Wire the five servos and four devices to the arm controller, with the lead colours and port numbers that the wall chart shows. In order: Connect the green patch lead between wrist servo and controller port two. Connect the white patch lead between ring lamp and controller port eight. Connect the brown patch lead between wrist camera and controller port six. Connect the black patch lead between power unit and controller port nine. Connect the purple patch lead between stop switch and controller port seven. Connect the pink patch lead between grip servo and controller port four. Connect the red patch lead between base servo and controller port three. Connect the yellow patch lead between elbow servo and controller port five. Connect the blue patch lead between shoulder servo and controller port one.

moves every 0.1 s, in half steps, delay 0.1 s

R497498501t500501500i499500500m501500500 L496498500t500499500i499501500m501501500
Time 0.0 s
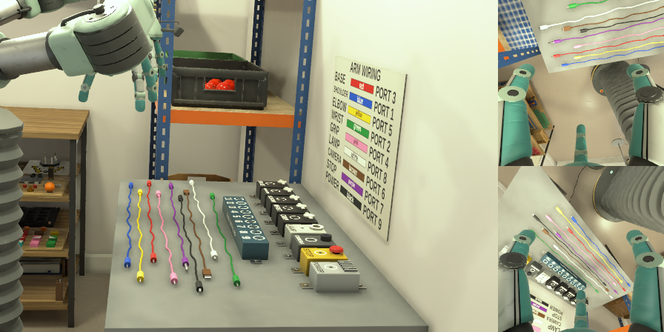C512 R446548585500600500452500588142t500418647i571541647m429541647e450516521 L436547704500600500548500412142t500582647i571459647m429459647e367499718

R497496501t500509500i492496500m508496500 L496496500t500491500i492505500m508505500
R496494500t500512500i490494500m510494500 L496494500t500488500i490506500m510506500
Rt500511500i491494500m509494500 Lt500489500i490505500m510505500
Rt500508499i491495499m509495499 Lt500492500i491505500m509505500
Rt500506500i491495500m509495500 Lt500494500i490505500m510505500
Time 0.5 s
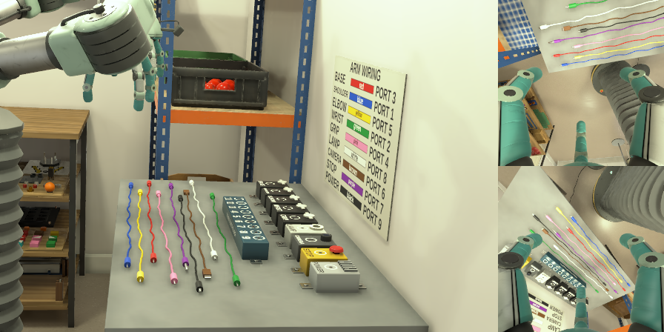C512 R446547585500600500453500588125t500430647i561535647m439535647e450516521 L436547704500600500548500412125t500571647i561465647m439465647e367499718

Rt500505500i491495500m509495500 Lt500495500i490506500m510506500
Rt500506500i490494500m510494500 Lt500495500i491506500m509506500
Rt500507500i490494500m510494500 Lt500493500i490506500m510506500
Rt500508500i490494500m510494500 Lt500492500i490506500m510506500
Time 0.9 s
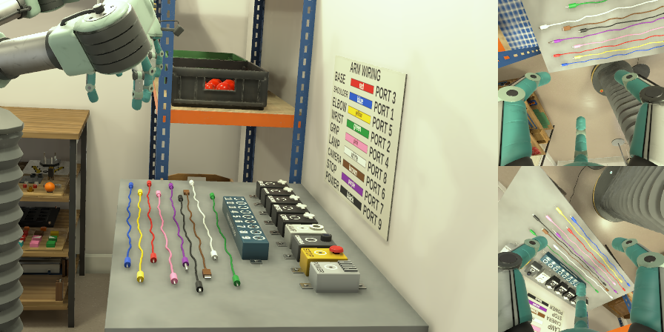C512 R446547585500600500452500588104t500437647i550529647m450529647e450516521 L436547704500600500548500412103t500563647i550471647m450471647e367499718

Rt500508500i490494500m510494500 Lt500492500i490506500m510506500
R497496501t500508500i490494500m510494500 Lt500492500i490506500m510506500
R496494500t500508500i490494500m510494500 L494496499t500492500i489506500m511506500
Rt500508500i489494500m511494500 Lt500491500i489506500m511506500
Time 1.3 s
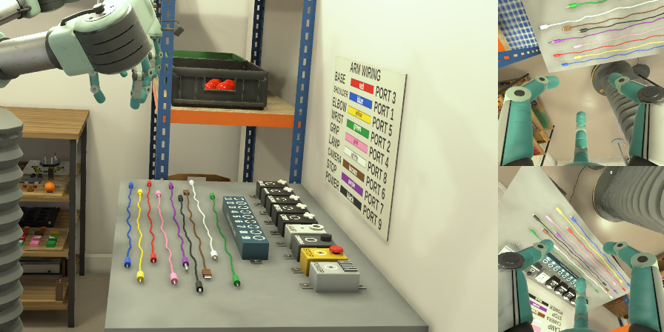C512 R446547585500600500452500588079t500447647i539522647m461522647e450516521 L436547704500600500548500412079t500554647i539478647m461478647e367499718

Rt500511500i489494500m511494500 Lt500489500i489506500m511506500
Rt500512500i489494500m511494500 Lt500488500i489506500m511506500
Rt500512500i489494500m511494500 Lt500488500i489506500m511506500
Rt500512500i490494500m510494500 Lt500487500i493504500m507504500
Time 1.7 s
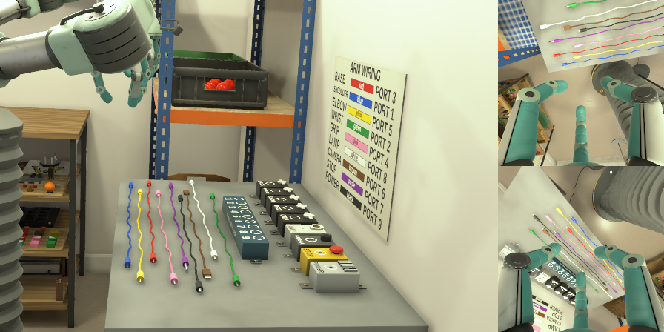C512 R445547585500600500453500588052t500459647i526515647m474515647e450515521 L435546704500600500548500412052t500541647i526485647m474485647e367499718

Rt500512500i495497500m505497500 Lt500487499i495503499m505503499
Rt500513500i496498500m504498500 Lt500487499i496502499m504502499
Rt500504500i497498499m503498499 Lt500497499i494503498m506503498 B505498496
Rt500507497i488493494m512493494 Lt500490495i482510491m518510491 B514494489
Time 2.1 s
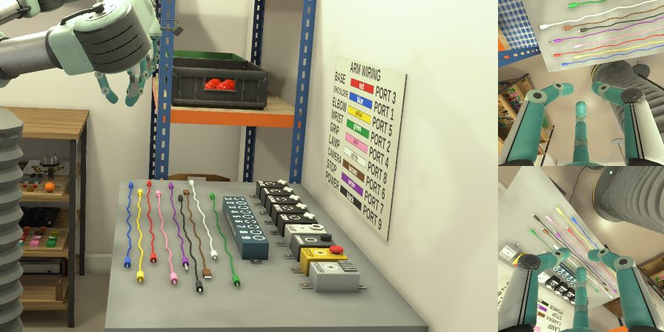C512 R445547585500600500452500588029t500474647i518511647m482511647e450515521 L435546704500600500548500412029t500525646i518489647m482489647e367499718

Rt500504500i500499500m500499500 Lt500496500i500501500m500501500 B524490481
Rt500508497i493496496m507496496 Lt500490497i491506495m509506495 B532486474
Rt500514494i486492491m514492491 Lt500504503i509495505m491495505 B539482468
Rt500500501i504503502m496503502 Lt500499500i499500500m501500500 B544480464
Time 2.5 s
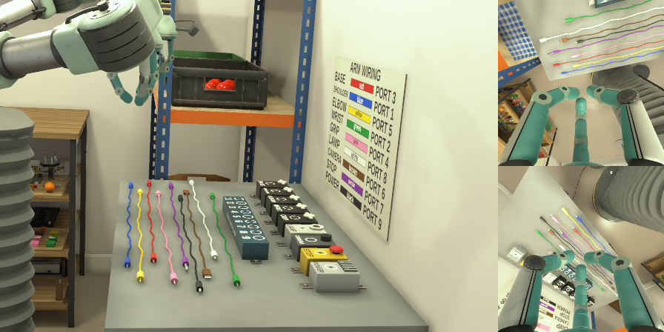C512 R454547581500600500457500590016t500481646i513507645m488507645e456515516 L450546700500600500543500410012t500518645i510494643m490494643e384499717

Lt500503503i508495504m492495504 B546479461
Lt500500501 B546478461
Ri505503502m495503502 B545479463
R492496498 Lm498499501 B542481466
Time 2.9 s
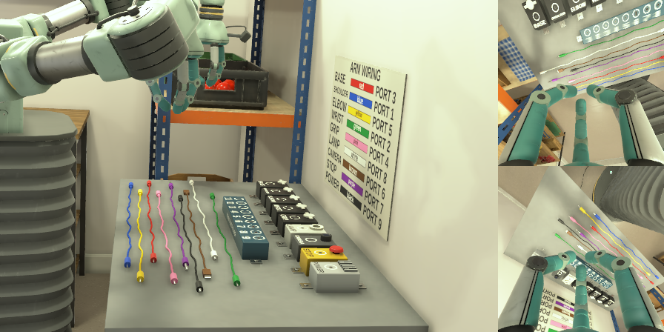C512 R473547568499600500468500595019t500482646i515509646m485509646e467515504 L483547687500600500533500406019t500519646i515492646m485492646e418499712

B536484470
B528488477
B519492484
B510496492
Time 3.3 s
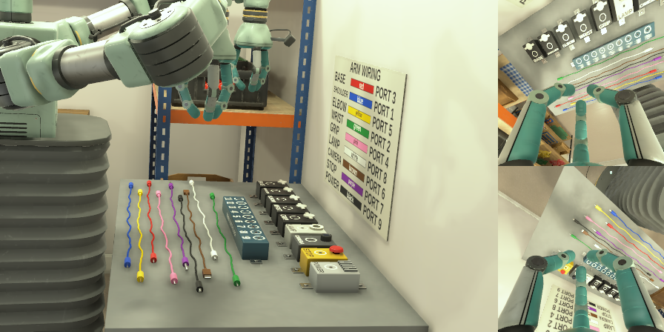C512 R488547556499600500476499597022t500481647i516510647m484510647e475515493 L508547673499600500524500403022t500519646i517490647m483490647e444499705

hold
hold
hold
hold
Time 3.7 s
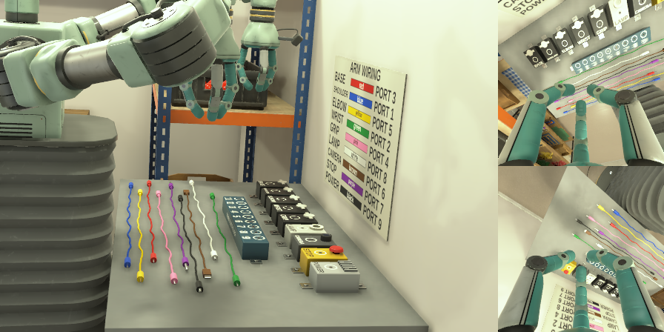C512 R488547555500600500478500597022t500481647i516510647m484510647e476515492 L510546672500600500523500403022t500519646i517490647m483490647e448499704

hold
hold
hold
hold
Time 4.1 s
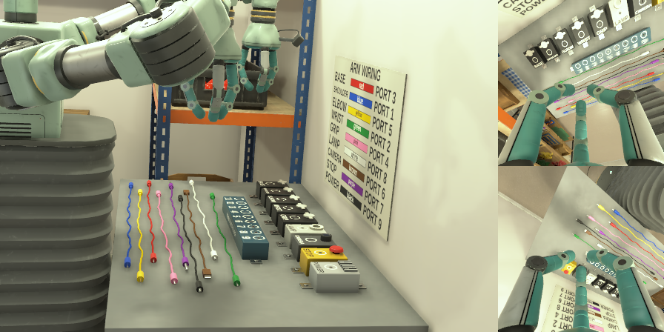C512 R489547555499600500478500597022t500481647i516510647m484510647e476515492 L511547671500600500523500403022t500519646i517490647m483490647e449499704

R495496502
L496498500
L498500499
L498502495497502501500
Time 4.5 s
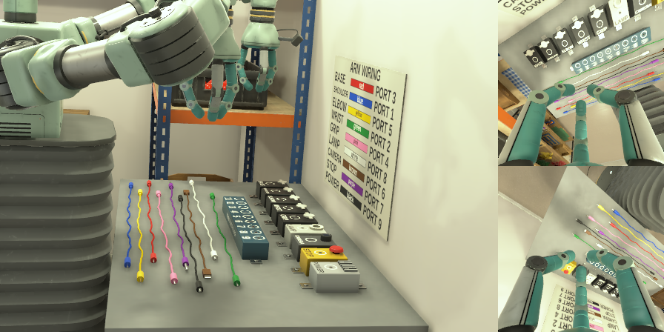C512 R489547555500600500478500597022t500481647i516510647m484510647e476515492 L510546672500600500523500403022t500519646i517490647m483490647e449499704

L495502491496504500500
L492504488491506500500e503502499
L491504485489508499500
L489506480487508500500e499500502
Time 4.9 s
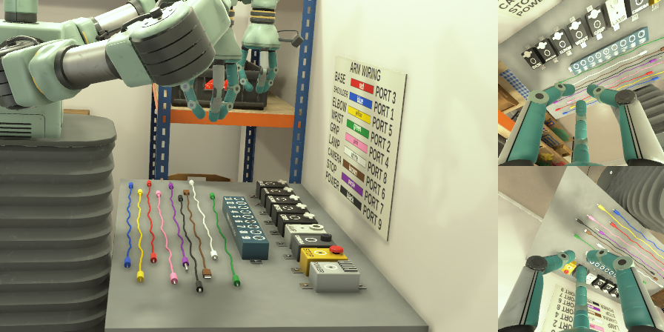C512 R489547555500600500478500597022t500481647i516510647m484510647e476515492 L510547670500600498521498402022t500519646i517490647m483490647e449499704

L489506475485508500500e499500502
L487508470482510501500e498500504
L487508466480510500500e498502504
L485508460476510500500e497502505
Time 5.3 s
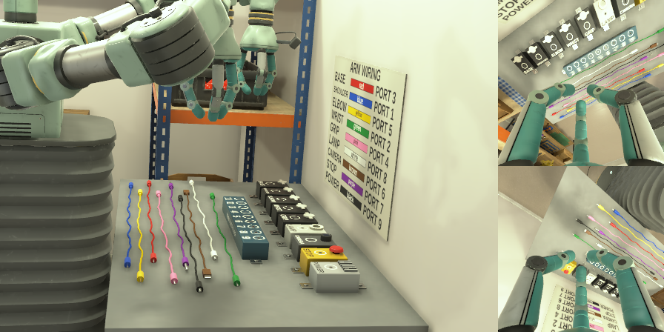C512 R489547555500600500478500597022t500481647i516510647m484510647e476515492 L509548666499600490517491402022t500519646i517490647m483490647e448499705

L483506455473510501500e497504505
L480504451470510499500e496504509
L479502446467510500500e493504510
L477500441462508500500e492504512
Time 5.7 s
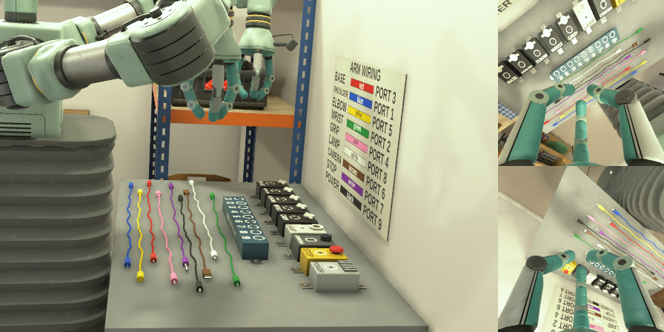C512 R489547555500600500478500597022t500481647i516510647m484510647e476515492 L507550659498597477511477403022t500519646i517490647m483490647e447499706

L476498438460506501500e492504512
L475492434457502502500e492506514
L475488434454498503500e491506516
L476482432453494502500e491506516
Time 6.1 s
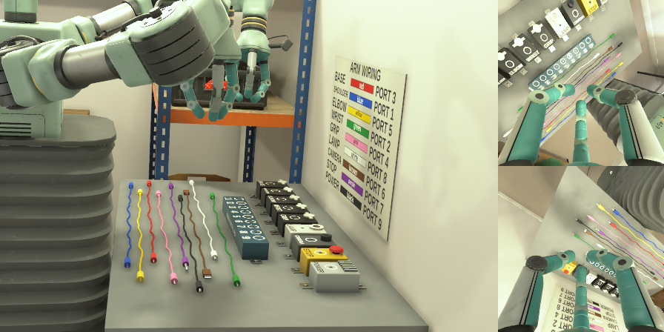C512 R489547555500600500478500597022t500481647i516510647m484510647e476515492 L504550649497591458508458410022t500519646i517490647m483490647e445499709

L480476434450490503500e488506517
L484470435449486505500e488506517
L486464439447482509500e488508517
L494460442447476511500e488508517
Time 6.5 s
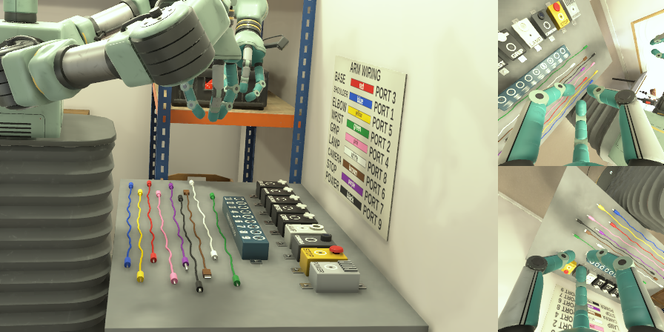C512 R489547555500600500478500597022t500481647i516510647m484510647e476515492 L501546637497576436512436424022t500519646i517490647m483490647e442499712

L499458449446470513500e487508518
L508456458447466515500e485508519
L515456467448460518500e485508519
L524458476451454521500e485510519
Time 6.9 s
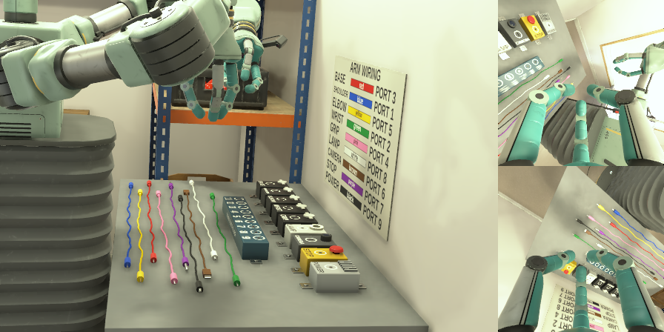C512 R489547555500600500478500597022t500481647i516510647m484510647e476515492 L502540628504555417526419448022t500519646i517490647m483490647e439500715

L533462485453448527500e488510517
L542468491456444533500e490508513
L547476499458440538500e492508512
L549490507462438544500e493508510
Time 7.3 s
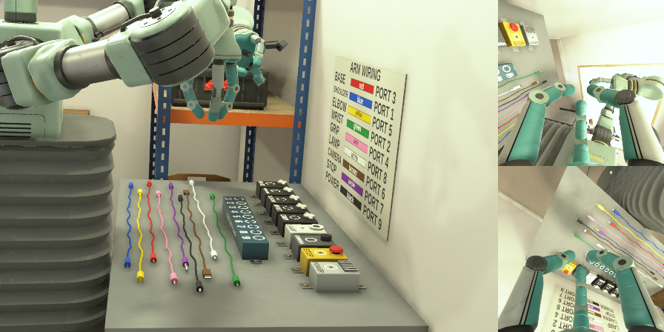C512 R489547555500600500478500597022t500481647i516510647m484510647e476515492 L507533624522533408546414480022t500519646i517490647m483490647e437500717

L548506520466434550500e493506510
L546524530470434555500e494506508
L541542541476432557500e494506508
L530562549481434561500e494506508
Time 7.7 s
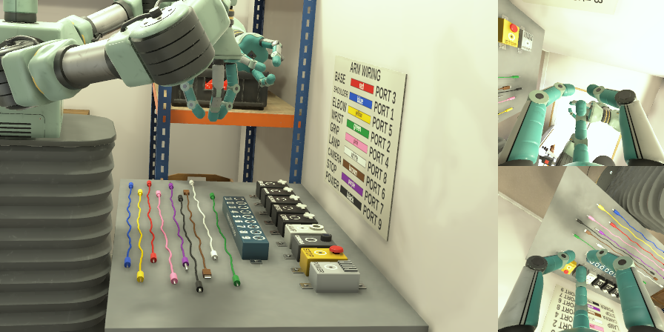C512 R489547555500600500478500597022t500481647i516510647m484510647e476515492 L516533626546524415568428516022t500519646i517490647m483490647e435501719

L516578556484434563500e495506506
L500592562490436566500e492502507
L483604565495438568500e493502506
L464614565500442572500e494500504
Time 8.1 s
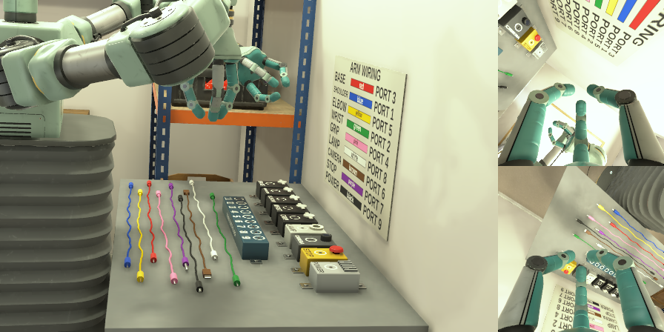C512 R489547555500600500478500597022t500481647i516510647m484510647e476515492 L521544635564535432576457549022t500519646i517490647m483490647e433502721

L444618565503444574500e494500504
L427620563507446576500e497498501
L417614561511448576500e501496498
L416602558513446572500e508494493
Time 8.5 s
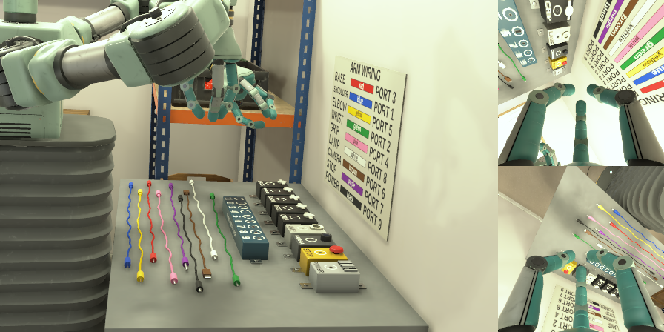C512 R489547555500600500478500597022t500481647i516510647m484510647e476515492 L514563646563561452568486572022t500519646i517490647m483490647e432503722

L422586554514446566500e515496487
L428570551517444558500e520498485
L432556548520446553500e524502482
L433546546522448548500e526502481
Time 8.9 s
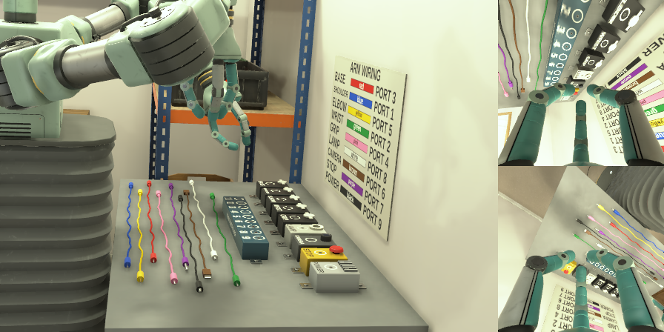C512 R489547555500600500478500597022t500481647i516510647m484510647e476515492 L502579655547584473546503589022t500519646i517490647m483490647e432502722

L433536544522452543500e524502482
L434528542522454539500e524502482
L435520541524458535500e521504483
L438514540525462531500e520504485
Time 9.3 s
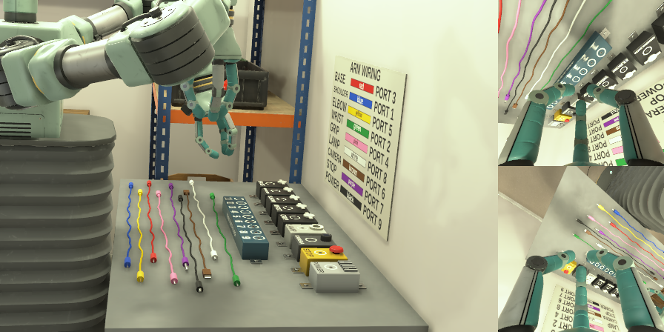C512 R489547555500600500478500597022t500481647i516510647m484510647e476515492 L491587663529595494519500598022t500519646i517490647m483490647e436502719

L441510537525466527500e520506485
L447504533524470524500e519506487
L451500530523474522500e517504488
L456496528520478518500e515504487
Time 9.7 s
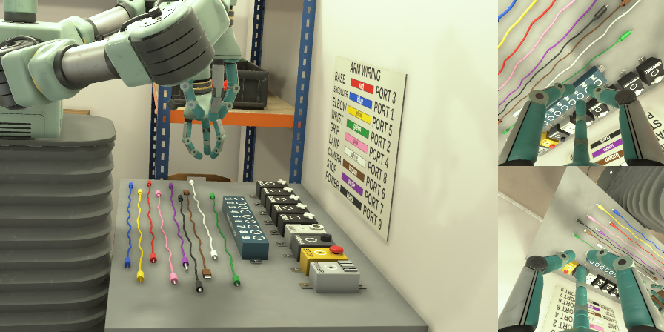C512 R489547555500600500478500597022t500481647i516510647m484510647e476515492 L481589669513599511500489599022t500519646i517490647m483490647e438503718

L460496525519482515500e512500488
L466494522518484513500e513504491
L469494519517486510500e513504491
L475492515514488508500e510506492
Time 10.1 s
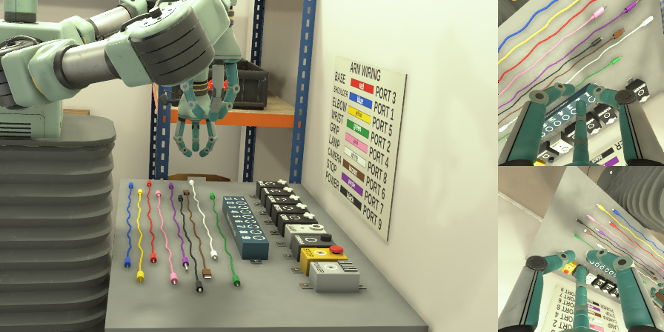C512 R489547555500600500478500597022t500481647i516510647m484510647e476515492 L474589674502597522490478597022t500519646i517490647m483490647e440503716

L479494512512492508500e510504493
L482494510508494506500e507504494
L488494508507496503500e506504496
L491496505e505506498
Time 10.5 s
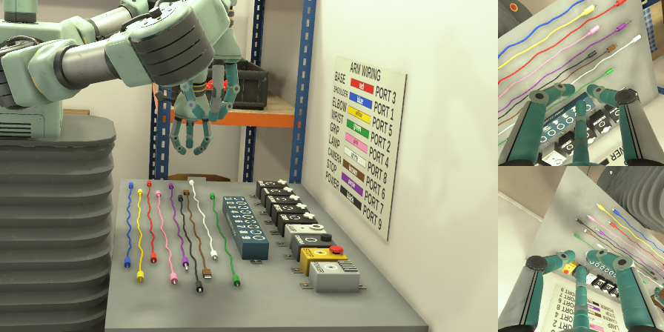C512 R489547555500600500478500597022t500481647i516510647m484510647e476515492 L471588676496596529486471595022t500519646i517490647m483490647e441503715

Le503502497
hold
hold
hold
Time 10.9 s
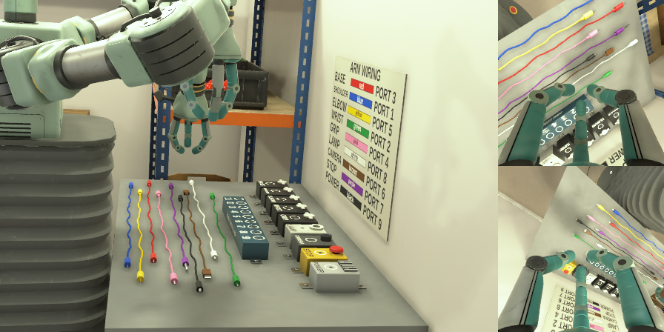C512 R489547555500600500478500597022t500481647i516510647m484510647e476515492 L470588677495595531485469594022t500519646i517490647m483490647e441503715

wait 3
R495500502500498500500
R495502502501496503500
R491506505502490505500
R489508506505486509500
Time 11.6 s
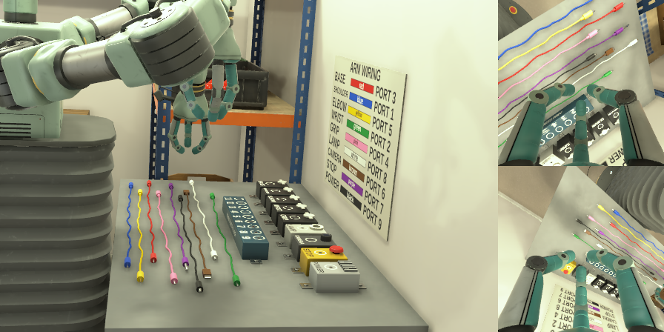C512 R489547555499600500477500597022t500481647i516510647m484510647e476515492 L470588677495595531485469594022t500519646i517490647m483490647e441503715

R485512509507480510500
R482516511509476513500
R476520513512472517500
R471522515515466520500
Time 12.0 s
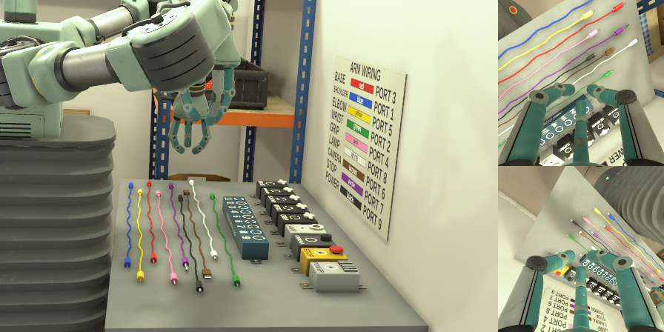C512 R487549556494600503468495595022t500481647i516510647m484510647e477518491 L470588677495595531485469594022t500519646i517490647m483490647e441503715

R467524518519462522500e503530495
R464526521522458523500
R459526523526456525500
R453524525532452526500
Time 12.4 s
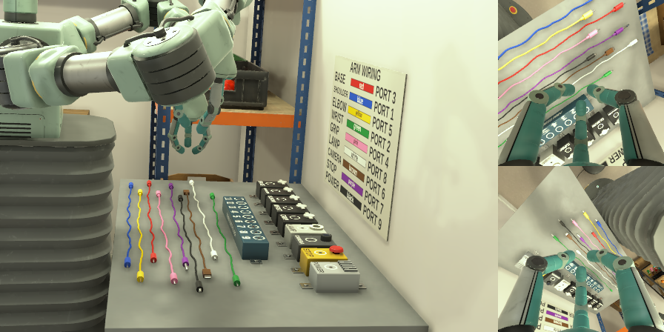C512 R482553559481598510451482586022t500481647i516510647m484510647e477523491 L470588677495595531485469594022t500519646i517490647m483490647e441503715

R451522526538450528500
R447520529544450529500e497550492
R443516529549450531500e492548488
R439508532556452532500e492550490
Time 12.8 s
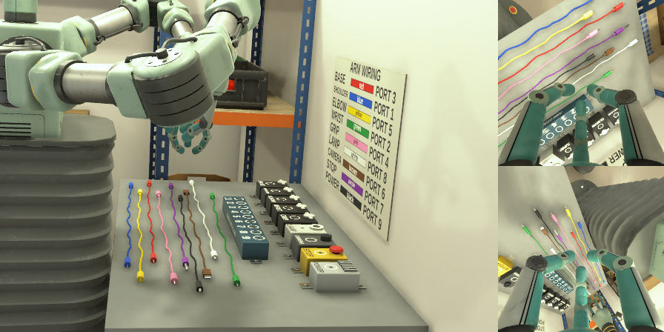C512 R474557563463591520435460565022t500481647i516510647m484510647e477530489 L470588677495595531485469594022t500519646i517490647m483490647e441503715

R438500533562454533500
R440492534569458532500
R442484535574464532500
R447474533580470532500
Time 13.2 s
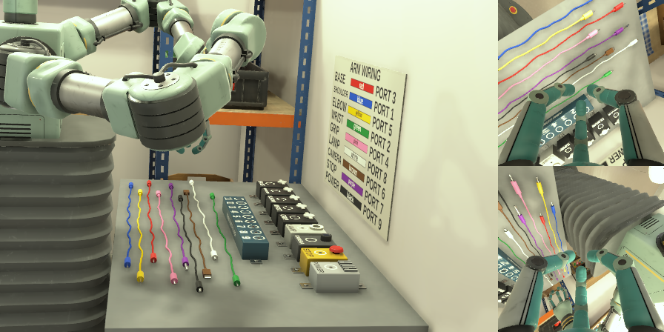C512 R464558568441573534432432529022t500481647i516510647m484510647e475539487 L470588677495595531485469594022t500519646i517490647m483490647e441503715

R452464533584476532500e475560482
R462456531590486530500
R473448530591496531500
R488442525592508529500
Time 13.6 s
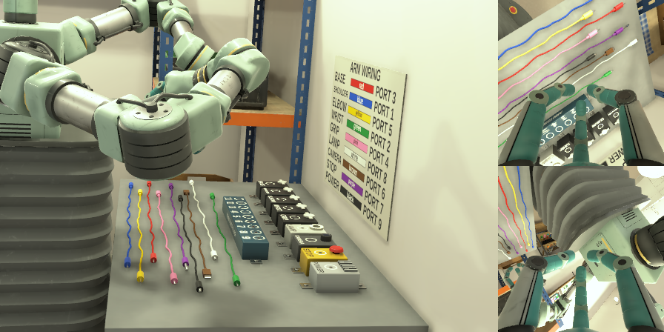C512 R456552574424542550445418485022t500481647i516510647m483510647e472549485 L470588677495595531485469594022t500519646i517490647m483490647e441503715

R505438522592518529500e459558479
R525436518590530528500e455552477
R542438513586542528500e453550478
R563446507577552529500e449548477
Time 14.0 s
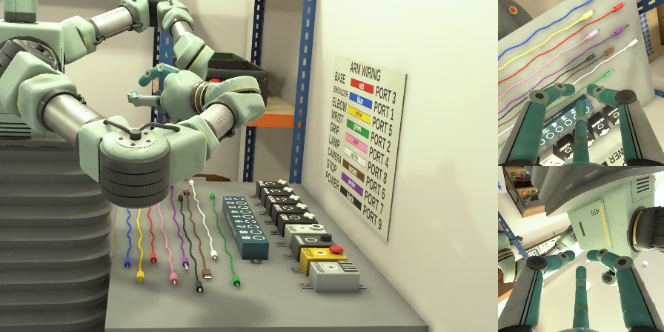C512 R456542578424500565455427448022t500481647i517510647m483510647e465558481 L470588677495595531485469594022t500519646i517490647m483490647e441503715

R579458501568562529500e445546475
R597474494559572529500e444538474
R611492489548580531500
R621512485534584531500
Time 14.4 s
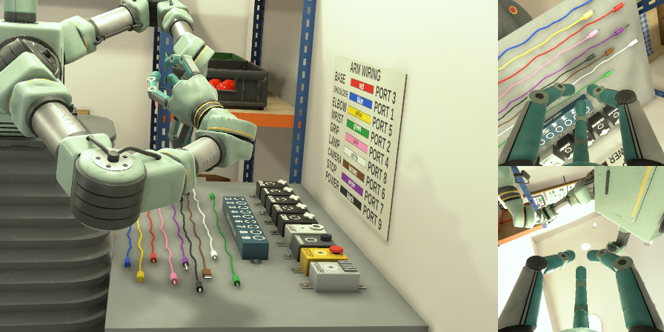C512 R468534579450461577447443437022t500481647i517510647m483510647e457564477 L470588677495595531485469594022t500519646i517490647m483490647e441503715

R628532486518584533500e449528481
R628552490505578537500e459524488
R626570503493570545500e477522498
R616582525483554552500e496526509
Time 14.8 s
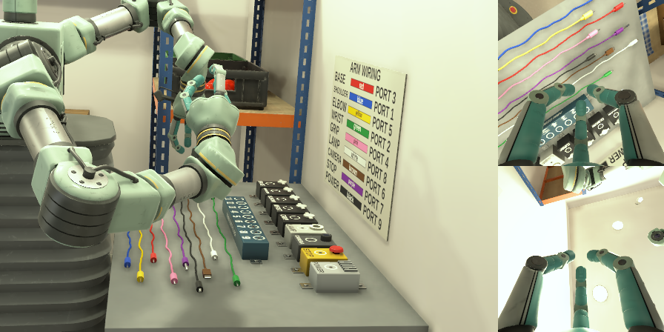C512 R490537577495445583432441456022t500481647i517510647m483510647e449569473 L470588677495595531485469594022t500519646i517490647m483490647e441503715

R601588553476536557500e520528524
R579586582472518562500e544524538
R553578610471500564500e566518552
R526572631467486562500e582510562
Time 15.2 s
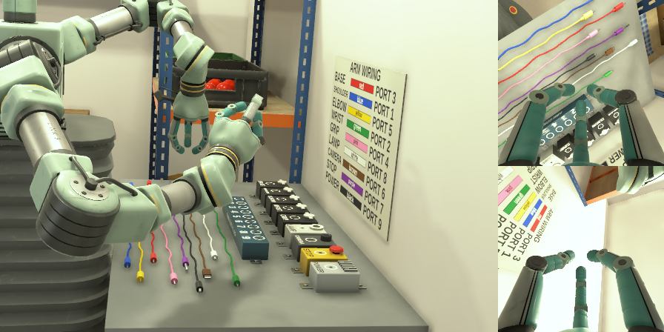C512 R508551583531458585445419480022t500481647i517510647m483510647e450573476 L470588677495595531485469594022t500519646i517490647m483490647e441503715

R498566642464476560500e592498569
R476562643457470555500
R454562638452466553500
R436564625446464546500e596458575
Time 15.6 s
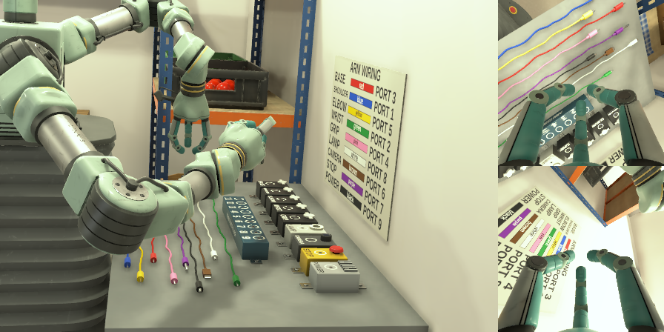C512 R511563604532485594476403493022t500481647i517510647m483510647e462574486 L470588677495595531485469594022t500519646i517490647m483490647e441503715

R422566607440464540500e591448575
R413568588436464534500
R409566564432464528500
R411566541430466523500
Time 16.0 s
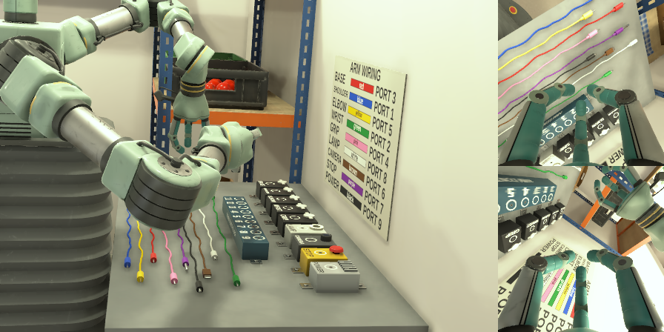C512 R500575623513519597498402520022t500481647i517510647m483510647e476567497 L470588677495595531485469594022t500519646i517490647m483490647e441503715

R415564518428468518500e569408571
R422560497427470510500
R434554476427474506500
R446546460427476502500
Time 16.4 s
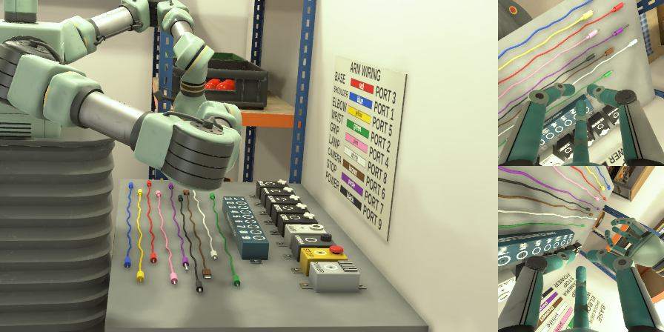C512 R487587627492555583501416555022t500481647i517510647m483510647e487555508 L470588677495595531485469594022t500519646i517490647m483490647e441503715

R459538446428480498500
R470530436430482494500e529398557 Le502504501
R481522427433486493500
R490514421434488490500
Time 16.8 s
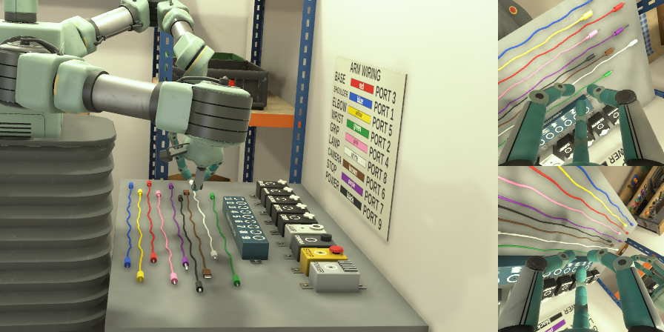C512 R479595619484582555493443582022t500481647i517510647m483510647e493540517 L470588677495595531485469594022t500519646i517490647m483490647e441503715

R498506418437492489500
R503498418440494486500
R509490418445496486500
R513484420449496487500
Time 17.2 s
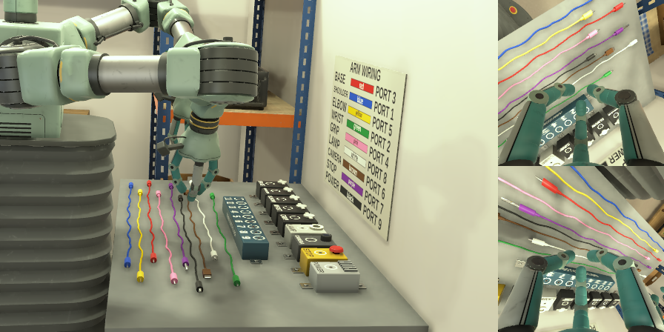C512 R478597606487596524486475596022t500481647i517510647m483510647e494525524 L470588677495595531485469594022t500519646i517490647m483490647e441503715

R515478423451498486500
R516474428456498486500
R515472434460500486500
R514472440464500488500
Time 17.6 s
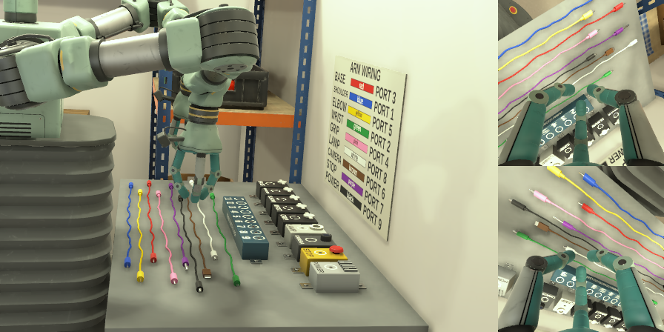C512 R481595593495600497483502599022t500481647i517510647m483510647e493512529 L470588677495595531485469594022t500519646i517490647m483490647e441503715

R513472447467500489500
R513472453473500492500e491466516
R509474460477500492500
R508478468481500493500
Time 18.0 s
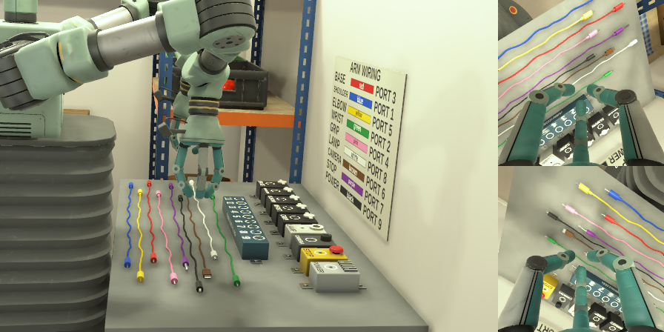C512 R484591583501598479484521596022t500481647i517510647m483510647e491504532 L470588677495595531485469594022t500519646i517490647m483490647e441503715

R505484476485500493500
R503488484
R501492489495500497500
hold
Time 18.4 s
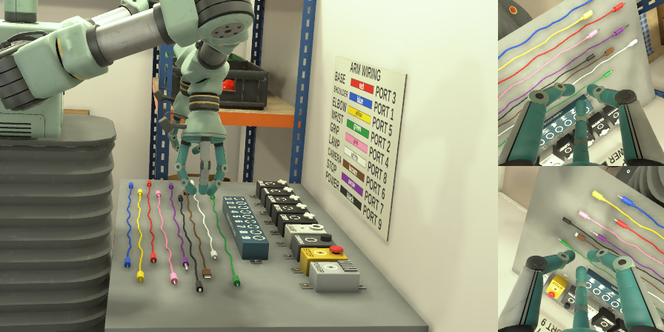C512 R485588579504595471485530594022t500481647i517510647m483510647e490500534 L470588677495595531485469594022t500519646i517490647m483490647e441503715

hold
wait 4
R499498497
hold
hold
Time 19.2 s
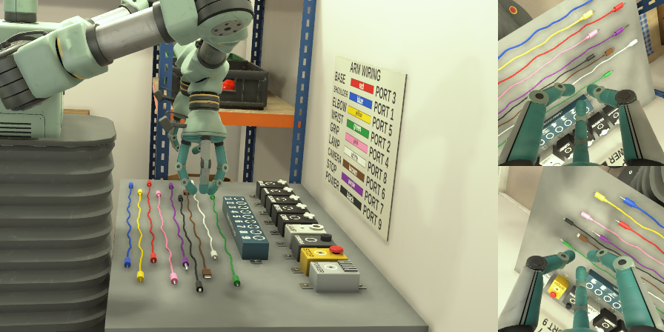C512 R486588578505595470485531594022t500481647i517510647m483510647e490500534 L470588677495595531485469594022t500519646i517490647m483490647e441503715

hold
R501502498498500499500 L501502503502500501500
R514528493487502499500 L514526522513500501500
R530556487475502497500 L528556544525500503500
R543580482465502495500 L541580563535502505500
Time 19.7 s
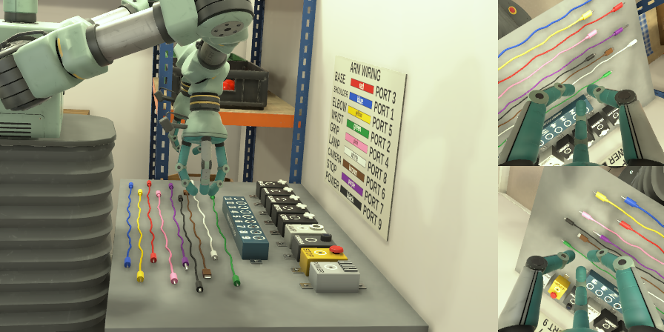C512 R486589578505595468485532593022t500481647i517510647m483510647e490500535 L470589678495595532486468594022t500519646i517490647m483490647e442504715

R551590480459502494500 L546590572541502506500
R554594479457502493500e526580591 L549592575544504505500e560586466
R552594478457502493500e526598582 L547592575544504505500e551604471
R550594477459502492500e522618567 L546592572542504504500e542622480
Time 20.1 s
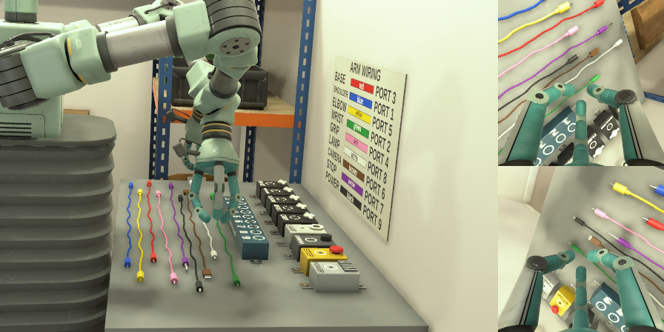C512 R494602574506586449488551585022t500481647i517510647m483510647e494509548 L478602689492586550488449585022t500519646i517490647m483490647e450513709

R548588478461500493500e516624556 L543588568540502503500e536626479
R534564483472500494500e509598537 L532564550530502503500e524600487
Le510560492
L504512511
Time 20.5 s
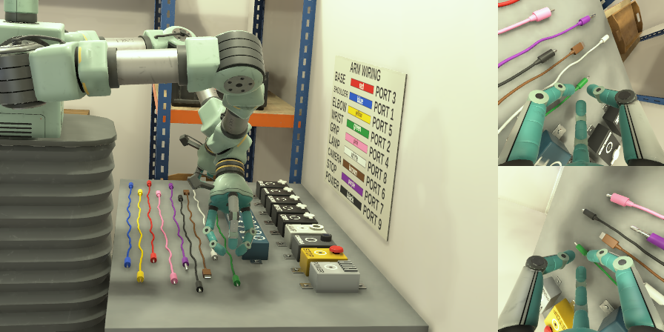C512 R502616571508573432490568572022t500481647i517510647m483510647e497526558 L485616701490573568491432572022t500519646i517490647m483490647e456531706

R499502497
hold
hold
hold
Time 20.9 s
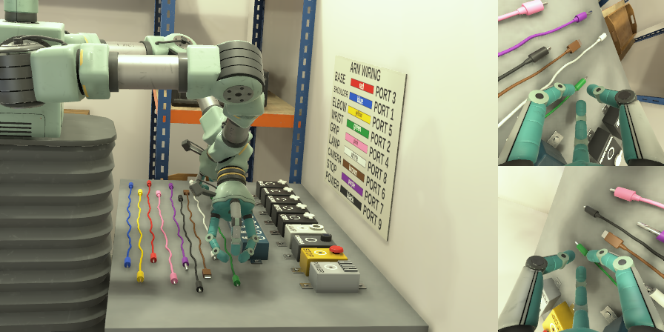C512 R503618570509571430491570570022t500481647i517510647m483510647e497529558 L485617702491571570491429570022t500519646i517490647m483490647e456534706

hold
hold
L499496497
L500496496
hold
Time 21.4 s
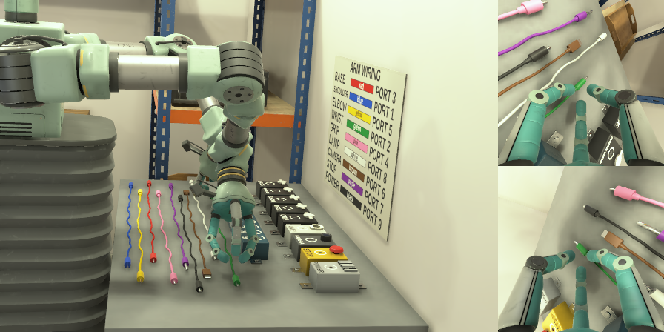C512 R503618570509571430491570570022t500481647i517510647m483510647e497529558 L485618702491571570491429570022t500519646i517490647m483490647e456534706

hold
hold
hold
R502510477e504532471 L499510522
R505522456497500501500e505544450 L498522543503500499500
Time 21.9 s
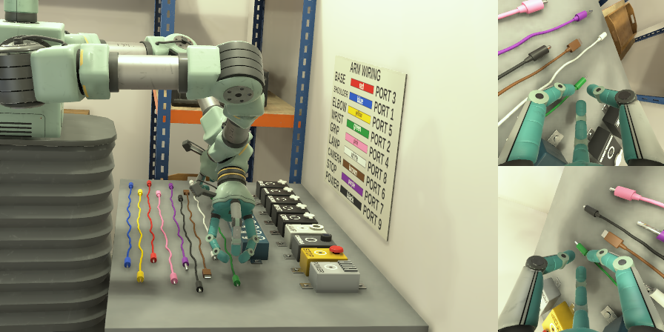C512 R503618570509571430491570570022t500481647i517510647m483510647e497529558 L486618702491571570491429570022t500519646i517490647m483490647e457534706

R505534450 L497534549
R506538459 L497538540
R503538470 L498538528501502498500
R501538478 L496536518
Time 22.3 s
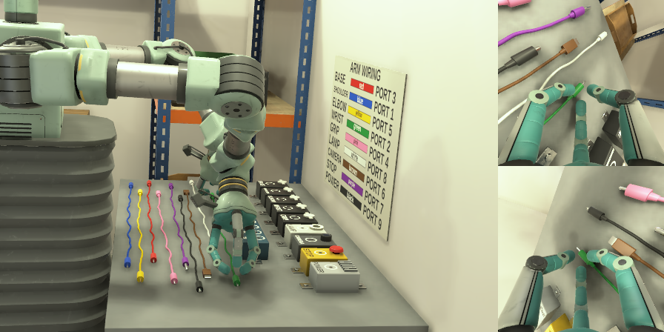C512 R504622564509570429491571570022t500481647i517510647m483510647e498535552 L486622708491570571491429570022t500519646i517490647m483490647e454538709

R500526487 L496526509
R497516492
Rt500504500i497502501m503502501 Lt500496500i497498501m503499501
Rt500505500i497502502m503502502 L498510504i497498502m504498501
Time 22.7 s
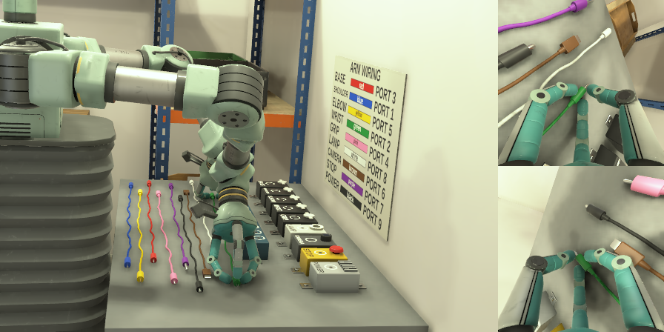C512 R504626562509570429491571570018t500481647i515505645m484505645e498539550 L486626710492570571491429570019t500519646i515495645m484495646e453541710

Rt500505500m503503502 L498508504t500495500m504498501
Rt500505500i501505502m499505502 Lt500495500i501495502m500495501
Rt500501499i499504500m501504500 Lt500495500
Rt500504497i495502498m506502498 Lt500499499i497496500m502497500
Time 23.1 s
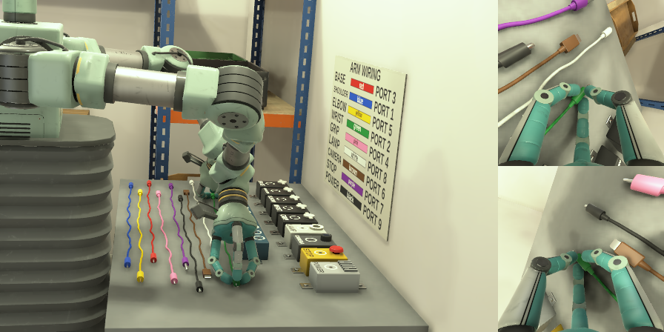C512 R504627562509570429491571570011t500486647i513502645m487502645e498539550 L486626711492570571491429570011t500514647i513498645m487497645e453542710

Rt500506496i492500497m509500497 Lt500497497i493499498m507500498
Rm508501498 Lt500496497
Rt500505498 Li492500498m508500498
Ri493501498 Lt500495498
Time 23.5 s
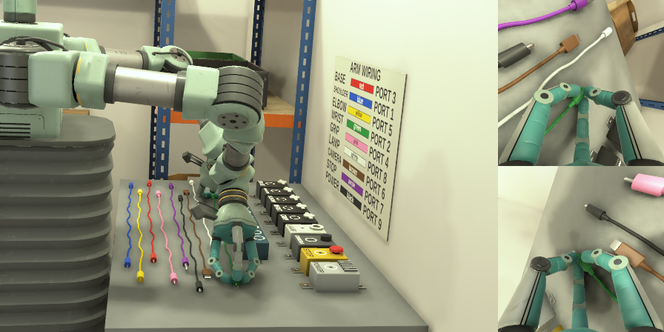C512 R504627562509570429491571570009t500487646i512502644m488502644e498540550 L486627711492570571491429570009t500513645i512498645m488498645e453542710

Li492499498
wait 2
R499486497502500501500 L496486500
R498468499504502500500 L496468498497498501500
R497456507510506498500 L497456492491492496500t500497499i492500497m509500497
R494450517518512495500t500501500i491498496m509498496 L497448483484486491500t500500501i491502495m510502495
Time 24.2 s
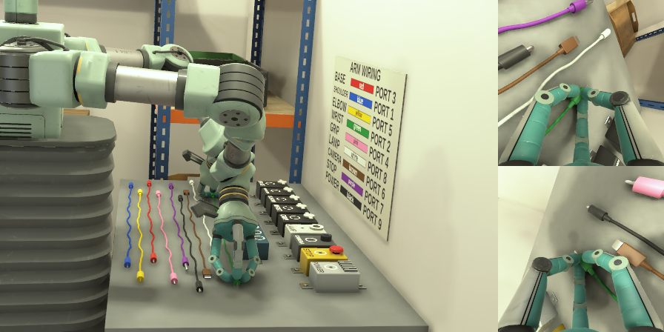C512 R505625562509571430491570570008t500490644i512504645m488504645e498538549 L486625711491571570491429570007t500509644i512496646m488496646e453541710

R493452525526520492500t500499501 L495452473476480485500t500501501
R494456532533526491500 L495454467471474482500
R494460537537528491500 L497460463467470481500i491501496
R493466539539528492500 L498464462464470481500m509501496
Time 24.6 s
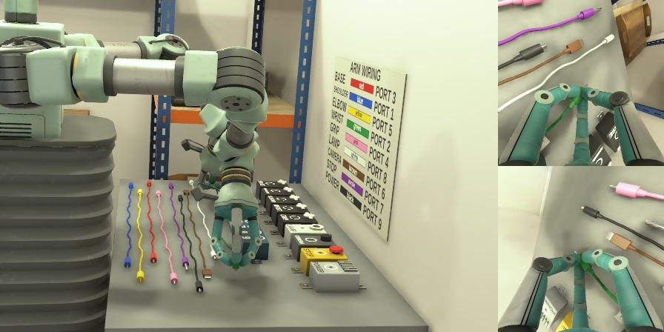C512 R504618566505580440501560580008t500490645i512504645m488504645e498531545 L485618707490580560477440577007t500510645i512497645m488496645e450534714

R495470540540530490500i491499496 L498470462464468481500
R496474538540530490500e493494444 L497474463464468479500
R496478538540530490500e493504448 L499478464464468479500
R494482537540530490500e492512446 L499482464464470479500
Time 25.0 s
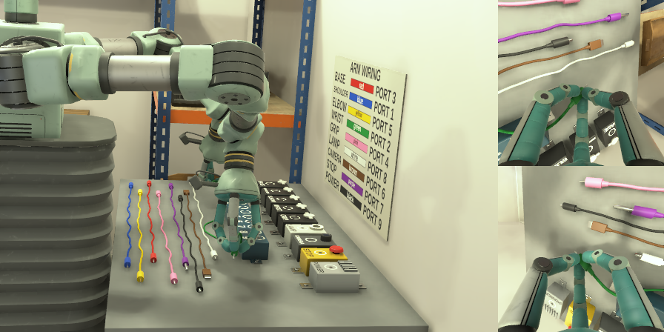C512 R503614573501591458518541589008t500490645i512504645m488504645e497527537 L485614700491591541458459581007t500510645i512497645m488496646e445531719

R494490537540530490500m510499495e491516447 L501488465464470479500m510501495
R497494536540530490500i490499496 L501494465465470480500
R497498536540530490500 L501498465465468480500
R497498536541530488500i491500496m509499496 L501500465464468479500t500501500i491500496m510501496
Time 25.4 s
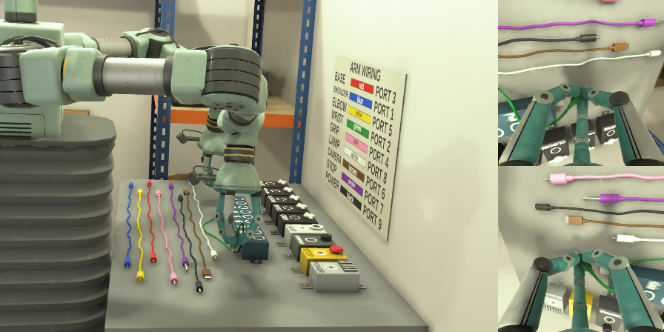C512 R503613580501598478535520592008t500490645i512504645m488504645e496529528 L486613694497597522441480578007t500510645i512497645m488496645e439531725

R498502534541528488500 L500502467464468479500
R498506534541528488500 L501506470464470479500
R502518529540528490500 L506516472464470479500t500497499i492501497m507501497
R506526525537528491500 L510526478465472480500
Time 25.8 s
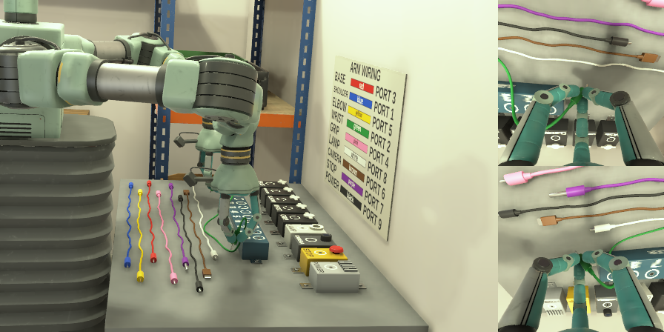C512 R503614586506600499549498587008t500490645i512504645m488504645e494533520 L487614689506600503427502568008t500511645i512496645m488496646e432534730

R506524516528520493500m510500496 L511524485474478486500
Lt500499499m508502496
hold
Rt500502498i493499497m507499497
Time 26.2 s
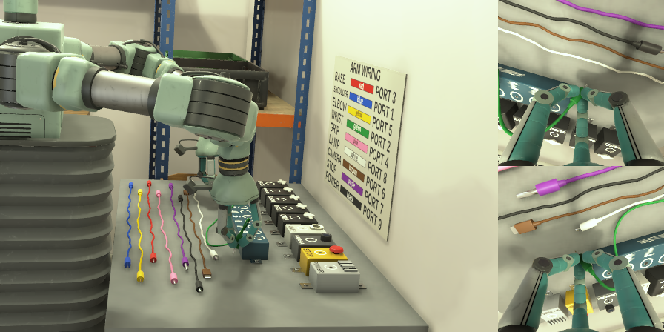C512 R504617589510599513558484580008t500490645i512504645m488504645e492539514 L489617686514599491421517558007t500509644i512496645m488496646e427540733

R498498499503500499500
Rt500502499 Lm508501496
Li491502496
hold
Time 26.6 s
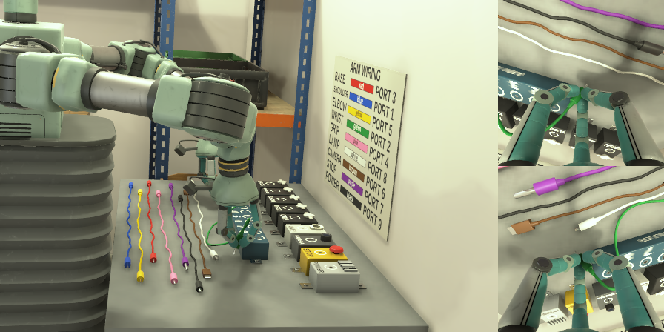C512 R504617589510599514558483580007t500491644i512504645m488504645e491540513 L489617686514599490420517558007t500509644i512496645m488496645e426540733

Lm508501497
hold
Lt500501500
Lm509501496
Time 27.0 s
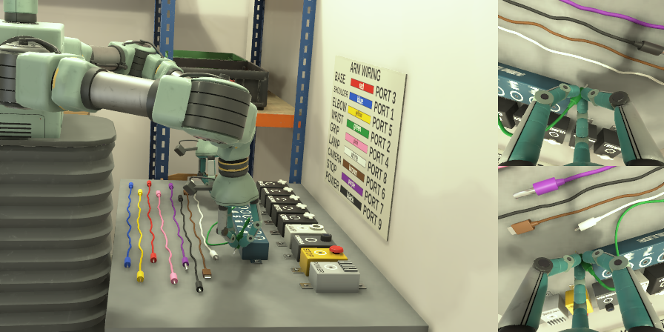C512 R504617589510598514558483580007t500491644i512504645m488504645e491540513 L489618686514599490420517558007t500509644i512496645m488496646e426540733

R498498499i493499498m506499498 L499498497t500501501i492501497m508500497
R503500508t500499500i495500498m505500498 L505500494i495500498m506500498
R509504515t500498501i496500499m504501499 L512502488t500501501i496499499m505500499
R514506522m504501499 L518504484m504500499
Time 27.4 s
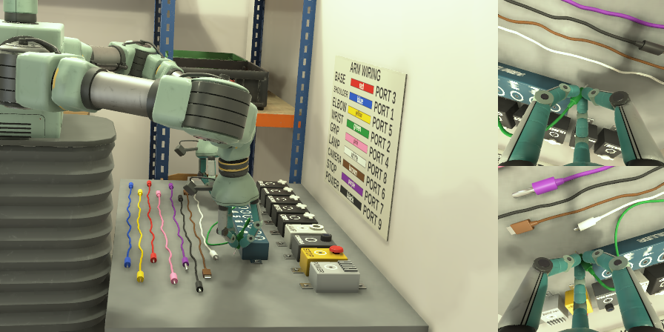C512 R504618590510598514558483580008t500491644i512504646m488504646e492540514 L489618686514599490420517558008t500510645i512496646m488496646e426540733

R516506523t500498501i497501499m503501499 L522504481t500501500i497499499
R517506525 L523504480t500501500m504499498
R517504525m503501499 L525504479i497498499m503497499
R513502519i499501500m501501500 Lt500498499i498499500m501498500
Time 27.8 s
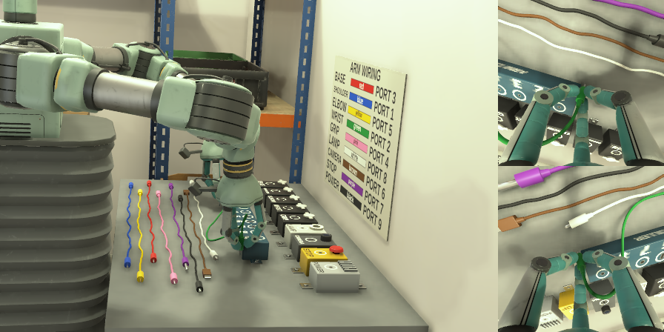C512 R506619593510599514558483580011t500485647i511505645m488505645e493541517 L492619683514599490420517558011t500515647i511495645m489496646e430541731

Ri501500501m499503501 Li501499501m499498501
Rt500505498i499502500m502504500 Li499498500m502497500
R506500505m503506500
R500496496m504508500 L498496499m502496500
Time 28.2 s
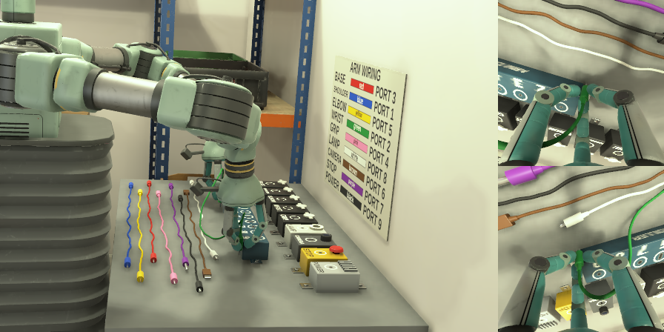C512 R507619595510599513558483580013t500483647i513504646m487500644e494542520 L493619683513599491420516558013t500519648i511497645m488498645e432541729

R491494485m503508501 L489494506t500493498
R485490475 L478490514
R478488470t500503499 L473488516
R480490476i497498499m502502500 L475490515
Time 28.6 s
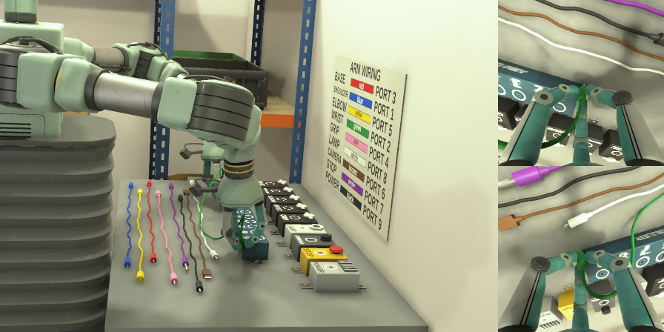C512 R506619592510599514558483580012t500485646i512508646m489506645e493541518 L492619684514599490420517558011t500515647i511494645m489494645e430541731

hold
hold
hold
L498498499
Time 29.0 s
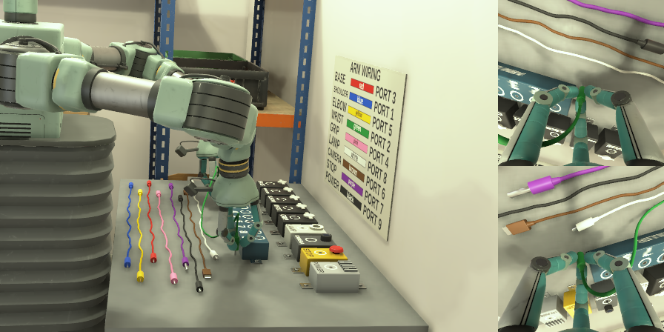C512 R504618590510598514558483580011t500485647i512507646m490507645e492541515 L489618686514598490421517558011t500514647i511494645m489493646e427541733

R499498497500502500500
hold
hold
hold
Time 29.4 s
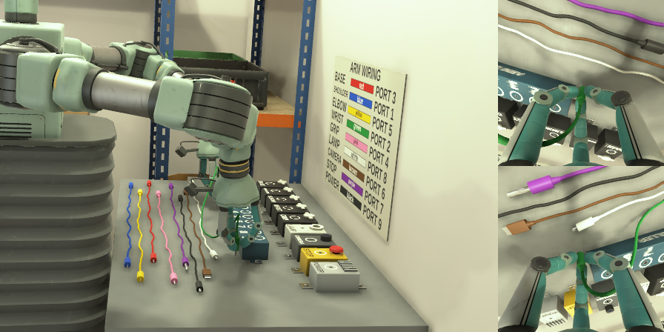C512 R504618590510598514559483579011t500485647i512507646m490507645e492541514 L489618686514599490420517558011t500514647i511494645m489493646e427541733

R498466499t500502499i495496497m501498499 L498466499t500496498i496502499m503502499
R498434499t500505498i491493494m505496497 L498434499t500490495i488506494m511507494
R498406499t500508496i488491492m508494495 L499408497t500483491i480511487m520512487
R497398501t500510496i488491492m510495495 L496400498500502500500t500480488i476514482m524514482
R496402509500498500500t500512494i486490491m512494493 L500402500500504500500t500480488
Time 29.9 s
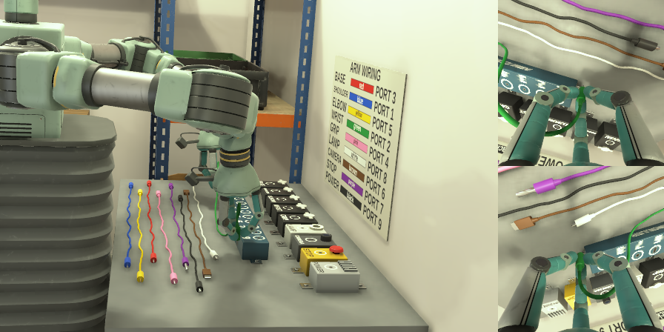C512 R504611590510598514559483579008t500485647i510506645m491505644e492535514 L489611686514598490420517558008t500513646i509494645m490494645e426537733

R499410522t500514493i485488489m514494492 L505408504502508501500m523513483
R499424546499494502500i484488488m514494491 L512422512502514501500
R501440569497494503500t500515492i484487488 L520438523501522503500
R502458596497490503500m514493491 L531456532501532503500
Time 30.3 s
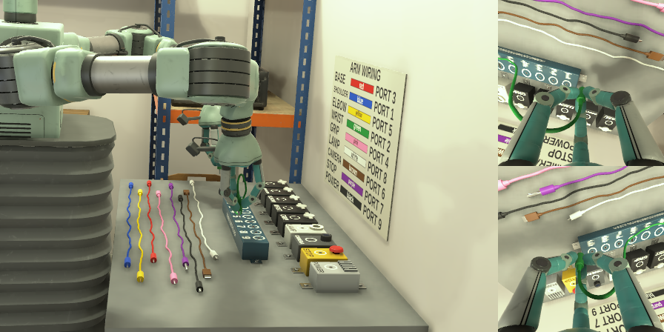C512 R504596593510598514558483580007t500486646i509506644m493505644e492525516 L490596687514599490423517561007t500512646i509494645m491494645e425529733

R501470617497488503500i483486487m515493491 L539468540503540503500
R501480632499486502500t500516492 L543478546503546503500
R500486639499486502500i482485486m516493490 L545484547503548503500
R499488641499486502500t500517491 L546484548503548503500
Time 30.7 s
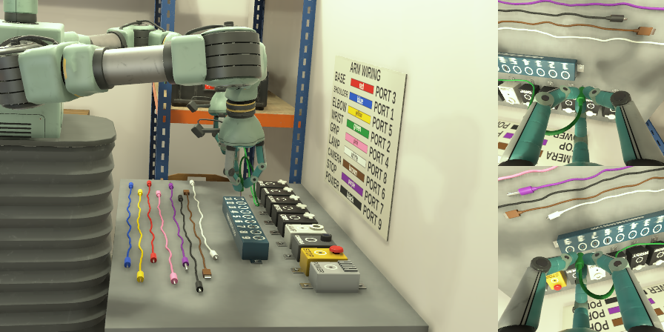C512 R505591610508599513553485583007t500486646i509506644m493505644e496520533 L496591693510599489436515575007t500512646i509494645m491494645e427527732

R500488643499486502500i482485485m516493489 L547484546503548503500
R500488643499486502500i481484485m517493489 L546484548503550503500
R500488643499486502500t500518490i481484484 L546486548505550504500
R501488641499486502500i480484484 L546486548505550503500
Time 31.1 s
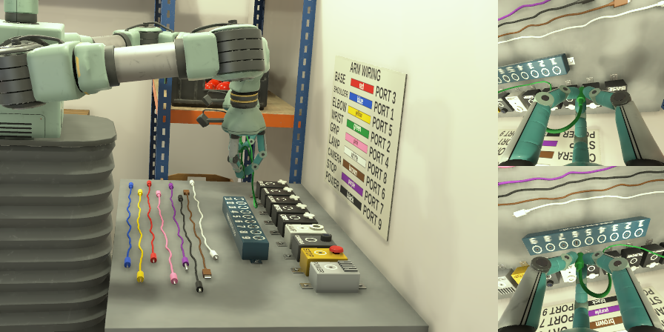C512 R505589633505599512547487587006t500486646i510505644m494505643e496520556 L503589701504599488457513590007t500512646i509494645m491494645e433528729

R500488639499488502500t500520489i479483482m518492487 L546486543504546502500
R499496632499488502500m519492487 L531488529502534501500
R499508618499488502500 L517492516502520501500
R498534590
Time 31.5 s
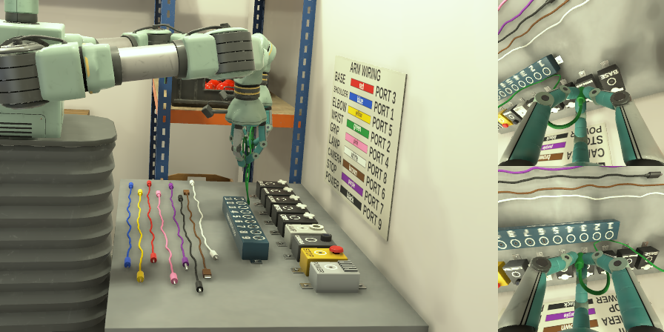C512 R506588655503599511541489591006t500486646i510505644m494505643e491523579 L511587708500599489481511598007t500512646i509494645m491494645e440529723

R497558558502494501500
R497584530
R498594510 L498496495
R497574501
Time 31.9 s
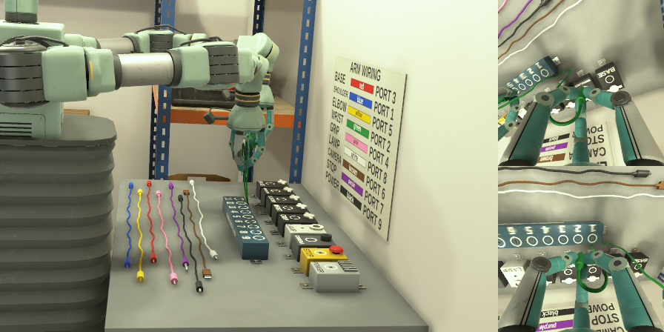C512 R505596668501599511537490592006t500486646i510505644m495505643e486531593 L511587709499599489485511598007t500512646i509494645m491494645e441530722

R499542497t501520488i479482481m517492488
hold
hold
Rt501520488i479483482
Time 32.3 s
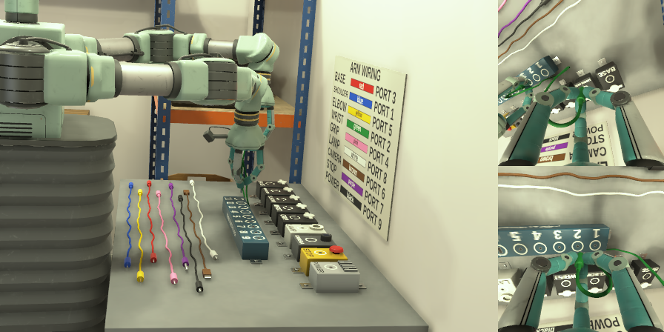C512 R506606668501599511537489592006t500486646i510505644m495505643e486537594 L511587709499599489485510598007t500512646i509494645m491494645e441530722

R497498497
hold
Rt501520488m516492489
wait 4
R498496495t501520489i479482482m515493490 L497496497
Rt501520488
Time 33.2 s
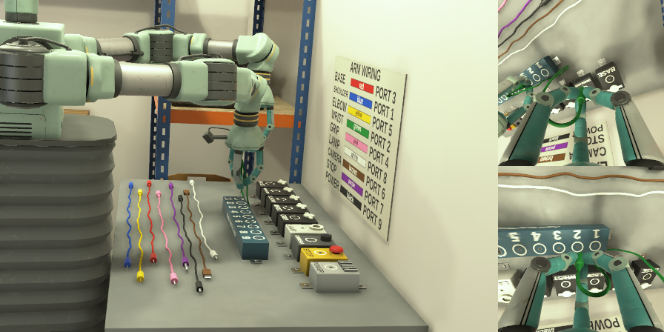C512 R505606668501599511537489592006t500486646i510505644m495505643e486538594 L511587709499599489485510598007t500512646i509494645m491494645e441530722

hold
hold
R499504497493500501500t501521488
R501512498487500500500t501521488
R501518498481498502500t501520488 L497496497
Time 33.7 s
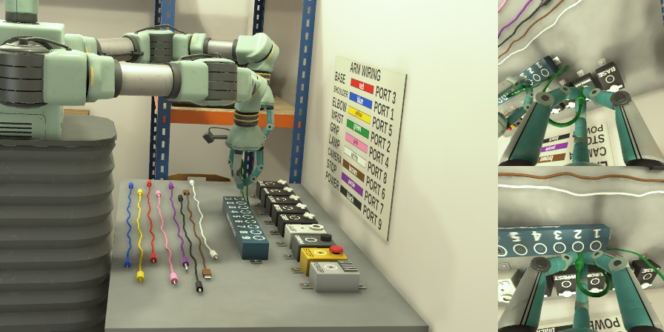C512 R506606668501599511537490592006t500486646i510505644m495505643e486538594 L511587709499599489485510598007t500512646i509494645m491494645e441529722

R501520498481498502500t501520489m514493491
R501518498484498501500t501520488i479482481
R499516497488500501500t501521488
R497512497t501521488
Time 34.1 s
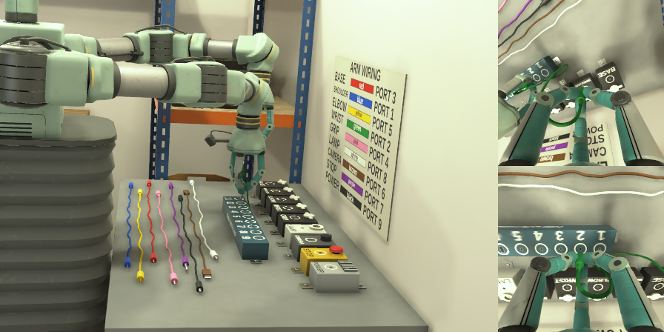C512 R506610668500600501536500593006t500486646i510505644m495505643e480540602 L511587709499599489485511598007t500512646i509494645m491494645e441529723

R498510495496500500500t501520488 L497496497
R496510494t501520488
R496512494t501520488
R495514496t501521488m513494491
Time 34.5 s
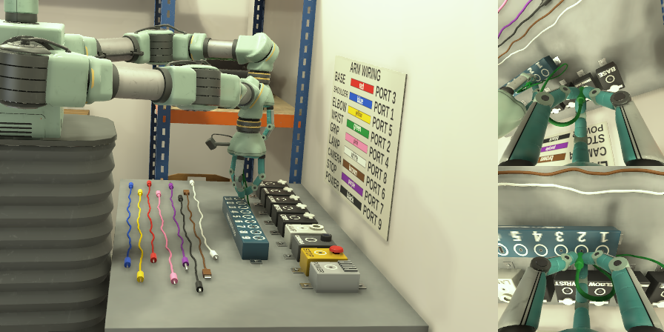C512 R507612668499600497536503593006t500486646i510505644m495505643e477542606 L511587709499599489485510598007t500512646i509494645m491494645e441529722

R497516497t502521488m513494492
R497520497t502520489
R497524497t502520489
R498526495t502520489
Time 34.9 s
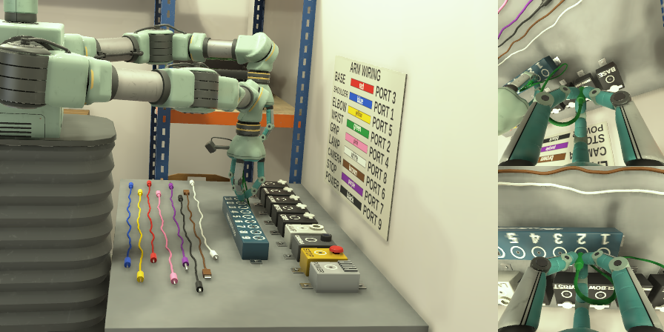C512 R506614668499600497536503593006t500486646i510504644m495506643e476544607 L511587709499599489485510598007t500512646i509494645m491494645e441529723

R496530494t502520488
R498528495t500521488i478489486m517487486
hold
R499516493
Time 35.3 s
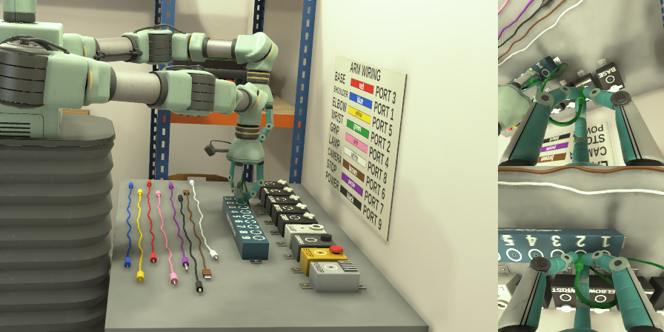C512 R506616668499600497536503593006t500486646i509505643m497507643e475546608 L511587709499599489485510598007t500512646i509494645m491494645e441530722

R499516493
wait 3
R498508495
R498502495
R498496495
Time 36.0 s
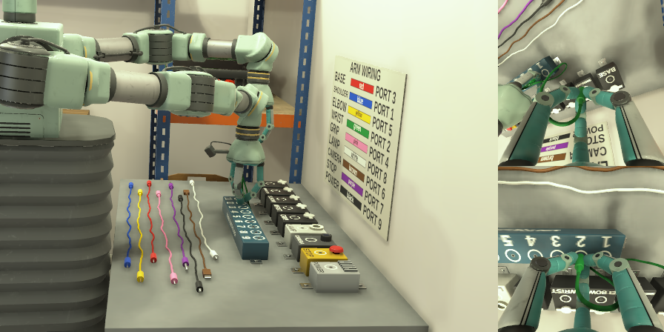C512 R506617668499600497536503593006t500486646i508507643m497507642e475546608 L511587709499599489485510598007t500512646i509494645m491494645e441530722

R497490497
hold
hold
R498492495
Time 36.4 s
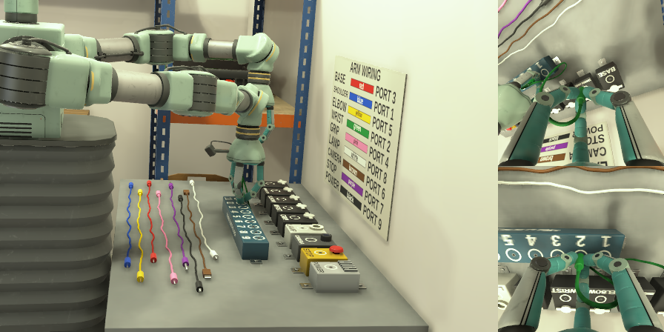C512 R506616668499600497536504593006t500486646i508507644m497507643e475546607 L511587709499599489485510598007t500512646i509494645m491494645e441530722

hold
R498492495
hold
Rt500516491i484489489m512489490
R498494495t500506497i494496497m504496497
R497498497t500499500i501500500m499500500
Rt500498500i502501500m498501500
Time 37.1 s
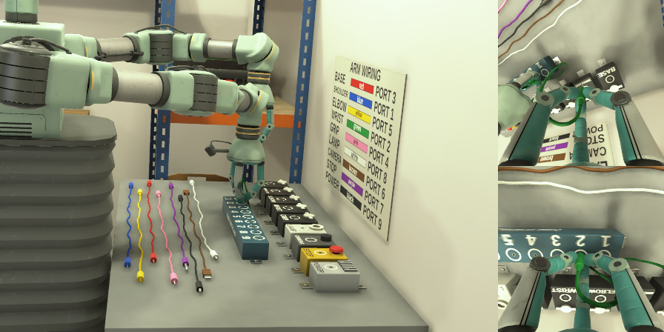C512 R506616668499600497536503593007t500485646i509507644m496507643e476545607 L511587709499599489485510598007t500512646i509494645m491494645e441529723

Rt500497500i502502500m497502500
Ri502502500
Ri502501500
Ri503501500m495501501
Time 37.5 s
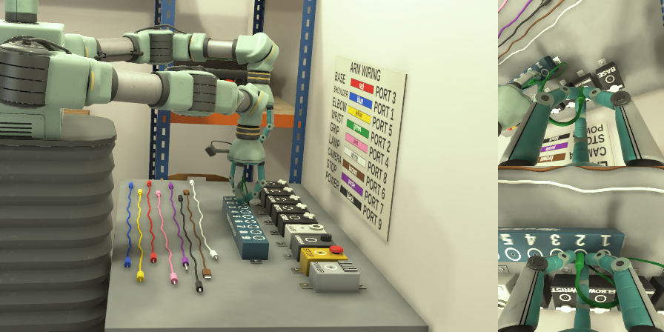C512 R506616668499600497536503593013t500481647i511509645m493509643e475546607 L511587709499599489485510598007t500512646i509494645m491494645e441529723

Rt500499500i504501501m493501502
Ri504501502m492501503
hold
Ri502500501m496500502
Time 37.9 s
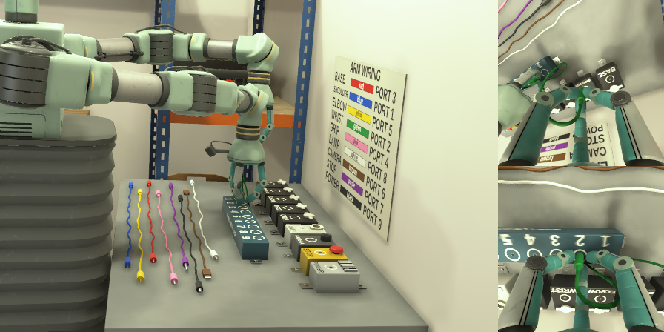C512 R506616669499600497536503593020t500481647i515510646m486510645e475546607 L511587709499599489485510598007t500512646i509494645m491494645e441529723

hold
Ri502500500
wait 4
R494496493
hold
hold
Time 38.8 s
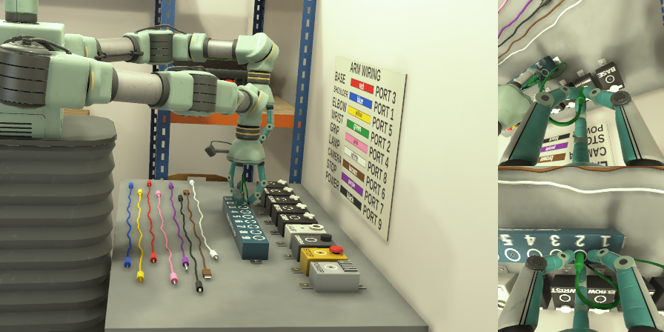C512 R506616668499600497536503593023t500480647i517510646m484510647e475546607 L511587709499599489485510598007t500512646i509494645m491494645e441529723

hold
Rm499500500
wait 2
R496468494
R496438494
R497406492
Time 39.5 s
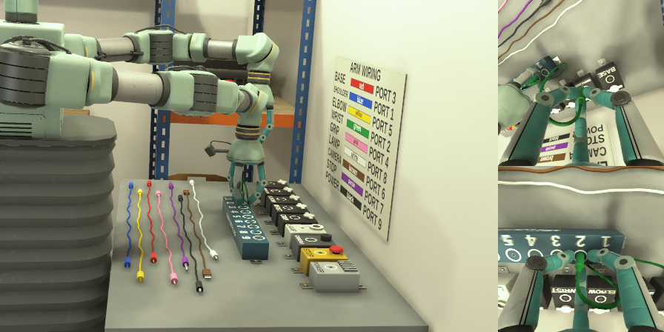C512 R506616668499600497536503593024t500480647i517510646m483510647e476545607 L511587709499599489485510598007t500512646i509494645m491494645e441529723

R493394486497498501500t500501500m501500500
R487410461490492502500i499500501
R479436431481486502500
R473468402470480504500i499500500
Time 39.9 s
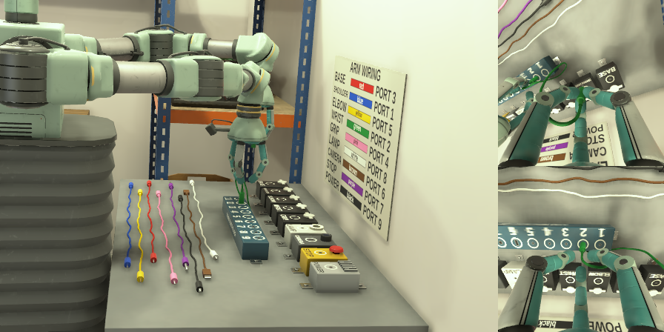C512 R506601667499600496535504594023t500481647i517510646m483510647e479536604 L511587709499599489485510598007t500512646i509494645m491494645e441529723

R468490382463476505500e530472448 L501496489
R466504372460474506500 L517496459
R464510367458474505500 L532498425501500498500
R463514364457474507500 L546498396
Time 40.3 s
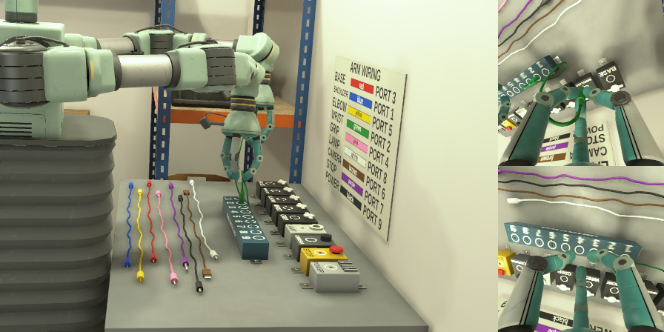C512 R502598650499598479523521595022t500481647i516510646m484510647e485530594 L512587708499599489485511598007t500512646i509494645m491494645e442529722

R464514362455474506500 L552498381
R465520365457474507500 L556496378501500498500
R465526370457474507500 L556498378502500496500e569496413
R465544380458474505500 L554498377
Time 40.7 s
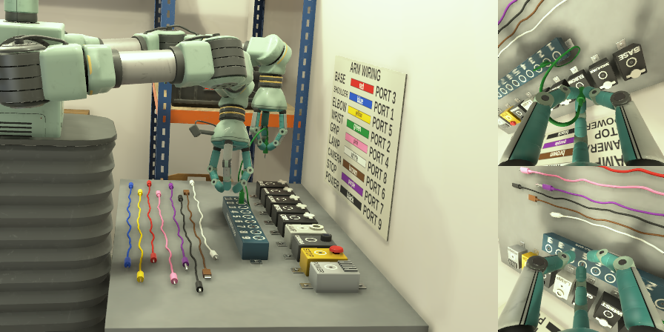C512 R497600629502590457509542590022t500481647i516510646m484510647e489527586 L520587691499599490485510598007t500512646i509494645m491494645e451529712

R469562391458474505500 L553498379
R470584403460474506500 L549506388
R474594413463476505500 L542520403501500498500
R482572439474482504500e498566510 L530544430
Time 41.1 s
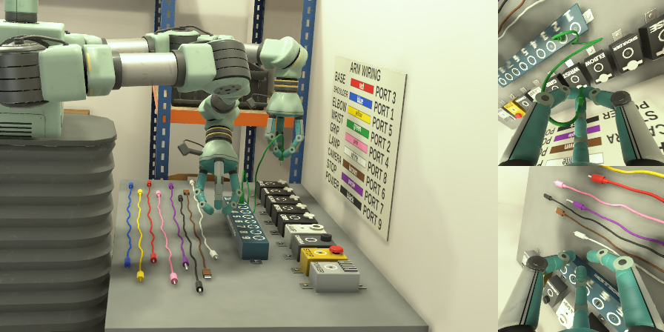C512 R492609610507579439496561579022t500481647i516510646m484510647e491530584 L529587673501600490485510598007t500512646i509494645m491494645e461528698

R489540466484490501500e497546505 L518568456
R495514487 L506586477
L501592489
L498570495
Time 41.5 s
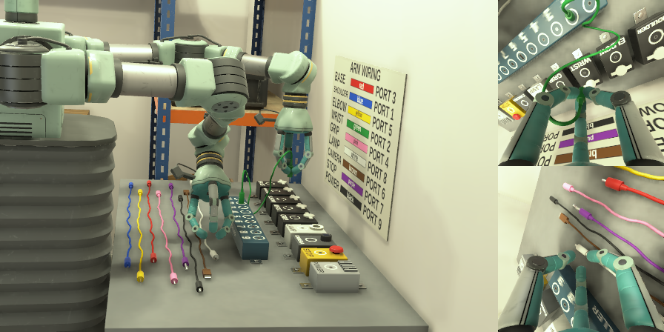C512 R490618603511571431489570570022t500481647i516510646m484510647e490538585 L534597664501600491485509598007t500512646i509494645m491494645e466534690

hold
hold
hold
L495498497501500498500
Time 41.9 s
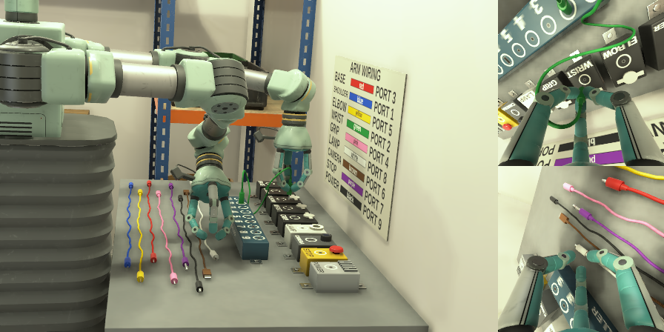C512 R490618603511571430489571570022t500481647i516510646m484510647e490538585 L534606663501600490485510598007t500512646i509494645m491494645e466540689

hold
hold
hold
hold
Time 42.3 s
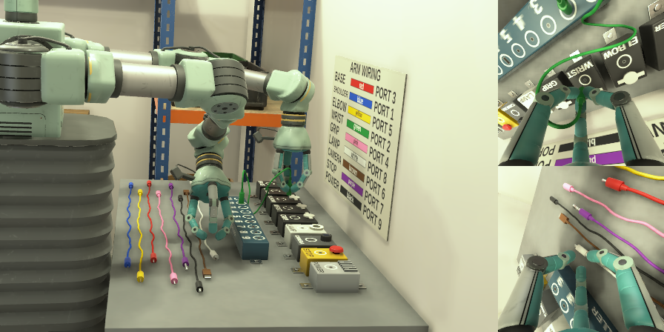C512 R490618603511571430489571570022t500481647i516510646m484510647e490538585 L534606663502600491485510598007t500512646i509494645m491494645e466540690

hold
hold
R500498500
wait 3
L497504501
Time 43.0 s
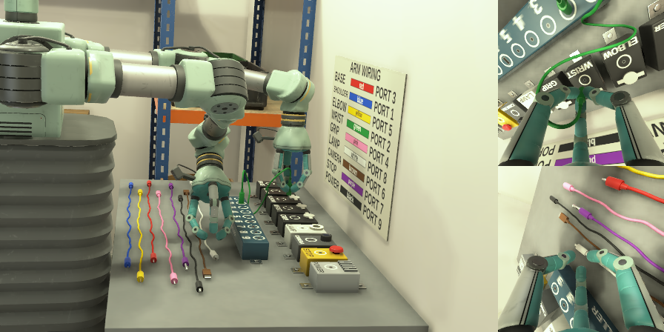C512 R491618603511571430489571570022t500481647i516510646m484510647e490538585 L534606663502600491485510598007t500512646i509494645m491494645e465540690

L497512501
L497520503
L497522501501500498500
L497520501
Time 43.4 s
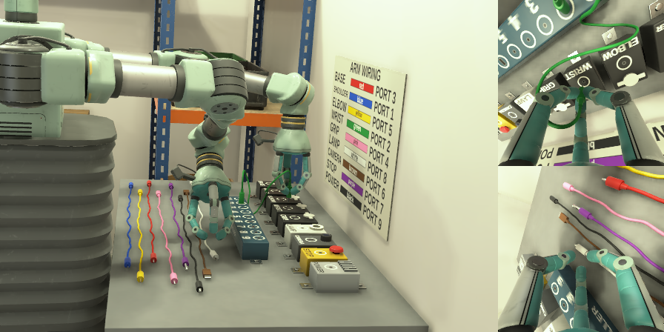C512 R491618603511571430489570570022t500481647i516510646m484510647e490538585 L534608664502600491485509598007t500512646i509494645m491494645e465541690

L496514500
L496512498
L496510498
L496514498
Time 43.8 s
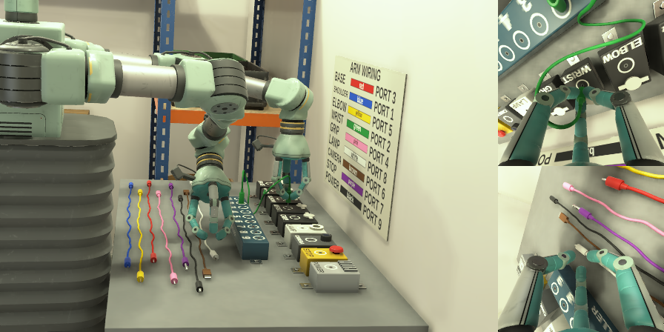C512 R491618603511571430489570570022t500481647i516510646m484510647e490538585 L534611664502600491485509598007t500512646i509494645m491494645e465543690

R499498497 L496516498
L496520498
L496526498
L496528498
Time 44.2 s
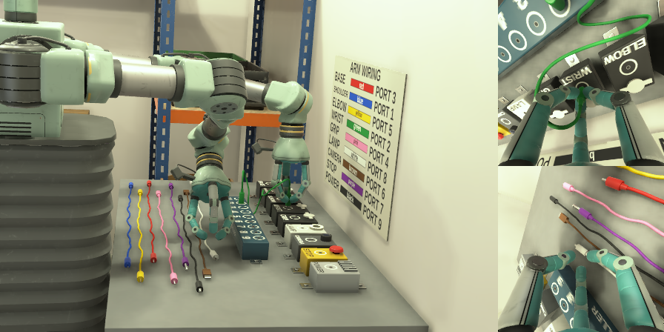C512 R490618603511571430489570570022t500481647i516510646m484510647e490538585 L534613664503600491485509598006t500512645i509494645m491494645e465544690

L496530498
L496528498
hold
hold
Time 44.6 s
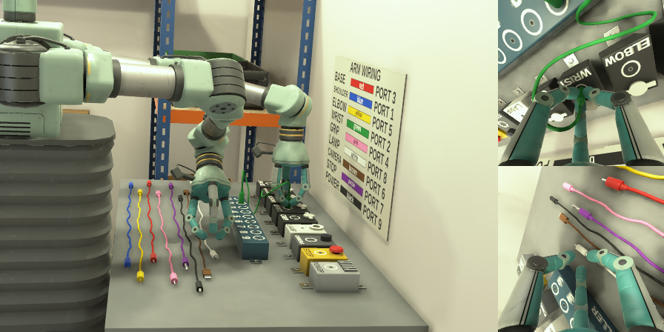C512 R490618603511571430489570570022t500481647i516510646m484510647e490539585 L534615664503600491485509598006t500512645i509494645m491494644e465546689

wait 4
L496512498
L496504498
L496498498
L496492498
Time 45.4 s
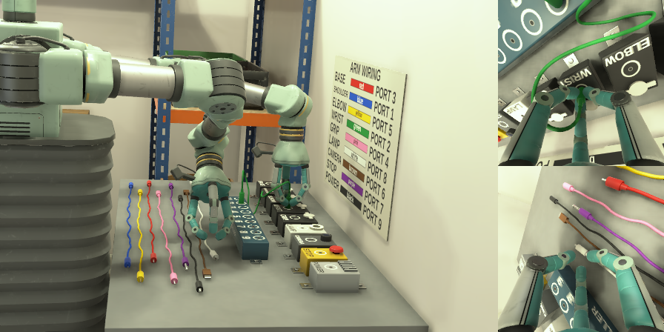C512 R490618603511571430489570570022t500481647i516510646m484510647e490539585 L534615664503600491485509598006t500512645i509494645m491494645e465546689

L496490498
hold
hold
hold
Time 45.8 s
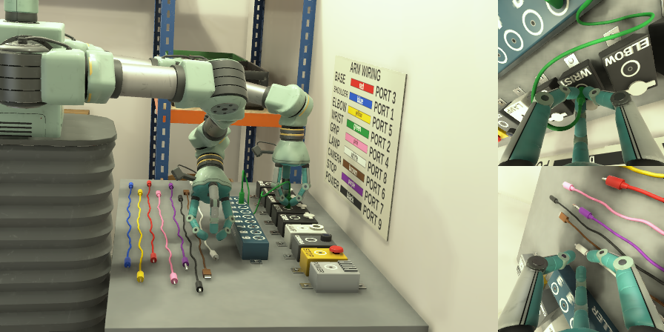C512 R491618603511571430489570570022t500481647i516510646m484510647e490539585 L534615664502600491485509598006t500512645i509494645m491494645e465546689

L498496499t500483491i480512486m520512486
L498498499t500492496i490506494m510506494
Lt500503500i503499500m497499500
Lt500507501i508496502m492496502
Lt500508501i508496502m491496502
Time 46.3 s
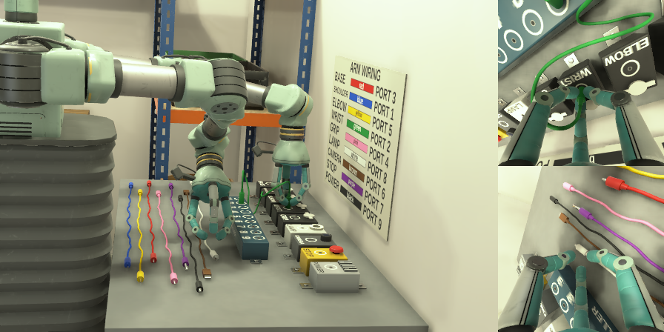C512 R491618603511571430489570570022t500481647i516510646m484510647e490538585 L534615664502600491485509598009t500513646i510494645m490494645e465546689

Li508496502
Lt500502500i503499500m497499500
hold
Lt500499500i499501500
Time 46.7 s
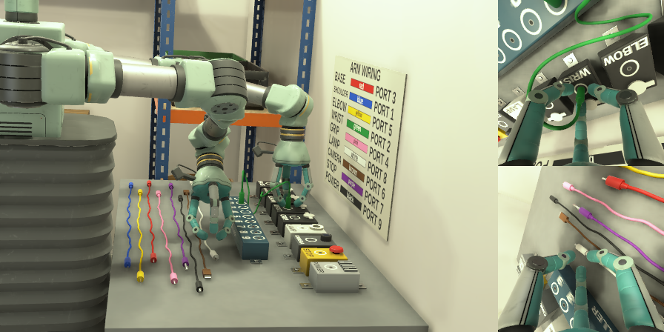C512 R491618603511571430489571570022t500481647i516510646m484510647e490539585 L534615664502600491485509598025t500521647i518490647m482490647e465546689

Li499500500
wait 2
L496468498e508480493
L495438497
L493406501502500501500
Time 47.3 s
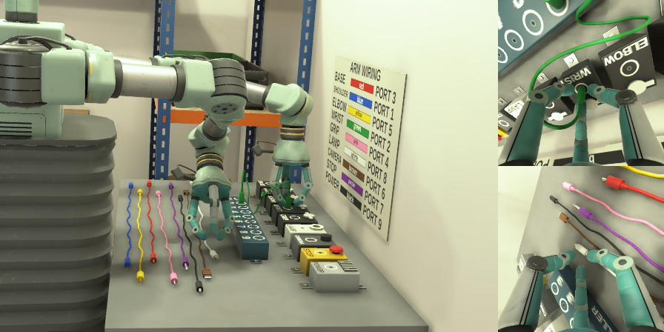C512 R491618603511571430489571570022t500481647i516510646m484510647e490539585 L534613664502600491485509598024t500520647i517490647m482490646e465545689

L485396509504500502500t500499500i499501500
L465414532510500502500t500496498i495503497m505502498
L443444557519498502500t500499500i499501500m501500500
L421474580527498504500
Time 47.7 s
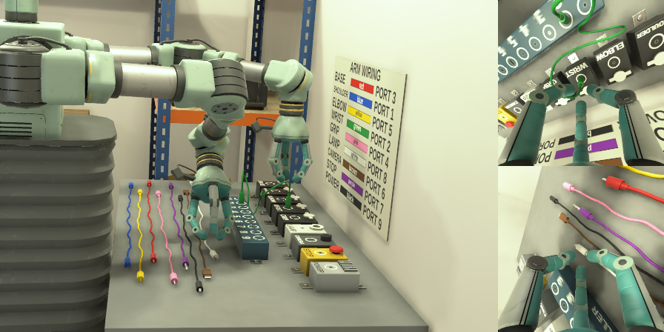C512 R491618603511571430489570570022t500481647i516510646m484510647e490538585 L532599667502600494485506599020t500518646i515491645m484491646e464536693

L410492595531500505500t500502501
L403500601532500506500e451470574
L403504601532500506500e448476571
L401506600532498506500e445478567
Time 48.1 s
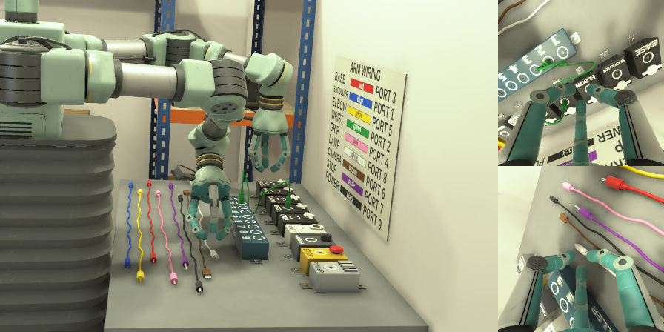C512 R491618603511571430489571570022t500481647i516510646m484510647e490539585 L518598682500599510485490598022t500519647i516491647m484490646e456530706

L400506602532498506500
L400506602534500507500
L400506602534500507500
L401506600534500507500
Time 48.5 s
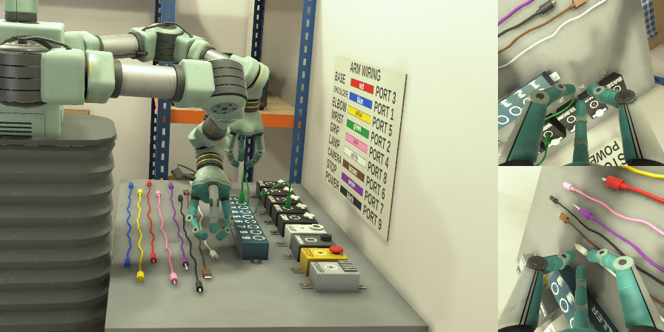C512 R491618603511571430489571570022t500481647i516510646m484510647e490539585 L502599699497596528485472595022t500519647i516491647m484490646e446526717

L401506600532498506500
L404510599534498507500
L407518596534498507500
L413538590536500508500
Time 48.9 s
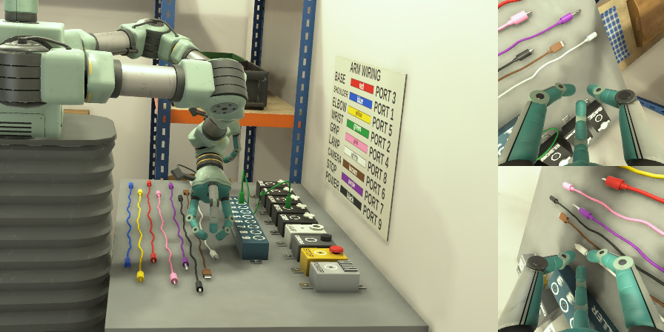C512 R491618603511571430489571570022t500481647i516510646m484510647e490539585 L487600716493589545485455588022t500519647i516491647m484490646e436525726

L419558581539500507500
L427582572541500508500
L437592561541498508500e506570501
L457572542531500505500e506564496
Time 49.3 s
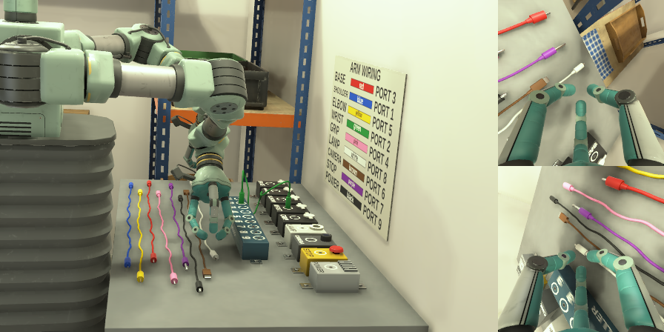C512 R491618603511571430489571570022t500481647i516510646m484510647e490539585 L474610730490578562487437577022t500519647i516491647m484490646e431529730

L475540521e506544496
Le506518496
hold
hold
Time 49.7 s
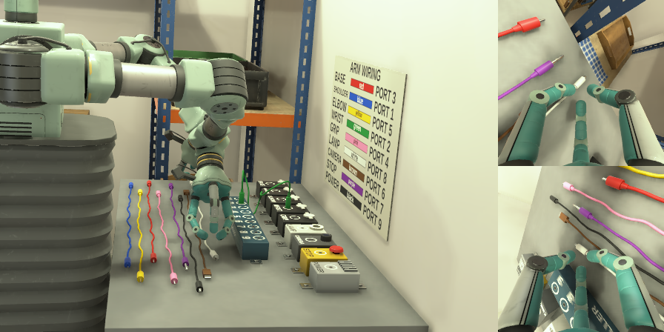C512 R491618603511571430489570570022t500481647i516510646m484510647e490538585 L470617734488571570489429570022t500519647i516491647m484490646e431536730

hold
hold
hold
R503508479500488500500 L494510522
R509518462500476500500 L493524543
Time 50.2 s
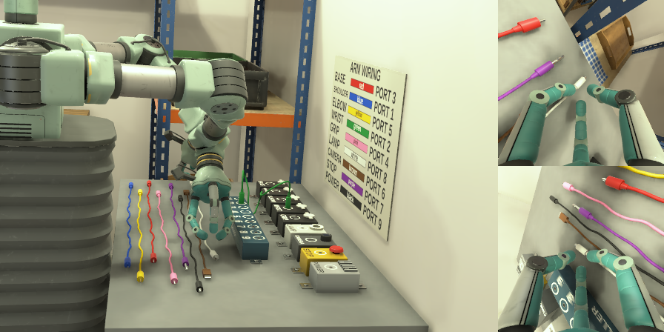C512 R491618603511571430489571570022t500481647i516510646m484510647e490539585 L470617734488570570489429570022t500519647i516491647m484490646e432536730

R510526454500472500500 L491536549
R509528462500476500500 L492538541
R506528472 L494540528
R504528482500492500500 L496538518t500496500i496502500m503502500
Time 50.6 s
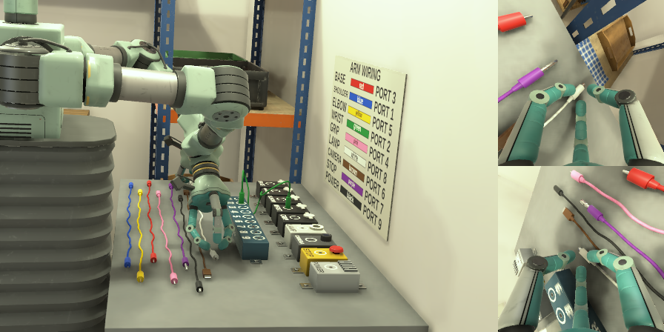C512 R493622597520571432480571568022t500481647i516510646m484510647e492541580 L469623741488570570489429570022t500519647i516491647m484490646e428540732

R504528486500496500500 L498526510t500495500
R502528490 L497516503t500495500i496501500m503501501
R503520493m499501500 Lt500495500i501496501m498496502
R501516494500498500500t500504500i498501501m502501501 Lt500497500
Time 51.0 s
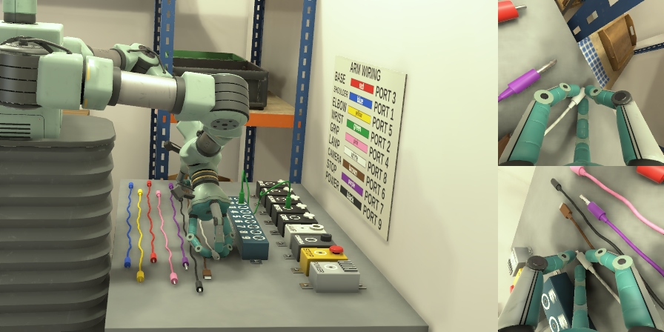C512 R493626596522571433478571567018t500481647i516506645m485506645e493545578 L469626743489570570488429569012t500515647i512497645m487497645e428543732

Rt500505500i497503502m502502502 Lt500497498i497498499m503497499
Rt500505500i497504502m502503502 Lt500494497i492500498m507499498
Rt500501500i497504502m503503502 Lt500495497i494500499m506499499
Rt500504498i497504500m502504500 Li494499499
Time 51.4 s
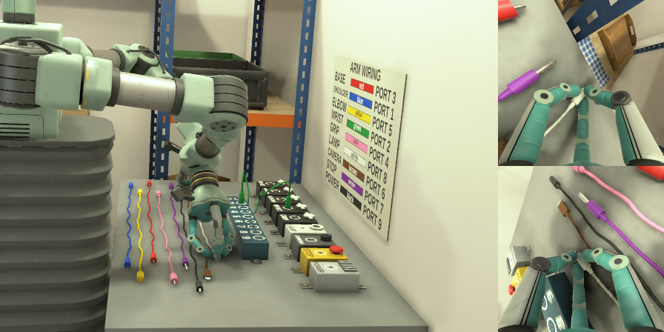C512 R494627596523571433477570567012t500485647i514502645m488502645e493546578 L469627743489570570489429569010t500513646i512498644m487497644e428543732

Rt500507497i493502498m506502498 Li494499498m506498498
Rt500508497i492502498m507501498 Lt500494497i493499498m507499498
Ri493502499m506502499
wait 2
R501490494 L496488500
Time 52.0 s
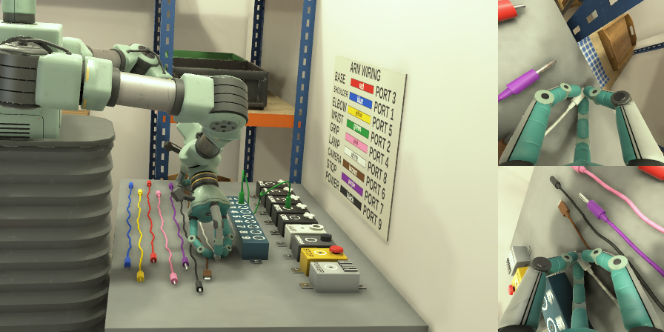C512 R494627596523571433477571567010t500486647i513501645m489502645e492546578 L469627743489570570489429569009t500513646i512498645m487498644e428543732

R501472494503502499500 L497472497498498499500
R502460490509508500500t500507497i492501497m507500497 L502458481493494497500
R503452488517514497500m508498496 L507450461486488492500t500499500i492501497m508501497
R505454485524522496500i492498496e518470436 L512452440480482486500t500501501i491502496m509502496
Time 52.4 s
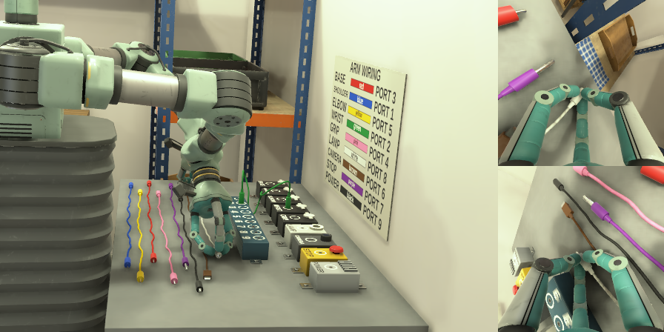C512 R494623595521572434479569569007t500491645i513504646m488504646e493543576 L469623742488572568487431571007t500509644i512496646m487495645e427542733

R508458482531528494500m508498497e519476425 L517456424474478484500
R512464479534532494500 L523462416471476482500
R514468480536532494500 L525468412468474483500i491501496
R513470482537532495500m508498496 L525470412469474481500
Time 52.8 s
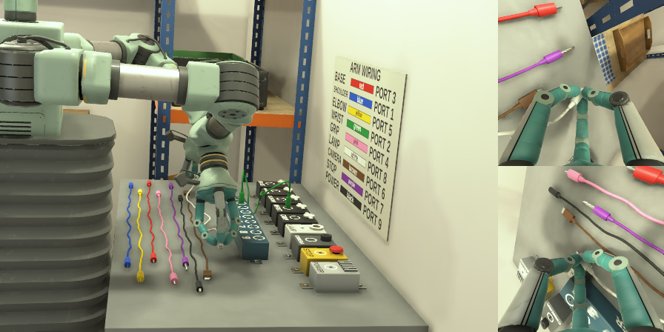C512 R496618593515582444492557582007t500492644i513504646m489504646e496538565 L472618731488582557472442577007t500510645i511496646m487496645e428536732

R513472482537532495500 L524472414469472481500
R513476482537534495500 L523476416469472481500m509501496
R513482482536534493500 L522480418467472481500t500501500
R512486483536534493500 L524484419467474481500i490501495
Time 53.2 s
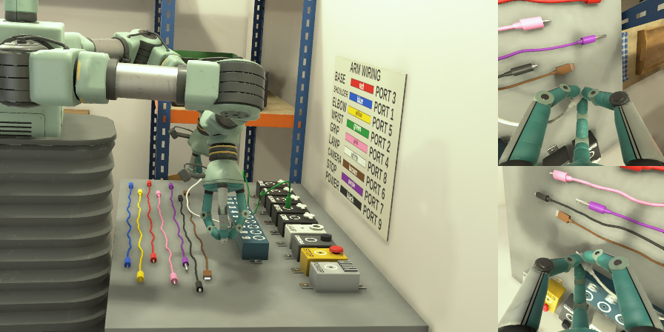C512 R498614591508591460509540591007t500492644i513504646m489504646e498535550 L477614717490591540455460580008t500510645i511496646m488495645e430533731

R512490483536534493500 L523490420467474481500
R511494485537532495500 L522494422467474481500t500498499i493501497m506501497
R512496483537532495500 L522496422467472481500
R512498483537532495500 L522498424467472481500
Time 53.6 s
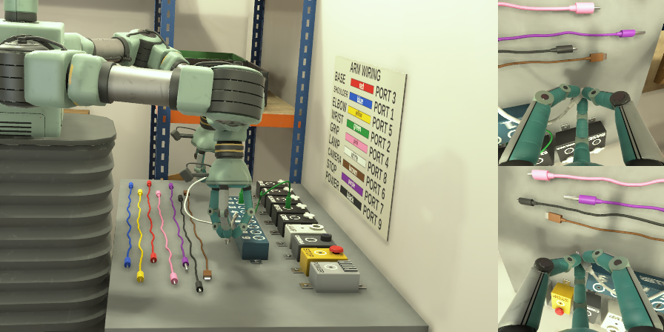C512 R500613589505597477527520594007t500492644i513504646m489504646e497536536 L481613704495597522441479578008t500510645i511496645m487495645e430532731

R511500485538534493500 L522500424469472481500m507501497
R512502488538534493500e474540418 L522502429469474481500
R512508492538534493500e471548423 L521508435467474481500
R512518499538532493500 L521516450467474481500
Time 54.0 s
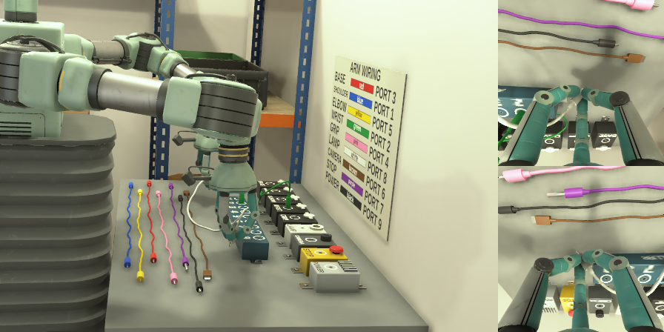C512 R502614588506600497544500590007t500492644i513504646m489504646e494541522 L485614692504600505428499570007t500509644i511496645m487495645e430535731

R511526505536530494500 L518526466469474481500
R508522506526522496500 L513522482478482486500
L506512492486490492500
hold
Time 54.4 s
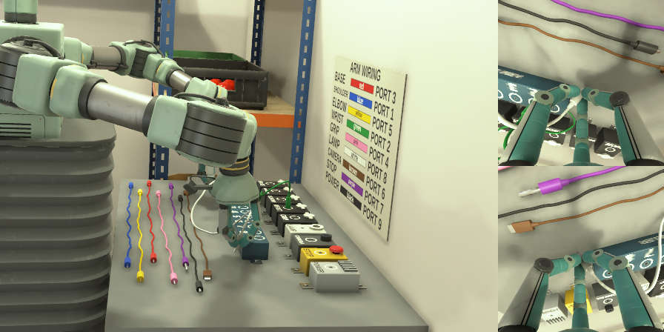C512 R504617589509599513557484581007t500492644i513504646m489504646e490549512 L488617686513599491421515559007t500509644i511496645m487495645e427540733

L499498497
hold
hold
hold
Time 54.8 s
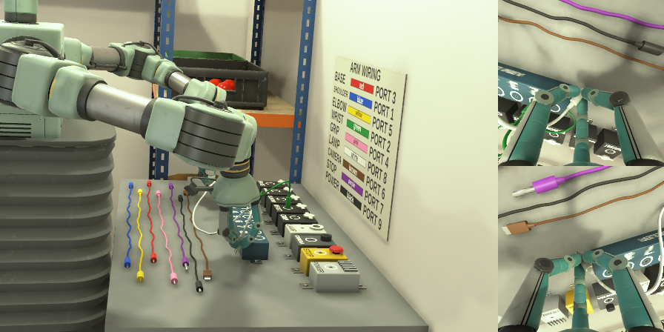C512 R504618589510598515558483579007t500492644i513504646m489504646e489550511 L489618686514598490420517558007t500509644i511496645m487495645e426541733

Li492501496
hold
L498498499
hold
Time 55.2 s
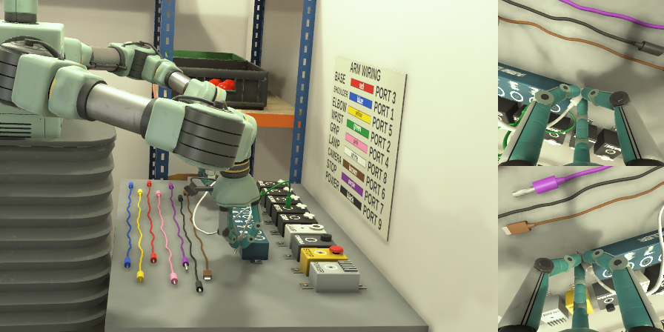C512 R504618589510598515558483579007t500492644i513504646m489504646e489550511 L489618686514598490420517558007t500509644i511496645m487495645e426541733

Lm508501497
hold
hold
R497498501 L498498499
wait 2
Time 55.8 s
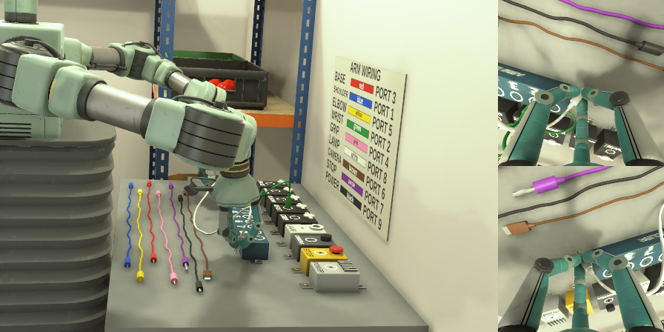C512 R504618589510598515558483579007t500492644i513504646m489504646e489550511 L489618686514598490420517558007t500509644i511496645m487495645e426541733

L498498499
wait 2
R503500508t500501500i493499497m507499497 L506500492t500501501i494499498m506500498
R509502515t500500501i494500498m506499498 L513502486t500502501i495499499m505499499
R514504522499500497500t500499500i495500498m505500498 L519502482i496499499
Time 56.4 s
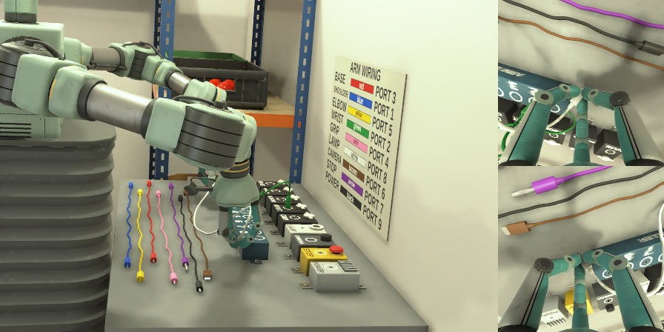C512 R504618589510598515558483579007t500492644i513504646m489504646e490550512 L489618686514598490420517558008t500509644i511496645m487495645e426541733

R516504523t500499500 L522502481i497500499m503499499
R517504525t500499500i496501499m504501498 L524502480i497499499
R517502525i497502500m504503500 L524504480i498498499m502499499
R514500522i499501500m502502500 L518502484i498500500m502500500
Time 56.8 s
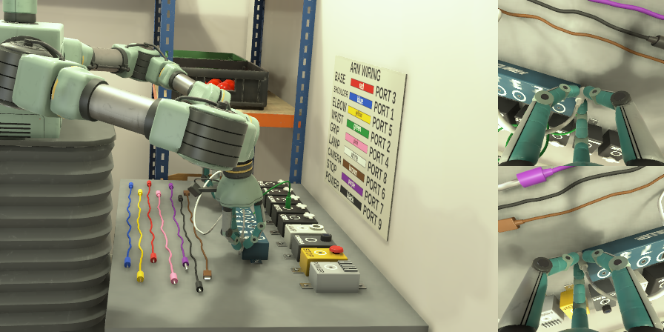C512 R506619592510599514558483580010t500486647i512504646m488503645e491551515 L492619683514599490420517558011t500514647i511495646m488494645e430542731

R510498516i499501500m502501500 L515500487
hold
R507498508 L510498493i499497500
R501496498 L500496500
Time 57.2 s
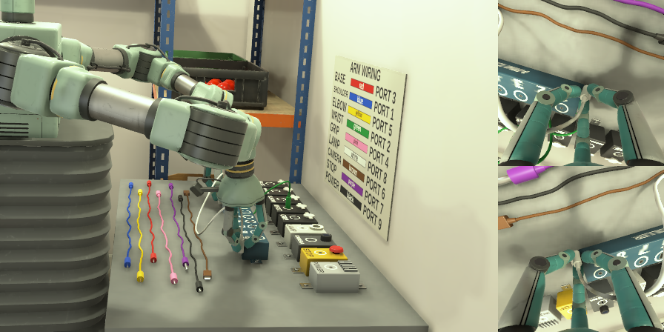C512 R507619594510599513558483580013t500480649i511503645m488501645e492551518 L493619683513599490420516558013t500520648i510498645m487498645e432542729

R493494490 L490494507
R485490480m502504500 L480492515m502495500
R481488474t500508497 L475490517
R481490478 L475488515
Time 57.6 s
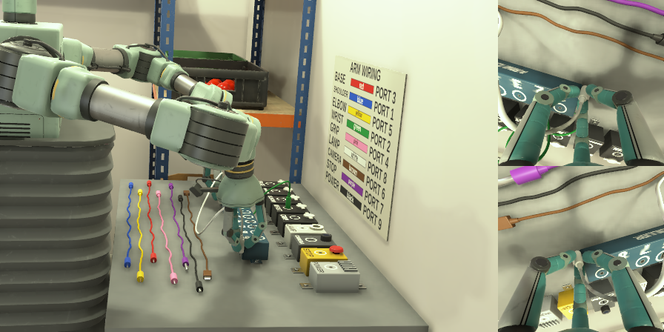C512 R507619593510599514558483580011t500484648i512505646m489504646e491551516 L492619684513599490420517558011t500516647i511495645m488495645e430542731

R485492484
hold
hold
hold
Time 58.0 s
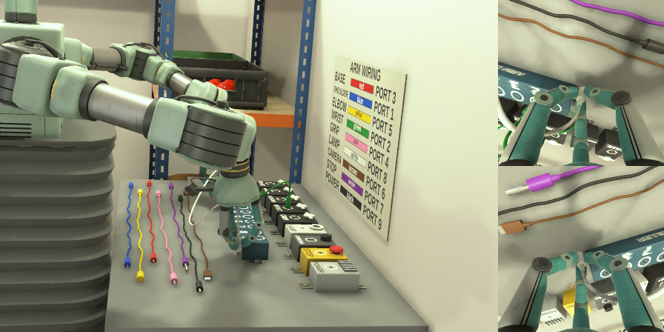C512 R505618590511598514558482580010t500486647i511507646m489507646e490550513 L489618686514598490421518558011t500514646i510493646m488493646e427541733

hold
hold
hold
hold
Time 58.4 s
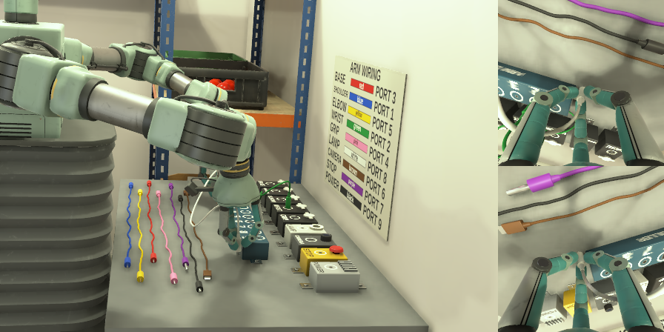C512 R505618590511598514558482580010t500486647i511507646m489507646e490550513 L490618686514598490420517558011t500514646i510493646m488493646e427541733

R496492498 L496492498
R498468499t500508496i493496496m507495496 L498466499t500493497i493505496m507504496
R498438499t500515492i484491490m516490490 L498436499t500486493i485510490m515509490
R498412499t500522487i476486482m524486482 L498412499t500480489i477514483m523514484
R497402497 L498400495t500480488
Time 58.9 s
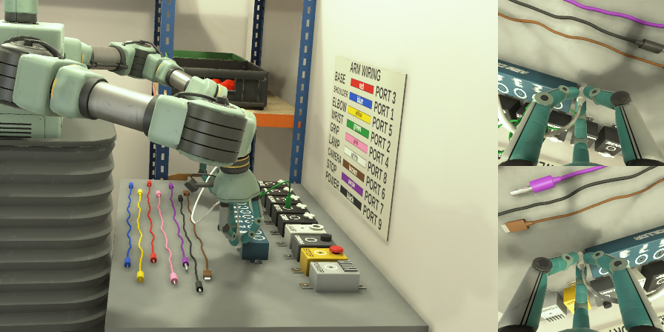C512 R505614590511598514558482580008t500488646i510507645m490506645e490547512 L489615686514598490420517558008t500512646i509494645m489493645e426539733

R500406496500496500500 L501404487m522513484
R508414493499492502500 L505412474502502501500
R517428488499484502500 L514428451501504503500
R528442482497476501500 L522442429501508503500
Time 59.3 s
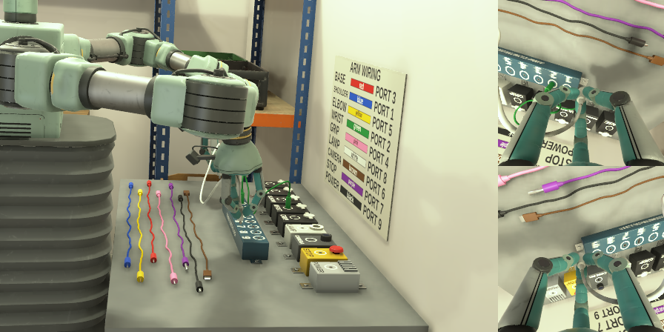C512 R505600590511598514557482580007t500489646i510506645m491506645e491537512 L490600684514598490421518558007t500512646i509494645m490494644e426531733

R540458475497468503500 L529460403501510503500
R549472470497460503500 L536474384501512503500
R555480466497456503500 L540482371503512503500
R556484464497452503500 L540486364501512503500
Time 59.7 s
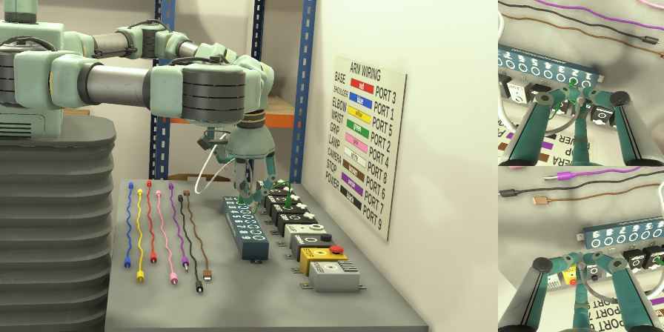C512 R511592587507599514544484589007t500489646i510506645m491506645e490533510 L494593671512599490423516562007t500512646i509494645m490494644e437526726

R557486462497452503500 L539488362501514503500
R558486465497452503500 L541488363501514503500
R557486467497452501500 L541488363501514503500
R557486467497452501500 L541488363501514503500
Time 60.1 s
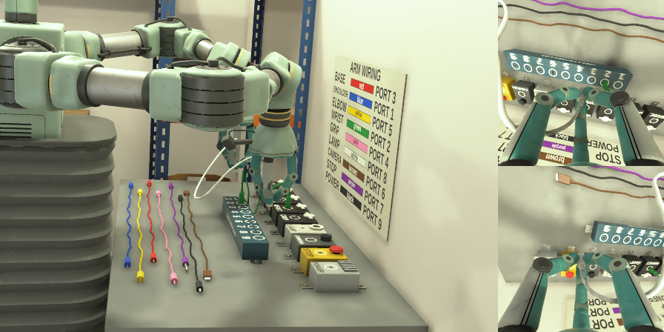C512 R520590581502599513520487597007t500489646i510506645m491506645e490535509 L501591650509599490428514568007t500512646i509494645m490494644e452523710

R557486467497452501500 L540488364501514503500
R554488468495454502500 L539490366501514503500
R539490478497466501500 L538496374501512503500
R519492487497480501500 L533508385499512502500
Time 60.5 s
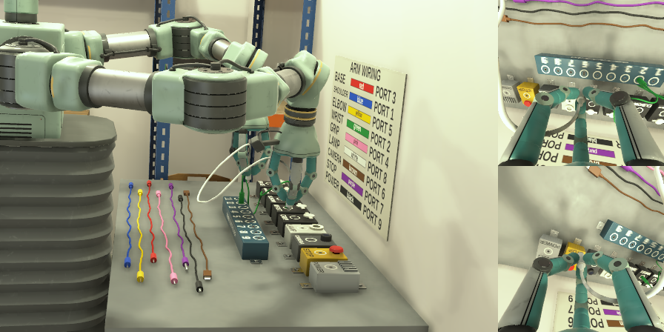C512 R530589576497599512494488599007t500489646i510506645m491506645e491535511 L509590628506599490433511573007t500512646i509494645m490494644e464522691

R506494496 L524534414
L512560444500506500500
L506586472
L501596489
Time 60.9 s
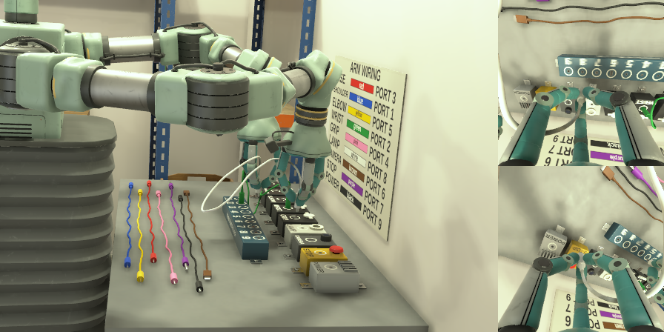C512 R532588574495599511485489598007t500489646i510506645m491506645e491535513 L514594613504599490437510577007t500512646i509494645m490494644e470526676

L499574497
L497542501498500499500
hold
hold
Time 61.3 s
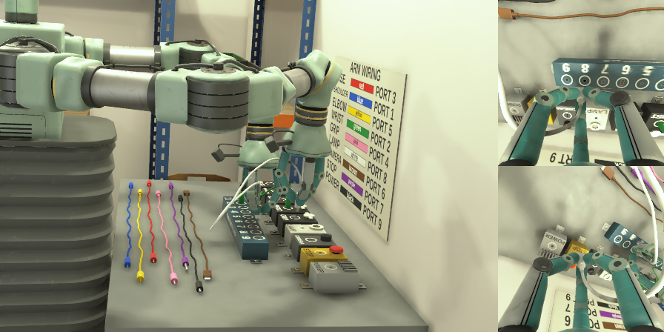C512 R533588574495599510485489598007t500489646i510506645m491506645e491535513 L514607611504599490437510577007t500512646i509494645m490494644e471535673

hold
hold
hold
hold
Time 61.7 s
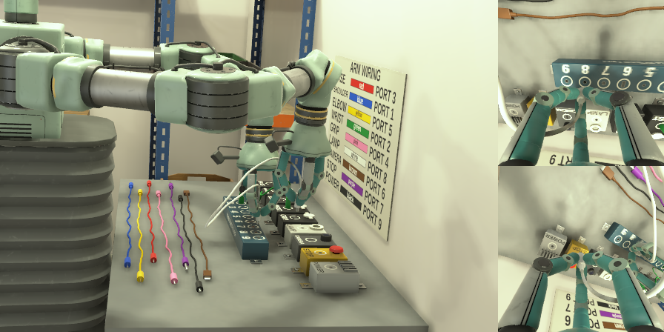C512 R532588574496599510486489598007t500489646i510506645m491506645e491535513 L514607611504599490437511577007t500512646i509494645m490494644e471535674

hold
R497496503 L497496505
hold
hold
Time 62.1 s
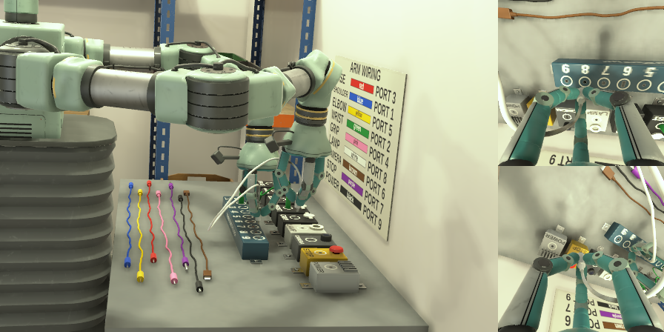C512 R533588574496599510486489598007t500489646i510506645m491506645e491535513 L514607611504599490437511577007t500512646i509494645m490494644e471535674

hold
hold
L497504501502500501500
L497512503505500504500
L495518502506500505500
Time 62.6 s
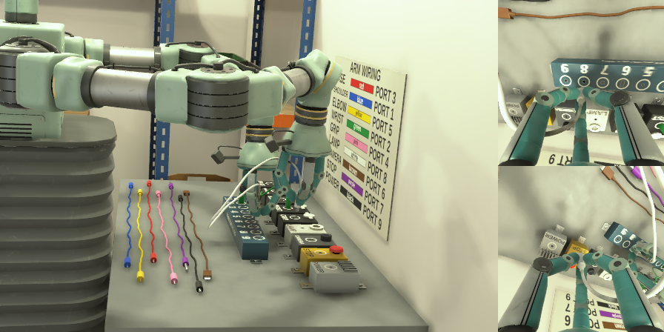C512 R532588574496599510486489598007t500489646i510506645m491506645e491535513 L514607612504599490437511577007t500512646i509494645m490494644e471535674

L497520503506502505500
L497518501
L497516501
R497496503 L497512501
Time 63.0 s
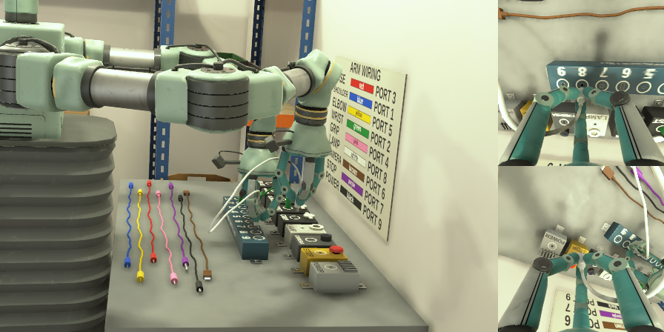C512 R532588574496599510486489598007t500489646i510506645m491506645e491535513 L514611612502600493437506578007t500512646i509494645m490494644e471537671

L497510503
L497510503
L497514503
L497518503
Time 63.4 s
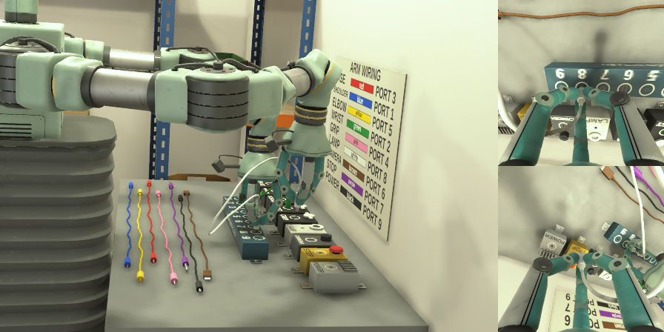C512 R532588574496599510486489598007t500489646i510506645m491506645e491535513 L514613612501600493437506578007t500512645i509494645m490494644e472538671

L497524501
L497528503
L497530503
L498528504
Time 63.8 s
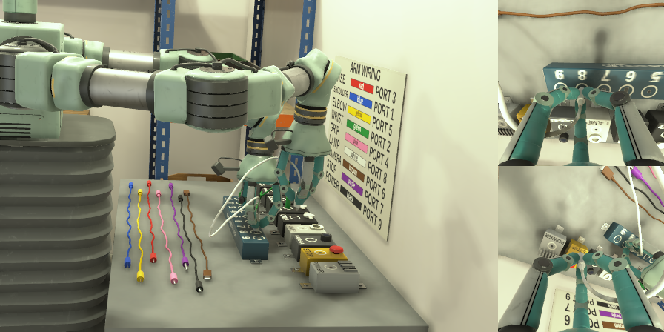C512 R532588574496599510486489598007t500489646i510506645m491506645e491535513 L514614612502600493437506578006t500511645i508494644m490493644e472540671

hold
hold
hold
hold
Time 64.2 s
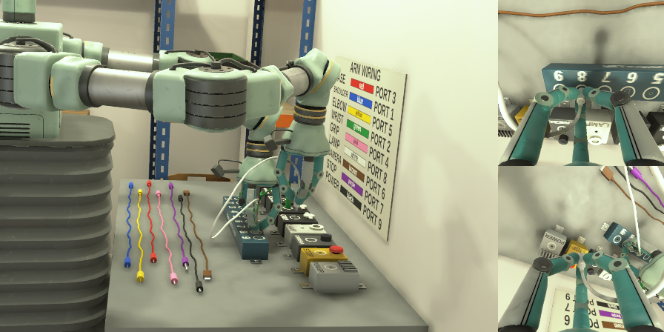C512 R532588574496599511486489598007t500489646i510506645m491506645e491535513 L514615612502600493437507578006t500511645i508494644m491494644e471541671

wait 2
L497514503
L497506503
L497498501
L497492501
L497492501
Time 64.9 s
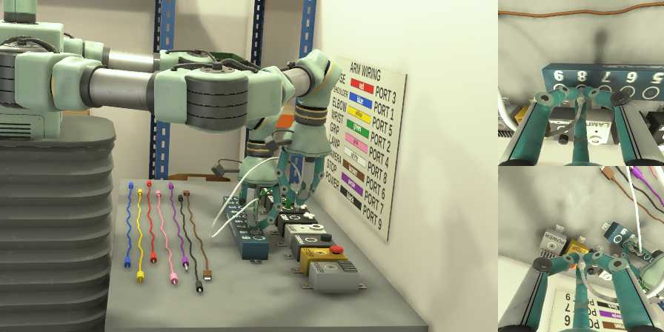C512 R532588574495599510486489598007t500489646i510506645m491506645e491536513 L514615612501600493437506578006t500512645i509494644m490494644e472540671

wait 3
L497496501t500483490i480512486m519512487
L497498501t500492496i491506494m510506495
Lt500504500i504499501m497499501
Lt500508501i508496502m493496502
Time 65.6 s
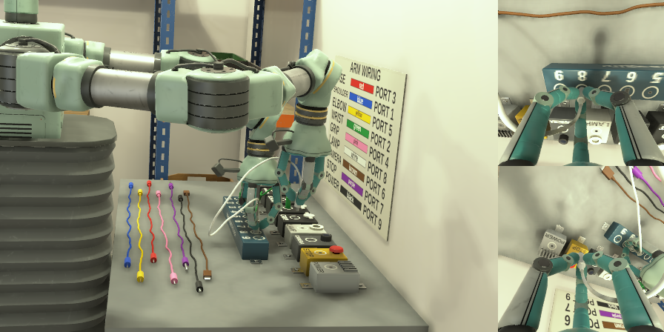C512 R532588574496599510486489598007t500489646i510506645m491506645e491535513 L514614612501600494437506578007t500512646i509494645m490494644e472540671

Lt500508501i509496502m492496502
Li508496502
Lt500501501i503499501m497499501
Lm499500500
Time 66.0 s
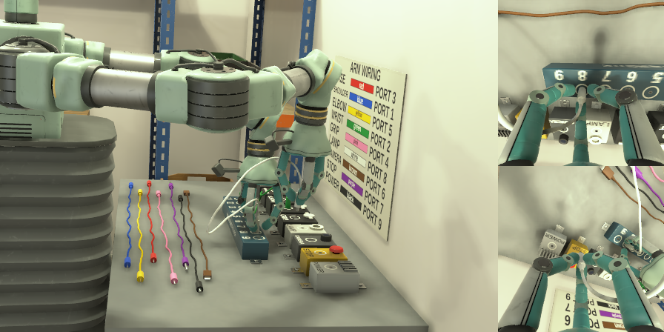C512 R532588574496599510486489598007t500489646i510506645m491506645e491535513 L514615612501600493437506578024t500520647i517490647m483490646e472540671

Lt500499500i499500500m501500500
Lm501500500
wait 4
L497470503
L497440503
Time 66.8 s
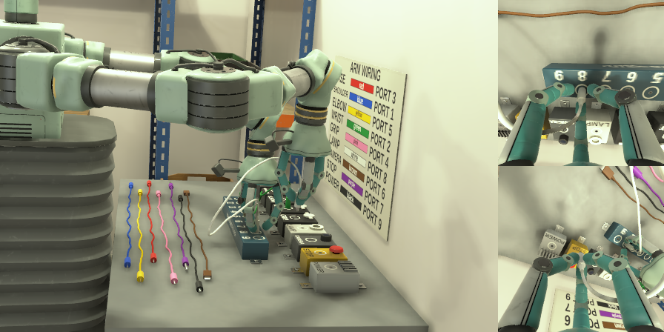C512 R532588574496599510486489598007t500489646i510506645m491506645e491535513 L514615612501600493437506578024t500520647i517490647m483490647e472540671

L495408506
L491396516502500501500t500502500i501499500m499499500
L477414545509504504500
L461444575516510508500
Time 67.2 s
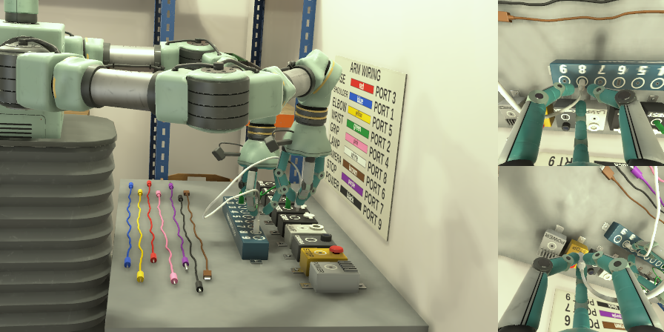C512 R532588574495599510486489598007t500489646i510506645m491506645e491535513 L514604613502600494437506578024t500520647i517490647m483490647e471532672

L449476602522514510500m499500500
R498498508 L443492619524516509500
R505498542499500497500 L440500626526516510500
R511498582 L438504630526516510500
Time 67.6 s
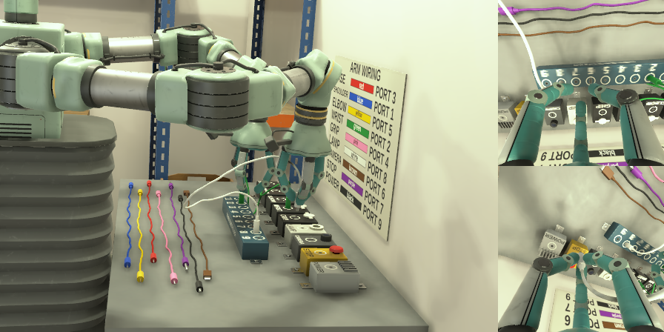C512 R532588574496599511486489598007t500489646i510506645m491506645e491535513 L507597626498600504442496582027t500522647i518489647m482489647e468525681

R516496613497498497500 L435506631527518513500
R519496627 L435506631527518513500
R519496632497500497500 L436506629527518513500
R518498634498500495500 L436504629528516511500
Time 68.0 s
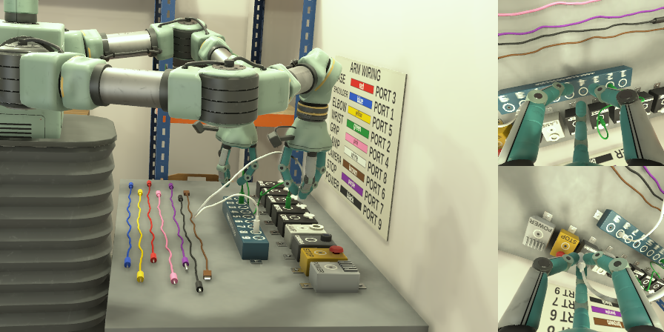C512 R535588589497599510485490598007t500489646i510506645m491506645e496535526 L497598647493598518451481585027t500522647i518489647m482489647e463521692

R518496634498500495500 L436506629528516511500
R517498631498500495500 L436504629528516511500
R516506619 L437506627526516510500
R513520605 L437506627526518510500
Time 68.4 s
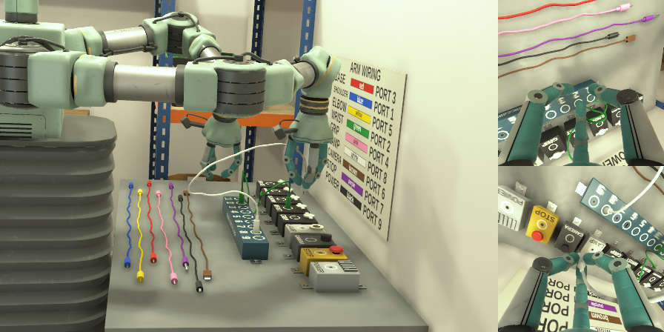C512 R538588610498600508485492598007t500489646i510506645m491506645e498534548 L487600668490594533460465585027t500522647i518489647m482489647e457519703

R510544575499500497500 L438510626528518511500
R503568546 L440518620530518512500
R502588521 L443536610532518512500
R499592506 L448556599534520513500e484550530
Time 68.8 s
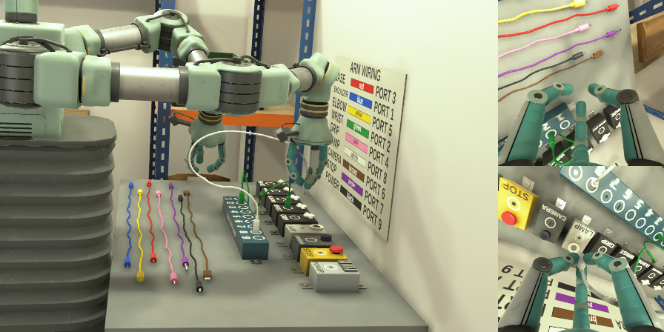C512 R540594624499600507485493599007t500489646i510506645m491506645e497537564 L477601689489587548471451582027t500522647i518489647m482489647e449518712

R498570499 L453578588537522515500e499576517
R497538497501500498500 L458590577537524515500e504598511
L471570553528518511500e505584504
L482542529
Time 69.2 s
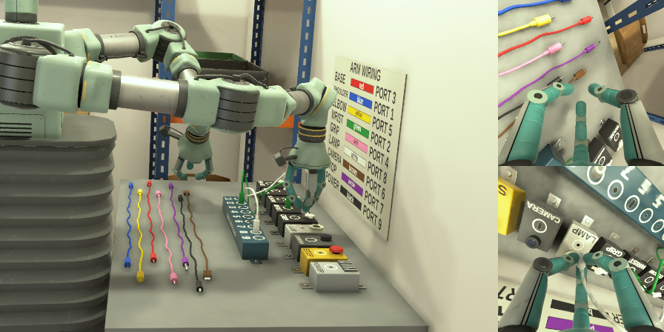C512 R541606625499600507484493599007t500489646i510506645m491506645e496545566 L470612704488576564485435574027t500522647i518489647m482489647e447528717

hold
R497498497 L496502500
hold
hold
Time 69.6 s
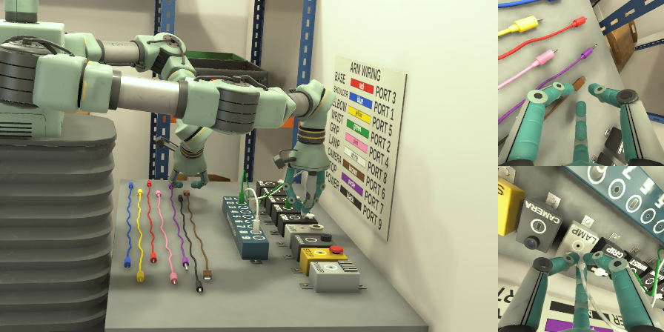C512 R541607625500600507484493599007t500489646i510506645m491506645e496545566 L468617709489571570490429570027t500522647i518489647m482489647e447534717

hold
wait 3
R496496494 L498496495
hold
R497496492
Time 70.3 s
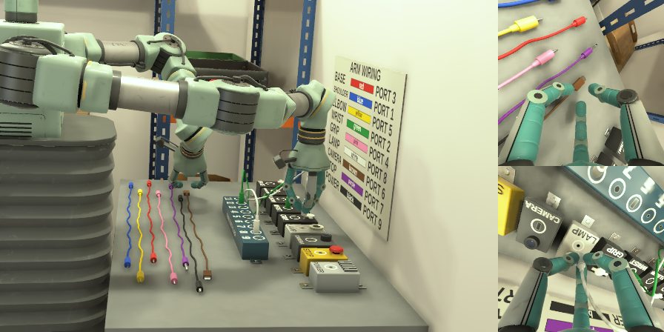C512 R541607625500600507484493598007t500489646i510506645m491506645e496545566 L468617708490571570490429570027t500522647i518489647m482489647e447534717

R496496494
hold
hold
hold
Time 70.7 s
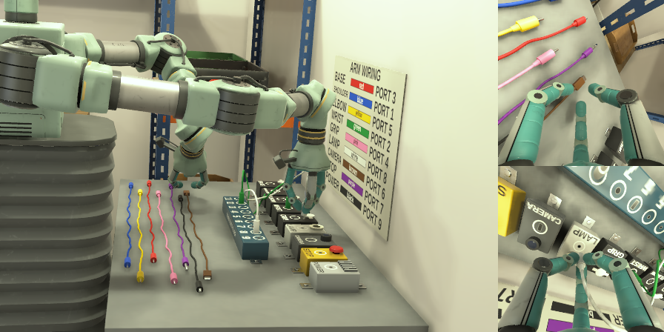C512 R541607625500600507484493599007t500489646i510506645m491506645e496545565 L468617708489571570490429570027t500522647i518489647m482489647e448534717

R497504497
R497512497
R495520496497500501500
R495522496
R495520496 L499498497
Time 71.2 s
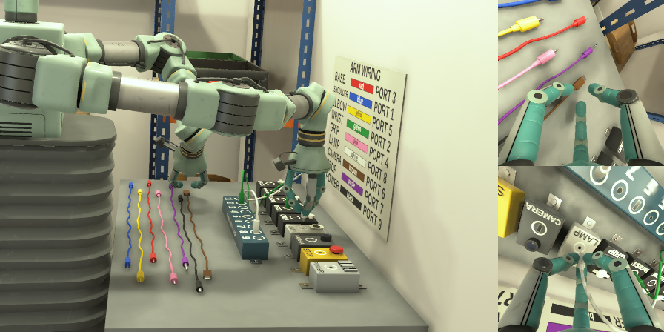C512 R541609624500600507484493599007t500489646i510506645m491506645e496546565 L468617708490571570490429570027t500522647i518489647m482489647e448534717

R497516497
R497512497
R497510497
R497510497
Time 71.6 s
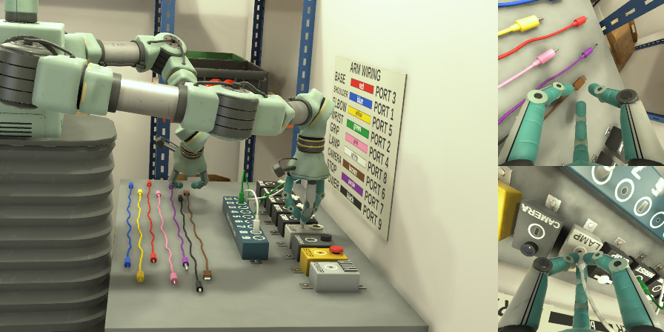C512 R541612624499600506484494599007t500489646i510506645m491506645e495548566 L468618708490571570490429570027t500522647i518489647m482489647e448534717

R497514497
R497518497
R497524497
R496528498
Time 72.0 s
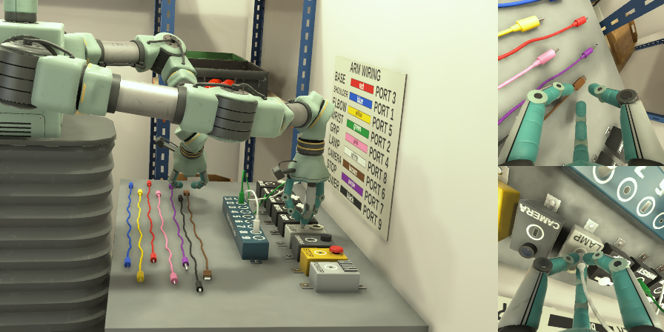C512 R541613624500600506484494599007t500489646i510506645m491506645e495549566 L468617708490571570490429570027t500522647i518489647m482489647e448534717

R496532498
hold
R496522498
hold
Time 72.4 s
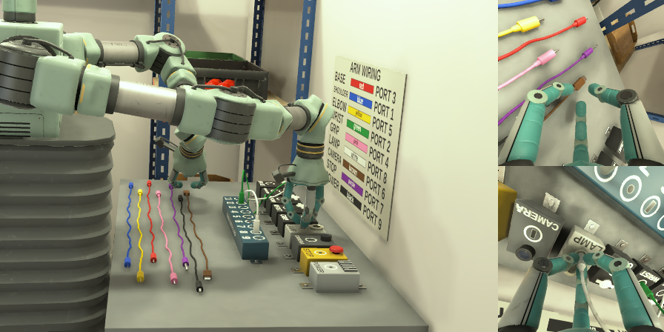C512 R541615624500600506484494599006t500489646i509507644m491506644e495550567 L468617708490571570490429570027t500522647i518489647m482489647e448534717

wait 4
R496514498
R496506498
R496498498
R496492498
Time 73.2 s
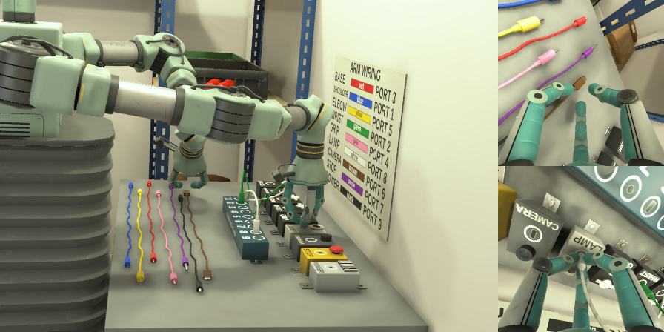C512 R541615624500600506484494599006t500489646i510507644m492506644e495550567 L468617708490571570490429570027t500522647i518489647m482489647e448534717

R496492498
hold
hold
hold
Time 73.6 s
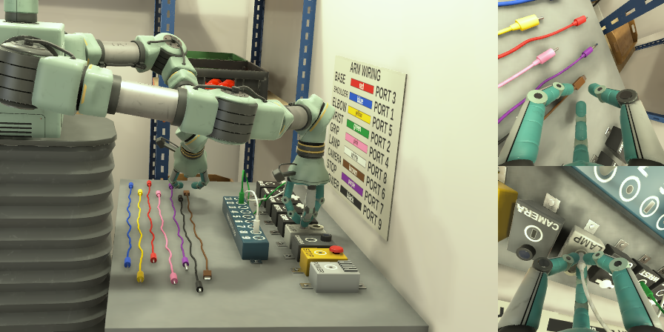C512 R541615624499600506484494599007t500489646i510506645m491506645e495550567 L468618708489571570490429570027t500522647i518489647m482489647e448534717

R496496498t500510495i488493493m512493493
R496498498t500501500i499500500m501500500
R496500498t500499500i501501500m499501500
Rt500498500i502501500m498501500
Rt500497499i503502499m497502499
Rt500497499
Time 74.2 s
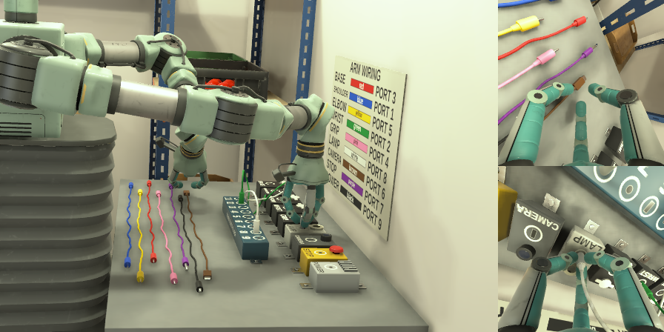C512 R541615624499600506484494599012t500486647i512508645m489507645e495550567 L468617708490571570490429570027t500522647i518489647m482489647e448534717

Rt500497500i502501500
Rt500497500m497501501
Ri502501501m497501501
R497496497t500498501i503501502m497501502
Rm497501501
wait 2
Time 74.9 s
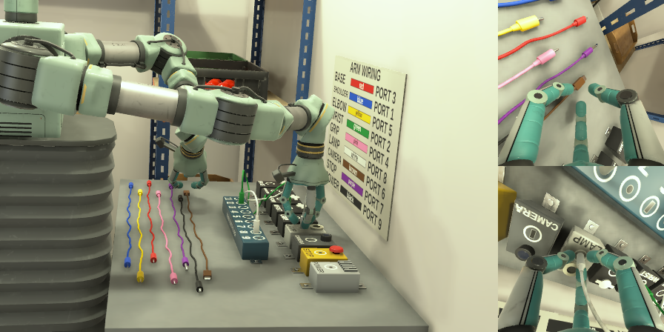C512 R541615624499600506484494599022t500481647i516510646m484510646e495550567 L468618708490571570490429570027t500522647i518489647m482489647e448534717

R497468497
R497440497
R494408493
R488398488496500500500t500498500i502501500m499501501
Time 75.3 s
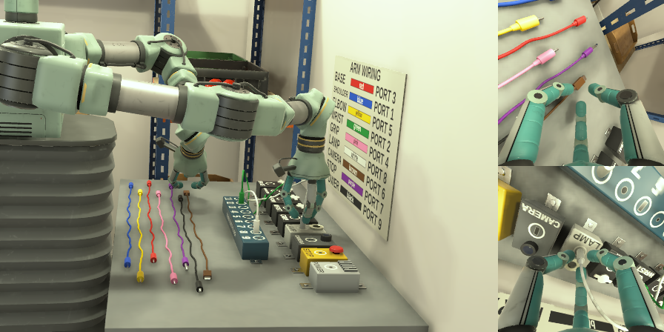C512 R541610624500600506484494599023t500481647i517510647m483510646e495548566 L468618708489571570490429570027t500522647i518489647m482489647e448534717

R466414469487502500500
R440444448475502497500m499501500
R417476427466504498500
R403496414460504497500
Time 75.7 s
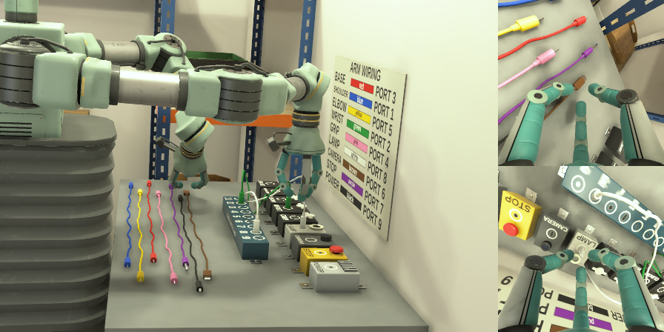C512 R535598619501600498485502599026t500479647i518511647m482511647e497540561 L468618708490571570490429570027t500522647i518489647m482489647e448534717

R398506407455504497500
R394512405453504496500
R392512404453504496500
R392514404453506496500
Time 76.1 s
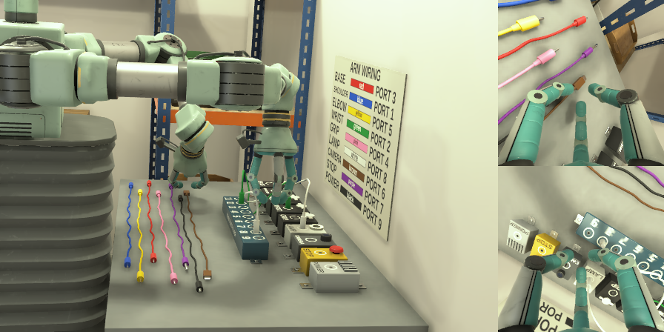C512 R520599605503597475488525596027t500479647i518511647m482511646e498533553 L468617708489571570490429570027t500522647i518489647m482489647e448534717

R394518405453506498500
R399526408453506498500
R405542415454506499500
R412560422455506497500
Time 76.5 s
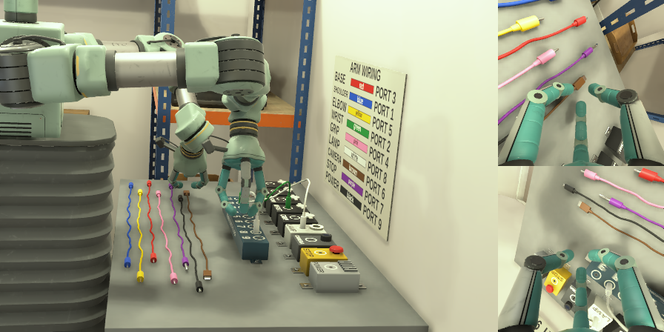C512 R504602590505588452491548587027t500479647i518511647m482511646e498526552 L468617708489571570490429570027t500522647i518489647m482489647e448534717

R422582431455504497500
R431592440460504497500
R451572458470502497500e498562547
hold
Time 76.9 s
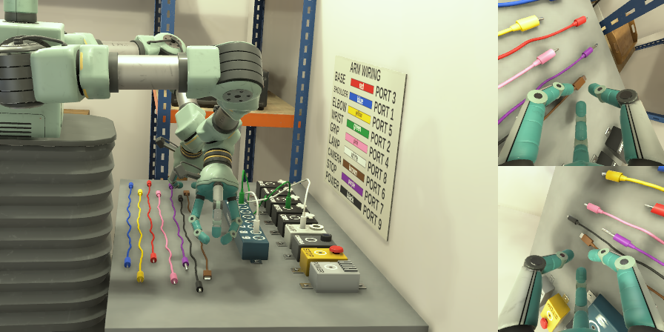C512 R492614579505574433494567574027t500479647i518511647m482511646e497529559 L468618708489571570490429570027t500522647i518489647m482489647e448534717

hold
hold
hold
hold
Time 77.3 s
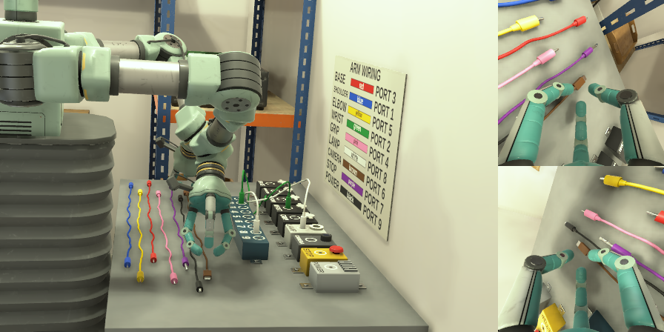C512 R490617577505571429495571571027t500479647i518511647m482511646e497534562 L468618708490571570490429570027t500522647i518489647m482489647e448534717

hold
hold
hold
R499500497
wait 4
R502506477 L497508521
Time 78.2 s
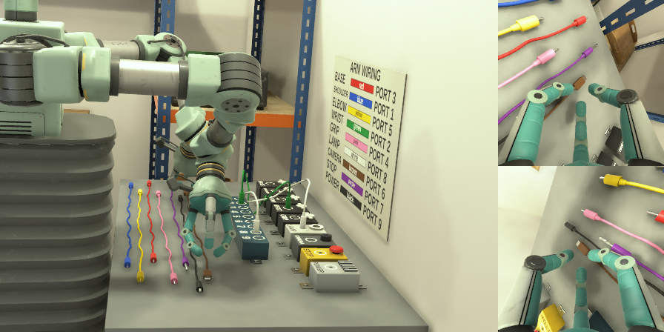C512 R490618577505571430495571571027t500479647i518511647m482511646e497534562 L468618708490571570490429570027t500522647i518489647m482489647e448534717

R507516457 L494522541
R505524450500498500500 L494534548
R506526459 L495538540
R506524472500494500500 L496540527
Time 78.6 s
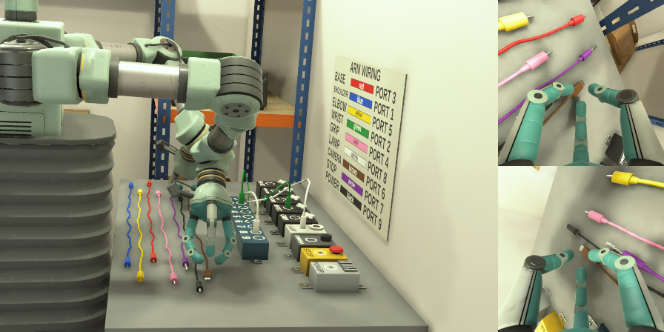C512 R491620571505571430494571571027t500479647i518511647m482511646e498536558 L467621714489571570490429570027t500522647i518489647m482489647e445537720

R508520484500494500500 L496538518t500495500i496503500m504502500
R512516492500490500500 L496526509t500494500i495503500m505503500
R514514498501490498500 L496516505t500494500
R513518501 Lt500494500i500496501m500496501
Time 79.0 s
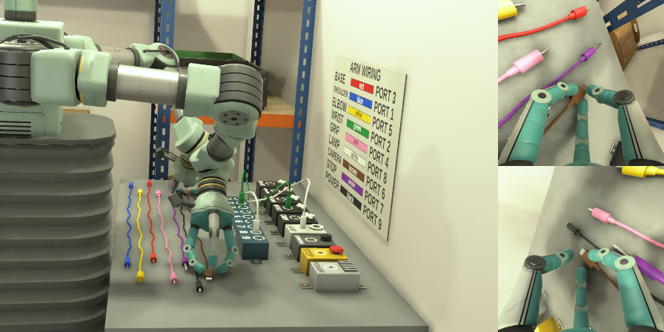C512 R493624568508571430492571570027t500479647i519510647m482511646e498539555 L467626716490571570490429570016t500517647i515496646m485496646e443541721

R507524503500494500500 Lt500494500m499495501
R503520503 Lt500494500
Rm498503502 Lt500494499
Rt500506499i496503501m502503502 Lt500494500
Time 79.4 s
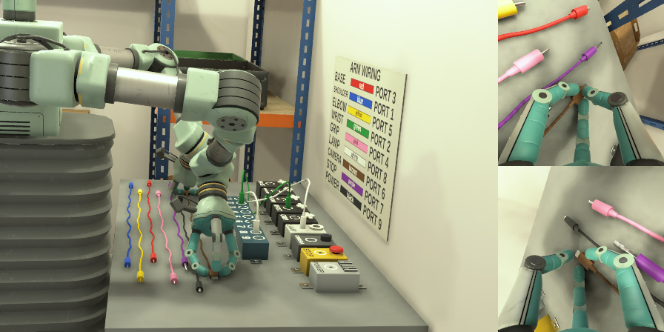C512 R494626569510571430490571570023t500479647i519505645m484505644e498542556 L467626716490571570489429570011t500510647i515497645m485496645e442542721

Rm502503502 L497506503502498501500t500499499i500495501m500495501
Rt500506500i495504502m503504503 Lt500497498i495497500m504497500
Rt500504500i495504501m503504502 Lt500496497i494498499m505498499
R498506495t500504500i497506501m501505502 Lt500496498
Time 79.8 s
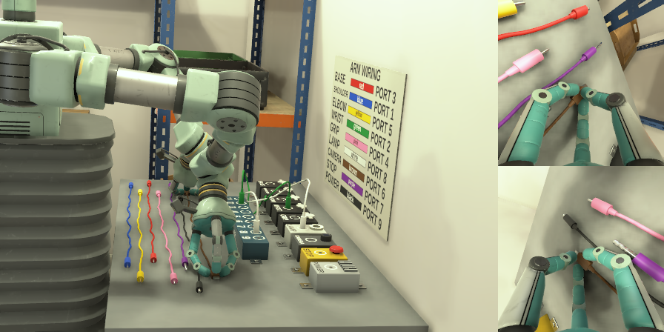C512 R494627569510571430489571570015t500485646i517502645m486502645e498542556 L467626716490570570489429569009t500508646i514497645m486497645e443542721

Rt500505500i499507501m499506501 L495506502
Rt500505500 Li495497499
Rt500504500
Rt500501500m500506502
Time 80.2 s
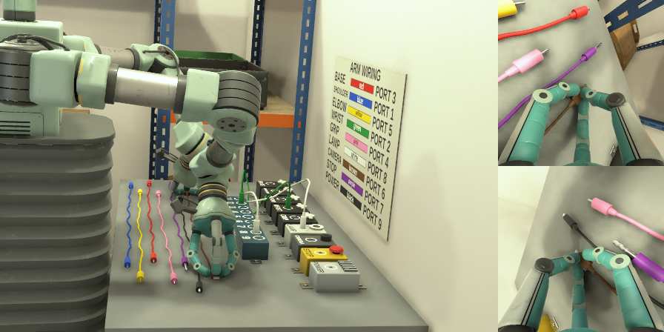C512 R494627569510571430489571570011t500490647i516502645m486502645e498542556 L467627716490570571489429569008t500508646i514497645m486497644e443542721

Rt500503498i494504499m504503500
Rt500504498i493503499m506502499
Rt500504498
hold
hold
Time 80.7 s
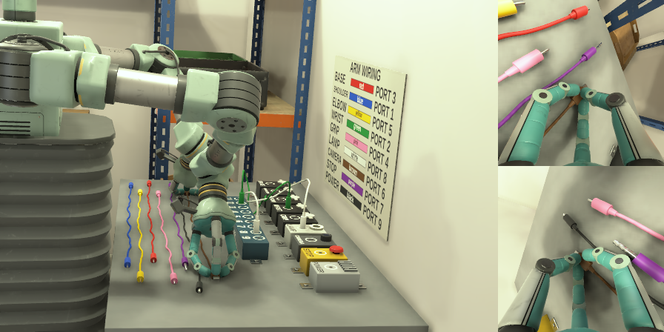C512 R494627569510571430489571570009t500491646i515502645m487502645e498542556 L467627716490570571489429569008t500508646i514497645m486497644e443542721

R497488497 L495488502
R499470497503502499500 L496470500497498501500
R502458501508506497500e504466478 L502458492493494497500
R503452508516512494500e503464469 L508450482484490491500
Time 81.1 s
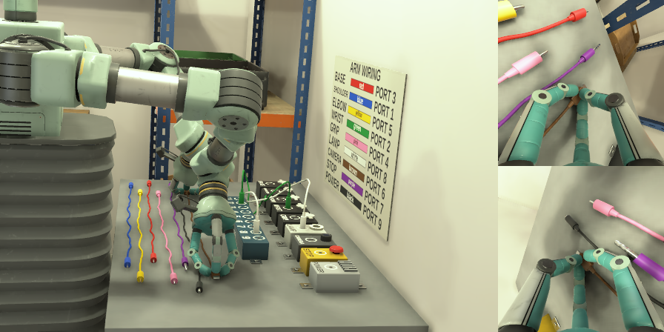C512 R494625569510571430489570570008t500494645i515505646m487504646e498541555 L467625717489571570489429570008t500505645i514494645m486494645e442541721

R503456512526518492500e502470453 L516454470478484486500
R508458517533522491500e501472441 L520458461471478482500
R511464520537524491500e499482431 L526462457467476481500
R512468521540526490500e497486426 L527466455465474480500
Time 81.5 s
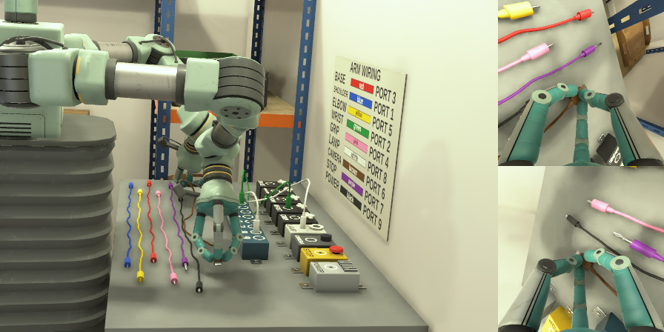C512 R495618572507580440499560580008t500494645i515505646m487504646e498535549 L470618712489579560477440576008t500505645i514494646m486494646e440535724

R512472521540526490500 L527470455464474479500
R512472521540526490500 L526472457464474479500
R511476520542526491500 L526476457464474479500
R510480522542526491500 L525480459464474479500
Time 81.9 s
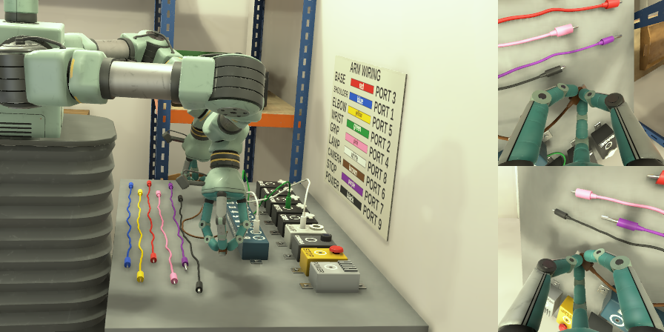C512 R497615576504591458514541590008t500494645i515505646m487504646e498533538 L475614705492590542460459582008t500505645i514494646m486494646e436533727

R510484522543526489500 L525484459464472479500
R510488522541526488500 L523488460464472479500
R511492520541526488500 L523492460464474477500
R512496521540526490500 L523496460464474477500
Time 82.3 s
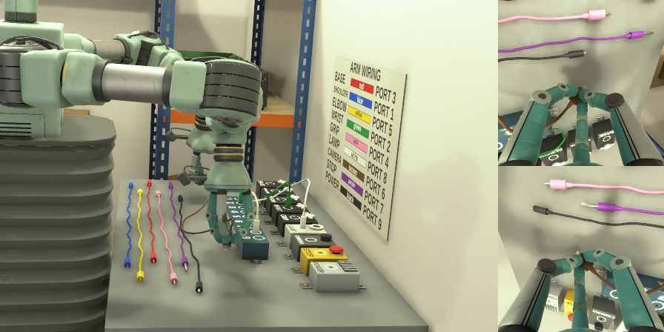C512 R499613580505598479529519594008t500494645i515505646m487504646e496534527 L479613698498597522444480580008t500505645i514494646m486494646e431533730

R511496520542526491500 L525498461464474477500
R511498520542526491500 L525498461464474479500
R511502520542526491500 L524500463464474479500
R511508520540526490500 L523504464464474479500
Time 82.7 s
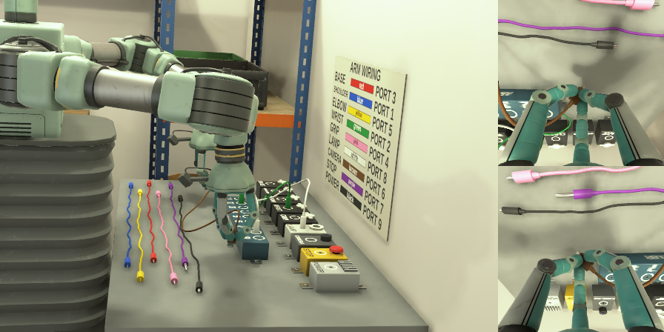C512 R501613584508600500543496590008t500494645i515505646m487505646e493538517 L484613692508600504432503573008t500505645i514494646m486494646e427537733

R511518520541528488500 L522516471464474477500
R511524518538526489500 L519526478466474478500
R508522512530518492500 L513522486474482484500
hold
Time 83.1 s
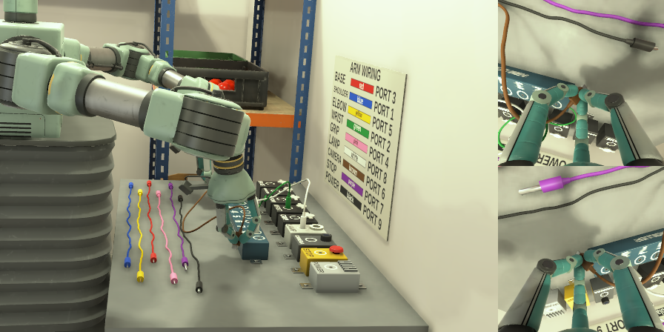C512 R504616588515597519555476580008t500494645i515505646m487505646e489546509 L488616687520597487424524560008t500505645i514494646m486494646e421542735

hold
hold
hold
R498498499
hold
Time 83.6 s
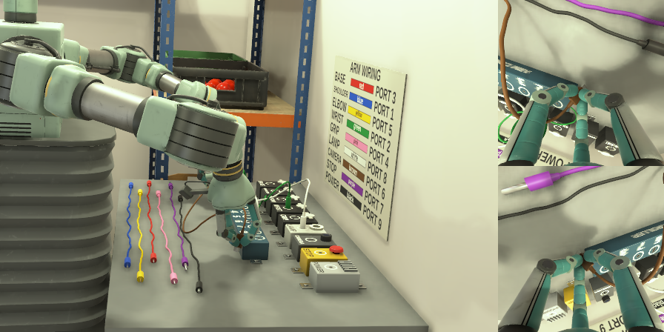C512 R504617589517596524556470577008t500494645i515505646m487505646e487549506 L488617686523596483423529557008t500505645i514494646m486494646e419544736

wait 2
R506500507 L505500494
R510502516i495500498m505501498 L515502487t500501500i496500499m504500499
R516504523t500499501i496500499m504501499 L524504482498498499500i497500499m503499499
R519506526i496501499 L527504479
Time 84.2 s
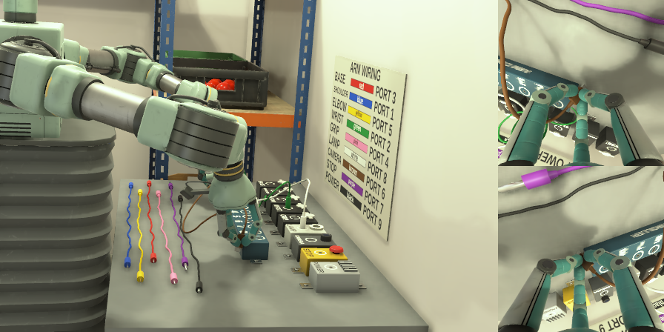C512 R505617590517596524556470577008t500494645i515505646m486505646e487549507 L489617685523596483423529557008t500505645i514494646m485494646e420544736

R519506526 L527504479i497499499
R520504529i496502499m503501499 L527504479t500499500i497498500m502499500
R518504524500502500500i496501499m504501499 L524504480
hold
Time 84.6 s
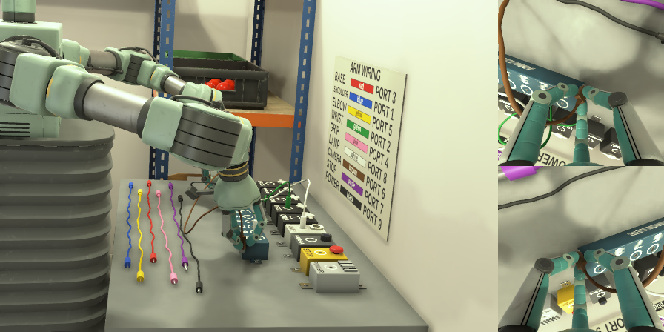C512 R507618593517596523556471577013t500486649i514506646m487505646e489550511 L492618683523596483422529556013t500513648i514494646m486494645e424545734

L517502488
R510500511m504503500 L513502491
R505498504 L506500496t500490496
R498496495 L499498502
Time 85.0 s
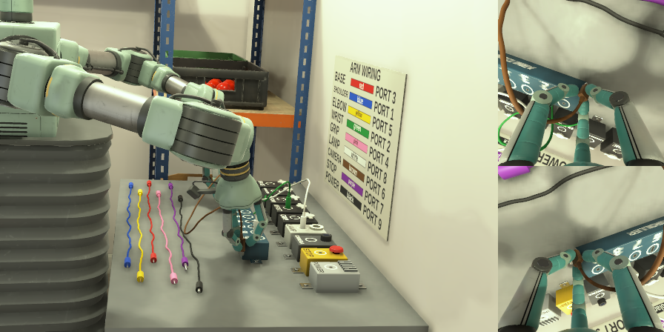C512 R507618594516596522557472577015t500481650i514503645m486502645e490550513 L493618683523596484422528556015t500517649i513495646m485497645e425546733

R492494488 L490496507
R487492481 L483492512
R484490477 L478490514
R480490476 L474488514
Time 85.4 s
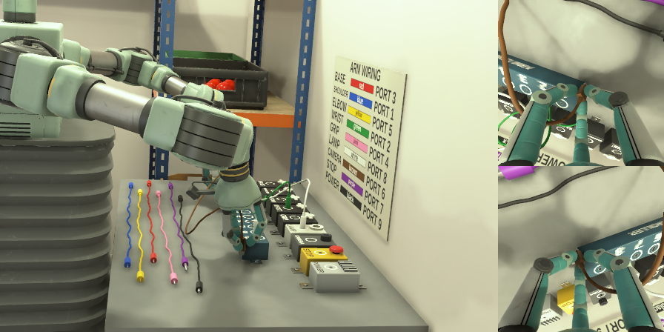C512 R507618593517596523557472577013t500486649i514506646m488506646e489550510 L492618684523596483422529556013t500513648i514493647m487493646e423545734

R482492481 L477490511
L484494506
R494496495
hold
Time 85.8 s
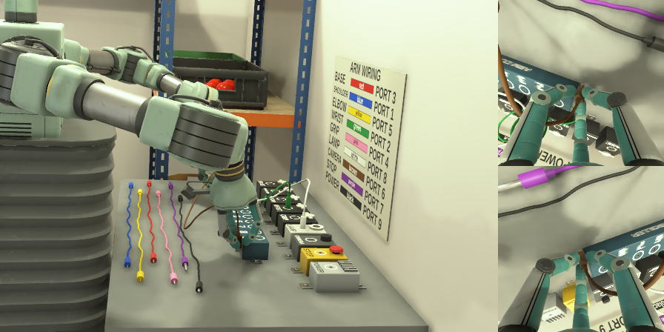C512 R505617590517596523557471577010t500490647i513508646m489507646e488549507 L489617686524596483423530556013t500510647i514491647m486492646e419545736

R499498497
hold
hold
hold
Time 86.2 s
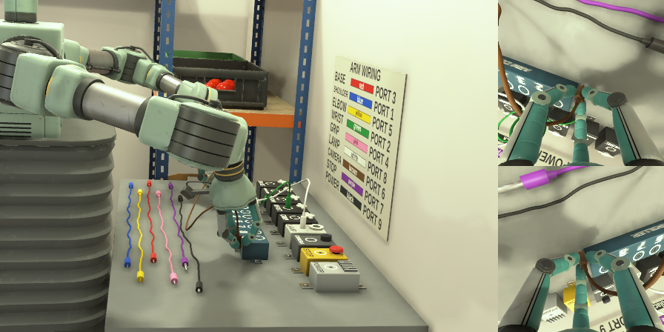C512 R505617590517596523557471577010t500490647i513508646m489507646e487549507 L489617686524596483423529556013t500510647i514491647m486492646e419545736

L496496500
hold
hold
hold
R498466499t500505497i496497498m503498498 L498466499t500495498i496504497m504503498
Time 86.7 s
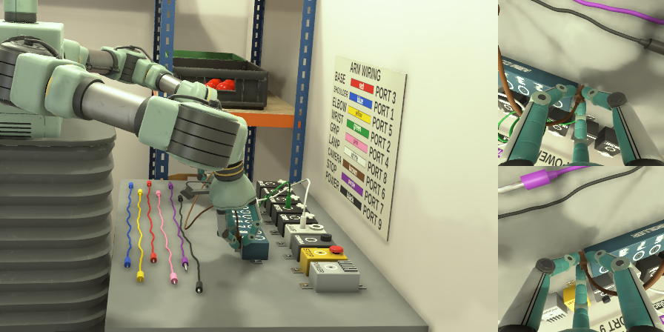C512 R505617590517596523557471577010t500490647i513508646m489507646e487549507 L489617686524596483423529556013t500510647i514491647m486492646e419545736

R498434499t500509495i490494495m509495495 L498434499t500488494i488508492m512507493
R498408499t500514492i484490490m515491491 L498406499t500481489i479513486m520512487
R498400499500498500500t500515492i482488489m516490490 L498400495502502501500t500478486i475515482m524514483
R505406503497494501500t500514492 L502404486502506501500t500479487i476515483
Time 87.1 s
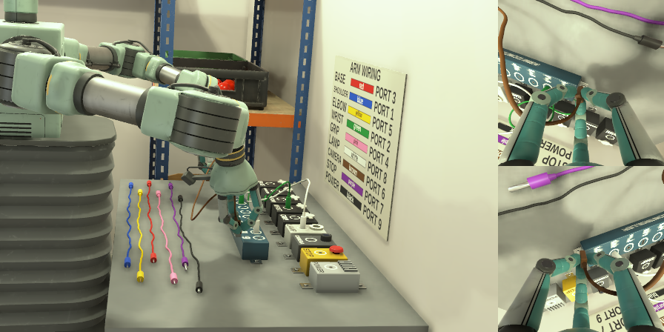C512 R505608590517596524557471577003t500492646i511509645m494504643e488544506 L489608686524596483423530556009t500508646i513491646m488492645e418541737

R517416506495488502500 L509414471503512503500
R534432513492480503500 L518432451506520505500t500486492i484512490m513509492
R547448517491472505500 L527448431509526509500i486512491m510507494
R562464522488464508500 L535464410511534509500
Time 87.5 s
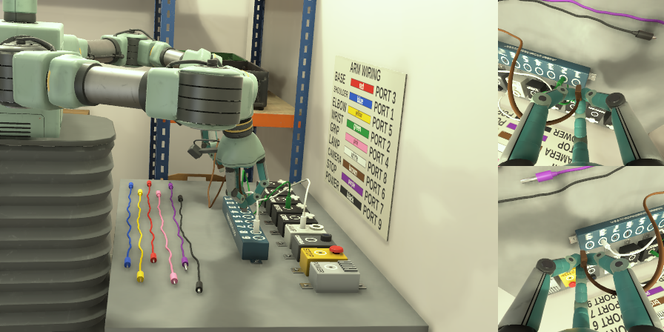C512 R508595591515596522552474581003t500493646i510509646m494504643e489535508 L491595682521596483426527562004t500507646i510490645m493495643e421534736

R572476526487460509500 L539474397512540512500
R577482529485456509500 L541482387512546512500
R578484531486454507500t500515491i483487488m513492491 L543486383514546513500
R578484531484452506500t500517490i481486486m515491489 L542486380514548513500
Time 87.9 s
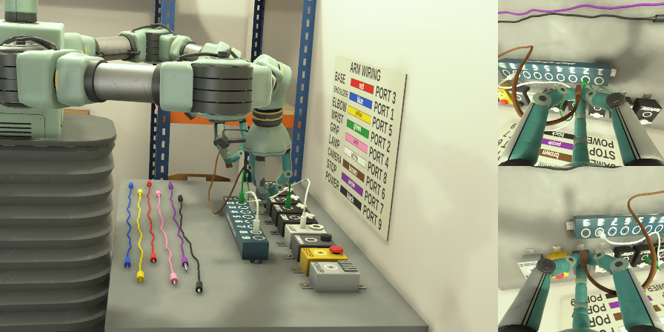C512 R519592595506598517534482593003t500493646i510509645m494504643e493532517 L497591666511598486440518578004t500507646i510490645m493494643e438529725

R578486531483452508500t500518489i479484484m517490487 L542486380514546513500
R580486532483454508500t500519488i478484483m518489486 L542486380512546512500
R580486532483454508500 L543486381513546510500
R580486532484454506500 L543486381513548510500
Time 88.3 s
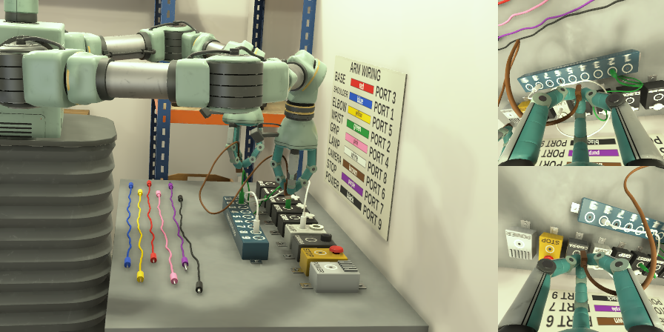C512 R532590600498600508509492599002t500493645i510509645m495503643e497531532 L504590647501600491461508592004t500507646i510490645m493494643e455526707

R574488530484454506500 L540488389513546510500
R552490522489466504500 L527490418509532509500
L513494453505518504500
hold
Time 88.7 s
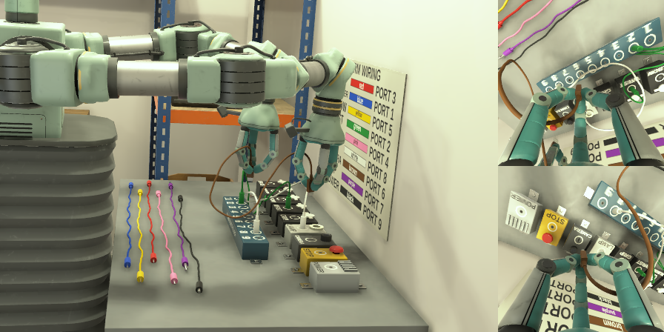C512 R543589604493600500486499599002t500493645i510509645m495503643e498531552 L511588632493600498482500598004t500507646i510490645m493494643e466524686

Rt500514492i484487489m512493492
Rt500513493i485488490m511493493
hold
Rt500514492
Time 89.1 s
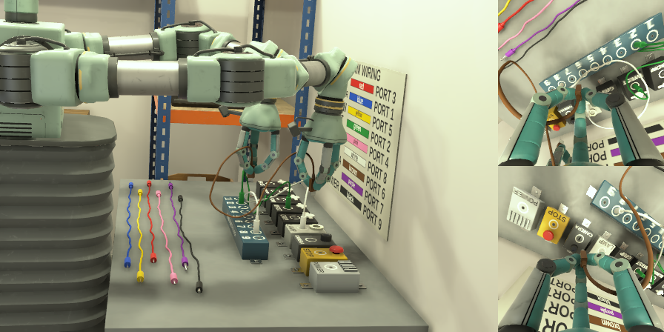C512 R544588605493600499485500599003t500493646i510509645m494503643e498531555 L511588630493600499484500599004t500507646i510490645m493494643e467524683

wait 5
R496496500
hold
hold
L497496501
R496496500
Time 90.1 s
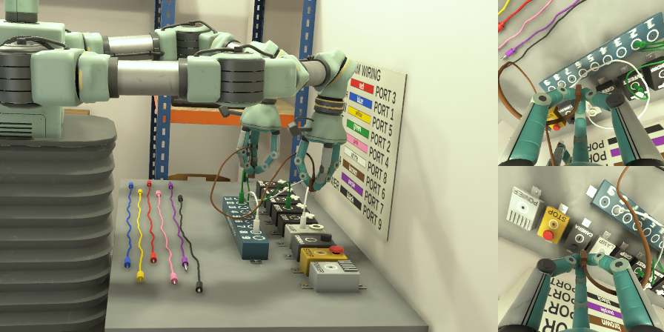C512 R544588605493600499485500599003t500493646i510510645m494503643e498531555 L511588630493600499484500599004t500507646i510490645m493494643e467524683

hold
L497498501
hold
L497498501
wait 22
R496498498499516502500 L499498502502484501500
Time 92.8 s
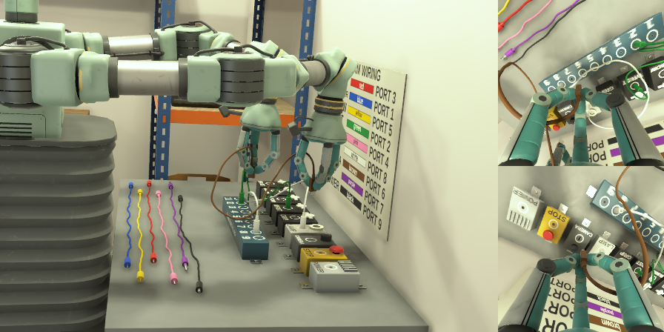C512 R544588605493600499485500599003t500493646i510510645m494503643e498531555 L511588631493600499484500599004t500507646i510490645m493494643e467524684

R499498497498530504500 L501498503504468502500
R501500498497542503500 L501496503504456502500
R503502497497546503500 L501496503504452502500
R503506499497546503500 L502502505504452502500
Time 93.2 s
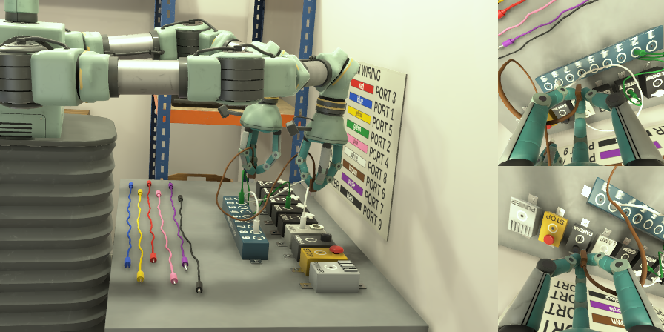C512 R544589604492600499500501600003t500493646i510510645m494503643e498531556 L511588631493600499468499595004t500507646i510490645m493494643e467523683

R501516498497542503500 L502514505504454502500
R500538500499534502500 L500538504504464502500
R498564499499524502500 L499562502502476501500
R496588498 L499588502502486501500
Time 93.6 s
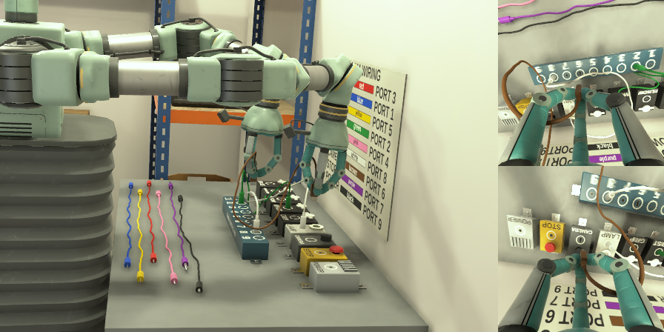C512 R545592604490599500522502598003t500493646i510510645m494503643e498532557 L512592632492600499447496585004t500507646i510490645m493494643e468522682

R496600498 L499598502
R496576498 L497578501
R496544498
hold
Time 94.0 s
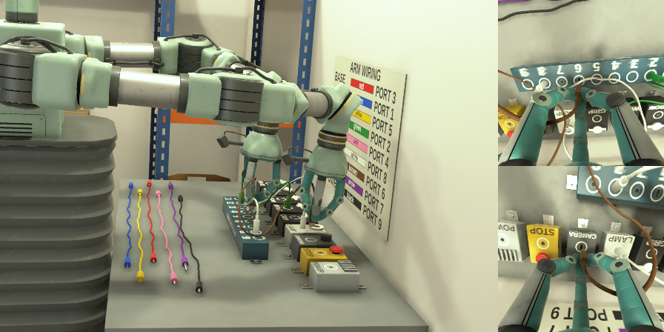C512 R545607604489599500526503597003t500493646i510510645m494503643e497540558 L512606632491600500444495582004t500507646i510490645m493494643e469531681

hold
hold
hold
hold
hold
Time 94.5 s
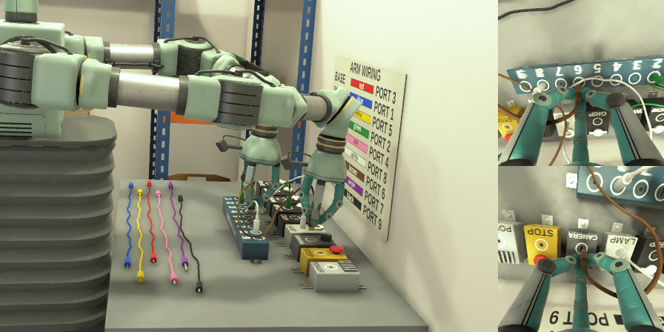C512 R545608604489599500526503597003t500493646i510510645m494503643e497542558 L512607632492600500444496583004t500507646i510490645m493494643e469533681

R496504500499500497500 L498506499499500502500
R496512500499502497500 L498514499499502506500
R496520498497502497500 L498520499498502510500
R496522498497504497500 L500522500498502510500
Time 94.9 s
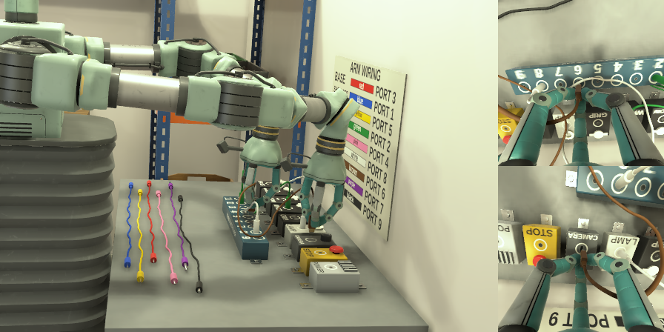C512 R545609604490600500526503596003t500493646i510510645m494503643e497542558 L512608632490599499444495583004t500507646i510490645m493494643e469534681

R496518498 L500520500498500508500
R496514498 L500516500
R495512497 L498512499
R495510497 L496512500
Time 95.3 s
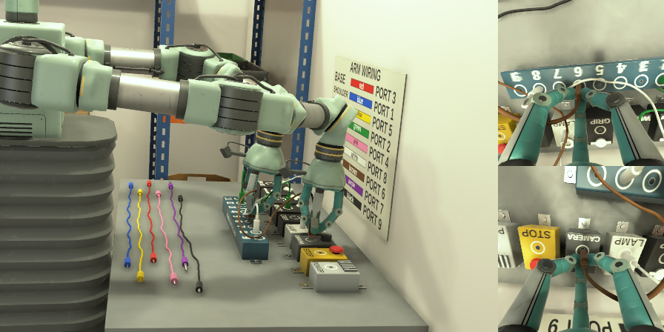C512 R545613604491600499528504596003t500493646i510510645m494503643e497544558 L513612632485599498445493583004t500507646i510490645m493494643e470537679

R496510500 L496510500
R496510500t500515492i484486489m513493491 L496512500t500485491i485513489m512508492
R496512500t500517490i481485486m515491489 L497514501t500483490i482515487m514510490
R496514500t500519488i479484484m518490486 L498516499t500481488i480516485m516511488
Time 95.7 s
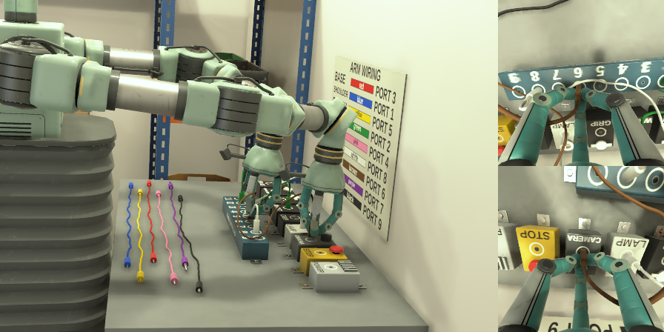C512 R545614604492600499528504596002t500493646i509510645m494503643e497545559 L512613632486599498445493583004t500507646i509490645m493495643e470538679

Rt500520488i478483483 Lt500480488i479516484m517511487
R496512500m518490486
R496510500t500519488 L496512500
hold
hold
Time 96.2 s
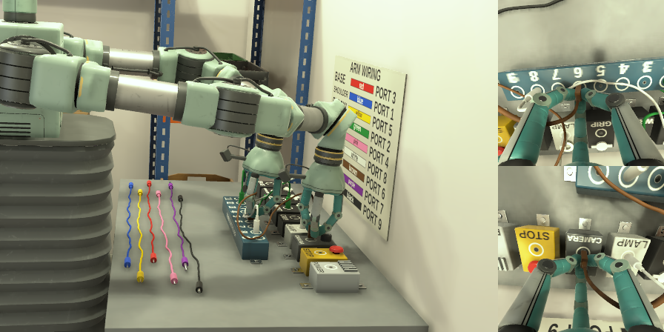C512 R545614604492600499528504596001t500494645i508510645m495503642e497546559 L513614632486599498445493583003t500507645i509490644m494495642e470539678

R496514500 L496516500
R496520500 L496522500
R496526500 L496526500
R494528499 L495530497
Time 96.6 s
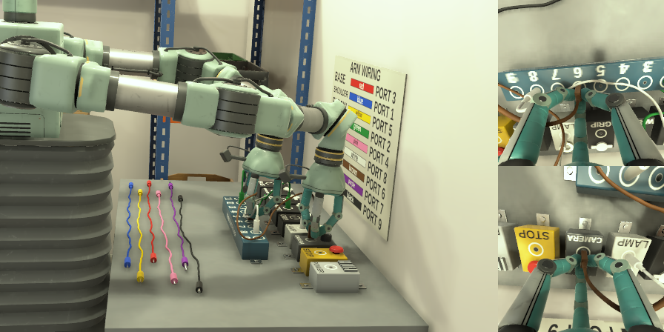C512 R546615604492600499528504596001t500494645i508510645m495503642e497546560 L513614632486599498445493583002t500506645i508490644m494495641e470539678

R493528501
R494522499500500500500 L495520497
hold
hold
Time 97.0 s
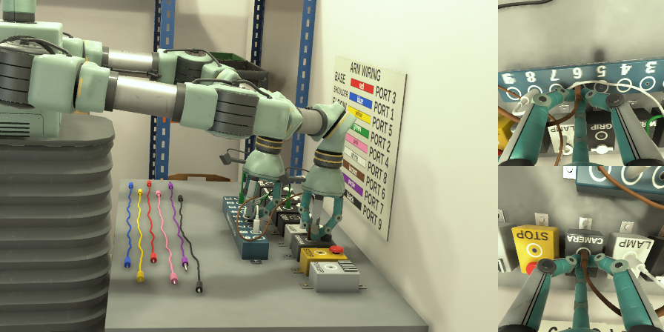C512 R546616604493600499528503596000t500494645i508511644m496502641e497547560 L513615632486599498444494583001t500506645i507489644m496496640e470540678

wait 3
R494514499 L496512498
R496506500 L496504498
R496498500 L498498499
R496492500 L498492499
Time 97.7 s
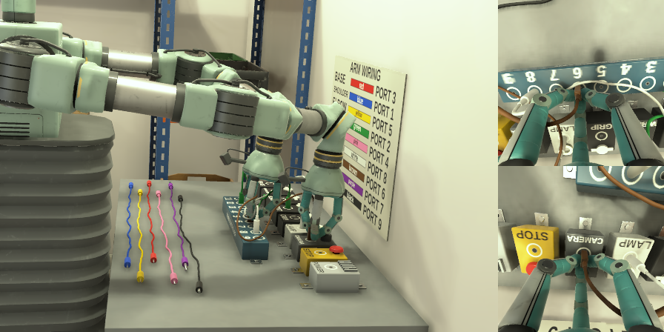C512 R546616604493600499528503596000t500494645i508511644m496502641e497547560 L513615632486599498445493583001t500507645i507489644m496496640e470540678

R496490500
L497492501500500500500
hold
hold
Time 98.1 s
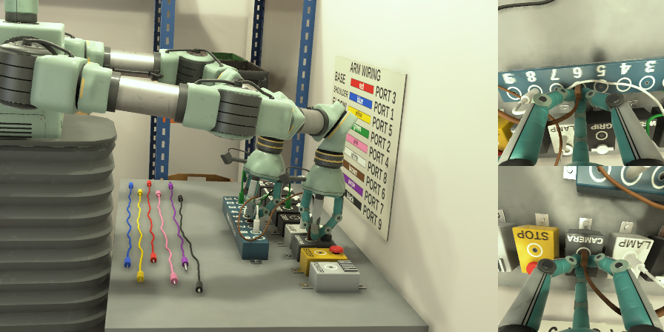C512 R546616604492600499528504596000t500493645i508511645m496503641e497546559 L513615632485599499445493583001t500507646i507490644m496496641e470540678

hold
R496494500t500516490i481485486m514492490 L498496499t500483489i482514487m512508492
R496498500t500507495i490490493m505497497 L498498499t500493494i491509494m504504498
Rt500492500i504498500m492505503 L498500499t500508499i504501500m491496504
Rt500487501i508501502m487507505 Lt500512500i509499502m487494505
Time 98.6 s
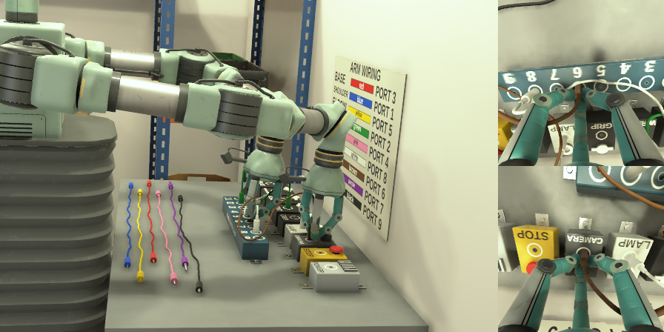C512 R546616604492600499528503596001t500492646i508511645m496502642e497546559 L513615632485599498445493583002t500508646i508490644m496497641e470540678

Rt500487501i510501502m485509505 Lt500513502i510499503m486492506
Rt500492501i510500502m484510506 Lt500508502i510500503m492495504
Rt500498500i505499500m483510506 Lt500502501i507501502m497498501
Ri501499500m483511507 Li505501501
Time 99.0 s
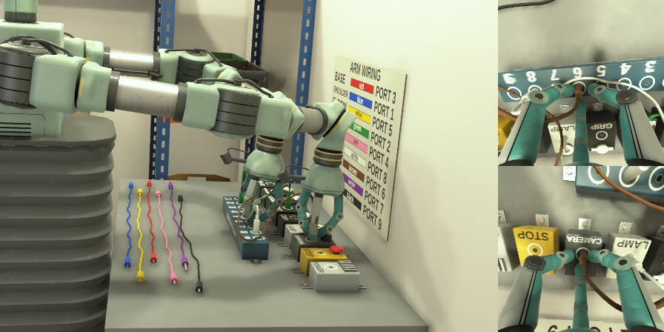C512 R545615604492600499528503596019t500479646i518511647m491505642e497546559 L513615632485599498445493583025t500521647i518490647m482490647e470540678

Rt500501500m481511507
Rm480512507 Li501500500
Ri499500500m478513508 Li500499500
Rm477514508 Li499499499
Rm475515508 Li498499499
Rm474516509 Li498499499
Rm472517509 Li498499500
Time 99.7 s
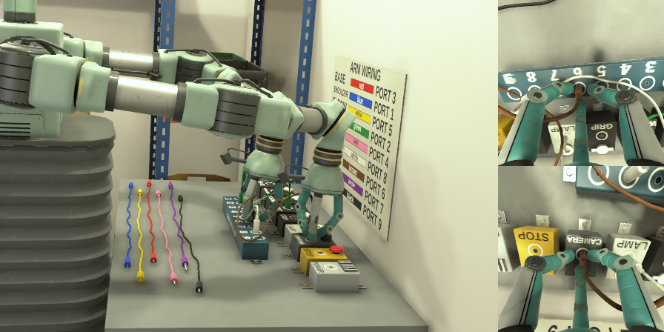C512 R545615604492600499528503596019t500480646i517510647m490506643e497546559 L513615632485599498445493583025t500520647i519490646m483490646e470540678

Rm471518509
Rm470519509 Li498500500
Rm468520508 L502500501
Rm467521508
Rm466522508
Rm465522508
Rm463523508
Rm462524508
Rm461525507
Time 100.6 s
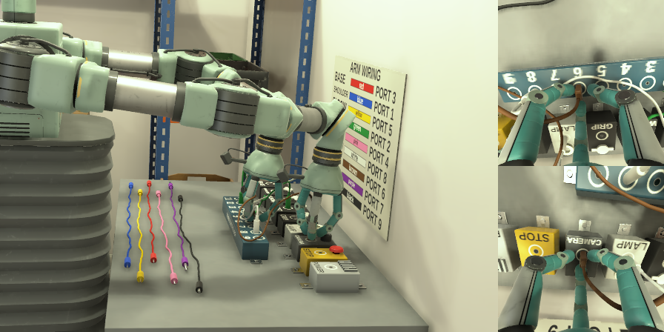C512 R545615604492600499527503596020t500480646i517510647m488506644e497546559 L513615632485599498445493583024t500520647i517490646m483490646e470540677

R504492500m461525507 L502484501
R506464501m460525506 L502454501
R504432500498500499500m460526506 L501422503
R498402495m463524504 L496396509502502501500i501500501
R470408484491494500500t500502499i497498499m516490497e506438472 L477400527508506502500t500499499i500501500m501501500
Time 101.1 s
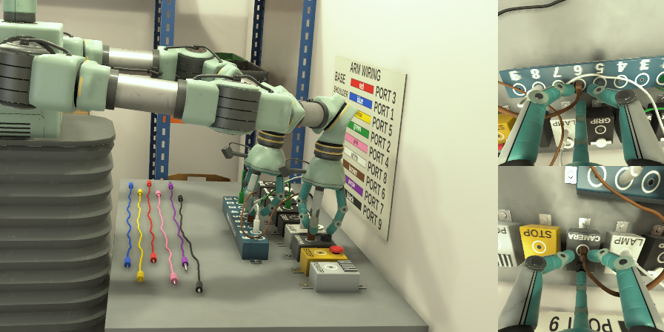C512 R546610604492600499528504596041t500480646i517510647m461524652e497544559 L514610632485599498445493583024t500520647i517490646m483490646e470537678

R437428460481490498500t500509496i488493494m541475490 L451426554518512504500t500499500
R407464440471484500500t500501500i499500500m490504496 L428460581526518505500
R389490425465480499500m479511497 L415488599532522506500
R383504420462478500500i506503503m479511499 L410504610536524508500
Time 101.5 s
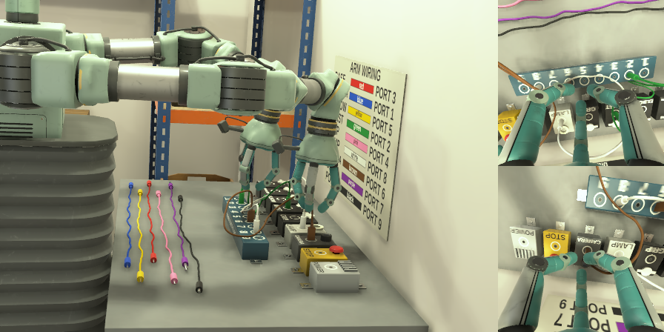C512 R539599599493599490523511597020t500486644i511506644m477514648e498534550 L508598639484599506449486585023t500519647i517491647m483490646e468526684

R381510419460478501500t500498501m504497497 L407510616538524509500
R379512418460478501500m508495499 L406510618538524509500
R377512417460478501500m510494499 L405510617538524509500
R377514417460478501500m510494500 L405512615538524509500
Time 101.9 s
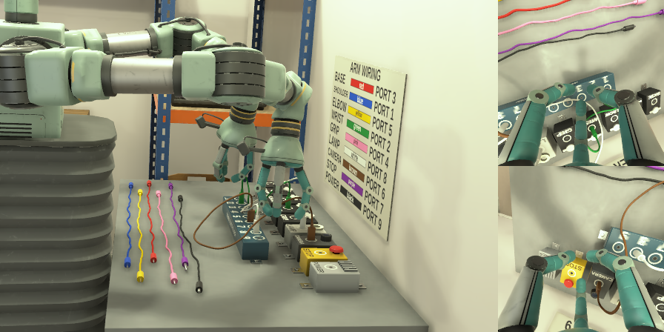C512 R521600586497595470512530595039t500481646i516509646m460523647e498528540 L494599657483595528461468586022t500519647i517491646m484491646e463521693

R379518418458478500500m510494500 L406516613538524509500
R386532421458478500500m510494500 L411528607538524509500
R396552428458478500500m510494500 L417548598539524507500
R407574435460478501500m510494500e509544553 L424572588539526507500
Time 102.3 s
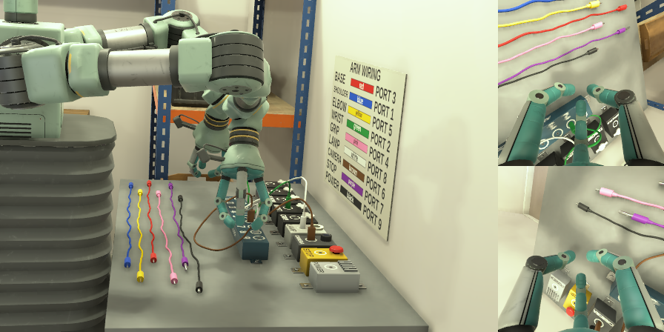C512 R503603572502586450501550586031t500481646i516509646m471517647e497523538 L479602675484586549474449582022t500519647i517491646m484491646e458518701

R414594443460478501500i499500500m508496500e512574565 L430594580538526509500e511582501
R432586456467480500500t500508497i489494495m509495496e506576558 L446588561530522507500e510586502
R456558471t500499500i500501500m503499500 L465560537520514505500e507566499
Rt500498501m502499501 Le503538499
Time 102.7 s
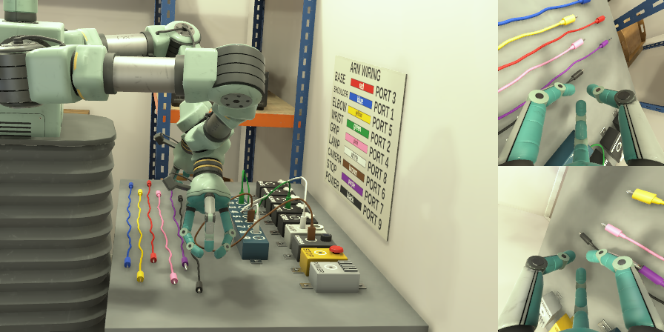C512 R489616562509574433491568573021t500483646i514508646m481511646e498531547 L468614689488574567488432573022t500519647i517491646m484491646e458527702

Rm500500502
hold
hold
hold
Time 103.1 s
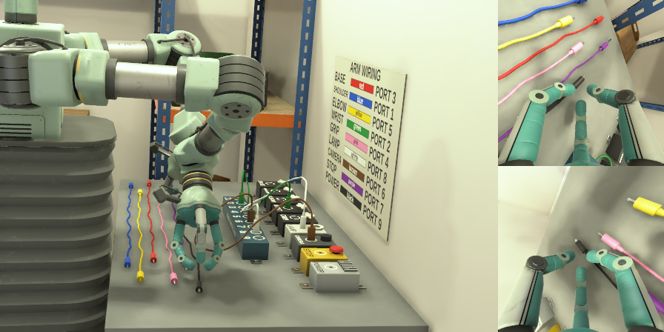C512 R487619561511571430489571570022t500481647i516510646m483510647e498535549 L466618691490570570490429570022t500519647i517491646m484491646e459531702

Ri501500500
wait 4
R500500500 L496496498
hold
hold
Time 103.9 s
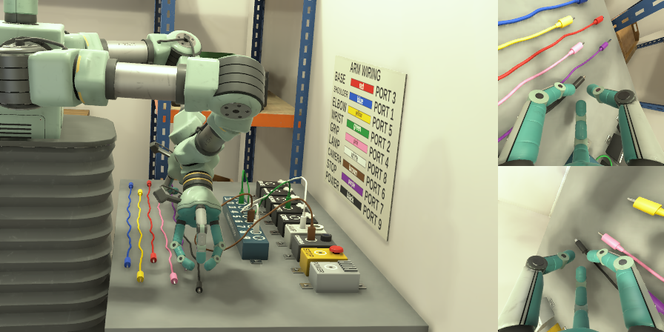C512 R487619561511571430489571570023t500481647i517510646m483510647e498535549 L466618691490571570490429570022t500519647i517491646m484491646e459531702

hold
R498506475499510502500 L496508518
R499514453499516502500e498508475 L495518535e475532539
R501526445499518502500e497524444 L493526543501500498500e469546549
R501532454500512500500e497534450 L494528537501502498500e468552545
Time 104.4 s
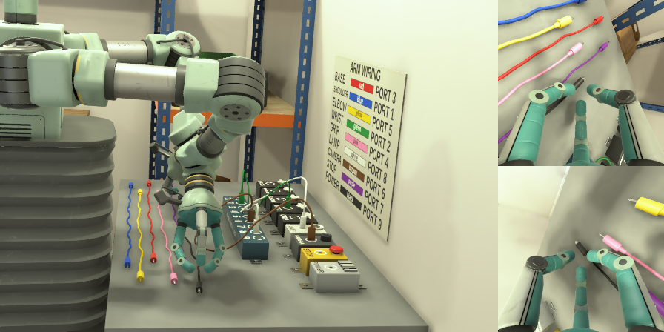C512 R487620558508571430492571570023t500481647i517510646m483510647e498535547 L466619693490571570490429570022t500519647i517491646m484491646e457533704

R499538469 L494530528e478542529
R498536479t500505500i497498500m504498500 L496528518e485536517
R500526487t500506500i496498500m504497500 L497528512
Rt500506500i497500501m504500501 L498528508
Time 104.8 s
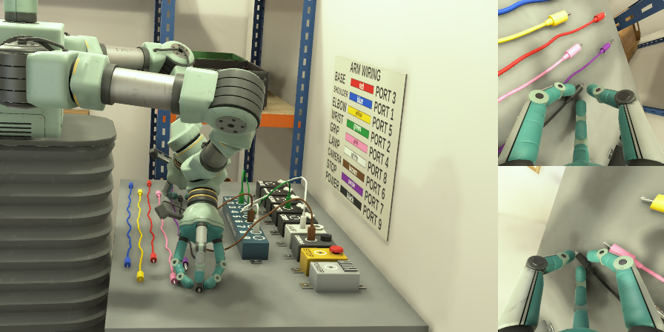C512 R487626552504571429495571570019t500482647i516508646m485507646e498540540 L465624699490570570490429570022t500519647i517491646m484491646e453539710

Rt500506500i500504502m501503502 L497520505
Rt500503498i499504500m502504500 Lt500495500i497499501m502499501
Rt500506496i495502498m506502498 Lt500494500m503498502
Lt500494500i497496502
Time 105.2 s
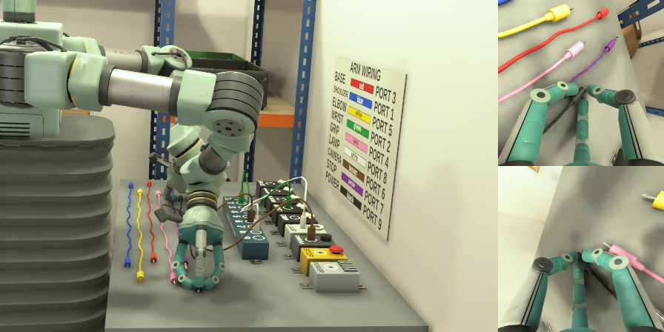C512 R487627552505571429495571571011t500486648i513503645m488502645e498541540 L465626699491571570490429570017t500518647i516496645m485496645e453542710

Lt500499500i496496502m503497502
Rt500505498m504502499 Lt500496498i497495500m502496500
Lt500492497i493498498m506499498
Lt500491496i492499497m508499497
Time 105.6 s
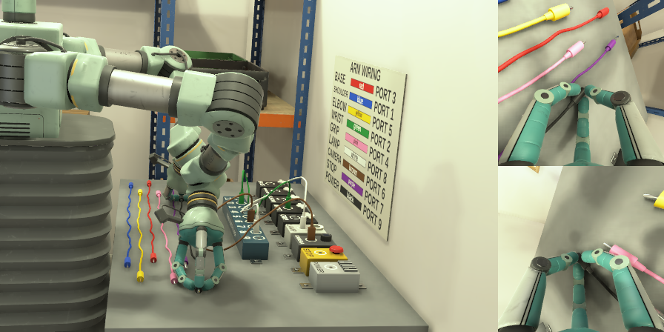C512 R488627552504571429495571570010t500486646i513502644m488502644e498542540 L465627699491570570490429570011t500515647i514498645m488498645e453542711

Lt500492497i493498498m507499498
hold
hold
R497488497500502500500 L497488501
R498470499503502499500 L498470499496498498500
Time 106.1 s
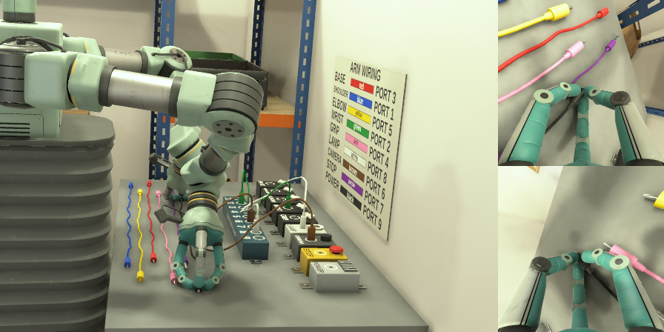C512 R488627552504571429495571570010t500486646i513502644m488502644e498542540 L465627700491570571491429570009t500513647i513498645m489498645e453542710

R504458511510506498500 L506458496491494496500
R509450524518512495500i493498497m507498497 L512450492484486491500i493501497m507501497
R514452537526518492500m508497497 L519452487475480486500t500498499i494501498
R518456548533522491500i493497497 L527454484471474482500
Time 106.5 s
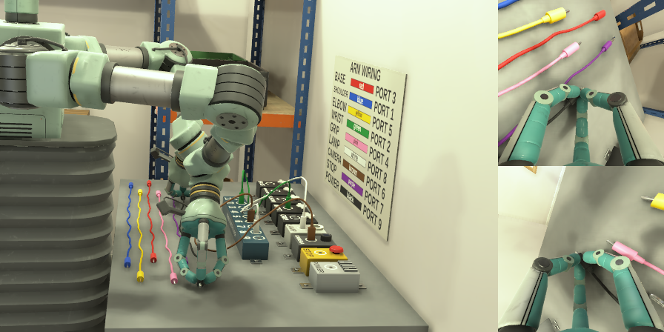C512 R489622553503573432498568573008t500490645i513505645m488504645e498537538 L466622700490573568487432572004t500507644i511496645m490496645e451538713

R521460554536524488500 L532460484467472481500
R525464556538526489500m508498496 L534464483465470480500i493501497
R525470556539528487500t500500501e491494456 L534470483464470479500
R525474556539528487500i492498497e491504456 L534472483464468479500
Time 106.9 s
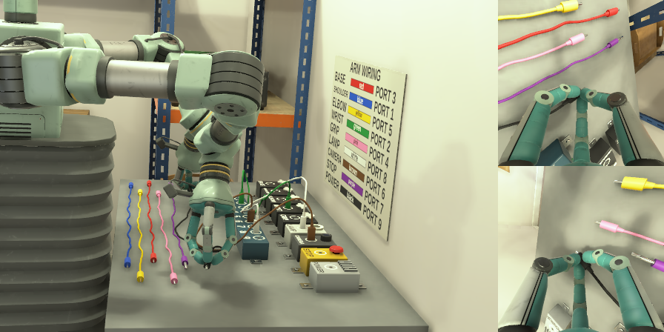C512 R492616562500584446511553584007t500490645i513504645m489503645e497531533 L471616697489584553470447579003t500507644i511496645m490496645e446533719

R523480555539528487500 L532478484464468479500
R523484555541526488500 L532482484464468479500
R524490553541526488500m508499496 L532490484464470479500
R522494552541526488500m508500496 L533494482465470480500
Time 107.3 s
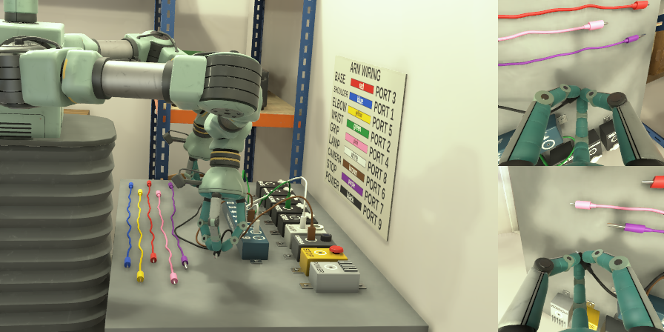C512 R496613571499594466528533590007t500490646i512504645m489503645e495532526 L477613694492594533451467581003t500507644i511496645m490496645e439533724

R522498552539526487500 L533496482465470480500
R523500550539526487500i492498496 L532498484464470479500
R523502550539526487500 L530500483464468477500
R520508547541526488500 L530506483464468477500
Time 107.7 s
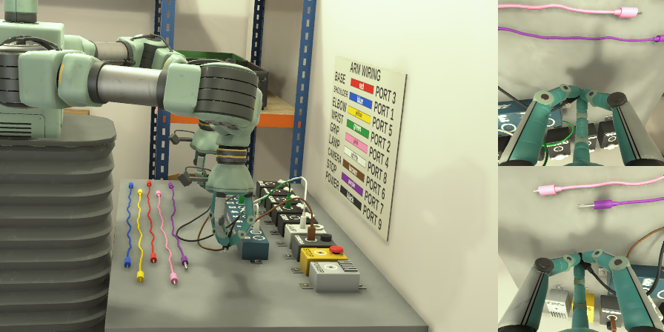C512 R499613580502599487542512590007t500490646i512504645m489503644e494535521 L482613690499599514435489575003t500507644i511496645m490496645e433536729

R519518540541526488500 L527516484464468477500
R514528531538526489500 L525526485465472480500
R511524518528518491500i491499496 L516524490475480486500
L508514493486488492500
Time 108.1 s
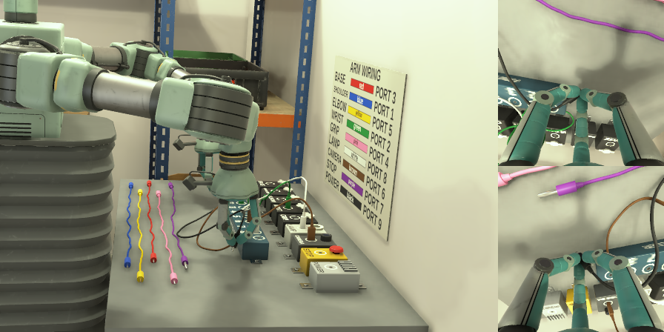C512 R503616588507599507555490583007t500490646i512504645m489503644e492542515 L487615687510599495423511563003t500507644i511496645m490496645e427541732

R501504503508504497500
hold
hold
hold
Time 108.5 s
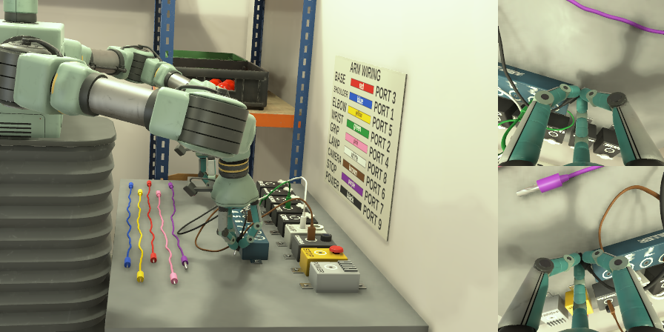C512 R504618589510599514558483579007t500490646i512504645m489503644e491545513 L489617687514599490420517558003t500507644i511496645m490496645e425544733

hold
Ri491498495
Rm509500496
R498498499t500499500i493499497m507501498 Lt500499500i494501498
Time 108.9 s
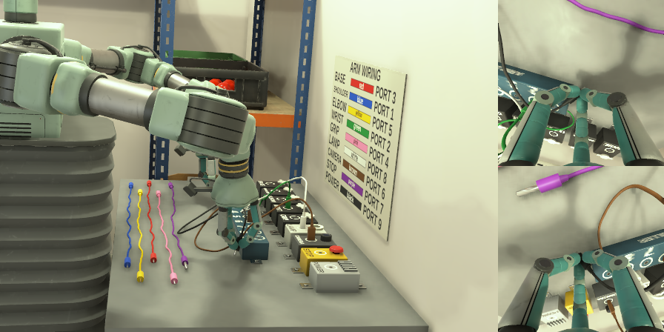C512 R504618589510598514558483579007t500490646i512504645m489503644e491546512 L489618687514598490420517558003t500507644i511496645m490496645e425544733

R504500506i495500498m506502498 L505500494t500501500i496500498m504500498
R509502513t500500499i498502500m503501499 L512502488i497499499m503500499
R515502520m502501499 L519504482t500501500
R518504524t500500499i498502500m502501500 L523504480t500501501i498498500m502499500
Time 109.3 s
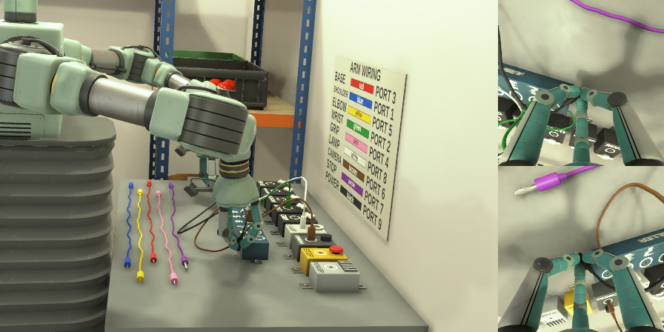C512 R505618590510598514558483579008t500490645i512504645m488505645e491546513 L489618686514599490420517558004t500508644i511497645m490496645e426544733

R519504526t500499500i498502500 L524506476t500501501m502498500
R521504527i499502500m502503500 L527506475498500499500
R517502521t500503499i499501500 L523504480
hold
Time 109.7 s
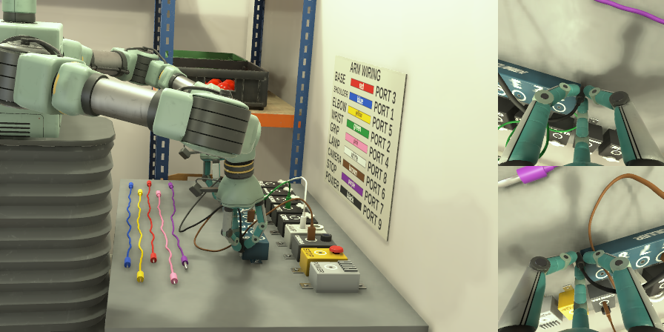C512 R507619593510599514558483579012t500483647i512505645m489504645e492547517 L492619683514599490420517558011t500515648i512495646m489496646e430545730

Rm501504501 L514500489
Rt500508497 L511500490
R502496501i500504501 L503498499
R493494490 L490494508
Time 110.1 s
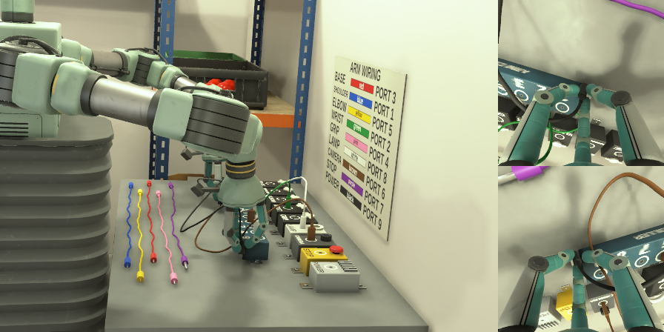C512 R507619594509599513558484580014t500479649i513503645m488501644e493547518 L493619682514599490420517558012t500517649i513496646m488501644e431545729

R487492481 L479492517m503494501
R481490474 L473490521
R482490476 L475490517
Li496503498
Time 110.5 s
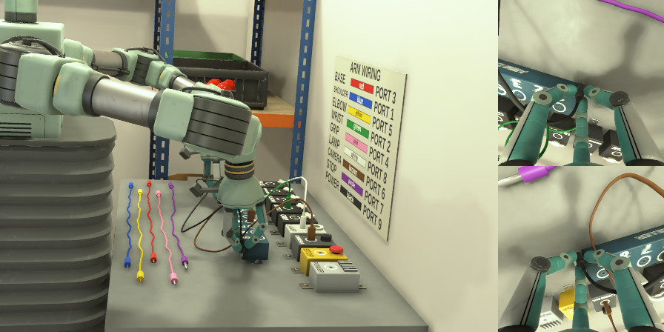C512 R507619592510599514558483579012t500486647i513507646m489506645e492546515 L492619684514598489420518558010t500513647i513492647m491496645e428545732

R491494491
L496496500
hold
hold
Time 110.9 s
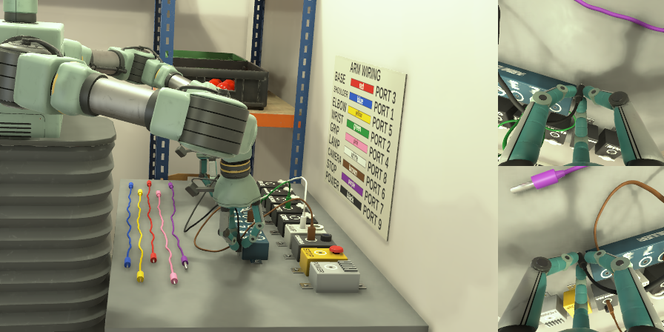C512 R505618590510598514558483579012t500487646i513508646m489507646e491546513 L490618686514598490421518558010t500512647i513491647m491495645e426544733

R504498506
R507500514
R512500521
R514502522
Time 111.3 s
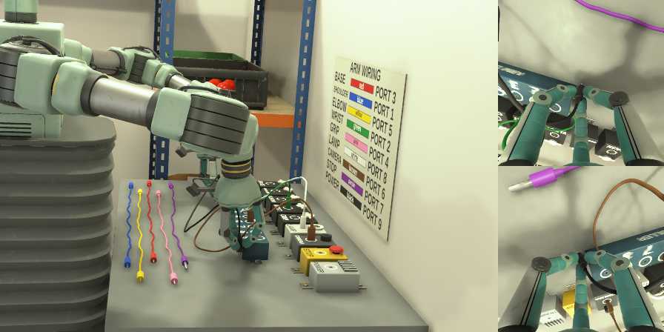C512 R506618591510598514558483579012t500487646i513508646m489507646e491546514 L490618686514598490420518558010t500512647i513491647m491495645e426544733

R516502523
R516500523
R515500520
hold
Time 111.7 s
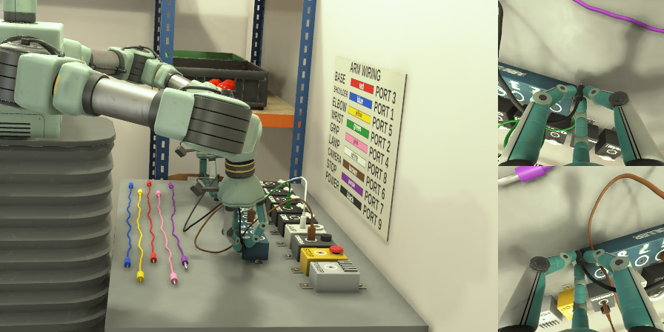C512 R507619594509599514558483579013t500482648i513505645m488503645e492546518 L489618685514598490421518558010t500512647i513491647m491495645e426544733

hold
R506498507
R498496499
R493494492
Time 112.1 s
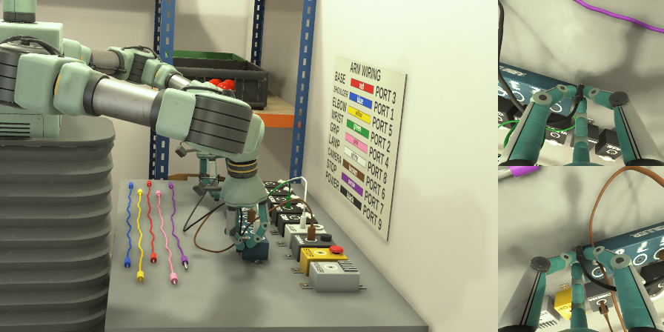C512 R508619595509599514558483580015t500485647i518502646m487499644e493546519 L490618685514598490421518558010t500512647i513491647m491495645e426544733

R489494486
R484492482
R482490476
R480490476
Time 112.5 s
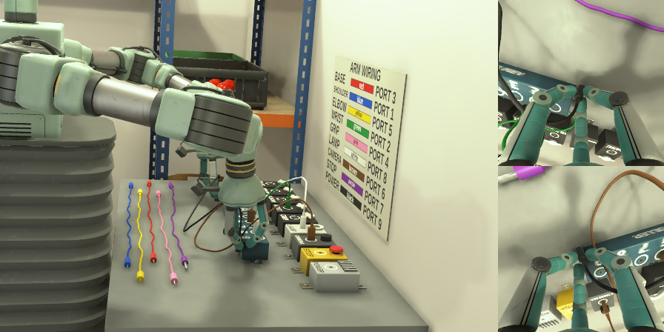C512 R507619593510599514558483579014t500486646i517507647m487504646e492546517 L490618686514598490420518558010t500512647i513491647m491495645e426544733

R485492480
hold
hold
hold
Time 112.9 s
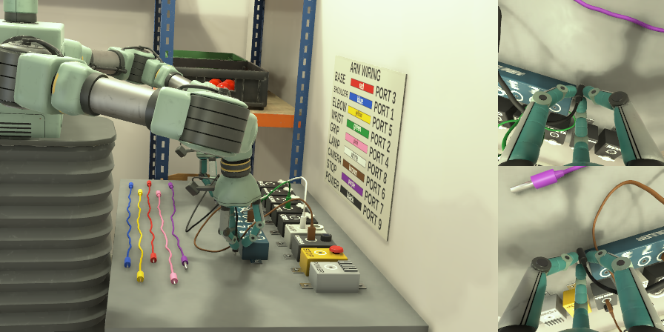C512 R505618590510598514558482579013t500487646i514509647m489506646e491545514 L490618686514598490420518558010t500512647i513491647m491495645e426544733

hold
R503498508
R509500515
R514502522
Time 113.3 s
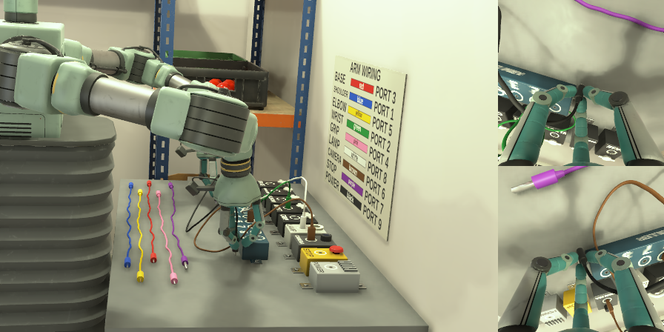C512 R505618591510598514558483579013t500487646i514509647m489506646e491545514 L490618686514598490420518558010t500512647i513491647m491495645e426544733

R516502523
R518502524
R516502523
R513502519
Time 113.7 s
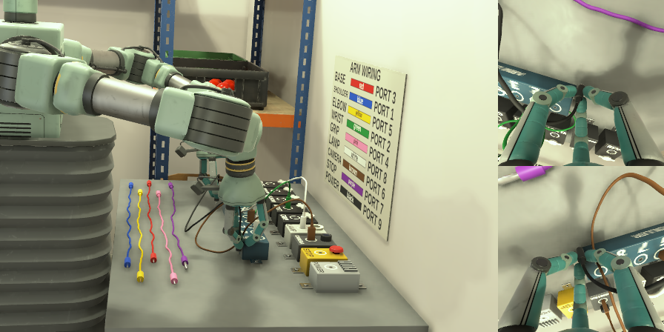C512 R507618594510599514558483579013t500486647i516505646m489502645e492546517 L489618686514598490421518558010t500512647i513491647m491495645e426544733

R510502516
hold
R505502509
R500500500
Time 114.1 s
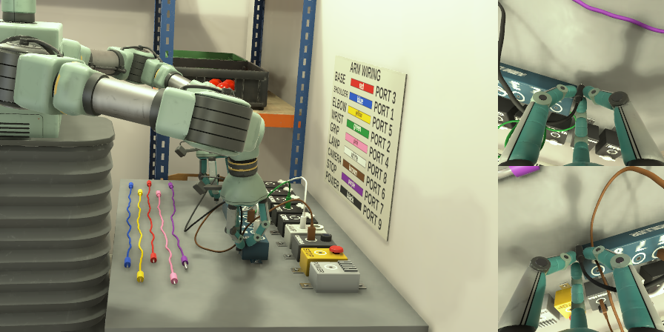C512 R508618595510599514558483580015t500484647i518502646m488498643e493546519 L489618685514598490421518558010t500512647i513491647m491495645e426544733

R493498492
R487496485
R482494481
R480492476
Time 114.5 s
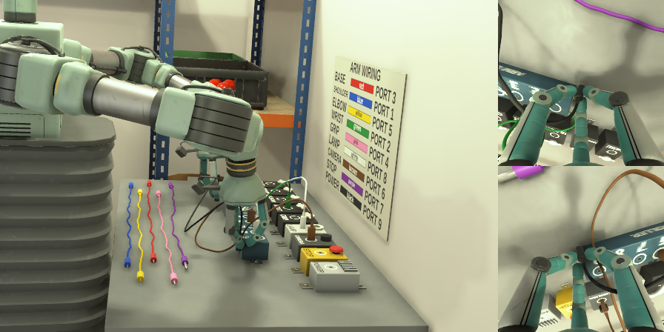C512 R508618594510599514558483580014t500486646i517506647m488502645e493546518 L490618686514598490420518558010t500512647i513491647m491495645e426544733

R480492476
R485492480
R491494487
hold
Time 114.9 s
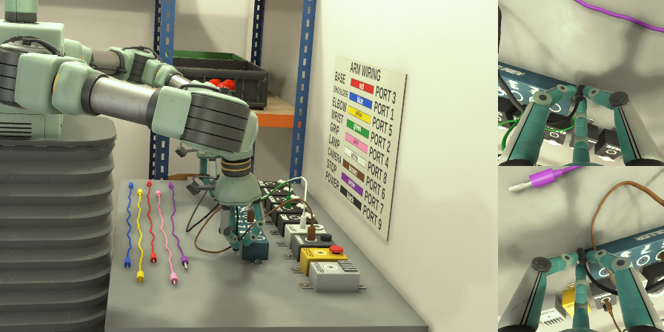C512 R505617591510598514558483579013t500487646i514509647m489506645e491545514 L490618686514598490420518558010t500512647i513491647m491495645e426544733

hold
hold
R492504494502500492500
R486510492505500485500
R483514490507500481500
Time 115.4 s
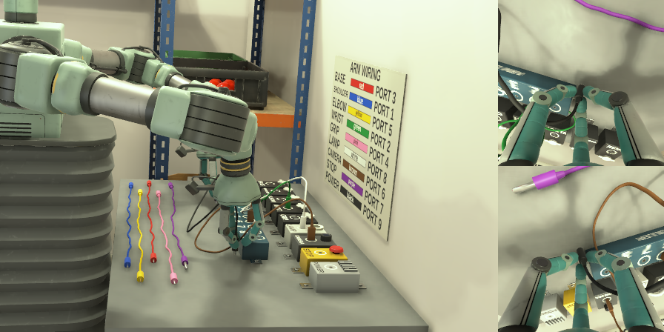C512 R505617590511598514558482579013t500487646i514509647m489506645e491545513 L490618686514598490420518558010t500512647i513491647m491495645e426544733

R486514492505500485500
R491514496
R495514497503500495500
R496514498
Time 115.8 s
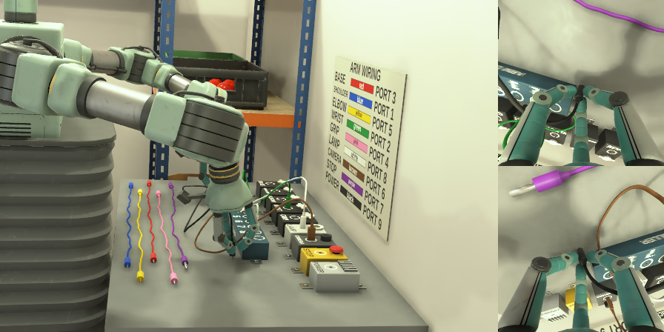C512 R503620589519597517556475579013t500487646i514509647m489506645e489548510 L489618686514598490421518558010t500512647i513491647m491495645e426544733

R496512498
hold
R499504497
hold
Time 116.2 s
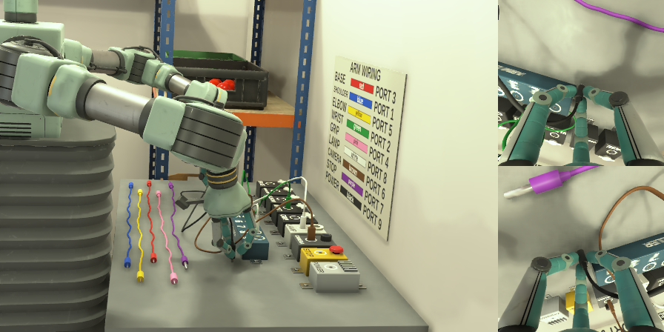C512 R503622589520596518556474579012t500487646i514509647m489506645e489550510 L490618686514598490420518558010t500512647i513491647m491495645e426544733

hold
hold
R498466499t500502499i496497498m502499499 L498470499t500496498i495504497m502501499
R498434499t500506498i492494496m506497497 L498442499t500491496i489508494m508504496
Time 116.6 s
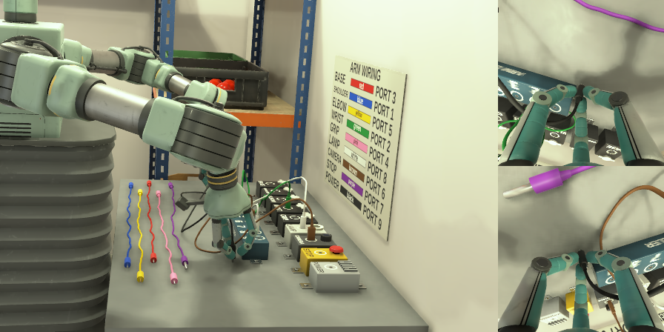C512 R503622589520596518556474579012t500487646i514509646m489506645e489550510 L490618686514598490421518558010t500512647i513491647m491495645e426544733

R498404499t500509496i488492493m509495494 L498418499t500486493i483511490m514507491
R498396499m508495495 L496410498t500484492i481513488m516509490
R499396497t500509496i488491493m508495496 L498410495m516508490
R503400497t500511494i485490491m510494494 L501414487t500485491i481513487m516508489
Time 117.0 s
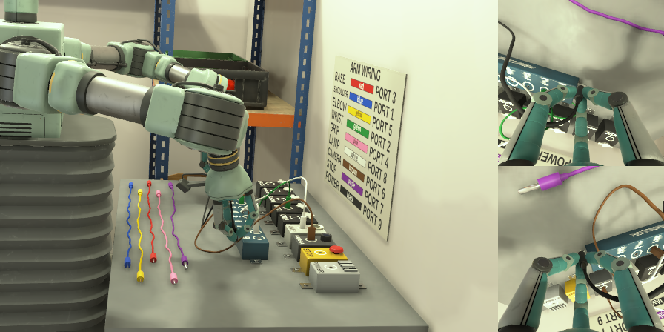C512 R503611589521596518556474579007t500489645i512509646m493504643e489542509 L490608686514598490421518558007t500510646i512491646m492496645e425539734

R515412491499502502500t500513493i483488489m512493492 L507424470501504503500
R526426486498504504500 L513436449501506503500
R541446477497508505500 L521454420501508503500
R554462470497510505500 L528466396501510503500
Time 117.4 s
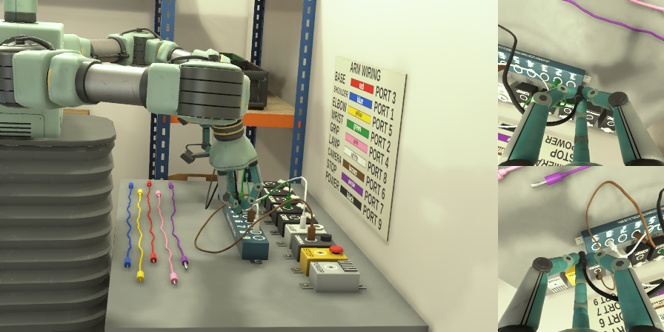C512 R505597588520596517557474578006t500489645i512509646m494503643e489532508 L491596682514598489421517559006t500510646i512491646m492496644e428532732

R565476464498512508500 L534478377501510503500
R571484460498512508500 L537484367501512503500
R576486460498512508500 L537486361501512503500
R576488460497512507500 L538488359501512503500
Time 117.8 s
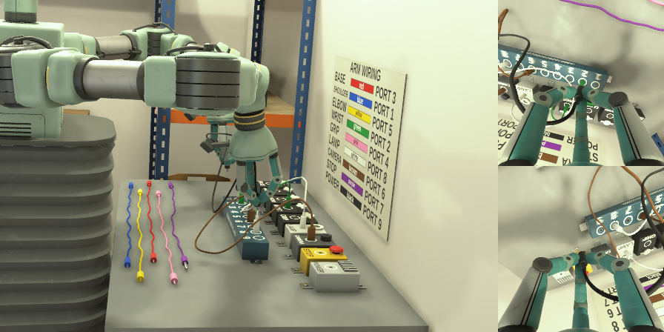C512 R515592583517597515562478575006t500489645i512509646m494503643e488529506 L496592665511599489424516563006t500510646i512491646m492496644e441528722

R576488460497512507500 L538488359501512503500
R576488460497512507500 L538488359501512503500
R576488460498512508500 L536488358501514503500
R576488460499514506500 L538488359499514502500
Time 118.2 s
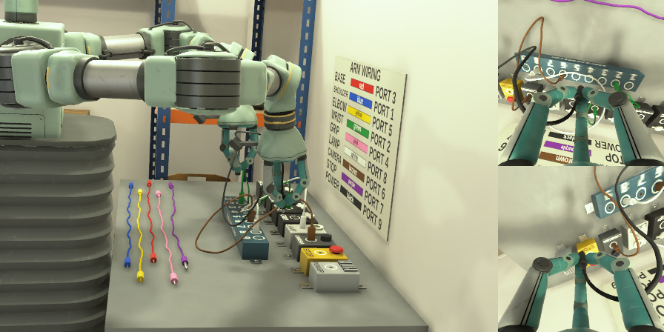C512 R527591576513598512568482571006t500489645i512509646m494503643e488529506 L503591643509599490428513568006t500510646i512491646m492496644e456525705

R576488460499514506500 L538488359499514502500
R573490461497514507500 L537490361499512502500
R569496464497512507500 L535496366501512503500
R563506467497510505500 L531508380501510503500
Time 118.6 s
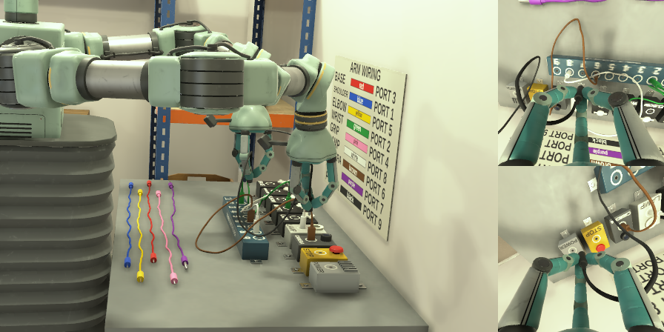C512 R540590570510599511574486566006t500489645i511509646m494503643e489529509 L510589620506599489434512574006t500510646i512491646m492496644e467524685

R548532476498508504500 L522532409500508500500
R532558484 L513560438
R515586491 L506586468
R505596498 L501596487
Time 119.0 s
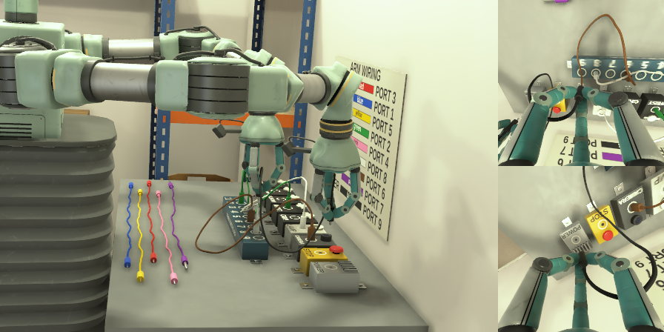C512 R549594565507599510577489562006t500489645i511509646m494503643e491532513 L515593604504599490437511577006t500510646i512491646m492496644e472528668

R499574502 L499574497
R497542501500500500500 L498542499
hold
hold
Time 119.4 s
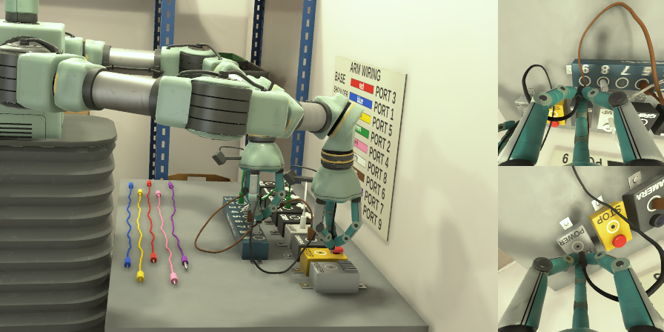C512 R550607565507599509577489562006t500489645i511509646m494503643e492539514 L515606602505599489437511577006t500510646i512491646m492496644e472537666

hold
hold
hold
hold
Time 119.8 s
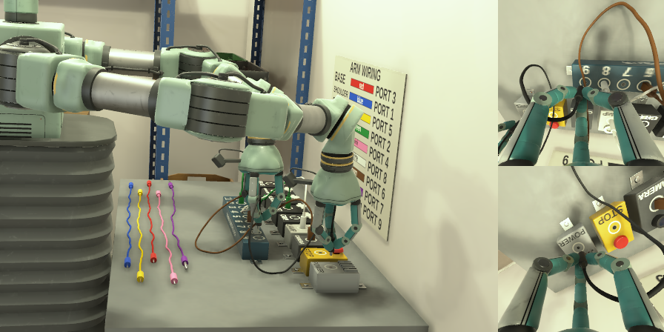C512 R550607565506599509578489562006t500489645i511509646m494503643e492539514 L515607602505599489437511577006t500510646i512491646m492496644e472537666

R497496503 L497496503
R496494505 L496496505
hold
hold
hold
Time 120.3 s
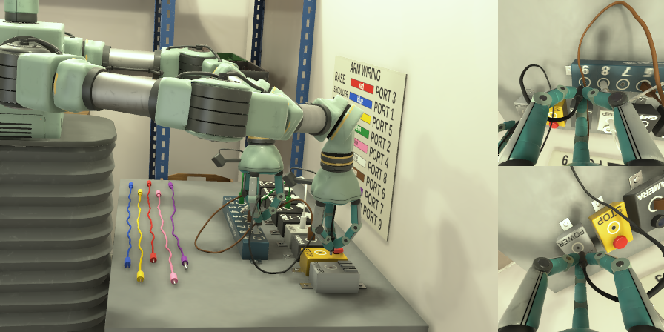C512 R550607565506599509578489562006t500489645i511509646m494503643e492539514 L515607602505599489437511577006t500510646i512491646m492496644e472537666

hold
R498504499499500502500 L497504505499502502500
R499512497497500505500 L500512509
R499518497497500507500 L502518510497500503500
R501520498497500507500 L502520510497500503500
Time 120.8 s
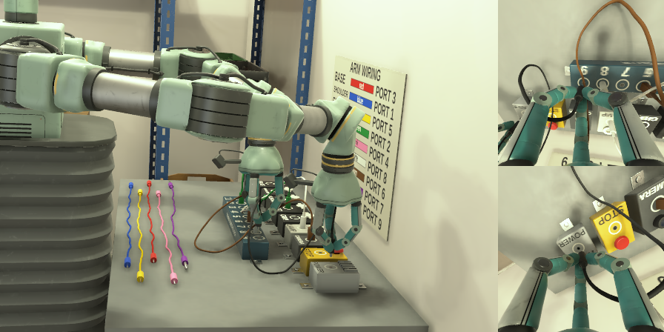C512 R550608565505600509578491562006t500489645i511509646m494503643e492540515 L515608603504599489438511577006t500510646i512491646m492496644e472538666

R501518498 L498518508
R499516497497500503500 L497514505497500501500
R498512499 L497510503
R498510499 L497510501
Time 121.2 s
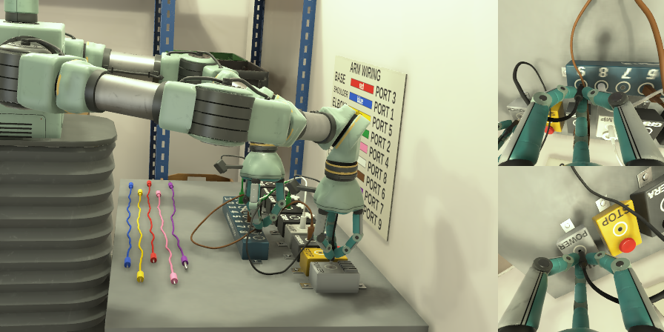C512 R550612564502600507578494562006t500489645i511509646m494503643e493542518 L516611604503599488437511577006t500510646i512491646m492496644e472541667

R497510501 L497512501
R497512501 L497514501
R497516503 L497518503t500484491i480514486m517509489
R497520503t500515492i482486488m513494492 L497522503t500482490i477516484m519510487
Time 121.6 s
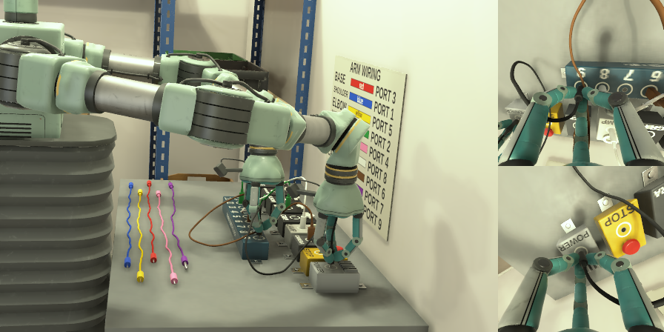C512 R550613564502600507578494562005t500489645i511510645m495502642e493543518 L516613604503599487437512577006t500510646i511491646m492497644e472543667

R497526503t500517490i479485485m515492489 L497526503t500480488i475517482m521511484
R497528501t500518489i477483483m517491487 L497530501i475517481m522511484
R497528501m517491488 L497528501
R497520505501500503500i486484488m514492490
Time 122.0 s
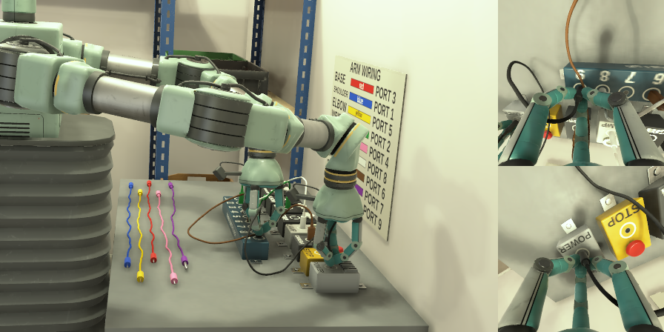C512 R550616563502600506578494562000t500492643i501509641m497501640e493544519 L516615604503599487437512577005t500509645i510489646m492498643e472544667

hold
Rt500494503i509496505m491507506
Ri507495505
Ri506494504
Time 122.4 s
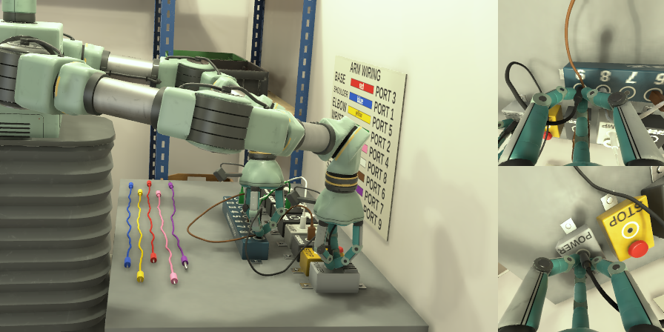C512 R551617563502600507578494562001t500491644i503510644m495502642e493545519 L516615604503599487437512577005t500509645i510489646m493498643e472545667

Ri502493502
Ri501493501
Ri500493501
Ri500493501
Ri499492501
Ri499492500
R492510503t500496501i509500500m497504501
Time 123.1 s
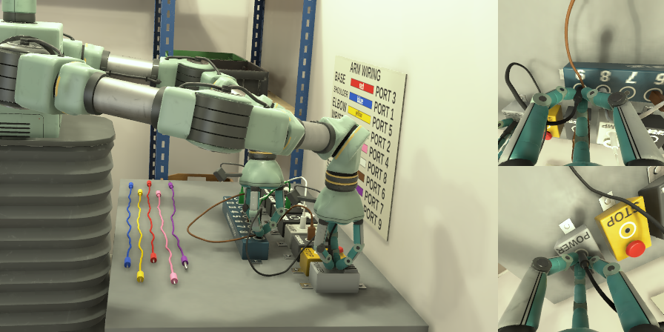C512 R551616564502600507578494562006t500487646i501508647m489504645e493545520 L516615604503599487437512577005t500509645i510489646m493498643e472545667

R495506502t500496501i515503499m497505501
R497498501t500495501i517503499
R497496503i516501500m496505503
R496496505t500495502i511498499m495505503
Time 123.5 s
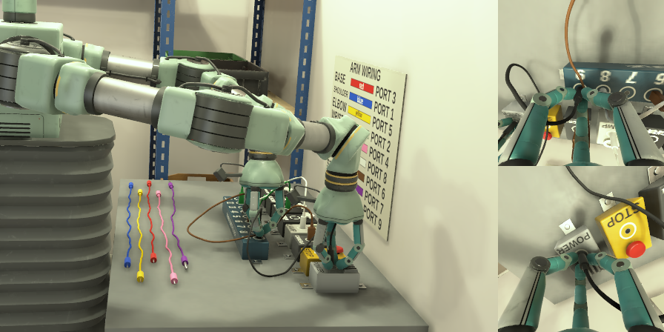C512 R551616564502600507578495562014t500486646i514511646m488506645e493545520 L516615604503599487437512577005t500509645i510489646m493498643e472545667

R495496506t500498501i503499500m498503502
R495496506t500506498i490495497m506497497
R495496506t500515493i480490491m516491490
R495494506501500498500t500518491i477488488m520488486
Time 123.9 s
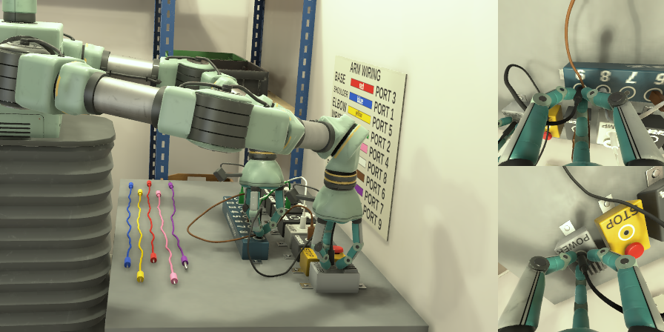C512 R550616565501600507578495562013t500486646i515508644m489506645e493545519 L516615604503599487437512577005t500509645i510489646m493498643e472545667

R495490506500500496500t500512494i484491492m514492491
R495486506499500493500t500505497i493496497m506497497
R496484505499500493500t500502499i497498499m503499499
R497484503497500492500i498499499m502500499
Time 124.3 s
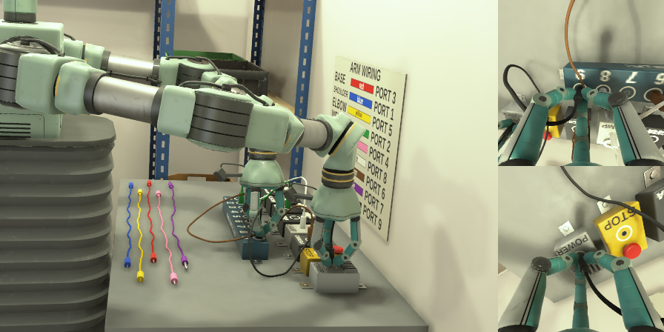C512 R550615565504600506578493562008t500488645i512507644m491504644e493544518 L516615604503599487437512577005t500509645i510489646m493498643e472545667

Rt500501500i499500500m501501500
Ri499500500m500501500
R497496501
Rt500501500i499499500
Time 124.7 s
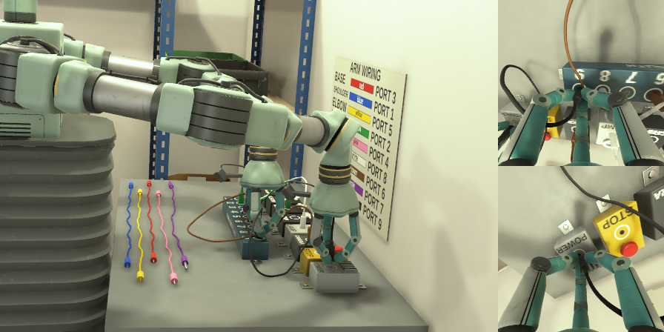C512 R550614565507600505578492562011t500487646i513508645m490506645e493543517 L516616604503599487437512577004t500508645i508487645m494499642e472545667

Ri500499500m500500501
Rt500500501 Li490517489m517508488
Rm500501501
Ri501500500
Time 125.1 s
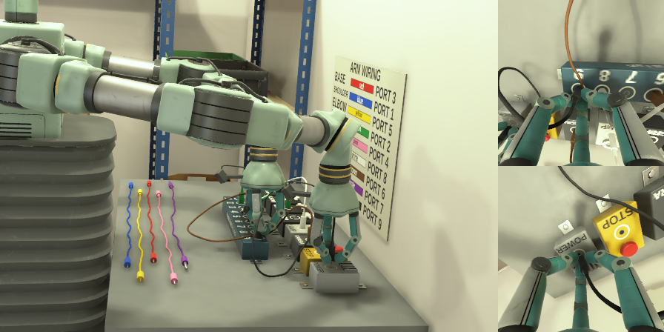C512 R550614565507600505578492562012t500487646i514508646m489506646e493543517 L516616604503599488437512577000t500507644i498490640m496499642e472545666

Ri500500501
hold
hold
Rm500499500
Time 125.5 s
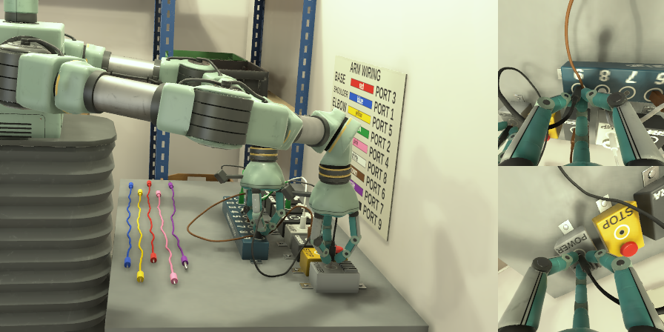C512 R550614565507600505578492562013t500487647i515508647m489507646e493543517 L516616604503599488437512577000t500507645i498490641m496499642e472545666

Rt500501499i498499499m501499500 Li487514489
Rt500504498i495497497m504498498 L494508499t500487492i491512492m514506491
Ri496497498 L494506499t500498498i501505499m502500499
L496502500t500509501i513499504m491493504
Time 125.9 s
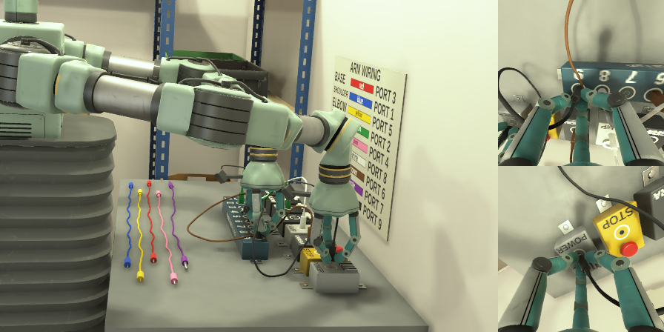C512 R550614565507600505578492562011t500488646i513508646m490506646e493543517 L516616604503599488437512577000t500507644i497489641m495499642e472545666

Ri497498499m503498499 L497500503t500507502i513499505m493494504
L497498503t500513502i514498504m489492504
L495496502t500513503i512499503
L493494501t500513503i511500502
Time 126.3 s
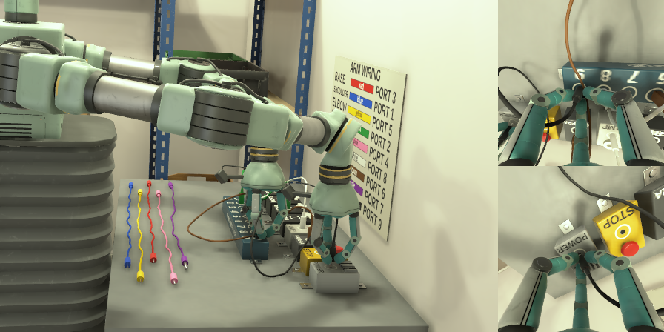C512 R550614565506600505578492562010t500488646i513508646m490506646e493543517 L517616604503599487437512577016t500514645i511486646m486492646e472545666

L494494499t500510503i508504501
L495494497t500508502i503504500
Li499503500
L493494497t500503502
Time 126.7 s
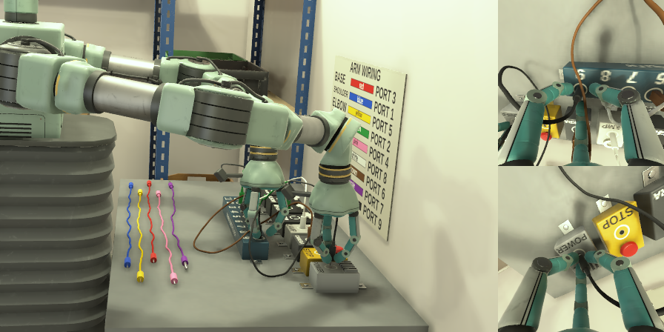C512 R550614565507600505578492562010t500488646i513508646m490506646e493543517 L516615603503599487437512577028t500524647i519490647m483491646e472544666

L493494497t500501501
L493494497t500500501
Lt500498500
Lt500496499
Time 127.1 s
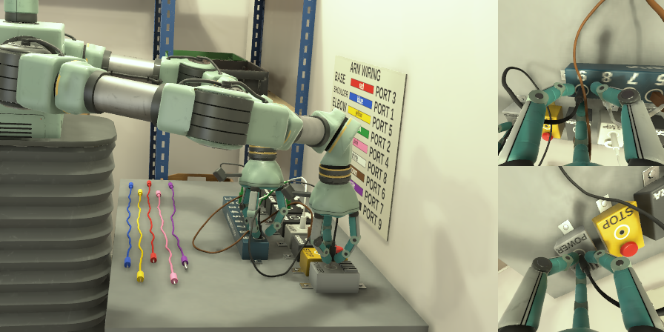C512 R550614565507600505578492562010t500488646i513508646m490506646e493543517 L516615603503599487437512577027t500525648i517490647m483490646e472544666

Lt500495499
hold
hold
hold
R496496498511500494500i495498498m504497497
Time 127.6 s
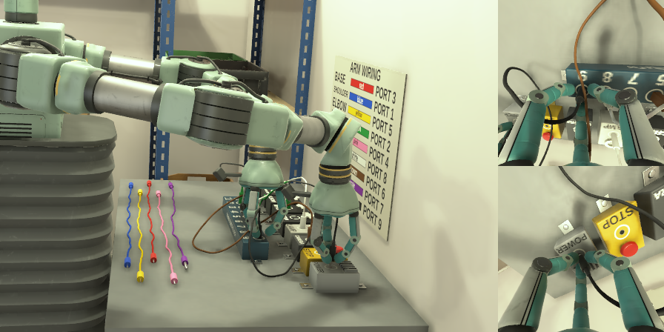C512 R550614565507600505578492562010t500488646i513508646m490506646e493543517 L516615603503599487437512577024t500520647i517490647m483490646e472544666

R495496496520500489500t500507497i491495495m508494495
R493496490528500487500t500508497i489494495m510493494
R493496490529500485500t500508496m510494494
R494496493523500489500
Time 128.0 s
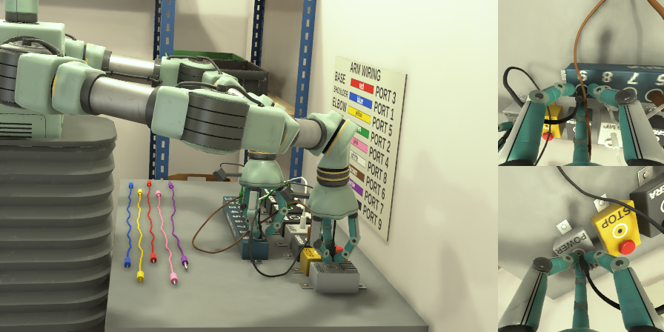C512 R550614565510599514577483561009t500488646i512507646m491505645e490544511 L516615603503599487437512577024t500520647i517490647m483490646e472544666

Ri491495495
hold
hold
hold
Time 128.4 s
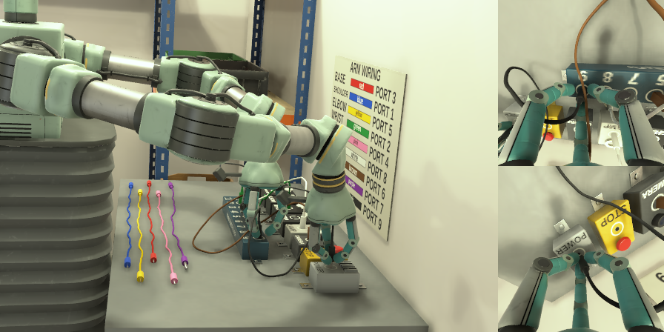C512 R549613564515596523576474559008t500488646i512507646m491505645e487546505 L516615603503599487437512577024t500520647i517490647m483490646e472544666

hold
hold
hold
R499498502495500506500
R501502503492500514500
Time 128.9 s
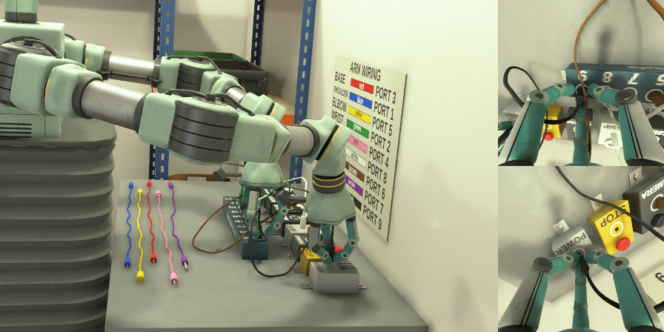C512 R549614564515596523576474559008t500488646i512507646m491505645e487546505 L516615603503599487437512577024t500520647i517490647m483490646e472544666

R501504503492500514500
R499506502
R497508501
R497508501
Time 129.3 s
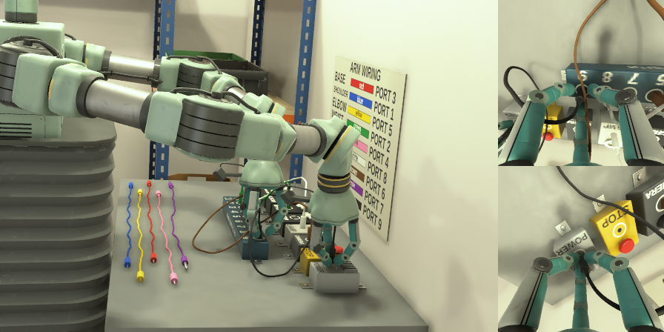C512 R550615564509598520578481560008t500488646i512507646m491505645e489546509 L516615603503599487437512577024t500520647i517490647m483490646e472544666

R497514501
R497518501t500509496i490493494m512495493
R497524503t500510495i488492493m513494492
R497526503t500511495i486491492m514493492
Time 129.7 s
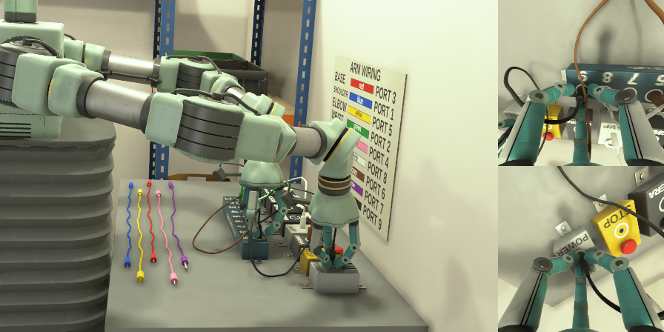C512 R550616564509598520578481560008t500489646i512507646m491505645e489547510 L515615603503599487437512577024t500520647i517490647m483490646e472544666

R497526503
Rt500510495i485491491m513492492
hold
hold
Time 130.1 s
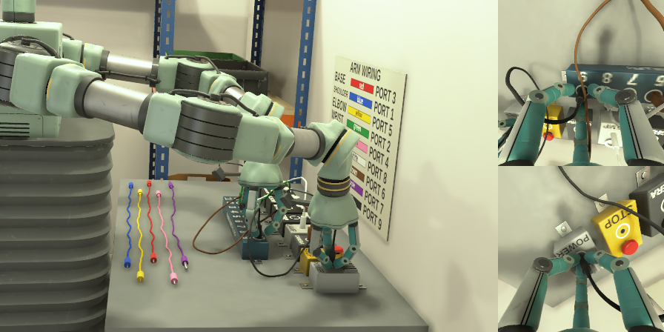C512 R550616564509598520578481560007t500490645i512508646m492506645e489547510 L515615603503599487437512577024t500520647i517490647m483490646e472544666

hold
R497512501
R496502500t500507497i489493494m510493494
R496500500t500502499i496497498m504498498
Rt500499500i501500500m500501500
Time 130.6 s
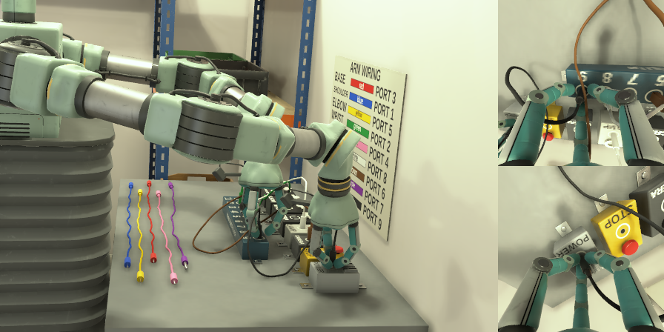C512 R550616564509598519578481560007t500490644i512508646m491506645e489547510 L515615603503599487437512577024t500520647i517490647m483490646e472544666

Rt500498500i502501500m498501500
hold
hold
hold
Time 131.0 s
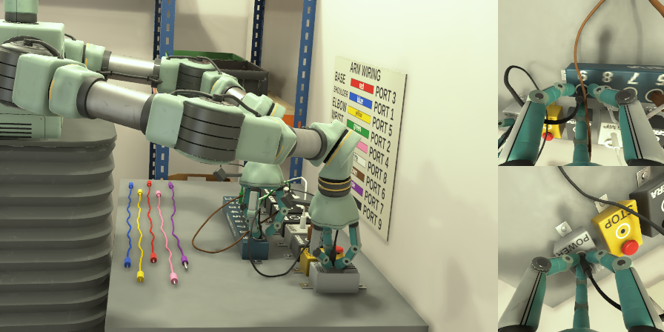C512 R550616564508598519578481560011t500489644i515509646m489507645e489547510 L516615603503599487437512577024t500520647i517490647m483490646e472544666

Rt500498501
hold
Rt500497501
hold
Rt500497501
Rt500497501
hold
Rt500496502
R497498501497500501500
R497496503490500502500
R497494505482500505500
R498492508475500506500
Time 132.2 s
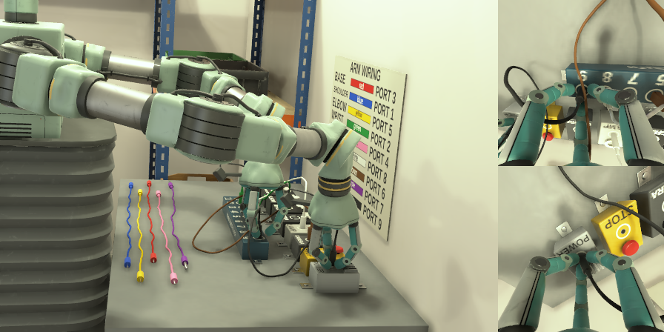C512 R550616564508598518578482560013t500488644i515509646m489507645e490547510 L516615603503599487437512577024t500520647i517490647m483490646e472544666

R498490510472500507500
R498490508480500506500i498499500
Rt500502500
R497494503t500502499m501500500
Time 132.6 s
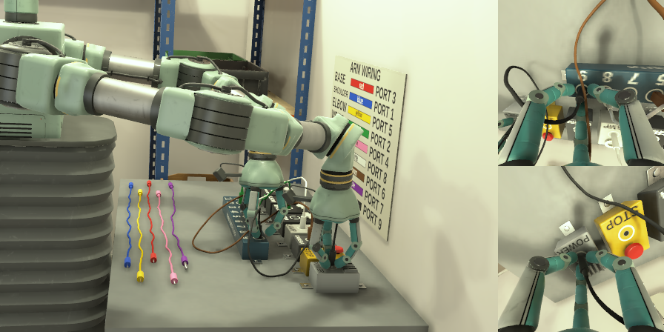C512 R550616565504600505578493562014t500485645i514509646m489507645e493544517 L516615603503599487437512577024t500520647i517490647m483490646e472544666

Rt500502499
Rt500501499
hold
hold
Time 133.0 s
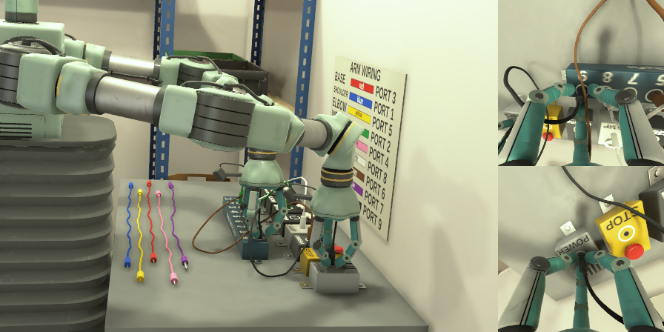C512 R550616565504600503578495562012t500487644i513509646m489507645e493544519 L516615603503599487437512577024t500520647i517490647m483490646e472544666

R497492503m501500499
R497488503
R497484503
R497482501
Rt500501500
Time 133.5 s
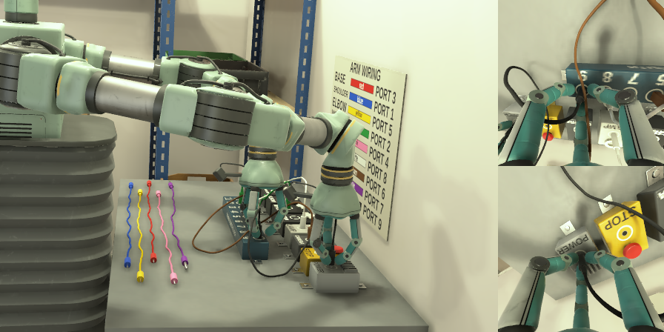C512 R550614565504600503578495562012t500487644i513509646m489508645e493543519 L516615603503599487437512577024t500520647i517490647m483490646e472544666

hold
hold
Rm501499500
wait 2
Rt500496502i497497501m497500502
R497496503
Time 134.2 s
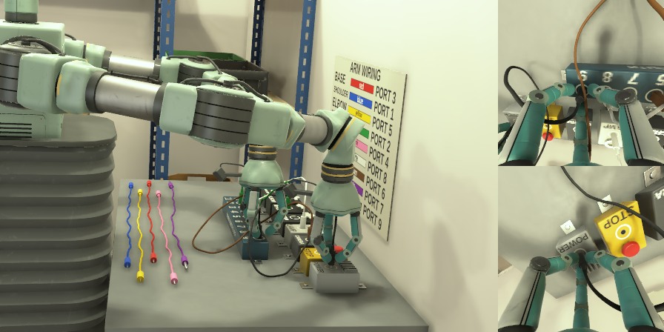C512 R550613565504600503578495562012t500487645i513509646m489507645e493542519 L516615603503599487437512577024t500520647i517490647m483490646e472544666

Ri500499500m498500501
Rt500508496i491494493m510494494
R497496501t500518491i480488485m522488486
Rt500523487i474485479m528484479
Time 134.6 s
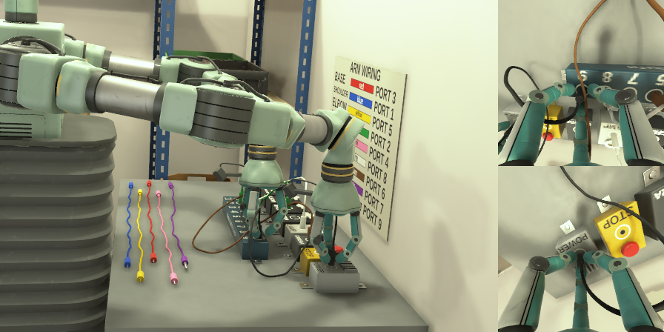C512 R550613565504600503578495562011t500485646i511506646m488507646e493542519 L516615603503599487437512577024t500520647i517490647m483490646e472544666

Ri475486481m526485480
Rm525485481
hold
hold
hold
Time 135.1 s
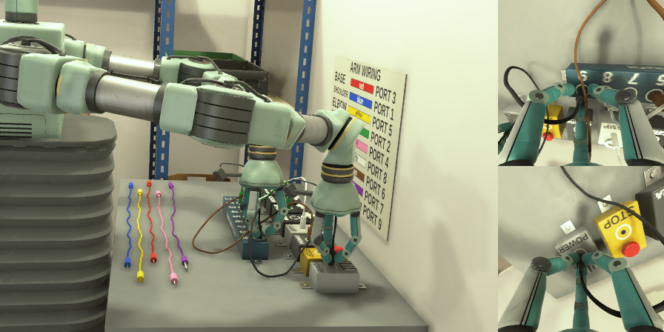C512 R550613565504600503578495562007t500488645i509505644m491506645e493543519 L516615603503599487437512577024t500520647i517490647m483490646e472544666

hold
R497492503
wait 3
R497496503
R498500504
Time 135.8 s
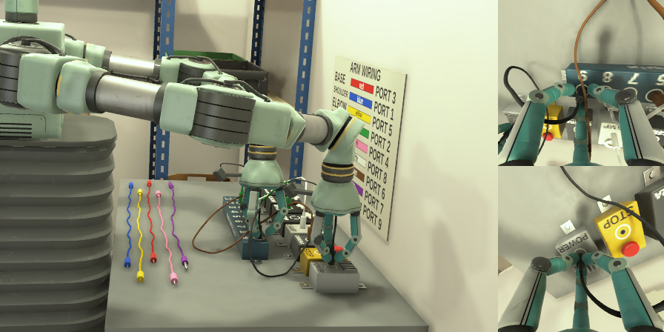C512 R550613565504600503578495562007t500488645i509505644m491506645e493542519 L516615603503599487437512577024t500520647i517490647m483490646e472544666

R497504505
R497510505
R498514504
R497518503
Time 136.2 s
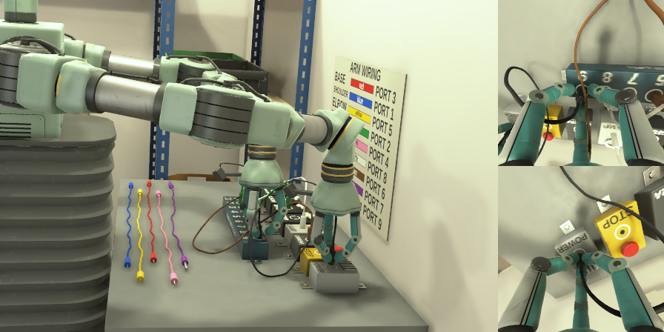C512 R550613565504600503578495562007t500488645i509505644m491506645e493543519 L515615603503599487437512577024t500520647i517490647m483490646e472544666

R497522503
R497526503
hold
hold
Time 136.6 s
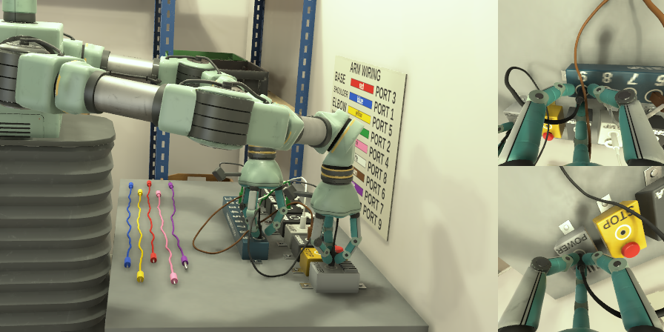C512 R550615565504600503578495562006t500488645i509506644m491506645e493543520 L515615603503599487437512577024t500520647i517490647m483490646e472544666

hold
R497516503
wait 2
R497510503
R497502501
R497496501
R497490501
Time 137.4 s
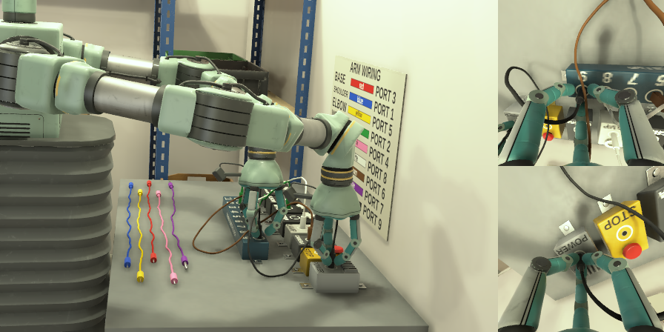C512 R550615565504600503578495562006t500488645i509506644m491506645e493544520 L515615603503599487437512577024t500520647i517490647m483490646e472544666

R497490501
hold
hold
R497494501t500515492i481489487m519488487
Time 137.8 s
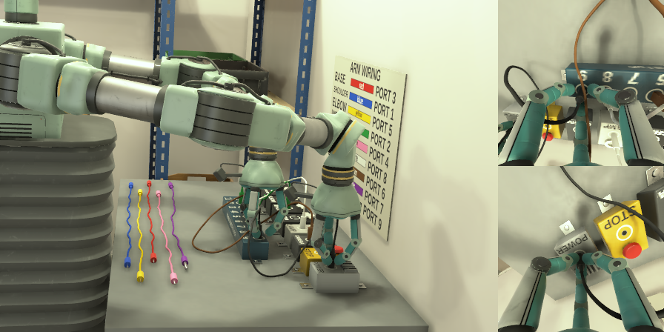C512 R550615565503600503578495562007t500488645i509505645m491506645e493543519 L516615603503599487437512577024t500520647i517490647m483490646e472544666

R497496501t500505497i493496496m507496496
Rt500499500i501500500m499500500
R497498501t500498500i502501500m498501500
Rt500497500i502502500m498502500
Ri502502499m498501499
hold
Rt500499500i503501500m497502500
Rt500498500i503502501m497502501
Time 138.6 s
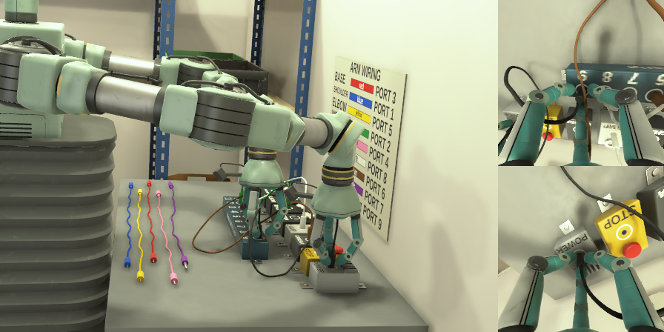C512 R550615565504600503578495562015t500484645i513508644m487508645e493544519 L516615603503599487437512577024t500520647i517490647m483490646e472544666

Rt500497501i503502502m497502501
Ri503501502m497501501
Ri502501501
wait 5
R496498500
hold
hold
hold
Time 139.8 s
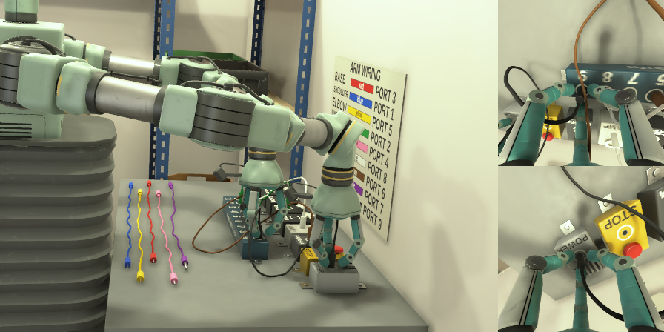C512 R550615565504600503578495562023t500481646i517510646m483510646e493544519 L516615603503599487437512577024t500520647i517490647m483490646e472544666

R497468501 L497468503
R497438501 L497436503
R495406502498498499500 L496404509
R487396505497496501500 L489392519502502501500t500499500m501500501
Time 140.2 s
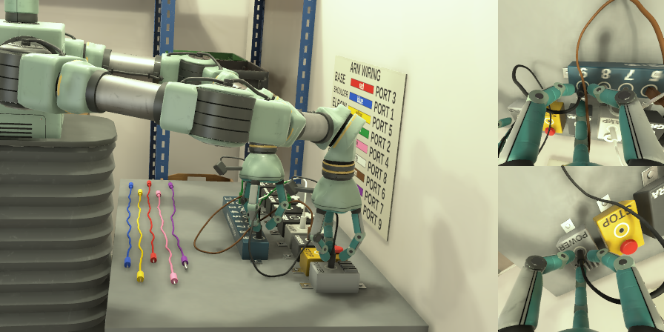C512 R550610565504600503578495562023t500481646i517510646m483510646e493542518 L516610603503599487437512577024t500520647i517490647m483490646e472542667

R465414515490488502500t500503499i495497498m504498498 L475414550507504503500
R440442525484480506500t500499500i500499500m500501500e506452516 L461444581513508506500i499500500m501500500
R418472535476472509500t500503499i495497498m504498498 L447474610518510508500
R405490540473466512500t500499501i502501501m499501501 L440492626522512510500
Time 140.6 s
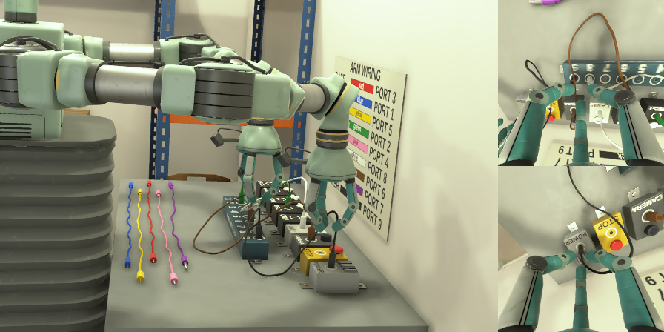C512 R544598567502600498574499568020t500482646i515508646m485509645e493533518 L512597611501600491439508579022t500519647i517490647m484490647e471531672

R397502543470464513500 L435500633524512509500
R395506542468462512500 L435502633524512509500
R393506541468462512500 L435502633522512510500
R393506541468462512500 L434504635524512511500
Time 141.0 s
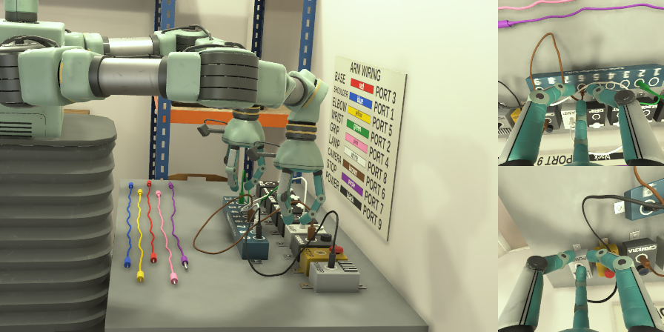C512 R529598573498598482559515580021t500481647i516509646m484510646e494528522 L502597632496600504444495583022t500519647i516490647m484491647e467526686

R392506543470462513500 L434504635524512511500
R392506543470462513500 L434504635524512511500e454492580
R394506544470464513500 L434502635524512509500e451494579
R393508541468464512500 L434504635523512508500
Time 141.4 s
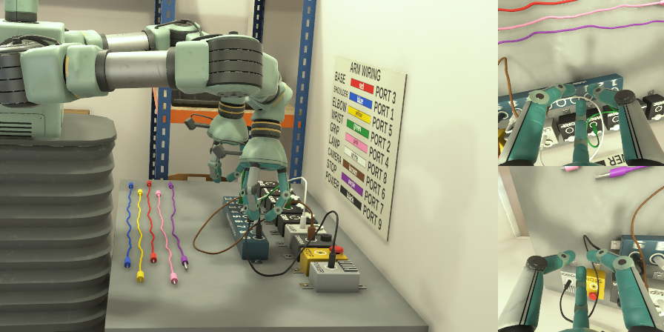C512 R512599579498594466540532586022t500481647i516509646m484510646e496524532 L492598653492598516451482585022t500519647i516490647m484491647e460523699

R395510542469464510500 L435504633524512509500
R397514538471462511500 L435504633524512511500
R402524536470462513500 L435502633524512511500
R410534533470462513500 L435504633524510511500
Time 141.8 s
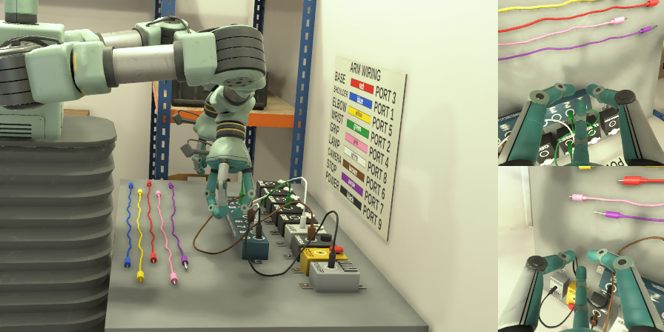C512 R496601585502587450520548585022t500481647i516509646m484510646e497521548 L481599675488595529458469585022t500519647i516490647m484491647e451522711

R418550530470464513500 L435504631524510509500
R425562529471464511500e486560617 L435504631524512509500e430512567
R431572526471464511500e481578614 L434508628524512509500
R437574522471464511500 L436514625526514510500
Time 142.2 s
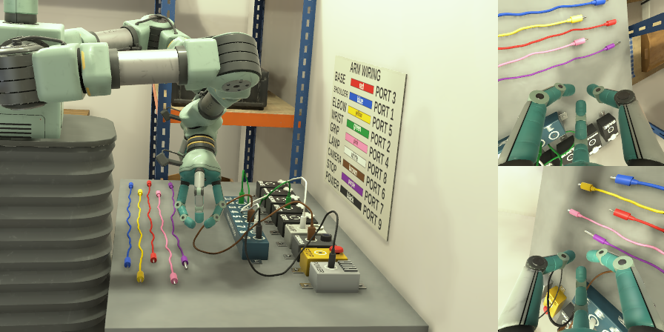C512 R483609590508578437499563578022t500481647i516509646m484510646e495525567 L471600696486590541465456583022t500519647i516490647m484491647e440522722

R454556514479474508500 L441534614530514512500
L446556603534516513500
R488512501 L452580590537518515500
L458592577539520516500
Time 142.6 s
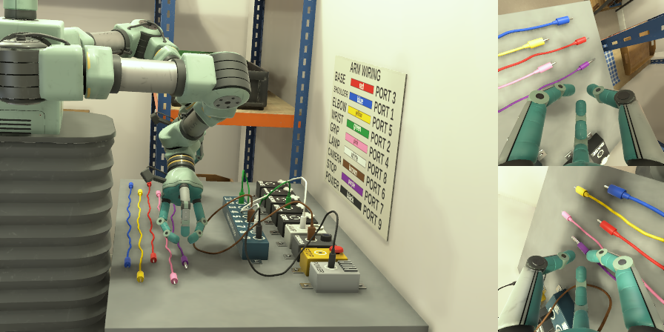C512 R476618593514570430487571569022t500481647i516509646m484510646e492535581 L461606715484581556474442577022t500519647i516490647m484491647e431526730

L471572553530516512500
L483542527
hold
hold
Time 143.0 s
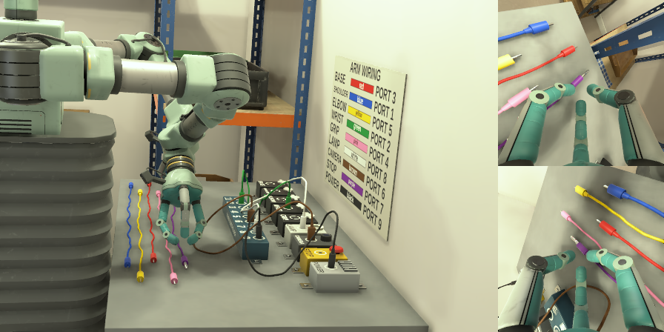C512 R476618593514570430486571569022t500481647i516509646m484510646e492536581 L457617724484571569484429569022t500519647i516490647m484491647e432535730

hold
hold
L499496497
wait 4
R501498494 L498496495
hold
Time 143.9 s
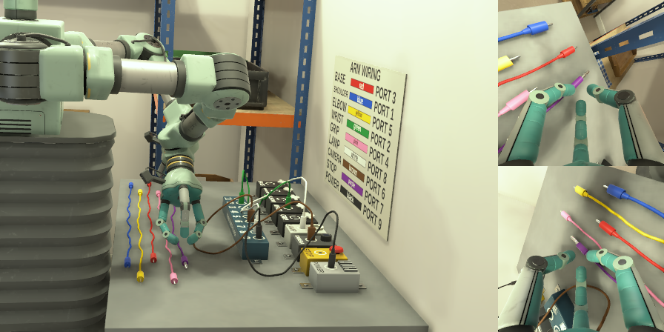C512 R476618593514570430486571569022t500481647i516509646m484510646e492536581 L457617725484571569485429569022t500519647i516490647m484491647e432536730

hold
L500496496
hold
hold
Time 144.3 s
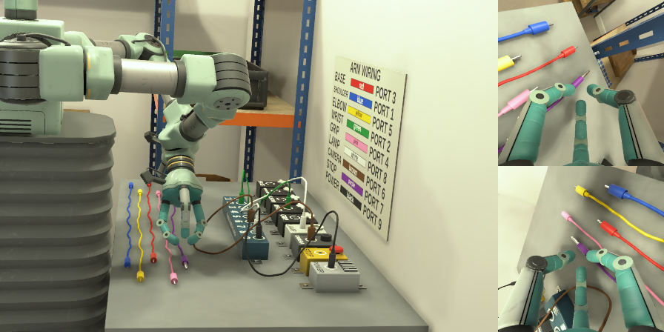C512 R476618592514570430486571569022t500481647i516509646m484510646e492536581 L457617724484571569485429569022t500519647i516490647m484491647e432535730

hold
R502512477 L492510518
R505524456502502501500 L485526537
R505534450 L483536543
R504538458 L484540535
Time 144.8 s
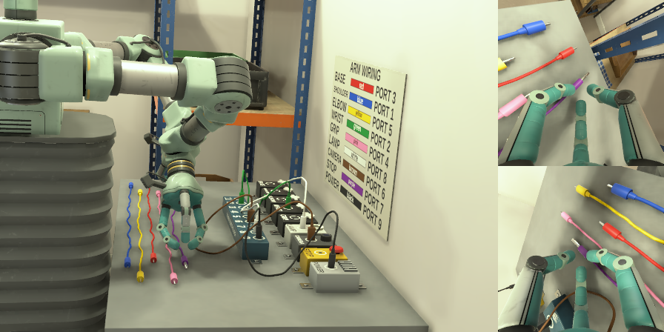C512 R477620588513571430487571569022t500481647i516509646m484510646e493537579 L456620728484571569485429569022t500519647i516490647m484491647e430537731

R502540472 L489540524
R501538478 L492538516
R501528487 L496526509
Ri501503501 L496516505m499498501
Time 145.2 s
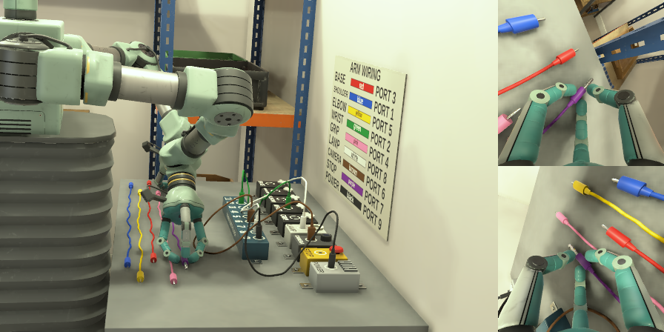C512 R478626584513571431487571570018t500481647i515506645m485506645e494542574 L455626732484570569485429569019t500519647i515494646m485493645e426542733

Rt500505500i498503502m502503502 Lt500494500i497498502m503499502
Li497498502
Rt500505500i498504503m502504503 Lt500494500i497497502m503497502
Rt500502499i500506502m499506502 Lt500498499i499495501m501495501
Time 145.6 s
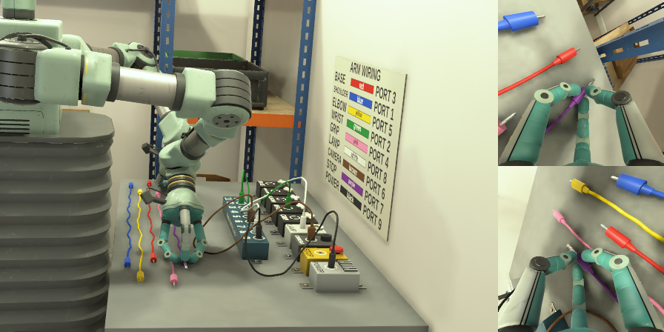C512 R478627584513571431487570570013t500484647i514501645m487502644e494543574 L455627732485571569484429569012t500515648i513498645m487498645e426543733

R499508493t500506497i495504499m504503500 Lt500495497i495497499m504497499
Rt500508497i493502498m506502499 Lt500492496i492499497m507499497
Lt500493496
Li492498498
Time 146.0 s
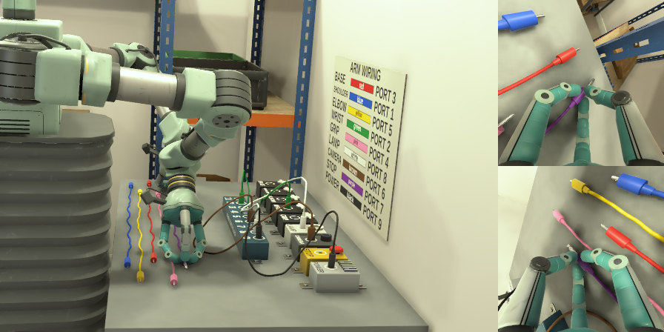C512 R478627584513571431487571570011t500485647i513501644m488501644e494543574 L455627732485570569485429569010t500514647i512499645m488498644e426543733

hold
hold
R501490494e504500486 L496486498
R503472495503502499500e507484481 L498470495498498499500
R509458495510508498500e511468466 L508456482491494496500
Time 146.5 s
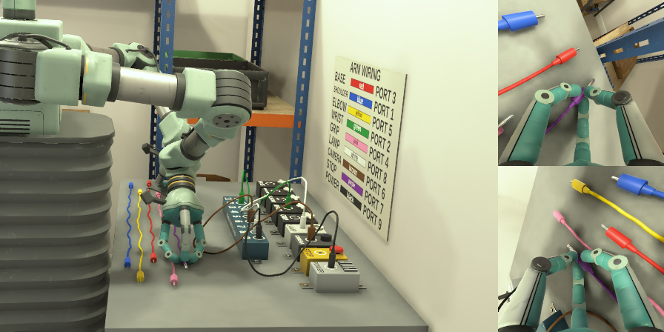C512 R478627584513571431487571569010t500486647i513502645m488502645e494543574 L455627732485570569485429569009t500513646i512498645m488498645e426543733

R517450497518514495500t500505498i492499497m507499497e515452454 L520448465484488491500t500500501i492502495m509502496
R526452496528522493500m507498497e517456429 L534450445478482486500i491502495
R534458498534526494500i496499498 L542454433473478481500
R540460499539530492500t500499502i502502503m498501503 L550458424468474479500
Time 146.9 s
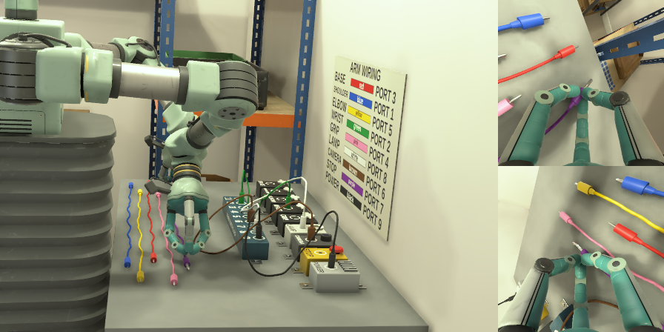C512 R480621584510576436493565575000t500492644i507504644m493504644e496538567 L457621728484576564478435572007t500510645i512496645m488496645e426538733

R542464500539530492500t500501502i501501503m500501503 L553462423466472478500m509501496
R542468500540530490500i500500502m501500502 L553468423465472480500
R542472500540530490500t500504501i497498501m504498501 L552472425466472478500
R539478500539530492500i496498500m505497500 L549478428466474478500
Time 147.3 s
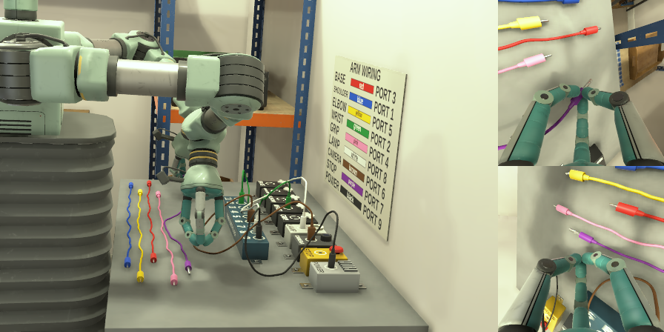C512 R487616585504587452508548587002t500492647i509505646m492505647e498533551 L466615716486587547460451578008t500510645i512496645m488496645e428534732

R527484499529522494500i495497500 L535484448474480484500t500501500
Rt500505498i495497498m506496497 L519490469i491501496
R505496498t500506497i494497497m506496496 Lm510501496
Rt500505497i495497497m506496497
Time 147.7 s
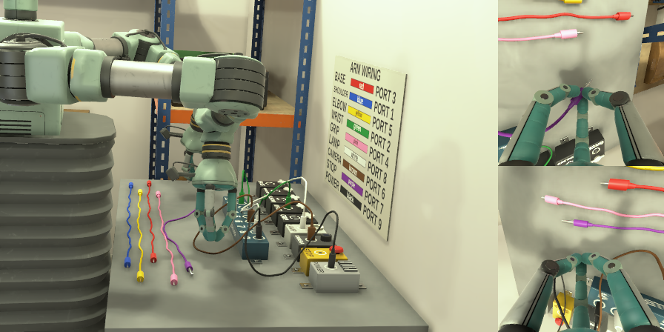C512 R492613585503594467522532592000t500493648i507504648m493504648e498533539 L473613707490594532447467578008t500511645i512496645m488496645e429533731

Rm506496497
Rt500505498i495497497
Rt500506497m507496496
hold
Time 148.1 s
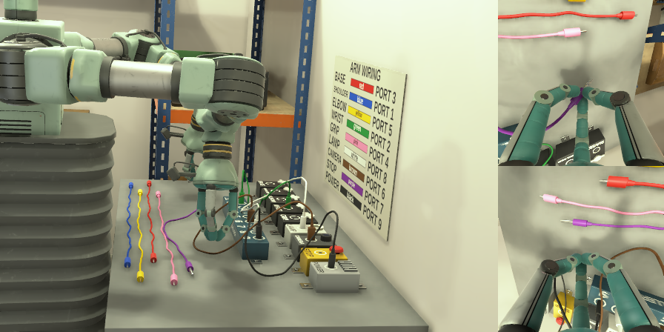C512 R492613585503595468522531592000t500493648i507504648m494504648e498533538 L473613706490594531447468578008t500511645i512496645m488496645e429533732

Rt500505497m506496496
hold
Ri494496496m506496496
hold
R492500498495496502500t500503498i496497497m505497497
R483504499485486504500t500497499i501501499m498501499 Li490500495m510501495
R474506499476478504500t500489499i508505499m492505499
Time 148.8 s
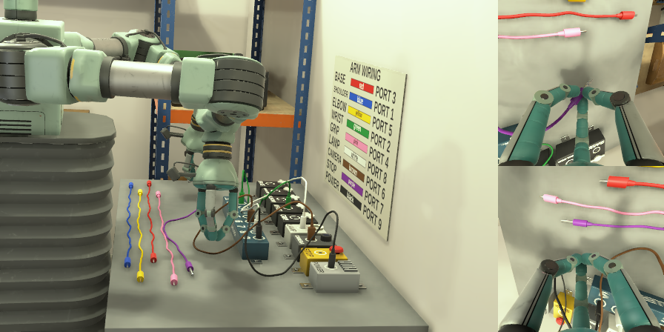C512 R492613585502594467522531592000t500493647i507504647m494504648e498533539 L473613706490594531447468578008t500511645i512496645m488496645e429533732

R468508498469472506500t500487499i510506499m490506499
R465510499467470505500t500490500i508505500 Li491500496m510500496
R465512499464470506500
R465512499464470506500t500500501m498501500
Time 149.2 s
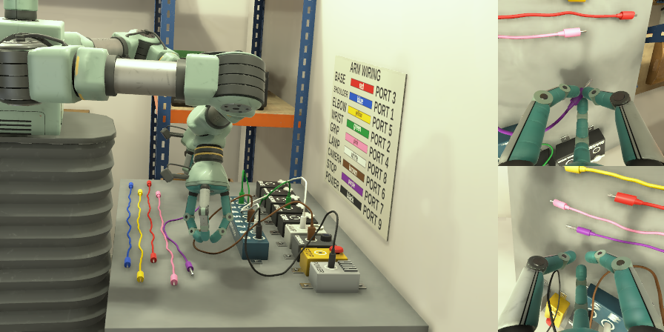C512 R488615585505589454509545589020t500481646i515509646m486509646e498532550 L473613707490594531447468578008t500511645i512496645m488496645e429533732

R465512499466470506500t500501500 Lt500497498i493501497m507501497
R465512499466470506500
R463512499466470506500 Lt500497499
R470510499472476505500 Lt500499500
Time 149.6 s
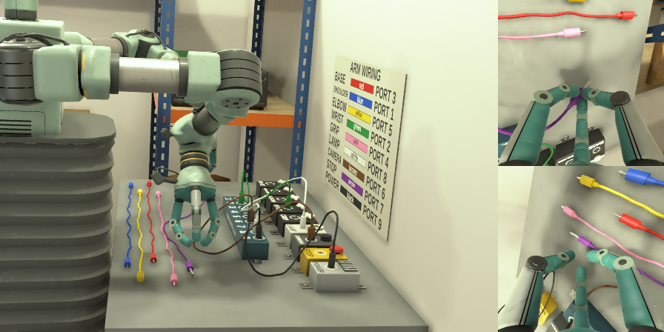C512 R483617585512579440493561579022t500481647i516510646m484510646e497533564 L473613707490594531447468578007t500510644i512496645m488495645e429533732

R479506497481484502500 Lm507502497
R490500498
hold
Lm508501497
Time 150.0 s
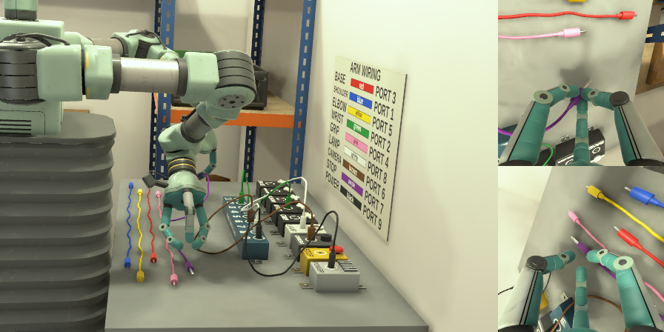C512 R479618585517571432484570569022t500481646i516510646m484510646e494534574 L473613707490594531447468578007t500509644i512496645m488496645e429533731

R499498497
hold
hold
R502512477e507520475 Li492501497
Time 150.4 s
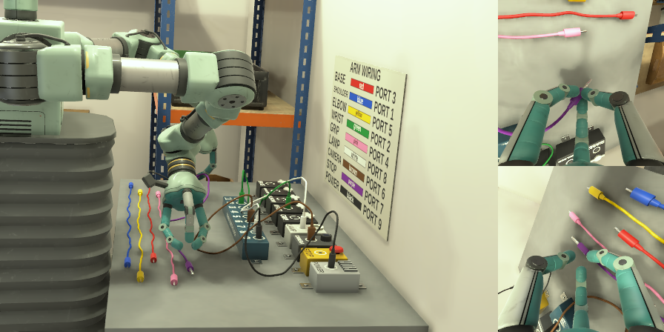C512 R479618584517571431483571569022t500481646i516510646m484510646e494534575 L473613706490594531447468578007t500509644i512496645m488495645e429533731

R505526456501500503500e510534454
R506536448e512546446
R507538457e508540459
R503542469e503542475
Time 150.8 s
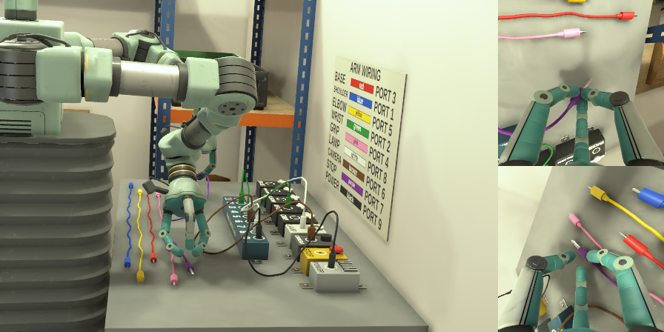C512 R480621580516571431483571569022t500481646i516510646m484510646e495537569 L473613707490594531447468578007t500509644i512495645m488495645e429532731

R502540481e500538485
R501526489e500532487
R500518491i501502501e499522493
Rt500505500i498502502m502503502e500518491 Lm509501496
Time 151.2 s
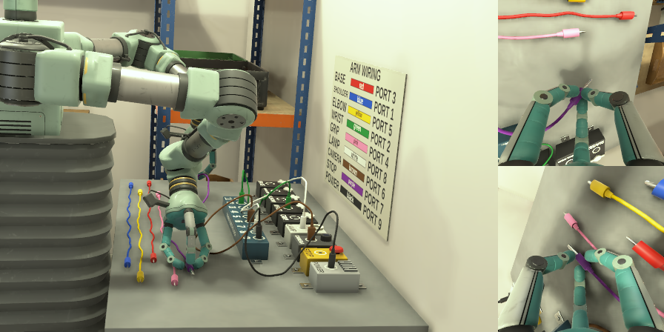C512 R481626577516571432483570569018t500481646i516505645m485505644e496543566 L473613707490594531447468578007t500509644i512495645m488495645e429533732

hold
Ri497504502
Rt500499500i499506502m498507503
Rt500504498i496504500m502504501 Li491501496
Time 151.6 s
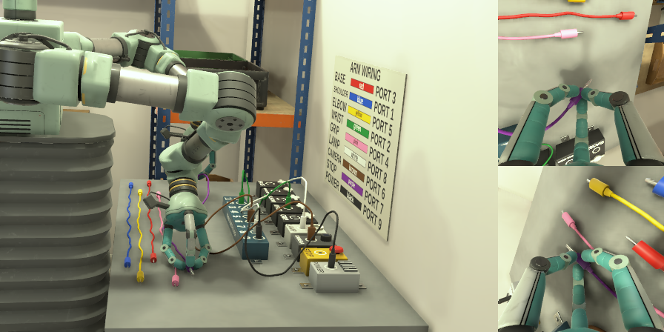C512 R481627577516571432483570569012t500485647i514502645m487502644e496543566 L473613707490594531447468578007t500509644i512495645m488495645e429533731

Rt500507497i494502498m505502499
hold
Rt500506498i494503499
Lm509501496
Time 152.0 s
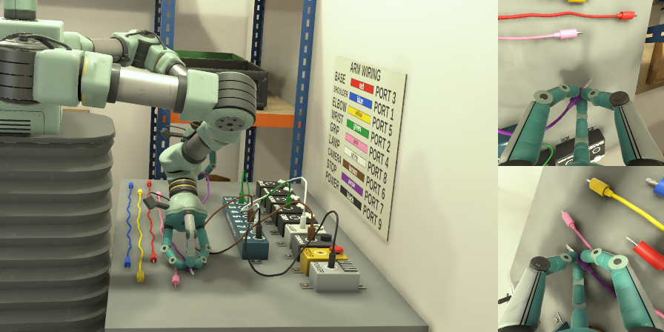C512 R481627577516571432483570569010t500485646i513501644m488501644e496544566 L473613707490594531447468578007t500509644i512495645m488495645e429533731

Lt500501500
hold
Lt500499500i493502497m507502497
hold
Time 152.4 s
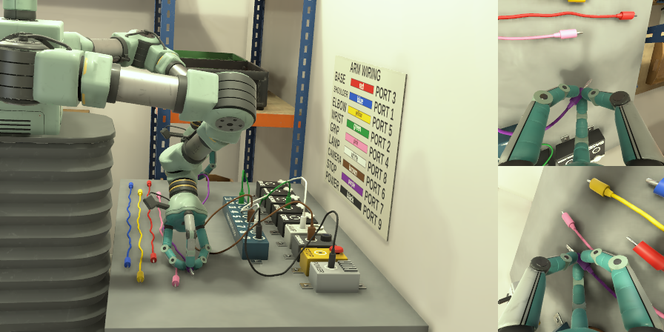C512 R481627576516571431483570569010t500486646i512501644m488502644e496544566 L473613707490594531447468578008t500510644i512495645m488495645e429533731

R499502493 L503496493496498498500
R499486493 L515494476488490492500
R503468495503502499500 L526494462478482486500
R510456498512508497500t500505498i494501498m506501499 L534492450470476480500
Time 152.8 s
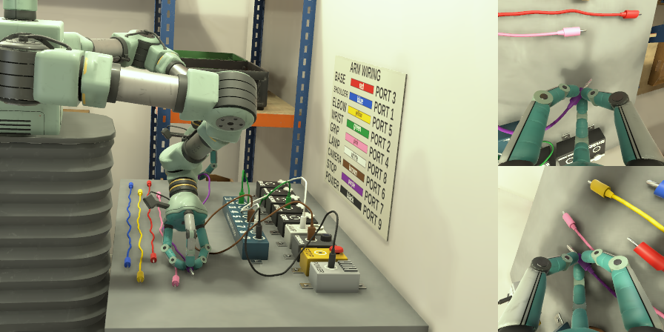C512 R481626576516571432483570569009t500488645i512504645m488504645e496543566 L474613705491596528444472578007t500509644i512495645m488495645e429533731

R517450506520516494500t500503499i493499497m507499498 L536492446466474478500
R524454509529524494500 L536492442464472477500t500499499
R530458512535530492500 L537494442466472478500
R536462512539532492500e506482410 L537496444466472478500
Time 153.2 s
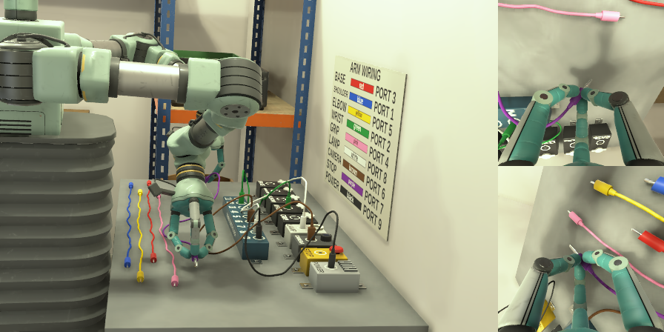C512 R484619577513578439491563577007t500491644i512504645m488505646e497536560 L480612696500600510431493572007t500509644i512495645m488495645e427535732

R536466512541534492500 L534502450468474479500
R536470512541534492500 L530516459472478480500
R536474512541534492500 L525524470478484486500
R536478512539534492500 L515520483487490490500
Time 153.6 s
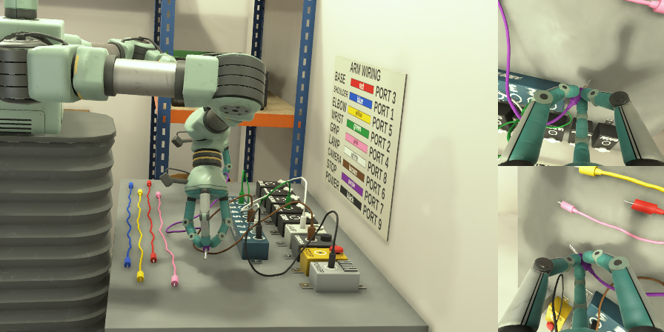C512 R489615580506589455508544589007t500491644i512504645m488505646e498533546 L486614688510599494422512561007t500509644i512496645m488495645e426538733

R535482514539534492500
R534488513539534492500 L503502495497498497500i492501497
R534490513542532491500
R532494512542532491500
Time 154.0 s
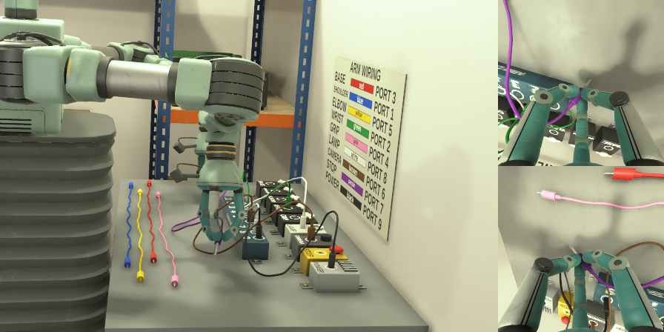C512 R495613583503597474527524593007t500491644i512504645m488505646e497534533 L488616687514599490421517558007t500509644i512495645m488495645e425541734

R532496512542534491500
R532498512541534492500 Lm508501497
R529504513541534492500t500502499i492498497m508498497
R526516516542534491500
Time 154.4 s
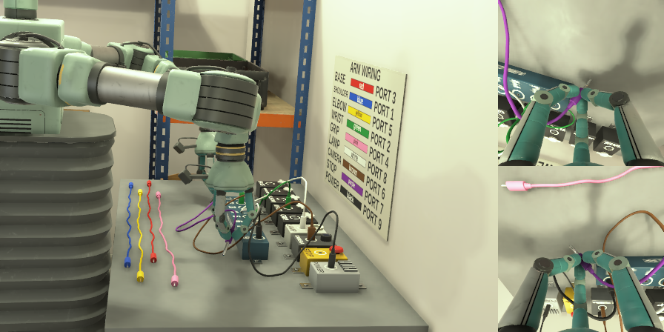C512 R500613586505600496545501589007t500491644i512504645m488505646e494538521 L488616687514598490421517558007t500509644i512495645m488495645e425541734

R519526515537530491500
R511522509525520494500
hold
R502502501505504498500
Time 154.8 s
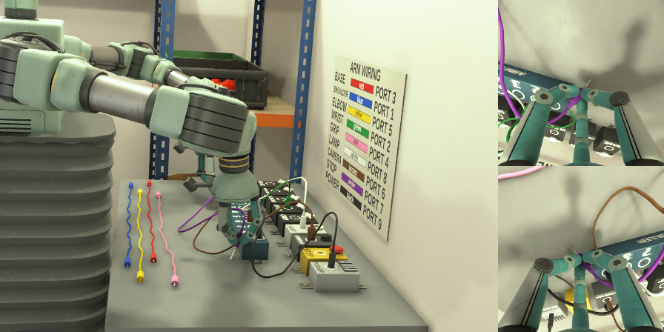C512 R504616589509599513557484581007t500492644i512504646m488505646e491545513 L488616687514598490421517558007t500509644i512495645m488495646e425541734

R500498500503502499500
R498498499
hold
Lt500500501m508501496
hold
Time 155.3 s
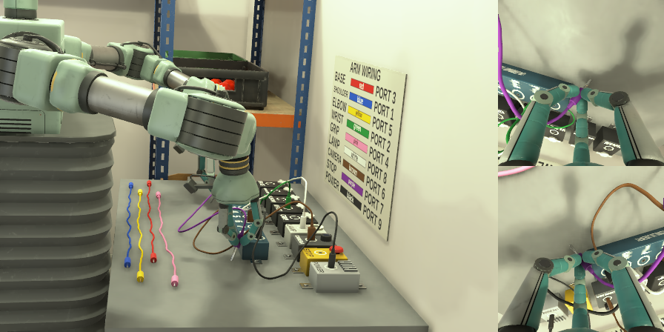C512 R504616589510598514558483579006t500492644i512504646m488505646e490546512 L488616687514598490421517558007t500508644i512495645m488495646e425541734

hold
hold
hold
Lt500500499
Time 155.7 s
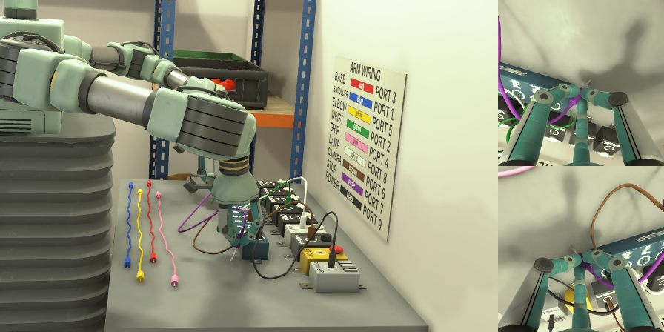C512 R504617589510598514558483579006t500492644i512504646m488505646e490546512 L488616687514598490421517558007t500509645i512495645m488495645e425541734

R497498501 L496498500
hold
hold
Li491500496
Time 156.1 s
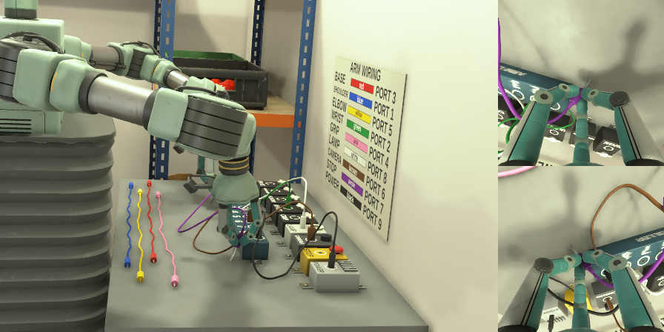C512 R504617589510598514558483579006t500492644i512504646m488505646e490546512 L488616687514598490421517558007t500509644i512495645m488495645e425541734

hold
hold
Li493502497m507502497
R499498502t500501500m507498497 L501498498i494502497m506501497
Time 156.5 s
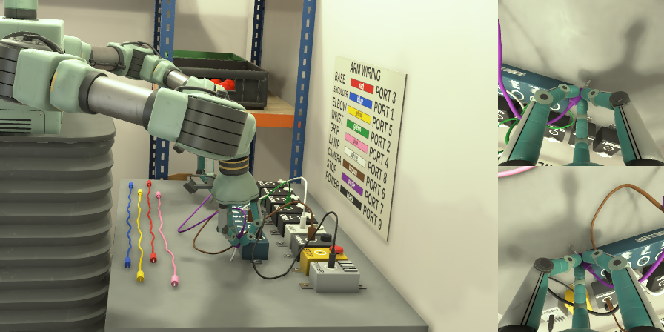C512 R504617590510598514558483579006t500492644i512504646m488505646e490546512 L488616687514598490421517558007t500509644i512495645m488495645e425541734

R504498506t500500501i494499498m506499498 L508500493t500501501i496501498m505501498
R509500513i495500498m505500498 L516502485t500502501i496500499m504500499
R515502520 L523504480i497499499m503499499
R516502523i495500498m504500498 L526504477t500502501
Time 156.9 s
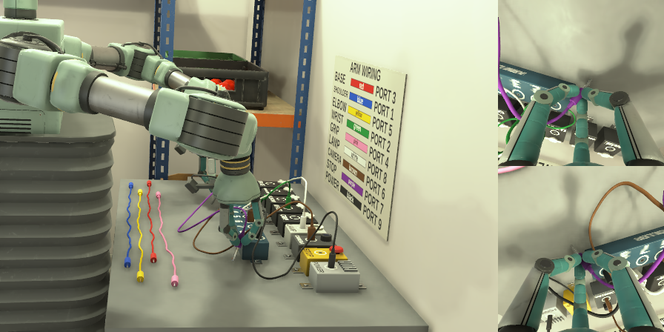C512 R505617591510599514558483579007t500492645i512504646m488505646e491546513 L489617686514598490421517558008t500510644i512495646m488495646e426541733

R518502524i495500499m504500499 L526504477i497499499m503499499
R518502524t500501500 L525502479m502499500
R517502521t500502499i495502499 Li498498500m502499500
Li501499501m500498501
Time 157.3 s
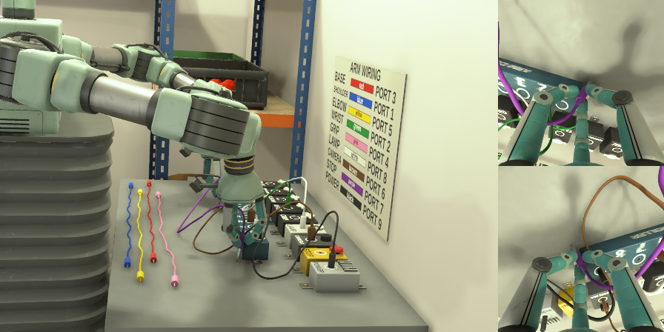C512 R506617593509599514558483580011t500484648i511505646m488504646e492547517 L493617683514599491420517558013t500518648i511495645m488496645e430542730

Ri498500499 L511500490498500499500t500493497i499499500m502497500
R507504508 L508500493
R501502498m503503499 L499498502t500492497m502496500
R492498488 L489494510i499498500
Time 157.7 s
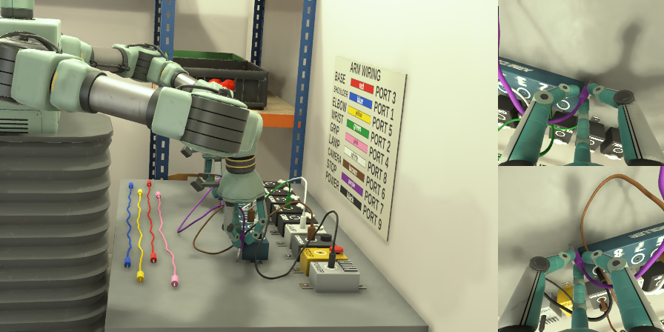C512 R507617594509599513558484580012t500482648i511504646m488502646e492546518 L493617683513599491420516558015t500520648i512496645m487498645e431542729

R485496480 L479492517
R481494474 L474490519
R481494478 L474490512
L481492507
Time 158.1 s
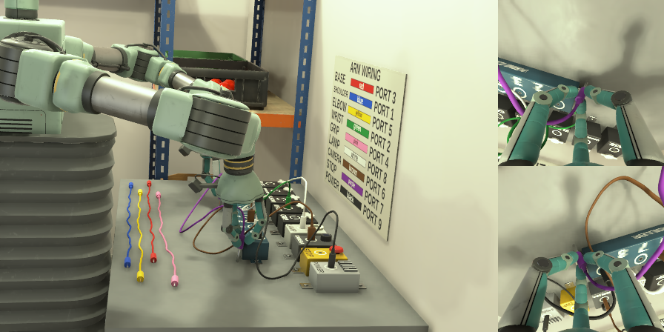C512 R506617591509599514558483580011t500487647i511507646m489507646e491546515 L491617685514599490420517558011t500514646i512493646m489493645e428542732

hold
hold
hold
R498492499 L498492499
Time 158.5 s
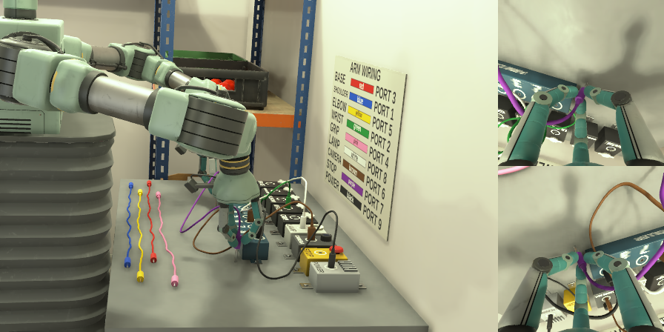C512 R504616590510598514558483580011t500487647i511507646m489507646e491546513 L489616686514598490420517558011t500514646i512493646m489493645e426542733

R498464499t500509496i492494495m508495496 L498464499t500494497i493504496m506504497
R498432499t500516492i483489489m517490490 L496432498t500487494i485509491m514509492
R499406497t500522487i475485481m525485482 L498406499t500481489i477514484m522513484
R499396497 L497396497t500480488i478514483m523513483
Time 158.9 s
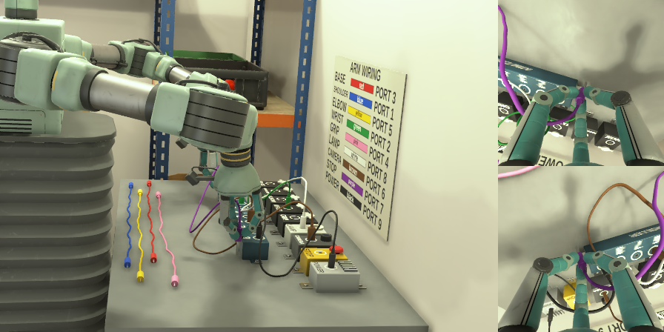C512 R505611590510598514558483580008t500488647i510507646m490507646e491543513 L489611686514598490420517558008t500512646i510494645m490494645e426539733

R502398496500502500500t500521487 L501398489t500481489i478514484
R510404498500504500500 L505404480501502503500m522513484
R524418496499508502500 L513418458501504503500i478513484
R538434493499512502500 L521432435501508503500
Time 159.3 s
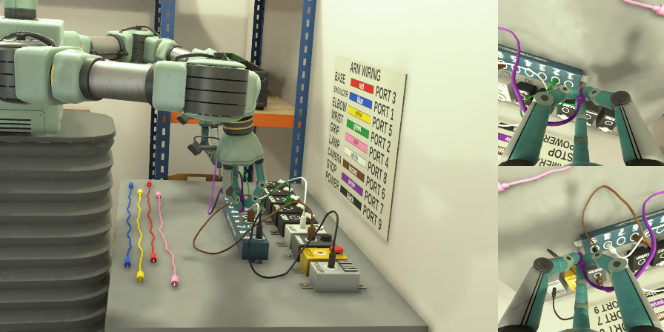C512 R505595590510598514559482579007t500489646i510506646m491506645e491532512 L490595684514599490421517558007t500512645i509494645m490494644e426531733

R557452491498518504500 L529452408501512503500
R571468489498522504500e504488515 L537466385501514503500
R581478487498526504500e507500519 L542478370502514505500
R585484486500528504500e509504524 L546484362502516505500
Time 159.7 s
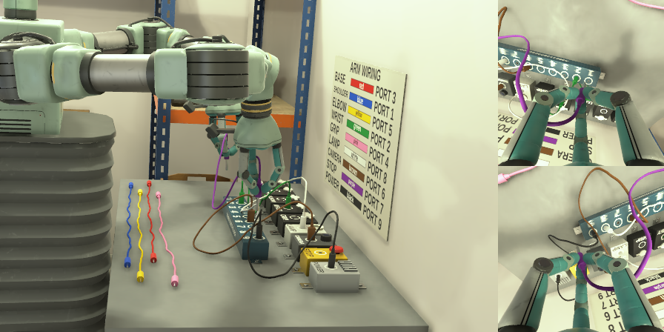C512 R515588589510599512567484573007t500489646i510506646m491506645e491526513 L495588670512599490424516563007t500512645i509494645m490494644e436525727

R587484487499528502500 L547484359501516503500
R589486488499528502500 L545486358501516503500
R587486487498528504500 L545486358501516503500
R586486489498528504500 L545486358501516503500
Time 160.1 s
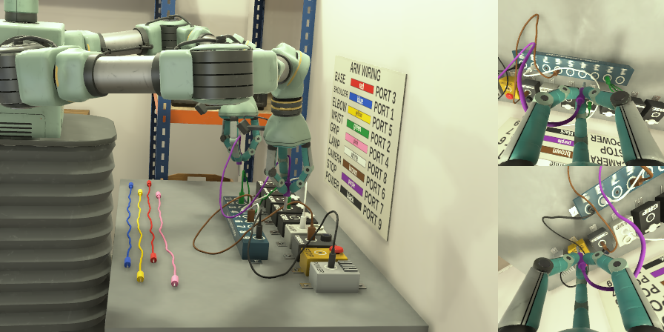C512 R529586587509599510577486562007t500489646i510506646m491506645e492526517 L503586648508599490429513570007t500512645i509494645m490494644e452522711

R582492489498528504500 L544492366501516503500
R577504491499524502500 L539504377501514503500
R559530492499520502500 L529530403499512502500
R539556496 L517558433
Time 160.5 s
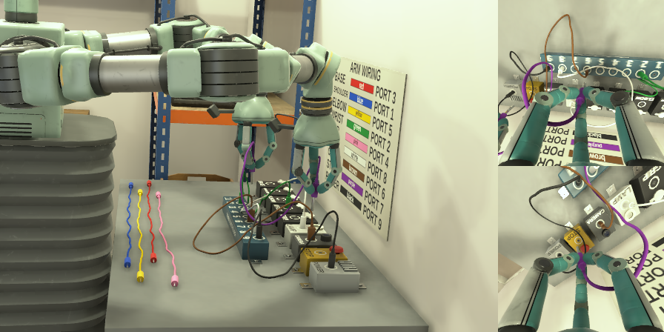C512 R543586585508599509586489550007t500489646i510506646m491506645e494526523 L511586627505599490435511575007t500512645i509494645m490494644e464521691

R521584498500508500500 L508586464
R508596502 L502598486
R501576503 L499576497
L497544501
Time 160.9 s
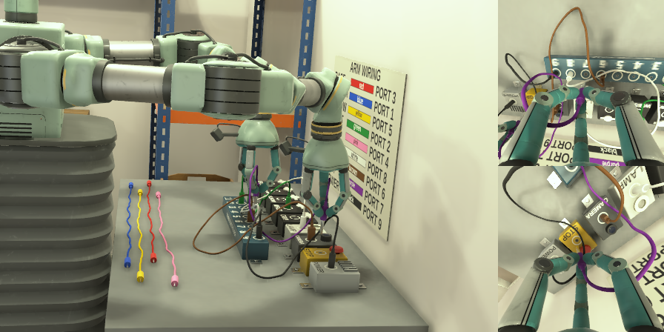C512 R547599585507599508588490546007t500489646i510506645m491506645e496533527 L513599621504599490437511577007t500512645i509494645m490494644e468529683

R496514500
hold
hold
L497498501
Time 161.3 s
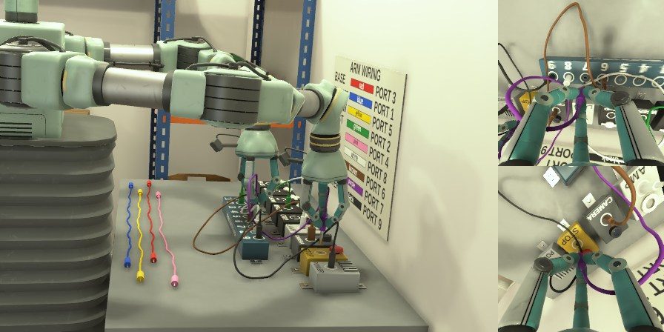C512 R547602585508599508588489546007t500489646i510506645m491506645e496536527 L513603621505599489437511577007t500512645i509494645m490494644e468533683

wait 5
R497496503 L497496503
hold
hold
R496500498501500494500 L499504506499500502500
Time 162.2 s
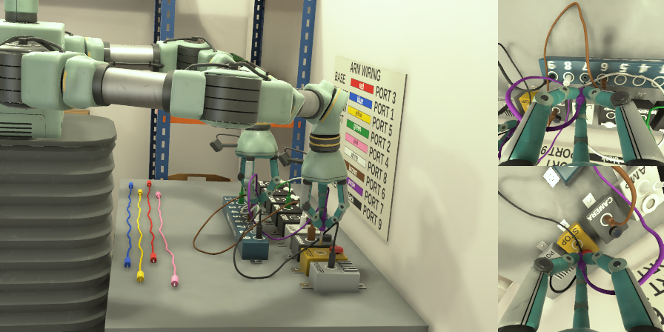C512 R547603585508599508588489546007t500489646i510506645m491506645e496536527 L513603621505599489437511577007t500512645i509494645m490494644e468533683

R494506493502500490500 L502510510497500503500
R493510490505500489500 L504516511494500504500
R493512492504500491500 L504516511494500504500
R495514496 L503516508
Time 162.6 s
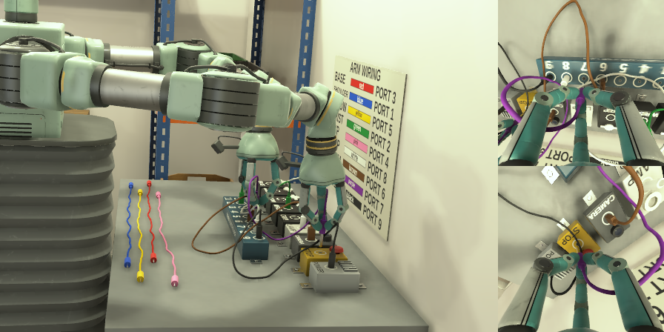C512 R546604584512599510588485546007t500489646i510506645m491506645e495537524 L513604622503599488437512577007t500512645i509494645m490494644e468535684

R496514500502500496500 L500516504
R497510507 L494512499
R499504513 L486506496
R501500518 L482502492
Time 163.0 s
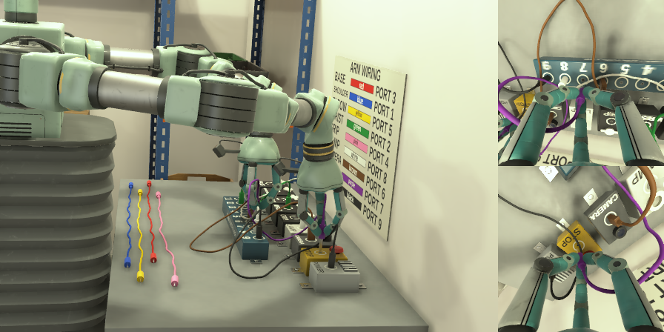C512 R546606584514598511587482545007t500489646i510506645m491506645e494539522 L513607622502599486437512577007t500512645i509494645m490494645e468538684

R502498521 L480500491
R501496522 L478498490
R501496518 L480498491
R498494508 L489496495
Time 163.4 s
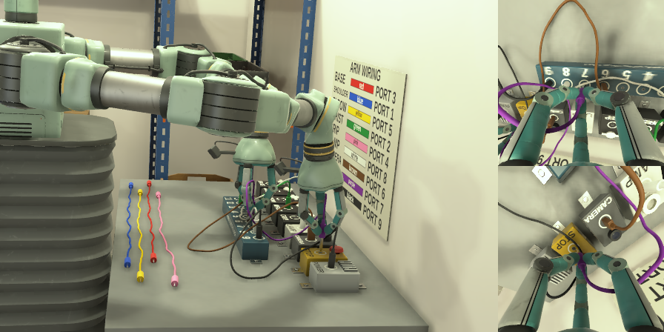C512 R547607587514598511587482545007t500489646i510506645m491506645e495539525 L511607621502599486437512577007t500512645i509494645m490494645e468537685

R495494496 L501496503
R493494486 L509494509
R493494481 L513494510
R495498487 L509498509
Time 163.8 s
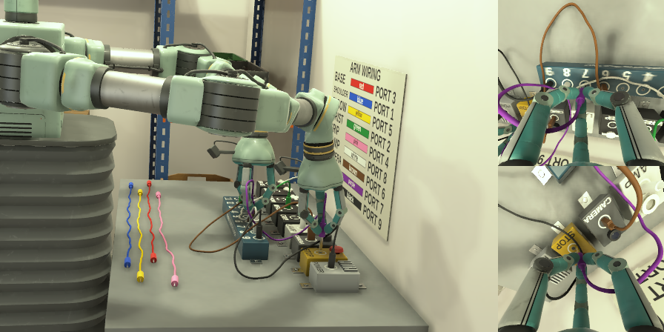C512 R547606586514598511587482545007t500489646i510506645m491506645e495539525 L511607621502599486437512577007t500512645i509494645m490494645e468537685

R497502492 L504504506
R497508497 L501508503
R498510499 L499512502
R497514501 L499516502
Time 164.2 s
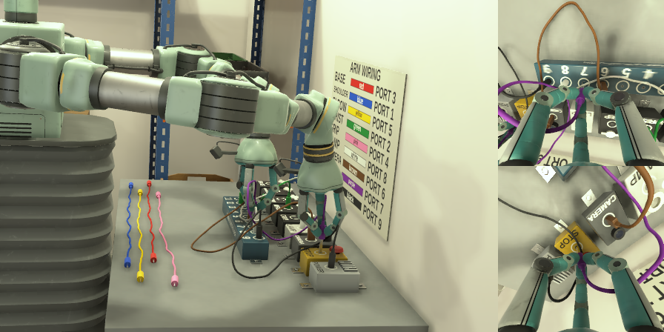C512 R546607585514598511587482545007t500489646i510506645m491506645e495540523 L512608622502599486437512577007t500512645i509494645m490494645e468538684

R497516501 L498518504
R497520503 L497522503
R497522503 L497522503
R497524503 L497524503
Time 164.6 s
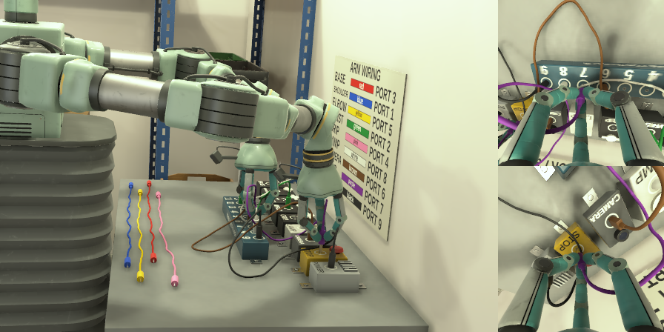C512 R546610585514598511587482546007t500489646i510507645m491507645e495541523 L512610621502599486437512577007t500512645i509494644m490494644e468540684

R497528501 L497528503
R497528501 L498532504
R497530501 L498532504
R497534501 L498536504
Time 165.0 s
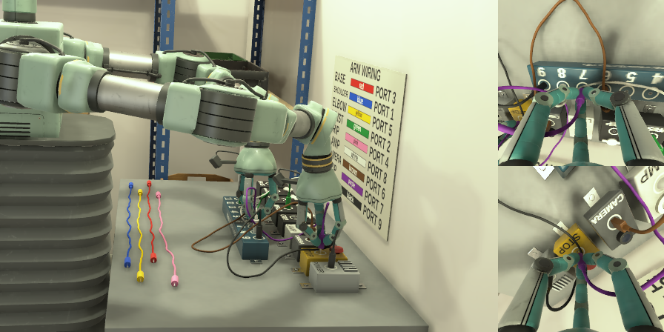C512 R546612585515598511587482545007t500489646i510507645m491507645e495543524 L512613621503599486437512577007t500511645i509493644m490494644e468542684

R497538501 L498540504
R499532502
L497524503
hold
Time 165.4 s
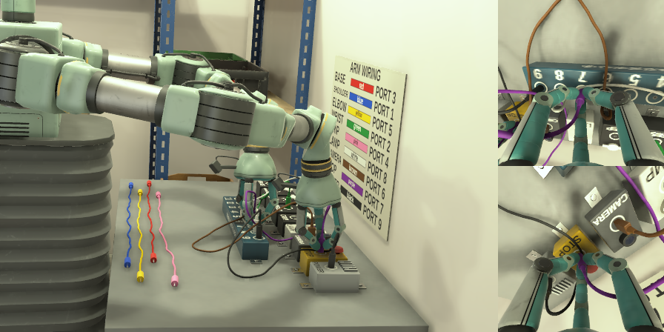C512 R546614585515598511587481545007t500489646i509507645m491507645e495545524 L512615621503599486437513576007t500511645i509493644m490494644e468544684

R497524501
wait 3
R497512501 L497516503
R497500503 L497510503
R497488503 L496506505
R497478503 L496500505
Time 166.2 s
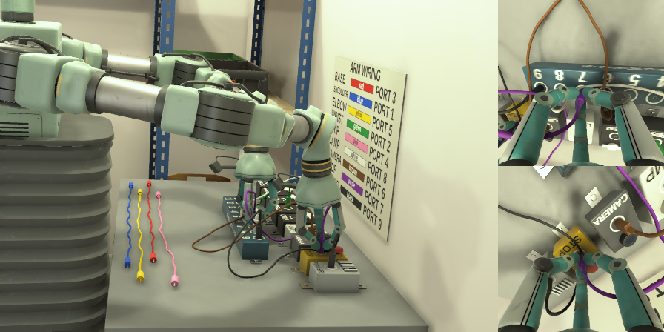C512 R546614585515598511587482545007t500489646i509507645m491507645e495545524 L512615621503599486437513576006t500511645i509493644m491494644e468544684

R497466503 L496496505
R496456505 L496492505
R496448505
R496446505 L495492506
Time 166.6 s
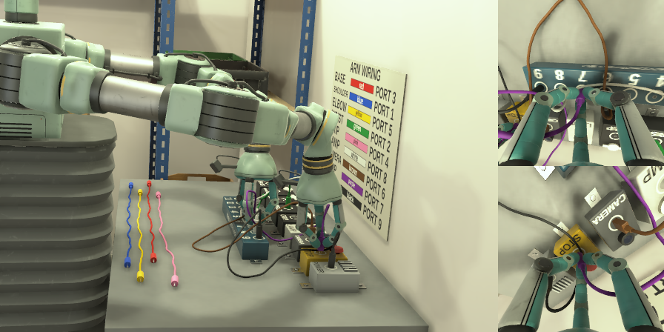C512 R546612585514598510587483546007t500489646i510506645m490506645e495543524 L513615621502599486437512577007t500512645i509494644m491494644e468543684

R497462503
hold
R497494501
hold
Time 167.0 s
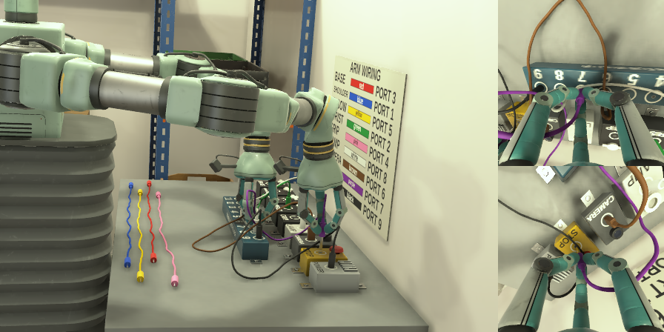C512 R546606585514598511587482545007t500489646i510506645m490506645e495539523 L512615622502599486437512577007t500511645i509493645m490494645e468543684

hold
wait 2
R484482501 Lt500484491i481513486m520512486
R473468505 Lt500493496i491507494m510507494
R474470519 L496494505t500504500i503500500m498500500
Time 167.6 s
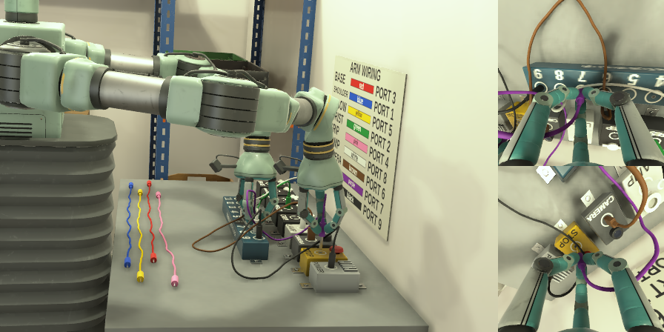C512 R546605585514598511587482545007t500489646i510506645m490506645e495539523 L512615622502599486437512577007t500511645i509493645m490494645e468543684

R483488532 Lt500508501i507497502m493497502
R499510530 Lt500508502i508497502m493497502
R510526518 L498498504t500507502i507498502m494497502
R515524496 L499500502t500505501i506498501m498499500
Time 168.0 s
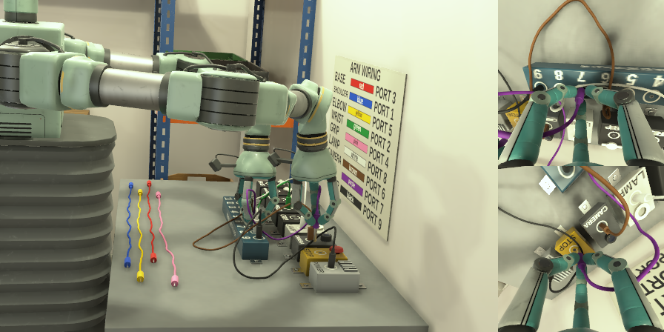C512 R543603588514598511587482546007t500489646i509506645m490506645e495537524 L512614622502599486437512577018t500518646i514491646m485491646e467543685

R513516477 L498500499
R509506467 L496500498
R505500465 L496500500i502499501
R502494481
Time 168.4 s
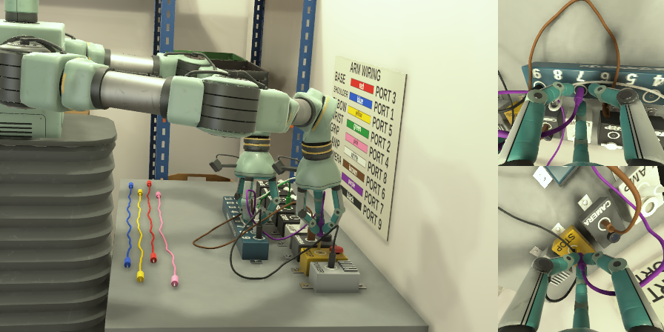C512 R546606586514598511587483545007t500489646i509506645m490506645e495540524 L512615622502599486437512577026t500522647i519490647m483490646e467543684

R498492499 Lt500499500
R498492510 Li500499500
hold
Lt500499500
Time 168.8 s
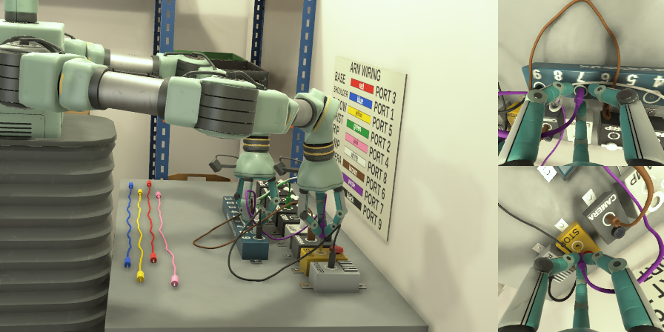C512 R546606584514598511587482545007t500489646i510506645m491506645e495540523 L512615622502599486437512577026t500521647i519489647m483490646e467543684

R497496503
Li500501500
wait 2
R496500500498500499500 Li499500500
R496502498496500500500
R496504498
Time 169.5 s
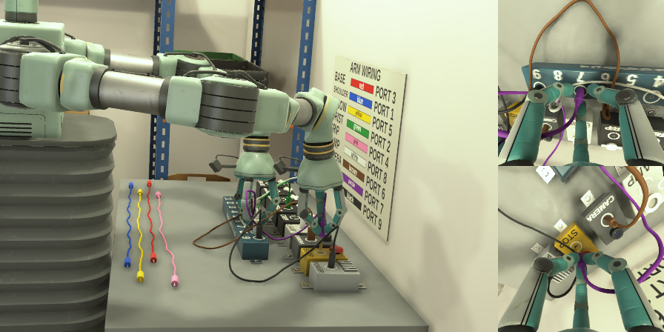C512 R546606585514598511587482545007t500489646i509506645m490506645e495539523 L512615622502599486437512577024t500520647i518490646m483490646e467543684

R496506498 Lt500500499
R496510500 Li500501501
R496512500
R497516501
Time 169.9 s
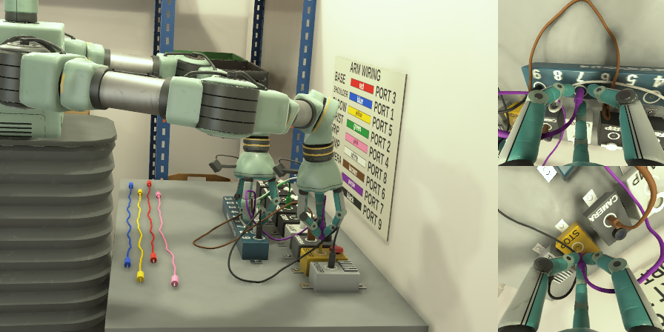C512 R546607585514599509587483546007t500489646i509506645m490506645e495540524 L512615622502599486437512577023t500520646i517490646m483490646e467543684

R497518501
R497520501 Lt500500501i501500500
R497520501
R497522501 L497498501
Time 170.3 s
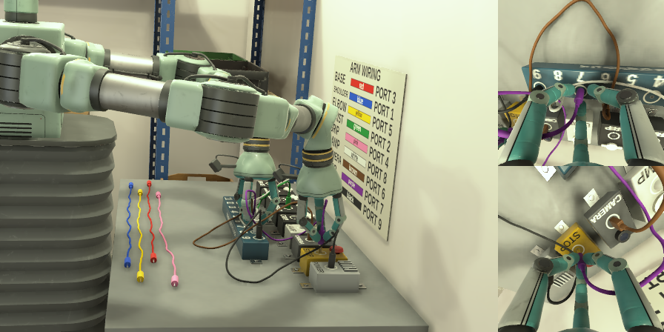C512 R546610585514599509587483546007t500489646i509507645m491507645e495541524 L512615622502599486437512577023t500520646i516490647m483490646e467543684

R497526501
R497524501 Li501500500
R496528500
R496534500
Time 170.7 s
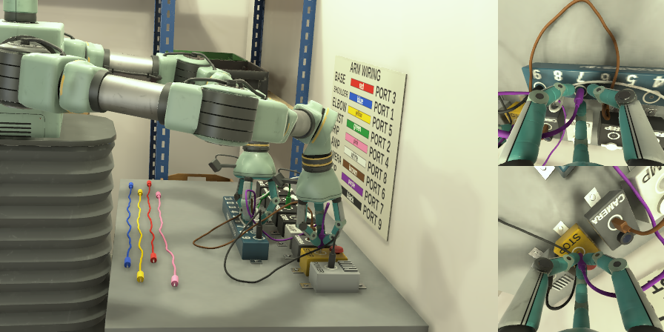C512 R546612585515598509587483546007t500489646i509507645m491507645e495543524 L512615622502599486437512577023t500520647i517490647m483490646e467543684

R496538500
R497530501
Li501500500
Lt500501500
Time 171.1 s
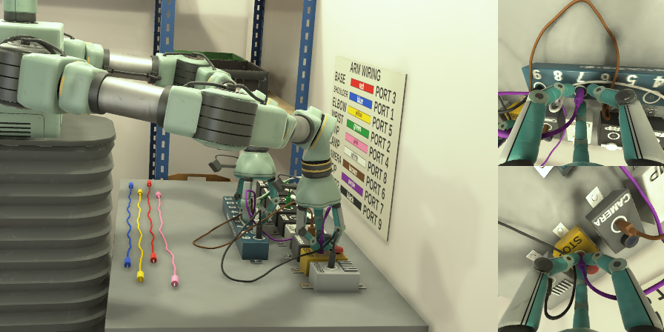C512 R546615585515598509587483546007t500489646i509507645m491507645e495545524 L512615622502599486437512577023t500520647i517490647m483490646e468543684

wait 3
Li501500500
hold
hold
R496512500
R496504500
R497498501
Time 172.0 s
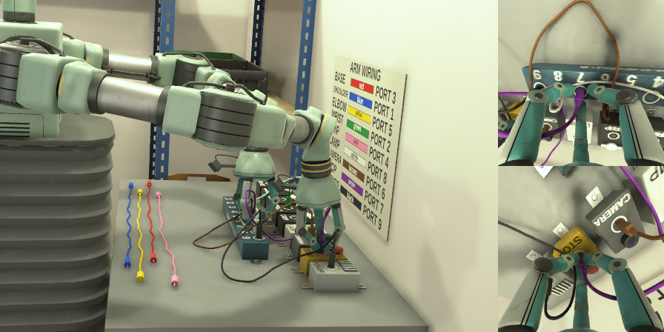C512 R546615585515598509587483546007t500489646i509507645m491507645e495545525 L512615622502599486437512577024t500520647i517490646m483490646e468543684

R497492501 Li501499501
Lt500499500
R497492501
hold
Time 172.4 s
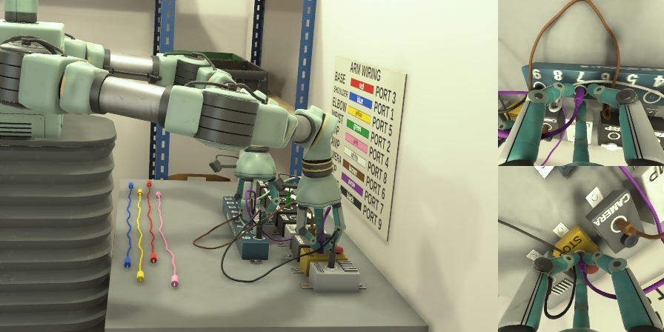C512 R546615585514599509587484546007t500489646i509507645m491506645e495544525 L512615622502599486437512577024t500520647i518490647m483490646e467543684

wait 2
R497496501t500520488i477485483m523486483 Lt500501500
R497498501t500514492i483489488m517489488
Rt500501498i497497497m503497497
Rt500493500i506503501m494503501
Rt500492500i508504501m492504501
Rt500492501i508504502m492504502
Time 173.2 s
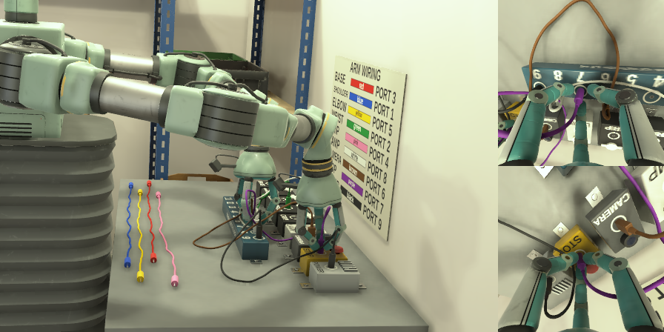C512 R546614585514599509587483546011t500486646i511507645m489507645e495544524 L512615622502599486437512577024t500520646i518490647m483490646e467543684

Rt500496501i505502501m495502501 Li500500499
Ri501501500m499501500
Rt500501500
Ri499500500m501500500
Li500500501
hold
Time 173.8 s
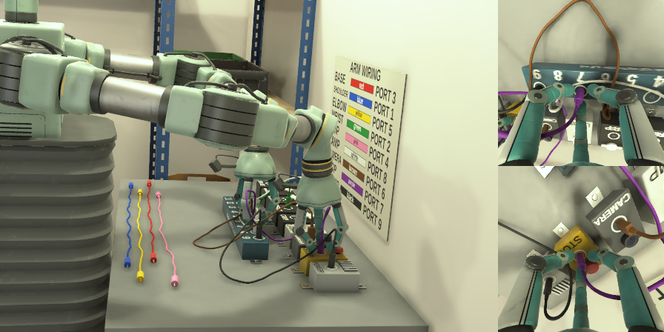C512 R546615584514599509587483546024t500480647i517510647m483510647e495544524 L512615622502599486437512577023t500520646i517490646m483490646e467543684

hold
R496466500 L497468503t500500501
R494436499e503462499 L497438503
R489404499500498500500e503442497 L495406506500502500500
R482394496497494503500t500501500i499499500m501499500e501434498 L486394516504504502500t500499500e502456505
R459416492489484506500 L466414540512508503500e489432524
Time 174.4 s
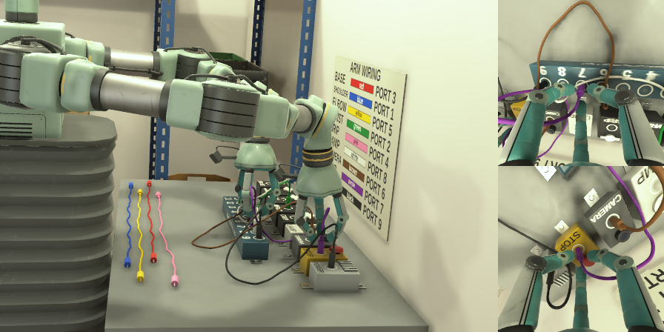C512 R546607584514599509587483546024t500480647i517510647m483510647e495540523 L512608622502599486437512577023t500520647i517490647m483490646e467538685

R436450486480476511500 L443446566519512507500t500499499
R418480482472468513500 L426476589526514510500
R408496480468464516500 L415494604530516512500
R404502480467462518500 L410502610532518512500
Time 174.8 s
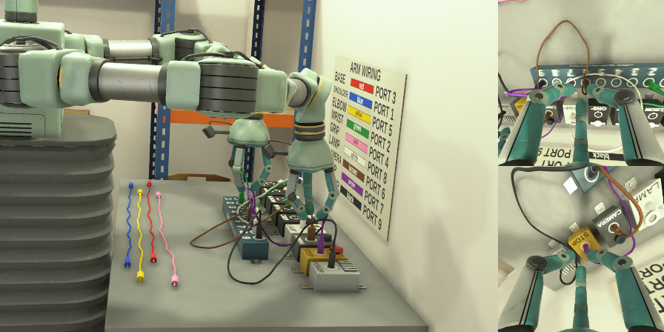C512 R538597582510600502582491556022t500481647i516509647m484509647e494531522 L505597631499600494441504581023t500519647i517490647m483490646e465528691

R402504479467460518500 L406506613532520512500
R400506478467460518500 L406506613534520513500
R401506476467462518500 L404506612534520513500
R401506476467462518500 L405508611534518513500
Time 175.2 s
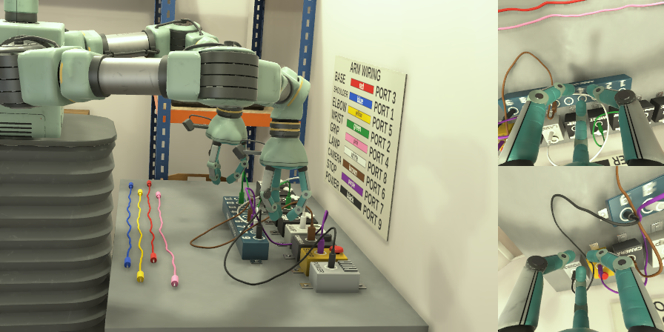C512 R523598578502599486568509573022t500481647i516509647m484509647e494527523 L491598648493599512450486585023t500519646i517490647m483490646e459523700

R401506476467462518500 L405508611534518511500
R401506476467462518500 L407508611534518511500e466484541
R401508476467462518500 L407508611534520511500e466492541
R401510476467462518500 L408512610535520514500e470498537
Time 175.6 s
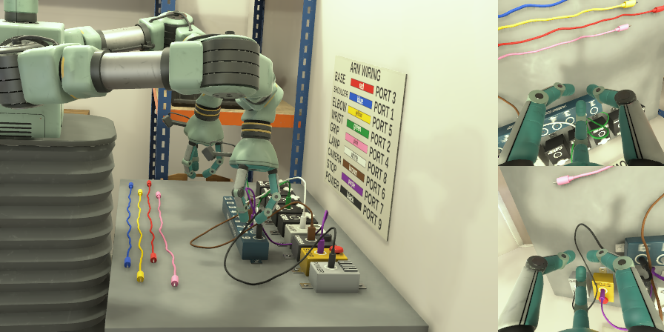C512 R507600574498595469550528582022t500481647i516509647m484509647e495524526 L476600666489595531460468586023t500519646i517490647m483490646e453518707

R403514477467460518500 L410520604535520514500
R408524480467460518500 L416540596537520515500
R414536480467462518500 L425560587538522513500
R422550482467462518500e514542579 L432582577540522514500e522574486
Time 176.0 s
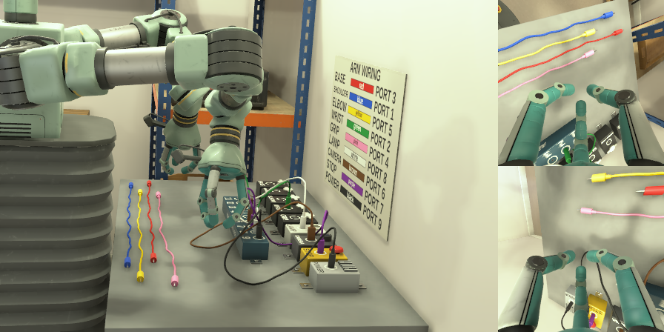C512 R492602570498588452528547584022t500481647i516509647m484509647e496522534 L462603684487586549472449582023t500519646i517490647m483490646e449518713

R429562483467462518500e513560583 L441592565540522514500e525600483
R432572484468462516500e509574586 L460570543530518512500e518590489
R436574486469462514500e504582583 L477540522e511558490
R454554490477472511500e501560564
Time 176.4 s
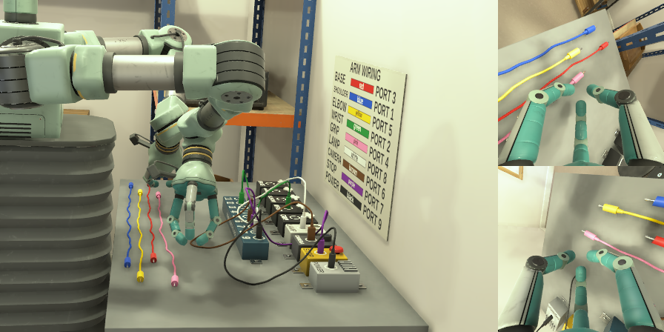C512 R481611567502577437506563577022t500481647i516509647m484509647e498529547 L452616695487573567486432572023t500519646i517490647m483490646e452531711

R472530494e499536537
L496498498501500498500
L499496497
hold
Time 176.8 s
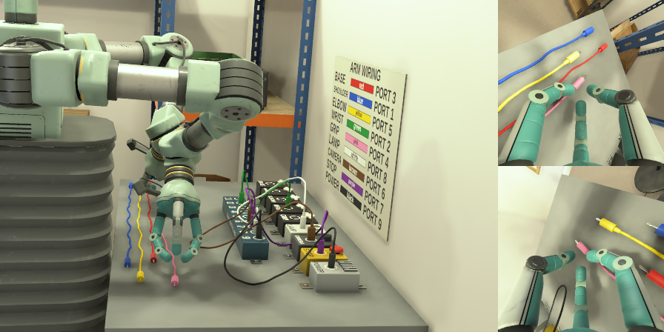C512 R475618566507571430494571571022t500481647i516509647m484509647e498536555 L451618697488571570489429570023t500519646i517490647m483490646e453533711

hold
hold
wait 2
R499498497 L499498497
R500500496 L500498496
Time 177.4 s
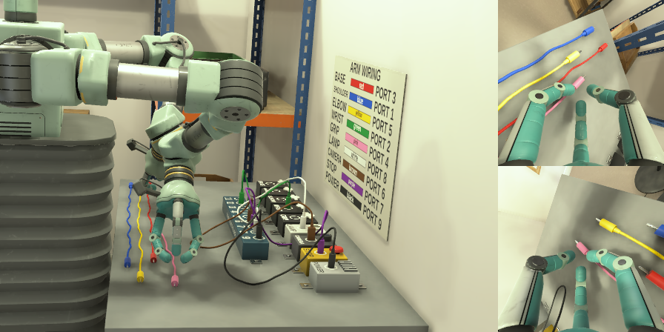C512 R475618566506571430494571570022t500481647i516509647m484509647e498537556 L451618697488571570488429570023t500519646i517490647m483490646e453533711

hold
hold
hold
hold
R497510477 L492510518e483520523
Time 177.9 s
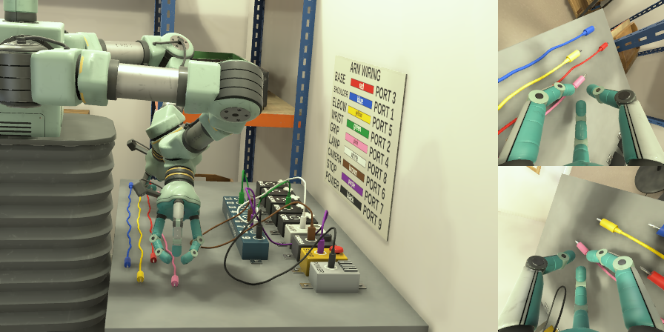C512 R475618565506571430494571570022t500481647i516509647m484509647e498537555 L451618696488571570488429570023t500519646i517490647m483490646e453534710

R499522455 L487522538500498500500e459542545
R499532449 L484534543e452556551
R500536458 L488536536
R498538471 L493538525502500501500
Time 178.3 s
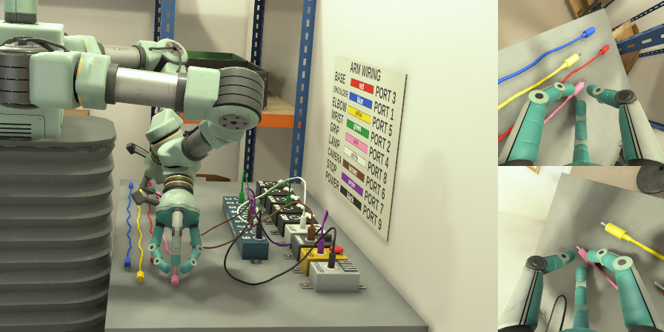C512 R476622560506571430494571571022t500481647i516509647m484509647e498540550 L450622701488571569487429570023t500519646i517490647m483490646e449538715

R498538479 L494536517
R499528488 L496526509
Ri501502501 L496516505i500498501
Rt500505500i497502502m503502502 Lt500495500i497498501m503498501
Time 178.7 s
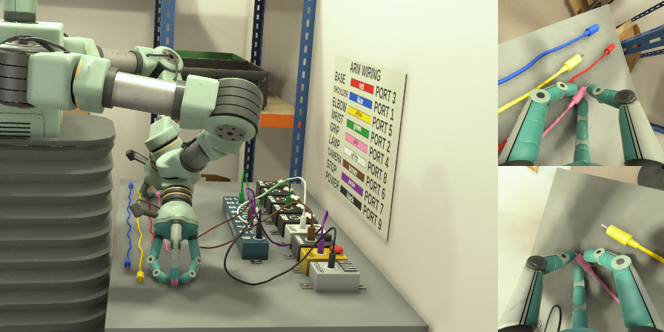C512 R475626557507571430494571571017t500481647i514504645m485504645e498544547 L449626703488570570488429569019t500519646i516495645m484495645e446543718

Li497497502m503497502
Rt500505500m503504502 Lt500495500i497496502
Rt500502499i499506501m501506501 Lt500501500i497496502m498494502
Rt500505497i495504498m505504498 Lt500497499i497496500m502496501
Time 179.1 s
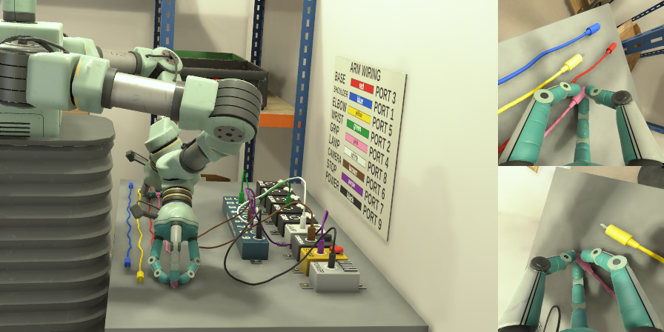C512 R476627557507571430494571571012t500484647i513501645m487501645e498545547 L449627704488570570488429569012t500515647i513498645m487498645e446544718

Rt500507496i492502497m508502497 Lt500493497i493498498m506498499
Rt500506497 Lt500492497i492498497m507499498
Ri493502499m507502499 Li494498498m506498499
Lt500494498
hold
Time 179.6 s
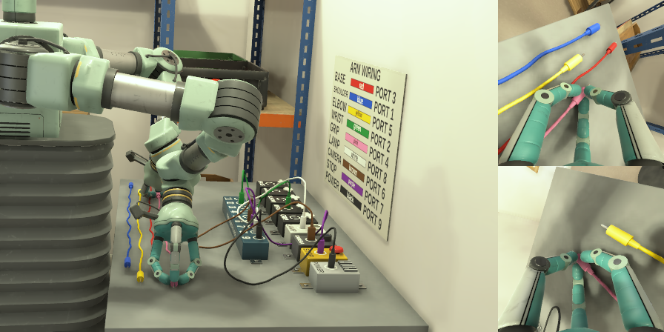C512 R476627557507571430494571570010t500485646i512501644m488501644e498545547 L449627704488570570488429569010t500514646i512499644m488498644e446544718

hold
R500488496 L497488503
R501470498503502499500 L499470502498498499500
R510456507510506498500i493502497 L511456496491494496500
R518450519518512495500i493500497m507500497e501458465 L526450488484488491500t500496498i492501497m507501497
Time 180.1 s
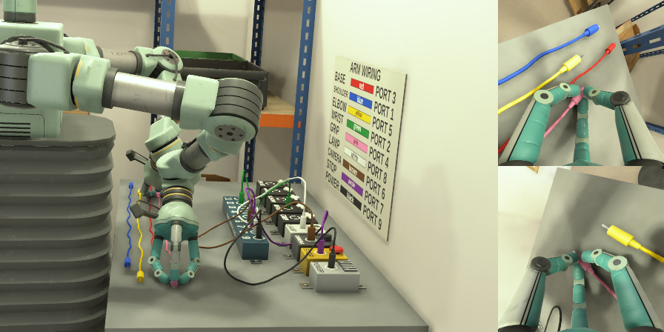C512 R476626556506571430494571571008t500489644i512503645m488503645e498544547 L449626704487570570488429569008t500511646i512497645m488496645e445543718

R528454530528518493500e498464446 L540452481476480485500
R535458538533524491500e495470443 L550456477471474482500
R544462544537526491500e494476436 L560460475467472481500
R546464548538528489500e493482439 L563464474465472480500
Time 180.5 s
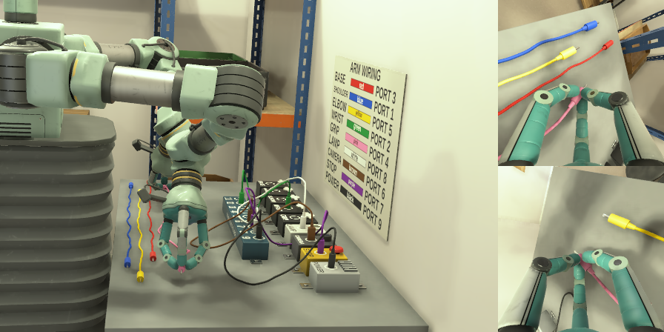C512 R480619561503579438502562579008t500490644i512504645m488504646e498537540 L455619702486578561477438575007t500509644i512496645m488495645e442537722

R546468548540528490500 L563470474466472478500
R545472547539528487500 L561474473464470477500
R543478546541528488500 L560478475464470477500
R543484546541528488500 L558484474464470477500
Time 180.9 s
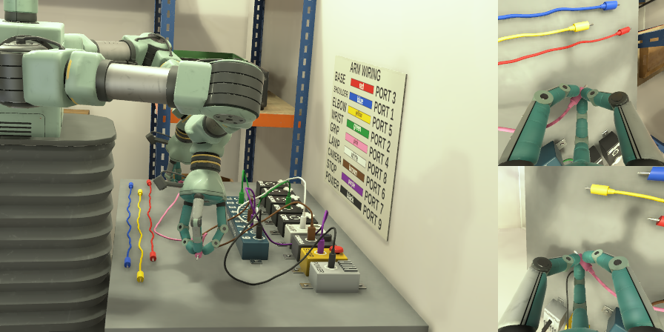C512 R487615569500590456518543588008t500490644i512504645m488504646e497535531 L465615698488589543458456580007t500508644i512496645m488495645e437535726

R543490546541528488500 L558488474466472478500
R542494543541528488500 L557494476466472478500
R542496543541528488500 L557498476464470477500
R540498543541528488500 L556500475464470477500
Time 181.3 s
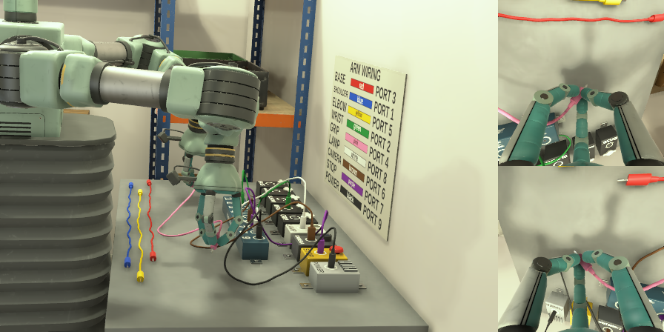C512 R494613577500597477534522591008t500490644i512504645m488504645e495537523 L474613693494597524441477578007t500508644i512496645m488495645e433536729

R538502542541526488500t500501500m508499497 L553502476464470477500
R536506541539528487500 L550506477464472477500
R532516537539528487500i492499497 L543518478464472477500
R524526529538526489500t500502500e476564461 L533526482466472478500
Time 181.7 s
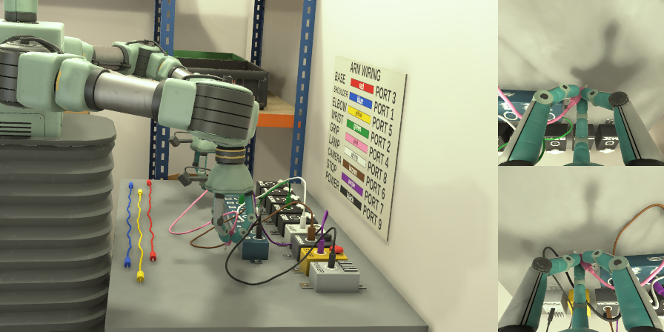C512 R500614585505600498548500588007t500490644i512504645m488504646e493542517 L484614689503600504428499569007t500508644i512496645m488495645e429540731

R516524518528518493500 L521524488476480485500
Ri492498497 L510512493486488492500
R501504503508504497500m509498496
Rt500502499i491498496
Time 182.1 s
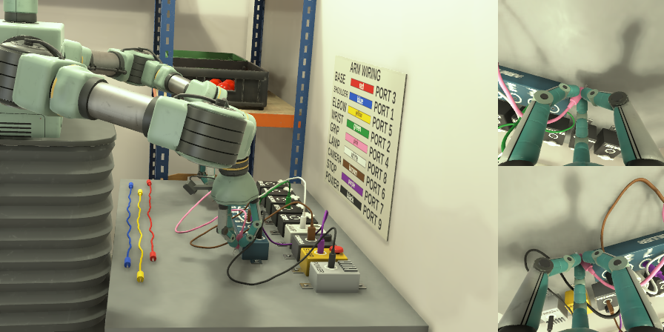C512 R504617589509599513558484580007t500491644i512504646m488504646e490550512 L489618686513599491421516559007t500508644i512496645m488495645e425546733

hold
hold
R498496499
Li491501497
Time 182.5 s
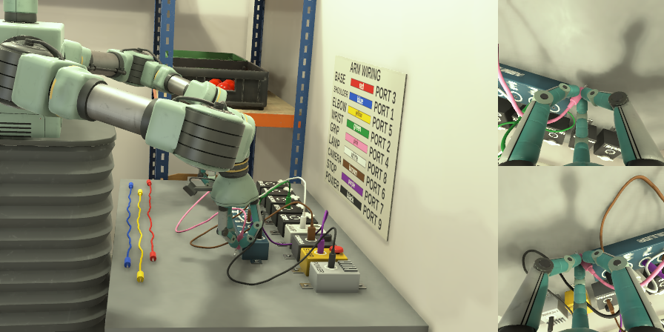C512 R504618589510598515558482579006t500492644i512504646m488504646e489550512 L489618686513599490420517558007t500508644i512496645m488495645e425546733

hold
Lt500499500
hold
Li492502496
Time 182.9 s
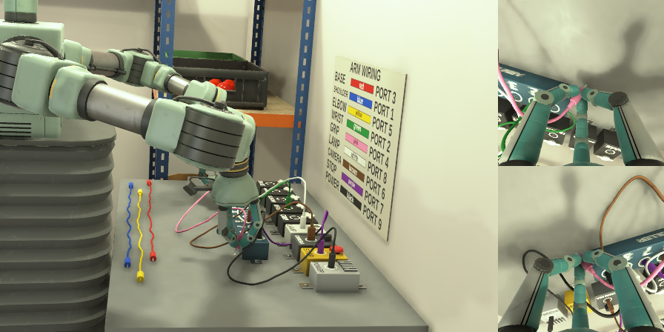C512 R504618589510598515558482579006t500492644i512504646m488504646e490550512 L489618686513599490420517558007t500508644i512496646m488495645e425546733

R500498500t500501500i492498497m508498497 L499498497i492501496
R504500506t500499500i493499497m507499497 L505500494t500501500i494500497m505501498
R509502515i494500498m506499498 L513502486t500502501i495500498m504500499
R513504519t500499500i495500498m505500498 L519502482
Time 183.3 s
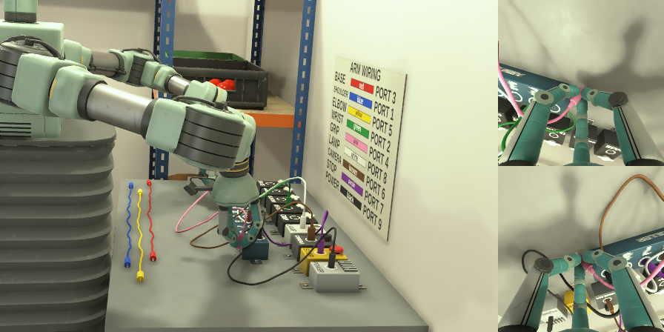C512 R504618590510598515558482579007t500491644i512504646m488504646e490550512 L489618686513599490420517558007t500509645i512496646m488495646e425546733

R516506523t500499501i495500499 L522502481i497499499m503500499
R516506523500500500500m505500499 L523502480499500497500m503499499
R519506526i495502499 L525502479m502498499
R515502520m504501499 Lm503499499
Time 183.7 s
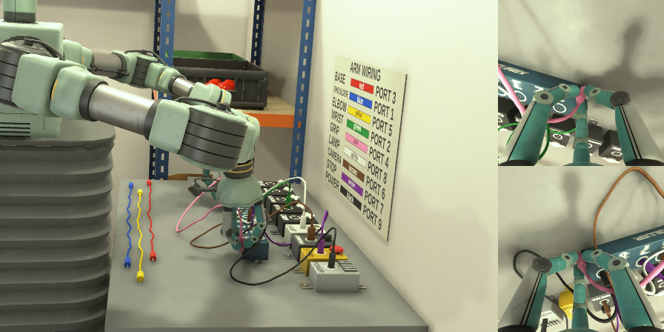C512 R506619593510598514558483580010t500485647i511504646m489504646e491551515 L492619683513599490420517558011t500515648i511495646m488496645e429547731

Lm502498500
Rt500508497 L513498491i498499500
R507498508i498502500 L510498492
R501496498 L501496498
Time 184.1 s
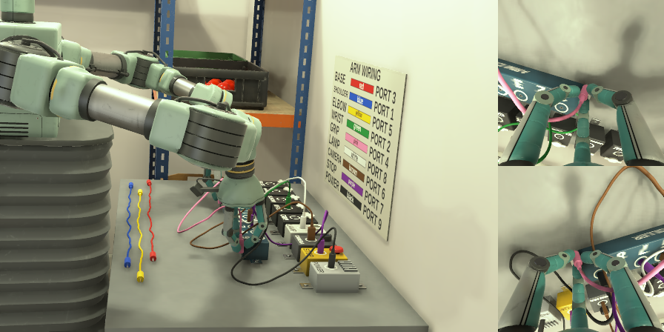C512 R507619594510599514558483580012t500480649i510502645m489500645e491552517 L493619683514599490420517558012t500519649i511496645m488499645e430547730

R492494488 L490494507
R486490478 L481490513
R479488473 L475488517
R481490478 L475488515
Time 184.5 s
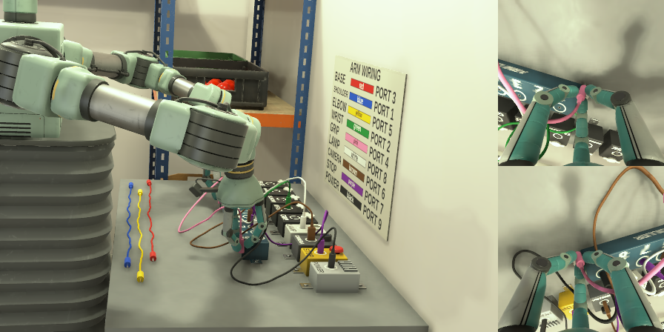C512 R506619592510598514558483579010t500485648i511506646m490505646e491551515 L492619684514598490421517558011t500515647i511493646m489495645e429547731

R485492484
hold
hold
hold
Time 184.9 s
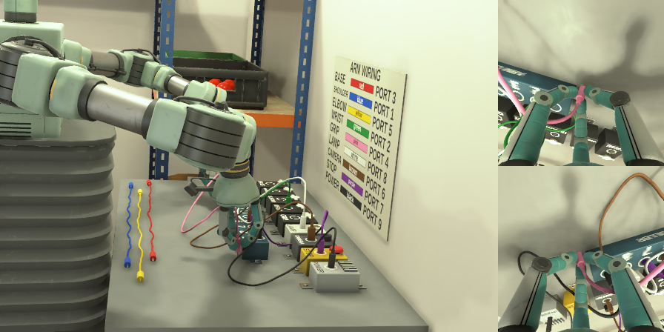C512 R504618590510598515558482579010t500486647i511507647m490506646e490551512 L489618686515598490421518558010t500514647i511493646m489494646e425546733

hold
R498466499t500509496i492495495m508496496 L499466497t500493497i494505497m505503498
R498432499t500516492i483490489m516491490 L499436497t500488494i488508492m511507493
R498404499t500522487i475485481m524486482 L498408499t500484491i482511488m517510489
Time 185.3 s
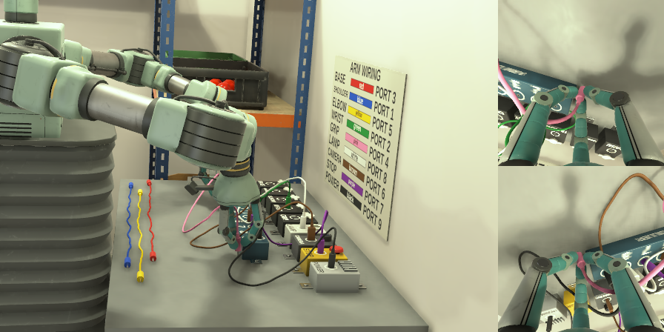C512 R505616590510598514558482579009t500487647i510506646m490506646e490550512 L489616686514598489421518558009t500513647i511493646m489494645e425546733

R497396501m524486482 L496400498i482511488
R498400510499498502500t500521487 L500402500502504501500
R499408526 L504408500502508501500t500484491i483512488m517510489
R503424552498494504500 L514422502501514503500i482512488
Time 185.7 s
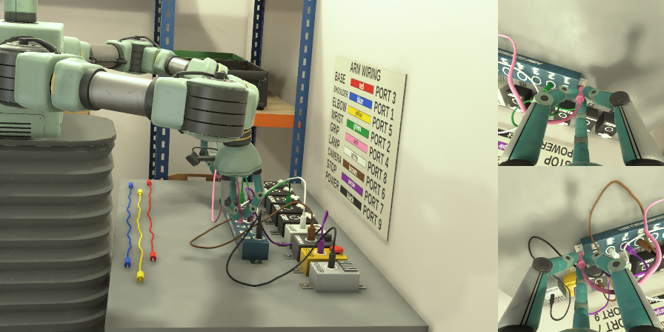C512 R505601591510598515558482580007t500488646i509506646m491506645e491539512 L490601686515598490421518559007t500512646i509493645m490494645e425538734

R504440577497490503500 L524438505501522503500m518510488
R506456606497486503500 L534456507501532503500t500483491i481512487
R508470627497484503500e532490631 L543470507503540503500i481513487
R508478640498482504500e526494644 L549478507503546503500t500483490i480513486m519511487
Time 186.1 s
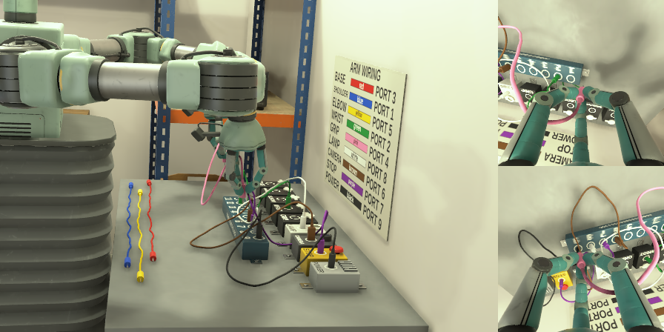C512 R506591603508599513554485583007t500488646i509506646m491506645e495531523 L494592686512599489429516568007t500512646i509493645m490494645e427533733

R508484645498482504500e518504652 L551482508503548503500t500482490
R508484647498480504500 L551486508503548503500m520512486
R508484647498480504500 L552484506503548503500t500481489i478514484m521512485
R506490639498482504500 L552486506504550502500t500480488
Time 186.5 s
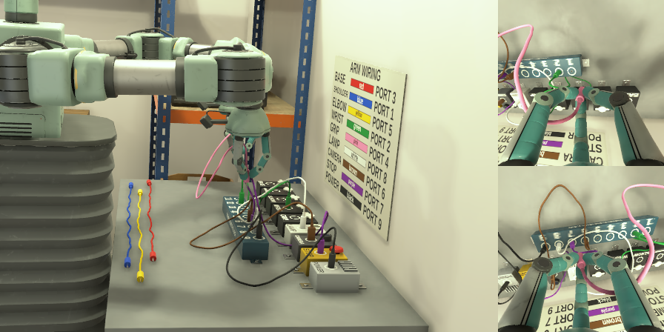C512 R507589627504599512545487588007t500488646i509506646m491506645e498530546 L502590688506599487449514585007t500512646i509493645m490494645e434532728

R506502626499484502500 L554486507504550502500i477515482m523513483
R503528598500488500500 L554486507504550502500
R502556567500492500500 L550486505503546503500
R501584536 L536490503503534503500
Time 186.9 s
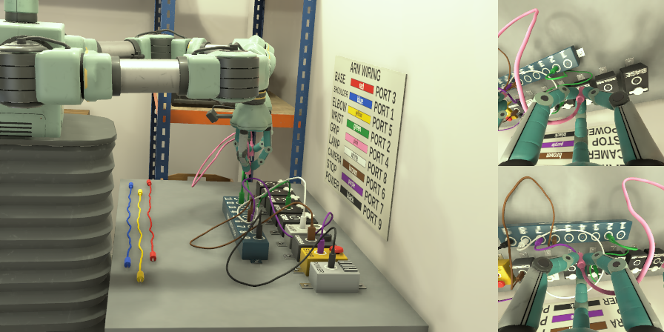C512 R508591646501599511538489592007t500488646i509506646m491506645e496531568 L511588690501599488473512596007t500512646i509493645m491495645e442533722

R500598513
R499576502
R496544498
L497496497501500498500
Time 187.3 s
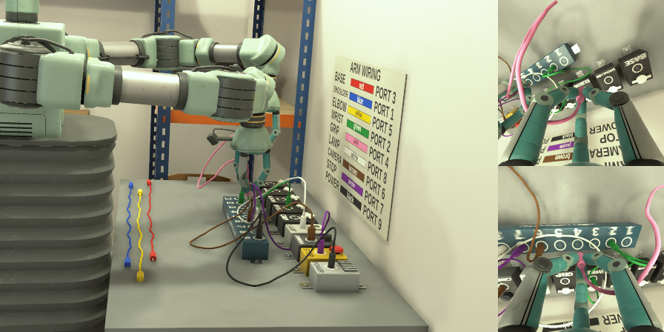C512 R509605649501599511537490592007t500488646i509506646m491506645e494541574 L514587691498599489484511598007t500512646i509493645m491495645e447533717

hold
L499496497
L499496497
hold
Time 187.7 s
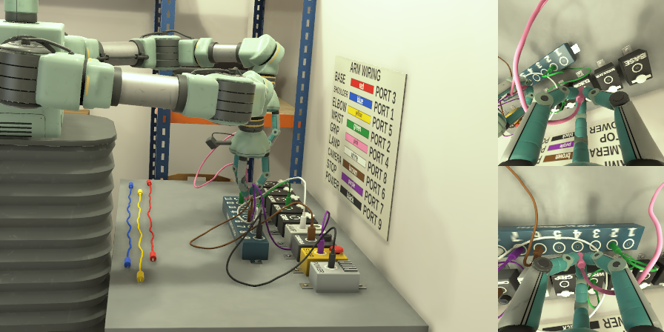C512 R508606649501599511537489592007t500488646i509506646m491506645e494543574 L514587691499599489484511598007t500512646i509493645m491495645e447533717

hold
hold
hold
hold
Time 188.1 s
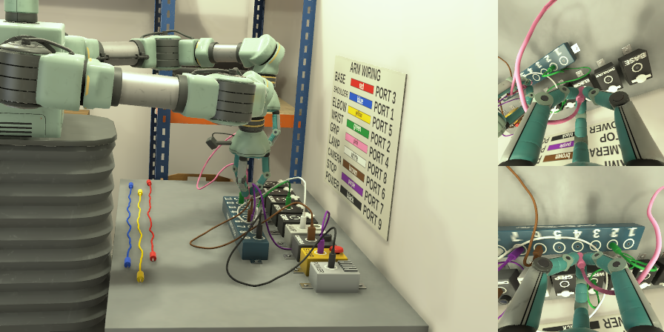C512 R508606649501599511537489592007t500488646i509506646m491506645e494543573 L514587691499599489484511598007t500512646i509493645m491495645e447533717

hold
R497496497
hold
hold
hold
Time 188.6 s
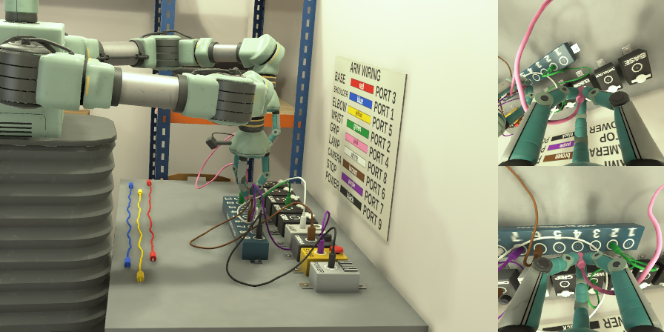C512 R508606649501599511537489592007t500488646i509506646m491506645e494543573 L514587691499599489484511598007t500512646i509493645m491495645e447533717

hold
hold
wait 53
R499504497501498503500
R499512497
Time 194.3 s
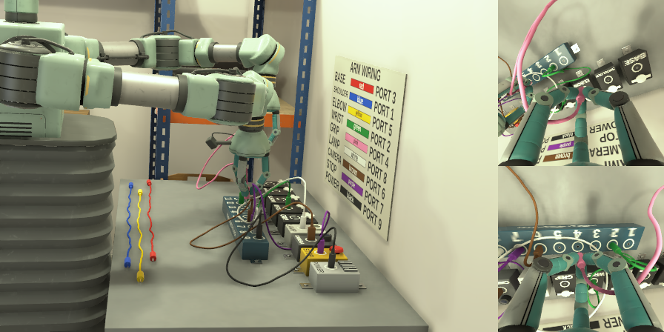C512 R508606649501599511537489592007t500488646i509506646m491506645e494543573 L514587691499599489484511598007t500512646i509493645m491495645e447533717

R499520497502498505500
R499522497502500505500
R500518496
R500514496501500503500
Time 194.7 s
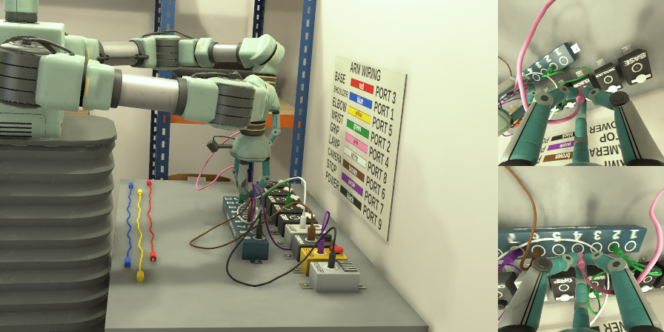C512 R508609649498599512536490593007t500488646i509506646m491506645e494545573 L514587691499599489484511598007t500512646i509493645m491495645e447533717

R497512497
R497512497
R497514497
R499516497
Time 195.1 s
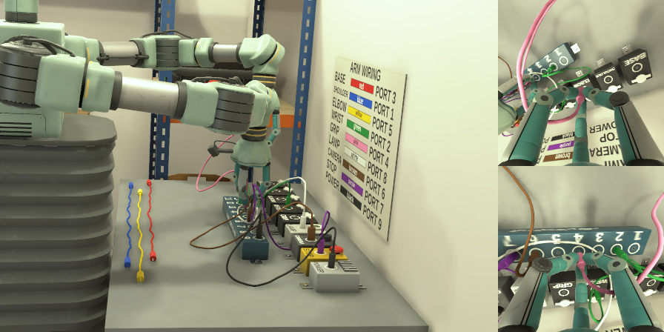C512 R509611649497599512536490593007t500488646i509506646m491506645e494547573 L514587691499599489484511598007t500512646i509493645m491495645e447533717

R499522497
R499526497
R499526497
R497530497
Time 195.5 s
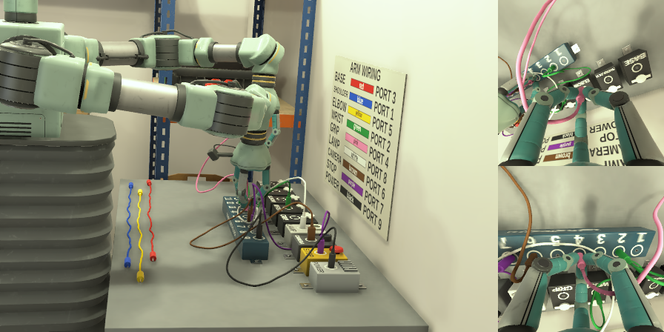C512 R509613649497599512536489593007t500488646i509507646m492506645e493549574 L514587691499599489484511598007t500512646i509493645m491495645e447533717

R497528497
hold
hold
hold
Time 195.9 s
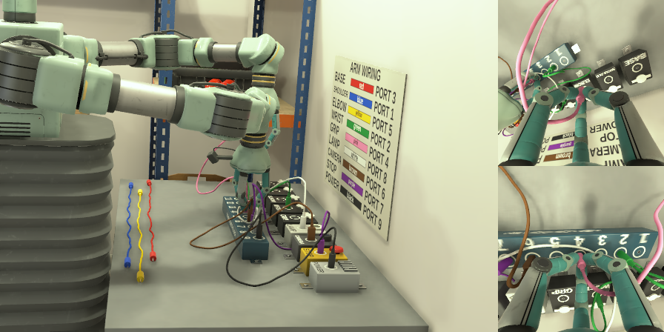C512 R509615649498599513536489593006t500488646i509506645m492506645e493550574 L514587690499599489484511598007t500512646i509493645m491495645e447533717

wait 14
R499512497
R499504497
R499498497
R497492497
R497490497
hold
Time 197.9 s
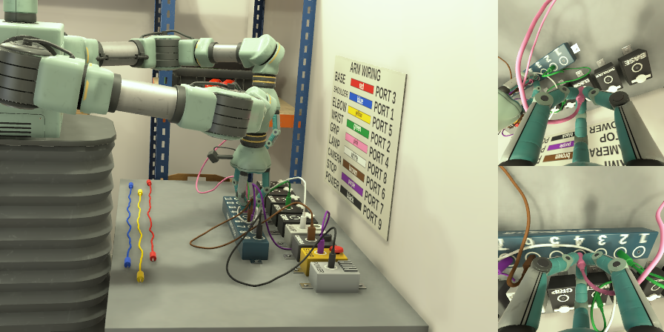C512 R509614649497599512536490593006t500488646i509506645m492506645e493550574 L514587691499599489484511598007t500512646i509493645m491495645e447533717

hold
hold
R498496499t500519489i477486483m522487484
R498498499t500512493i486491490m513492491
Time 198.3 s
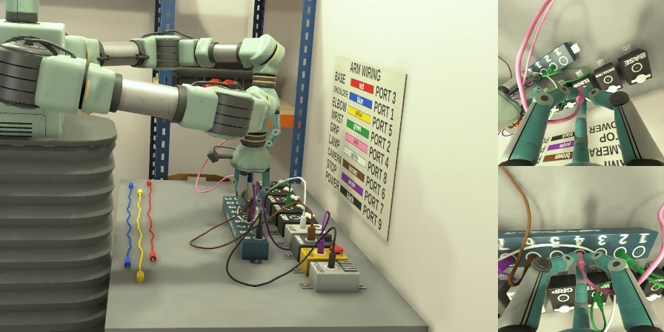C512 R509614649497599512536490593007t500488646i509506646m491506645e493549573 L514587691499599489484511598007t500512646i509493645m491495645e447533717

Rt500499499i501500499m499500499
Rt500493500i508504501m492504501
Rt500493500i508504501m491505501
Rt500493501i508504501m491505502
Rt500498501i503502501m496502501
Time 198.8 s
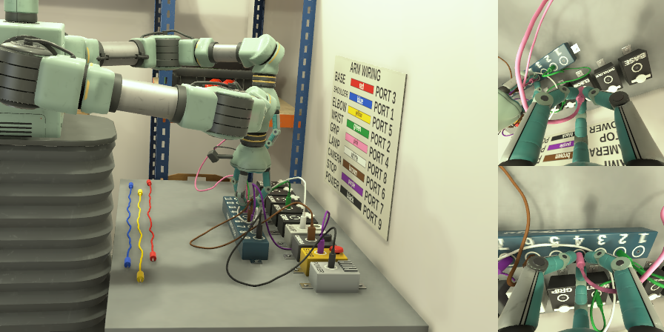C512 R509614649497599512536490593018t500482646i515509646m486508646e493549574 L514587691499599489484511598007t500512646i509493645m491495645e447533717

Ri501500500m499500500
Rm501499500
hold
Ri499500500
hold
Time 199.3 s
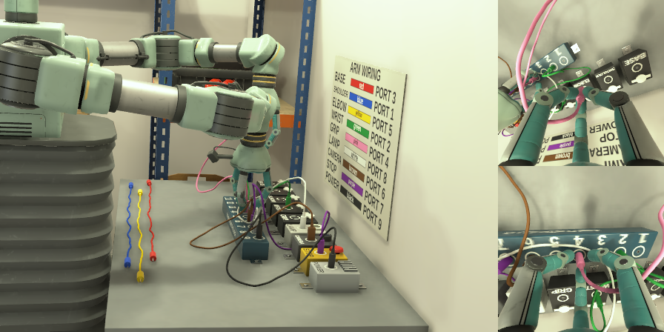C512 R509614649497599512536490593025t500480647i518510646m482510646e493549574 L514587691499599489484511598007t500512646i509493645m491495645e447533717

hold
hold
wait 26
R497466497
R496436494
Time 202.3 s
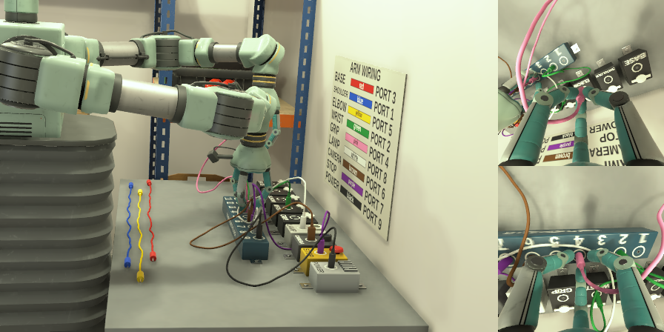C512 R509614649497599512536490593024t500480647i517510646m483510646e493549574 L514587691499599489484511598007t500512646i509493645m491495645e447533717

R493404490498498499500
R484396482494496499500t500501500m501500500
R461420460482490501500
R438454434471484502500
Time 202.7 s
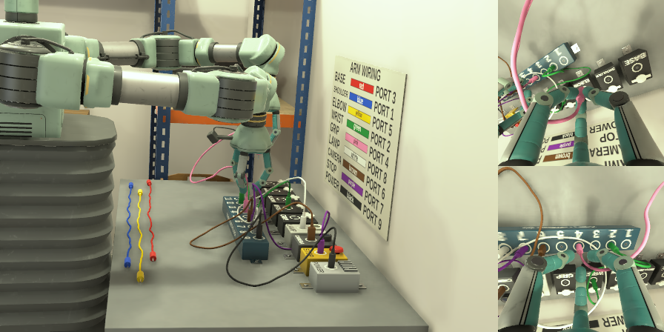C512 R507601648498599510535491593023t500480647i517510646m483510646e495541573 L514587691499599489484511598007t500512646i509493645m491495645e447533717

R420484415462478502500
R412500404457476502500 L502498492
R405506399454474503500 L517498459
R402510398453474502500 L533498423501500503500
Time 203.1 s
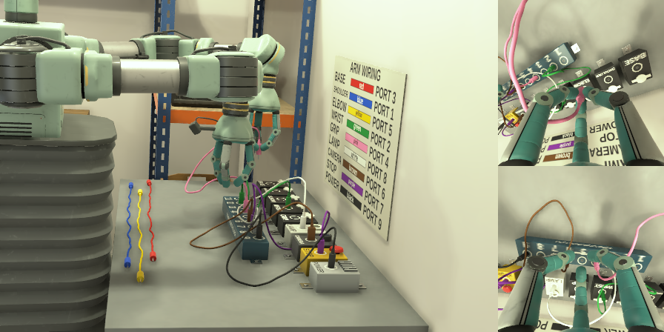C512 R496598635497600491524510596023t500481647i517510646m484510646e495532570 L515587690499599489484511598007t500512646i509493645m491495645e447533717

R403510396453474502500e493466515 L547498394
R403512396451474502500e490472526 L555496380503500503500
R404516397452474504500 L557498376503500503500
R405524401452474504500 L557498376
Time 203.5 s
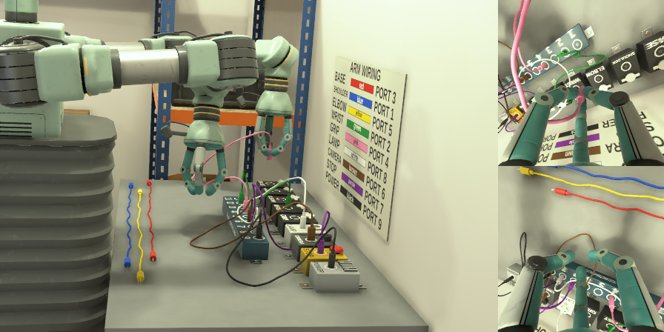C512 R481600618500594466511534593023t500481647i517510646m484510646e494525572 L522587675497599489484510598007t500512646i509493645m491495645e456532707

R410540408453474502500 L555498376501500503500
R418560416453474502500 L554500377501500503500
R425584424453474502500 L550508386501500503500
R434594432454474503500e473588578 L544520399
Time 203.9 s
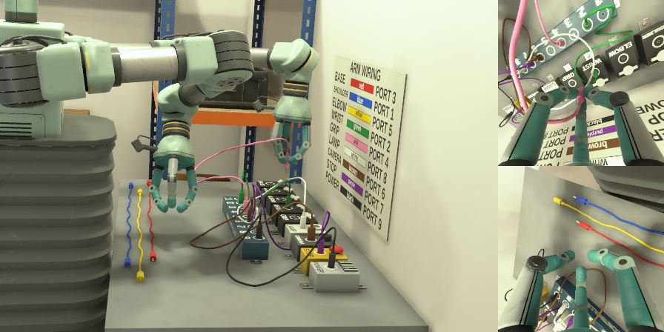C512 R467607603505582443497557582023t500481647i517510646m484510646e492525579 L532587656495599490484509598007t500512646i509493645m491495645e467532687

R454574452466482502500e479576556 L532544426e526516400
L517566453500500500500
L506584477e510556441
L501592489e506564454
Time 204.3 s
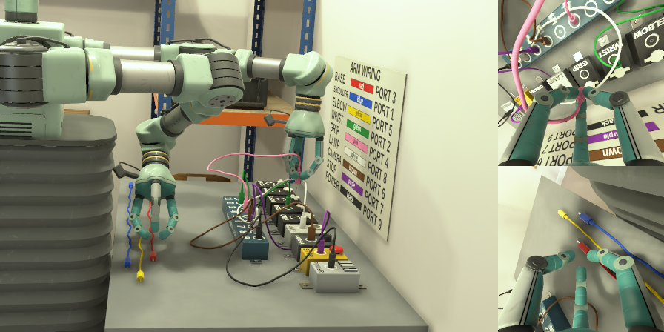C512 R461617596511571430490571570023t500481647i517510646m484510646e488536590 L538595645494599490484509598007t500512646i509493645m491495645e472534669

R496500498 L495572496e502554472
hold
hold
L494502499
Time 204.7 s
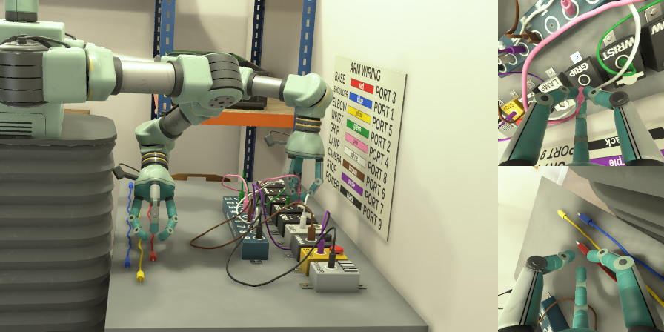C512 R461618596511571430489571570023t500481647i517510646m484510646e488536590 L538606644494599490484509598007t500512646i509493645m491495645e472542665

hold
hold
hold
hold
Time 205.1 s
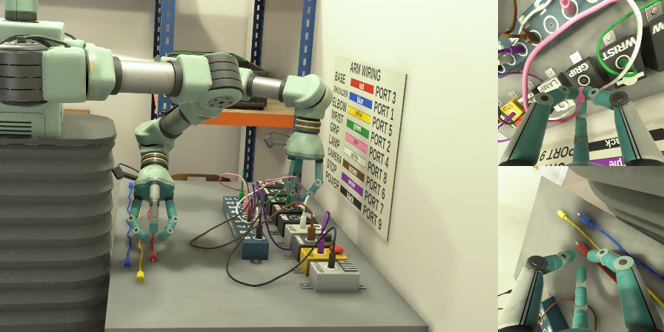C512 R460618596511571430490571570023t500481647i517510646m484510646e488537590 L538606644494599490484509598007t500512646i509493645m491495645e472543665

hold
R498498499 L492496498
R498500499 L489496499
L489496499
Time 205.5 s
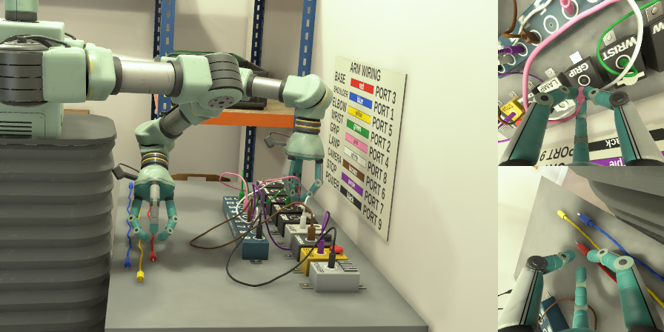C512 R460618596511571430490571570023t500481647i517510646m484510646e488537590 L538606644494599490484509598007t500512646i509493645m491495645e472543665

hold
hold
hold
hold
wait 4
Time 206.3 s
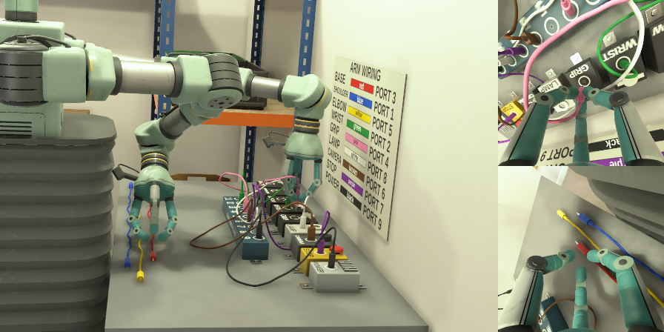C512 R460618596511571430490571570023t500481647i517510646m484510646e488537590 L538606644494599490484509598007t500512646i509493645m491495645e472543666

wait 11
L494504499
L494512499502500501500
L493520501
L494522499
L493518501
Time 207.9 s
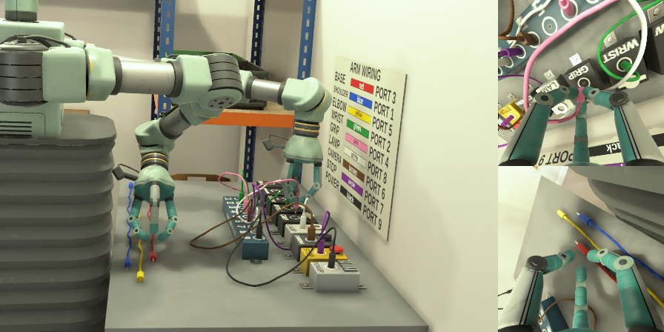C512 R460618596511571430490571570023t500481647i517510646m484510646e488537590 L537609644494599491484508598007t500512646i509493645m491495645e472544665

L494514499
L494510499
L494510499
L494514499
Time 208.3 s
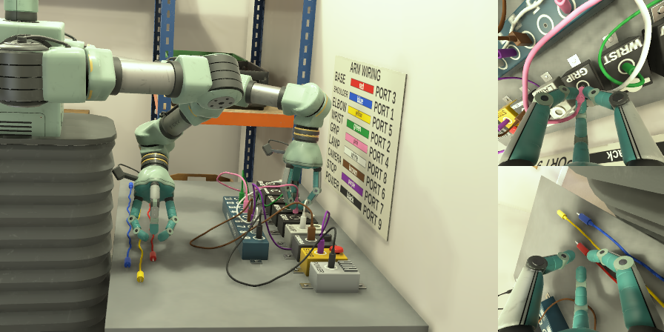C512 R460618596511571430490571570023t500481647i517510646m484510646e488537590 L538611644494599491484508598007t500512646i509493645m491495645e472545665

L492518498
L492524498
L494526499502500501500
R500498500 L495528497
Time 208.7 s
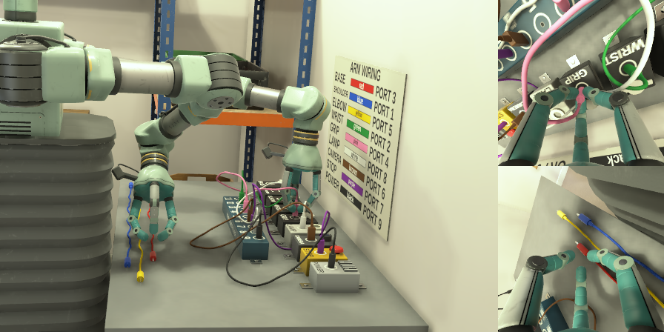C512 R460618596511571430490571570023t500481647i517510646m484510646e488537590 L537613644494599491484508598006t500511646i509493645m491495644e472547664

L492532498
L492530498
hold
hold
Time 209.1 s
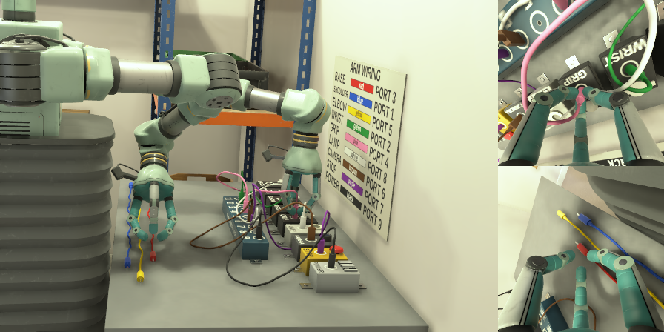C512 R460618596511571430490571570023t500481647i517510646m484510646e488537590 L538615644494599492484507598006t500511646i509493645m491495644e472548661

hold
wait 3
L492514498
L494506499
L494498499
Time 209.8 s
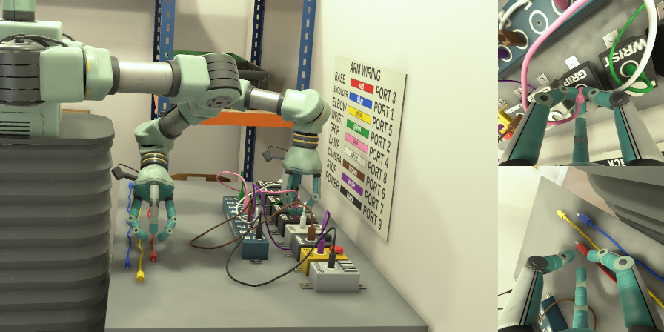C512 R460618596511571430490571570023t500481647i517510646m484510646e488537590 L538615645494599492484507598006t500511646i509493645m491494644e472548660

L494492499
L494490499
hold
hold
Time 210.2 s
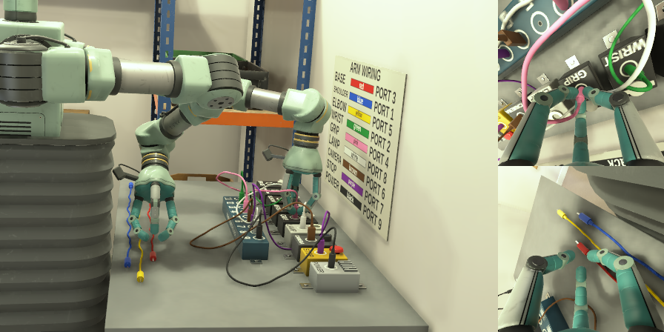C512 R461618596510571430490571570023t500481647i517510646m484510646e488537590 L538614645493599492484507598006t500511646i509493645m491494644e472547662

hold
L495496497t500482489i479514485m520512486
L495498497t500491495i489508493m510506494
Lt500504500i503500500m497498501
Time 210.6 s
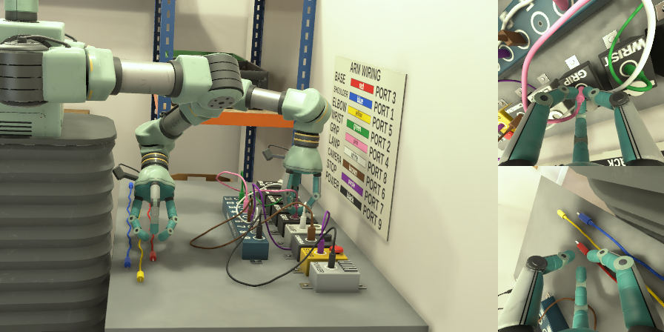C512 R461618596511571430490571570023t500481647i517510646m484510646e488537590 L538614645493599492484507598007t500511646i510493645m491495644e472547662

Lt500508500i507497501m492495502
Lt500508500i508497501m491495502
Lt500507501i507497502m491495503
Lt500505501i505497501m493496502
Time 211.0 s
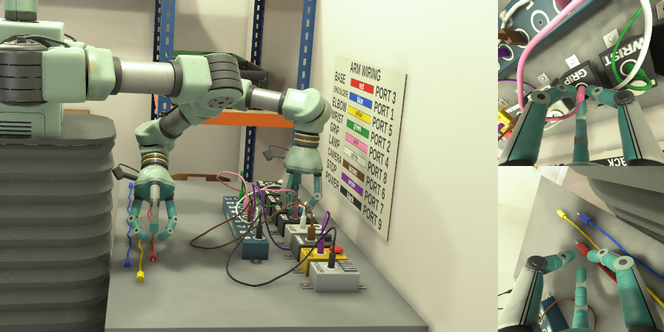C512 R460618596511571430489571570023t500481647i517510646m484510646e488537590 L538614644493599492484507598018t500518646i515491646m486492645e472547661

L491498500i504498501m493496502
hold
Lt500500499i499500500m498498501
Lt500493497i490505496m507504497
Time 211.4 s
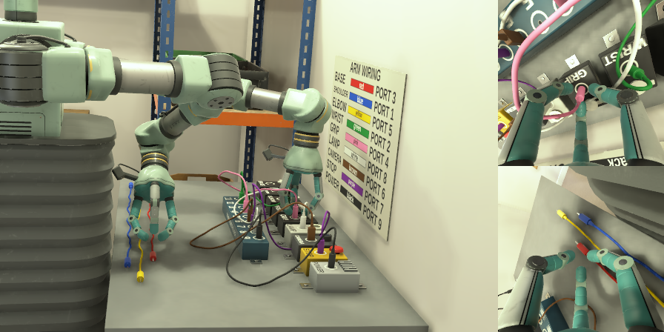C512 R460618596511571430490571570023t500481647i517510646m484510646e488537590 L538614644493599491484507598027t500522647i520489647m482490646e472547662

Lt500487494i482510491m516509492
L492498498t500481491i476513485m523514486
Lt500488494i484509490m516510490
Lt500496499i492504496m506504497
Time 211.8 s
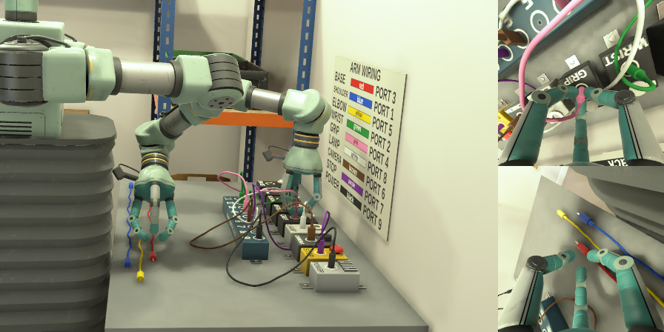C512 R461618596511571430489571570023t500481647i517510646m484510646e488537590 L538615644493599491484507598008t500513643i511494643m491495642e472548662

L494490499t500502502i500499501m498499502
L493466501t500504503i502498502m496498503
L493438501
L489408504i501499501
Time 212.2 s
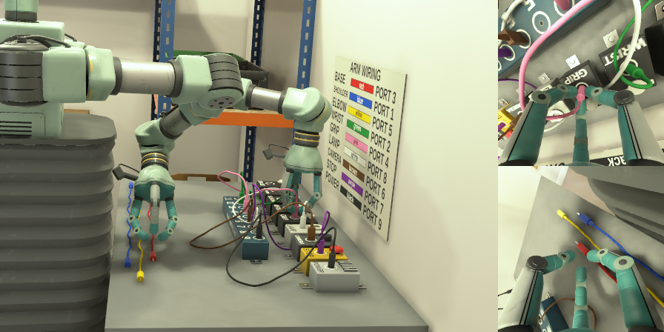C512 R460618596511571430490571570023t500481647i517510646m484510646e488537590 L538613644493599492484507598013t500516645i513492645m489493644e472547662

L483396508e499440541
L463414523506500501500i502499501m499499501e490448570
L443442542511498501500t500502501i503499501m497498501
L420472560516498503500i503498501m496498501
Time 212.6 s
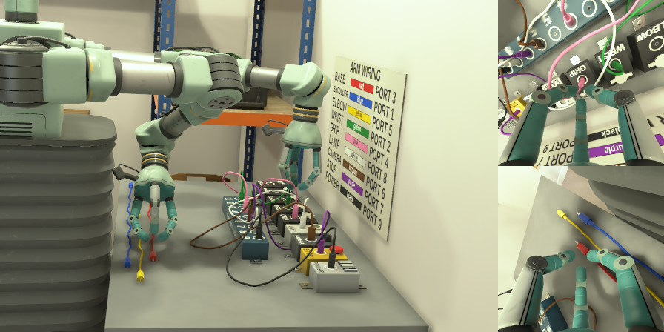C512 R460618596511571430490571570023t500481647i517510646m484510646e488537590 L535599647494600493484506599016t500517646i513492646m487493646e472539670

L403490577519498502500
L395500586521500503500t500501500
L388504590522500504500
L388504590522500504500i501500500
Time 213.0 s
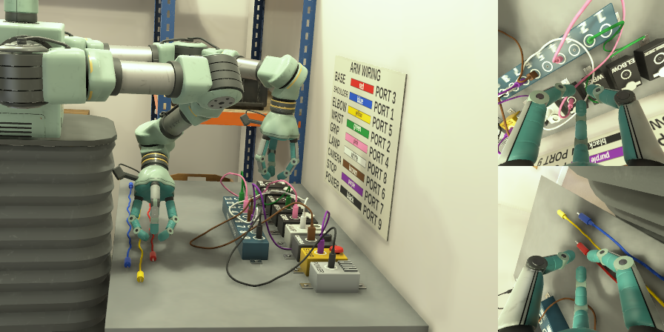C512 R460618596511571430490571570023t500481647i517510646m484510646e488537590 L521597659493600503483495598021t500519647i516490646m484491646e465535690

L388504590522498504500
L388504590522498504500
L388506590524498505500
L388506590524498505500
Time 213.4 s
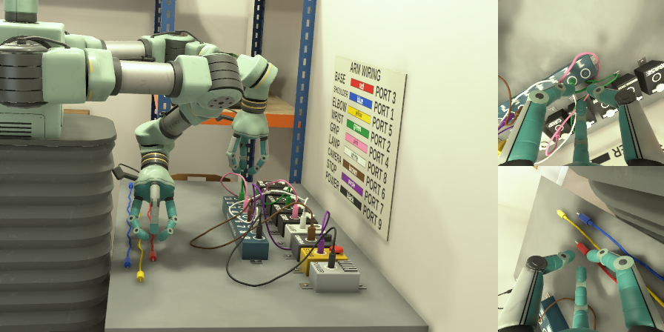C512 R460618596511571430490571570023t500481647i517510646m484510646e488537590 L503598673492598516483483597022t500519646i516491646m483491646e456531707

L388506590524498505500
L390504590522500504500
L388504590522500504500
L388504590522500504500
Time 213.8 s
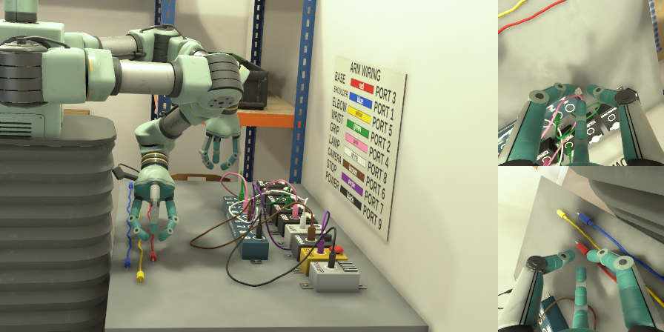C512 R460618596511571430490571570023t500481647i517510646m484510646e488537590 L486599688490596528483471594022t500519646i517491646m483491646e445528719

L388506590524498505500
L391504589524498505500
L391504589524498505500
L392508587525498503500
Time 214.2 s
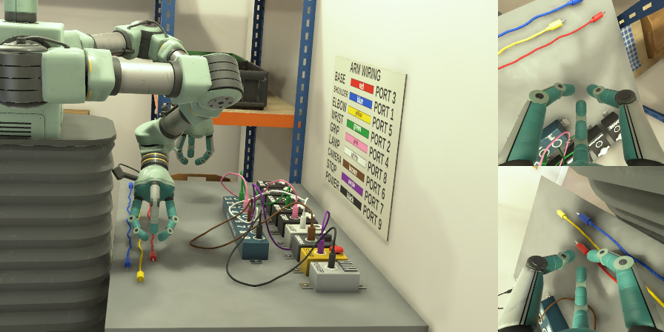C512 R460618596511571430490571570023t500481647i517510646m484510646e488537590 L468600703488591540482459589022t500519646i517491646m483491646e432526729

L393514585525498503500
L399528581527498504500
L407548574531498503500
L415572565535498505500e475556515
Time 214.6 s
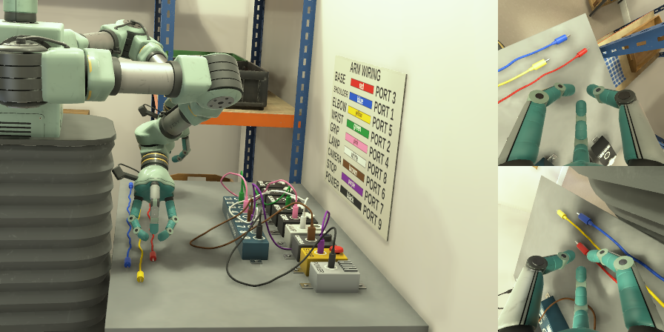C512 R460618596511571430490571570023t500481647i517510646m484510646e488537590 L452603717487585552482447583022t500519646i517490646m483491646e419527736

L425590558540500505500
L443582542533500504500
L465552524522500501500
L482522510
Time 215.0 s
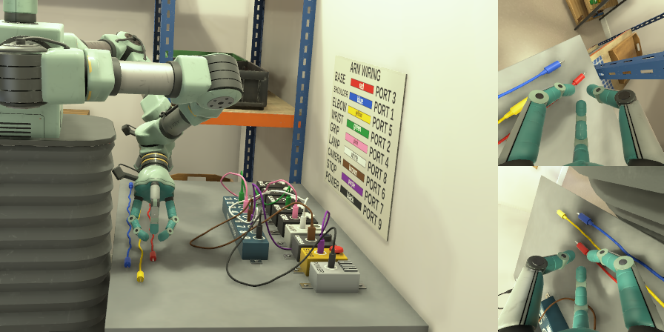C512 R460618596511571430490571570023t500481647i517510646m484510646e488537590 L441616727484573567484431571022t500519646i517490646m483491646e417536738

hold
hold
hold
hold
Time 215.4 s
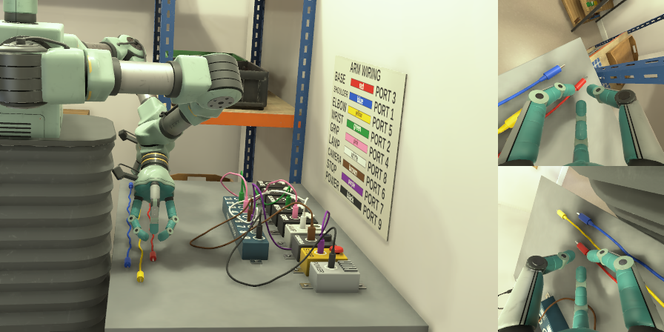C512 R460618596511571430490571570023t500481647i517510646m484510646e488537590 L439618728484571569483430569022t500519646i517490646m483491646e418538737

hold
hold
L500496496
L503496495
L504498495
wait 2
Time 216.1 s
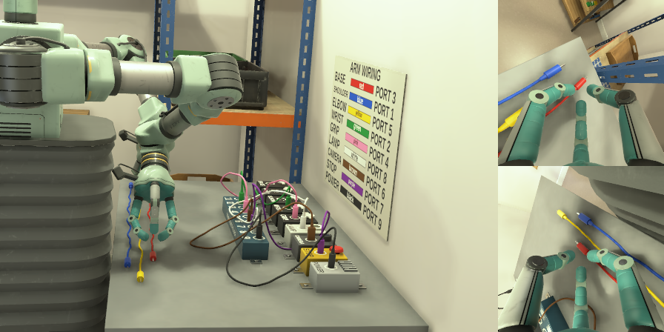C512 R460618596511571430490571570023t500481647i517510646m484510646e488537590 L440618727484571569483430569022t500519646i517490646m483491646e418538737

L499496497
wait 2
R503508479500498500500 L493508521502502501500
R507518461502496501500 L490520542
R509526456 L487532547502504501500e447536520
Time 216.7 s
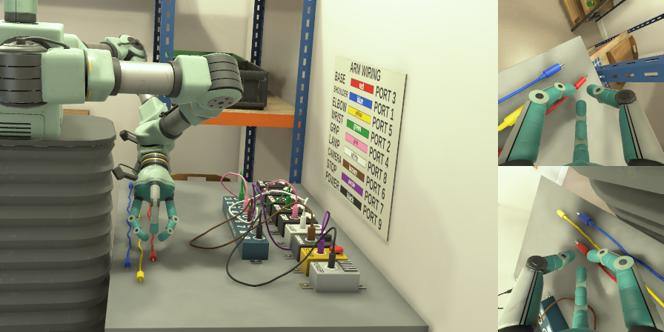C512 R461618595511571430489571570023t500481647i517510646m484510646e488537590 L440618728484571569484430569022t500519646i517490646m483491646e418538737

R509528462 L489536539e454542514
R506528472500496500500 L492538527e468542507
R504528482 L494536517t500496500i497502500m503502500e481536502
R502528486 L496526509t500495500i496502500m504502500
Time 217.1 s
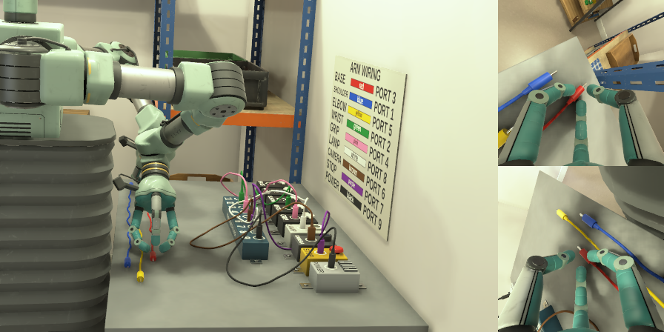C512 R462623590512571431488570570023t500481647i517510646m484510646e490541585 L438624735485570569485429569022t500519646i517490646m483491646e410544740

R502528490501498498500 Li496501501
R502520492 Lt500495500i497498501m503498501
Rt500505500i498501502m502501502 Lt500499500i500495501m500495501
Ri497503502m502503502 Lt500496498i496497499m504497499
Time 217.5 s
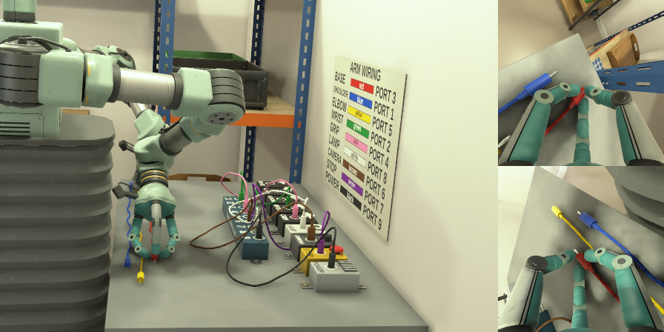C512 R462626588513571431487570570018t500481647i516505645m485504645e490544584 L438626736486570570485429569011t500514647i513498645m487497645e409547740

Rt500506500i497504502m503504502 Lt500494496i493499497m507499497
Rt500501500i496504502m503504502
Rt500504498i497505500m502504500
Rt500508496i492502498m507502498 Lt500495498m506499499
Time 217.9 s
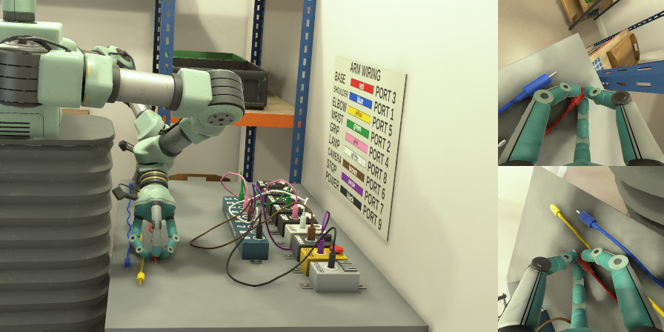C512 R463627588513571431487570570012t500484648i514501645m488502645e490544584 L438627736486570570485429569009t500513646i512498644m488498644e409547740

Rm507502498
hold
L496504500
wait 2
R500488496 L496486498
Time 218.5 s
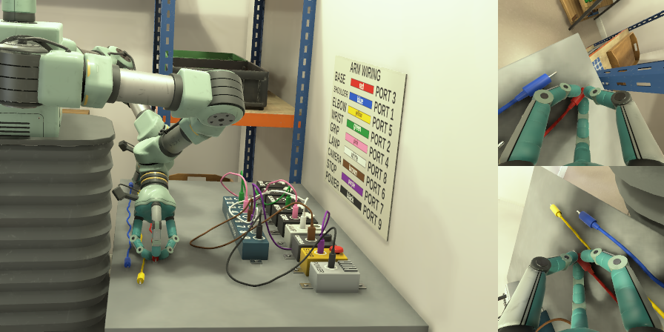C512 R463627588513571431487571570010t500486647i513501645m489501644e490545584 L438627736486570570485429569009t500513646i512498644m488498644e409547740

R503470495503502499500e509476484 L500468496498498499500
R516458494510508498500 L515454481493492497500
R529450494518514495500t500504499i492499497m507498497 L535448461484488491500t500499499i493501497m508502496
R545452492527520495500 L554450439478482486500
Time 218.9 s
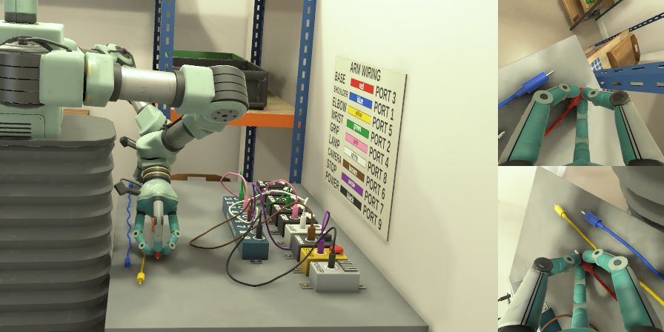C512 R464623588512573432489569572007t500491644i513504646m488504646e491542582 L440623735485572568483431570008t500510644i512496645m488496645e409545740

R557456491535526492500 L567456425471476482500t500501500i492502497
R566462491537528491500i492498496 L578460417468474479500
R568466491539530492500i493498497m507498497 L580464416466472478500
R568470491539530492500t500502500e515488371 L580468416466472478500
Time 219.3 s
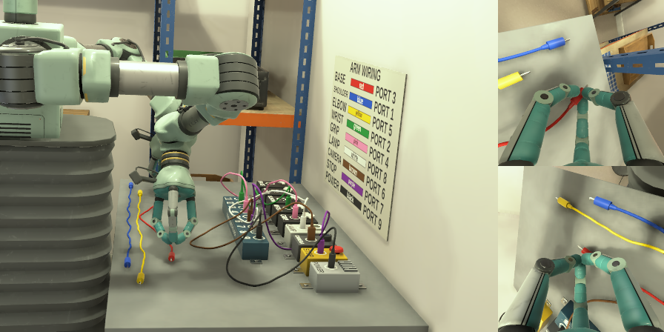C512 R473617587507583445502555583000t500493644i508504644m492504644e496534567 L450617724485583554468444576008t500511644i512496645m488496645e414540739

R567474493540532490500t500498502i501502502m499501502e508500376 L578474417465472480500i492501496
R565478492540532490500t500500502i500501502m501500502e502512376 L577478419464472477500m508501496
R563484492540532490500t500501502i499500502e496516384 L574484420464472477500
R562490493540532490500t500503501i497498501m504499501 L573492421464472477500t500500501
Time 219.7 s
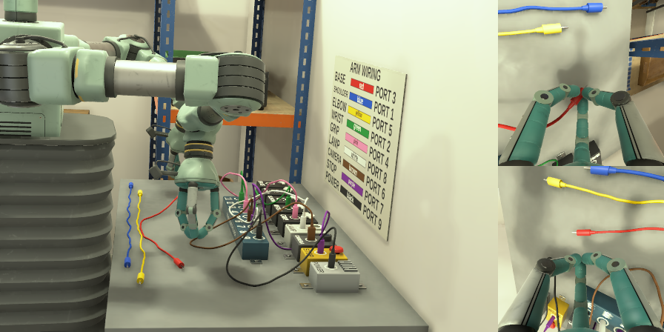C512 R484613587503593464519535592002t500492646i509505646m491504646e498533548 L463613711489593536450464579008t500511644i512496645m488496645e421537736

R560494494539530492500t500504500i496498500m505498500 L571494427466474478500
R542496495528520493500t500502499i498499499m502499499 L550496448476482485500m509501497
Rt500506497i494496496m506496496
R508498497506504496500m506496496 Li491501496m509501496
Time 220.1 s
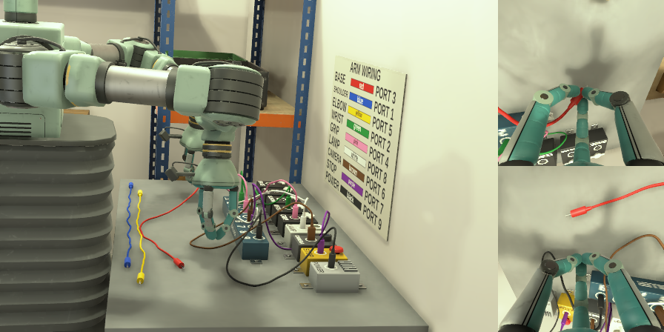C512 R492613587503598481534517593000t500493647i507505647m493505648e497536532 L474613700495598519437482576008t500511645i512496645m488496645e425538734

R500498500i494496497 L500498496
Rt500505498m506496497
L499498497498500499500
hold
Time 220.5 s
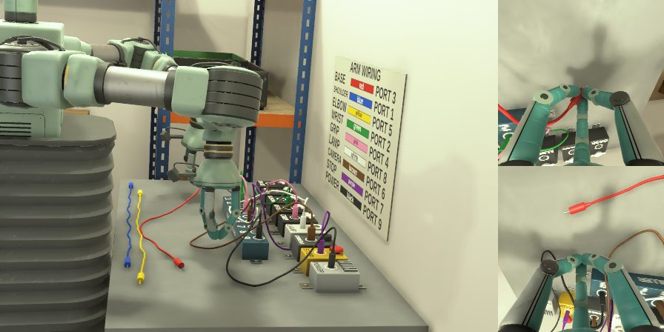C512 R493613587503598483535515592000t500494647i507504647m493504647e496536530 L475613699496598518436484575008t500511645i512496645m488496645e425538734

hold
hold
R487500499491488500500
R474504499479476502500t500502498i497498498m503498497
R464506501471466502500t500494499i504502499m496502499 Li491500496
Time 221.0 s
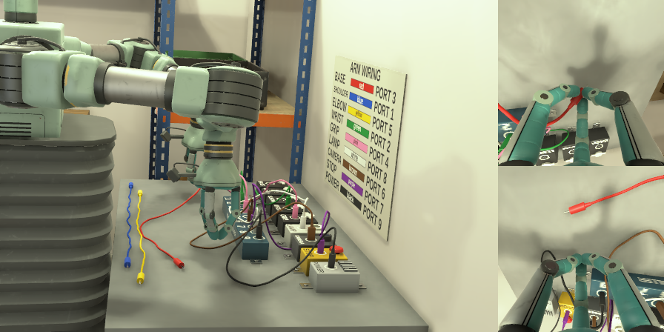C512 R493613587504598482534516593000t500494647i507504647m493504647e497536530 L475613699496598517436484575008t500511645i512496645m488496645e425539734

R460506501468462503500t500488499i509505499m491505499
R460506501466462502500t500488500i509505500m491505500
R460508501465462504500
R460508501465460504500 Lm509500496
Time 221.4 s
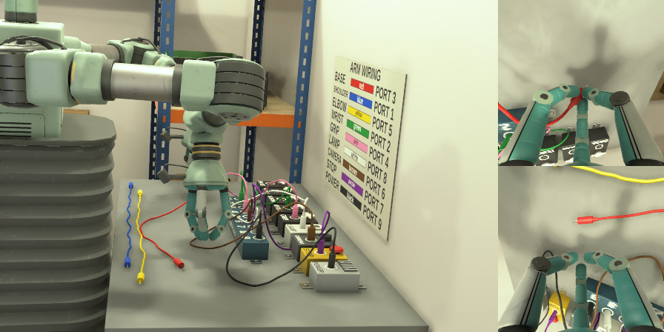C512 R487614587507594467516531594015t500484646i513508646m487508646e498534542 L475613699496598517436484575008t500511645i512496645m488496645e425539734

R460508501466460502500
R458508500466460502500
R459508499466460502500e490510594
R459508499465462504500
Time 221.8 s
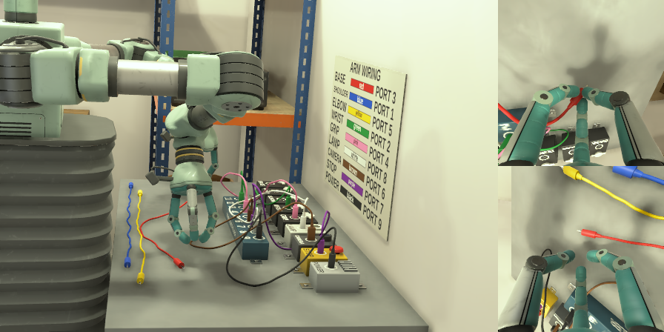C512 R481616587515587452495549587022t500481647i516510647m484510647e498533558 L475613699496598517436484575008t500511645i512496645m488495645e425539734

R459508499465462504500
R458508500468462503500 Li490501496
R461508500468462503500
R470504499477472503500
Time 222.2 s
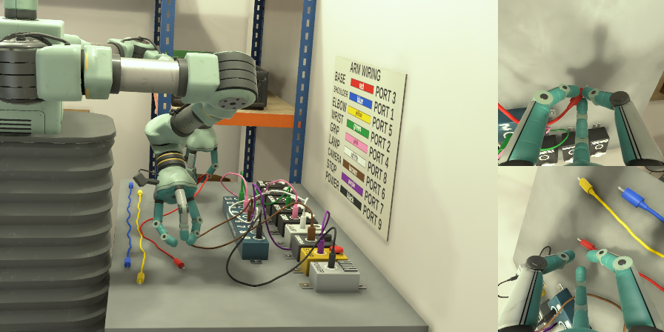C512 R475617587525577441477564573022t500481647i516510647m484510647e494534573 L475613699496598517436484575008t500511645i512496645m488495645e425538733

hold
hold
Lt500498498i494501497m506502497
hold
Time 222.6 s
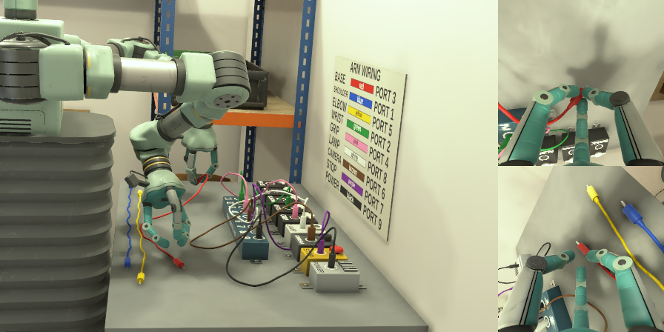C512 R472618587532571437468571563022t500481647i516510647m484510647e492535582 L475613699496598517436484575008t500511645i512495645m488495645e425538733

R499498497 Lt500498499
Li493502497m507501497
hold
hold
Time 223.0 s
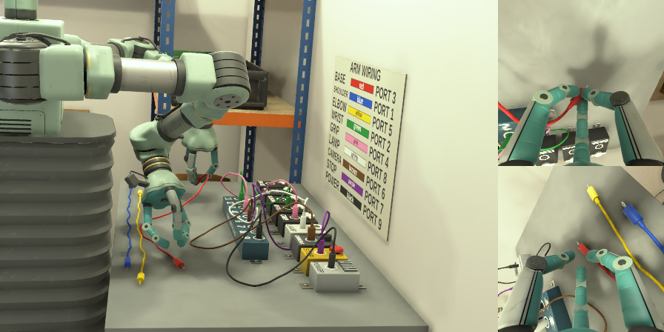C512 R472618587532571437468571563022t500481647i516510647m484510647e491535582 L475613699496598517436484575007t500509644i512496645m488496645e425538733

R506512478
R513526462501498498500 Li492501497m508501497
R516536457 Lt500501500
R514540465
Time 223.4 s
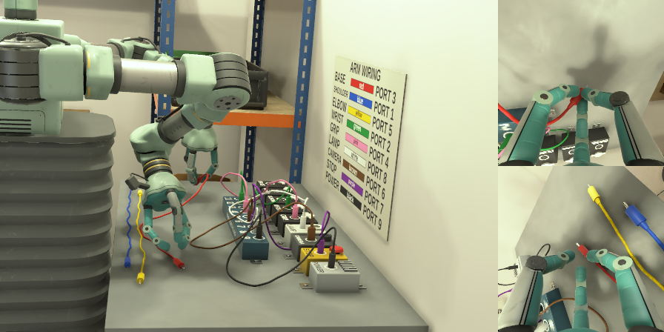C512 R473619585532571437468571563022t500481647i516510647m484510647e492537580 L475613699496598517436484575007t500509644i512496645m488495645e425538733

R509540476
R506538483 Lt500499500i493501497m507501497
R502526490
Ri501503501e502524486
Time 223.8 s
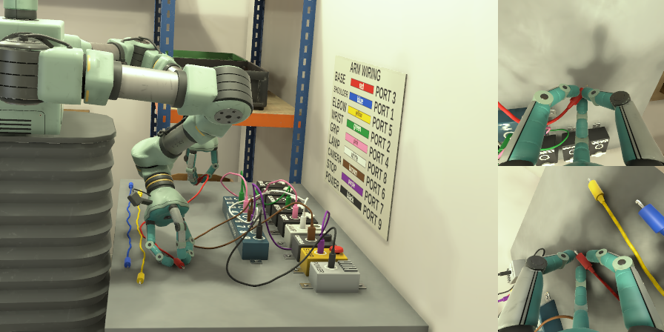C512 R475626580533571437468571563020t500481647i516507646m484507646e493542576 L475613699496598517436484575008t500510644i512496645m488495645e425538733

Rt500505500i497503502m503503502
hold
Rt500505500i497504502m503504502
Rt500501499i500506501m500506501
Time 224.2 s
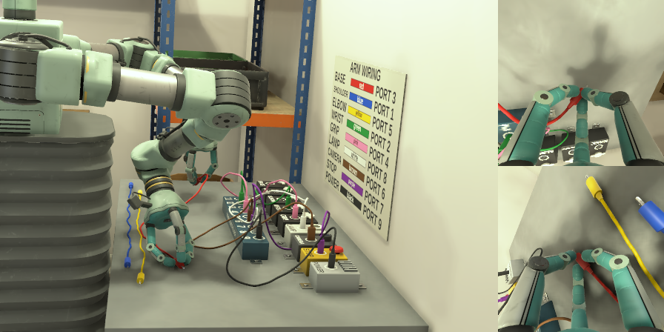C512 R475627581533571438468571563013t500484647i513502645m487502645e494544575 L475613699496598517436484575007t500509644i512496645m488495645e426538733

Rt500504497i496504499m504503499
Rt500507496i493502497m507502497
Rt500507497i493502498m507502498
R499506493
Rt500505498i494502499
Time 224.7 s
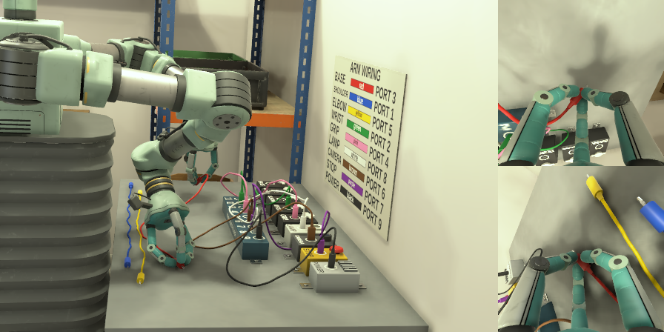C512 R475627580533571437468571563010t500485646i512501644m488501644e494544575 L475613699496598517436484575007t500509644i512496645m488495645e426538733

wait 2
R501486494 L515496483490492493500
R503468495502502501500 L528496469482484487500
R511456496509508500500 L540496457473478483500
R519452502518518499500t500501500i492499497m508498497 L541498453470476480500
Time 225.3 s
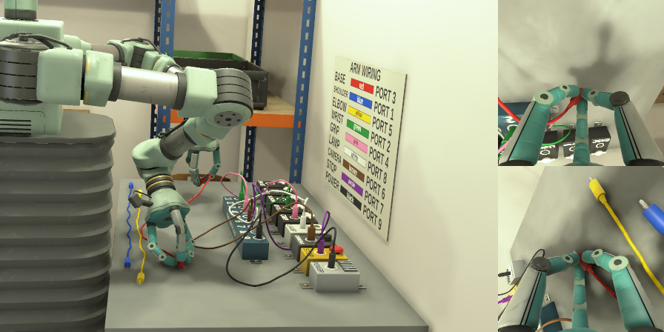C512 R476625580533571438468570563008t500489644i512504645m488504645e494543574 L478613697499599512432491573007t500509644i512496645m488495645e425539733

R527456504527526499500 L541502455470476480500
R535460505532532497500i492498496 L539506458472476480500
R540464505535536496500t500499500e518478398 L535516463476480485500
R541466506537538497500m508498496e512484398 L529524471482484487500t500499499
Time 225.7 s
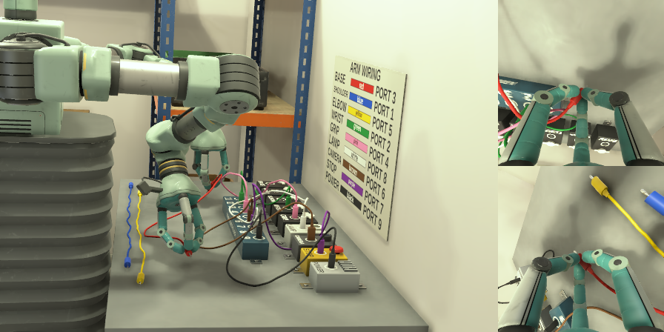C512 R480619581525579444478561576008t500489645i512504645m488504645e496535565 L485614690509599496423510563007t500509644i512496645m488495645e425542734

R543470507539538496500 L517522482488490492500
R544474505539538496500t500500501
R541478506537538495500
R541482506537538497500
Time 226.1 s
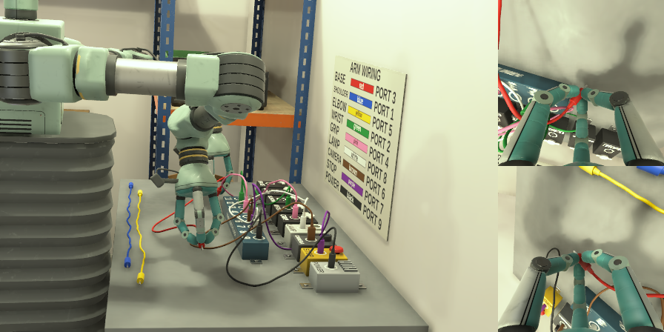C512 R487615583516589457497544590008t500488645i512503645m488503645e498533549 L488618687514599490420517558007t500509644i512496645m488495645e424546733

R539486507537538497500i491499496
R540492505539536496500
R539494507539536496500t500499500
R539498507539538496500
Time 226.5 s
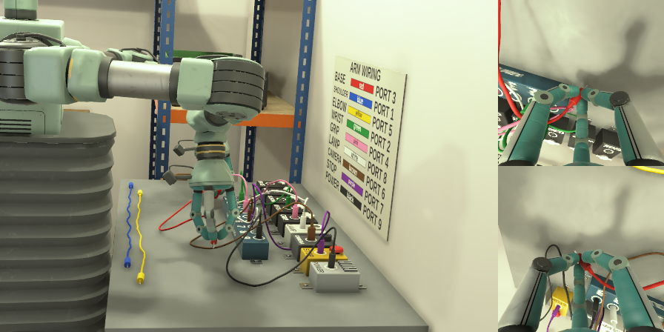C512 R493613584510596474517525595008t500489645i512503645m488503645e497534536 L488618687514599490420517558007t500509644i512496645m488495645e424546733

R539498507539538496500
R537500506537538495500
R534504507537538497500
R532508508537538497500e477550441
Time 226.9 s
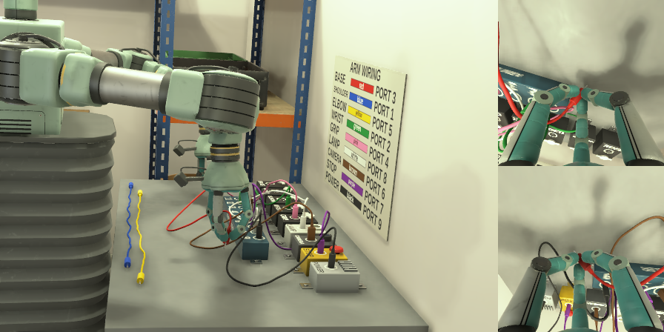C512 R499613586508599492537504593009t500488645i512503645m488503645e495538524 L488618687514599490420517558007t500509644i512496645m488495645e424546733

R528518511538538498500t500504498i493500497m507500497e475554444
R521526512537536497500e474558451
R514522508528526497500i493500498
hold
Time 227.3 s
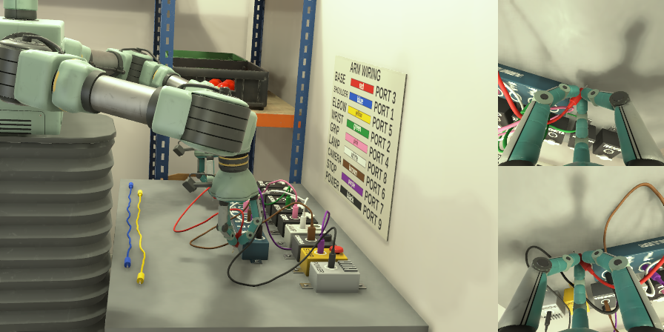C512 R504617589509599510555487583008t500490644i512504645m488504645e491545515 L488618687514599490420517558007t500509644i512496645m488495645e424546733

R501504503 Lt500500501
Li492500497m508501497
hold
hold
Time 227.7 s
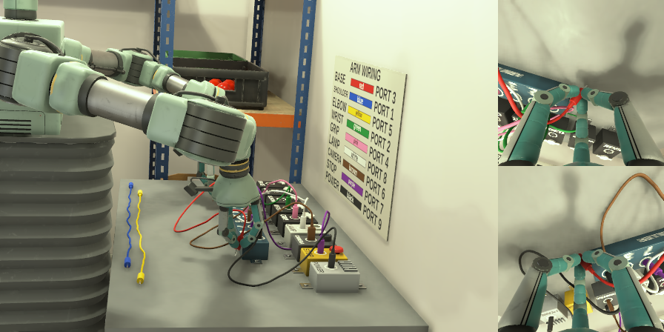C512 R504618590510598514558482579007t500491644i512504646m488504645e490548512 L488618687514599490420517558007t500509644i512495645m488495645e424546733

hold
R504500506t500500501i494499497m506499498 L506500492t500501500i494500498m506500498
R509502515t500499501i495500498m504500499 L516502485t500502500i495499498m505499498
R512502521t500498501 L523504480i497500499m503500499
R513502524i496501499m504500499 L525504479t500502501
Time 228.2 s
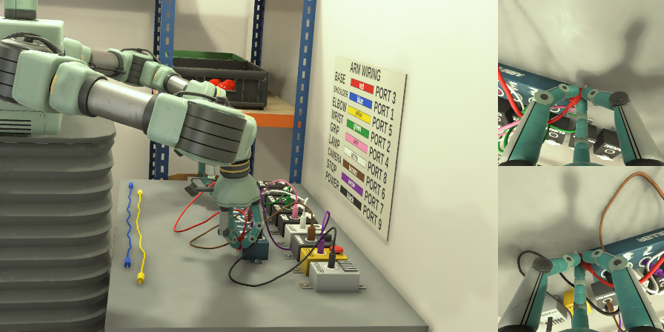C512 R505618590510598514558482579008t500490644i512504645m488505645e490549513 L489618686514599490420517558008t500510645i512495646m488495646e425546733

R515502525m504501499 L525504479i498500499m502500499
R517504525t500501500 L525502479
R513502519i498501500 L521500483
R510500516m502502500 L515500487499502497500
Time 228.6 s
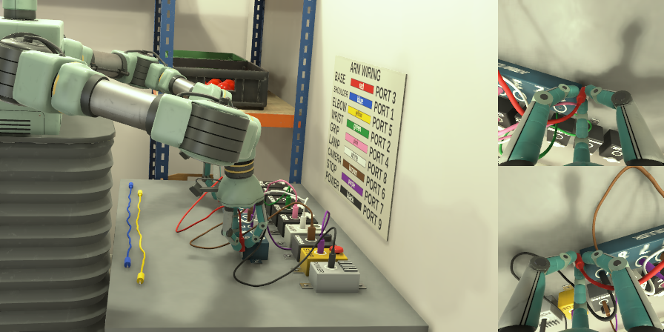C512 R507619593510599514558483580011t500483647i510504645m489504645e491549517 L492619683513599491420516558012t500517647i512495645m488497644e429547730

hold
R507498510 L510500493m502495501
R500496500t500508497 L500498500
R492494490 L489494510498500499500
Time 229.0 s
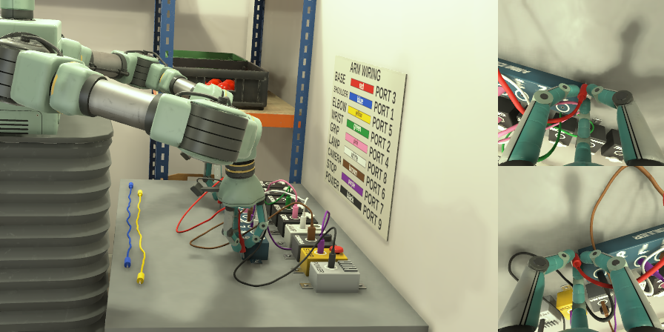C512 R507619594510599514558483580012t500480648i510501644m488501645e492549518 L493619682514599491421517558013t500518648i513496645m487501644e430547729

R485492480 L477492516
R479490475i499503500 L471490520
R481490478 L475490515
R485492484
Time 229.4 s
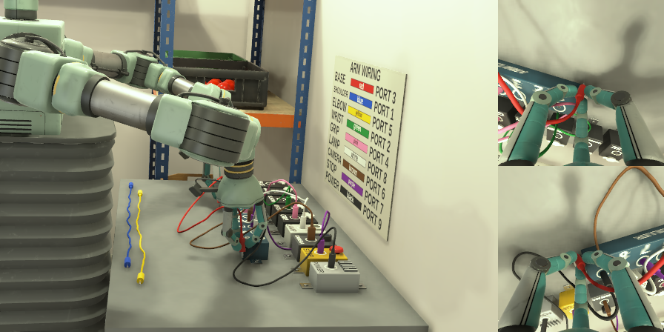C512 R506619592510598514558482579011t500485647i511505646m489507646e491549515 L491619684514598490421517558011t500514646i513492646m489495645e427547732

hold
L496496500
hold
hold
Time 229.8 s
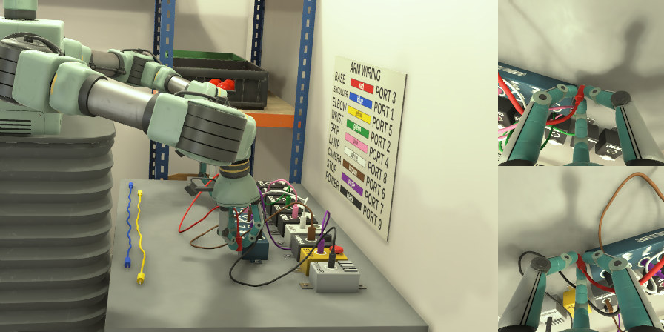C512 R505618590510598514558482579011t500485647i511506646m489507646e490548513 L489618685514598490421518558011t500513646i513492646m489494645e425546733

hold
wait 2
L497498501
hold
hold
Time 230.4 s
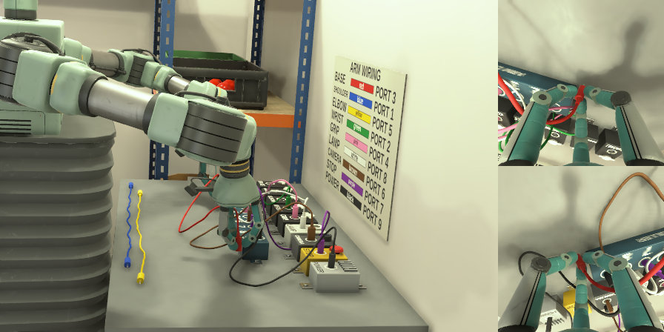C512 R505618590510598514558482579011t500485647i511506646m489507646e490548513 L489618686514598490421518558011t500513646i513492646m489494645e425546733

hold
hold
hold
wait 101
R498466499t500504498i497499499m503497498 L496464498t500497499i496503499m502501500
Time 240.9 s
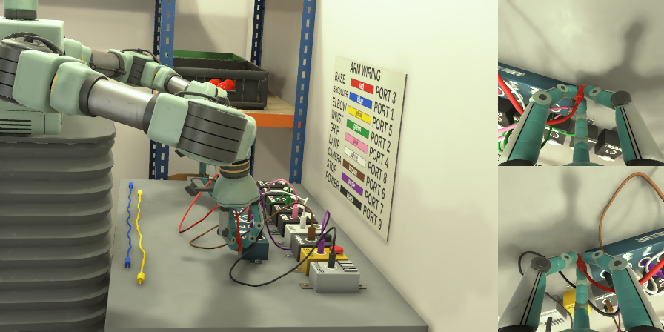C512 R505618590510598514558482579011t500485647i511506646m489507646e490548513 L489618686514598490421517558011t500513646i513492646m489494645e425546733

R498434499t500509496i492496496m509494495 L496432498t500493496i490506495m507504496
R498406499t500514493i485492491m515490490 L496404498t500488494i484510491m514507492
R496398498t500515492i484491489m517489489 L498398499t500485492i482511488m516509490
R497400507t500515492i484491489m517489488 L503400503i482511488
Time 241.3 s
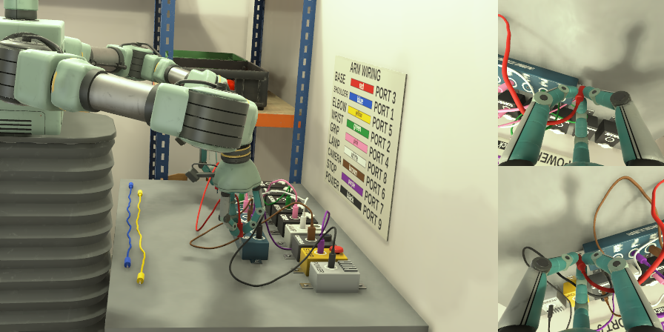C512 R505609590510598514558482579008t500487646i509505645m490507645e491543513 L489608686514598490421518558008t500512646i511493646m491495644e425542734

R499408522500498500500m518489488 L510408511499498502500m515508490
R501422547499494502500 L524424524501494503500i482511488
R502438573497492501500 L538440537501492503500
R502456600497488503500 L553456553501490503500
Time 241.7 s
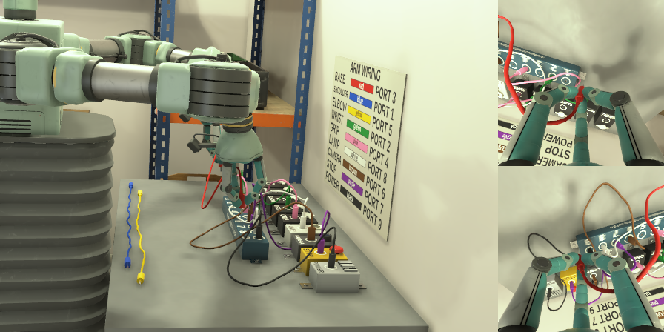C512 R505595595510598515557482580007t500487646i509504644m490507645e492533515 L491595688514599490420517557007t500512645i511493646m491496644e425534734

R503470622497486503500 L563470564501486503500
R504480636498486504500 L569478571500486504500
R503484642498484504500e520504643 L573484575500484504500
R505486643498484504500 L575484576500484504500
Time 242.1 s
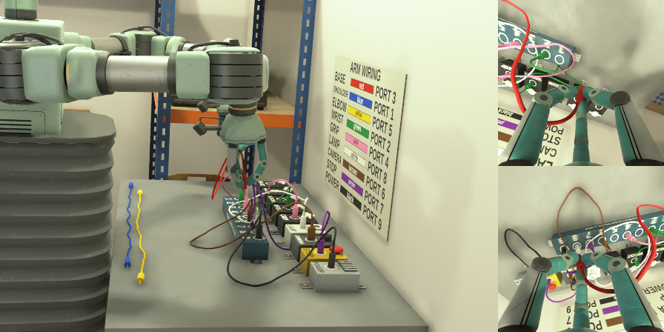C512 R506590614507599513551485585007t500487646i509504644m490507645e497528533 L501590699512599491415515551007t500512645i511493646m491496644e428531732

R502486644498484504500 L573484575501484503500t500485492i481512487m517509489
R502486644499484502500 L574486574501484503500t500484491i479513486m518509488
R503486642499484502500 L574486574503484503500t500482490i477514484m520511486
R502494635499484502500t500516492i483491489m518488488 L571494570503484503500t500481489i476515482m521511484
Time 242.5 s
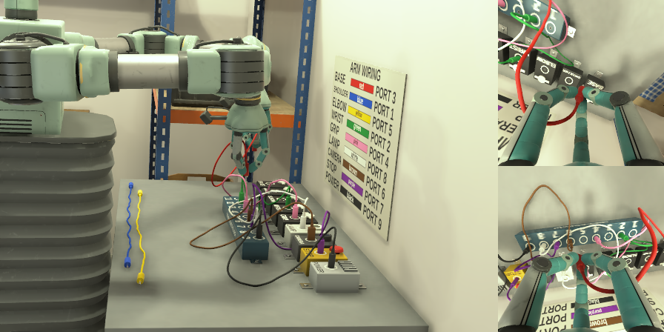C512 R506589637504599512544488589007t500487646i509504644m490507645e498528557 L514589711510599492411513543007t500511645i511493646m491496644e436531727

R501504622499486502500t500517491i482490488m520487487 L563504564503486503500
R499532592t500519489i480489485m522486484 L546530548502490501500
R500558562500494500500t500520488i478488484m523485483 L530558531502492501500
R501584531 L515586516
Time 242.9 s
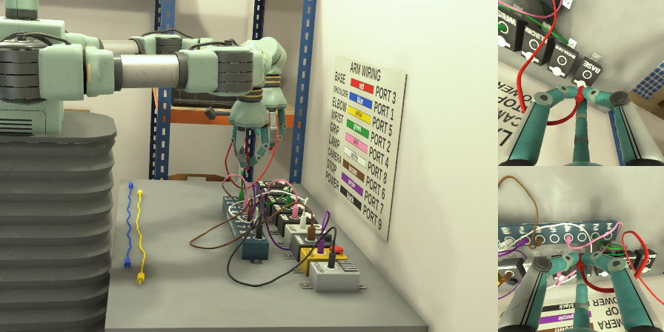C512 R507591656501599511538489592007t500488646i508504644m491507645e493530578 L523591722509599492408511537006t500511645i511492646m491496644e447532718

R499596513 L505596504
R497574503 L500574500t500487493i482512488m515508491
R496544498 L496542498i483511489m514507491
hold
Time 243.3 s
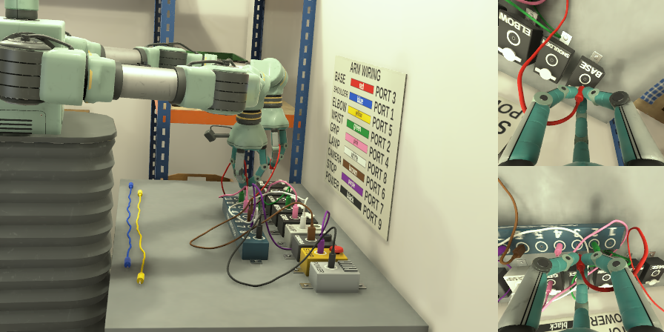C512 R507604659501599511537489592007t500488646i508504644m491507645e491540583 L525605723509599493407511536007t500511645i511492646m491496644e450540714

hold
L495498496
hold
hold
hold
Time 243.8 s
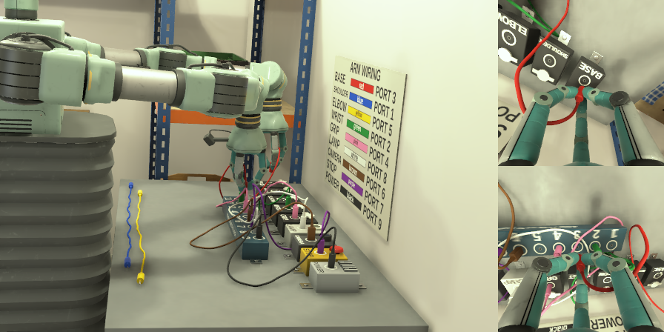C512 R507606659501599511537489592007t500488646i508504644m491507645e491541583 L525606723509599493407511536007t500511646i511492646m491496644e450541714

hold
R498496495 L494494493
hold
hold
hold
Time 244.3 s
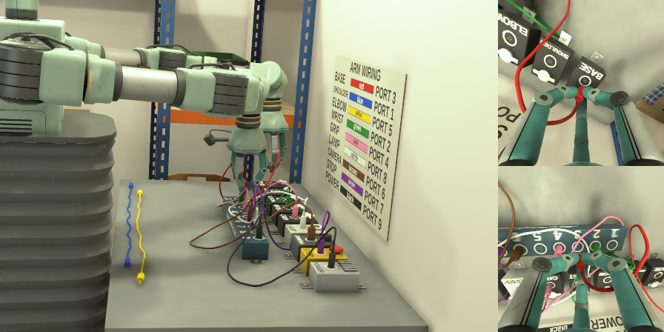C512 R507606659501599511537489592007t500488646i508504644m491507645e491541583 L525606723509599493407511536007t500511646i511492646m491496644e450541714

R499496497 L497496497
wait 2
R497504497502498501500 L495502497499500497500
R497512497503498503500 L494508499495500496500
R499520497505500504500 L494514504494500495500
R499522497506500505500 L494516504494500495500
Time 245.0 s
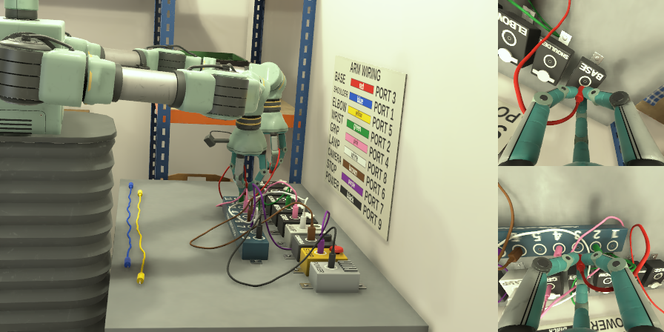C512 R507607659500599512536489593007t500488646i508504644m491507645e491542583 L525607723510599492407512536007t500511646i511492646m491496644e449542715

R499522497 L495514502494500495500
R499518497505500503500 L496514500
R499514497504500502500 L495512497
R497512497 L496510498
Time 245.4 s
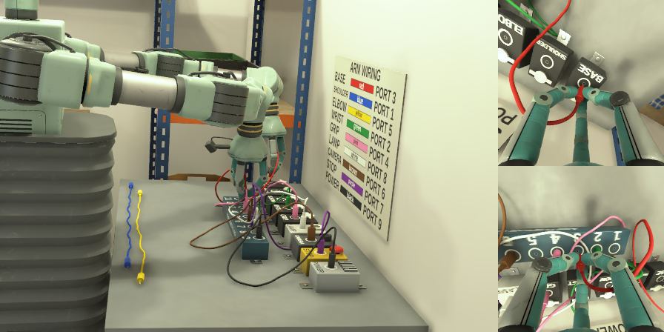C512 R507610659498599515536487592007t500488646i508504644m491507645e491545582 L525610724512599489408516535007t500511646i511492646m491496644e448544716

R497512497 L497508497
R497512497 L497510497
R499514497 L495512496
R499518497 L495516496
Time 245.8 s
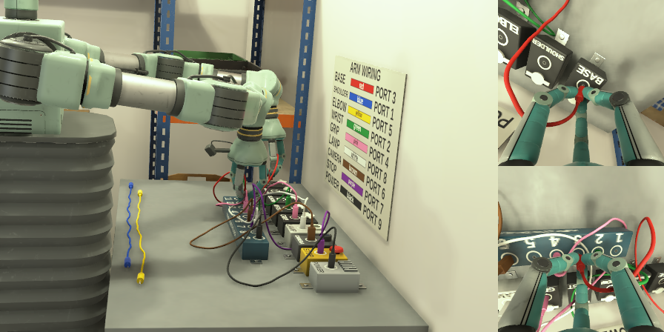C512 R507612659498599515536487592007t500488646i508504644m491508645e491547581 L525612724513599489408516535007t500511645i511492646m491496644e448545715

R498524499 L497522497i481512488m516508490
R498528499 L497526497500500500500t500484491i479514485m518510488
R499528497 L499526497t500482490i477515483m520511486
R499532497 L496530498t500481489i476516482m521511485
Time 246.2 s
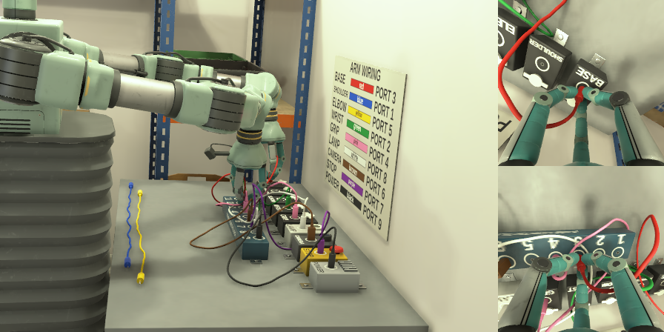C512 R507614659498599516536486592006t500488645i508505644m491508645e490548582 L525613724513598489408517535007t500511645i511492646m491496644e449546714

hold
Lt500482489
R501522498 L497520497
hold
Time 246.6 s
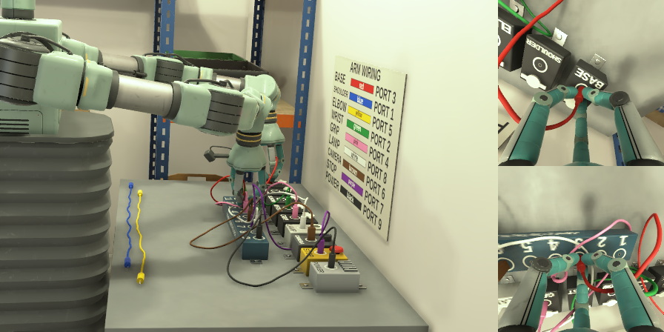C512 R506615659498599516536486592006t500489645i508505644m491508645e490550582 L525615724514598489408517535006t500510645i511492646m491496644e449548714

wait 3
R501514498 L497512497
R499506497 L497504497
R499498497 L497498497
R497492497 L497492497
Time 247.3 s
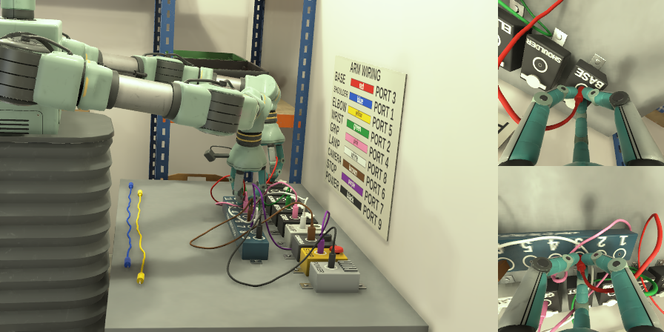C512 R506615659498599515536486592006t500488645i508504644m491508645e490550582 L525615724513598489408517535006t500510645i511492646m491496644e449548713

R497490497 L495490496
hold
L495492496
hold
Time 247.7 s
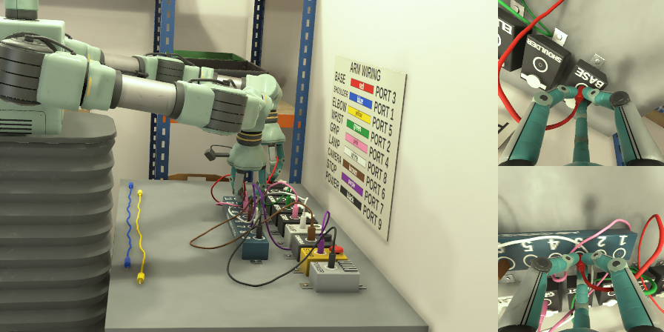C512 R507615659498599515536487592007t500488646i509504644m491508645e490549581 L525614724513599488408516535006t500511645i511492646m491496644e448547715

hold
R497496497t500519489 L497496497i476515482
R497498497t500513493i485492490m516488489 L497498497t500488493i482512488m515508490
Rt500501498i498499498m503496497 Lt500500498i496504496m502500498
Rt500493501i507505502m493501501 Lt500508501i505499500m493495502
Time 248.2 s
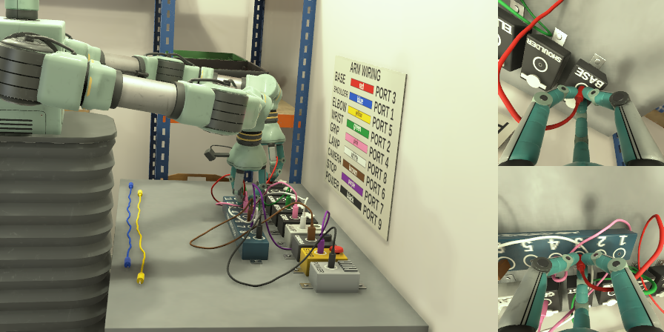C512 R506615659498599515536487592007t500488646i509504644m491508645e491549581 L525614724513599489408516535007t500511645i511492646m491496644e448547715

Rt500492501i509506502m492502501 Lt500509502i507497501m492493503
Rt500492501i509506502m492502501 Lt500508502i507497501m491493503
Rt500494501i505503501 Lt500503501i504498501m495497502
Ri501501501m499501501 Lm499499500
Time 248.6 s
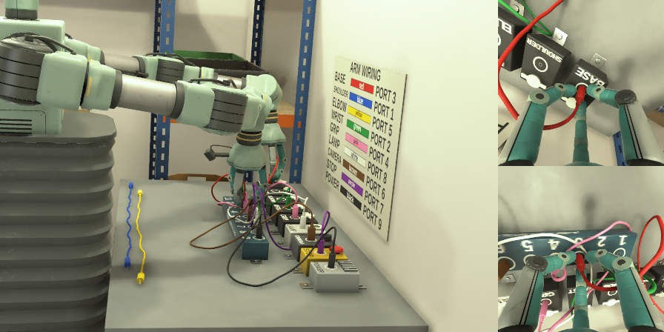C512 R506615659498599515536487592022t500481646i516509646m484509646e491549581 L525615724513599489408516535022t500520647i516490646m484490646e448547715

Rt500497501i499500500 Li499500500
Rt500503499i495497498m505498498 Lm501501500
Rt500509496i489493494m511493494
Rt500501500i501500500m499500500
Rt500497502i504502502m497502502
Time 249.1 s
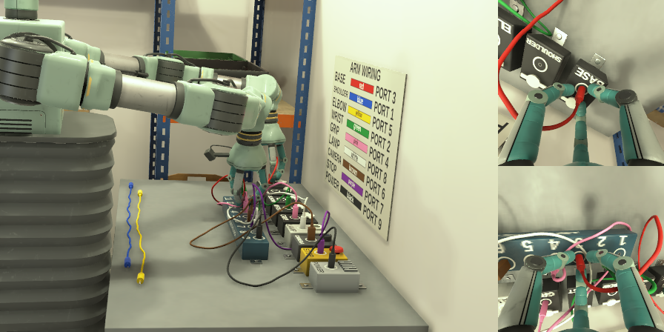C512 R506615659498599515536487592017t500483645i514508645m486508645e491549581 L525615724513599489408516535024t500520647i517490646m483490647e448547715

Rt500494503m494503503 L495496496
Rt500495502m498501501
Rt500496502
R499496497 L495494496
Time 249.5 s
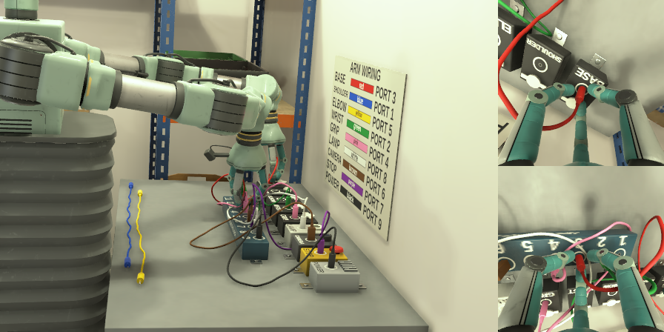C512 R506615659498599515536487592024t500480647i517510647m483510647e491549581 L525615724513599489408516535024t500520647i517490646m483490647e448547715

R499474497 L495474497e506482496
R497446497 L495444497
R496416494500500500500t500499500 L493412497
R492396488497498501500t500501500i499500500m501500500 L485394493502502501500t500499500
R482408463493496501500t500502499 L460408486508510506500
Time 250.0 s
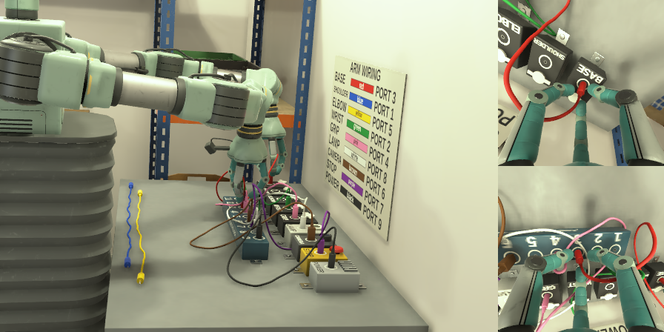C512 R507609658498599515536487592025t500478648i517510647m483510647e491545581 L525609724513598489408516535024t500520647i517490646m483490647e447543716

R466436434486492502500t500503499 L429438476517520512500
R451468405476488504500 L401470466523528517500
R441488389472486505500 L384490460527532519500
R437498379469484506500 L376500458528534520500
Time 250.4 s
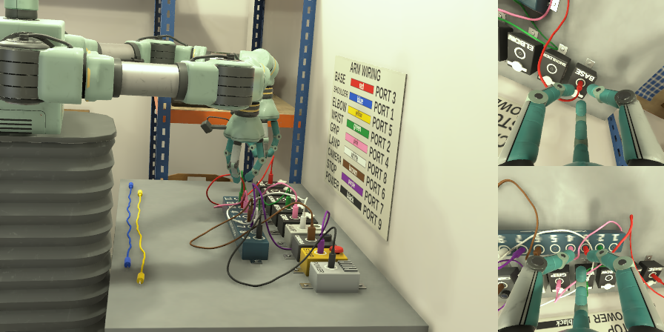C512 R503598650497600509533493594023t500480647i516510647m484510647e494535575 L516597721508600495410509543023t500519647i517490646m483490647e441536723

R434504375469484506500 L372504457529534522500
R433506372468484507500 L372506457529536522500
R431508372468484507500 L372508457529536522500
R433508372468484507500 L372508457529536522500
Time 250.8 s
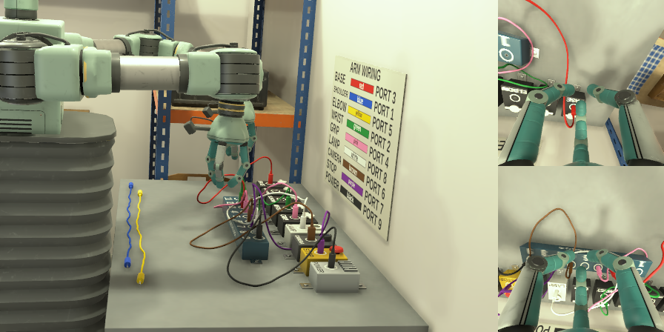C512 R493598631494600492525509596022t500481647i516510647m484510647e496530566 L497598715497599510420492559023t500519647i517490646m483490647e431532730

R433508372466482506500 L372508457529536522500
R433506372466482506500 L372508457529536522500
R431506372466484506500e501480463 L372508459529536522500
R431506372468484507500e501488470 L372510457531536523500
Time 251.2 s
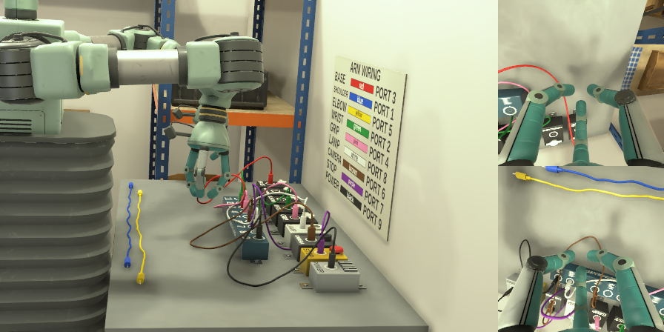C512 R483599611493597475515526595022t500481647i516510647m484510647e497525558 L477599709490596527435473571023t500519647i517490646m483490647e426530733

R433508372468484507500e501490470 L376512458531534523500
R436512376467482505500e501492478 L384520460531534523500
R437520379466482506500e501504487 L393532464529534522500
R439538388464482506500 L407546468529536522500
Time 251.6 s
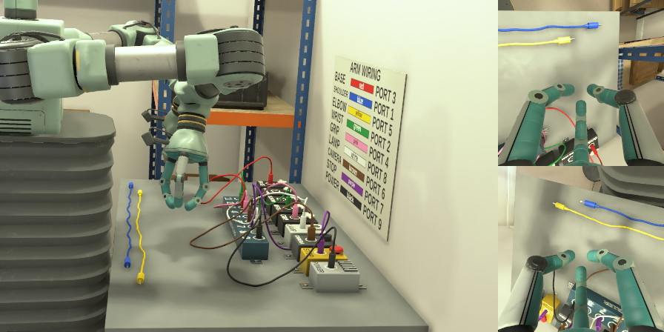C512 R472601591493591458506542590022t500481647i516510647m484510647e497522553 L457602703486588545453454576023t500519647i517490646m483490647e429527731

R445556400462480507500 L419558471529536522500
R451578411459480508500 L426570475529536522500
R456590423459478508500 L434576476529534522500
R467574443469484506500e495584544 L451560482521526516500
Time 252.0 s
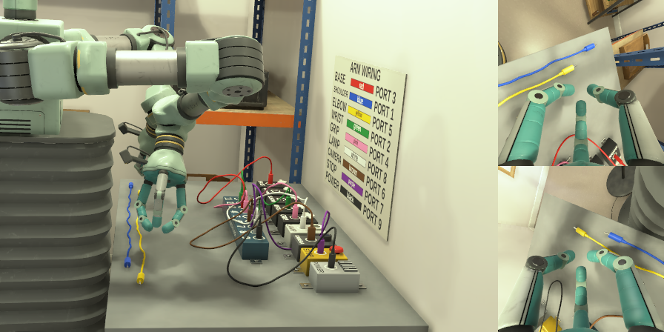C512 R464608574496580440495560580022t500481647i516510647m484510647e498528556 L444610699486578561475437574023t500519647i517490646m483490647e441531723

R480546467481490502500 L470534488513516510500
R490518484 L485512493
hold
hold
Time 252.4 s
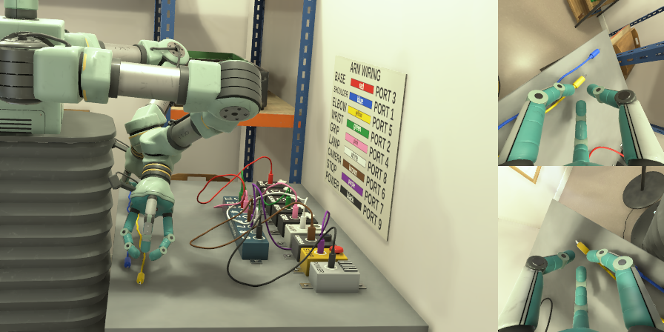C512 R460618566499571429489570570022t500481647i516510647m484510647e497538562 L438618697489571570488429570023t500519647i517490646m483490647e450538714

hold
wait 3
R498498499 L498498499
R498500499 L500498500
hold
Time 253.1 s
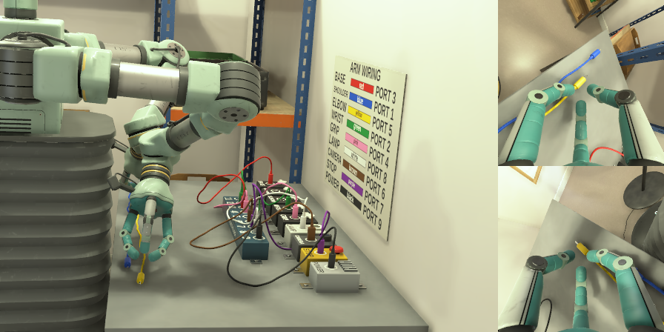C512 R460618566499571429489570570022t500481647i516510647m484510647e497538562 L438618697488570570489429570023t500519647i517490646m483490647e450538714

hold
L498498499
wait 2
R497510477500498500500 L493510521
R496522456 L490522542
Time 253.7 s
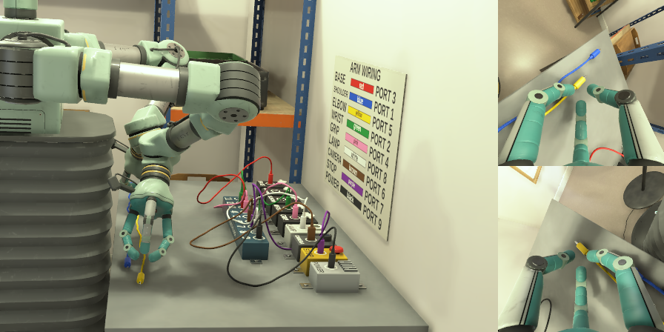C512 R460618566499571429489570570022t500481647i516510647m484510647e497538562 L438618697488571570489429570023t500519647i517490646m483490647e450539714

R495532449 L489532548501502498500
R495536458500498500500 L491536540
R496538470 L495538526
R497538479e498542479 L496538518e473540521
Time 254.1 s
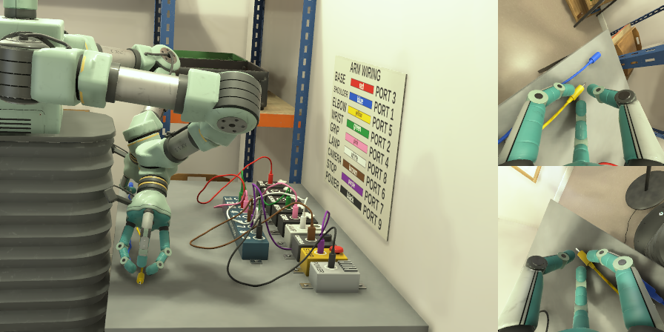C512 R460623559500571429488570570022t500481647i516510647m484510647e497542557 L437623704489570570489429570023t500519647i517490646m483490647e443542720

R500528487e499534484 L498526508e481534513
L497516505500500500500e487522509
Rt500506500i497501502m502504503 Lt500494500i498497502m503497502
R500508496i497502502m501505503
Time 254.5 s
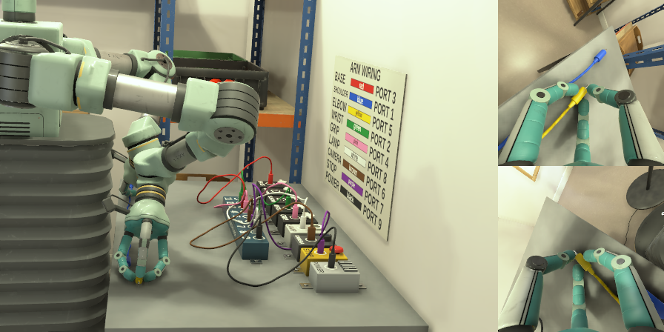C512 R460627558500571429487570570016t500481647i515504645m487502643e497547555 L436626705490571570489429570018t500519647i515496644m484497645e440547722

Rt500506500m501505503 Lt500494500m504497502
Rt500502499i498504500m500506502 Lt500499500m504497502
Rt500505497i494502498m504504500 Lt500495498i497496501m503496500
Rt500507496i492501497m506503499 Lt500492496i493498498m507498497
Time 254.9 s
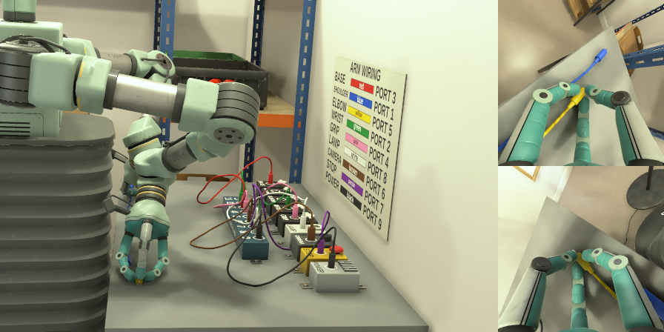C512 R460627558500570429487570570012t500484647i514503645m489501644e497547555 L437627706490571570489429570012t500515648i514498645m488499646e440547723

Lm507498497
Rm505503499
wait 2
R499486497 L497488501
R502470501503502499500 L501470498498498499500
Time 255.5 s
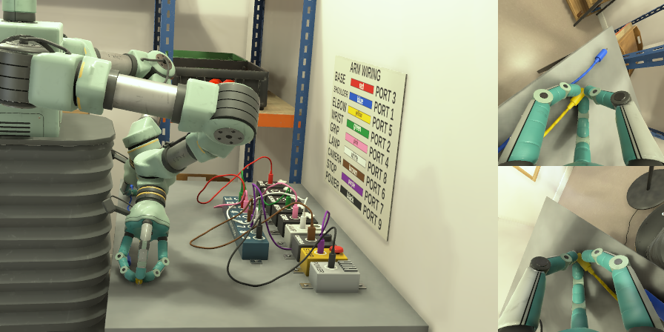C512 R460627557500570429487571570010t500485646i513502645m489500643e497547555 L437627706489570570489429570010t500514647i513498644m489499645e440547723

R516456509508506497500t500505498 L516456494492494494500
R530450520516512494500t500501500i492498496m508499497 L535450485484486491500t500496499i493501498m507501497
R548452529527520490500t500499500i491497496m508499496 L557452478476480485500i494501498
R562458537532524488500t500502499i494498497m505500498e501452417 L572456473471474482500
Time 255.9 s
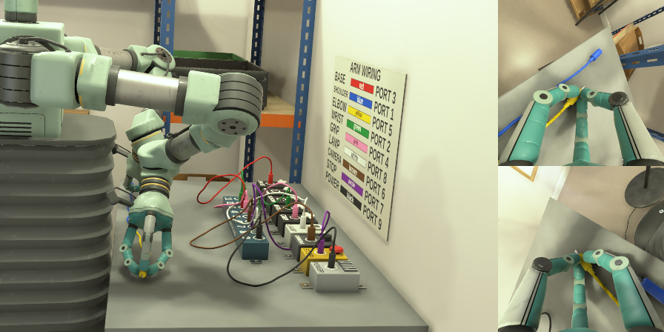C512 R462622559499573431490568572005t500490644i511505645m490503644e498541553 L439622706489573567486432572004t500507644i512496645m490496645e439542724

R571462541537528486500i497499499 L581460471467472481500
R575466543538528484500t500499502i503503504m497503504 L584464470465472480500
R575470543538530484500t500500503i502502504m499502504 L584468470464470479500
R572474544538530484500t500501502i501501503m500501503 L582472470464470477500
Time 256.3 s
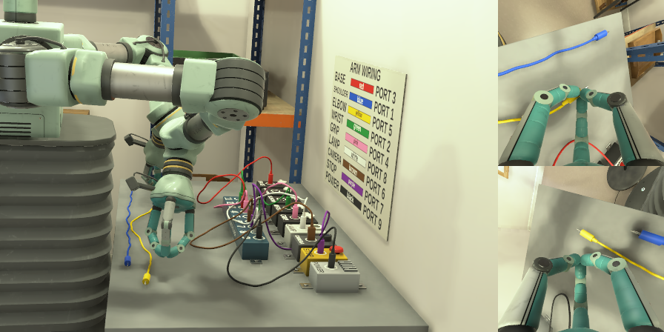C512 R472616566496584446505554584002t500490645i507504644m493504644e498534540 L451616701488584553469446578003t500507644i511496645m490496645e434537728

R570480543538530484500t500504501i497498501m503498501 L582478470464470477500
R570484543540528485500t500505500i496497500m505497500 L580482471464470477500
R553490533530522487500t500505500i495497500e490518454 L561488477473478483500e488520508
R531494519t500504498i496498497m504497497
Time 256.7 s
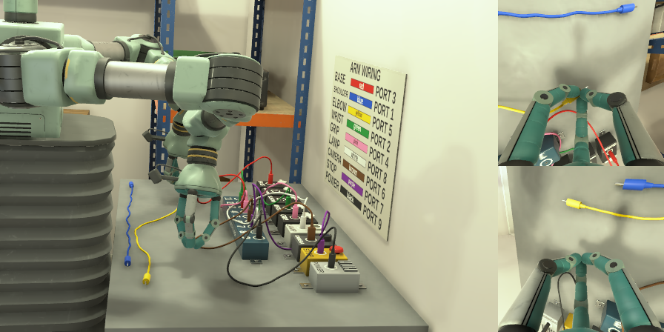C512 R484613574495594466523534591001t500492647i508505647m493504647e496532529 L464613696491594533450467580003t500507644i511496645m490496645e430536731

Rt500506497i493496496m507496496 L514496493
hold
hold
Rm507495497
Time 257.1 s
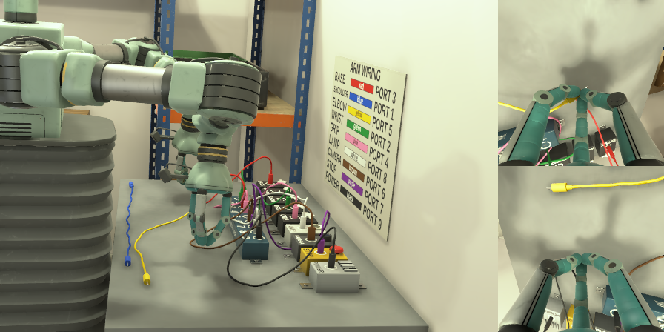C512 R488613577497596473530526592000t500493647i507504647m494504647e496534526 L469613694494596526444475579003t500507644i511496645m490496645e429538731

R495498497498498499500 L496498498502502501500
R477502492488492501500t500501499i498498498m503498498 L485502495506512505500
R459506483478482505500t500494499i504502499m495502498 L472508494513522510500
R442510478469476506500t500489499i509505499m490505498 L460512491519530515500
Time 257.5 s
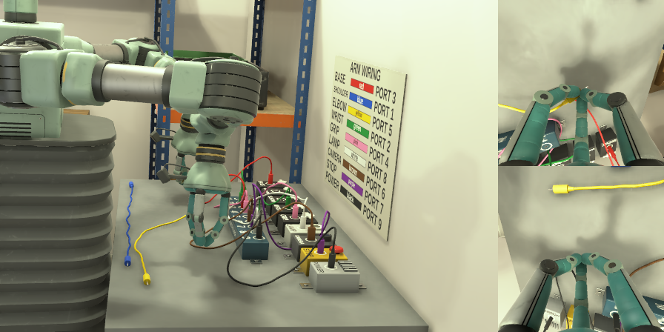C512 R486613576497596471528529592000t500492647i507504647m494504648e496534527 L468613694493596528447473580003t500507644i511496645m490496645e430538731

R435510474464472507500t500489500i509505500 L456516491523534517500
R432512475464470507500t500493500 L454516490523536517500
R431512473462470507500t500497500m496502501 L454516490523538517500
R431512473462470507500i501501500e505514599 L456516491521536516500
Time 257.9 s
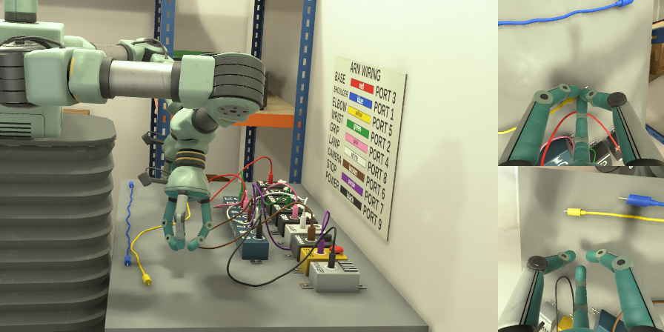C512 R477615572500588453512547588020t500481647i516509647m485509646e498532538 L461616693491591540465459585003t500507644i511496645m490496645e434538728

R431512473462472507500 L458518492521534516500
R431512473464472507500 L468524494516526514500
R436512473464472506500 L477528494511518509500
R454508481473480505500 L488532497
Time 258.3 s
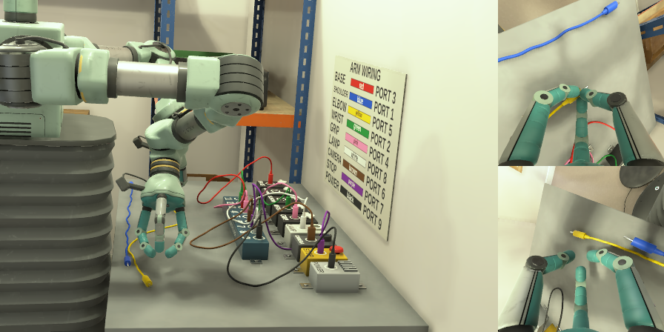C512 R466617567506577436497564577022t500481647i516509647m484509647e498534555 L456619693492586551484448584003t500507644i511496645m490496645e440540724

R473502487 L493534497t500500499
L496526498t500503501i497499499m502500499
Lt500510502i503496501m496496501
Lt500513503i507494502m492493502
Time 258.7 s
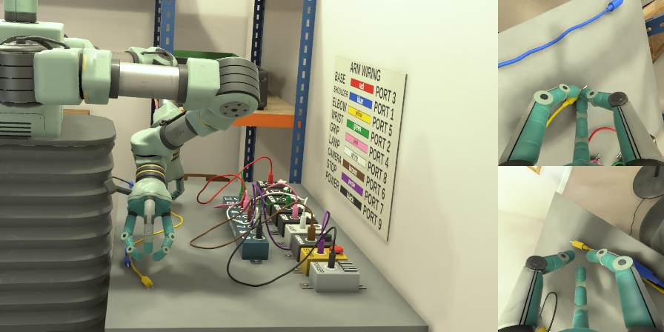C512 R462618565509571430491571570022t500481647i516509647m484509647e497537565 L454625693492585553487447584005t500508644i511495645m490496645e442544722

Lt500511502i508494502m491493502
hold
Lm497498500
Li501499500
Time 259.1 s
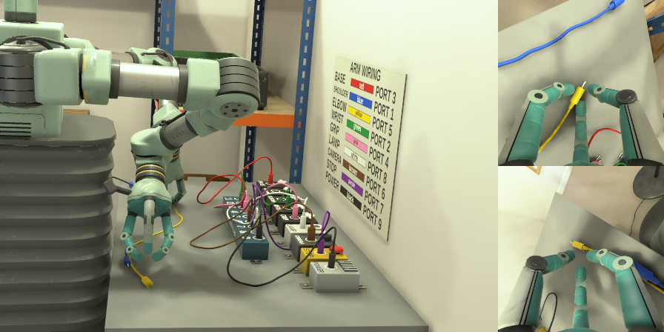C512 R462618565509571430491571570022t500481647i516509647m484509647e496537565 L455625693492585553487447584025t500521647i518490647m482490646e441545722

hold
hold
hold
hold
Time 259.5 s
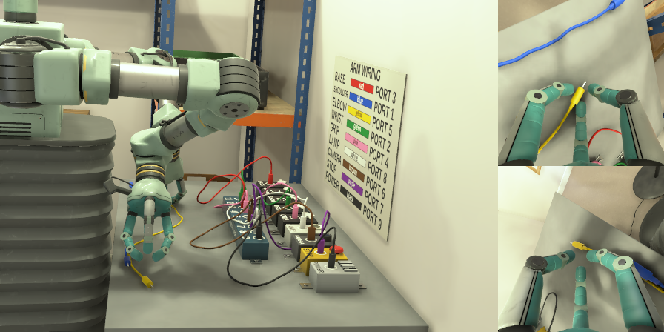C512 R462618565509571430491571570022t500481647i516509647m484509647e496537565 L455625693492585552487447584026t500521647i518490646m481489646e441545722

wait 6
L499494493502500501500t500498499i498501500m502501500
L501484478513500501500t500496499i496502499m504502499
L505472460525500503500t500493497i492505496m508504496
L507462446535500505500t500493497i492504496m507504496
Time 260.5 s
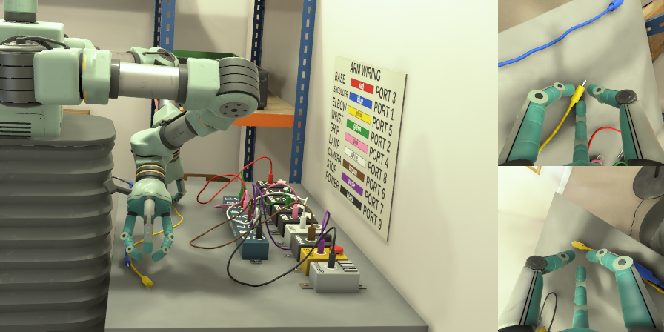C512 R462618565509571430491571570022t500481647i516509647m484509647e496537565 L455624691491583555487444582021t500518646i516491646m484491646e443544721

Re502502496 L507458442538500504500t500502501i502499501m499499501e602458369
L505466456530500503500m496498503
hold
hold
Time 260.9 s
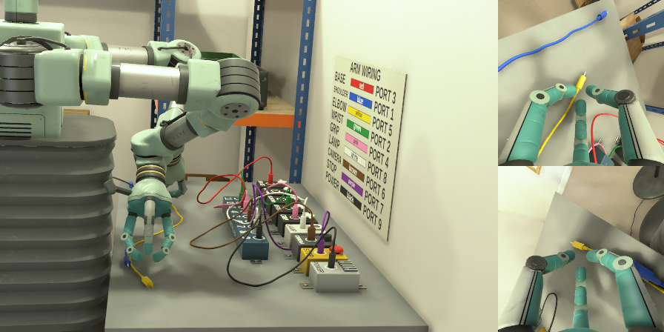C512 R462618565509571430491571570022t500481647i516509647m484509647e497537565 L456618684490572569489430571019t500518646i515491646m485491646e459537702

hold
hold
hold
hold
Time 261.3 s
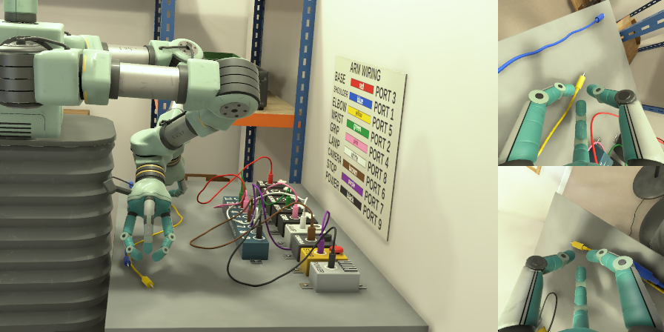C512 R462618565509571430491571570022t500481647i516509647m484509647e497537565 L456618683490571570489429570022t500519647i516491646m484491646e461536699

R499506478500486500500 L498502508500486500500
R501514459500472500500 L500508520500470500500
R502520444500462500500 L499512530499458502500
R502524444500462500500e503536475 L500512533499456502500
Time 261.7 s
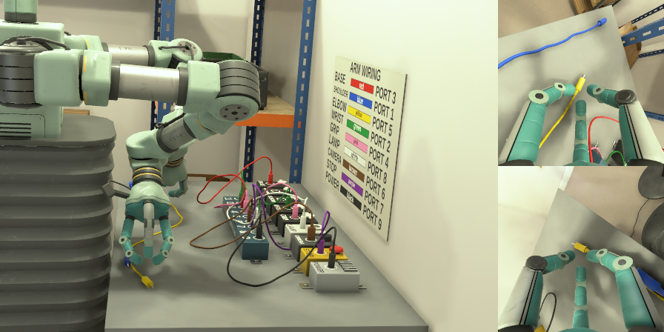C512 R462619562515571431485571569022t500481647i516509647m483509647e497538564 L456619685483571569483429568022t500519647i516491646m484491646e460537701

R501528454500472500500e503542470 L498514532500456500500
R502532468500482500500e501542474 L497516530500460500500
R501534478 L495522524500470500500
R503534484t500504500i496498500m504498500 L496526518500482500500
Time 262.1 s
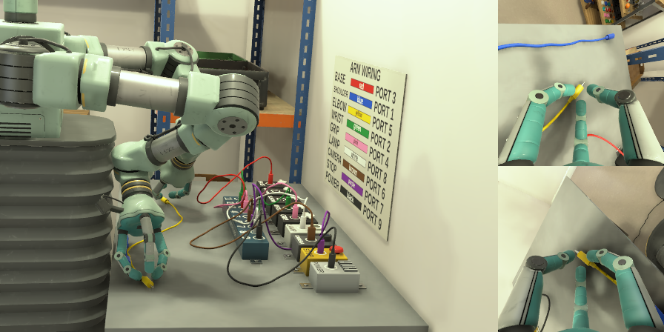C512 R463624555525571434475571566022t500481647i516509647m483509647e497544561 L455621690467571563468429563022t500519647i516491646m484491646e457538706

R501524489t500505500 L493532515
Rt500505500i496500501m504500501 L493532510
Rt500505500i501505502m499505502 L493524506
Rt500502499i499505501m502505501 Lm499497501
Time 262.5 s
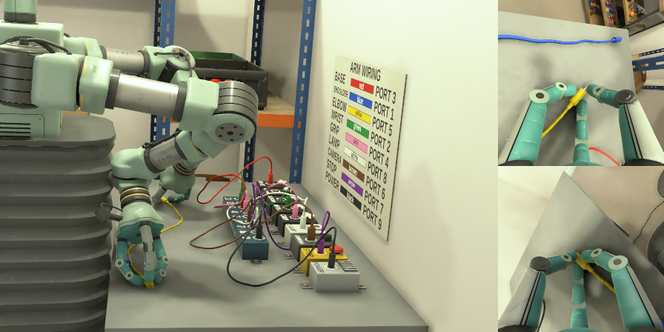C512 R463627554526571434474571566012t500485647i512502645m487501645e497547560 L455626692464571561464429561019t500519647i516494645m485494645e455542708

Rt500505497i495502498m506503498 Lt500495500i497498502m503498502
Rt500506496i493501497m508501497
Ri493501498 L497508503t500495500
Ri494502499 Lt500499499i500494501m500495501
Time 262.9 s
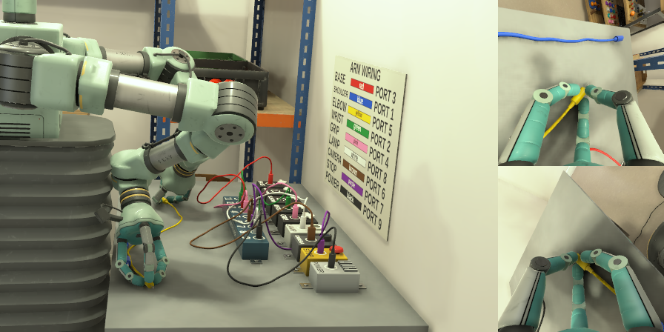C512 R463627554526571434474571566010t500486646i512501644m487501644e497548560 L455627692464571561464429561012t500516647i514498645m487498645e455543708

Rm507502499 Lt500496498i496496499m504496499
Lt500493496i492498497m507498497
Lm507498498
Lm506498499
Lt500495498
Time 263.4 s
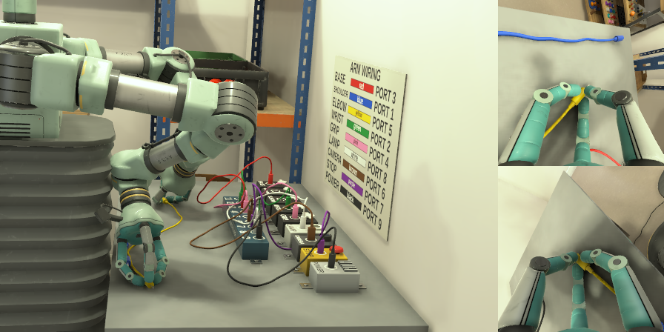C512 R463627554526570434474571566010t500486646i512501644m488501644e497548560 L455627693464571561464429561010t500514646i513499644m488498644e455543708

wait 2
R499498497 L496496498
R499490497 L496488498
R500482500 L497480497e499490502
R499476502t500503499i493500497m507500497 L498474495i493500498m507500498e499488502
R498472504503502499500t500500501i492498496m508498496 L498470495i494500498m506501497
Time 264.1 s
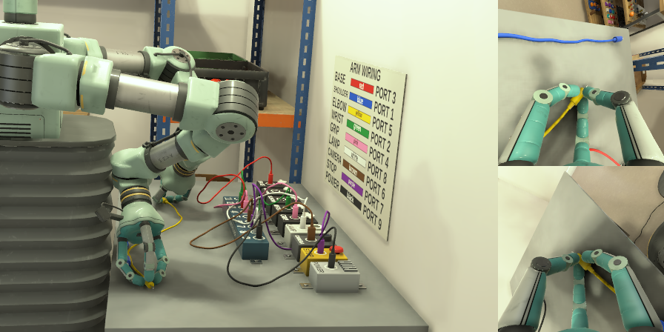C512 R464626554526571434474571566008t500489644i512504645m488503646e497547560 L455626693464570561465429561008t500511645i512496645m488496645e455542708

R499470506i491498496 L500470496499500497500
R511470514510508498500t500499501 L509470495494496495500
R527470523517516497500m509498496 L521470497487494490500
R545468532526524496500e507454417 L535468496482490483500
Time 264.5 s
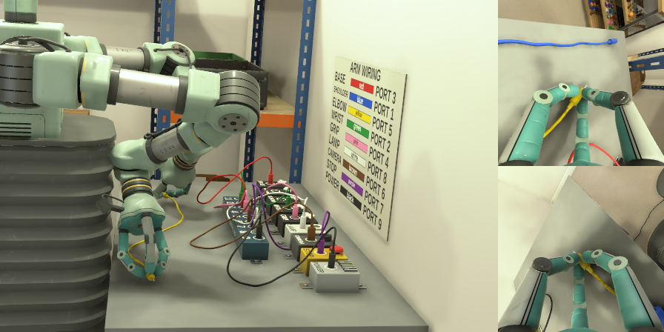C512 R464622555525572435475570567008t500489645i512504645m488503645e497542560 L455622692464571560464430561008t500510644i512496645m488496645e454539709

R553468538532530497500e502462400 L541466497479488479500
R560468543535532496500t500499500 L544468496475486478500
R561470544537534495500 L546468497473486477500
R561472544538534493500 L546472497473486477500
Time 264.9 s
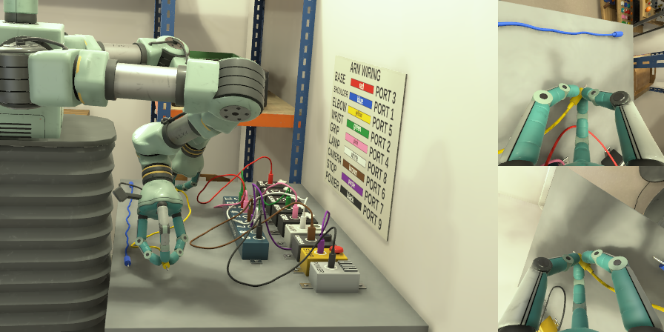C512 R471618561517581443487559580008t500489645i512504645m488503645e498535547 L461617691468581550453441566008t500510644i512496645m488496645e449535715

R561476544538534493500m509499496 L546476497474486475500
R559480545536534493500 L544480496474486475500
R557484544536534494500i491498496 L544484496474486475500
R557488544537534495500e487522441 L544488496473486477500
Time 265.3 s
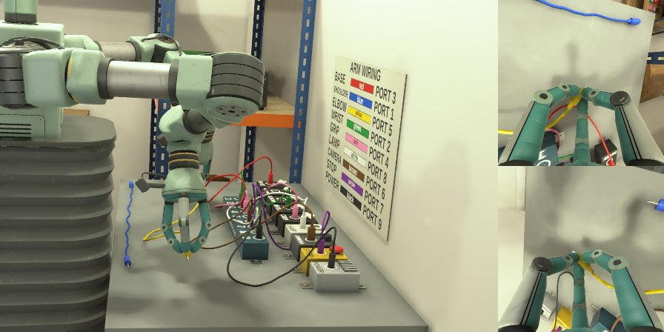C512 R481614569510590458505541591008t500488645i512503645m488503645e497532533 L469614690476591535441458569008t500510644i512496645m488496645e443535721

R555490543537534495500 L544492496471486476500
R555494543538534493500 L543494493472486474500
R553496542538534493500m510499495 L543496493472486474500i493501497
R553498542538534493500i491498495 L541498492474486475500
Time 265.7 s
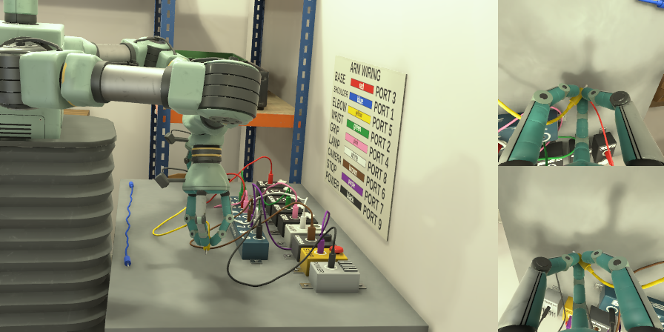C512 R490613576506597476523522595008t500488645i511503645m488503645e495535525 L476613689487597520432477569008t500510644i512496645m488496645e437537726

R553500542537534495500 L541500492474486475500
R551504541537534495500m509499496 L540504494474486475500m506500498
R547508537537534495500i492499496 L536508493473486477500
R536518532538534493500 L531518490471486476500m506501497
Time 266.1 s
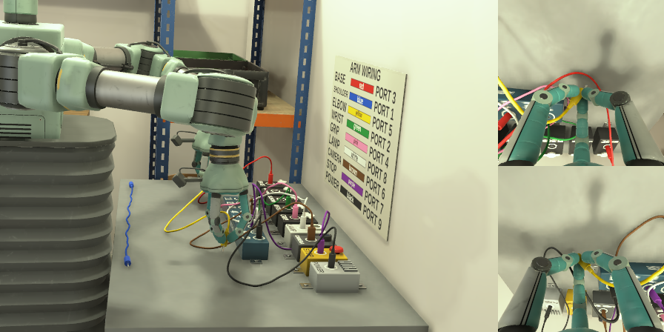C512 R499614584506600494541503591008t500488645i512503645m488503645e493539519 L484614688499600505424496565008t500510644i512496645m488496645e431541730

R527524523536532494500t500503499i493500498m507500498 L525524489473486477500
R515522516527522495500 L515522491482490483500
Rt500503499 L507512494490494489500
Rt500503499i492498497m508499497
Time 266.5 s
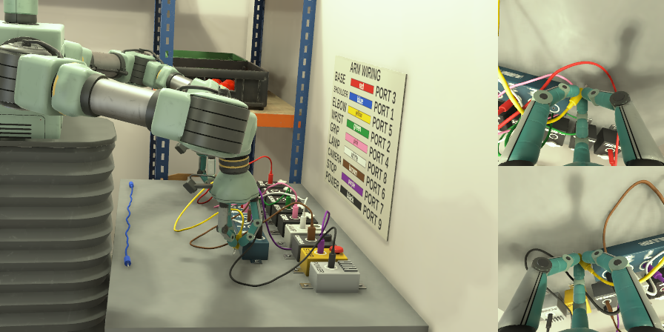C512 R504617589509599512556485581008t500490645i512504645m488504646e491546513 L489617686511599492420514559008t500510644i512496645m488496645e426547733

R498500499503502499500
Rm509498496
hold
hold
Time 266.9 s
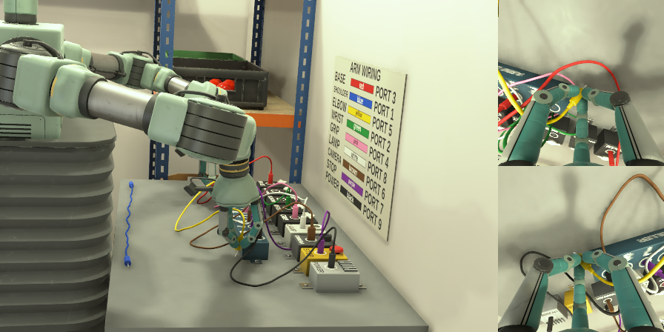C512 R504618590510598514558482580007t500492644i512504646m488504646e490548512 L489618686514599490420517558008t500510644i512496645m488496645e425548733

R504498506t500501500i493499497m507499497 L505500494t500501500i495500498m505500498
R509500515t500499501i495499498m506500498 L512502488t500501501i496499499m504500499
R514502522i495500498 L519502482t500502501i497499499m503499499
R517504525i496500499m505500499 L522502481
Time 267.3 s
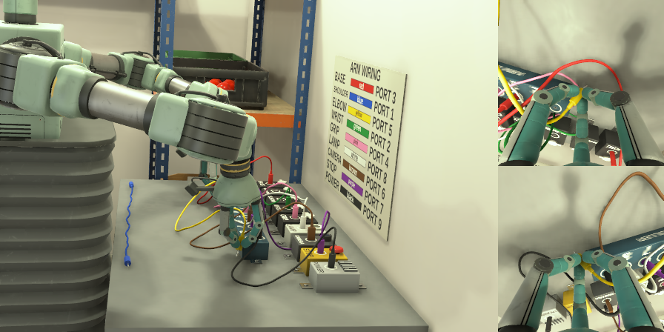C512 R505618591510598514558482580007t500491645i512504646m487504646e491548513 L490618685514599490420517558009t500510644i513495645m488495645e426548732

R517504525m505501499 L524502480i498498500m502498500
R518502528t500501499 L524504480501502498500i497499500
R514500522 Lt500497499i498499500
Rm503501499 L515500487
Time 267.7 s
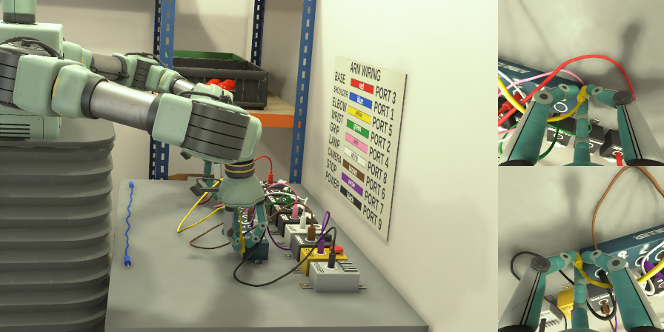C512 R507619594510599514558483580011t500482648i510502645m489503646e492549517 L493619683513599491420516558012t500518647i512496645m489498644e429549730

Ri498504500
R507498510t500509497 L510500493498500499500
R500496500i499505501 L499498502
R491492491 L487494509
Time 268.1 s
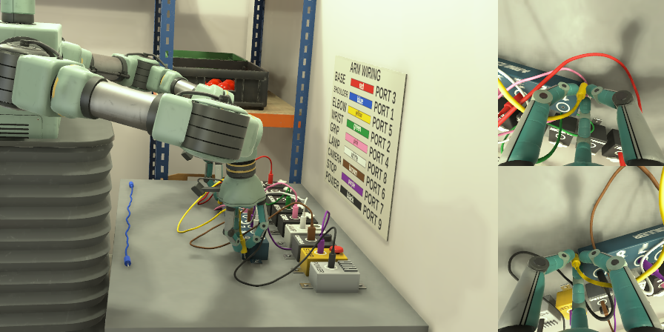C512 R508619594510599514558483580013t500480649i510499644m488501645e492549518 L494619682513599491421516558014t500517647i515496646m488501644e431549729

R482490481 L477492516i496498499
R479488475 L471490520
R481490478 L475490517
R485492484
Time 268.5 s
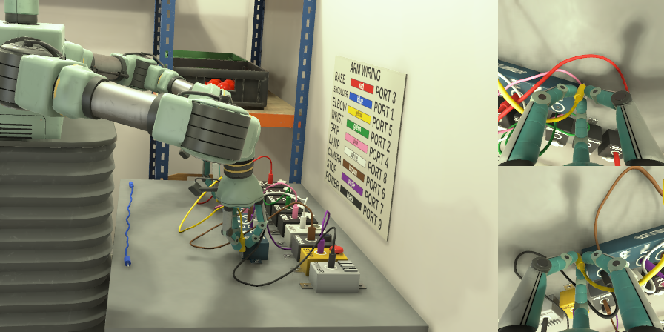C512 R506618592510598514558482580010t500485647i510505646m489507646e491548515 L491619685514599490421517558012t500514646i514492647m490494645e427549732

hold
hold
hold
hold
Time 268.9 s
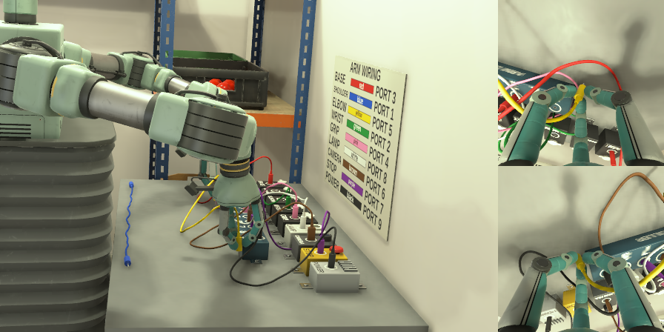C512 R505618590510598515558482580010t500486647i510505646m489507646e491548513 L490618686514599490421517558012t500514646i513492647m490494645e425548733

hold
hold
hold
R498498499
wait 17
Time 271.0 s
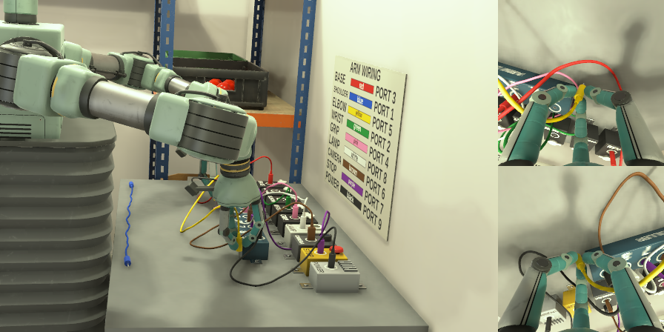C512 R505618590510598514558482580010t500486647i510505646m489507646e491548513 L490618686514599490421517558012t500514646i513492646m490494645e425548733

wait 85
R498464499 L498464499
R498432499t500507497i494498497m507495496 L498430499t500496498i494504497m503502498
R498402499t500512494i488494493m513492492 L498400499t500492496i490507494m507504496
R497396501t500516491i483491489m518488488 L499392497t500491496i488508493m509505495
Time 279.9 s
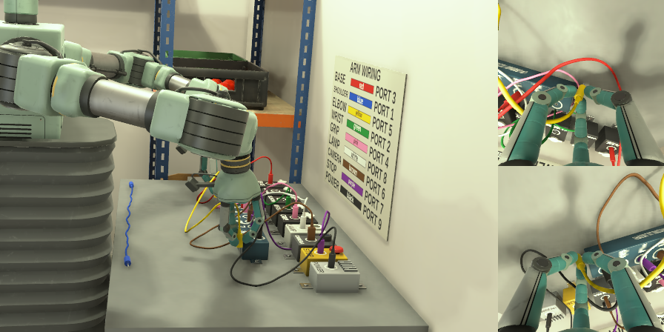C512 R505614591510598514558482580010t500486647i510505646m489507646e491545513 L490614686514599490420517558011t500514646i513492646m490494645e425546733

R499398513m518488488 L508396497500498500500t500490496i488509493m509505496
R501408527499496502500t500516492i484491489m518488488 L522406495499496502500t500489495i486510492m510506494
R505424555497492503500 L546424495501492503500t500487493i483511489m513507492
R509440581497488503500e528466588 L569440494500488504500t500486492i483512489
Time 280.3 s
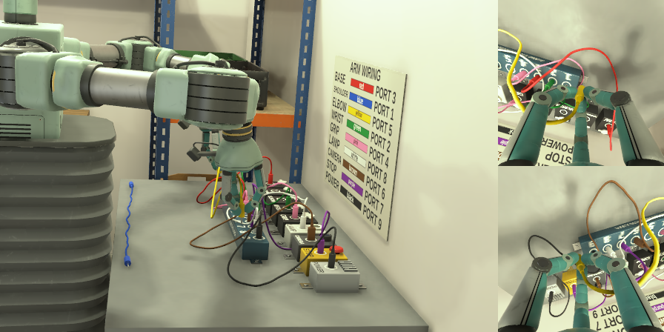C512 R505598592510598515558482580007t500488646i508504645m490508646e492534514 L491598685514598490420517558007t500512646i511492646m493496644e426537733

R511456611496484505500 L591456493500484504500t500486493
R513468629496480505500 L607468492500480504500m513507492
R514476643497478505500 L617476490502478505500
R514482647498476504500 L621480490502478505500
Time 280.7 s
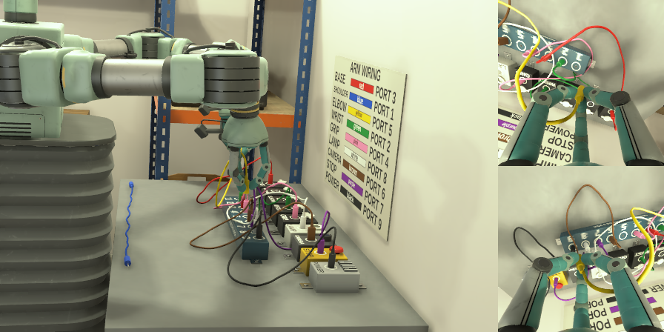C512 R507591607507599513551485585007t500488646i508504645m490508646e496528530 L504591685512599491415515551006t500512646i511492646m493496643e436532727

R513488645498478504500 L618486488502478505500t500485492i482513488m514508491
R510498632498480504500 L609496488500478504500t500483491i479514486m516509489
R507524604499484502500t500517491i483491489m519487487 L586524491501484503500t500481489i477515483m519510486
R504552572499488502500t500518490i481490487m521486485 L558554494502488501500t500480488i476516482m520511485
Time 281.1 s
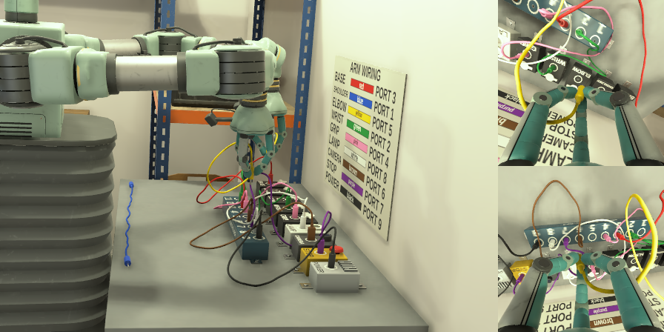C512 R509589630502599512541488590007t500488646i508504645m490508646e498528554 L523589684509599493409511541006t500512646i511492646m493497644e451530713

R502584538t500519488i479489485m523485483 L530584496
R499598517t500520488i478488484m524484482 L512598497
R498578504 L503578497t500486492i483513488m513507491
R498544499 Lt500487493i483512489m513507492
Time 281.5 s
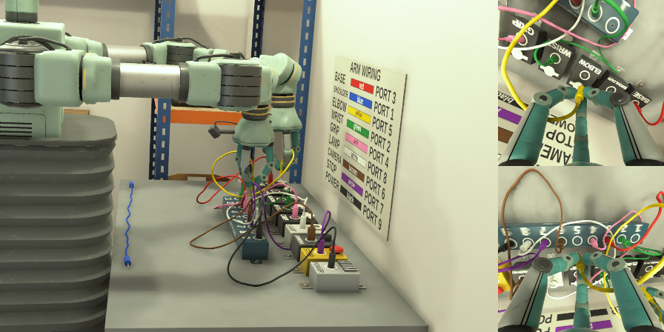C512 R510600640500599511537490593006t500488646i508504645m490508646e497536564 L531600684509599493407510536006t500512646i510491645m494497643e457537705

hold
R497502497501500498500
hold
hold
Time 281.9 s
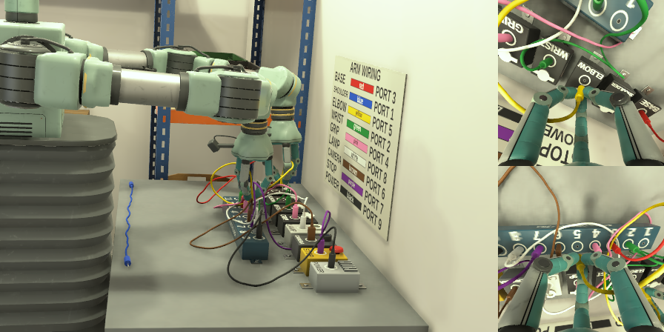C512 R510606640501599511536489593006t500488646i508504644m491508646e497540564 L531606684509599494407511536006t500512646i511491646m493497644e457541705

hold
R498504499502500501500 L498506499497500501500
R496512498 L497512501495500502500
R496518498504500502500 L498518504
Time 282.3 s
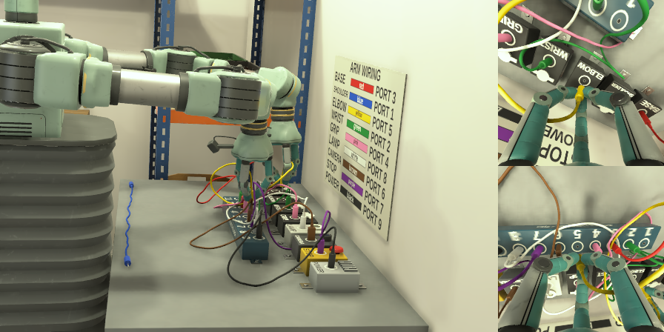C512 R510606640501599511536489593006t500488646i508504644m491508646e497541564 L531606684509599493407511536006t500512646i511491646m493497644e457541705

R497520497 L498520504495498502500
R497520497503500503500 L498518504495498502500
R497516497 L497518501
R497514497 L497514501
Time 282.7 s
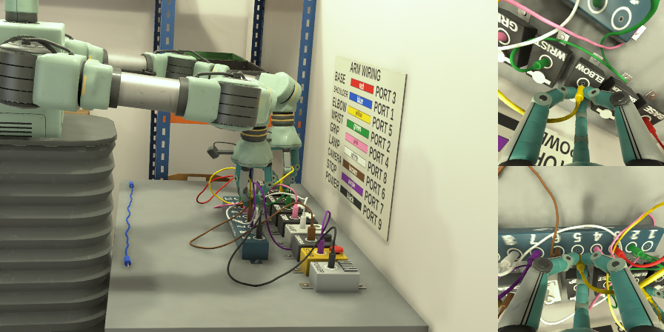C512 R510610640500599513536488592006t500488646i508504644m491508646e496543563 L531610685508599490407511535006t500512646i511491646m493497644e457543704

R497512497 L498510499
R497512497 L496510498
R499512497 L497510497
R499514497 L497514497
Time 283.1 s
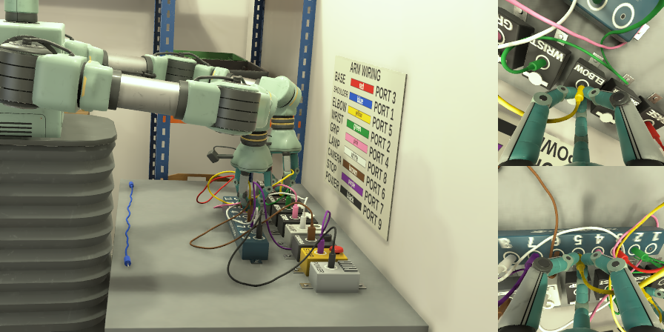C512 R509612640499599513536488592006t500488646i508504644m491508646e496545563 L531612685507599490407511535006t500512646i511491646m493497644e457545704

R498518499 L497520497t500485492i482513488m514508490
R498524499 L496524498t500483491i479514486m517509488
R500526500 L496528498t500481489i477516483m519510486
R499530497 L496530498t500480488i476516482m520511485
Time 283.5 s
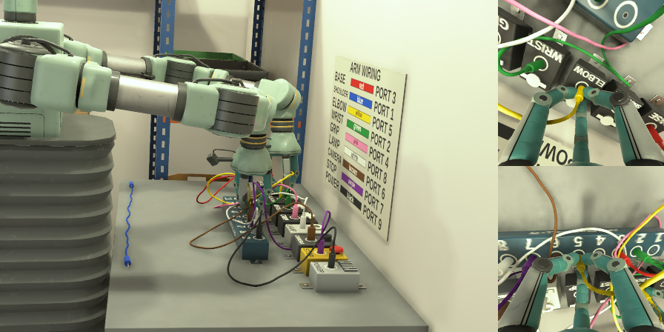C512 R509614640499599513536488592006t500488646i508504644m491508646e496547564 L531614685508599489407511535006t500512646i510491646m494497643e458546703

R499532497 L496532498
R501530498 L499532497t500481489
L499524497
hold
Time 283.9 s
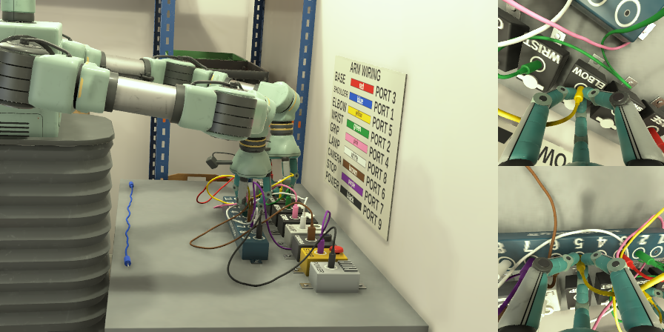C512 R509615640500599514536487592006t500489646i508504644m491509645e496548564 L531615685508599490407511535005t500511645i510490645m494497643e458548702

hold
Li487517488m516508489
Li488517488
Lt500507503i509505505m492494506
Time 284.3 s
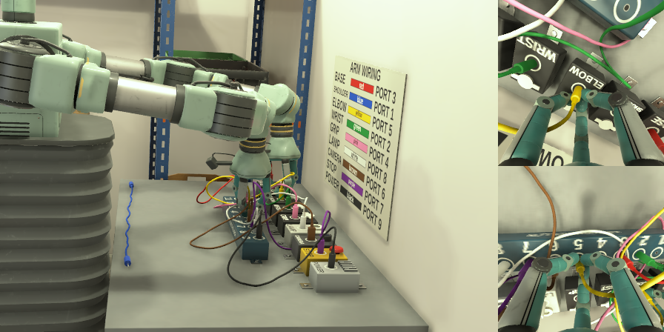C512 R509616640499599513536488592003t500489645i505503643m497510644e496549564 L531617686508599490407511534000t500507643i500489642m497499641e458549702

Li507507505
Ri482492487m512483487
Li502508502
Lt500505503i500509501
hold
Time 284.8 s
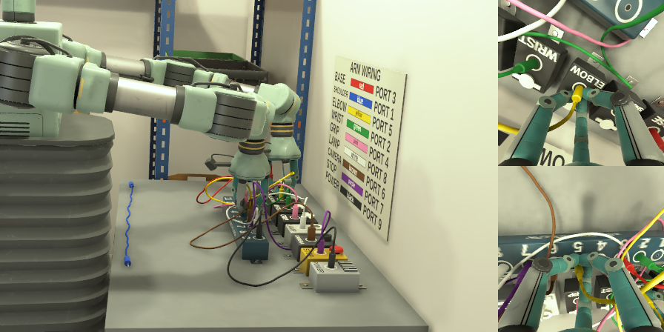C512 R508617640499599513536488592000t500491644i505500642m501510642e496549564 L532617686508599490407511534004t500510644i503490646m491496645e458548702

Rm513485487 Lt500507502i510501500m495495501
R506510496t500511494i488496493m508488492 L494512493t500510502i518499499m493494501
R503506497t500500499i501504500m495495500 L495508496t500512503i520499499m493494501
R501502498t500491502i510509504m485501504 L496502498t500513504i519500499m492494502
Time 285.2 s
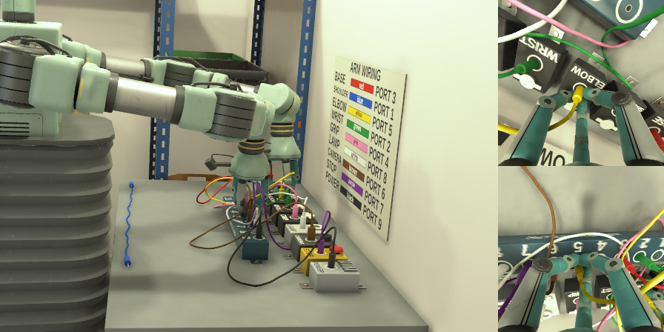C512 R508617640499599513536488592000t500491644i505500642m501510642e496549564 L532617686508599490407511535008t500511644i506489646m489495645e458548702

R499500497t500491503i510509505m486501505 L497500501t500514505i510500500m492494503
R499498497499500497500t500488504i510508504m485501504 L496498500502500501500t500514504i500500501
R500498496497500497500t500488504m488499503 L495500497504500502500t500502501i495501499m503500499
R500498496495500497500t500488504m491499501 L494500495506500501500t500491497i484506494m515507493
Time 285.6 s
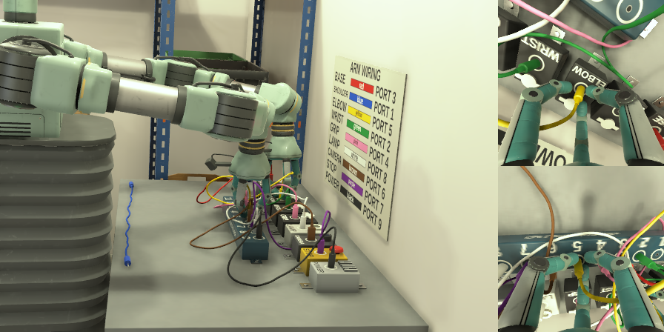C512 R509616641499599513537488592015t500486644i514508646m488511646e496549564 L532616685508599490407511535026t500518645i523489646m482491646e458548702

R502498496495500497500t500489503m497499500 L493500490506500501500t500482492i478511488m524513486
R502498496495500497500t500490503m501499499 L494498489506500501500t500482491i479511487m523513485
R503498495495500497500t500492503 L493494490508500502500t500489495i486508493m512507493
R501498494495500497500m502500500 L494492489508502502500t500495499i494504498m504502499
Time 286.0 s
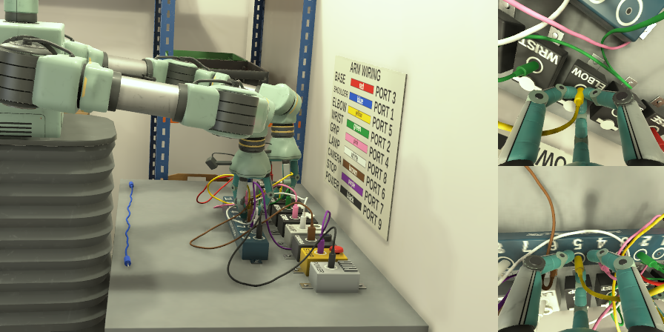C512 R509616640501599510537490593026t500479646i517510646m481510647e496547566 L531617685507600493407509535007t500512643i513492642m493497641e458548702

R501496494495500497500 L494490489t500502502i502500502m497498503
R500494496t500497502 L494488489504502500500t500504502i505498502m495496503
R500490496 L496486489503500499500t500503502i504499502m496497503
R497490497499500497500t500500501 L496488494i504498502
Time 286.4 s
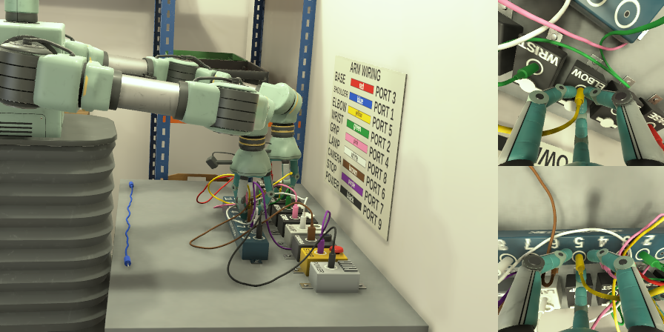C512 R510615640502600508536492593027t500475648i517510646m483510647e496546567 L531616684506600496407507536012t500514645i514492644m489495644e459546702

Rt500503499
Rt500505498
Lt500504500m496497500
Rt500503499
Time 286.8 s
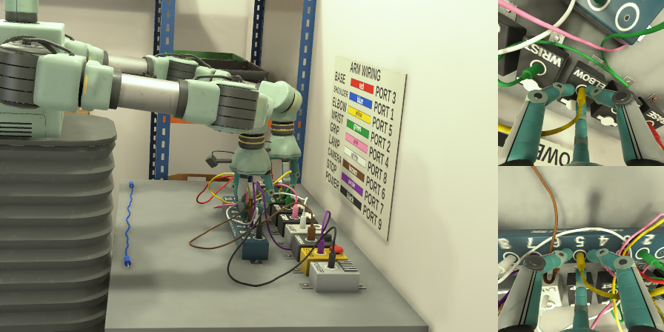C512 R510615640503600507536492593026t500477648i517510646m483510647e496545567 L531615684507600497407507536018t500515646i517490646m487493646e459546702

Lt500504500
hold
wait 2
Rt500505500i496498500m504497500 Lt500495500i497502500m503502500
hold
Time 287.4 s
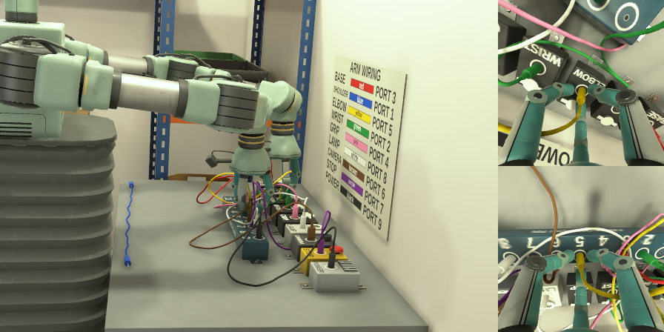C512 R510615640503600507536492593024t500480647i517510646m483510647e496545567 L531615684507600497407507536024t500520646i518490646m483490646e459546702

Rt500505500m505497500 Li497502500m503502500
Rt500506500i496498500m505497500 Lt500495500i496502500m504502500
Rt500505500i496498500m505497500 Lm503502500
Rt500500499i496498500m505497499 Lt500495500i496502500m504502500
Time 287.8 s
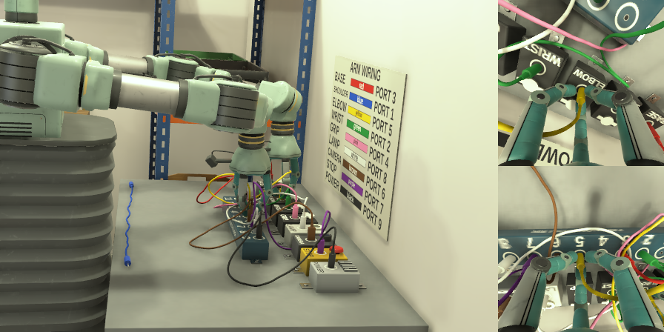C512 R510615640503600507536492593013t500486647i513508646m487507647e496545567 L531615684507600497407507536015t500514646i514492646m487492646e459546702

Ri496497500m501500499 Lt500501500i496502500m504503500
Rt500506497i495497497m506496496 Li496502500m499500500
Rt500515494i486492491m516491490 Lt500498499i499500500m501501499
R499498497t500522489i478488483m525486483 Lt500489495i490506494m511507493
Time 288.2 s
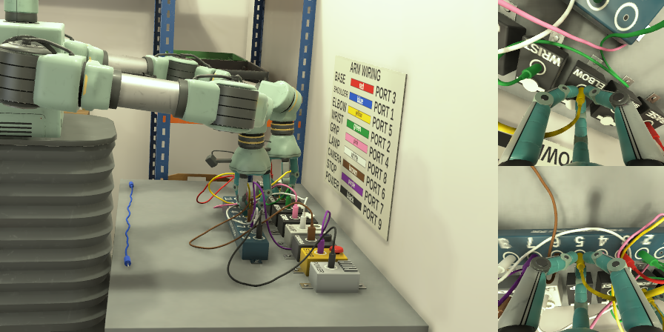C512 R510615640503600507536492593010t500486646i510506647m489506647e496545567 L531615684507600497407507536011t500514647i511494647m488493647e459546702

Rt500517492i482490488m520489487 Lt500483492i483510488m519511488
Lt500483492i482510488m520511488
R498500499t500517491i482489487m521488486 L497498497t500484492m519511488
R498504499t500519489i479488485m523486484 L497504497i483510489
R498510499t500521487i477486482m525485481 L497510497
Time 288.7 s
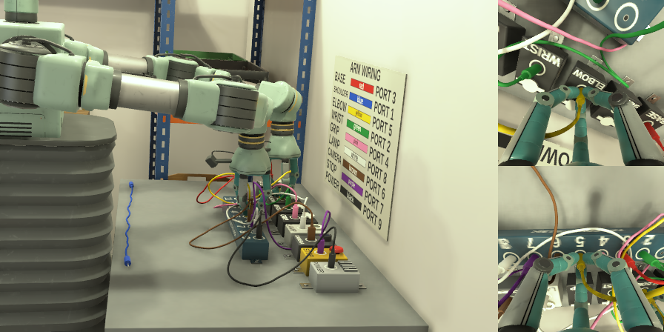C512 R510615640503600507536493593007t500488647i510506646m490506646e496545567 L531615684507600497407507536007t500511646i509494646m489493646e459546702

R498514499t500522487i476486481m526484480 L497514497t500484491i482511488m520512487
R498516499 L499516497t500482489i480512485m522514484
R500516500 L499516497t500480488i478513483m524515482
Lt500479488i477514482m525515481
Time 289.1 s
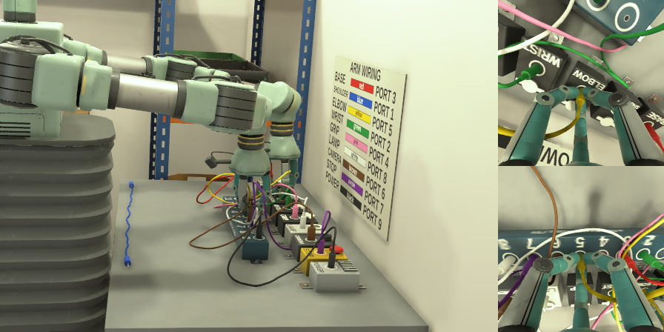C512 R510615640503600507536492593006t500489646i509506646m490506646e495546567 L531615684507600497407508536007t500510646i509494645m489493646e459546702

hold
hold
R498504499 L497504497
R498494499 L496494498
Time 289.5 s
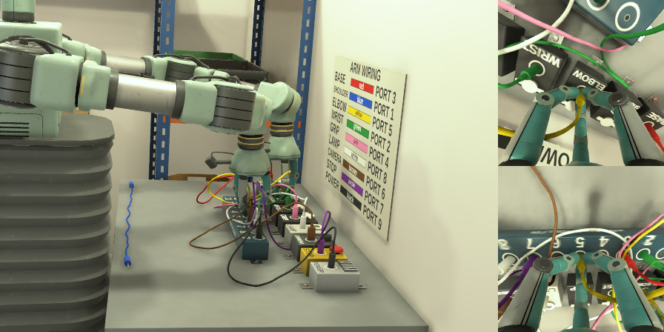C512 R510615640503600507536492593006t500489646i509506645m490506646e495546567 L531615684507600497407508536006t500510646i509494645m490493646e459547701

R499492497 L496492498
hold
R499494497500500500500
hold
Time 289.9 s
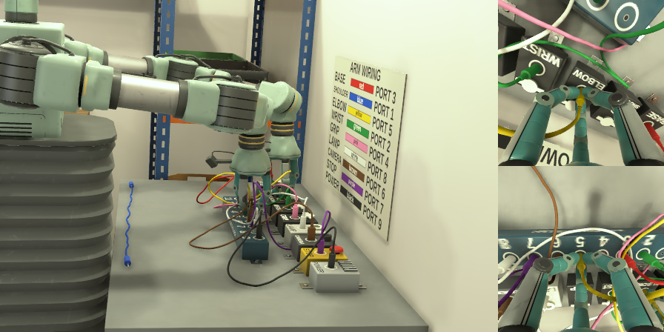C512 R510615640503600507536493593007t500489646i509505646m490506646e496545567 L531615684506600497407507536006t500511646i509495645m490493646e459546702

R498494499 Lt500485492i483510489m519512488
Li484510489m518511488
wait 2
L497492497
hold
L495490496
hold
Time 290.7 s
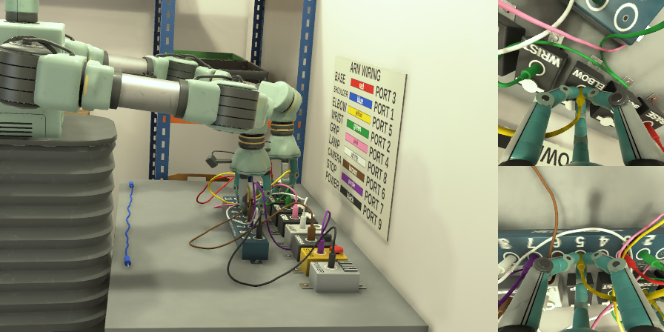C512 R510615640502600506536493593007t500489646i509505646m490506646e496545567 L531615684506600497407507536007t500511646i509494646m489493646e458546702

Lt500484491i482510488m520512487
Lt500482489i480512485m522514484
Lt500480488i478513483m525515482
L497492497t500479487i477514482m526516481
R499496497t500519489i479488484m524486483 Lt500482489i479513484m523514483
R499498497t500509494i489494492m512492491 L495496496t500492495i490506493m512508492
R498500499t500496499i503502499m498501498 Lt500505499i503499499m498500498
Rt500492500i507504501m493504500 Lt500509500i508496501m494497500
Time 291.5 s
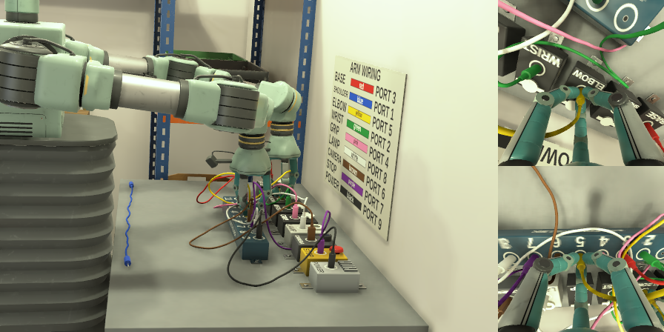C512 R510615640502600506536493593007t500488646i510506646m490506646e496545567 L531615684507600497407507536007t500511646i509494646m489493646e458546702

Rt500492501i508505502m492504501 Lt500509500i509495501m493496500
Rt500493501i507504502m493504502 Lt500506501i507496502m494497501
Rt500498501i503502501m497501501 Lt500502501i503498501m497499501
R499498497 Li500500501m500500501
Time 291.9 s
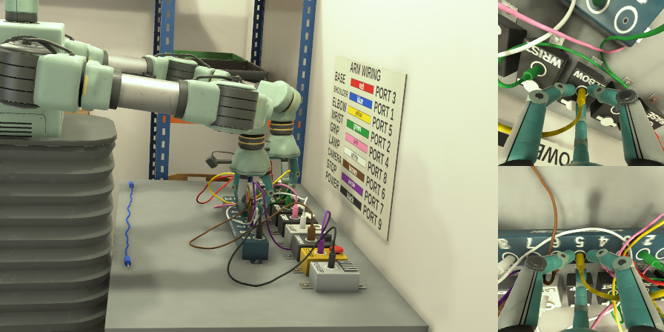C512 R510615640503600507536493593024t500480647i517510647m483510646e495546567 L530615683507600497407507536024t500520646i517490646m483490646e458546703

Rt500501500i499500500 Lt500499500i499500500
Rm501500500 L496498498m501500500
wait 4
L498498499
hold
hold
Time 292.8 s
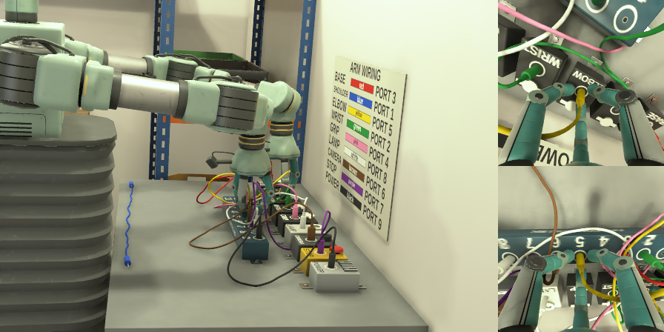C512 R510615640503600507536493593024t500480647i517510647m483510647e496546567 L530615684507600497407507536024t500520647i517490647m483490647e458546703

L496498498
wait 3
R497466497 L496466498
R497436497 L496434498
R493402492499500502500 L491400500502502501500
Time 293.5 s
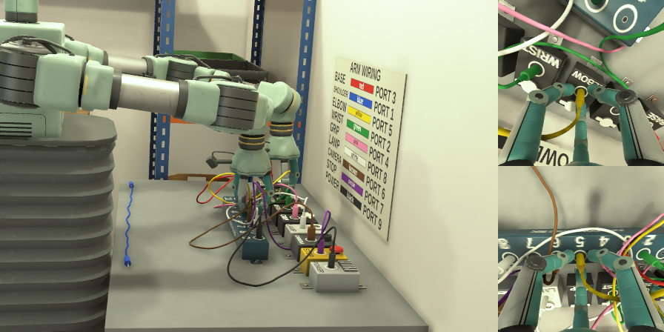C512 R510615640502600507536493593024t500480647i517510647m483510647e496545567 L530615684506600497407507536024t500520647i517490647m483490647e458546703

R483394484495498502500t500501500i499499500 L479390503504504502500i499501499m502501499
R458416461486496507500 L448412513510512507500t500499500i499501500m501501500
R433450436476494513500e503458495 L413444526514520513500e465454548
R409482414467494518500e501462483 L384476537518526517500
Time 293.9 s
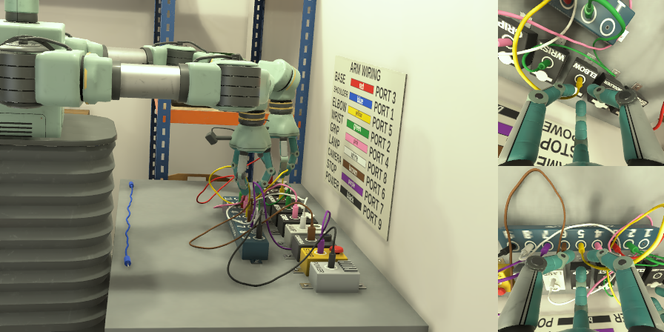C512 R508600638502600505536495593023t500481647i517510647m483510647e496534566 L528600685506600499408506538023t500520647i517490646m483490646e456537706

R397498404464492521500e501470483 L367494545522528519500
R390506399461492522500 L360502546523530522500
R389508396461492524500 L355504548523532522500
R387512395461492524500 L353506547525532522500
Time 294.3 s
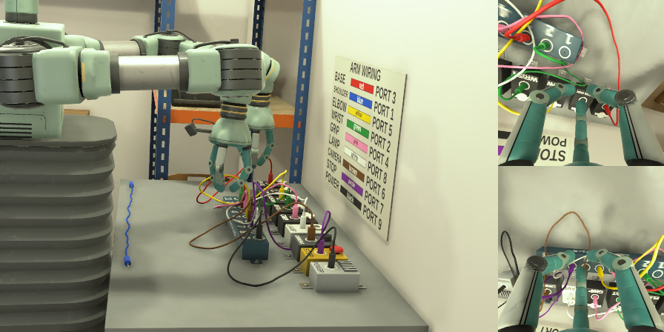C512 R493598624492599487531515594023t500481647i516509647m483510647e497528562 L509597691497600510414493551022t500519646i516491647m484491647e447531717

R387512395461492524500 L353506547525532522500
R389516396461492524500 L356506546525532522500
R393522398459490523500e499508511 L356506546525532522500
R398540405458490525500e501534522 L355508548525532522500
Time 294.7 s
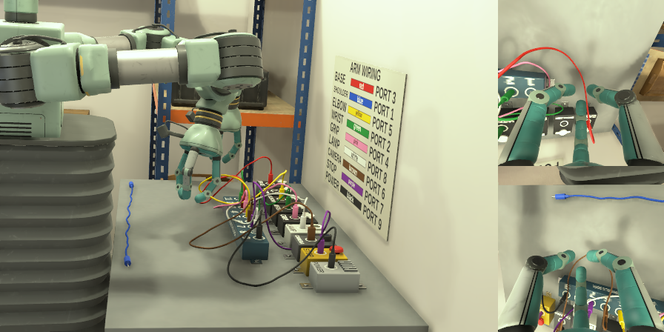C512 R475600607482592466524538589022t500481647i516509647m483510647e496524561 L486598699489597524426476563022t500519646i516491647m484491647e436528726

R405560415458490525500 L355508548525532522500
R416584424460492525500 L355508548523532522500
R427598434463492523500 L358510545523532522500
R449578452473494516500 L364516543525532522500e445514528
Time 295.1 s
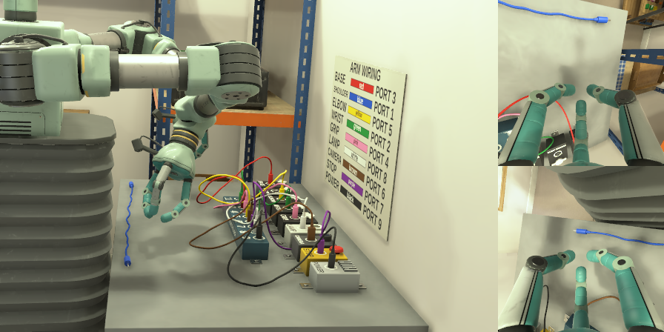C512 R460608593473579445513559579022t500481647i516509647m483510647e496531565 L463600707484591538441460570022t500519646i516491647m484491647e425526733

L374528539525534522500
R488516488 L388544532527534523500
L403560528527536523500
L417576523529536524500
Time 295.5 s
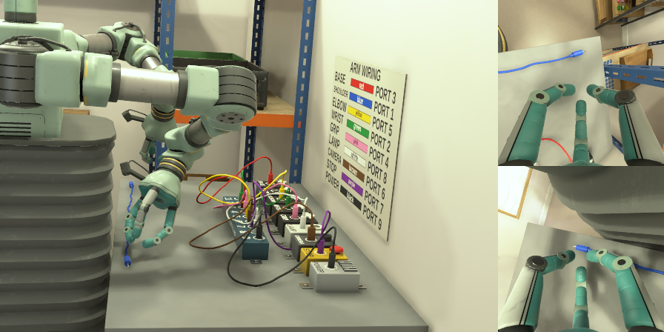C512 R454618587469570435507569572022t500481647i516509647m483510647e496541569 L442604714482583553460445573022t500519646i516491647m484491647e417529737

L427580519527536523500
L448560512519526515500
L469534506511516509500
hold
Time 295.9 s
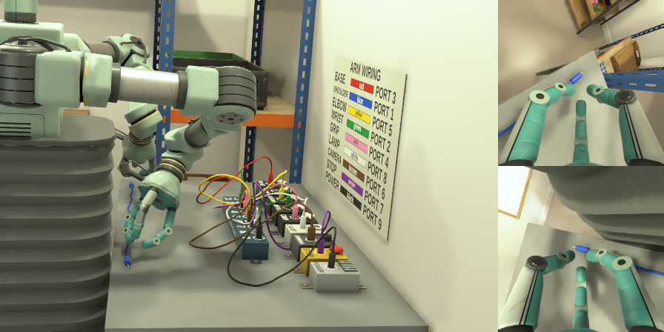C512 R454618586469570435507569572022t500481647i516509647m483510647e495541569 L430616718484572568482431570022t500519646i516491647m484491647e421538736

hold
hold
L499496497
hold
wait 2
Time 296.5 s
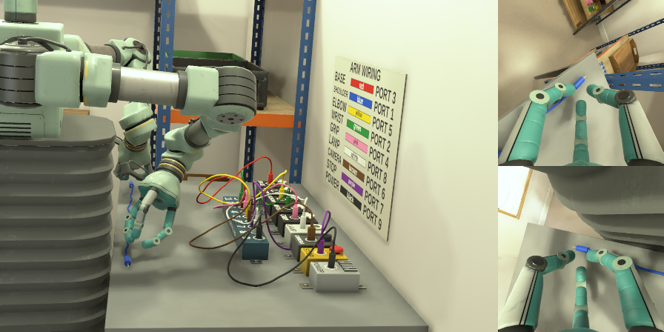C512 R454618586469570435507569572022t500481647i516509647m483510647e495541569 L429617719485570569485429569022t500519646i516491647m484491647e421540735

hold
L499496497
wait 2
R501498498 L503498497
R504498500 L507498499 B497500500
R513498501 L513498500 B494500500
R517498501 L516496499 B491501500
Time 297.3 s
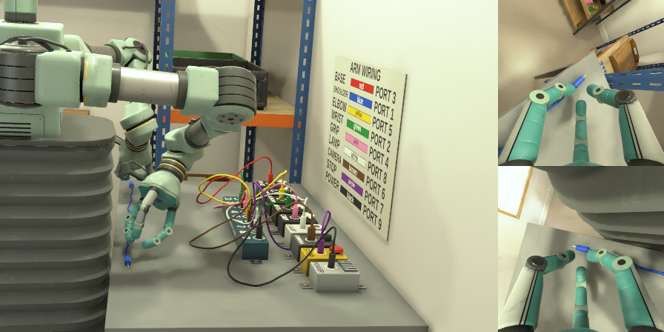C512 R454618587469570435507569572022t500481647i516509647m483510647e495541569 L429618719484570569485429569022t500519646i516491647m484491647e421540735

R524498500 L522496499 B489501500
R530498503 L530496503 B487501500
R534498502 L534496502 B486501500
R538498504 L539496502e505506498 B485501500
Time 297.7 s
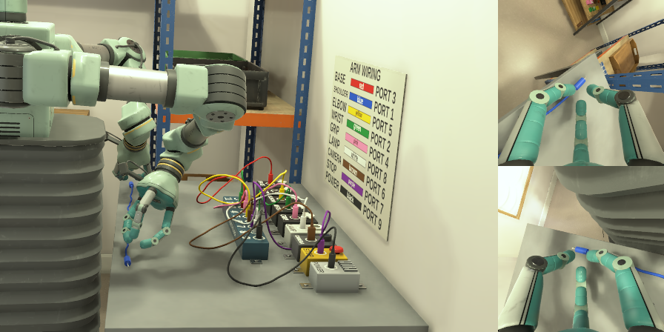C512 R453618586469570435507569572022t500481647i516509647m483510647e491540568 L428618719484570569485429569022t500519646i516491647m484491647e418540734

R536498503 L536496503 B486501500
R534498502 L533498504 B487501500
R530498501 L530498503 B489501500
R526498501 L526498501 B492501500
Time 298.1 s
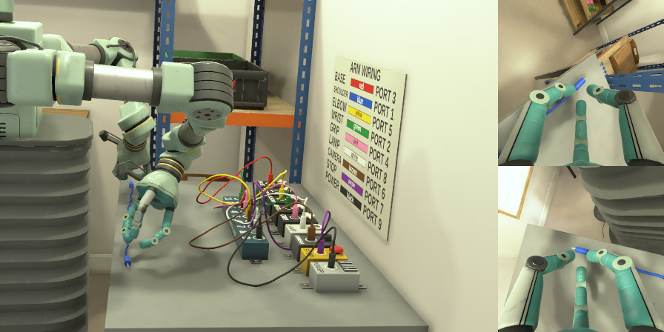C512 R453618586469570435507569572022t500481647i516509647m483510647e485539567 L428617719484570569485429569022t500519646i516491647m484491647e413540733

R517498501e500506500 L518496499 B495501500
R511498501
hold
R501498498
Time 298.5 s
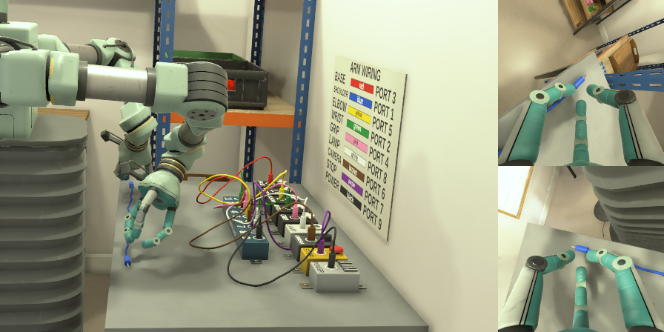C512 R454618587469570435507569572022t500481647i516509647m483510647e482540566 L429618719484570569485429569022t500519646i516491647m484491647e411540732

hold
hold
R489502491501486494500 L491510520
R483506484500470487500 L487524538
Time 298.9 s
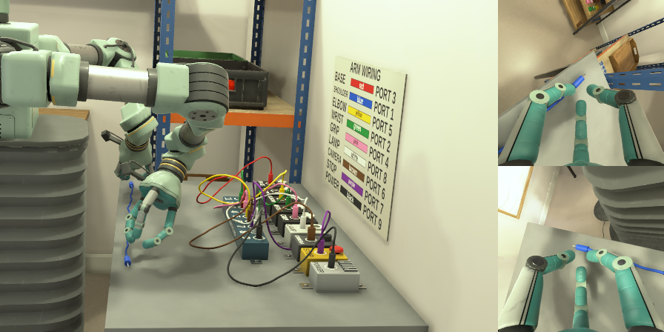C512 R454618587470570435507569572022t500481647i516509647m483510647e483540566 L429617719485570569485429569022t500519646i516491647m484491647e411540732

R477508478499458482500 L484536545
R475510478498454479500 L487538538
R476510476498454479500 L490540526
R479514473498456481500 L495536515t500496500i496502500m504502500
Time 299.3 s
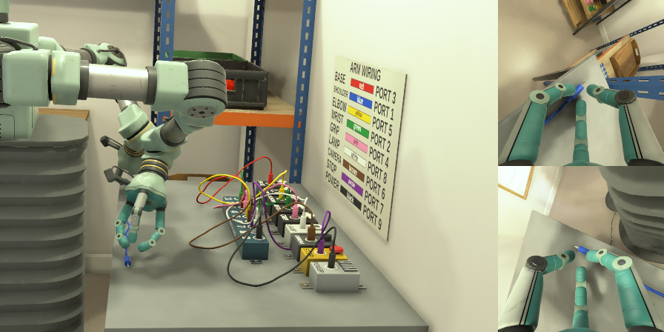C512 R452620584491571431498570572022t500481647i516509647m483510647e482539570 L427623726484570569485429569022t500519646i516491647m484491647e405545735

R483520475500464487500e488522530 L497526507t500495500m505503500
R489528477500476491500 Lt500495500i496501500
R495534482 Lt500495500i500496501m499496501
R498538486499494497500 Lt500497500m499495501
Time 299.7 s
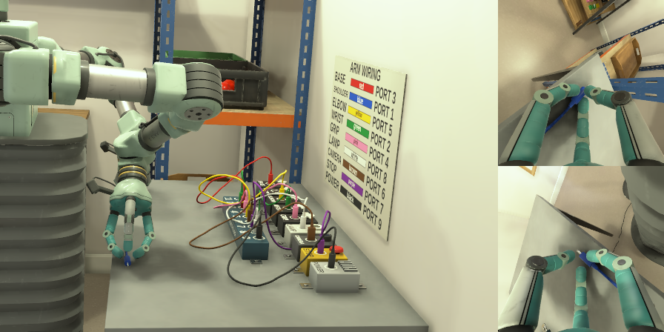C512 R450623580509571430490570570022t500481647i516509647m483510647e480541575 L427626727485570570485429569011t500514647i513497645m487498646e403547735

R500528491 Lt500497498i496497499m505498499
Lt500495497i493499498m508500498
Rt500505500i497502502m503503502 Lm508499498
Rm503504502 L496506500500500500500m507499498
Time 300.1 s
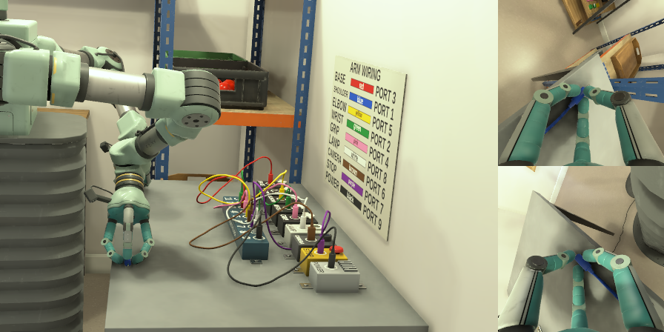C512 R450627579511571430489571570018t500481647i515503645m484503644e479545576 L427627727485570570485429569009t500513646i512498645m488498645e403547735

Rt500505500i496504502m503504502 Lt500494497i492499498m508499497
Rt500501499i499506501m500506501
Rt500504498i495503499m504504500
Rt500507497i492502497m507502498
Rt500507497
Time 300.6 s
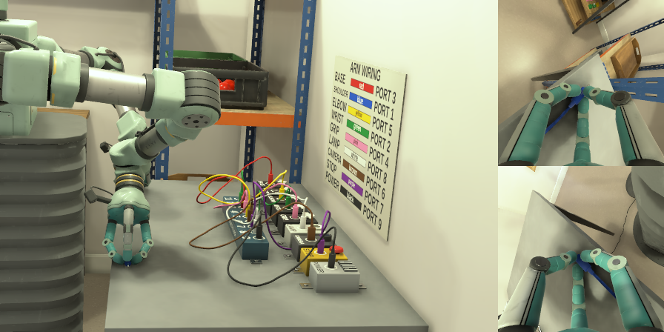C512 R450627579511571430489571570011t500485647i512501645m487501644e479545576 L427627727485570570485429569009t500513646i512498645m488498645e403548735

hold
hold
R499498497i493501498 L496496498
R499490497 L497488497
R498482499 L497482497
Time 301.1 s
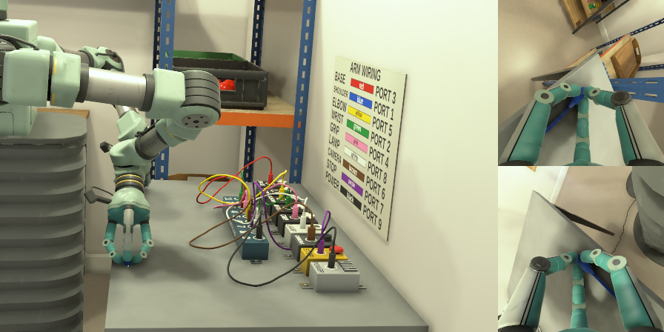C512 R450627579511571430489571570010t500486646i512501645m487502644e479545576 L427627727485570570485429569009t500513646i512498645m488498645e403547735

R497474501t500504498m507500497 L498474495
R499470502i492498496m508498496 L500470491t500499500i491502496m509502496
R504470502503502499500t500500501 L503468488496498498500t500501500i490502495m509503496
R522470501511508496500i491498496 L523468478492494494500
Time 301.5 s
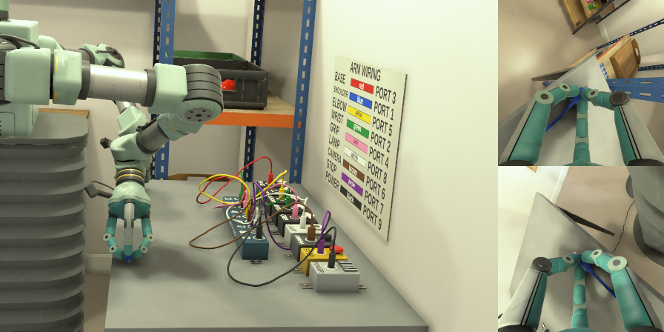C512 R450623579511571430489571570008t500490644i511503645m487504645e479542576 L427623727485571569485429569007t500509644i512496646m488496645e403545735

R543468502520514496500 L546466466484486491500
R565466503529522494500e526468406 L571464451476480485500i491501496m510501496
R579466501535526492500m509498496e524468386 L587464441471476482500
R587466502537528491500t500499500e520476375 L595464436468474479500t500500501
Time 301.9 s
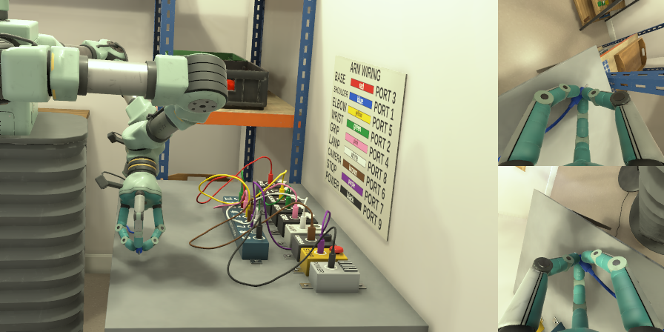C512 R457619581507578437497563578008t500490645i511503645m487504645e482536569 L435619722484577562476437573007t500510644i512496645m488497646e405542735

R590468502538528489500 L598466435466474478500
R589470503540530490500 L596470434464472477500
R588474505540530490500 L595474436464472477500m510501496
R585480506540530490500 L595478436464472477500i490501496
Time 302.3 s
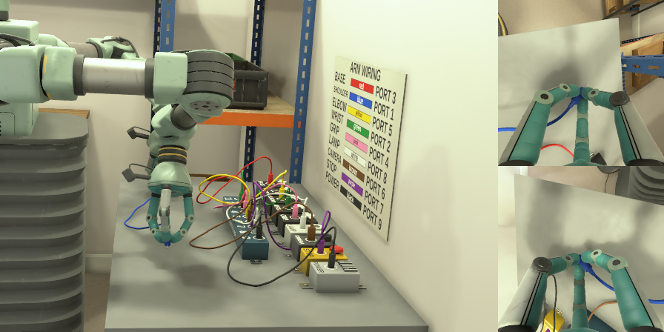C512 R471615582502589454513545588008t500489645i511503645m487504645e485533550 L451615711486589544458454578007t500510645i512496645m488496646e411539732

R585486506540530490500 L593484437466474478500
R583492507539530487500i491499495 L590490438466474478500
R581496506539530487500e487538419 L588494437466474478500e522514486
R580498508541530488500 L587496439464472477500e530526478
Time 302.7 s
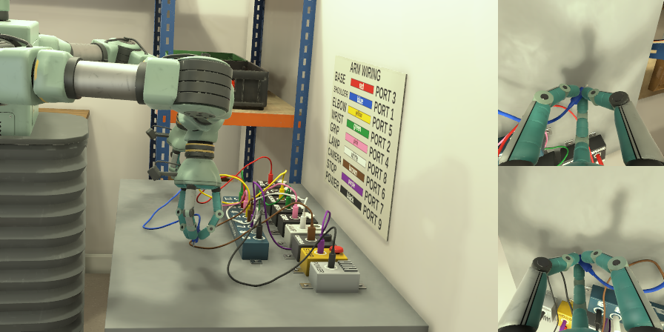C512 R484613584502597474530524592008t500489645i511503645m487503645e484534534 L466613701492596525442475577007t500510645i512496646m488496646e416539729

R578500507540530490500 L587498441464472477500m511501495
R575502508540530490500 L584502442466472478500t500501500
R570506510540530490500 L578506446467472476500
R556516512541530488500 L562516456467472476500
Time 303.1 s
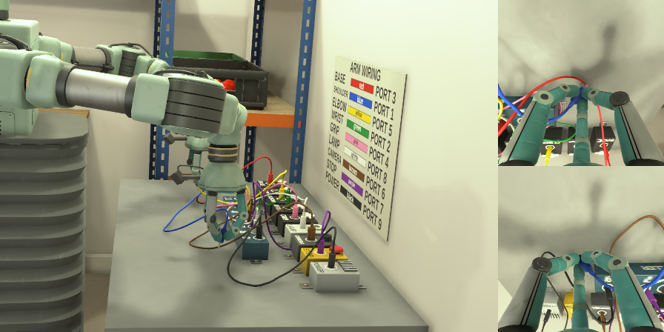C512 R497614587504600495546503589008t500489645i511503645m487503645e482540523 L480613692502600506429497570008t500510645i512496646m488496646e420542726

R538526513538528489500 L545526468467474476500t500497499i492502497m508502497
R522524510528520491500t500503498i492499497m507500497 L524522480475482482500
L510514492
L503504497494496495500i492502496m509502496
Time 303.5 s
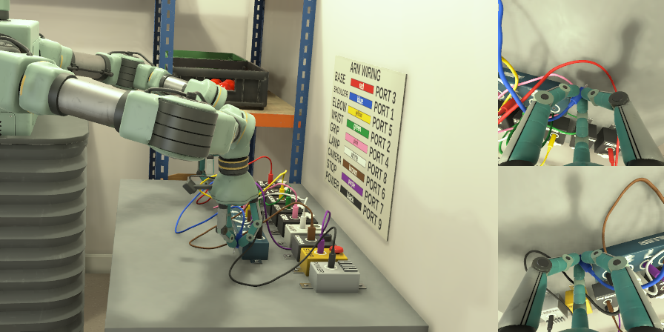C512 R504617589509599513557484580008t500489645i511503645m487504645e479548515 L488617686513599492421515559007t500509644i512496646m488496646e420548726

Ri492499497
L498498499
hold
hold
hold
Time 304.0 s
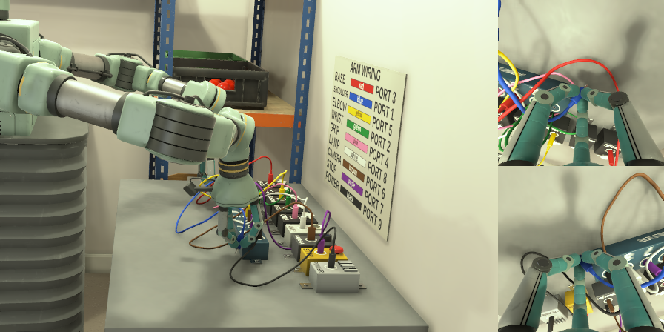C512 R504618589510598514558482579007t500491644i511503645m487504645e478549514 L488618686514598490421518558007t500509644i512496646m488496646e419549726

Li491501496
R496496500
L496498500
hold
hold
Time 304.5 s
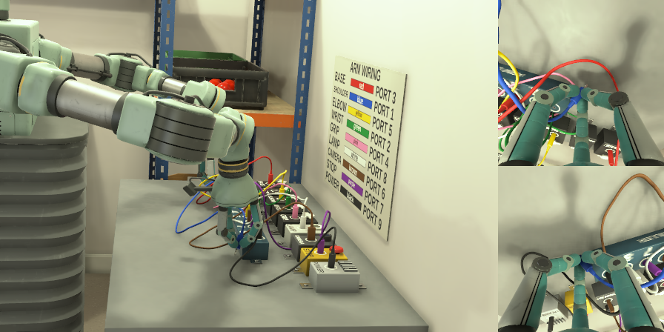C512 R504618589510598514558482579007t500491644i511503645m487504645e478549514 L488618686514598490421518558007t500509644i512496646m488496646e419549726

hold
Lt500500499
hold
R500498500t500501500i493499497m507499498 L501496498t500501500i492500497m508501496
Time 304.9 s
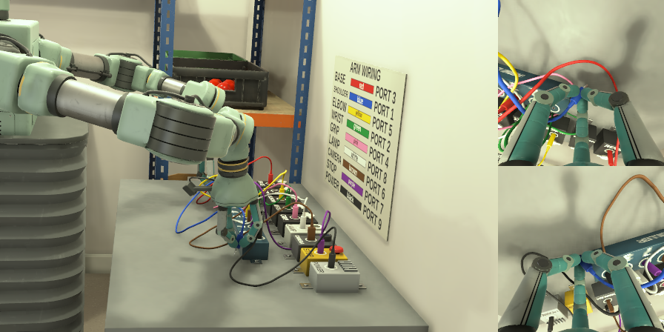C512 R504618589510598514558482579007t500491644i511503645m487504645e478549514 L488618686514598490421518558007t500509644i512496646m488496646e419549726

R504500506t500500501i494500498m505500499 L508498493t500501501i494499497m507500497
R509502515t500499501i495501498m504500499 L516500485i495500498m505500498
R512502521i496501499m504500499 L522504481t500501501i496500498m504500498
R516504523 L524504480t500501501i496500499m504500499
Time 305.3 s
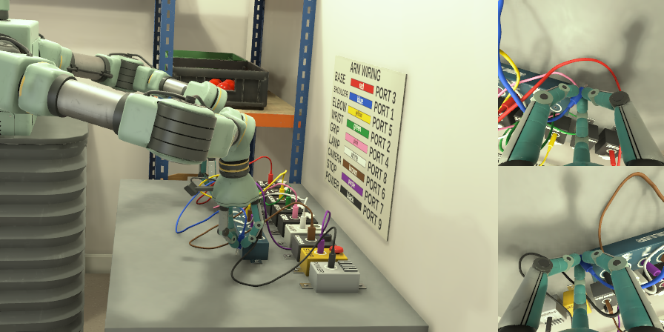C512 R505618591510598514558482580008t500490645i512504646m487505646e479549515 L490618685514598490421518558008t500510645i513495646m488496646e420550726

R518504524t500499501m504501499 L524504480
R519504526 L525504479500500500500i496498499m503498500
R515502520i497501499m503501499 L520502485m503499499
hold
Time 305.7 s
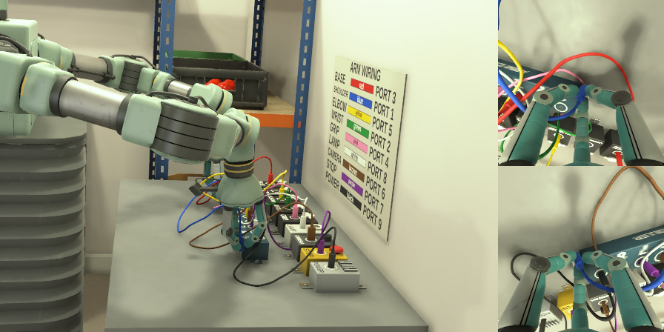C512 R507619594510599514558483580011t500482648i510504645m488502645e480550519 L493619683514599490420517558011t500516648i513495646m489499645e423550723

L513500491i496500499
R507500510t500508497m502505501 L508500493
R500496500 L497496501
R492494490 L488494508
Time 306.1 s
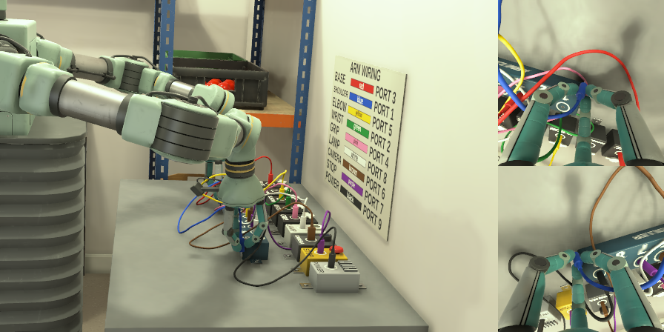C512 R507619594510599513558483580012t500481649i511502645m488500644e480550521 L493619682514599490420517558012t500516648i515496647m490502644e425551721

R485490480 L477492516
R479490475 L471490520t500496498
R480490477 L475490515
hold
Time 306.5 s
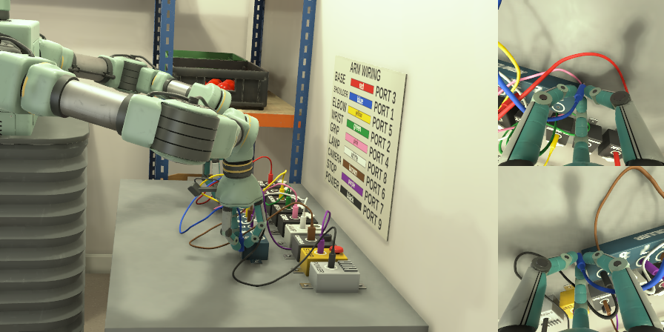C512 R506619592510598514558482579011t500486647i511506646m488506646e479550517 L491619685514599490421517558010t500514647i513492647m491496645e422550724

L490494502
hold
hold
hold
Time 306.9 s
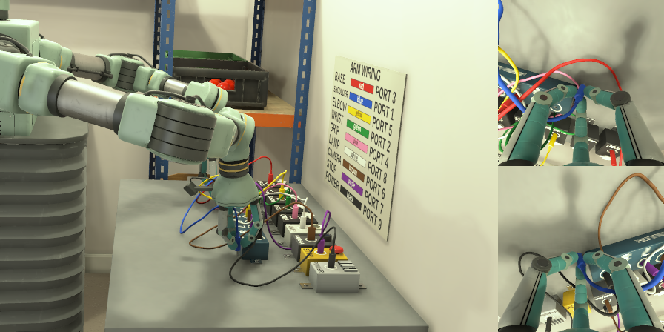C512 R504618591510598514558482580011t500486647i511507646m488507646e479549515 L490618685514598490421517558010t500513646i513492647m491495645e420550725

hold
hold
hold
hold
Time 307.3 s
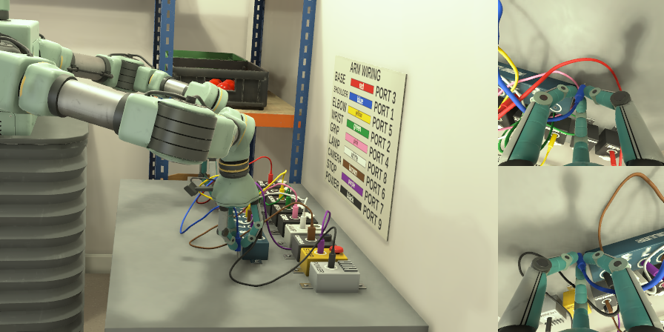C512 R504618591510598514558482580011t500486647i511507646m488507646e479549515 L490618686514599490421517558009t500513646i512492647m491495645e420550725

hold
hold
hold
hold
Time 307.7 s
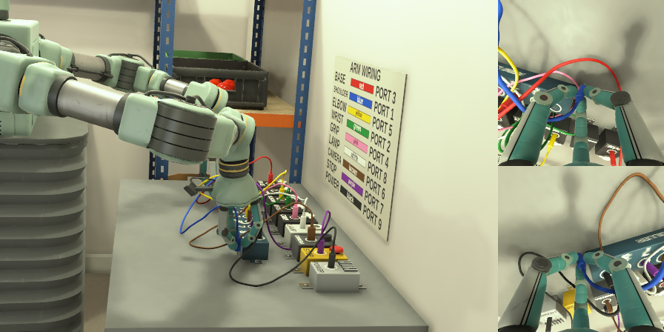C512 R504618591510598514558482579011t500486647i511507646m488507646e479549515 L490618686514599490421517558009t500513646i512492647m491495645e420550725

hold
hold
hold
hold
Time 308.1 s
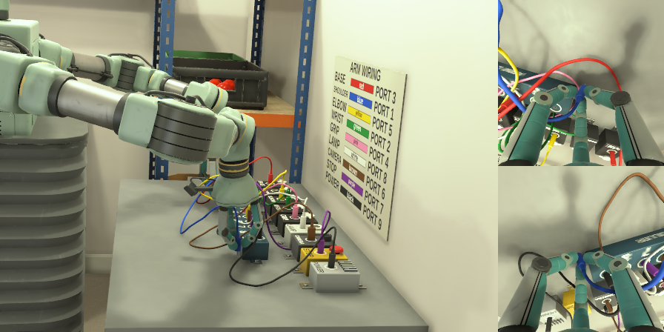C512 R504618591510598514558482579011t500486647i511507646m488507646e479549515 L490618686514599490421517558009t500513646i512492647m491495645e420550725

hold
hold
hold
hold
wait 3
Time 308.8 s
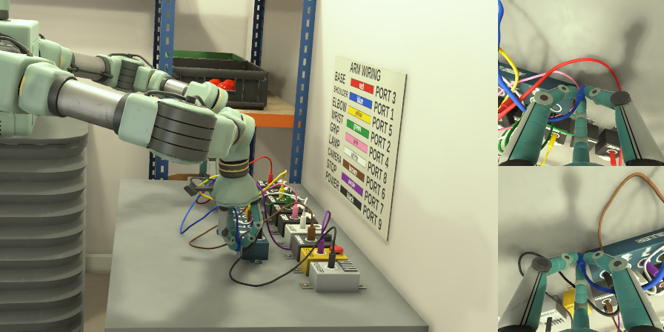C512 R504618591510598514558482579011t500486647i511507646m488507646e479549515 L490618686514599490421517558008t500513646i511493647m491495645e420550725

hold
hold
hold
hold
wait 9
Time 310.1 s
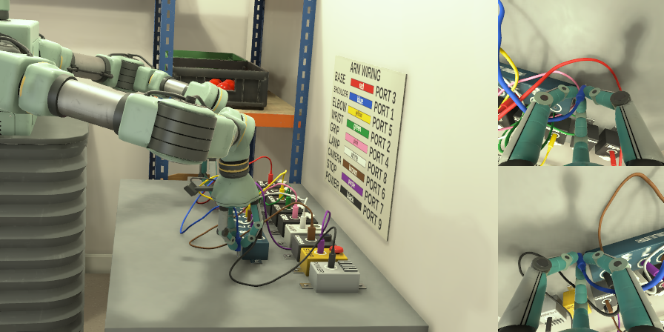C512 R504618591510598514558482579011t500486647i511507646m488507646e479549515 L490618686514599490421517558008t500513646i511493646m491495645e420550725

hold
hold
hold
hold
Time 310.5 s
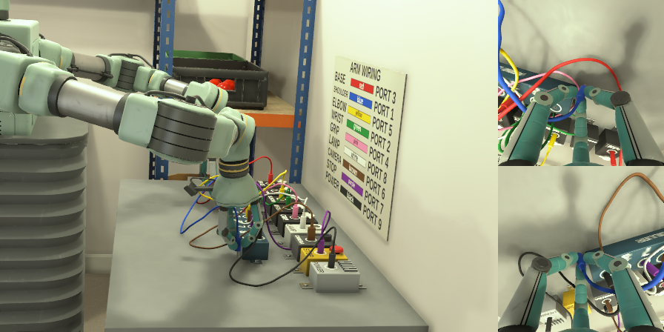C512 R504618591510598514558482579011t500486647i511507646m488507646e479549515 L490618686514599490421517558008t500513646i511492646m491495645e420550725

hold
hold
hold
hold
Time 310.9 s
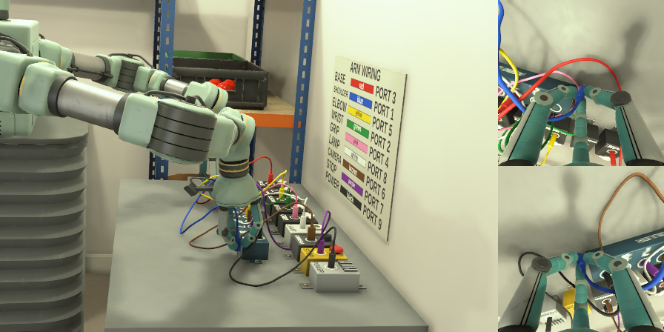C512 R504618591510598514558482579011t500486647i511507646m488507646e479549515 L490618686514599490421517558009t500514646i511492647m491495645e420550725

hold
hold
R496498494 L498496495 B501500501
R492498488500502500500 L497496488 B503501503
R487498476 L495496478500502500500 B506503506
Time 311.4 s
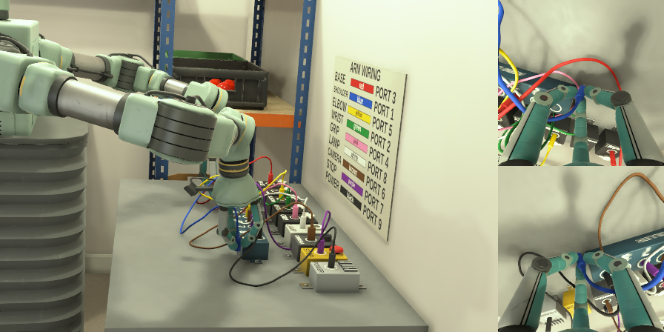C512 R504618591510598514558482580011t500486647i511507646m488507646e479549515 L490618686514598490420517558010t500514647i512492647m491495645e420550725

R480498467500504500500 L494498469500504500500 B508504509
R475498460500506500500 L493500462500506500500 B511505512
R470498451500508500500 L492498455500508500500 B512505513
R468498446500508500500 L490498449500508500500 B513506514
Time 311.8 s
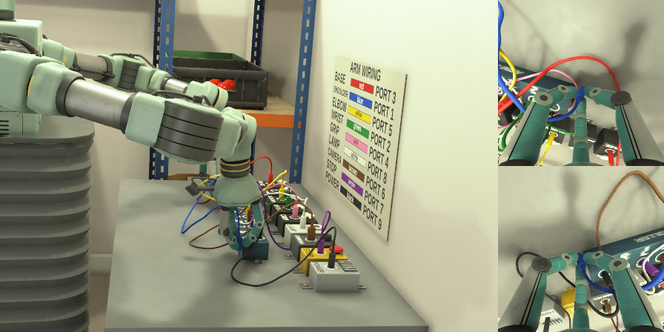C512 R505618592510598514557482580011t500486647i511507646m488507646e482549516 L490618687514599490420517557010t500514647i512492647m491495645e421550728

R465498442499508502500 L489496447500508500500 B513506514
R466496445 L488496448500506500500 B512505513
R470496451500506500500 L490496454500506500500 B510504511
R473496459 L492496459500506500500 B509504509
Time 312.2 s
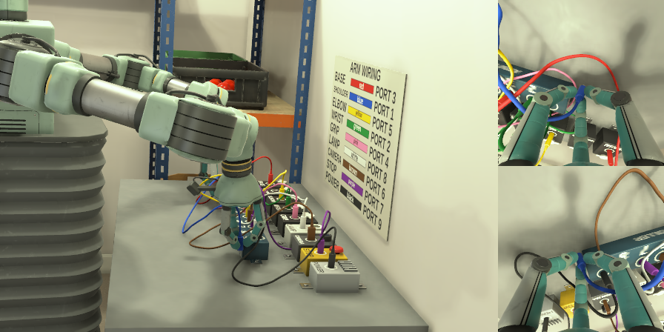C512 R506618592510598514558483580011t500486647i511507646m488507646e487548515 L490618687514599490420517557010t500514647i512492647m491495645e423550731

R479498468500504500500 L494496471 B506503506
R487498481 L496498480 B503501503
hold
hold
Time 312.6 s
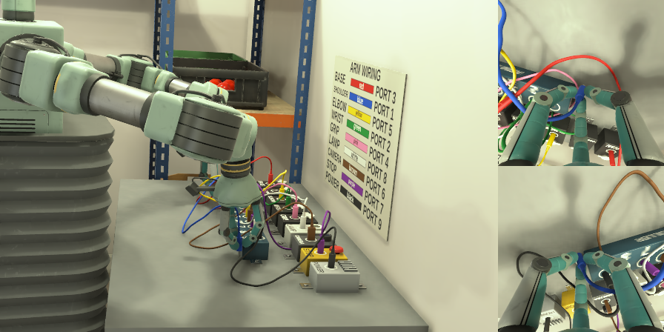C512 R505618591510598514558483580011t500486647i511507646m488507646e488548514 L490618686514599490420517558010t500514647i512492647m491495645e425550733

hold
hold
L499498502
hold
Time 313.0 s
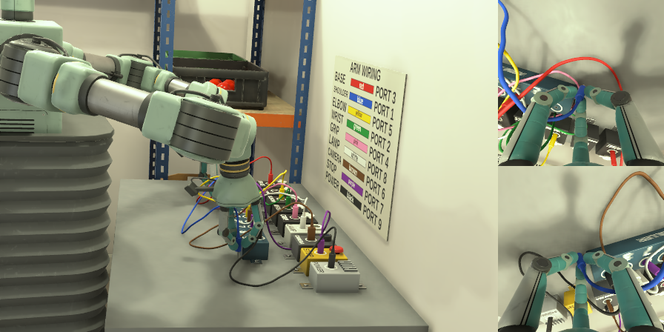C512 R505618590510598514558483580011t500486647i511507646m488507646e488548513 L490618685514599490420517558010t500514647i512492647m491495645e425550733

hold
R498464499 L498468499
R498430499t500506497i494496497m506497497 L498438499t500493497i492507495m506504497
R498400499t500511495i487492493m512493493 L498412499t500486493i483511489m515509491
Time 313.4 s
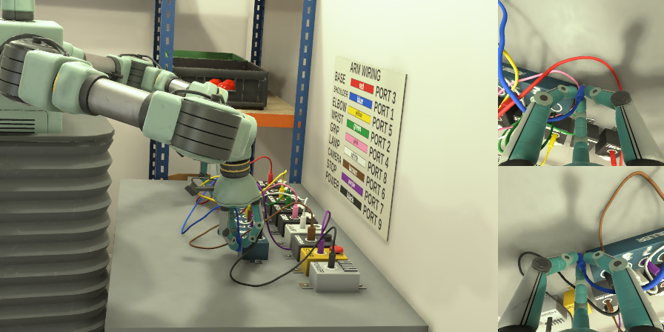C512 R505617590510599514558483580011t500486647i511507646m488507646e488547513 L490617685514599490420517558010t500514647i512492647m491495645e425550733

R497392503t500515492i482489489m517490489 L497404501t500479488i475516481m522513483
R498398514i482489489m517490489 L498404504
R497410531499498502500t500515492i482489488m518490489 L506408511499498502500t500482490i479514485m518511487
R497426558499494502500m518490488 L516420527501494503500t500485492i483512489m514508491
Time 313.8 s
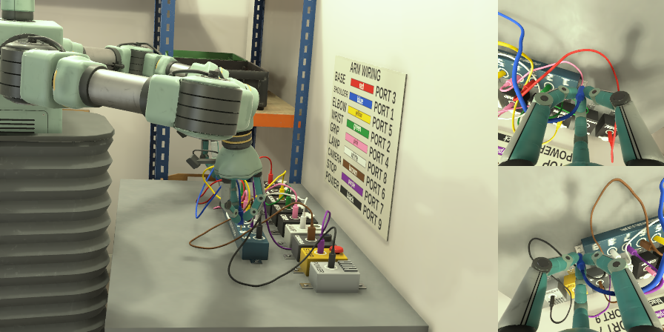C512 R505602591510598514558482579008t500488646i509506645m489505645e488538513 L490604685514598490420517558006t500513646i510492646m494496644e425541734

R498444585499492502500t500516491i482488487m519490488 L527432546501488503500
R498460614497490501500i481488487m519490487 L541448569500484504500
R498474633497488503500t500517491 L552460588500480504500
R496482648497488503500i480488486m520489487 L561470603499478506500
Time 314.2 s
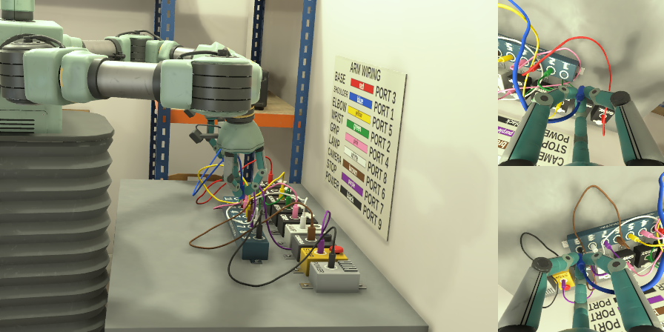C512 R505592602509599514555483582007t500488646i509506645m490505645e493531524 L494592692513599491417516554006t500513646i510492646m494496644e426534734

R496486652499486502500t500517490m520489486 L564476609501476507500
R496488652499486502500t500518490i480487485m521489486 L567478612501474507500
R498488653499486502500i479487485 L563480606502474505500
R496488652499486502500t500518489i479486484m522488485e499510656 L545484575t500483491i481514486m516510488
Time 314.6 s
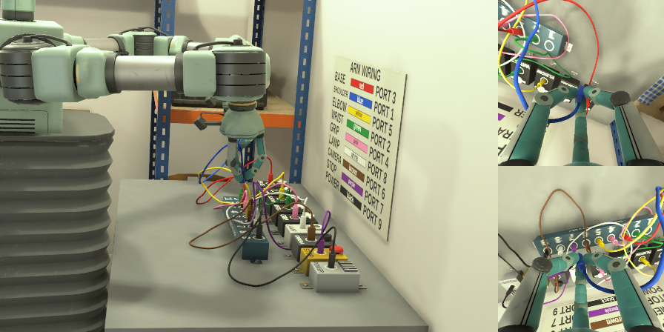C512 R505590626506599513550486586007t500488646i509506645m490505645e498528548 L504589709510599492411512543006t500513646i510492646m494496644e430532731

R496488652499488502500t500519489m522488484 L523488541502490501500t500481489i478515484m519511486
R496488652499488502500t500520488i477485482m524487483 Lt500479488i476516482m521512484
R497488650499488502500 Lt500485492i482513488m514509490
R498494644499486502500 L498496499i483512489m514508491
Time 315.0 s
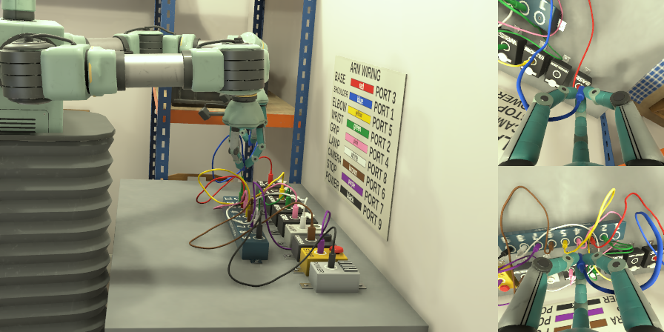C512 R504589650503599512544488589007t500488646i509506645m490506645e497528573 L510587719509599493407511536006t500512646i510492646m494496644e434531728

R496504633502488501500
R496528604502490501500
R498556572
R500586538
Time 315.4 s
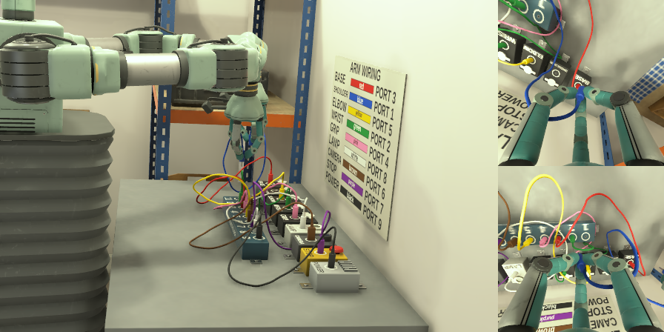C512 R504589673501599511538489592007t500488646i509506645m490506645e490531596 L510587719509599493407511536006t500513646i510492646m493496644e434531728

R500600515501498498500
R499578502
R496546498
hold
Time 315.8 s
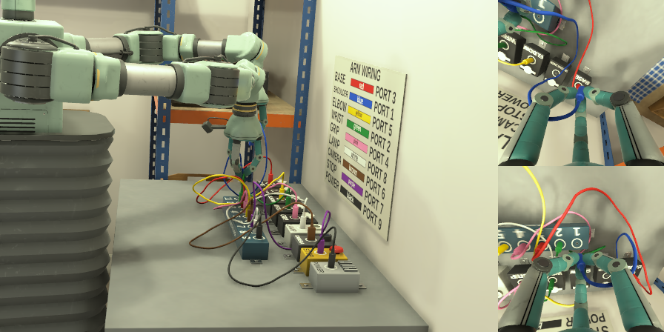C512 R504603678501599511536489593007t500488646i509506645m490506645e486540602 L510587719509599494407511536006t500513646i510492646m493496644e434531728

hold
hold
hold
hold
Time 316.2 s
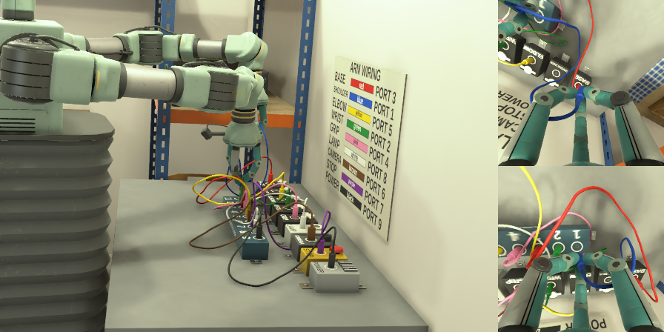C512 R504606678501599511536489593007t500488646i509506645m490506645e486542602 L510587719509599493407511536006t500513646i510492646m493496644e434531728

hold
hold
R498494495 L500496496
hold
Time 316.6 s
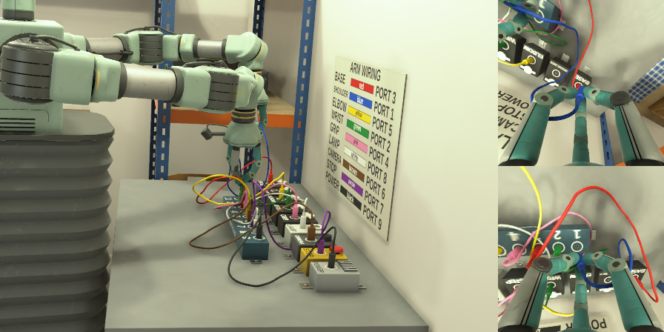C512 R504606678501599511536489593007t500488646i509506645m490506645e486542602 L510587719509599493407511536006t500513646i510492646m493496644e434531728

hold
hold
hold
R500504496501500503500
R500512496502500505500
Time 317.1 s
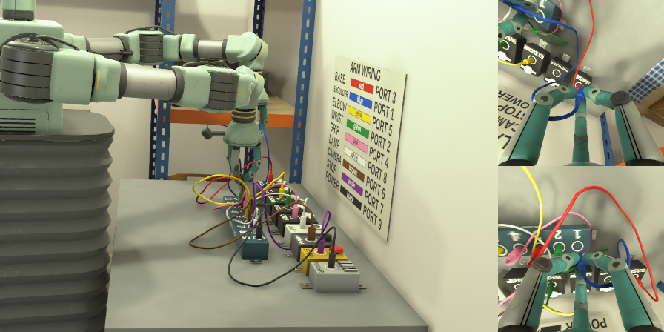C512 R504606677501599511536489593007t500488646i509506645m490506645e486542602 L510587719509599493407511536006t500513646i510492646m493496644e434531727

R500520496
R498522495502502505500
R498520495502500505500
R498516495
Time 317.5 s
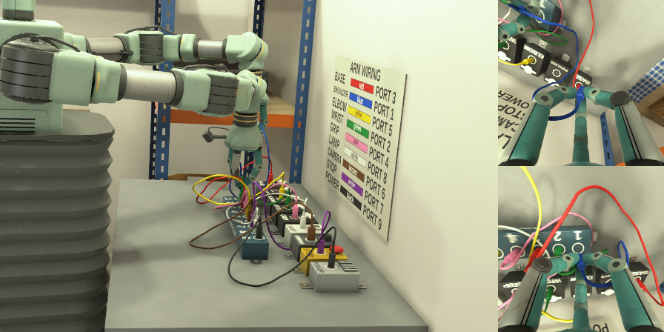C512 R504608677499599512537489592007t500488646i509506645m490506645e486544602 L510587719509599493407511536006t500513646i510492646m493496644e434531727

R500512496
R498510495
R497510497
R497512497
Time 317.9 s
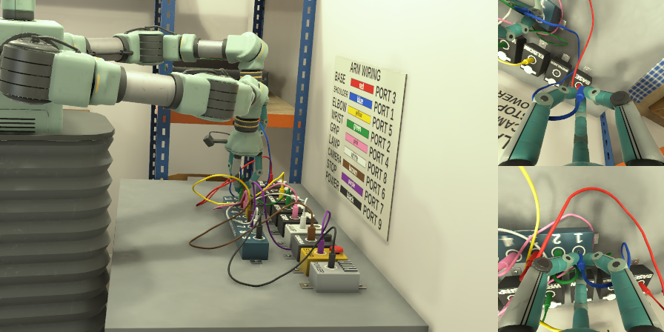C512 R504611677497599513537489592007t500488646i509506645m490506645e486546602 L510587719509599493407511536006t500513646i510492646m493496644e434531727

R497514497
R500518496
R500522496
R499524497
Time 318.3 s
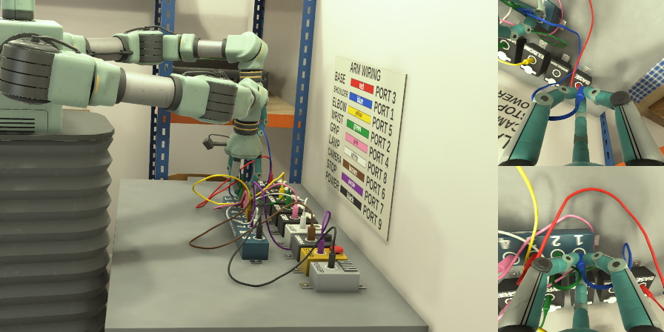C512 R504613677497599513537489592007t500488646i508506645m490506645e485547602 L510587719509599494407511536006t500513646i510492646m493496644e434531727

R499526497
R498530495
R498528495
R500522496
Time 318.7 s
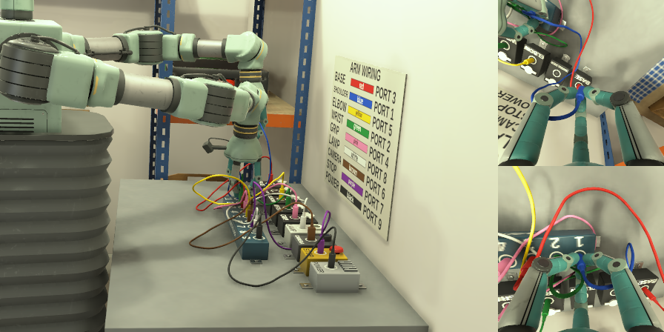C512 R504615677497599513536489592006t500488646i508506645m490506645e485549603 L510587718509599494407511536006t500513646i510492646m493496644e434531727

hold
hold
hold
hold
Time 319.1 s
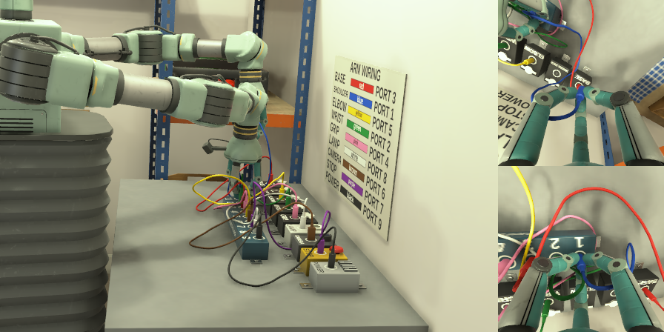C512 R504615677497599513536489592006t500489645i508506645m490506645e485549603 L510587718509599494407511536006t500513646i510492646m493496644e434531727

hold
R500514496
R500506496
R499498497
R499492497
hold
R498492495
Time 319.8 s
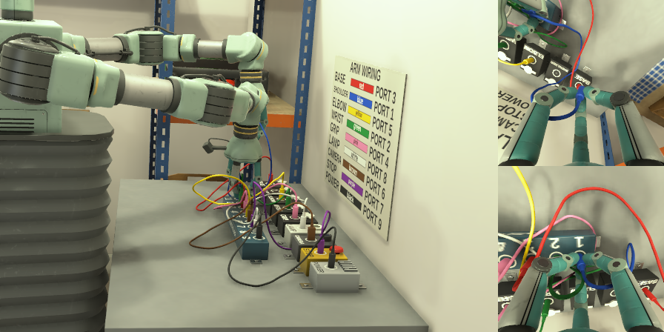C512 R504615677497599512536490593007t500488646i508506645m490505645e485549603 L510587719509599493407511536006t500513646i510492646m493496644e434531727

hold
hold
hold
R499496497m523487483
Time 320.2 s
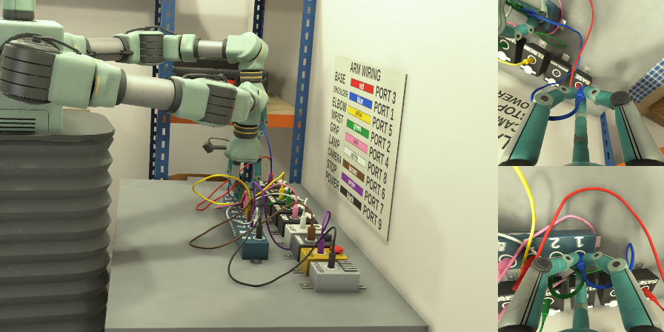C512 R504615677497599512536490593007t500488646i509506645m490506645e485549602 L510587719509599493407511536006t500513646i510492646m493496644e434531727

R499498497t500514492i483489488m517490489
Rt500502498i497497497m504498497
Rt500493501i507503501m494504501
Rt500492500i509504501m493505501
Rt500493501i509504502m492505502
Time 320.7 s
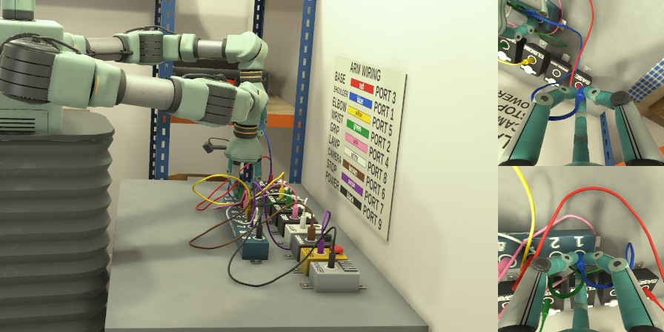C512 R504615677497599513537489592010t500486646i510507645m489506645e485549602 L510587719509599494407511536006t500513646i510492646m493496644e434531727

Ri505502501m496503501
Ri501501501m499501501
Ri499500500
hold
R497498497m500499500
Rt500501500
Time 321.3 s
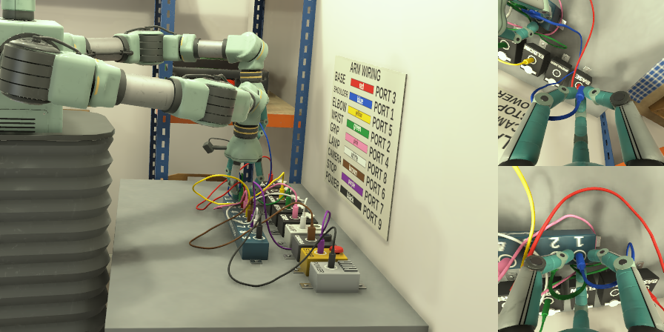C512 R504615677497599513537489592025t500479647i517510647m483510647e485549602 L510587719509599493407511536006t500513646i510492646m493496644e434531727

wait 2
R498466495
R497436492
R499402488
R497388477501500498500t500501500m501500500
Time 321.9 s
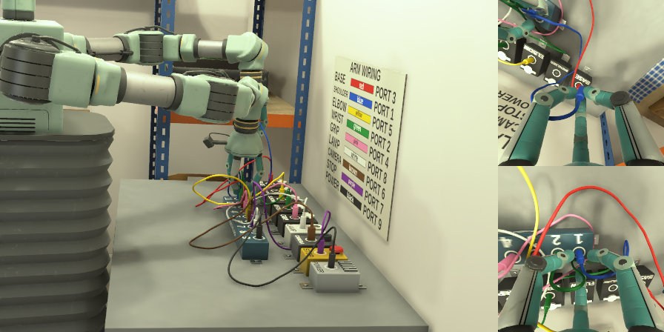C512 R504610677497599513537489592024t500480647i517510647m482510647e486547602 L510587719509599493407511536006t500513646i510492646m493496644e434531727

R494400447499502493500
R492420408498502486500e544436408 Le508502493
R491444377498502481500m501499499
R489456361496500480500 L501496494500498500500
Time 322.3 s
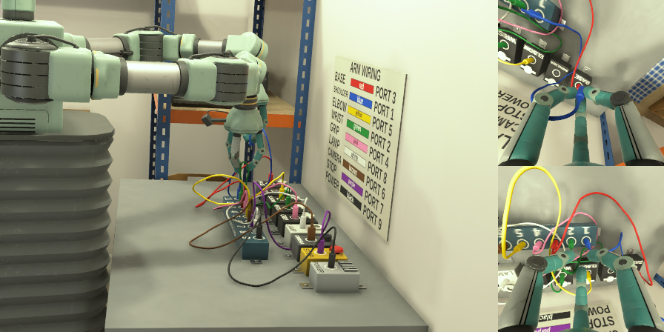C512 R504595669502599512537488592024t500481647i517510647m483511647e491536594 L510587719509599493407511536006t500513646i510492646m493496644e434531727

R489462352496500480500m501498499 L515496483497484501500
R487464351497500479500m500499500 L532498469495470502500
R487466351497502479500 L545500459492460503500
R487466351495502478500 L550500453492454503500
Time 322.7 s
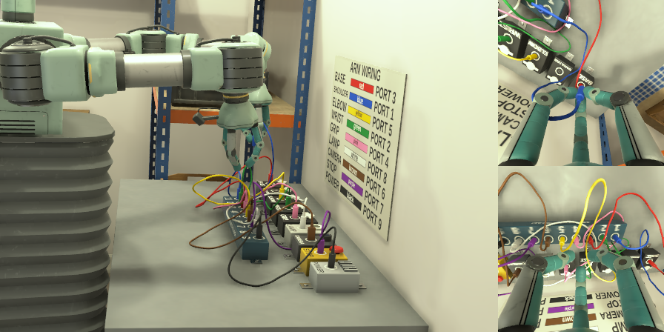C512 R503589646514598511535484592023t500481647i517510647m484509646e497528572 L513587716509599493404511527006t500513646i510492646m493496644e436530725

R490466350495502478500 L553498452492452503500
R490466350495502478500 L551500451492452503500
R489466352495502478500e484472372 L550506455493456501500
R489466352495502478500e477476368 L543518458495460502500
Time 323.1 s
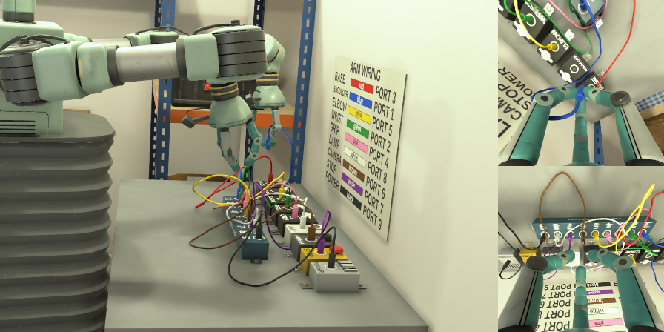C512 R502584623527596509534482592023t500481647i517510647m484509647e498520551 L522587709509599490400509501006t500513646i510492646m493496644e444530716

R488466354495502478500e470484369 L531542470496470500500
R487468360496502480500 L520566481497480501500
R489476398496500485500 L509588491
R493486444497500492500 L501596494
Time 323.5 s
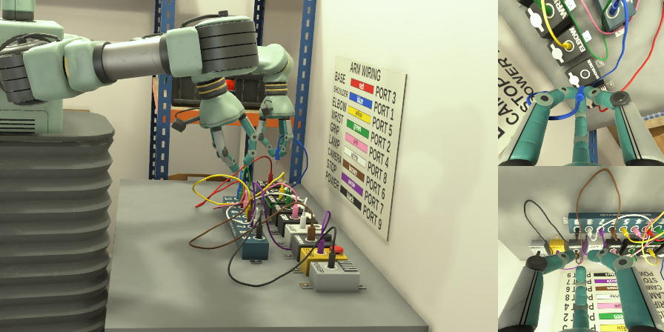C512 R502579600538592507533479592023t500481647i517510647m484509647e493516530 L528595705510599489402508485006t500513646i510492646m493496644e450533708

L498572499
L496542500
hold
hold
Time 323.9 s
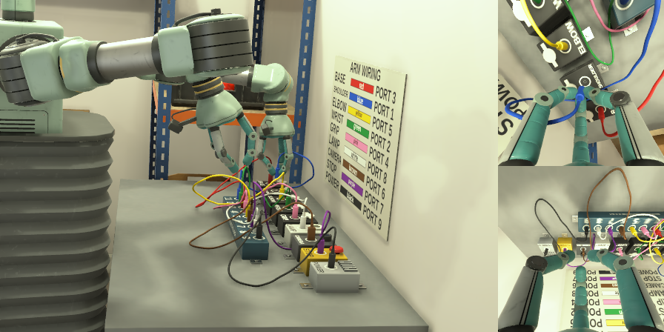C512 R501578595540591507532479592023t500481647i517510647m484509647e491516523 L528606704510599489402508484006t500513646i510492646m493496644e452540706

hold
hold
hold
hold
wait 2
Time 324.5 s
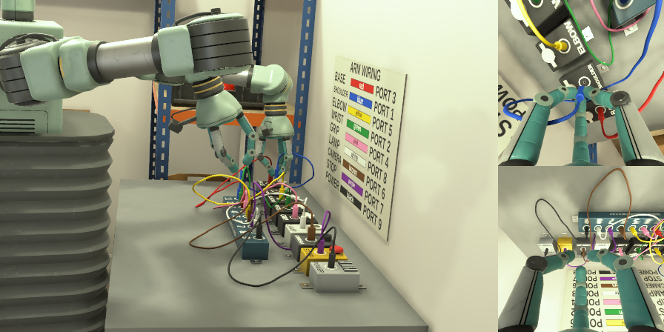C512 R501578595540591506532480592023t500481647i517510647m484509647e491516523 L528606704510599489402508484006t500513646i510492646m493496644e451541706

R497498503 L493496501
hold
hold
hold
hold
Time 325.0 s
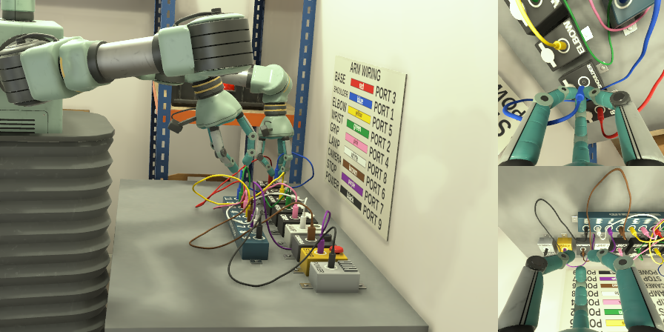C512 R501578596540591506532480592023t500481647i517510647m484509647e491516524 L528606705510599489402508484006t500513646i510492646m493496644e451541707

L496506500500498500500
L496514500499498502500
L496520500
L496520500497500501500
L495518502497500501500
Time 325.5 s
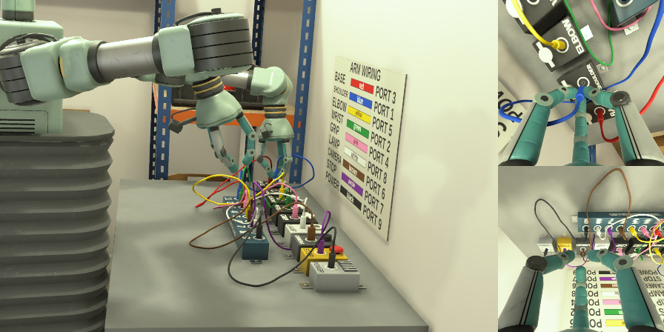C512 R501578596540591506532480592023t500481647i517510647m484509647e491516524 L528608705509599489402507483006t500513646i510492646m493496644e452542706

L495514502
L494512499
L494510499
L495514497
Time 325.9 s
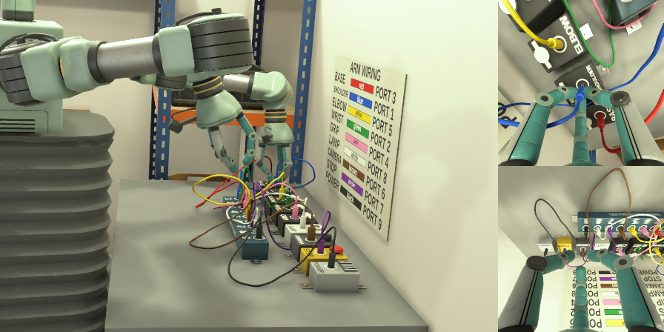C512 R501578596540592506532480592023t500481647i517510647m484509647e491516524 L528611705509599488402506483006t500513646i510492646m493496644e452544704

L494516499
L494522499t500484491i482513487m515509489
L494526499t500482490i480515485m517511487
L496528500t500480489i477516483m520512485
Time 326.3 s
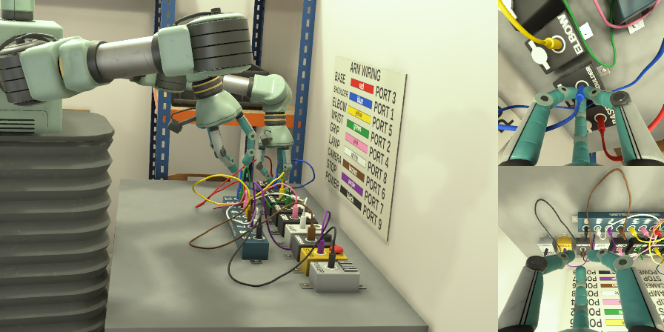C512 R501578595540591507532479592023t500481647i517510647m484509647e491516524 L528613705509599488402507483006t500512646i509492646m494496644e453545704

L494530499t500480488i477517482m520512484
L494530499m520512485
Li477517482
hold
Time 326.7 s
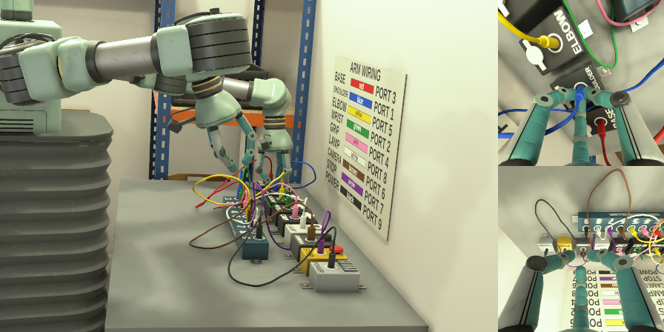C512 R501578595540591507532479592023t500481647i517510647m484509647e491516524 L528616706509599488402507483000t500509644i503491643m498499641e453547702

Lt500484491i484516486m516508489
hold
Lt500506503i504505503m491494506
hold
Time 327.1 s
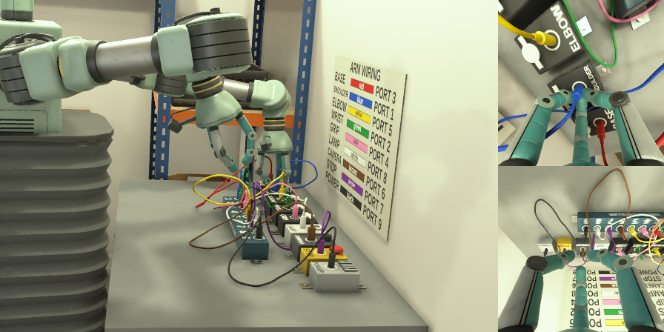C512 R501578596540591506532479592023t500481647i517510647m484509647e491516524 L528617706509599488402507483000t500509644i503491643m498499641e453548702

Li502506502
Li499507501
Li498507500
Li498507500
Li497508500
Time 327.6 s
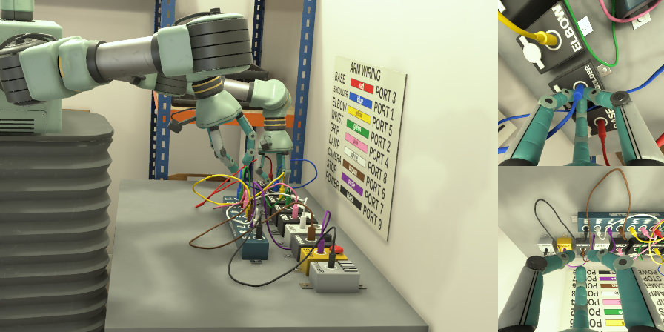C512 R501578596540591506532479592023t500481647i517510647m484509647e491516524 L528616706509599488402507483004t500511645i504492647m491496645e454547702

Lt500505502i507501500m495496502
L493508492t500509501i515496498m492494501
L494504495t500510501i518495497m491493501
L495500497t500511503i518496498m490493502
L496494500t500511504i511499500m490492503
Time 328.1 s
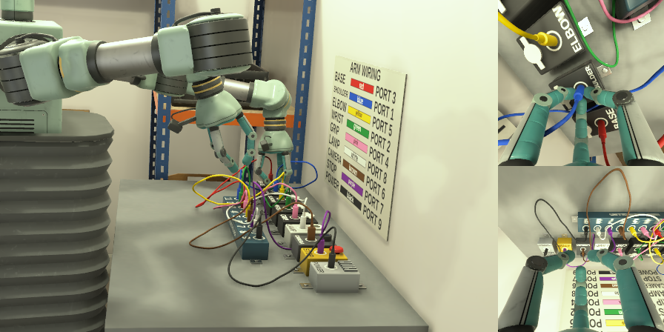C512 R501578596540591506532480592023t500481647i517510647m484509647e491516524 L528616706509599488402507483014t500514644i513490646m488494644e454547702

L494494499504500500500t500506503i502500501m495497502
L493494497508500502500t500495498i489506497m509505496
L492494494511500501500t500485493i478511491m520513489
L493492492511500501500t500479489i474514485m526516483
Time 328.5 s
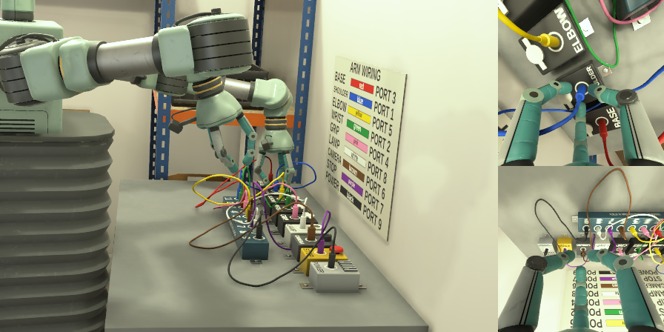C512 R501578595540592506532479592023t500481647i517510647m484509647e491516523 L528616705508599490402507483026t500520646i520489645m483489646e454547702

L495488491511500501500t500485492i482510489m517510489
L496486489513500501500t500492497i491507496m506503498
L497484488513500501500t500498500i499503500m498499503
L495484487511500501500t500502501i505500502m494496504
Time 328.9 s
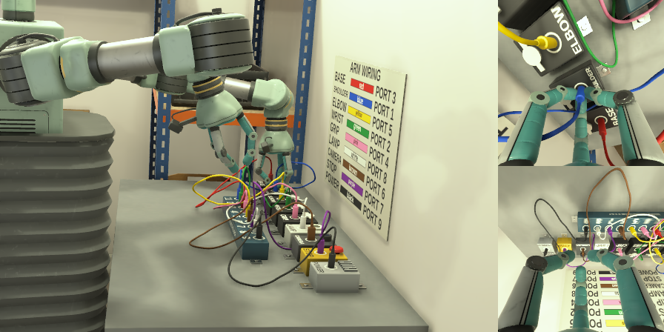C512 R501578596540592506532480592023t500481647i517510647m484509647e491516524 L528616705507600496402507483006t500513644i510492643m495497640e453546702

Lt500501501i504500502m495496504
L495490491504500500500i504500502
L495496497m498499502
hold
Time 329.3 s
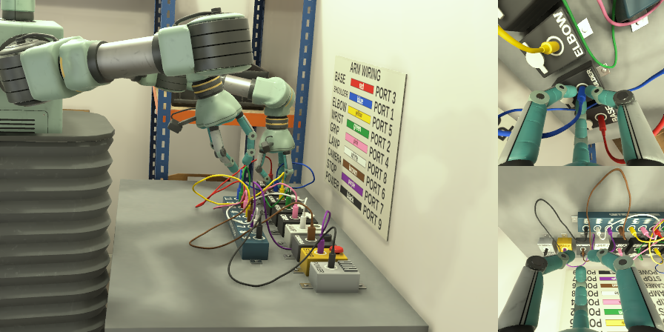C512 R501578595540591506532479592023t500481647i517510647m484509647e491516524 L528614704507600501402507484014t500516646i514492645m489493645e454544702

hold
hold
Lt500505501i502499501m495497500
Lt500506501
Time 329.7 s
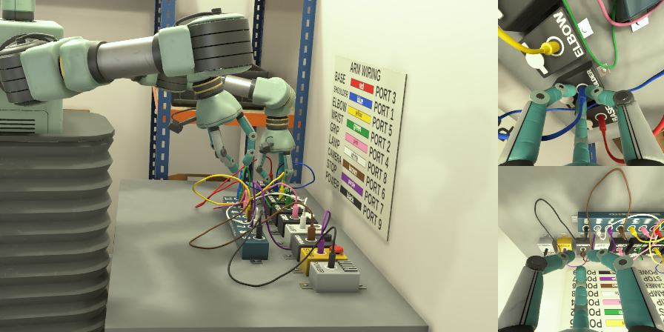C512 R501578595540592506532480592023t500481647i517510647m484509647e491516524 L528614703507600501402507484015t500516646i515492646m487493646e454544702

Lt500505501
Lt500501500
Lt500495500i497502500m503502500
Li496502500
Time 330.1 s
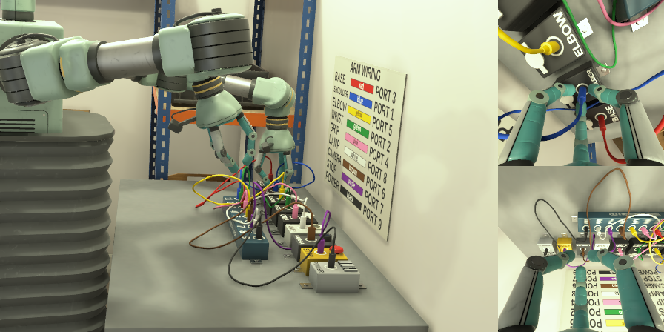C512 R501578595540591506532479592023t500481647i517510647m484509647e491516524 L528614704507600501402507484024t500521647i516491646m483490646e454544702

Lt500495500i496502500m504502500
Lt500495500i496502500m504502500
Lt500495500i496502500m504502500
Lt500499500i496503500m504502500
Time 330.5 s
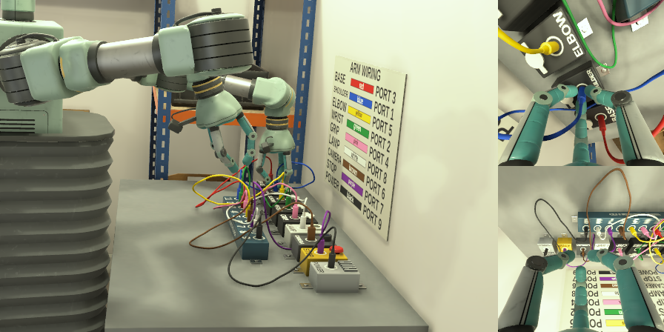C512 R501578595540591506532479592023t500481647i517510647m484509647e491516524 L528614704507600501402507484013t500515647i512493647m487493646e454544702

Lt500501499i496503500m504502500
Lt500494497i494503497m505503497
Lt500485493i485508490m515508491
Lt500478488i477513482m523513483
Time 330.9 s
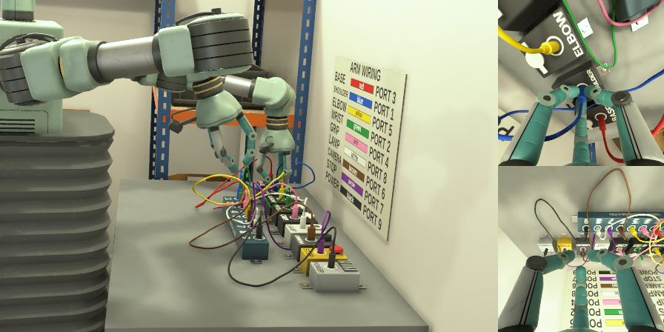C512 R501578595540591506532479592023t500481647i517510647m484509647e491516524 L528614704507600501402507484009t500514647i510495647m489494647e454544702

Lt500477487i476514480m525514481
L496502500t500479488i476514481m524515481
L496506498t500484492i483511488m518512488
L496510498m518512487
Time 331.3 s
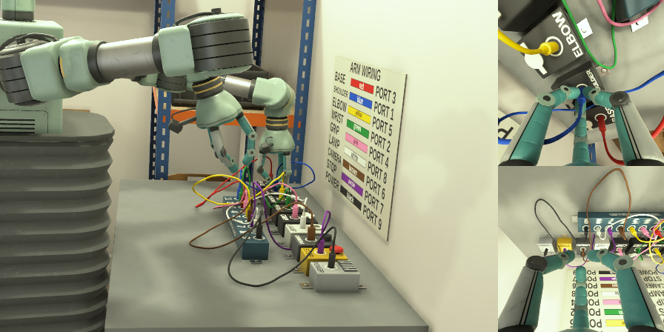C512 R501578595540591506532479592023t500481647i517510647m484509647e491516524 L528614704507600501402507484006t500512646i508495646m490494646e454545702

L496516498t500482490i480512485m520514485
Lt500480488i478513483m523515482
Lt500479488i477514482
hold
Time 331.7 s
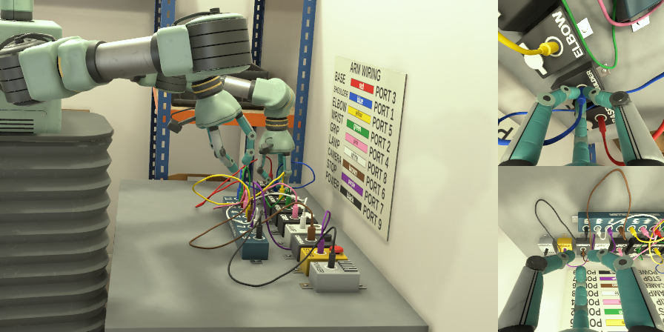C512 R501578595540591507532479592023t500481647i517510647m484509647e491516524 L528615703507600502402507484006t500512646i508495646m490494646e454545701

hold
L496508500
L496502500
L496496500
L496492498m523516481
L496490498
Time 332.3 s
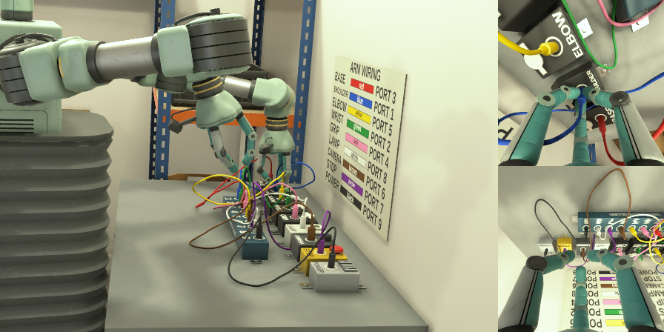C512 R501578595540592507532479592023t500481647i517510647m484509647e491516524 L528615703507600501402507484006t500512646i508495646m490494646e454545701

hold
hold
hold
L496494498t500489495i488507493m513509492
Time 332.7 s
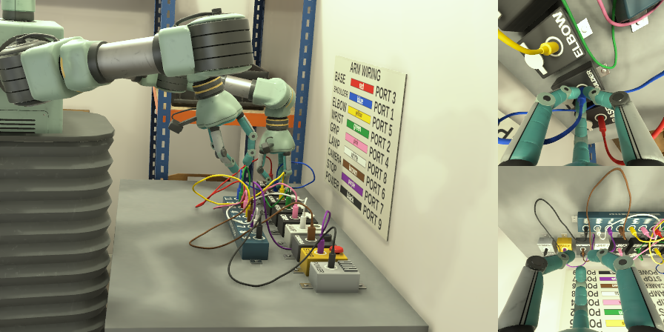C512 R501578596540592506532480592023t500481647i517510647m484509647e491516524 L528615703506600501402507484006t500512646i508495646m490494646e454545702

L496498498t500499500i499500500m501500500
Lt500501500i501499500m499499500
Lt500502499i502499499m498499499
Lt500503499i503498499m497498499
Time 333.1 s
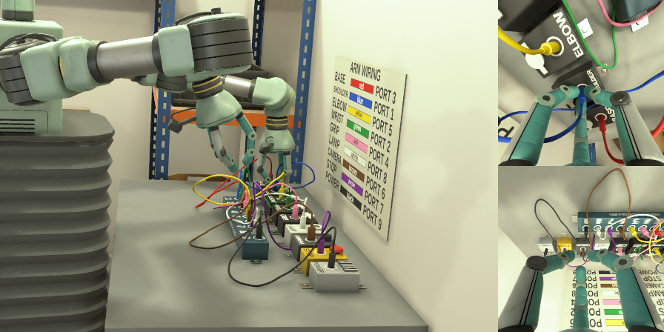C512 R501578595540591506532479592023t500481647i517510647m484509647e491516524 L528614703507600501402507484011t500514647i510494646m488493647e454545702

Lt500505500i506496500m495497500
Lt500506500i506497501
L494498499t500503500
hold
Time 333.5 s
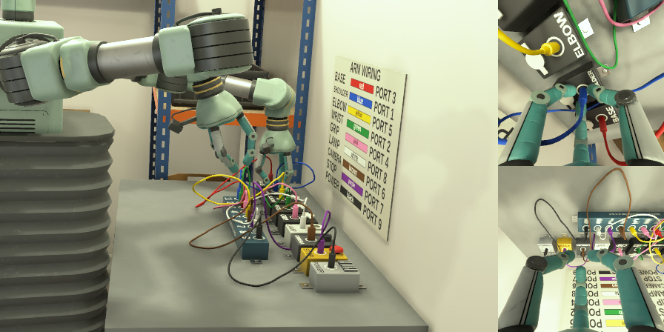C512 R501578595540592506532480592023t500481647i517510647m484509647e491516524 L528615703507600501402507484022t500520647i515491646m483491646e454545702

hold
Li501499500
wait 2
R499496502t500492500i507504500m493505500 L494468499
R499494502t500483500i514508500m485509500 L494438499
R499492502501500498500t500476500i520512500m479512500 L492404498500502500500e495444511
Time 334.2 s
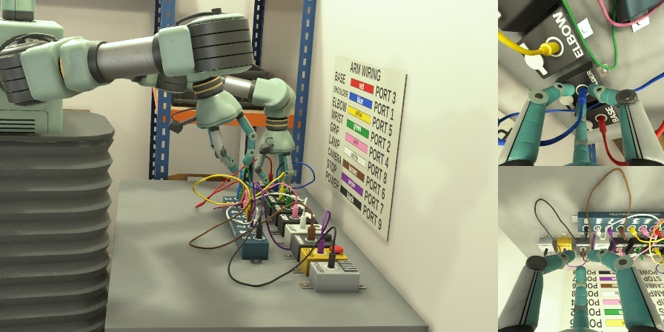C512 R501578596540592506532480592025t500479647i518511647m483510647e491516524 L528614703507600501402507484024t500520647i517490646m483490646e454545702

Rt500474500i523513500m476514500 L487392494501506498500t500504500i504498500m496498500e494434517
R497496501t500474500i524514500m476514500 L474402486504516495500t500513500i512494500m489493500
Rt500479500i520511500m480511500 L458422476508526493500t500520500i518490500m482490500
Ri513507499 L443446467510536492500t500525500i523487500m478487500
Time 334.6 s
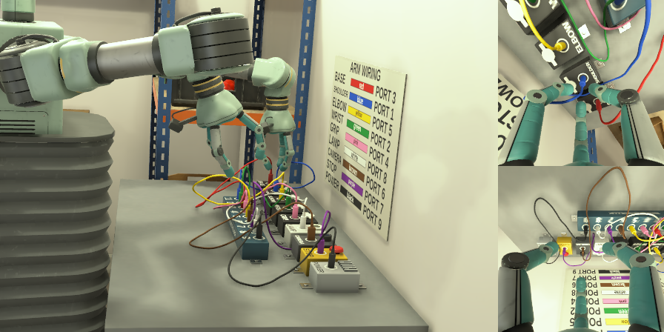C512 R502577596540591507532479592084t500449647i542525647m457525647e491515524 L527599703508600502401508487032t500525647i520488646m479488646e452535707

Rt500495499 L436460462511542490500t500526500i524486500m476486500
L432466460512546488500t500524500i522487500m478487500
L431468459512546488500
L431468458512548488500
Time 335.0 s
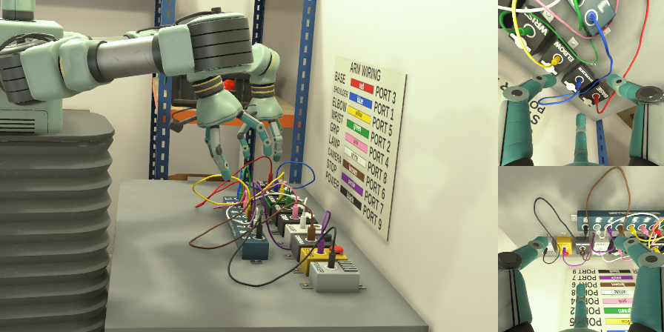C512 R502577596540591507532479592111t500437647i555532647m445531647e491515524 L519592697514599506401514509093t500556647i547473647m453473647e443529717

L431468458514548489500
L431468458514548489500
L431468458514546489500
L432468460512546488500
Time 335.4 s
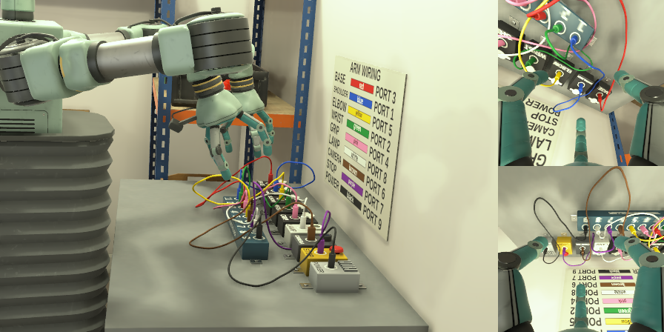C512 R502577596540591507532479592111t500437646i555532646m445531647e491515524 L509587691523597509408519535110t500563647i554469647m446468647e436526725

L432468460512546488500
L432468460512546488500
L433468458514546489500
L433470458514546489500
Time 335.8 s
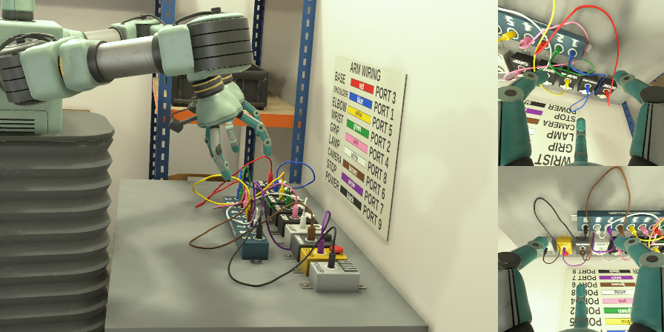C512 R502577596540591507532479592111t500437646i555532646m445531647e491515524 L499582684532594509422521558110t500563647i555469647m446468647e431523729

L437470460514544489500
L453478472510534492500
L472486485
hold
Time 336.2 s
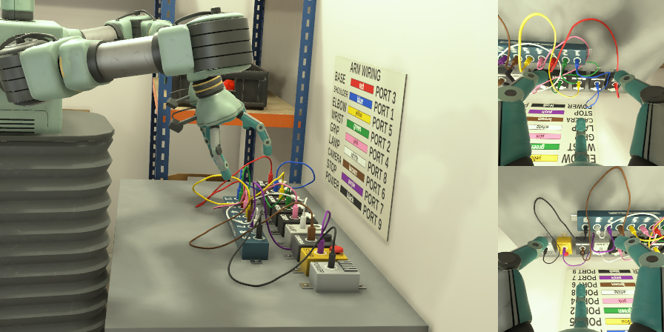C512 R502577596540591507532479592111t500437646i555532646m445531647e491515524 L489578678540591507439521577110t500563647i555469647m446468647e427521732

hold
hold
hold
hold
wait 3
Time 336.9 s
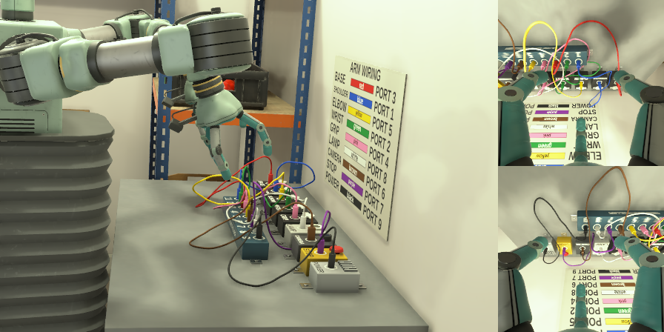C512 R502577596540591507532479592111t500437646i555532646m445531647e491515524 L488577677540591506442520579110t500563647i555469647m446468647e426521732

L500498500
hold
hold
hold
hold
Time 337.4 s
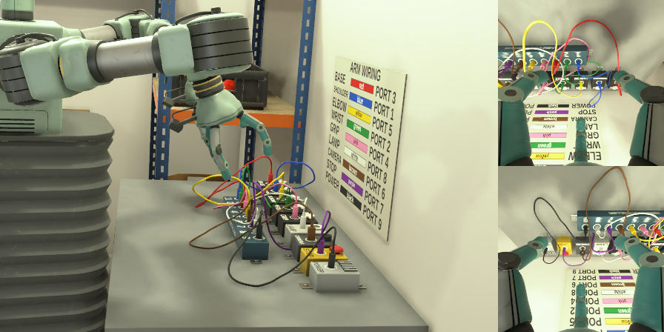C512 R502577596540591507532479592111t500437646i555532646m445531647e491515524 L488577677540591506442520579110t500563647i555469647m446468647e426521732

hold
hold
hold
hold
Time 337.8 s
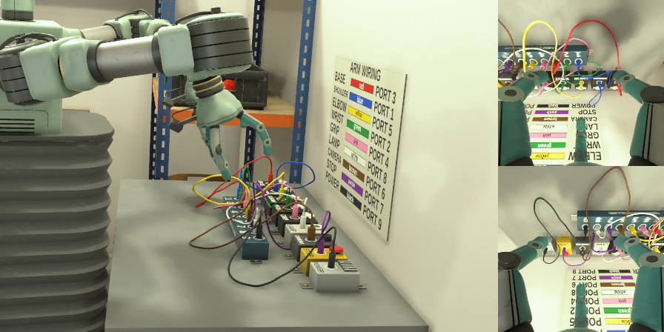C512 R502577596540591507532479592111t500437646i555532646m445531647e491515524 L488577677540591506442520579110t500563647i555469647m446468647e426521732

hold
hold
hold
hold
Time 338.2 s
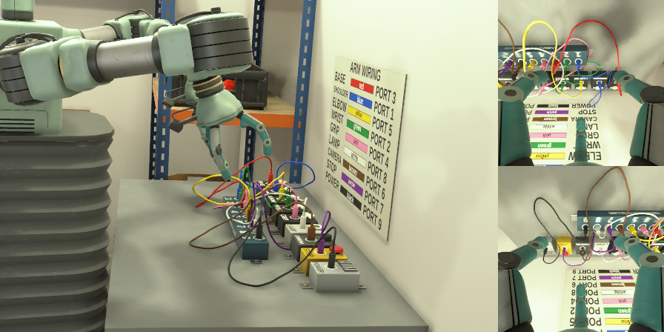C512 R502577596540591507532479592111t500437646i555532646m445531647e491515524 L488577677540591506442520579110t500563647i555469647m446468647e426521732

done
